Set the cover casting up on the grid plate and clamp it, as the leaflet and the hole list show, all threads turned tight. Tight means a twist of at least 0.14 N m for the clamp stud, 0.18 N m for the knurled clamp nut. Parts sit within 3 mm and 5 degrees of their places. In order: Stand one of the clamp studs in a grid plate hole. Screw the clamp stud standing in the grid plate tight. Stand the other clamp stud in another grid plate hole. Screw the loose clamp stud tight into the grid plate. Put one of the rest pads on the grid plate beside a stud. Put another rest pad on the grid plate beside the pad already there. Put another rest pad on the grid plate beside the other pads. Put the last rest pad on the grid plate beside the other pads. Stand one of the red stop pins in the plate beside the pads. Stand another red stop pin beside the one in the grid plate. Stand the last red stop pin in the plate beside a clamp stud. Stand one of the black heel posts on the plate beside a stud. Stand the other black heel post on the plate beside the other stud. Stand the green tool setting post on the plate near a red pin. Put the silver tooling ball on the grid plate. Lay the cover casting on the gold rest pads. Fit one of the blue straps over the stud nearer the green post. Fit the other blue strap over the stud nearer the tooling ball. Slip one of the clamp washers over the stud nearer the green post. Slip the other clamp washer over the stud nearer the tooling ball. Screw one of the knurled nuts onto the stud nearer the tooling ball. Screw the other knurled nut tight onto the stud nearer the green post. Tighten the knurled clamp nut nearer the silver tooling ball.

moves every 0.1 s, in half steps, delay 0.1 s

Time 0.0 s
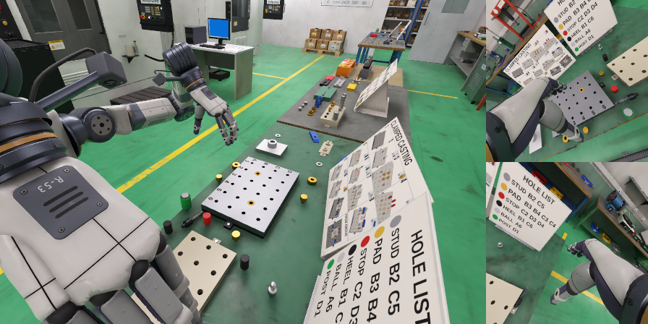C534 R476557279500600500588500452096t515488623i521606624m504606625r487607622l472604602e393547249 L477583404500600500412500548096t515512623i521394624m504394625r487393622l472396602e437589475

hold
B500503505
B500512516
B500523532
B501535548
B502543560
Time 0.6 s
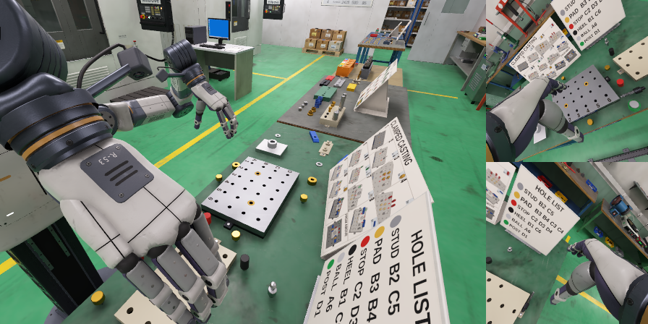C534 R483557291500600501591500458096t515488623i521606624m504606625r487607622l472604602e400547255 L477583417500600501409500542096t515512623i521394624m504394625r487393622l472396602e434589483

B504549567
B507552571
B510551572
B512546566
B512540559
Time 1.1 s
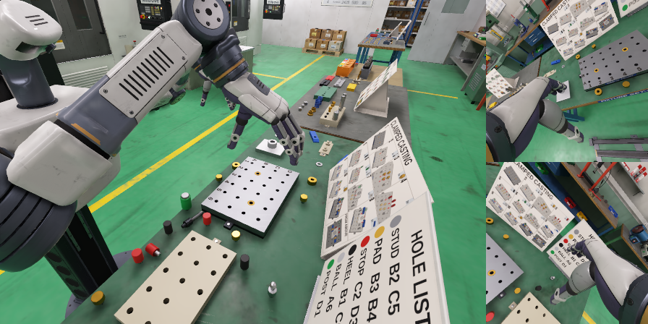C534 R511557351500600500598500482096t515488623i521606624m504606625r487607622l472604602e438547293 L474583470500600500402500519096t515512623i521394624m504394625r487393622l472396602e417590521

B510531546
B508520531
B505510515
hold
hold
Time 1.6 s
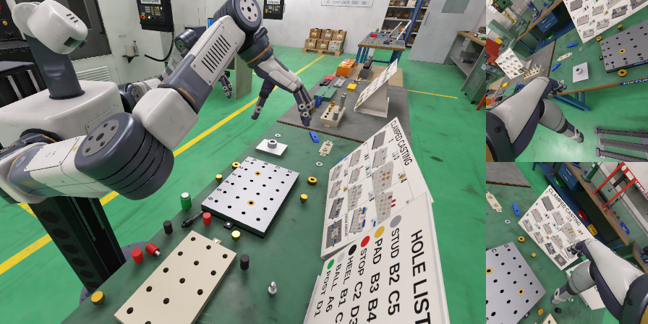C534 R522557381500600499600500494096t515488623i521606624m504606625r487607622l472604602e459547319 L470583495500600499400500506096t515512623i521394624m504394625r487393622l472396602e404590542

hold
hold
hold
hold
hold
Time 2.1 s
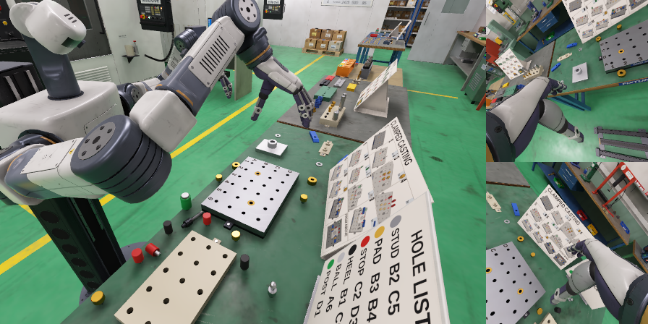C534 R521557380500600500600500494096t515488623i521606624m504606625r487607622l472604602e459547318 L470583494500600500400500506096t515512623i521394624m504394625r487393622l472396602e404589541

hold
hold
hold
hold
R499502502502500501500
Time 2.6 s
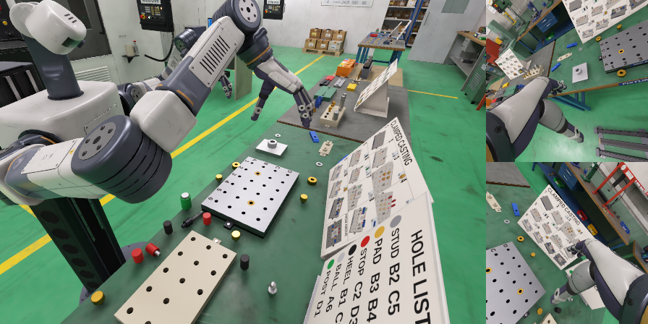C534 R521557380500600500600500494096t515488623i521606624m504606625r487607622l472604602e459547318 L470583494500600500400500506096t515512623i521394624m504394625r487393622l472396602e404589541

R498504506504498502500
R495506511507496503500e498502495
R493508517513496506500e496500490
R489510521517494507500e497502488
R485510526520494509500e496504485
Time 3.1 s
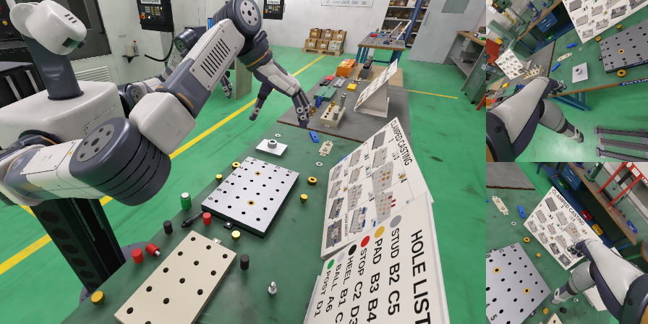C534 R520558383497600507600503496096t515488623i521606624m504606625r487607622l472604602e459547317 L470583494500600500400500506096t515512623i521394624m504394625r487393622l472396602e404589542

R482512532526494511500e494506482
R478512536531492513500e495508481
R473512538534492517500e494510478
R467508542538494518500e494510478
R461502544543494523500e493510475
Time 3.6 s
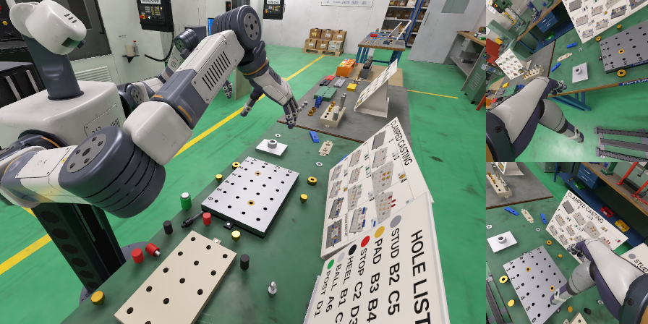C534 R514561393485594531599514505096t515488623i521606624m504606625r487607622l472604602e457549313 L470583494500600500400500506096t515512623i521394624m504394625r487393622l472396602e404590542

R456496547547496527500e492510473
R453490545549498532500e490510472
R449482543553500538500e489512469
R449470539556502541500e487512469
R451460533560504547500e486514466
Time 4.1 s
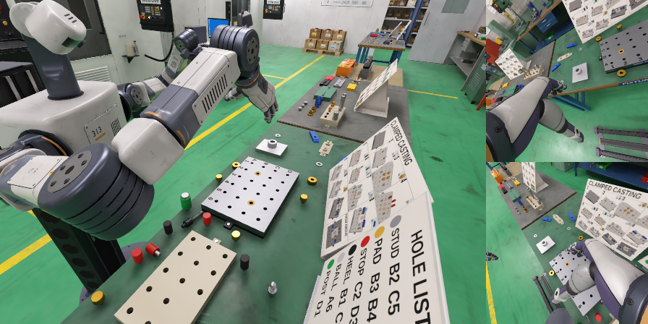C534 R502557406463566566592534517096t515488623i521606624m504606625r487607622l472604602e455551307 L470583494500600500400500506096t515512623i521394624m504394625r487393622l472396602e404590541

R458452528560508552500e484516465
R466442518562512559500e484518465
R475434507562514563500e484516467
R489428495562516568500e480514465
R504424485562520574500e476510464
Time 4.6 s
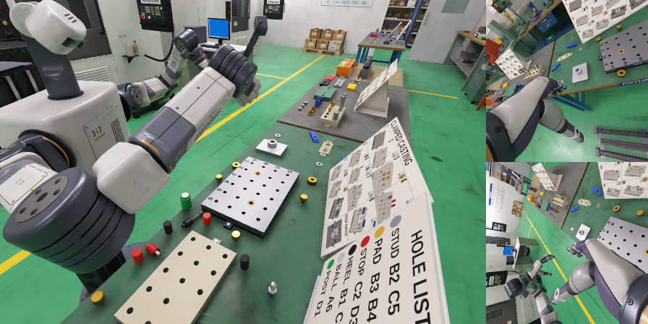C534 R492541412455501589571560536096t515488623i521606624m504606625r487607622l472604602e451555298 L470583494500600500400500506096t515512623i521394624m504394625r487393622l472396602e404590541

R523426473560522578500e477510466
R537430459559524582500e476508466
R552442448556526583500e475506467
R563452438555528585500e472502469
R574466429554530586500e471498470
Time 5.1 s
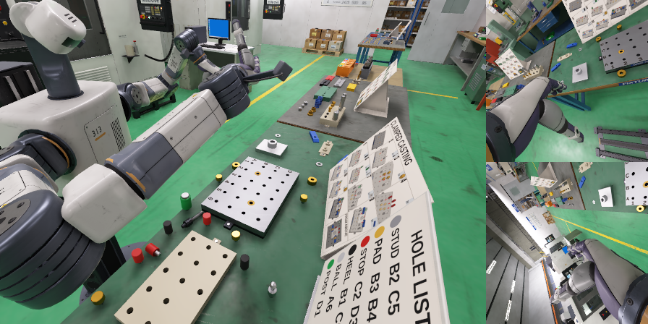C534 R500522404491440580538572558096t515488623i521606624m504606625r487607622l472604602e445557290 L470583494500600500400500506096t515512623i521394624m504394625r487393622l472396602e404590541

R578482420552530587500e471496472
R580502415552530587500e471498472
R575522410549530588500
R569540410547532588500
R559558408547532590500
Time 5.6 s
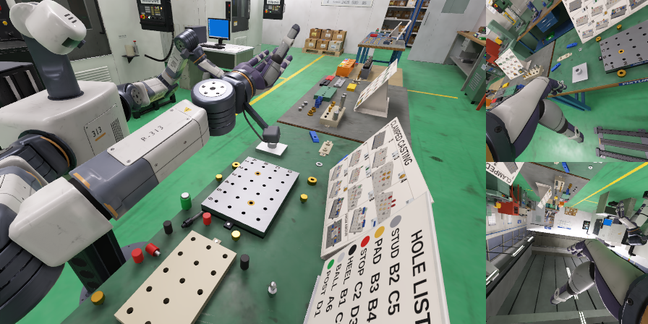C534 R522519382561431539507554584096t515488623i521606624m504606625r487607622l472604602e437556283 L470583494500600500400500506096t515512623i521394624m504394625r487393622l472396602e404590541

R543576414546530587500e470494478
R529588417542530585500e472500479
R512600427539528586500e474502480
R493604434537528586500e471498481
R477604442534528582500e472496484
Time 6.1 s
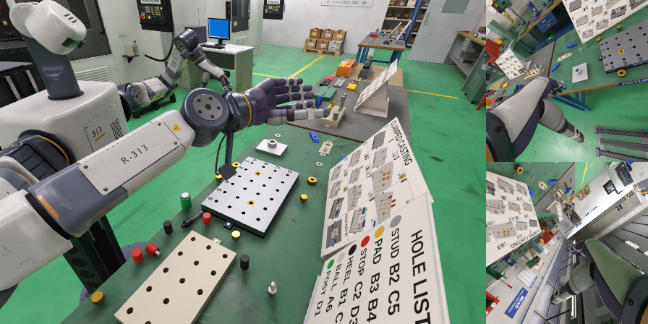C534 R533544357600496496505516599096t515488623i521606624m504606625r487607622l472604602e429555277 L470583494500600500400500506096t515512623i521394624m504394625r487393622l472396602e404590541

R461602453532526579500e474498485
R451596462531522576500e474498485
R439592470529520575500e476500485
R430582476526518572500e477500488
R425572483521518568500e479500489
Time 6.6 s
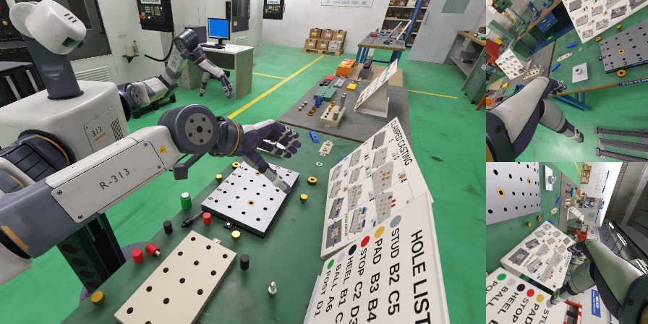C534 R520571346578561485522496598096t515488623i521606624m504606625r487607622l472604602e422554273 L470583494500600500400500506096t515512623i521394624m504394625r487393622l472396602e404590541

R422562489518516564500e481500490
R423550493516512559500e482502490
R425540496516510555500e484504491
R429532498514508549500e485500494
R435524498510506543500
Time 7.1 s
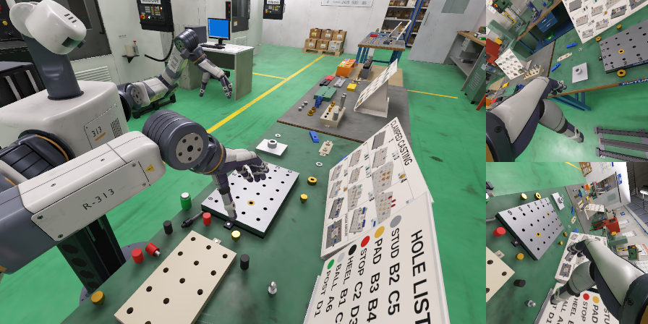C534 R499586344535593492536495593096t515488623i521606624m504606625r487607622l472604602e417555271 L470583494500600500400500506096t515512623i521394624m504394625r487393622l472396602e404590541

R439516500510504537500
R447512501507504534500
R456508501506504527500e491500496
R467506501504502521500e493498497
R474504500504502517500e494500498
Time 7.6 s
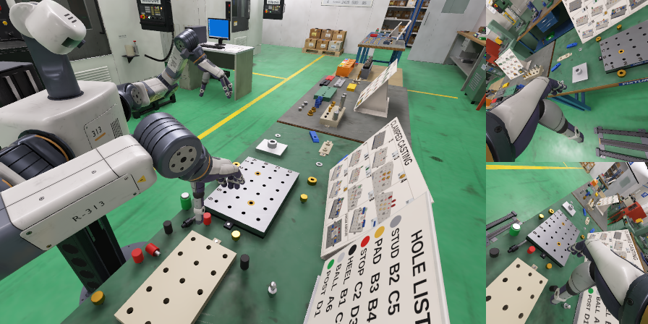C534 R484590345507600498540499592096t515488623i521606624m504606625r487607622l472604602e414556269 L470583494500600500400500506096t515512623i521394624m504394625r487393622l472396602e404590541

R485502500502500510500e498500499
R494500499502500505500
hold
R500500500
hold
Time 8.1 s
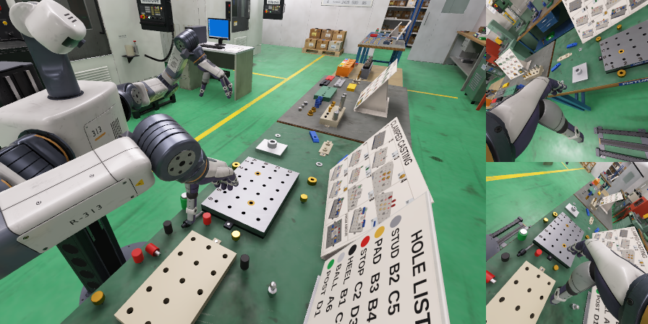C534 R481591345500600500540500592096t515488623i521606624m504606625r487607622l472604602e413556269 L470583494500600500400500506096t515512623i521394624m504394625r487393622l472396602e404590541

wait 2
Ri499500500m500491500r500498500
Ri497500500m500470494r500475500l501490505
Ri495500500m501447474r501445484l504460505
Ri495500500m502450453r502441459l507438483
Rm502471457r502462446l506448457
Rr501488463l503476456
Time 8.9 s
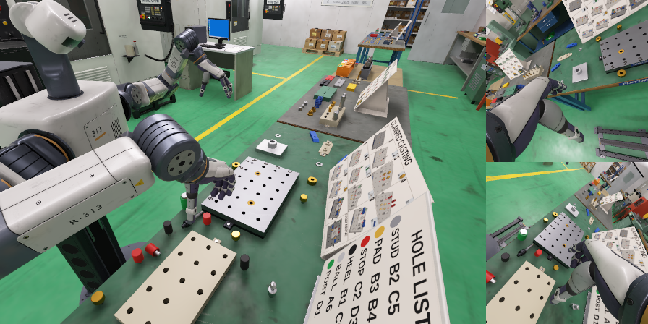C534 R481591345500600500540500592076t515488623i516605624m505553599r488552605l476562606e413556269 L470583494500600500400500506096t515512623i521394624m504394625r487393622l472396602e404590541

Rl500497476
Rm500499498r500501497l500502493
Rr501500498l500501497
Rl500501497
hold
Rl501500499
hold
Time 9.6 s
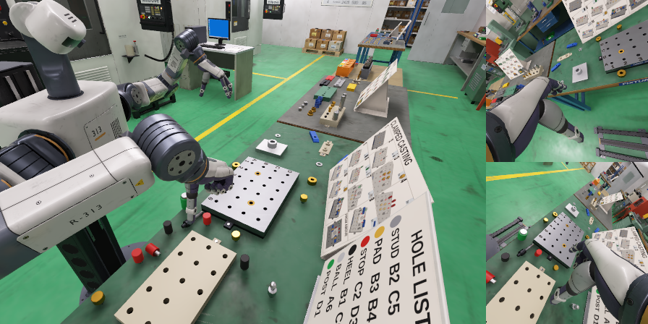C534 R481591345500600500540500592072t515488623i515605624m506543574r490540566l479539560e413556269 L470583494500600500400500506096t515512623i521394624m504394625r487393622l472396602e404590541

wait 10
R498506488501500503500t500508502i500486502
R497514472502502505500t500512502i500483502
R493526451503504508500t500511501i500485501
R490534437504504510500t500511500i500489500
R488540425505504513500t500509500i500489500
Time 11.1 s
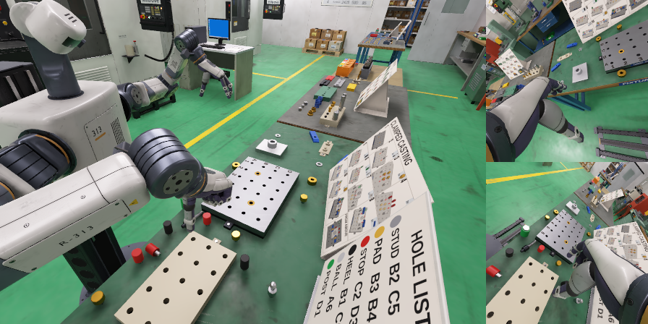C534 R479594338496600502542500591051t515500625i515588626m506543574r491540566l479539560e410559267 L470583494500600500400500506096t515512623i521394624m504394625r487393622l472396602e404590541

R488542421505504513500t500510500i500489500
R488542421505504513500t500510500i500489500
R488542421505504513500t500509500i500488500
R489544419505504513500t500509500i500488500
R489544419505504513500t500509500i500494500
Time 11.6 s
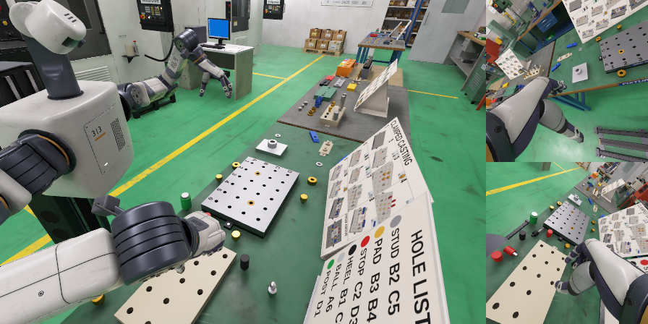C534 R476604321486599507545500589030t515513625i515572626m506543574r491540566l479539560e401568263 L470583494500600500400500506096t515512623i521394624m504394625r487393622l472396602e404590541

R488542421505504513500t500510500i500495500
R488542421507504514500t500508500
R488542421507504514500t501510498i502487497m500500499r500500499l500500499
R489544419504506515500t500505499i500499499m500500501r499500500e494504499
R488544421506506516500m500500501
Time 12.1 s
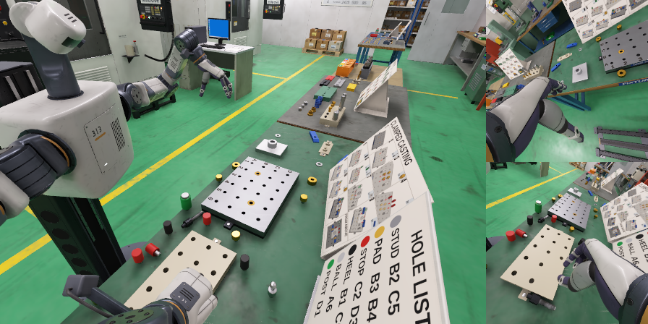C534 R472616299474595515548499588008t516528624i516558625m506543574r490540566l479539560e395573262 L470583494500600500400500506096t515512623i521394624m504394625r487393622l472396602e404590541

R490544426506506516500i499506501m500500501
R491546440506504511500
R495542456t500501500
R495534476
R497524492
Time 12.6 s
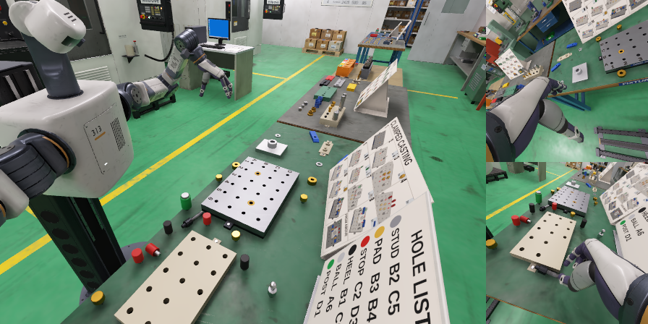C534 R469627283466592521552500586009t515529624i516563625m506543575r490540566l479539559e396574262 L470583494500600500400500506096t515512623i521394624m504394625r487393622l472396602e404590541

R500514500
hold
hold
hold
R501518498
R502536496
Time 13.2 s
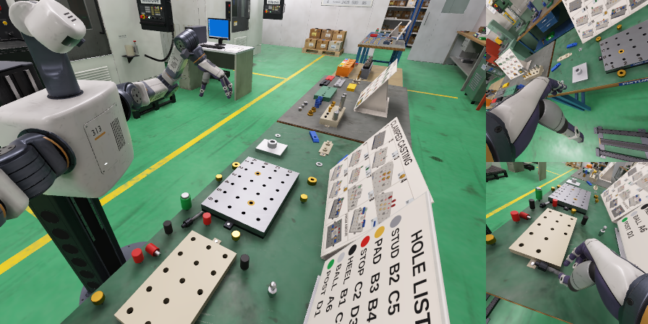C534 R469629283467592520552500586009t516530624i516563625m506543575r490540566l479539559e396575262 L470583494500600500400500506096t515512623i521394624m504394625r487393622l472396602e404590541

R501546498
R500538500
R500524500
hold
hold
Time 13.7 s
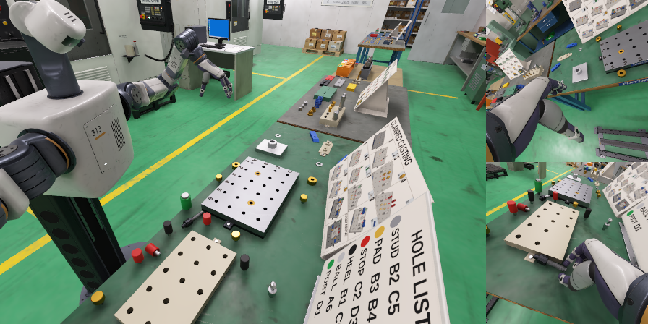C534 R469638283466592520552500586009t516530624i516563625m506543575r490540566l479539559e398576262 L470583494500600500400500506096t515512623i521394624m504394625r487393622l472396602e404590541

hold
Rt499504500i500497500
hold
Ri500496500
Rt499504500i500496500
Rt499504500i500496500
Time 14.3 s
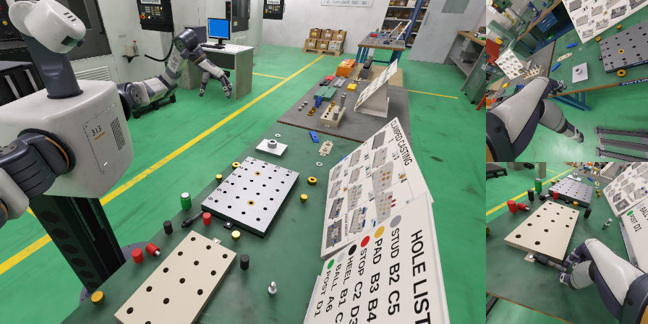C534 R469638283466592520552500586005t516532624i516560625m506543575r490540566l479539559e398576262 L470583494500600500400500506096t515512623i521394624m504394625r487393622l472396602e404590541

Rt499504500i500496500
Rt499505500i500499500
Rt500503499i501497499
Rt500508497i501492497m500500498r500500498l500500499
Rt500513495i502486495m500500497r500500497l500500497
Rt500514495m500500497l501500497
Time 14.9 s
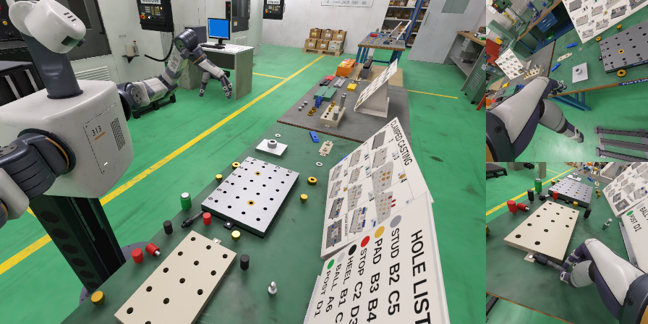C534 R469638283467592520552500586000t516536624i516557625m506543574r490540565l479539559e398576262 L470583494500600500400500506096t515512623i521394624m504394625r487393622l472396602e404590541

R500500500t500508498i501493498m500500497r500500497
R503500499t500507498m500500497r500500497l501501498
R511500494t500506498i501494498m500500497l500500498
R521498487m500500497r500501498l500501498e525490507 Le499500502
R528498481t500505498i501495498m500500497
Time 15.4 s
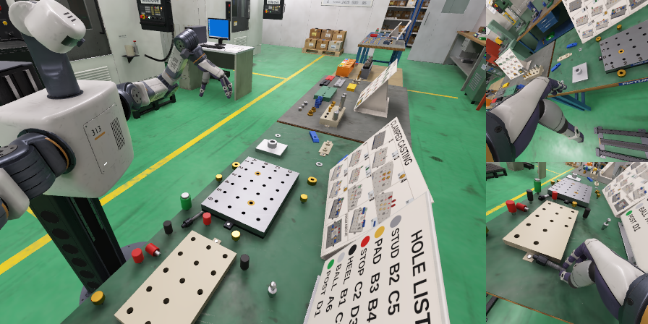C534 R470637282467592520552500586000t516536624i516556625m506544569r490540561l479540555e399576262 L470583494500600500400500506096t515512623i521394624m504394625r487393622l472396602e404590541

R534498477r500501498l500501499
R533500475t500506499m500500498r500501498
R533502475t500505499l500500499
R527504479
R521504487
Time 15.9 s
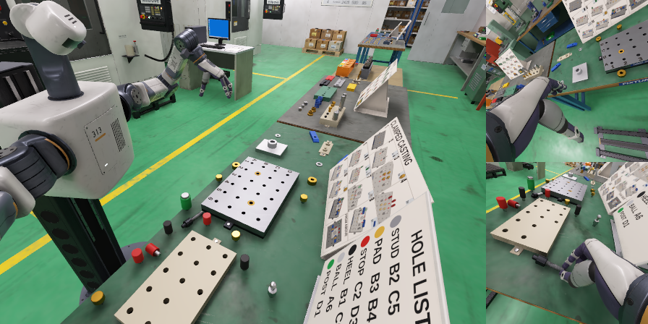C534 R478637276467592520552500586000t516537624i516555625m506544566r490541558l478541553e408574264 L470583494500600500400500506096t515512623i521394624m504394625r487393622l472396602e404589542

R509504493t500505498i501495498r500501500e512508503
Re502506501
R501504498
Ri500495499
Rm500500501r500500501l501500501
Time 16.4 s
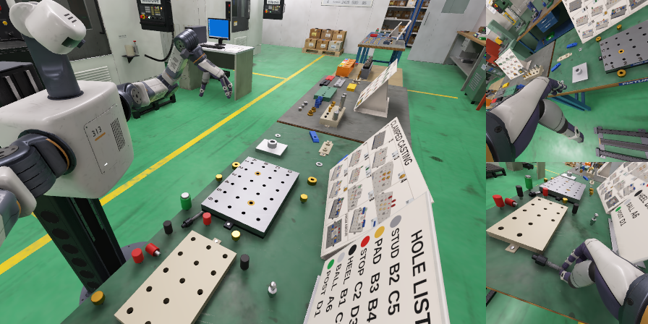C534 R480637275467592520552500586000t517537624i517555624m506544566r490542558l478541553e412575265 L470583494500600500400500506096t515512623i521394624m504394625r487393622l472396602e404590541

R500500500
Rm500500502r500499501
R501502498
Rr500500501
Rt500503499i501497499
R500504500t500501500i500499500m500500499r500501500
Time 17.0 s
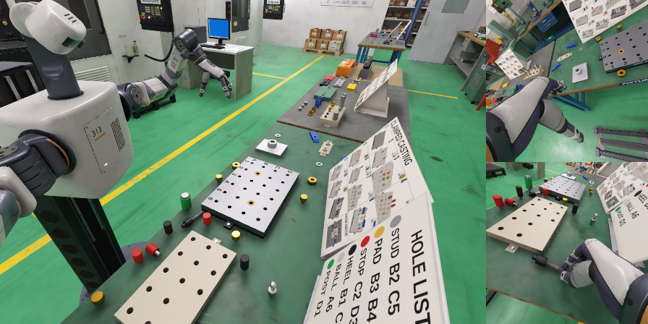C534 R480637275467592520552500586000t516537624i516555625m507544568r490542560l479541554e412575265 L470583494500600500400500506096t515512623i521394624m504394625r487393622l472396602e404590541

R499506497t500498500i500502500r500500499
Rt500496500i499504500
Rt500492500i499510500m500500501r500499501l500500501
R500502500t499488501i499514500m500499503r500498503l500499502
Rt499492500i499511500m500498504r500498503l500498503
Rt498494500i499508500m500499504r500499503l500498503
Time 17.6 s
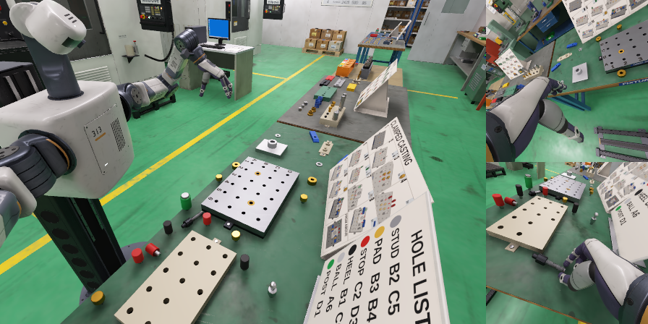C534 R480638274466592520552500586010t516529624i516564625m507544568r490541561l479540555e412575265 L470583494500600500400500506096t515512623i521394624m504394625r487393622l472396602e404590541

Rt499497500i500501500
Rt500499500i500499500m500500502r500500502l501500502
Rm500501502r500500502
Rt500501500
R497494501r500501501l500500501
R492478503
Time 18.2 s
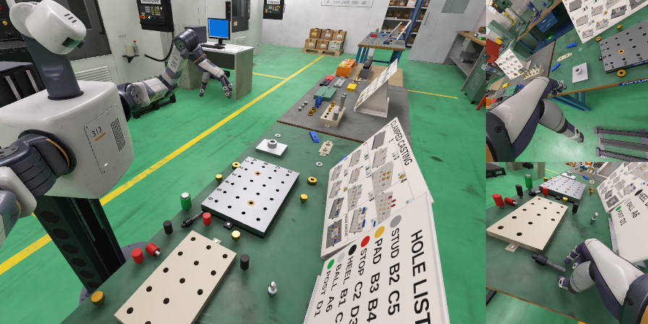C534 R480637274467592520552500586018t515524624i515570625m507543574r490540565l479539559e412575265 L470583494500600500400500506096t515512623i521394624m504394625r487393622l472396602e404590541

R481464509502500505500
R463462521508502517500
R451470527514504523500
R457482523513504521500
R471490516510502513500
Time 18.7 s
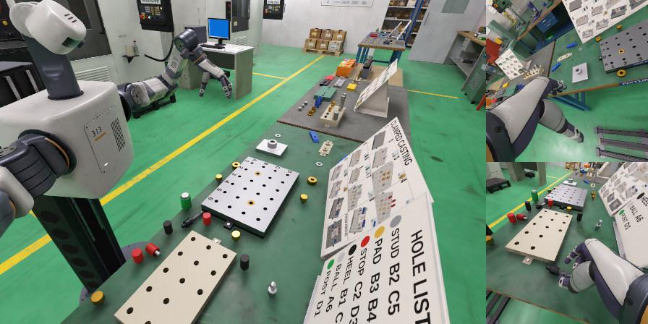C534 R473630278459588525553500585017t515525624i515570625m507543574r490540566l479539560e406574264 L470583494500600500400500506096t515512623i521394624m504394625r487393622l472396602e404590541

R486496507
R495498502501500503500
hold
hold
R500520500
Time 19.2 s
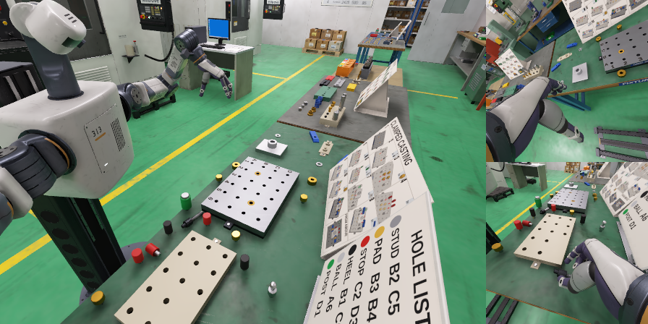C534 R469629281454584529553500584017t515525624i515570625m507543574r490540566l479539560e404575263 L470583494500600500400500506096t515512623i521394624m504394625r487393622l472396602e404590541

R500538500500502500500
R503546499
R503538499
R502524501
R500508500
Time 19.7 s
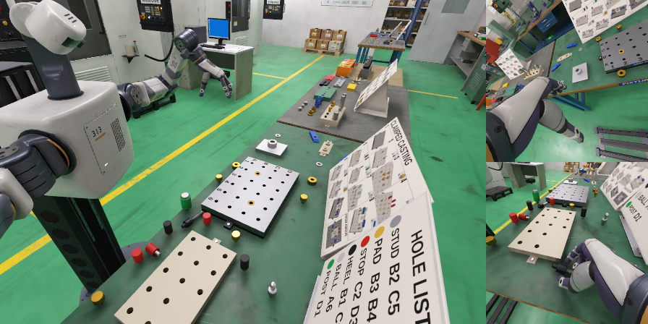C534 R469637280454584529554500584017t515525624i515570625m507543574r490540566l479539560e406576263 L470583494500600500400500506096t515512623i521394624m504394625r487393622l472396602e404590541

hold
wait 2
Rt500504500i500496500
hold
Ri500496500
Rt500503500i500496500
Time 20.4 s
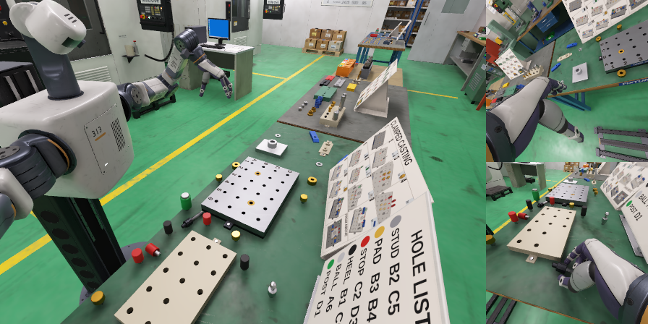C534 R469638280454584529554500584013t515527624i515567625m507543574r490540566l479539560e406577264 L470583494500600500400500506096t515512623i521394624m504394625r487393622l472396602e404590541

Rt500503500i500496500
Ri500498500
Rt500503500i500501500
Ri501496499
Rt500508498i501489497m500500498r500500498l500501498
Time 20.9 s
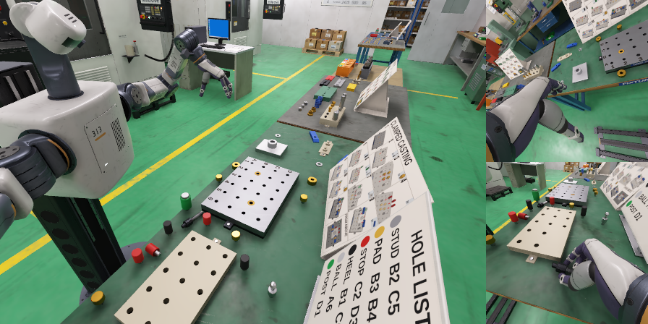C534 R469638280454584529554500584009t516530624i515565626m507543574r490540566l479539560e406577264 L470583494500600500400500506096t515512623i521394624m504394625r487393622l472396602e404590541

Rt501514496i503482495m500500497r500500497l501500497
R499486502t501515495i502483495m500500497l501500497
R500462504t502516495i503483495m500500497r500500497l501500497e496484500
R506446522498500495500m500500497r499500497
R514448554492500488500m500500497l500500498
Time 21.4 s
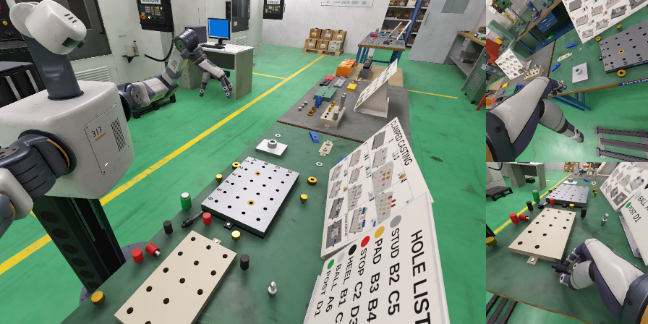C534 R469635281454584529554500584007t515531624i515562625m507543570r491540562l479539556e405575263 L470583494500600500400500506096t515512623i521394624m504394625r487393622l472396602e404590541

R519462582487498479500t502517494i502484494m500500497r500500497l500500498
R524476602482498471500
R527486609481498468500m500500497r500501497l500501498
R528488617480498465500
R530490619482498466500
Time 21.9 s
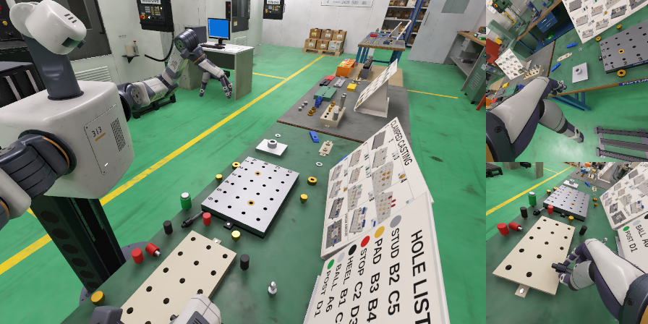C534 R475626300470594518553501585007t515532624i516562625m507544566r490540558l479539553e399573262 L470583494500600500400500506096t515512623i521394624m504394625r487393622l472396602e404590541

R529490621482500466500t502516495m500501498r500501499l500501499e519480506
R528492618482500466500
R528492617482498466500
R528494618482498466500r499501499l500501499
R530494617482498466500
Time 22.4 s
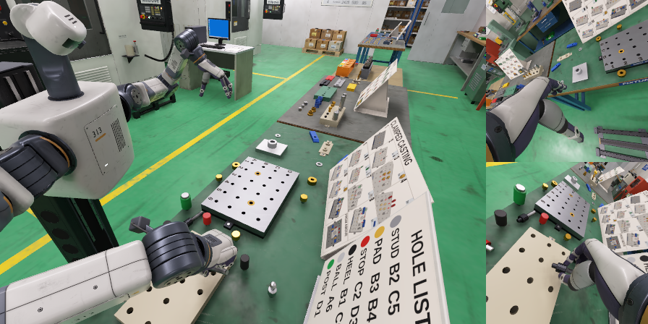C534 R483625327495600502552501585007t516532624i516562625m507544563r490542557l478541552e406569264 L470583494500600500400500506096t515512623i521394624m504394625r487393622l472396602e404589542

R530492619482498466500
R530494619482498466500e595454553
R528494618482498466500e602458567
R530494619483498464500e606468582
R530496619483498464500e607482596
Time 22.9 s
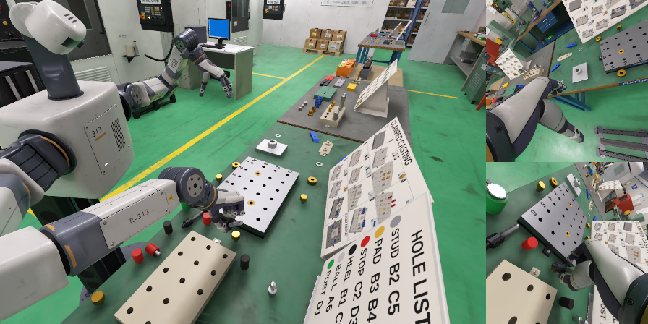C534 R493623358526595483551501586007t516532624i516562625m507545563r490542556l478542551e428559275 L470583494500600500400500506096t515512623i521394624m504394625r487393622l472396602e404590541

R530496619483498464500e605490610
R530496617482500466500e599496619
R531496620483500464500e591498633
R530496617483498464500e576502637
R530496617482498466500e562504640
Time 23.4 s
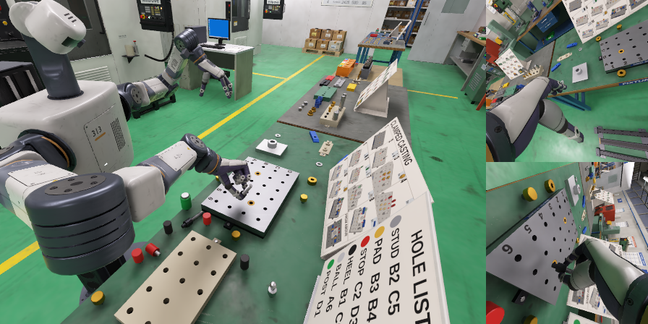C534 R501621385550581471550501587007t516532624i516562625m507545563r490542556l478542551e455556303 L470583494500600500400500506096t515512623i521394624m504394625r487393622l472396602e404590541

R529496615482498466500e548506647
R527500614481498464500e535510648
R527502605483498464500e522514636
R525506593485498470500e513524617
R521514568490500478500e510544578
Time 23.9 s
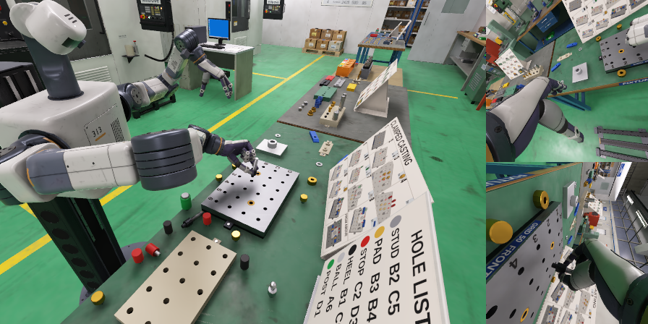C534 R510620416573555460548500588007t516532624i516562625m507545563r490542556l478542551e467558339 L470583494500600500400500506096t515512623i521394624m504394625r487393622l472396602e404590541

R511526540e509562539
R507526514e507552509
R503516503e504530502
hold
hold
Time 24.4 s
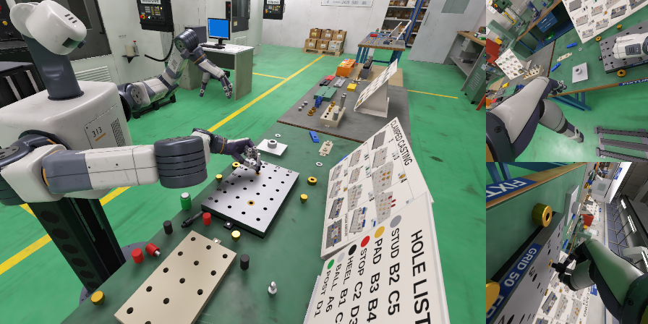C534 R514624426578546457548500588007t516531624i516562625m507545563r490542556l478542551e469568349 L470583494500600500400500506096t515512623i521394624m504394625r487393622l472396602e404590541

hold
hold
R503502499498500499500
R504506500e502518496
R502510501e502526494
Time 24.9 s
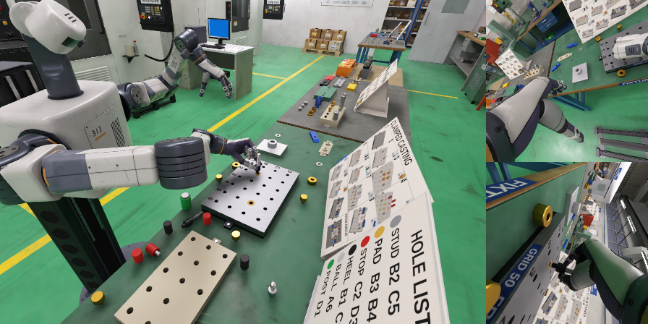C534 R514624426578545457548500588007t516531624i516562625m507545563r490542556l478542551e469569349 L470583494500600500400500506096t515512623i521394624m504394625r487393622l472396602e404590541

R500512500e502528494
R500510500e502528496
R500510500e501526492
R500506500e501518498
Re500508500
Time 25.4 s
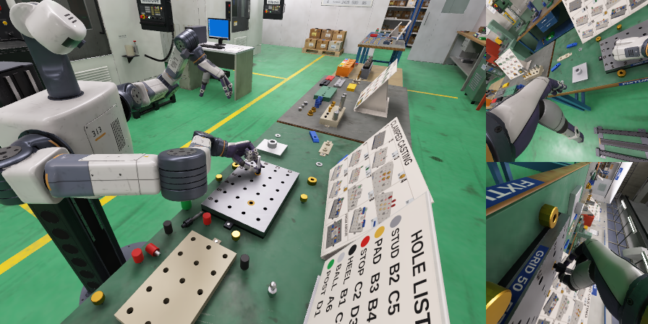C534 R514627426578545457548500588007t516531624i516562625m507545563r490542556l478542551e469575348 L470583494500600500400500506096t515512623i521394624m504394625r487393622l472396602e404590541

hold
hold
R500500500
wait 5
Rt500509497i501491497
Rt500501500i500499500
Rt500498500i500502500
Rt500496500i500504500
Rt500495500i500505500m500500502r500499502l500499501
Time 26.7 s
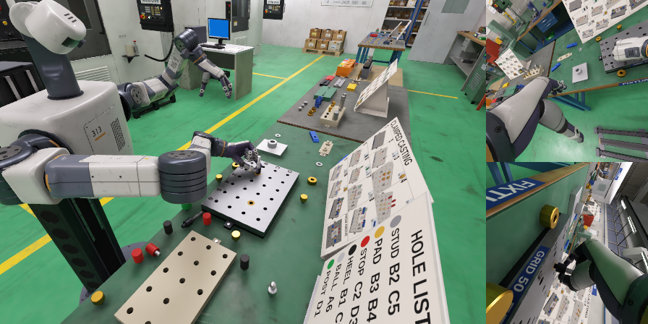C534 R514627426578545457548500588009t516530624i515564626m507545563r490542556l478542551e469576347 L470583494500600500400500506096t515512623i521394624m504394625r487393622l472396602e404590541

Rt500495500i500505500m500500504r500499504l500498504
Ri500503500m500498507l501497504
Ri500501500m499499507r500499506l501499505
Rm499500506
Rr500499505l501500503
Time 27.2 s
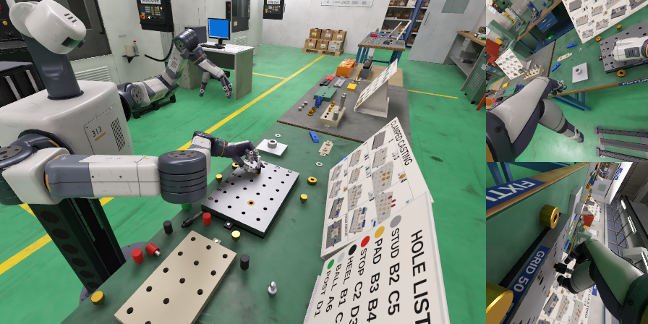C534 R514627426578545457548500588017t516524624i515569625m507543570r490541561l478539555e469576347 L470583494500600500400500506096t515512623i521394624m504394625r487393622l472396602e404590541

R500490500t499500500m500500502r500500502l500500502
R500470500m500500502r500500502l500500502
R500444500
R500424500
R501422498e496450494
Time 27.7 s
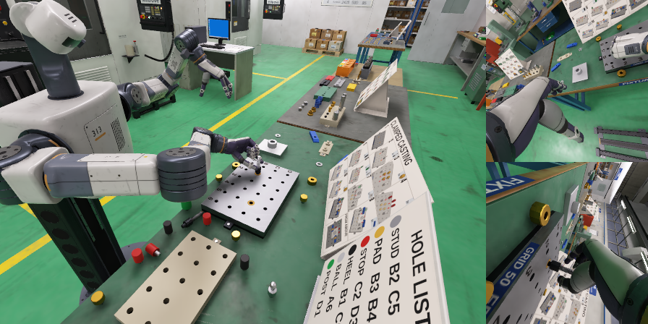C534 R514621426578545457548500588017t515524624i515570625m506543574r490540566l478539559e469573347 L470583494500600500400500506096t515512623i521394624m504394625r487393622l472396602e404590541

R500440500
R500462500
R500484500
hold
hold
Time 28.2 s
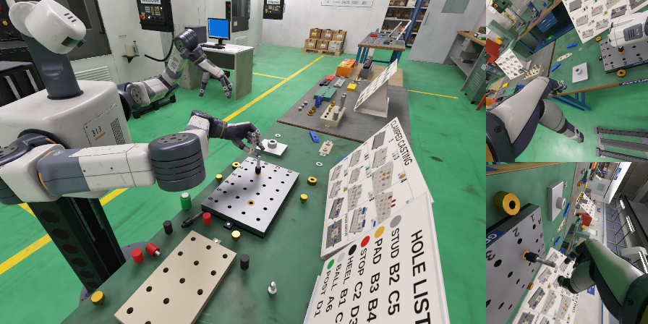C534 R514608426578545457548500588018t515524624i515570625m506543574r490540566l478539559e469565345 L470583494500600500400500506096t515512623i521394624m504394625r487393622l472396602e404590541

hold
Rt500497501i500504501m500500503r500500501
Rt500487502i500515502m499504520r500497509l501499504
Rt500474501i501527500m498525542r499509538l501499523
Rt500469498i505528498m498549545r497538553l498520545
Rt500476497m499557529r498565542l491555541
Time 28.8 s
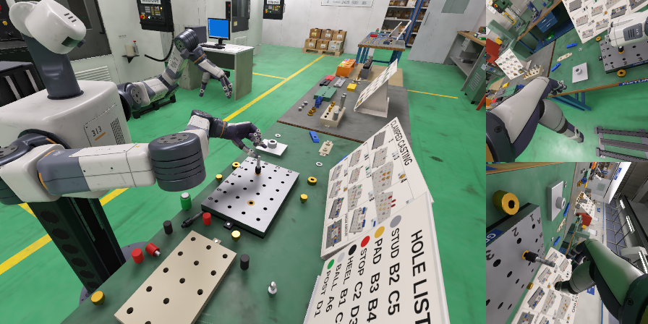C534 R514608426578545457548500588040t515511626i516585627m505548597r490537580l479537567e468565345 L470583494500600500400500506096t515512623i521394624m504394625r487393622l472396602e404590541

Ri504510498m500534509r499557517l492560520
Rm500519500r500527501l496540499
Rr500511498l500518493
Rt500504501i500494501m500496499r500497499l501492502
R500500500502494505500t500516501i500489501m500489499r500489500l500488503
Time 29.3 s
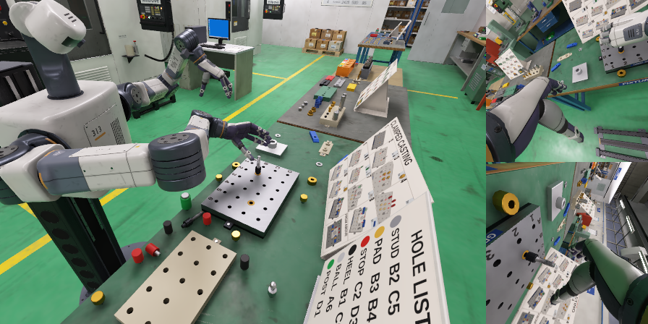C534 R514608426578545457548500588096t515488623i521605624m504605625r487604622l472598605e468565345 L470583494500600500400500506096t515512623i521394624m504394625r487393622l472396602e404590541

R501500498503488512500i500486501m500488500r500488500l500488503
R501502494508480521500t500512500i500489500m500487500r500488500l500491500
R501504492512472529500t500512500i500489500m500487501r500488500
R501504492512466533500t500514500i500489500m500488500r500488500l499497498
R503502493510464537500t500512500i500489500m500488500r500488500l499494499
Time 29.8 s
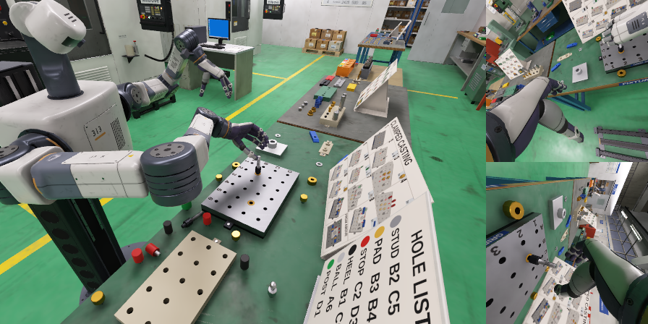C534 R514609426576557470536501593066t515506624i521587626m504586625r488587622l473579610e468566336 L470583494500600500400500506096t515512623i521394624m504394625r487393622l472396602e404590541

R504502495508466538500t500510500i500489500m500488500r500488500l500492500
R504502495508466538500t500510500i500488500m500489500r500489500l500495500
R504504495505464539500t501501500i500498500m500499500r500495500
R507502494503466538500t501507499i500496499m500498499r500497500l500498500
R508502497499466539500t500499500i500498500m500499500
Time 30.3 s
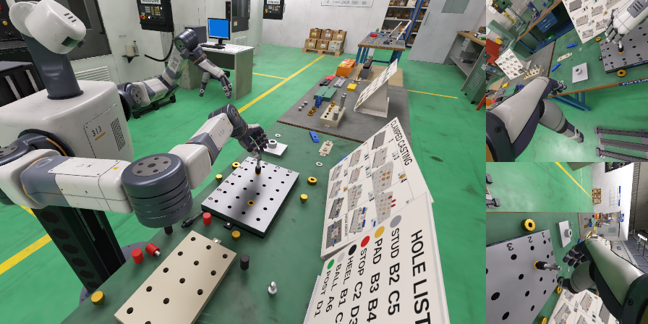C534 R514611425556583497502501600035t515522624i521572626m504572625r488570622l472572609e466565324 L470583494500600500400500506096t515512623i521394624m504394625r487393622l472396602e404590541

R505506498497464538500t500506499i500494499m500496500
R504506500494464539500t500501500i500498500
R504506500492464538500t500505499i500498499m500499499
R504506500489464537500t500500501i500500501m500499500
R504508502487464536500t500504500i500498500m500499500
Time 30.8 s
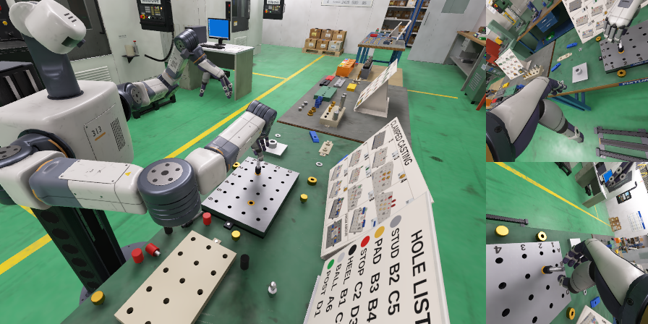C534 R515612425525597507472501596026t515527624i521567625m504568625r488568622l472570609e468572330 L470583494500600500400500506096t515512623i521394624m504394625r487393622l472396602e404590541

R506514502486466533500t501510498i500495499m500497500
R506524502486470529500t500499500i500501500m500500501
R502542501490480519500
R500558500494492508500m500502500
R502556496
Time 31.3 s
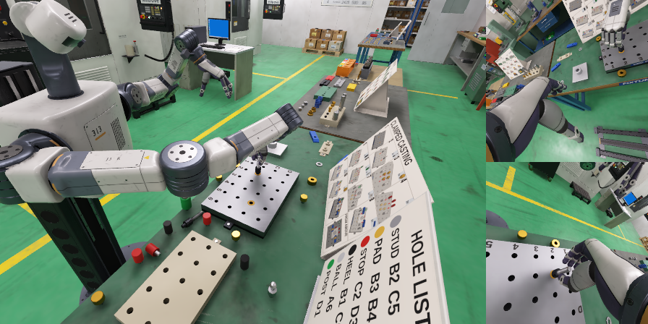C534 R514619425500600501449499586025t515528624i521567625m504567626r488568622l472570609e469576353 L470583494500600500400500506096t515512623i521394624m504394625r487393622l472396602e404590541

R501540498e502516501
R500522500e501504498
hold
hold
hold
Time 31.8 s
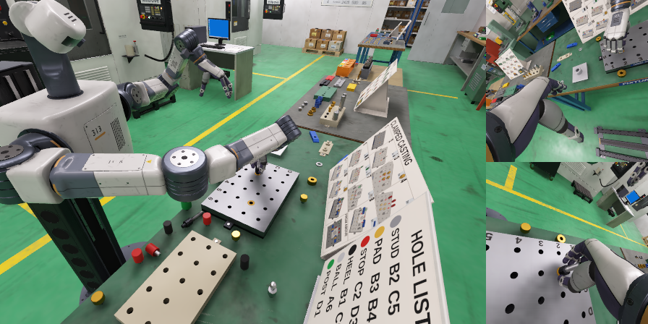C534 R514626425500600500449500586027t515526624i521568625m504568625r488568622l472570609e469580354 L470583494500600500400500506096t515512623i521394624m504394625r487393622l472396602e404590541

R501500498500502500500t500504500i500495500m500496500r500495500l500495500
R500498500500504500500t500505500
R500500500500504500500i500495500m500495500r500495500l500494500
R500500500500504500500t500504500i500495500m500495500r500495500l500494500
R500500500500506500500i500495500m500495500r500495500l500494500
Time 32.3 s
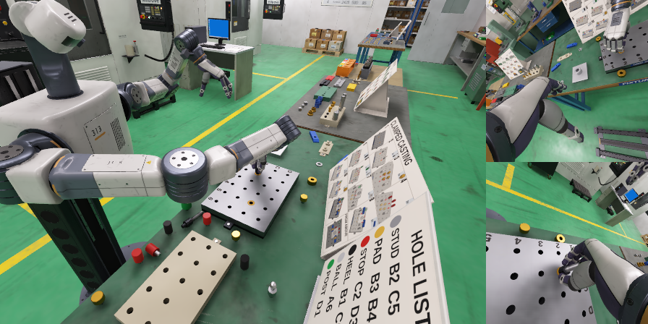C534 R514626425500600500451500587018t515530624i521563625m504564625r488563622l472564610e469580353 L470583494500600500400500506096t515512623i521394624m504394625r487393622l472396602e404590541

R500500500500512500500t500499500m500501500r500495500l500494500
R502500501500546500500t500505499i500498499m500499499r500496500l500498500
R502502501498582499500t501511497i500496498m500498499e501486405
R501500498501598498500t501512497m500497499e499460402
R500500500503592499500t501511497i499494498m500497499
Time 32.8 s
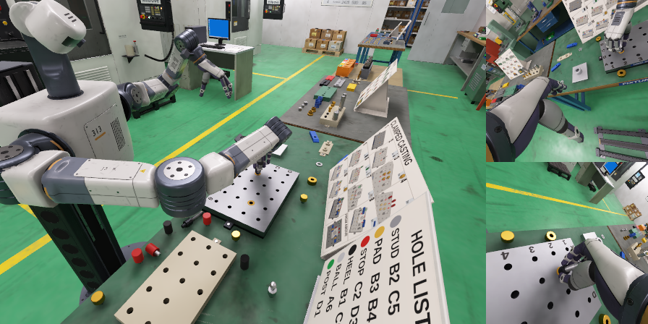C534 R515627425500600499480501598016t515531624i521561626m504563625r488557622l472559610e469579342 L470583494500600500400500506096t515512623i521394624m504394625r487393622l472396602e404590541

R501500503503588499500t501511496i499492497m500495498e491430455
R501500503502582501500i499491497
R502500501502580501500
R502500501500578500500e491436516
R502500501500580500500t501509498i500493498m501496499e498472521
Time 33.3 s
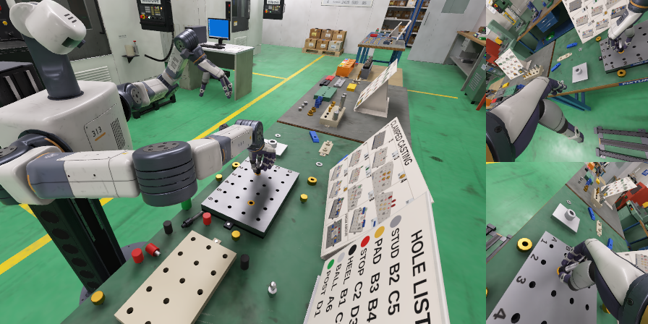C534 R514627426500600500558500581014t515533624i521561625m504563625r488556622l472559610e467562332 L470583494500600500400500506096t515512623i521394624m504394625r487393622l472396602e404590541

R503500499500584500500t501511497e506514522
R503500499500588500500i499492498e509530534
R503500499500600500500m500495498
R503500499500598500500
R503498499500564500500
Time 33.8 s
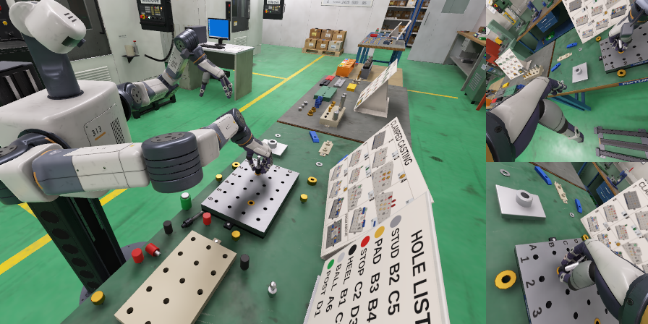C534 R515627426499600500597501526015t516533624i521562626m504563625r488556622l472559610e468562340 L470583494500600500400500506096t515512623i521394624m504394625r487393622l472396602e405590541

R501498498498524499500t500510497m500496498
Rt500507498i500494498m500497499
R500500496500500500500t500508498
Rt499510497i500493498
hold
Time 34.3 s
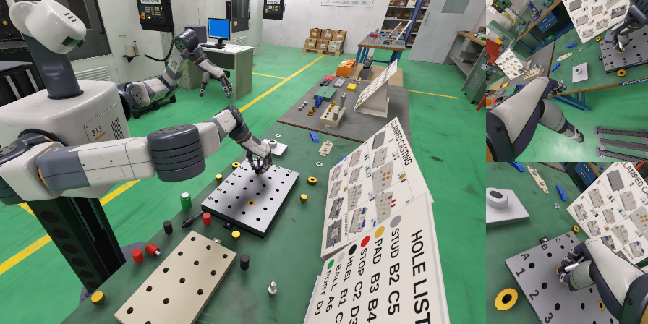C534 R515627426500600500600500497015t516532624i521561626m504562625r488556622l472559610e468562347 L470583494500600500400500506096t515512623i521394624m504394625r487393622l472396602e405590541

R501502498500498500500t500505499i499497499m500498499
R501504498500496500500t500499500i500501500m500501500
R493504527500492500500t500497500i500503500m500503500r500503500l500503500e503522519
R480500568499490502500t500495500i500505500m500505500r500505500l500505500e504550547
R476498557499486502500t499495500i500506500m500505500r500512500l499511500e504556530
R475498513502482501500r500508499l501508500e506548481
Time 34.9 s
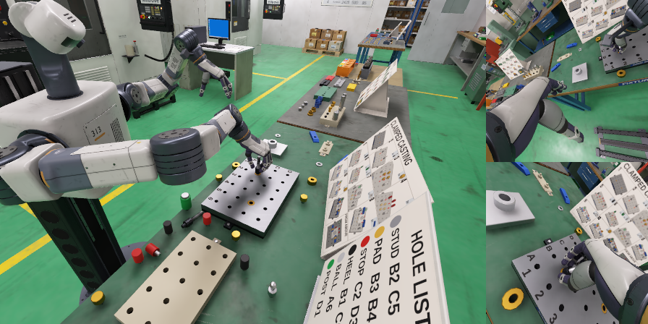C534 R514627429500600500600500500020t516530624i522563626m504566626r487558622l472561610e468566351 L470583494500600500400500506096t515512623i521394624m504394625r487393622l472396602e405590541

R484500465500482500500t499498500m500501500r501501498l501506500e505530441
R494500447502482501500r501497498e502512434
R504500445502484501500r501493498
R507502444500484500500m500494499r501495498
R514500458500484500500m500492498r500498500
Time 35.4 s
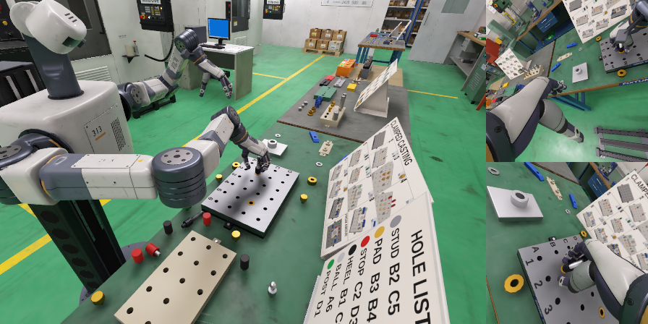C534 R512627426500600500599500515032t515526624i522569626m504575627r488570621l473570610e469573340 L470583494500600500400500506096t515512623i521394624m504394625r487393622l472396602e405590541

R523502471499484502500i498493499r500500501 L498498499
R516500509499482502500i498492498m500499500
R502500551500482500500i499498499m500501500
R477500575500482500500
R453500574500484500500m500501500e502496546
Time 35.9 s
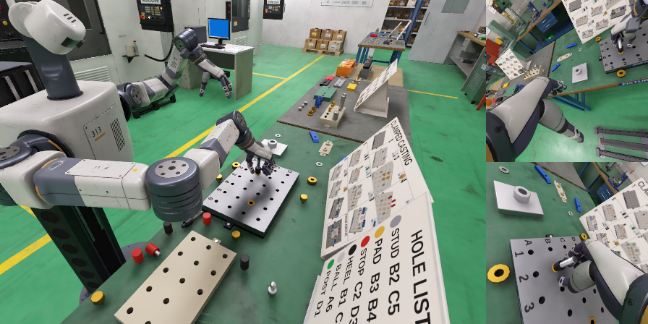C534 R515627424500600500596500529027t515525624i520567625m504567625r488569622l473571610e469574337 L470583494500600500400500506096t515512623i521394624m504394625r487393622l472396602e404590541

R460500533500484500500
R484500487500484500500i501501500
R509500454500484500500
R519502445500484500500
R524502443500486500500r499493499
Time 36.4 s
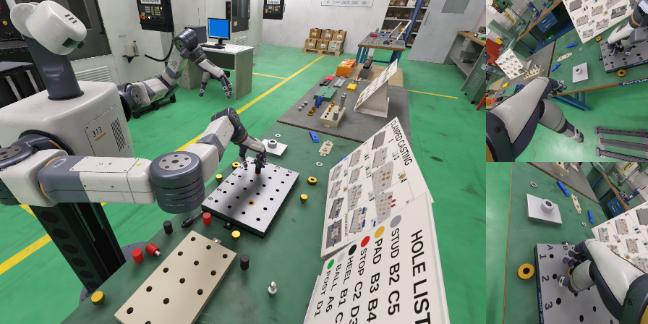C534 R509627431500600500590500544028t515525624i521568625m504568625r489575623l473571610e469574338 L470583494500600500400500506096t515512623i521394624m504394625r487393622l472396602e404590541

R526502444500486500500r499493498
R531502459500486500500m499492498r499498499e494504463
R534502476500486500500i498494500m500494499e497502486
R514502513499484502500i498491499m500499500r500502501e503500514
R484502548499484502500i499497500e504502530
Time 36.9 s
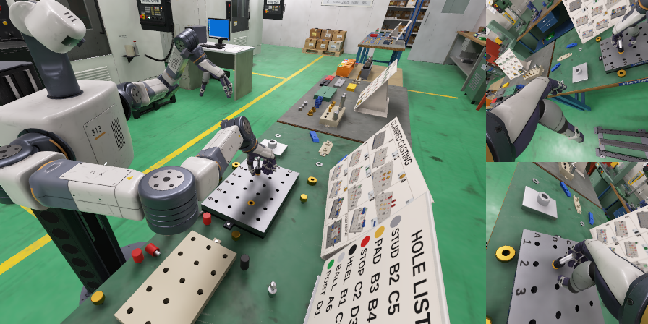C534 R516627421500600500583500555029t515525624i522570625m504568625r487568621l473571610e467575328 L470583494500600500400500506096t515512623i521394624m504394625r487393622l472396602e405590541

R454498563500484500500i500499500e506498537
R434500552501484498500i500501500e503498523
R452500516501484498500
R490500478500484500500
R523500457499484502500
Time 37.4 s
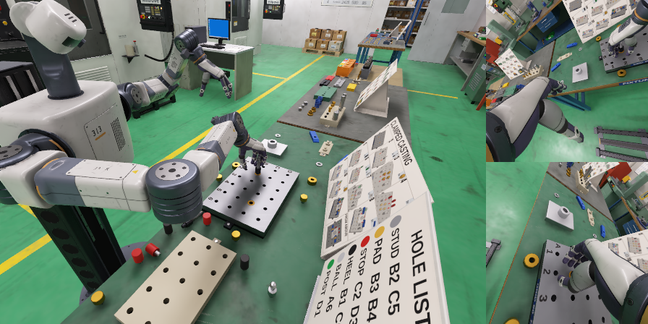C534 R507627432500600500575500566028t515525624i521568625m504568625r487569622l473571610e468575334 L470583494500600500400500506096t515512623i521394624m504394625r487393622l472396602e405590541

R537502455499484502500r500497499
R543502455500484500500r500492498
R547502457500486500500r500492498
R544504469500486500500m499492498r500498500
R540504487500486500500i499495499m500494498r500501500
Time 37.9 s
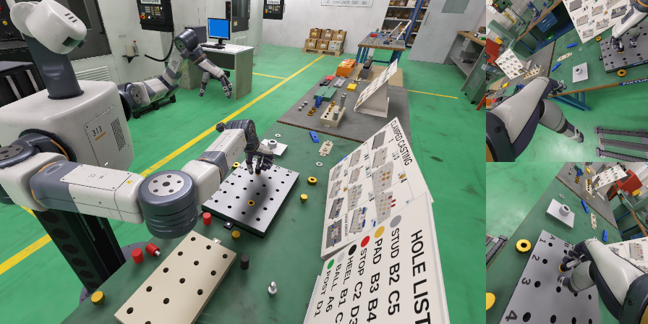C534 R512627424500600500564500577032t515525624i521570626m504574627r488569621l473571610e467577327 L470583495500600500400500506096t515512623i521394624m504394625r487393622l472396602e404590541

R509502515500486500500i500492499m500499500
R469500541500484500500i500497500r500501500e505494524
R436500542500484500500i500499500
R422500525500484500500i500501500m500501500
R451500498500484500500i500501500
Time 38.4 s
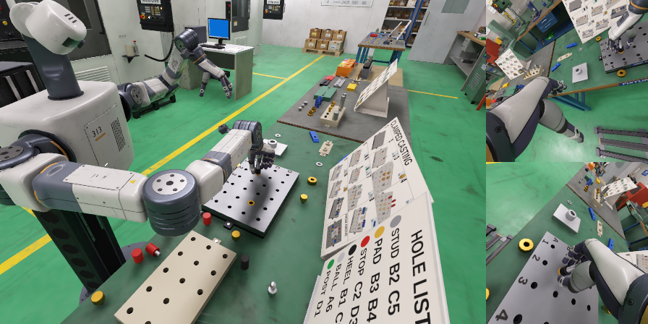C534 R512627427500600500552500586027t515525624i521567625m504568625r488569621l473571610e468578330 L470583494500600500400500506096t515512623i521394624m504394625r487393622l472396602e404590541

R497500477500484500500
R535500469500484500500
R549502471499484502500
R553504473499486502500r499493499
R555502473500486500500r500494499
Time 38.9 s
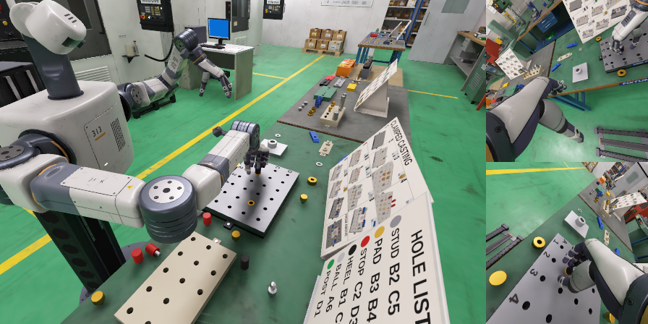C534 R509627425500600500538500593029t515525624i521568625m504571626r488573622l473571610e467580327 L470583494500600500400500506096t515512623i521394624m504394625r487393622l472396602e404590541

R548502486500486500500m500493498r500498500
R540502502498486499500i499495499m500495499r500501500
R504504517498484499500i499492499m500499500
R459500526500484500500r500501500e500496504
R426500514500484500500i500499500
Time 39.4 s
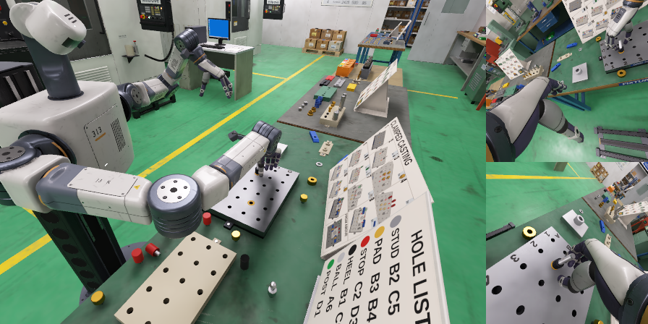C534 R518627423500600500525500597028t515525624i521568625m504567625r487569621l473571610e468583333 L470583494500600500400500506096t515512623i521394624m504394625r487393622l472396602e404590541

R416498497500484500500i500501500m500501500
R451502481500484500500
R505502478500484500500
R542500483500484500500
R557502489500484500500
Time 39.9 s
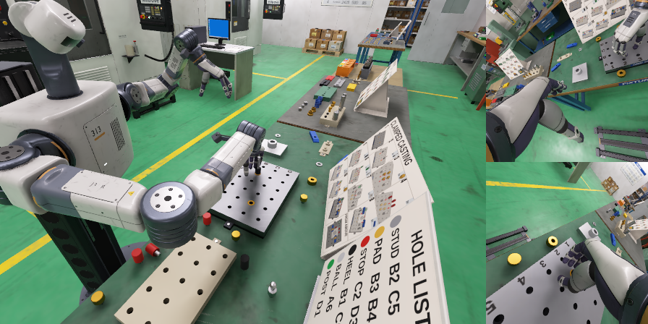C534 R505627424501600500512500599028t515525624i521568625m504568625r488570622l473571610e467584328 L470583494500600500400500506096t515512623i521394624m504394625r487393622l472396602e405590541

R560502491499486502500r499494499
R560502493499486502500r500494499
R533502503500480500500m499493499r500498500
R498502514501476498500m500495499r500500501
R482502516500480500500i499492499m500499500r500501500e502496520
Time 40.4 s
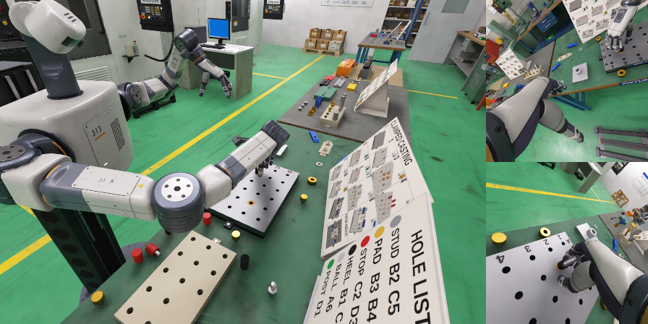C534 R516627423499600500497500600032t515525624i522575626m504570625r487568621l473571610e468586338 L470583494500600500400500506096t515512623i521394624m504394625r487393622l472396602e405590541

R487502510500490500500i500494499
Ri500499500
Ri500501500
hold
R489500495
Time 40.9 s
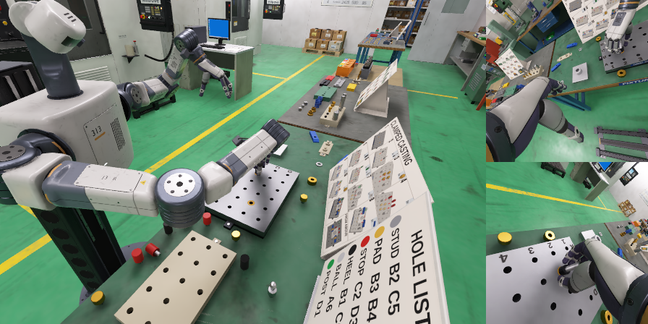C534 R514627425500600500486500599027t515525624i521567625m504568625r487569621l473571610e469585340 L470583494500600500400500506096t515512623i521394624m504394625r487393622l472396602e405590541

R452500480498498499500
R435500468498496499500
R472500475500496500500
R522500490501496503500
R549502503501496503500r500498500
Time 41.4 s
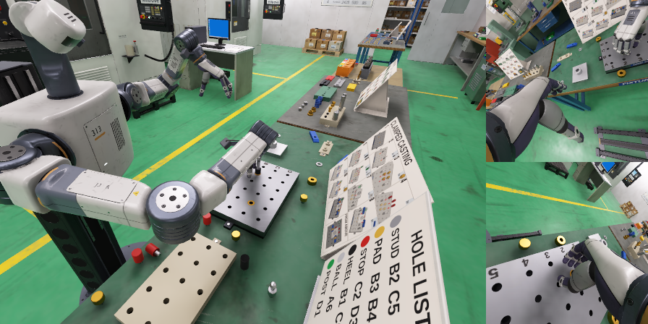C534 R506627421501600500483500599028t515525624i521568625m504568625r487570622l473571610e467587331 L470583494500600500400500506096t515512623i521394624m504394625r487393622l472396602e405590541

R558502507500496500500
R558502507r499492499
R555502508498498499500r500497499
R539502515498498499500m500494498r500500499e502482555
R516502520i499493499r500501500e500482530
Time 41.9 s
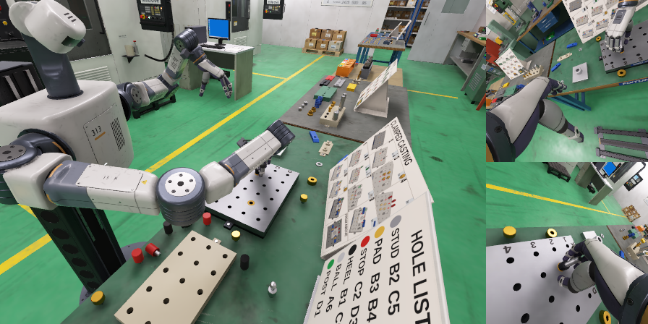C534 R517627423500600500479500598032t515525624i522574626m504570626r487567621l473571610e469586343 L470583494500600500400500506096t515512623i521394624m504394625r487393622l472396602e405590541

R473500512501496498500i500494499m500499500e501492483
R435498494i500498500m500501500e499504436
R422500469500496500500i500501500e496510413
R437500460500496500500m500501500e495508426
R485502474e496502468
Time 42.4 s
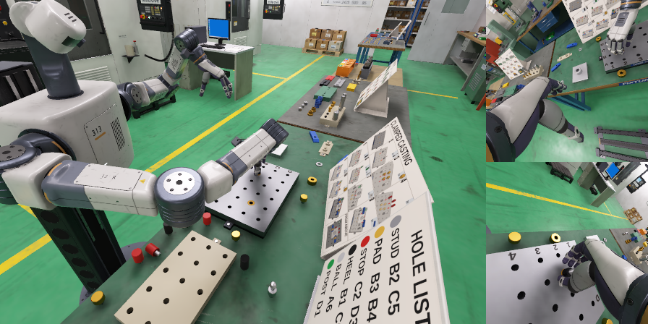C534 R510627423501600500476500597028t515525624i521567625m504568625r487569621l473571610e468585337 L470583494500600500400500506096t515512623i521394624m504394625r487393622l472396602e405590541

R528500495501496503500
R550500510499496502500
R558502512500496500500
R556502511r500493499
R552502511500498500500m499495499r500498500
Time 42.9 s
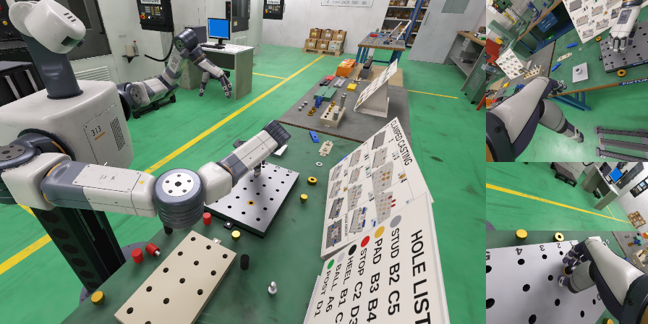C534 R511627422500600500472500596029t515525624i521568625m504571625r487572622l473571610e469585340 L469583494500600500400500506096t515512623i521394624m504394625r487393622l472396602e405590541

R538502518498498499500m500494499e499480563
R513502521499496497500i499493499m500498500r500501500
R470500509i499494499
R437498490501496498500i500498500m500501500
R424500463500496500500i500500501
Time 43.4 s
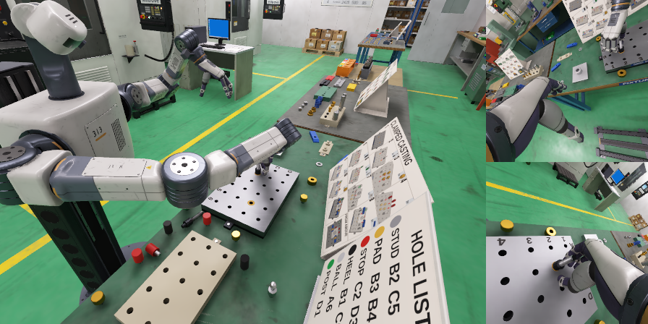C534 R518628426500600500469500595028t515525624i521568625m504568625r487569622l473571610e469582349 L470583494500600500400500506096t515512623i521394624m504394625r487393622l472396602e404590541

R441500455i500501500
R486500472501496503500i500501500
R528500497
R548502514499496502500
R558502516498496499500
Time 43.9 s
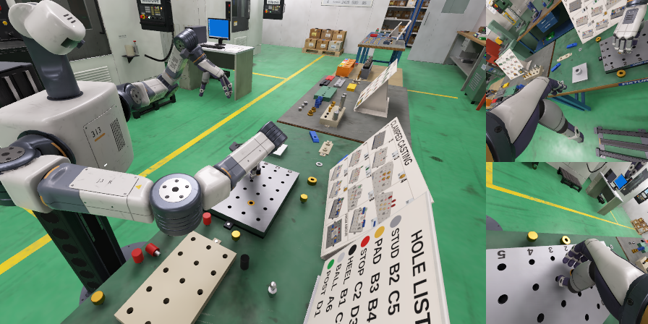C534 R508628420500600500465500594028t515525624i521568625m504569625r488572622l473571610e468585336 L470583494500600500400500506096t515512623i521394624m504394625r487393622l472396602e404590541

R556502515r500493499
R549502517500498500500m499495499r500497500
R534502521501498498500m500493499r500499500
R510502522499498497500i499493499m500498500r500501500
R469500506498496499500i500494499e500500470
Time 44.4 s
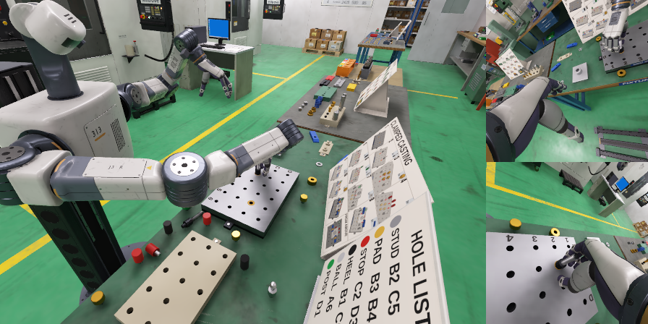C534 R519628424499600500462500593031t515525624i522574626m504569625r488568622l473571610e469583354 L470583494500600500400500506096t515512623i521394624m504394625r487393622l472396602e404590541

R438500482500496500500i500498500m500501500e506502415
R429500457500496500500i500501500e500508389
R445502450502496501500e496508407
R488500473502496501500i500501500e500504470
R527500498499496502500
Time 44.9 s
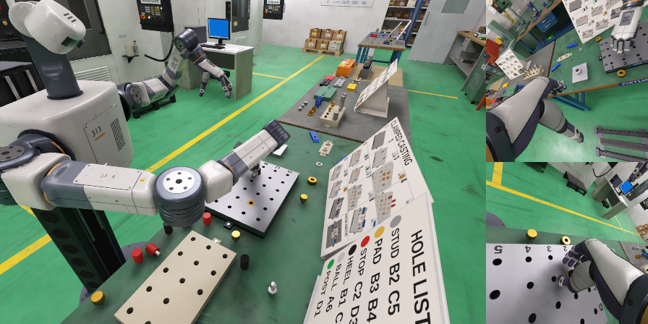C534 R508628421501600499459501591028t515525624i521568625m504568625r488569622l473571610e469584338 L470583494500600500400500506096t515512623i521394624m504394625r487393622l472396602e405590541

R547500518499496502500
R554502521500498500500r499496499
R552504520500498500500r499493499
R548502520499498497500r500498500
R533500525499498497500m500494498
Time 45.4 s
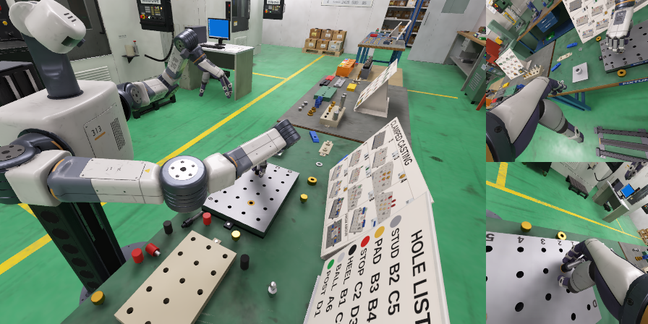C534 R516628423499600500455500589032t515525624i522571626m504573626r487569621l473571610e469583351 L470583494500600500400500506096t515512623i521394624m504394625r487393622l472396602e405590541

R512500523498496499500i499493499r500501500
R482502507500496500500i499494499m500499500
R463500491i500498500m500501501
R470500485i500501500
Ri500501500
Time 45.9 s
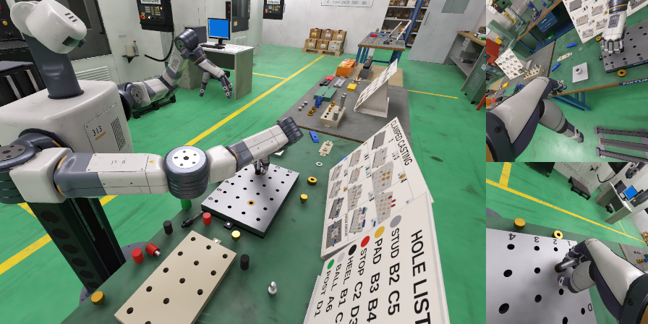C534 R517628426500600499453500588027t515525624i521567625m504568625r487569622l473571610e469583355 L470583494500600500400500506096t515512623i521394624m504394625r487393622l472396602e405590541

Ri500501500
hold
R500500500500498500500t500502500i500498500m500497500r500498500l500498500
R501500498500500500500t500504500i500495500m500494500r500495500l500496500
R500500500500502500500t500504500r500495500l500495500
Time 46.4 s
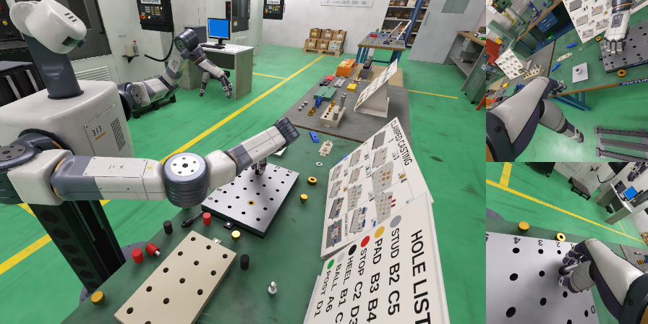C534 R515628425500600500453500588028t515525624i521568625m504568626r487569622l473571610e469583352 L470583494500600500400500506096t515512623i521394624m504394625r487393622l472396602e405590541

R500500500500504500500t500504500i500495500m500494500r500495500l500494500
R500500500500506500500t500504500i500495500m500499499r500495500l500494499
R501500498500506500500i500495500r500495500l500494499
R501500498500506500500t500501500i500499500m500497499r500494500l500494500
R500500500500516500500t501513496i500493497m500493498
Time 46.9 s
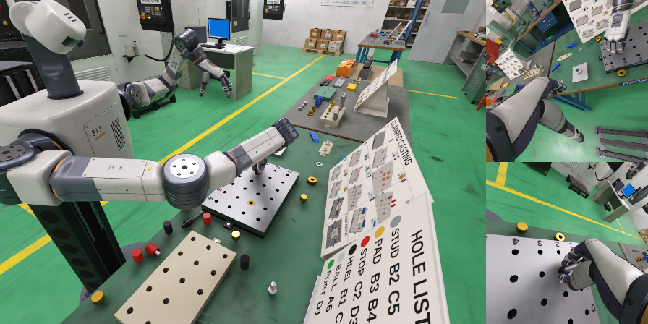C534 R514628425500600500455500590017t515530624i521562626m504563626r487561622l473562609e469583351 L470583494500600500400500506096t515512623i521394624m504394625r487393622l472396602e405590541

R500500500500534500500t502521492i499488495m500491497e503494453
R500500500500546500500t502521492
R500500500502548501500t503522492i499488496m501491497r500499500
R502500501502548501500t503524490i499487495m501489496
R502500501500548500500t504526489i499485495m501488496r500499500
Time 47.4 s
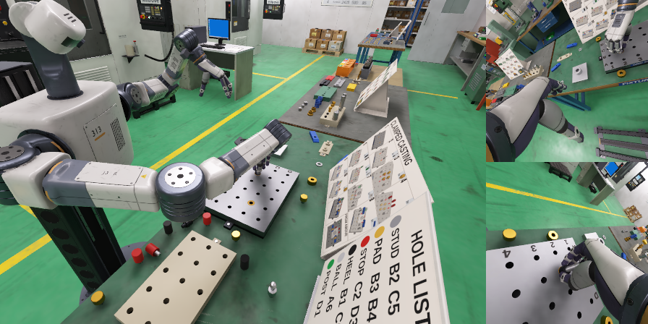C534 R514628425500600500483500598013t514533624i521560625m503563626r487556622l473558609e469583341 L470583494500600500400500506096t515512623i521394624m504394625r487393622l472396602e405590541

R504500502500550500500t505528487i499485494m501487495
R504500502501550498500t506528488
R504500500501542498500e498474475
R504500500500528500500t508529488i499487495
R506500501500520500500
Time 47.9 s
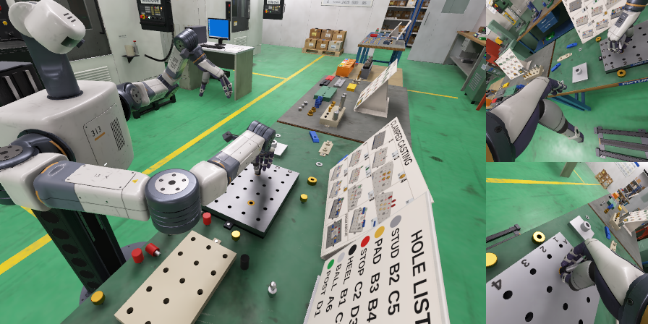C534 R514628425500600500520500598012t511534623i521558624m505563626r487555622l473558609e468579332 L470583494500600500400500506096t515512623i521394624m504394625r487393622l472396602e405590541

R502500501500500500500t511529487m500485494
hold
L502500501
hold
Rt512529487
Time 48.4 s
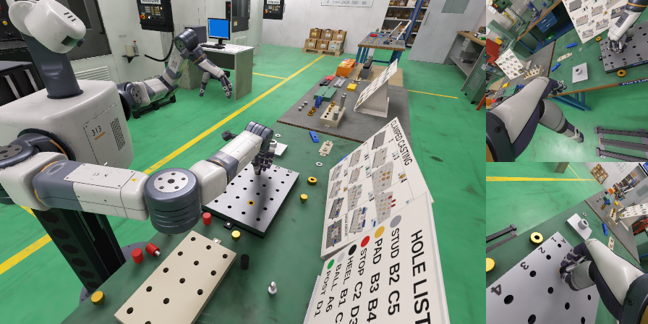C534 R514628425500600501526500597012t511534623i522557625m504563626r487555622l473558609e468578331 L470583494500600500400500506096t515512623i521394624m504394625r487393622l472396602e405590541

hold
R502500501500510500500
R506500501500524500500
R506500501498534499500
R506500501498538499500t513529487
R506500501500530500500
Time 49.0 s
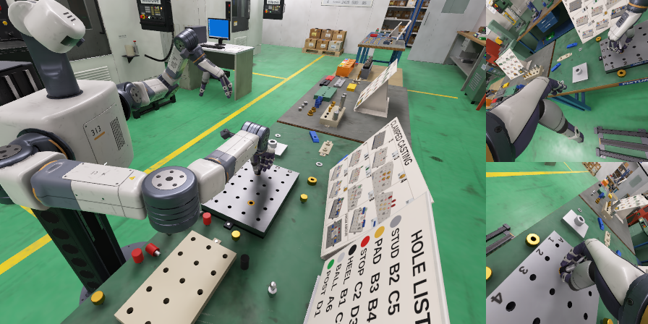C534 R514628426500600500538500592012t512534623i522557625m504563626r487555622l473558609e468576331 L470583494500600500400500506096t515512623i521394624m504394625r487393622l472396602e405590541

Re500484500
hold
Rt495521490i498487495m501486495r500498500l499497500
R504500491498502499500t493514494r500497500
Ri499485494
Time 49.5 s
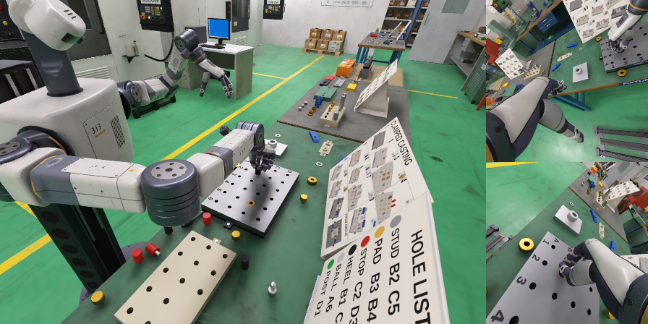C534 R514628427500600501550499587000t526550618i521556624m504559625r487555622l473557609e468573331 L470583495500600500400500506096t515512623i521394624m504394625r487393622l472396602e405591541

R504500491i500484494m501488495r500498500l500498500
R501500498500500500500t494513493i500483493r500498500l500498500
Rm501487495
Ri501483493l500498500
Rr500499500
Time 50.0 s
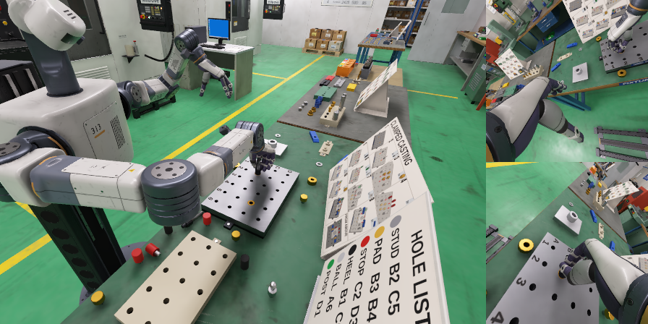C534 R514628427500600501550499587000t525551619i519556625m504558626r487551622l472553610e468573331 L470583494500600500400500506096t515512623i521394624m504394625r487393622l472396602e405591541

R498500499500500500500t494514492i500483493
R498500499m500488494r500499500
Rt494515492m500488494
Rt495514492
R500500500500500500500i502484494
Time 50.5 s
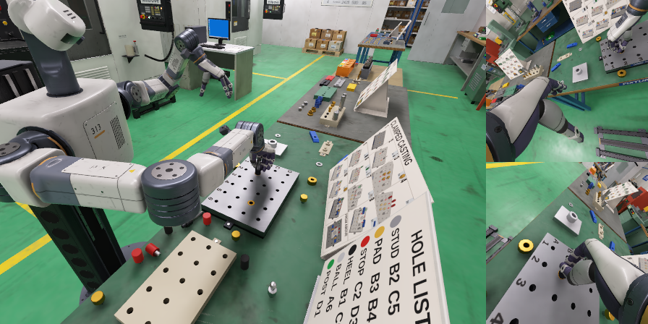C534 R514628428500600501550499587000t524551619i517556625m504557626r487550622l472552610e468573331 L470583494500600500400500506096t515512623i521394624m504394625r487393622l472396602e405591541

hold
Rt496513491i502485494
Rr500499500l500499500
R497498497t496512491i501485494
R497498492t496509493i501487495m500492496r500501500l500501500
R499500487497500501500t494494500i501499499m500502498r500509500l499506500
R501500483496502500500t493476504i502513502m500513500r500517500l499518501
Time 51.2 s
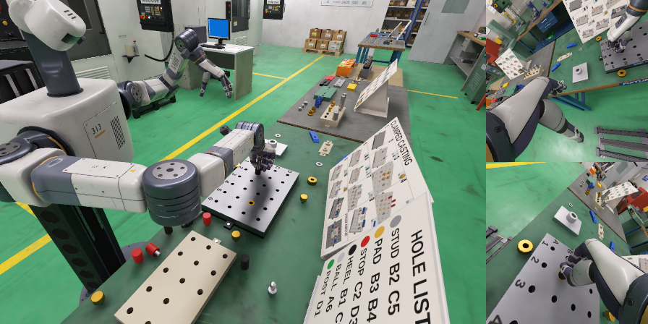C534 R515628428500600502550498587000t524550617i517555625m504555626r487549622l472551610e468573331 L470583494500600500400500506096t515512623i521394624m504394625r487393622l472396602e405591541

Rt492470506i502518503m500511500r500520501l500520500
Rt491469507i501515502m500513501r500513500l501514499
Rt490474505i502506500m500506500l501506499
Rt496491502r500502499
R499500502t500501501i501499499
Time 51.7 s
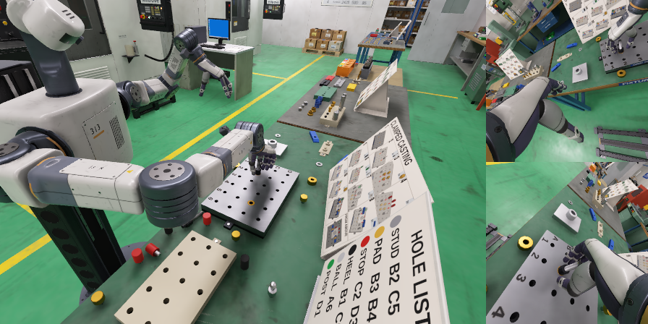C534 R515628425500600500551500586038t515519623i520573627m504570626r487570622l472572609e468573330 L470583494500600500400500506096t515512623i521394624m504394625r487393622l472396602e405591541

Rt501506500
hold
Rt501503500
Ri500499500
hold
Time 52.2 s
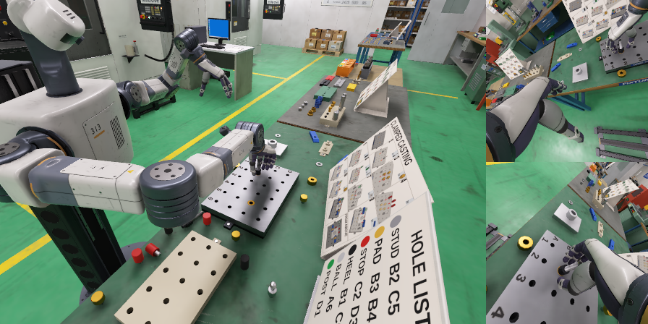C534 R515628426500600500551500586035t515522624i521571626m504571625r487571621l472572609e468573330 L470583494500600500400500506096t515512623i521394624m504394625r487393622l472396602e405591541

Rt500501501i500499499
hold
Rt500504500i500493499m500495500r500496500l500495500
Rt500505500i500495500
R500500500500502500500t500505500i500496500m500495500r500496500l500495500
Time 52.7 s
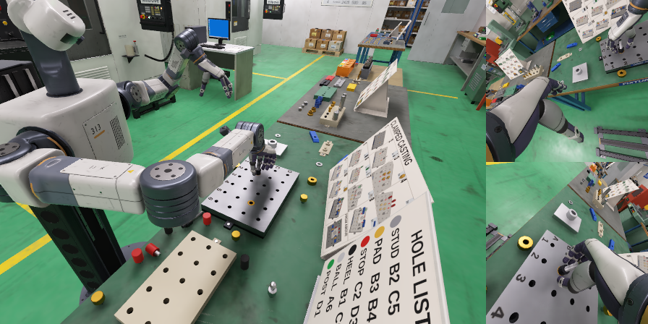C534 R515628426500600500551500586029t515524624i521567625m504568625r487569621l472570609e468573330 L470583494500600500400500506096t515512623i521394624m504394625r487393622l472396602e405591541

R500500500500504500500t500504500i500496500m500495500r500496500l500494500
R500500500500506500500t500504500i500495500m500495500r500496500
R500500500500506500500t499504500m500495500r500496500l500494500
R500500500500506500500t499504500i500501500m500495500r500496500l500494500
Rt500501500i500498500m500499500r500492500
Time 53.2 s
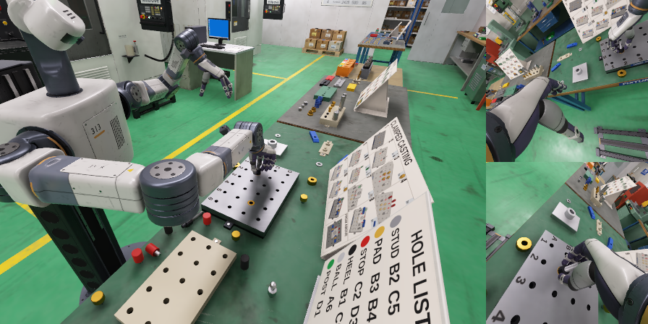C534 R515628426500600500554500584017t515530625i521562626m504562626r487563621l472562609e468572330 L470583494500600500400500506096t515512623i521394624m504394625r487393622l472396602e405591541

R500502500500508500500t501512496i500492498m501497498
R500502500500522500500t502522492i500486496m501494497
R500500500500538500500t502522492m501493497
R500500500500546500500t503522492i499487495m500492497r500499500l500499500
R502500501500548500500i498487495m500491496e500472520
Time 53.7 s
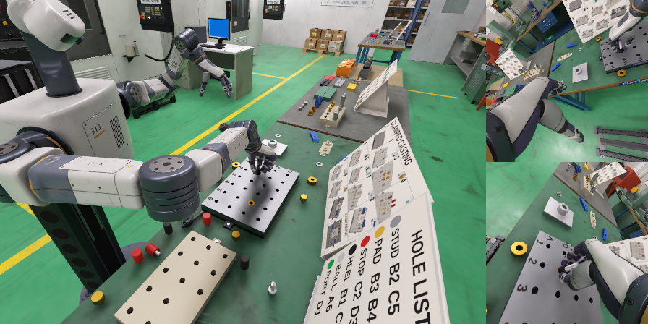C534 R514628426500600500569500572014t514533624i522561626m504562626r487556621l472558609e468570331 L470583494500600500400500506096t515512623i521394624m504394625r487393622l472396602e405591541

R502500501500548500500t505522492i498487495
R503500499500550500500t508525490i499486495m501490496
R503500499500550500500t510529488i499484494m501489496
R503500499500546500500t511530487i498484494m501488495
R503500499500536500500t512530487
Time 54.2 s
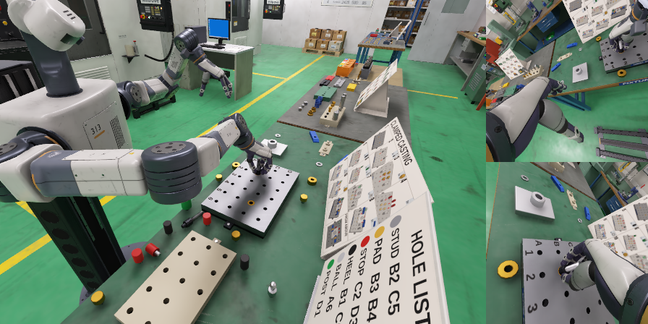C534 R514628426500600500593500538012t509533623i522559625m504562626r487555621l473557609e468565337 L470583494500600500400500506096t515512623i521394624m504394625r487393622l472396602e405591541

R503500497497526501500t514530487
R501500498500494500500t517530486
hold
Rt518531486
hold
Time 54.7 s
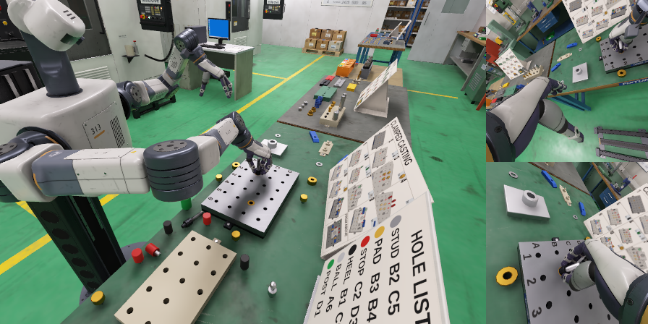C534 R514628426501600501595499532012t509533623i521559625m504562626r487555621l473557609e468566339 L470583494500600500400500506096t515512623i521394624m504394625r487393622l472396602e405591541

hold
R502500496499514502500t518531486
R502498494499530502500
R504498495497538501500t519531486m500487494
R504498495497538501500e499490532
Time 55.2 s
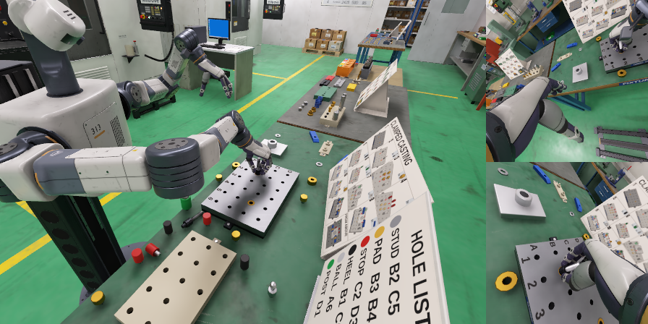C534 R514628427500600501598500521013t510533623i521558625m504563626r487555621l473557609e469566340 L470583494500600500400500506096t515512623i521394624m504394625r487393622l472396602e405591541

R504500491498526499500t509527488m500485494
Rt492511495i500485494m501489496r500498500l500497500
Ri500484494r500497500
R492500494499500502500t492510495
Rt492511495i499483493m501491497r500498500l500498500
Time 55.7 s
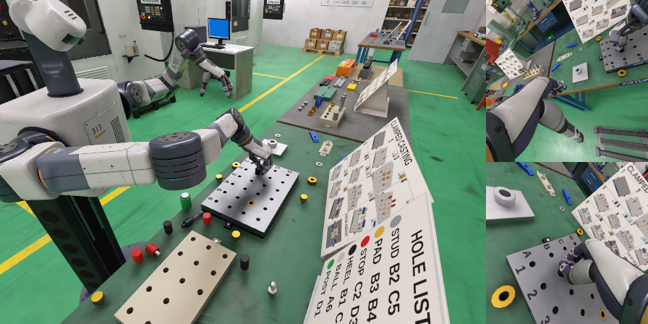C534 R516628426501600500600499506000t528553617i521557625m504557624r487553621l472555609e469564345 L470583494500600500400500506096t515512623i521394624m504394625r487393622l472396602e405591541

R498498499500500500500
Rr500499500
Rt492513493i500482493m500491496r500498500l500499500
hold
R498500499500500500500l500499500
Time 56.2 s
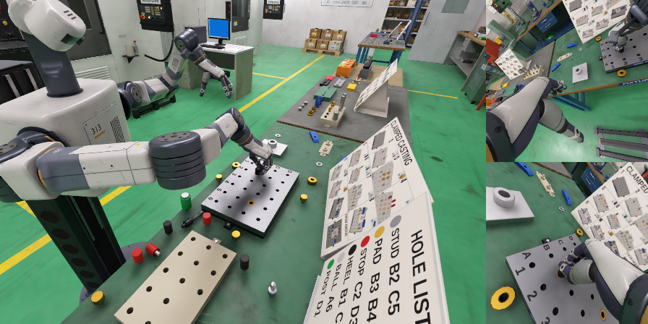C534 R516628427501600500600499506000t527552618i519556625m504555625r487550621l473553609e469565345 L470583494500600500400500506096t515512623i521394624m504394625r487393622l472396602e405591541

Rm501491497l500499500
Rt493514493m501491497
Rt493513492r500499500l500499500
R496500498
R494500498t494509494i500486495m501494497r500501500l499501500
R489500495500498504500t493494501i500498499m500503499r500510501l498509501
R487502494t491476504i501512501m500513500r500518501l498517501
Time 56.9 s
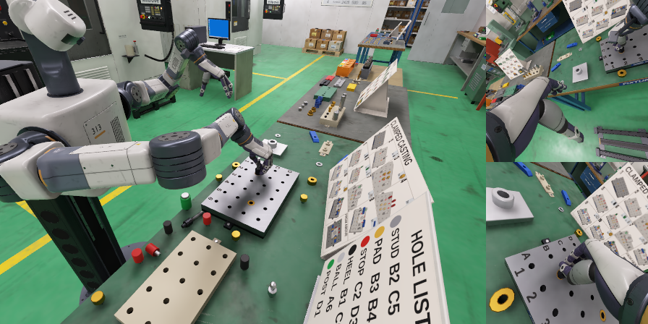C534 R517628427502600500600498506000t526551618i518555625m503554625r487550621l472552610e469564345 L470583494500600500400500506096t515512623i521394624m504394625r487393622l472396602e405591541

Rt490470506i502516502m500511500r500520501l500517500
Rt488464507i501515501m501513500r500512499
Rt486462508i501507500m501507500r500506499l501507499
R483500493t484459507l501503499
Rt481455507
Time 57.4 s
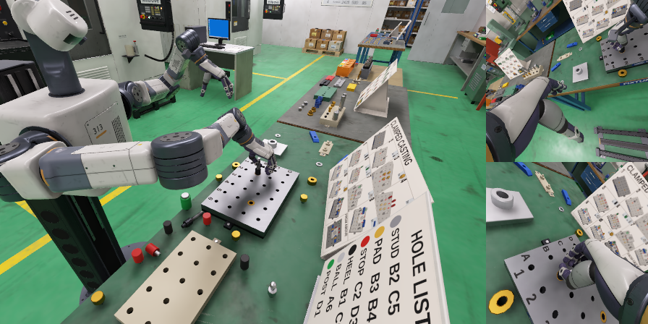C534 R517628427501600500600499505010t526546616i520572626m504570625r487571621l472572610e469565345 L471584495500600500400500506096t515512623i521394624m504394625r487393622l472396602e405591541

Rt480461504i501500500
Rt497499501
Rt506515501i501499499
Rt507519501
hold
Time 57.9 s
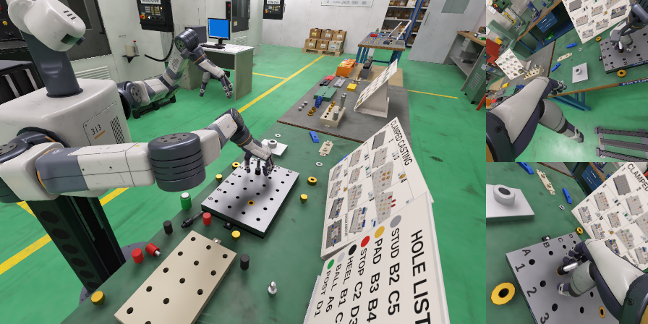C534 R515628426500600500600500506041t512515624i521571626m504570625r487571621l473572609e468565344 L470583494500600500400500506096t515512623i521394624m504394625r487393622l472396602e405591541

hold
Rt501502500
hold
hold
hold
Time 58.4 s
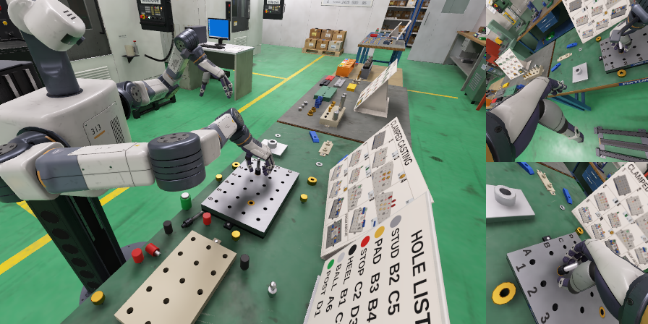C534 R515628426500600500600500506033t515523624i521570625m504570625r487571621l473572609e469565344 L470583494500600500400500506096t515512623i521394624m504394625r487393622l472396602e405591541

hold
hold
R500480500
R500456500
R500432500
R498426499
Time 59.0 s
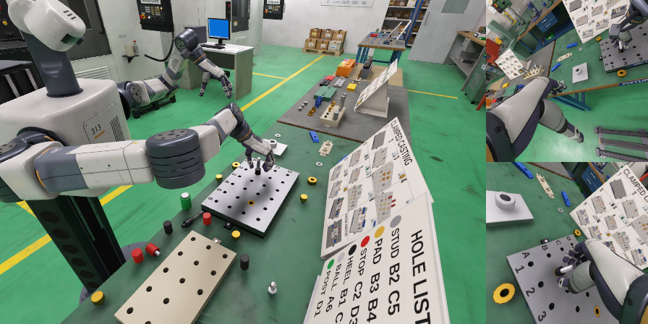C534 R515624426500600500600500506033t515523624i521570625m504570625r487571621l473572609e468563344 L470583494500600500400500506096t515512623i521394624m504394625r487393622l472396602e405591541

R500436500e493464501
R500456500
R501478503
R502492501
R500500500
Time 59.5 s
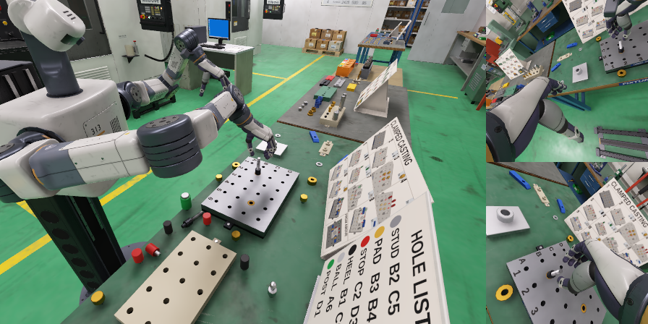C534 R515611426500600500600500506033t515523624i521570625m504570625r487571621l473572609e467556344 L470583494500600500400500506096t515512623i521394624m504394625r487393622l472396602e405591541

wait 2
Rt500499500i500502500m500499500
Rt500492501i499510502m500492496r501494498l500499500
Rt500480502i497523502m501477477r501481486l503486496
Rt500471500i495526500m501476462r502470467l506470480
Rt500473497i495524496m502485462r502476454l506470462
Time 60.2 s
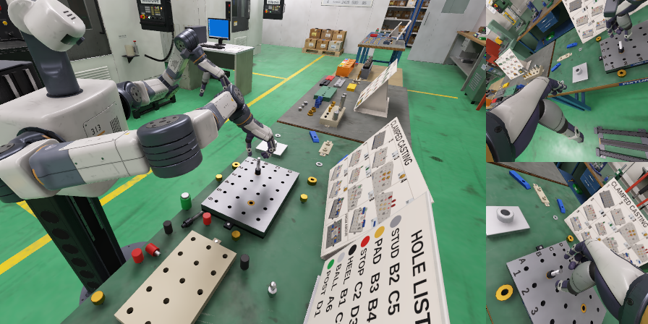C534 R515611426500600500600500506046t515509626i519588628m504553610r488557613l475563607e467556344 L470583494500600500400500506096t515512623i521394624m504394625r487393622l472396602e405591541

Rm501495474r501490461l501482460
Rm500498490r501498482l501495475
Rm501499494l500500488
Rm500500497r500500498
Rr500501496l501501497
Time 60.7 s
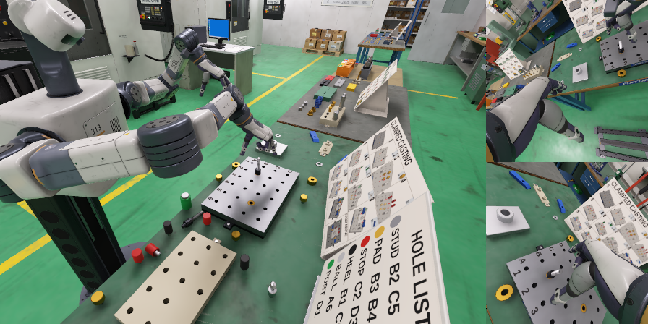C534 R515611426500600500600500506071t515488623i515604624m506543576r490539570l478538562e467556344 L470583494500600500400500506096t515512623i521394624m504394625r487393622l472396602e405591541

Rr500501497
hold
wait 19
R492484492500498500500t501516501i500489501 L500482500
R484470482497492501500t501517501i500488501 L503462503
R475474472494470499500t500515501i500487501 L517440512
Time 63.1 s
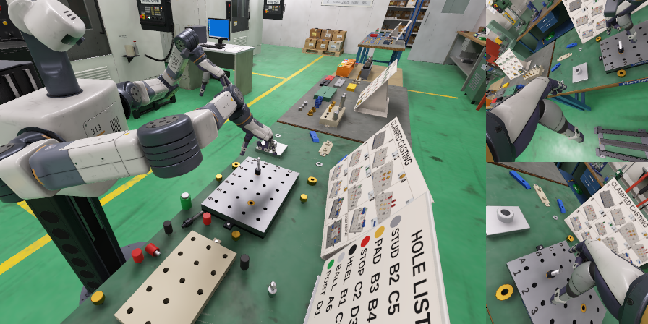C534 R514610425500600500600500507067t515491624i515602625m506543575r490540566l479539560e467555343 L470582494500600500400500506096t515512623i521394624m504394625r487393622l472396602e405589541

R467494464492448499500t500513500i500488500 L534432521
R460508457493436497500t500514500i500488500e490504415 L549440532
R456512451491434496500t500513500i500489500 L553458534
R450512448491432496500t500511500i500489500 L544474530
R448514448492432494500t500509500i500488500 L531484520
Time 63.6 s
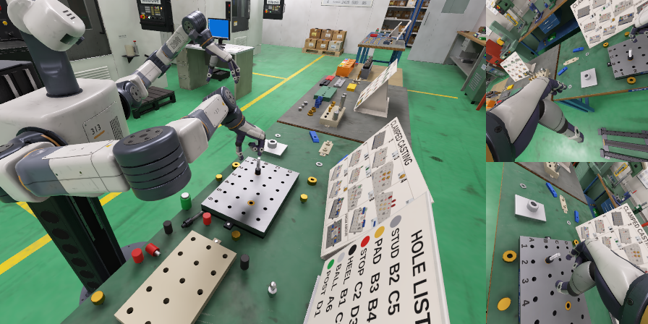C534 R507607417503600495591500542034t515514624i515582626m506543575r490540566l479539560e464554326 L477569499499600500400499506096t515512623i521394624m504394625r487393622l472396602e398563542

R448512448494434493500t500505499i500492499m500500499r500500499l500500499 L516492509
R449512446494434493500t500501500i500496500e468518417
R449512446494434493500t500503500i500494499e466520422
R449514446495432491500t501515497i502483496m500500498r500501498l500501498e462522425
R449514446497432492500t500504499i500494499m500501500r500501500l500500501
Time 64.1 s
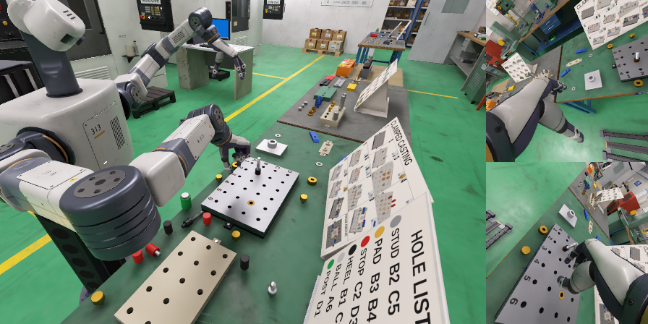C534 R494610404513599492552500585018t515523624i515570625m506543574r490540566l479539559e457559304 L483566502500600500400500507096t515512623i521394624m504394625r487393622l472396602e397558541

R452514445497434492500t500497501i499505501m500501501r500500501l500500501
R450512444498434490500
R450512444499434491500m500500501
R450514444501432492500
R453514443501432492500
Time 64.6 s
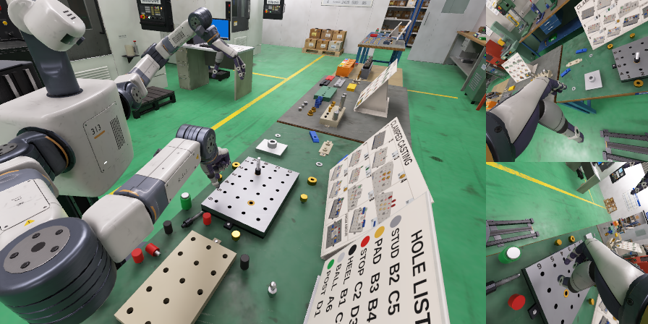C534 R480614389526597502490500599016t515525625i515568625m506544574r490540566l479539560e446568288 L483566502500600500400500507096t515512623i521394624m504394625r487393622l472396602e397558541

R453514443503432493500 L500500500
R453514443503432493500e463528465
R454514445505432493500e468522473
R457516447505434493500e474518480
R464530456506448496500
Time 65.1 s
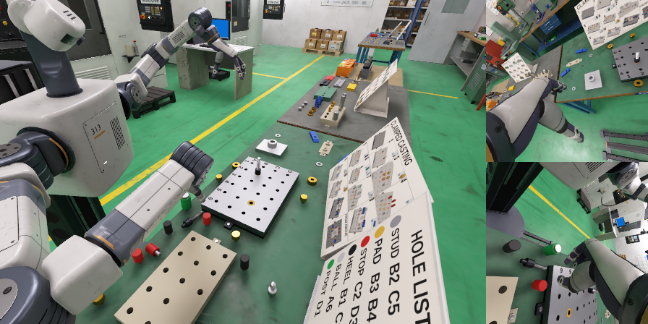C534 R467617376527594522436501577017t515525625i515568625m506544574r490540566l479539560e435577278 L483566502500600500400500506096t515512623i521394624m504394625r487393622l472396602e397558541

R475546467503464499500
R484554480500480500500
R494548493
R498530499
hold
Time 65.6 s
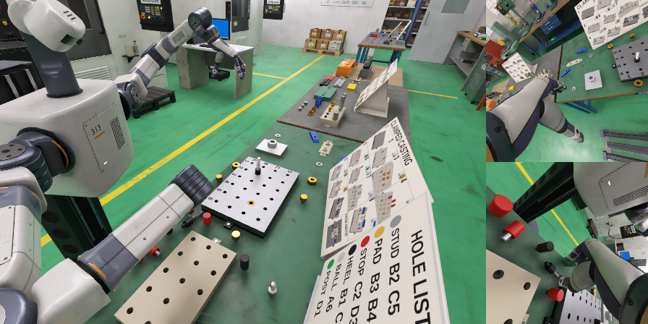C534 R461627369521592531417500556017t515525625i515568625m506544574r490540566l479539560e431583275 L483566502500600500400500506096t515512623i521394624m504394625r487393622l472396602e397558541

hold
hold
R502518501500498500500
R504536500500496500500
R504546500
R503540499500498500500
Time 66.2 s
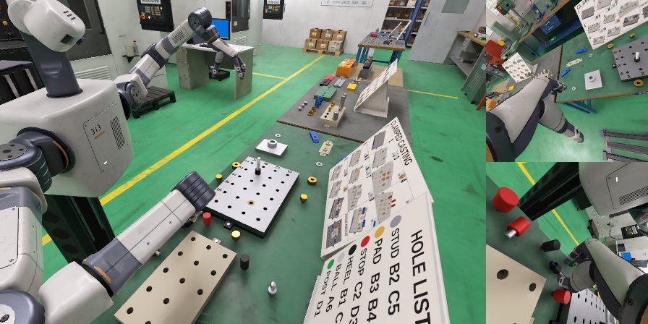C534 R461631369521593531416501555017t515525625i515568625m506544574r490540566l479539560e431585276 L483566502500600500400500506096t515512623i521394624m504394625r487393622l472396602e397558541

R500524500
hold
hold
hold
hold
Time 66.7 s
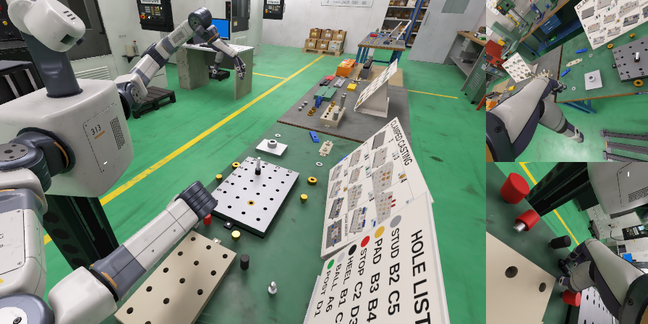C534 R462637369521593532416500554017t515525625i515569625m506544574r490540566l479539560e432587276 L483566502500600500400500506096t515512623i521394624m504394625r487393622l472396602e397558541

hold
hold
Rt500506500i500496500
hold
Rt500506500i500495500
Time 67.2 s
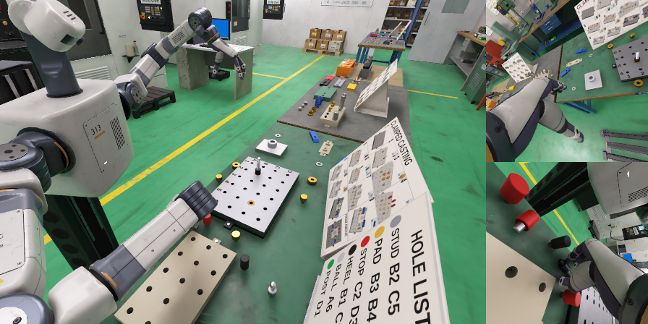C534 R462637369521593532416501554015t515526625i515568625m506544574r490540566l479539560e432587276 L483566502500600500400500506096t515512623i521394624m504394625r487393622l472396602e397558541

Rt500505500i500495500
Rt500499500i500495500
Rt500504499i500497499
Rt501511496i502491497m500500498r500500498l500500498
Rt501519494i502486495m500500497r500500497l501500497
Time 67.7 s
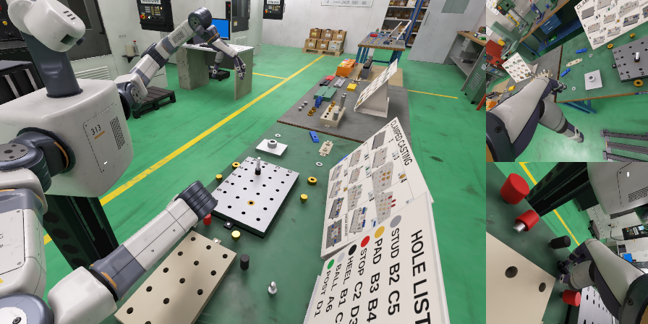C534 R462637369521593532416501554009t515529625i515563626m506544574r490540566l479539560e431587276 L483566502500600500400500506096t515512623i521394624m504394625r487393622l472396602e397558541

R500486500t501519494i502485495m500500497e501486498
R500460500i502484494m500500497r500500497l501501497
R504436506500504500500m500500497r500500497
R513426516500512500500m500500497l500500498
R527438529500524500500m500500497r500500497l500500498
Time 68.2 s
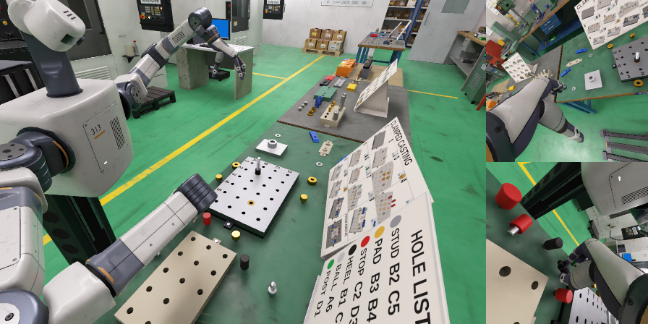C534 R462630370521593531416500555007t515532624i515563625m506544570r490540562l479540555e432584276 L483566502500600500400500506096t515512623i521394624m504394625r487393622l472396602e397558541

R536466537500538500500
R540490543500548500500m500500497r500501497l500501498e517486512
R543498547500552500500e523484518
R546498550502552501500m500500497l500501498e528482525
R547498553503552499500m500500497r499501498
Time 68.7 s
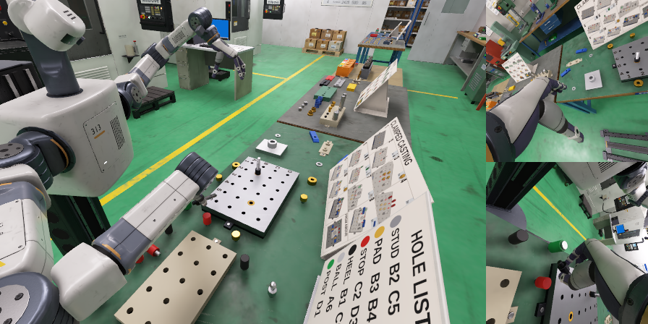C534 R471622379530593522439501579007t515532624i515563625m506544566r490541558l479541553e437579279 L483566502500600500400500506096t515512623i521394624m504394625r487393622l472396602e397558541

R549498554501552498500
R549500554501552498500
R550500552501552498500t502517494m500501500r500502499l500501500
R549498554501554498500
R549498554501554498500
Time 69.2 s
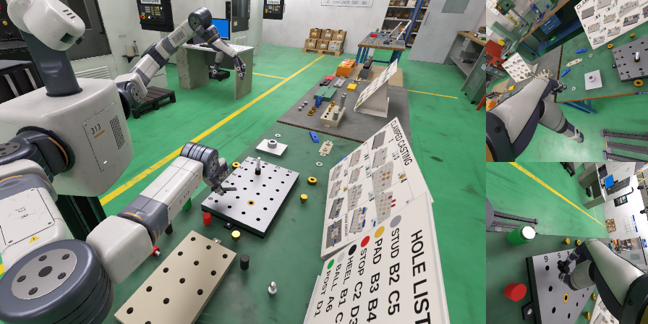C534 R484622391536593507480500598007t515532624i515563625m506544563r490542556l478541551e447574288 L483566502500600500400500506096t515512623i521394624m504394625r487393622l472396602e397558541

R551498554501552498500e545480563
R552500552501552498500
R552498552501554498500
R547502548501552498500
R539504541499546497500
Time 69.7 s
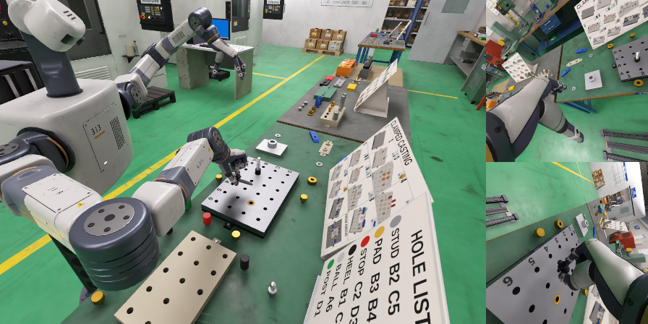C534 R496622402536593492521500598007t515532624i515563625m506545563r490543556l478542551e458571304 L483566502500600500400500506096t515512623i521394624m504394625r487393622l472396602e397558541

R529514530498534499500
R518528519
R509530508
R504516502501500498500
hold
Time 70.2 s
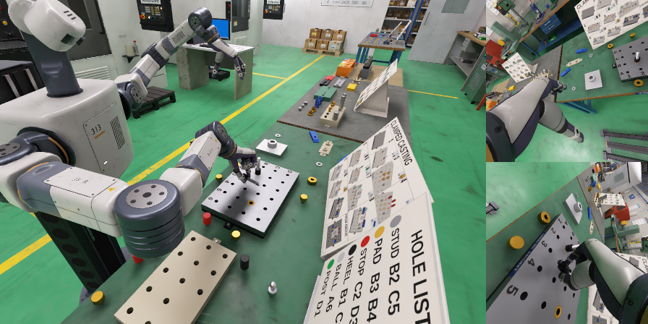C534 R504626410532593481548501588007t515532624i515563625m506545563r490543556l478542551e464574316 L483566502500600500400500506096t515512623i521394624m504394625r487393622l472396602e397558541

R500500500
hold
hold
R500504500
R500508500
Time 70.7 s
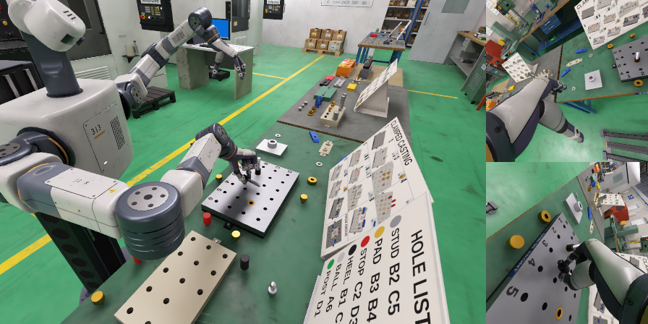C534 R504627410533593482548500588007t515532624i515563625m506545563r490543556l478542551e464574316 L483566502500600500400500506096t515512623i521394624m504394625r487393622l472396602e397558541

R500512500
R500510500
R500510500
R500508500
hold
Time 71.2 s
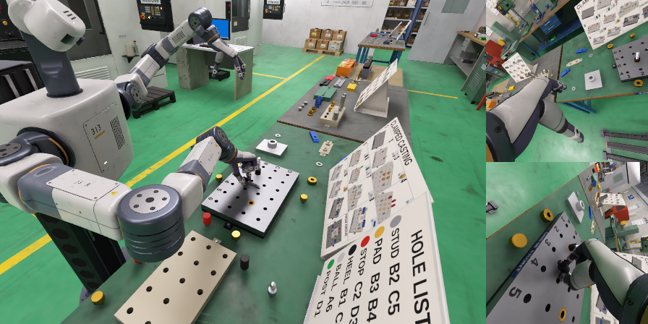C534 R504630410533593482548500588007t515532624i515563625m506545563r490543556l478542551e464576316 L483566502500600500400500506096t515512623i521394624m504394625r487393622l472396602e397558541

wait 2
Rt501510497i502490497
Rt500502500i500498500
Rt500498500i500502500
Rt500496500i500504500
Rt500496500i500504500
Rt500497500i500503500
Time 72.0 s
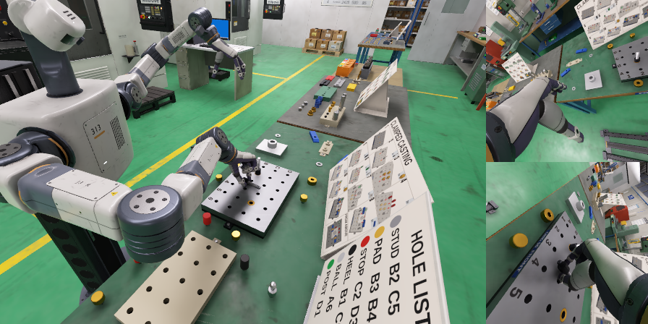C534 R504630410533593482548500588011t515530624i515565625m506545563r490543556l478542551e464576316 L483566502500600500400500506096t515512623i521394624m504394625r487393622l472396602e397558541

Rt500497500i500501500m500499504r500499502l500499501
Rt500497500m500498507r500498506l501498505
Ri500501500m500498508r500499504l500499503
Rm500498504r500497504l501498505
R500500500503500503500m500500502r500498504l500499504
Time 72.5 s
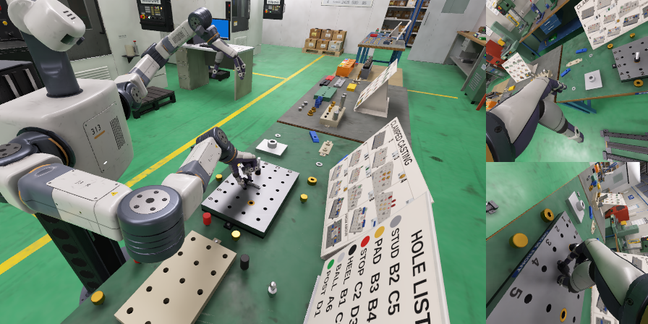C534 R504630410533593482548500588016t515525624i515568625m506543569r490541560l478540555e464576316 L483566502500600500400500506096t515512623i521394624m504394625r487393622l472396602e397558541

R501498498506500511500m500500502
R503498497511500524500
R508500497517500536500m500500502r500500502l501500501e496504485 Le500500500
R509500495522502544500m500501502
R509500495525502548500r500501501
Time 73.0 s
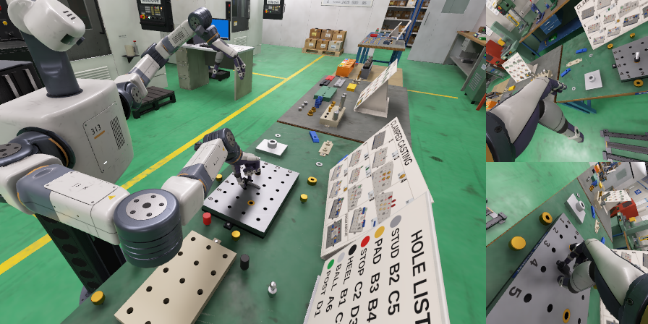C534 R504630410522597487548501588016t515525624i515569625m506542572r490539564l478539559e463577314 L483566502500600500400500506096t515512623i521394624m504394625r487393622l472396602e397558541

R510500496527500549500r500501501
R510500496525500548500
R509500495525500548500
R508502497525500548500
R508504497525500548500
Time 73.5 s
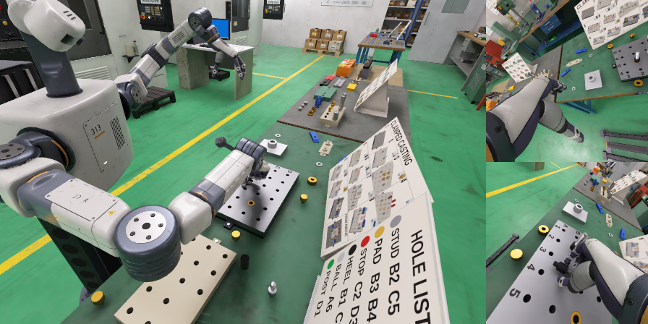C534 R505630409477597512548500588017t515525624i515569625m506543574r490540566l479539559e462586313 L483566502500600500400500506096t515512623i521394624m504394625r487393622l472396602e397558541

R508506497522500544500
R506506496520500539500
R503502497514500528500
R501502498508500517500
R500500500503500508500
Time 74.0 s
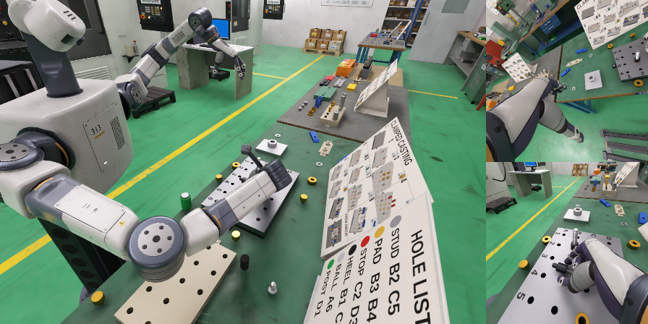C534 R506630409446579529548500588017t515525624i515569625m506543574r490540566l479539559e462596317 L483566502500600500400500506096t515512623i521394624m504394625r487393622l472396602e397558541

R500502500501500503500
R500500500e501494498
hold
hold
Rt500504500i500497500
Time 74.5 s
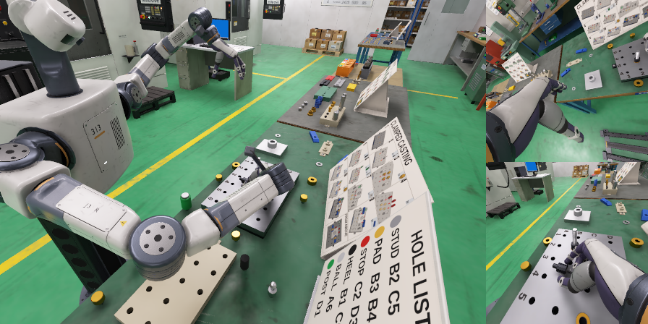C534 R505630409443577531548500588017t515525624i515569625m506543574r490540566l479539559e462597318 L483566502500600500400500506096t515512623i521394624m504394625r487393622l472396602e397558541

Rt500505500i500496500
Rt500505500i500496500
Rt500504500i500496500
Rt500504500i500496500
Rt500504500i500495500
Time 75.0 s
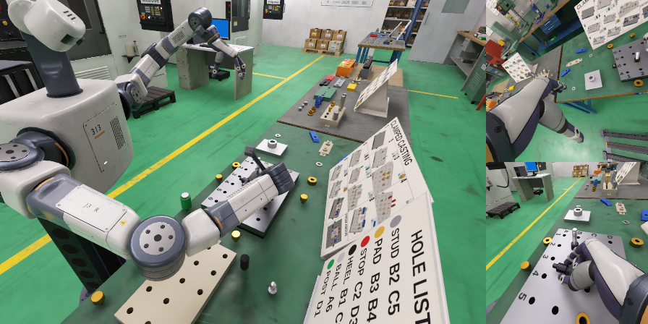C534 R505630409443577531548500588010t515530624i515565625m506543574r490540566l479539559e462597318 L483566502500600500400500506096t515512623i521394624m504394625r487393622l472396602e397558541

Rt500502499i500497499
Rt500509497i501491497m500500498r500500498l500500499
Rt501515495i502485495m500500497r500500497l500500497
Rt502517495i503484495m500500497
R500498500t502517495m500500497r500500497l501500497
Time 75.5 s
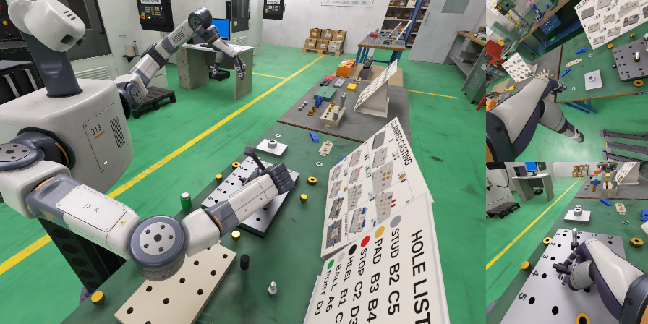C534 R505630409444577531548500588007t515531624i515563625m507543573r490540565l479539559e462597318 L483566502500600500400500506096t515512623i521394624m504394625r487393622l472396602e397558541

R500480500m500500497r500500497
R500456500m500500497l501501498
R500446496496500490500m500500497r500500497l500500498
R498452488488502477500
R498468484482504466500m500500497r500501497l500500498
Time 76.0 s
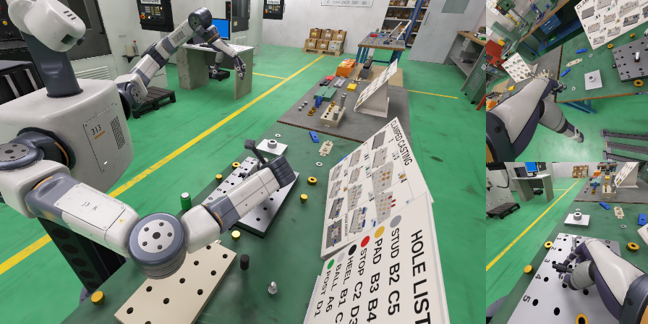C534 R505624409445578530548500588006t515532624i516563625m507544568r490540560l479540554e462593317 L483566502500600500400500506096t515512623i521394624m504394625r487393622l472396602e397558541

R497484481478506460500e491446459
R495492481477506457500m500500497l500501498
R495494481475504457500m500501498r499501498
R495496481475504457500
R497496481475504457500
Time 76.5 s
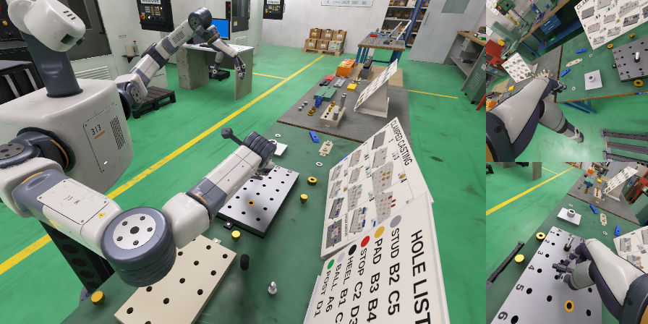C534 R506620404476596514552501585006t515532624i516563625m507544564r490541557l479540552e460581308 L483566502500600500400500506096t515512623i521394624m504394625r487393622l472396602e397558541

R497496481475506457500m500501499r500502499l500501500
R497496481474506459500
R495498481474504459500
R495500481472504458500
R497502481472506460500e501470507
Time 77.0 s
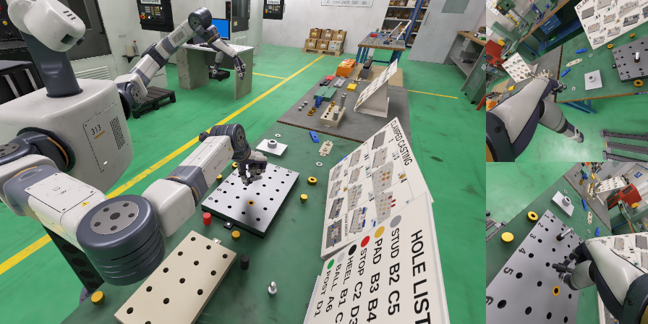C534 R506619398509599494556500583007t515532624i516563625m507545563r490543556l478541551e458571304 L483566502500600500400500506096t515512623i521394624m504394625r487393622l472396602e397558541

R497500481472506460500e504472515
R496500483472504460500
R497502481471504457500
R499504482470506459500
R499502482472506460500
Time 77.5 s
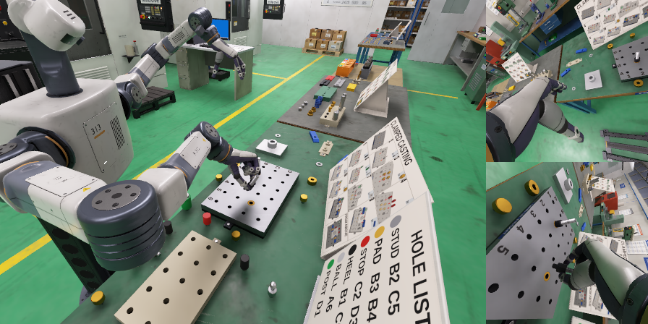C534 R507619393542585469559500581007t515532624i516563625m507545563r490543556l478542551e459566307 L483566502500600500400500506096t515512623i521394624m504394625r487393622l472396602e397558541

R498504484473504462500
R499508487474504465500t503516495e515500537
R499520491482504477500e513504531
R500532496
R500528496
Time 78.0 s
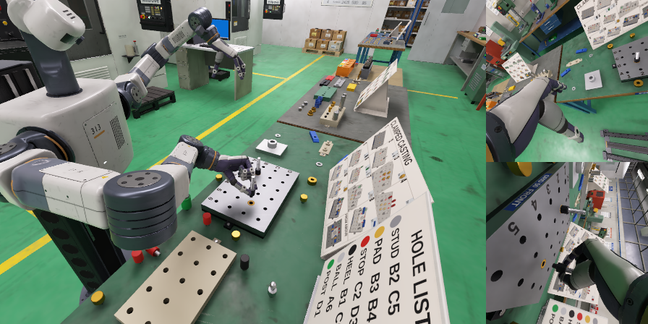C534 R507620387564556448563500578007t516532624i516563625m507545563r490543556l478542551e463566315 L483566502500600500400500506096t515512623i521394624m504394625r487393622l472396602e397558541

hold
hold
R499500502
hold
R500502500
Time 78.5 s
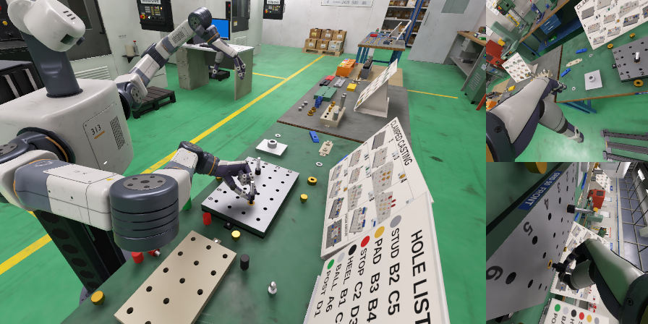C534 R507624387564556448563500578007t517532624i516563625m507545563r490543556l478542551e463568315 L483566502500600500400500506096t515512623i521394624m504394625r487393622l472396602e397558541

R500506500497500501500
R500508500
R501510503497500501500
R502512501
R500512500
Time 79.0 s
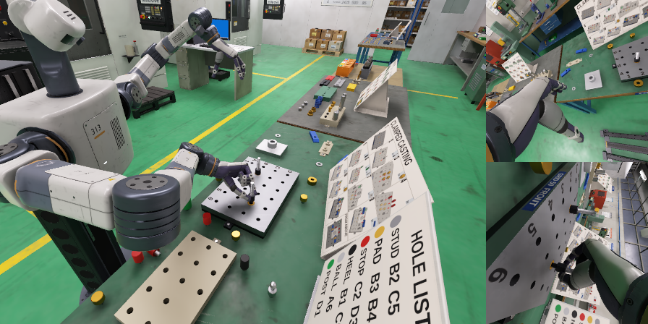C534 R507625387564556447563501578007t517532624i516563625m507545563r490543556l478542551e463568316 L483566502500600500400500506096t515512623i521394624m504394625r487393622l472396602e397558541

R498510499
hold
hold
R500500500
hold
hold
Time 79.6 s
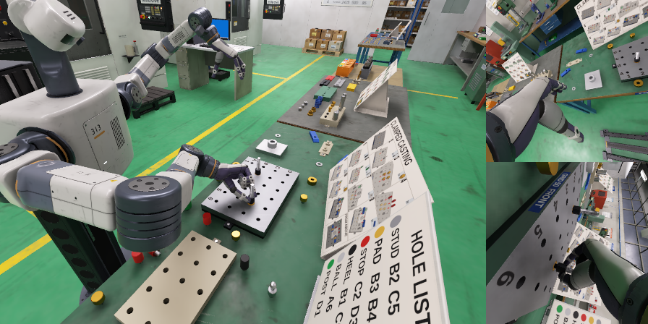C534 R507627387564555447563502578007t516532624i516563625m507545563r490543556l478542551e464570316 L483566502500600500400500506096t515512623i521394624m504394625r487393622l472396602e397558541

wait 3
Rt501509497i501491497
Rt500501500i500499500
Rt500498500i500502500
Rt500496500i500504500
Rt500494500i500505500m500499502r500499502l500499501
Rt500494500i500505500m500498506r500498504
Rt499496500i499502500m500498507r500497505l501498505
Ri499500500m500499507r500499506l501499503
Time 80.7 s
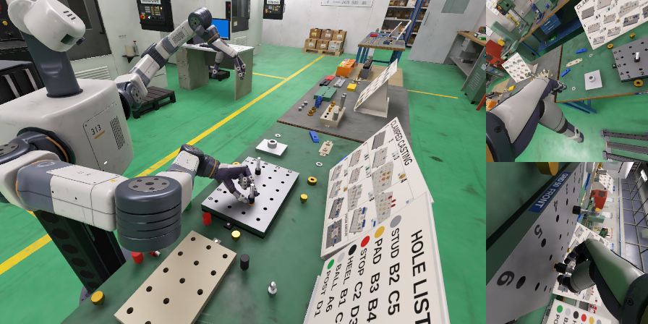C534 R507627387564555447563502578017t516525624i516570626m507544567r490542559l478541552e464570316 L483566502500600500400500506096t515512623i521394624m504394625r487393622l472396602e397558541

Rm500500506
Rm499501503r500501503l500500502
R500490500m499500502r500500502
R500468500m500500501r500500502
R500444500l500500502
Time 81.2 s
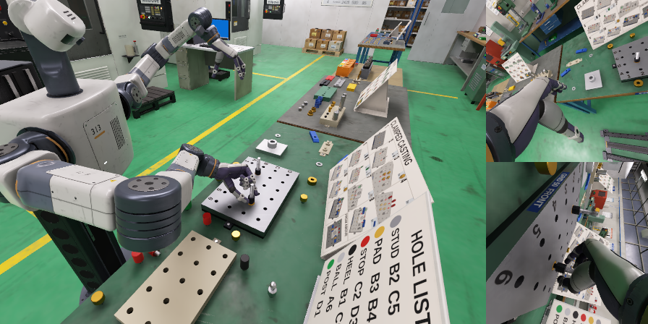C534 R507626387564555447563502578017t515524624i515570626m506543573r490541564l478539557e464569316 L483566502500600500400500506096t515512623i521394624m504394625r487393622l472396602e397558541

R500424500r500499501
R500424500e489454489
R500438500l501500501e491460492
R500462500e493472495
R502484501
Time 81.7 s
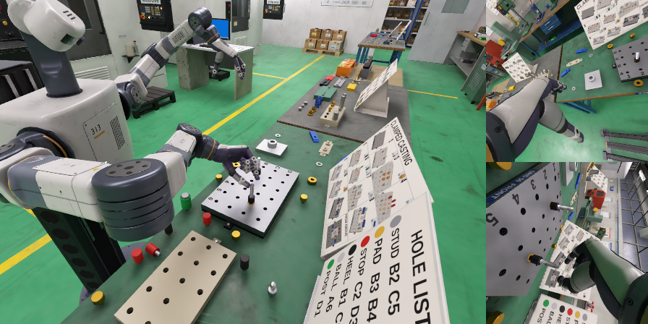C534 R507609387564556447563502578017t515524624i515570626m507543574r490540566l479539559e461560314 L483566502500600500400500506096t515512623i521394624m504394625r487393622l472396602e397558541

R502496501l500500501
R500500500
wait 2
Rt500497501i500504501m499500504r500500501
Rt500487502i500515502m499502518r500498510l501499503
Rt500474501i503526501m498521541r498508536l501499522
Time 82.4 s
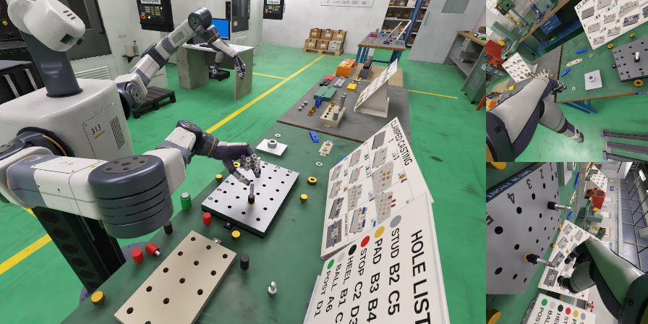C534 R507608387564555447563502578018t515524624i515570626m507543574r490540566l479539560e461558314 L483566502500600500400500506096t515512623i521394624m504394625r487393622l472396602e397558541

Rt500469498i503529498m498554546r496538553l497520545
Rt500476496i502520496m498553530r495565542l491554542
Rt500488497i504510497m500537509r497558518l492563519
Rm500519500r502528501l494545497
Rr502511498l501515494
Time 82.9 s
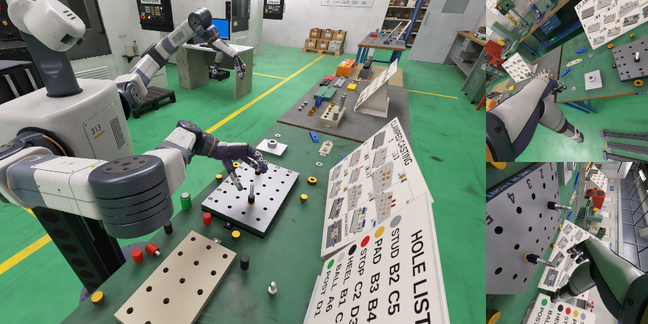C534 R507608387564555447563502578092t515490624i518601625m504593626r486587623l473574610e461558314 L483566502500600500400500506096t515512623i521394624m504394625r487393622l472396602e397558541

Rl501506497
hold
hold
hold
hold
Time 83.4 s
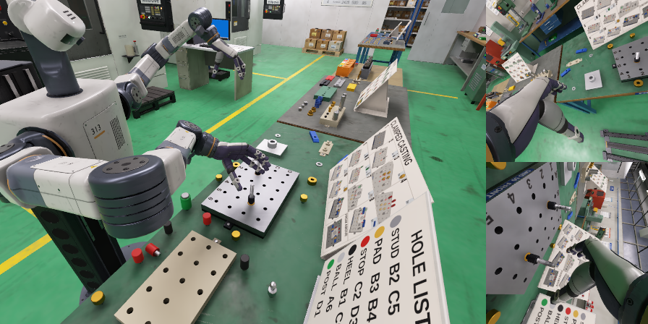C534 R507608387564555447563502578096t515488623i521602626m504606625r487607621l472603603e461558314 L483566502500600500400500506096t515512623i521394624m504394625r487393622l472396602e397558541

R501500498504492506500t500514501i500493500m500491500r500490500l500492504
R501502498508482512500t500517501i500491500m500488500r500487500l500490505
R501502494513472521500t500515501i500490500m500488500r500488500l500490505
R499504491516464529500t500513500i500491499m500488500r500488500l500489503
R502504490516460533500t500514500i500490500m500488500r500487500l500489501
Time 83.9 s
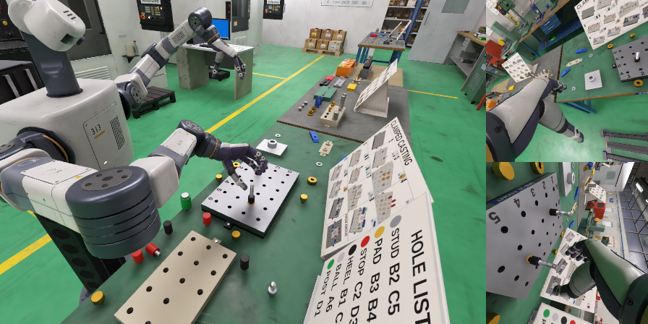C534 R507609387565563457554503584075t515504624i521592626m504595625r487595621l472593608e458559307 L483566502500600500400500506096t515512623i521394624m504394625r487393622l472396602e397558541

R503504493516458535500t500513500i500489500m500488500r500488500l500487500
R503504493513458536500t500511500i500488500m500488500r500488500l500489500
R505504493511458535500t500509500i500489500m500488500r500488500l500489500
R507504494508458536500t500507500i500489500m500488500r500489500l500494500
R506504496506458537500t500502499i500497499m500499499r500495500l500498500
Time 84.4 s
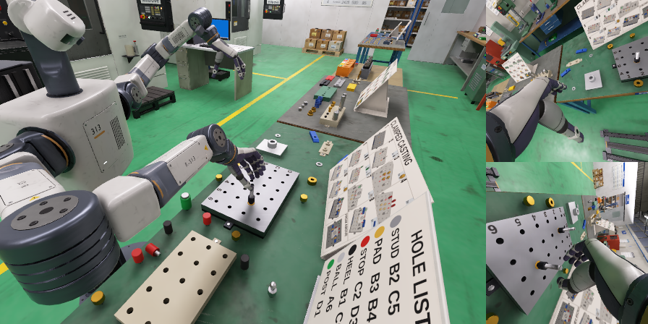C534 R507611386550586489516503599036t515523624i521574626m504574625r487573622l472573609e449559293 L483566502500600500400500506096t515512623i521394624m504394625r487393622l472396602e397558541

R508504497503456538500t500502500i500496500m500496500r500497500l500499500
R507506499499456539500t500503499i500497499m500498499
R504508500495456537500t501510498i500493499m500495499
R504508500492456538500t500501500i500499500m501500500
R504510502489458537500t500505499i500498500m500499500
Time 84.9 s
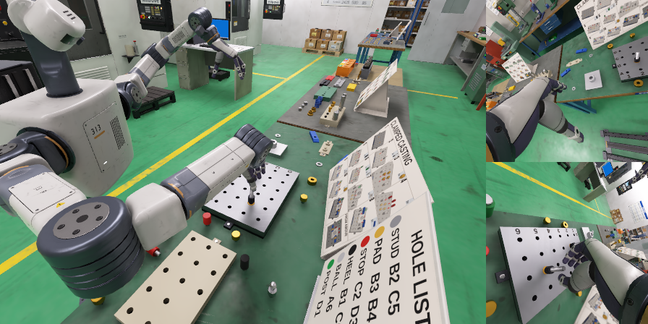C534 R508613386524597503482502598025t515528623i521567625m504569624r487569621l472571609e454566298 L483566502500600500400500506096t515512623i521394624m504394625r487393622l472396602e397558541

R506516502488460534500t500498501i500501501m500501501e541512578
R503540503491472522500t500496501i500501501m500499501e528514557
R502564501
R499562497i500501500m500499500
R499544497500500500500
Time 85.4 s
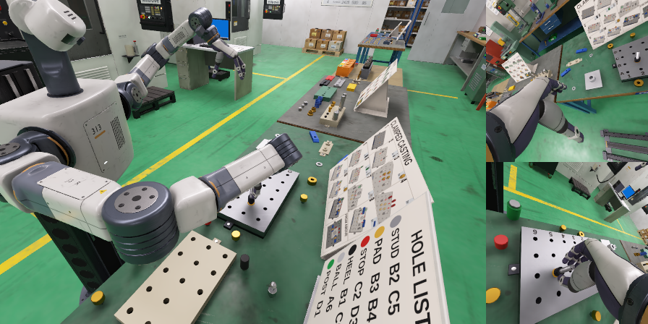C534 R508622386500600500455500590027t515526624i521567626m504568626r487569621l472571609e462571312 L483566503500600500400500506096t515512623i521394624m504394625r487393622l472396602e397558541

R500522500
hold
hold
hold
hold
R500500500500502500500t500505500i500494500m500495500r500495500l500495500
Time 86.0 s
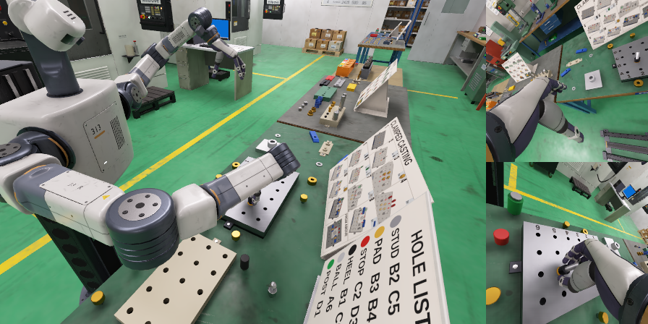C534 R508627386500600500455500590027t515526624i521568626m504568625r487569621l472571609e462575312 L483566502500600500400500506096t515512623i521394624m504394625r487393622l472396602e397558541

R500500500500504500500
R500500500500506500500t500505500i500494500m500495500r500495500l500495500
R500500500500512500500t500504500i500498500m500495500r500495500l501494500
R501500498500542500500t500504500m500497500r500495500e484488465
R501500498500576500500t500503499i500497499m500499499r500494500l500494500
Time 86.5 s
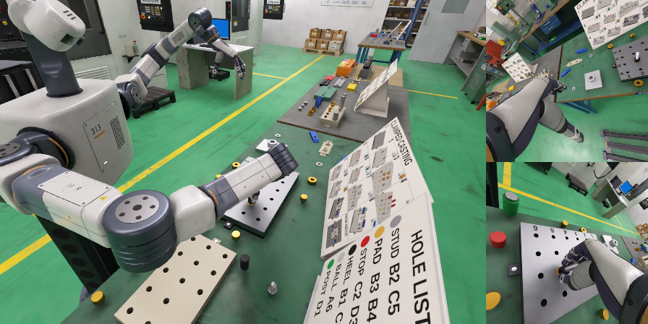C534 R508627386500600500462500593017t515531625i521562626m504562626r487562622l472563609e462575311 L483566502500600500400500506096t515512623i521394624m504394625r487393622l472396602e397558541

R498500499500594500500t501508497i500493498m500498498e464460437
R499500502501598498500t501512496i499490497m500496498
R500500500501588498500t502512496m500495498e472424473
R502498501501580498500i499490497r500499500l500499500
R502498501502572501500
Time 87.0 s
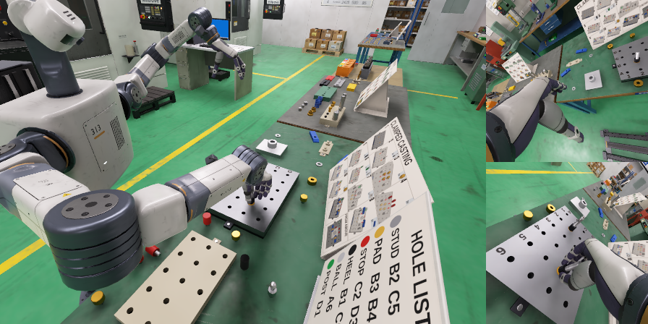C534 R507627386500600499538501593015t515533624i521562626m504562625r487557622l472558609e454563299 L483566502500600500400500506096t515512623i521394624m504394625r487393622l472396602e397558541

R502498501502568501500
R500500500500566500500e497450523
R500500500500568500500t500508498i500492498m500497499e504488515
R502500501500580500500e516520513
R503498499500592500500t501509498
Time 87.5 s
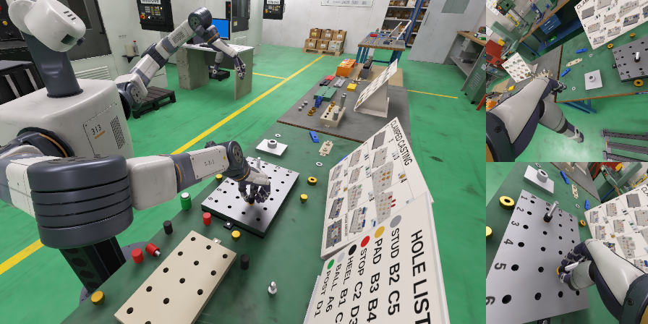C534 R507627387499600499580501561015t515533624i521562626m504562625r487556622l472558609e453550303 L483566502500600500400500506096t515512623i521394624m504394625r487393622l472396602e397558541

R504498500500600500500t502511497i499491497m501496499
R502500501499592497500t501513496i498490496
R503498499499558497500i498490497
Ri499491497
Rt501509498i500493498m500498499
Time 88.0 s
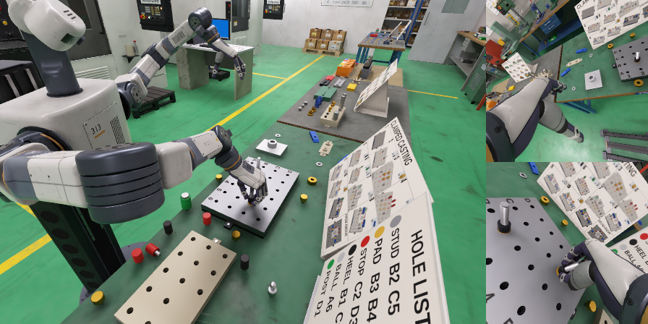C534 R508627387500600500600500490015t515532624i521561626m504561625r487556622l472558609e459552313 L483566503500600500400500506096t515512623i521394624m504394625r487393622l472396602e397558541

Rt501510497
R501500498t501511497i499492498
R501502498t500506499i499496499m500499500
R501504498499496502500t499500500i500501500m500501500
R496504524499494502500t500498500i500503500m500503500r500503500l500503500e506496518
R487500566502490501500t500496500i500505500m500505500r500505500l500505500e516494550
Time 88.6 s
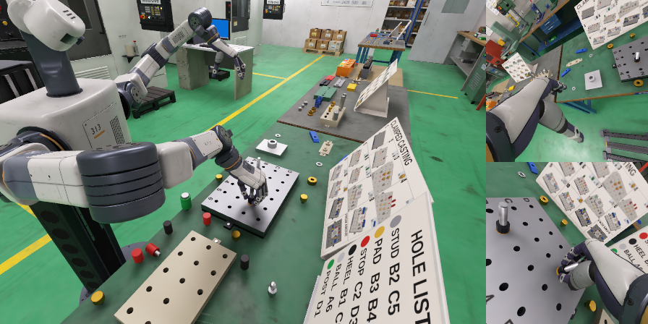C534 R508627387500600499600500491017t515530625i522562626m504562625r487556622l472558609e459552314 L483566502500600500400500506096t515512623i521394624m504394625r487393622l472396602e397558541

R480498563502486501500t500494500i500507500m500506500r500512500l499512500
R477496518502482501500t500496500r500506499
R482500471500482500500i500502500m500502500r501502498l501508500
R492500449500484500500r501498498l501503500
R498502445501484503500
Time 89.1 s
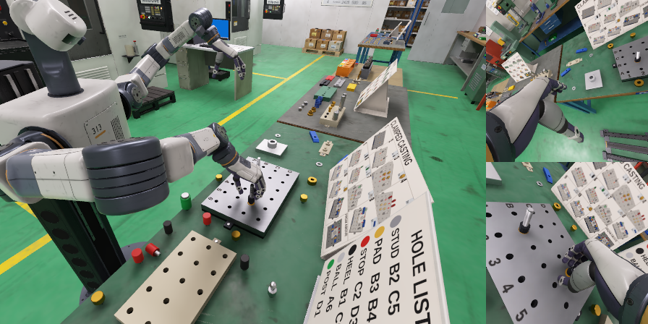C534 R505626392500600500600500504029t515526624i522569626m504570626r487574622l472571609e460551315 L483566503500600500400500506096t515512623i521394624m504394625r487393622l472396602e397558541

R501502442499484502500m499496499r501496499
R509502454499484502500i499500499m500493498e475498452
R519502467500484500500i498494498r500499501
R518500503500482500500i499494498m500499500
R506502546500482500500i500499500m500501500
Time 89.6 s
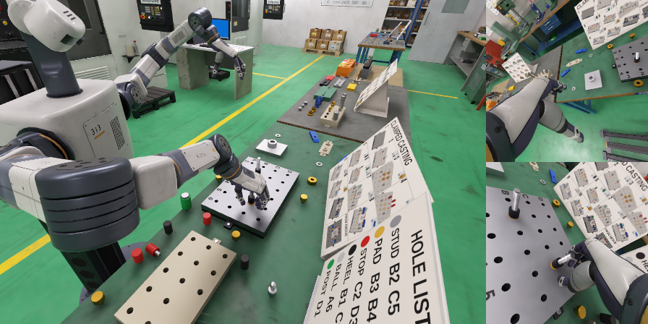C534 R507626381500600500598500518028t515525624i521568625m504567625r488569621l472571609e454552304 L483566502500600500400500507096t515512623i521394624m504394625r487393622l472396602e397558541

R484502574499484502500
R463500578500484500500e522496546
R463498541500484500500e506492518
R480500491500484500500e489496480
R501500457502484501500e478504454
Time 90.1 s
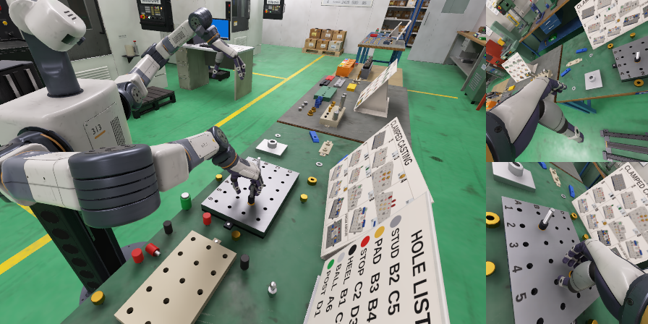C534 R503627395500600499595500531028t515525624i521568625m504568625r488569622l472571609e458551311 L483566503500600500400500506096t515512623i521394624m504394625r487393622l472396602e397558541

R515502444500484500500e474504448
R520504443500484500500r499494498
R522504444500486500500r499494498
R525502456500486500500m499493499r500499500
R532502470499486502500m500495499
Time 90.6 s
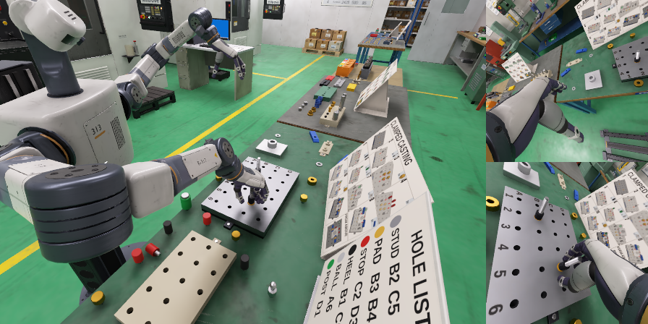C534 R506627384500600500589500546032t515525624i522574626m504570625r487568621l472571609e452553301 L483566503500600500400500506096t515512623i521394624m504394625r487393622l472396602e397558541

R517502507499484502500i499493499m500499500
R492500544500484500500e515494526
R460500563500484500500i500499500
R438500558500484500500i500501500
R450500524500484500500
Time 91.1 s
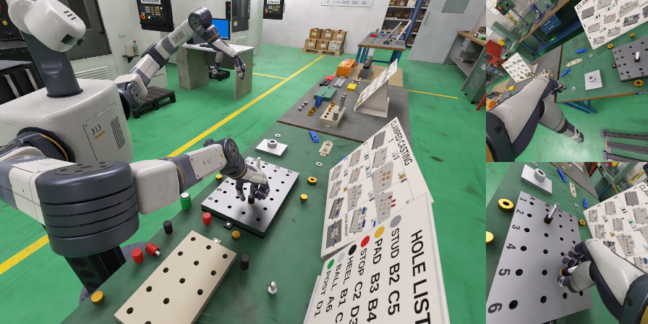C534 R504627390499600499582501558028t515525624i521567625m504568625r488568622l472571609e454553303 L483566502500600500400500506096t515512623i521394624m504394625r487393622l472396602e397558541

R485500485500484500500
R517500460500484500500
R533502453500484500500
R538502453500486500500r499493498e485508474
R539502454500486500500r500493498e489510480
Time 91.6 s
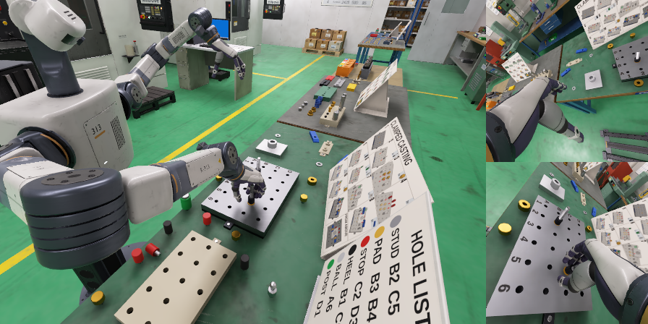C534 R502627388500600500573500569030t515525624i521568625m505571626r488573623l472571609e452554299 L483566503500600500400500506096t515512623i521394624m504394625r487393622l472396602e397558541

R541502465500486500500m499493498r500499500e498514490
R540502482500486500500i499495499m500494498
R515502511500484500500i499492499m500499500
R476500540500484500500i500497500r500501500
R441500547500484500500i500499500
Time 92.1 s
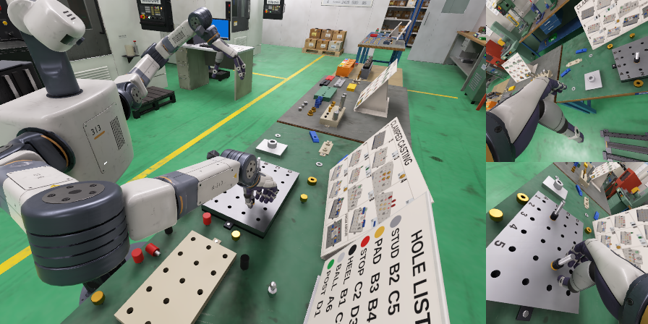C534 R510627384500600500561500579028t515525624i521568625m504567625r488568622l472571609e452557298 L483566502500600500400500507096t515512623i521394624m504394625r487393622l472396602e397558541

R422500534500484500500i500501500m500501500e496484500
R446500505500484500500i500501500
R491500481500484500500
R529502469500484500500
R545502467500484500500
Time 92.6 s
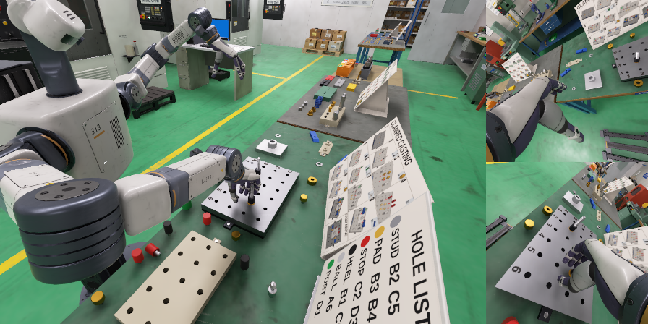C534 R499627388500600500549500587028t515525624i521568625m504568625r488573622l472571609e451556297 L483566502500600500400500506096t515512623i521394624m504394625r487393622l472396602e397558541

R551504467499486502500r499493499
R553502468499486502500r500493499
R549502482500484500500m500492499r500498500
R543502497500484500500i499495499m500494499r500501500
R511504515500484500500i499492499m500499500
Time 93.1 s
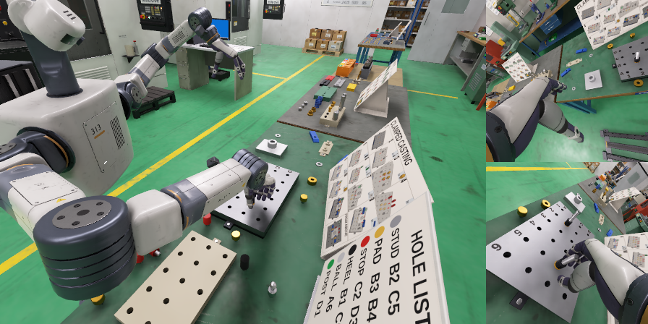C534 R509627383500600500537500593032t515525624i522575626m504569625r487567622l472571609e453564297 L483566502500600500400500506096t515512623i521394624m504394625r487393622l472396602e397558541

R463502530500486500500e505494509
R429498524498484499500i500499500e491486490
R416498503500484500500i500501500e478484471
R445502485500484500500i500501500e481504472
R499500478502484501500e494514489
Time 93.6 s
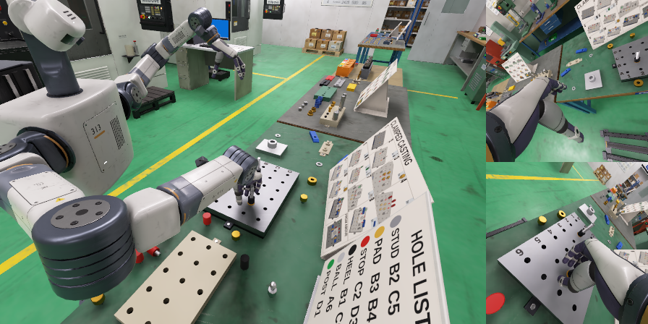C534 R498627387500600499522501597028t515525624i521568625m504568625r487570622l472571609e452564296 L483566503500600500400500506096t515512623i521394624m504394625r487393622l472396602e397558541

R538500482502484501500
R554502486500484500500
R557502488498486499500r499493499
R559502488500486500500r500493499
R538502499500482500500m499493498r500498500
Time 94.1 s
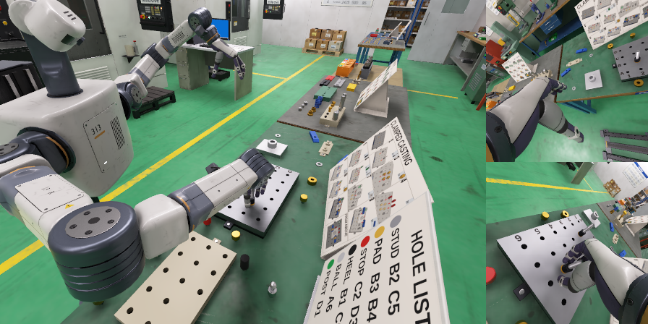C534 R505627384500600500509500600031t515525624i521568625m505574627r487570622l472571609e454569298 L483566503500600500400500506096t515512623i521394624m504394625r487393622l472396602e397558541

R503504512500476500500m500494498r500501500
R486502518498478499500i499492499m500499500
R486502512i500494499
R496498505500496500500i500498500
R500500500i500501500m500501500
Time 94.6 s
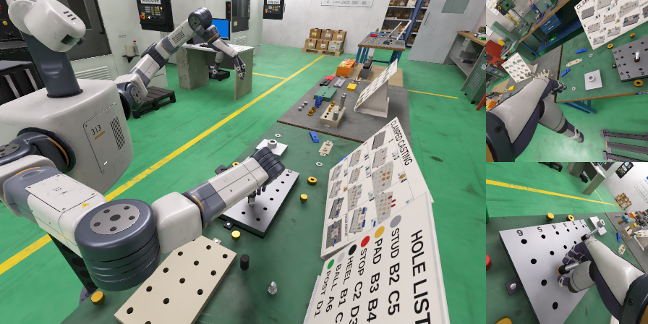C534 R508627386500600500493501600027t515525624i521567625m504568625r487569622l472571609e458572303 L483566502500600500400500507096t515512623i521394624m504394625r487393622l472396602e397558541

hold
R491500496e496490494
R454500485
R430500475
R464500478
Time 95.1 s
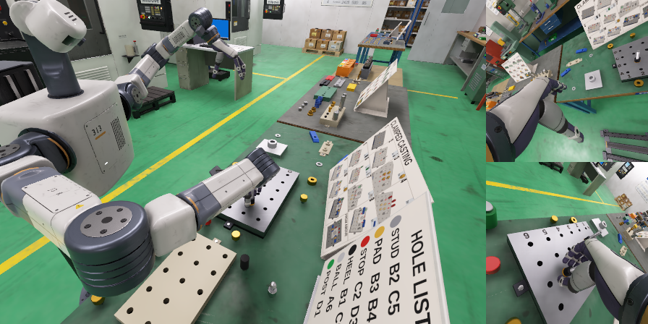C534 R504628385500600500492500600029t515525624i521568625m504569625r487569622l472571609e456571300 L483566502500600500400500506096t515512623i521394624m504394625r487393622l472396602e397558541

R516500487
R550502500r500498500
R560502502500500500500r500495499e523504534
R558504503r500491498e522500535
R554502501m499494499r500496499
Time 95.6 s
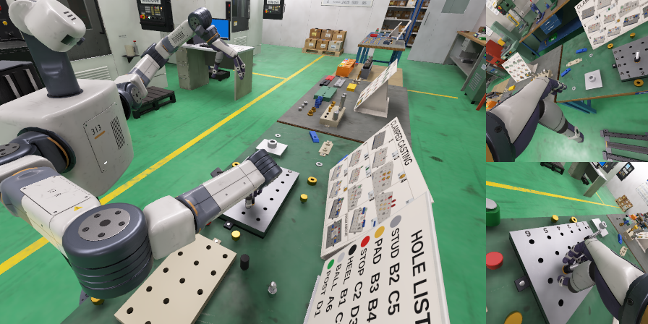C534 R505627384500600500491500600031t515525624i521568625m505574626r487571622l472571609e456572300 L483566503500600500400500506096t515512623i521394624m504394625r487393622l472396602e397558541

R542502509m500493498r499500500
R522502516498500499500i499493499m500498499r500501501
R478502515i499493499
R439500506i500498500r500501500
R419498485m500501501e467486445
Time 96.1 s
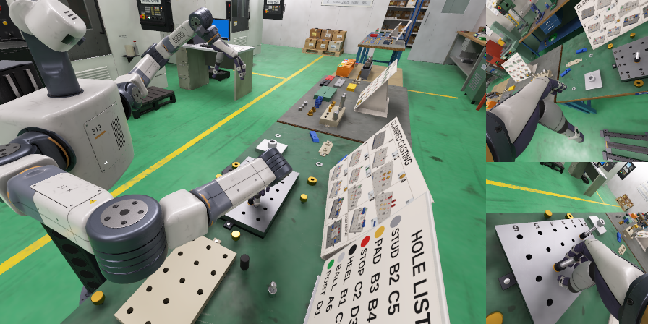C534 R509628386500600499491501600027t515525624i521567625m504568625r488568622l472571609e459572306 L483566502500600500400500507096t515512623i521394624m504394625r487393622l472396602e397558541

R429500472i500501500
R475500476
R524502489502498501500
R550502500
R558502501r499496499
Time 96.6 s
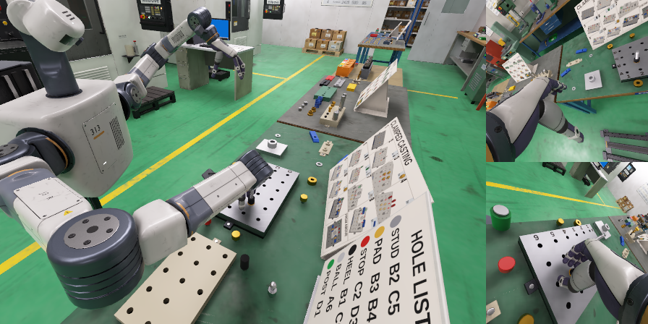C534 R501627383500600500489500599028t515525624i521568625m504569626r488575622l472571609e454571297 L482565502500600500400500506096t515512623i521394624m504394625r487393622l472396602e397558541

R558502503r500492499
R556502502m499494498e523502538
R543502512498500499500m500492498r500499500e519498536
R523502518i499493499m500497499r500501500e514496528
R478502517i500492499m501500500e496496494
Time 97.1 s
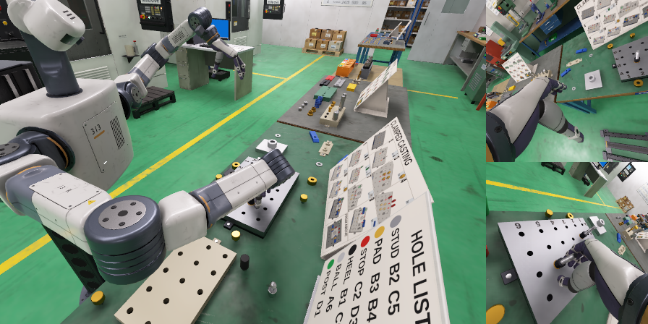C534 R512628385500600500489500599029t515525624i521571626m504567625r487568621l472571609e459573305 L483566502500600500400500506096t515512623i521394624m504394625r487393622l472396602e397558541

R438500504i500498500m500501500e479488463
R418498482e466486442
R430498470i500502500
R478498475i500501500
R524502489
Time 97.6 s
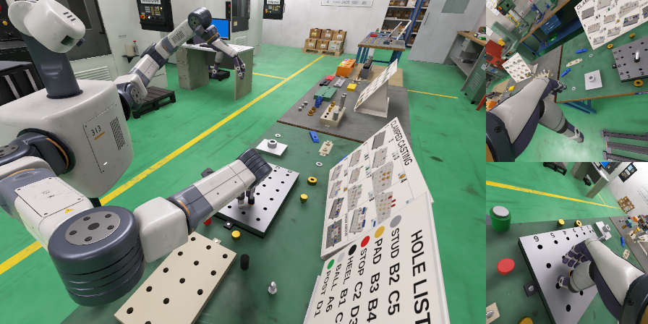C534 R498627383501600499489501599028t515525624i521568625m504568625r487570622l472571609e454570298 L483565502500600500400500506096t515512623i521394624m504394625r487393622l472396602e397558541

R549502502500498500500
R559502504
R558504503500500500500r499492499
R556504502e523504538
R543504512m500493499r500499500e521500537
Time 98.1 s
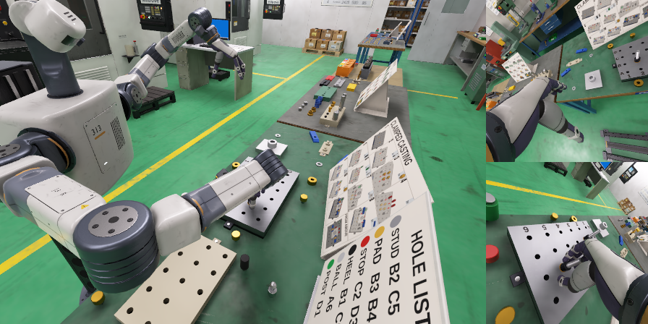C534 R508628384500600500487500599032t515525624i522573626m504572626r487568622l472571609e457573302 L483566503500600500400500506096t515512623i521394624m504394625r487393622l472396602e397558541

R523502518i499493499r500501500e513498525
R477502514500500500500i499493499m500499500e496494494
R438500504500498500500i500498500m500501500
R418498482i500501500
R430498470i500501500
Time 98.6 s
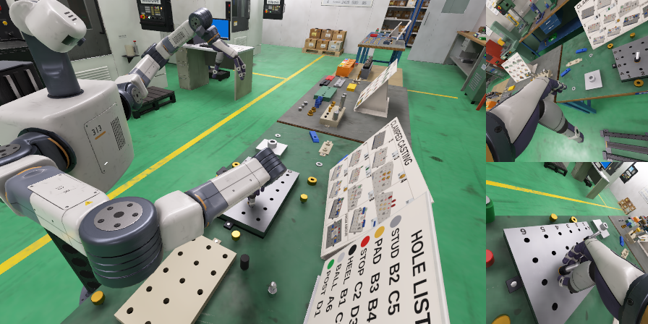C534 R505628386500600499487501599028t515525624i521567625m504568625r487569622l472571609e458572304 L483566502500600500400500507096t515512623i521394624m504394625r487393622l472396602e397558541

R478500475
R524502489
R549502502e519504528
R559502504500500500500e522498535
R558502503r500492499e520502535
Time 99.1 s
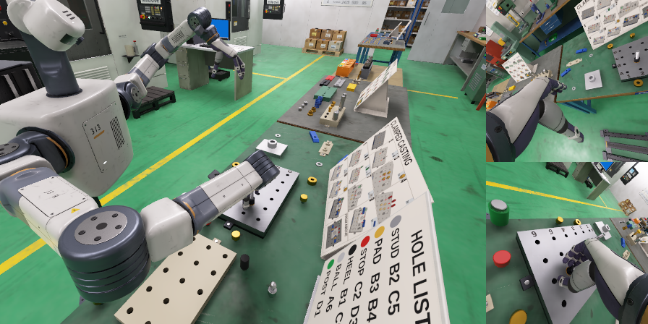C534 R503628383500600500486500599029t515525624i521568625m505571626r487574622l472571609e455572299 L483565503500600500400500506096t515512623i521394624m504394625r487393622l472396602e397558541

R555502504m499494499
R545502513m500492498r500499500
R527502518i499493499m500496499r500501500
R487502514500500500500i499493499m500500499
R461500505i500498500m500501500
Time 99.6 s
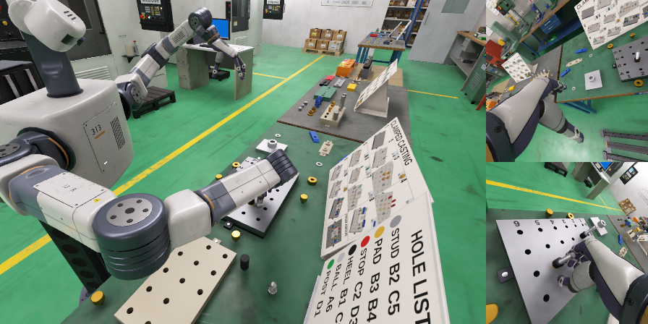C534 R513628386500600500486500599028t515525624i521568625m504567625r487568622l472571609e460573307 L483566502500600500400500506096t515512623i521394624m504394625r487393622l472396602e397558541

R466498498
Ri500501500
Ri500501500
hold
Rt500502500i500499500m500499500r500499500l500499500
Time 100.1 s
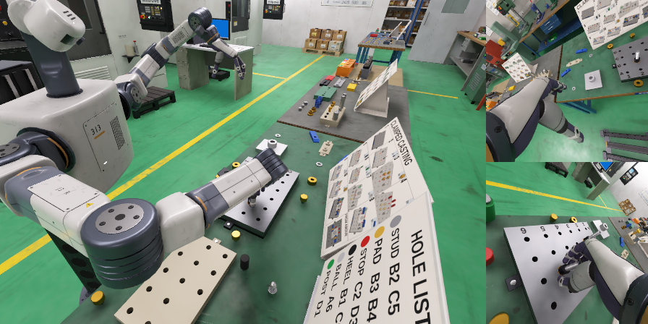C534 R508628386500600500486500599028t515525624i521568625m504568625r487569622l472571609e458573304 L483566502500600500400500506096t515512623i521394624m504394625r487393622l472396602e397558541

Rt500505500i500495500m500496500r500495500l500495500
R498500499500502500500t500505500l500495500
R500500500500504500500t500505500i500495500m500495500r500495500l500495500
R500500500498506499500t500504500i500495500m500495500r500495500l500494500
Rt500504500i500497500m500495500r500495500l500494500
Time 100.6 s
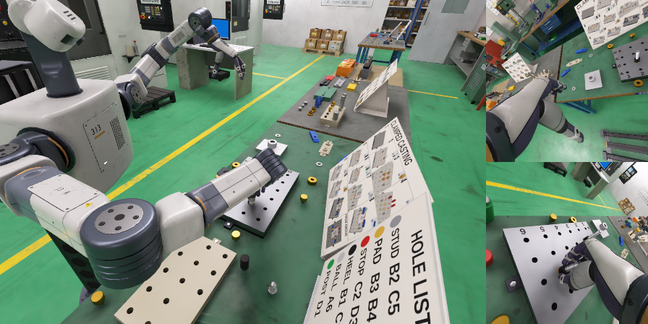C534 R507628386500600500488500599018t515531625i521563626m504564625r487563622l472566609e458573304 L483566502500600500400500506096t515512623i521394624m504394625r487393622l472396602e397558541

R501500498500504500500t500506498i500496499m500499499r500495500l500495500
R503502499500520500500t502519493i500491496m500496497e492486488
R503502499500544500500t503529487i499485494m500493496
R500500500500556500500t503526489i499486495
R501498503501554498500t504526489i498484495m501491497e483460480
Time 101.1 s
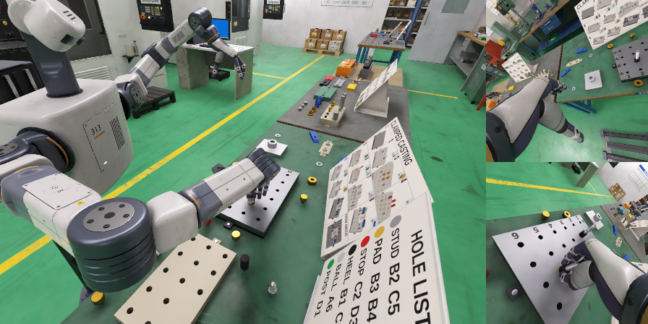C534 R507628386500600499503501600013t515534624i522562625m504563625r487558622l472560609e457570302 L483566502500600500400500506096t515512623i521394624m504394625r487393622l472396602e397558541

R504498502501550498500t505527488i498484494m501490496
R504498502501550498500t507527488
R504498500500540500500i499485494
R506498501500528500500
R506498501500520500500e498472506
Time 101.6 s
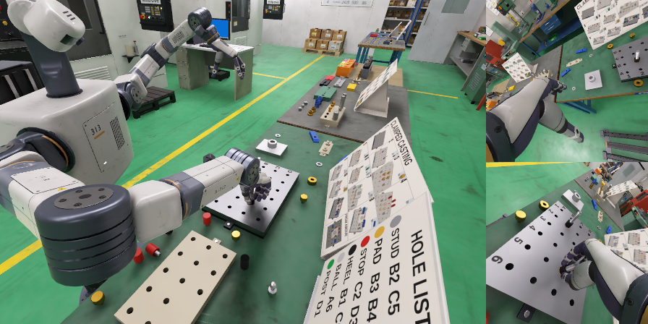C534 R507628387499600500546501589013t511535623i522560625m504564625r487558622l472560609e453560299 L483566502500600500400500506096t515512623i521394624m504394625r487393622l472396602e397558541

R506498501501518498500t511528488
R506498501501518498500
R506498501500516500500
R506498501498516499500t513528487
R506498501498516499500
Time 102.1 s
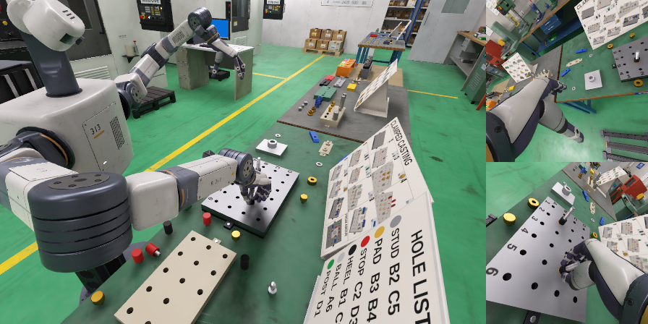C534 R507628387499600500558500581012t510535623i523560625m504564625r487558622l472560609e453555300 L483566502500600500400500506096t515512623i521394624m504394625r487393622l472396602e397558541

R504498500500518500500
R505498498500518500500e498478510
R506498501498518499500t514528487i497485494m500489496
R500500500500496500500
Rt515528487
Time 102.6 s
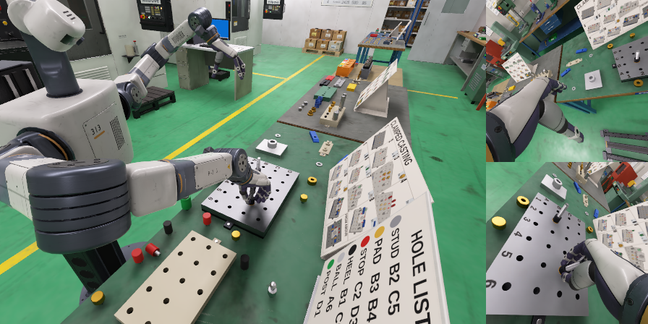C534 R507628387499600500568501573012t510535623i522560625m504564625r487558622l472560609e453551302 L483566502500600500400500506096t515512623i521394624m504394625r487393622l472396602e397558541

hold
hold
hold
R504500500498516499500t514528487
R509500495498532499500t495517492i500487495m502492497
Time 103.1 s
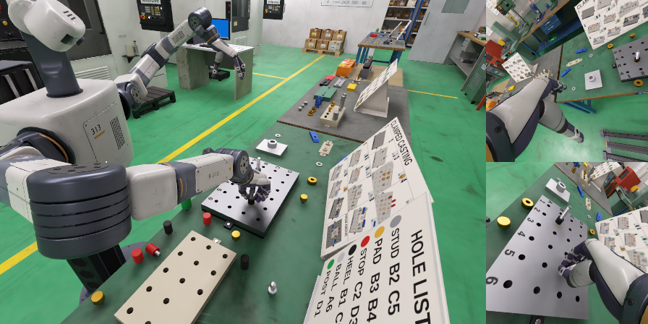C534 R507628388499600501565500576000t526551617i520558624m503562625r487558622l472560609e453552301 L483566503500600500400500506096t515512623i521394624m504394625r487393622l472396602e397558541

R505498493498538499500t493510496i500485495m501492497r500498500l500498500
R504500491498536499500m501492497
R504500491498524499500t493511495i499485494m500491497r500497500l500497500
R504502491498512499500t494512494i499484494m501490497
Rt494513493m500489496r500498500l500498500
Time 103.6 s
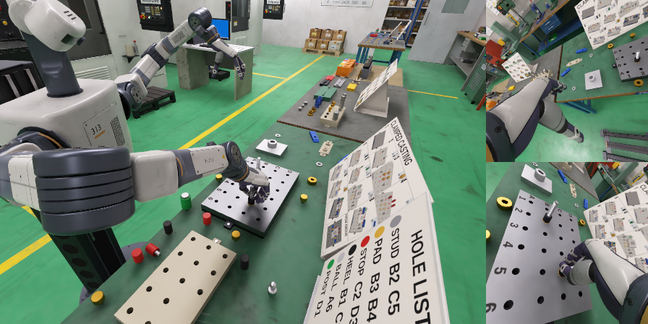C534 R507628388500600500582500558000t525552618i520557625m504561625r487555622l472557609e453548305 L483566503500600500400500506096t515512623i521394624m504394625r487393622l472396602e397558541

hold
Rt494513493i500483493r500498500l500498500
R499500497500500500500
Ri501483493m501489495
Rt495514493
hold
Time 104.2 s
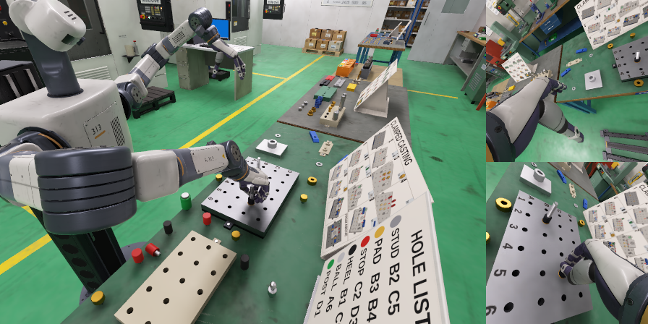C534 R508628389500600501582499557000t524552618i518557625m503559626r487552622l472554609e453548305 L483566503500600500400500506096t515512623i521394624m504394625r487393622l472396602e397558541

hold
R498500499500500500500
Rr500499500l500499500
Rt495513492
Rt495513491i499483493
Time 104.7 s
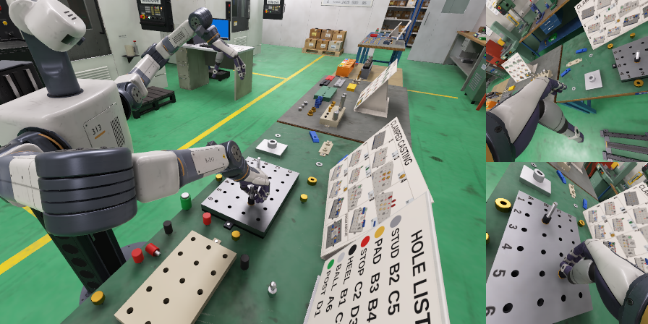C534 R508628389500600501582499557000t524552619i521558625m503558625r487552622l472554609e453548305 L483566502500600500400500506096t515512623i521394624m504394625r487393622l472396602e397558541

Rt496512492i499484494
R499500493t494503495i499490496m501495497r500504500l499504500
R499502487497502501500t493485502i500504500m501504499r500509500l499511500
R500502485t491470505i501514502m500510500r500519501l500515500
Rt491468506i501516502m500512500r500514500
Rt489469507i500511501m500509501r500510500l500509500
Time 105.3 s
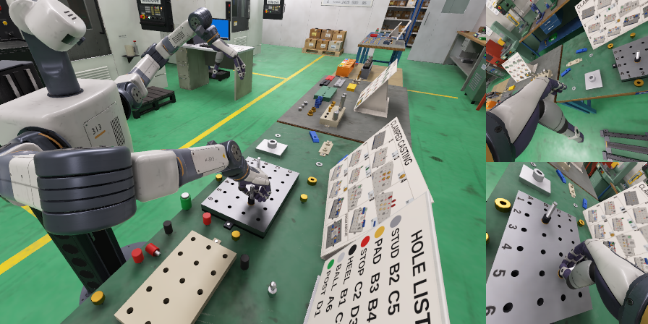C534 R508627388500600501582500557009t524541618i520566627m504565625r487565622l472566610e453548305 L483566503500600500400500506096t515512623i521394624m504394625r487393622l472396602e397558541

Rt490478503m500504500l500505500
Rt498496501i500500499
Rt501504500i500499499
Rt502508500
Ri500499500
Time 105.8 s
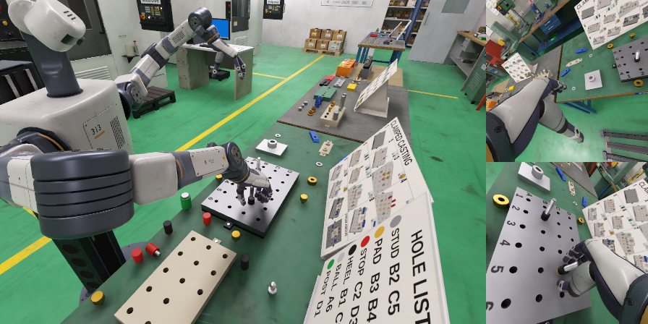C534 R508628387500600500582500557038t514519623i520572626m504571625r487571622l472572610e453548304 L483566502500600500400500507096t515512623i521394624m504394625r487393622l472396602e397558541

hold
hold
Rt500501501i501499499
hold
hold
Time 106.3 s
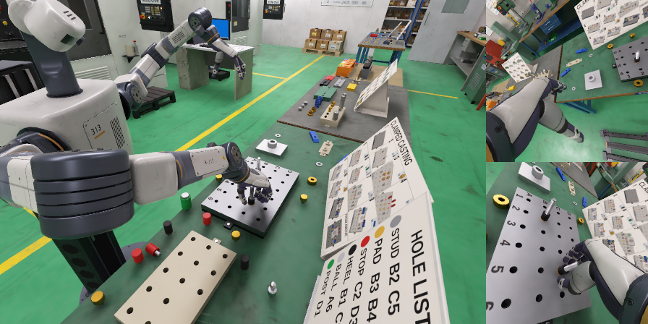C534 R508628387500600500582500557034t515522624i521571625m504571625r487571622l472572610e453548304 L483566502500600500400500506096t515512623i521394624m504394625r487393622l472396602e397558541

R500480500
R500456500
R500432500
R500426500e479460498
R500436500e483466499
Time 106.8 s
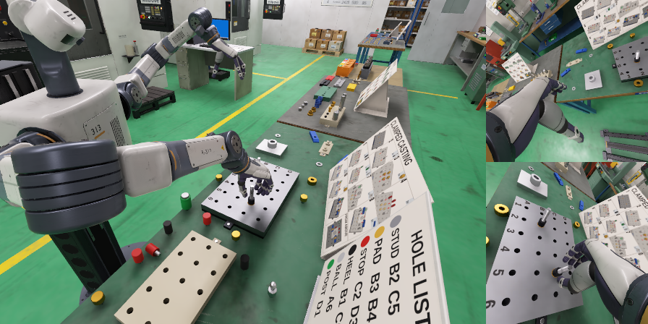C534 R508619387500600500582500557033t515523624i521570625m504571625r487571622l472572610e451545303 L483566502500600500400500506096t515512623i521394624m504394625r487393622l472396602e397558541

R500454500
R500478500
hold
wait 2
Rt500496501i500505502m500502501r500499499
Rt500486502i501517503m500511502r501488493l502495498
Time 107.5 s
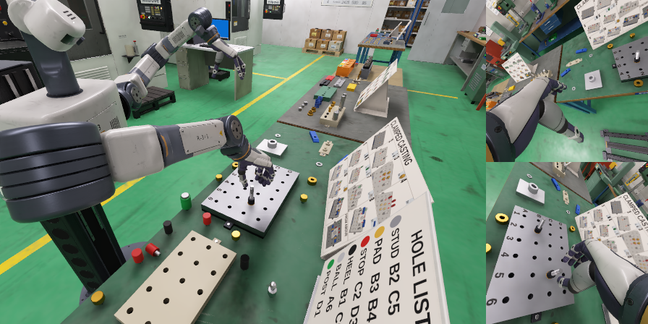C534 R508611387500600500582500557033t515523624i521570625m504571625r487571622l472572610e448540303 L483566502500600500400500506096t515512623i521394624m504394625r487393622l472396602e397558541

Rt500474501i501524501m501523502r502473476l505476488
Rt500471498i502528497m502530500r502471456l507467469
Rt501479496m502524498r503483458l504476459
Rr501497471l501492466
Rr500501488l500499484
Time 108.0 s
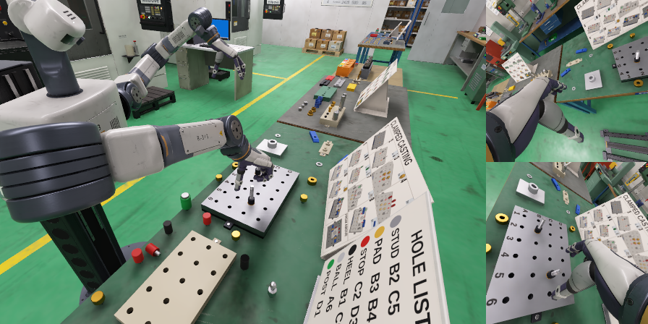C534 R508611387500600500582500557095t515492624i523603625m506602626r490539579l479539579e448540303 L483566502500600500400500506096t515512623i521394624m504394625r487393622l472396602e397558541

Rl501499494
Rr500500498l501500496
Rl501500498
Rl500500499
Rl500500499
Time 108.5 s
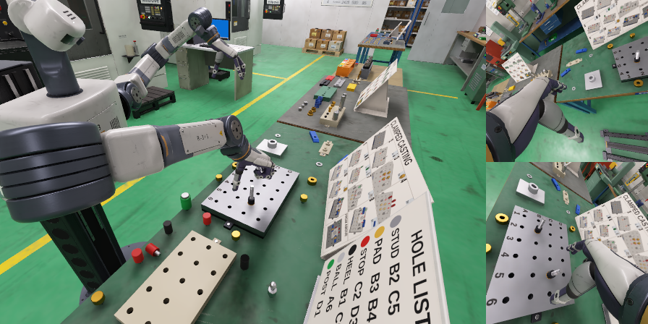C534 R508611387500600500582500557096t515488623i524605624m506606625r490540566l479539560e448540303 L483566502500600500400500506096t515512623i521394624m504394625r487393622l472396602e397558541

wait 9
R496500490t500510502i500493501m500494500
R492502477500502500500t500518502i500486501m500488500
R488504458i500487500m500488500
R481504442500504500500t499512500i500489500m500488500
R477504431500504500500t499511500i500489500m500488500e458506445
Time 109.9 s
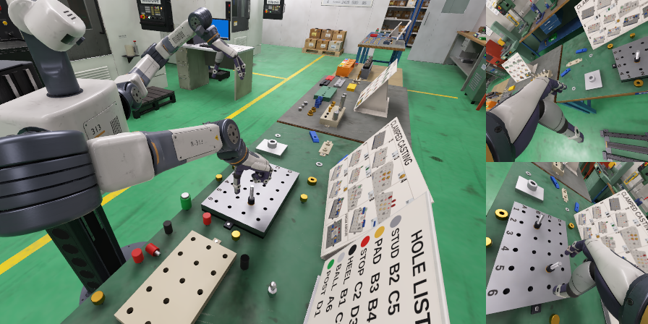C534 R506611381500600500583500556073t516505625i523591625m506594625r490540566l479539560e446540299 L483566502500600500400500506096t515512623i521394624m504394625r487393622l472396602e397558541

R475506426500504500500t500514500i500488500m500488500e454506445
R475508426500504500500t500513500i500489500m500488500
R475512426499506502500t500510500i500488500m500488500
R477520431t500502500i500495500m500489500
R481530442498504499500t500502500i500495500m500495500
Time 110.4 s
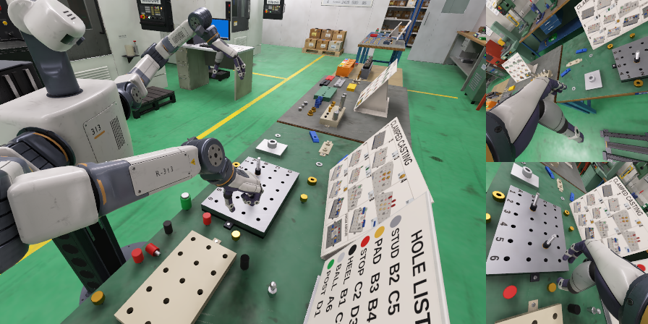C534 R500613364500600500585500552041t515521625i523575626m506577625r490540566l479539559e434544285 L483566502500600500400500506096t515512623i521394624m504394625r487393622l472396602e397558541

R489538465t500500499i500499500m501500500
R494542484t501509498i500494499m500498499r500500499l500501499e498536484
R498536495t500501500i500499500m500499500r499500500l500501500e506532492
R501524498t501509499i500495499m500495499r500500499l500500499
R502510501t500497500i500501500m500501500r500500501l500500501
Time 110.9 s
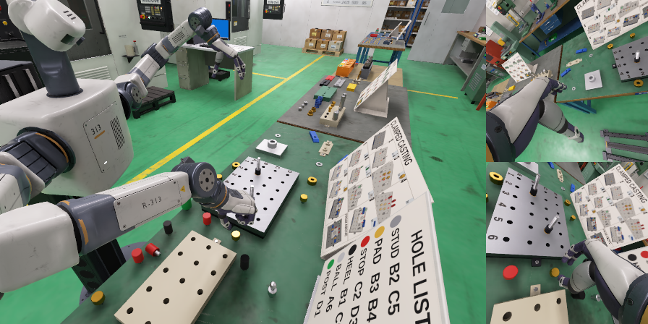C534 R497622356500600499586500551029t515526624i523569625m506571625r490540566l479540559e429551278 L483566502500600500400500506096t515512623i521394624m504394625r487393622l472396602e397558541

Rt500498500m500500501
Rm500501501
R500500500
hold
R500508500
R500520500
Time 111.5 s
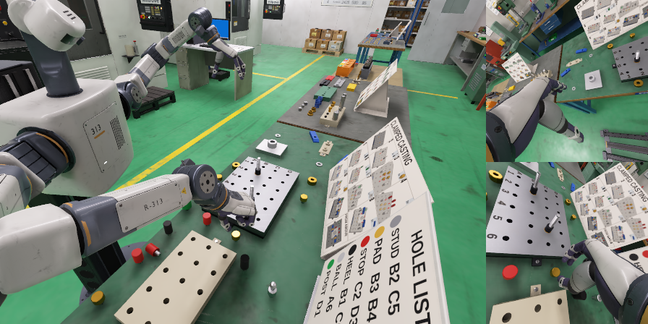C534 R497623356500600499586500551031t515524624i523569625m506570626r490540567l479539560e430552278 L483566502500600500400500506096t515512623i521394624m504394625r487393622l472396602e397558541

R500532500
R500542500
R500540500
R500534500
R500520500
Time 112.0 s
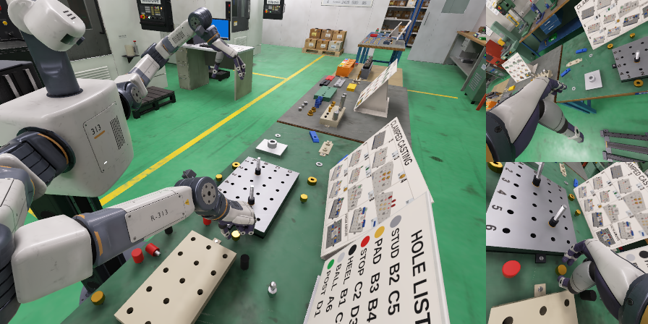C534 R497632356500600499586500551031t515524624i523569625m506570626r490540567l479539560e432556278 L483566502500600500400500506096t515512623i521394624m504394625r487393622l472396602e397558541

hold
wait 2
Rt500504501i500496501m500495500
hold
Rt500504500i500495500m500494500
Rt500505500i500493500m500494500
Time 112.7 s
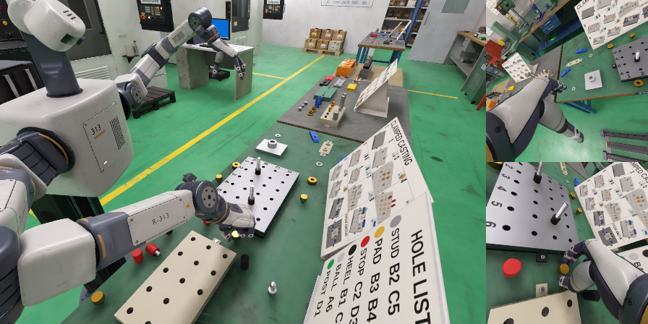C534 R497633356500600499586500551025t515527625i524567626m506566626r490540567l479539560e433557278 L483566502500600500400500506096t515512623i521394624m504394625r487393622l472396602e397558541

Rt500505500i500493500m500494500
Rt499500500i500499500m500494500
Rt500504499i500496499m500498499r500500499
Rt501511497i499494498m500497498r500500498l500500498
Rt501514496m500497498r500500497l501500497
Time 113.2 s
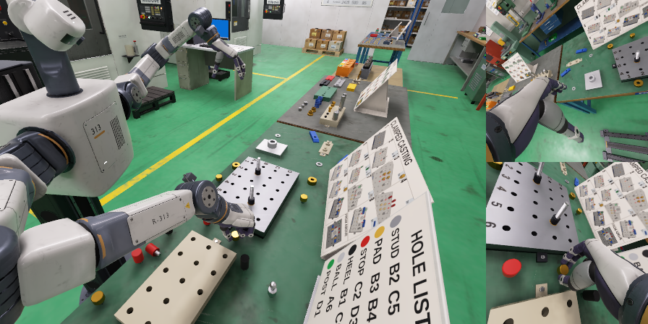C534 R497633356500600499586500551019t515528625i524562626m506560626r490540566l479539560e433557278 L483566502500600500400500506096t515512623i521394624m504394625r487393622l472396602e397558541

Rt501512497i499494498m500496498r500500497
R505488504t501512497i499492498m500495498r500500497l501501497
R514468508m500494498r500500497
R537448525t501512497r500500497l500500498e519466526
R566438544t501513497r500500497l500500498e540460548
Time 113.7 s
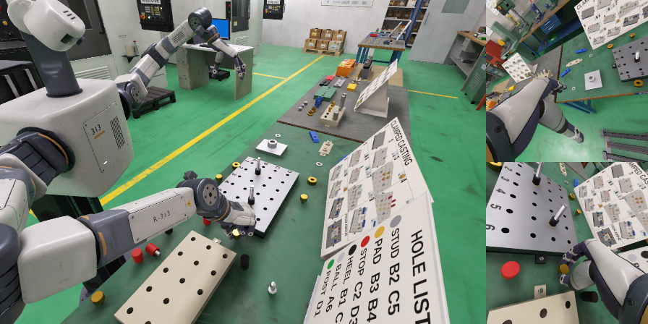C534 R498631357500600499586500551017t515530625i525562626m507561625r490540562l479540556e433556279 L483566502500600500400500506096t515512623i521394624m504394625r487393622l472396602e397558541

R582436563t502515496i498492497m499494497l500500498e558462568
R580438578t502516495i498491497m499493497r500501497l500501498e562468579
R557438590l500501498e556468583
R526440602t502516495l500501498e544464580
R500450613r499501499e539464582
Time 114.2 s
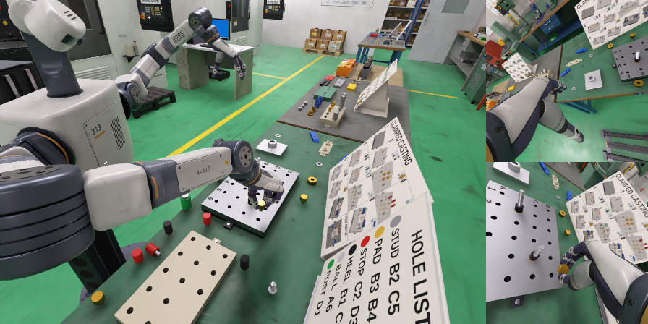C534 R514617370500600499586500551016t515530625i524561626m506560625r490540558l479541553e446547295 L483566502500600500400500506096t515512623i521394624m504394625r487393622l472396602e397558541

R485470617e536470585
R483514595500500500500e533492571
R489564556r500501499e531520546
R498584521e525532524
R499570502e516528509
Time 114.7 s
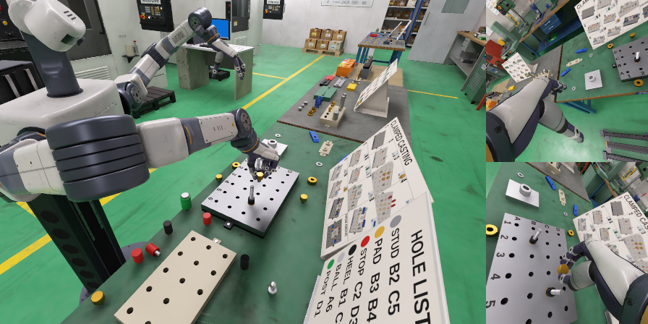C534 R514612396500600499586501551016t515530624i524561626m506560625r490541557l478541551e456543314 L483566503500600500400500506096t515512623i521394624m504394625r487393622l472396602e397558541

R500540500e508518501
R498518499e504508502
hold
hold
hold
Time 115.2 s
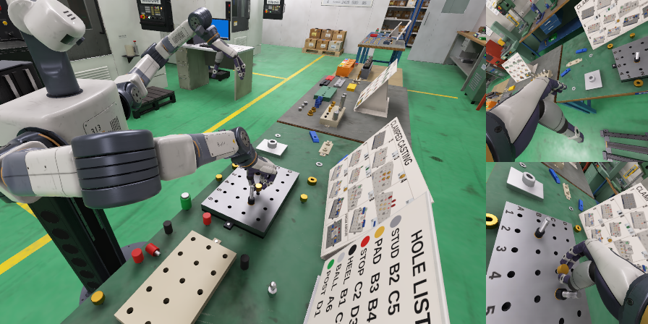C534 R514624397500600499586500551016t515530624i524561626m506560625r490542556l478541551e458547315 L483566502500600500400500506096t515512623i521394624m504394625r487393622l472396602e397558541

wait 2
R500502500
R500504500503500499500
R502508501
R500510500501500498500
R500512500
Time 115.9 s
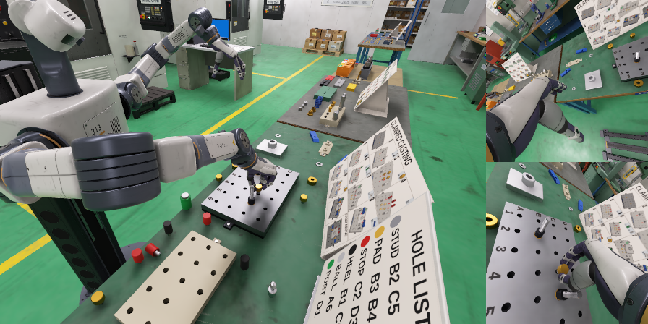C534 R514625397500600501586499551016t515530624i524561626m506560625r490542556l478541551e458548314 L483566502500600500400500506096t515512623i521394624m504394625r487393622l472396602e397558541

R499514502
R500512500
R500512500
R500512500
R500512500i498490497r500501499
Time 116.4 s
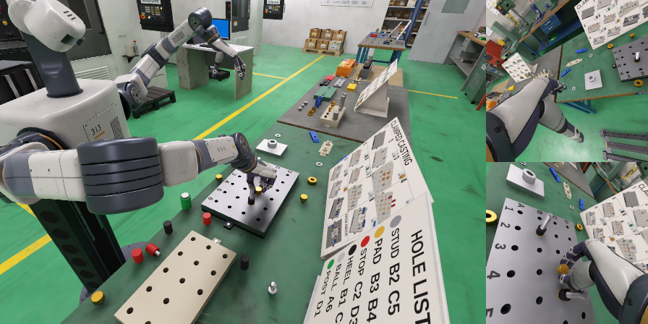C534 R514628397501600500586499551016t515530624i524561626m506560625r490542556l478541551e459550315 L483566502500600500400500506096t515512623i521394624m504394625r487393622l472396602e397558541

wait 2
Rt502512497i498492497m500496498
Rt501504499i499497499m500498499
Rt500499500i500501500m500501500
Rt500497500i500503500m500503500
Rt500495500i500505500m500505500
Rt500492500i500509499m500510500r500498504l500500503
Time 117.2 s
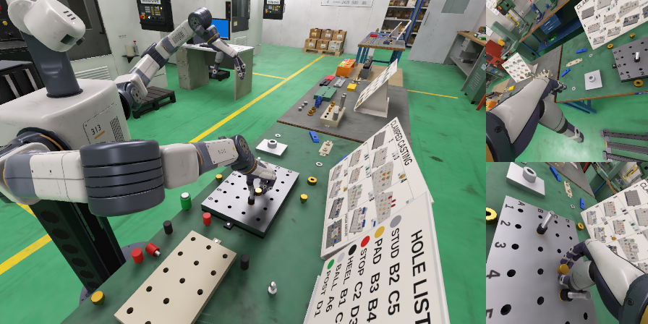C534 R514630397501600500586499551020t515528625i524563626m506562625r490543556l478541551e459551315 L483566502500600500400500506096t515512623i521394624m504394625r487393622l472396602e397558541

Rt500496500i500506499m500507500r500499503l500499503
Rt500499500r500498507l501498506
Ri499500500r500499504l500499503
Rt500501500l500500503
R502498501i500499500r500500502l500500502
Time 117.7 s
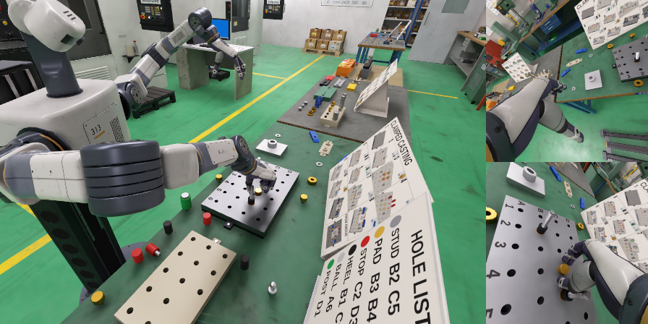C534 R514630397501600500586499551033t515523625i524571625m506570625r490540562l478540556e459551315 L483566502500600500400500506096t515512623i521394624m504394625r487393622l472396602e397558541

R509484499i500499500r500500502
R524470499r500500502
R559470499500506500500r500500502l501500501e505494519
R591480500500514500500e516506539
R609490499499516502500e524522551
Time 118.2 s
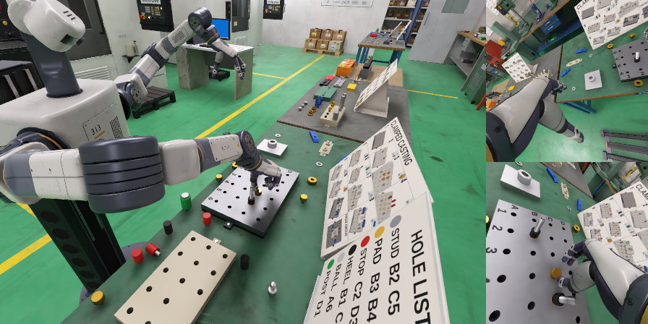C534 R520625397501600500587499550032t515523625i524570625m506570625r490540565l478540559e460550316 L483566502500600500400500506096t515512623i521394624m504394625r487393622l472396602e397558541

R614494499499516502500l500499501
R606494495500514500500
R593494496500512500500
R571496498498510499500
R548498501499508497500
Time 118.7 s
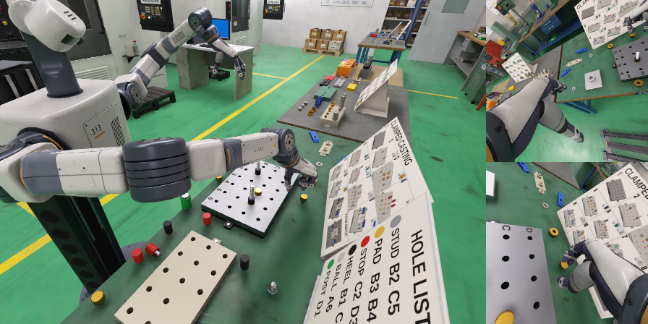C534 R546623396499600500592501538032t515523625i524570625m506570625r490540566l479539560e466558330 L483566502500600500400500506096t515512623i521394624m504394625r487393622l472396602e397558541

R523500501
hold
R501500498
hold
hold
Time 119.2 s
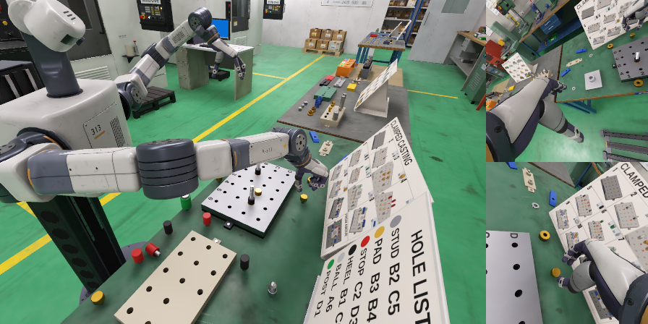C534 R553623396500600500594500535032t515523625i524570625m506570625r490540566l479539560e467561334 L483566502500600500400500506096t515512623i521394624m504394625r487393622l472396602e397558541

R500514500
R500528500e504508506
R500540500
R500540500
R500538500
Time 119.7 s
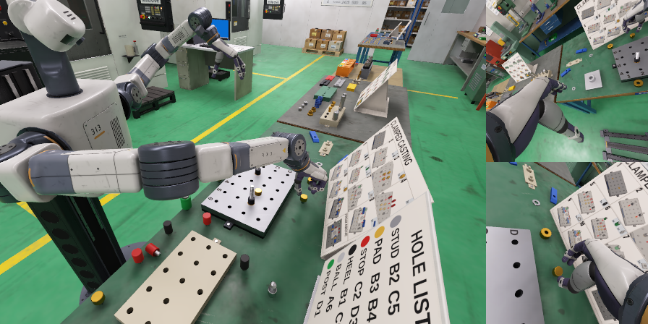C534 R553627396500600500594500535032t515523625i524570625m506570625r490540566l479539560e468563335 L483566502500600500400500506096t515512623i521394624m504394625r487393622l472396602e397558541

R500528500
R500516500
hold
hold
hold
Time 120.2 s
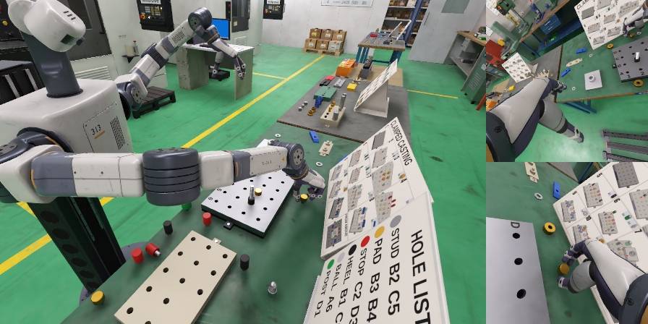C534 R553634396500600500594500535032t515523625i524570625m506570625r490540566l479539560e468566335 L483566502500600500400500506096t515512623i521394624m504394625r487393622l472396602e397558541

Rt500506500i500496500m500495500
hold
Ri500495500m500495500
Rt500505500i500495500m500495500
Rt500505500i500495500m500495500
Rt500500499i500499500m500495500
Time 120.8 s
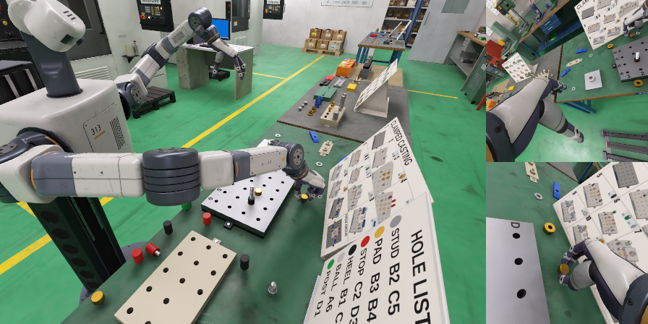C534 R553634396500600500594500535020t515529625i524564626m506563625r490540566l479539560e468566335 L483566502500600500400500506096t515512623i521394624m504394625r487393622l472396602e397558541

Rt500502500i500499500m500499500
Rt500508498i499496499m500498499l500500499
Rt501514497i499494499m500496498r500500497l501500497
Ri499494498
R499488502i499493498m500495498r500500497l501501497
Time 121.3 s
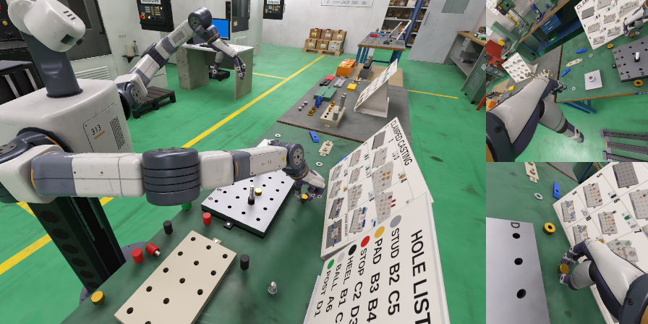C534 R553633396500600500594500535017t515530625i524563626m506562626r490540565l479539559e468566335 L483566502500600500400500506096t515512623i521394624m504394625r487393622l472396602e397558541

R497466501r500500497l501500497
R476446509m500494498l501500498
R439442522t502513497r500500497l500500498e486434477
R407452534t502514496i499492498r500500497l500500498e479422473
R390468538t502516495m500493497l500500498e476426479
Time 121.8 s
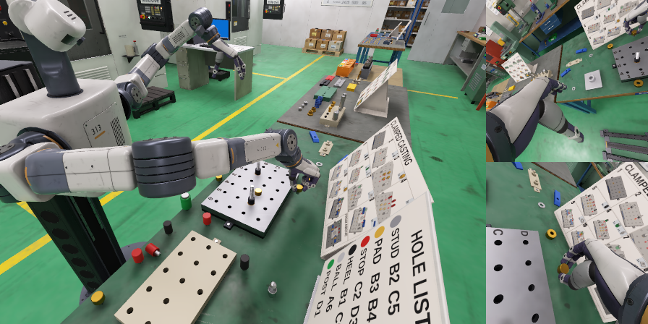C534 R545624399500600500594500535017t515531625i524563626m506561626r490540560l479539554e466559332 L483566502500600500400500506096t515512623i521394624m504394625r487393622l472396602e397558541

R390486538499500502500i498491497r500501498l500501498e484456482
R397496537i498491497e490478483
R420508529r499501498
R455520518
R482524507m499493497r499501499l500501499
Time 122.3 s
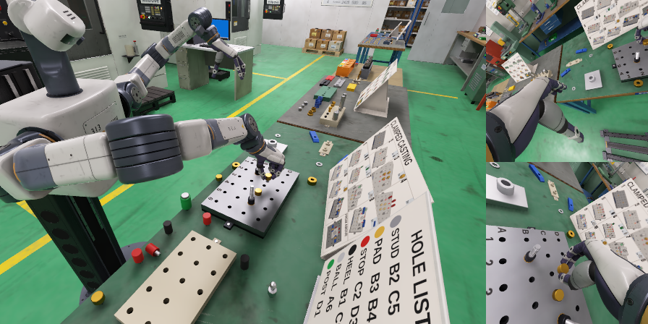C534 R521622408500600500594500535016t515531625i524563626m507561625r490541557l479540552e463548328 L483566502500600500400500506096t515512623i521394624m504394625r487393622l472396602e397558541

hold
hold
Rr500502499l500501500
hold
R500500500
R501504498503500499500
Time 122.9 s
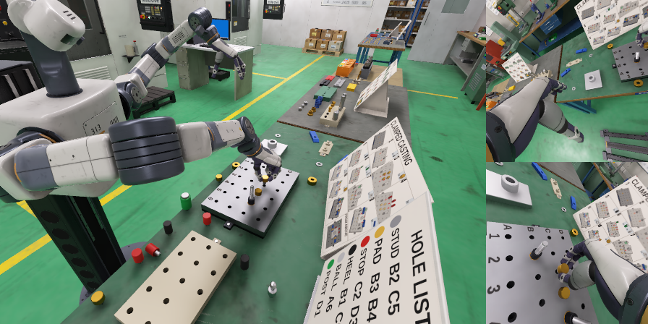C534 R520624408500600500594500535016t515531625i524563626m506561625r490543556l478542551e463549328 L483566502500600500400500506096t515512623i521394624m504394625r487393622l472396602e397558541

R499508497505500498500
R499512497
R500512500
R500512500
R499510502
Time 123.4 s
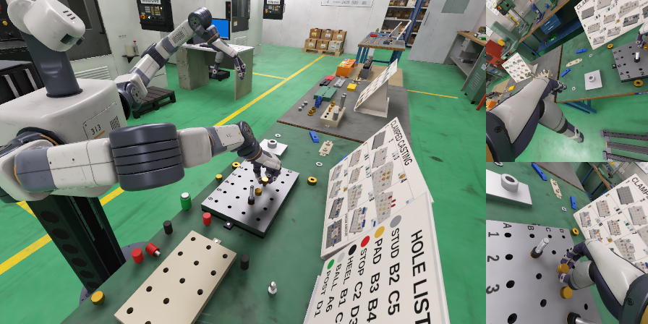C534 R520627408501600502594499535016t515531625i524563626m506561625r490543556l478542551e463550327 L483566502500600500400500506096t515512623i521394624m504394625r487393622l472396602e397558541

R500512500
R500512500
R500512500
R500508500
hold
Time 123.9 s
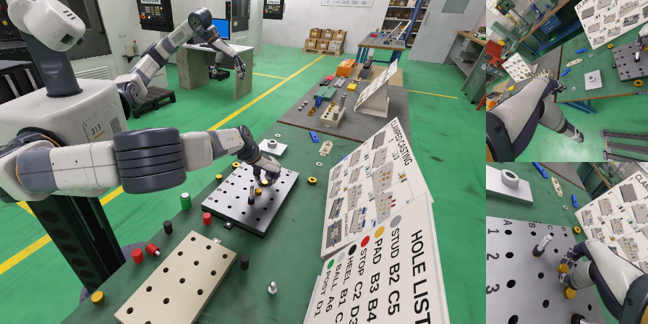C534 R520630408501600502594499535016t515531625i524563626m506561625r490543556l478542551e464552327 L483566502500600500400500506096t515512623i521394624m504394625r487393622l472396602e397558541

hold
R500502500t501508498i499495499m500497499
Rt500499500i500499500m500499500
Rt500498500i500502500m500502500
Rt500496500i500504500m500504500
Rt500493500i500508500m500509500r500499502l500499501
Rm500508500r500496503l501498505
Ri500502500m500505500r500499505l500499503
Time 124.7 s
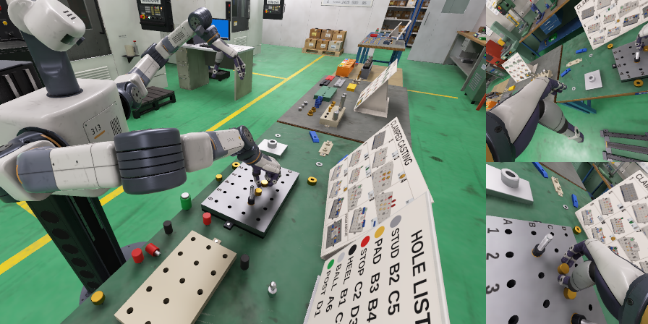C534 R520630408501600502594499535028t515525625i524569626m506567625r490542557l478541552e464553327 L483566502500600500400500506096t515512623i521394624m504394625r487393622l472396602e397558541

Rr500499503l501499505
Rt500500499r500501505l501499504
hold
Rt500501500r500501503l500499502
Rr500500502l500500501
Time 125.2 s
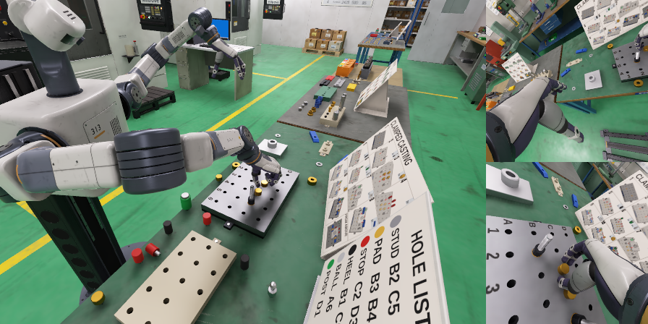C534 R520630408501600502594499535032t515523624i524570626m506570625r490541564l479539559e464553327 L483566502500600500400500506096t515512623i521394624m504394625r487393622l472396602e397558541

R493490501
R482474506e492476499
R456468512500488500500r500499501e488468493
R422476521498470499500
R395486527497456501500
R384490531497452501500e488482482
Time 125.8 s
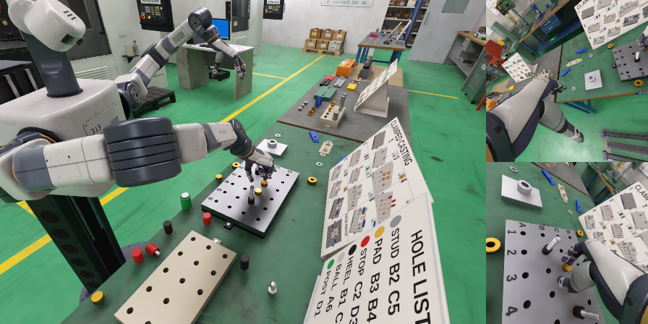C534 R514625410501600502592498540032t515524625i524570626m506571625r490541566l478539559e462548326 L483566502500600500400500506096t515512623i521394624m504394625r487393622l472396602e397558541

R385494529499456502500e491482492
R390496529499458502500e493484497
R409496524499466502500
R434498517499476502500
R463498510499486502500
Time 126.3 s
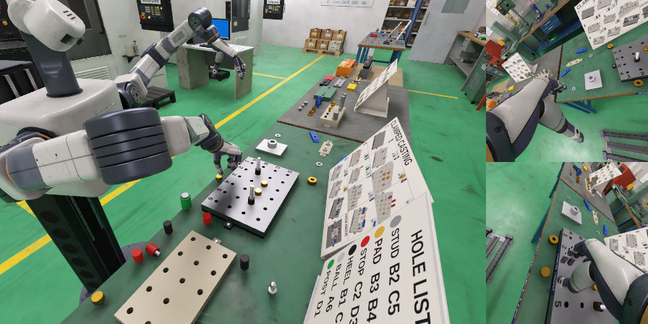C534 R484623418501600500568500573032t515524625i524570626m506571625r490540566l478539559e460544323 L483566502500600500400500506096t515512623i521394624m504394625r487393622l472396602e397558541

R485500504
hold
hold
R500500500
R500502500
R500512500
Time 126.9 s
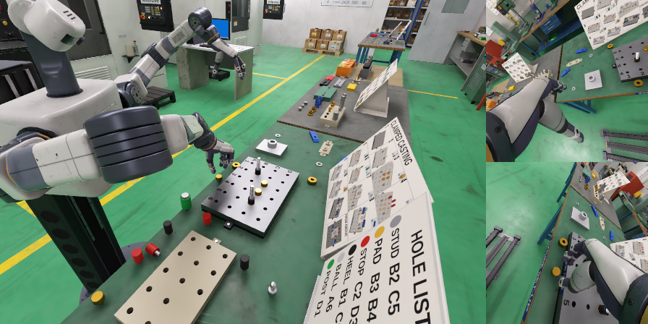C534 R479623420500600500563500577032t515524625i524570626m506571625r490540566l478539559e460543324 L483566502500600500400500506096t515512623i521394624m504394625r487393622l472396602e397558541

R500526500
R500538500
R500542500
R500538500e509522508
R500528500
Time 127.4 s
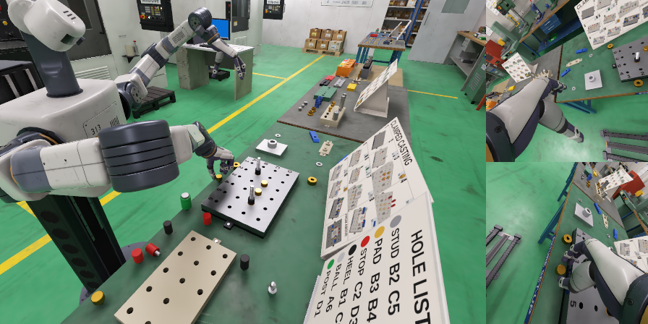C534 R479631420500600500563500577032t515524625i524570626m506571625r490540566l478539559e462548324 L483566502500600500400500506096t515512623i521394624m504394625r487393622l472396602e397558541

R500516500
R500506500
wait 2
Rt500506500i500493500m501495500
hold
Rt500506500i500493500m500495500
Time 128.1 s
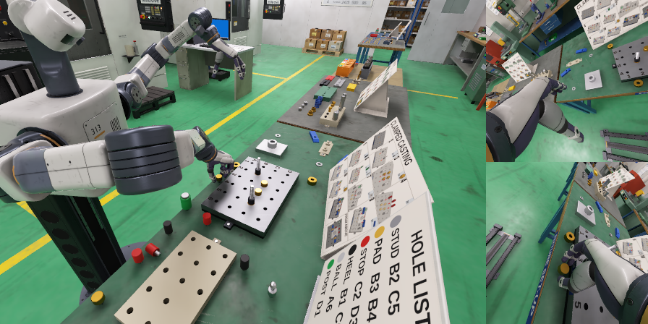C534 R479634420500600500563500577031t515524625i524570626m506570625r490540566l478539559e463550325 L483566502500600500400500506096t515512623i521394624m504394625r487393622l472396602e397558541

Rt500505500i500493500m500495500
Rt500500499i499498499m500495500
Rm500495500
Rt500502500i499497499m500499500
Rt501509499i500493499m500499499r500500499
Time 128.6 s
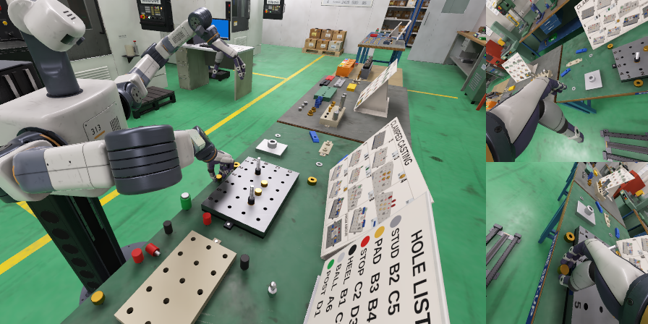C534 R479633420500600500563500577020t515528625i524563626m507562626r490540566l478539559e463550325 L483566502500600500400500506096t515512623i521394624m504394625r487393622l472396602e397558541

Rt501515497i499491498m500497498r500500497l501500497
Rt501516496i499491498m499495498
R500498500m499494498r500500497
R500480500t503515496i498490497r500500497l501500498
R506460496l501500498
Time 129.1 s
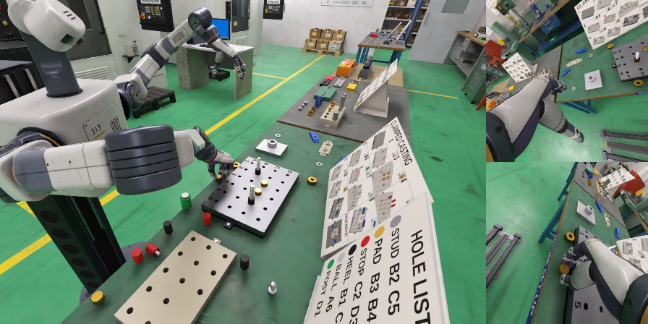C534 R479633420500600500563500577016t513530625i525561626m506561625r490540563l479539557e463550325 L483566502500600500400500506096t515512623i521394624m504394625r487393622l472396602e397558541

R528446481r500500497l500500498
R554446464t503516495i498489496l500500498
R578458451r500501497l500500498e477478457
R585474443l500501498
R582490446r500501498
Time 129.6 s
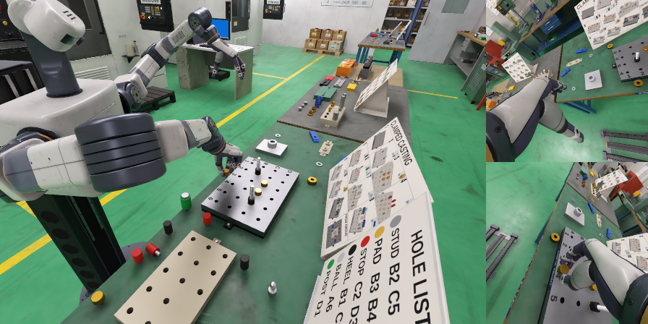C534 R486623415500600500563500577016t514530625i525561626m506561625r490540559l479539554e458544318 L483566502500600500400500506096t515512623i521394624m504394625r487393622l472396602e397558541

R572500453
R545514471
R521522487r499501499l500501499
R503518497
R500508500
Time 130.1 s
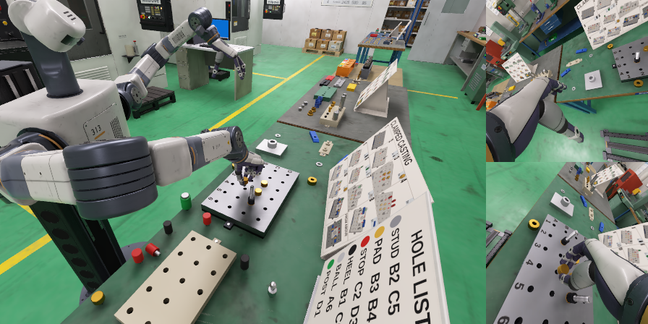C534 R503623403499600500563500577015t514531624i525561626m506561625r490541557l478541552e457549312 L483566502500600500400500506096t515512623i521394624m504394625r487393622l472396602e397558541

Rt504516495r500502499
hold
hold
R500502500501500498500
R502504501502500496500e499494502
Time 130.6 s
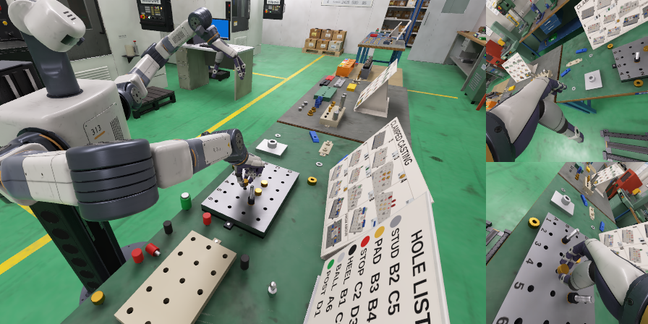C534 R503624403500600500563500577015t514531624i525561626m506561625r490543556l478541551e458549312 L483566502500600500400500506096t515512623i521394624m504394625r487393622l472396602e397558541

R502508501502500496500
R499510502
R500512500
R500512500
R500512500
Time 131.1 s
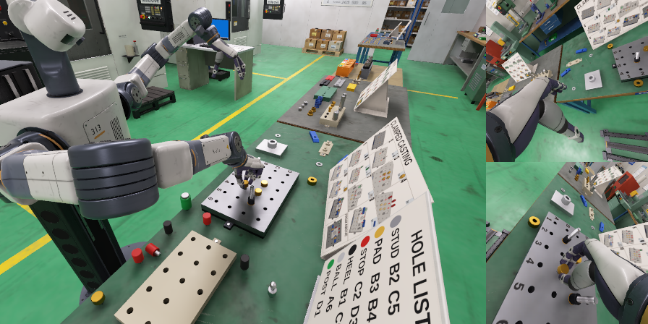C534 R503626404502600501563498577015t514531624i525561626m506561625r490543556l478541551e458549313 L483566502500600500400500506096t515512623i521394624m504394625r487393622l472396602e397558541

R500512500
R500512500
R500512500i497488496
hold
hold
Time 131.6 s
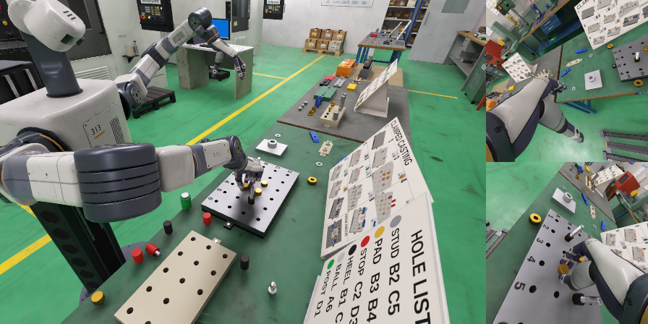C534 R503630403502600501563498577015t514531624i525561626m506560625r490543556l478541551e459551313 L483566502500600500400500506096t515512623i521394624m504394625r487393622l472396602e397558541

Rt503512497i497491497m500496498
Rt501504499i499497499m500499499
Rt500499500i500501500m500501500
Rt500497500i501503500m500503500
Rt500495500i500505500m500505500
Rt501492500i500510499m500509500r500498503l500500503
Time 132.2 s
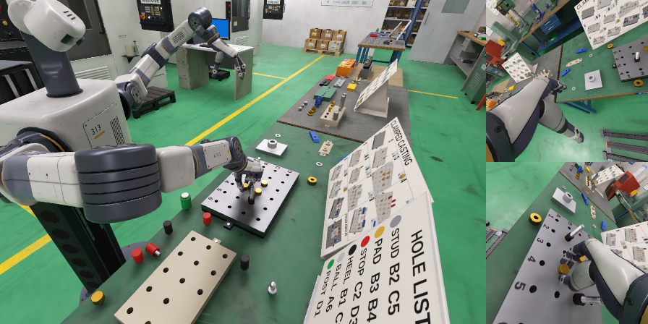C534 R503630403502600501563498577019t514528625i525563626m506562625r490543556l478541551e459551313 L483566502500600500400500506096t515512623i521394624m504394625r487393622l472396602e397558541

Rt501496499i499507499m500507500r500499503l500499503
Rt501499500i499503500r500498506l501498506
Ri499499500m501501500r500499503
Rl500500503
R500498500r500500502l500500502
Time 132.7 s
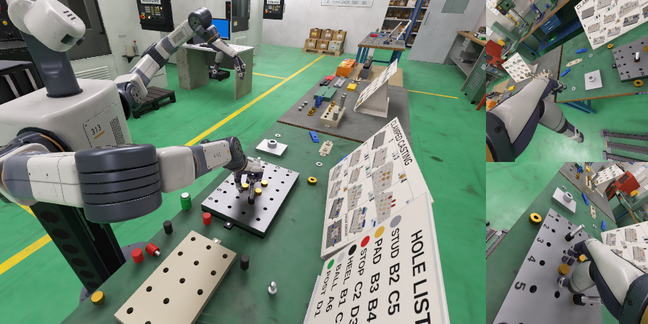C534 R503630403502600501563498577032t515523624i524571626m506570625r490541561l479539557e459551313 L483566502500600500400500506096t515512623i521394624m504394625r487393622l472396602e397558541

R500486500
R500470500r500500502
R500454500r500500502l501500501
R498448499r500500502e487472494
R500454500e488474497
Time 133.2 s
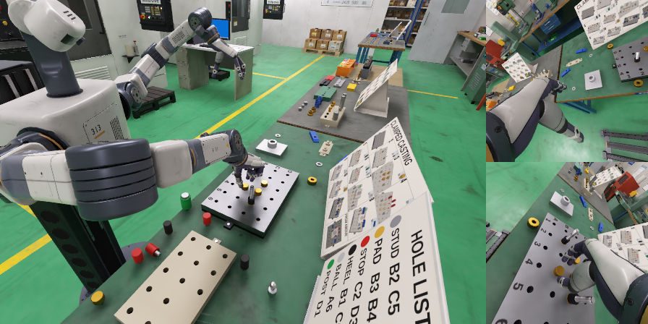C534 R503623403502600501563498577032t515524625i524570625m507570625r490541564l479539559e458549312 L483566502500600500400500506096t515512623i521394624m504394625r487393622l472396602e397558541

R500468500r500499501
R500484500
hold
hold
hold
B501502498
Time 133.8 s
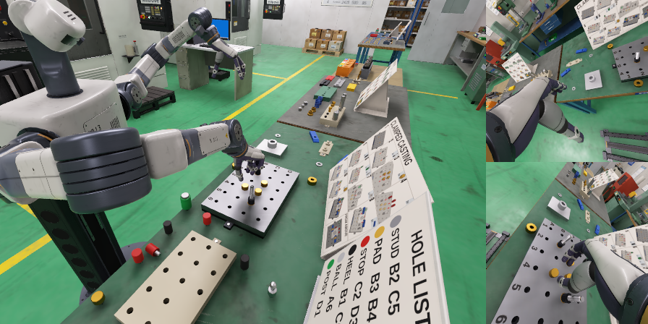C534 R503617403502600501563498577032t515524625i524570625m507570625r490540566l479539559e456545312 L483566502500600500400500506096t515512623i521394624m504394625r487393622l472396602e397558541

B503508492
R502500501 B507516484
B512525476
B515534467
B518543460
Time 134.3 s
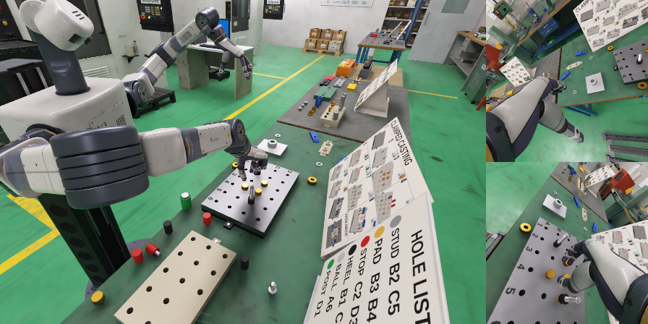C534 R507617403502600501567498574032t515524625i524570625m507570625r490540566l479539559e455545314 L492565503500600500401500512096t515512623i521394624m504394625r487393622l472396602e406558546

B520550453
B520556448
B519561445
B517565442
B516569439
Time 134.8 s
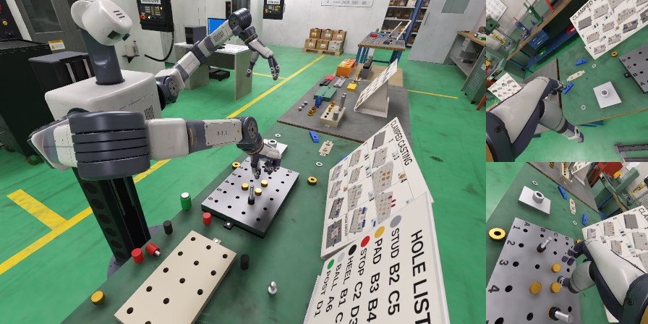C534 R518617406502600500580498560032t515524625i524570625m507570625r490540566l479539559e451545326 L521566507500600500404500530096t515512623i521394624m504394625r487393622l472396602e442557563

B513570439
B509569441
B506567442
B503562445
B500557450
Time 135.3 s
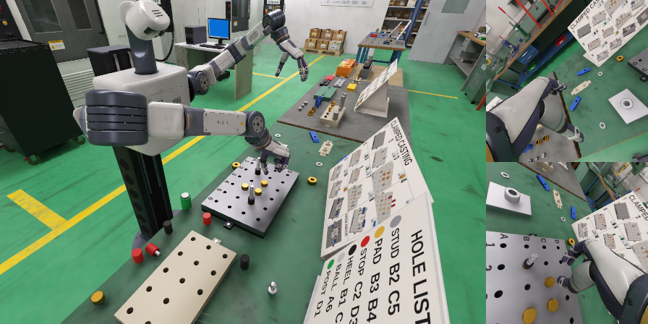C534 R526617411502600500591498542032t515524625i524570625m507570625r490540566l479539559e444545347 L551566509500600500413500550096t515512623i521394624m504394625r487393622l472396602e487557580

B498550456
B497543462
B497534469
B497525477
B497515486
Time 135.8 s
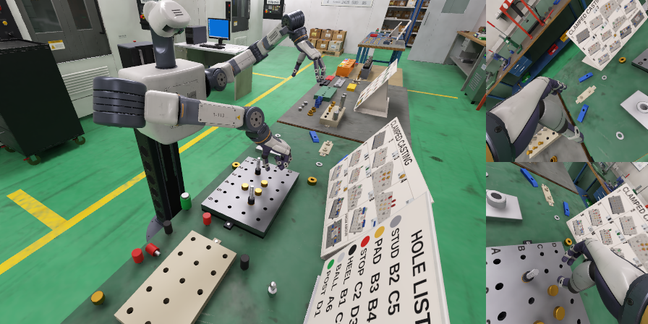C534 R528617415502600499596498529032t515524625i524570625m507570625r490540566l479539559e437545365 L566566508500600500421500561096t515512623i521394624m504394625r487393622l472396602e516558588

hold
hold
hold
hold
hold
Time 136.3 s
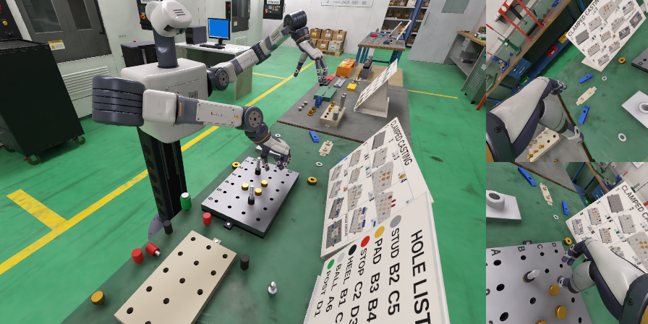C534 R527617415502600500596498527032t515524625i524570625m507570625r490540566l479539559e436545368 L568566507500600500422500563096t515512623i521394624m504394625r487393622l472396602e520558589

hold
hold
hold
R478500484
R455500468
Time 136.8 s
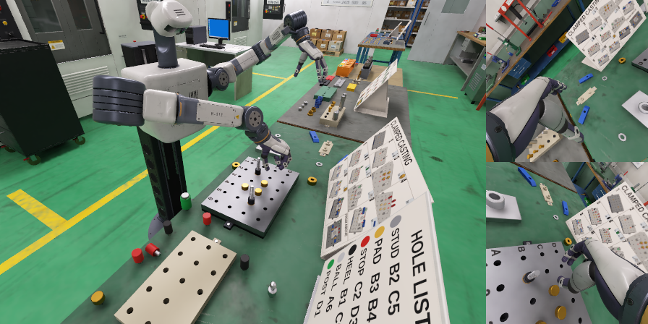C534 R527617415502600500596498527032t515524625i524570625m507570625r490540566l479539559e436545368 L568566508500600500422500563096t515512623i521394624m504394625r487393622l472396602e520558589

R427500447500498500500
R406500434e397508456
R396500427e379512457
R394500427501498503500e372520465
R394502427501496503500e368532472
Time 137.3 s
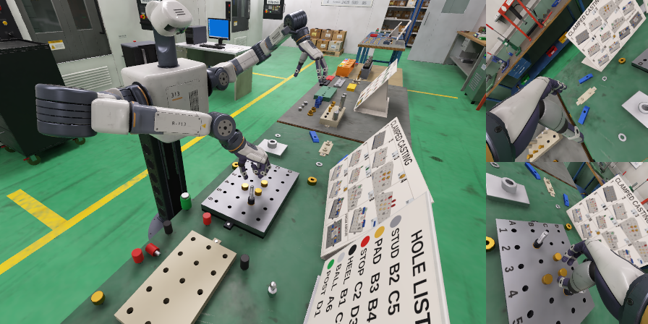C534 R506617401502600500596498528032t515524625i524570625m507570625r490540566l479539559e414547359 L568566508500600500422500563096t515512623i521394624m504394625r487393622l472396602e520558589

R396502427e366536482
R395500425499498502500e366542493
R395502425499498502500e366550504
R396500427499496502500e370554514
R397500426e377560524
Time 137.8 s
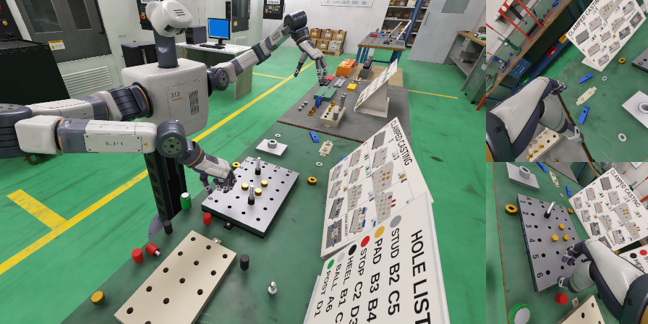C534 R479618383502600500595498530032t515524625i524570625m507570625r490540566l479539559e380557356 L568566508500600500422500563096t515512623i521394624m504394625r487393622l472396602e520558589

R403500417e393556531
R409502409501498503500
R416502401501496503500
R425502396
R429500391499496502500
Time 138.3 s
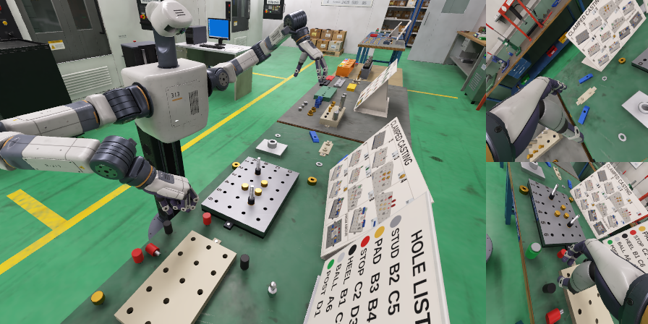C534 R455618361502600500595498532032t515524625i524570625m507570625r490540566l479539559e354571364 L568566508500600500422500563096t515512623i521394624m504394625r487393622l472396602e520558589

R430500390
R433500393499498502500
R433500391499498502500
R432500390499496502500
R433502393
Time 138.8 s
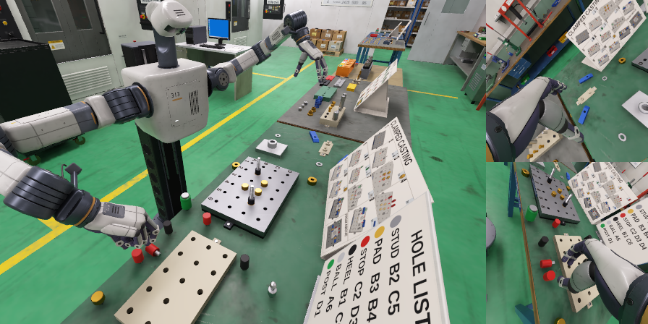C534 R439618337501600500594499534032t515524625i524570625m507570625r490540566l479539559e348576368 L568566508500600500422500563096t515512623i521394624m504394625r487393622l472396602e520558589

R437506399499498502500
R444512411499498502500
R461522438
R480528470
R495520491
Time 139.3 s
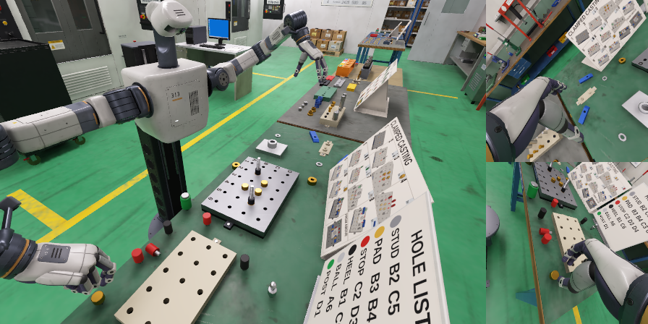C534 R423621314501600500593499536032t515524625i524570625m507570625r490540566l479539559e352574365 L568566508500600500422500563096t515512623i521394624m504394625r487393622l472396602e520558589

R501508498499500502500
hold
hold
hold
R498514499
R498526499
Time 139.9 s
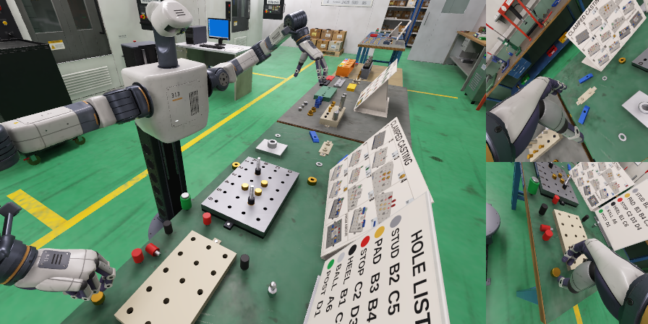C534 R423623313500600500593500536032t515524625i524570625m507570625r490540566l479539559e353574365 L568566508500600500422500563096t515512623i521394624m504394625r487393622l472396602e520558589

R500540500
R500542500
R500536500
R500526500
R500514500
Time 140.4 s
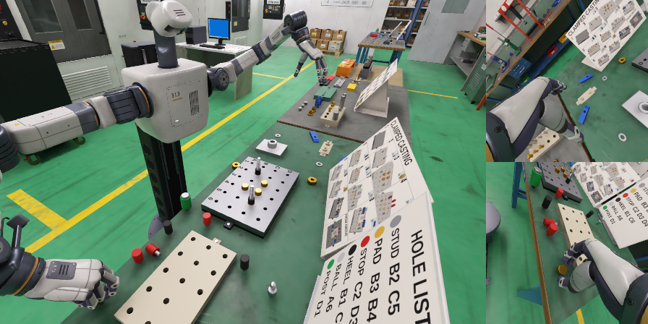C534 R423632313500600500593500536032t515524625i524570625m507570625r490540566l479539559e353575364 L568566508500600500422500563096t515512623i521394624m504394625r487393622l472396602e520558589

R500506500
hold
hold
Rt500506500i500495500m500496500
hold
Rt500506500i500495500m500496500
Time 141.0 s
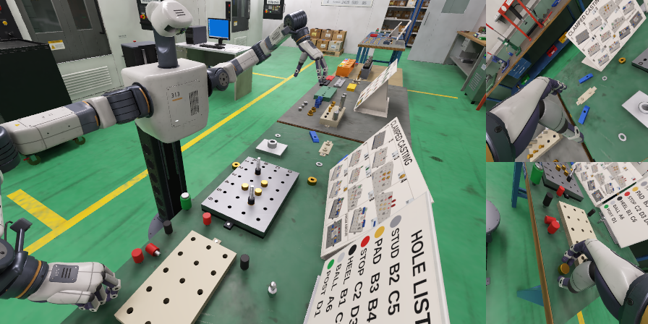C534 R423633313500600500593500536031t515524625i524570625m507570625r490540566l479539559e353575364 L568566508500600500422500563096t515512623i521394624m504394625r487393622l472396602e520558589

Rt500505500i500495500m500496500
Rt500504500i500495500m500496501
Rt500500499i500499500m500496501
Rt500504499i499497499m500499500
Rt501510497i499495498m500498498r500500499l500500499
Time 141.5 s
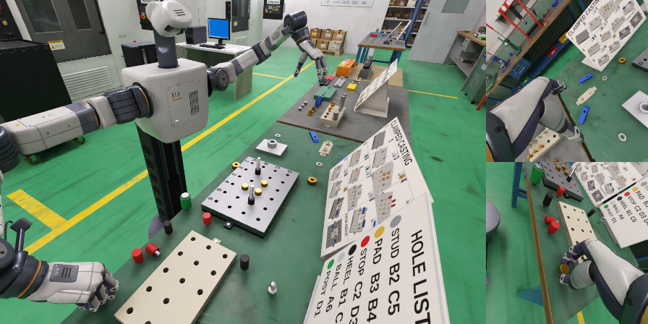C534 R423633313500600500593500536019t515530625i524564626m507564626r490540566l479539559e353575364 L568566508500600500422500563096t515512623i521394624m504394625r487393622l472396602e520558589

Rt502515496i499493498m499496497r500500497l500500497
Rt501512497i499494499
R500486500i499494498r500500497
R500462500i499493498r500500497l501501498
R512438514l501501498
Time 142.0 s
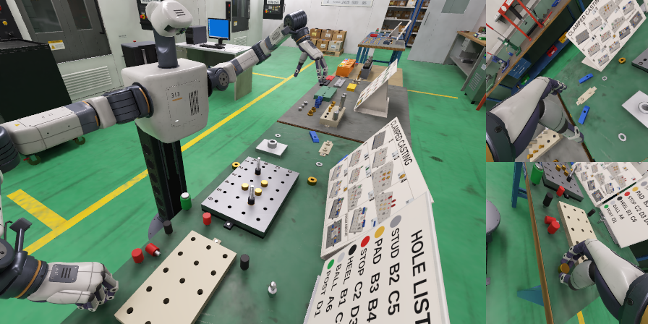C534 R423633313500600500593500536017t515532624i524564626m506563625r490540563l479539557e353575364 L568566508500600500422500563096t515512623i521394624m504394625r487393622l472396602e520558589

R530422537t502510497r500500497l501501498
R551434563t502511497i498492498r500501497l500500498
R569460584t502513496m500495498l500500498
R577486594t502514496i498491497r500501498l500500498
R581496600
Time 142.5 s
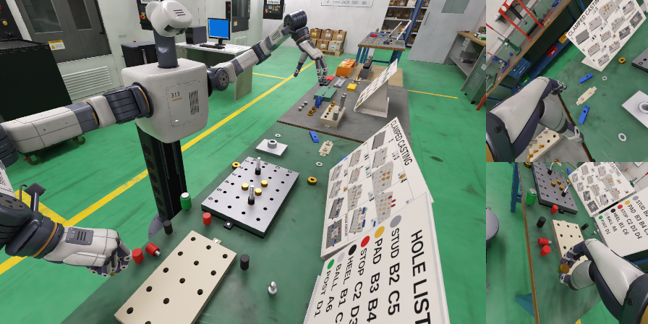C534 R432618324500600500593500536017t514532624i524563626m506563625r490541558l479540553e351574366 L568566508500600500422500563096t515512623i521394624m504394625r487393622l472396602e520558589

R579496599r499501498l500501498
R581496600
R579496599e530480485
R579496599r500502499e540472482
R581494600
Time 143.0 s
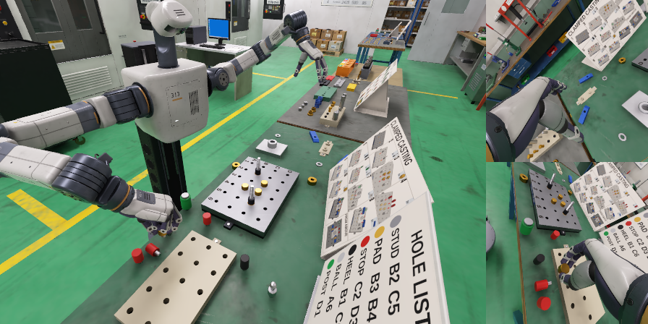C534 R451617346500600500593501536016t514532624i524563626m506563624r490541556l478541551e355572363 L568566508500600500422500563096t515512623i521394624m504394625r487393622l472396602e520558589

R580496597
R580494597
R578496597
R578496598e584460482
R581496600e600454486
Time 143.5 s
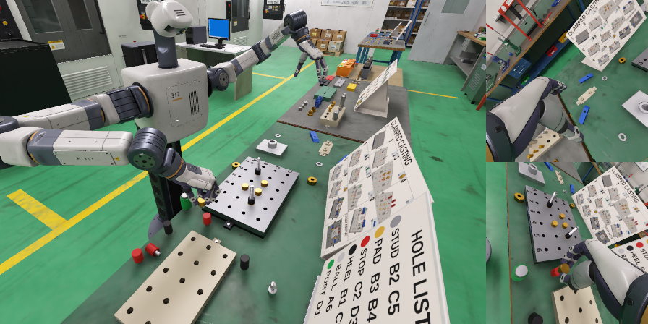C534 R474616373499600500593501536016t514532624i524563626m506563624r490543555l478541551e371565357 L568566508500600500422500563096t515512623i521394624m504394625r487393622l472396602e520558589

R580494597e605456493
R581496600e611456500
R579496599
R578496597
R573508590
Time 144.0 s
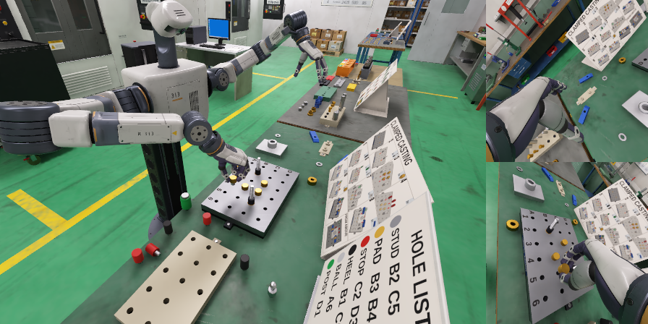C534 R495615398499600500593501537016t514532624i524563626m506563624r490543555l478541551e399553355 L568566508500600500422500563096t515512623i521394624m504394625r487393622l472396602e520558589

R564528580e606482528
R546544555
R520546524
R503536503
hold
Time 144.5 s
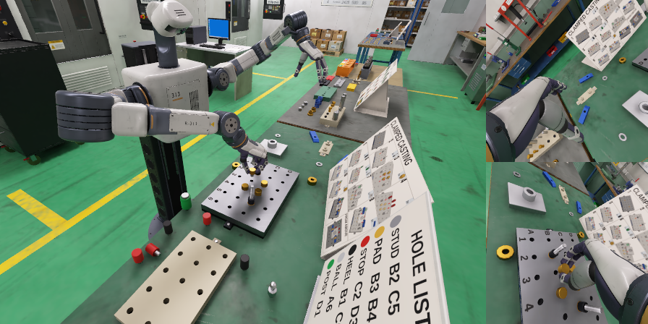C534 R509622415499600500593501537016t514532624i524563626m506563624r490543555l478541551e422551360 L568566508500600500422500563096t515512623i521394624m504394625r487393622l472396602e520558589

hold
hold
hold
R501500498
R501504498
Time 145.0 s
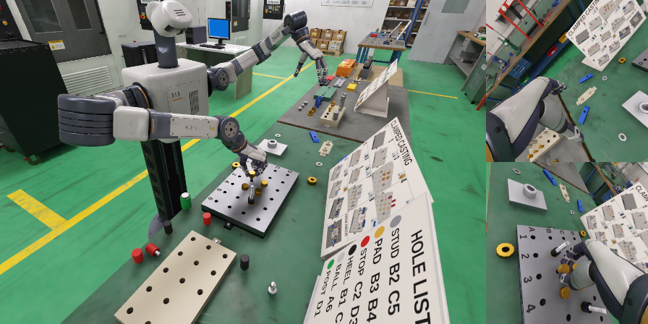C534 R509624415500600500593500536016t514532624i524563626m506563624r490543555l478541551e422552359 L568566508500600500422500563096t515512623i521394624m504394625r487393622l472396602e520558589

R501508498
R500510500
R500512500
R499512502
R500512500
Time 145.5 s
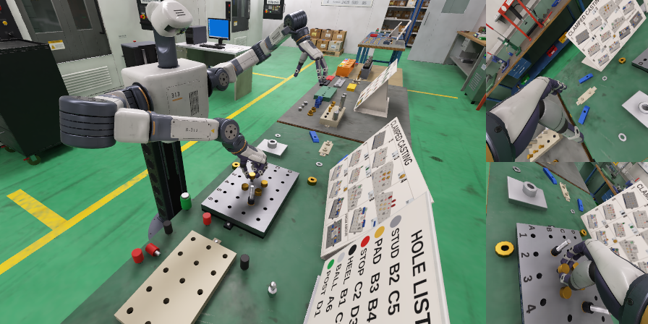C534 R509626414500600500593500536016t514532624i524563626m506563624r490543555l478541551e422553359 L568566508500600500422500563096t515512623i521394624m504394625r487393622l472396602e520558589

R500512500
R500512500
R500512500
R500510500
hold
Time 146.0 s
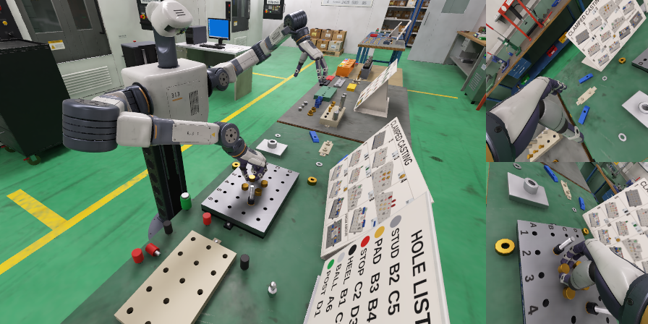C534 R509629414500600500593500536016t514532624i524563625m506563624r490543555l478541551e423555359 L568566508500600500422500563096t515512623i521394624m504394625r487393622l472396602e520558589

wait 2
Rt502511497i499493498m501497499
Rt501504499i499498499m500499499
Rt500499500i500501500m500501500
Rt500497500i500503500m499503500
Rt500495500i500505500m500505500
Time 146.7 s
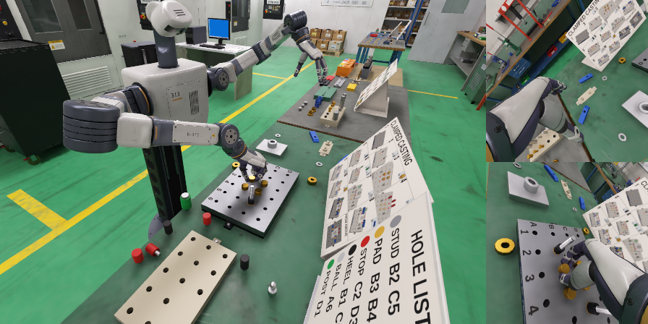C534 R509630414500600500593500536018t514531624i524564625m506564624r490543555l478541551e423555359 L568566508500600500422500563096t515512623i521394624m504394625r487393622l472396602e520558589

Rt501493500i500506500m500507501r500498504l500500503
Ri500504500m501504501r500499503l500499503
Rt501497500r500498507l501498506
Rr500499504l500499504
Rl500500503
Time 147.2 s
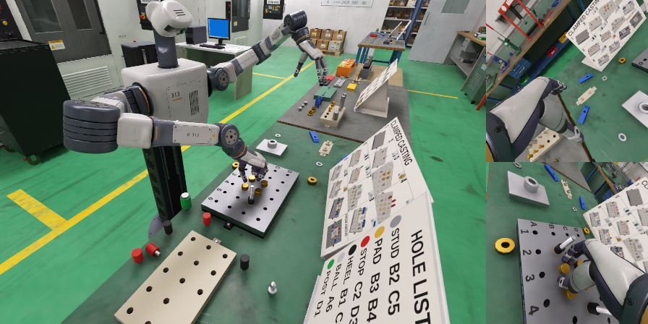C534 R509630414500600500593500536032t515524624i524570625m506570625r490541560l478540554e423555359 L568566508500600500422500563096t515512623i521394624m504394625r487393622l472396602e520558589

R500496500r500500502l500500502
R499474497r500500502
R492452488r500500502e476472501
R469448456r500500502l501500501
R442460421
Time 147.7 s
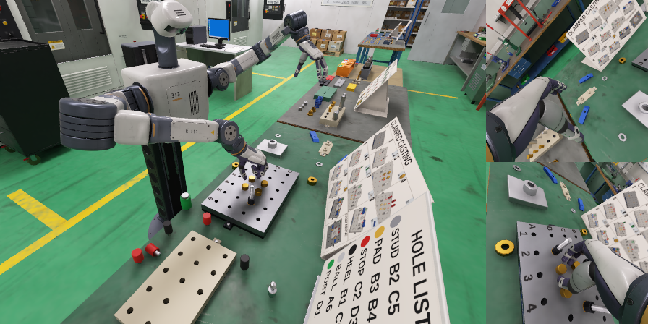C534 R508625414500600500593500536032t515523624i524570625m506570625r490541564l478540558e421552359 L568566508500600500422500563096t515512623i521394624m504394625r487393622l472396602e520558589

R426480399
R424494393l500499501e374528479
R424502393e383532489
R425500396e388536498
R428500399e398538504
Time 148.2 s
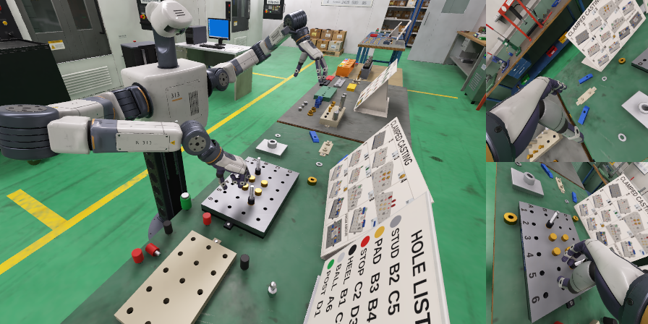C534 R493620393501600500593499536032t515523624i524570625m506570625r490541565l479539559e392557354 L568566507500600500422500563096t515512623i521394624m504394625r487393622l472396602e520558589

R433500408e414534509
R450500429e440524509
R467502451e460516507
R484502476e483506504
hold
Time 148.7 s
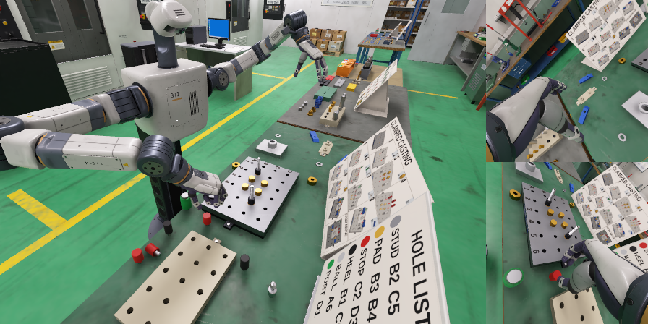C534 R475620370501600500593499536032t515523624i524570625m506570625r490541566l479539560e372565356 L568566508500600500422500563096t515512623i521394624m504394625r487393622l472396602e520558589

hold
hold
R500512500
R500526500
R500538500
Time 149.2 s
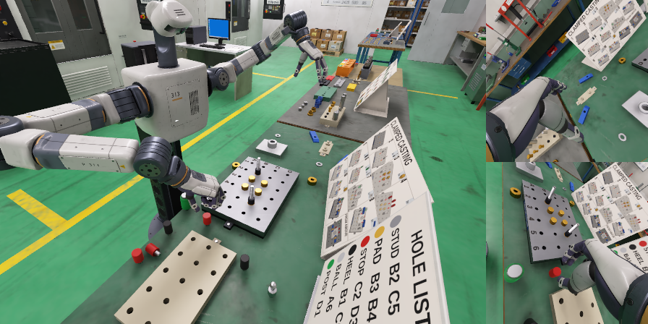C534 R475620369500600500593500536032t515523624i524570625m506570625r490541566l479539560e372565357 L568566508500600500422500563096t515512623i521394624m504394625r487393622l472396602e520558589

R500542500
R500538500
R500528500
R500516500
hold
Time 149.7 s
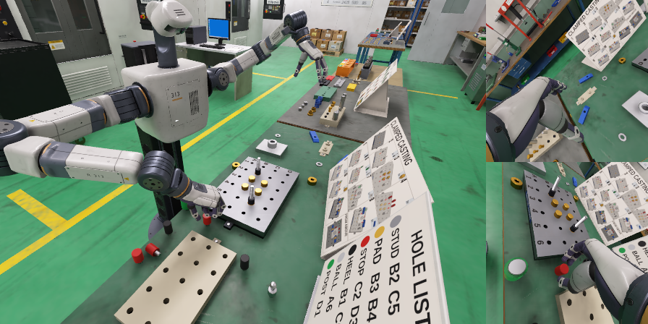C534 R475630369500600500593500536032t515523624i524570625m506570625r490541566l479539560e373568356 L568566508500600500422500563096t515512623i521394624m504394625r487393622l472396602e520558589

R500500500
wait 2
Rt500505500i500495500m500495500
hold
Ri499495500m500495500
Rt500504500i499494500m500495500
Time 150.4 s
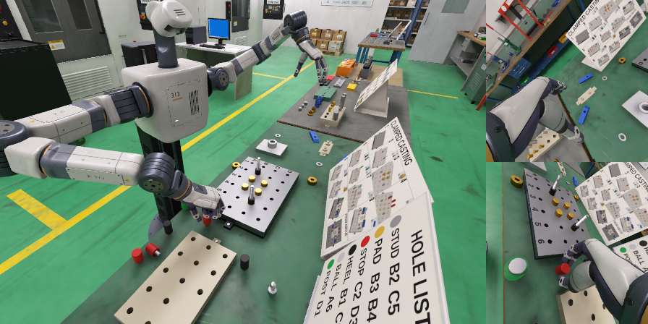C534 R475631369500600500593500536025t515527624i524567625m506566625r490541566l479539560e373568356 L568566508500600500422500563096t515512623i521394624m504394625r487393622l472396602e520558589

Rt500504500m500495500
Rt500501500i500494500m500495500
Rt500503499i500498499m500499499
Rt501509497i500496498m500497498r500500499l500501498
Rt501516496i499495498m500496498r500500497l501500497
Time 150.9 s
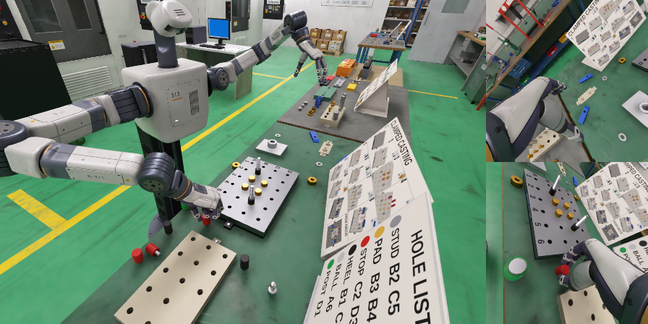C534 R475630369500600500593500536019t515528625i524561626m506562626r490541566l479539560e373568356 L568566508500600500422500563096t515512623i521394624m504394625r487393622l472396602e520558589

Rt501515496i499494498m500494498l501500497
R500488500i499493498m499493497r500500497l501501497
R502466501i499492498r500500497l501500497
R525450502l500500498
R562446507r500500497l500500498e560464491
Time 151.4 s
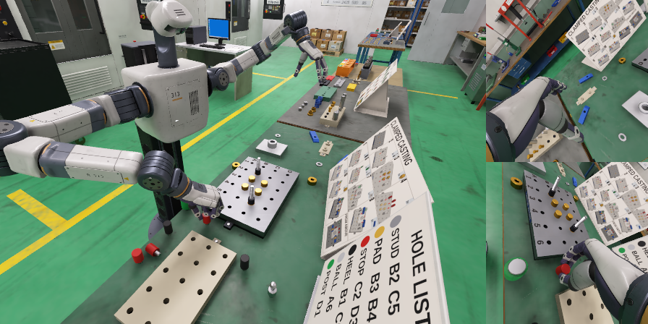C534 R475628369500600500593500536017t515531624i524562625m506562625r490541561l479540555e373567356 L568566508500600500422500563096t515512623i521394624m504394625r487393622l472396602e520558589

R598458514
R616478515r500501497l500501498
R620490519
R616492524e617478506
R607492539r499501499l500501499
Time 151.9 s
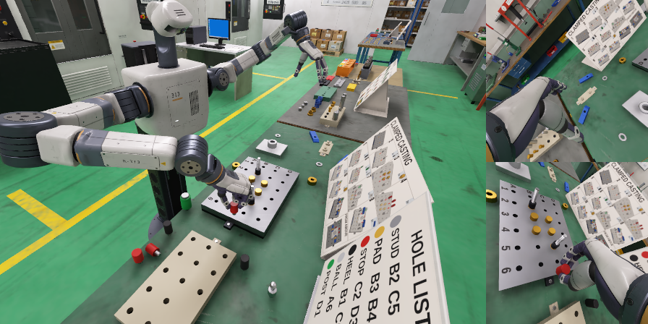C534 R498619372499600500593500537016t515531624i524561625m506562625r490541558l479540552e396560354 L568566508500600500422500563096t515512623i521394624m504394625r487393622l472396602e520558589

R599490560
R584492577e591478526
R567498583t502513496r500501499l500501499e577474529
R543508566
R521520537
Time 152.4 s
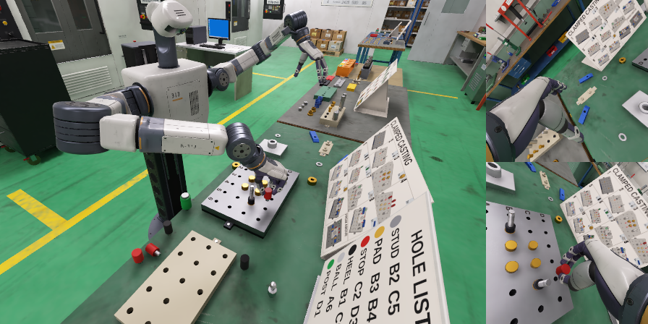C534 R520618384499600500593501536016t515531624i524561625m506562625r490542557l478541552e421554359 L568566508500600500422500563096t515512623i521394624m504394625r487393622l472396602e520558589

R507524514
hold
R500504500
hold
hold
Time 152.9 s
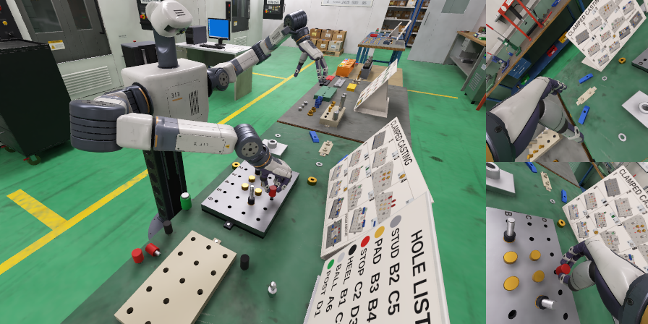C534 R525621391500600500593500536016t515531624i524562626m506562625r490543556l478542551e426555360 L568566508500600500422500563096t515512623i521394624m504394625r487393622l472396602e520558589

R500502500
R502506501
R501510503i498492497
R499512502
R500512500
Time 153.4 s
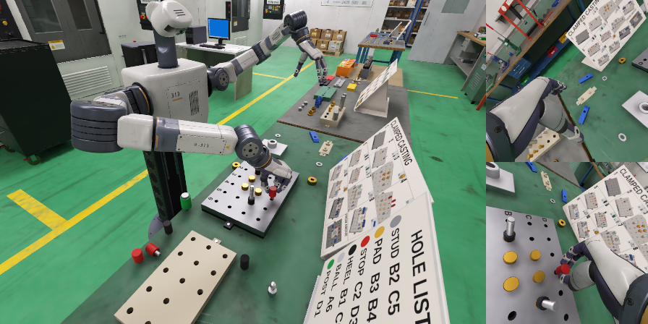C534 R525622392500600500593500536016t515531624i524561625m506562625r490543556l478542551e426555360 L568566508500600500422500563096t515512623i521394624m504394625r487393622l472396602e520558589

R500512500
R500512500
R500512500
R500512500
R500510500
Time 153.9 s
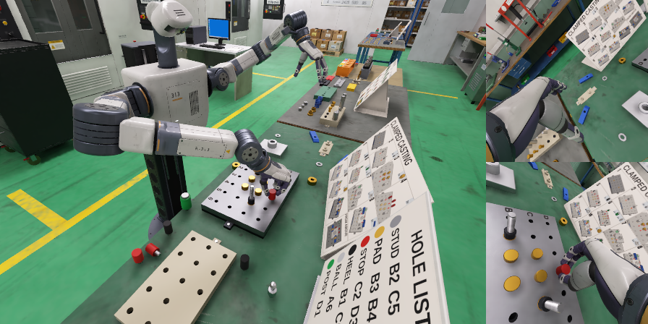C534 R525625392500600500593500536016t515530624i524561625m506562625r490543556l478542551e427557360 L568566508500600500422500563096t515512623i521394624m504394625r487393622l472396602e520558589

R500506500
R500502500
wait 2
Rt501507498i499496499m500497499
Rt500499500i500499500m500499500
Rt500498500i500502500m500502500
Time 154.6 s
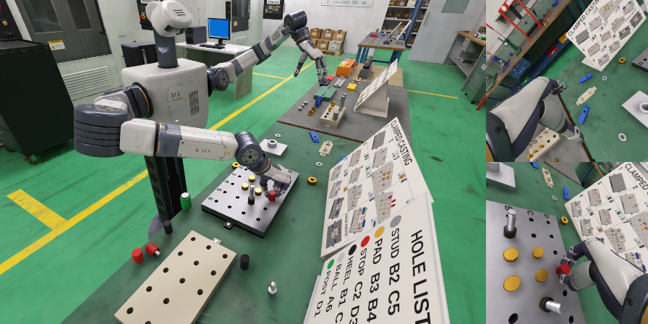C534 R525627392500600500593500536017t515530624i524561625m506562625r490543556l478542551e427558360 L568566508500600500422500563096t515512623i521394624m504394625r487393622l472396602e520558589

Rt500496500i500504500m500504500
Rt500495500i500508500m500507500r500499502l500499501
Rt500495500i500507500m500507500r500497503l501497503
Rt500498500i500504500m501504500r500498506l500499504
Rr500499504l500499503
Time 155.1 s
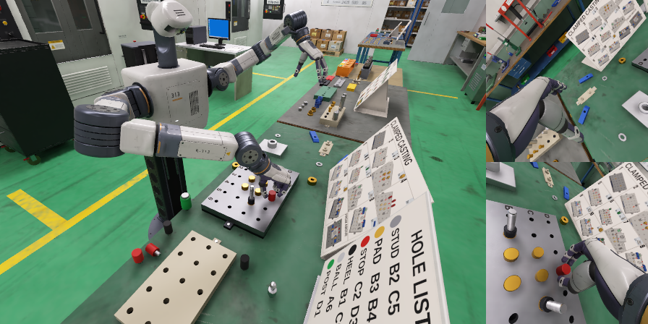C534 R525627392500600500593500536031t515524624i524570625m506570625r490540558l478540553e427558360 L568566508500600500422500563096t515512623i521394624m504394625r487393622l472396602e520558589

Rr500500503l501499505
Rr500500502
R500486500r500500502l501500504
R500464500r500500502l500500502
R493432495r500500502e484468502
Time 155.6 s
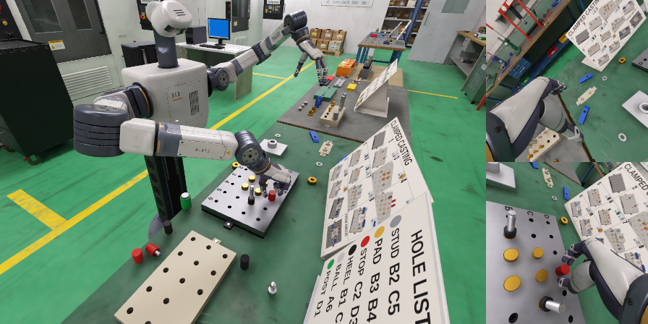C534 R525626392500600500593500536031t515524624i524570625m507570625r490540563l479539558e427557360 L568566508500600500422500563096t515512623i521394624m504394625r487393622l472396602e520558589

R483406488r500500502e470458500
R459408474e445464492
R426444455e417488480
R404480439e398510474
R395500431e387522475
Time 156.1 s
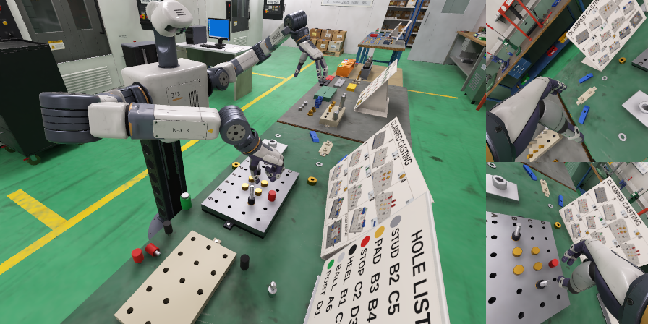C534 R517608387500600500593500536031t515524624i524570625m507570625r490540566l479539560e416550358 L568566508500600500422500563096t515512623i521394624m504394625r487393622l472396602e520558589

R395508431e388528483
R396510434e389532490
R395512436e390536497
R394514433e394538505
R393514430e395540512
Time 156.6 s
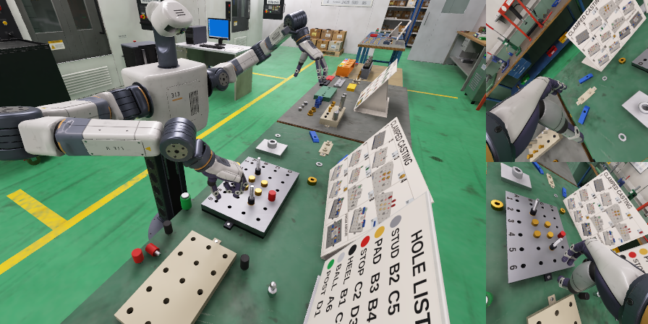C534 R490609371501600500593499536031t515524624i524570625m507570625r490540566l479539560e386558355 L568566508500600500422500563096t515512623i521394624m504394625r487393622l472396602e520558589

R395512431e401540518
R394510433e407542523
R396510434e417540527
R396512434e424536531
R396512434
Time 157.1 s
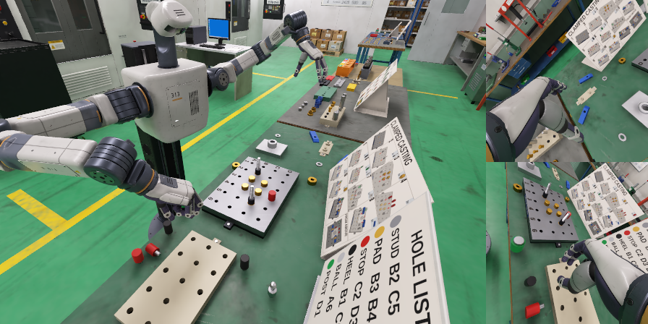C534 R459612352501600500593499536031t515524624i524570625m507570625r490540566l479539560e361568360 L568566508500600500422500563096t515512623i521394624m504394625r487393622l472396602e520558589

R398514434
R406518440
R428524454
R460530472
R483528488
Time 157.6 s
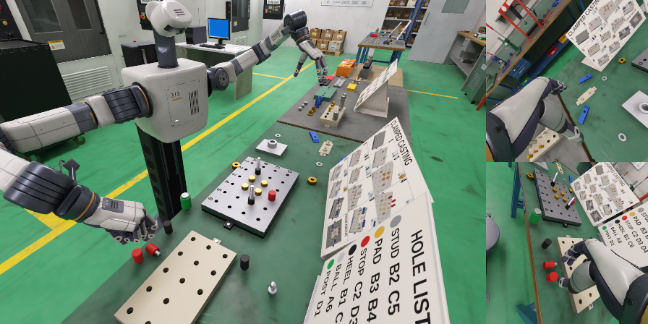C534 R436617339501600500593499536031t515524624i524570625m507570625r490540566l479539560e347576368 L568566508500600500422500563096t515512623i521394624m504394625r487393622l472396602e520558589

hold
R500504500
hold
hold
R500514500
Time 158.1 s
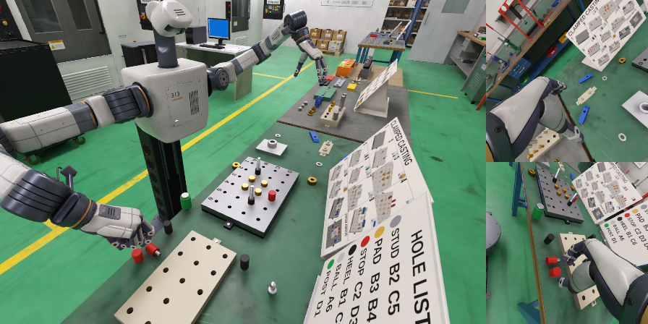C534 R435620338500600500593500536031t515524624i524570625m507570625r490540566l479539560e346577369 L568566508500600500422500563096t515512623i521394624m504394625r487393622l472396602e520558589

R500528500
R500540500
R500540500
R500536500
R500526500
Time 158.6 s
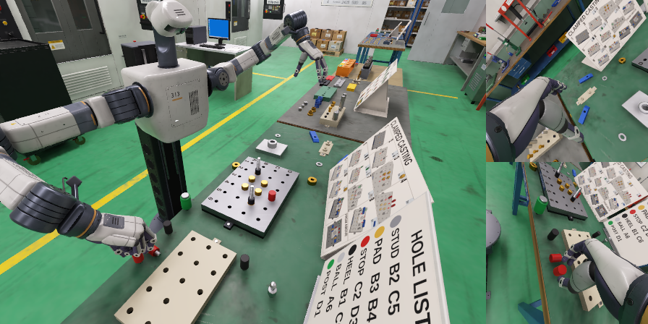C534 R435627338500600500593500536031t515524624i524570625m507570625r490540566l479539560e346577369 L568566508500600500422500563096t515512623i521394624m504394625r487393622l472396602e520558589

R500516500
hold
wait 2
Rt500504500i500495500m500495500
hold
Rt500504500i500495500m500495500
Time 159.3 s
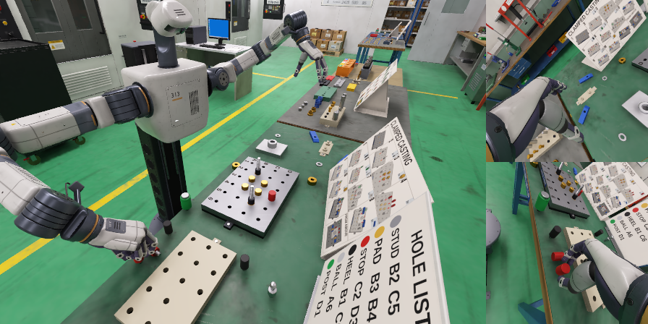C534 R435631338500600500593500536030t515525624i524569625m507569625r490540566l479539560e346577369 L568566508500600500422500563096t515512623i521394624m504394625r487393622l472396602e520558589

Rt500503500i500495500m500495500
Rt500503500i500495500m500495500
Rt500503500i500495500m500495500
Rt500502499i499499499m500499499
Rt501508498i499497499m500498499r500500499l500500498
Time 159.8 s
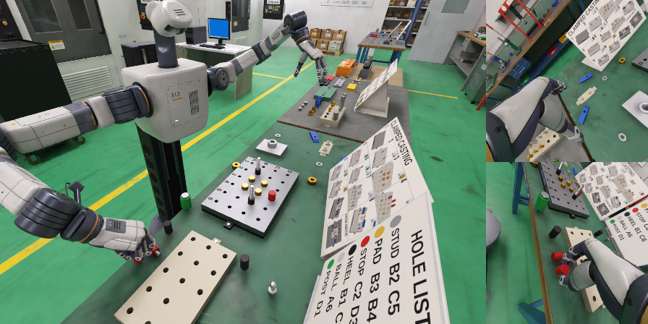C534 R435630338500600500593500536019t515528624i524562626m507562626r490540566l479539560e346577369 L568566508500600500422500563096t515512623i521394624m504394625r487393622l472396602e520558589

Rt501514496i499495498m499496497r500500497l501500497
Rt501514496i499493498m499494497
R502486501t501513496i499492497m500493497r500500497l501501497
R505460504m500494498r500500497
R525444524i498492498l501500498
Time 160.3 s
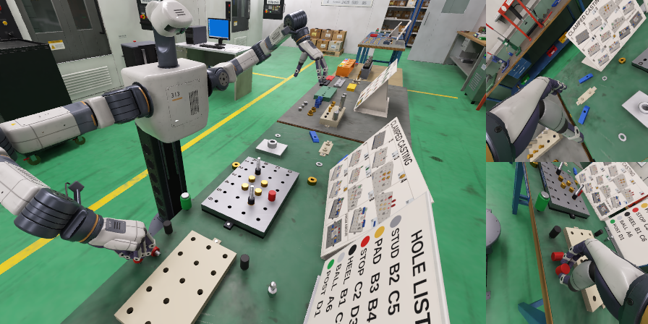C534 R435630338500600500593500536017t515530624i524562625m506561625r490540563l479539556e346577369 L568566508500600500422500563096t515512623i521394624m504394625r487393622l472396602e520558589

R556446552r500500497l500500498
R584460579
R594476590r500501497l500500498
R597486594e556470470
R595490593l500501498e568462468
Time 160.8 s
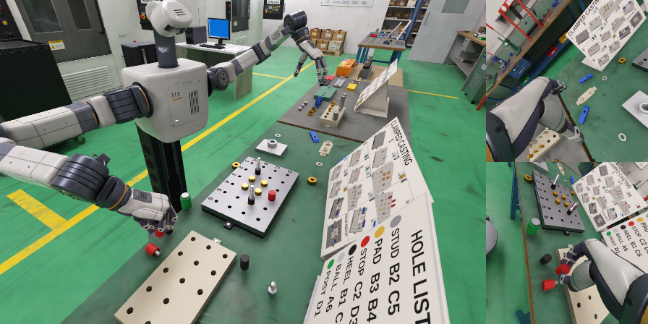C534 R450619351500600500593500536017t515530624i524562626m506561625r490540559l479540553e352574365 L568566508500600500422500563096t515512623i521394624m504394625r487393622l472396602e520558589

R596488591e574456469
R596488591t500513497r500501499
R595488593
R595488593r499501499l500501499e606454480
R596488591e616452489
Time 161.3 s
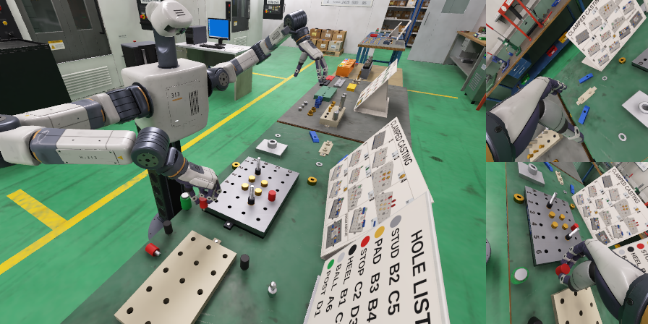C534 R475616374499600500593501536017t515530624i524562626m506561625r490541557l478541551e373563356 L568566508500600500422500563096t515512623i521394624m504394625r487393622l472396602e520557589

R598488592e621450497
R601490589t501513496r500502499e626456506
R607488576e628464516
R616490558e629472525
R626492541
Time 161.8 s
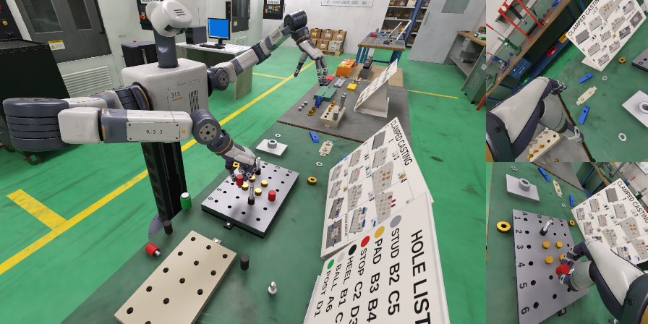C534 R501613396499600500593501537017t515530624i524562626m506561625r490543556l478542550e404552356 L568566508500600500422500563096t515512623i521394624m504394625r487393622l472396602e520557589

R622504526
R611524515
R577540507
R539546501e538522512
R510536496e512512503
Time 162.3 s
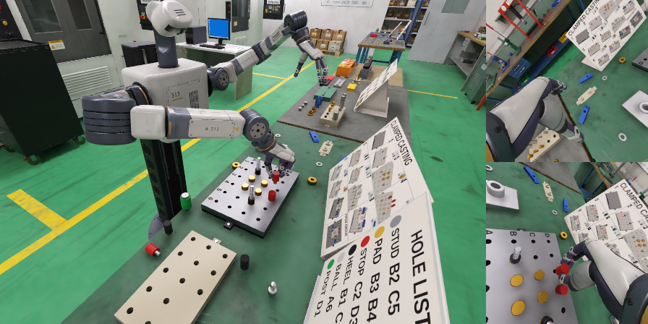C534 R529617403499600500593501537017t515530624i524562626m506561625r490543555l478542550e432554363 L568566508500600500422500563096t515512623i521394624m504394625r487393622l472396602e520558589

R500516496
R499504497
hold
hold
R500502500
R500504500
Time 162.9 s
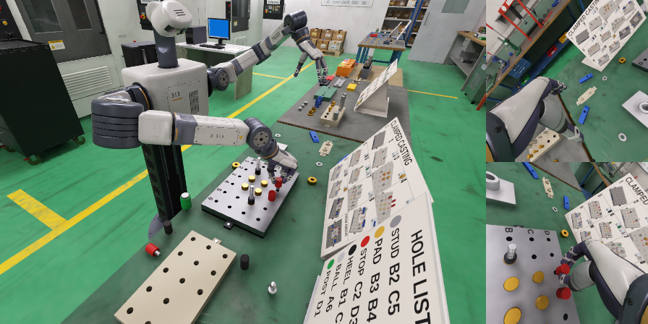C534 R531621403500600500593500536017t515530624i524562626m506561625r490543555l478542550e434555363 L568566508500600500422500563096t515512623i521394624m504394625r487393622l472396602e520558589

R500508500502500501500
R501512498
R501512498
R500512500
R500512500
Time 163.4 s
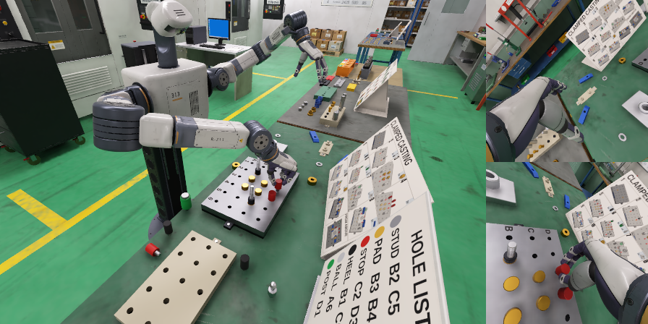C534 R531623402500600501593500536017t515530624i524562626m506561625r490543555l478542550e434557363 L568566508500600500422500563096t515512623i521394624m504394625r487393622l472396602e520558589

R500512500
R500512500
R500512500
hold
hold
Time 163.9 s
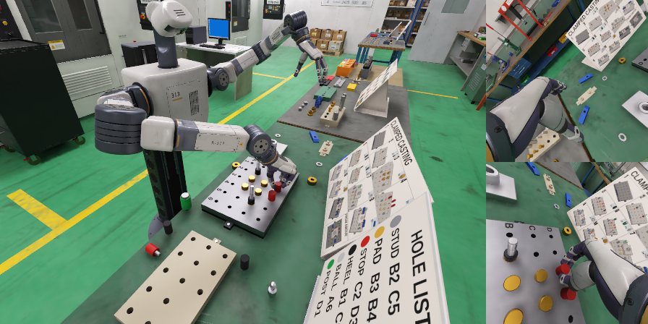C534 R531626402500600501593500536017t515530624i524562626m506561625r490543555l478542550e435558363 L568566508500600500422500563096t515512623i521394624m504394625r487393622l472396602e520558589

hold
Rt501509498i499493498m500496499
Rt500503499i500498499m500499499
Rt500499500i500501500m500501500
Rt500497500i500503500m500503500
Rt500495500i499505500m500505500
Rt500493500i499508500m500508500r500498504l501498502
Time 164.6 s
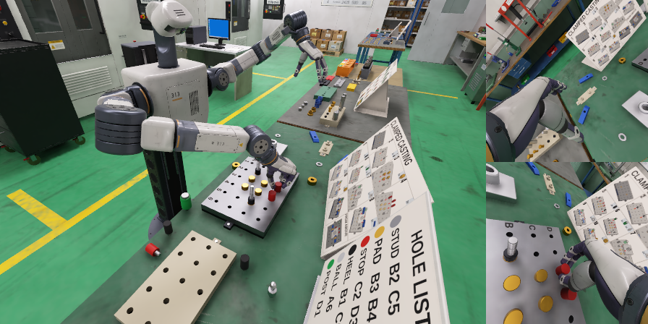C534 R531627402500600501593500536020t514529624i524564626m506563625r490543555l478542550e435558363 L568566508500600500422500563096t515512623i521394624m504394625r487393622l472396602e520558589

Rt500497500i500505500m500505500l501498505
Rr500498507l500499504
Rr500500504l500499506
Rr500500502
R500496500r500500502l501500504
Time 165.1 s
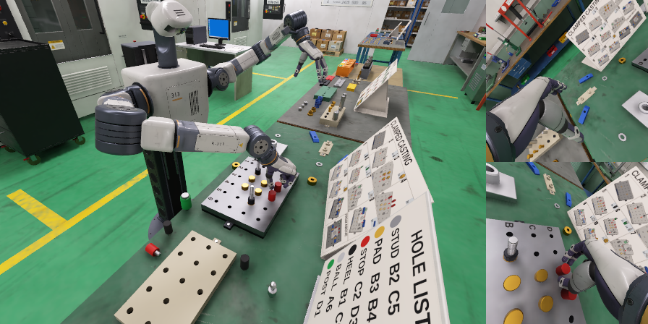C534 R531627402500600501593500536031t514524624i524570626m506570625r490541562l478539556e435558363 L568566508500600500422500563096t515512623i521394624m504394625r487393622l472396602e520558589

R500482500r500500502
R500468500r500500502
R500464500r500500502
R500468500r500499501e498482504
R500480500r500499501
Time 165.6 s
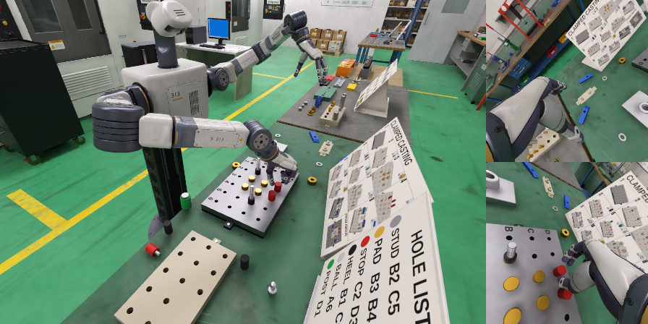C534 R531623402500600501593500536031t514524624i524570626m506570625r490541565l479539559e434557363 L568566508500600500422500563096t515512623i521394624m504394625r487393622l472396602e520558589

hold
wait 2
Rt501499500i500501500m500499500
Rt500491502i498510502m500492496
Rt500479502i496523501m499481479
Rt500470500i494529499m500475460
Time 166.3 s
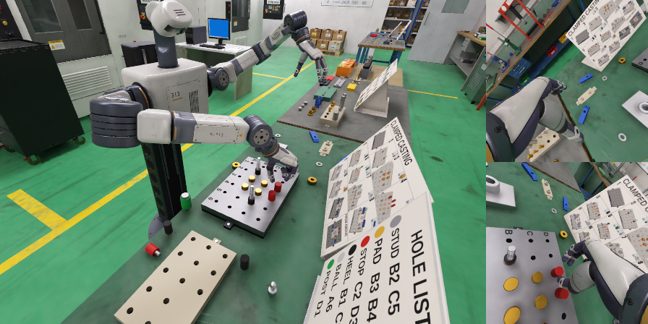C534 R531619402500600501593500536034t515522625i523573626m506567624r490540566l479539560e434555363 L568566508500600500422500563096t515512623i521394624m504394625r487393622l472396602e520558589

Rt500473497i494524496m500484459
Ri495513497m501496475
Rm501499491
Rt501497499i499503499m500500495
hold
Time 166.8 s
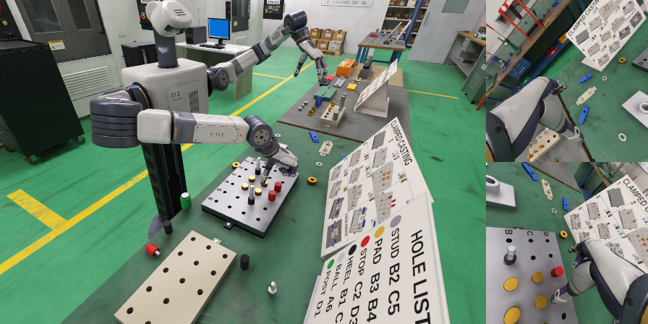C534 R531619402500600501593500536071t514489623i515604624m506544578r490540566l479539560e434555363 L568566508500600500422500563096t515512623i521394624m504394625r487393622l472396602e520558589

hold
hold
R474502500496498498500t500517502i500489502
R444502498493494497500t500518502
R407502493489490495500t500515501i500487501
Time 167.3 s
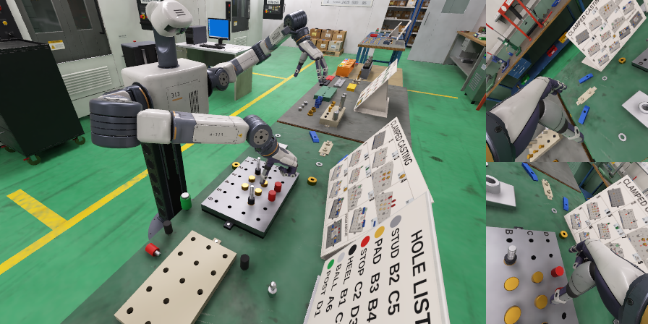C534 R529620402500600500593500537068t515491624i515603625m506544574r490540566l479539560e433554363 L568566508500600500422500563096t515512623i521394624m504394625r487393622l472396602e520558589

R385502488485488494500t500511500i500489500e401476471
R374504474482486492500t500512500i500489500e382482471
R378504461479484489500t500513500i500489500e372500474
R384506442475480487500t500511500i500489500e360520477
R392506428472476484500t500509500i500489500e353532487
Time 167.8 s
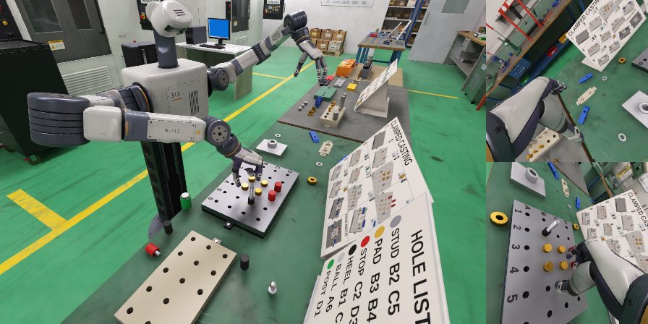C534 R505620399506599488589500545037t515513625i515584626m506544574r490540566l479539560e407551356 L568566508500600500422500563096t515512623i521394624m504394625r487393622l472396602e520558589

R397508419471474481500t500499500i500498500
R398508417473476482500t500505499i500493499m500500499r500500499l500500499
R399508416473476482500t500501499i500496499m501500500r500500501l500499500
R399508416474476480500t500507499i500491499m500500499r500500499l500500499
R399508416476476479500t500501500i500499500m500500501r500500501l500500501
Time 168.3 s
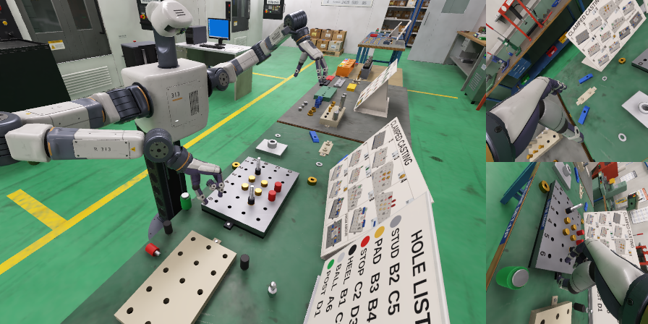C534 R476622378528590467577500564020t515523624i516571625m506544574r490540565l479539559e367565358 L568566508500600500422500563096t515512623i521394624m504394625r487393622l472396602e520558589

R397510415477476477500t500506499i500494499m500500499r500500499l500500499
R398510413478476475500t499498501i499502501m500500501r500500501l500500501e386588593
R402510414478476475500e409584591
R410514420481478474500t500497501e438576580
R422520432483480478500t500499500e461560561
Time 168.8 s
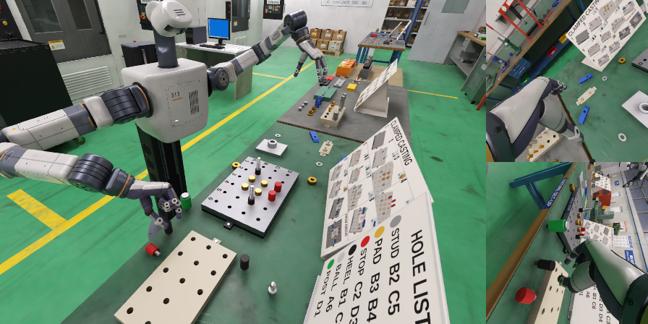C534 R451623357553574458562499579017t515525624i515569626m506544574r490540566l478539560e335587380 L568566508500600500422500563096t515512623i521394624m504394625r487393622l472396602e520558589

R448528454488486486500
R475530476
R493522491
hold
hold
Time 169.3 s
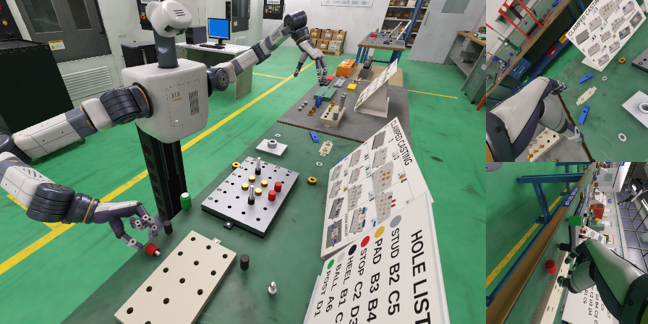C534 R439628347565564459554500584019t515524625i515570626m506544574r490540566l478539560e330596389 L568566508500600500422500563096t515512623i521394624m504394625r487393622l472396602e520558589

hold
R500520500
R501538498
R501544498
R500536500e500488496
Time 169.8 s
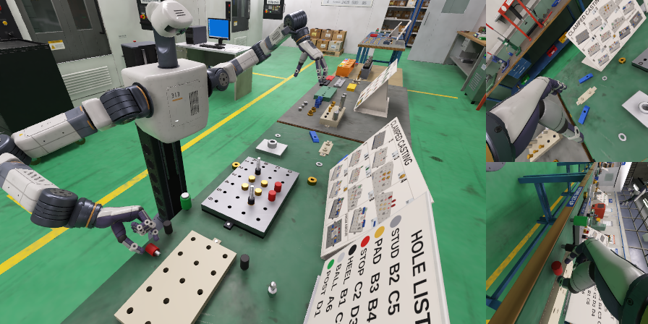C534 R439632347564564459554500584019t515524625i515570626m506544574r490540566l478539560e330596389 L568566508500600500422500563096t515512623i521394624m504394625r487393622l472396602e520558589

R499524502e500486496
hold
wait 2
Rt500506500i500493500
hold
Ri500492500
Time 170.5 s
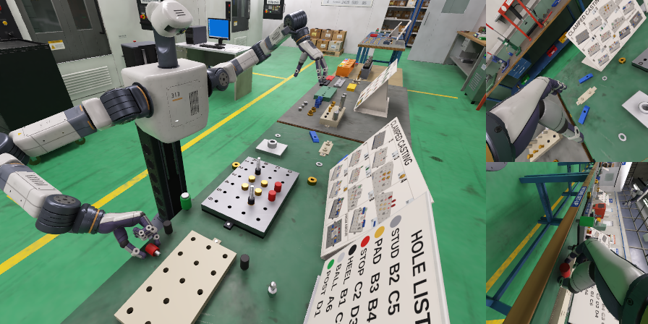C534 R439638347565564459554500584017t515525625i515569626m506544574r490540566l478539560e330594388 L568566508500600500422500563096t515512623i521394624m504394625r487393622l472396602e520558589

Rt500505500i501492500
Rt500504499i501493498l500500499
Rt501511497i502488496m500500497r500500497l501500498
Rt502517494i503483493l501500497
Rt502519494m500500497r500500497
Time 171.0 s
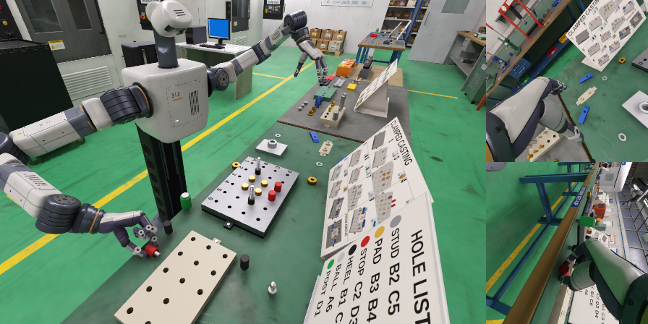C534 R439637347564564459554500584010t515528625i515562626m506544574r490540566l479539559e330594388 L568566508500600500422500563096t515512623i521394624m504394625r487393622l472396602e520558589

R500484500t502520494i503482494m500500497r500500497l501500497
R500456500m500500497r500500497
R511434509501502503500t502519495m500500497r500500497l500500498
R530424526506502507500t502518495m500500497r500500497l500500498
R553434544512504518500
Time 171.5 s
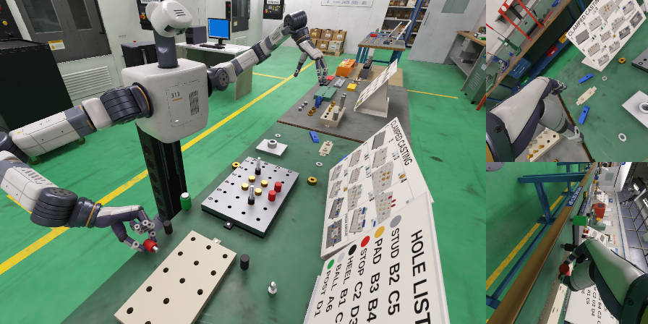C534 R440630347564565458554500584009t515529624i516562626m506544569r490540561l479539555e330593388 L568566508500600500422500563096t515512623i521394624m504394625r487393622l472396602e520558589

R571456557522506531500m500500497r500501497l500501498
R585476565527508540500
R595484573528510542500m500500497l500501498
R599484579530510541500
R602484583530510541500t502518494m500501498r499501499l500501499e646414423
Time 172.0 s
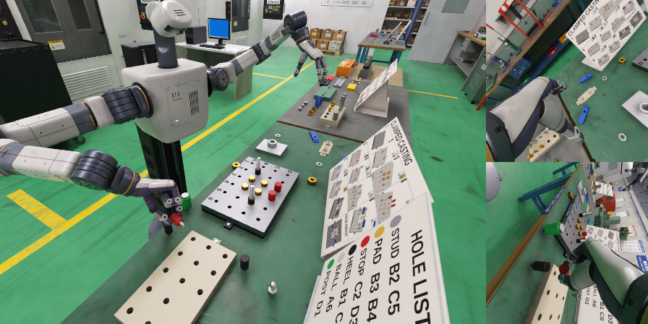C534 R457620361542585469559500581009t515529625i516562626m506544565r490541557l479540552e346577369 L568566508500600500422500563096t515512623i521394624m504394625r487393622l472396602e520557589

R603484581531510539500e658412441
R601484578531510539500e664420461
R601488580534508538500r500502499e664440479
R601488580532508538500e664456494
R601488580532508538500e663476506
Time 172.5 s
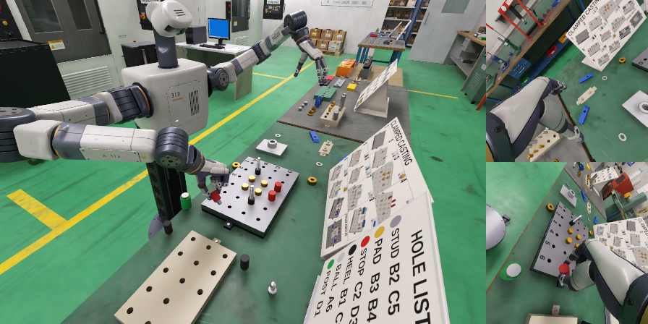C534 R482617382507600494565500576010t515529624i516562626m506545563r490542556l478541551e385558355 L568566508500600500422500563096t515512623i521394624m504394625r487393622l472396602e520557589

R601488578534510536500e655490518
R601490578534510536500e647508528
R601490578534510536500e639542531
R598492577535508535500e629580533
R592496570537510535500e617594541
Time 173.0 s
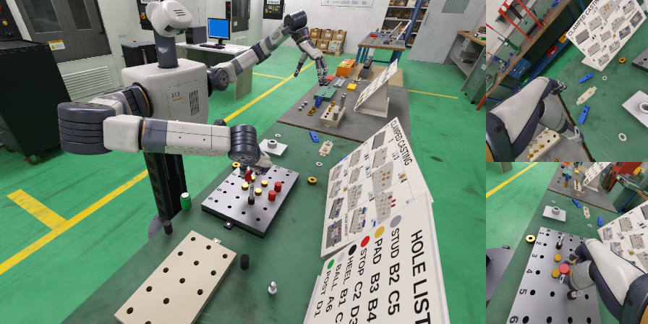C534 R505614401478595521570501571010t515530624i516562626m506545563r490543556l478541551e425557359 L568566508500600500422500563096t515512623i521394624m504394625r487393622l472396602e520557589

R581508561533508529500e603590548
R567526552524506521500e580578547
R544540539514504513500e553558538
R520546519
R507536505
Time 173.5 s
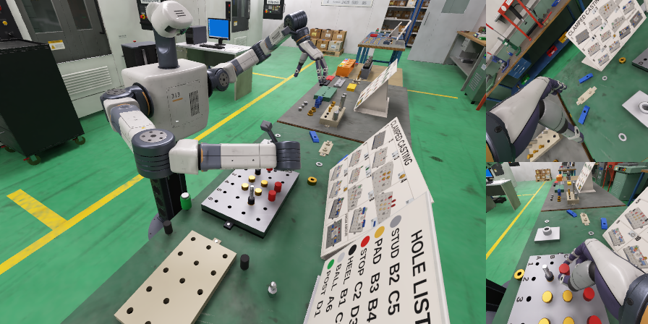C534 R526617418457577548575500567010t515530624i516562626m506545563r490543556l478541551e449578370 L568566508500600500422500563096t515512623i521394624m504394625r487393622l472396602e520558589

R501520498
hold
hold
hold
hold
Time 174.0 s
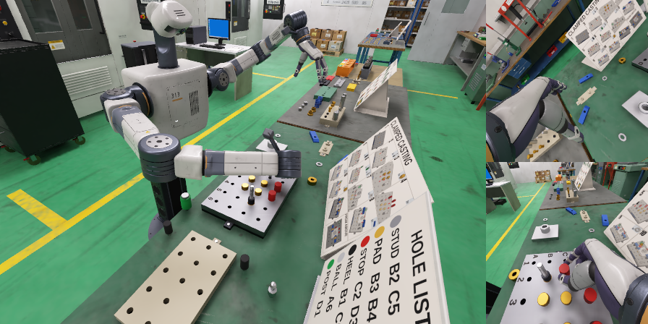C534 R527622419458577548575500566010t515530624i516562626m506545563r490543556l478541551e450581371 L568566508500600500422500563096t515512623i521394624m504394625r487393622l472396602e520558589

R500504500
R501508503497500501500
R501510503
R502510501
R500512500
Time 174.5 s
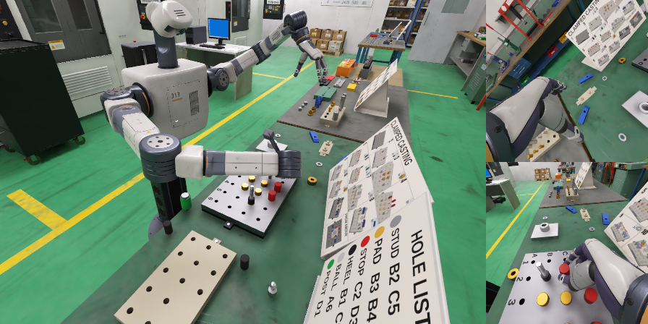C534 R527623419457577547575501566010t515530624i516562626m506545563r490543556l478541551e450581371 L568566508500600500422500563096t515512623i521394624m504394625r487393622l472396602e520558589

R500512500
R500512500
R500512500
R500512500
R500508500
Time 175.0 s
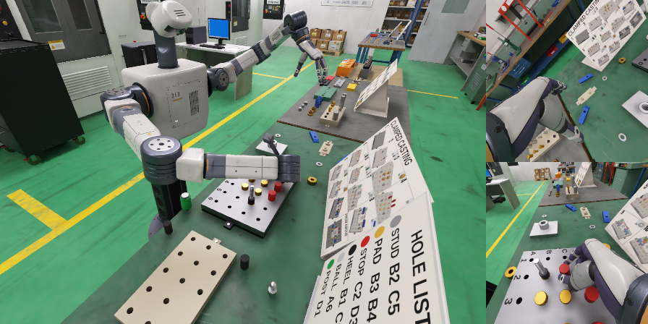C534 R527627419457577547575501566010t515530624i516562626m506545563r490543556l478541551e450583371 L568566508500600500422500563096t515512623i521394624m504394625r487393622l472396602e520558589

R500504500
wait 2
Rt501509498i501490497
Rt499500500i500499500
Rt500498500i500502500
Rt500496500i500504500
Rt500493499i500508499m500500502r500499502l500499502
Rt500494500m500498506r500497503l500499504
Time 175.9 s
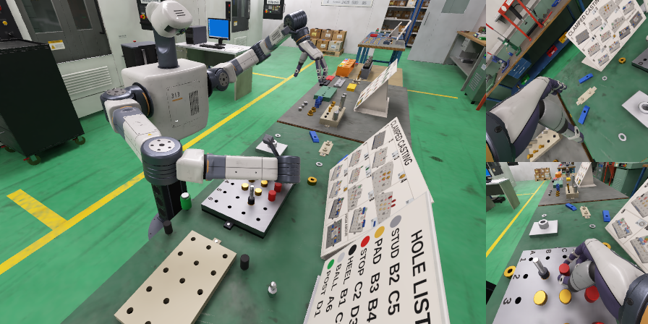C534 R527628419457577547575501566014t515527624i515565626m506545563r490543556l478541551e450584371 L568566508500600500422500563096t515512623i521394624m504394625r487393622l472396602e520558589

Rt500498500i500504500m500499504r500499505l500499503
Rt500501500m500500506r500499503l501499505
Rt500502500i500499500m500500506
Rr500499505l501499504
R500488500l500500502
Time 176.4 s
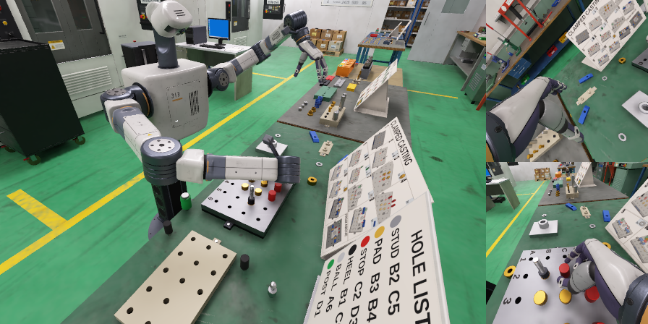C534 R527628419457577547575501566020t515523624i515571626m506544570r490541561l478540556e450584371 L568566508500600500422500563096t515512623i521394624m504394625r487393622l472396602e520558589

R500466500m500500501r500500504
R500452500m500500501l500500501
R500452500e499470497
R500466500
R500484500
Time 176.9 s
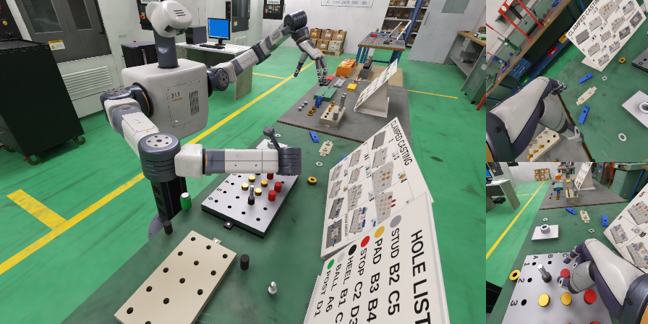C534 R527621419457577547575501566019t515523624i515570625m507544574r490540566l478539559e450580371 L568566508500600500422500563096t515512623i521394624m504394625r487393622l472396602e520558589

hold
hold
R500500500
Rt500496501i500505501m499500504
Rt499486502i502515502m499504521
Rt500474501i505527501m498527543
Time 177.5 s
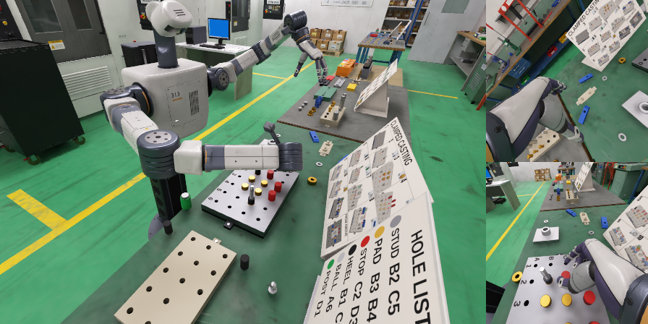C534 R527618419457577547575501566022t515521625i515574626m506543577r490540566l478539560e450578371 L568566508500600500422500563096t515512623i521394624m504394625r487393622l472396602e520558589

Rt500470498i504526498m499551545
Rt500478496i506519496m500552527
Rt500489497m502538507
Rm502518500
hold
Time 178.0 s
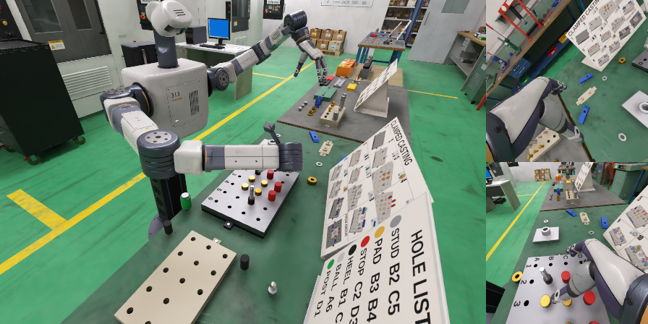C534 R527618419457577547575501566096t515489623i523601626m505602625r490540566l478539560e450578371 L568566508500600500422500563096t515512623i521394624m504394625r487393622l472396602e520558589

Rt500499500
hold
hold
hold
R499476497t500506502i501497500m500494500
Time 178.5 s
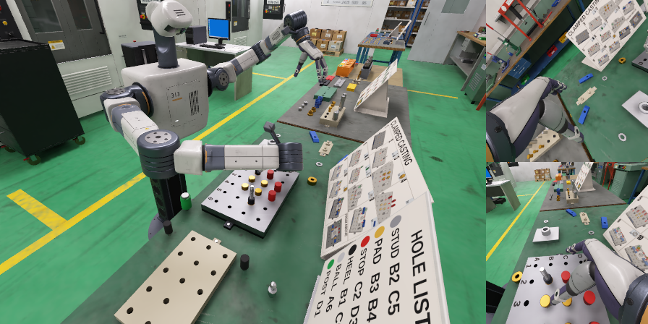C534 R527618419457577547575501566096t515488623i523601626m506606625r490540566l478539560e450578371 L568566508500600500422500563096t515512623i521394624m504394625r487393622l472396602e520558589

R497452488498502499500t500512502i501491500m500488500
R487448453492506492500t500511501m500488500
R475464415484510487500t500511500m500488500e443464460
R467482388481514483500t500509499i500494499m500488500e431470453
R466498381479514482500t500510500i500491500m500488500e423478456
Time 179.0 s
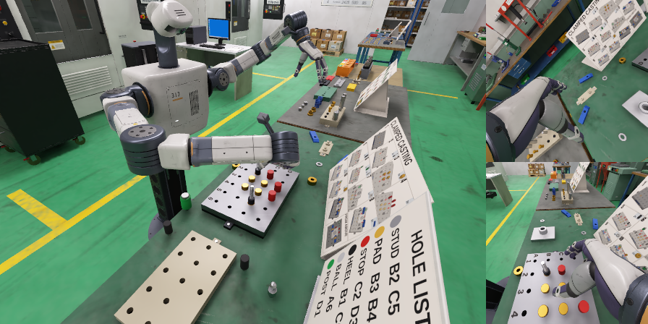C534 R523609407464583543578501562074t515502625i524592626m506591625r490540566l478539560e444573366 L568566508500600500422500563096t515512623i521394624m504394625r487393622l472396602e520558589

R466508381479514482500t500511500i500490500m500488500e425486461
R466508381477514483500t500511500i500490500m500488500
R465506383477514483500t500510500i500489500m500488500
R464506380474514485500t500509500i500488500m500495500
R466506381476514485500t500508500i500494500m500496500e441492481
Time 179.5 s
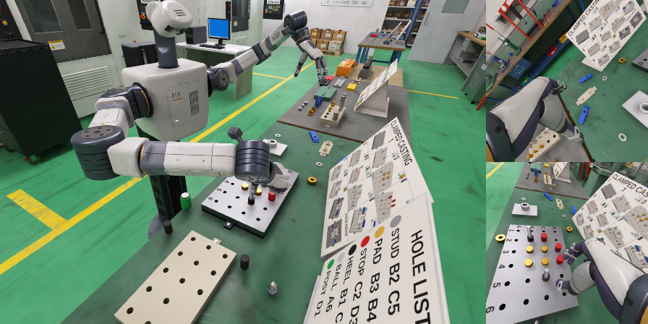C534 R515611376482594529586500551041t515518625i524575626m506571626r490540566l478539560e425569357 L568566508500600500422500563096t515512623i521394624m504394625r487393622l472396602e520558589

R468508382476514485500t500503500i500496500e448492484
R466508381473514486500m500499500e445498487
R466510386473514486500t500504499i500496499m500497499l501500499e450500490
R468512391475514487500t500502500i500499500m500499500l501500500
R473518406478512491500
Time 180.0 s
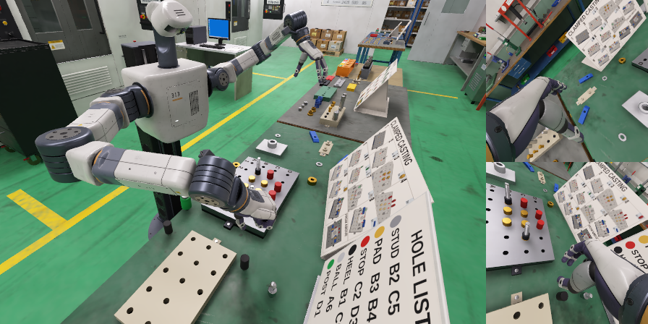C534 R506613346497600508592500540029t515524624i524568625m506568625r490540566l479539559e410569353 L568566508500600500422500563096t515512623i521394624m504394625r487393622l472396602e520558589

R483526438485506494500i500501500m500501500
R494530469
R499522491
hold
hold
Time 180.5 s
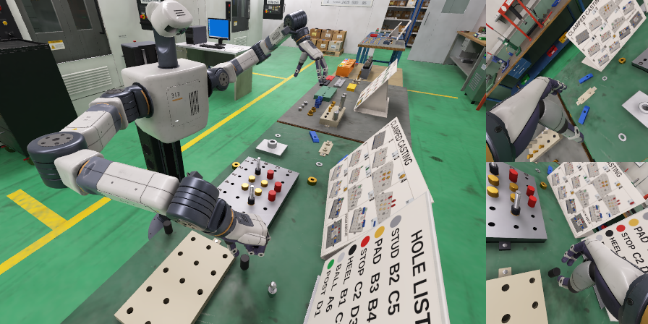C534 R503619334500600500593500537030t515524625i524569625m506569625r490540566l479539560e406571353 L568566508500600500422500563096t515512623i521394624m504394625r487393622l472396602e520558589

R499500502
hold
R500508500
R500520500
R500532500
R500540500
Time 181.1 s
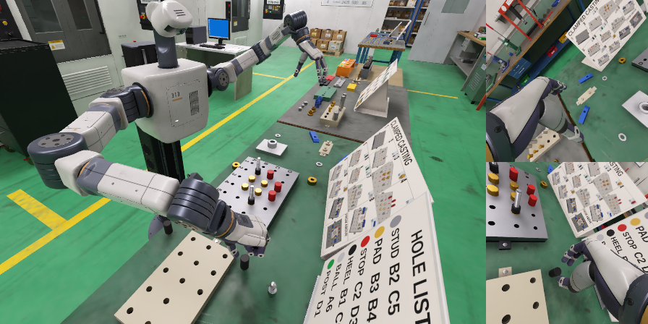C534 R503621334500600500593500537030t515524625i524569625m506569625r490540566l479539560e406572353 L568566508500600500422500563096t515512623i521394624m504394625r487393622l472396602e520558589

R500540500e500512500
R500532500e500508500
R500522500e502502501
R500510500e500502500
hold
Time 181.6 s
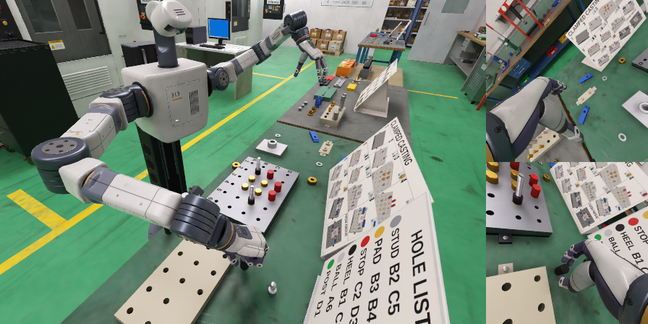C534 R503629334500600500593500537030t515524625i524569625m506569625r490540566l479539560e406575352 L568566508500600500422500563096t515512623i521394624m504394625r487393622l472396602e520558589

hold
hold
Rt500506500i500495500m500496500
hold
Rt500506500i500495500m500495500
Rt500505500i500495500m500495500
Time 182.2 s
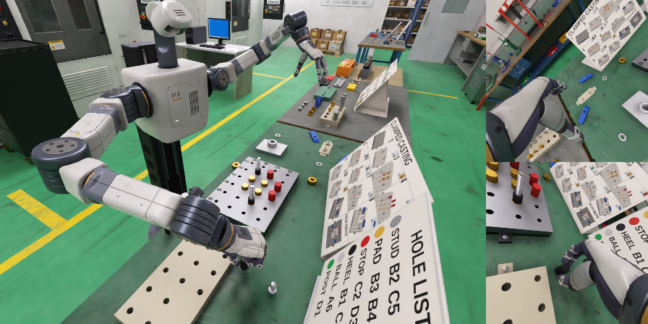C534 R503629334500600500593500537025t515527625i524566625m506567625r490540566l479539560e406575352 L568566508500600500422500563096t515512623i521394624m504394625r487393622l472396602e520558589

Rt500505500i500495500
Rt500500499i500500499m500495500
Rt500504499i499497499m500499500
Rt501510497i499495498m500497498r500500499l500500498
Rt501516496i499493499m500496498r500500497
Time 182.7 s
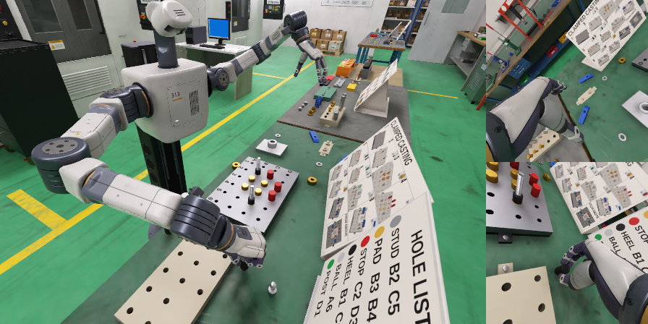C534 R503629334500600500593500537017t515530625i524563625m506561626r490540566l479539560e406575352 L568566508500600500422500563096t515512623i521394624m504394625r487393622l472396602e520558589

Rt501512497m500496498l501500497
R499496502r500500497
R499480513t501510497r500500497l501500497
R498464530r500500497
R498456566
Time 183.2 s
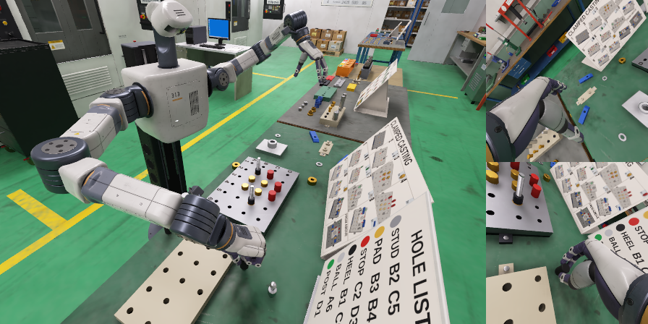C534 R503628335500600500593500537015t515532625i524562626m507562625r490540562l480539556e405575352 L568566508500600500422500563096t515512623i521394624m504394625r487393622l472396602e520558589

R496458601t501512497m499495498r500500497l500500498
R495464624t501513496i498493497l500500498e474470500
R494468626t502514495i498492497m500494497r500501497e478468501
R495476619t502515495l500501498e490472502
R496486607
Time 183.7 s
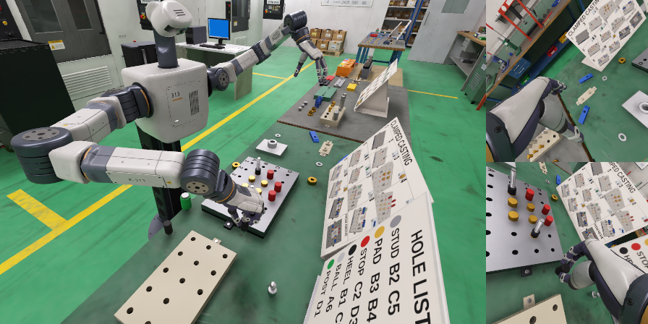C534 R502619359500600500593500537015t515532624i524562626m506562625r491540558l479539553e399568352 L568566508500600500422500563096t515512623i521394624m504394625r487393622l472396602e520558589

R497506573r499501499
R499520539
R500520511m499494498r499501499l500501500
hold
hold
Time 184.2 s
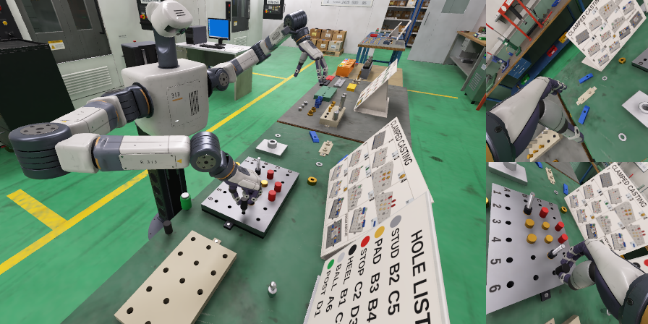C534 R502620376500600500593500537015t515533624i524562626m506562625r490542556l479541551e399566353 L568566508500600500422500563096t515512623i521394624m504394625r487393622l472396602e520557589

hold
hold
R498504499503500499500
R498508499
R498510499503500499500
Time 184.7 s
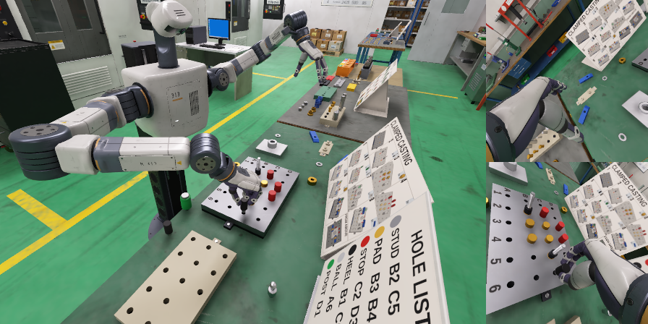C534 R502621376501600501593499537015t515533624i524562626m506561625r490542556l478541551e399567353 L568566508500600500422500563096t515512623i521394624m504394625r487393622l472396602e520558589

R500510500
R500512500
R500512500
R500512500
R500512500t501514496r500501499l500501499
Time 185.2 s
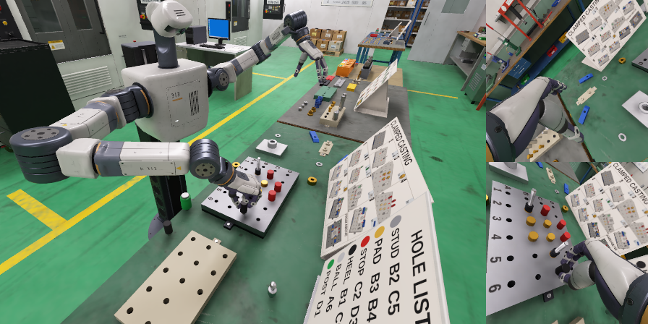C534 R502624376501600502593498537015t515533624i524562626m506561625r490542556l478541551e399568352 L568566508500600500422500563096t515512623i521394624m504394625r487393622l472396602e520558589

R500512500
R500508500
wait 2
R500502500t501507498i500496499m500497499
Rt501500500i500499500m500499500
Rt500498500i500502500m500502500
Rt500496500i499504500m500504500
Rt500493500i500507500m500507500r500499502l500499501
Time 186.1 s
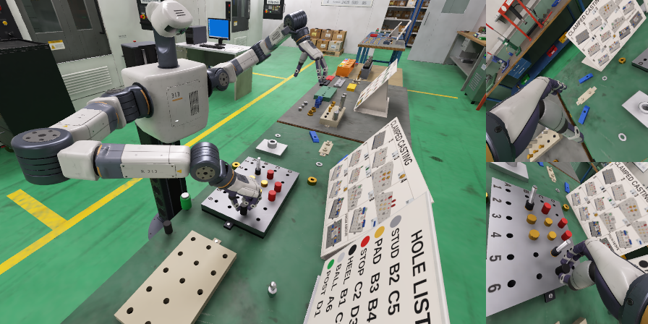C534 R502626376501600502593498537018t515530625i524563626m506563625r490543555l478542550e399569352 L568566508500600500422500563096t515512623i521394624m504394625r487393622l472396602e520558589

Ri500506500m500507500r500499504l501497503
Rt500497500i500503500m500503500r500497505l500498504
Rr500499506l501499506
Ri500499500l501499505
Rr500499503
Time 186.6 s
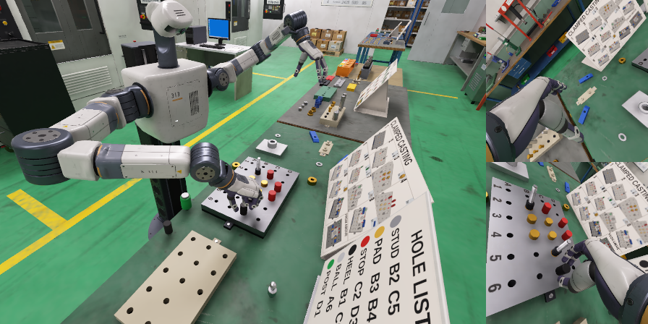C534 R502626376501600502593498537030t515525624i524569626m506569625r490540562l478540556e399569352 L568566508500600500422500563096t515512623i521394624m504394625r487393622l472396602e520558589

R498486499r500500502l500500502
R494460498m501500500r500500502
R467444490l500500501e462478501
R423452476r500500501e420486503
R388468463r500500501e388500509
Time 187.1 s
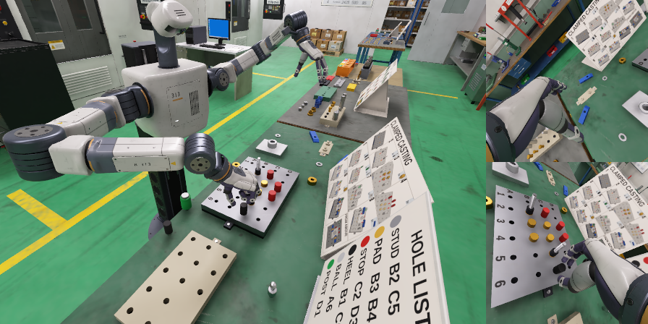C534 R498618374501600501593498537029t515525624i524569626m507569625r490540565l478539559e396567352 L568566508500600500422500563096t515512623i521394624m504394625r487393622l472396602e520558589

R372484458
R369492459499500502500
R372494458
R376498460498500504500
R381504462
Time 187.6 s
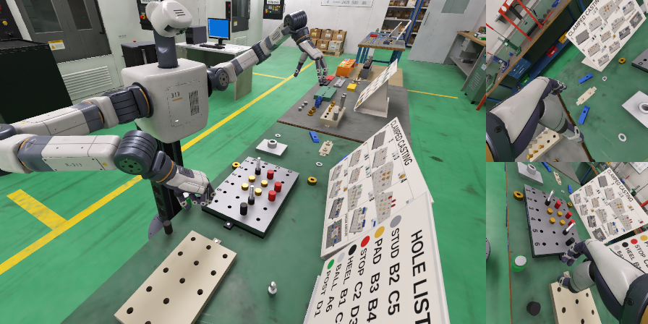C534 R469614366501600501593499536029t515525624i524569626m507569625r490540566l478539559e365571358 L568566508500600500422500563096t515512623i521394624m504394625r487393622l472396602e520558589

R404514470499500502500
R441526481
R475526492
R494516498
hold
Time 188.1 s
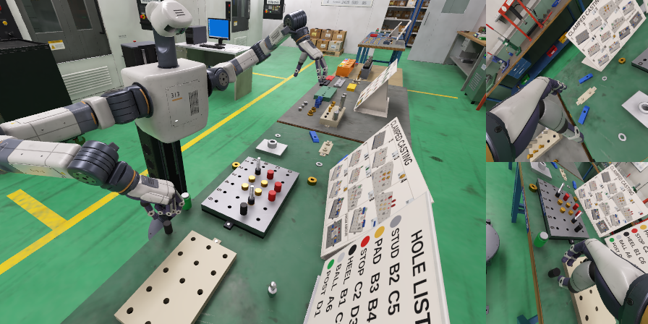C534 R448619360500600500593500536029t515525624i524569626m507569625r490540566l478539559e348576367 L568566508500600500422500563096t515512623i521394624m504394625r487393622l472396602e520558589

hold
R500500500
R500502500
R501514498
R500526500
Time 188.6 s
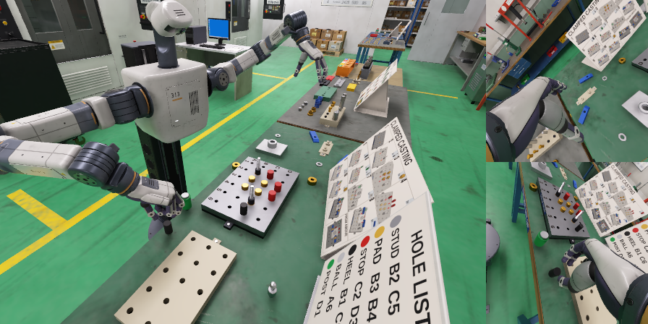C534 R448619360500600500593500536029t515525624i524569626m507569625r490540566l478539559e348576367 L568566508500600500422500563096t515512623i521394624m504394625r487393622l472396602e520558589

R500538500
R500542500
R500536500
R500528500
R500514500
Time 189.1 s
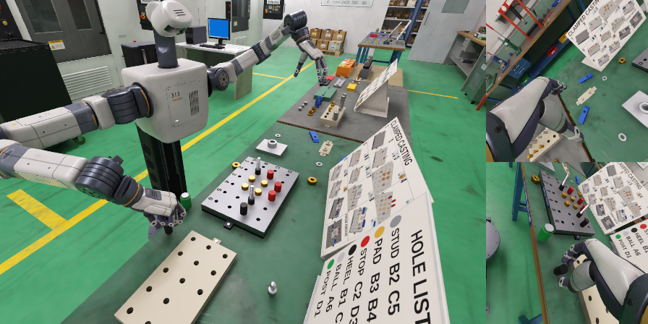C534 R448628360500600500593500536029t515525624i524569626m507569625r490540566l478539559e348576367 L568566508500600500422500563096t515512623i521394624m504394625r487393622l472396602e520558589

hold
hold
R500500500t500505500i500494500m500495500
hold
Rt500505500i500494500m500495500
Rt500505500i500494500m500495500
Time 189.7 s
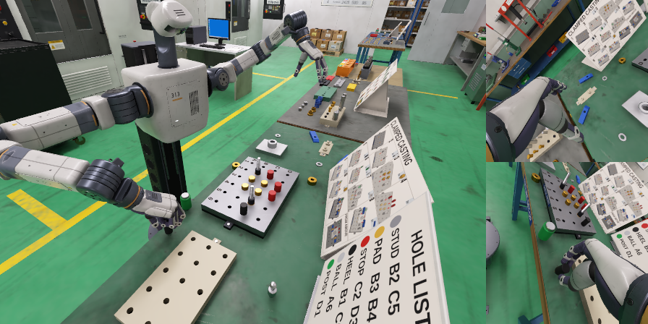C534 R448629360500600500593500536022t515528624i524564626m507565625r490540566l478539559e348576367 L568566508500600500422500563096t515512623i521394624m504394625r487393622l472396602e520558589

Ri500494500m500495500
Rt500499500i500499499m500495500
Rt501505498i499496498m499499499
Rt501512496i499495498m499498498r500500498l501501498
Rt502518495i499493498m499496498r500500497
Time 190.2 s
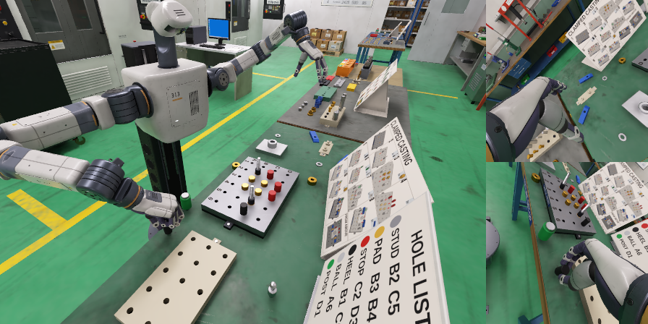C534 R449629360500600500593500536017t515528625i524561625m507560625r490540566l478539559e348576367 L568566508500600500422500563096t515512623i521394624m504394625r487393622l472396602e520558589

Ri499492498m500495498l501500497
R500496500t502514496i498491497r500500497l500500498
R501474503i498490497m500494497r500500497l500500498
R509448510r500500497l500500498
R534438536
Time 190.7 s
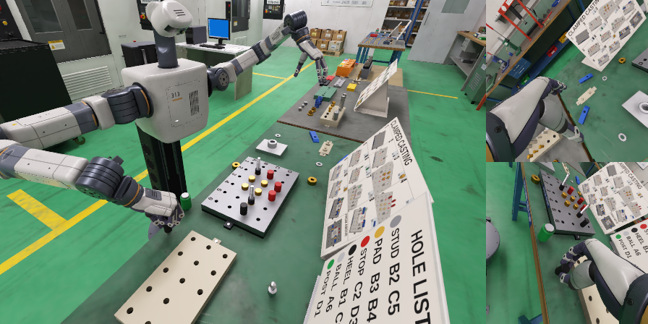C534 R449626360500600500593500536014t515532624i524561626m506561625r490540561l479540555e348576367 L568566508500600500422500563096t515512623i521394624m504394625r487393622l472396602e520558589

R562440568m500495498r500501497l501501498
R580454588e570472463 Le500500500
R585466595r500501497l500501498
R587474596
R587476596
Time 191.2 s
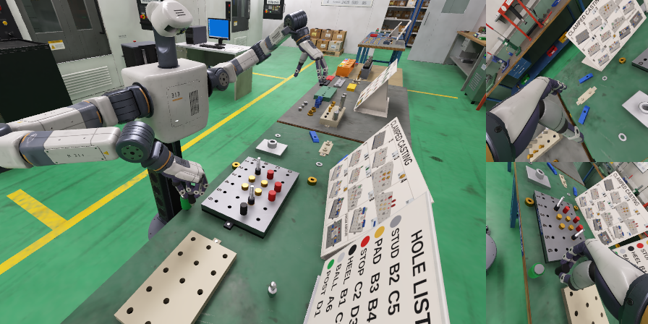C534 R464615376500600500593500536014t515532624i525561626m506561625r490541558l479541553e361571360 L568566508500600500422500563096t515512623i521394624m504394625r487393622l472396602e520557589

R585476595r500501499l500501499e613458474
R587474596
R585474595
R587474596r499501499
R587474596e633454515
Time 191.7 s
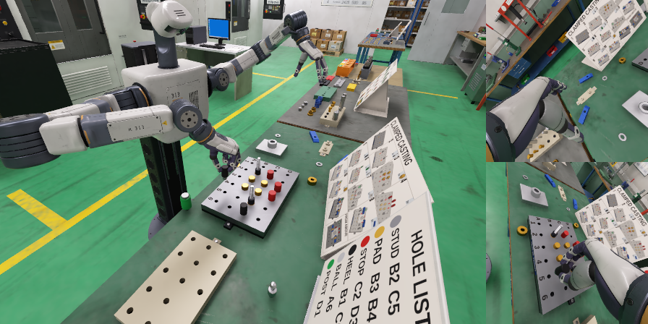C534 R486609400499600500593501536014t515532624i525561626m506561625r490542556l478542551e391561354 L568566508500600500422500563096t515512623i521394624m504394625r487393622l472396602e520557589

R585474595e628456526
R585474595e625456538
R585476597e623464548
R584492593e616474554
R579518586e605492554
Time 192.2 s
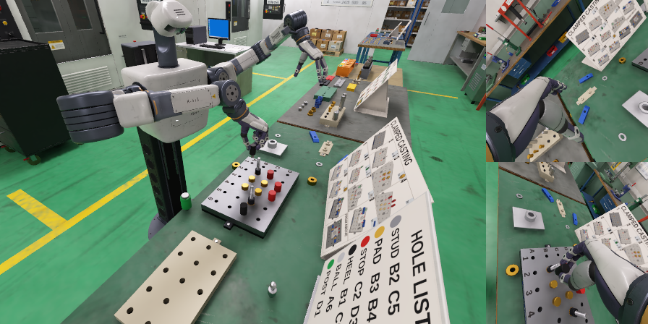C534 R509602424499600500593501536014t515532624i525561626m506561625r490542556l478542551e424550360 L568566508500600500422500563096t515512623i521394624m504394625r487393622l472396602e520557589

R552558557e576518537
R527588529e546538515
R507584505e522540501
R498560499
R498528499
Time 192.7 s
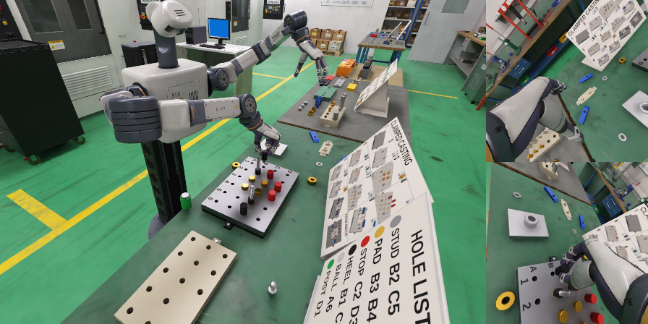C534 R521616437499600500593500536014t515532624i525561626m506561625r490542556l478542551e442554368 L568566508500600500422500563096t515512623i521394624m504394625r487393622l472396602e520557589

hold
R500500500t502513496i497489496r500501500
hold
hold
hold
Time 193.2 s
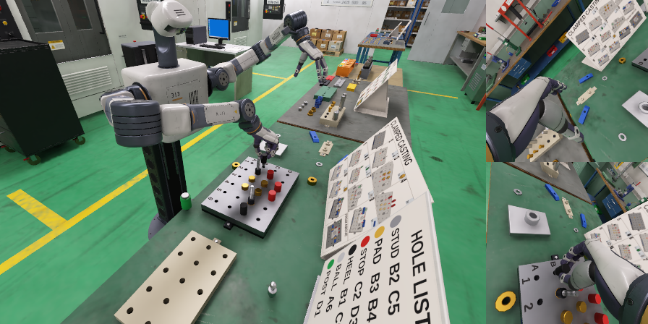C534 R521620436500600500593500536014t515532624i524561626m506561625r490543556l478542551e442556368 L568566508500600500422500563096t515512623i521394624m504394625r487393622l472396602e520558589

hold
R501502498501500498500
R501506498503500499500
R501512498503500499500
R500512500
R500512500
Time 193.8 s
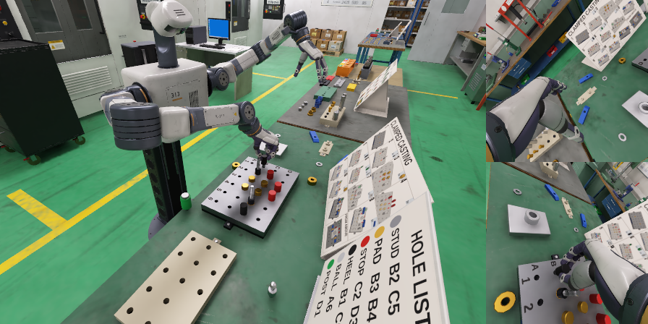C534 R521622436501600501593499536014t515532624i524561626m506560625r490543556l478542551e442558367 L568566508500600500422500563096t515512623i521394624m504394625r487393622l472396602e520558589

R500510500
R500512500
R500512500
R500512500
R500508500
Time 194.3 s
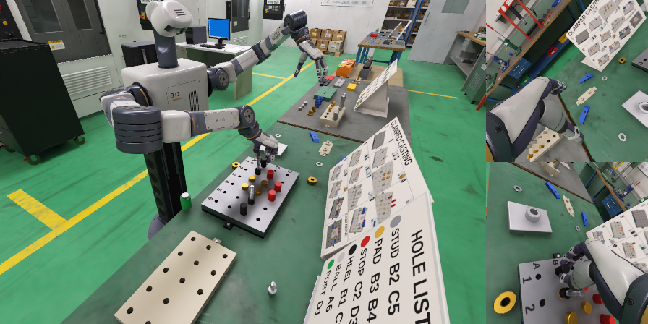C534 R521625436501600501593499536014t515532624i524561626m506560625r490543556l478542551e442560367 L568566508500600500422500563096t515512623i521394624m504394625r487393622l472396602e520558589

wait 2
R500502500t501507498i499495498m500498499
Rt500499500i500499500m500499500
Rt500498500i500502500m500502500
Rt500496500i500504500m500504500
Rt500494500i500508500m500507500r500499502l500499501
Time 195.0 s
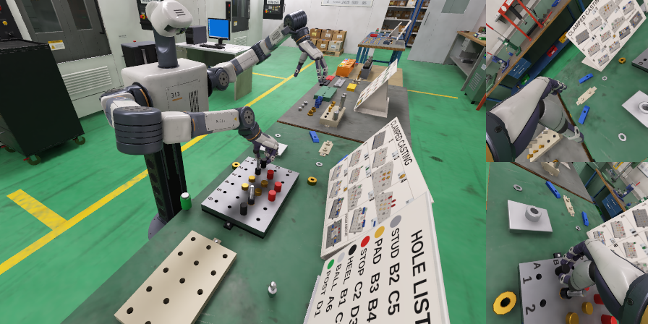C534 R521625436501600501593499536016t514530624i524562626m506561625r490543556l478542551e443560367 L568566508500600500422500563096t515512623i521394624m504394625r487393622l472396602e520558589

Rm500507500r500500504l500500503
Rt501498500i500504499r500499504l500499504
Ri500500499m500502500r500497504
Ri500499500r500498504l501498504
Rr500499505
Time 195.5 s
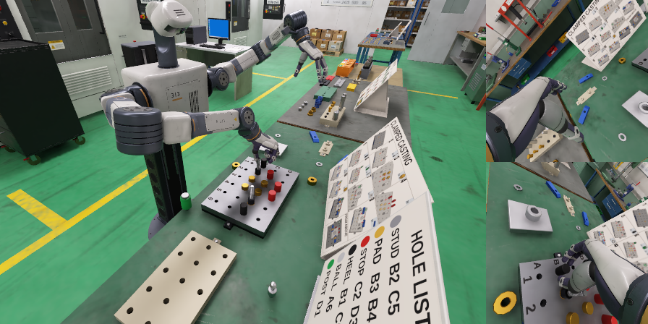C534 R521626436501600501593499536030t515525624i524569625m506569625r490541561l478541555e443561367 L568566508500600500422500563096t515512623i521394624m504394625r487393622l472396602e520558589

R500486500l501499503
R500460500
R493430495r500500501l500500501e479458498
R481404483l500500501e462446492
R457410464500496500500e435458474
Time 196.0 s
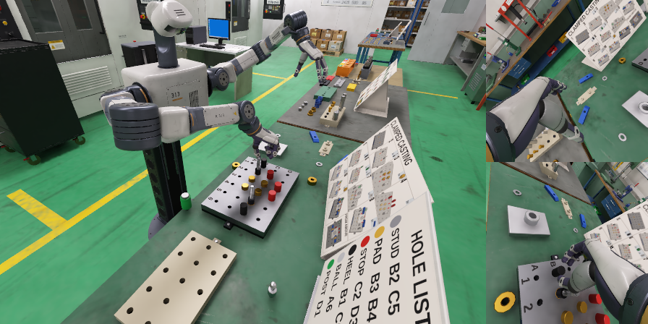C534 R521621436501600501593498536029t515525624i524569626m506569625r490540565l479539559e441557367 L568566508500600500422500563096t515512623i521394624m504394625r487393622l472396602e520558589

R427446441500488500500e408488456
R407484421499482502500
R402502414499482502500
R399512416499482502500
R398514417499484502500e366542469
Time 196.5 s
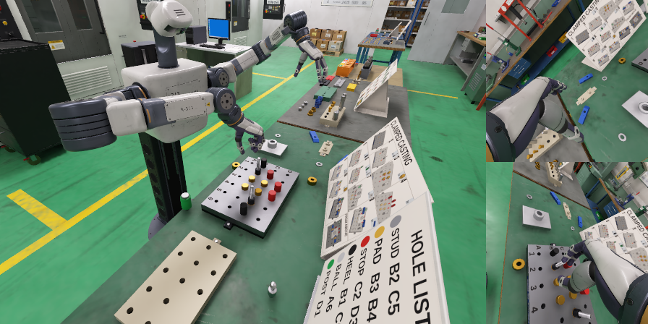C534 R503606421501600501589498545029t515525624i524569626m506569625r490540566l478539560e417555357 L568566508500600500422500563096t515512623i521394624m504394625r487393622l472396602e520558589

R400514418499484502500e364540481
R401514416499484502500e365538495
R399514416499484502500e367540506
R397514415499484502500e373542517
R402516419499484502500e387538526
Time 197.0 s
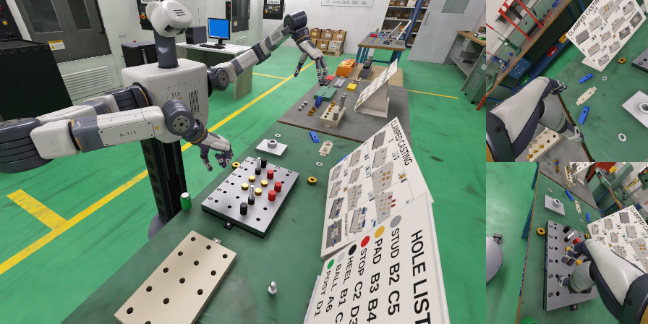C534 R477609401501600500582499557029t515525624i524569626m506569625r490540566l478539560e382565354 L568566508500600500422500563096t515512623i521394624m504394625r487393622l472396602e520558589

R409520424498484504500e401532529
R429526442499488502500e427524528
R459534463499494502500
R483532484
hold
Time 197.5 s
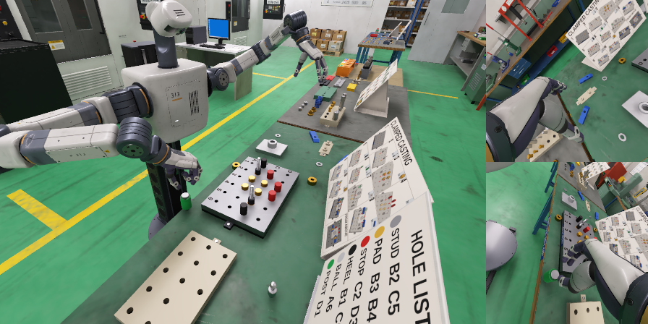C534 R457614385501600500575499566029t515525624i524569626m506569625r490540566l478539560e359572361 L568566508500600500422500563096t515512623i521394624m504394625r487393622l472396602e520558589

hold
hold
hold
R501514498t500495501i500505500m500505501
R503528499
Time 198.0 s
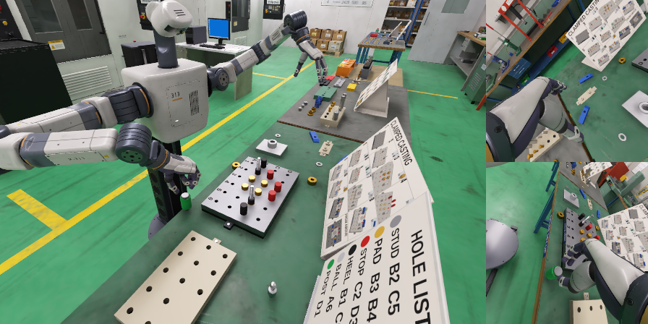C534 R456617385500600500575500566029t515525624i524569626m506569625r490540566l478539560e359573361 L568566508500600500422500563096t515512623i521394624m504394625r487393622l472396602e520557589

R501538498t500495500
R500542500m500501500
R500538500
R500528500
R500514500
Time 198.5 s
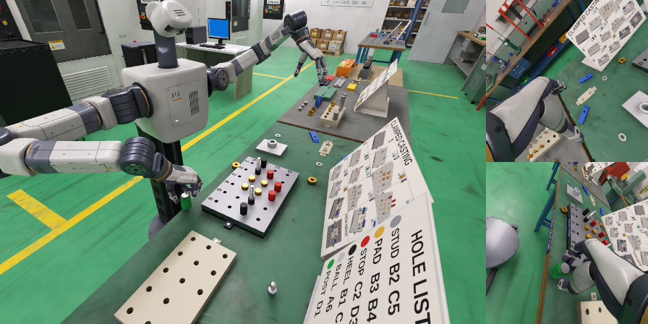C534 R456626384500600500575500566039t515520624i524573626m506574626r490540566l478539560e359575361 L568566508500600500422500563096t515512623i521394624m504394625r487393622l472396602e520557589

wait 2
R500500500
hold
Rt500505500i500494500m500495500
hold
Rt500505500i500494500m500494500
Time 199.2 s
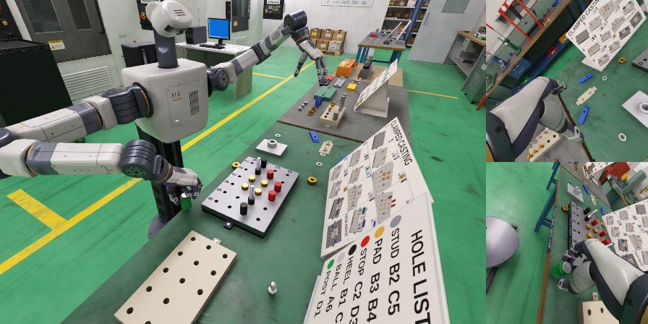C534 R456627384500600500575500566038t515520624i524572626m506573626r490540566l478539560e359575361 L568566508500600500422500563096t515512623i521394624m504394625r487393622l472396602e520557589

Rt500504500i500494500m500494500
Rt500504500i500494500m500494500
Rt500499500i500499500m500494500
Rt500505499i499496499m500498499
Rt501514497i499493498m500496498r500500498l501500498
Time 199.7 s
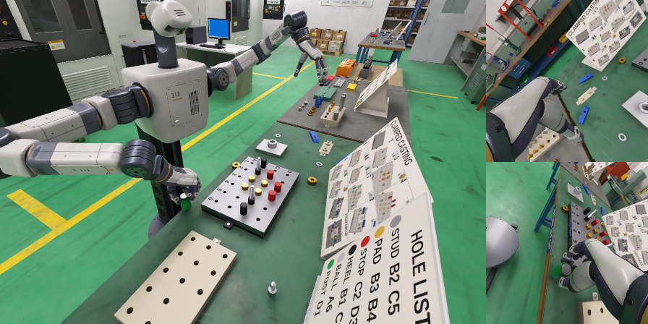C534 R456627384500600500575500566027t515523625i524566626m506565626r490540566l478539560e359575361 L568566508500600500422500563096t515512623i521394624m504394625r487393622l472396602e520557589

Rt502521494i499491497m500494496r500500497
Rt501516496i499492497m500495497l501500497
R500486500t501516496i498491497m500493497r500500497
R500462500r500500497l501500497
R517436507t502516496
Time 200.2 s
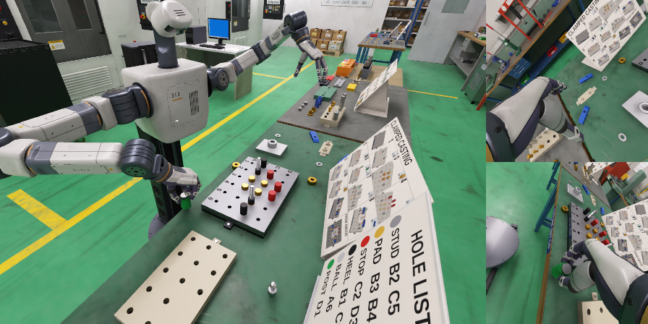C534 R456626384500600500575500566025t515526624i524566625m506565625r490540562l479539556e359575361 L568566508500600500422500563096t515512623i521394624m504394625r487393622l472396602e520558589

R543422521i499490498m499492498r500500497l500500498
R576432537t502518495i499489497m499491497l500500498e587464470
R601460550t502520494i498488496m500490496r500501497l500500498e612460467
R612484554t502521494i498488496m500490496l500501498
R614494555r500501498
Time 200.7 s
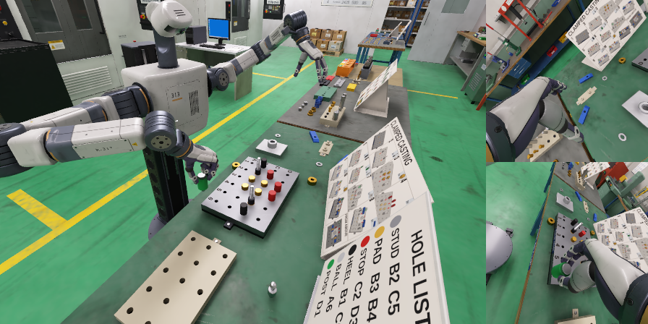C534 R473611392500600500575500566024t515526624i524565625m506564625r490540558l479539553e374568355 L568566508500600500422500563096t515512623i521394624m504394625r487393622l472396602e520557589

R614494555i498488497r500501499l500501499
R614494555e633478505
R617494557e631478515
R616496558r499501499l500501499e626476526
R615496558e622484535
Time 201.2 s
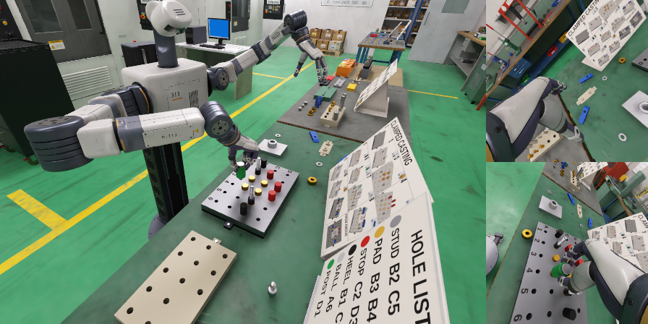C534 R499610404499600500575501566024t515526624i524565626m506564625r490541557l478541552e408562354 L568565508500600500422500563096t515512623i521394624m504394625r487393622l472396602e520557589

R615492556e619490542
R614494553e615494551
R614496553e610500558
R606508552e600508560
R593528546e585520556
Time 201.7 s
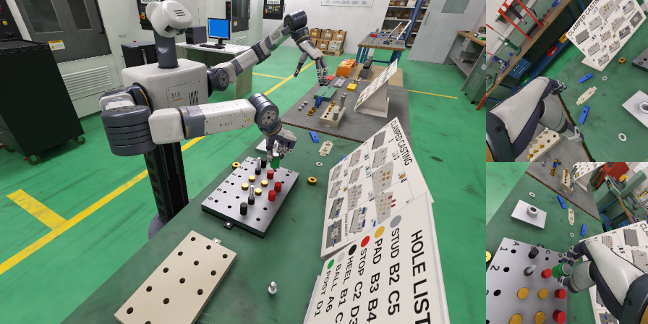C534 R532609419499600500575501566024t515526624i524565626m506564625r490542556l478541551e439560365 L568566508500600500422500563096t515512623i521394624m504394625r487393622l472396602e520557589

R565544530e557528540
R530548511e529524519
R507536499
R499516497501500498500
hold
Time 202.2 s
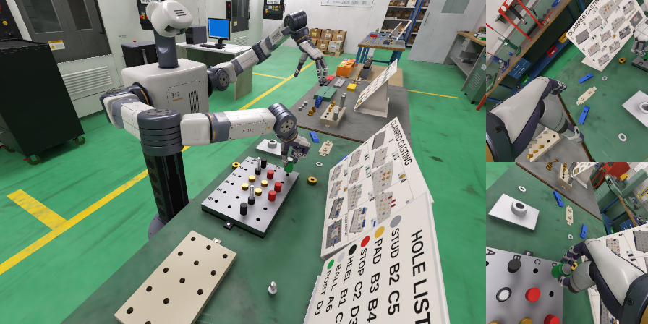C534 R543618424500600500575500566024t515526624i524565626m506564625r490542556l478541551e452564373 L568566508500600500422500563096t515512623i521394624m504394625r487393622l472396602e520557589

hold
hold
R501500498
R500504500498500499500
R501508503496500500500
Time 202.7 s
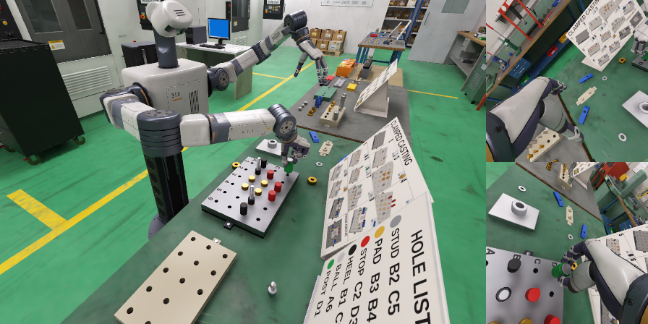C534 R543618424500600500575500566024t515526624i524565626m506564625r490542556l478541551e452565373 L568566508500600500422500563096t515512623i521394624m504394625r487393622l472396602e520557589

R502510505
R502512501
R500512500
R498512499
R500512500
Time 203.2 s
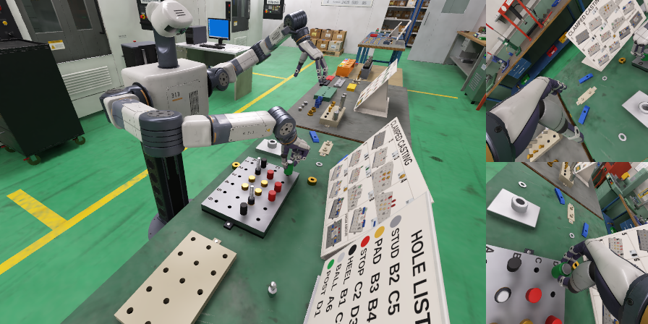C534 R543621425500600498575501566024t515526624i524565626m506564625r490542556l478541551e453566374 L568566508500600500422500563096t515512623i521394624m504394625r487393622l472396602e520557589

R500512500
R500512500
R500510500
R500504500
hold
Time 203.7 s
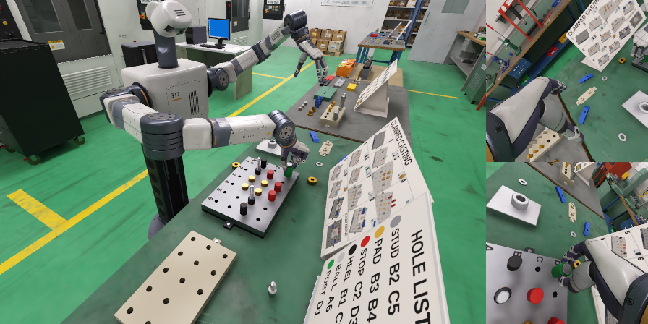C534 R543623425500600498575501566024t515526624i524565626m506564625r490542556l478541551e453567374 L568566508500600500422500563096t515512623i521394624m504394625r487393622l472396602e520557589

Rt504521494r500501500
hold
R500500500
hold
hold
hold
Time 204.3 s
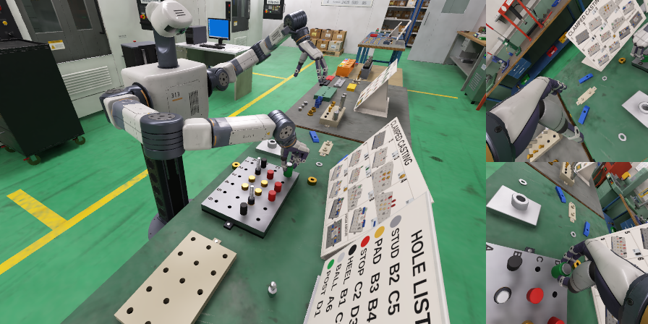C534 R543623425500600498575501566024t515526624i524565626m506564625r490543556l478541551e453567374 L568566508500600500422500563096t515512623i521394624m504394625r487393622l472396602e520558589

R500500500
hold
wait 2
Rt502520494m500492497
R500502500t501510498i499494499m500496499
R500504500t500499500i500501500m500501500
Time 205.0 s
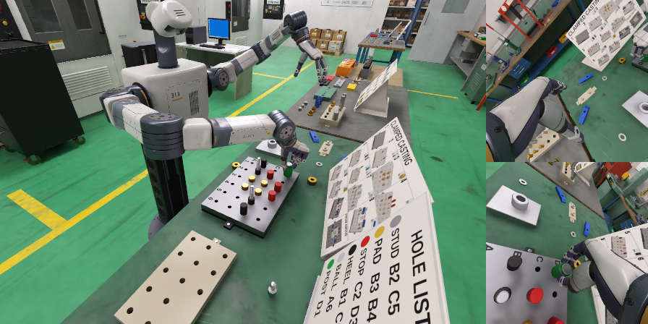C534 R543623425500600498575501566024t516526624i524565626m506564625r490543556l478541551e453567374 L568566508500600500422500563096t515512623i521394624m504394625r487393622l472396602e520557589

Rt500497500i500502500m500502500
Rt500496500i500504500m500504500
Rt500493500i500509500m500509500r500499502l500499502
Rt500495500i500508499r500497504l500499503
Rt500499500i500504499m500505500r500498506l501497504
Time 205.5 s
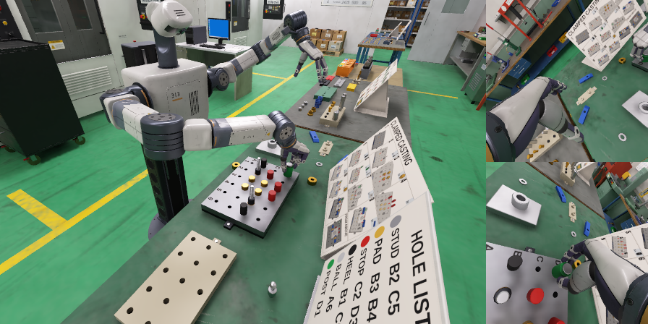C534 R543624425500600498575501566032t515522624i524569626m506568626r490543556l478541551e453568374 L568566508500600500422500563096t515512623i521394624m504394625r487393622l472396602e520557589

Rm500501500r500499504l501499505
hold
Rr500500502l500500503
R499484497r500500502
R498458495i500499500r500500502l500500502
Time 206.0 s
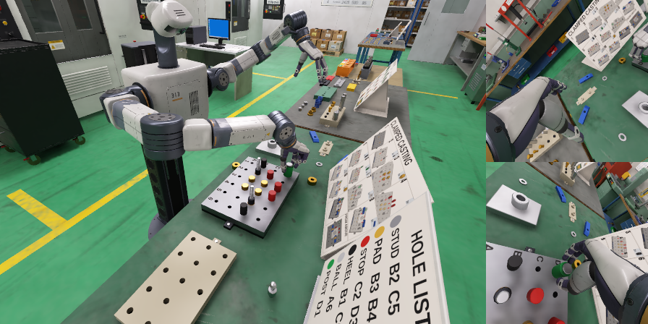C534 R543624425500600498575501566040t515520624i524575625m506574626r490540562l478539557e453568374 L568566508500600500422500563096t515512623i521394624m504394625r487393622l472396602e520557589

R492448464500508500500r500500502
R482460420500520500500r500500502e455472468
R476478383500528500500
R473494371500530500500
R471504368500530500500l501500500
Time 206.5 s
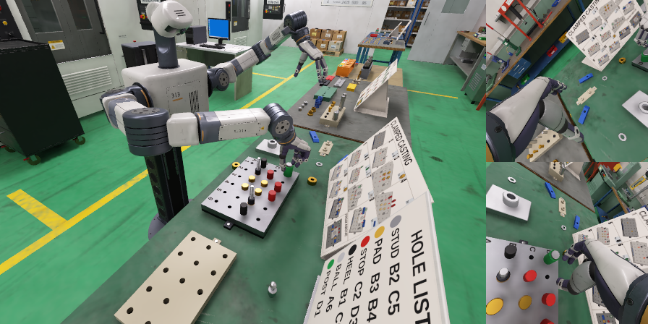C534 R540615411500600498582501557039t515520624i524574625m506574626r490540566l478539559e445562368 L568566508500600500422500563096t515512623i521394624m504394625r487393622l472396602e520558589

R473506369502530501500e440504463
R473504369500530500500e445502470
R472504366500532500500e444500474
R471506368500532500500e449504478
R473504369500532500500e460504483
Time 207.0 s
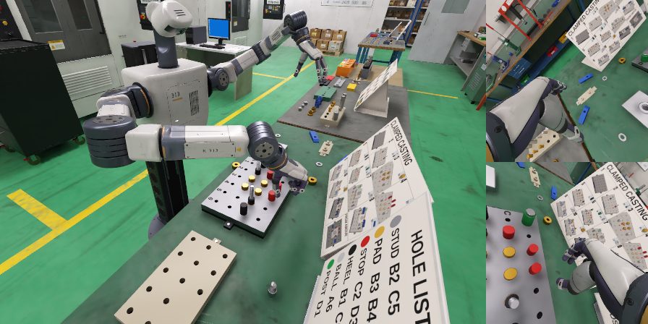C534 R532616378500600499594501533039t515520624i524574625m506574626r490540566l479539559e429564359 L568566508500600500422500563096t515512623i521394624m504394625r487393622l472396602e520558589

R473506371500530500500e467508486
R473506369500530500500e470510489
R471506368500530500500e475510492
R471506368500532500500e485510494
R474508373500532500500e490510498
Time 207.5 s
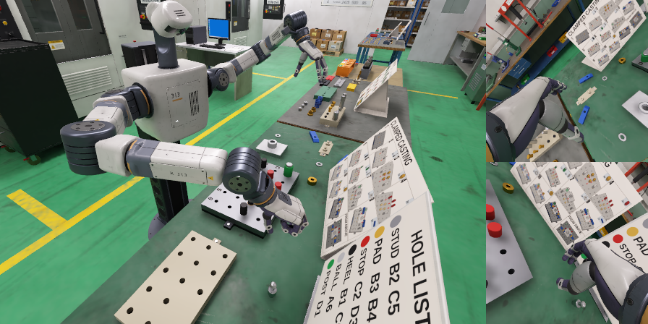C534 R524617344500600500600500506039t515520624i524574625m506574626r490540566l479539559e420566356 L568566508500600500422500563096t515512623i521394624m504394625r487393622l472396602e520558589

R476512383500530500500e504510500
R482520414498522499500
R491530450
R496528479
hold
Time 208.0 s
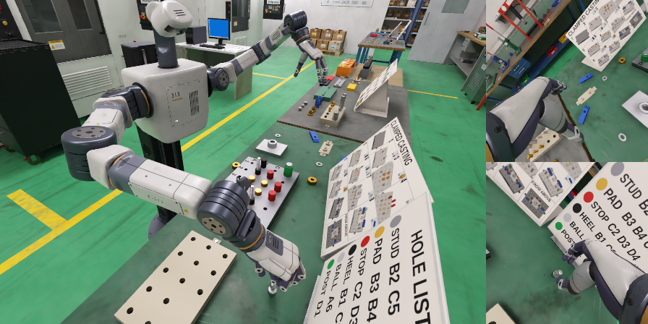C534 R518621320500600500599500485039t515520624i524574625m506574626r490540566l479539559e421569356 L568566508500600500422500563096t515512623i521394624m504394625r487393622l472396602e520558589

R502502501500500500500
R501500503
hold
R500504500t500505500i500495500m500494500
R500514500
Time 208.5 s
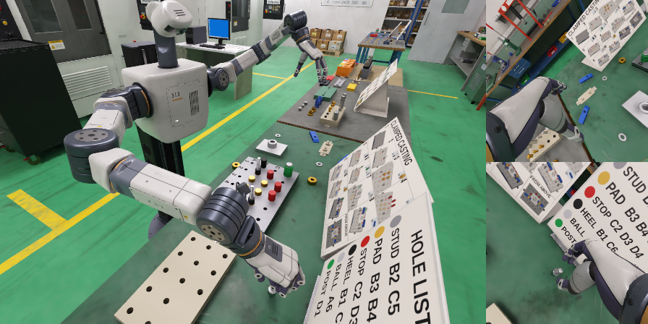C534 R518623319500600500599500485039t515520624i524574625m506574626r490540566l479539559e421570356 L568566508500600500422500563096t515512623i521394624m504394625r487393622l472396602e520557589

R500528500i500495500
R500538500t500503500i499499500m500498499
R500540500t500509498i499496499m500495498r500500498l500500499
R500536500t500503499i500498499m500498499r501500500l500499500
R502526501t500499500i501500500m500501500r500500501
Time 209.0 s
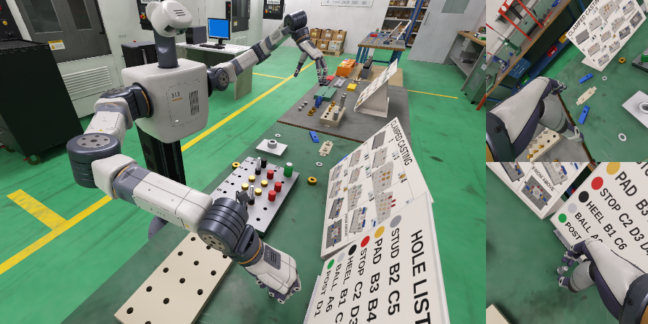C534 R518630319500600500599500485026t515527624i523568625m506567625r490540566l479539559e421574356 L568566508500600500422500563096t515512623i521394624m504394625r487393622l472396602e520557589

R502514501i500502501m500502501r500500501l500500501
hold
hold
Ri500499500
Rt500504500i500495500m500495500
Ri500495500
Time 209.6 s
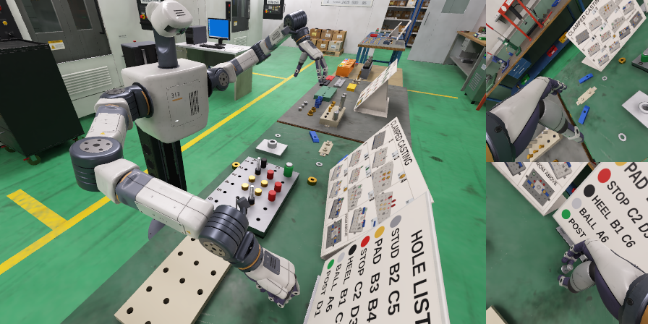C534 R519633319500600500599500485027t515526624i524568625m506567625r490540566l479539560e422576356 L568566508500600500422500563096t515512623i521394624m504394625r487393622l472396602e520557589

Ri500494500m500495500
Rt500503500i500494500m500495500
Rt500503500i500494500m500495500
Rt500501500m500495500
Rt500502499i500498499m500499499
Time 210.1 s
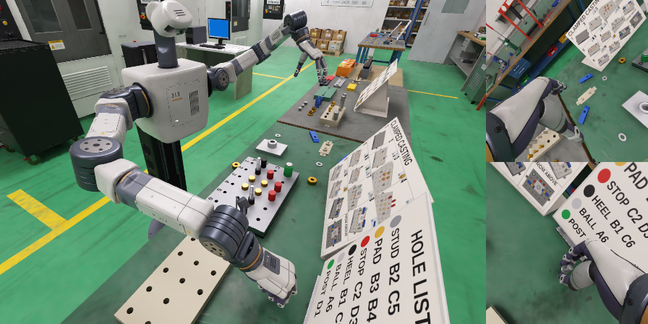C534 R519633319500600500599500485015t515530624i524560626m506560626r490540566l479539560e421576356 L568566508500600500422500563096t515512623i521394624m504394625r487393622l472396602e520557589

Rt500508498i499496498m500498498r500500498l500500498
Rt501514496i499494498m500496498r500500497l501500497
Rt501515496i499494498m500494498r500500497
R495488507i499493498r500500497l501501497
R488472517i498492497m499493497r500500497
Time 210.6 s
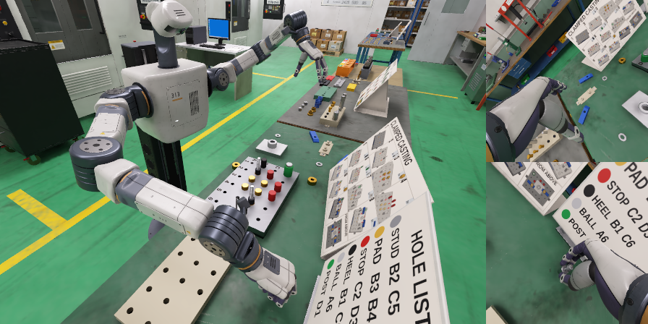C534 R518633319500600500599500485013t515532624i524559626m506560625r490540563l479539557e421576356 L568566508500600500422500563096t515512623i521394624m504394625r487393622l472396602e520557589

R473462543500492500500r500500497l500500498e453466488
R454468576500482500500r500500497l500500498
R440476600500476500500
R434482609500474500500t502513496r500501497l500501498
R437484608502474501500e422484495
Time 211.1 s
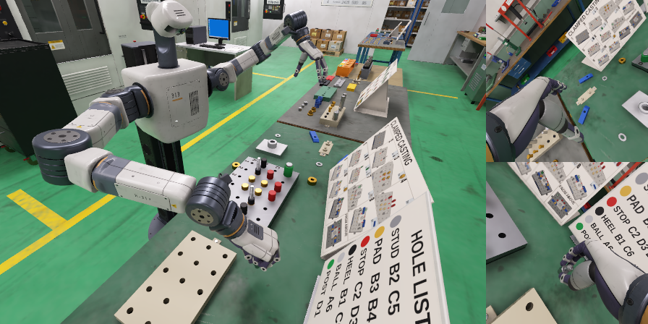C534 R509626336500600499600500497012t515532624i523559625m505559625r490540559l479540554e408570353 L568566508500600500422500563096t515512623i521394624m504394625r487393622l472396602e520558589

R438486609502476501500
R438484610502476501500r499501499l500501498
R436484610502476501500
R435484607502474501500
R435486607502474501500i499493498r500501499e452494506
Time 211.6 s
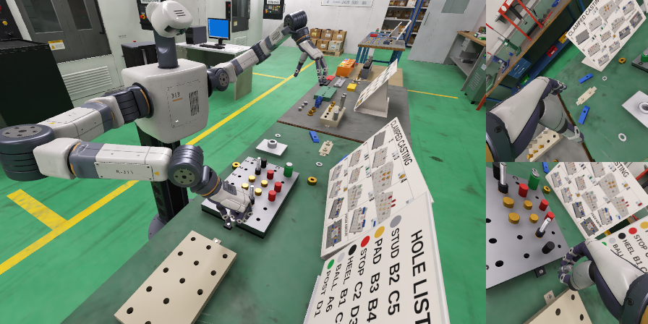C534 R493622363500600499598500518012t515532624i523559625m505559625r490542557l478541551e390568353 L568566508500600500422500563096t515512623i521394624m504394625r487393622l472396602e520558589

R438488604502476501500
R443494597502476501500
R458508573502482501500
R476522542
R491524516
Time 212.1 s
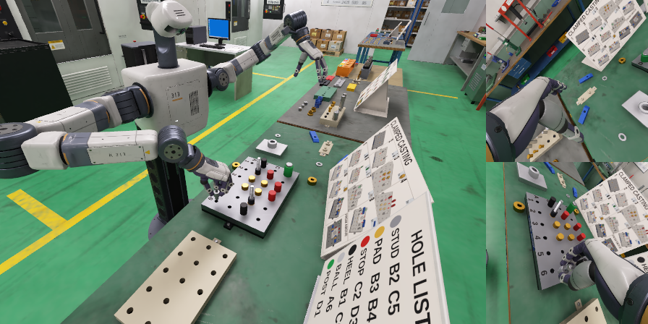C534 R480622386500600500593500536012t516532624i524559626m505559625r490542556l478541551e380568354 L568566508500600500422500563096t515512623i521394624m504394625r487393622l472396602e520557589

R498514504
hold
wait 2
R499502502
R501506503
R501510503503500499500
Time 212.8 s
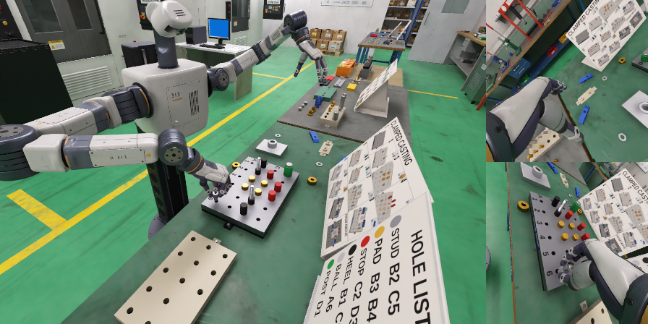C534 R480624387500600500593500536012t516532624i524559626m505559625r490542556l478541551e380569354 L568566508500600500422500563096t515512623i521394624m504394625r487393622l472396602e520557589

R501510503
R500512500
R500512500
R500512500
R500512500
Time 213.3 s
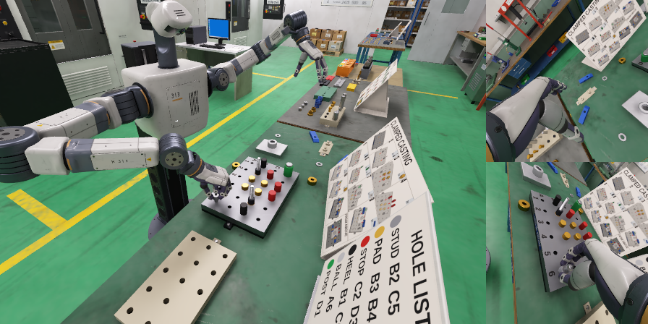C534 R480627388501600502593499536012t516532624i524559626m505559625r490542556l478541551e380570354 L568566508500600500422500563096t515512623i521394624m504394625r487393622l472396602e520557589

R500512500
R500510500
hold
Rt500513496r500501500
R500502500
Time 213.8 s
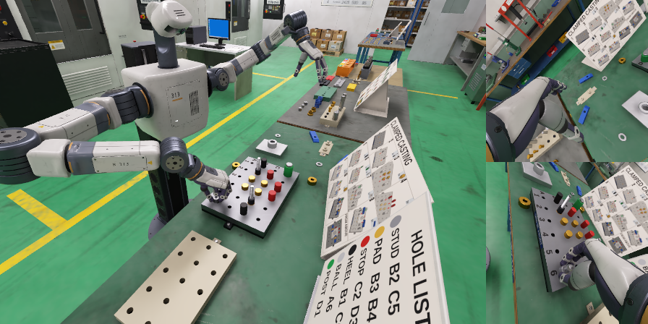C534 R480630388501600501593499536012t515532624i524558626m505559625r490543556l478541551e380571354 L568566508500600500422500563096t515512623i521394624m504394625r487393622l472396602e520557589

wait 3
Li501500500r500511501l500502501
Li502500500m501500500r500542494l502524507
Li502500500m502500500r502563467l506554496
Lr503551448l507561468
Lr502523457l505539455
Ll501510465
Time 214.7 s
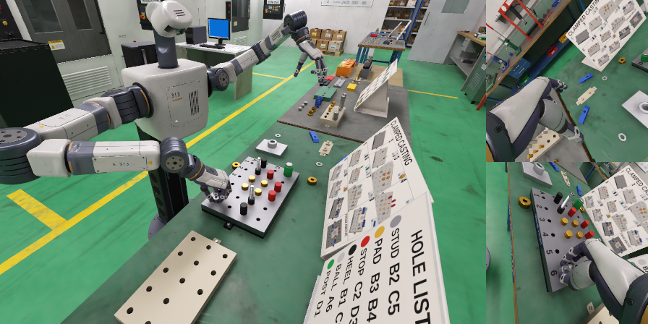C534 R480630388501600501593499536012t515532624i524558626m505559625r490543556l478541551e380571354 L568566508500600500422500563096t515512623i523394624m506394625r489457591l477450597e520557589

Ll500499484
Lt500499500i501501500m500501500r500499495
Rt500506499i499496499m500497499 L490508498500508500500t500488501i501515501m500512500l501500497
Rt500499500i500501500m500501500 L475522493500520500500i500515501
Rt500498500i500502500m500502500 L453540488500536500500t500486501i500513500m500512500
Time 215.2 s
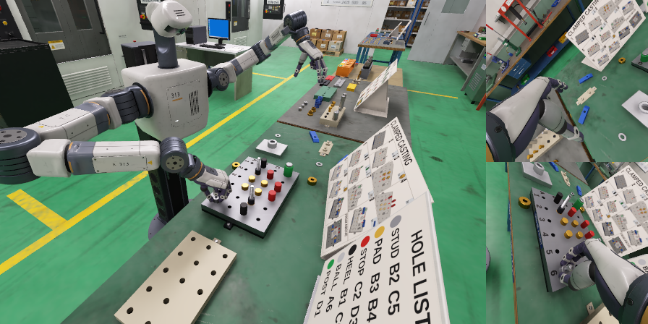C534 R480630388501600501593499536012t515532624i524558626m505559625r490543556l478541551e380571354 L568566508500600500422500563096t515511623i524396625m506395625r490460568l478461561e520558589

Rt500496500i500504500m500504500 L434556482500550500500t500488500i500512500m500512500
R500486500t500494500i500509500m500508500r500499502l500499501 L420566479500558500500t500487500i500511500m500512500
R499460497r500497504l500499503e497480503 L418568478500562500500t500489500i500505500m500512500
R490436483498506499500t500498500i500505500m501504500r500498506l501498506 L418570478502562501500t500495500i500504500m500505500
R475420461498514499500i500501500r500499504l500500504 L423570478501564503500t500497500i500502500m500504500e505590472
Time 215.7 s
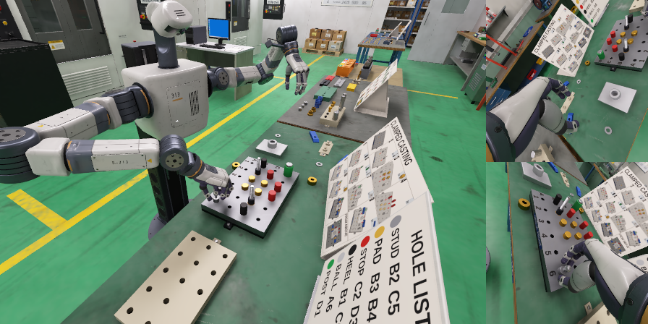C534 R480626388501600501593499536027t515525624i524567626m505567625r490542558l478541552e379569354 L551580504501600500456501590055t515488624i524419625m506417625r490460566l479461560e527586585

R462416440500526500500l500500502 L436570471501564503500t500492499i500506499m500504499r500500499l500500499e500564480
R452418425500536500500r500500502l500500502 L455568459499562502500t500501500i500501500m500501500l500500499
R448424419499540502500 L474568450500562500500t500501500i500499500r500501500l501500500
R448426417499540502500r500500502 L487568444500562500500l500500501e518508477
R447424414499538502500r500500502l500500502 L492570442500562500500e528518460
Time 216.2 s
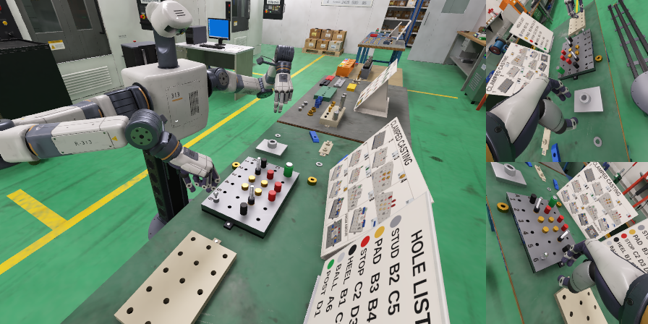C534 R471608375501600500599499517028t515525624i524568626m506568625r490540563l478540557e365568359 L537596497500600500505500600046t515484624i524423625m506422625r490460566l479461559e528601580

R449426415499538502500r500500502 L492568442499560502500e533540438
R447424414499538502500 L492564449499556502500r500499500
R447426414500538500500l501500501 L492558457500546500500
R447424414500538500500 L495552472500530500500
R447424416499538502500 L497544486500514500500
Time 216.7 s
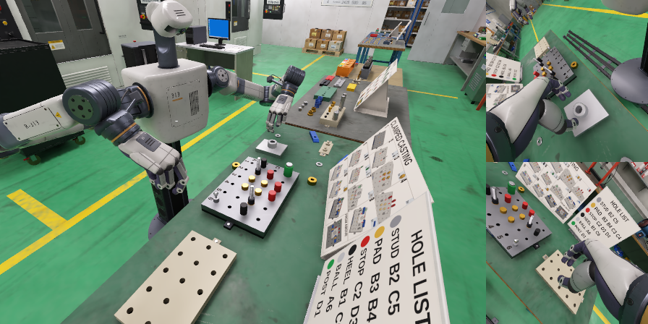C534 R457589354501600500598499482028t515525624i524568626m506568625r490541566l478540559e356569363 L534613483500600500555500584049t515485624i524421625m506421625r490460566l478461560e535609566

R447424416499540502500 L500532496
R448424417499540502500
R451432422499538502500
R457442427499536502500e512478497
R467468445499528502500e504480502
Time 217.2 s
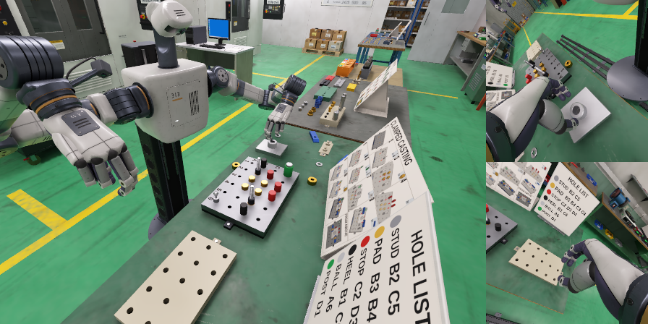C534 R442568331501600501585500447028t515525624i524568626m506568625r490541566l479540560e356566363 L534621480500600500563500578049t515485624i524421625m506421625r490460566l478461560e534613564

R482498466e494496504
R491514485e492508503
hold
L500500500
hold
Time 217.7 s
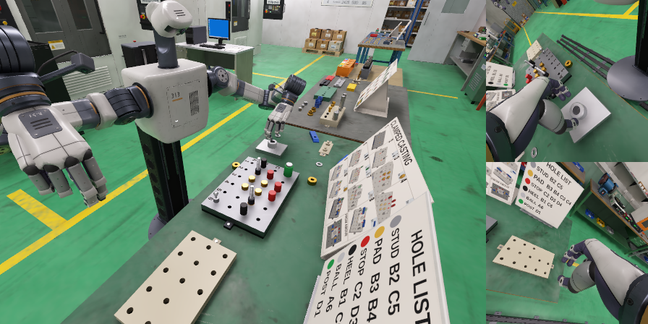C534 R437566323500600501578500437028t515525624i524568626m506568625r490541566l479540560e356565364 L534620480500600500563500578049t515485624i524421625m506421625r490460566l478461560e534613564

hold
L502514501
L502528501
L502540501
L502542501
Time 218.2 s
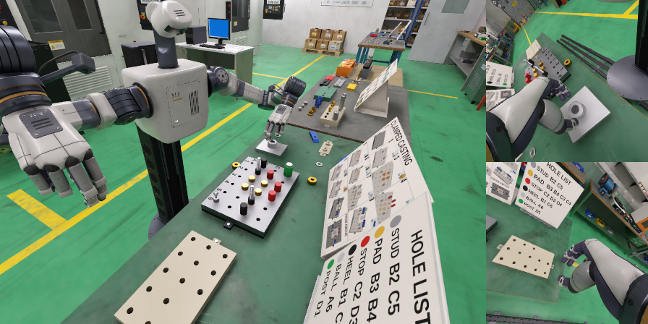C534 R437566323500600500578500437028t515525624i524568626m506568625r490541566l479540560e356565364 L534623480500600500562500578049t515485624i524421625m506421625r490460566l478461560e533614565

L500536500
L500526500
L500514500
hold
hold
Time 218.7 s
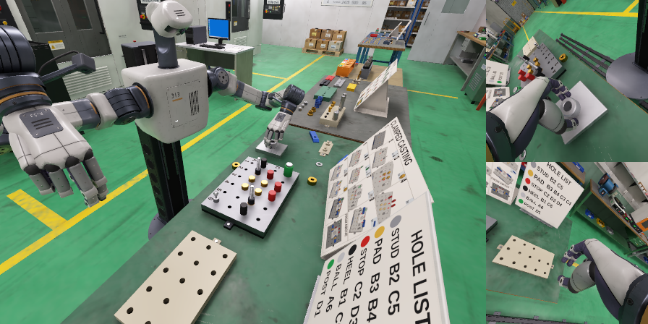C534 R437566323500600500578500437028t515525624i524568626m506568625r490541566l479540560e356565364 L534631480500600500563500578049t515485624i524421625m506421625r490460566l478461560e530616567

L500500500
hold
Lt500495500i500505500m500505500
hold
Lt500495500i500505500m501505500
Lt500496500i500505500m501505500
Lt500496500i500505500m500505500
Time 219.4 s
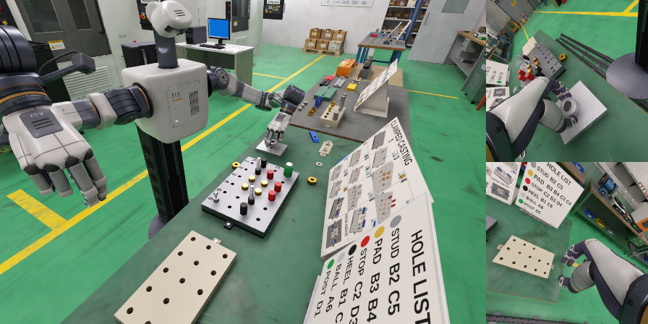C534 R437566323500600500578500437028t515525624i524568626m506568625r490541566l479540560e356565364 L534631480500600500563500578040t515481624i524426625m506426625r490460566l478461560e530616567

Lt500496500i500501500m500505500
Lt499500500m500501500
Lt501484496i499508498m500508497r500500498l501500498
Lt503469490i498517496m499515494r500500497l501500497
Lt503469490m499516494
L500486500t503469490i498517496m499516494r500500497l501500497
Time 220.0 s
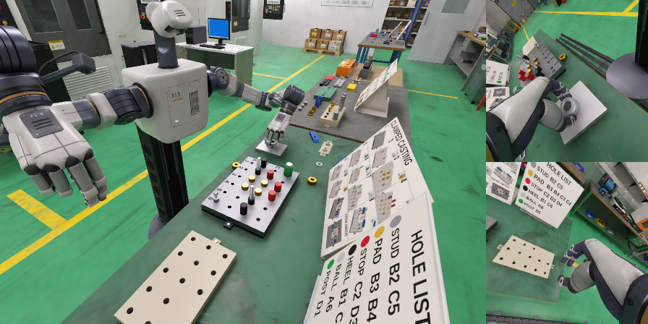C534 R437566323500600500578500437028t515525624i524568626m506568625r490541566l479540560e356565364 L534631480500600500563500578032t515476624i524429625m506430625r490460564l479461558e530616567

L500460500t504469489i498518495m500516494r500500497
L500426500t504466487i498519494m500517493l500500498
L498396499t505462484i497521493m500518492r500500497l500500498
R498500499 L496388490498498499500t505459481i496523492m500520491l500500498
L493396475500496500500t505459481r500499497l500499498
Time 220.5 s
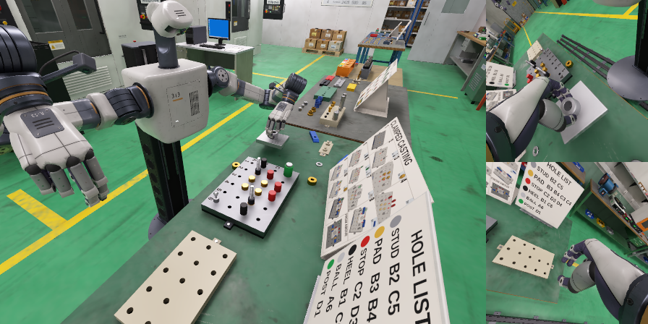C534 R437566323500600500578500437028t515525624i524568626m506568625r490541566l479540560e356565364 L534616480500600500562500578031t515476624i524429625m506431625r490460560l479461554e534612564

L491424466500486500500l500499498
L489454460500474500500r500499498
L487480455499464502500
L484490445499462502500i497524492r500499499l500499499
L484492436500462500500
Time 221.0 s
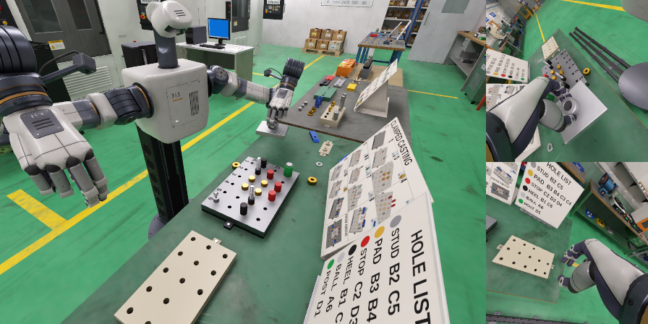C534 R437566323500600500578500437028t515525624i524568626m506568625r490541566l479540560e356565363 L531603470500600500546500589031t515476624i524429625m506431625r490459557l479460552e542607553

L483492432500460500500
L482492431498460499500r499499499l500499499
L483492434498460499500
L482492436498462499500
L482492436500462500500
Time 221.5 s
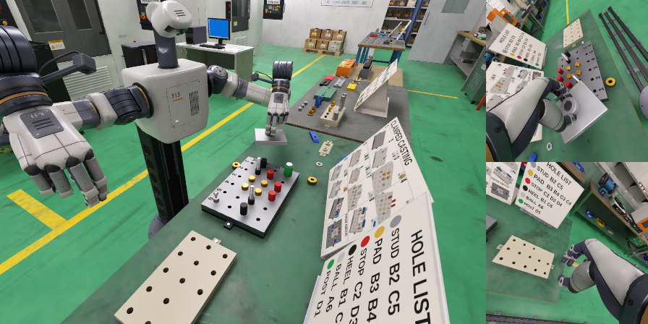C534 R437566323500600500578500437028t515525624i524568626m506568625r490541566l479540560e356565363 L527602453500600500513500599031t515476624i524429625m506431625r490458556l478458551e546606540

L483492434500460500500
L483492434500460500500
L483492434498460499500
L481492433498460499500e506474424
L483492434500460500500e506464429
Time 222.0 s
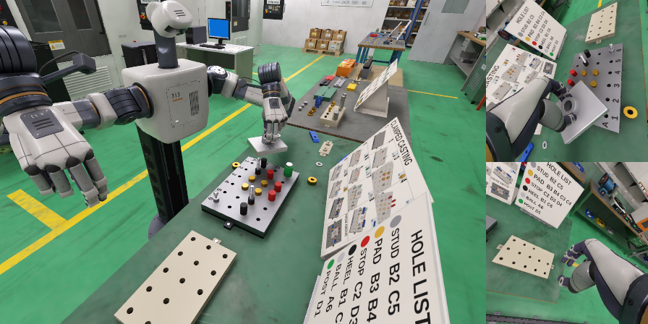C534 R437566323500600500578500437028t515525624i524568626m506568625r490541566l479540560e356565364 L522601437500600500478500598031t515476624i524429625m506431625r490458556l478458551e548604521

L482490436500462500500e507452433
L482490436500462500500e504440434
L482490436500462500500e503432438
L483492434500460500500e496426433
L483492434499460497500e489426430
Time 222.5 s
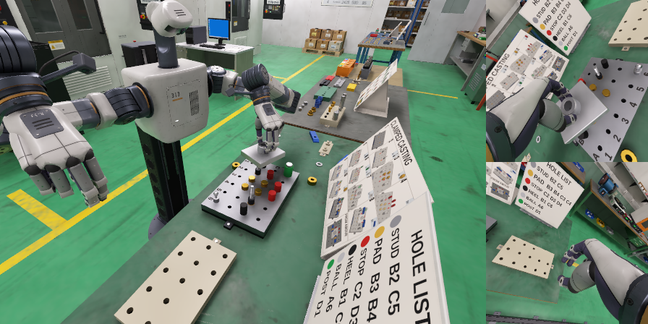C534 R437566323500600500578500437028t515525624i524568626m506568625r490541566l479540560e356564364 L518600422499600500450499586031t515476624i524429625m506431625r490458556l478458551e549591503

L484494441499460497500e485426437
L487496455498462499500e483438447
L491518466499468502500e485454463
L491552470e489480476
L495568476e495506487
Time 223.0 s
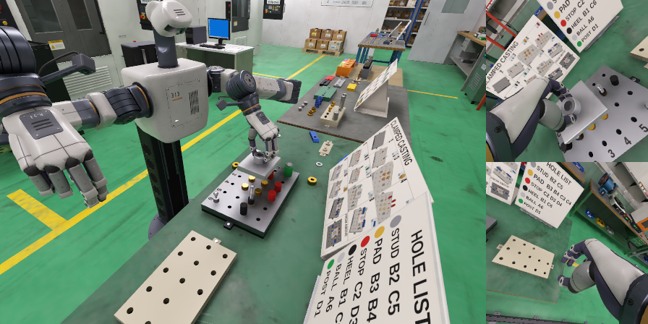C534 R437566323500600500578500437028t515525624i524568626m506568625r490541566l479540560e356564364 L514603407500600500423500564031t515476624i524429625m506431625r490458556l478458551e545575489

L497560488e499524497
L499534497e501520503
L499514502e501510503
hold
L497496501
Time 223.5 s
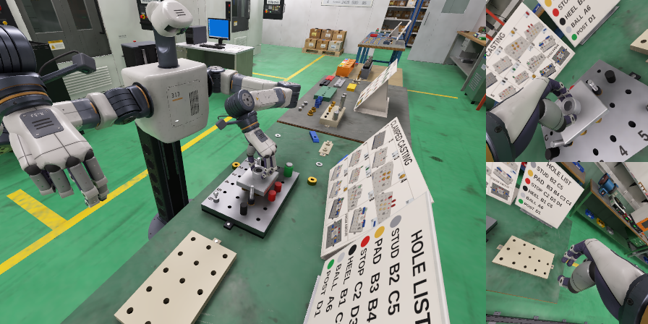C534 R437566323500600500578500437028t515525624i524568626m506568625r490541566l479540560e356564364 L514615405500600500423500564031t515476624i524429625m507431625r490458556l478458551e544578488

hold
hold
hold
L499492502
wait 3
L499496502499498497500
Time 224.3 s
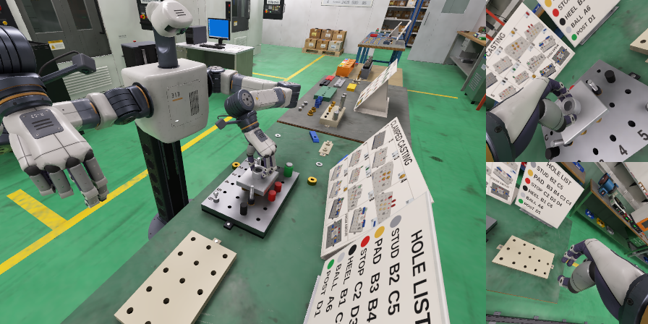C534 R437566323500600500578500437028t515525624i524568626m506568625r490541566l479540560e356564364 L513614405500600500423500564031t515476624i524429625m507431625r490458556l478458551e544578488

L499498506
L499502506499498497500
L500506504
L499508502
L500508500
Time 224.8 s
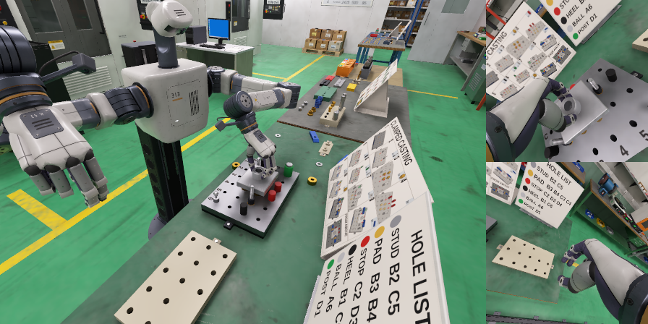C534 R437566323500600500578500437028t515525624i524568626m506568625r490541566l479540560e356564364 L514616406501600499422501563031t515476624i524429625m507431625r490458556l478458551e544579488

L500508500
L500508500
L499506502
L503502503
L506498502
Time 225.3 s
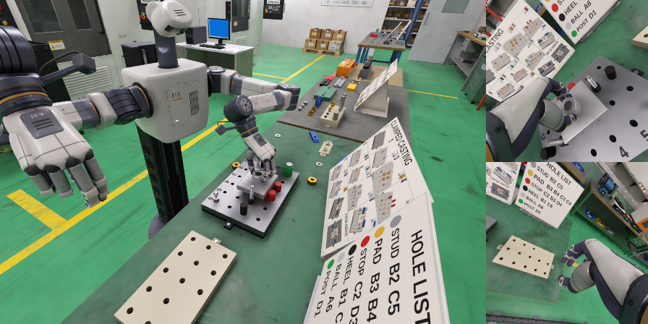C534 R437566323500600500578500437028t515525624i524568626m506568625r490541566l479540560e356564364 L514619406501600500422501563031t515476624i524429625m507431625r490458556l478458551e544581488

L506496502
L504496502
hold
Lm499520492r500499500
hold
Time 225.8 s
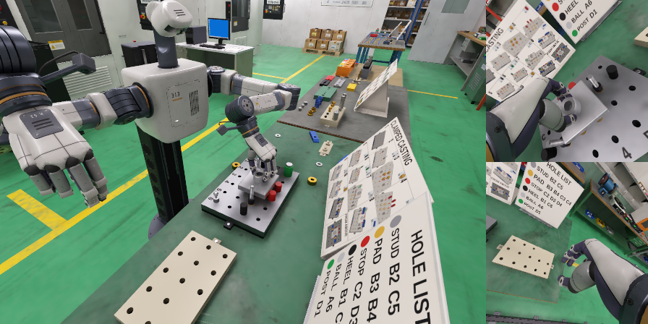C534 R437566323500600500578500437028t515525624i524568626m506568625r490541566l479540560e356564364 L515619406501600499422501563031t515476624i524429625m507431625r490458556l478458551e545581489

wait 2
L500500500t503472490i498516495m500513495
Lt501493498i499504499m500503499
Lt500501500i500498500m500498500
Lt500503500i500496500m500496500
L499500502t500507500i500494500m500494500r500501501l500500501
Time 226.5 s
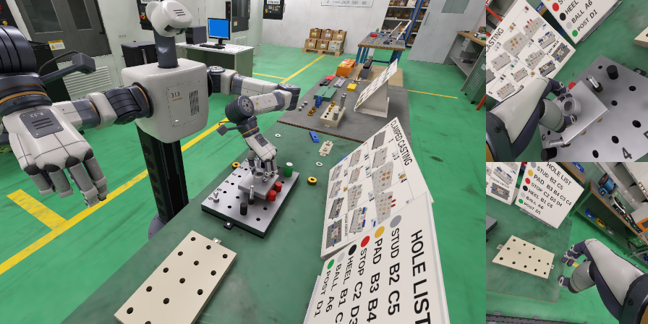C534 R437566323500600500578500437028t515525624i524568626m506568625r490541566l479540560e356564364 L515619406501600499422501563033t515477624i524429625m506430625r490457556l478458551e545581489

Lt500511500i500490500m500489500r500502503l500502504
Lt500507500i499495500m500494500r500503504l501503504
Lt500502500i499499500r500501506l501501503
Lm500501500r500501505l501502503
L500500500r500501503l501501503
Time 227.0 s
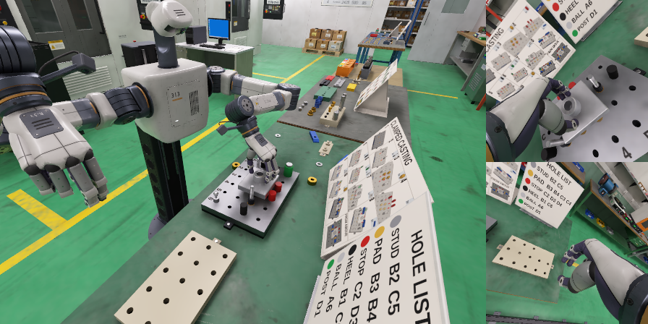C534 R437566323500600500578500437028t515525624i524568626m506568625r490541566l479540560e356564364 L515619406501600499422501563052t515487624i524419625m506420625r490460560l478460554e545581489

L502492501t500499500r500500502l501501503
L505466504r500500502
L520450515
L554460542500502500500l500500501e525476563
L588484570r500500501
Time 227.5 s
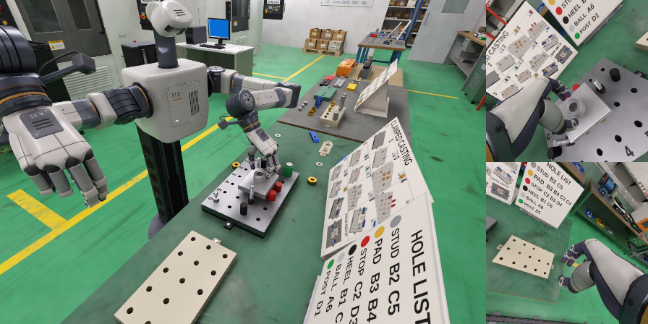C534 R437566323500600500578500437028t515525624i524568626m506568625r490541566l479540560e356564364 L515615407501600499422501563050t515486624i523421625m506421625r490460565l479461558e545579490

L606504587499504502500
L606514587l500499501
L605520584502504501500e512512629
L605518584e502506623
L607520585500504500500e493506619
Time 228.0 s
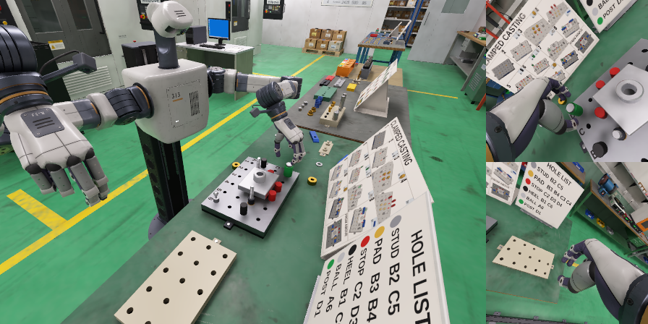C534 R437565323500600500578500437028t515525624i524568626m506568625r490541566l479540560e356565364 L541614426500600499424501565050t515486624i523421625m506421625r490460566l479461560e553580520

L606520587
L607520585500504500500
L607520585
L611518580500504500500
L616516569e482500551
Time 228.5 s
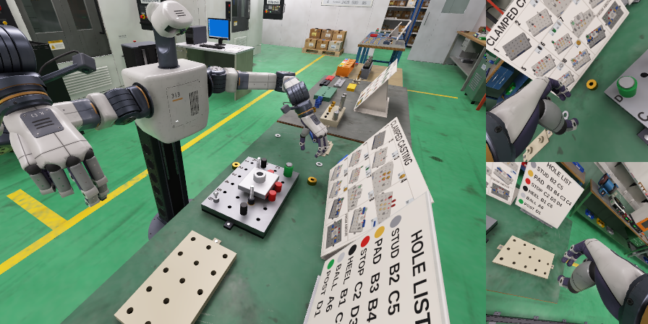C534 R437566323500600500578500437028t515525624i524568626m506568625r490541566l479540560e356565364 L569619447500600500426500568050t515486624i523421625m506421625r490460566l479461560e550582547

L620516549500502500500e492496523
L627514533
L626516517501502498500
L608520507
L573530503
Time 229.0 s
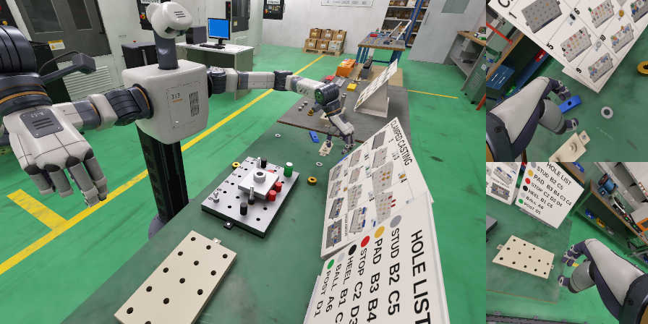C534 R437566323500600500578500437028t515525624i524568626m506568625r490541566l479540560e356565363 L600623458499600500428499569050t515486624i523421625m506421625r490460566l479461560e549582551

L535532500
L510522498
hold
hold
hold
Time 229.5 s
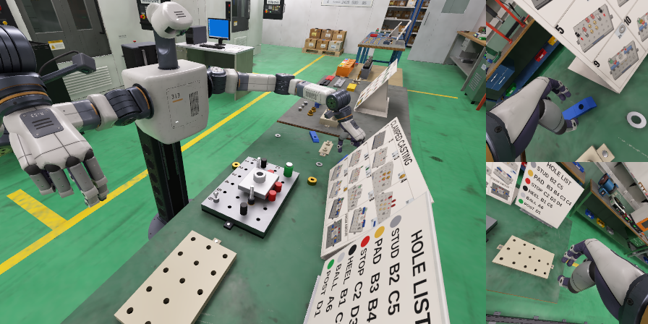C534 R437566323500600500578500437028t515525624i524568626m506568625r490541566l479540560e356565363 L610629459500600500428500570050t515486624i523421625m506421625r490460566l479461560e550585546

hold
hold
hold
L500502500
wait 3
L501510498t500495500i500505500m500505500
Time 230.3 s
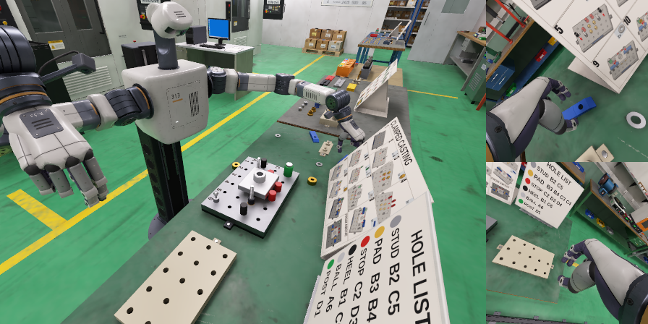C534 R437566323500600500578500437028t515525624i524568626m506568625r490541566l479540560e356565363 L610629458500600500428500570050t515486624i523421625m506421625r490460566l479461560e550585546

L501522498
L500532500i500505500m500505500
L500536500t500500501i501500500m501500500
L500530500t500491499i500505499m500504499r500500499l500500499
L498524499t500498500i500502500m500501500r500499500l501500500
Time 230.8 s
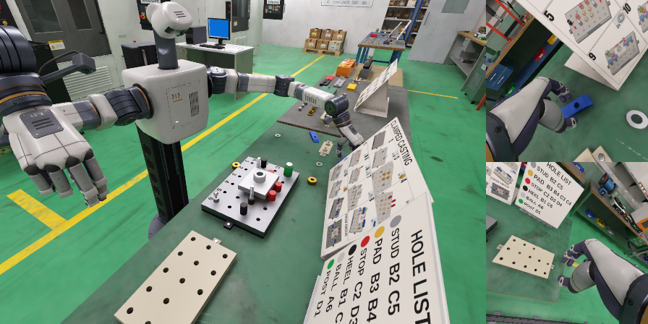C534 R437566323500600500578500437028t515525624i524568626m506568625r490541566l479540560e356565363 L610635458500600500428500570041t515481625i524426625m507426625r490460566l479461560e549587546

Lt500491498i499506499m500506499r500500499l500500499
L500504500t500502500i500499500m500500501r500500501l500500501
hold
Lt500504501
Lm500498500
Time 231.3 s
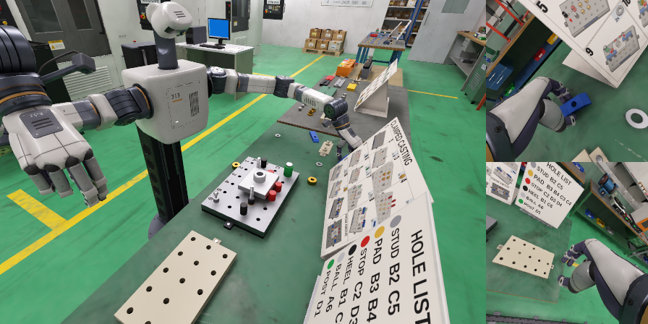C534 R437566323500600500578500437028t515525624i524568626m506568625r490541566l479540560e356565363 L610637458500600500428500570034t515478624i523428625m506429625r490460567l478461560e549588546

Lt500496500i500503500m500505500
Lm500505500
Lt500495500i500504500m500505500l501500499
Lt500496500i500503500m500505500
Lt500496500i500503500m500501500
Lt500501500i500503501
Li500503501
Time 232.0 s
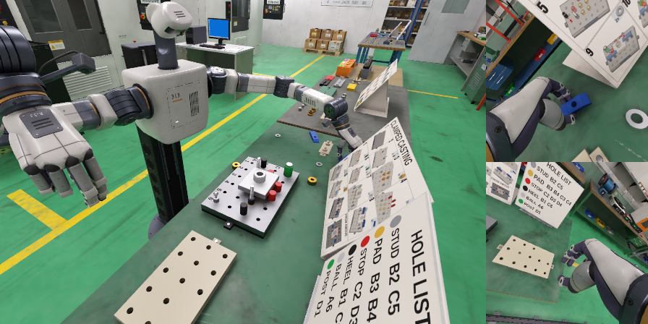C534 R437566323500600500578500437028t515525624i524568626m506568625r490541566l479540560e356565363 L610637458500600500428500570026t515474624i523432625m506434626r490460567l479461559e549588546

Lt500499500i500499500m500502500
Lt501490498i500503498m500505498r500500498l500500499
Lt501483496i499506498m500508497r500500497l500500497
Lt502479494i499509498m499510496r500500497
Lm499510496r500500497l501500497
L500488500i499509497m499511496r500500497
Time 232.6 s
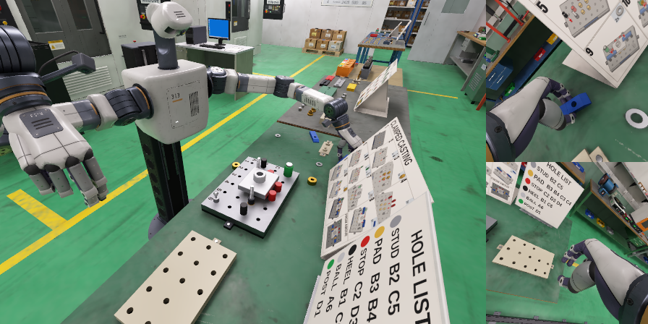C534 R437566323500600500578500437028t515525624i524568626m506568625r490541566l479540560e356565363 L610637458500600500428500570023t515473624i523434625m506434625r490460564l479461557e549588546

L500462500r500500497l500500498
L485432494498498499500r500500497l500500498e503472503
L457410484e501464509
L422418473500494500500t501480494i499508498r500499497l500499498e501468509
L398442465500492500500
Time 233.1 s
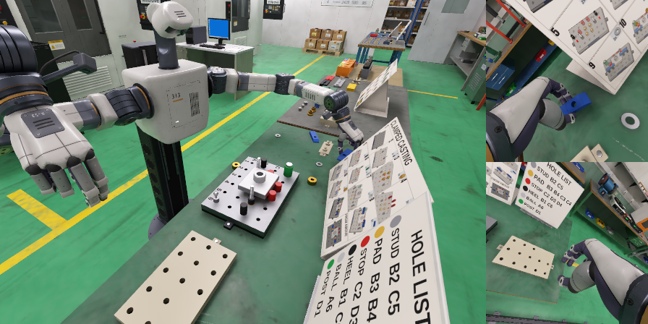C534 R437566323500600500578500437028t515525624i524568626m506568625r490541566l479540560e356565363 L608629458500600500428500569023t515473624i524435625m506435625r490460560l479460554e549584547

L385468459502490501500
L382476456501490503500r500499498l500499498
L379476457499490502500
L375476455500490500500
L377476458500490500500r499498499
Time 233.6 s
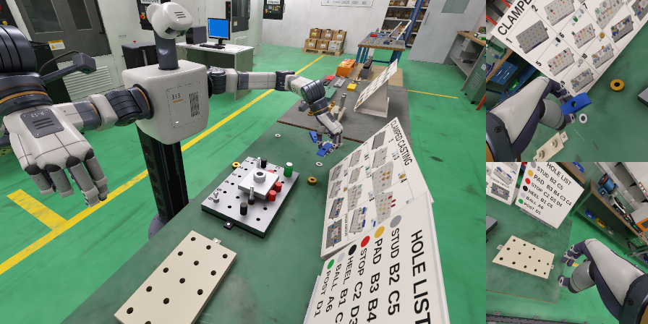C534 R437566323500600500578500437028t515525624i524568626m506568625r490541566l479540560e356565363 L579617448500600500422500563023t515473624i523435625m506435625r490459556l478459551e550581546

L379478457502490501500e513484440
L379478457501490503500e513482429
L381476458501490503500e511482418
L377478456502492501500e510486406
L380476455502492501500e502478394
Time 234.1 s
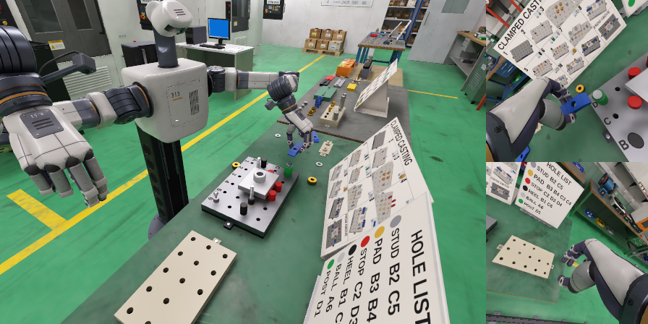C534 R437566323500600500578500437028t515525624i524568626m506568625r490541566l479540560e356565364 L547611439500600500417500555023t515473624i523435625m506435625r490457556l478459551e553578531

L383480459502490501500e497466394
L388484461500490500500e485440393
L410496470500492500500e484432421
L447516482e487450455
L481520494e492472483
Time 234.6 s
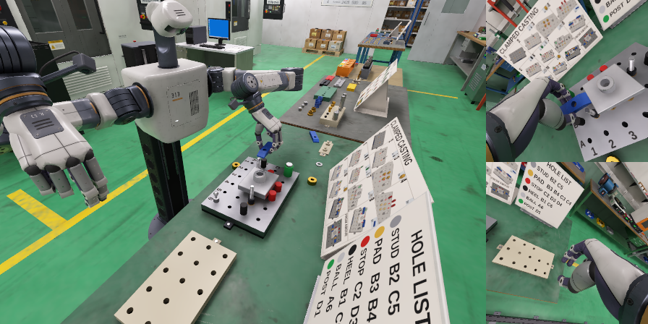C534 R437566323500600500578500437028t515525624i524568626m506568625r490541566l479540560e356565364 L521607430501600499413501549023t515473624i523435625m506435625r490457556l478459551e550567506

L496514500e497488497
hold
hold
hold
hold
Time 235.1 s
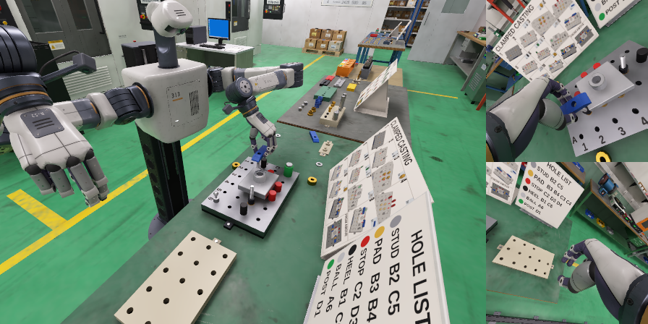C534 R437566323500600500578500437028t515525624i524568626m506568625r490541566l479540560e356564364 L517611429500600500412500548023t515473624i523435625m506435625r490457556l478459551e549563504

L502502501500502500500
L502504501501504498500
L501508503501504498500
L499510502
L500510500
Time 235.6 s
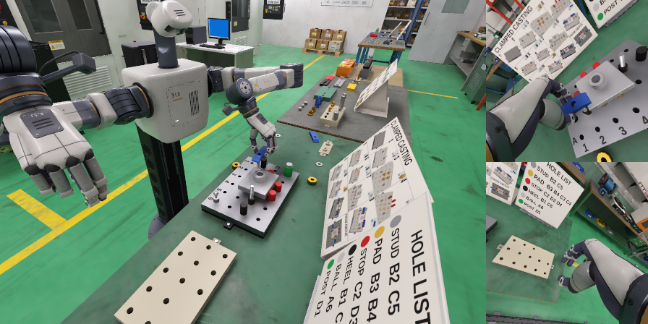C534 R437566323500600500578500437028t515525624i524568626m506568625r490541566l479540560e356564364 L517612429501600500413501550023t515473624i523435625m506435625r490457556l478459551e549564504

L500510500t500480494m500510496
L500510500
L500510500
L500510500
L498512499
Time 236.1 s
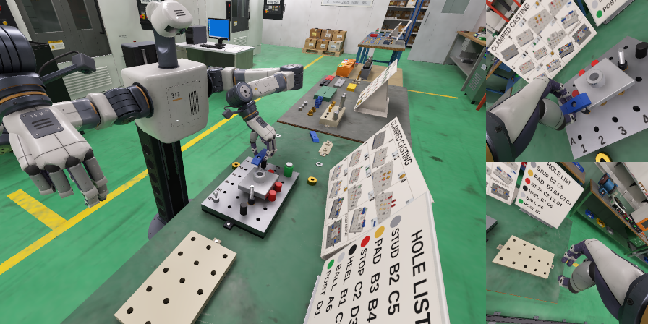C534 R437566323500600500578500437028t515525624i524568626m506568625r490541566l479540560e356564364 L517615429501600500413501550023t515473624i523435625m506435625r490457556l478459551e550566504

L497512501
L500510500
L500510500
L500510500
L499510502
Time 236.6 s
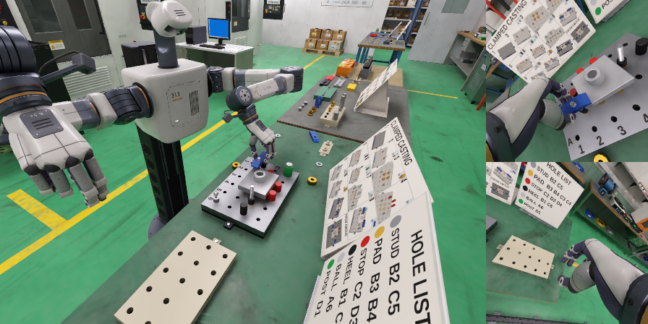C534 R437566323500600500578500437028t515525624i524568626m506568625r490541566l479540560e356564364 L517618429501600500413501550023t515473624i523435625m506435625r490457556l478459551e550568504

L500510500
L500510500
L500508500
hold
hold
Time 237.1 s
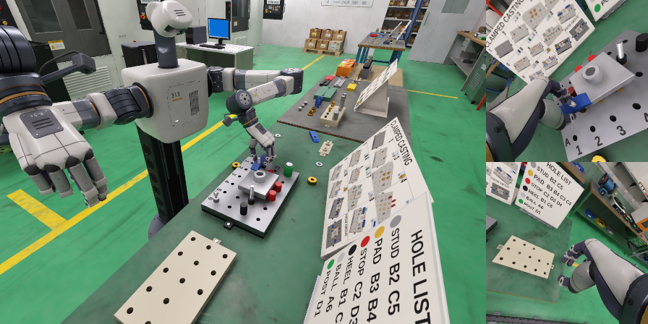C534 R437566323500600500578500437028t515525624i524568626m506568625r490541566l479540560e356564364 L517621429501600500413501550023t515473624i523435625m506435625r490457556l478459551e550569504

L500502500t500490497i499504499m500505498
Lt500501500i500501500m500501500
Lt500502500i500498500m500498500
Lt500504500i500496500m500496500
Lt500505500i500493500m500493500r500501502l500501501
Li500495500r501503503l501502505
L500500500t501502500m500497500r500502506l500501504
Lr500501504l500501503
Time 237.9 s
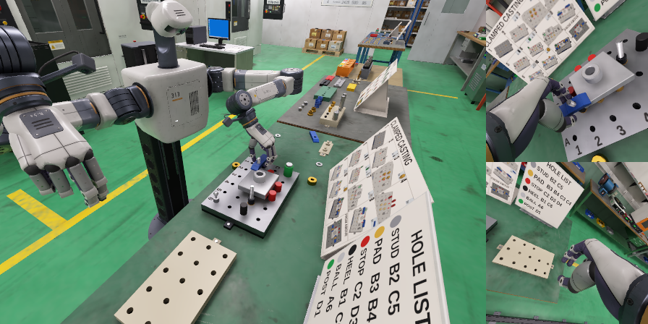C534 R437566323500600500578500437028t515525624i524568626m506568625r490541566l479540560e356564364 L517621429501600500413501550034t514478624i523429625m506429626r490458557l478459551e550570504

Ll500501504
Lr500500502l501501504
L504490506501502498500r500500502
L513474514501504498500r500500502
L525470528500518500500r500500502l500500501e511482566
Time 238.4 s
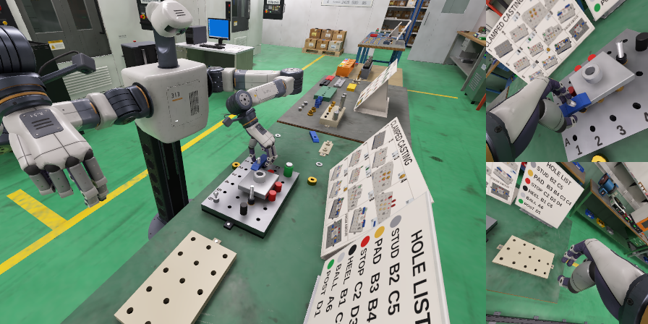C534 R437566323500600500578500437028t515525624i524568626m506568625r490541566l479540560e356564364 L517621429501600500414501550037t515479624i523428625m506427626r490460563l479461558e550569504

L538484544499542502500r500500502e513492617
L550498561499560502500r500500502
L560504573500568500500
L563506577500570500500
L565506578499570502500
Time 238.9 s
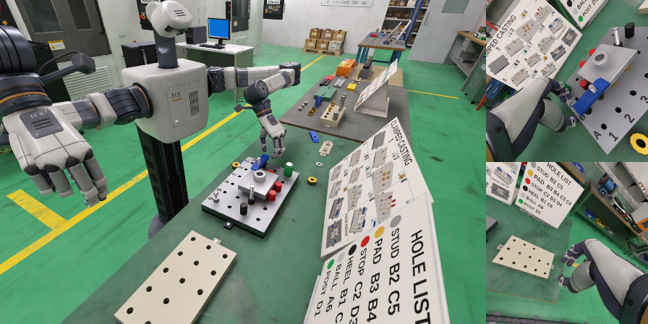C534 R437566323500600500578500437028t515525624i524568626m506568625r490541566l479540560e356565364 L527617441501600501438500578037t515479624i523428625m506427626r490460566l478461559e552569534

L565506576497568501500
L564506573497566501500
L563508572498564499500
L563508571500564500500
L563506572500564500500
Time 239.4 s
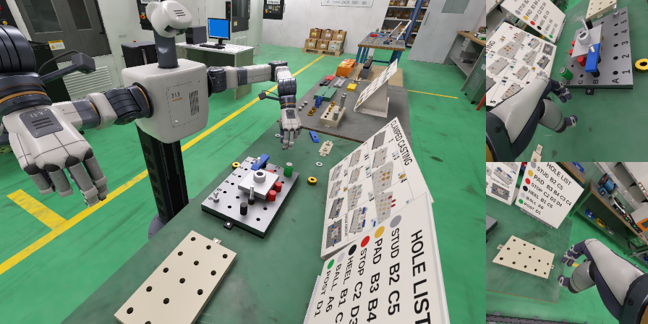C534 R437566323500600500578500437028t515525624i524568626m506568625r490541566l479540560e356565364 L544619459500600499492501600037t515479624i523428625m506427626r490460566l478461559e542575566

L565506576500568500500e488504519
L564508575500570500500e500502504
L564508575500570500500e508502491
L562508574501570498500e516504478
L565508576503572499500e520504469
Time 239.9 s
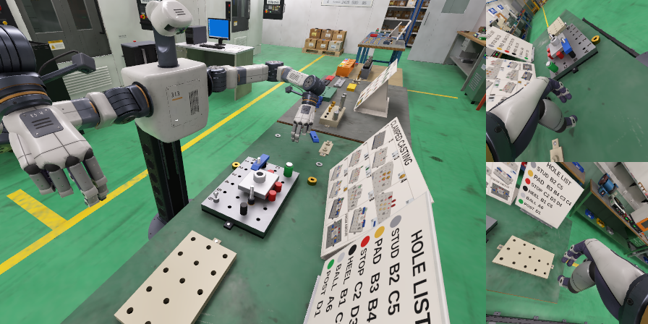C534 R437566323500600500578500437028t515525624i524568626m506568625r490541566l479540560e356564364 L560621478500600499548501588037t515479624i523428625m506427626r490460566l478461559e539576571

L565508576503572499500e526502459
L565508576503570499500e527500453
L564508575503570499500e528498451
L563508577504570500500e528498445
L559508571505568498500e524494445
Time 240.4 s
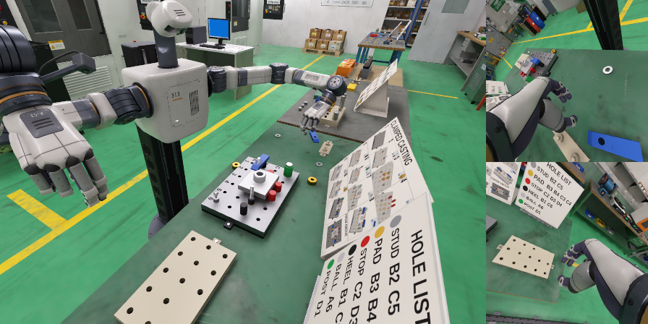C534 R437566323500600500578500437028t515525624i524568626m506568625r490541566l479540560e356564364 L578622497500600498590501545037t515479624i523428625m506427626r490460566l478461559e544577562

Re500502500 L551510559505560498500e521476450
L539512545503552497500e516462457
L528520531503532497500e511470470
L516530520e507492483
L507524509
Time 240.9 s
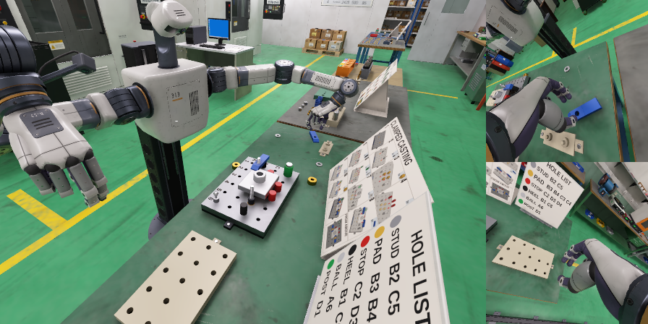C534 R437566323500600500578500437028t515525624i524568626m506568625r490541566l479540560e356565363 L589625510500600499600500501037t515479624i523428625m506427626r490460566l478461559e548571551

hold
L501502498
hold
hold
L500518500
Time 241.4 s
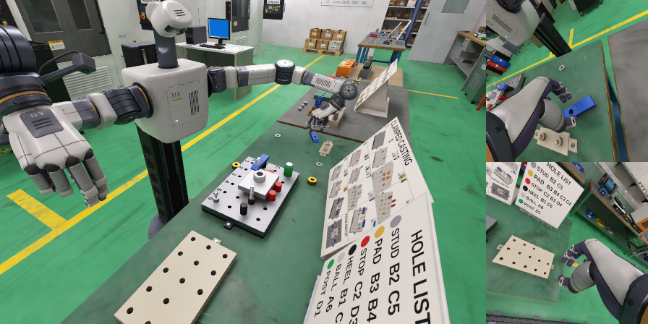C534 R437566323500600500578500437028t515525624i524568626m506568625r490541566l479540560e356565363 L591629512500600500600500499037t515479624i523428625m506427626r490460566l478461559e549572550

L500536500
L500544500
L500538500
L500524500
hold
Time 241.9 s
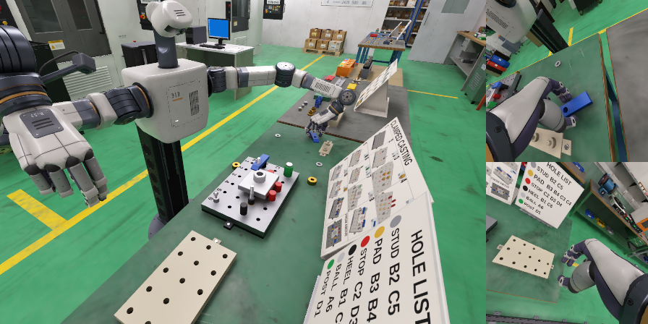C534 R437566323500600500578500437028t515525624i524568626m506568625r490541566l479540560e356565363 L591636512500600500600500499037t515479624i523428625m506427626r490460566l478461559e549575549

hold
hold
Lt500495500i500504500m500505500
hold
Li500504500m500505500
Lt500496500i500504500m500505500
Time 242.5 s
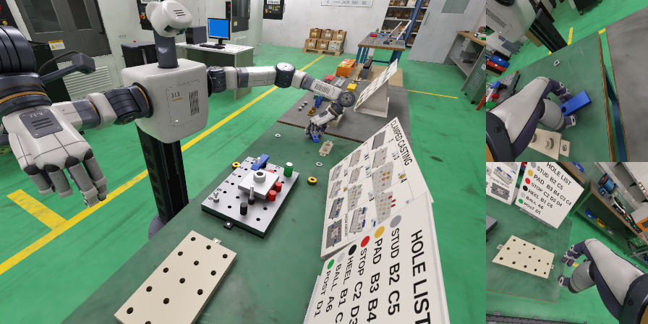C534 R437566323500600500578500437028t515525624i524568626m506568625r490541566l479540560e356565363 L590637512500600500600500499030t515476624i523431625m506431625r490460566l478461559e549575549

Lt500496500i500504500m500501500
Lt500496500i500504500
Lt500496499i500501500m500503499
Lt500489497i499505499m500507498r500500498l501499498
Lt501482494i499509497m499510496r500500497
Lt502482494m499510496l501499497
L500498500t502481494i499510497m499511496r500500497
L499474497r500500497l500500498
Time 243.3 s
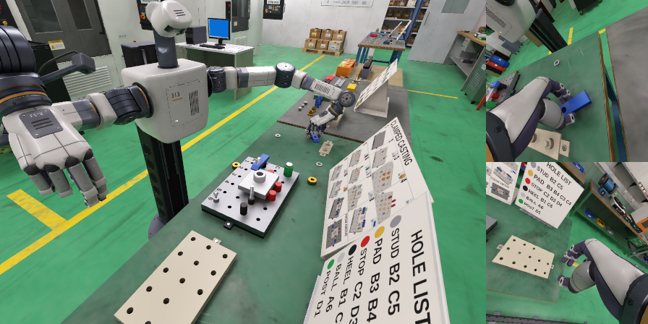C534 R437566323500600500578500437028t515525624i524568626m506568625r490541566l479540560e356565363 L590637512500600500600500499023t515472624i523434625m506434625r490460563l479460557e549575549

L495448491500498500500l500500498
L480438470500484500500r500500497l500500498e494476513
L463448443500466500500e492476518
L447464414499448502500r500499497l500499498
L436474396499438502500
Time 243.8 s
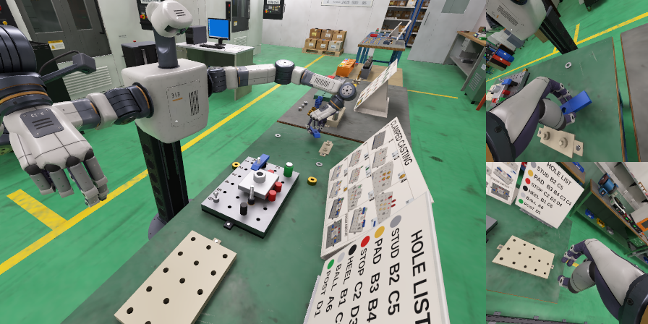C534 R437566323500600500578500437028t515525624i524568626m506568625r490541566l479540560e356565363 L588629508500600500600500506023t516472624i523434625m506434625r490460560l479460554e548571552

L429478387499434502500
L429478387498434499500r500499498l500499498e490494524
L429478387497434501500e490486519
L429478387497432501500
L429478387497432501500t501481495r499498499
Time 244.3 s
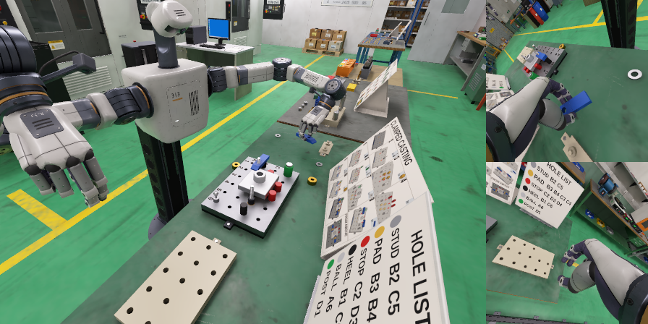C534 R437566323500600500578500437028t515525624i524568626m506568625r490541566l479540560e356565363 L569622479501600501579499561023t516472624i523434625m506434625r490458556l478458551e546570557

L429478387497434501500
L429478387497434501500e507468475
L429478385498434499500
L432478390498436499500
L434480396498440499500e509434428
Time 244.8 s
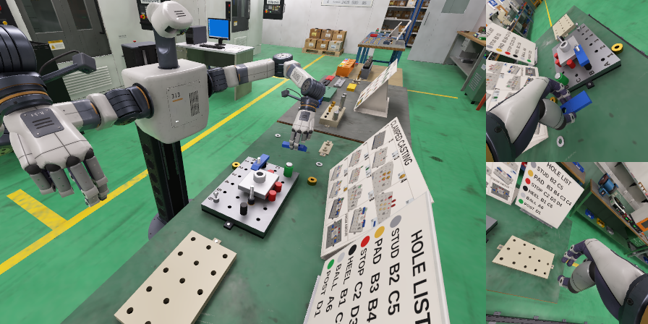C534 R437566323500600500578500437028t515525624i524568626m506568625r490541566l479540560e356565363 L551617451500600501533499595023t516472624i523434625m506435625r490457555l478458551e547563553

L437480399498442499500e504420410
L437480399498442499500e497418394
L436480396498440499500e493434379
L433480391498438499500
L431480388498434499500
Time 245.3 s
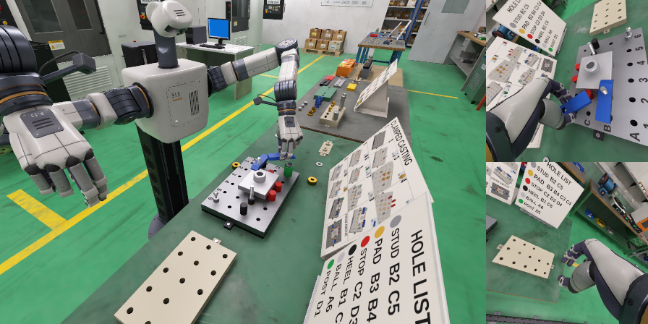C534 R437566323500600500578500437028t515525624i524568626m506568625r490541566l479540560e356565363 L534613426500600501481499598023t516472624i523434625m506435625r490457555l478458551e547546529

L428478384498432499500t500480494m500509497
L429478385498434499500e434460335
L428478384498434499500e414468335
L434482396500436500500e408484350
L444488413500444500500
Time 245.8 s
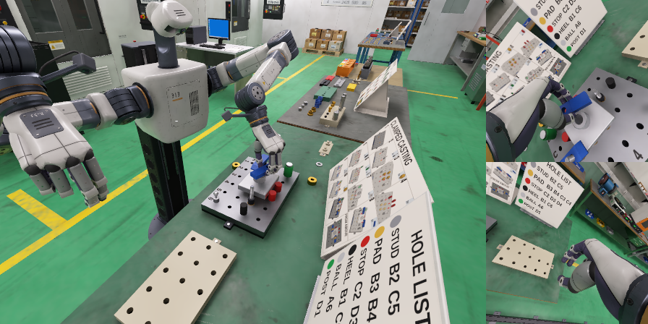C534 R437566323500600500578500437028t515525624i524568626m506568625r490541566l479540560e356565363 L516608398500600500430500572023t515472624i523434625m506434625r490457555l478458551e533535489

L461500438500458500500e444526411
L476518464e480544446
L489526485500494500500e503542473
Le506522492
L500502500498500499500
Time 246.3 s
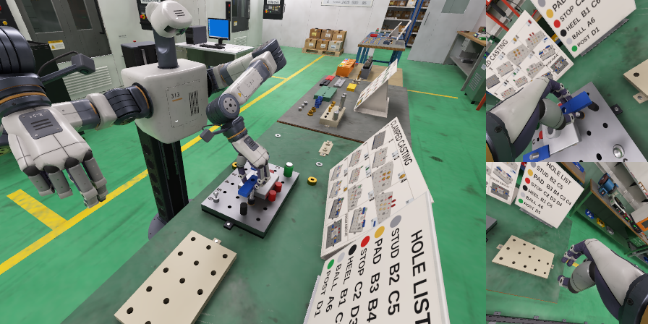C534 R437566323500600500578500437028t515525624i524568626m506568625r490541566l479540560e356565363 L506610384500600501412499548023t515472624i523434625m506434625r490457555l478458551e521542468

hold
hold
hold
L502502501501500498500
L499506502t502481494e504514495
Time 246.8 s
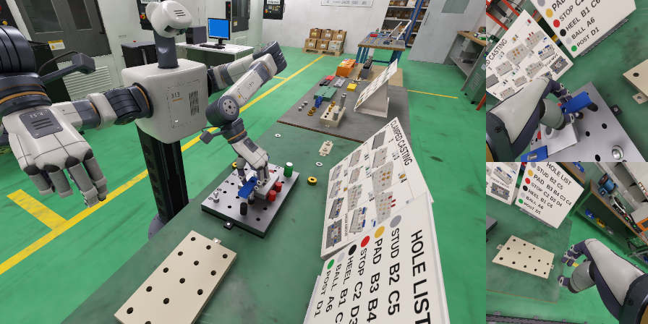C534 R437566323500600500578500437028t515525624i524568626m506568625r490541566l479540560e356565363 L506611383500600500412500548023t514472624i523434625m506434625r490457555l478458551e522543468

L497510501501498498500e509522495
L499512502e510524496
L500510500e508520497
L500510500
L500510500
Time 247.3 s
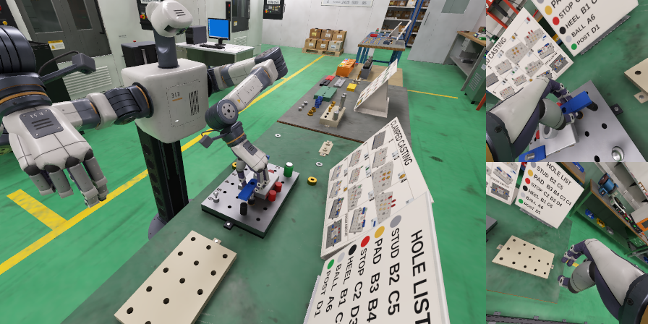C534 R437566323500600500578500437028t515525624i524568626m506568625r490541566l479540560e356565363 L506613384501600500412501547023t515472624i523434625m506434625r490457555l478458551e523547467

L500512500
L500512500e505516498
L500512500e507518499
L500510500e505516498
L500510500e504512500
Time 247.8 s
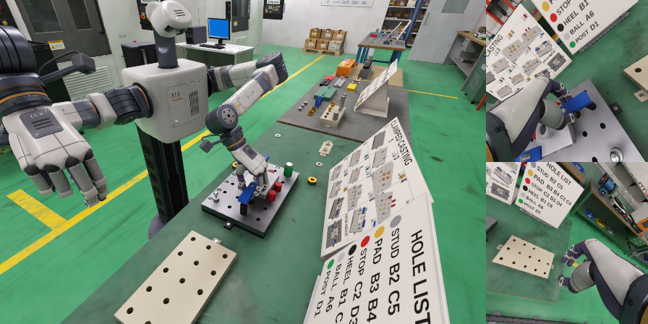C534 R437566323500600500578500437028t515525624i524568626m506568625r490541566l479540560e356565363 L506616384501600500412501547023t515472624i523434625m506434625r490457555l478458551e524551467

L499510502e504512500
L500510500e504512500
L500510500e503514497
L500512500e503514497
L499510502e504514500
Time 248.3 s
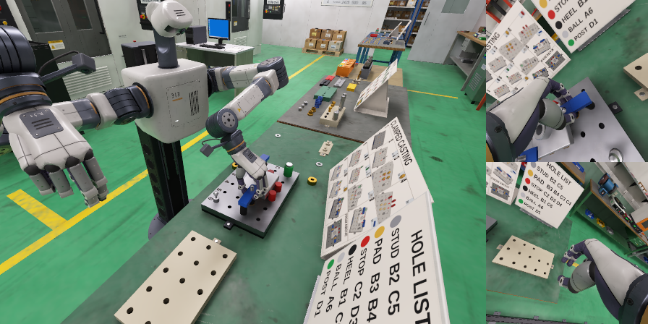C534 R437566323500600500578500437028t515525624i524568626m506568625r490541566l479540560e356565363 L506619384501600500412501547023t515472624i523434625m506434625r490457555l478458551e525554466

L500508500
hold
hold
hold
L500504500t502484495i499508498m500508497
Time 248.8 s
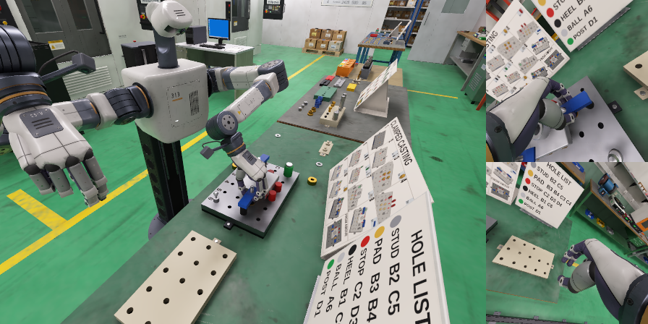C534 R437566323500600500578500437028t515525624i524568626m506568625r490541566l479540560e356565363 L506621384501600500412501547023t515472624i523434625m506434625r490457555l478458551e526556466

Lt501494498i500503499m500503499
Lt500501500i500499500m500499500e504514500
Lt500503500i500497500m500497500
Lt500505500i500495500m500495500
Lt500506500i500494500m500494500r500501502l500501501
Lt500504500i500497500m500496500r500502506l501502505
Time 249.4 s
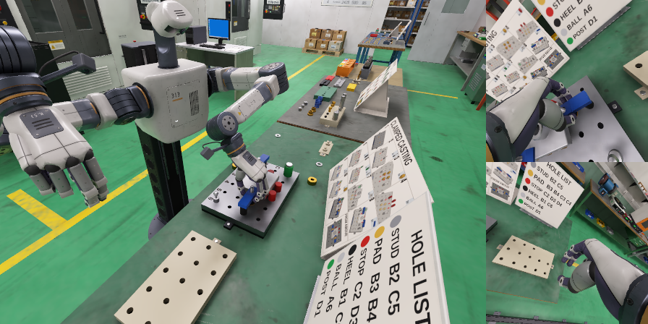C534 R437566323500600500578500437028t515525624i524568626m506568625r490541566l479540560e356565363 L506621384501600500412501547029t515475624i524431625m506431625r490457555l478458551e526558466

Lm500499500r500502504l501501504
Lr500502507l501502504
Ll501502503e504508502
L500496500r500501505e504514500
L500478500r500500502l500500502e509520504
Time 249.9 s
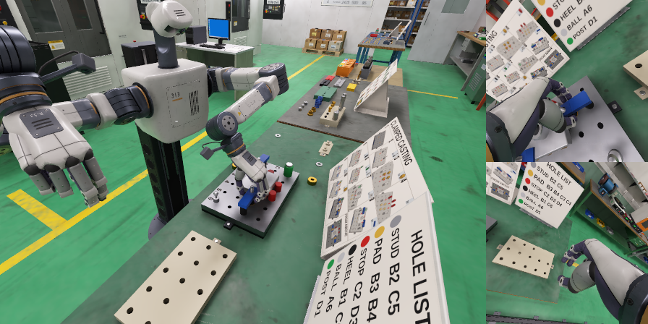C534 R437566323500600500578500437028t515525624i524568626m506568625r490541566l479540560e356565363 L506621384501600500412501547036t515479624i524428625m506428625r490460564l479462557e527558466

L500454500t500499500e507508505
L500444500
L500450500l500499501
L500470500
L500488500
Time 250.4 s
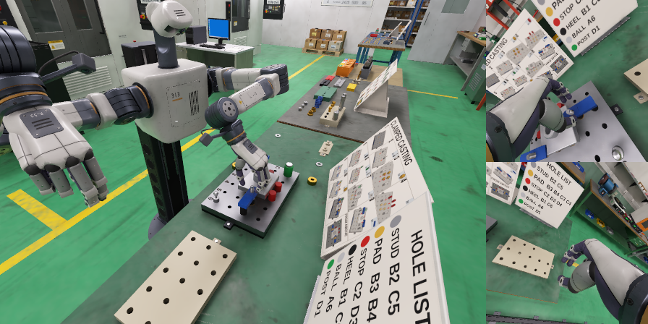C534 R437566323500600500578500437028t515525624i524568626m506568625r490541566l479540560e356565363 L506611384501600500412501547036t515478624i524428625m506428625r490460566l478461559e527558467

hold
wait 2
Lt500501501i500499501
Lt500507501i499491502m499507497
Lt500519502i496479502m498522480
Lt500527500i494473499m499528460
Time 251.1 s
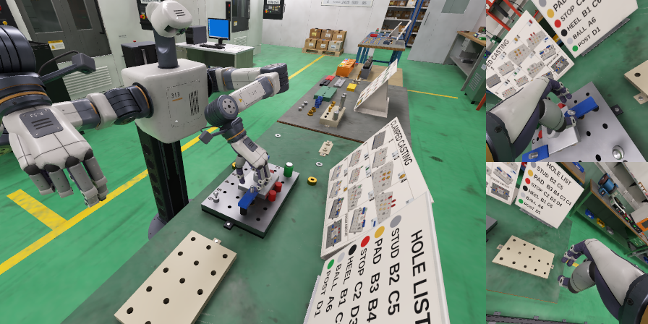C534 R437566323500600500578500437028t515525624i524568626m506568625r490541566l479540560e356565363 L506610384501600500412501547037t515479625i524427626m506428625r490460566l478461559e527558467

Lt500526497i494477496m501520459
Li495487497m501506472
Lm501500488
Lm500500495
Lm500500498
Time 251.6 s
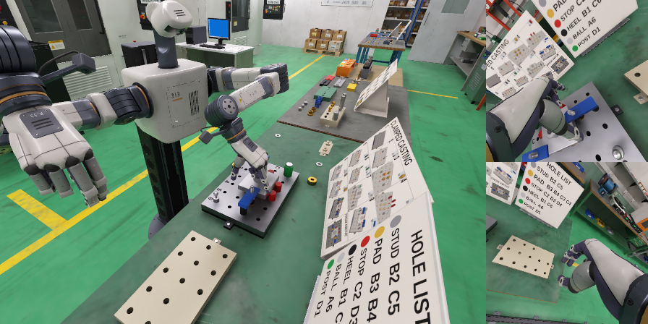C534 R437566323500600500578500437028t515525624i524568626m506568625r490541566l479540560e356565363 L506610384501600500412501547071t515511623i516394624m506457577r490460566l478461559e527558467

hold
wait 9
L503500503t500498501i500501501
L520506519t500484501i500512501
L544510540t500483499
L569518567i499513495
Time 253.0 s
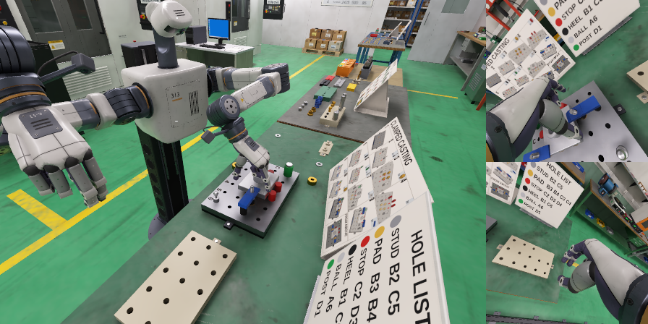C534 R437566323500600500578500437028t515525624i524568626m506568625r490541566l479540560e356565363 L507610385501600500412501547065t515508624i515400625m506457575r490460566l478461559e529558468

L588522585t501492493i500512487e565506593
L597524594t501490486i501513483e565506608
L597522594t501490486i502511488e556508613
L597524594t501490489i501503494e548514616
L597526594502502501500t500496496i500503499e540520619
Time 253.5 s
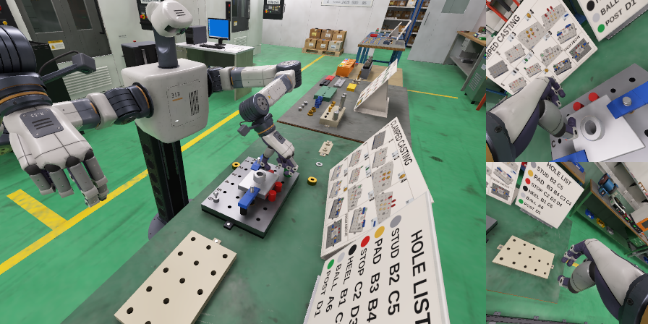C534 R437566323500600500578500437028t515525624i524568626m506568625r490541566l479540560e356565363 L529616405501600500412501547031t516486611i516423609m506457575r490460566l478461559e544560491

L597524594t500496498e531522620
L594524595t500494499i500506499m500500498r500500499l501500499e521518620
L595524593t500499499i500502499m500500499r500500501l501500500e511518616
L595522593t500495499i501505498m500500498r500500498l501500499e503518610
L597524594500500500500t500502500i500501500m500500501r500500501l500500501e496522605
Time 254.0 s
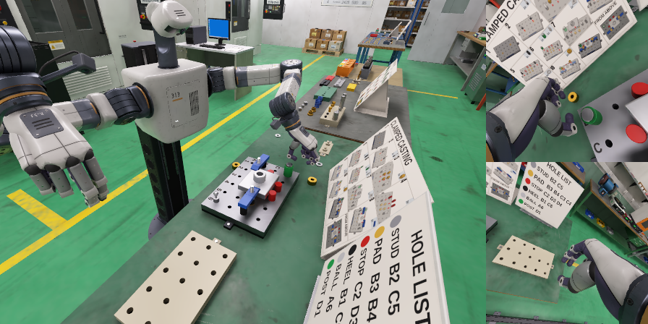C534 R437566323500600500578500437028t515525624i524568626m506568625r490541566l479540560e356565363 L554622428501600500412500548020t516478606i517428607m506457573r490460565l479461559e552565521

L597524594t500498500i500504500m500500499r500499498l500500499e490518600
L590528589t500502501i499497502m500500501r500500501l500500501e486518590
L582530578e485516572
L555536554
L528536527t500501500i500499500
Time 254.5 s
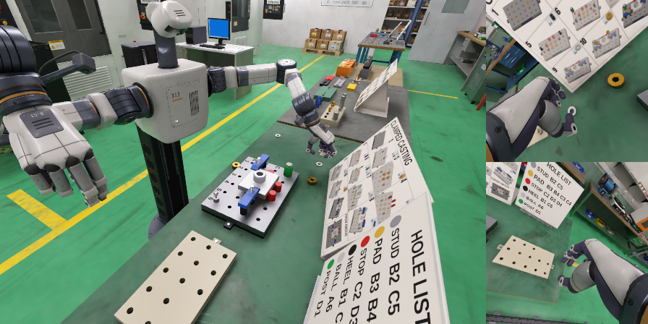C534 R437566323500600500578500437028t515525624i524568626m506568625r490541566l479540560e356565363 L580630452500600500412500548021t516478606i516427608m506457574r490460566l479461559e550570545

L509524508
hold
hold
hold
L498518499
L499538497
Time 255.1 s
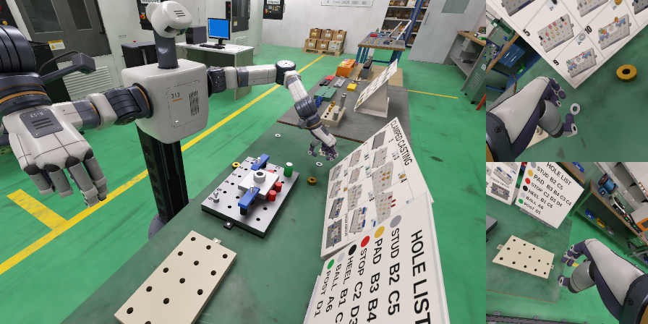C534 R437566323500600500578500437028t515525624i524568626m506568625r490541566l479540560e356565363 L582634454500600500412500548022t516479606i517427608m506457574r490460566l479461560e549572548

L500546500
L500540500
L500522500
hold
hold
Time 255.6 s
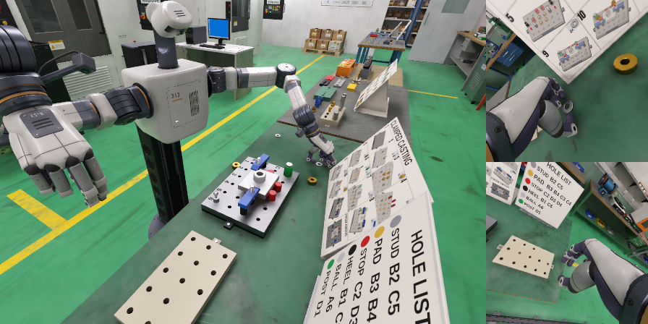C534 R437566323500600500578500437028t515525624i524568626m506568625r490541566l479540560e356565363 L582642453501600500412500548022t516479606i517427607m506457574r490460566l479461560e550575547

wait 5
L500504500i500499501
hold
hold
Lt501495500i501504501
L500502500
Li500505500
Lt500498500i500505500
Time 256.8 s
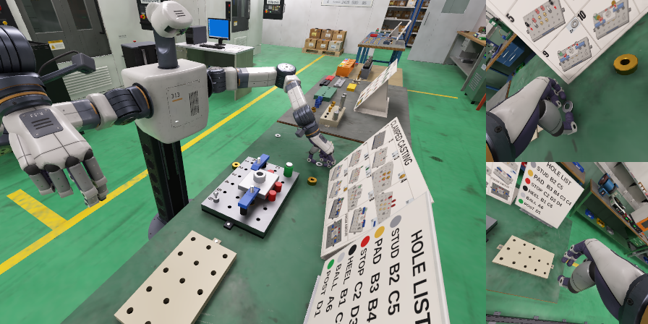C534 R437566323500600500578500437028t515525624i524568626m506568625r490541566l479540560e356565363 L582642453501600500412501548016t517475606i517430608m506457574r490460566l479461560e550576547

Li500505500
Lt499503500i500505500
Li500505500
Lt500499500i500501500
Lt501495499i501502499m500500497r500500497l500500497
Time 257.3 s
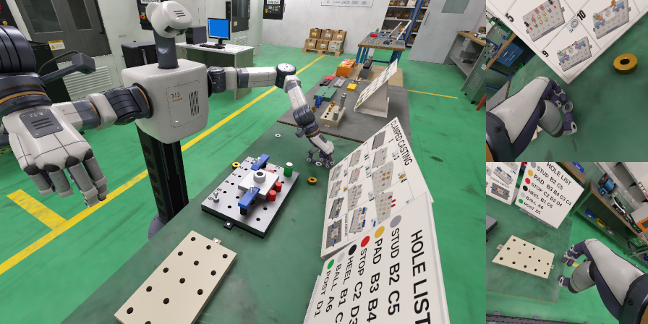C534 R437566323500600500578500437028t515525624i524568626m506568625r490541566l479540560e356565363 L582642453500600500412500548014t517476606i518437607m506457574r490460566l479461560e550576547

L500504500l501500497
Lt500496499i500504499m500500497r500500497
Li500504499m500500497r500500497l501499498
Lt500497499m500500497l500500498
Lm500500497r500500497l500500498
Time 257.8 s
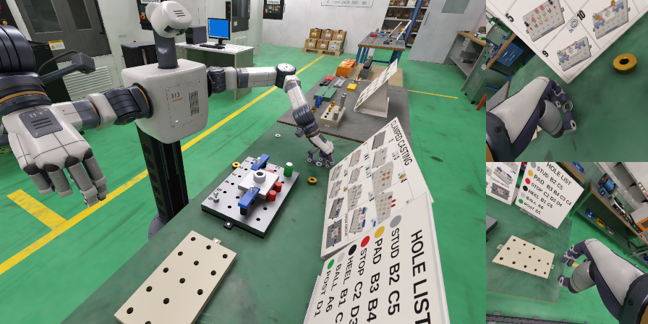C534 R437566323500600500578500437028t515525624i524568626m506568625r490541566l479540560e356565363 L581642453500600500412500548012t517473607i518436607m506457570r490460562l479461556e550576547

Lm500500497r500499497l500500498
L502502501
L502500501m500499498l500499498
L502496501
L503490499m500499498r500499499l500499499
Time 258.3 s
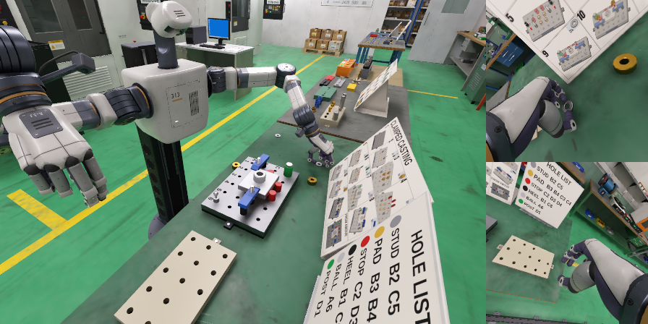C534 R437566323500600500578500437028t515525624i524568626m506568625r490541566l479540560e356565363 L582642453500600500412500548012t517472607i518436607m506456566r490459558l479460553e550576547

L501480498
L501460498
L497440497
L483418484e500466496
L464404467e503456477
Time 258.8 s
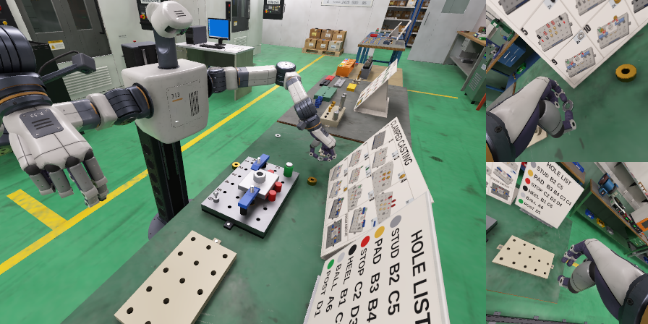C534 R437566323500600500578500437028t515525624i524568626m506568625r490541566l479540560e356565363 L581633453500600500412500548012t517472607i518436608m506455564r490458558l478459552e550573548

L438424441e509460454
L418456422
L408478411
L407484408e509482402
L406488410499500502500e503478397
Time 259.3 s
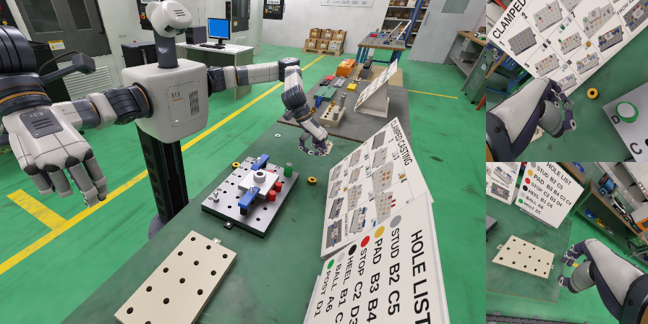C534 R437566323500600500578500437028t515525624i524568626m506568625r490541566l479540560e356565363 L563618436501600500412500548012t517472607i518436608m506455564r490458558l478459552e551565534

L404486409
L403484411
L404486409
L406486410e471480385
L406486410
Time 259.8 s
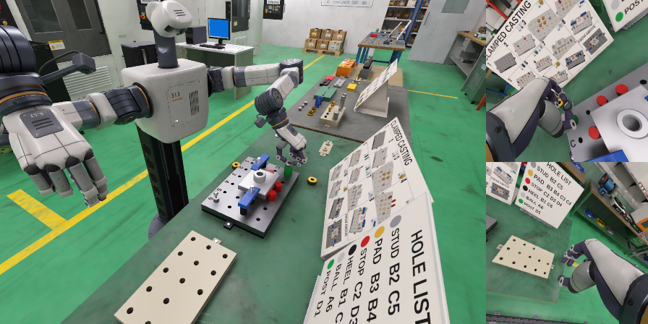C534 R437566323500600500578500437028t515525624i524568626m506568625r490541566l479540560e356565363 L538615414500600500412500548012t517472607i518436608m506455564r490458558l478459552e549561507

L405484412
L405488412
L412492417e443494399
L419498424e441494409
L446512449
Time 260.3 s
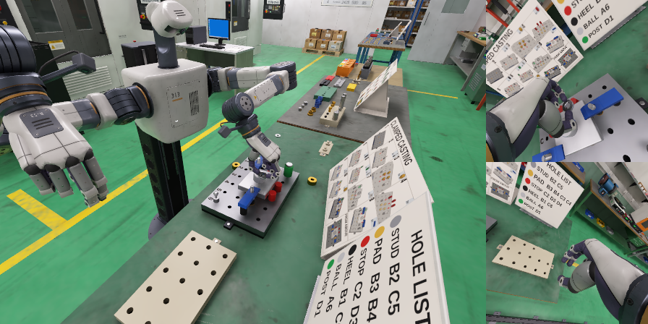C534 R437566323500600500578500437028t515525624i524568626m506568625r490541566l479540560e356565363 L514612392500600500412500548012t517472607i518436608m506455564r490458558l478459552e537558479

L472526475
L492522492
hold
hold
hold
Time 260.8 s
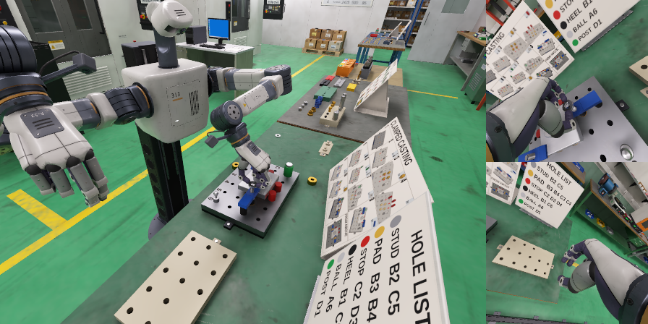C534 R437566323500600500578500437028t515525624i524568626m506568625r490541566l479540560e356565363 L508616387500600500412500548012t517472607i518436608m506455564r490458558l478459552e531560470

L500500500511500494500
L501500498523500488500e472500469
L501498498529500482500e463506458
L499498497531500483500
L500500500529500484500
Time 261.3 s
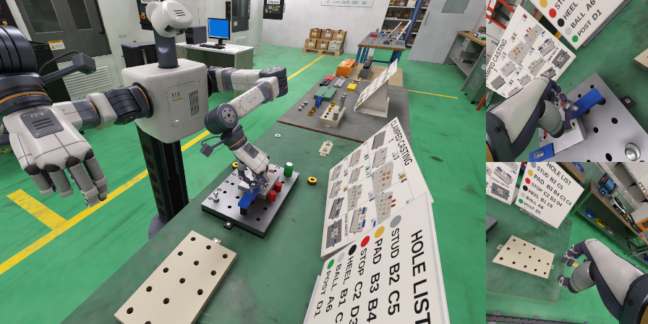C534 R437566323500600500578500437028t515525624i524568626m506568625r490541566l479540560e356565363 L509615388509599515412501548012t517472607i518436608m506455564r490458558l478459552e527560465

L500500500523500486500
L500500500515500491500
Lt499498499i501505498r500499499
hold
hold
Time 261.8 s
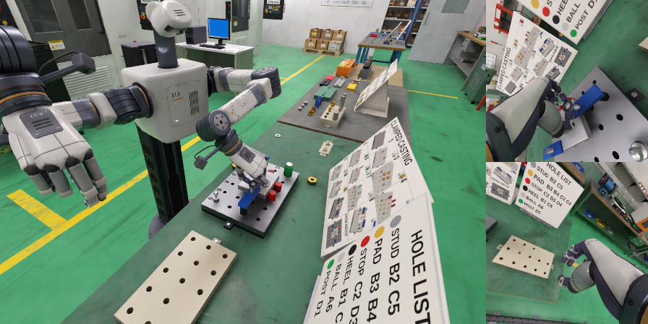C534 R437566323500600500578500437028t515525624i524568626m506568625r490541566l479540560e356565363 L509615388517594529412501548011t517472607i518436608m506455564r490458557l478459552e519560459

L502500501496500500500
L501504503492500503500
L501508503492500503500
L501510503e509516504
L500512500e506522501
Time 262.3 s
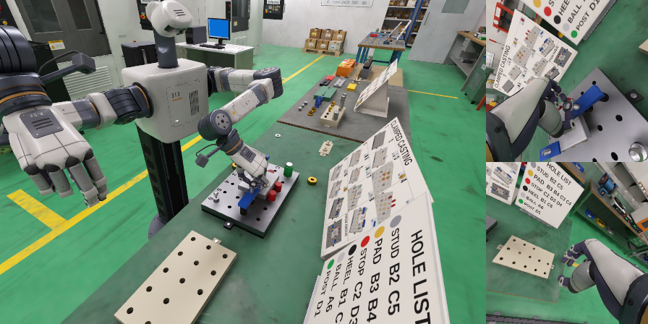C534 R437566323500600500578500437028t515525624i524568626m506568625r490541566l479540560e356565363 L509616388516596525412502548011t517472607i518436608m506455564r490458557l478459552e521560461

L500514500e504520500
L500500500e500500500
hold
hold
Lt501497499i500503500
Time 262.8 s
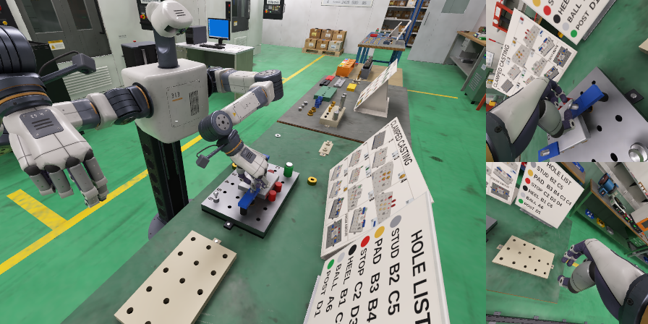C534 R437566323500600500578500437028t515525624i524568626m506568625r490541566l479540560e356565363 L509617388515596524412502548008t516470606i518440606m506455564r490458557l478459552e522562461

Lt502497499
Lt501497499
Lt501497500i500502500
Lt500497500i500502500
Li500502500
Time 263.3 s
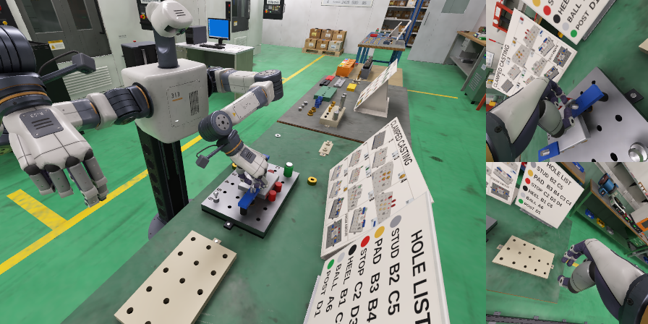C534 R437566323500600500578500437028t515525624i524568626m506568625r490541566l479540560e356565363 L509617388515596524412502548002t518466605i519442607m506455564r490458557l478459552e522562461

Lt500498500i500503500
Lt500498500
Lt500498499i500503499
Lt500497499
L498498499t500499500i500502500m500500501r499500501
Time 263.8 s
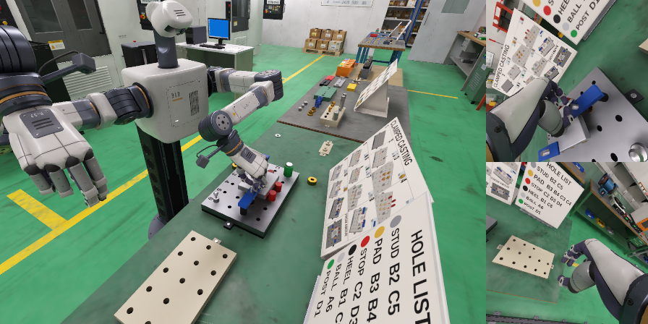C534 R437566323500600500578500437028t515525624i524568626m506568625r490541566l479540560e356565363 L509617388515596524412502548000t518463605i519445607m506455564r490458557l478459552e522562461

L498492499i500501500m500500502r500501502l501500501
L500486500m500501503l501501502
Li500501499r500501502
Lt500499500i500501500m500500502
Ll500500501
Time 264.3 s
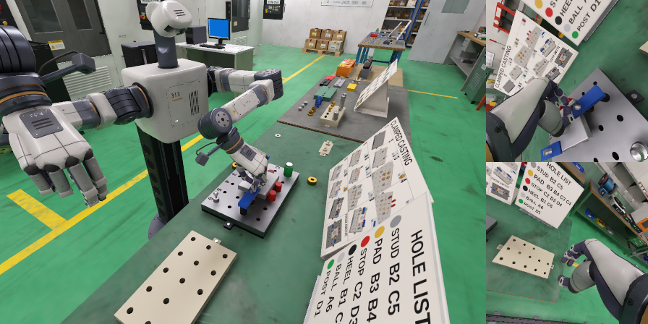C534 R437566323500600500578500437028t515525624i524568626m506568625r490541566l479540560e356565363 L509615388515596524412502548000t518463605i519446607m506456566r490459559l479460554e522561461

Lt500497501i500503501m500500508r500501506l500501506
hold
Lt500497501
Lt500511500i499488499l500500501
Lt499516499i498480498
Lt499516500i498483499
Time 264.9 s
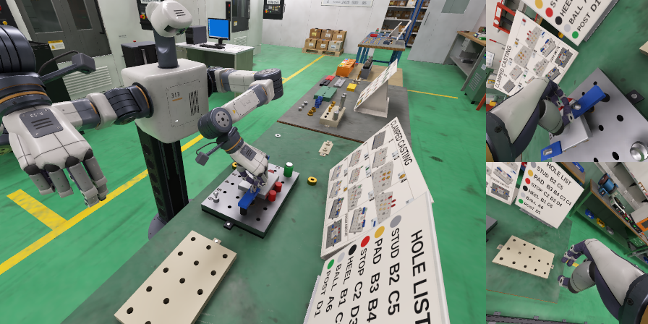C534 R437566323500600500578500437028t515525624i524568626m506568625r490541566l479540560e356565363 L509615388515596524412502548000t518462606i519445608m506457574r490460566l479461560e522561461

Lt500507500i499493500
Lt500501501i500500501
Li500502501
hold
Li500501500
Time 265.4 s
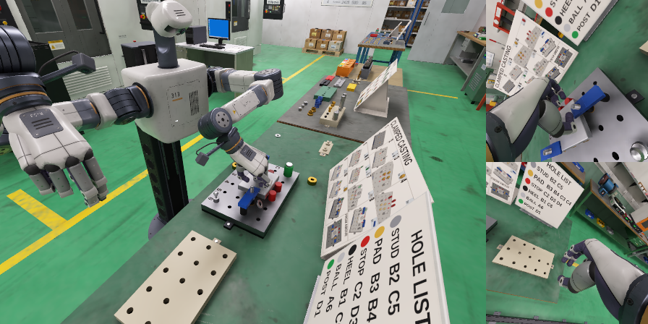C534 R437566323500600500578500437028t515525624i524568626m506568625r490541566l479540560e356565363 L509615388515596524412502548018t517476606i517430608m506456575r490460566l479461560e522561461

hold
hold
L500494500
L500478500
L500466500
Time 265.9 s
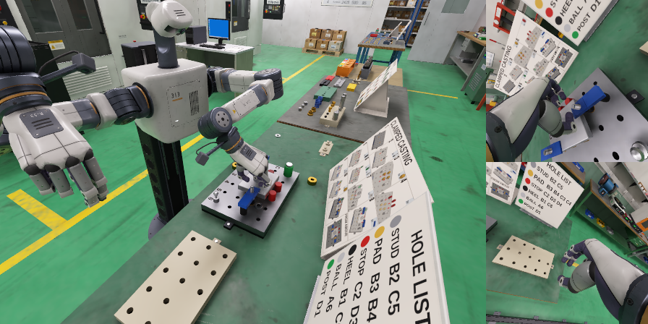C534 R437566323500600500578500437028t515525624i524568626m506568625r490541566l479540560e356565363 L509614388515596524412502548017t517476607i517431608m506456575r490460566l479461560e522561461

L500464500
L500470500
hold
hold
hold
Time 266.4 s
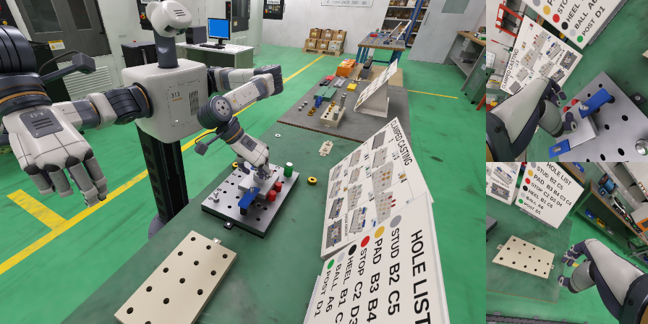C534 R437566323500600500578500437028t515525624i524568626m506568625r490541566l479540560e356565363 L509607388515596524412502548017t517476607i517431608m506456575r490460566l479461560e521558461

L500500500
hold
Rt509505501i501508501m500503501r500500501
Rt535521494i502533498m500516505r500499512l500500502
Rt549540480i503555487m500547501r497516542l498503523
Rt541555464i501557476m498572483r493563551l490532543
Rt508559456i500539477m498565472r493597523l483575528
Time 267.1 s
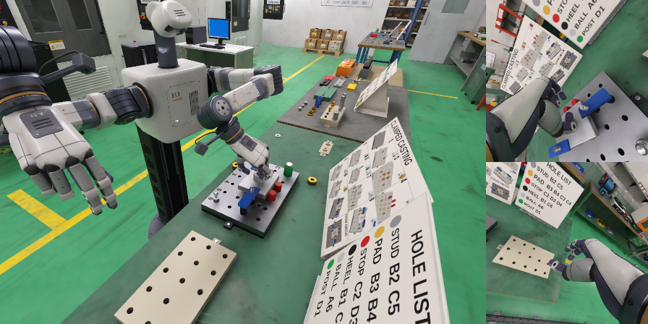C534 R437566323500600500578500437036t549544619i526600624m507588630r490540583l478538566e356565363 L509607388515596524412502548017t517476607i517431608m506456575r490460566l479461560e521558461

Rt489543466i500521483r495586489l483578501
Rt489518485i500507494m499509492r500537485l490542489
Rt493504499i501499501m500494505r500509493l499509493
Rt497494509i502492508m500457523r501484510l500496503
Rt491487515i502480516m500408506r504431512l504467513
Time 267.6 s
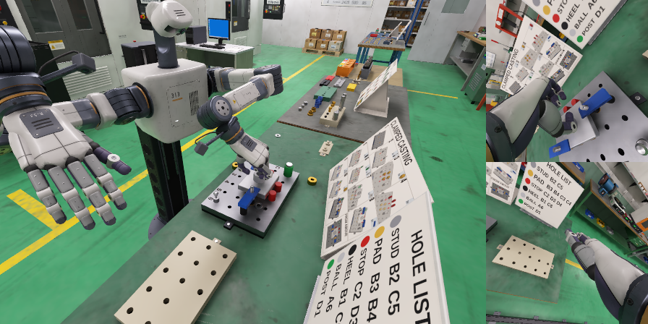C534 R437566323500600500578500437026t558602576i527639602m505646609r483638605l462615592e356565363 L509607388515596524412502548017t517476607i517431608m506456575r490460566l479461560e521558461

Rt483481516i502477516m501401460r507402477l513429495
Rt479482511m501436441r506423445l515429465
Rt484489504i501491505r503469445l505458452
Rt491496501i500493503m500499486l505491469
Rt498497500m500500494r500501492l504501491
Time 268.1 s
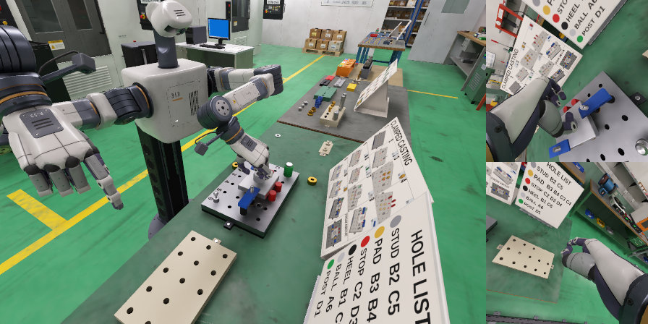C534 R437566323500600500578500437000t534580594i529614619m505539569r490537564l476536561e356565363 L509607388515596524412502548017t517476607i517431608m506456575r490460566l479461560e521558461

Rt500498501m500501495r500501497l501501496 Lt500504500i500497500
R514508508500490500500t500498500 L503488512
R530516517500476500500t500499500l500500498 L507476529
R554528532500458500500l501500499 L517482562497514501500e548462562
R569536542500446500500 L525502593494530504500e576462602
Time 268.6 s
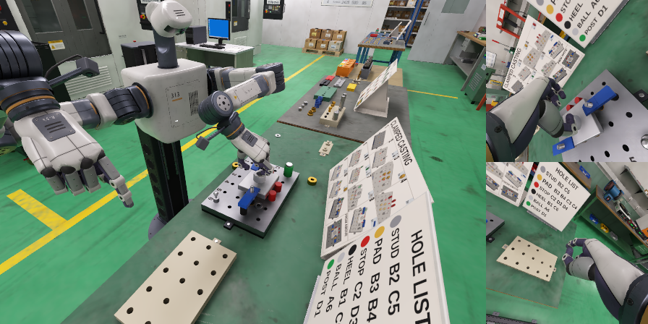C534 R441568325500600500584500446000t533578594i529610621m505540564r490538559l478537555e357565363 L510604392516596524413502549022t517479607i517428608m506456575r490460566l479461560e523557463

R579542549500438500500 L532516618493536506500e590482630
R583542551500436500500 L533524627494536508500e587508642
R584544549500436500500 L533526625494536508500e575520650
R582546548501436498500 L532526624495534507500e566534661
R580546547501434498500 L531526626497534507500e550544669
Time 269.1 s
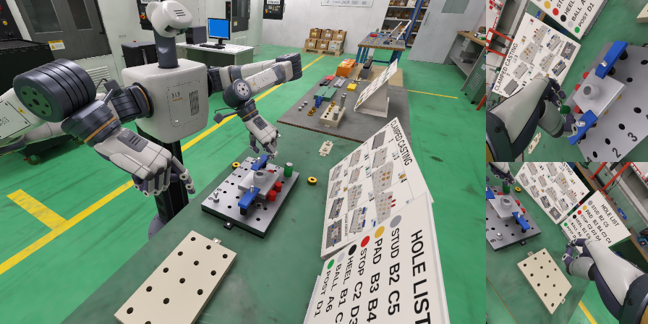C534 R461579336499600500600501498000t533578594i529610621m505540564r490538559l478537555e365563359 L519609421517598513432502573022t517479607i517428608m506456575r490460566l479461560e544554494

R579544549501436498500 L533526627497534507500
R579542549500436500500 L534524623497534507500
R582542548500436500500 L534524623497534507500
R582544548500434500500e602498489 L533526625498534510500
R580544547500436500500 L533526625498534510500
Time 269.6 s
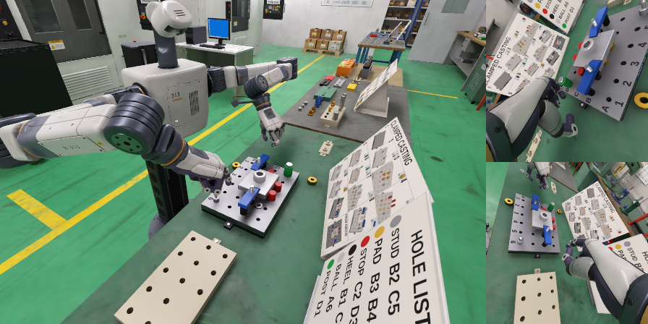C534 R480589347499600500588501548000t533578594i529610621m505540564r490538559l478537555e385562354 L527615449515599506454501589022t517479607i517428608m506456575r490460566l479461560e550565541

R577544548500436500500 L534526623497534507500
R579544549500436500500 L534524623497534507500
R580544547500436500500 L534524623499532508500
R582544548500436500500e634510533 L538524625499534508500
R573544544500438500500 L538526625501534509500
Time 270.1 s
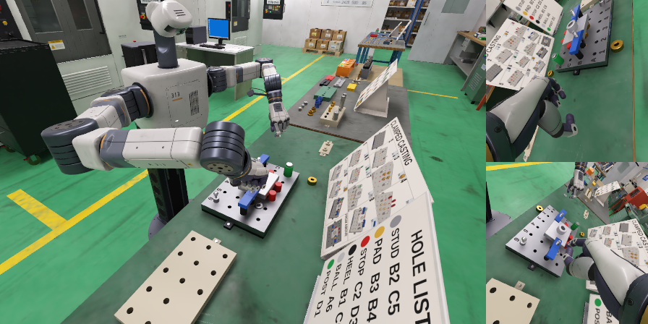C534 R502601360500600500543500590000t533578594i529610621m505540564r490538559l478537555e415564355 L536622483507600501485500599022t517479607i517428608m506456575r490460566l479461560e527576586

R561542535500442500500 L534526623501534509500e406518558
R544560525500460500500 L529528615501534507500e426518540
R530582517 L526530598499532506500e450512524
R515582506498496499500 L518534569502522505500e472504514
R506564502 L510536537e490504504
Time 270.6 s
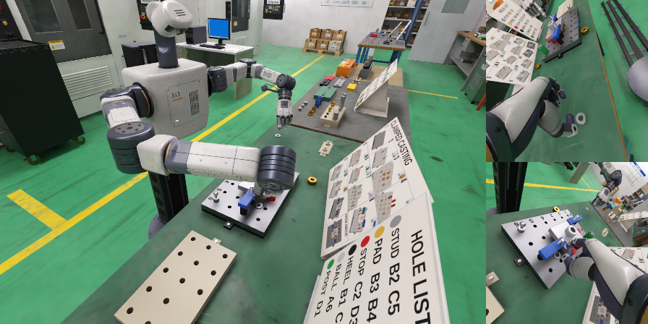C534 R515614367499600500510500599000t533578594i529610621m505540564r490538559l478537555e439570363 L544628509501600499511501599022t517479607i517428608m506456575r490460566l479461560e505580601

R501532498 L503526512
R498512499
hold
hold
hold
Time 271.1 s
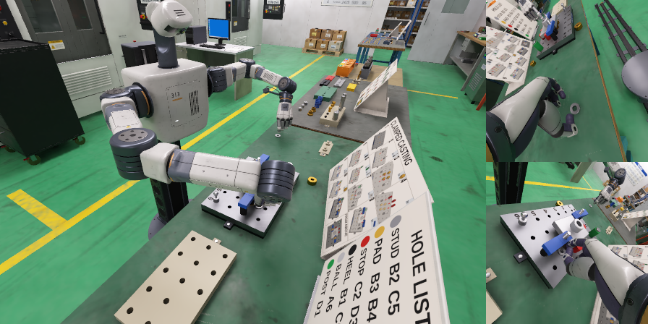C534 R515623367500600499510501600000t533578594i529610621m505540564r490538559l478537555e440574363 L545633514500600500515500599022t517479607i517428608m506456575r490460566l479461560e503581602

R500512500
R500522500
R500532500
R503532499
R502530501
R500524500
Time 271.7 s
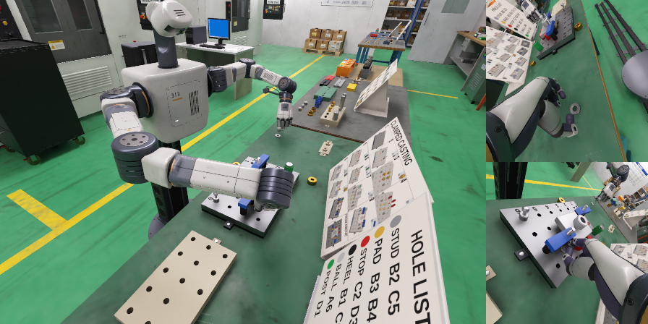C534 R515628367500600499510501600000t533578594i529610621m505540564r490538559l478537555e440577363 L545633514500600500515500599022t517479607i517428608m506456575r490460566l479461560e503581602

R500514500
R499506497
R505506489
R512506477
R517504466i499497502
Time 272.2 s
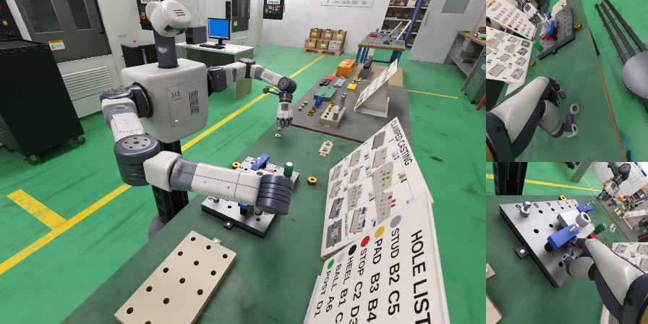C534 R516631367500600500510500600000t533578594i529612620m505540564r490538559l478537555e441579364 L545633514500600500515500599022t517479607i517428608m506456575r490460566l479461560e503581602

R518500464
R516500468
R512500477
R507500488i499500500
R502496494i500501500
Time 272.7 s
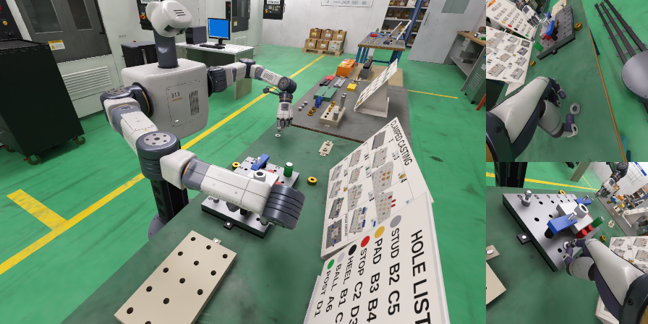C534 R519631359500600500510500600000t533578594i529610622m505540564r490538559l478537555e450579371 L545633514500600500515500599022t517479607i517428608m506456575r490460566l479461560e503581602

R501474498
R497448497500502500500i500501499
R483434493500514500500i500500499e460460467
R463434484500528500500i500499500e421462440
R438448471500544500500e383472424
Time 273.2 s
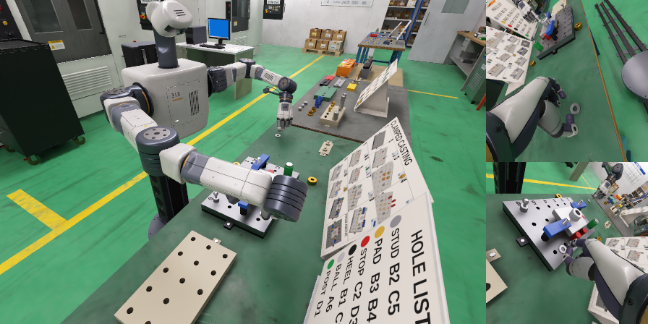C534 R519623358500600500513500599000t533578594i528611621m505540564r490538559l478537555e448575369 L546634514500600500515500599022t517479607i517428608m506456575r490460566l479461560e503581602

R422462463500558500500e349482427
R413472460503564499500e344488438
R410472461503566499500e341488456
R412472462501566498500e353486472
R412474462500566500500
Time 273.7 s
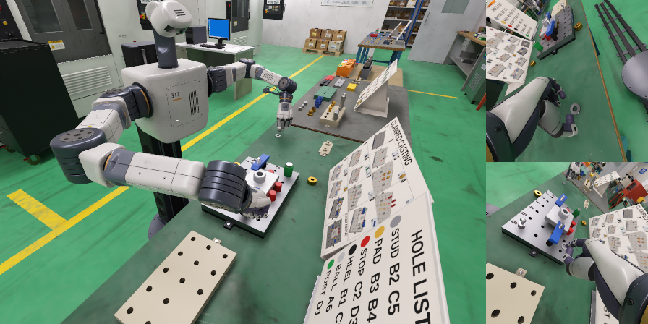C534 R500613349500600500558500582000t533578594i529610622m505540564r490538559l478537555e413569354 L545633514500600500515500599022t517479607i517428608m506456575r490460566l479461560e503581602

R413472460502566501500
R413472460502566501500
R413472460500566500500
R414472461500564500500
R413472460500566500500
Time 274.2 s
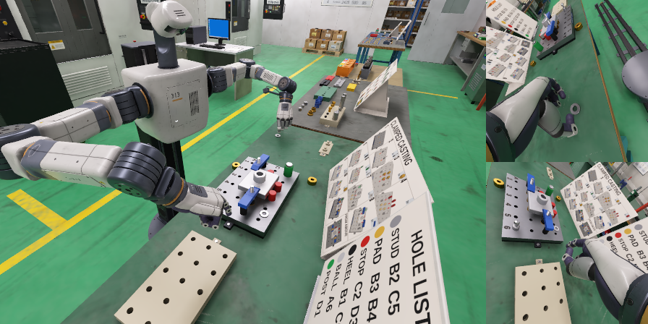C534 R479606341499600500591500542000t533578594i529610622m505540564r490538559l478537555e380568354 L545633514500600500515500599022t517479607i517428608m506456575r490460566l479461560e503581602

R414474461500566500500
R414474461500566500500
R413472460500566500500
R414472461500564500500
R416474462502564501500
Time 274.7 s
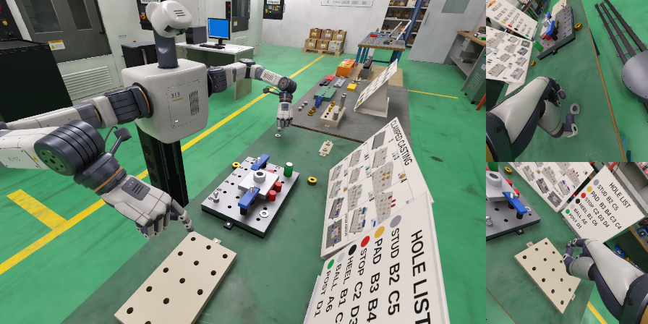C534 R455599330500600500598500479000t533578594i529610622m505540564r490538559l478537555e357571362 L545633514500600500515500599022t517479607i517428608m506456575r490460566l479461560e503581602

R427480467502558501500
R442488473499550502500
R463508484499530502500
R482526492
R493526497
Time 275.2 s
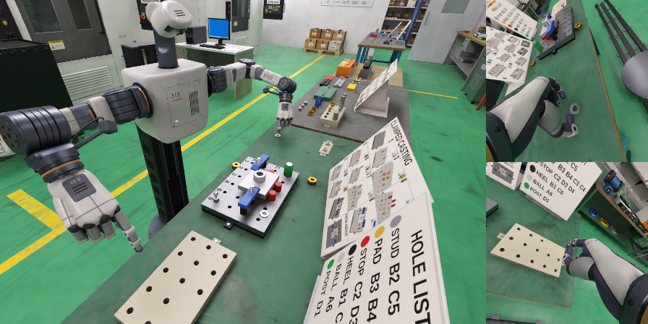C534 R438594324500600500579500439000t533578594i529610622m505540564r490538559l478537555e347575368 L545633514500600500515500599022t517479607i517428608m506456575r490460566l479461560e503581602

hold
R500500500500500500500
hold
hold
L501520498
L501538498
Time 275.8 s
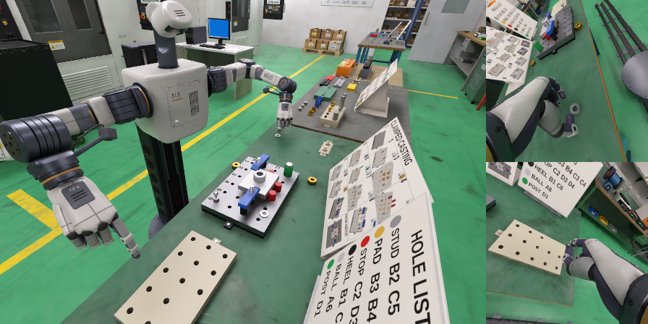C534 R437598323500600501578500437000t533578594i529610622m505540564r490538559l478537555e346576369 L545634514500600500515500599022t517479607i517428608m506456575r490460566l479461560e503581602

L502546501
L502538501
L500522500
hold
hold
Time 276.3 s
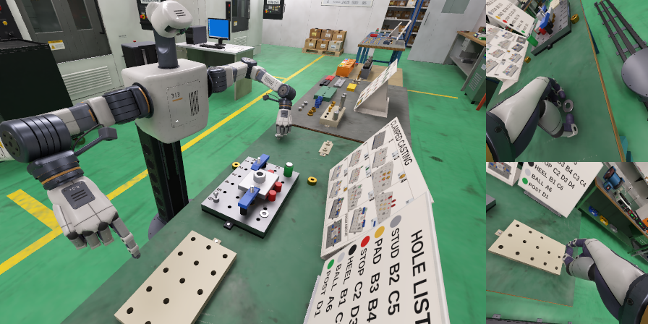C534 R437598323500600501578500437000t533578594i529610622m505540564r490538559l478537555e346576369 L546642514499600500515500599022t517479607i517428608m506456575r490460566l479461560e505580601

L500502500i499499500
hold
L500502500
hold
hold
L500502500i499498501
Lt499500500
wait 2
Lt501495500i501504501
hold
Li501505501
Lt500498500i500505500
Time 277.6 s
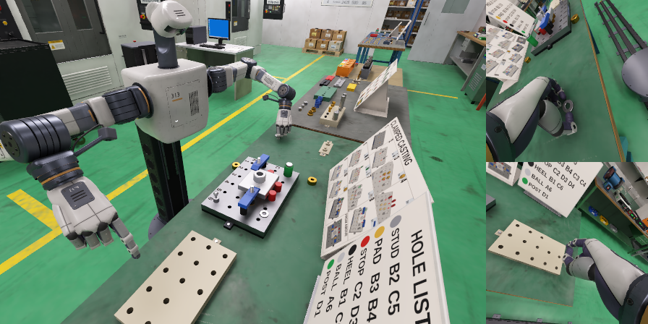C534 R437598323500600501578500437000t533578594i529610622m505540564r490538559l478537555e346576369 L545642514500600500515500599017t517475607i517431608m506456575r490460566l479461560e505580601

Li500505500
Lt499503500i500505500
Lt500504500i501505501
Li501505500
Li500505500
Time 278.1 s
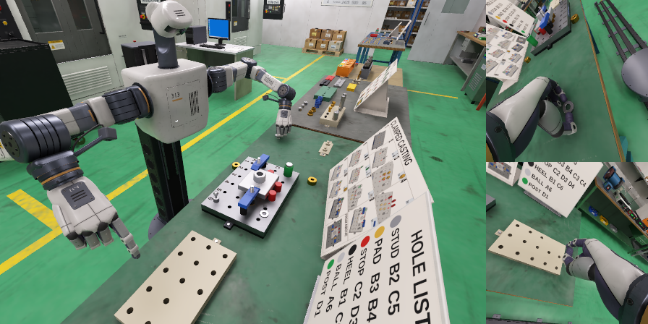C534 R437598323500600501578500437000t533578594i529610622m505540564r490538559l478537555e346576369 L545642514500600500515500599015t517477606i518438608m506456575r490460566l479461560e505580601

Li500505500
Lt500498500i500501500
Lt500495499i500502499m500500498r500500499l500500498
Lm500500497r500500497l501500497
L500504500i501503498m500500497
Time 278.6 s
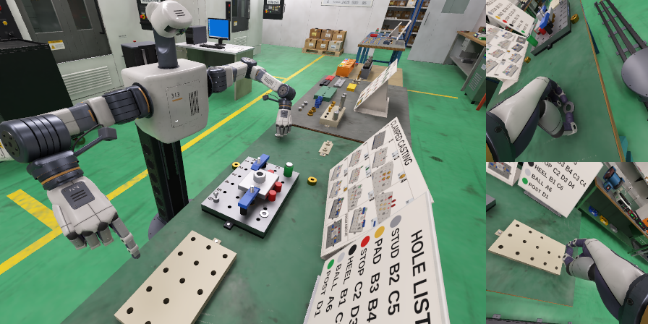C534 R437598323500600501578500437000t533578594i529610622m505540564r490538559l478537555e346576369 L545642514500600500515500599013t517476607i518439608m506456574r490460565l478461559e505580601

Lm500500497r500500497l501499497
Lm500500497r500500497
hold
Lt499499499m500500497r500500497l500500498
L500500500
L500496500m500500497r500499498l500499498
L500490500
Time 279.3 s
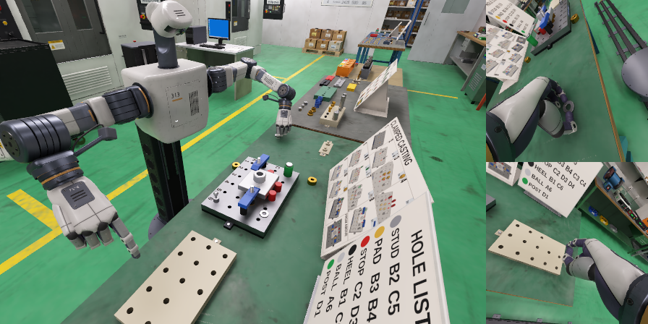C534 R437598323500600501578500437000t533578594i529610622m505540564r490538559l478537555e346576369 L545642514500600500515500599013t517475606i518438608m506456567r490460559l479460554e505580601

L499482497
L495474481i500505498m500499498r499499499l500499499
L487468460
L478464425
L470464398
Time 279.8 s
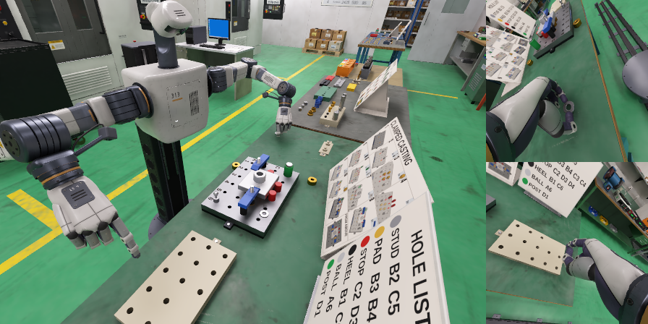C534 R437598323500600500578500437000t533578594i529610622m505540564r490538559l478537555e346576369 L544637510500600500515500599013t517475607i518439608m506455564r490458558l478458552e506580601

L465464383
L462464380
L462464381
L463464382498500499500
L462462380e588472401
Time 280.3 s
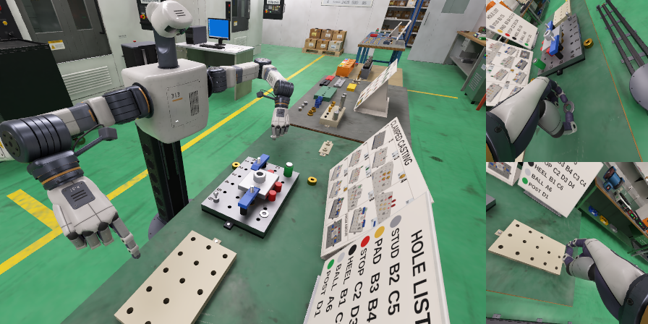C534 R437598323500600500578500437000t533578594i529610622m505540564r490538559l478537555e346575369 L535628483500600501515499599013t517475607i518439608m506455564r490458558l478458552e527576586

L462464381e581464391
L463464382e572462383
L463464382e562464376
L463464382
L463466384
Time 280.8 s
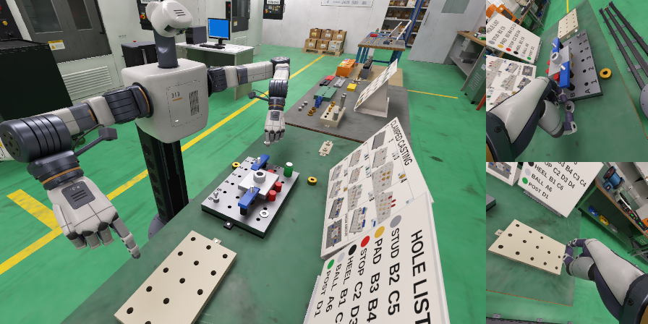C534 R437598323500600500578500437000t533578594i529610622m505540564r490538559l478537555e346575369 L525619452500600501515499599013t517475607i518439608m506455564r490458558l478458552e546568557

L465470387
L467478399e514476386
L479500432e506488424
L489518465e503500462
L498520490
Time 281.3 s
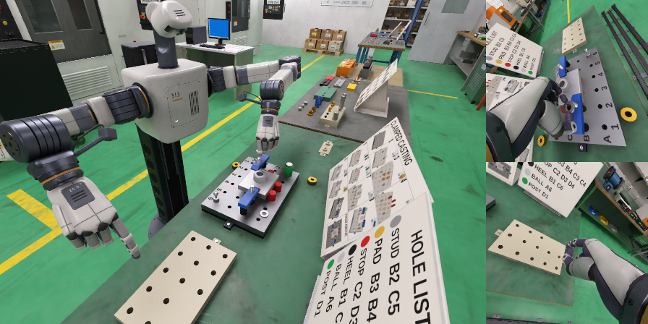C534 R437598323500600501578500437000t533578594i529610622m505540564r490538559l478537555e346575369 L516613427500600501515499599013t517475607i518439608m506455564r490458558l478458552e551562527

hold
hold
hold
hold
L502504496503502503500
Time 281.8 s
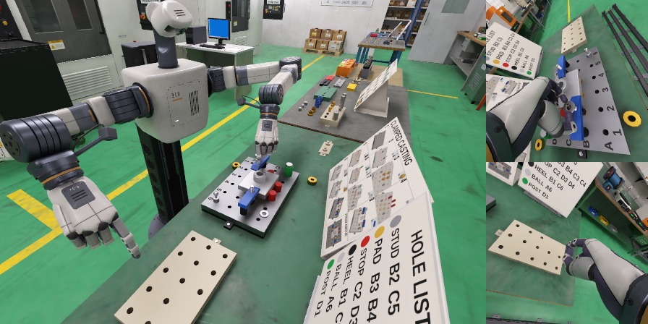C534 R437598323500600501578500437000t533578594i529610622m505540564r490538559l478537555e346575369 L516616425500600500515500599013t517475607i518439608m506455564r490458558l478458552e552563526

R500500500 L501506492506502507500
L501510494
L499512497
L500514500
L500512500
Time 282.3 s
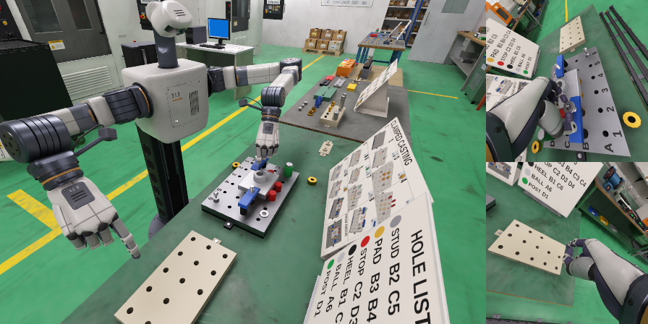C534 R437598323500600501578500437000t533578594i529610622m505540564r490538559l478537555e346575369 L516617424497600503516498599013t517475607i518439608m506455564r490458558l478458552e552564524

L500512500
L500512500
L500512500
L500512500
L500512500
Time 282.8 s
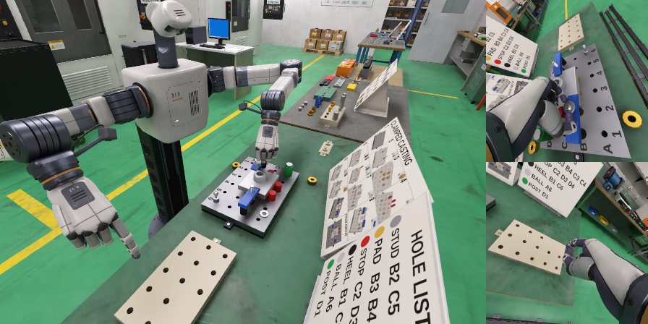C534 R437598323500600501578500437000t533578594i529610622m505540564r490538559l478537555e346575369 L516621424497600503516498599013t517475607i518439608m506455564r490458558l478458552e552565524

L500512500
hold
L500500500
hold
hold
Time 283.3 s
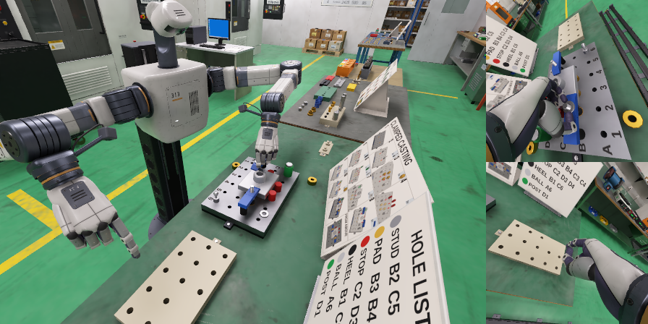C534 R437598323500600501578500437000t533578594i529610622m505540564r490538559l478537555e346575369 L516622424497600503516498599013t517475606i518439608m506455564r490458558l478458552e552566524

hold
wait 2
Lt499499499i501503498
Lt500499500i500501500
Lt500501500i500499500
Lt500504500i500496500
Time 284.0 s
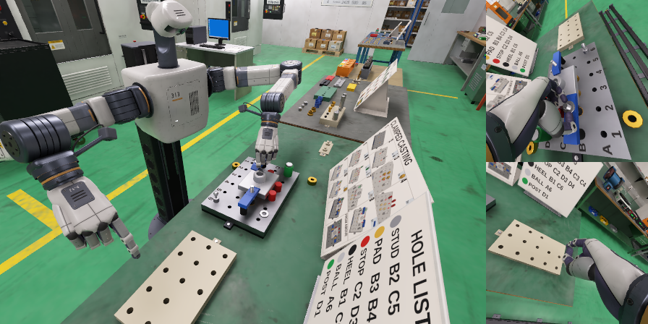C534 R437598323500600501578500437000t533578594i529610622m505540564r490538559l478537555e346575369 L516622424497600503516498599013t517475607i518439608m506455564r490458558l478458552e552566524

L502500501t499507502i499493500m500500501
Lt499505500i498489500m500501505r500502503l501502503
Lt500500499i499492500m500500506r501503504l500501503
Lm500500506r500501506l501503504
Lm500500505l501502503
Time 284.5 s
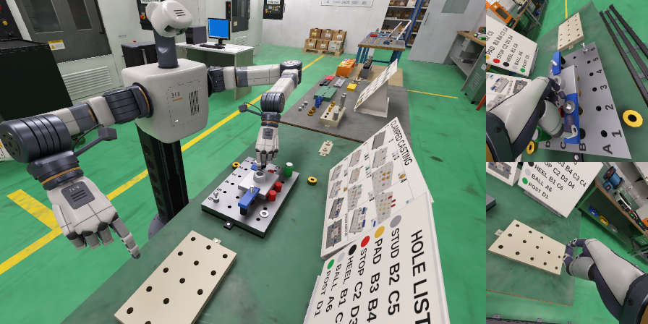C534 R437598323500600501578500437000t533578594i529610622m505540564r490538559l478537555e346575369 L516622425497600503516498599024t516480606i517427608m506456569r490461561l478460555e552566524

Lm500501504r500499503l501501503
L498494499r500500502
L500470496r500500502
L502450481500502500500l500500501
L504454439501516498500l500500501
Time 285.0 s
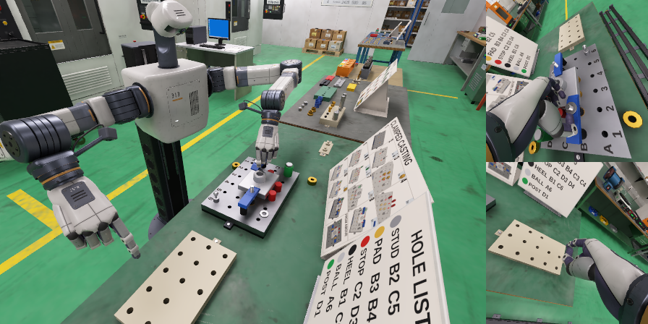C534 R437598323500600501578500437000t533578594i529610622m505540564r490538559l478537555e346575369 L516620424497600503516498599022t517479606i517427608m506457574r490460565l479461558e552565524

L506472398499532497500
L507494371498540499500
L510506365496540498500
L510512365496540498500e461534362
L509516371494540498500e449536365
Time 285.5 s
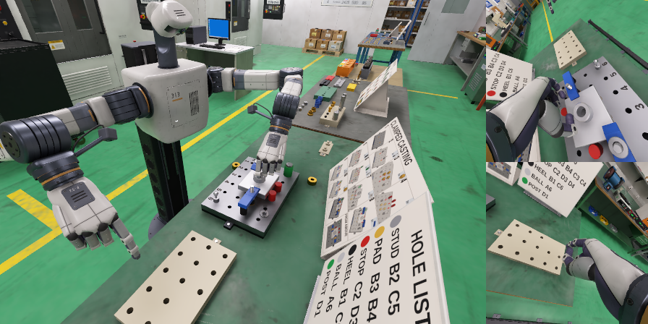C534 R437598323500600501578500437000t533578594i529610622m505540564r490538559l478537555e346575369 L517614400499600503540498592022t517479606i517427608m506457574r490460566l479461559e549568500

L507532386496534498500e441540379
L507550407496526498500e441542399
L505554448496514498500
L503546482
L504526502499500497500
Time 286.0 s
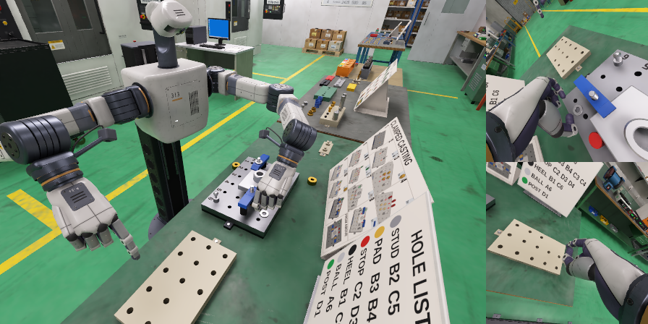C534 R437599323500600501578500437000t533578594i529610622m505540564r490538559l478537555e346575369 L518624374499600500563500578022t517479606i517427608m506457574r490460566l479461559e535577472

hold
hold
hold
L500504500
L500520500
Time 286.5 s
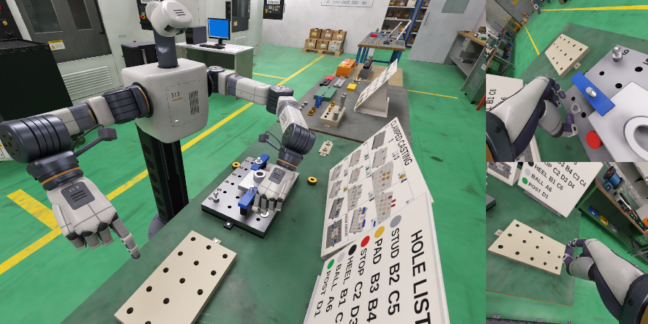C534 R437598323500600501578500437000t533578594i529610622m505540564r490538559l478537555e346575369 L518626374500600500563500578022t517479606i517427608m506457574r490460566l479461559e535579472

L500538500
L500544500
L500538500
L500522500
hold
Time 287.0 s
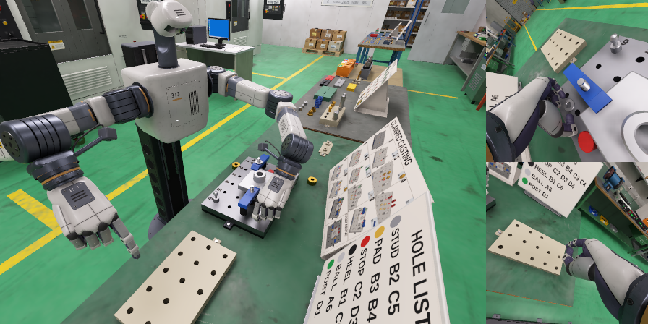C534 R437598323500600501578500437000t533578594i529610622m505540564r490538559l478537555e346575369 L518634374500600500562500578022t517479606i517427608m506457574r490460566l479461559e534583472

hold
L500502500
hold
hold
hold
Li499500500
L500502500
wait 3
Lt500495500i500505500
hold
Li500502500
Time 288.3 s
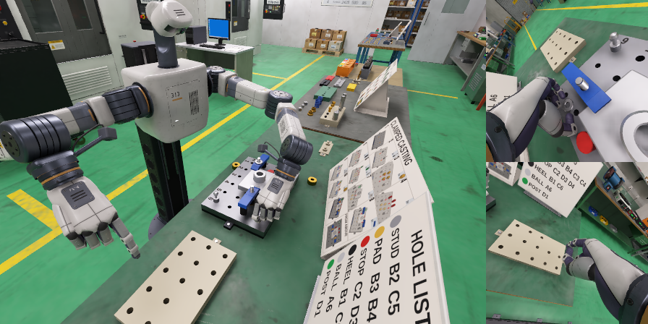C534 R437598323500600501578500437000t533578594i529610622m505540564r490538559l478537555e346575369 L518635374500600500562500578019t517477606i517428607m506457574r490460566l479461559e534584472

Li500499500
Lt501499500
Lt500502500i500501500
Lt500501500i500504500m500500499r500499499l500500499
Lt500499499i501505499m500500497r500500497l500500497
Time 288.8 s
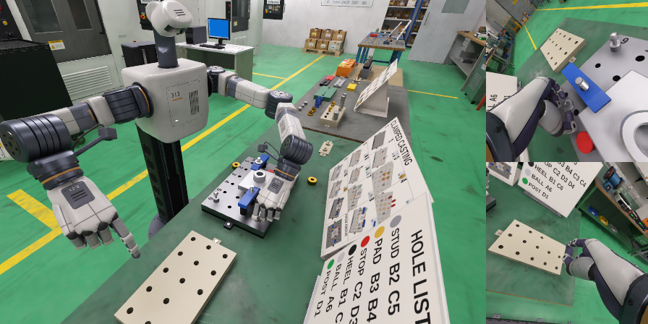C534 R437598323500600501578500437000t533578594i529610622m505540564r490538559l478537555e346575369 L518635374500600500562500578018t517475606i517428607m506457574r490460566l479461559e534584472

Li501505499r500500497l501500497
Lt500498500i501505499m500500497r500500497l501499497
Lm500500497r500500497l501499498
Lt500499500m500500497r500500497l500500498
Lm500500497r500500497l500500498
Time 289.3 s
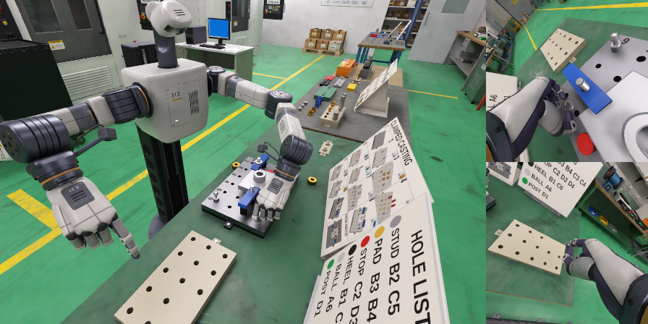C534 R437598323500600501578500437000t533578594i529610622m505540564r490538559l478537555e346575369 L518635374500600500562500578015t517473606i517430607m506457569r490460561l479460555e534584472

Lm500500497l500499498
Lm500500497r500499498
Lm500499498l500499499
Lr500499499l500499499
Lm500499499r500499499
hold
Lr500499499
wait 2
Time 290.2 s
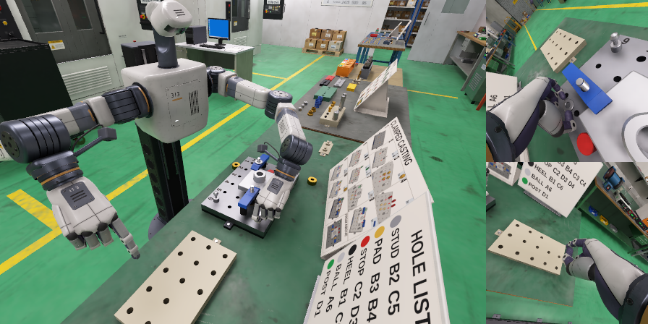C534 R437598323500600501578500437000t533578594i529610622m505540564r490538559l478537555e346575369 L518635374500600500562500578015t517473605i517430607m506455564r490458557l478459552e534584472

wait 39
L503498503
L503494503
L501488503
L501480503
L499468502t500498500i500503499
L496454505i500503500
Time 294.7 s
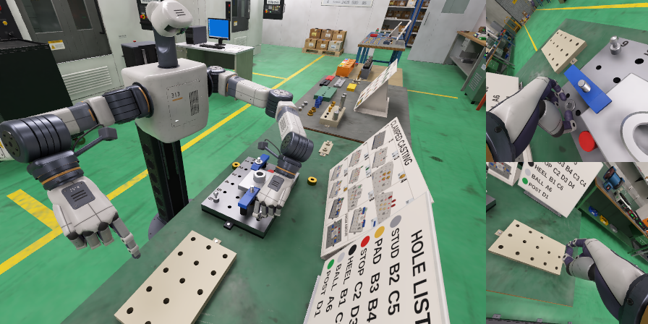C534 R437598323500600501578500437000t533578594i529610622m505540564r490538559l478537555e346575369 L518632374500600500562500578013t517472605i518434607m506455564r490458557l478459552e535583473

L482434523t500497501i500503501m500501510r500502509l500502508
L467422542t500497501i500503502
L458426554t500497501i500504501e531452550
L458442552t500497500i500505500
L469476537t501497500i501505500
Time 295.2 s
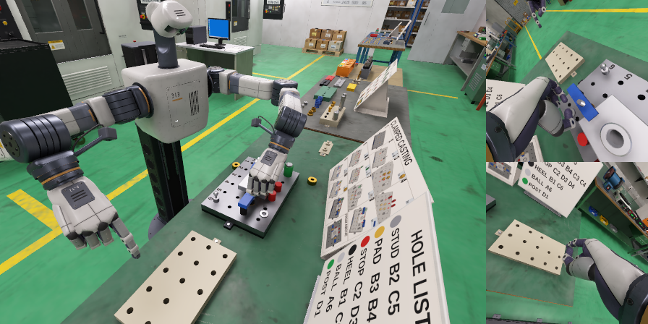C534 R437598323500600501578500437000t533578594i529610622m505540564r490538559l478537555e346575369 L512615383501600500562500578006t517468607i518439608m506457574r490460566l478461560e540575479

L484506517t501500500i501505500
L496518505t500503500i500505500
Li501505500
Li501505500
Lt500497499i500501499m500500499r500500499l501500499
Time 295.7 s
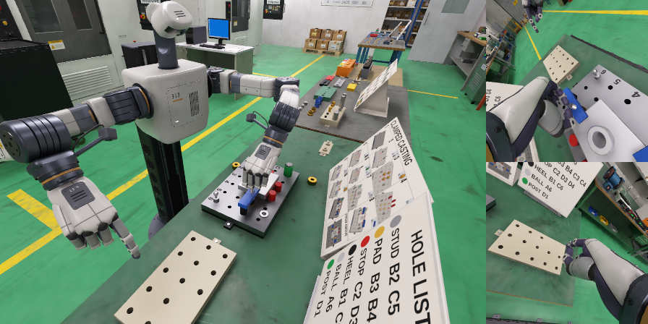C534 R437598323500600501578500437000t533578594i529610622m505540564r490538559l478537555e346576369 L509615387501600500562500578003t517469606i519446608m506456574r490460566l478461560e542573484

Lt500495500i500502499m500500501r499500500l501500500
Li500501500m500500501
L508506491t500509500i498483500m500500501
L522516475t499512500i497479500
L536530457t499512501
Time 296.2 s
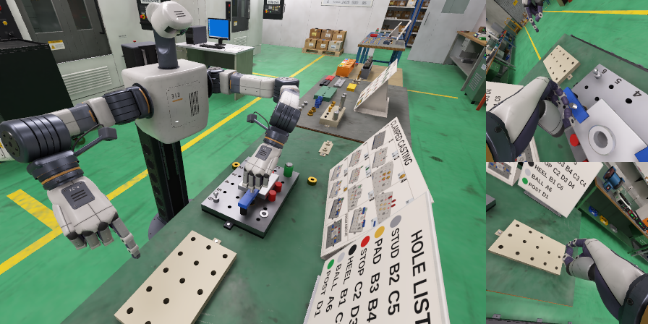C534 R437598323500600500578500437000t533578594i529610622m505540564r490538559l478537555e346576369 L510616385500600500562500578007t518470606i518439608m506456575r490460566l479461560e542573483

L547544442t499506500r501500500
L542548448
L527544468e478518469
L511532489
L503514499
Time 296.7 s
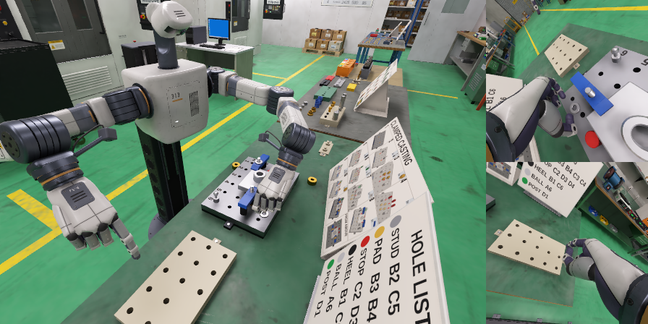C534 R437598323500600501578500437000t533578594i529610622m505540564r490538559l478537555e346576369 L518626375500600501563500578022t516479606i517427608m506456575r490460566l479461560e535580473

hold
hold
hold
L500516500
L500530500
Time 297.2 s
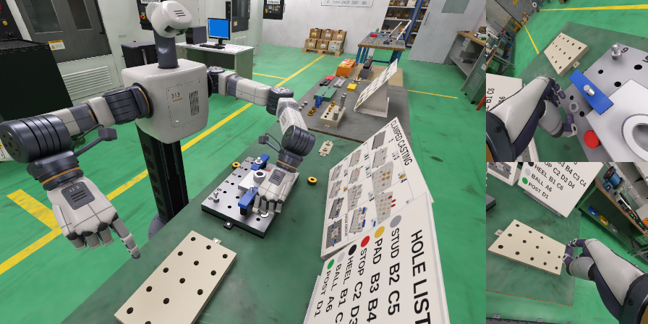C534 R437598323500600501578500437000t533578594i529610622m505540564r490538559l478537555e346576369 L518628374500600500563500578022t516479606i517427608m506456575r491460566l479461560e535580473

L500538500
L501534498
L500520500
hold
L499502502
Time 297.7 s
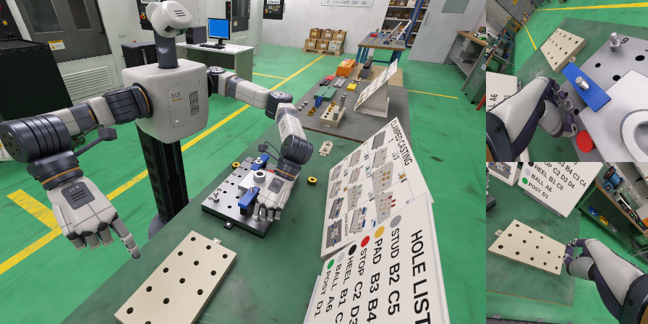C534 R437598323500600501578500437000t533578594i529610622m505540564r490538559l478537555e346576369 L518635374500600500562500578022t516479606i517428607m506456575r491460566l479461560e535585473

hold
Li500499501
hold
L499500497
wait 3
L498500499
hold
hold
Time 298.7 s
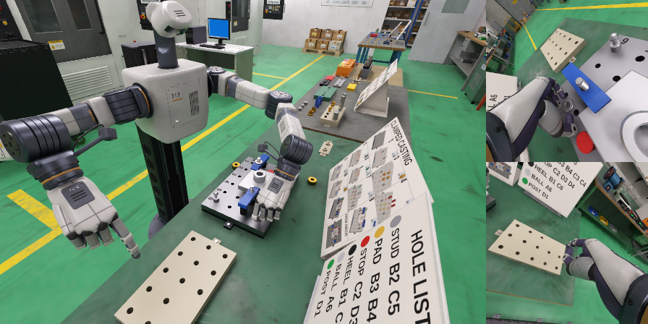C534 R437598323500600501578500437000t533578594i529610622m505540564r490538559l478537555e346576369 L518634374500600500562500578022t516479606i517427608m506456575r491460566l479461560e534585472

hold
Lt501495500i501505500
L500498500
Li500505500
Lt500498500i500500499
L502500501
Lt499503500i500502499
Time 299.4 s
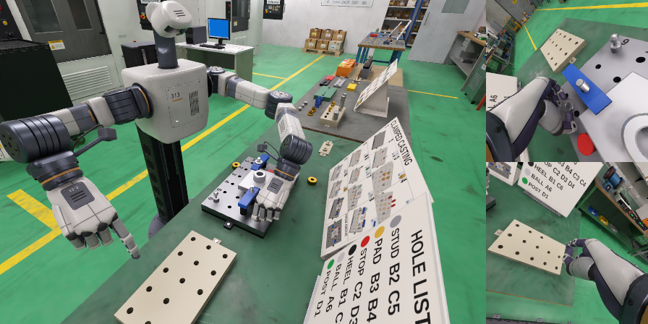C534 R437598323500600501578500437000t533578594i529610622m505540564r490538559l478537555e346576369 L518634374500600500563500578016t517474606i517430609m506456575r491460566l479461560e534584472

Lt500501499i501504499m500500498r500500499l500500499
Lt500499499i501505499m500500497r500500497l500500497
Lt501496500i501504500m499500500r499500500l500501500
Li500504501m500500501l500500501
Lt501497501i500504501r500500502
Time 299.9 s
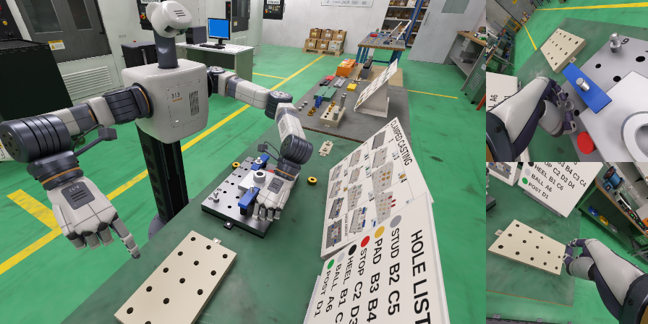C534 R437598323500600501578500437000t533578594i529610622m505540564r490538559l478537555e346576369 L518634374500600500562500578013t517473606i518434607m506456573r490460564l479461558e534584472

Lt500501500i500501500
Lt500498498i501502498m500500498r500499498l500500498
Lm500500497r500500497l501500497
Lt500495499i500504499m500500497r500500497
Lt500496499m500500497r500500497l501499497
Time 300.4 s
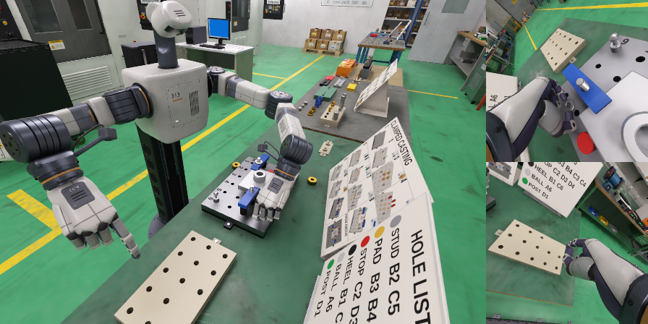C534 R437598323500600501578500437000t533578594i529610622m505540564r490538559l478537555e346576369 L518634374500600500563500578012t518472606i518435607m506456572r490460564l479461558e534584472

Lm500500497r500500497
Lm500500497r500500497l500500498
Lm500500497r500500497l500500498
hold
Lm500500497r500499498l500499498
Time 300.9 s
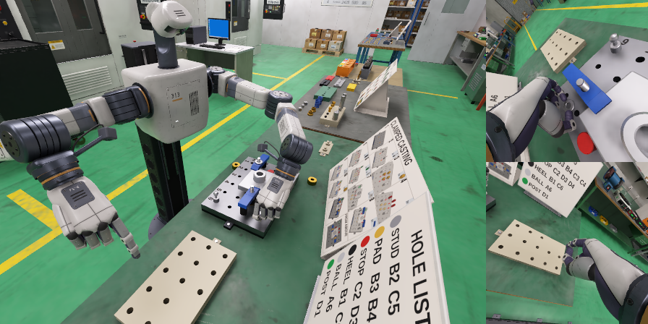C534 R437598323500600501578500437000t533578594i529610622m505540564r490538559l478537555e346576369 L518634374500600500563500578012t517472607i517435608m506456567r490460560l479460554e534584472

L500500500
L500498500
L500494500m500499499r499499499
L500490500
L500486500
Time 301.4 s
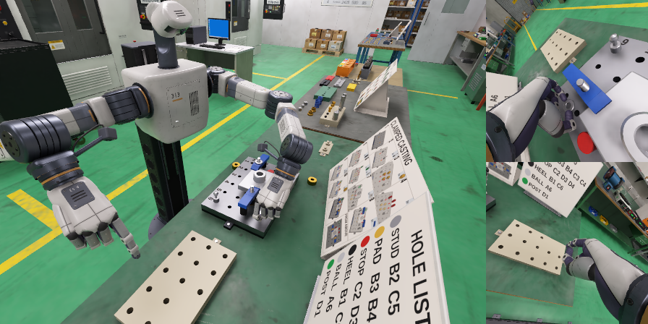C534 R437598323500600501578500437000t533578594i529610622m505540564r490538559l478537555e346576369 L518634374500600500563500578012t517472607i517435608m506456564r490459558l479459552e534584472

L500484500
L500486500
L500492500
hold
hold
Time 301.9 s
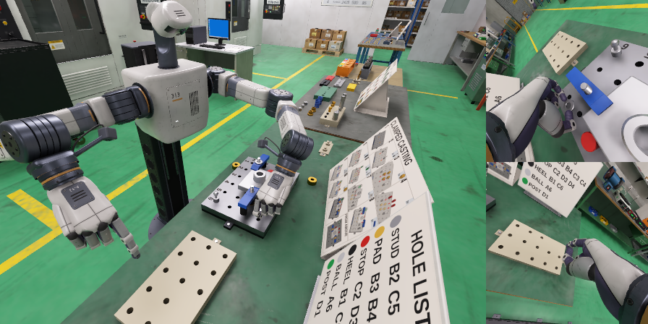C534 R437598323500600501578500437000t533578594i529610622m505540564r490538559l478537555e346576369 L518631374500600500562500578012t517472607i517435608m506455564r490458558l478459552e535583472

L500474500
L497448503
L487430516e514456517
L473432532
L465438546
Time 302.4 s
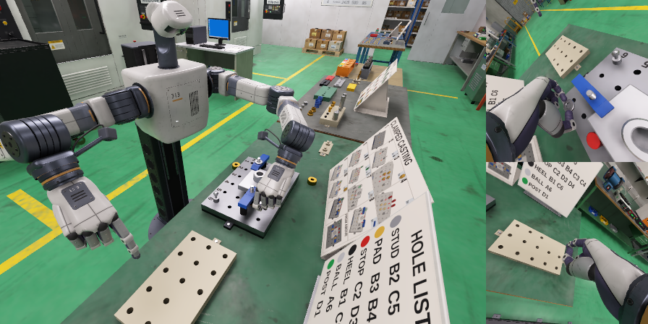C534 R437598323500600501578500437000t533578594i529610622m505540564r490538559l478537555e346576369 L517622375500600500563500578012t517472607i517435608m506455564r490458558l478459552e536578474

L459452550
L467480540
L478508525
L491516511
hold
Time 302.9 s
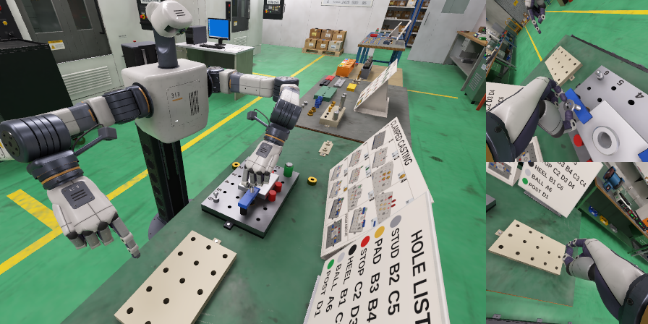C534 R437598323500600501578500437000t533578594i529610622m505540564r490538559l478537555e346575369 L509614386501600500562500578012t517472607i517435608m506455564r490458558l478459552e541573483

L500502500
hold
hold
L500502500499500502500
L500506500500500504500
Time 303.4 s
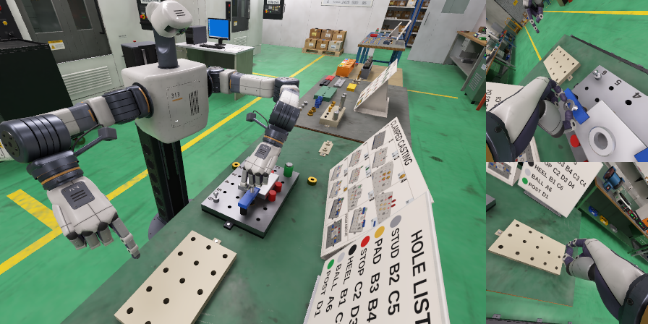C534 R437598323500600501578500437000t533578594i529610622m505540564r490538559l478537555e346575369 L509615386500600500562500578012t517472607i517435608m506455564r490458558l478459552e542573483

L500510500
L500512500499500502500
L500512500t499497498i501505497r500499500
L500512500
L500512500
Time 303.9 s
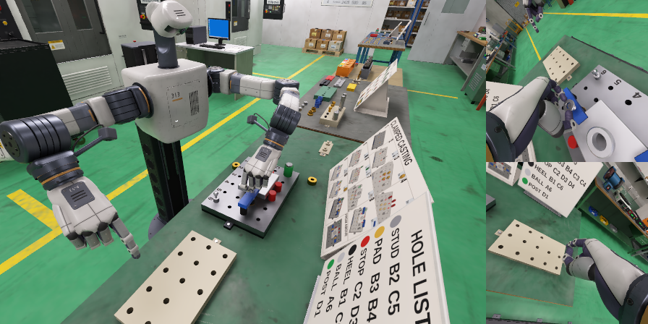C534 R437598323500600501578500437000t533578594i529610622m505540564r490538559l478537555e346575369 L509617386498600500562501578012t517472607i517435608m506455564r490458558l478459552e542575483

L500514500e499500497
L500514500
L500512500
L500512500
L500512500
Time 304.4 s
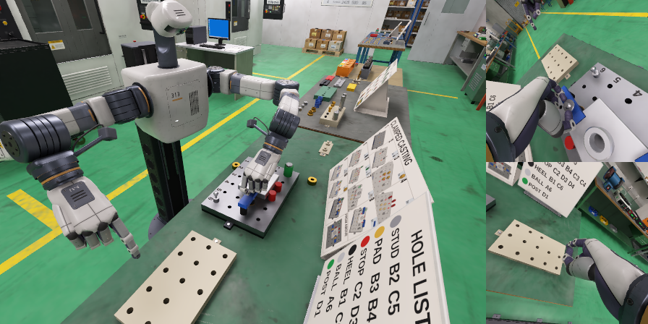C534 R437598323500600501578500437000t533578594i529610622m505540564r490538559l478537555e346575369 L508620386498600500562501578012t517472607i517435608m506455564r490458558l478459552e542576483

L500510500
L500506500
L500500500
hold
hold
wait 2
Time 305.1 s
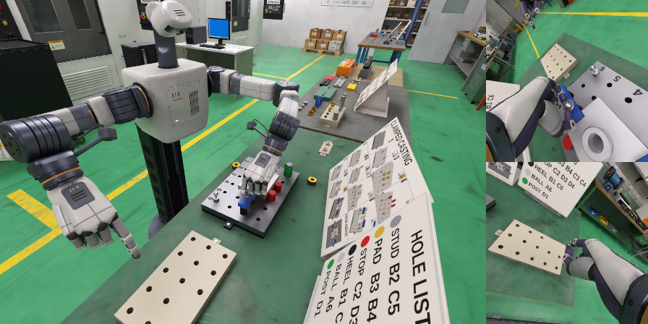C534 R437598323500600501578500437000t533578594i529610622m505540564r490538559l478537555e346575369 L508622386498600500562501578012t516472606i517435607m506455564r490458558l478459552e542577483

hold
Lt500498499i501503499
Lt500499500i500501500
Lt500502500i500498500
Lt499505501i499496500
Lt499507501i499493500m500500502r500501501l500500501
Lt500505500i499494500m500501505r500500502l500500503
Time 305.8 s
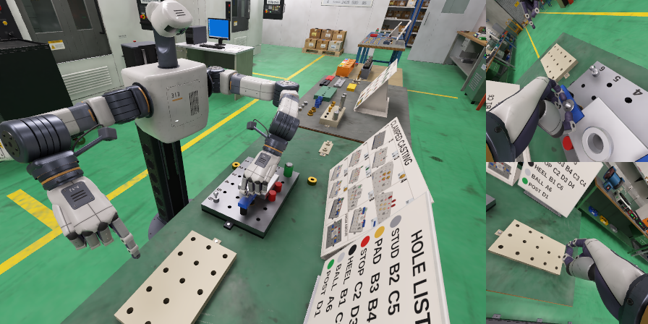C534 R437598323500600501578500437000t533578594i529610622m505540564r490538559l478537555e346575369 L508622386498600500562501578016t516475607i517432608m506455564r490458558l478459552e542577483

Lm500500506r500503504l500501503
Lm500500506r500503504l500500503
Lm500500505r500502504l500500502
Lm500501504
L502490501l500500502
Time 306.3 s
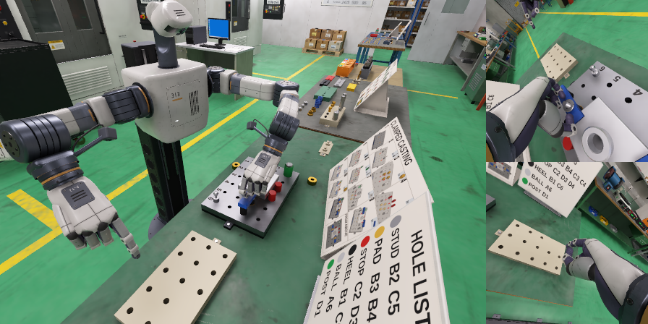C534 R437598323500600501578500437000t533578594i529610622m505540564r490538559l478537555e346575369 L508622386498600500562501578022t516479607i516427608m506456573r490461563l478459556e542577483

L502466501r500499502
L500448500
L498444499
L498458499l501501501
L500476500r500500501
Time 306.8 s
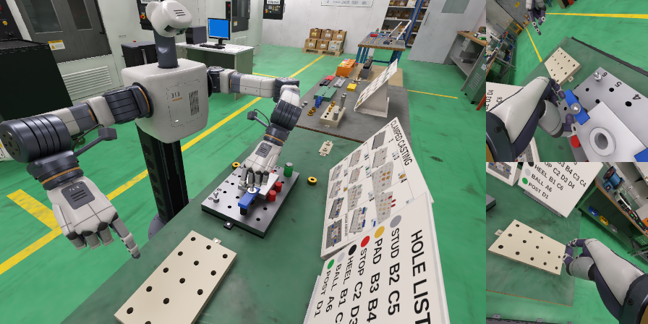C534 R437598323500600501578500437000t533578594i529610622m505540564r490538559l478537555e346575369 L508612386498600499562501578022t516479607i516427608m506457574r490460565l478460558e542573483

hold
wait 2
Li500499501
Lt501504506i500494508m499499508
Lt501514515i501483516m498492528
Lt501525516i505474515m499465546
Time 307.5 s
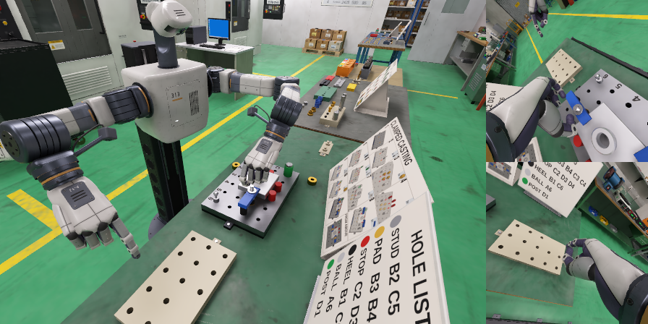C534 R437598323500600501578500437000t533578594i529610622m505540564r490538559l478537555e346575369 L508610386498600500562501578027t517481610i516423613m506457579r490460566l479460559e542572483

Lt499527509i505476507m500443540
Lt499518502i506487501m500448521
Lt498508500i504495499m502472503
Lt499504500m501488500
Lt499502500
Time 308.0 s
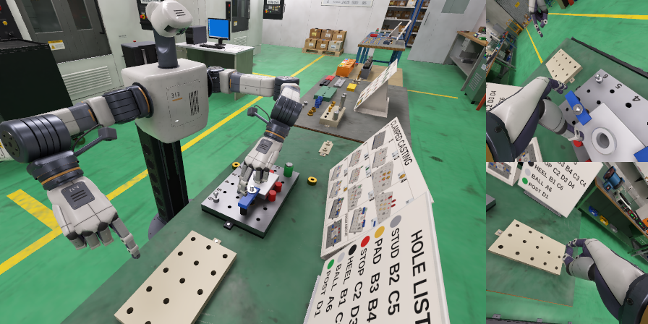C534 R437598323500600501578500437000t533578594i529610622m505540564r490538559l478537555e346575369 L509610386498600500562501578096t516511623i523395625m505398625r490460566l479460559e542572483

hold
hold
L519502512500486500500t500491502i500510501m500510500
L543504527500472500500t500486502i500512501m500512500e522484546
L569506547500454500500t500486501i500511500m500511500
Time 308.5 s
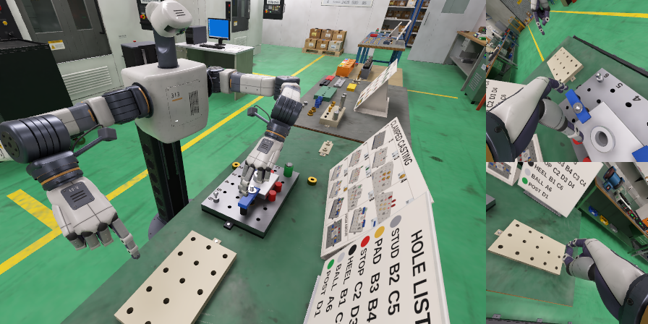C534 R437598323500600501578500437000t533578594i529610622m505540564r490538559l478537555e346575369 L509611387498600500560501580096t515511623i524398625m506396626r490460566l479460559e542572484

L586506558500442500500i500509499m500511500
L593508563500434500500i500510500m500512500
L593510563501434498500i500511500m500512500
L591510563503434499500t500498498i500512500m500512500e513472577
L593510562502434501500t500491500i500505500m500505500
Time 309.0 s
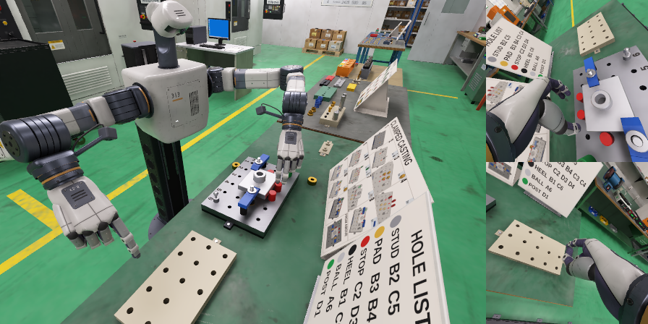C534 R437598323500600501578500437000t533578594i529610622m505540564r490538559l478537555e346576369 L533613402500600499509501600063t515496625i524419626m506417626r490460566l479460559e550567505

L593508562500434500500t500489500i500504500m500506500
L594512564502432501500t500489500i500502500
L591510561503434499500t500500499i500503500
L587514557503436499500t500496499i500505499m500504499r500499498l500500498e499490532
L569528547501448498500t500499500i500501500m500501500r500499500l500501500
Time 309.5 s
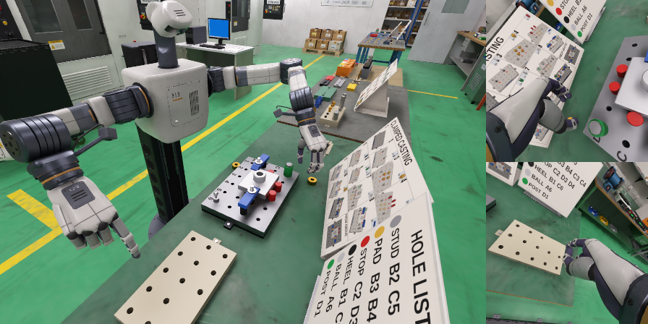C534 R437598323500600501578500437000t533578594i529610622m505540564r490538559l478537555e346575369 L557615417500600500452500588045t515486624i524426626m506425626r490460566l479460559e552563521

L549542534501466498500t500493500i500502500m500502499r500500499l500500499
L527552518502482501500t500499500i500498500m500499500r500500501l500500501
L511546505t500499500i500498500m501498500
L500530500
Lm500499500
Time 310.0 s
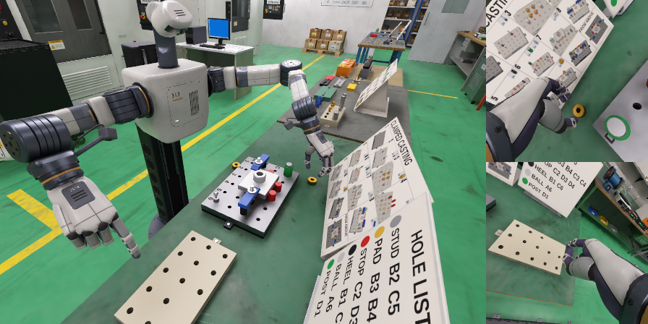C534 R437598323500600501578500437000t533578594i529610622m505540564r490538559l478537555e346575369 L566626423499600500434499575041t515482624i524426625m506426625r490460566l478461559e552566525

hold
hold
hold
L501514498
L500528500
L500540500
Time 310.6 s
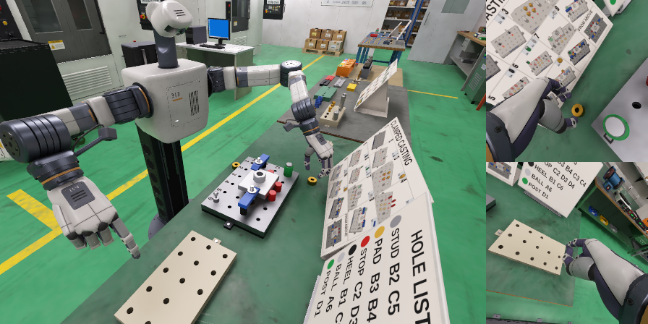C534 R437598323500600501578500437000t533578594i529610622m505540564r490538559l478537555e346575369 L566626423500600500434500575041t515482624i524425625m506425625r490459566l478461559e552567524

L500542500e501510498
L500536500e501510498
L500526500e501510498
L500514500
hold
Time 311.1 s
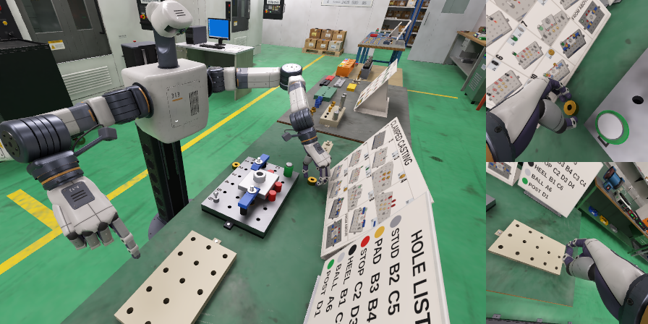C534 R437598323500600501578500437000t533578594i529610622m505540564r490538559l478537555e346575369 L566636423500600500434500575041t515482624i524425625m506425625r490459566l478461559e553571523

hold
hold
Lt500495500i500505500m500505500
hold
Li500505500
Lt500496500i500505500m500505500
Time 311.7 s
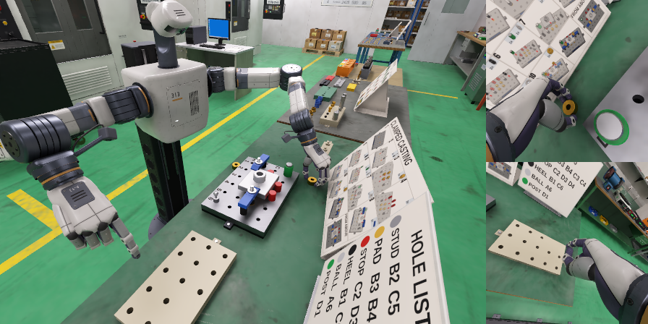C534 R437598323500600501578500437000t533578594i529610622m505540564r490538559l478537555e346575369 L566637423500600500434500575033t515478624i524430625m506429625r490459566l478461559e553571523

Li500505500
Lt500496500i500505500m500505500
Lt500497499i499502499m500501499
Lt500490498i499504499m500503499r500500498l501500499
Lt501483496i499507498m500506498r500500497l501500497
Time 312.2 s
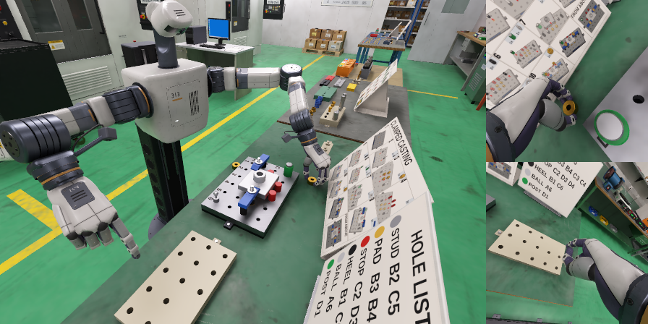C534 R437598323500600501578500437000t533578594i529610622m505540564r490538559l478537555e346575369 L566637423500600500434500575029t515476624i524433625m506433625r490459566l478461559e553571523

Lt501483496i499508498m500507498
L500486500t502483496i499510498m500509497r500500497l501500498
L500462500r500500497l501499498
L489434491500498500500l500500498
L466416477501492498500t502483495r500500497l500500498
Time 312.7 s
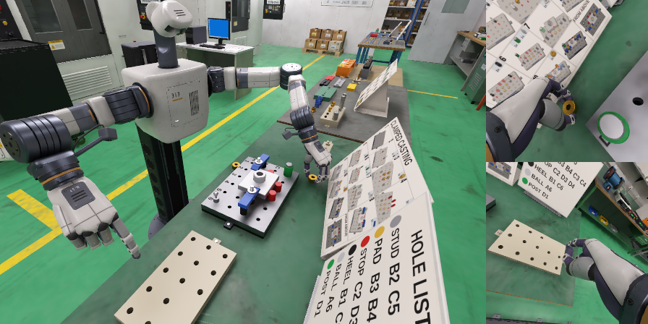C534 R437598323500600501578500437000t533578594i529610622m505540564r490538559l478537555e346575369 L566634423499600500434499575026t515475624i524434626m506433625r490460562l479460556e553570524

L437420460500480500500l500500498e493452451
L415440444500466500500e487452418
L402458434500456500500i498509497r500499497l500499498e479458391
L396468432502456501500e469466378
L396468432502458501500e458470373
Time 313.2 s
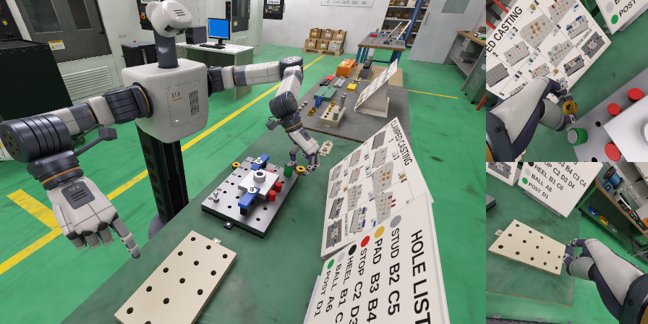C534 R437598323500600501578500437000t533578594i529610622m505540564r490538559l478537555e346575369 L547616411500600500417500556026t515475624i524434626m506433625r490459558l479459552e550560509

L396468432500458500500e448474373
L393468430500458500500r499499499l500499499e435476372
L395470431500458500500e424480378
L401474436502460501500e417486388
L411480443502462501500
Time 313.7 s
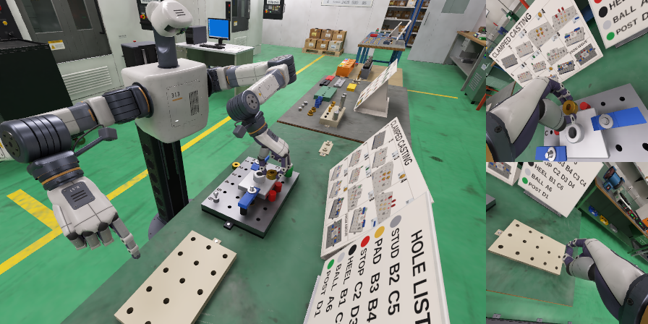C534 R437598323500600501578500437000t533578594i529610622m505540564r490538559l478537555e346575369 L520609394500600500402500522026t515475624i524434625m506433625r490458556l478458551e535553478

L431496458500470500500
L457516473
L485522489
L499514497500500500500
hold
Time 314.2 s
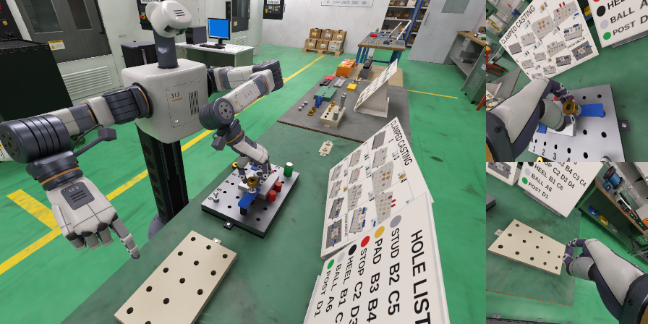C534 R437598323500600501578500437000t533578594i529610622m505540564r490538559l478537555e346575369 L508610386500600500400500505026t515475624i524434625m506433625r490458556l478458551e521555462

hold
hold
L499500502
L499504502501500498500
L499508502
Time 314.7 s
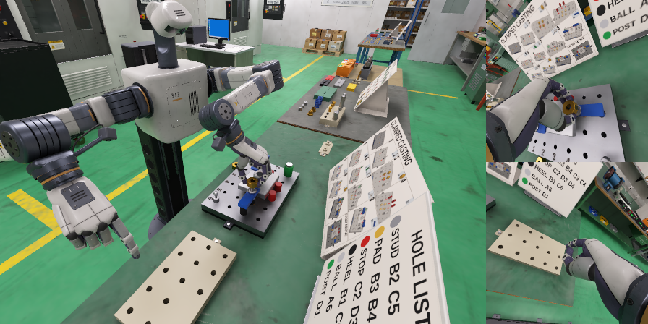C534 R437598323500600501578500437000t533578594i529610622m505540564r490538559l478537555e346575369 L508610387500600500400500505026t515475624i524434625m506433625r490458556l478458551e521555462

L497510501
L500512500
L500512500
L500512500
L500508500e504514500
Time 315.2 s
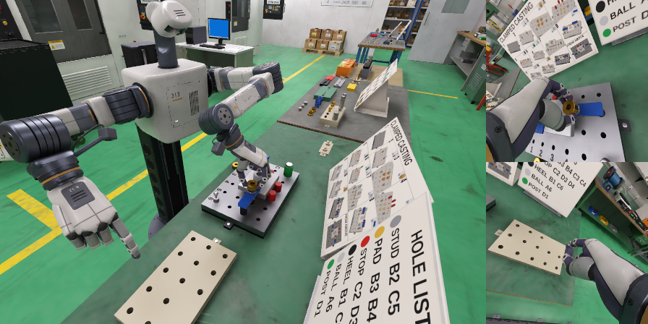C534 R437598323500600501578500437000t533578594i529610622m505540564r490538559l478537555e346575369 L508613387501600500400501505026t515475624i524434625m506433625r490458556l478458551e521556461

L500504500
hold
hold
hold
L500500500499542502500e532510527
L500500500499582502500
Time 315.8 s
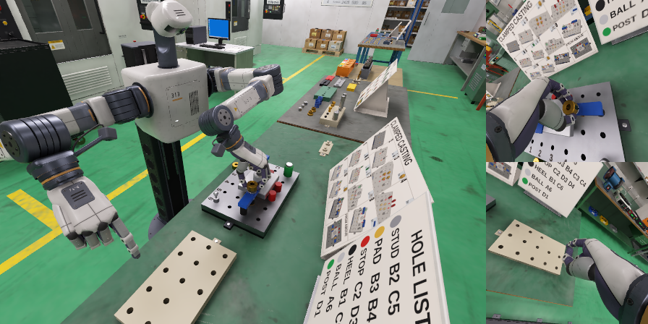C534 R437598323500600501578500437000t533578594i529610622m505540564r490538559l478537555e346575369 L508614387501600500400501506026t515475624i524434625m506433625r490458556l478458551e521558461

L500500500499604502500t503484496m500508497r500499500
L500500500500604500500t503485496i499508498
L500500500500606500500m500507498
L500500500499604502500t501485497
L500500500497602501500
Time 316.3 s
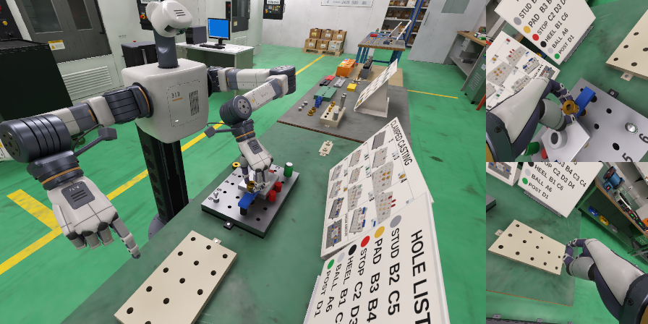C534 R437598323500600501578500437000t533578594i529610622m505540564r490538559l478537555e346575369 L508614387500600501443499582026t517475624i524433625m506433625r490457556l478458551e536562477

L500500500497600501500e531528550
L502500501500594500500
L502500501500592500500
L502500501500590500500
L502500501499592502500
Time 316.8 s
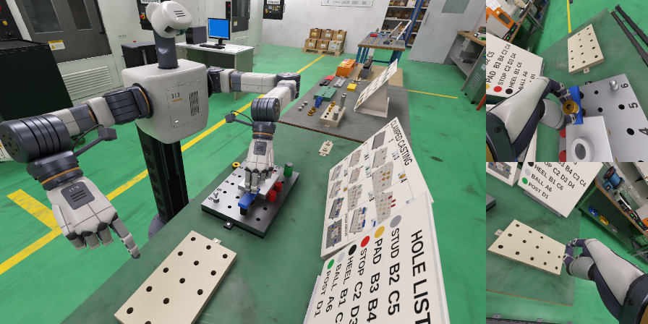C534 R437598323500600501578500437000t533578594i529610622m505540564r490538559l478537555e346576369 L508614387500600501524499597026t517474625i524433626m506433625r490457556l478458551e544570487

L503500499500598500500
L503500499500600500500t499486496e469526445
L503500499500604500500
L503502499500606500500e440496416
L502500501500588500500
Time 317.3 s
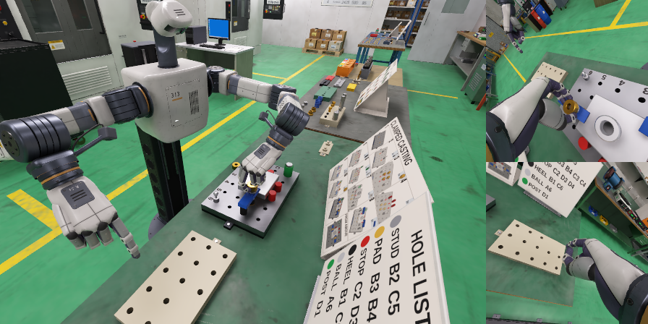C534 R437598323500600500578500437000t533578594i529610622m505540564r490538559l478537555e346575369 L508614387500600500589500545026t517474624i524432626m506433626r490457556l478458551e538578476

L502500501501548498500
L502500501501516498500
hold
hold
L502506501t499490497i499508498m500506497
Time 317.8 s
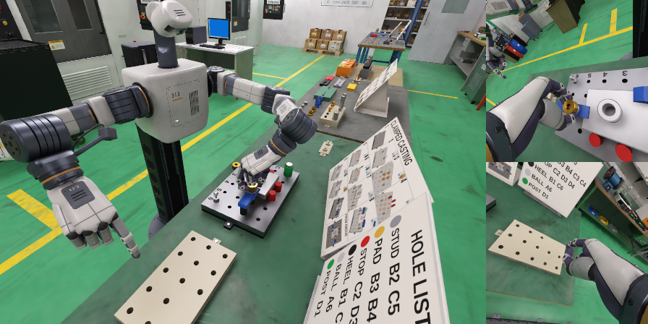C534 R437598323500600501578500437000t533578594i529610622m505540564r490538559l478537555e346575369 L508614387499600499599501516026t517474624i524432626m506433626r490457556l478458551e530577467

L501512498503496499500t499496499i500503499m500502499
L491510481500488504500t500501500i500499500m500499500e494502493
Re500500500 L479506463497482512500t500502500i500496500m500496501e488494486
L466498462496478515500t500503500i500494500m500494501
L459496474496476515500t499501499i500494500m500494500r500501504l500501501
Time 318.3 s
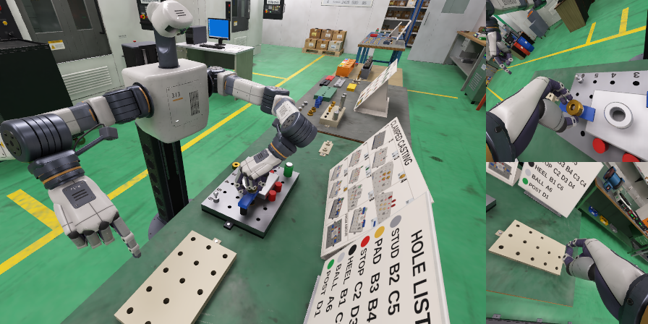C534 R437598323500600500578500437000t533578594i529610622m505540564r490538559l478537555e346575369 L506615382494600498597506525036t516482625i524430626m506431626r490457556l478458551e529577466

L458498497498476510500l501502505
L463500515500476504500t502495500r500503504l500502504
L478500532502474501500t506494500r500501505l501502504
L494500539502474501500t510496501r500501505l501501504
L515502541503472499500t515502502i499501500l501500504e541496561
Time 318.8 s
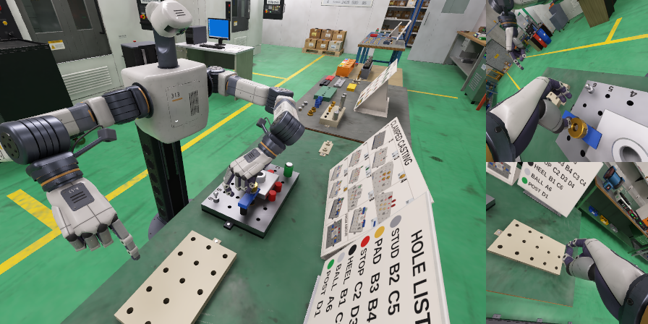C534 R437599322500600501578500437000t533578594i529610622m505540564r490538559l478537555e346575369 L497614382489599494589513543032t506473622i524426626m506426625r490460563l478461556e534580472

L537506531501472498500t512509502e535492556
L548506510500472500500t506512502r500500501
L549506488500474500500t500512502
L535504469502474501500t496509501
L520500458501474498500t494505500
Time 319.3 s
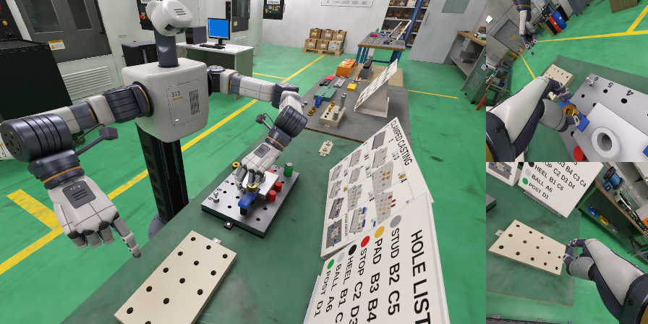C534 R437598323500600500578500438000t533578594i529610622m505540564r490538559l478537555e346575369 L505614386490599492578513561040t524481625i523427626m506426625r490460566l479461559e541579482

L496500459501476498500t493501500
L481498464500476500500t494496500
L468500478500476500500t496493500
L461500494500476500500t500490499
L461500514500476500500t504489499
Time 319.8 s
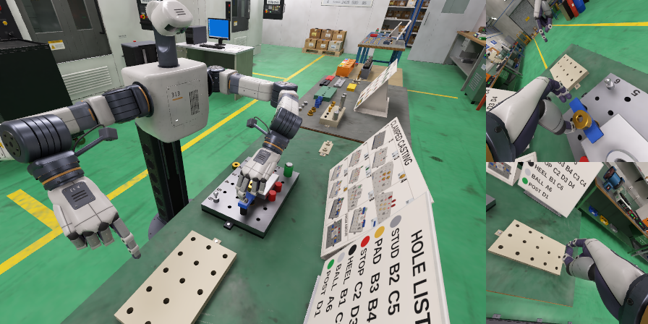C534 R437598323500600501578500437000t533578594i529610622m505540564r490538559l478537555e346575369 L505614377493599491562512578048t508489624i523427626m506426625r490460566l479461559e539576479

L472500529500474500500t508491500
L486500542500474500500t515496501
L509502545500472500500t514505502
L536506533502472501500t510512502
L550506515502474501500t503515503
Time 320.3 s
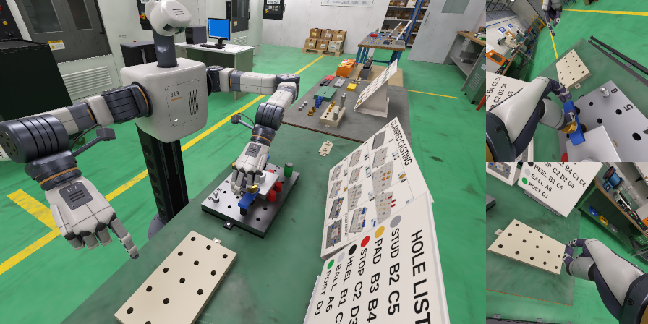C534 R436598323500600501578500437000t533578594i529610622m505540564r490538559l478537555e345575369 L501614384495599488544513589027t521469622i523427626m506426625r490460566l479461559e543571486

L551506493502474501500t497515502
L541504476500476500500t495510501
L523502462501476498500t494503500
L503502458501476498500t493496500
L483500462498474499500t493491500
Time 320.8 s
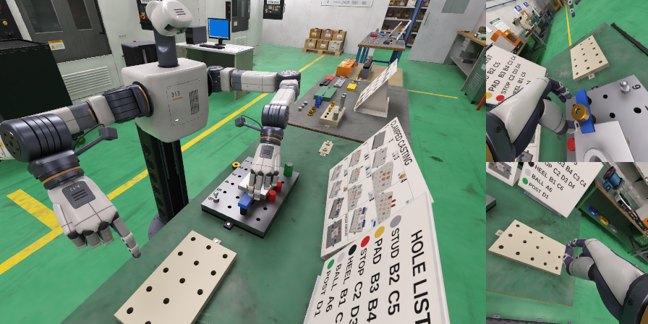C534 R437598323500600500578500437000t533578594i529610622m505540564r490538559l478537555e346575369 L511614380497599489523512597052t519494625i523427626m506426625r490460566l479461559e544568488

L469500476498474499500t497487500e481470472
L459500495500474500500t503486500e485462485
L460500513500474500500t508489500
L467498532500474500500t514494501
L486500544500474500500t514504502
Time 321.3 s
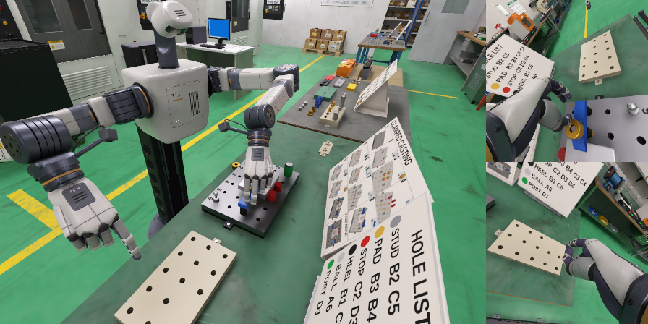C534 R437598323500600501578500437000t533578594i529610622m505540564r490538559l478537555e346575369 L505614377499599487502513599029t509471622i523427626m506426625r490460566l479461559e540561483

L514502543502474501500t508511502
L535502535502474501500t502514502
L549504517503474499500t497513502
L548504499501474498500t494509501
L542502479501474498500t493503500
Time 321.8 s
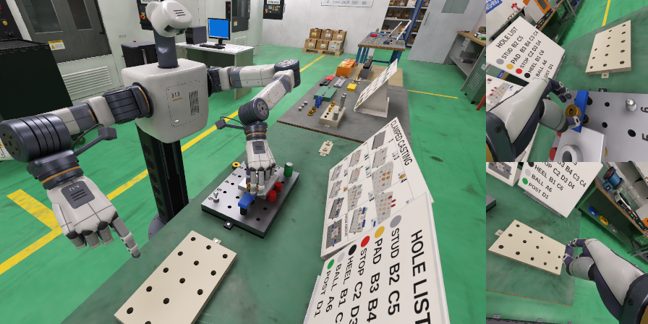C534 R437598323500600500578500437000t533578594i529610622m505540564r490538559l478537555e346575369 L508614384501599488483512598042t525483625i523427626m506426625r490460566l479461559e542559488

L528504466501474498500t492495499
L508502462500474500500t494489499e475492457
L487502464500474500500t499486499
L469500476498476499500t505486500
L459500495499476497500t509490500
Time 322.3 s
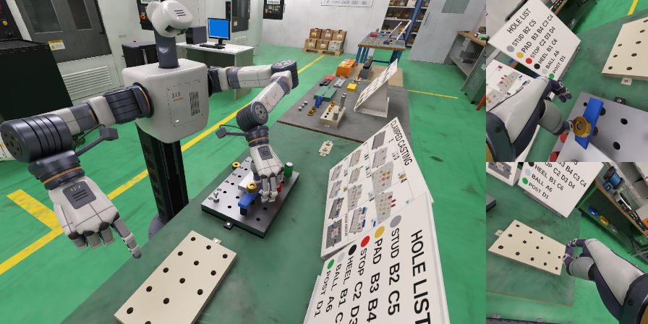C534 R437598323500600500578500437000t533578594i529610622m505540564r490538559l478537555e346575369 L514614377505599489460512591041t505483623i523427626m506426625r490460566l479461559e538558481

L458500517500474500500t512497501
L471502533500474500500t509505502
L493502543500474500500t505511503
L513502545503474499500t500513502
L533504536503474499500t496512502e505488513
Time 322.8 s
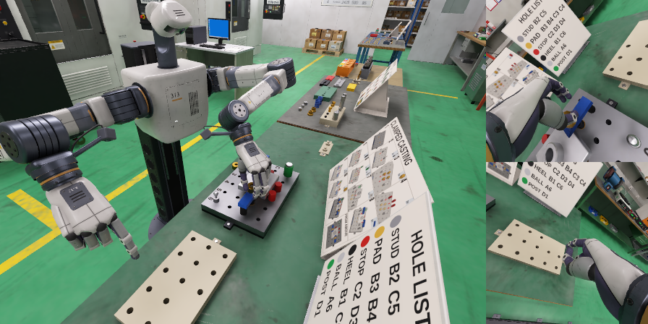C534 R436598323500600501578500437000t533578594i529610622m505540564r490538559l478537555e346575369 L507614382507599489441512580032t524474624i523427626m506426625r490460566l479461559e535556477

L544504523501474498500t492509501
L549502503501474498500t491502500
L546502485501474498500t491495499
L529502469500474500500t493489499
L509500463500474500500t497483499
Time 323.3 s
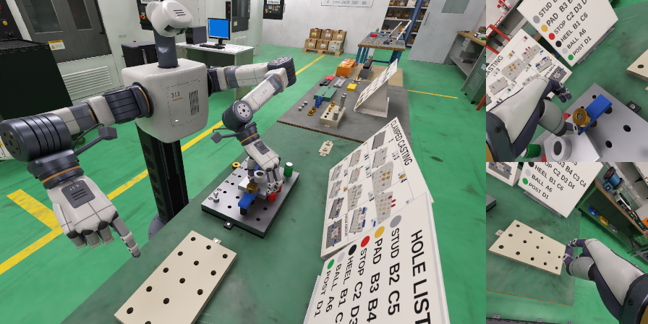C534 R437598323500600500578500437000t533578594i529610622m505540564r490538559l478537555e346575369 L516614384509599492425512566055t511496624i523427626m506426625r490460566l479461559e535555477

L486500466500474500500t505482500
L469500476500472500500t513481500e464512452
L451504507504464510500t518482501e476524464
L441506536508458521500t522487502
L450506531507468518500t525496503
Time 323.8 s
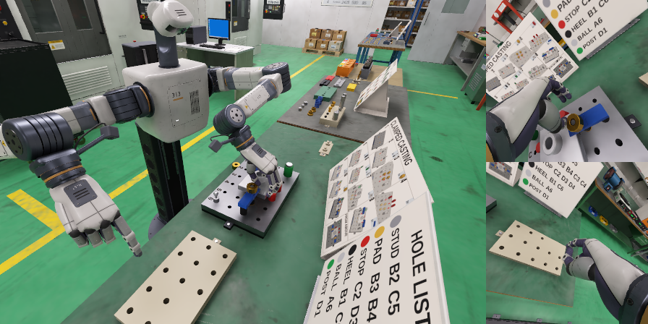C534 R438598324500600500578500438000t533578594i529610622m505540564r490538559l478537555e346575369 L513615384506600497411507545026t497468619i523427626m506426625r490460566l479461559e529558469

L465504511505486509500t524510505
Lt523521507
Lt526527507
Lt527531506
Lt526534506
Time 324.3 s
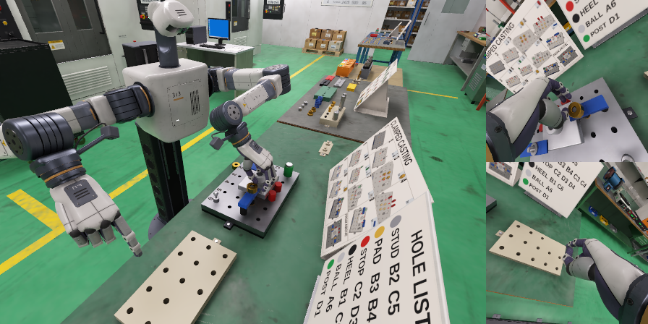C534 R438598324500600500578500438000t533578594i529610622m505540564r490538559l478537555e346575369 L511614388501600500406500535019t506461619i523427626m506426625r490460566l479461559e529559468

L480512487t528528503
Lt502506501
L504488502t489496501i500497500m500497500
L501460507t484492500
L496450514500510500500t489494500m500498500
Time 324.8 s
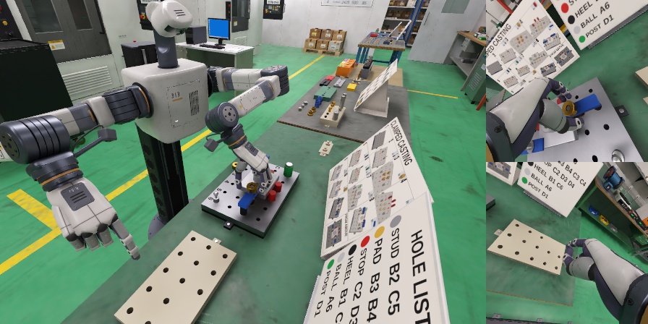C534 R437598323500600501578500437000t533578594i529610622m505540564r490538559l478537555e346575369 L508614387500600500407500536048t523488625i523425626m506425625r490460566l479461559e528559467

L491462527500528500500
L489484545500544500500t498498500
L487500560500556500500e553496575
L484512567500562500500e554504582
L482518566500562500500e551512585
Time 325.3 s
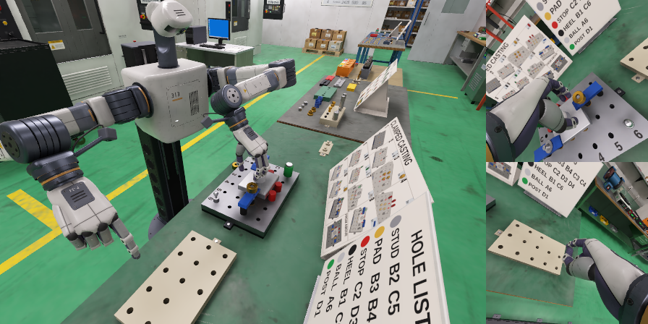C534 R437598323500600501578500437000t533578594i529610622m505540564r490538559l478537555e346575369 L505608397500600500423500564044t515483625i523424626m506424625r490460566l479461559e535556477

L482520566499562502500e547520588
L483520565499562502500
L484518567502564501500
L484518567502564501500
L483518565499562502500
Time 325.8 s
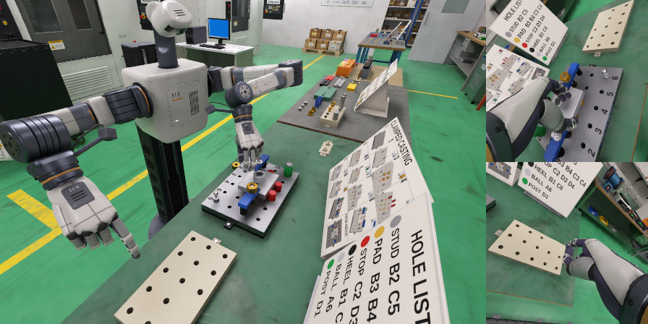C534 R437598323500600501578500437000t533578594i529610622m505540564r490538559l478537555e346575369 L502613412501600500464500593044t515483625i523424626m506424625r490460566l479461559e547560499

L483518565499562502500
L483518565500562500500e513516582
L483518565500564500500
L483518565502562501500
L483518565502562501500
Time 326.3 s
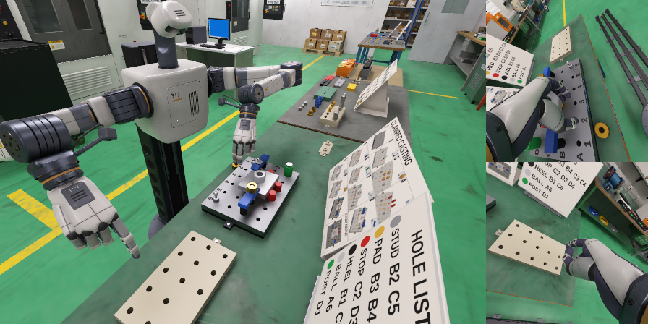C534 R437598323500600501578500437000t533578594i529610622m505540564r490538559l478537555e346576369 L497618431501600500524500597044t515483625i523424626m506424625r490460566l479461559e552566520

L486520559500558500500
L487522551499552502500
L491526535502538501500
L496534520
L499530508
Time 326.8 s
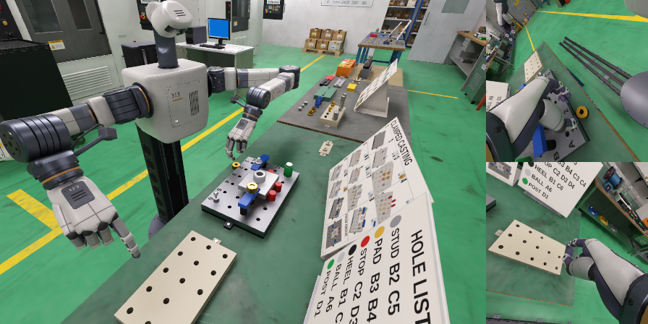C534 R437598323500600501578500437000t533578594i529610622m505540564r490538559l478537555e346576369 L494623443500600500562500578044t515483625i523424626m506424625r490460566l479461559e552573531

L499516502
hold
hold
hold
L502514501t500496500i500502500m500502500
L502528501t500491499i500504499m500504499r500500498l500500499
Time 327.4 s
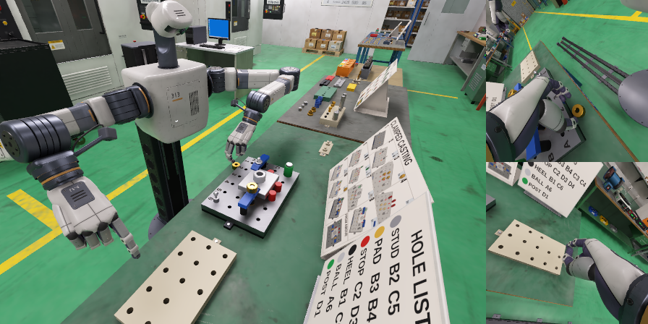C534 R437598323500600501578500437000t533578594i529610622m505540564r490538559l478537555e346576369 L494626444500600500562500578044t515483625i523424626m506424625r490460566l479461559e552575532

L502538501t500496499i500502499m500502499r501500500l500500501
L500540500t500502500i501500500m500499500r500500501l500500501e501512498
L500536500m500499501
L500528500i500499501
hold
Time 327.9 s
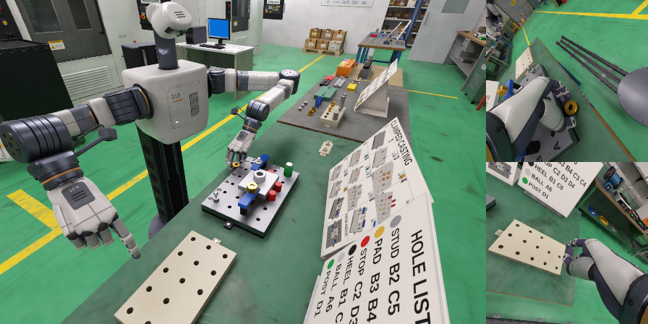C534 R437598323500600501578500437000t533578594i529610622m505540564r490538559l478537555e346576369 L494635444500600500562500578040t515480624i524425625m506425625r490460566l479461560e552578532

L500506500
hold
hold
Lt500494500i500506500m500506500
hold
Li500507500m500506500
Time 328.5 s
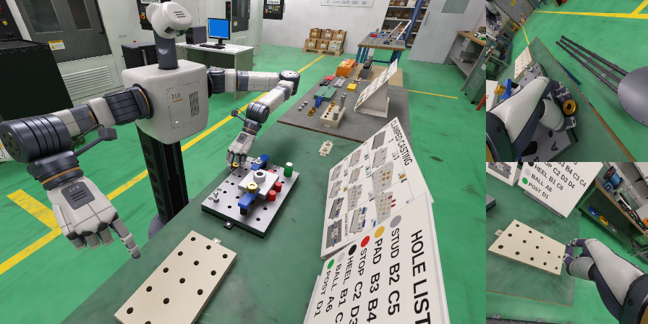C534 R437598323500600501578500437000t533578594i529610622m505540564r490538559l478537555e346576369 L494637444500600500562499578038t515480625i524426626m506427626r490460566l479461560e552579531

Lt500495500i500507500m500506500
Lt500501500i500502500m500506500
Lt500496499i500503499m500502499l500500499
Lt501488497i499506498m500503498r500500498l500500498
Lt501485496m500503497r500500497l501500497
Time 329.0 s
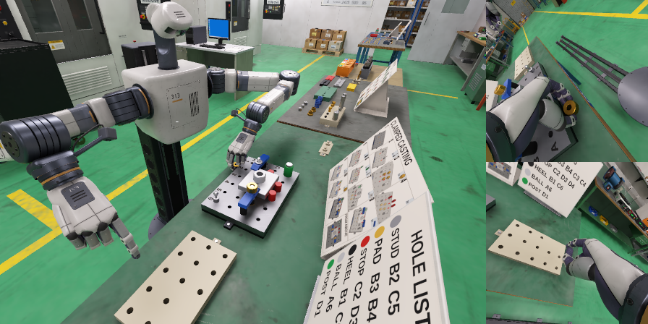C534 R437598323500600501578500437000t533578594i529610622m505540564r490538559l478537555e346576369 L494637444500600500562499578029t515477625i524433626m506434626r490460566l478461560e552579531

L500486500m500504498
L500460500t501487497i499507498m500506498r500500497l501499497
L501434498500496500500i499508498r500500497
L504418495500486500500l500500498
L510430491500468500500t501486497i499509498m500507498r500500497l500500498
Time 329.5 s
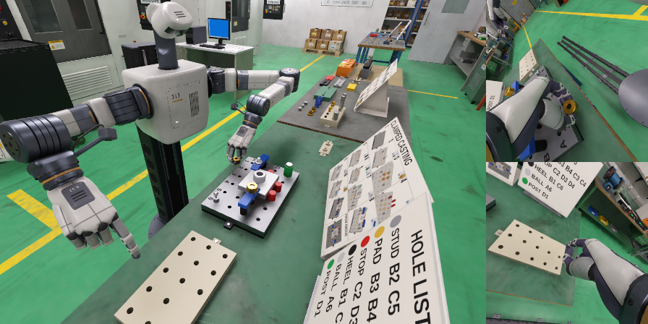C534 R437598323500600501578500437000t533578594i529610622m505540564r490538559l478537555e346576369 L495628444500600500561499579027t515475624i524432626m506433625r490460561l479460555e552576532

L516454487500450500500t501484497i499510498l500500498
L517476486500440500500t502482495i499511497m500508497r500499497l500499498e498470499
L518484484500434500500t502482495l500499498e498470488
L519484482500434500500i498510497r500499498l500499498e499472478
L519484482500434500500r500499498
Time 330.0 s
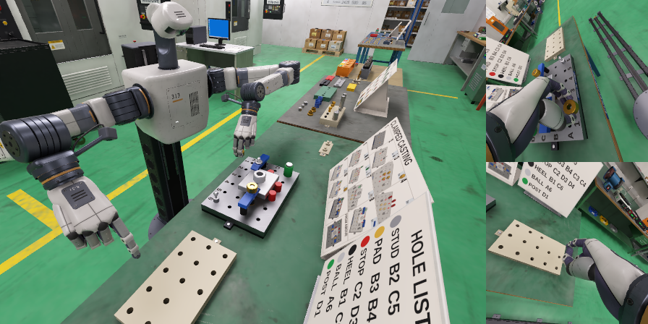C534 R437598323500600501578500437000t533578594i529610622m505540564r490538559l478537555e346576369 L499618440500600500518500598026t515475624i525433626m507434625r490459558l478459552e552568532

L520484483500432500500
L519484482500432500500
L519484482500434500500r499498499
L519482482500434500500
L520482483500434500500e488466436
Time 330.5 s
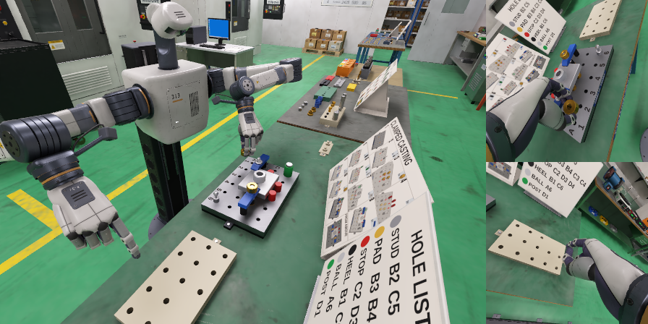C534 R437598323500600501578500437000t533578594i529610622m505540564r490538559l478537555e346576369 L504614436500600500460500592026t515475624i524433626m507434625r490458556l478459551e551562522

L519484482500434500500e485464433
L519484482503432499500
L519484482503434499500
L520484483500434500500
L520484484500434500500e472464443
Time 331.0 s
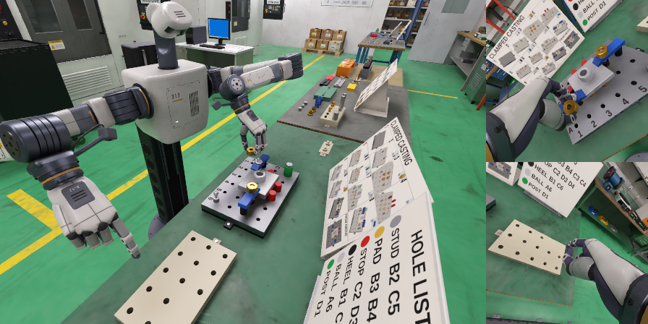C534 R437598323500600501578500437000t533578594i529610622m505540564r490538559l478537555e346576369 L509610431500600500416500554026t515475624i524433626m507434625r490457556l478459551e547555505

L518484484502434501500e459434448
L519482482503434499500e447412451
L516484483501434498500e445416457
L514486487500438500500e447434460
L512502492500454500500e468470469
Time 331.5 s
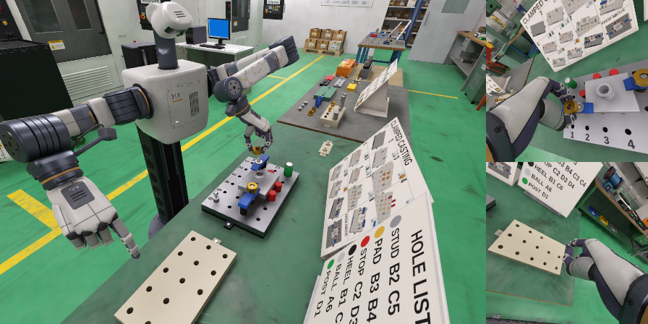C534 R437598323500600501578500437000t533578594i529610622m505540564r490538559l478537555e346576369 L513606427500600500400500500026t515475624i524433626m507434625r490457556l478459551e537540492

L509522493500476500500e488502477
L506528496
L503516497
hold
hold
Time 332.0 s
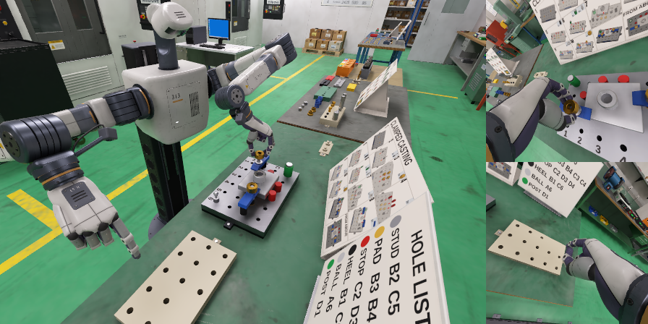C534 R437598323500600501578500437000t533578594i529610622m505540564r490538559l478537555e346576369 L515610425500600500401500484026t515475624i524433626m507434625r490457556l478459551e533538488

hold
hold
L500504504498500499500
L501506507496500498500
L499510506
L500510504
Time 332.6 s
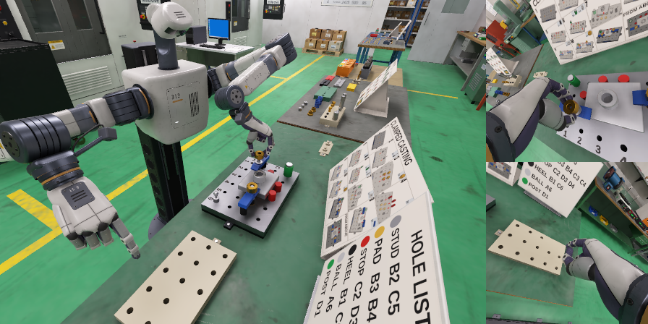C534 R437598323500600501578500437000t533578594i529610622m505540564r490538559l478537555e346576369 L515611426500600499401500484026t515475624i524433626m507434625r490457556l478459551e533538488

L500512500
L500512500
L500512500
L500508500
hold
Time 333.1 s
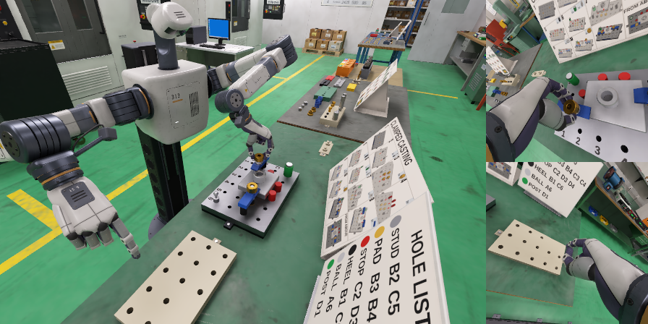C534 R437598323500600501578500437000t533578594i529610622m505540564r490538559l478537555e346576369 L515614426500600498401500484026t515475624i524433626m507434625r490457556l478459551e534540487

L500502500
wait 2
L500500496502540501500t503483495m499507498
L501498494504582502500e523496553
L500498496502604501500
L499498497500606500500t503484496m500506498
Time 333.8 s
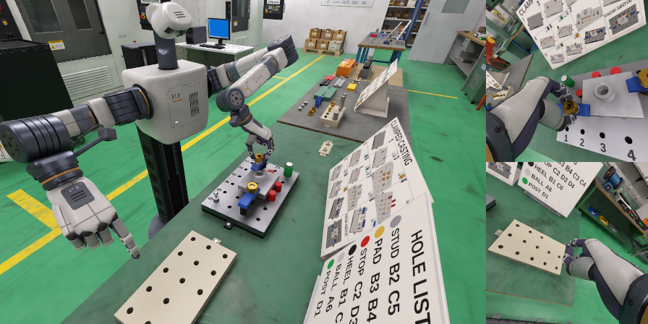C534 R437598323500600501578500437000t533578594i529610622m505540564r490538559l478537555e346576369 L515614426500600500400500510026t515475624i524433626m506434625r490457556l478459551e536539492

L497498497498604499500e539522597
L499498497497604501500
L498498499497606501500t503485496e526532596
L498498499497604501500i499509497
L498498499498594499500t502485496e510520563
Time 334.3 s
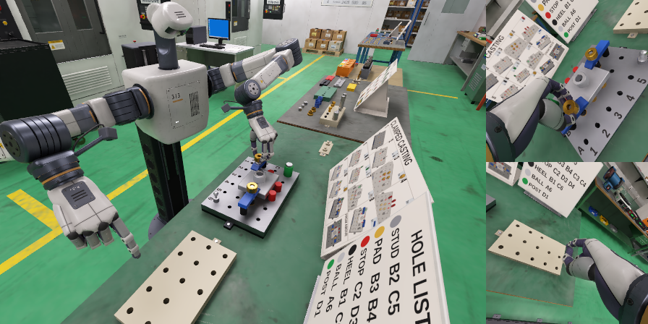C534 R437598323500600501578500437000t533578594i529610622m505540564r490538559l478537555e346576369 L515614426500600501440499580026t515475624i523433626m505434625r490457556l478459551e546545516

L498498499498586499500
L498498499500580500500
L498498499499578502500e517554512
L498498499497578501500e522586499
L500498500498584499500e522602483
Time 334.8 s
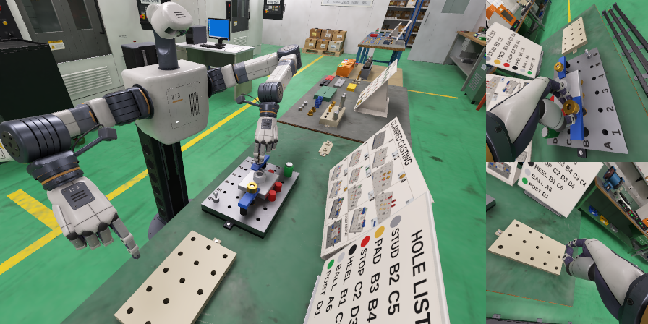C534 R437598323500600501578500437000t533578594i529610622m505540564r490538559l478537555e346576369 L515614426500600501514499599026t516475624i523433625m505434625r490457556l478459551e549553525

L502500501500594500500
L500500500500600500500
L500500500500602500500
L499498502500578500500t500486497i499510498e495518439
L499498502500542500500
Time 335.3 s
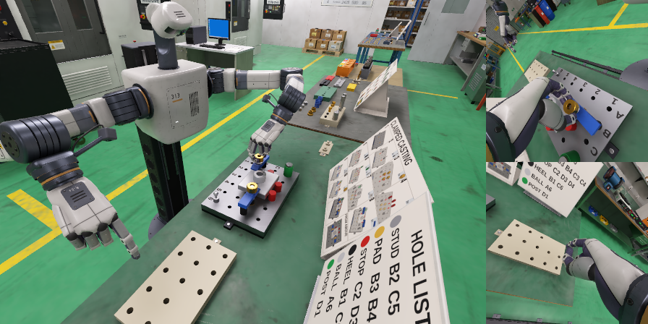C534 R437598323500600501578500437000t533578594i529610622m505540564r490538559l478537555e346576369 L515614425500600500585500552026t517474624i524432625m506434625r490457556l478459551e552572515

hold
hold
hold
L502506501500496500500t500490498i499507499m500504499
L501512498500494500500t500497500i500502500m500501500
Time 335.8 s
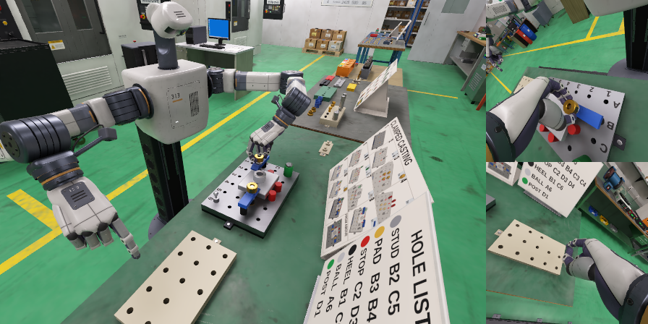C534 R437598323500600501578500437000t533578594i529610622m505540564r490538559l478537555e346576369 L515614425500600500593500536026t516474624i524432626m506433625r490457556l478459551e551573511

L493508480498488506500t500501500i500499500m500499500
L484506461495484511500t500503500i500496500m500496500
L476500455492478514500t500504500i500494500m500493500
L467496466492476514500t500501499m500494500r500501502l500501504
L462496488493474510500t501498499r500502506l500501503e503500519
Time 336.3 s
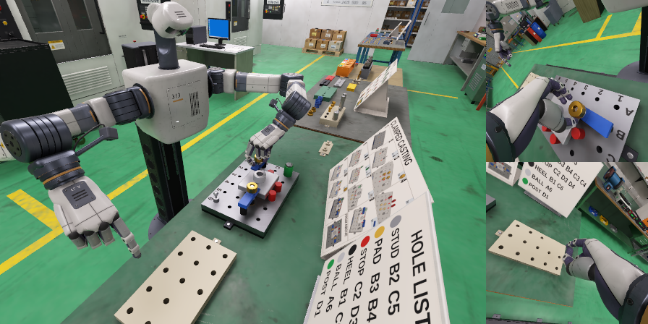C534 R437598323500600501578500437000t533578594i529610622m505540564r490538559l478537555e346576369 L513615420494600497589507545039t514483625i524428626m506430626r490457556l478459551e551575509

L462498508496474505500t503496499m501499500r500501504l501502506e503488528
L471500527500474500500t506496500r501503504l501501504
L483502539500474500500t511497501r501502504l500500503
L505502544500472500500t515503502l500500502
L527504538500472500500t512510503r500500502
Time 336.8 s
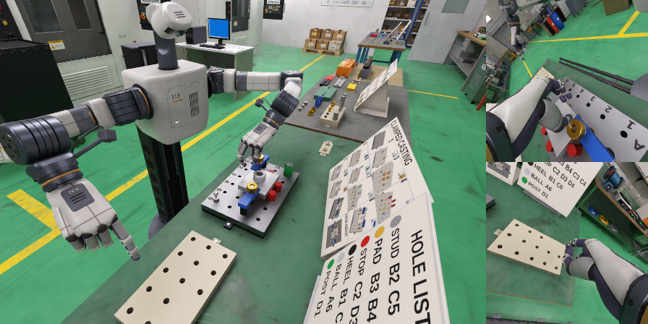C534 R437599322500600501578501437000t533578594i529610622m505540564r490538559l478537555e346576369 L506614419491599493579512561032t506473622i524426626m506427625r490460562l478461557e552573516

L545506517499472502500t506513502r499499502l501501502
L550506495499474502500t500513502l501500501
L541502476500474500500t497508501e499488506
L525498463500474500500t495504500e499482487
L507498459500474500500t494500499e499478478
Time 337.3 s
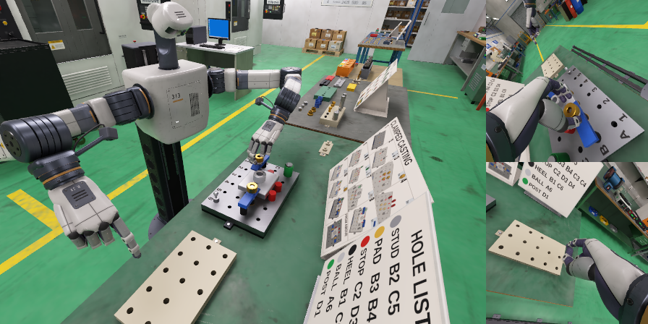C534 R437598323500600500578500438000t533578594i529610622m505540564r490538559l478537555e346576369 L514615424492599490563512577043t523484625i524426626m507427625r490460565l479461560e553572525

L491500461500476500500t494495499
L473500471500476500500t495490499
L461500483500476500500t499487500
L458498506500476500500t504487500
L466500524500474500500t508490500
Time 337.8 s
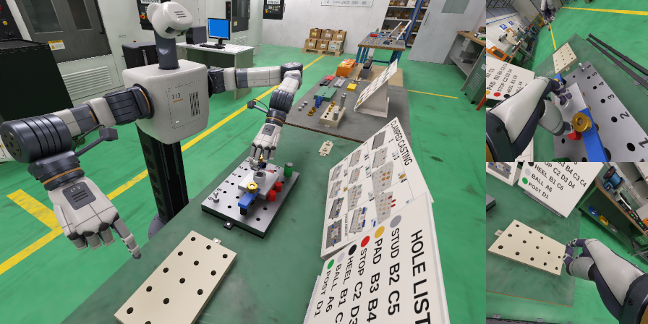C534 R437598323500600501578500437000t533578594i529610622m505540564r490538559l478537555e346576369 L513614415495599489543512590044t507486624i524426626m507427625r490460566l479461560e552566519

L483500540500474500500t513497501
L505502545500474500500t510505501
L528504536500474500500t506510502e497490542
L543504523500474500500t500513502e497492533
L548504501500474500500t495512502e498496514
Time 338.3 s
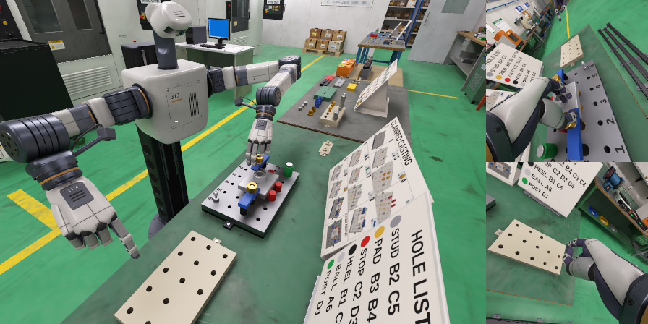C534 R436598323500600501578500437000t533578594i529610622m505540564r490538559l478537555e346576369 L511614422497599488522512597030t523471623i524426626m507427625r490460566l479461560e551561527

L545502482500474500500t493509501e500496496
L532500466500476500500t492502500
L515500459500476500500t491495500
L491500461500476500500t494490500
L473500471500476500500t499488500
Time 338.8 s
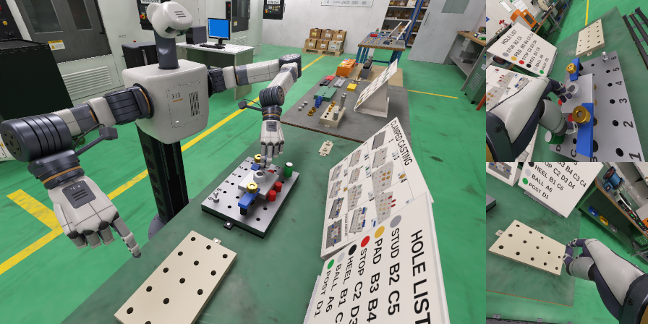C534 R437598323500600500578500437000t533578594i529610622m505540564r490538559l478537555e346576369 L519614419499599488503512599051t516492625i524426626m507427625r490460566l479461560e551560525

L462500488500474500500t504489499
L458500506500474500500t510492500
L465500526500474500500t513499501
L480502542500474500500t511507502
L504504547500474500500t507512502e498492521
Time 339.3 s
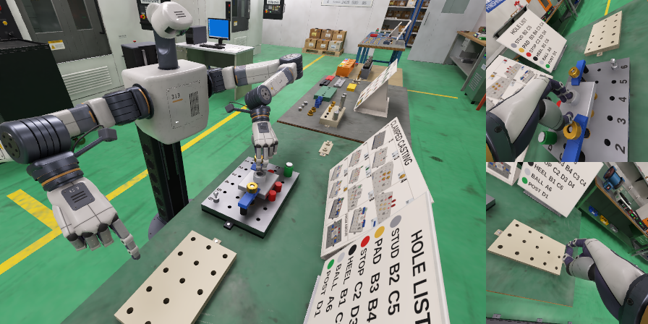C534 R437598323500600501578500437000t533578594i529610622m505540564r490538559l478537555e346576369 L514614415502599488481512598028t510469622i524426626m507427625r490460566l479461560e550558517

L526506541500474500500t501514502
L541506526501474498500t496513502
L549502508501476498500t493509501
L545502487502476501500t492502500
L534502471502474501500t491495500
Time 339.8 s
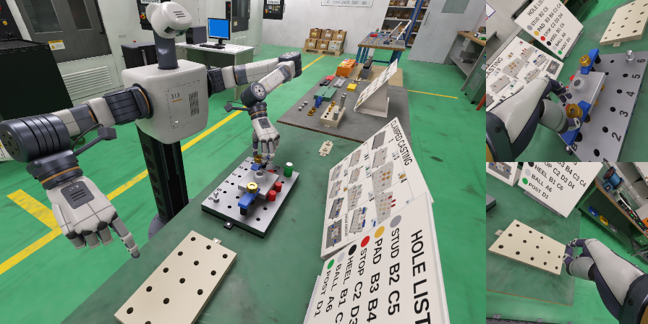C534 R437598323500600500578500437000t533578594i529610622m505540564r490538559l478537555e346576369 L518614424505599489459512590048t523489625i524426626m507427625r490460566l479461560e550558522

L514502462500474500500t493490500
L493500460499474497500t498486500
L473500471498476499500t505486500
L462500486500476500500t510490500
L457500508500474500500t513498501e487482455
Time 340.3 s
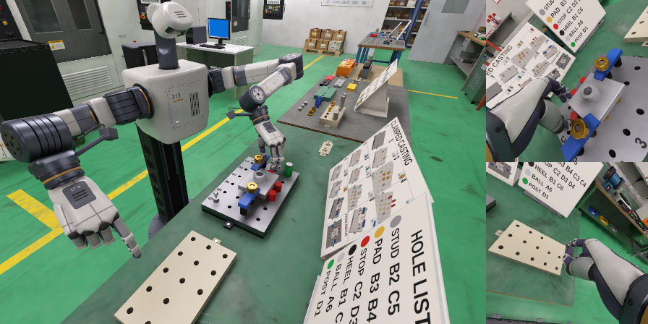C534 R437598323500600500578500437000t533578594i529610622m505540564r490538559l478537555e346576369 L522614417507599490440512579037t504478623i524426626m507427625r490460566l479461560e549557510

L464500528500474500500t510505501
L480502542500474500500t506510502
L501502548502474501500t500513502
L521504542502474501500t497512502
L537502531503476499500t493509501
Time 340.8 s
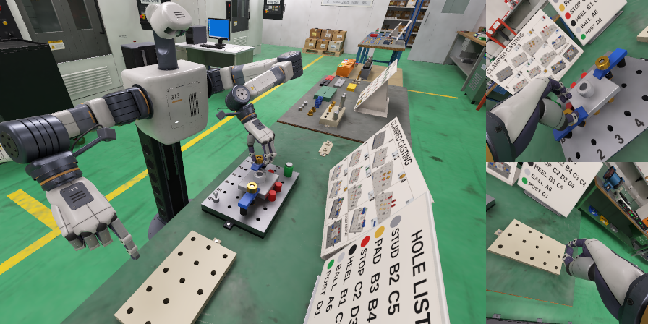C534 R436598323500600501578500437000t533578594i529610622m505540564r490538559l478537555e346576369 L516614421509599491426513566032t523473623i524426626m507427625r490460566l479461560e547554505

L545502511503476499500t492502500
L544502493501474498500t491495499
L531502474500474500500t494489499e494496469
L516500463500474500500t499485499e486494451
L494500463500474500500t506484500e482494440
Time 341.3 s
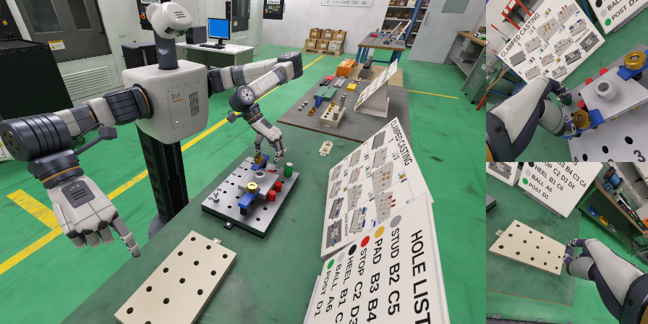C534 R437598323500600500578500437000t533578594i529610622m505540564r490538559l478537555e346576369 L525614425510599495412512546051t507492624i524426626m507427625r490460566l479461560e547555504

L473500471500472500500t514485501
L451504498502464512500t518487501e481496448
L433508524503460523500t524494502e482484466
L443506521502470520500t525506504e483480478
L461500505502486510500t523521507
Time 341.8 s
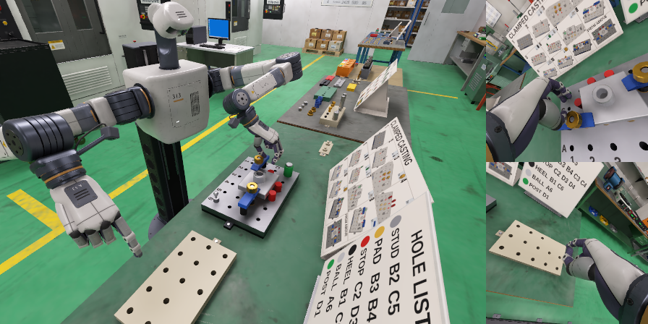C534 R438598323500600500578501438000t533578594i529610622m505540564r490538559l478537555e346576369 L520615425504600499402504521014t502456616i524426626m507427625r490460566l479461560e543553494

Lt522533510
Lt519541511
Lt520547510
Lt521553509
Lt522559507
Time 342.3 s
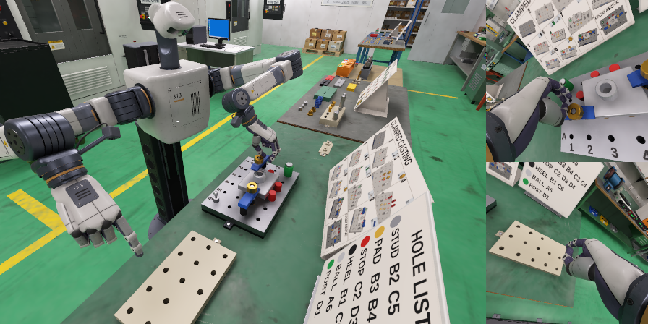C534 R438598324500600500578501438000t533578594i529610622m505540564r490538559l478537555e346576369 L519616427501600501401500514008t510449615i524426626m507427625r490460566l479461560e542551494

Lt523560504
Lt526556502
Lt513515498
Lt491480502
L506500507t486473503
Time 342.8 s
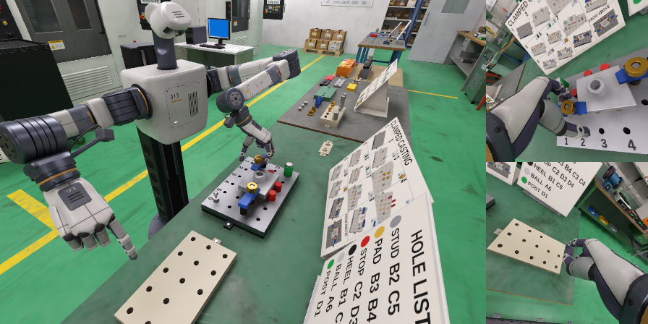C534 R436598323500600501578500437000t533578594i529610622m505540564r490538559l478537555e346576369 L514615425500600501401500516068t531509622i524426626m507426626r490460566l479461560e541551491

Lt489479501
Lt494490500
hold
L500500500500518500500t499495500i500507500m500506500
L501500503500554500500t500494500
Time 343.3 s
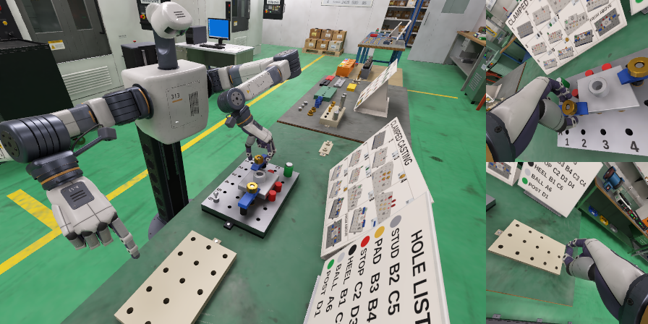C534 R437598323500600501578500437000t533578594i529610622m505540564r490538559l478537555e346576369 L515616425500600500401500515040t515481625i524426626m507426626r490460566l479461560e542551492

L501498503497584501500t500494499i500507499m500506499
L501500503497598501500t500493499i500507499m500501499e529514595
L499500502498600499500t500497500i500502500
L499500502500600500500t500485496i499508498m500507498r500500499l500500499
L500500500500590500500t502469489i497516495m499516495r500500497l500500497
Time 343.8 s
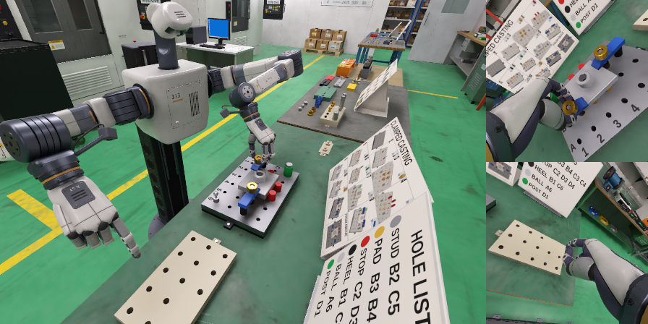C534 R437598323500600501578500437000t533578594i529610622m505540564r490538559l478537555e346576369 L515616426500600500426500567028t516476625i524433626m506431625r490460566l479461560e548554510

L502500501497566501500t504457480i496524491m499522491e507516555
L502498501497546501500r500500497
L502498501497538501500t503458479i497524490m499522490r500500497l501499498
L503498499499538502500l501499498
L503498499499538502500t503458480i496524491r500499497l501499498
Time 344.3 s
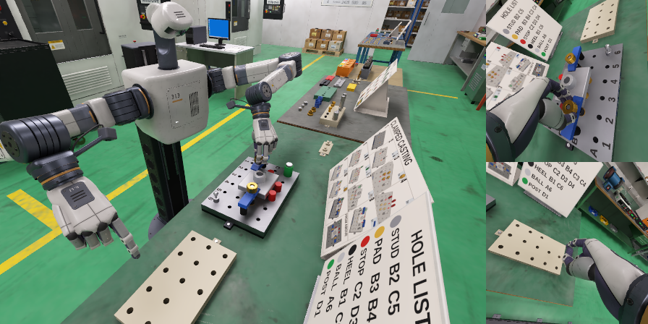C534 R437598323500600501578500437000t533578594i529610622m505540564r490538559l478537555e346576369 L515616426501600500482500598024t517473624i524434626m506433625r490460562l479460556e551558523

L503498499500536500500r500499497l500500498
L503498499500536500500
L503498499500538500500r500499498l500500498
L503498499499538502500
L503498499497536501500t500458479m501520491r500499498l500499498
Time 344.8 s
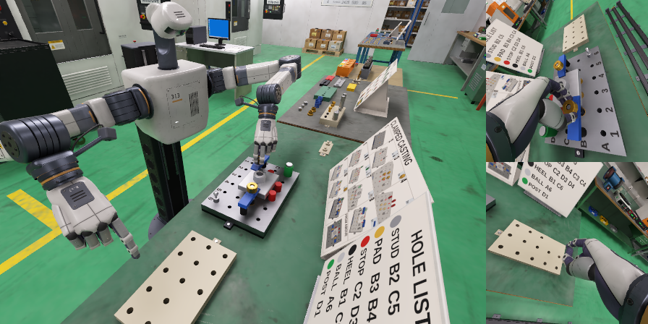C534 R437598323500600501578500437000t533578594i529610622m505540564r490538559l478537555e346576369 L515616426500600501515499599024t518473624i524434626m505434625r490459558l478460553e551562526

L503498499498536499500e503514499
L502500501500538500500
L500500500500538500500r500498499l500499499
L503500499500536500500
L503500499500538500500
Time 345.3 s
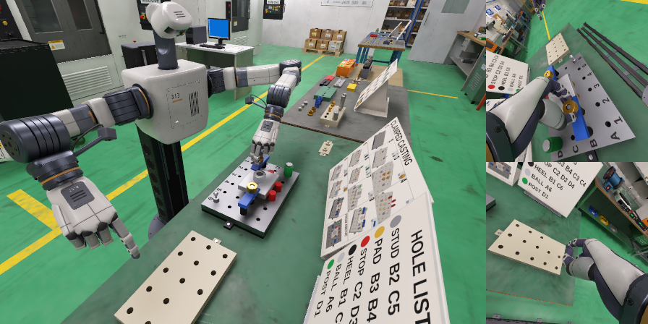C534 R437598323500600501578500437000t533578594i529610622m505540564r490538559l478537555e346576369 L515616426500600500545500589024t518473624i524434626m507434625r490458556l478458551e552566525

L503500499502538501500t499458479e501514477
L503500499502538501500
L503500499500532500500
L502500501500524500500t498459480
L502500501500518500500
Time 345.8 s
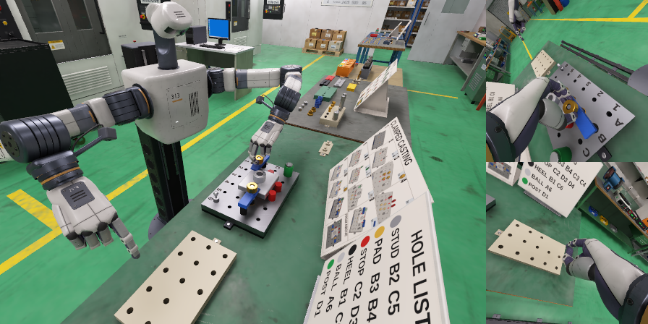C534 R437598323500600501578500437000t533578594i529610622m505540564r490538559l478537555e346576369 L515616426500600500571500571024t519473624i524434626m507433625r490457555l478458551e552570520

L503500499502514501500
L503500499502514501500
L503500499500514500500
L503500499500512500500t497459480
L502500501501512498500
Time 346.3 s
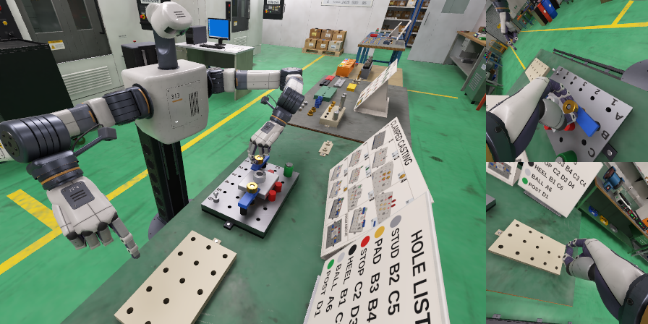C534 R437598323500600501578500437000t533578594i529610622m505540564r490538559l478537555e346576369 L515616426500600499579501561024t519473624i524434626m507434625r490457555l478458551e552572518

L503500499501514498500
L503500499502514501500
L503500499502512501500t496459480
L503500499500512500500e498494488
L503500499500514500500
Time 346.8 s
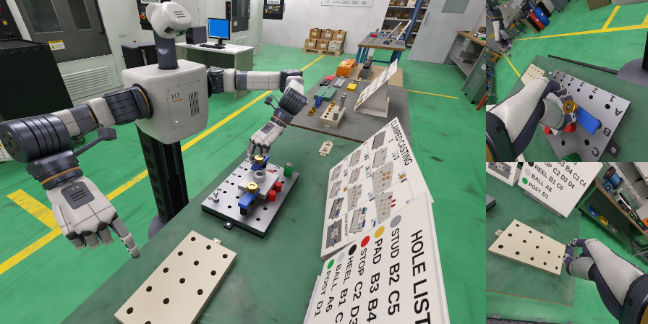C534 R437598323500600501578500437000t533578594i529610622m505540564r490538559l478537555e346576369 L515616426500600500585500553024t519473624i524433626m507433625r490457555l478458551e552573515

L503500499500514500500
L503500499502514501500
L503500499503514499500t495459480
L503500499501514498500
L503500499500514500500
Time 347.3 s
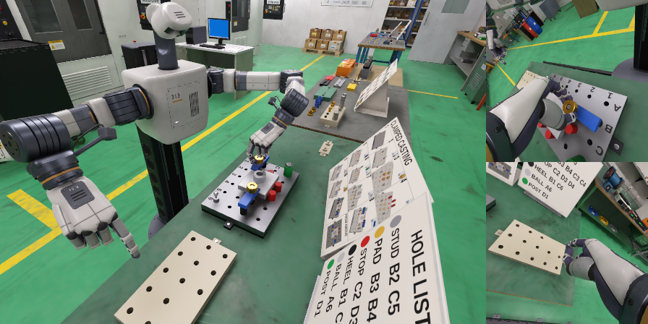C534 R437598323500600501578500437000t533578594i529610622m505540564r490538559l478537555e346576369 L515616426500600500590500543024t518473624i524433626m507433625r490457555l478458551e552573513

L503500499500510500500
hold
Lt494459480
hold
hold
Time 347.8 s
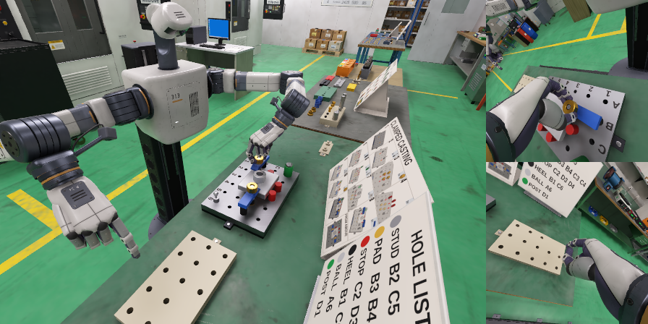C534 R437598323500600501578500437000t533578594i529610622m505540564r490538559l478537555e346576369 L515616426500600499593500537024t518473624i524434626m507433625r490457555l478458551e552574512

L501500498500500500500
hold
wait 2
Lt497472490i499516495m498514494
L503500499t498493498i500504499m500504499
L503500499503504499500t500501500i499498500m500499500
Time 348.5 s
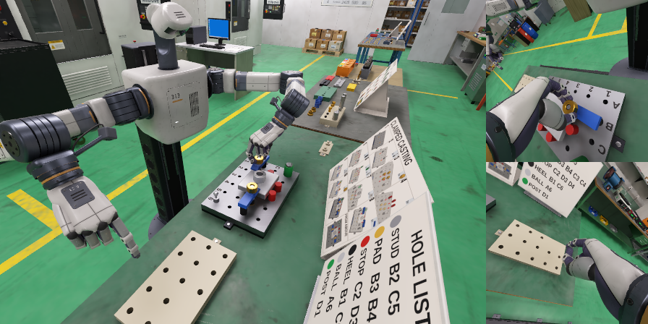C534 R437598323500600500578500437000t533578594i529610622m505540564r490538559l478537555e346576369 L515616426500600499593500538025t518473624i525434626m507433625r490457555l478458551e552574512

L503500499t499503500i499496500m501497500
L503500499t499507500i499494500m501494500r500501501l500500501
Lt497511499i500490499m500489499r500502504l501502503
Lt498508499i500493499l501502505
Lt498503500i500497500m499497500r500502506l500501503
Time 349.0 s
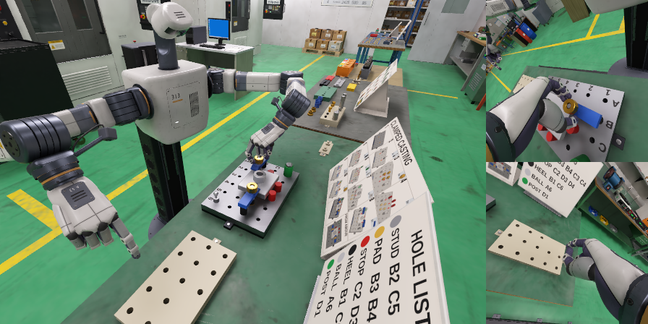C534 R437598323500600501578500437000t533578594i529610622m505540564r490538559l478537555e346576369 L515616426500600500593500536044t517483624i524424626m508423625r490458558l478459553e552573511

Li500501500m499502500r500501504l501502503
Ll501502503
Lt500499500r500500502
Lr500500502l500500502
Lr500500502
Lr500500502
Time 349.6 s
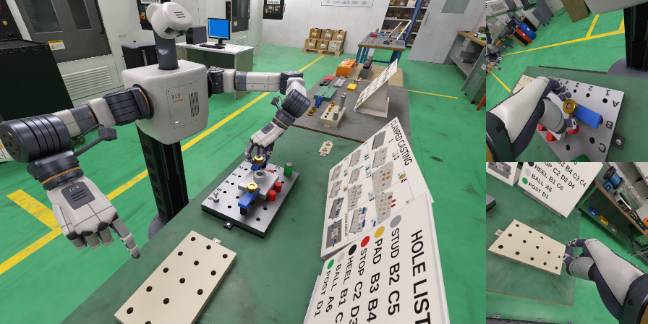C534 R437598323500600501578500437000t533578594i529610622m505540564r490538559l478537555e346576369 L515616426500600500593500536045t515483624i524423625m506424625r490460565l479461558e552573511

Ll500499501
L500498500
L498484495l500500501
L497464486500496500500
L495458472500478500500
L493468460500456500500e497470501
L493476449500440500500e495464496
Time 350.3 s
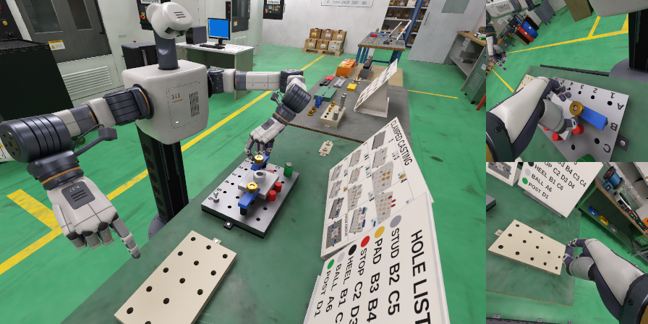C534 R437598323500600501578500437000t533578594i529610622m505540564r490538559l478537555e346576369 L515611424500600500592500538045t515483624i524423625m506424625r490460566l478461560e551571509

L492476442500434500500e493460491
L488474436497434501500e489454480
L487474434497434501500e484444476
L489476434500434500500
L488474436500434500500
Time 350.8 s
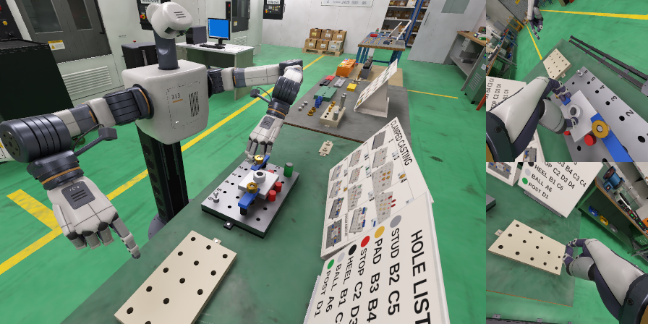C534 R437598323500600501578500437000t533578594i529610622m505540564r490538559l478537555e346576369 L512604408500600500556500583045t515483624i524423625m506424625r490460566l478461560e549560506

L487474434498434499500
L488474436498434499500
L488478441498438499500e451430446
L493486451500442500500e451438453
L495504465501460498500
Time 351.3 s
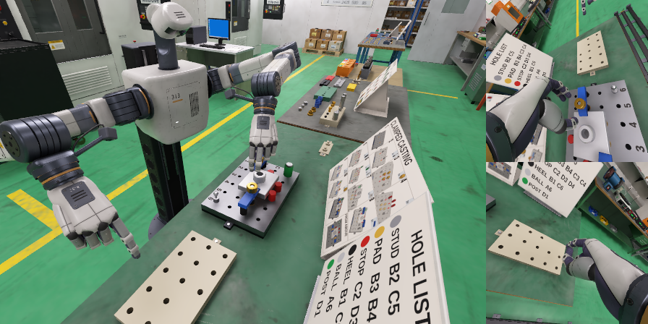C534 R437598323500600500578500437000t533578594i529610622m505540564r490538559l478537555e346576369 L509598392499600500502500600045t515483624i524423625m506424625r490460566l478461560e539543494

L496522479
L498524488
hold
hold
L499500502
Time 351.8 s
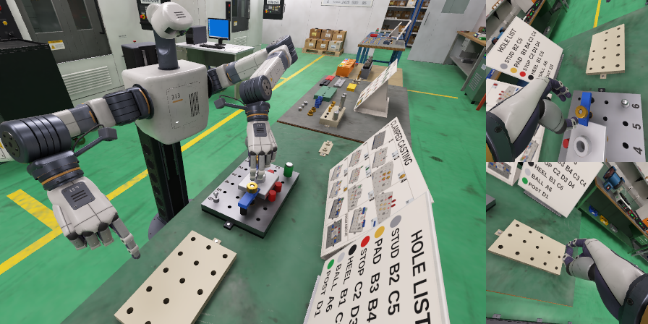C534 R437598323500600501578500437000t533578594i529610622m505540564r490538559l478537555e346576369 L508600387500600501484499599045t515483624i524423625m506424625r490460566l478461560e534540488

hold
L502506501t500499500i500501500
L502524501t500489499i500505499m500505499r500500499l501500499
L500542500t500498500i500501500m500501500r499500500l501500500
L498556499t501486498i499507499m500507499r500500499l500499499
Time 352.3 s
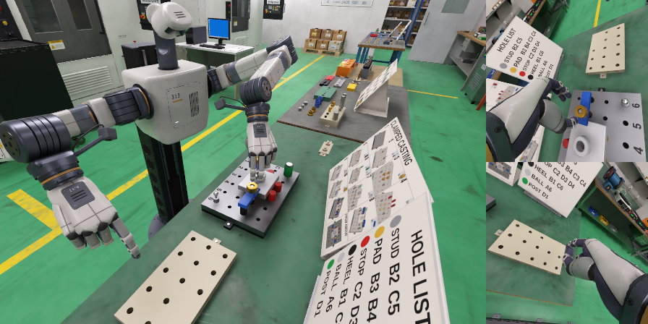C534 R437598323500600501578500437000t533578594i529610622m505540564r490538559l478537555e346576369 L508601387500600500484500599044t515483624i524424625m506424625r490460566l478461560e535540488

L498556499t500503501i500500501m500500501r500500501l500500501
L500552500e503516493
L500536500t499507501
L500520500i500499500
hold
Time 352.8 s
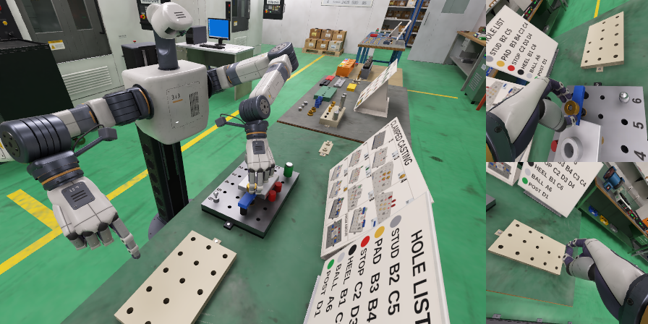C534 R437598323500600501578500437000t533578594i529610622m505540564r490538559l478537555e346577369 L508615387500600501484500599037t515479625i524427626m506427625r490460566l479461560e536545485

L500500500
hold
Lt500497500i500503500m500503500
Lt500494500i500506500m500505500
L500500500500502500500m500505500
L500500500500504500500t500495500i500506500m500505500
L500500500500506500500t500501500i500506500m500505500
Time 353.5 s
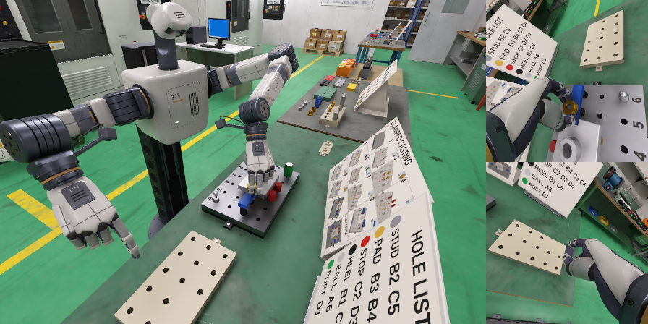C534 R437598323500600501578500437000t533578594i529610622m505540564r490538559l478537555e346577369 L508616387500600500485500599030t515476625i524431626m506431625r490460566l479461560e536546485

L502500501500514500500t501489497i499506498m500505498r500500499l500500499
L502500501500528500500t502472491i498513496m499512495r500500497l500500497
L502500501499536502500t504458481i497520492m499518491l501500497
L502500501497540501500t504457480i497522492m499519491r500500497
L503500499498540499500i497523491m500520491r500500497l501499497e515532506
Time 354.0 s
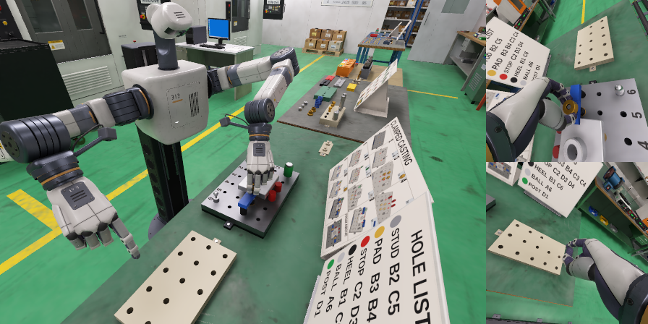C534 R437598323500600501578500437000t533578594i529610622m505540564r490538559l478537555e346577369 L508616387500600501499499600026t516474624i523433625m506434625r490460564l479461558e539550487

L501500498500540500500
L501500498500540500500t502459480r500500497l500500498
L502500501500540500500r500500497l500500498
L502500501500540500500
L501500498500540500500r500499497l500499498
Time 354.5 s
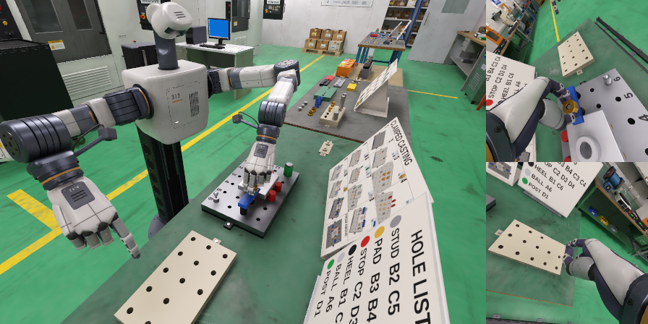C534 R437598323500600501578500437000t533578594i529610622m505540564r490538559l478537555e346576369 L508616387500600500537500593025t517473624i523433625m507434625r490460560l479461554e542560487

L501500498500540500500
L500500500500540500500e494524482
L502500501500540500500t501459480r499499499l500499499
L502500501500540500500
L502500501500540500500
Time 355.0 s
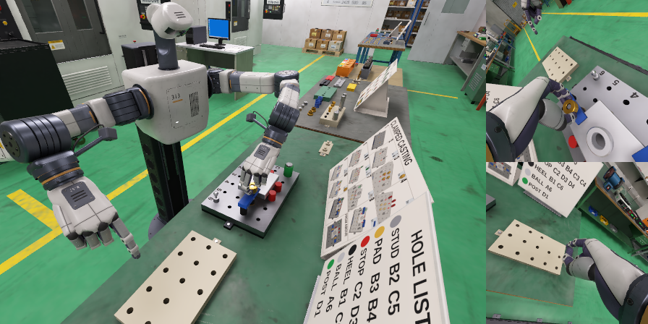C534 R437598323500600501578500437000t533578594i529610622m505540564r490538559l478537555e346577369 L508616387500600500566500575025t517473624i523433625m507434625r490459557l479459552e541568483

L502500501500540500500r500498499l500499499
L501500498501540498500
L502500501501540498500
L502500501500540500500
L502500501500540500500e476502466
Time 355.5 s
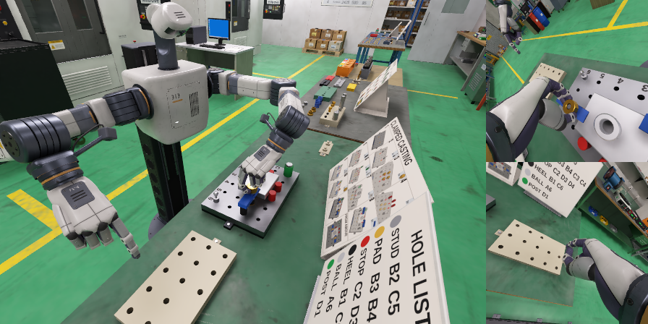C534 R437598323500600501578500437000t533578594i529610622m505540564r490538559l478537555e346577369 L508616387500600500588500548025t517473624i523433625m507433625r490457556l478458551e537573476

L502500501500540500500t500459480
L502500501501540498500
L502500501501528498500
L502500501501514498500
hold
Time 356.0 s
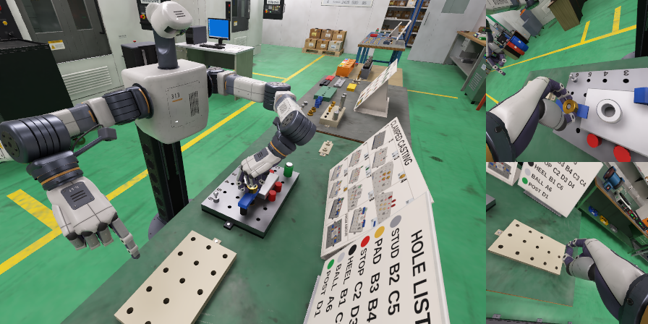C534 R437598323500600501578500437000t533578594i529610622m505540564r490538559l478537555e346576369 L508616387500600500598500518025t517473624i523432625m507433625r490457556l478458551e531574468

L502500501500502500500t499460481m499521490
hold
hold
L502500501501514498500
L502500501501526498500
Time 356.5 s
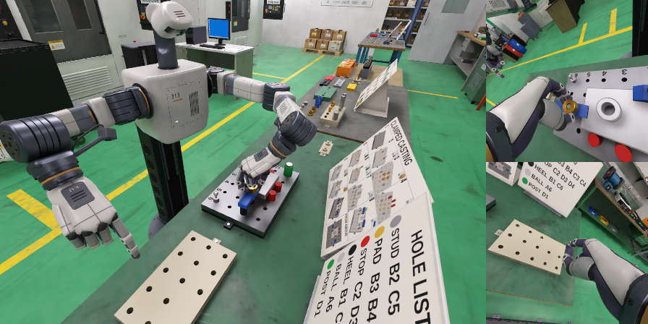C534 R437598323500600501578500437000t533578594i529610622m505540564r490538559l478537555e346576369 L508616387499600500599501515025t517472624i523432625m506433625r490457556l478458551e530574467

L503500499500534500500
L503500499500532500500
L502500501500522500500
hold
hold
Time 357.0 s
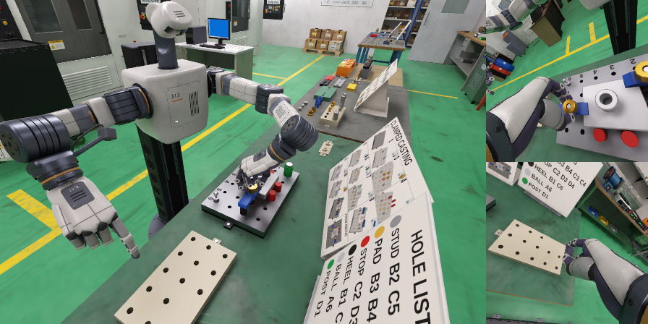C534 R437598323500600501578500437000t533578594i529610622m505540564r490538559l478537555e346576369 L508616387499600500600501492025t517473624i523432625m506433625r490457556l478458551e523574460

hold
Lt498478493i499512497m499511496
Lt501500500i500501500m500501500
Lt500502500i500498500m500498500
L503500499501500498500t500504500i500496500m501496500
Lt499510499i500491499m501491499r500501502l500501501
Lt498509500i500491499m501490499r500504504l501503503
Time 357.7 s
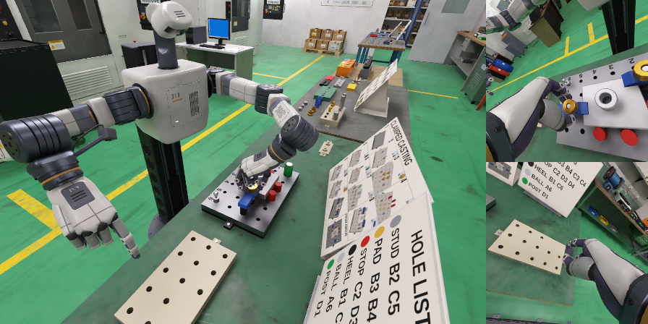C534 R437598323500600501578500437000t533578594i529610622m505540564r490538559l478537555e346576369 L508615386500600500600500492032t517476624i524428626m506429626r490457556l478458551e523574460

Li500495500m500494500r500501505l500501504
Lt499501500i500501500m500499500r500501503l500501503
Lm500502500r500499504l501501505
Lt500499500m500502500
Lr500499503l501500504
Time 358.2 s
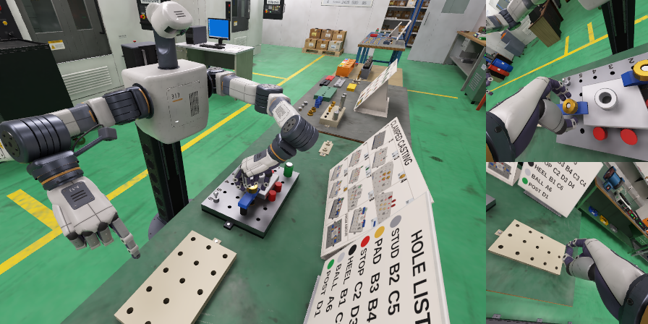C534 R437598323500600501578500437000t533578594i529610622m505540564r490538559l478537555e346576369 L508615386500600500600500492045t515483624i524423625m507423625r490459561l478460556e522574460

Lr500500502l500500502
hold
Lr500501501
Lr500501501
L500496500
L500476500
L499454506
L496436535e534458536
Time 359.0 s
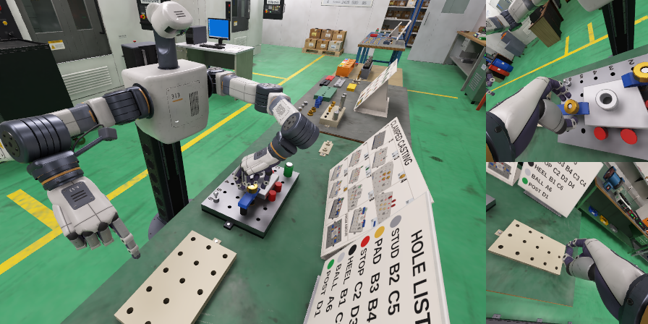C534 R437598323500600501578500437000t533578594i529610622m505540564r490538559l478537555e346576369 L508612386500600500600500492044t515483624i524424625m507424625r490460566l479461559e522573460

L493432567e564454575
L491448598
L488466615
L488482621
L488484621e559500612
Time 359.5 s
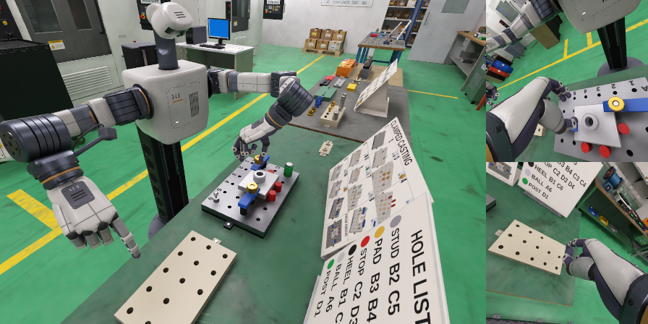C534 R437598323500600501578500437000t533578594i529610622m505540564r490538559l478537555e346577369 L507600407501600500600499492044t515483624i524424625m507424625r490460566l479461559e537565477

L485484622e548494616
L485484622e537494607
L487484623e530502608
L488484619e522500607
L489486613e514500604
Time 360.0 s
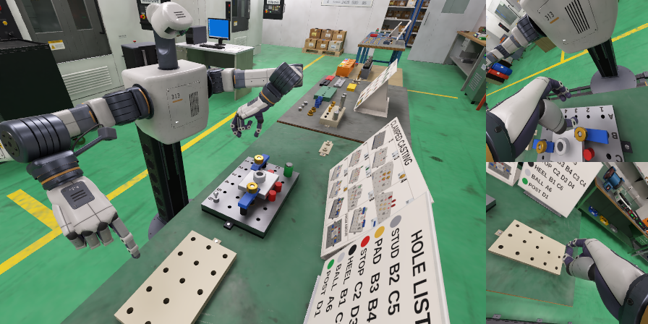C534 R437598323500600501578500437000t533578594i529610622m505540564r490538559l478537555e346576369 L504596438501600499600499492044t515483624i524424625m507424625r490460566l479461559e549565505

L487486601e507500590
L491490577e502502566
L493494551e501504548
L498498525e499502522
L499498508e501502509
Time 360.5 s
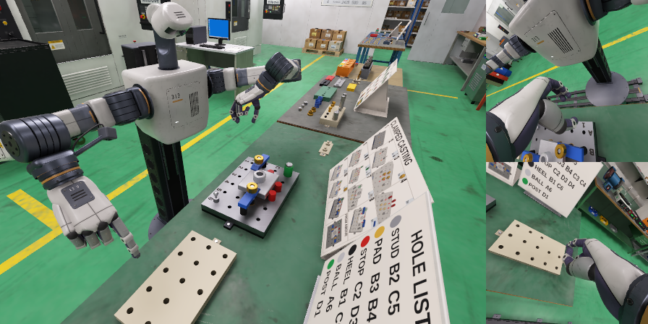C534 R437598323500600501578500437000t533578594i529610622m505540564r490538559l478537555e346576369 L502593458501600500600499492044t515483624i524424625m507424625r490460566l479461559e552565526

Le500500500
hold
hold
hold
hold
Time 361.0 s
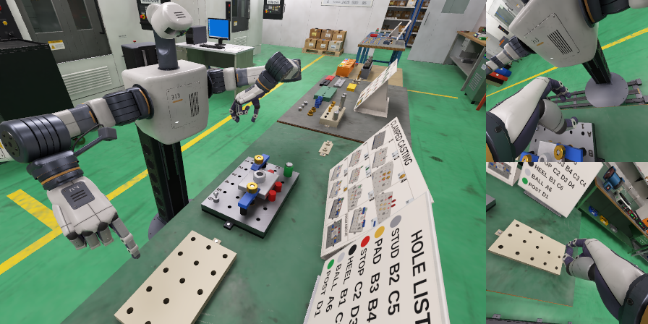C534 R437598323500600501578500437000t533578594i529610622m505540564r490538559l478537555e346577369 L502593458500600500600500492044t515483624i524424625m507424625r490460566l479461559e552565526

hold
hold
hold
hold
hold
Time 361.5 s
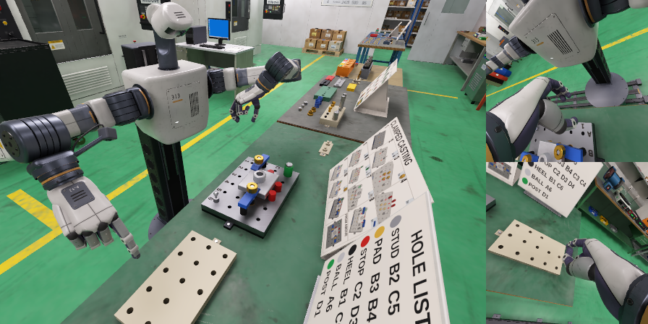C534 R437598323500600501578500437000t533578594i529610622m505540564r490538559l478537555e346577369 L502593458500600500600500492044t515483624i524424625m507424625r490460566l479461559e552565526

done
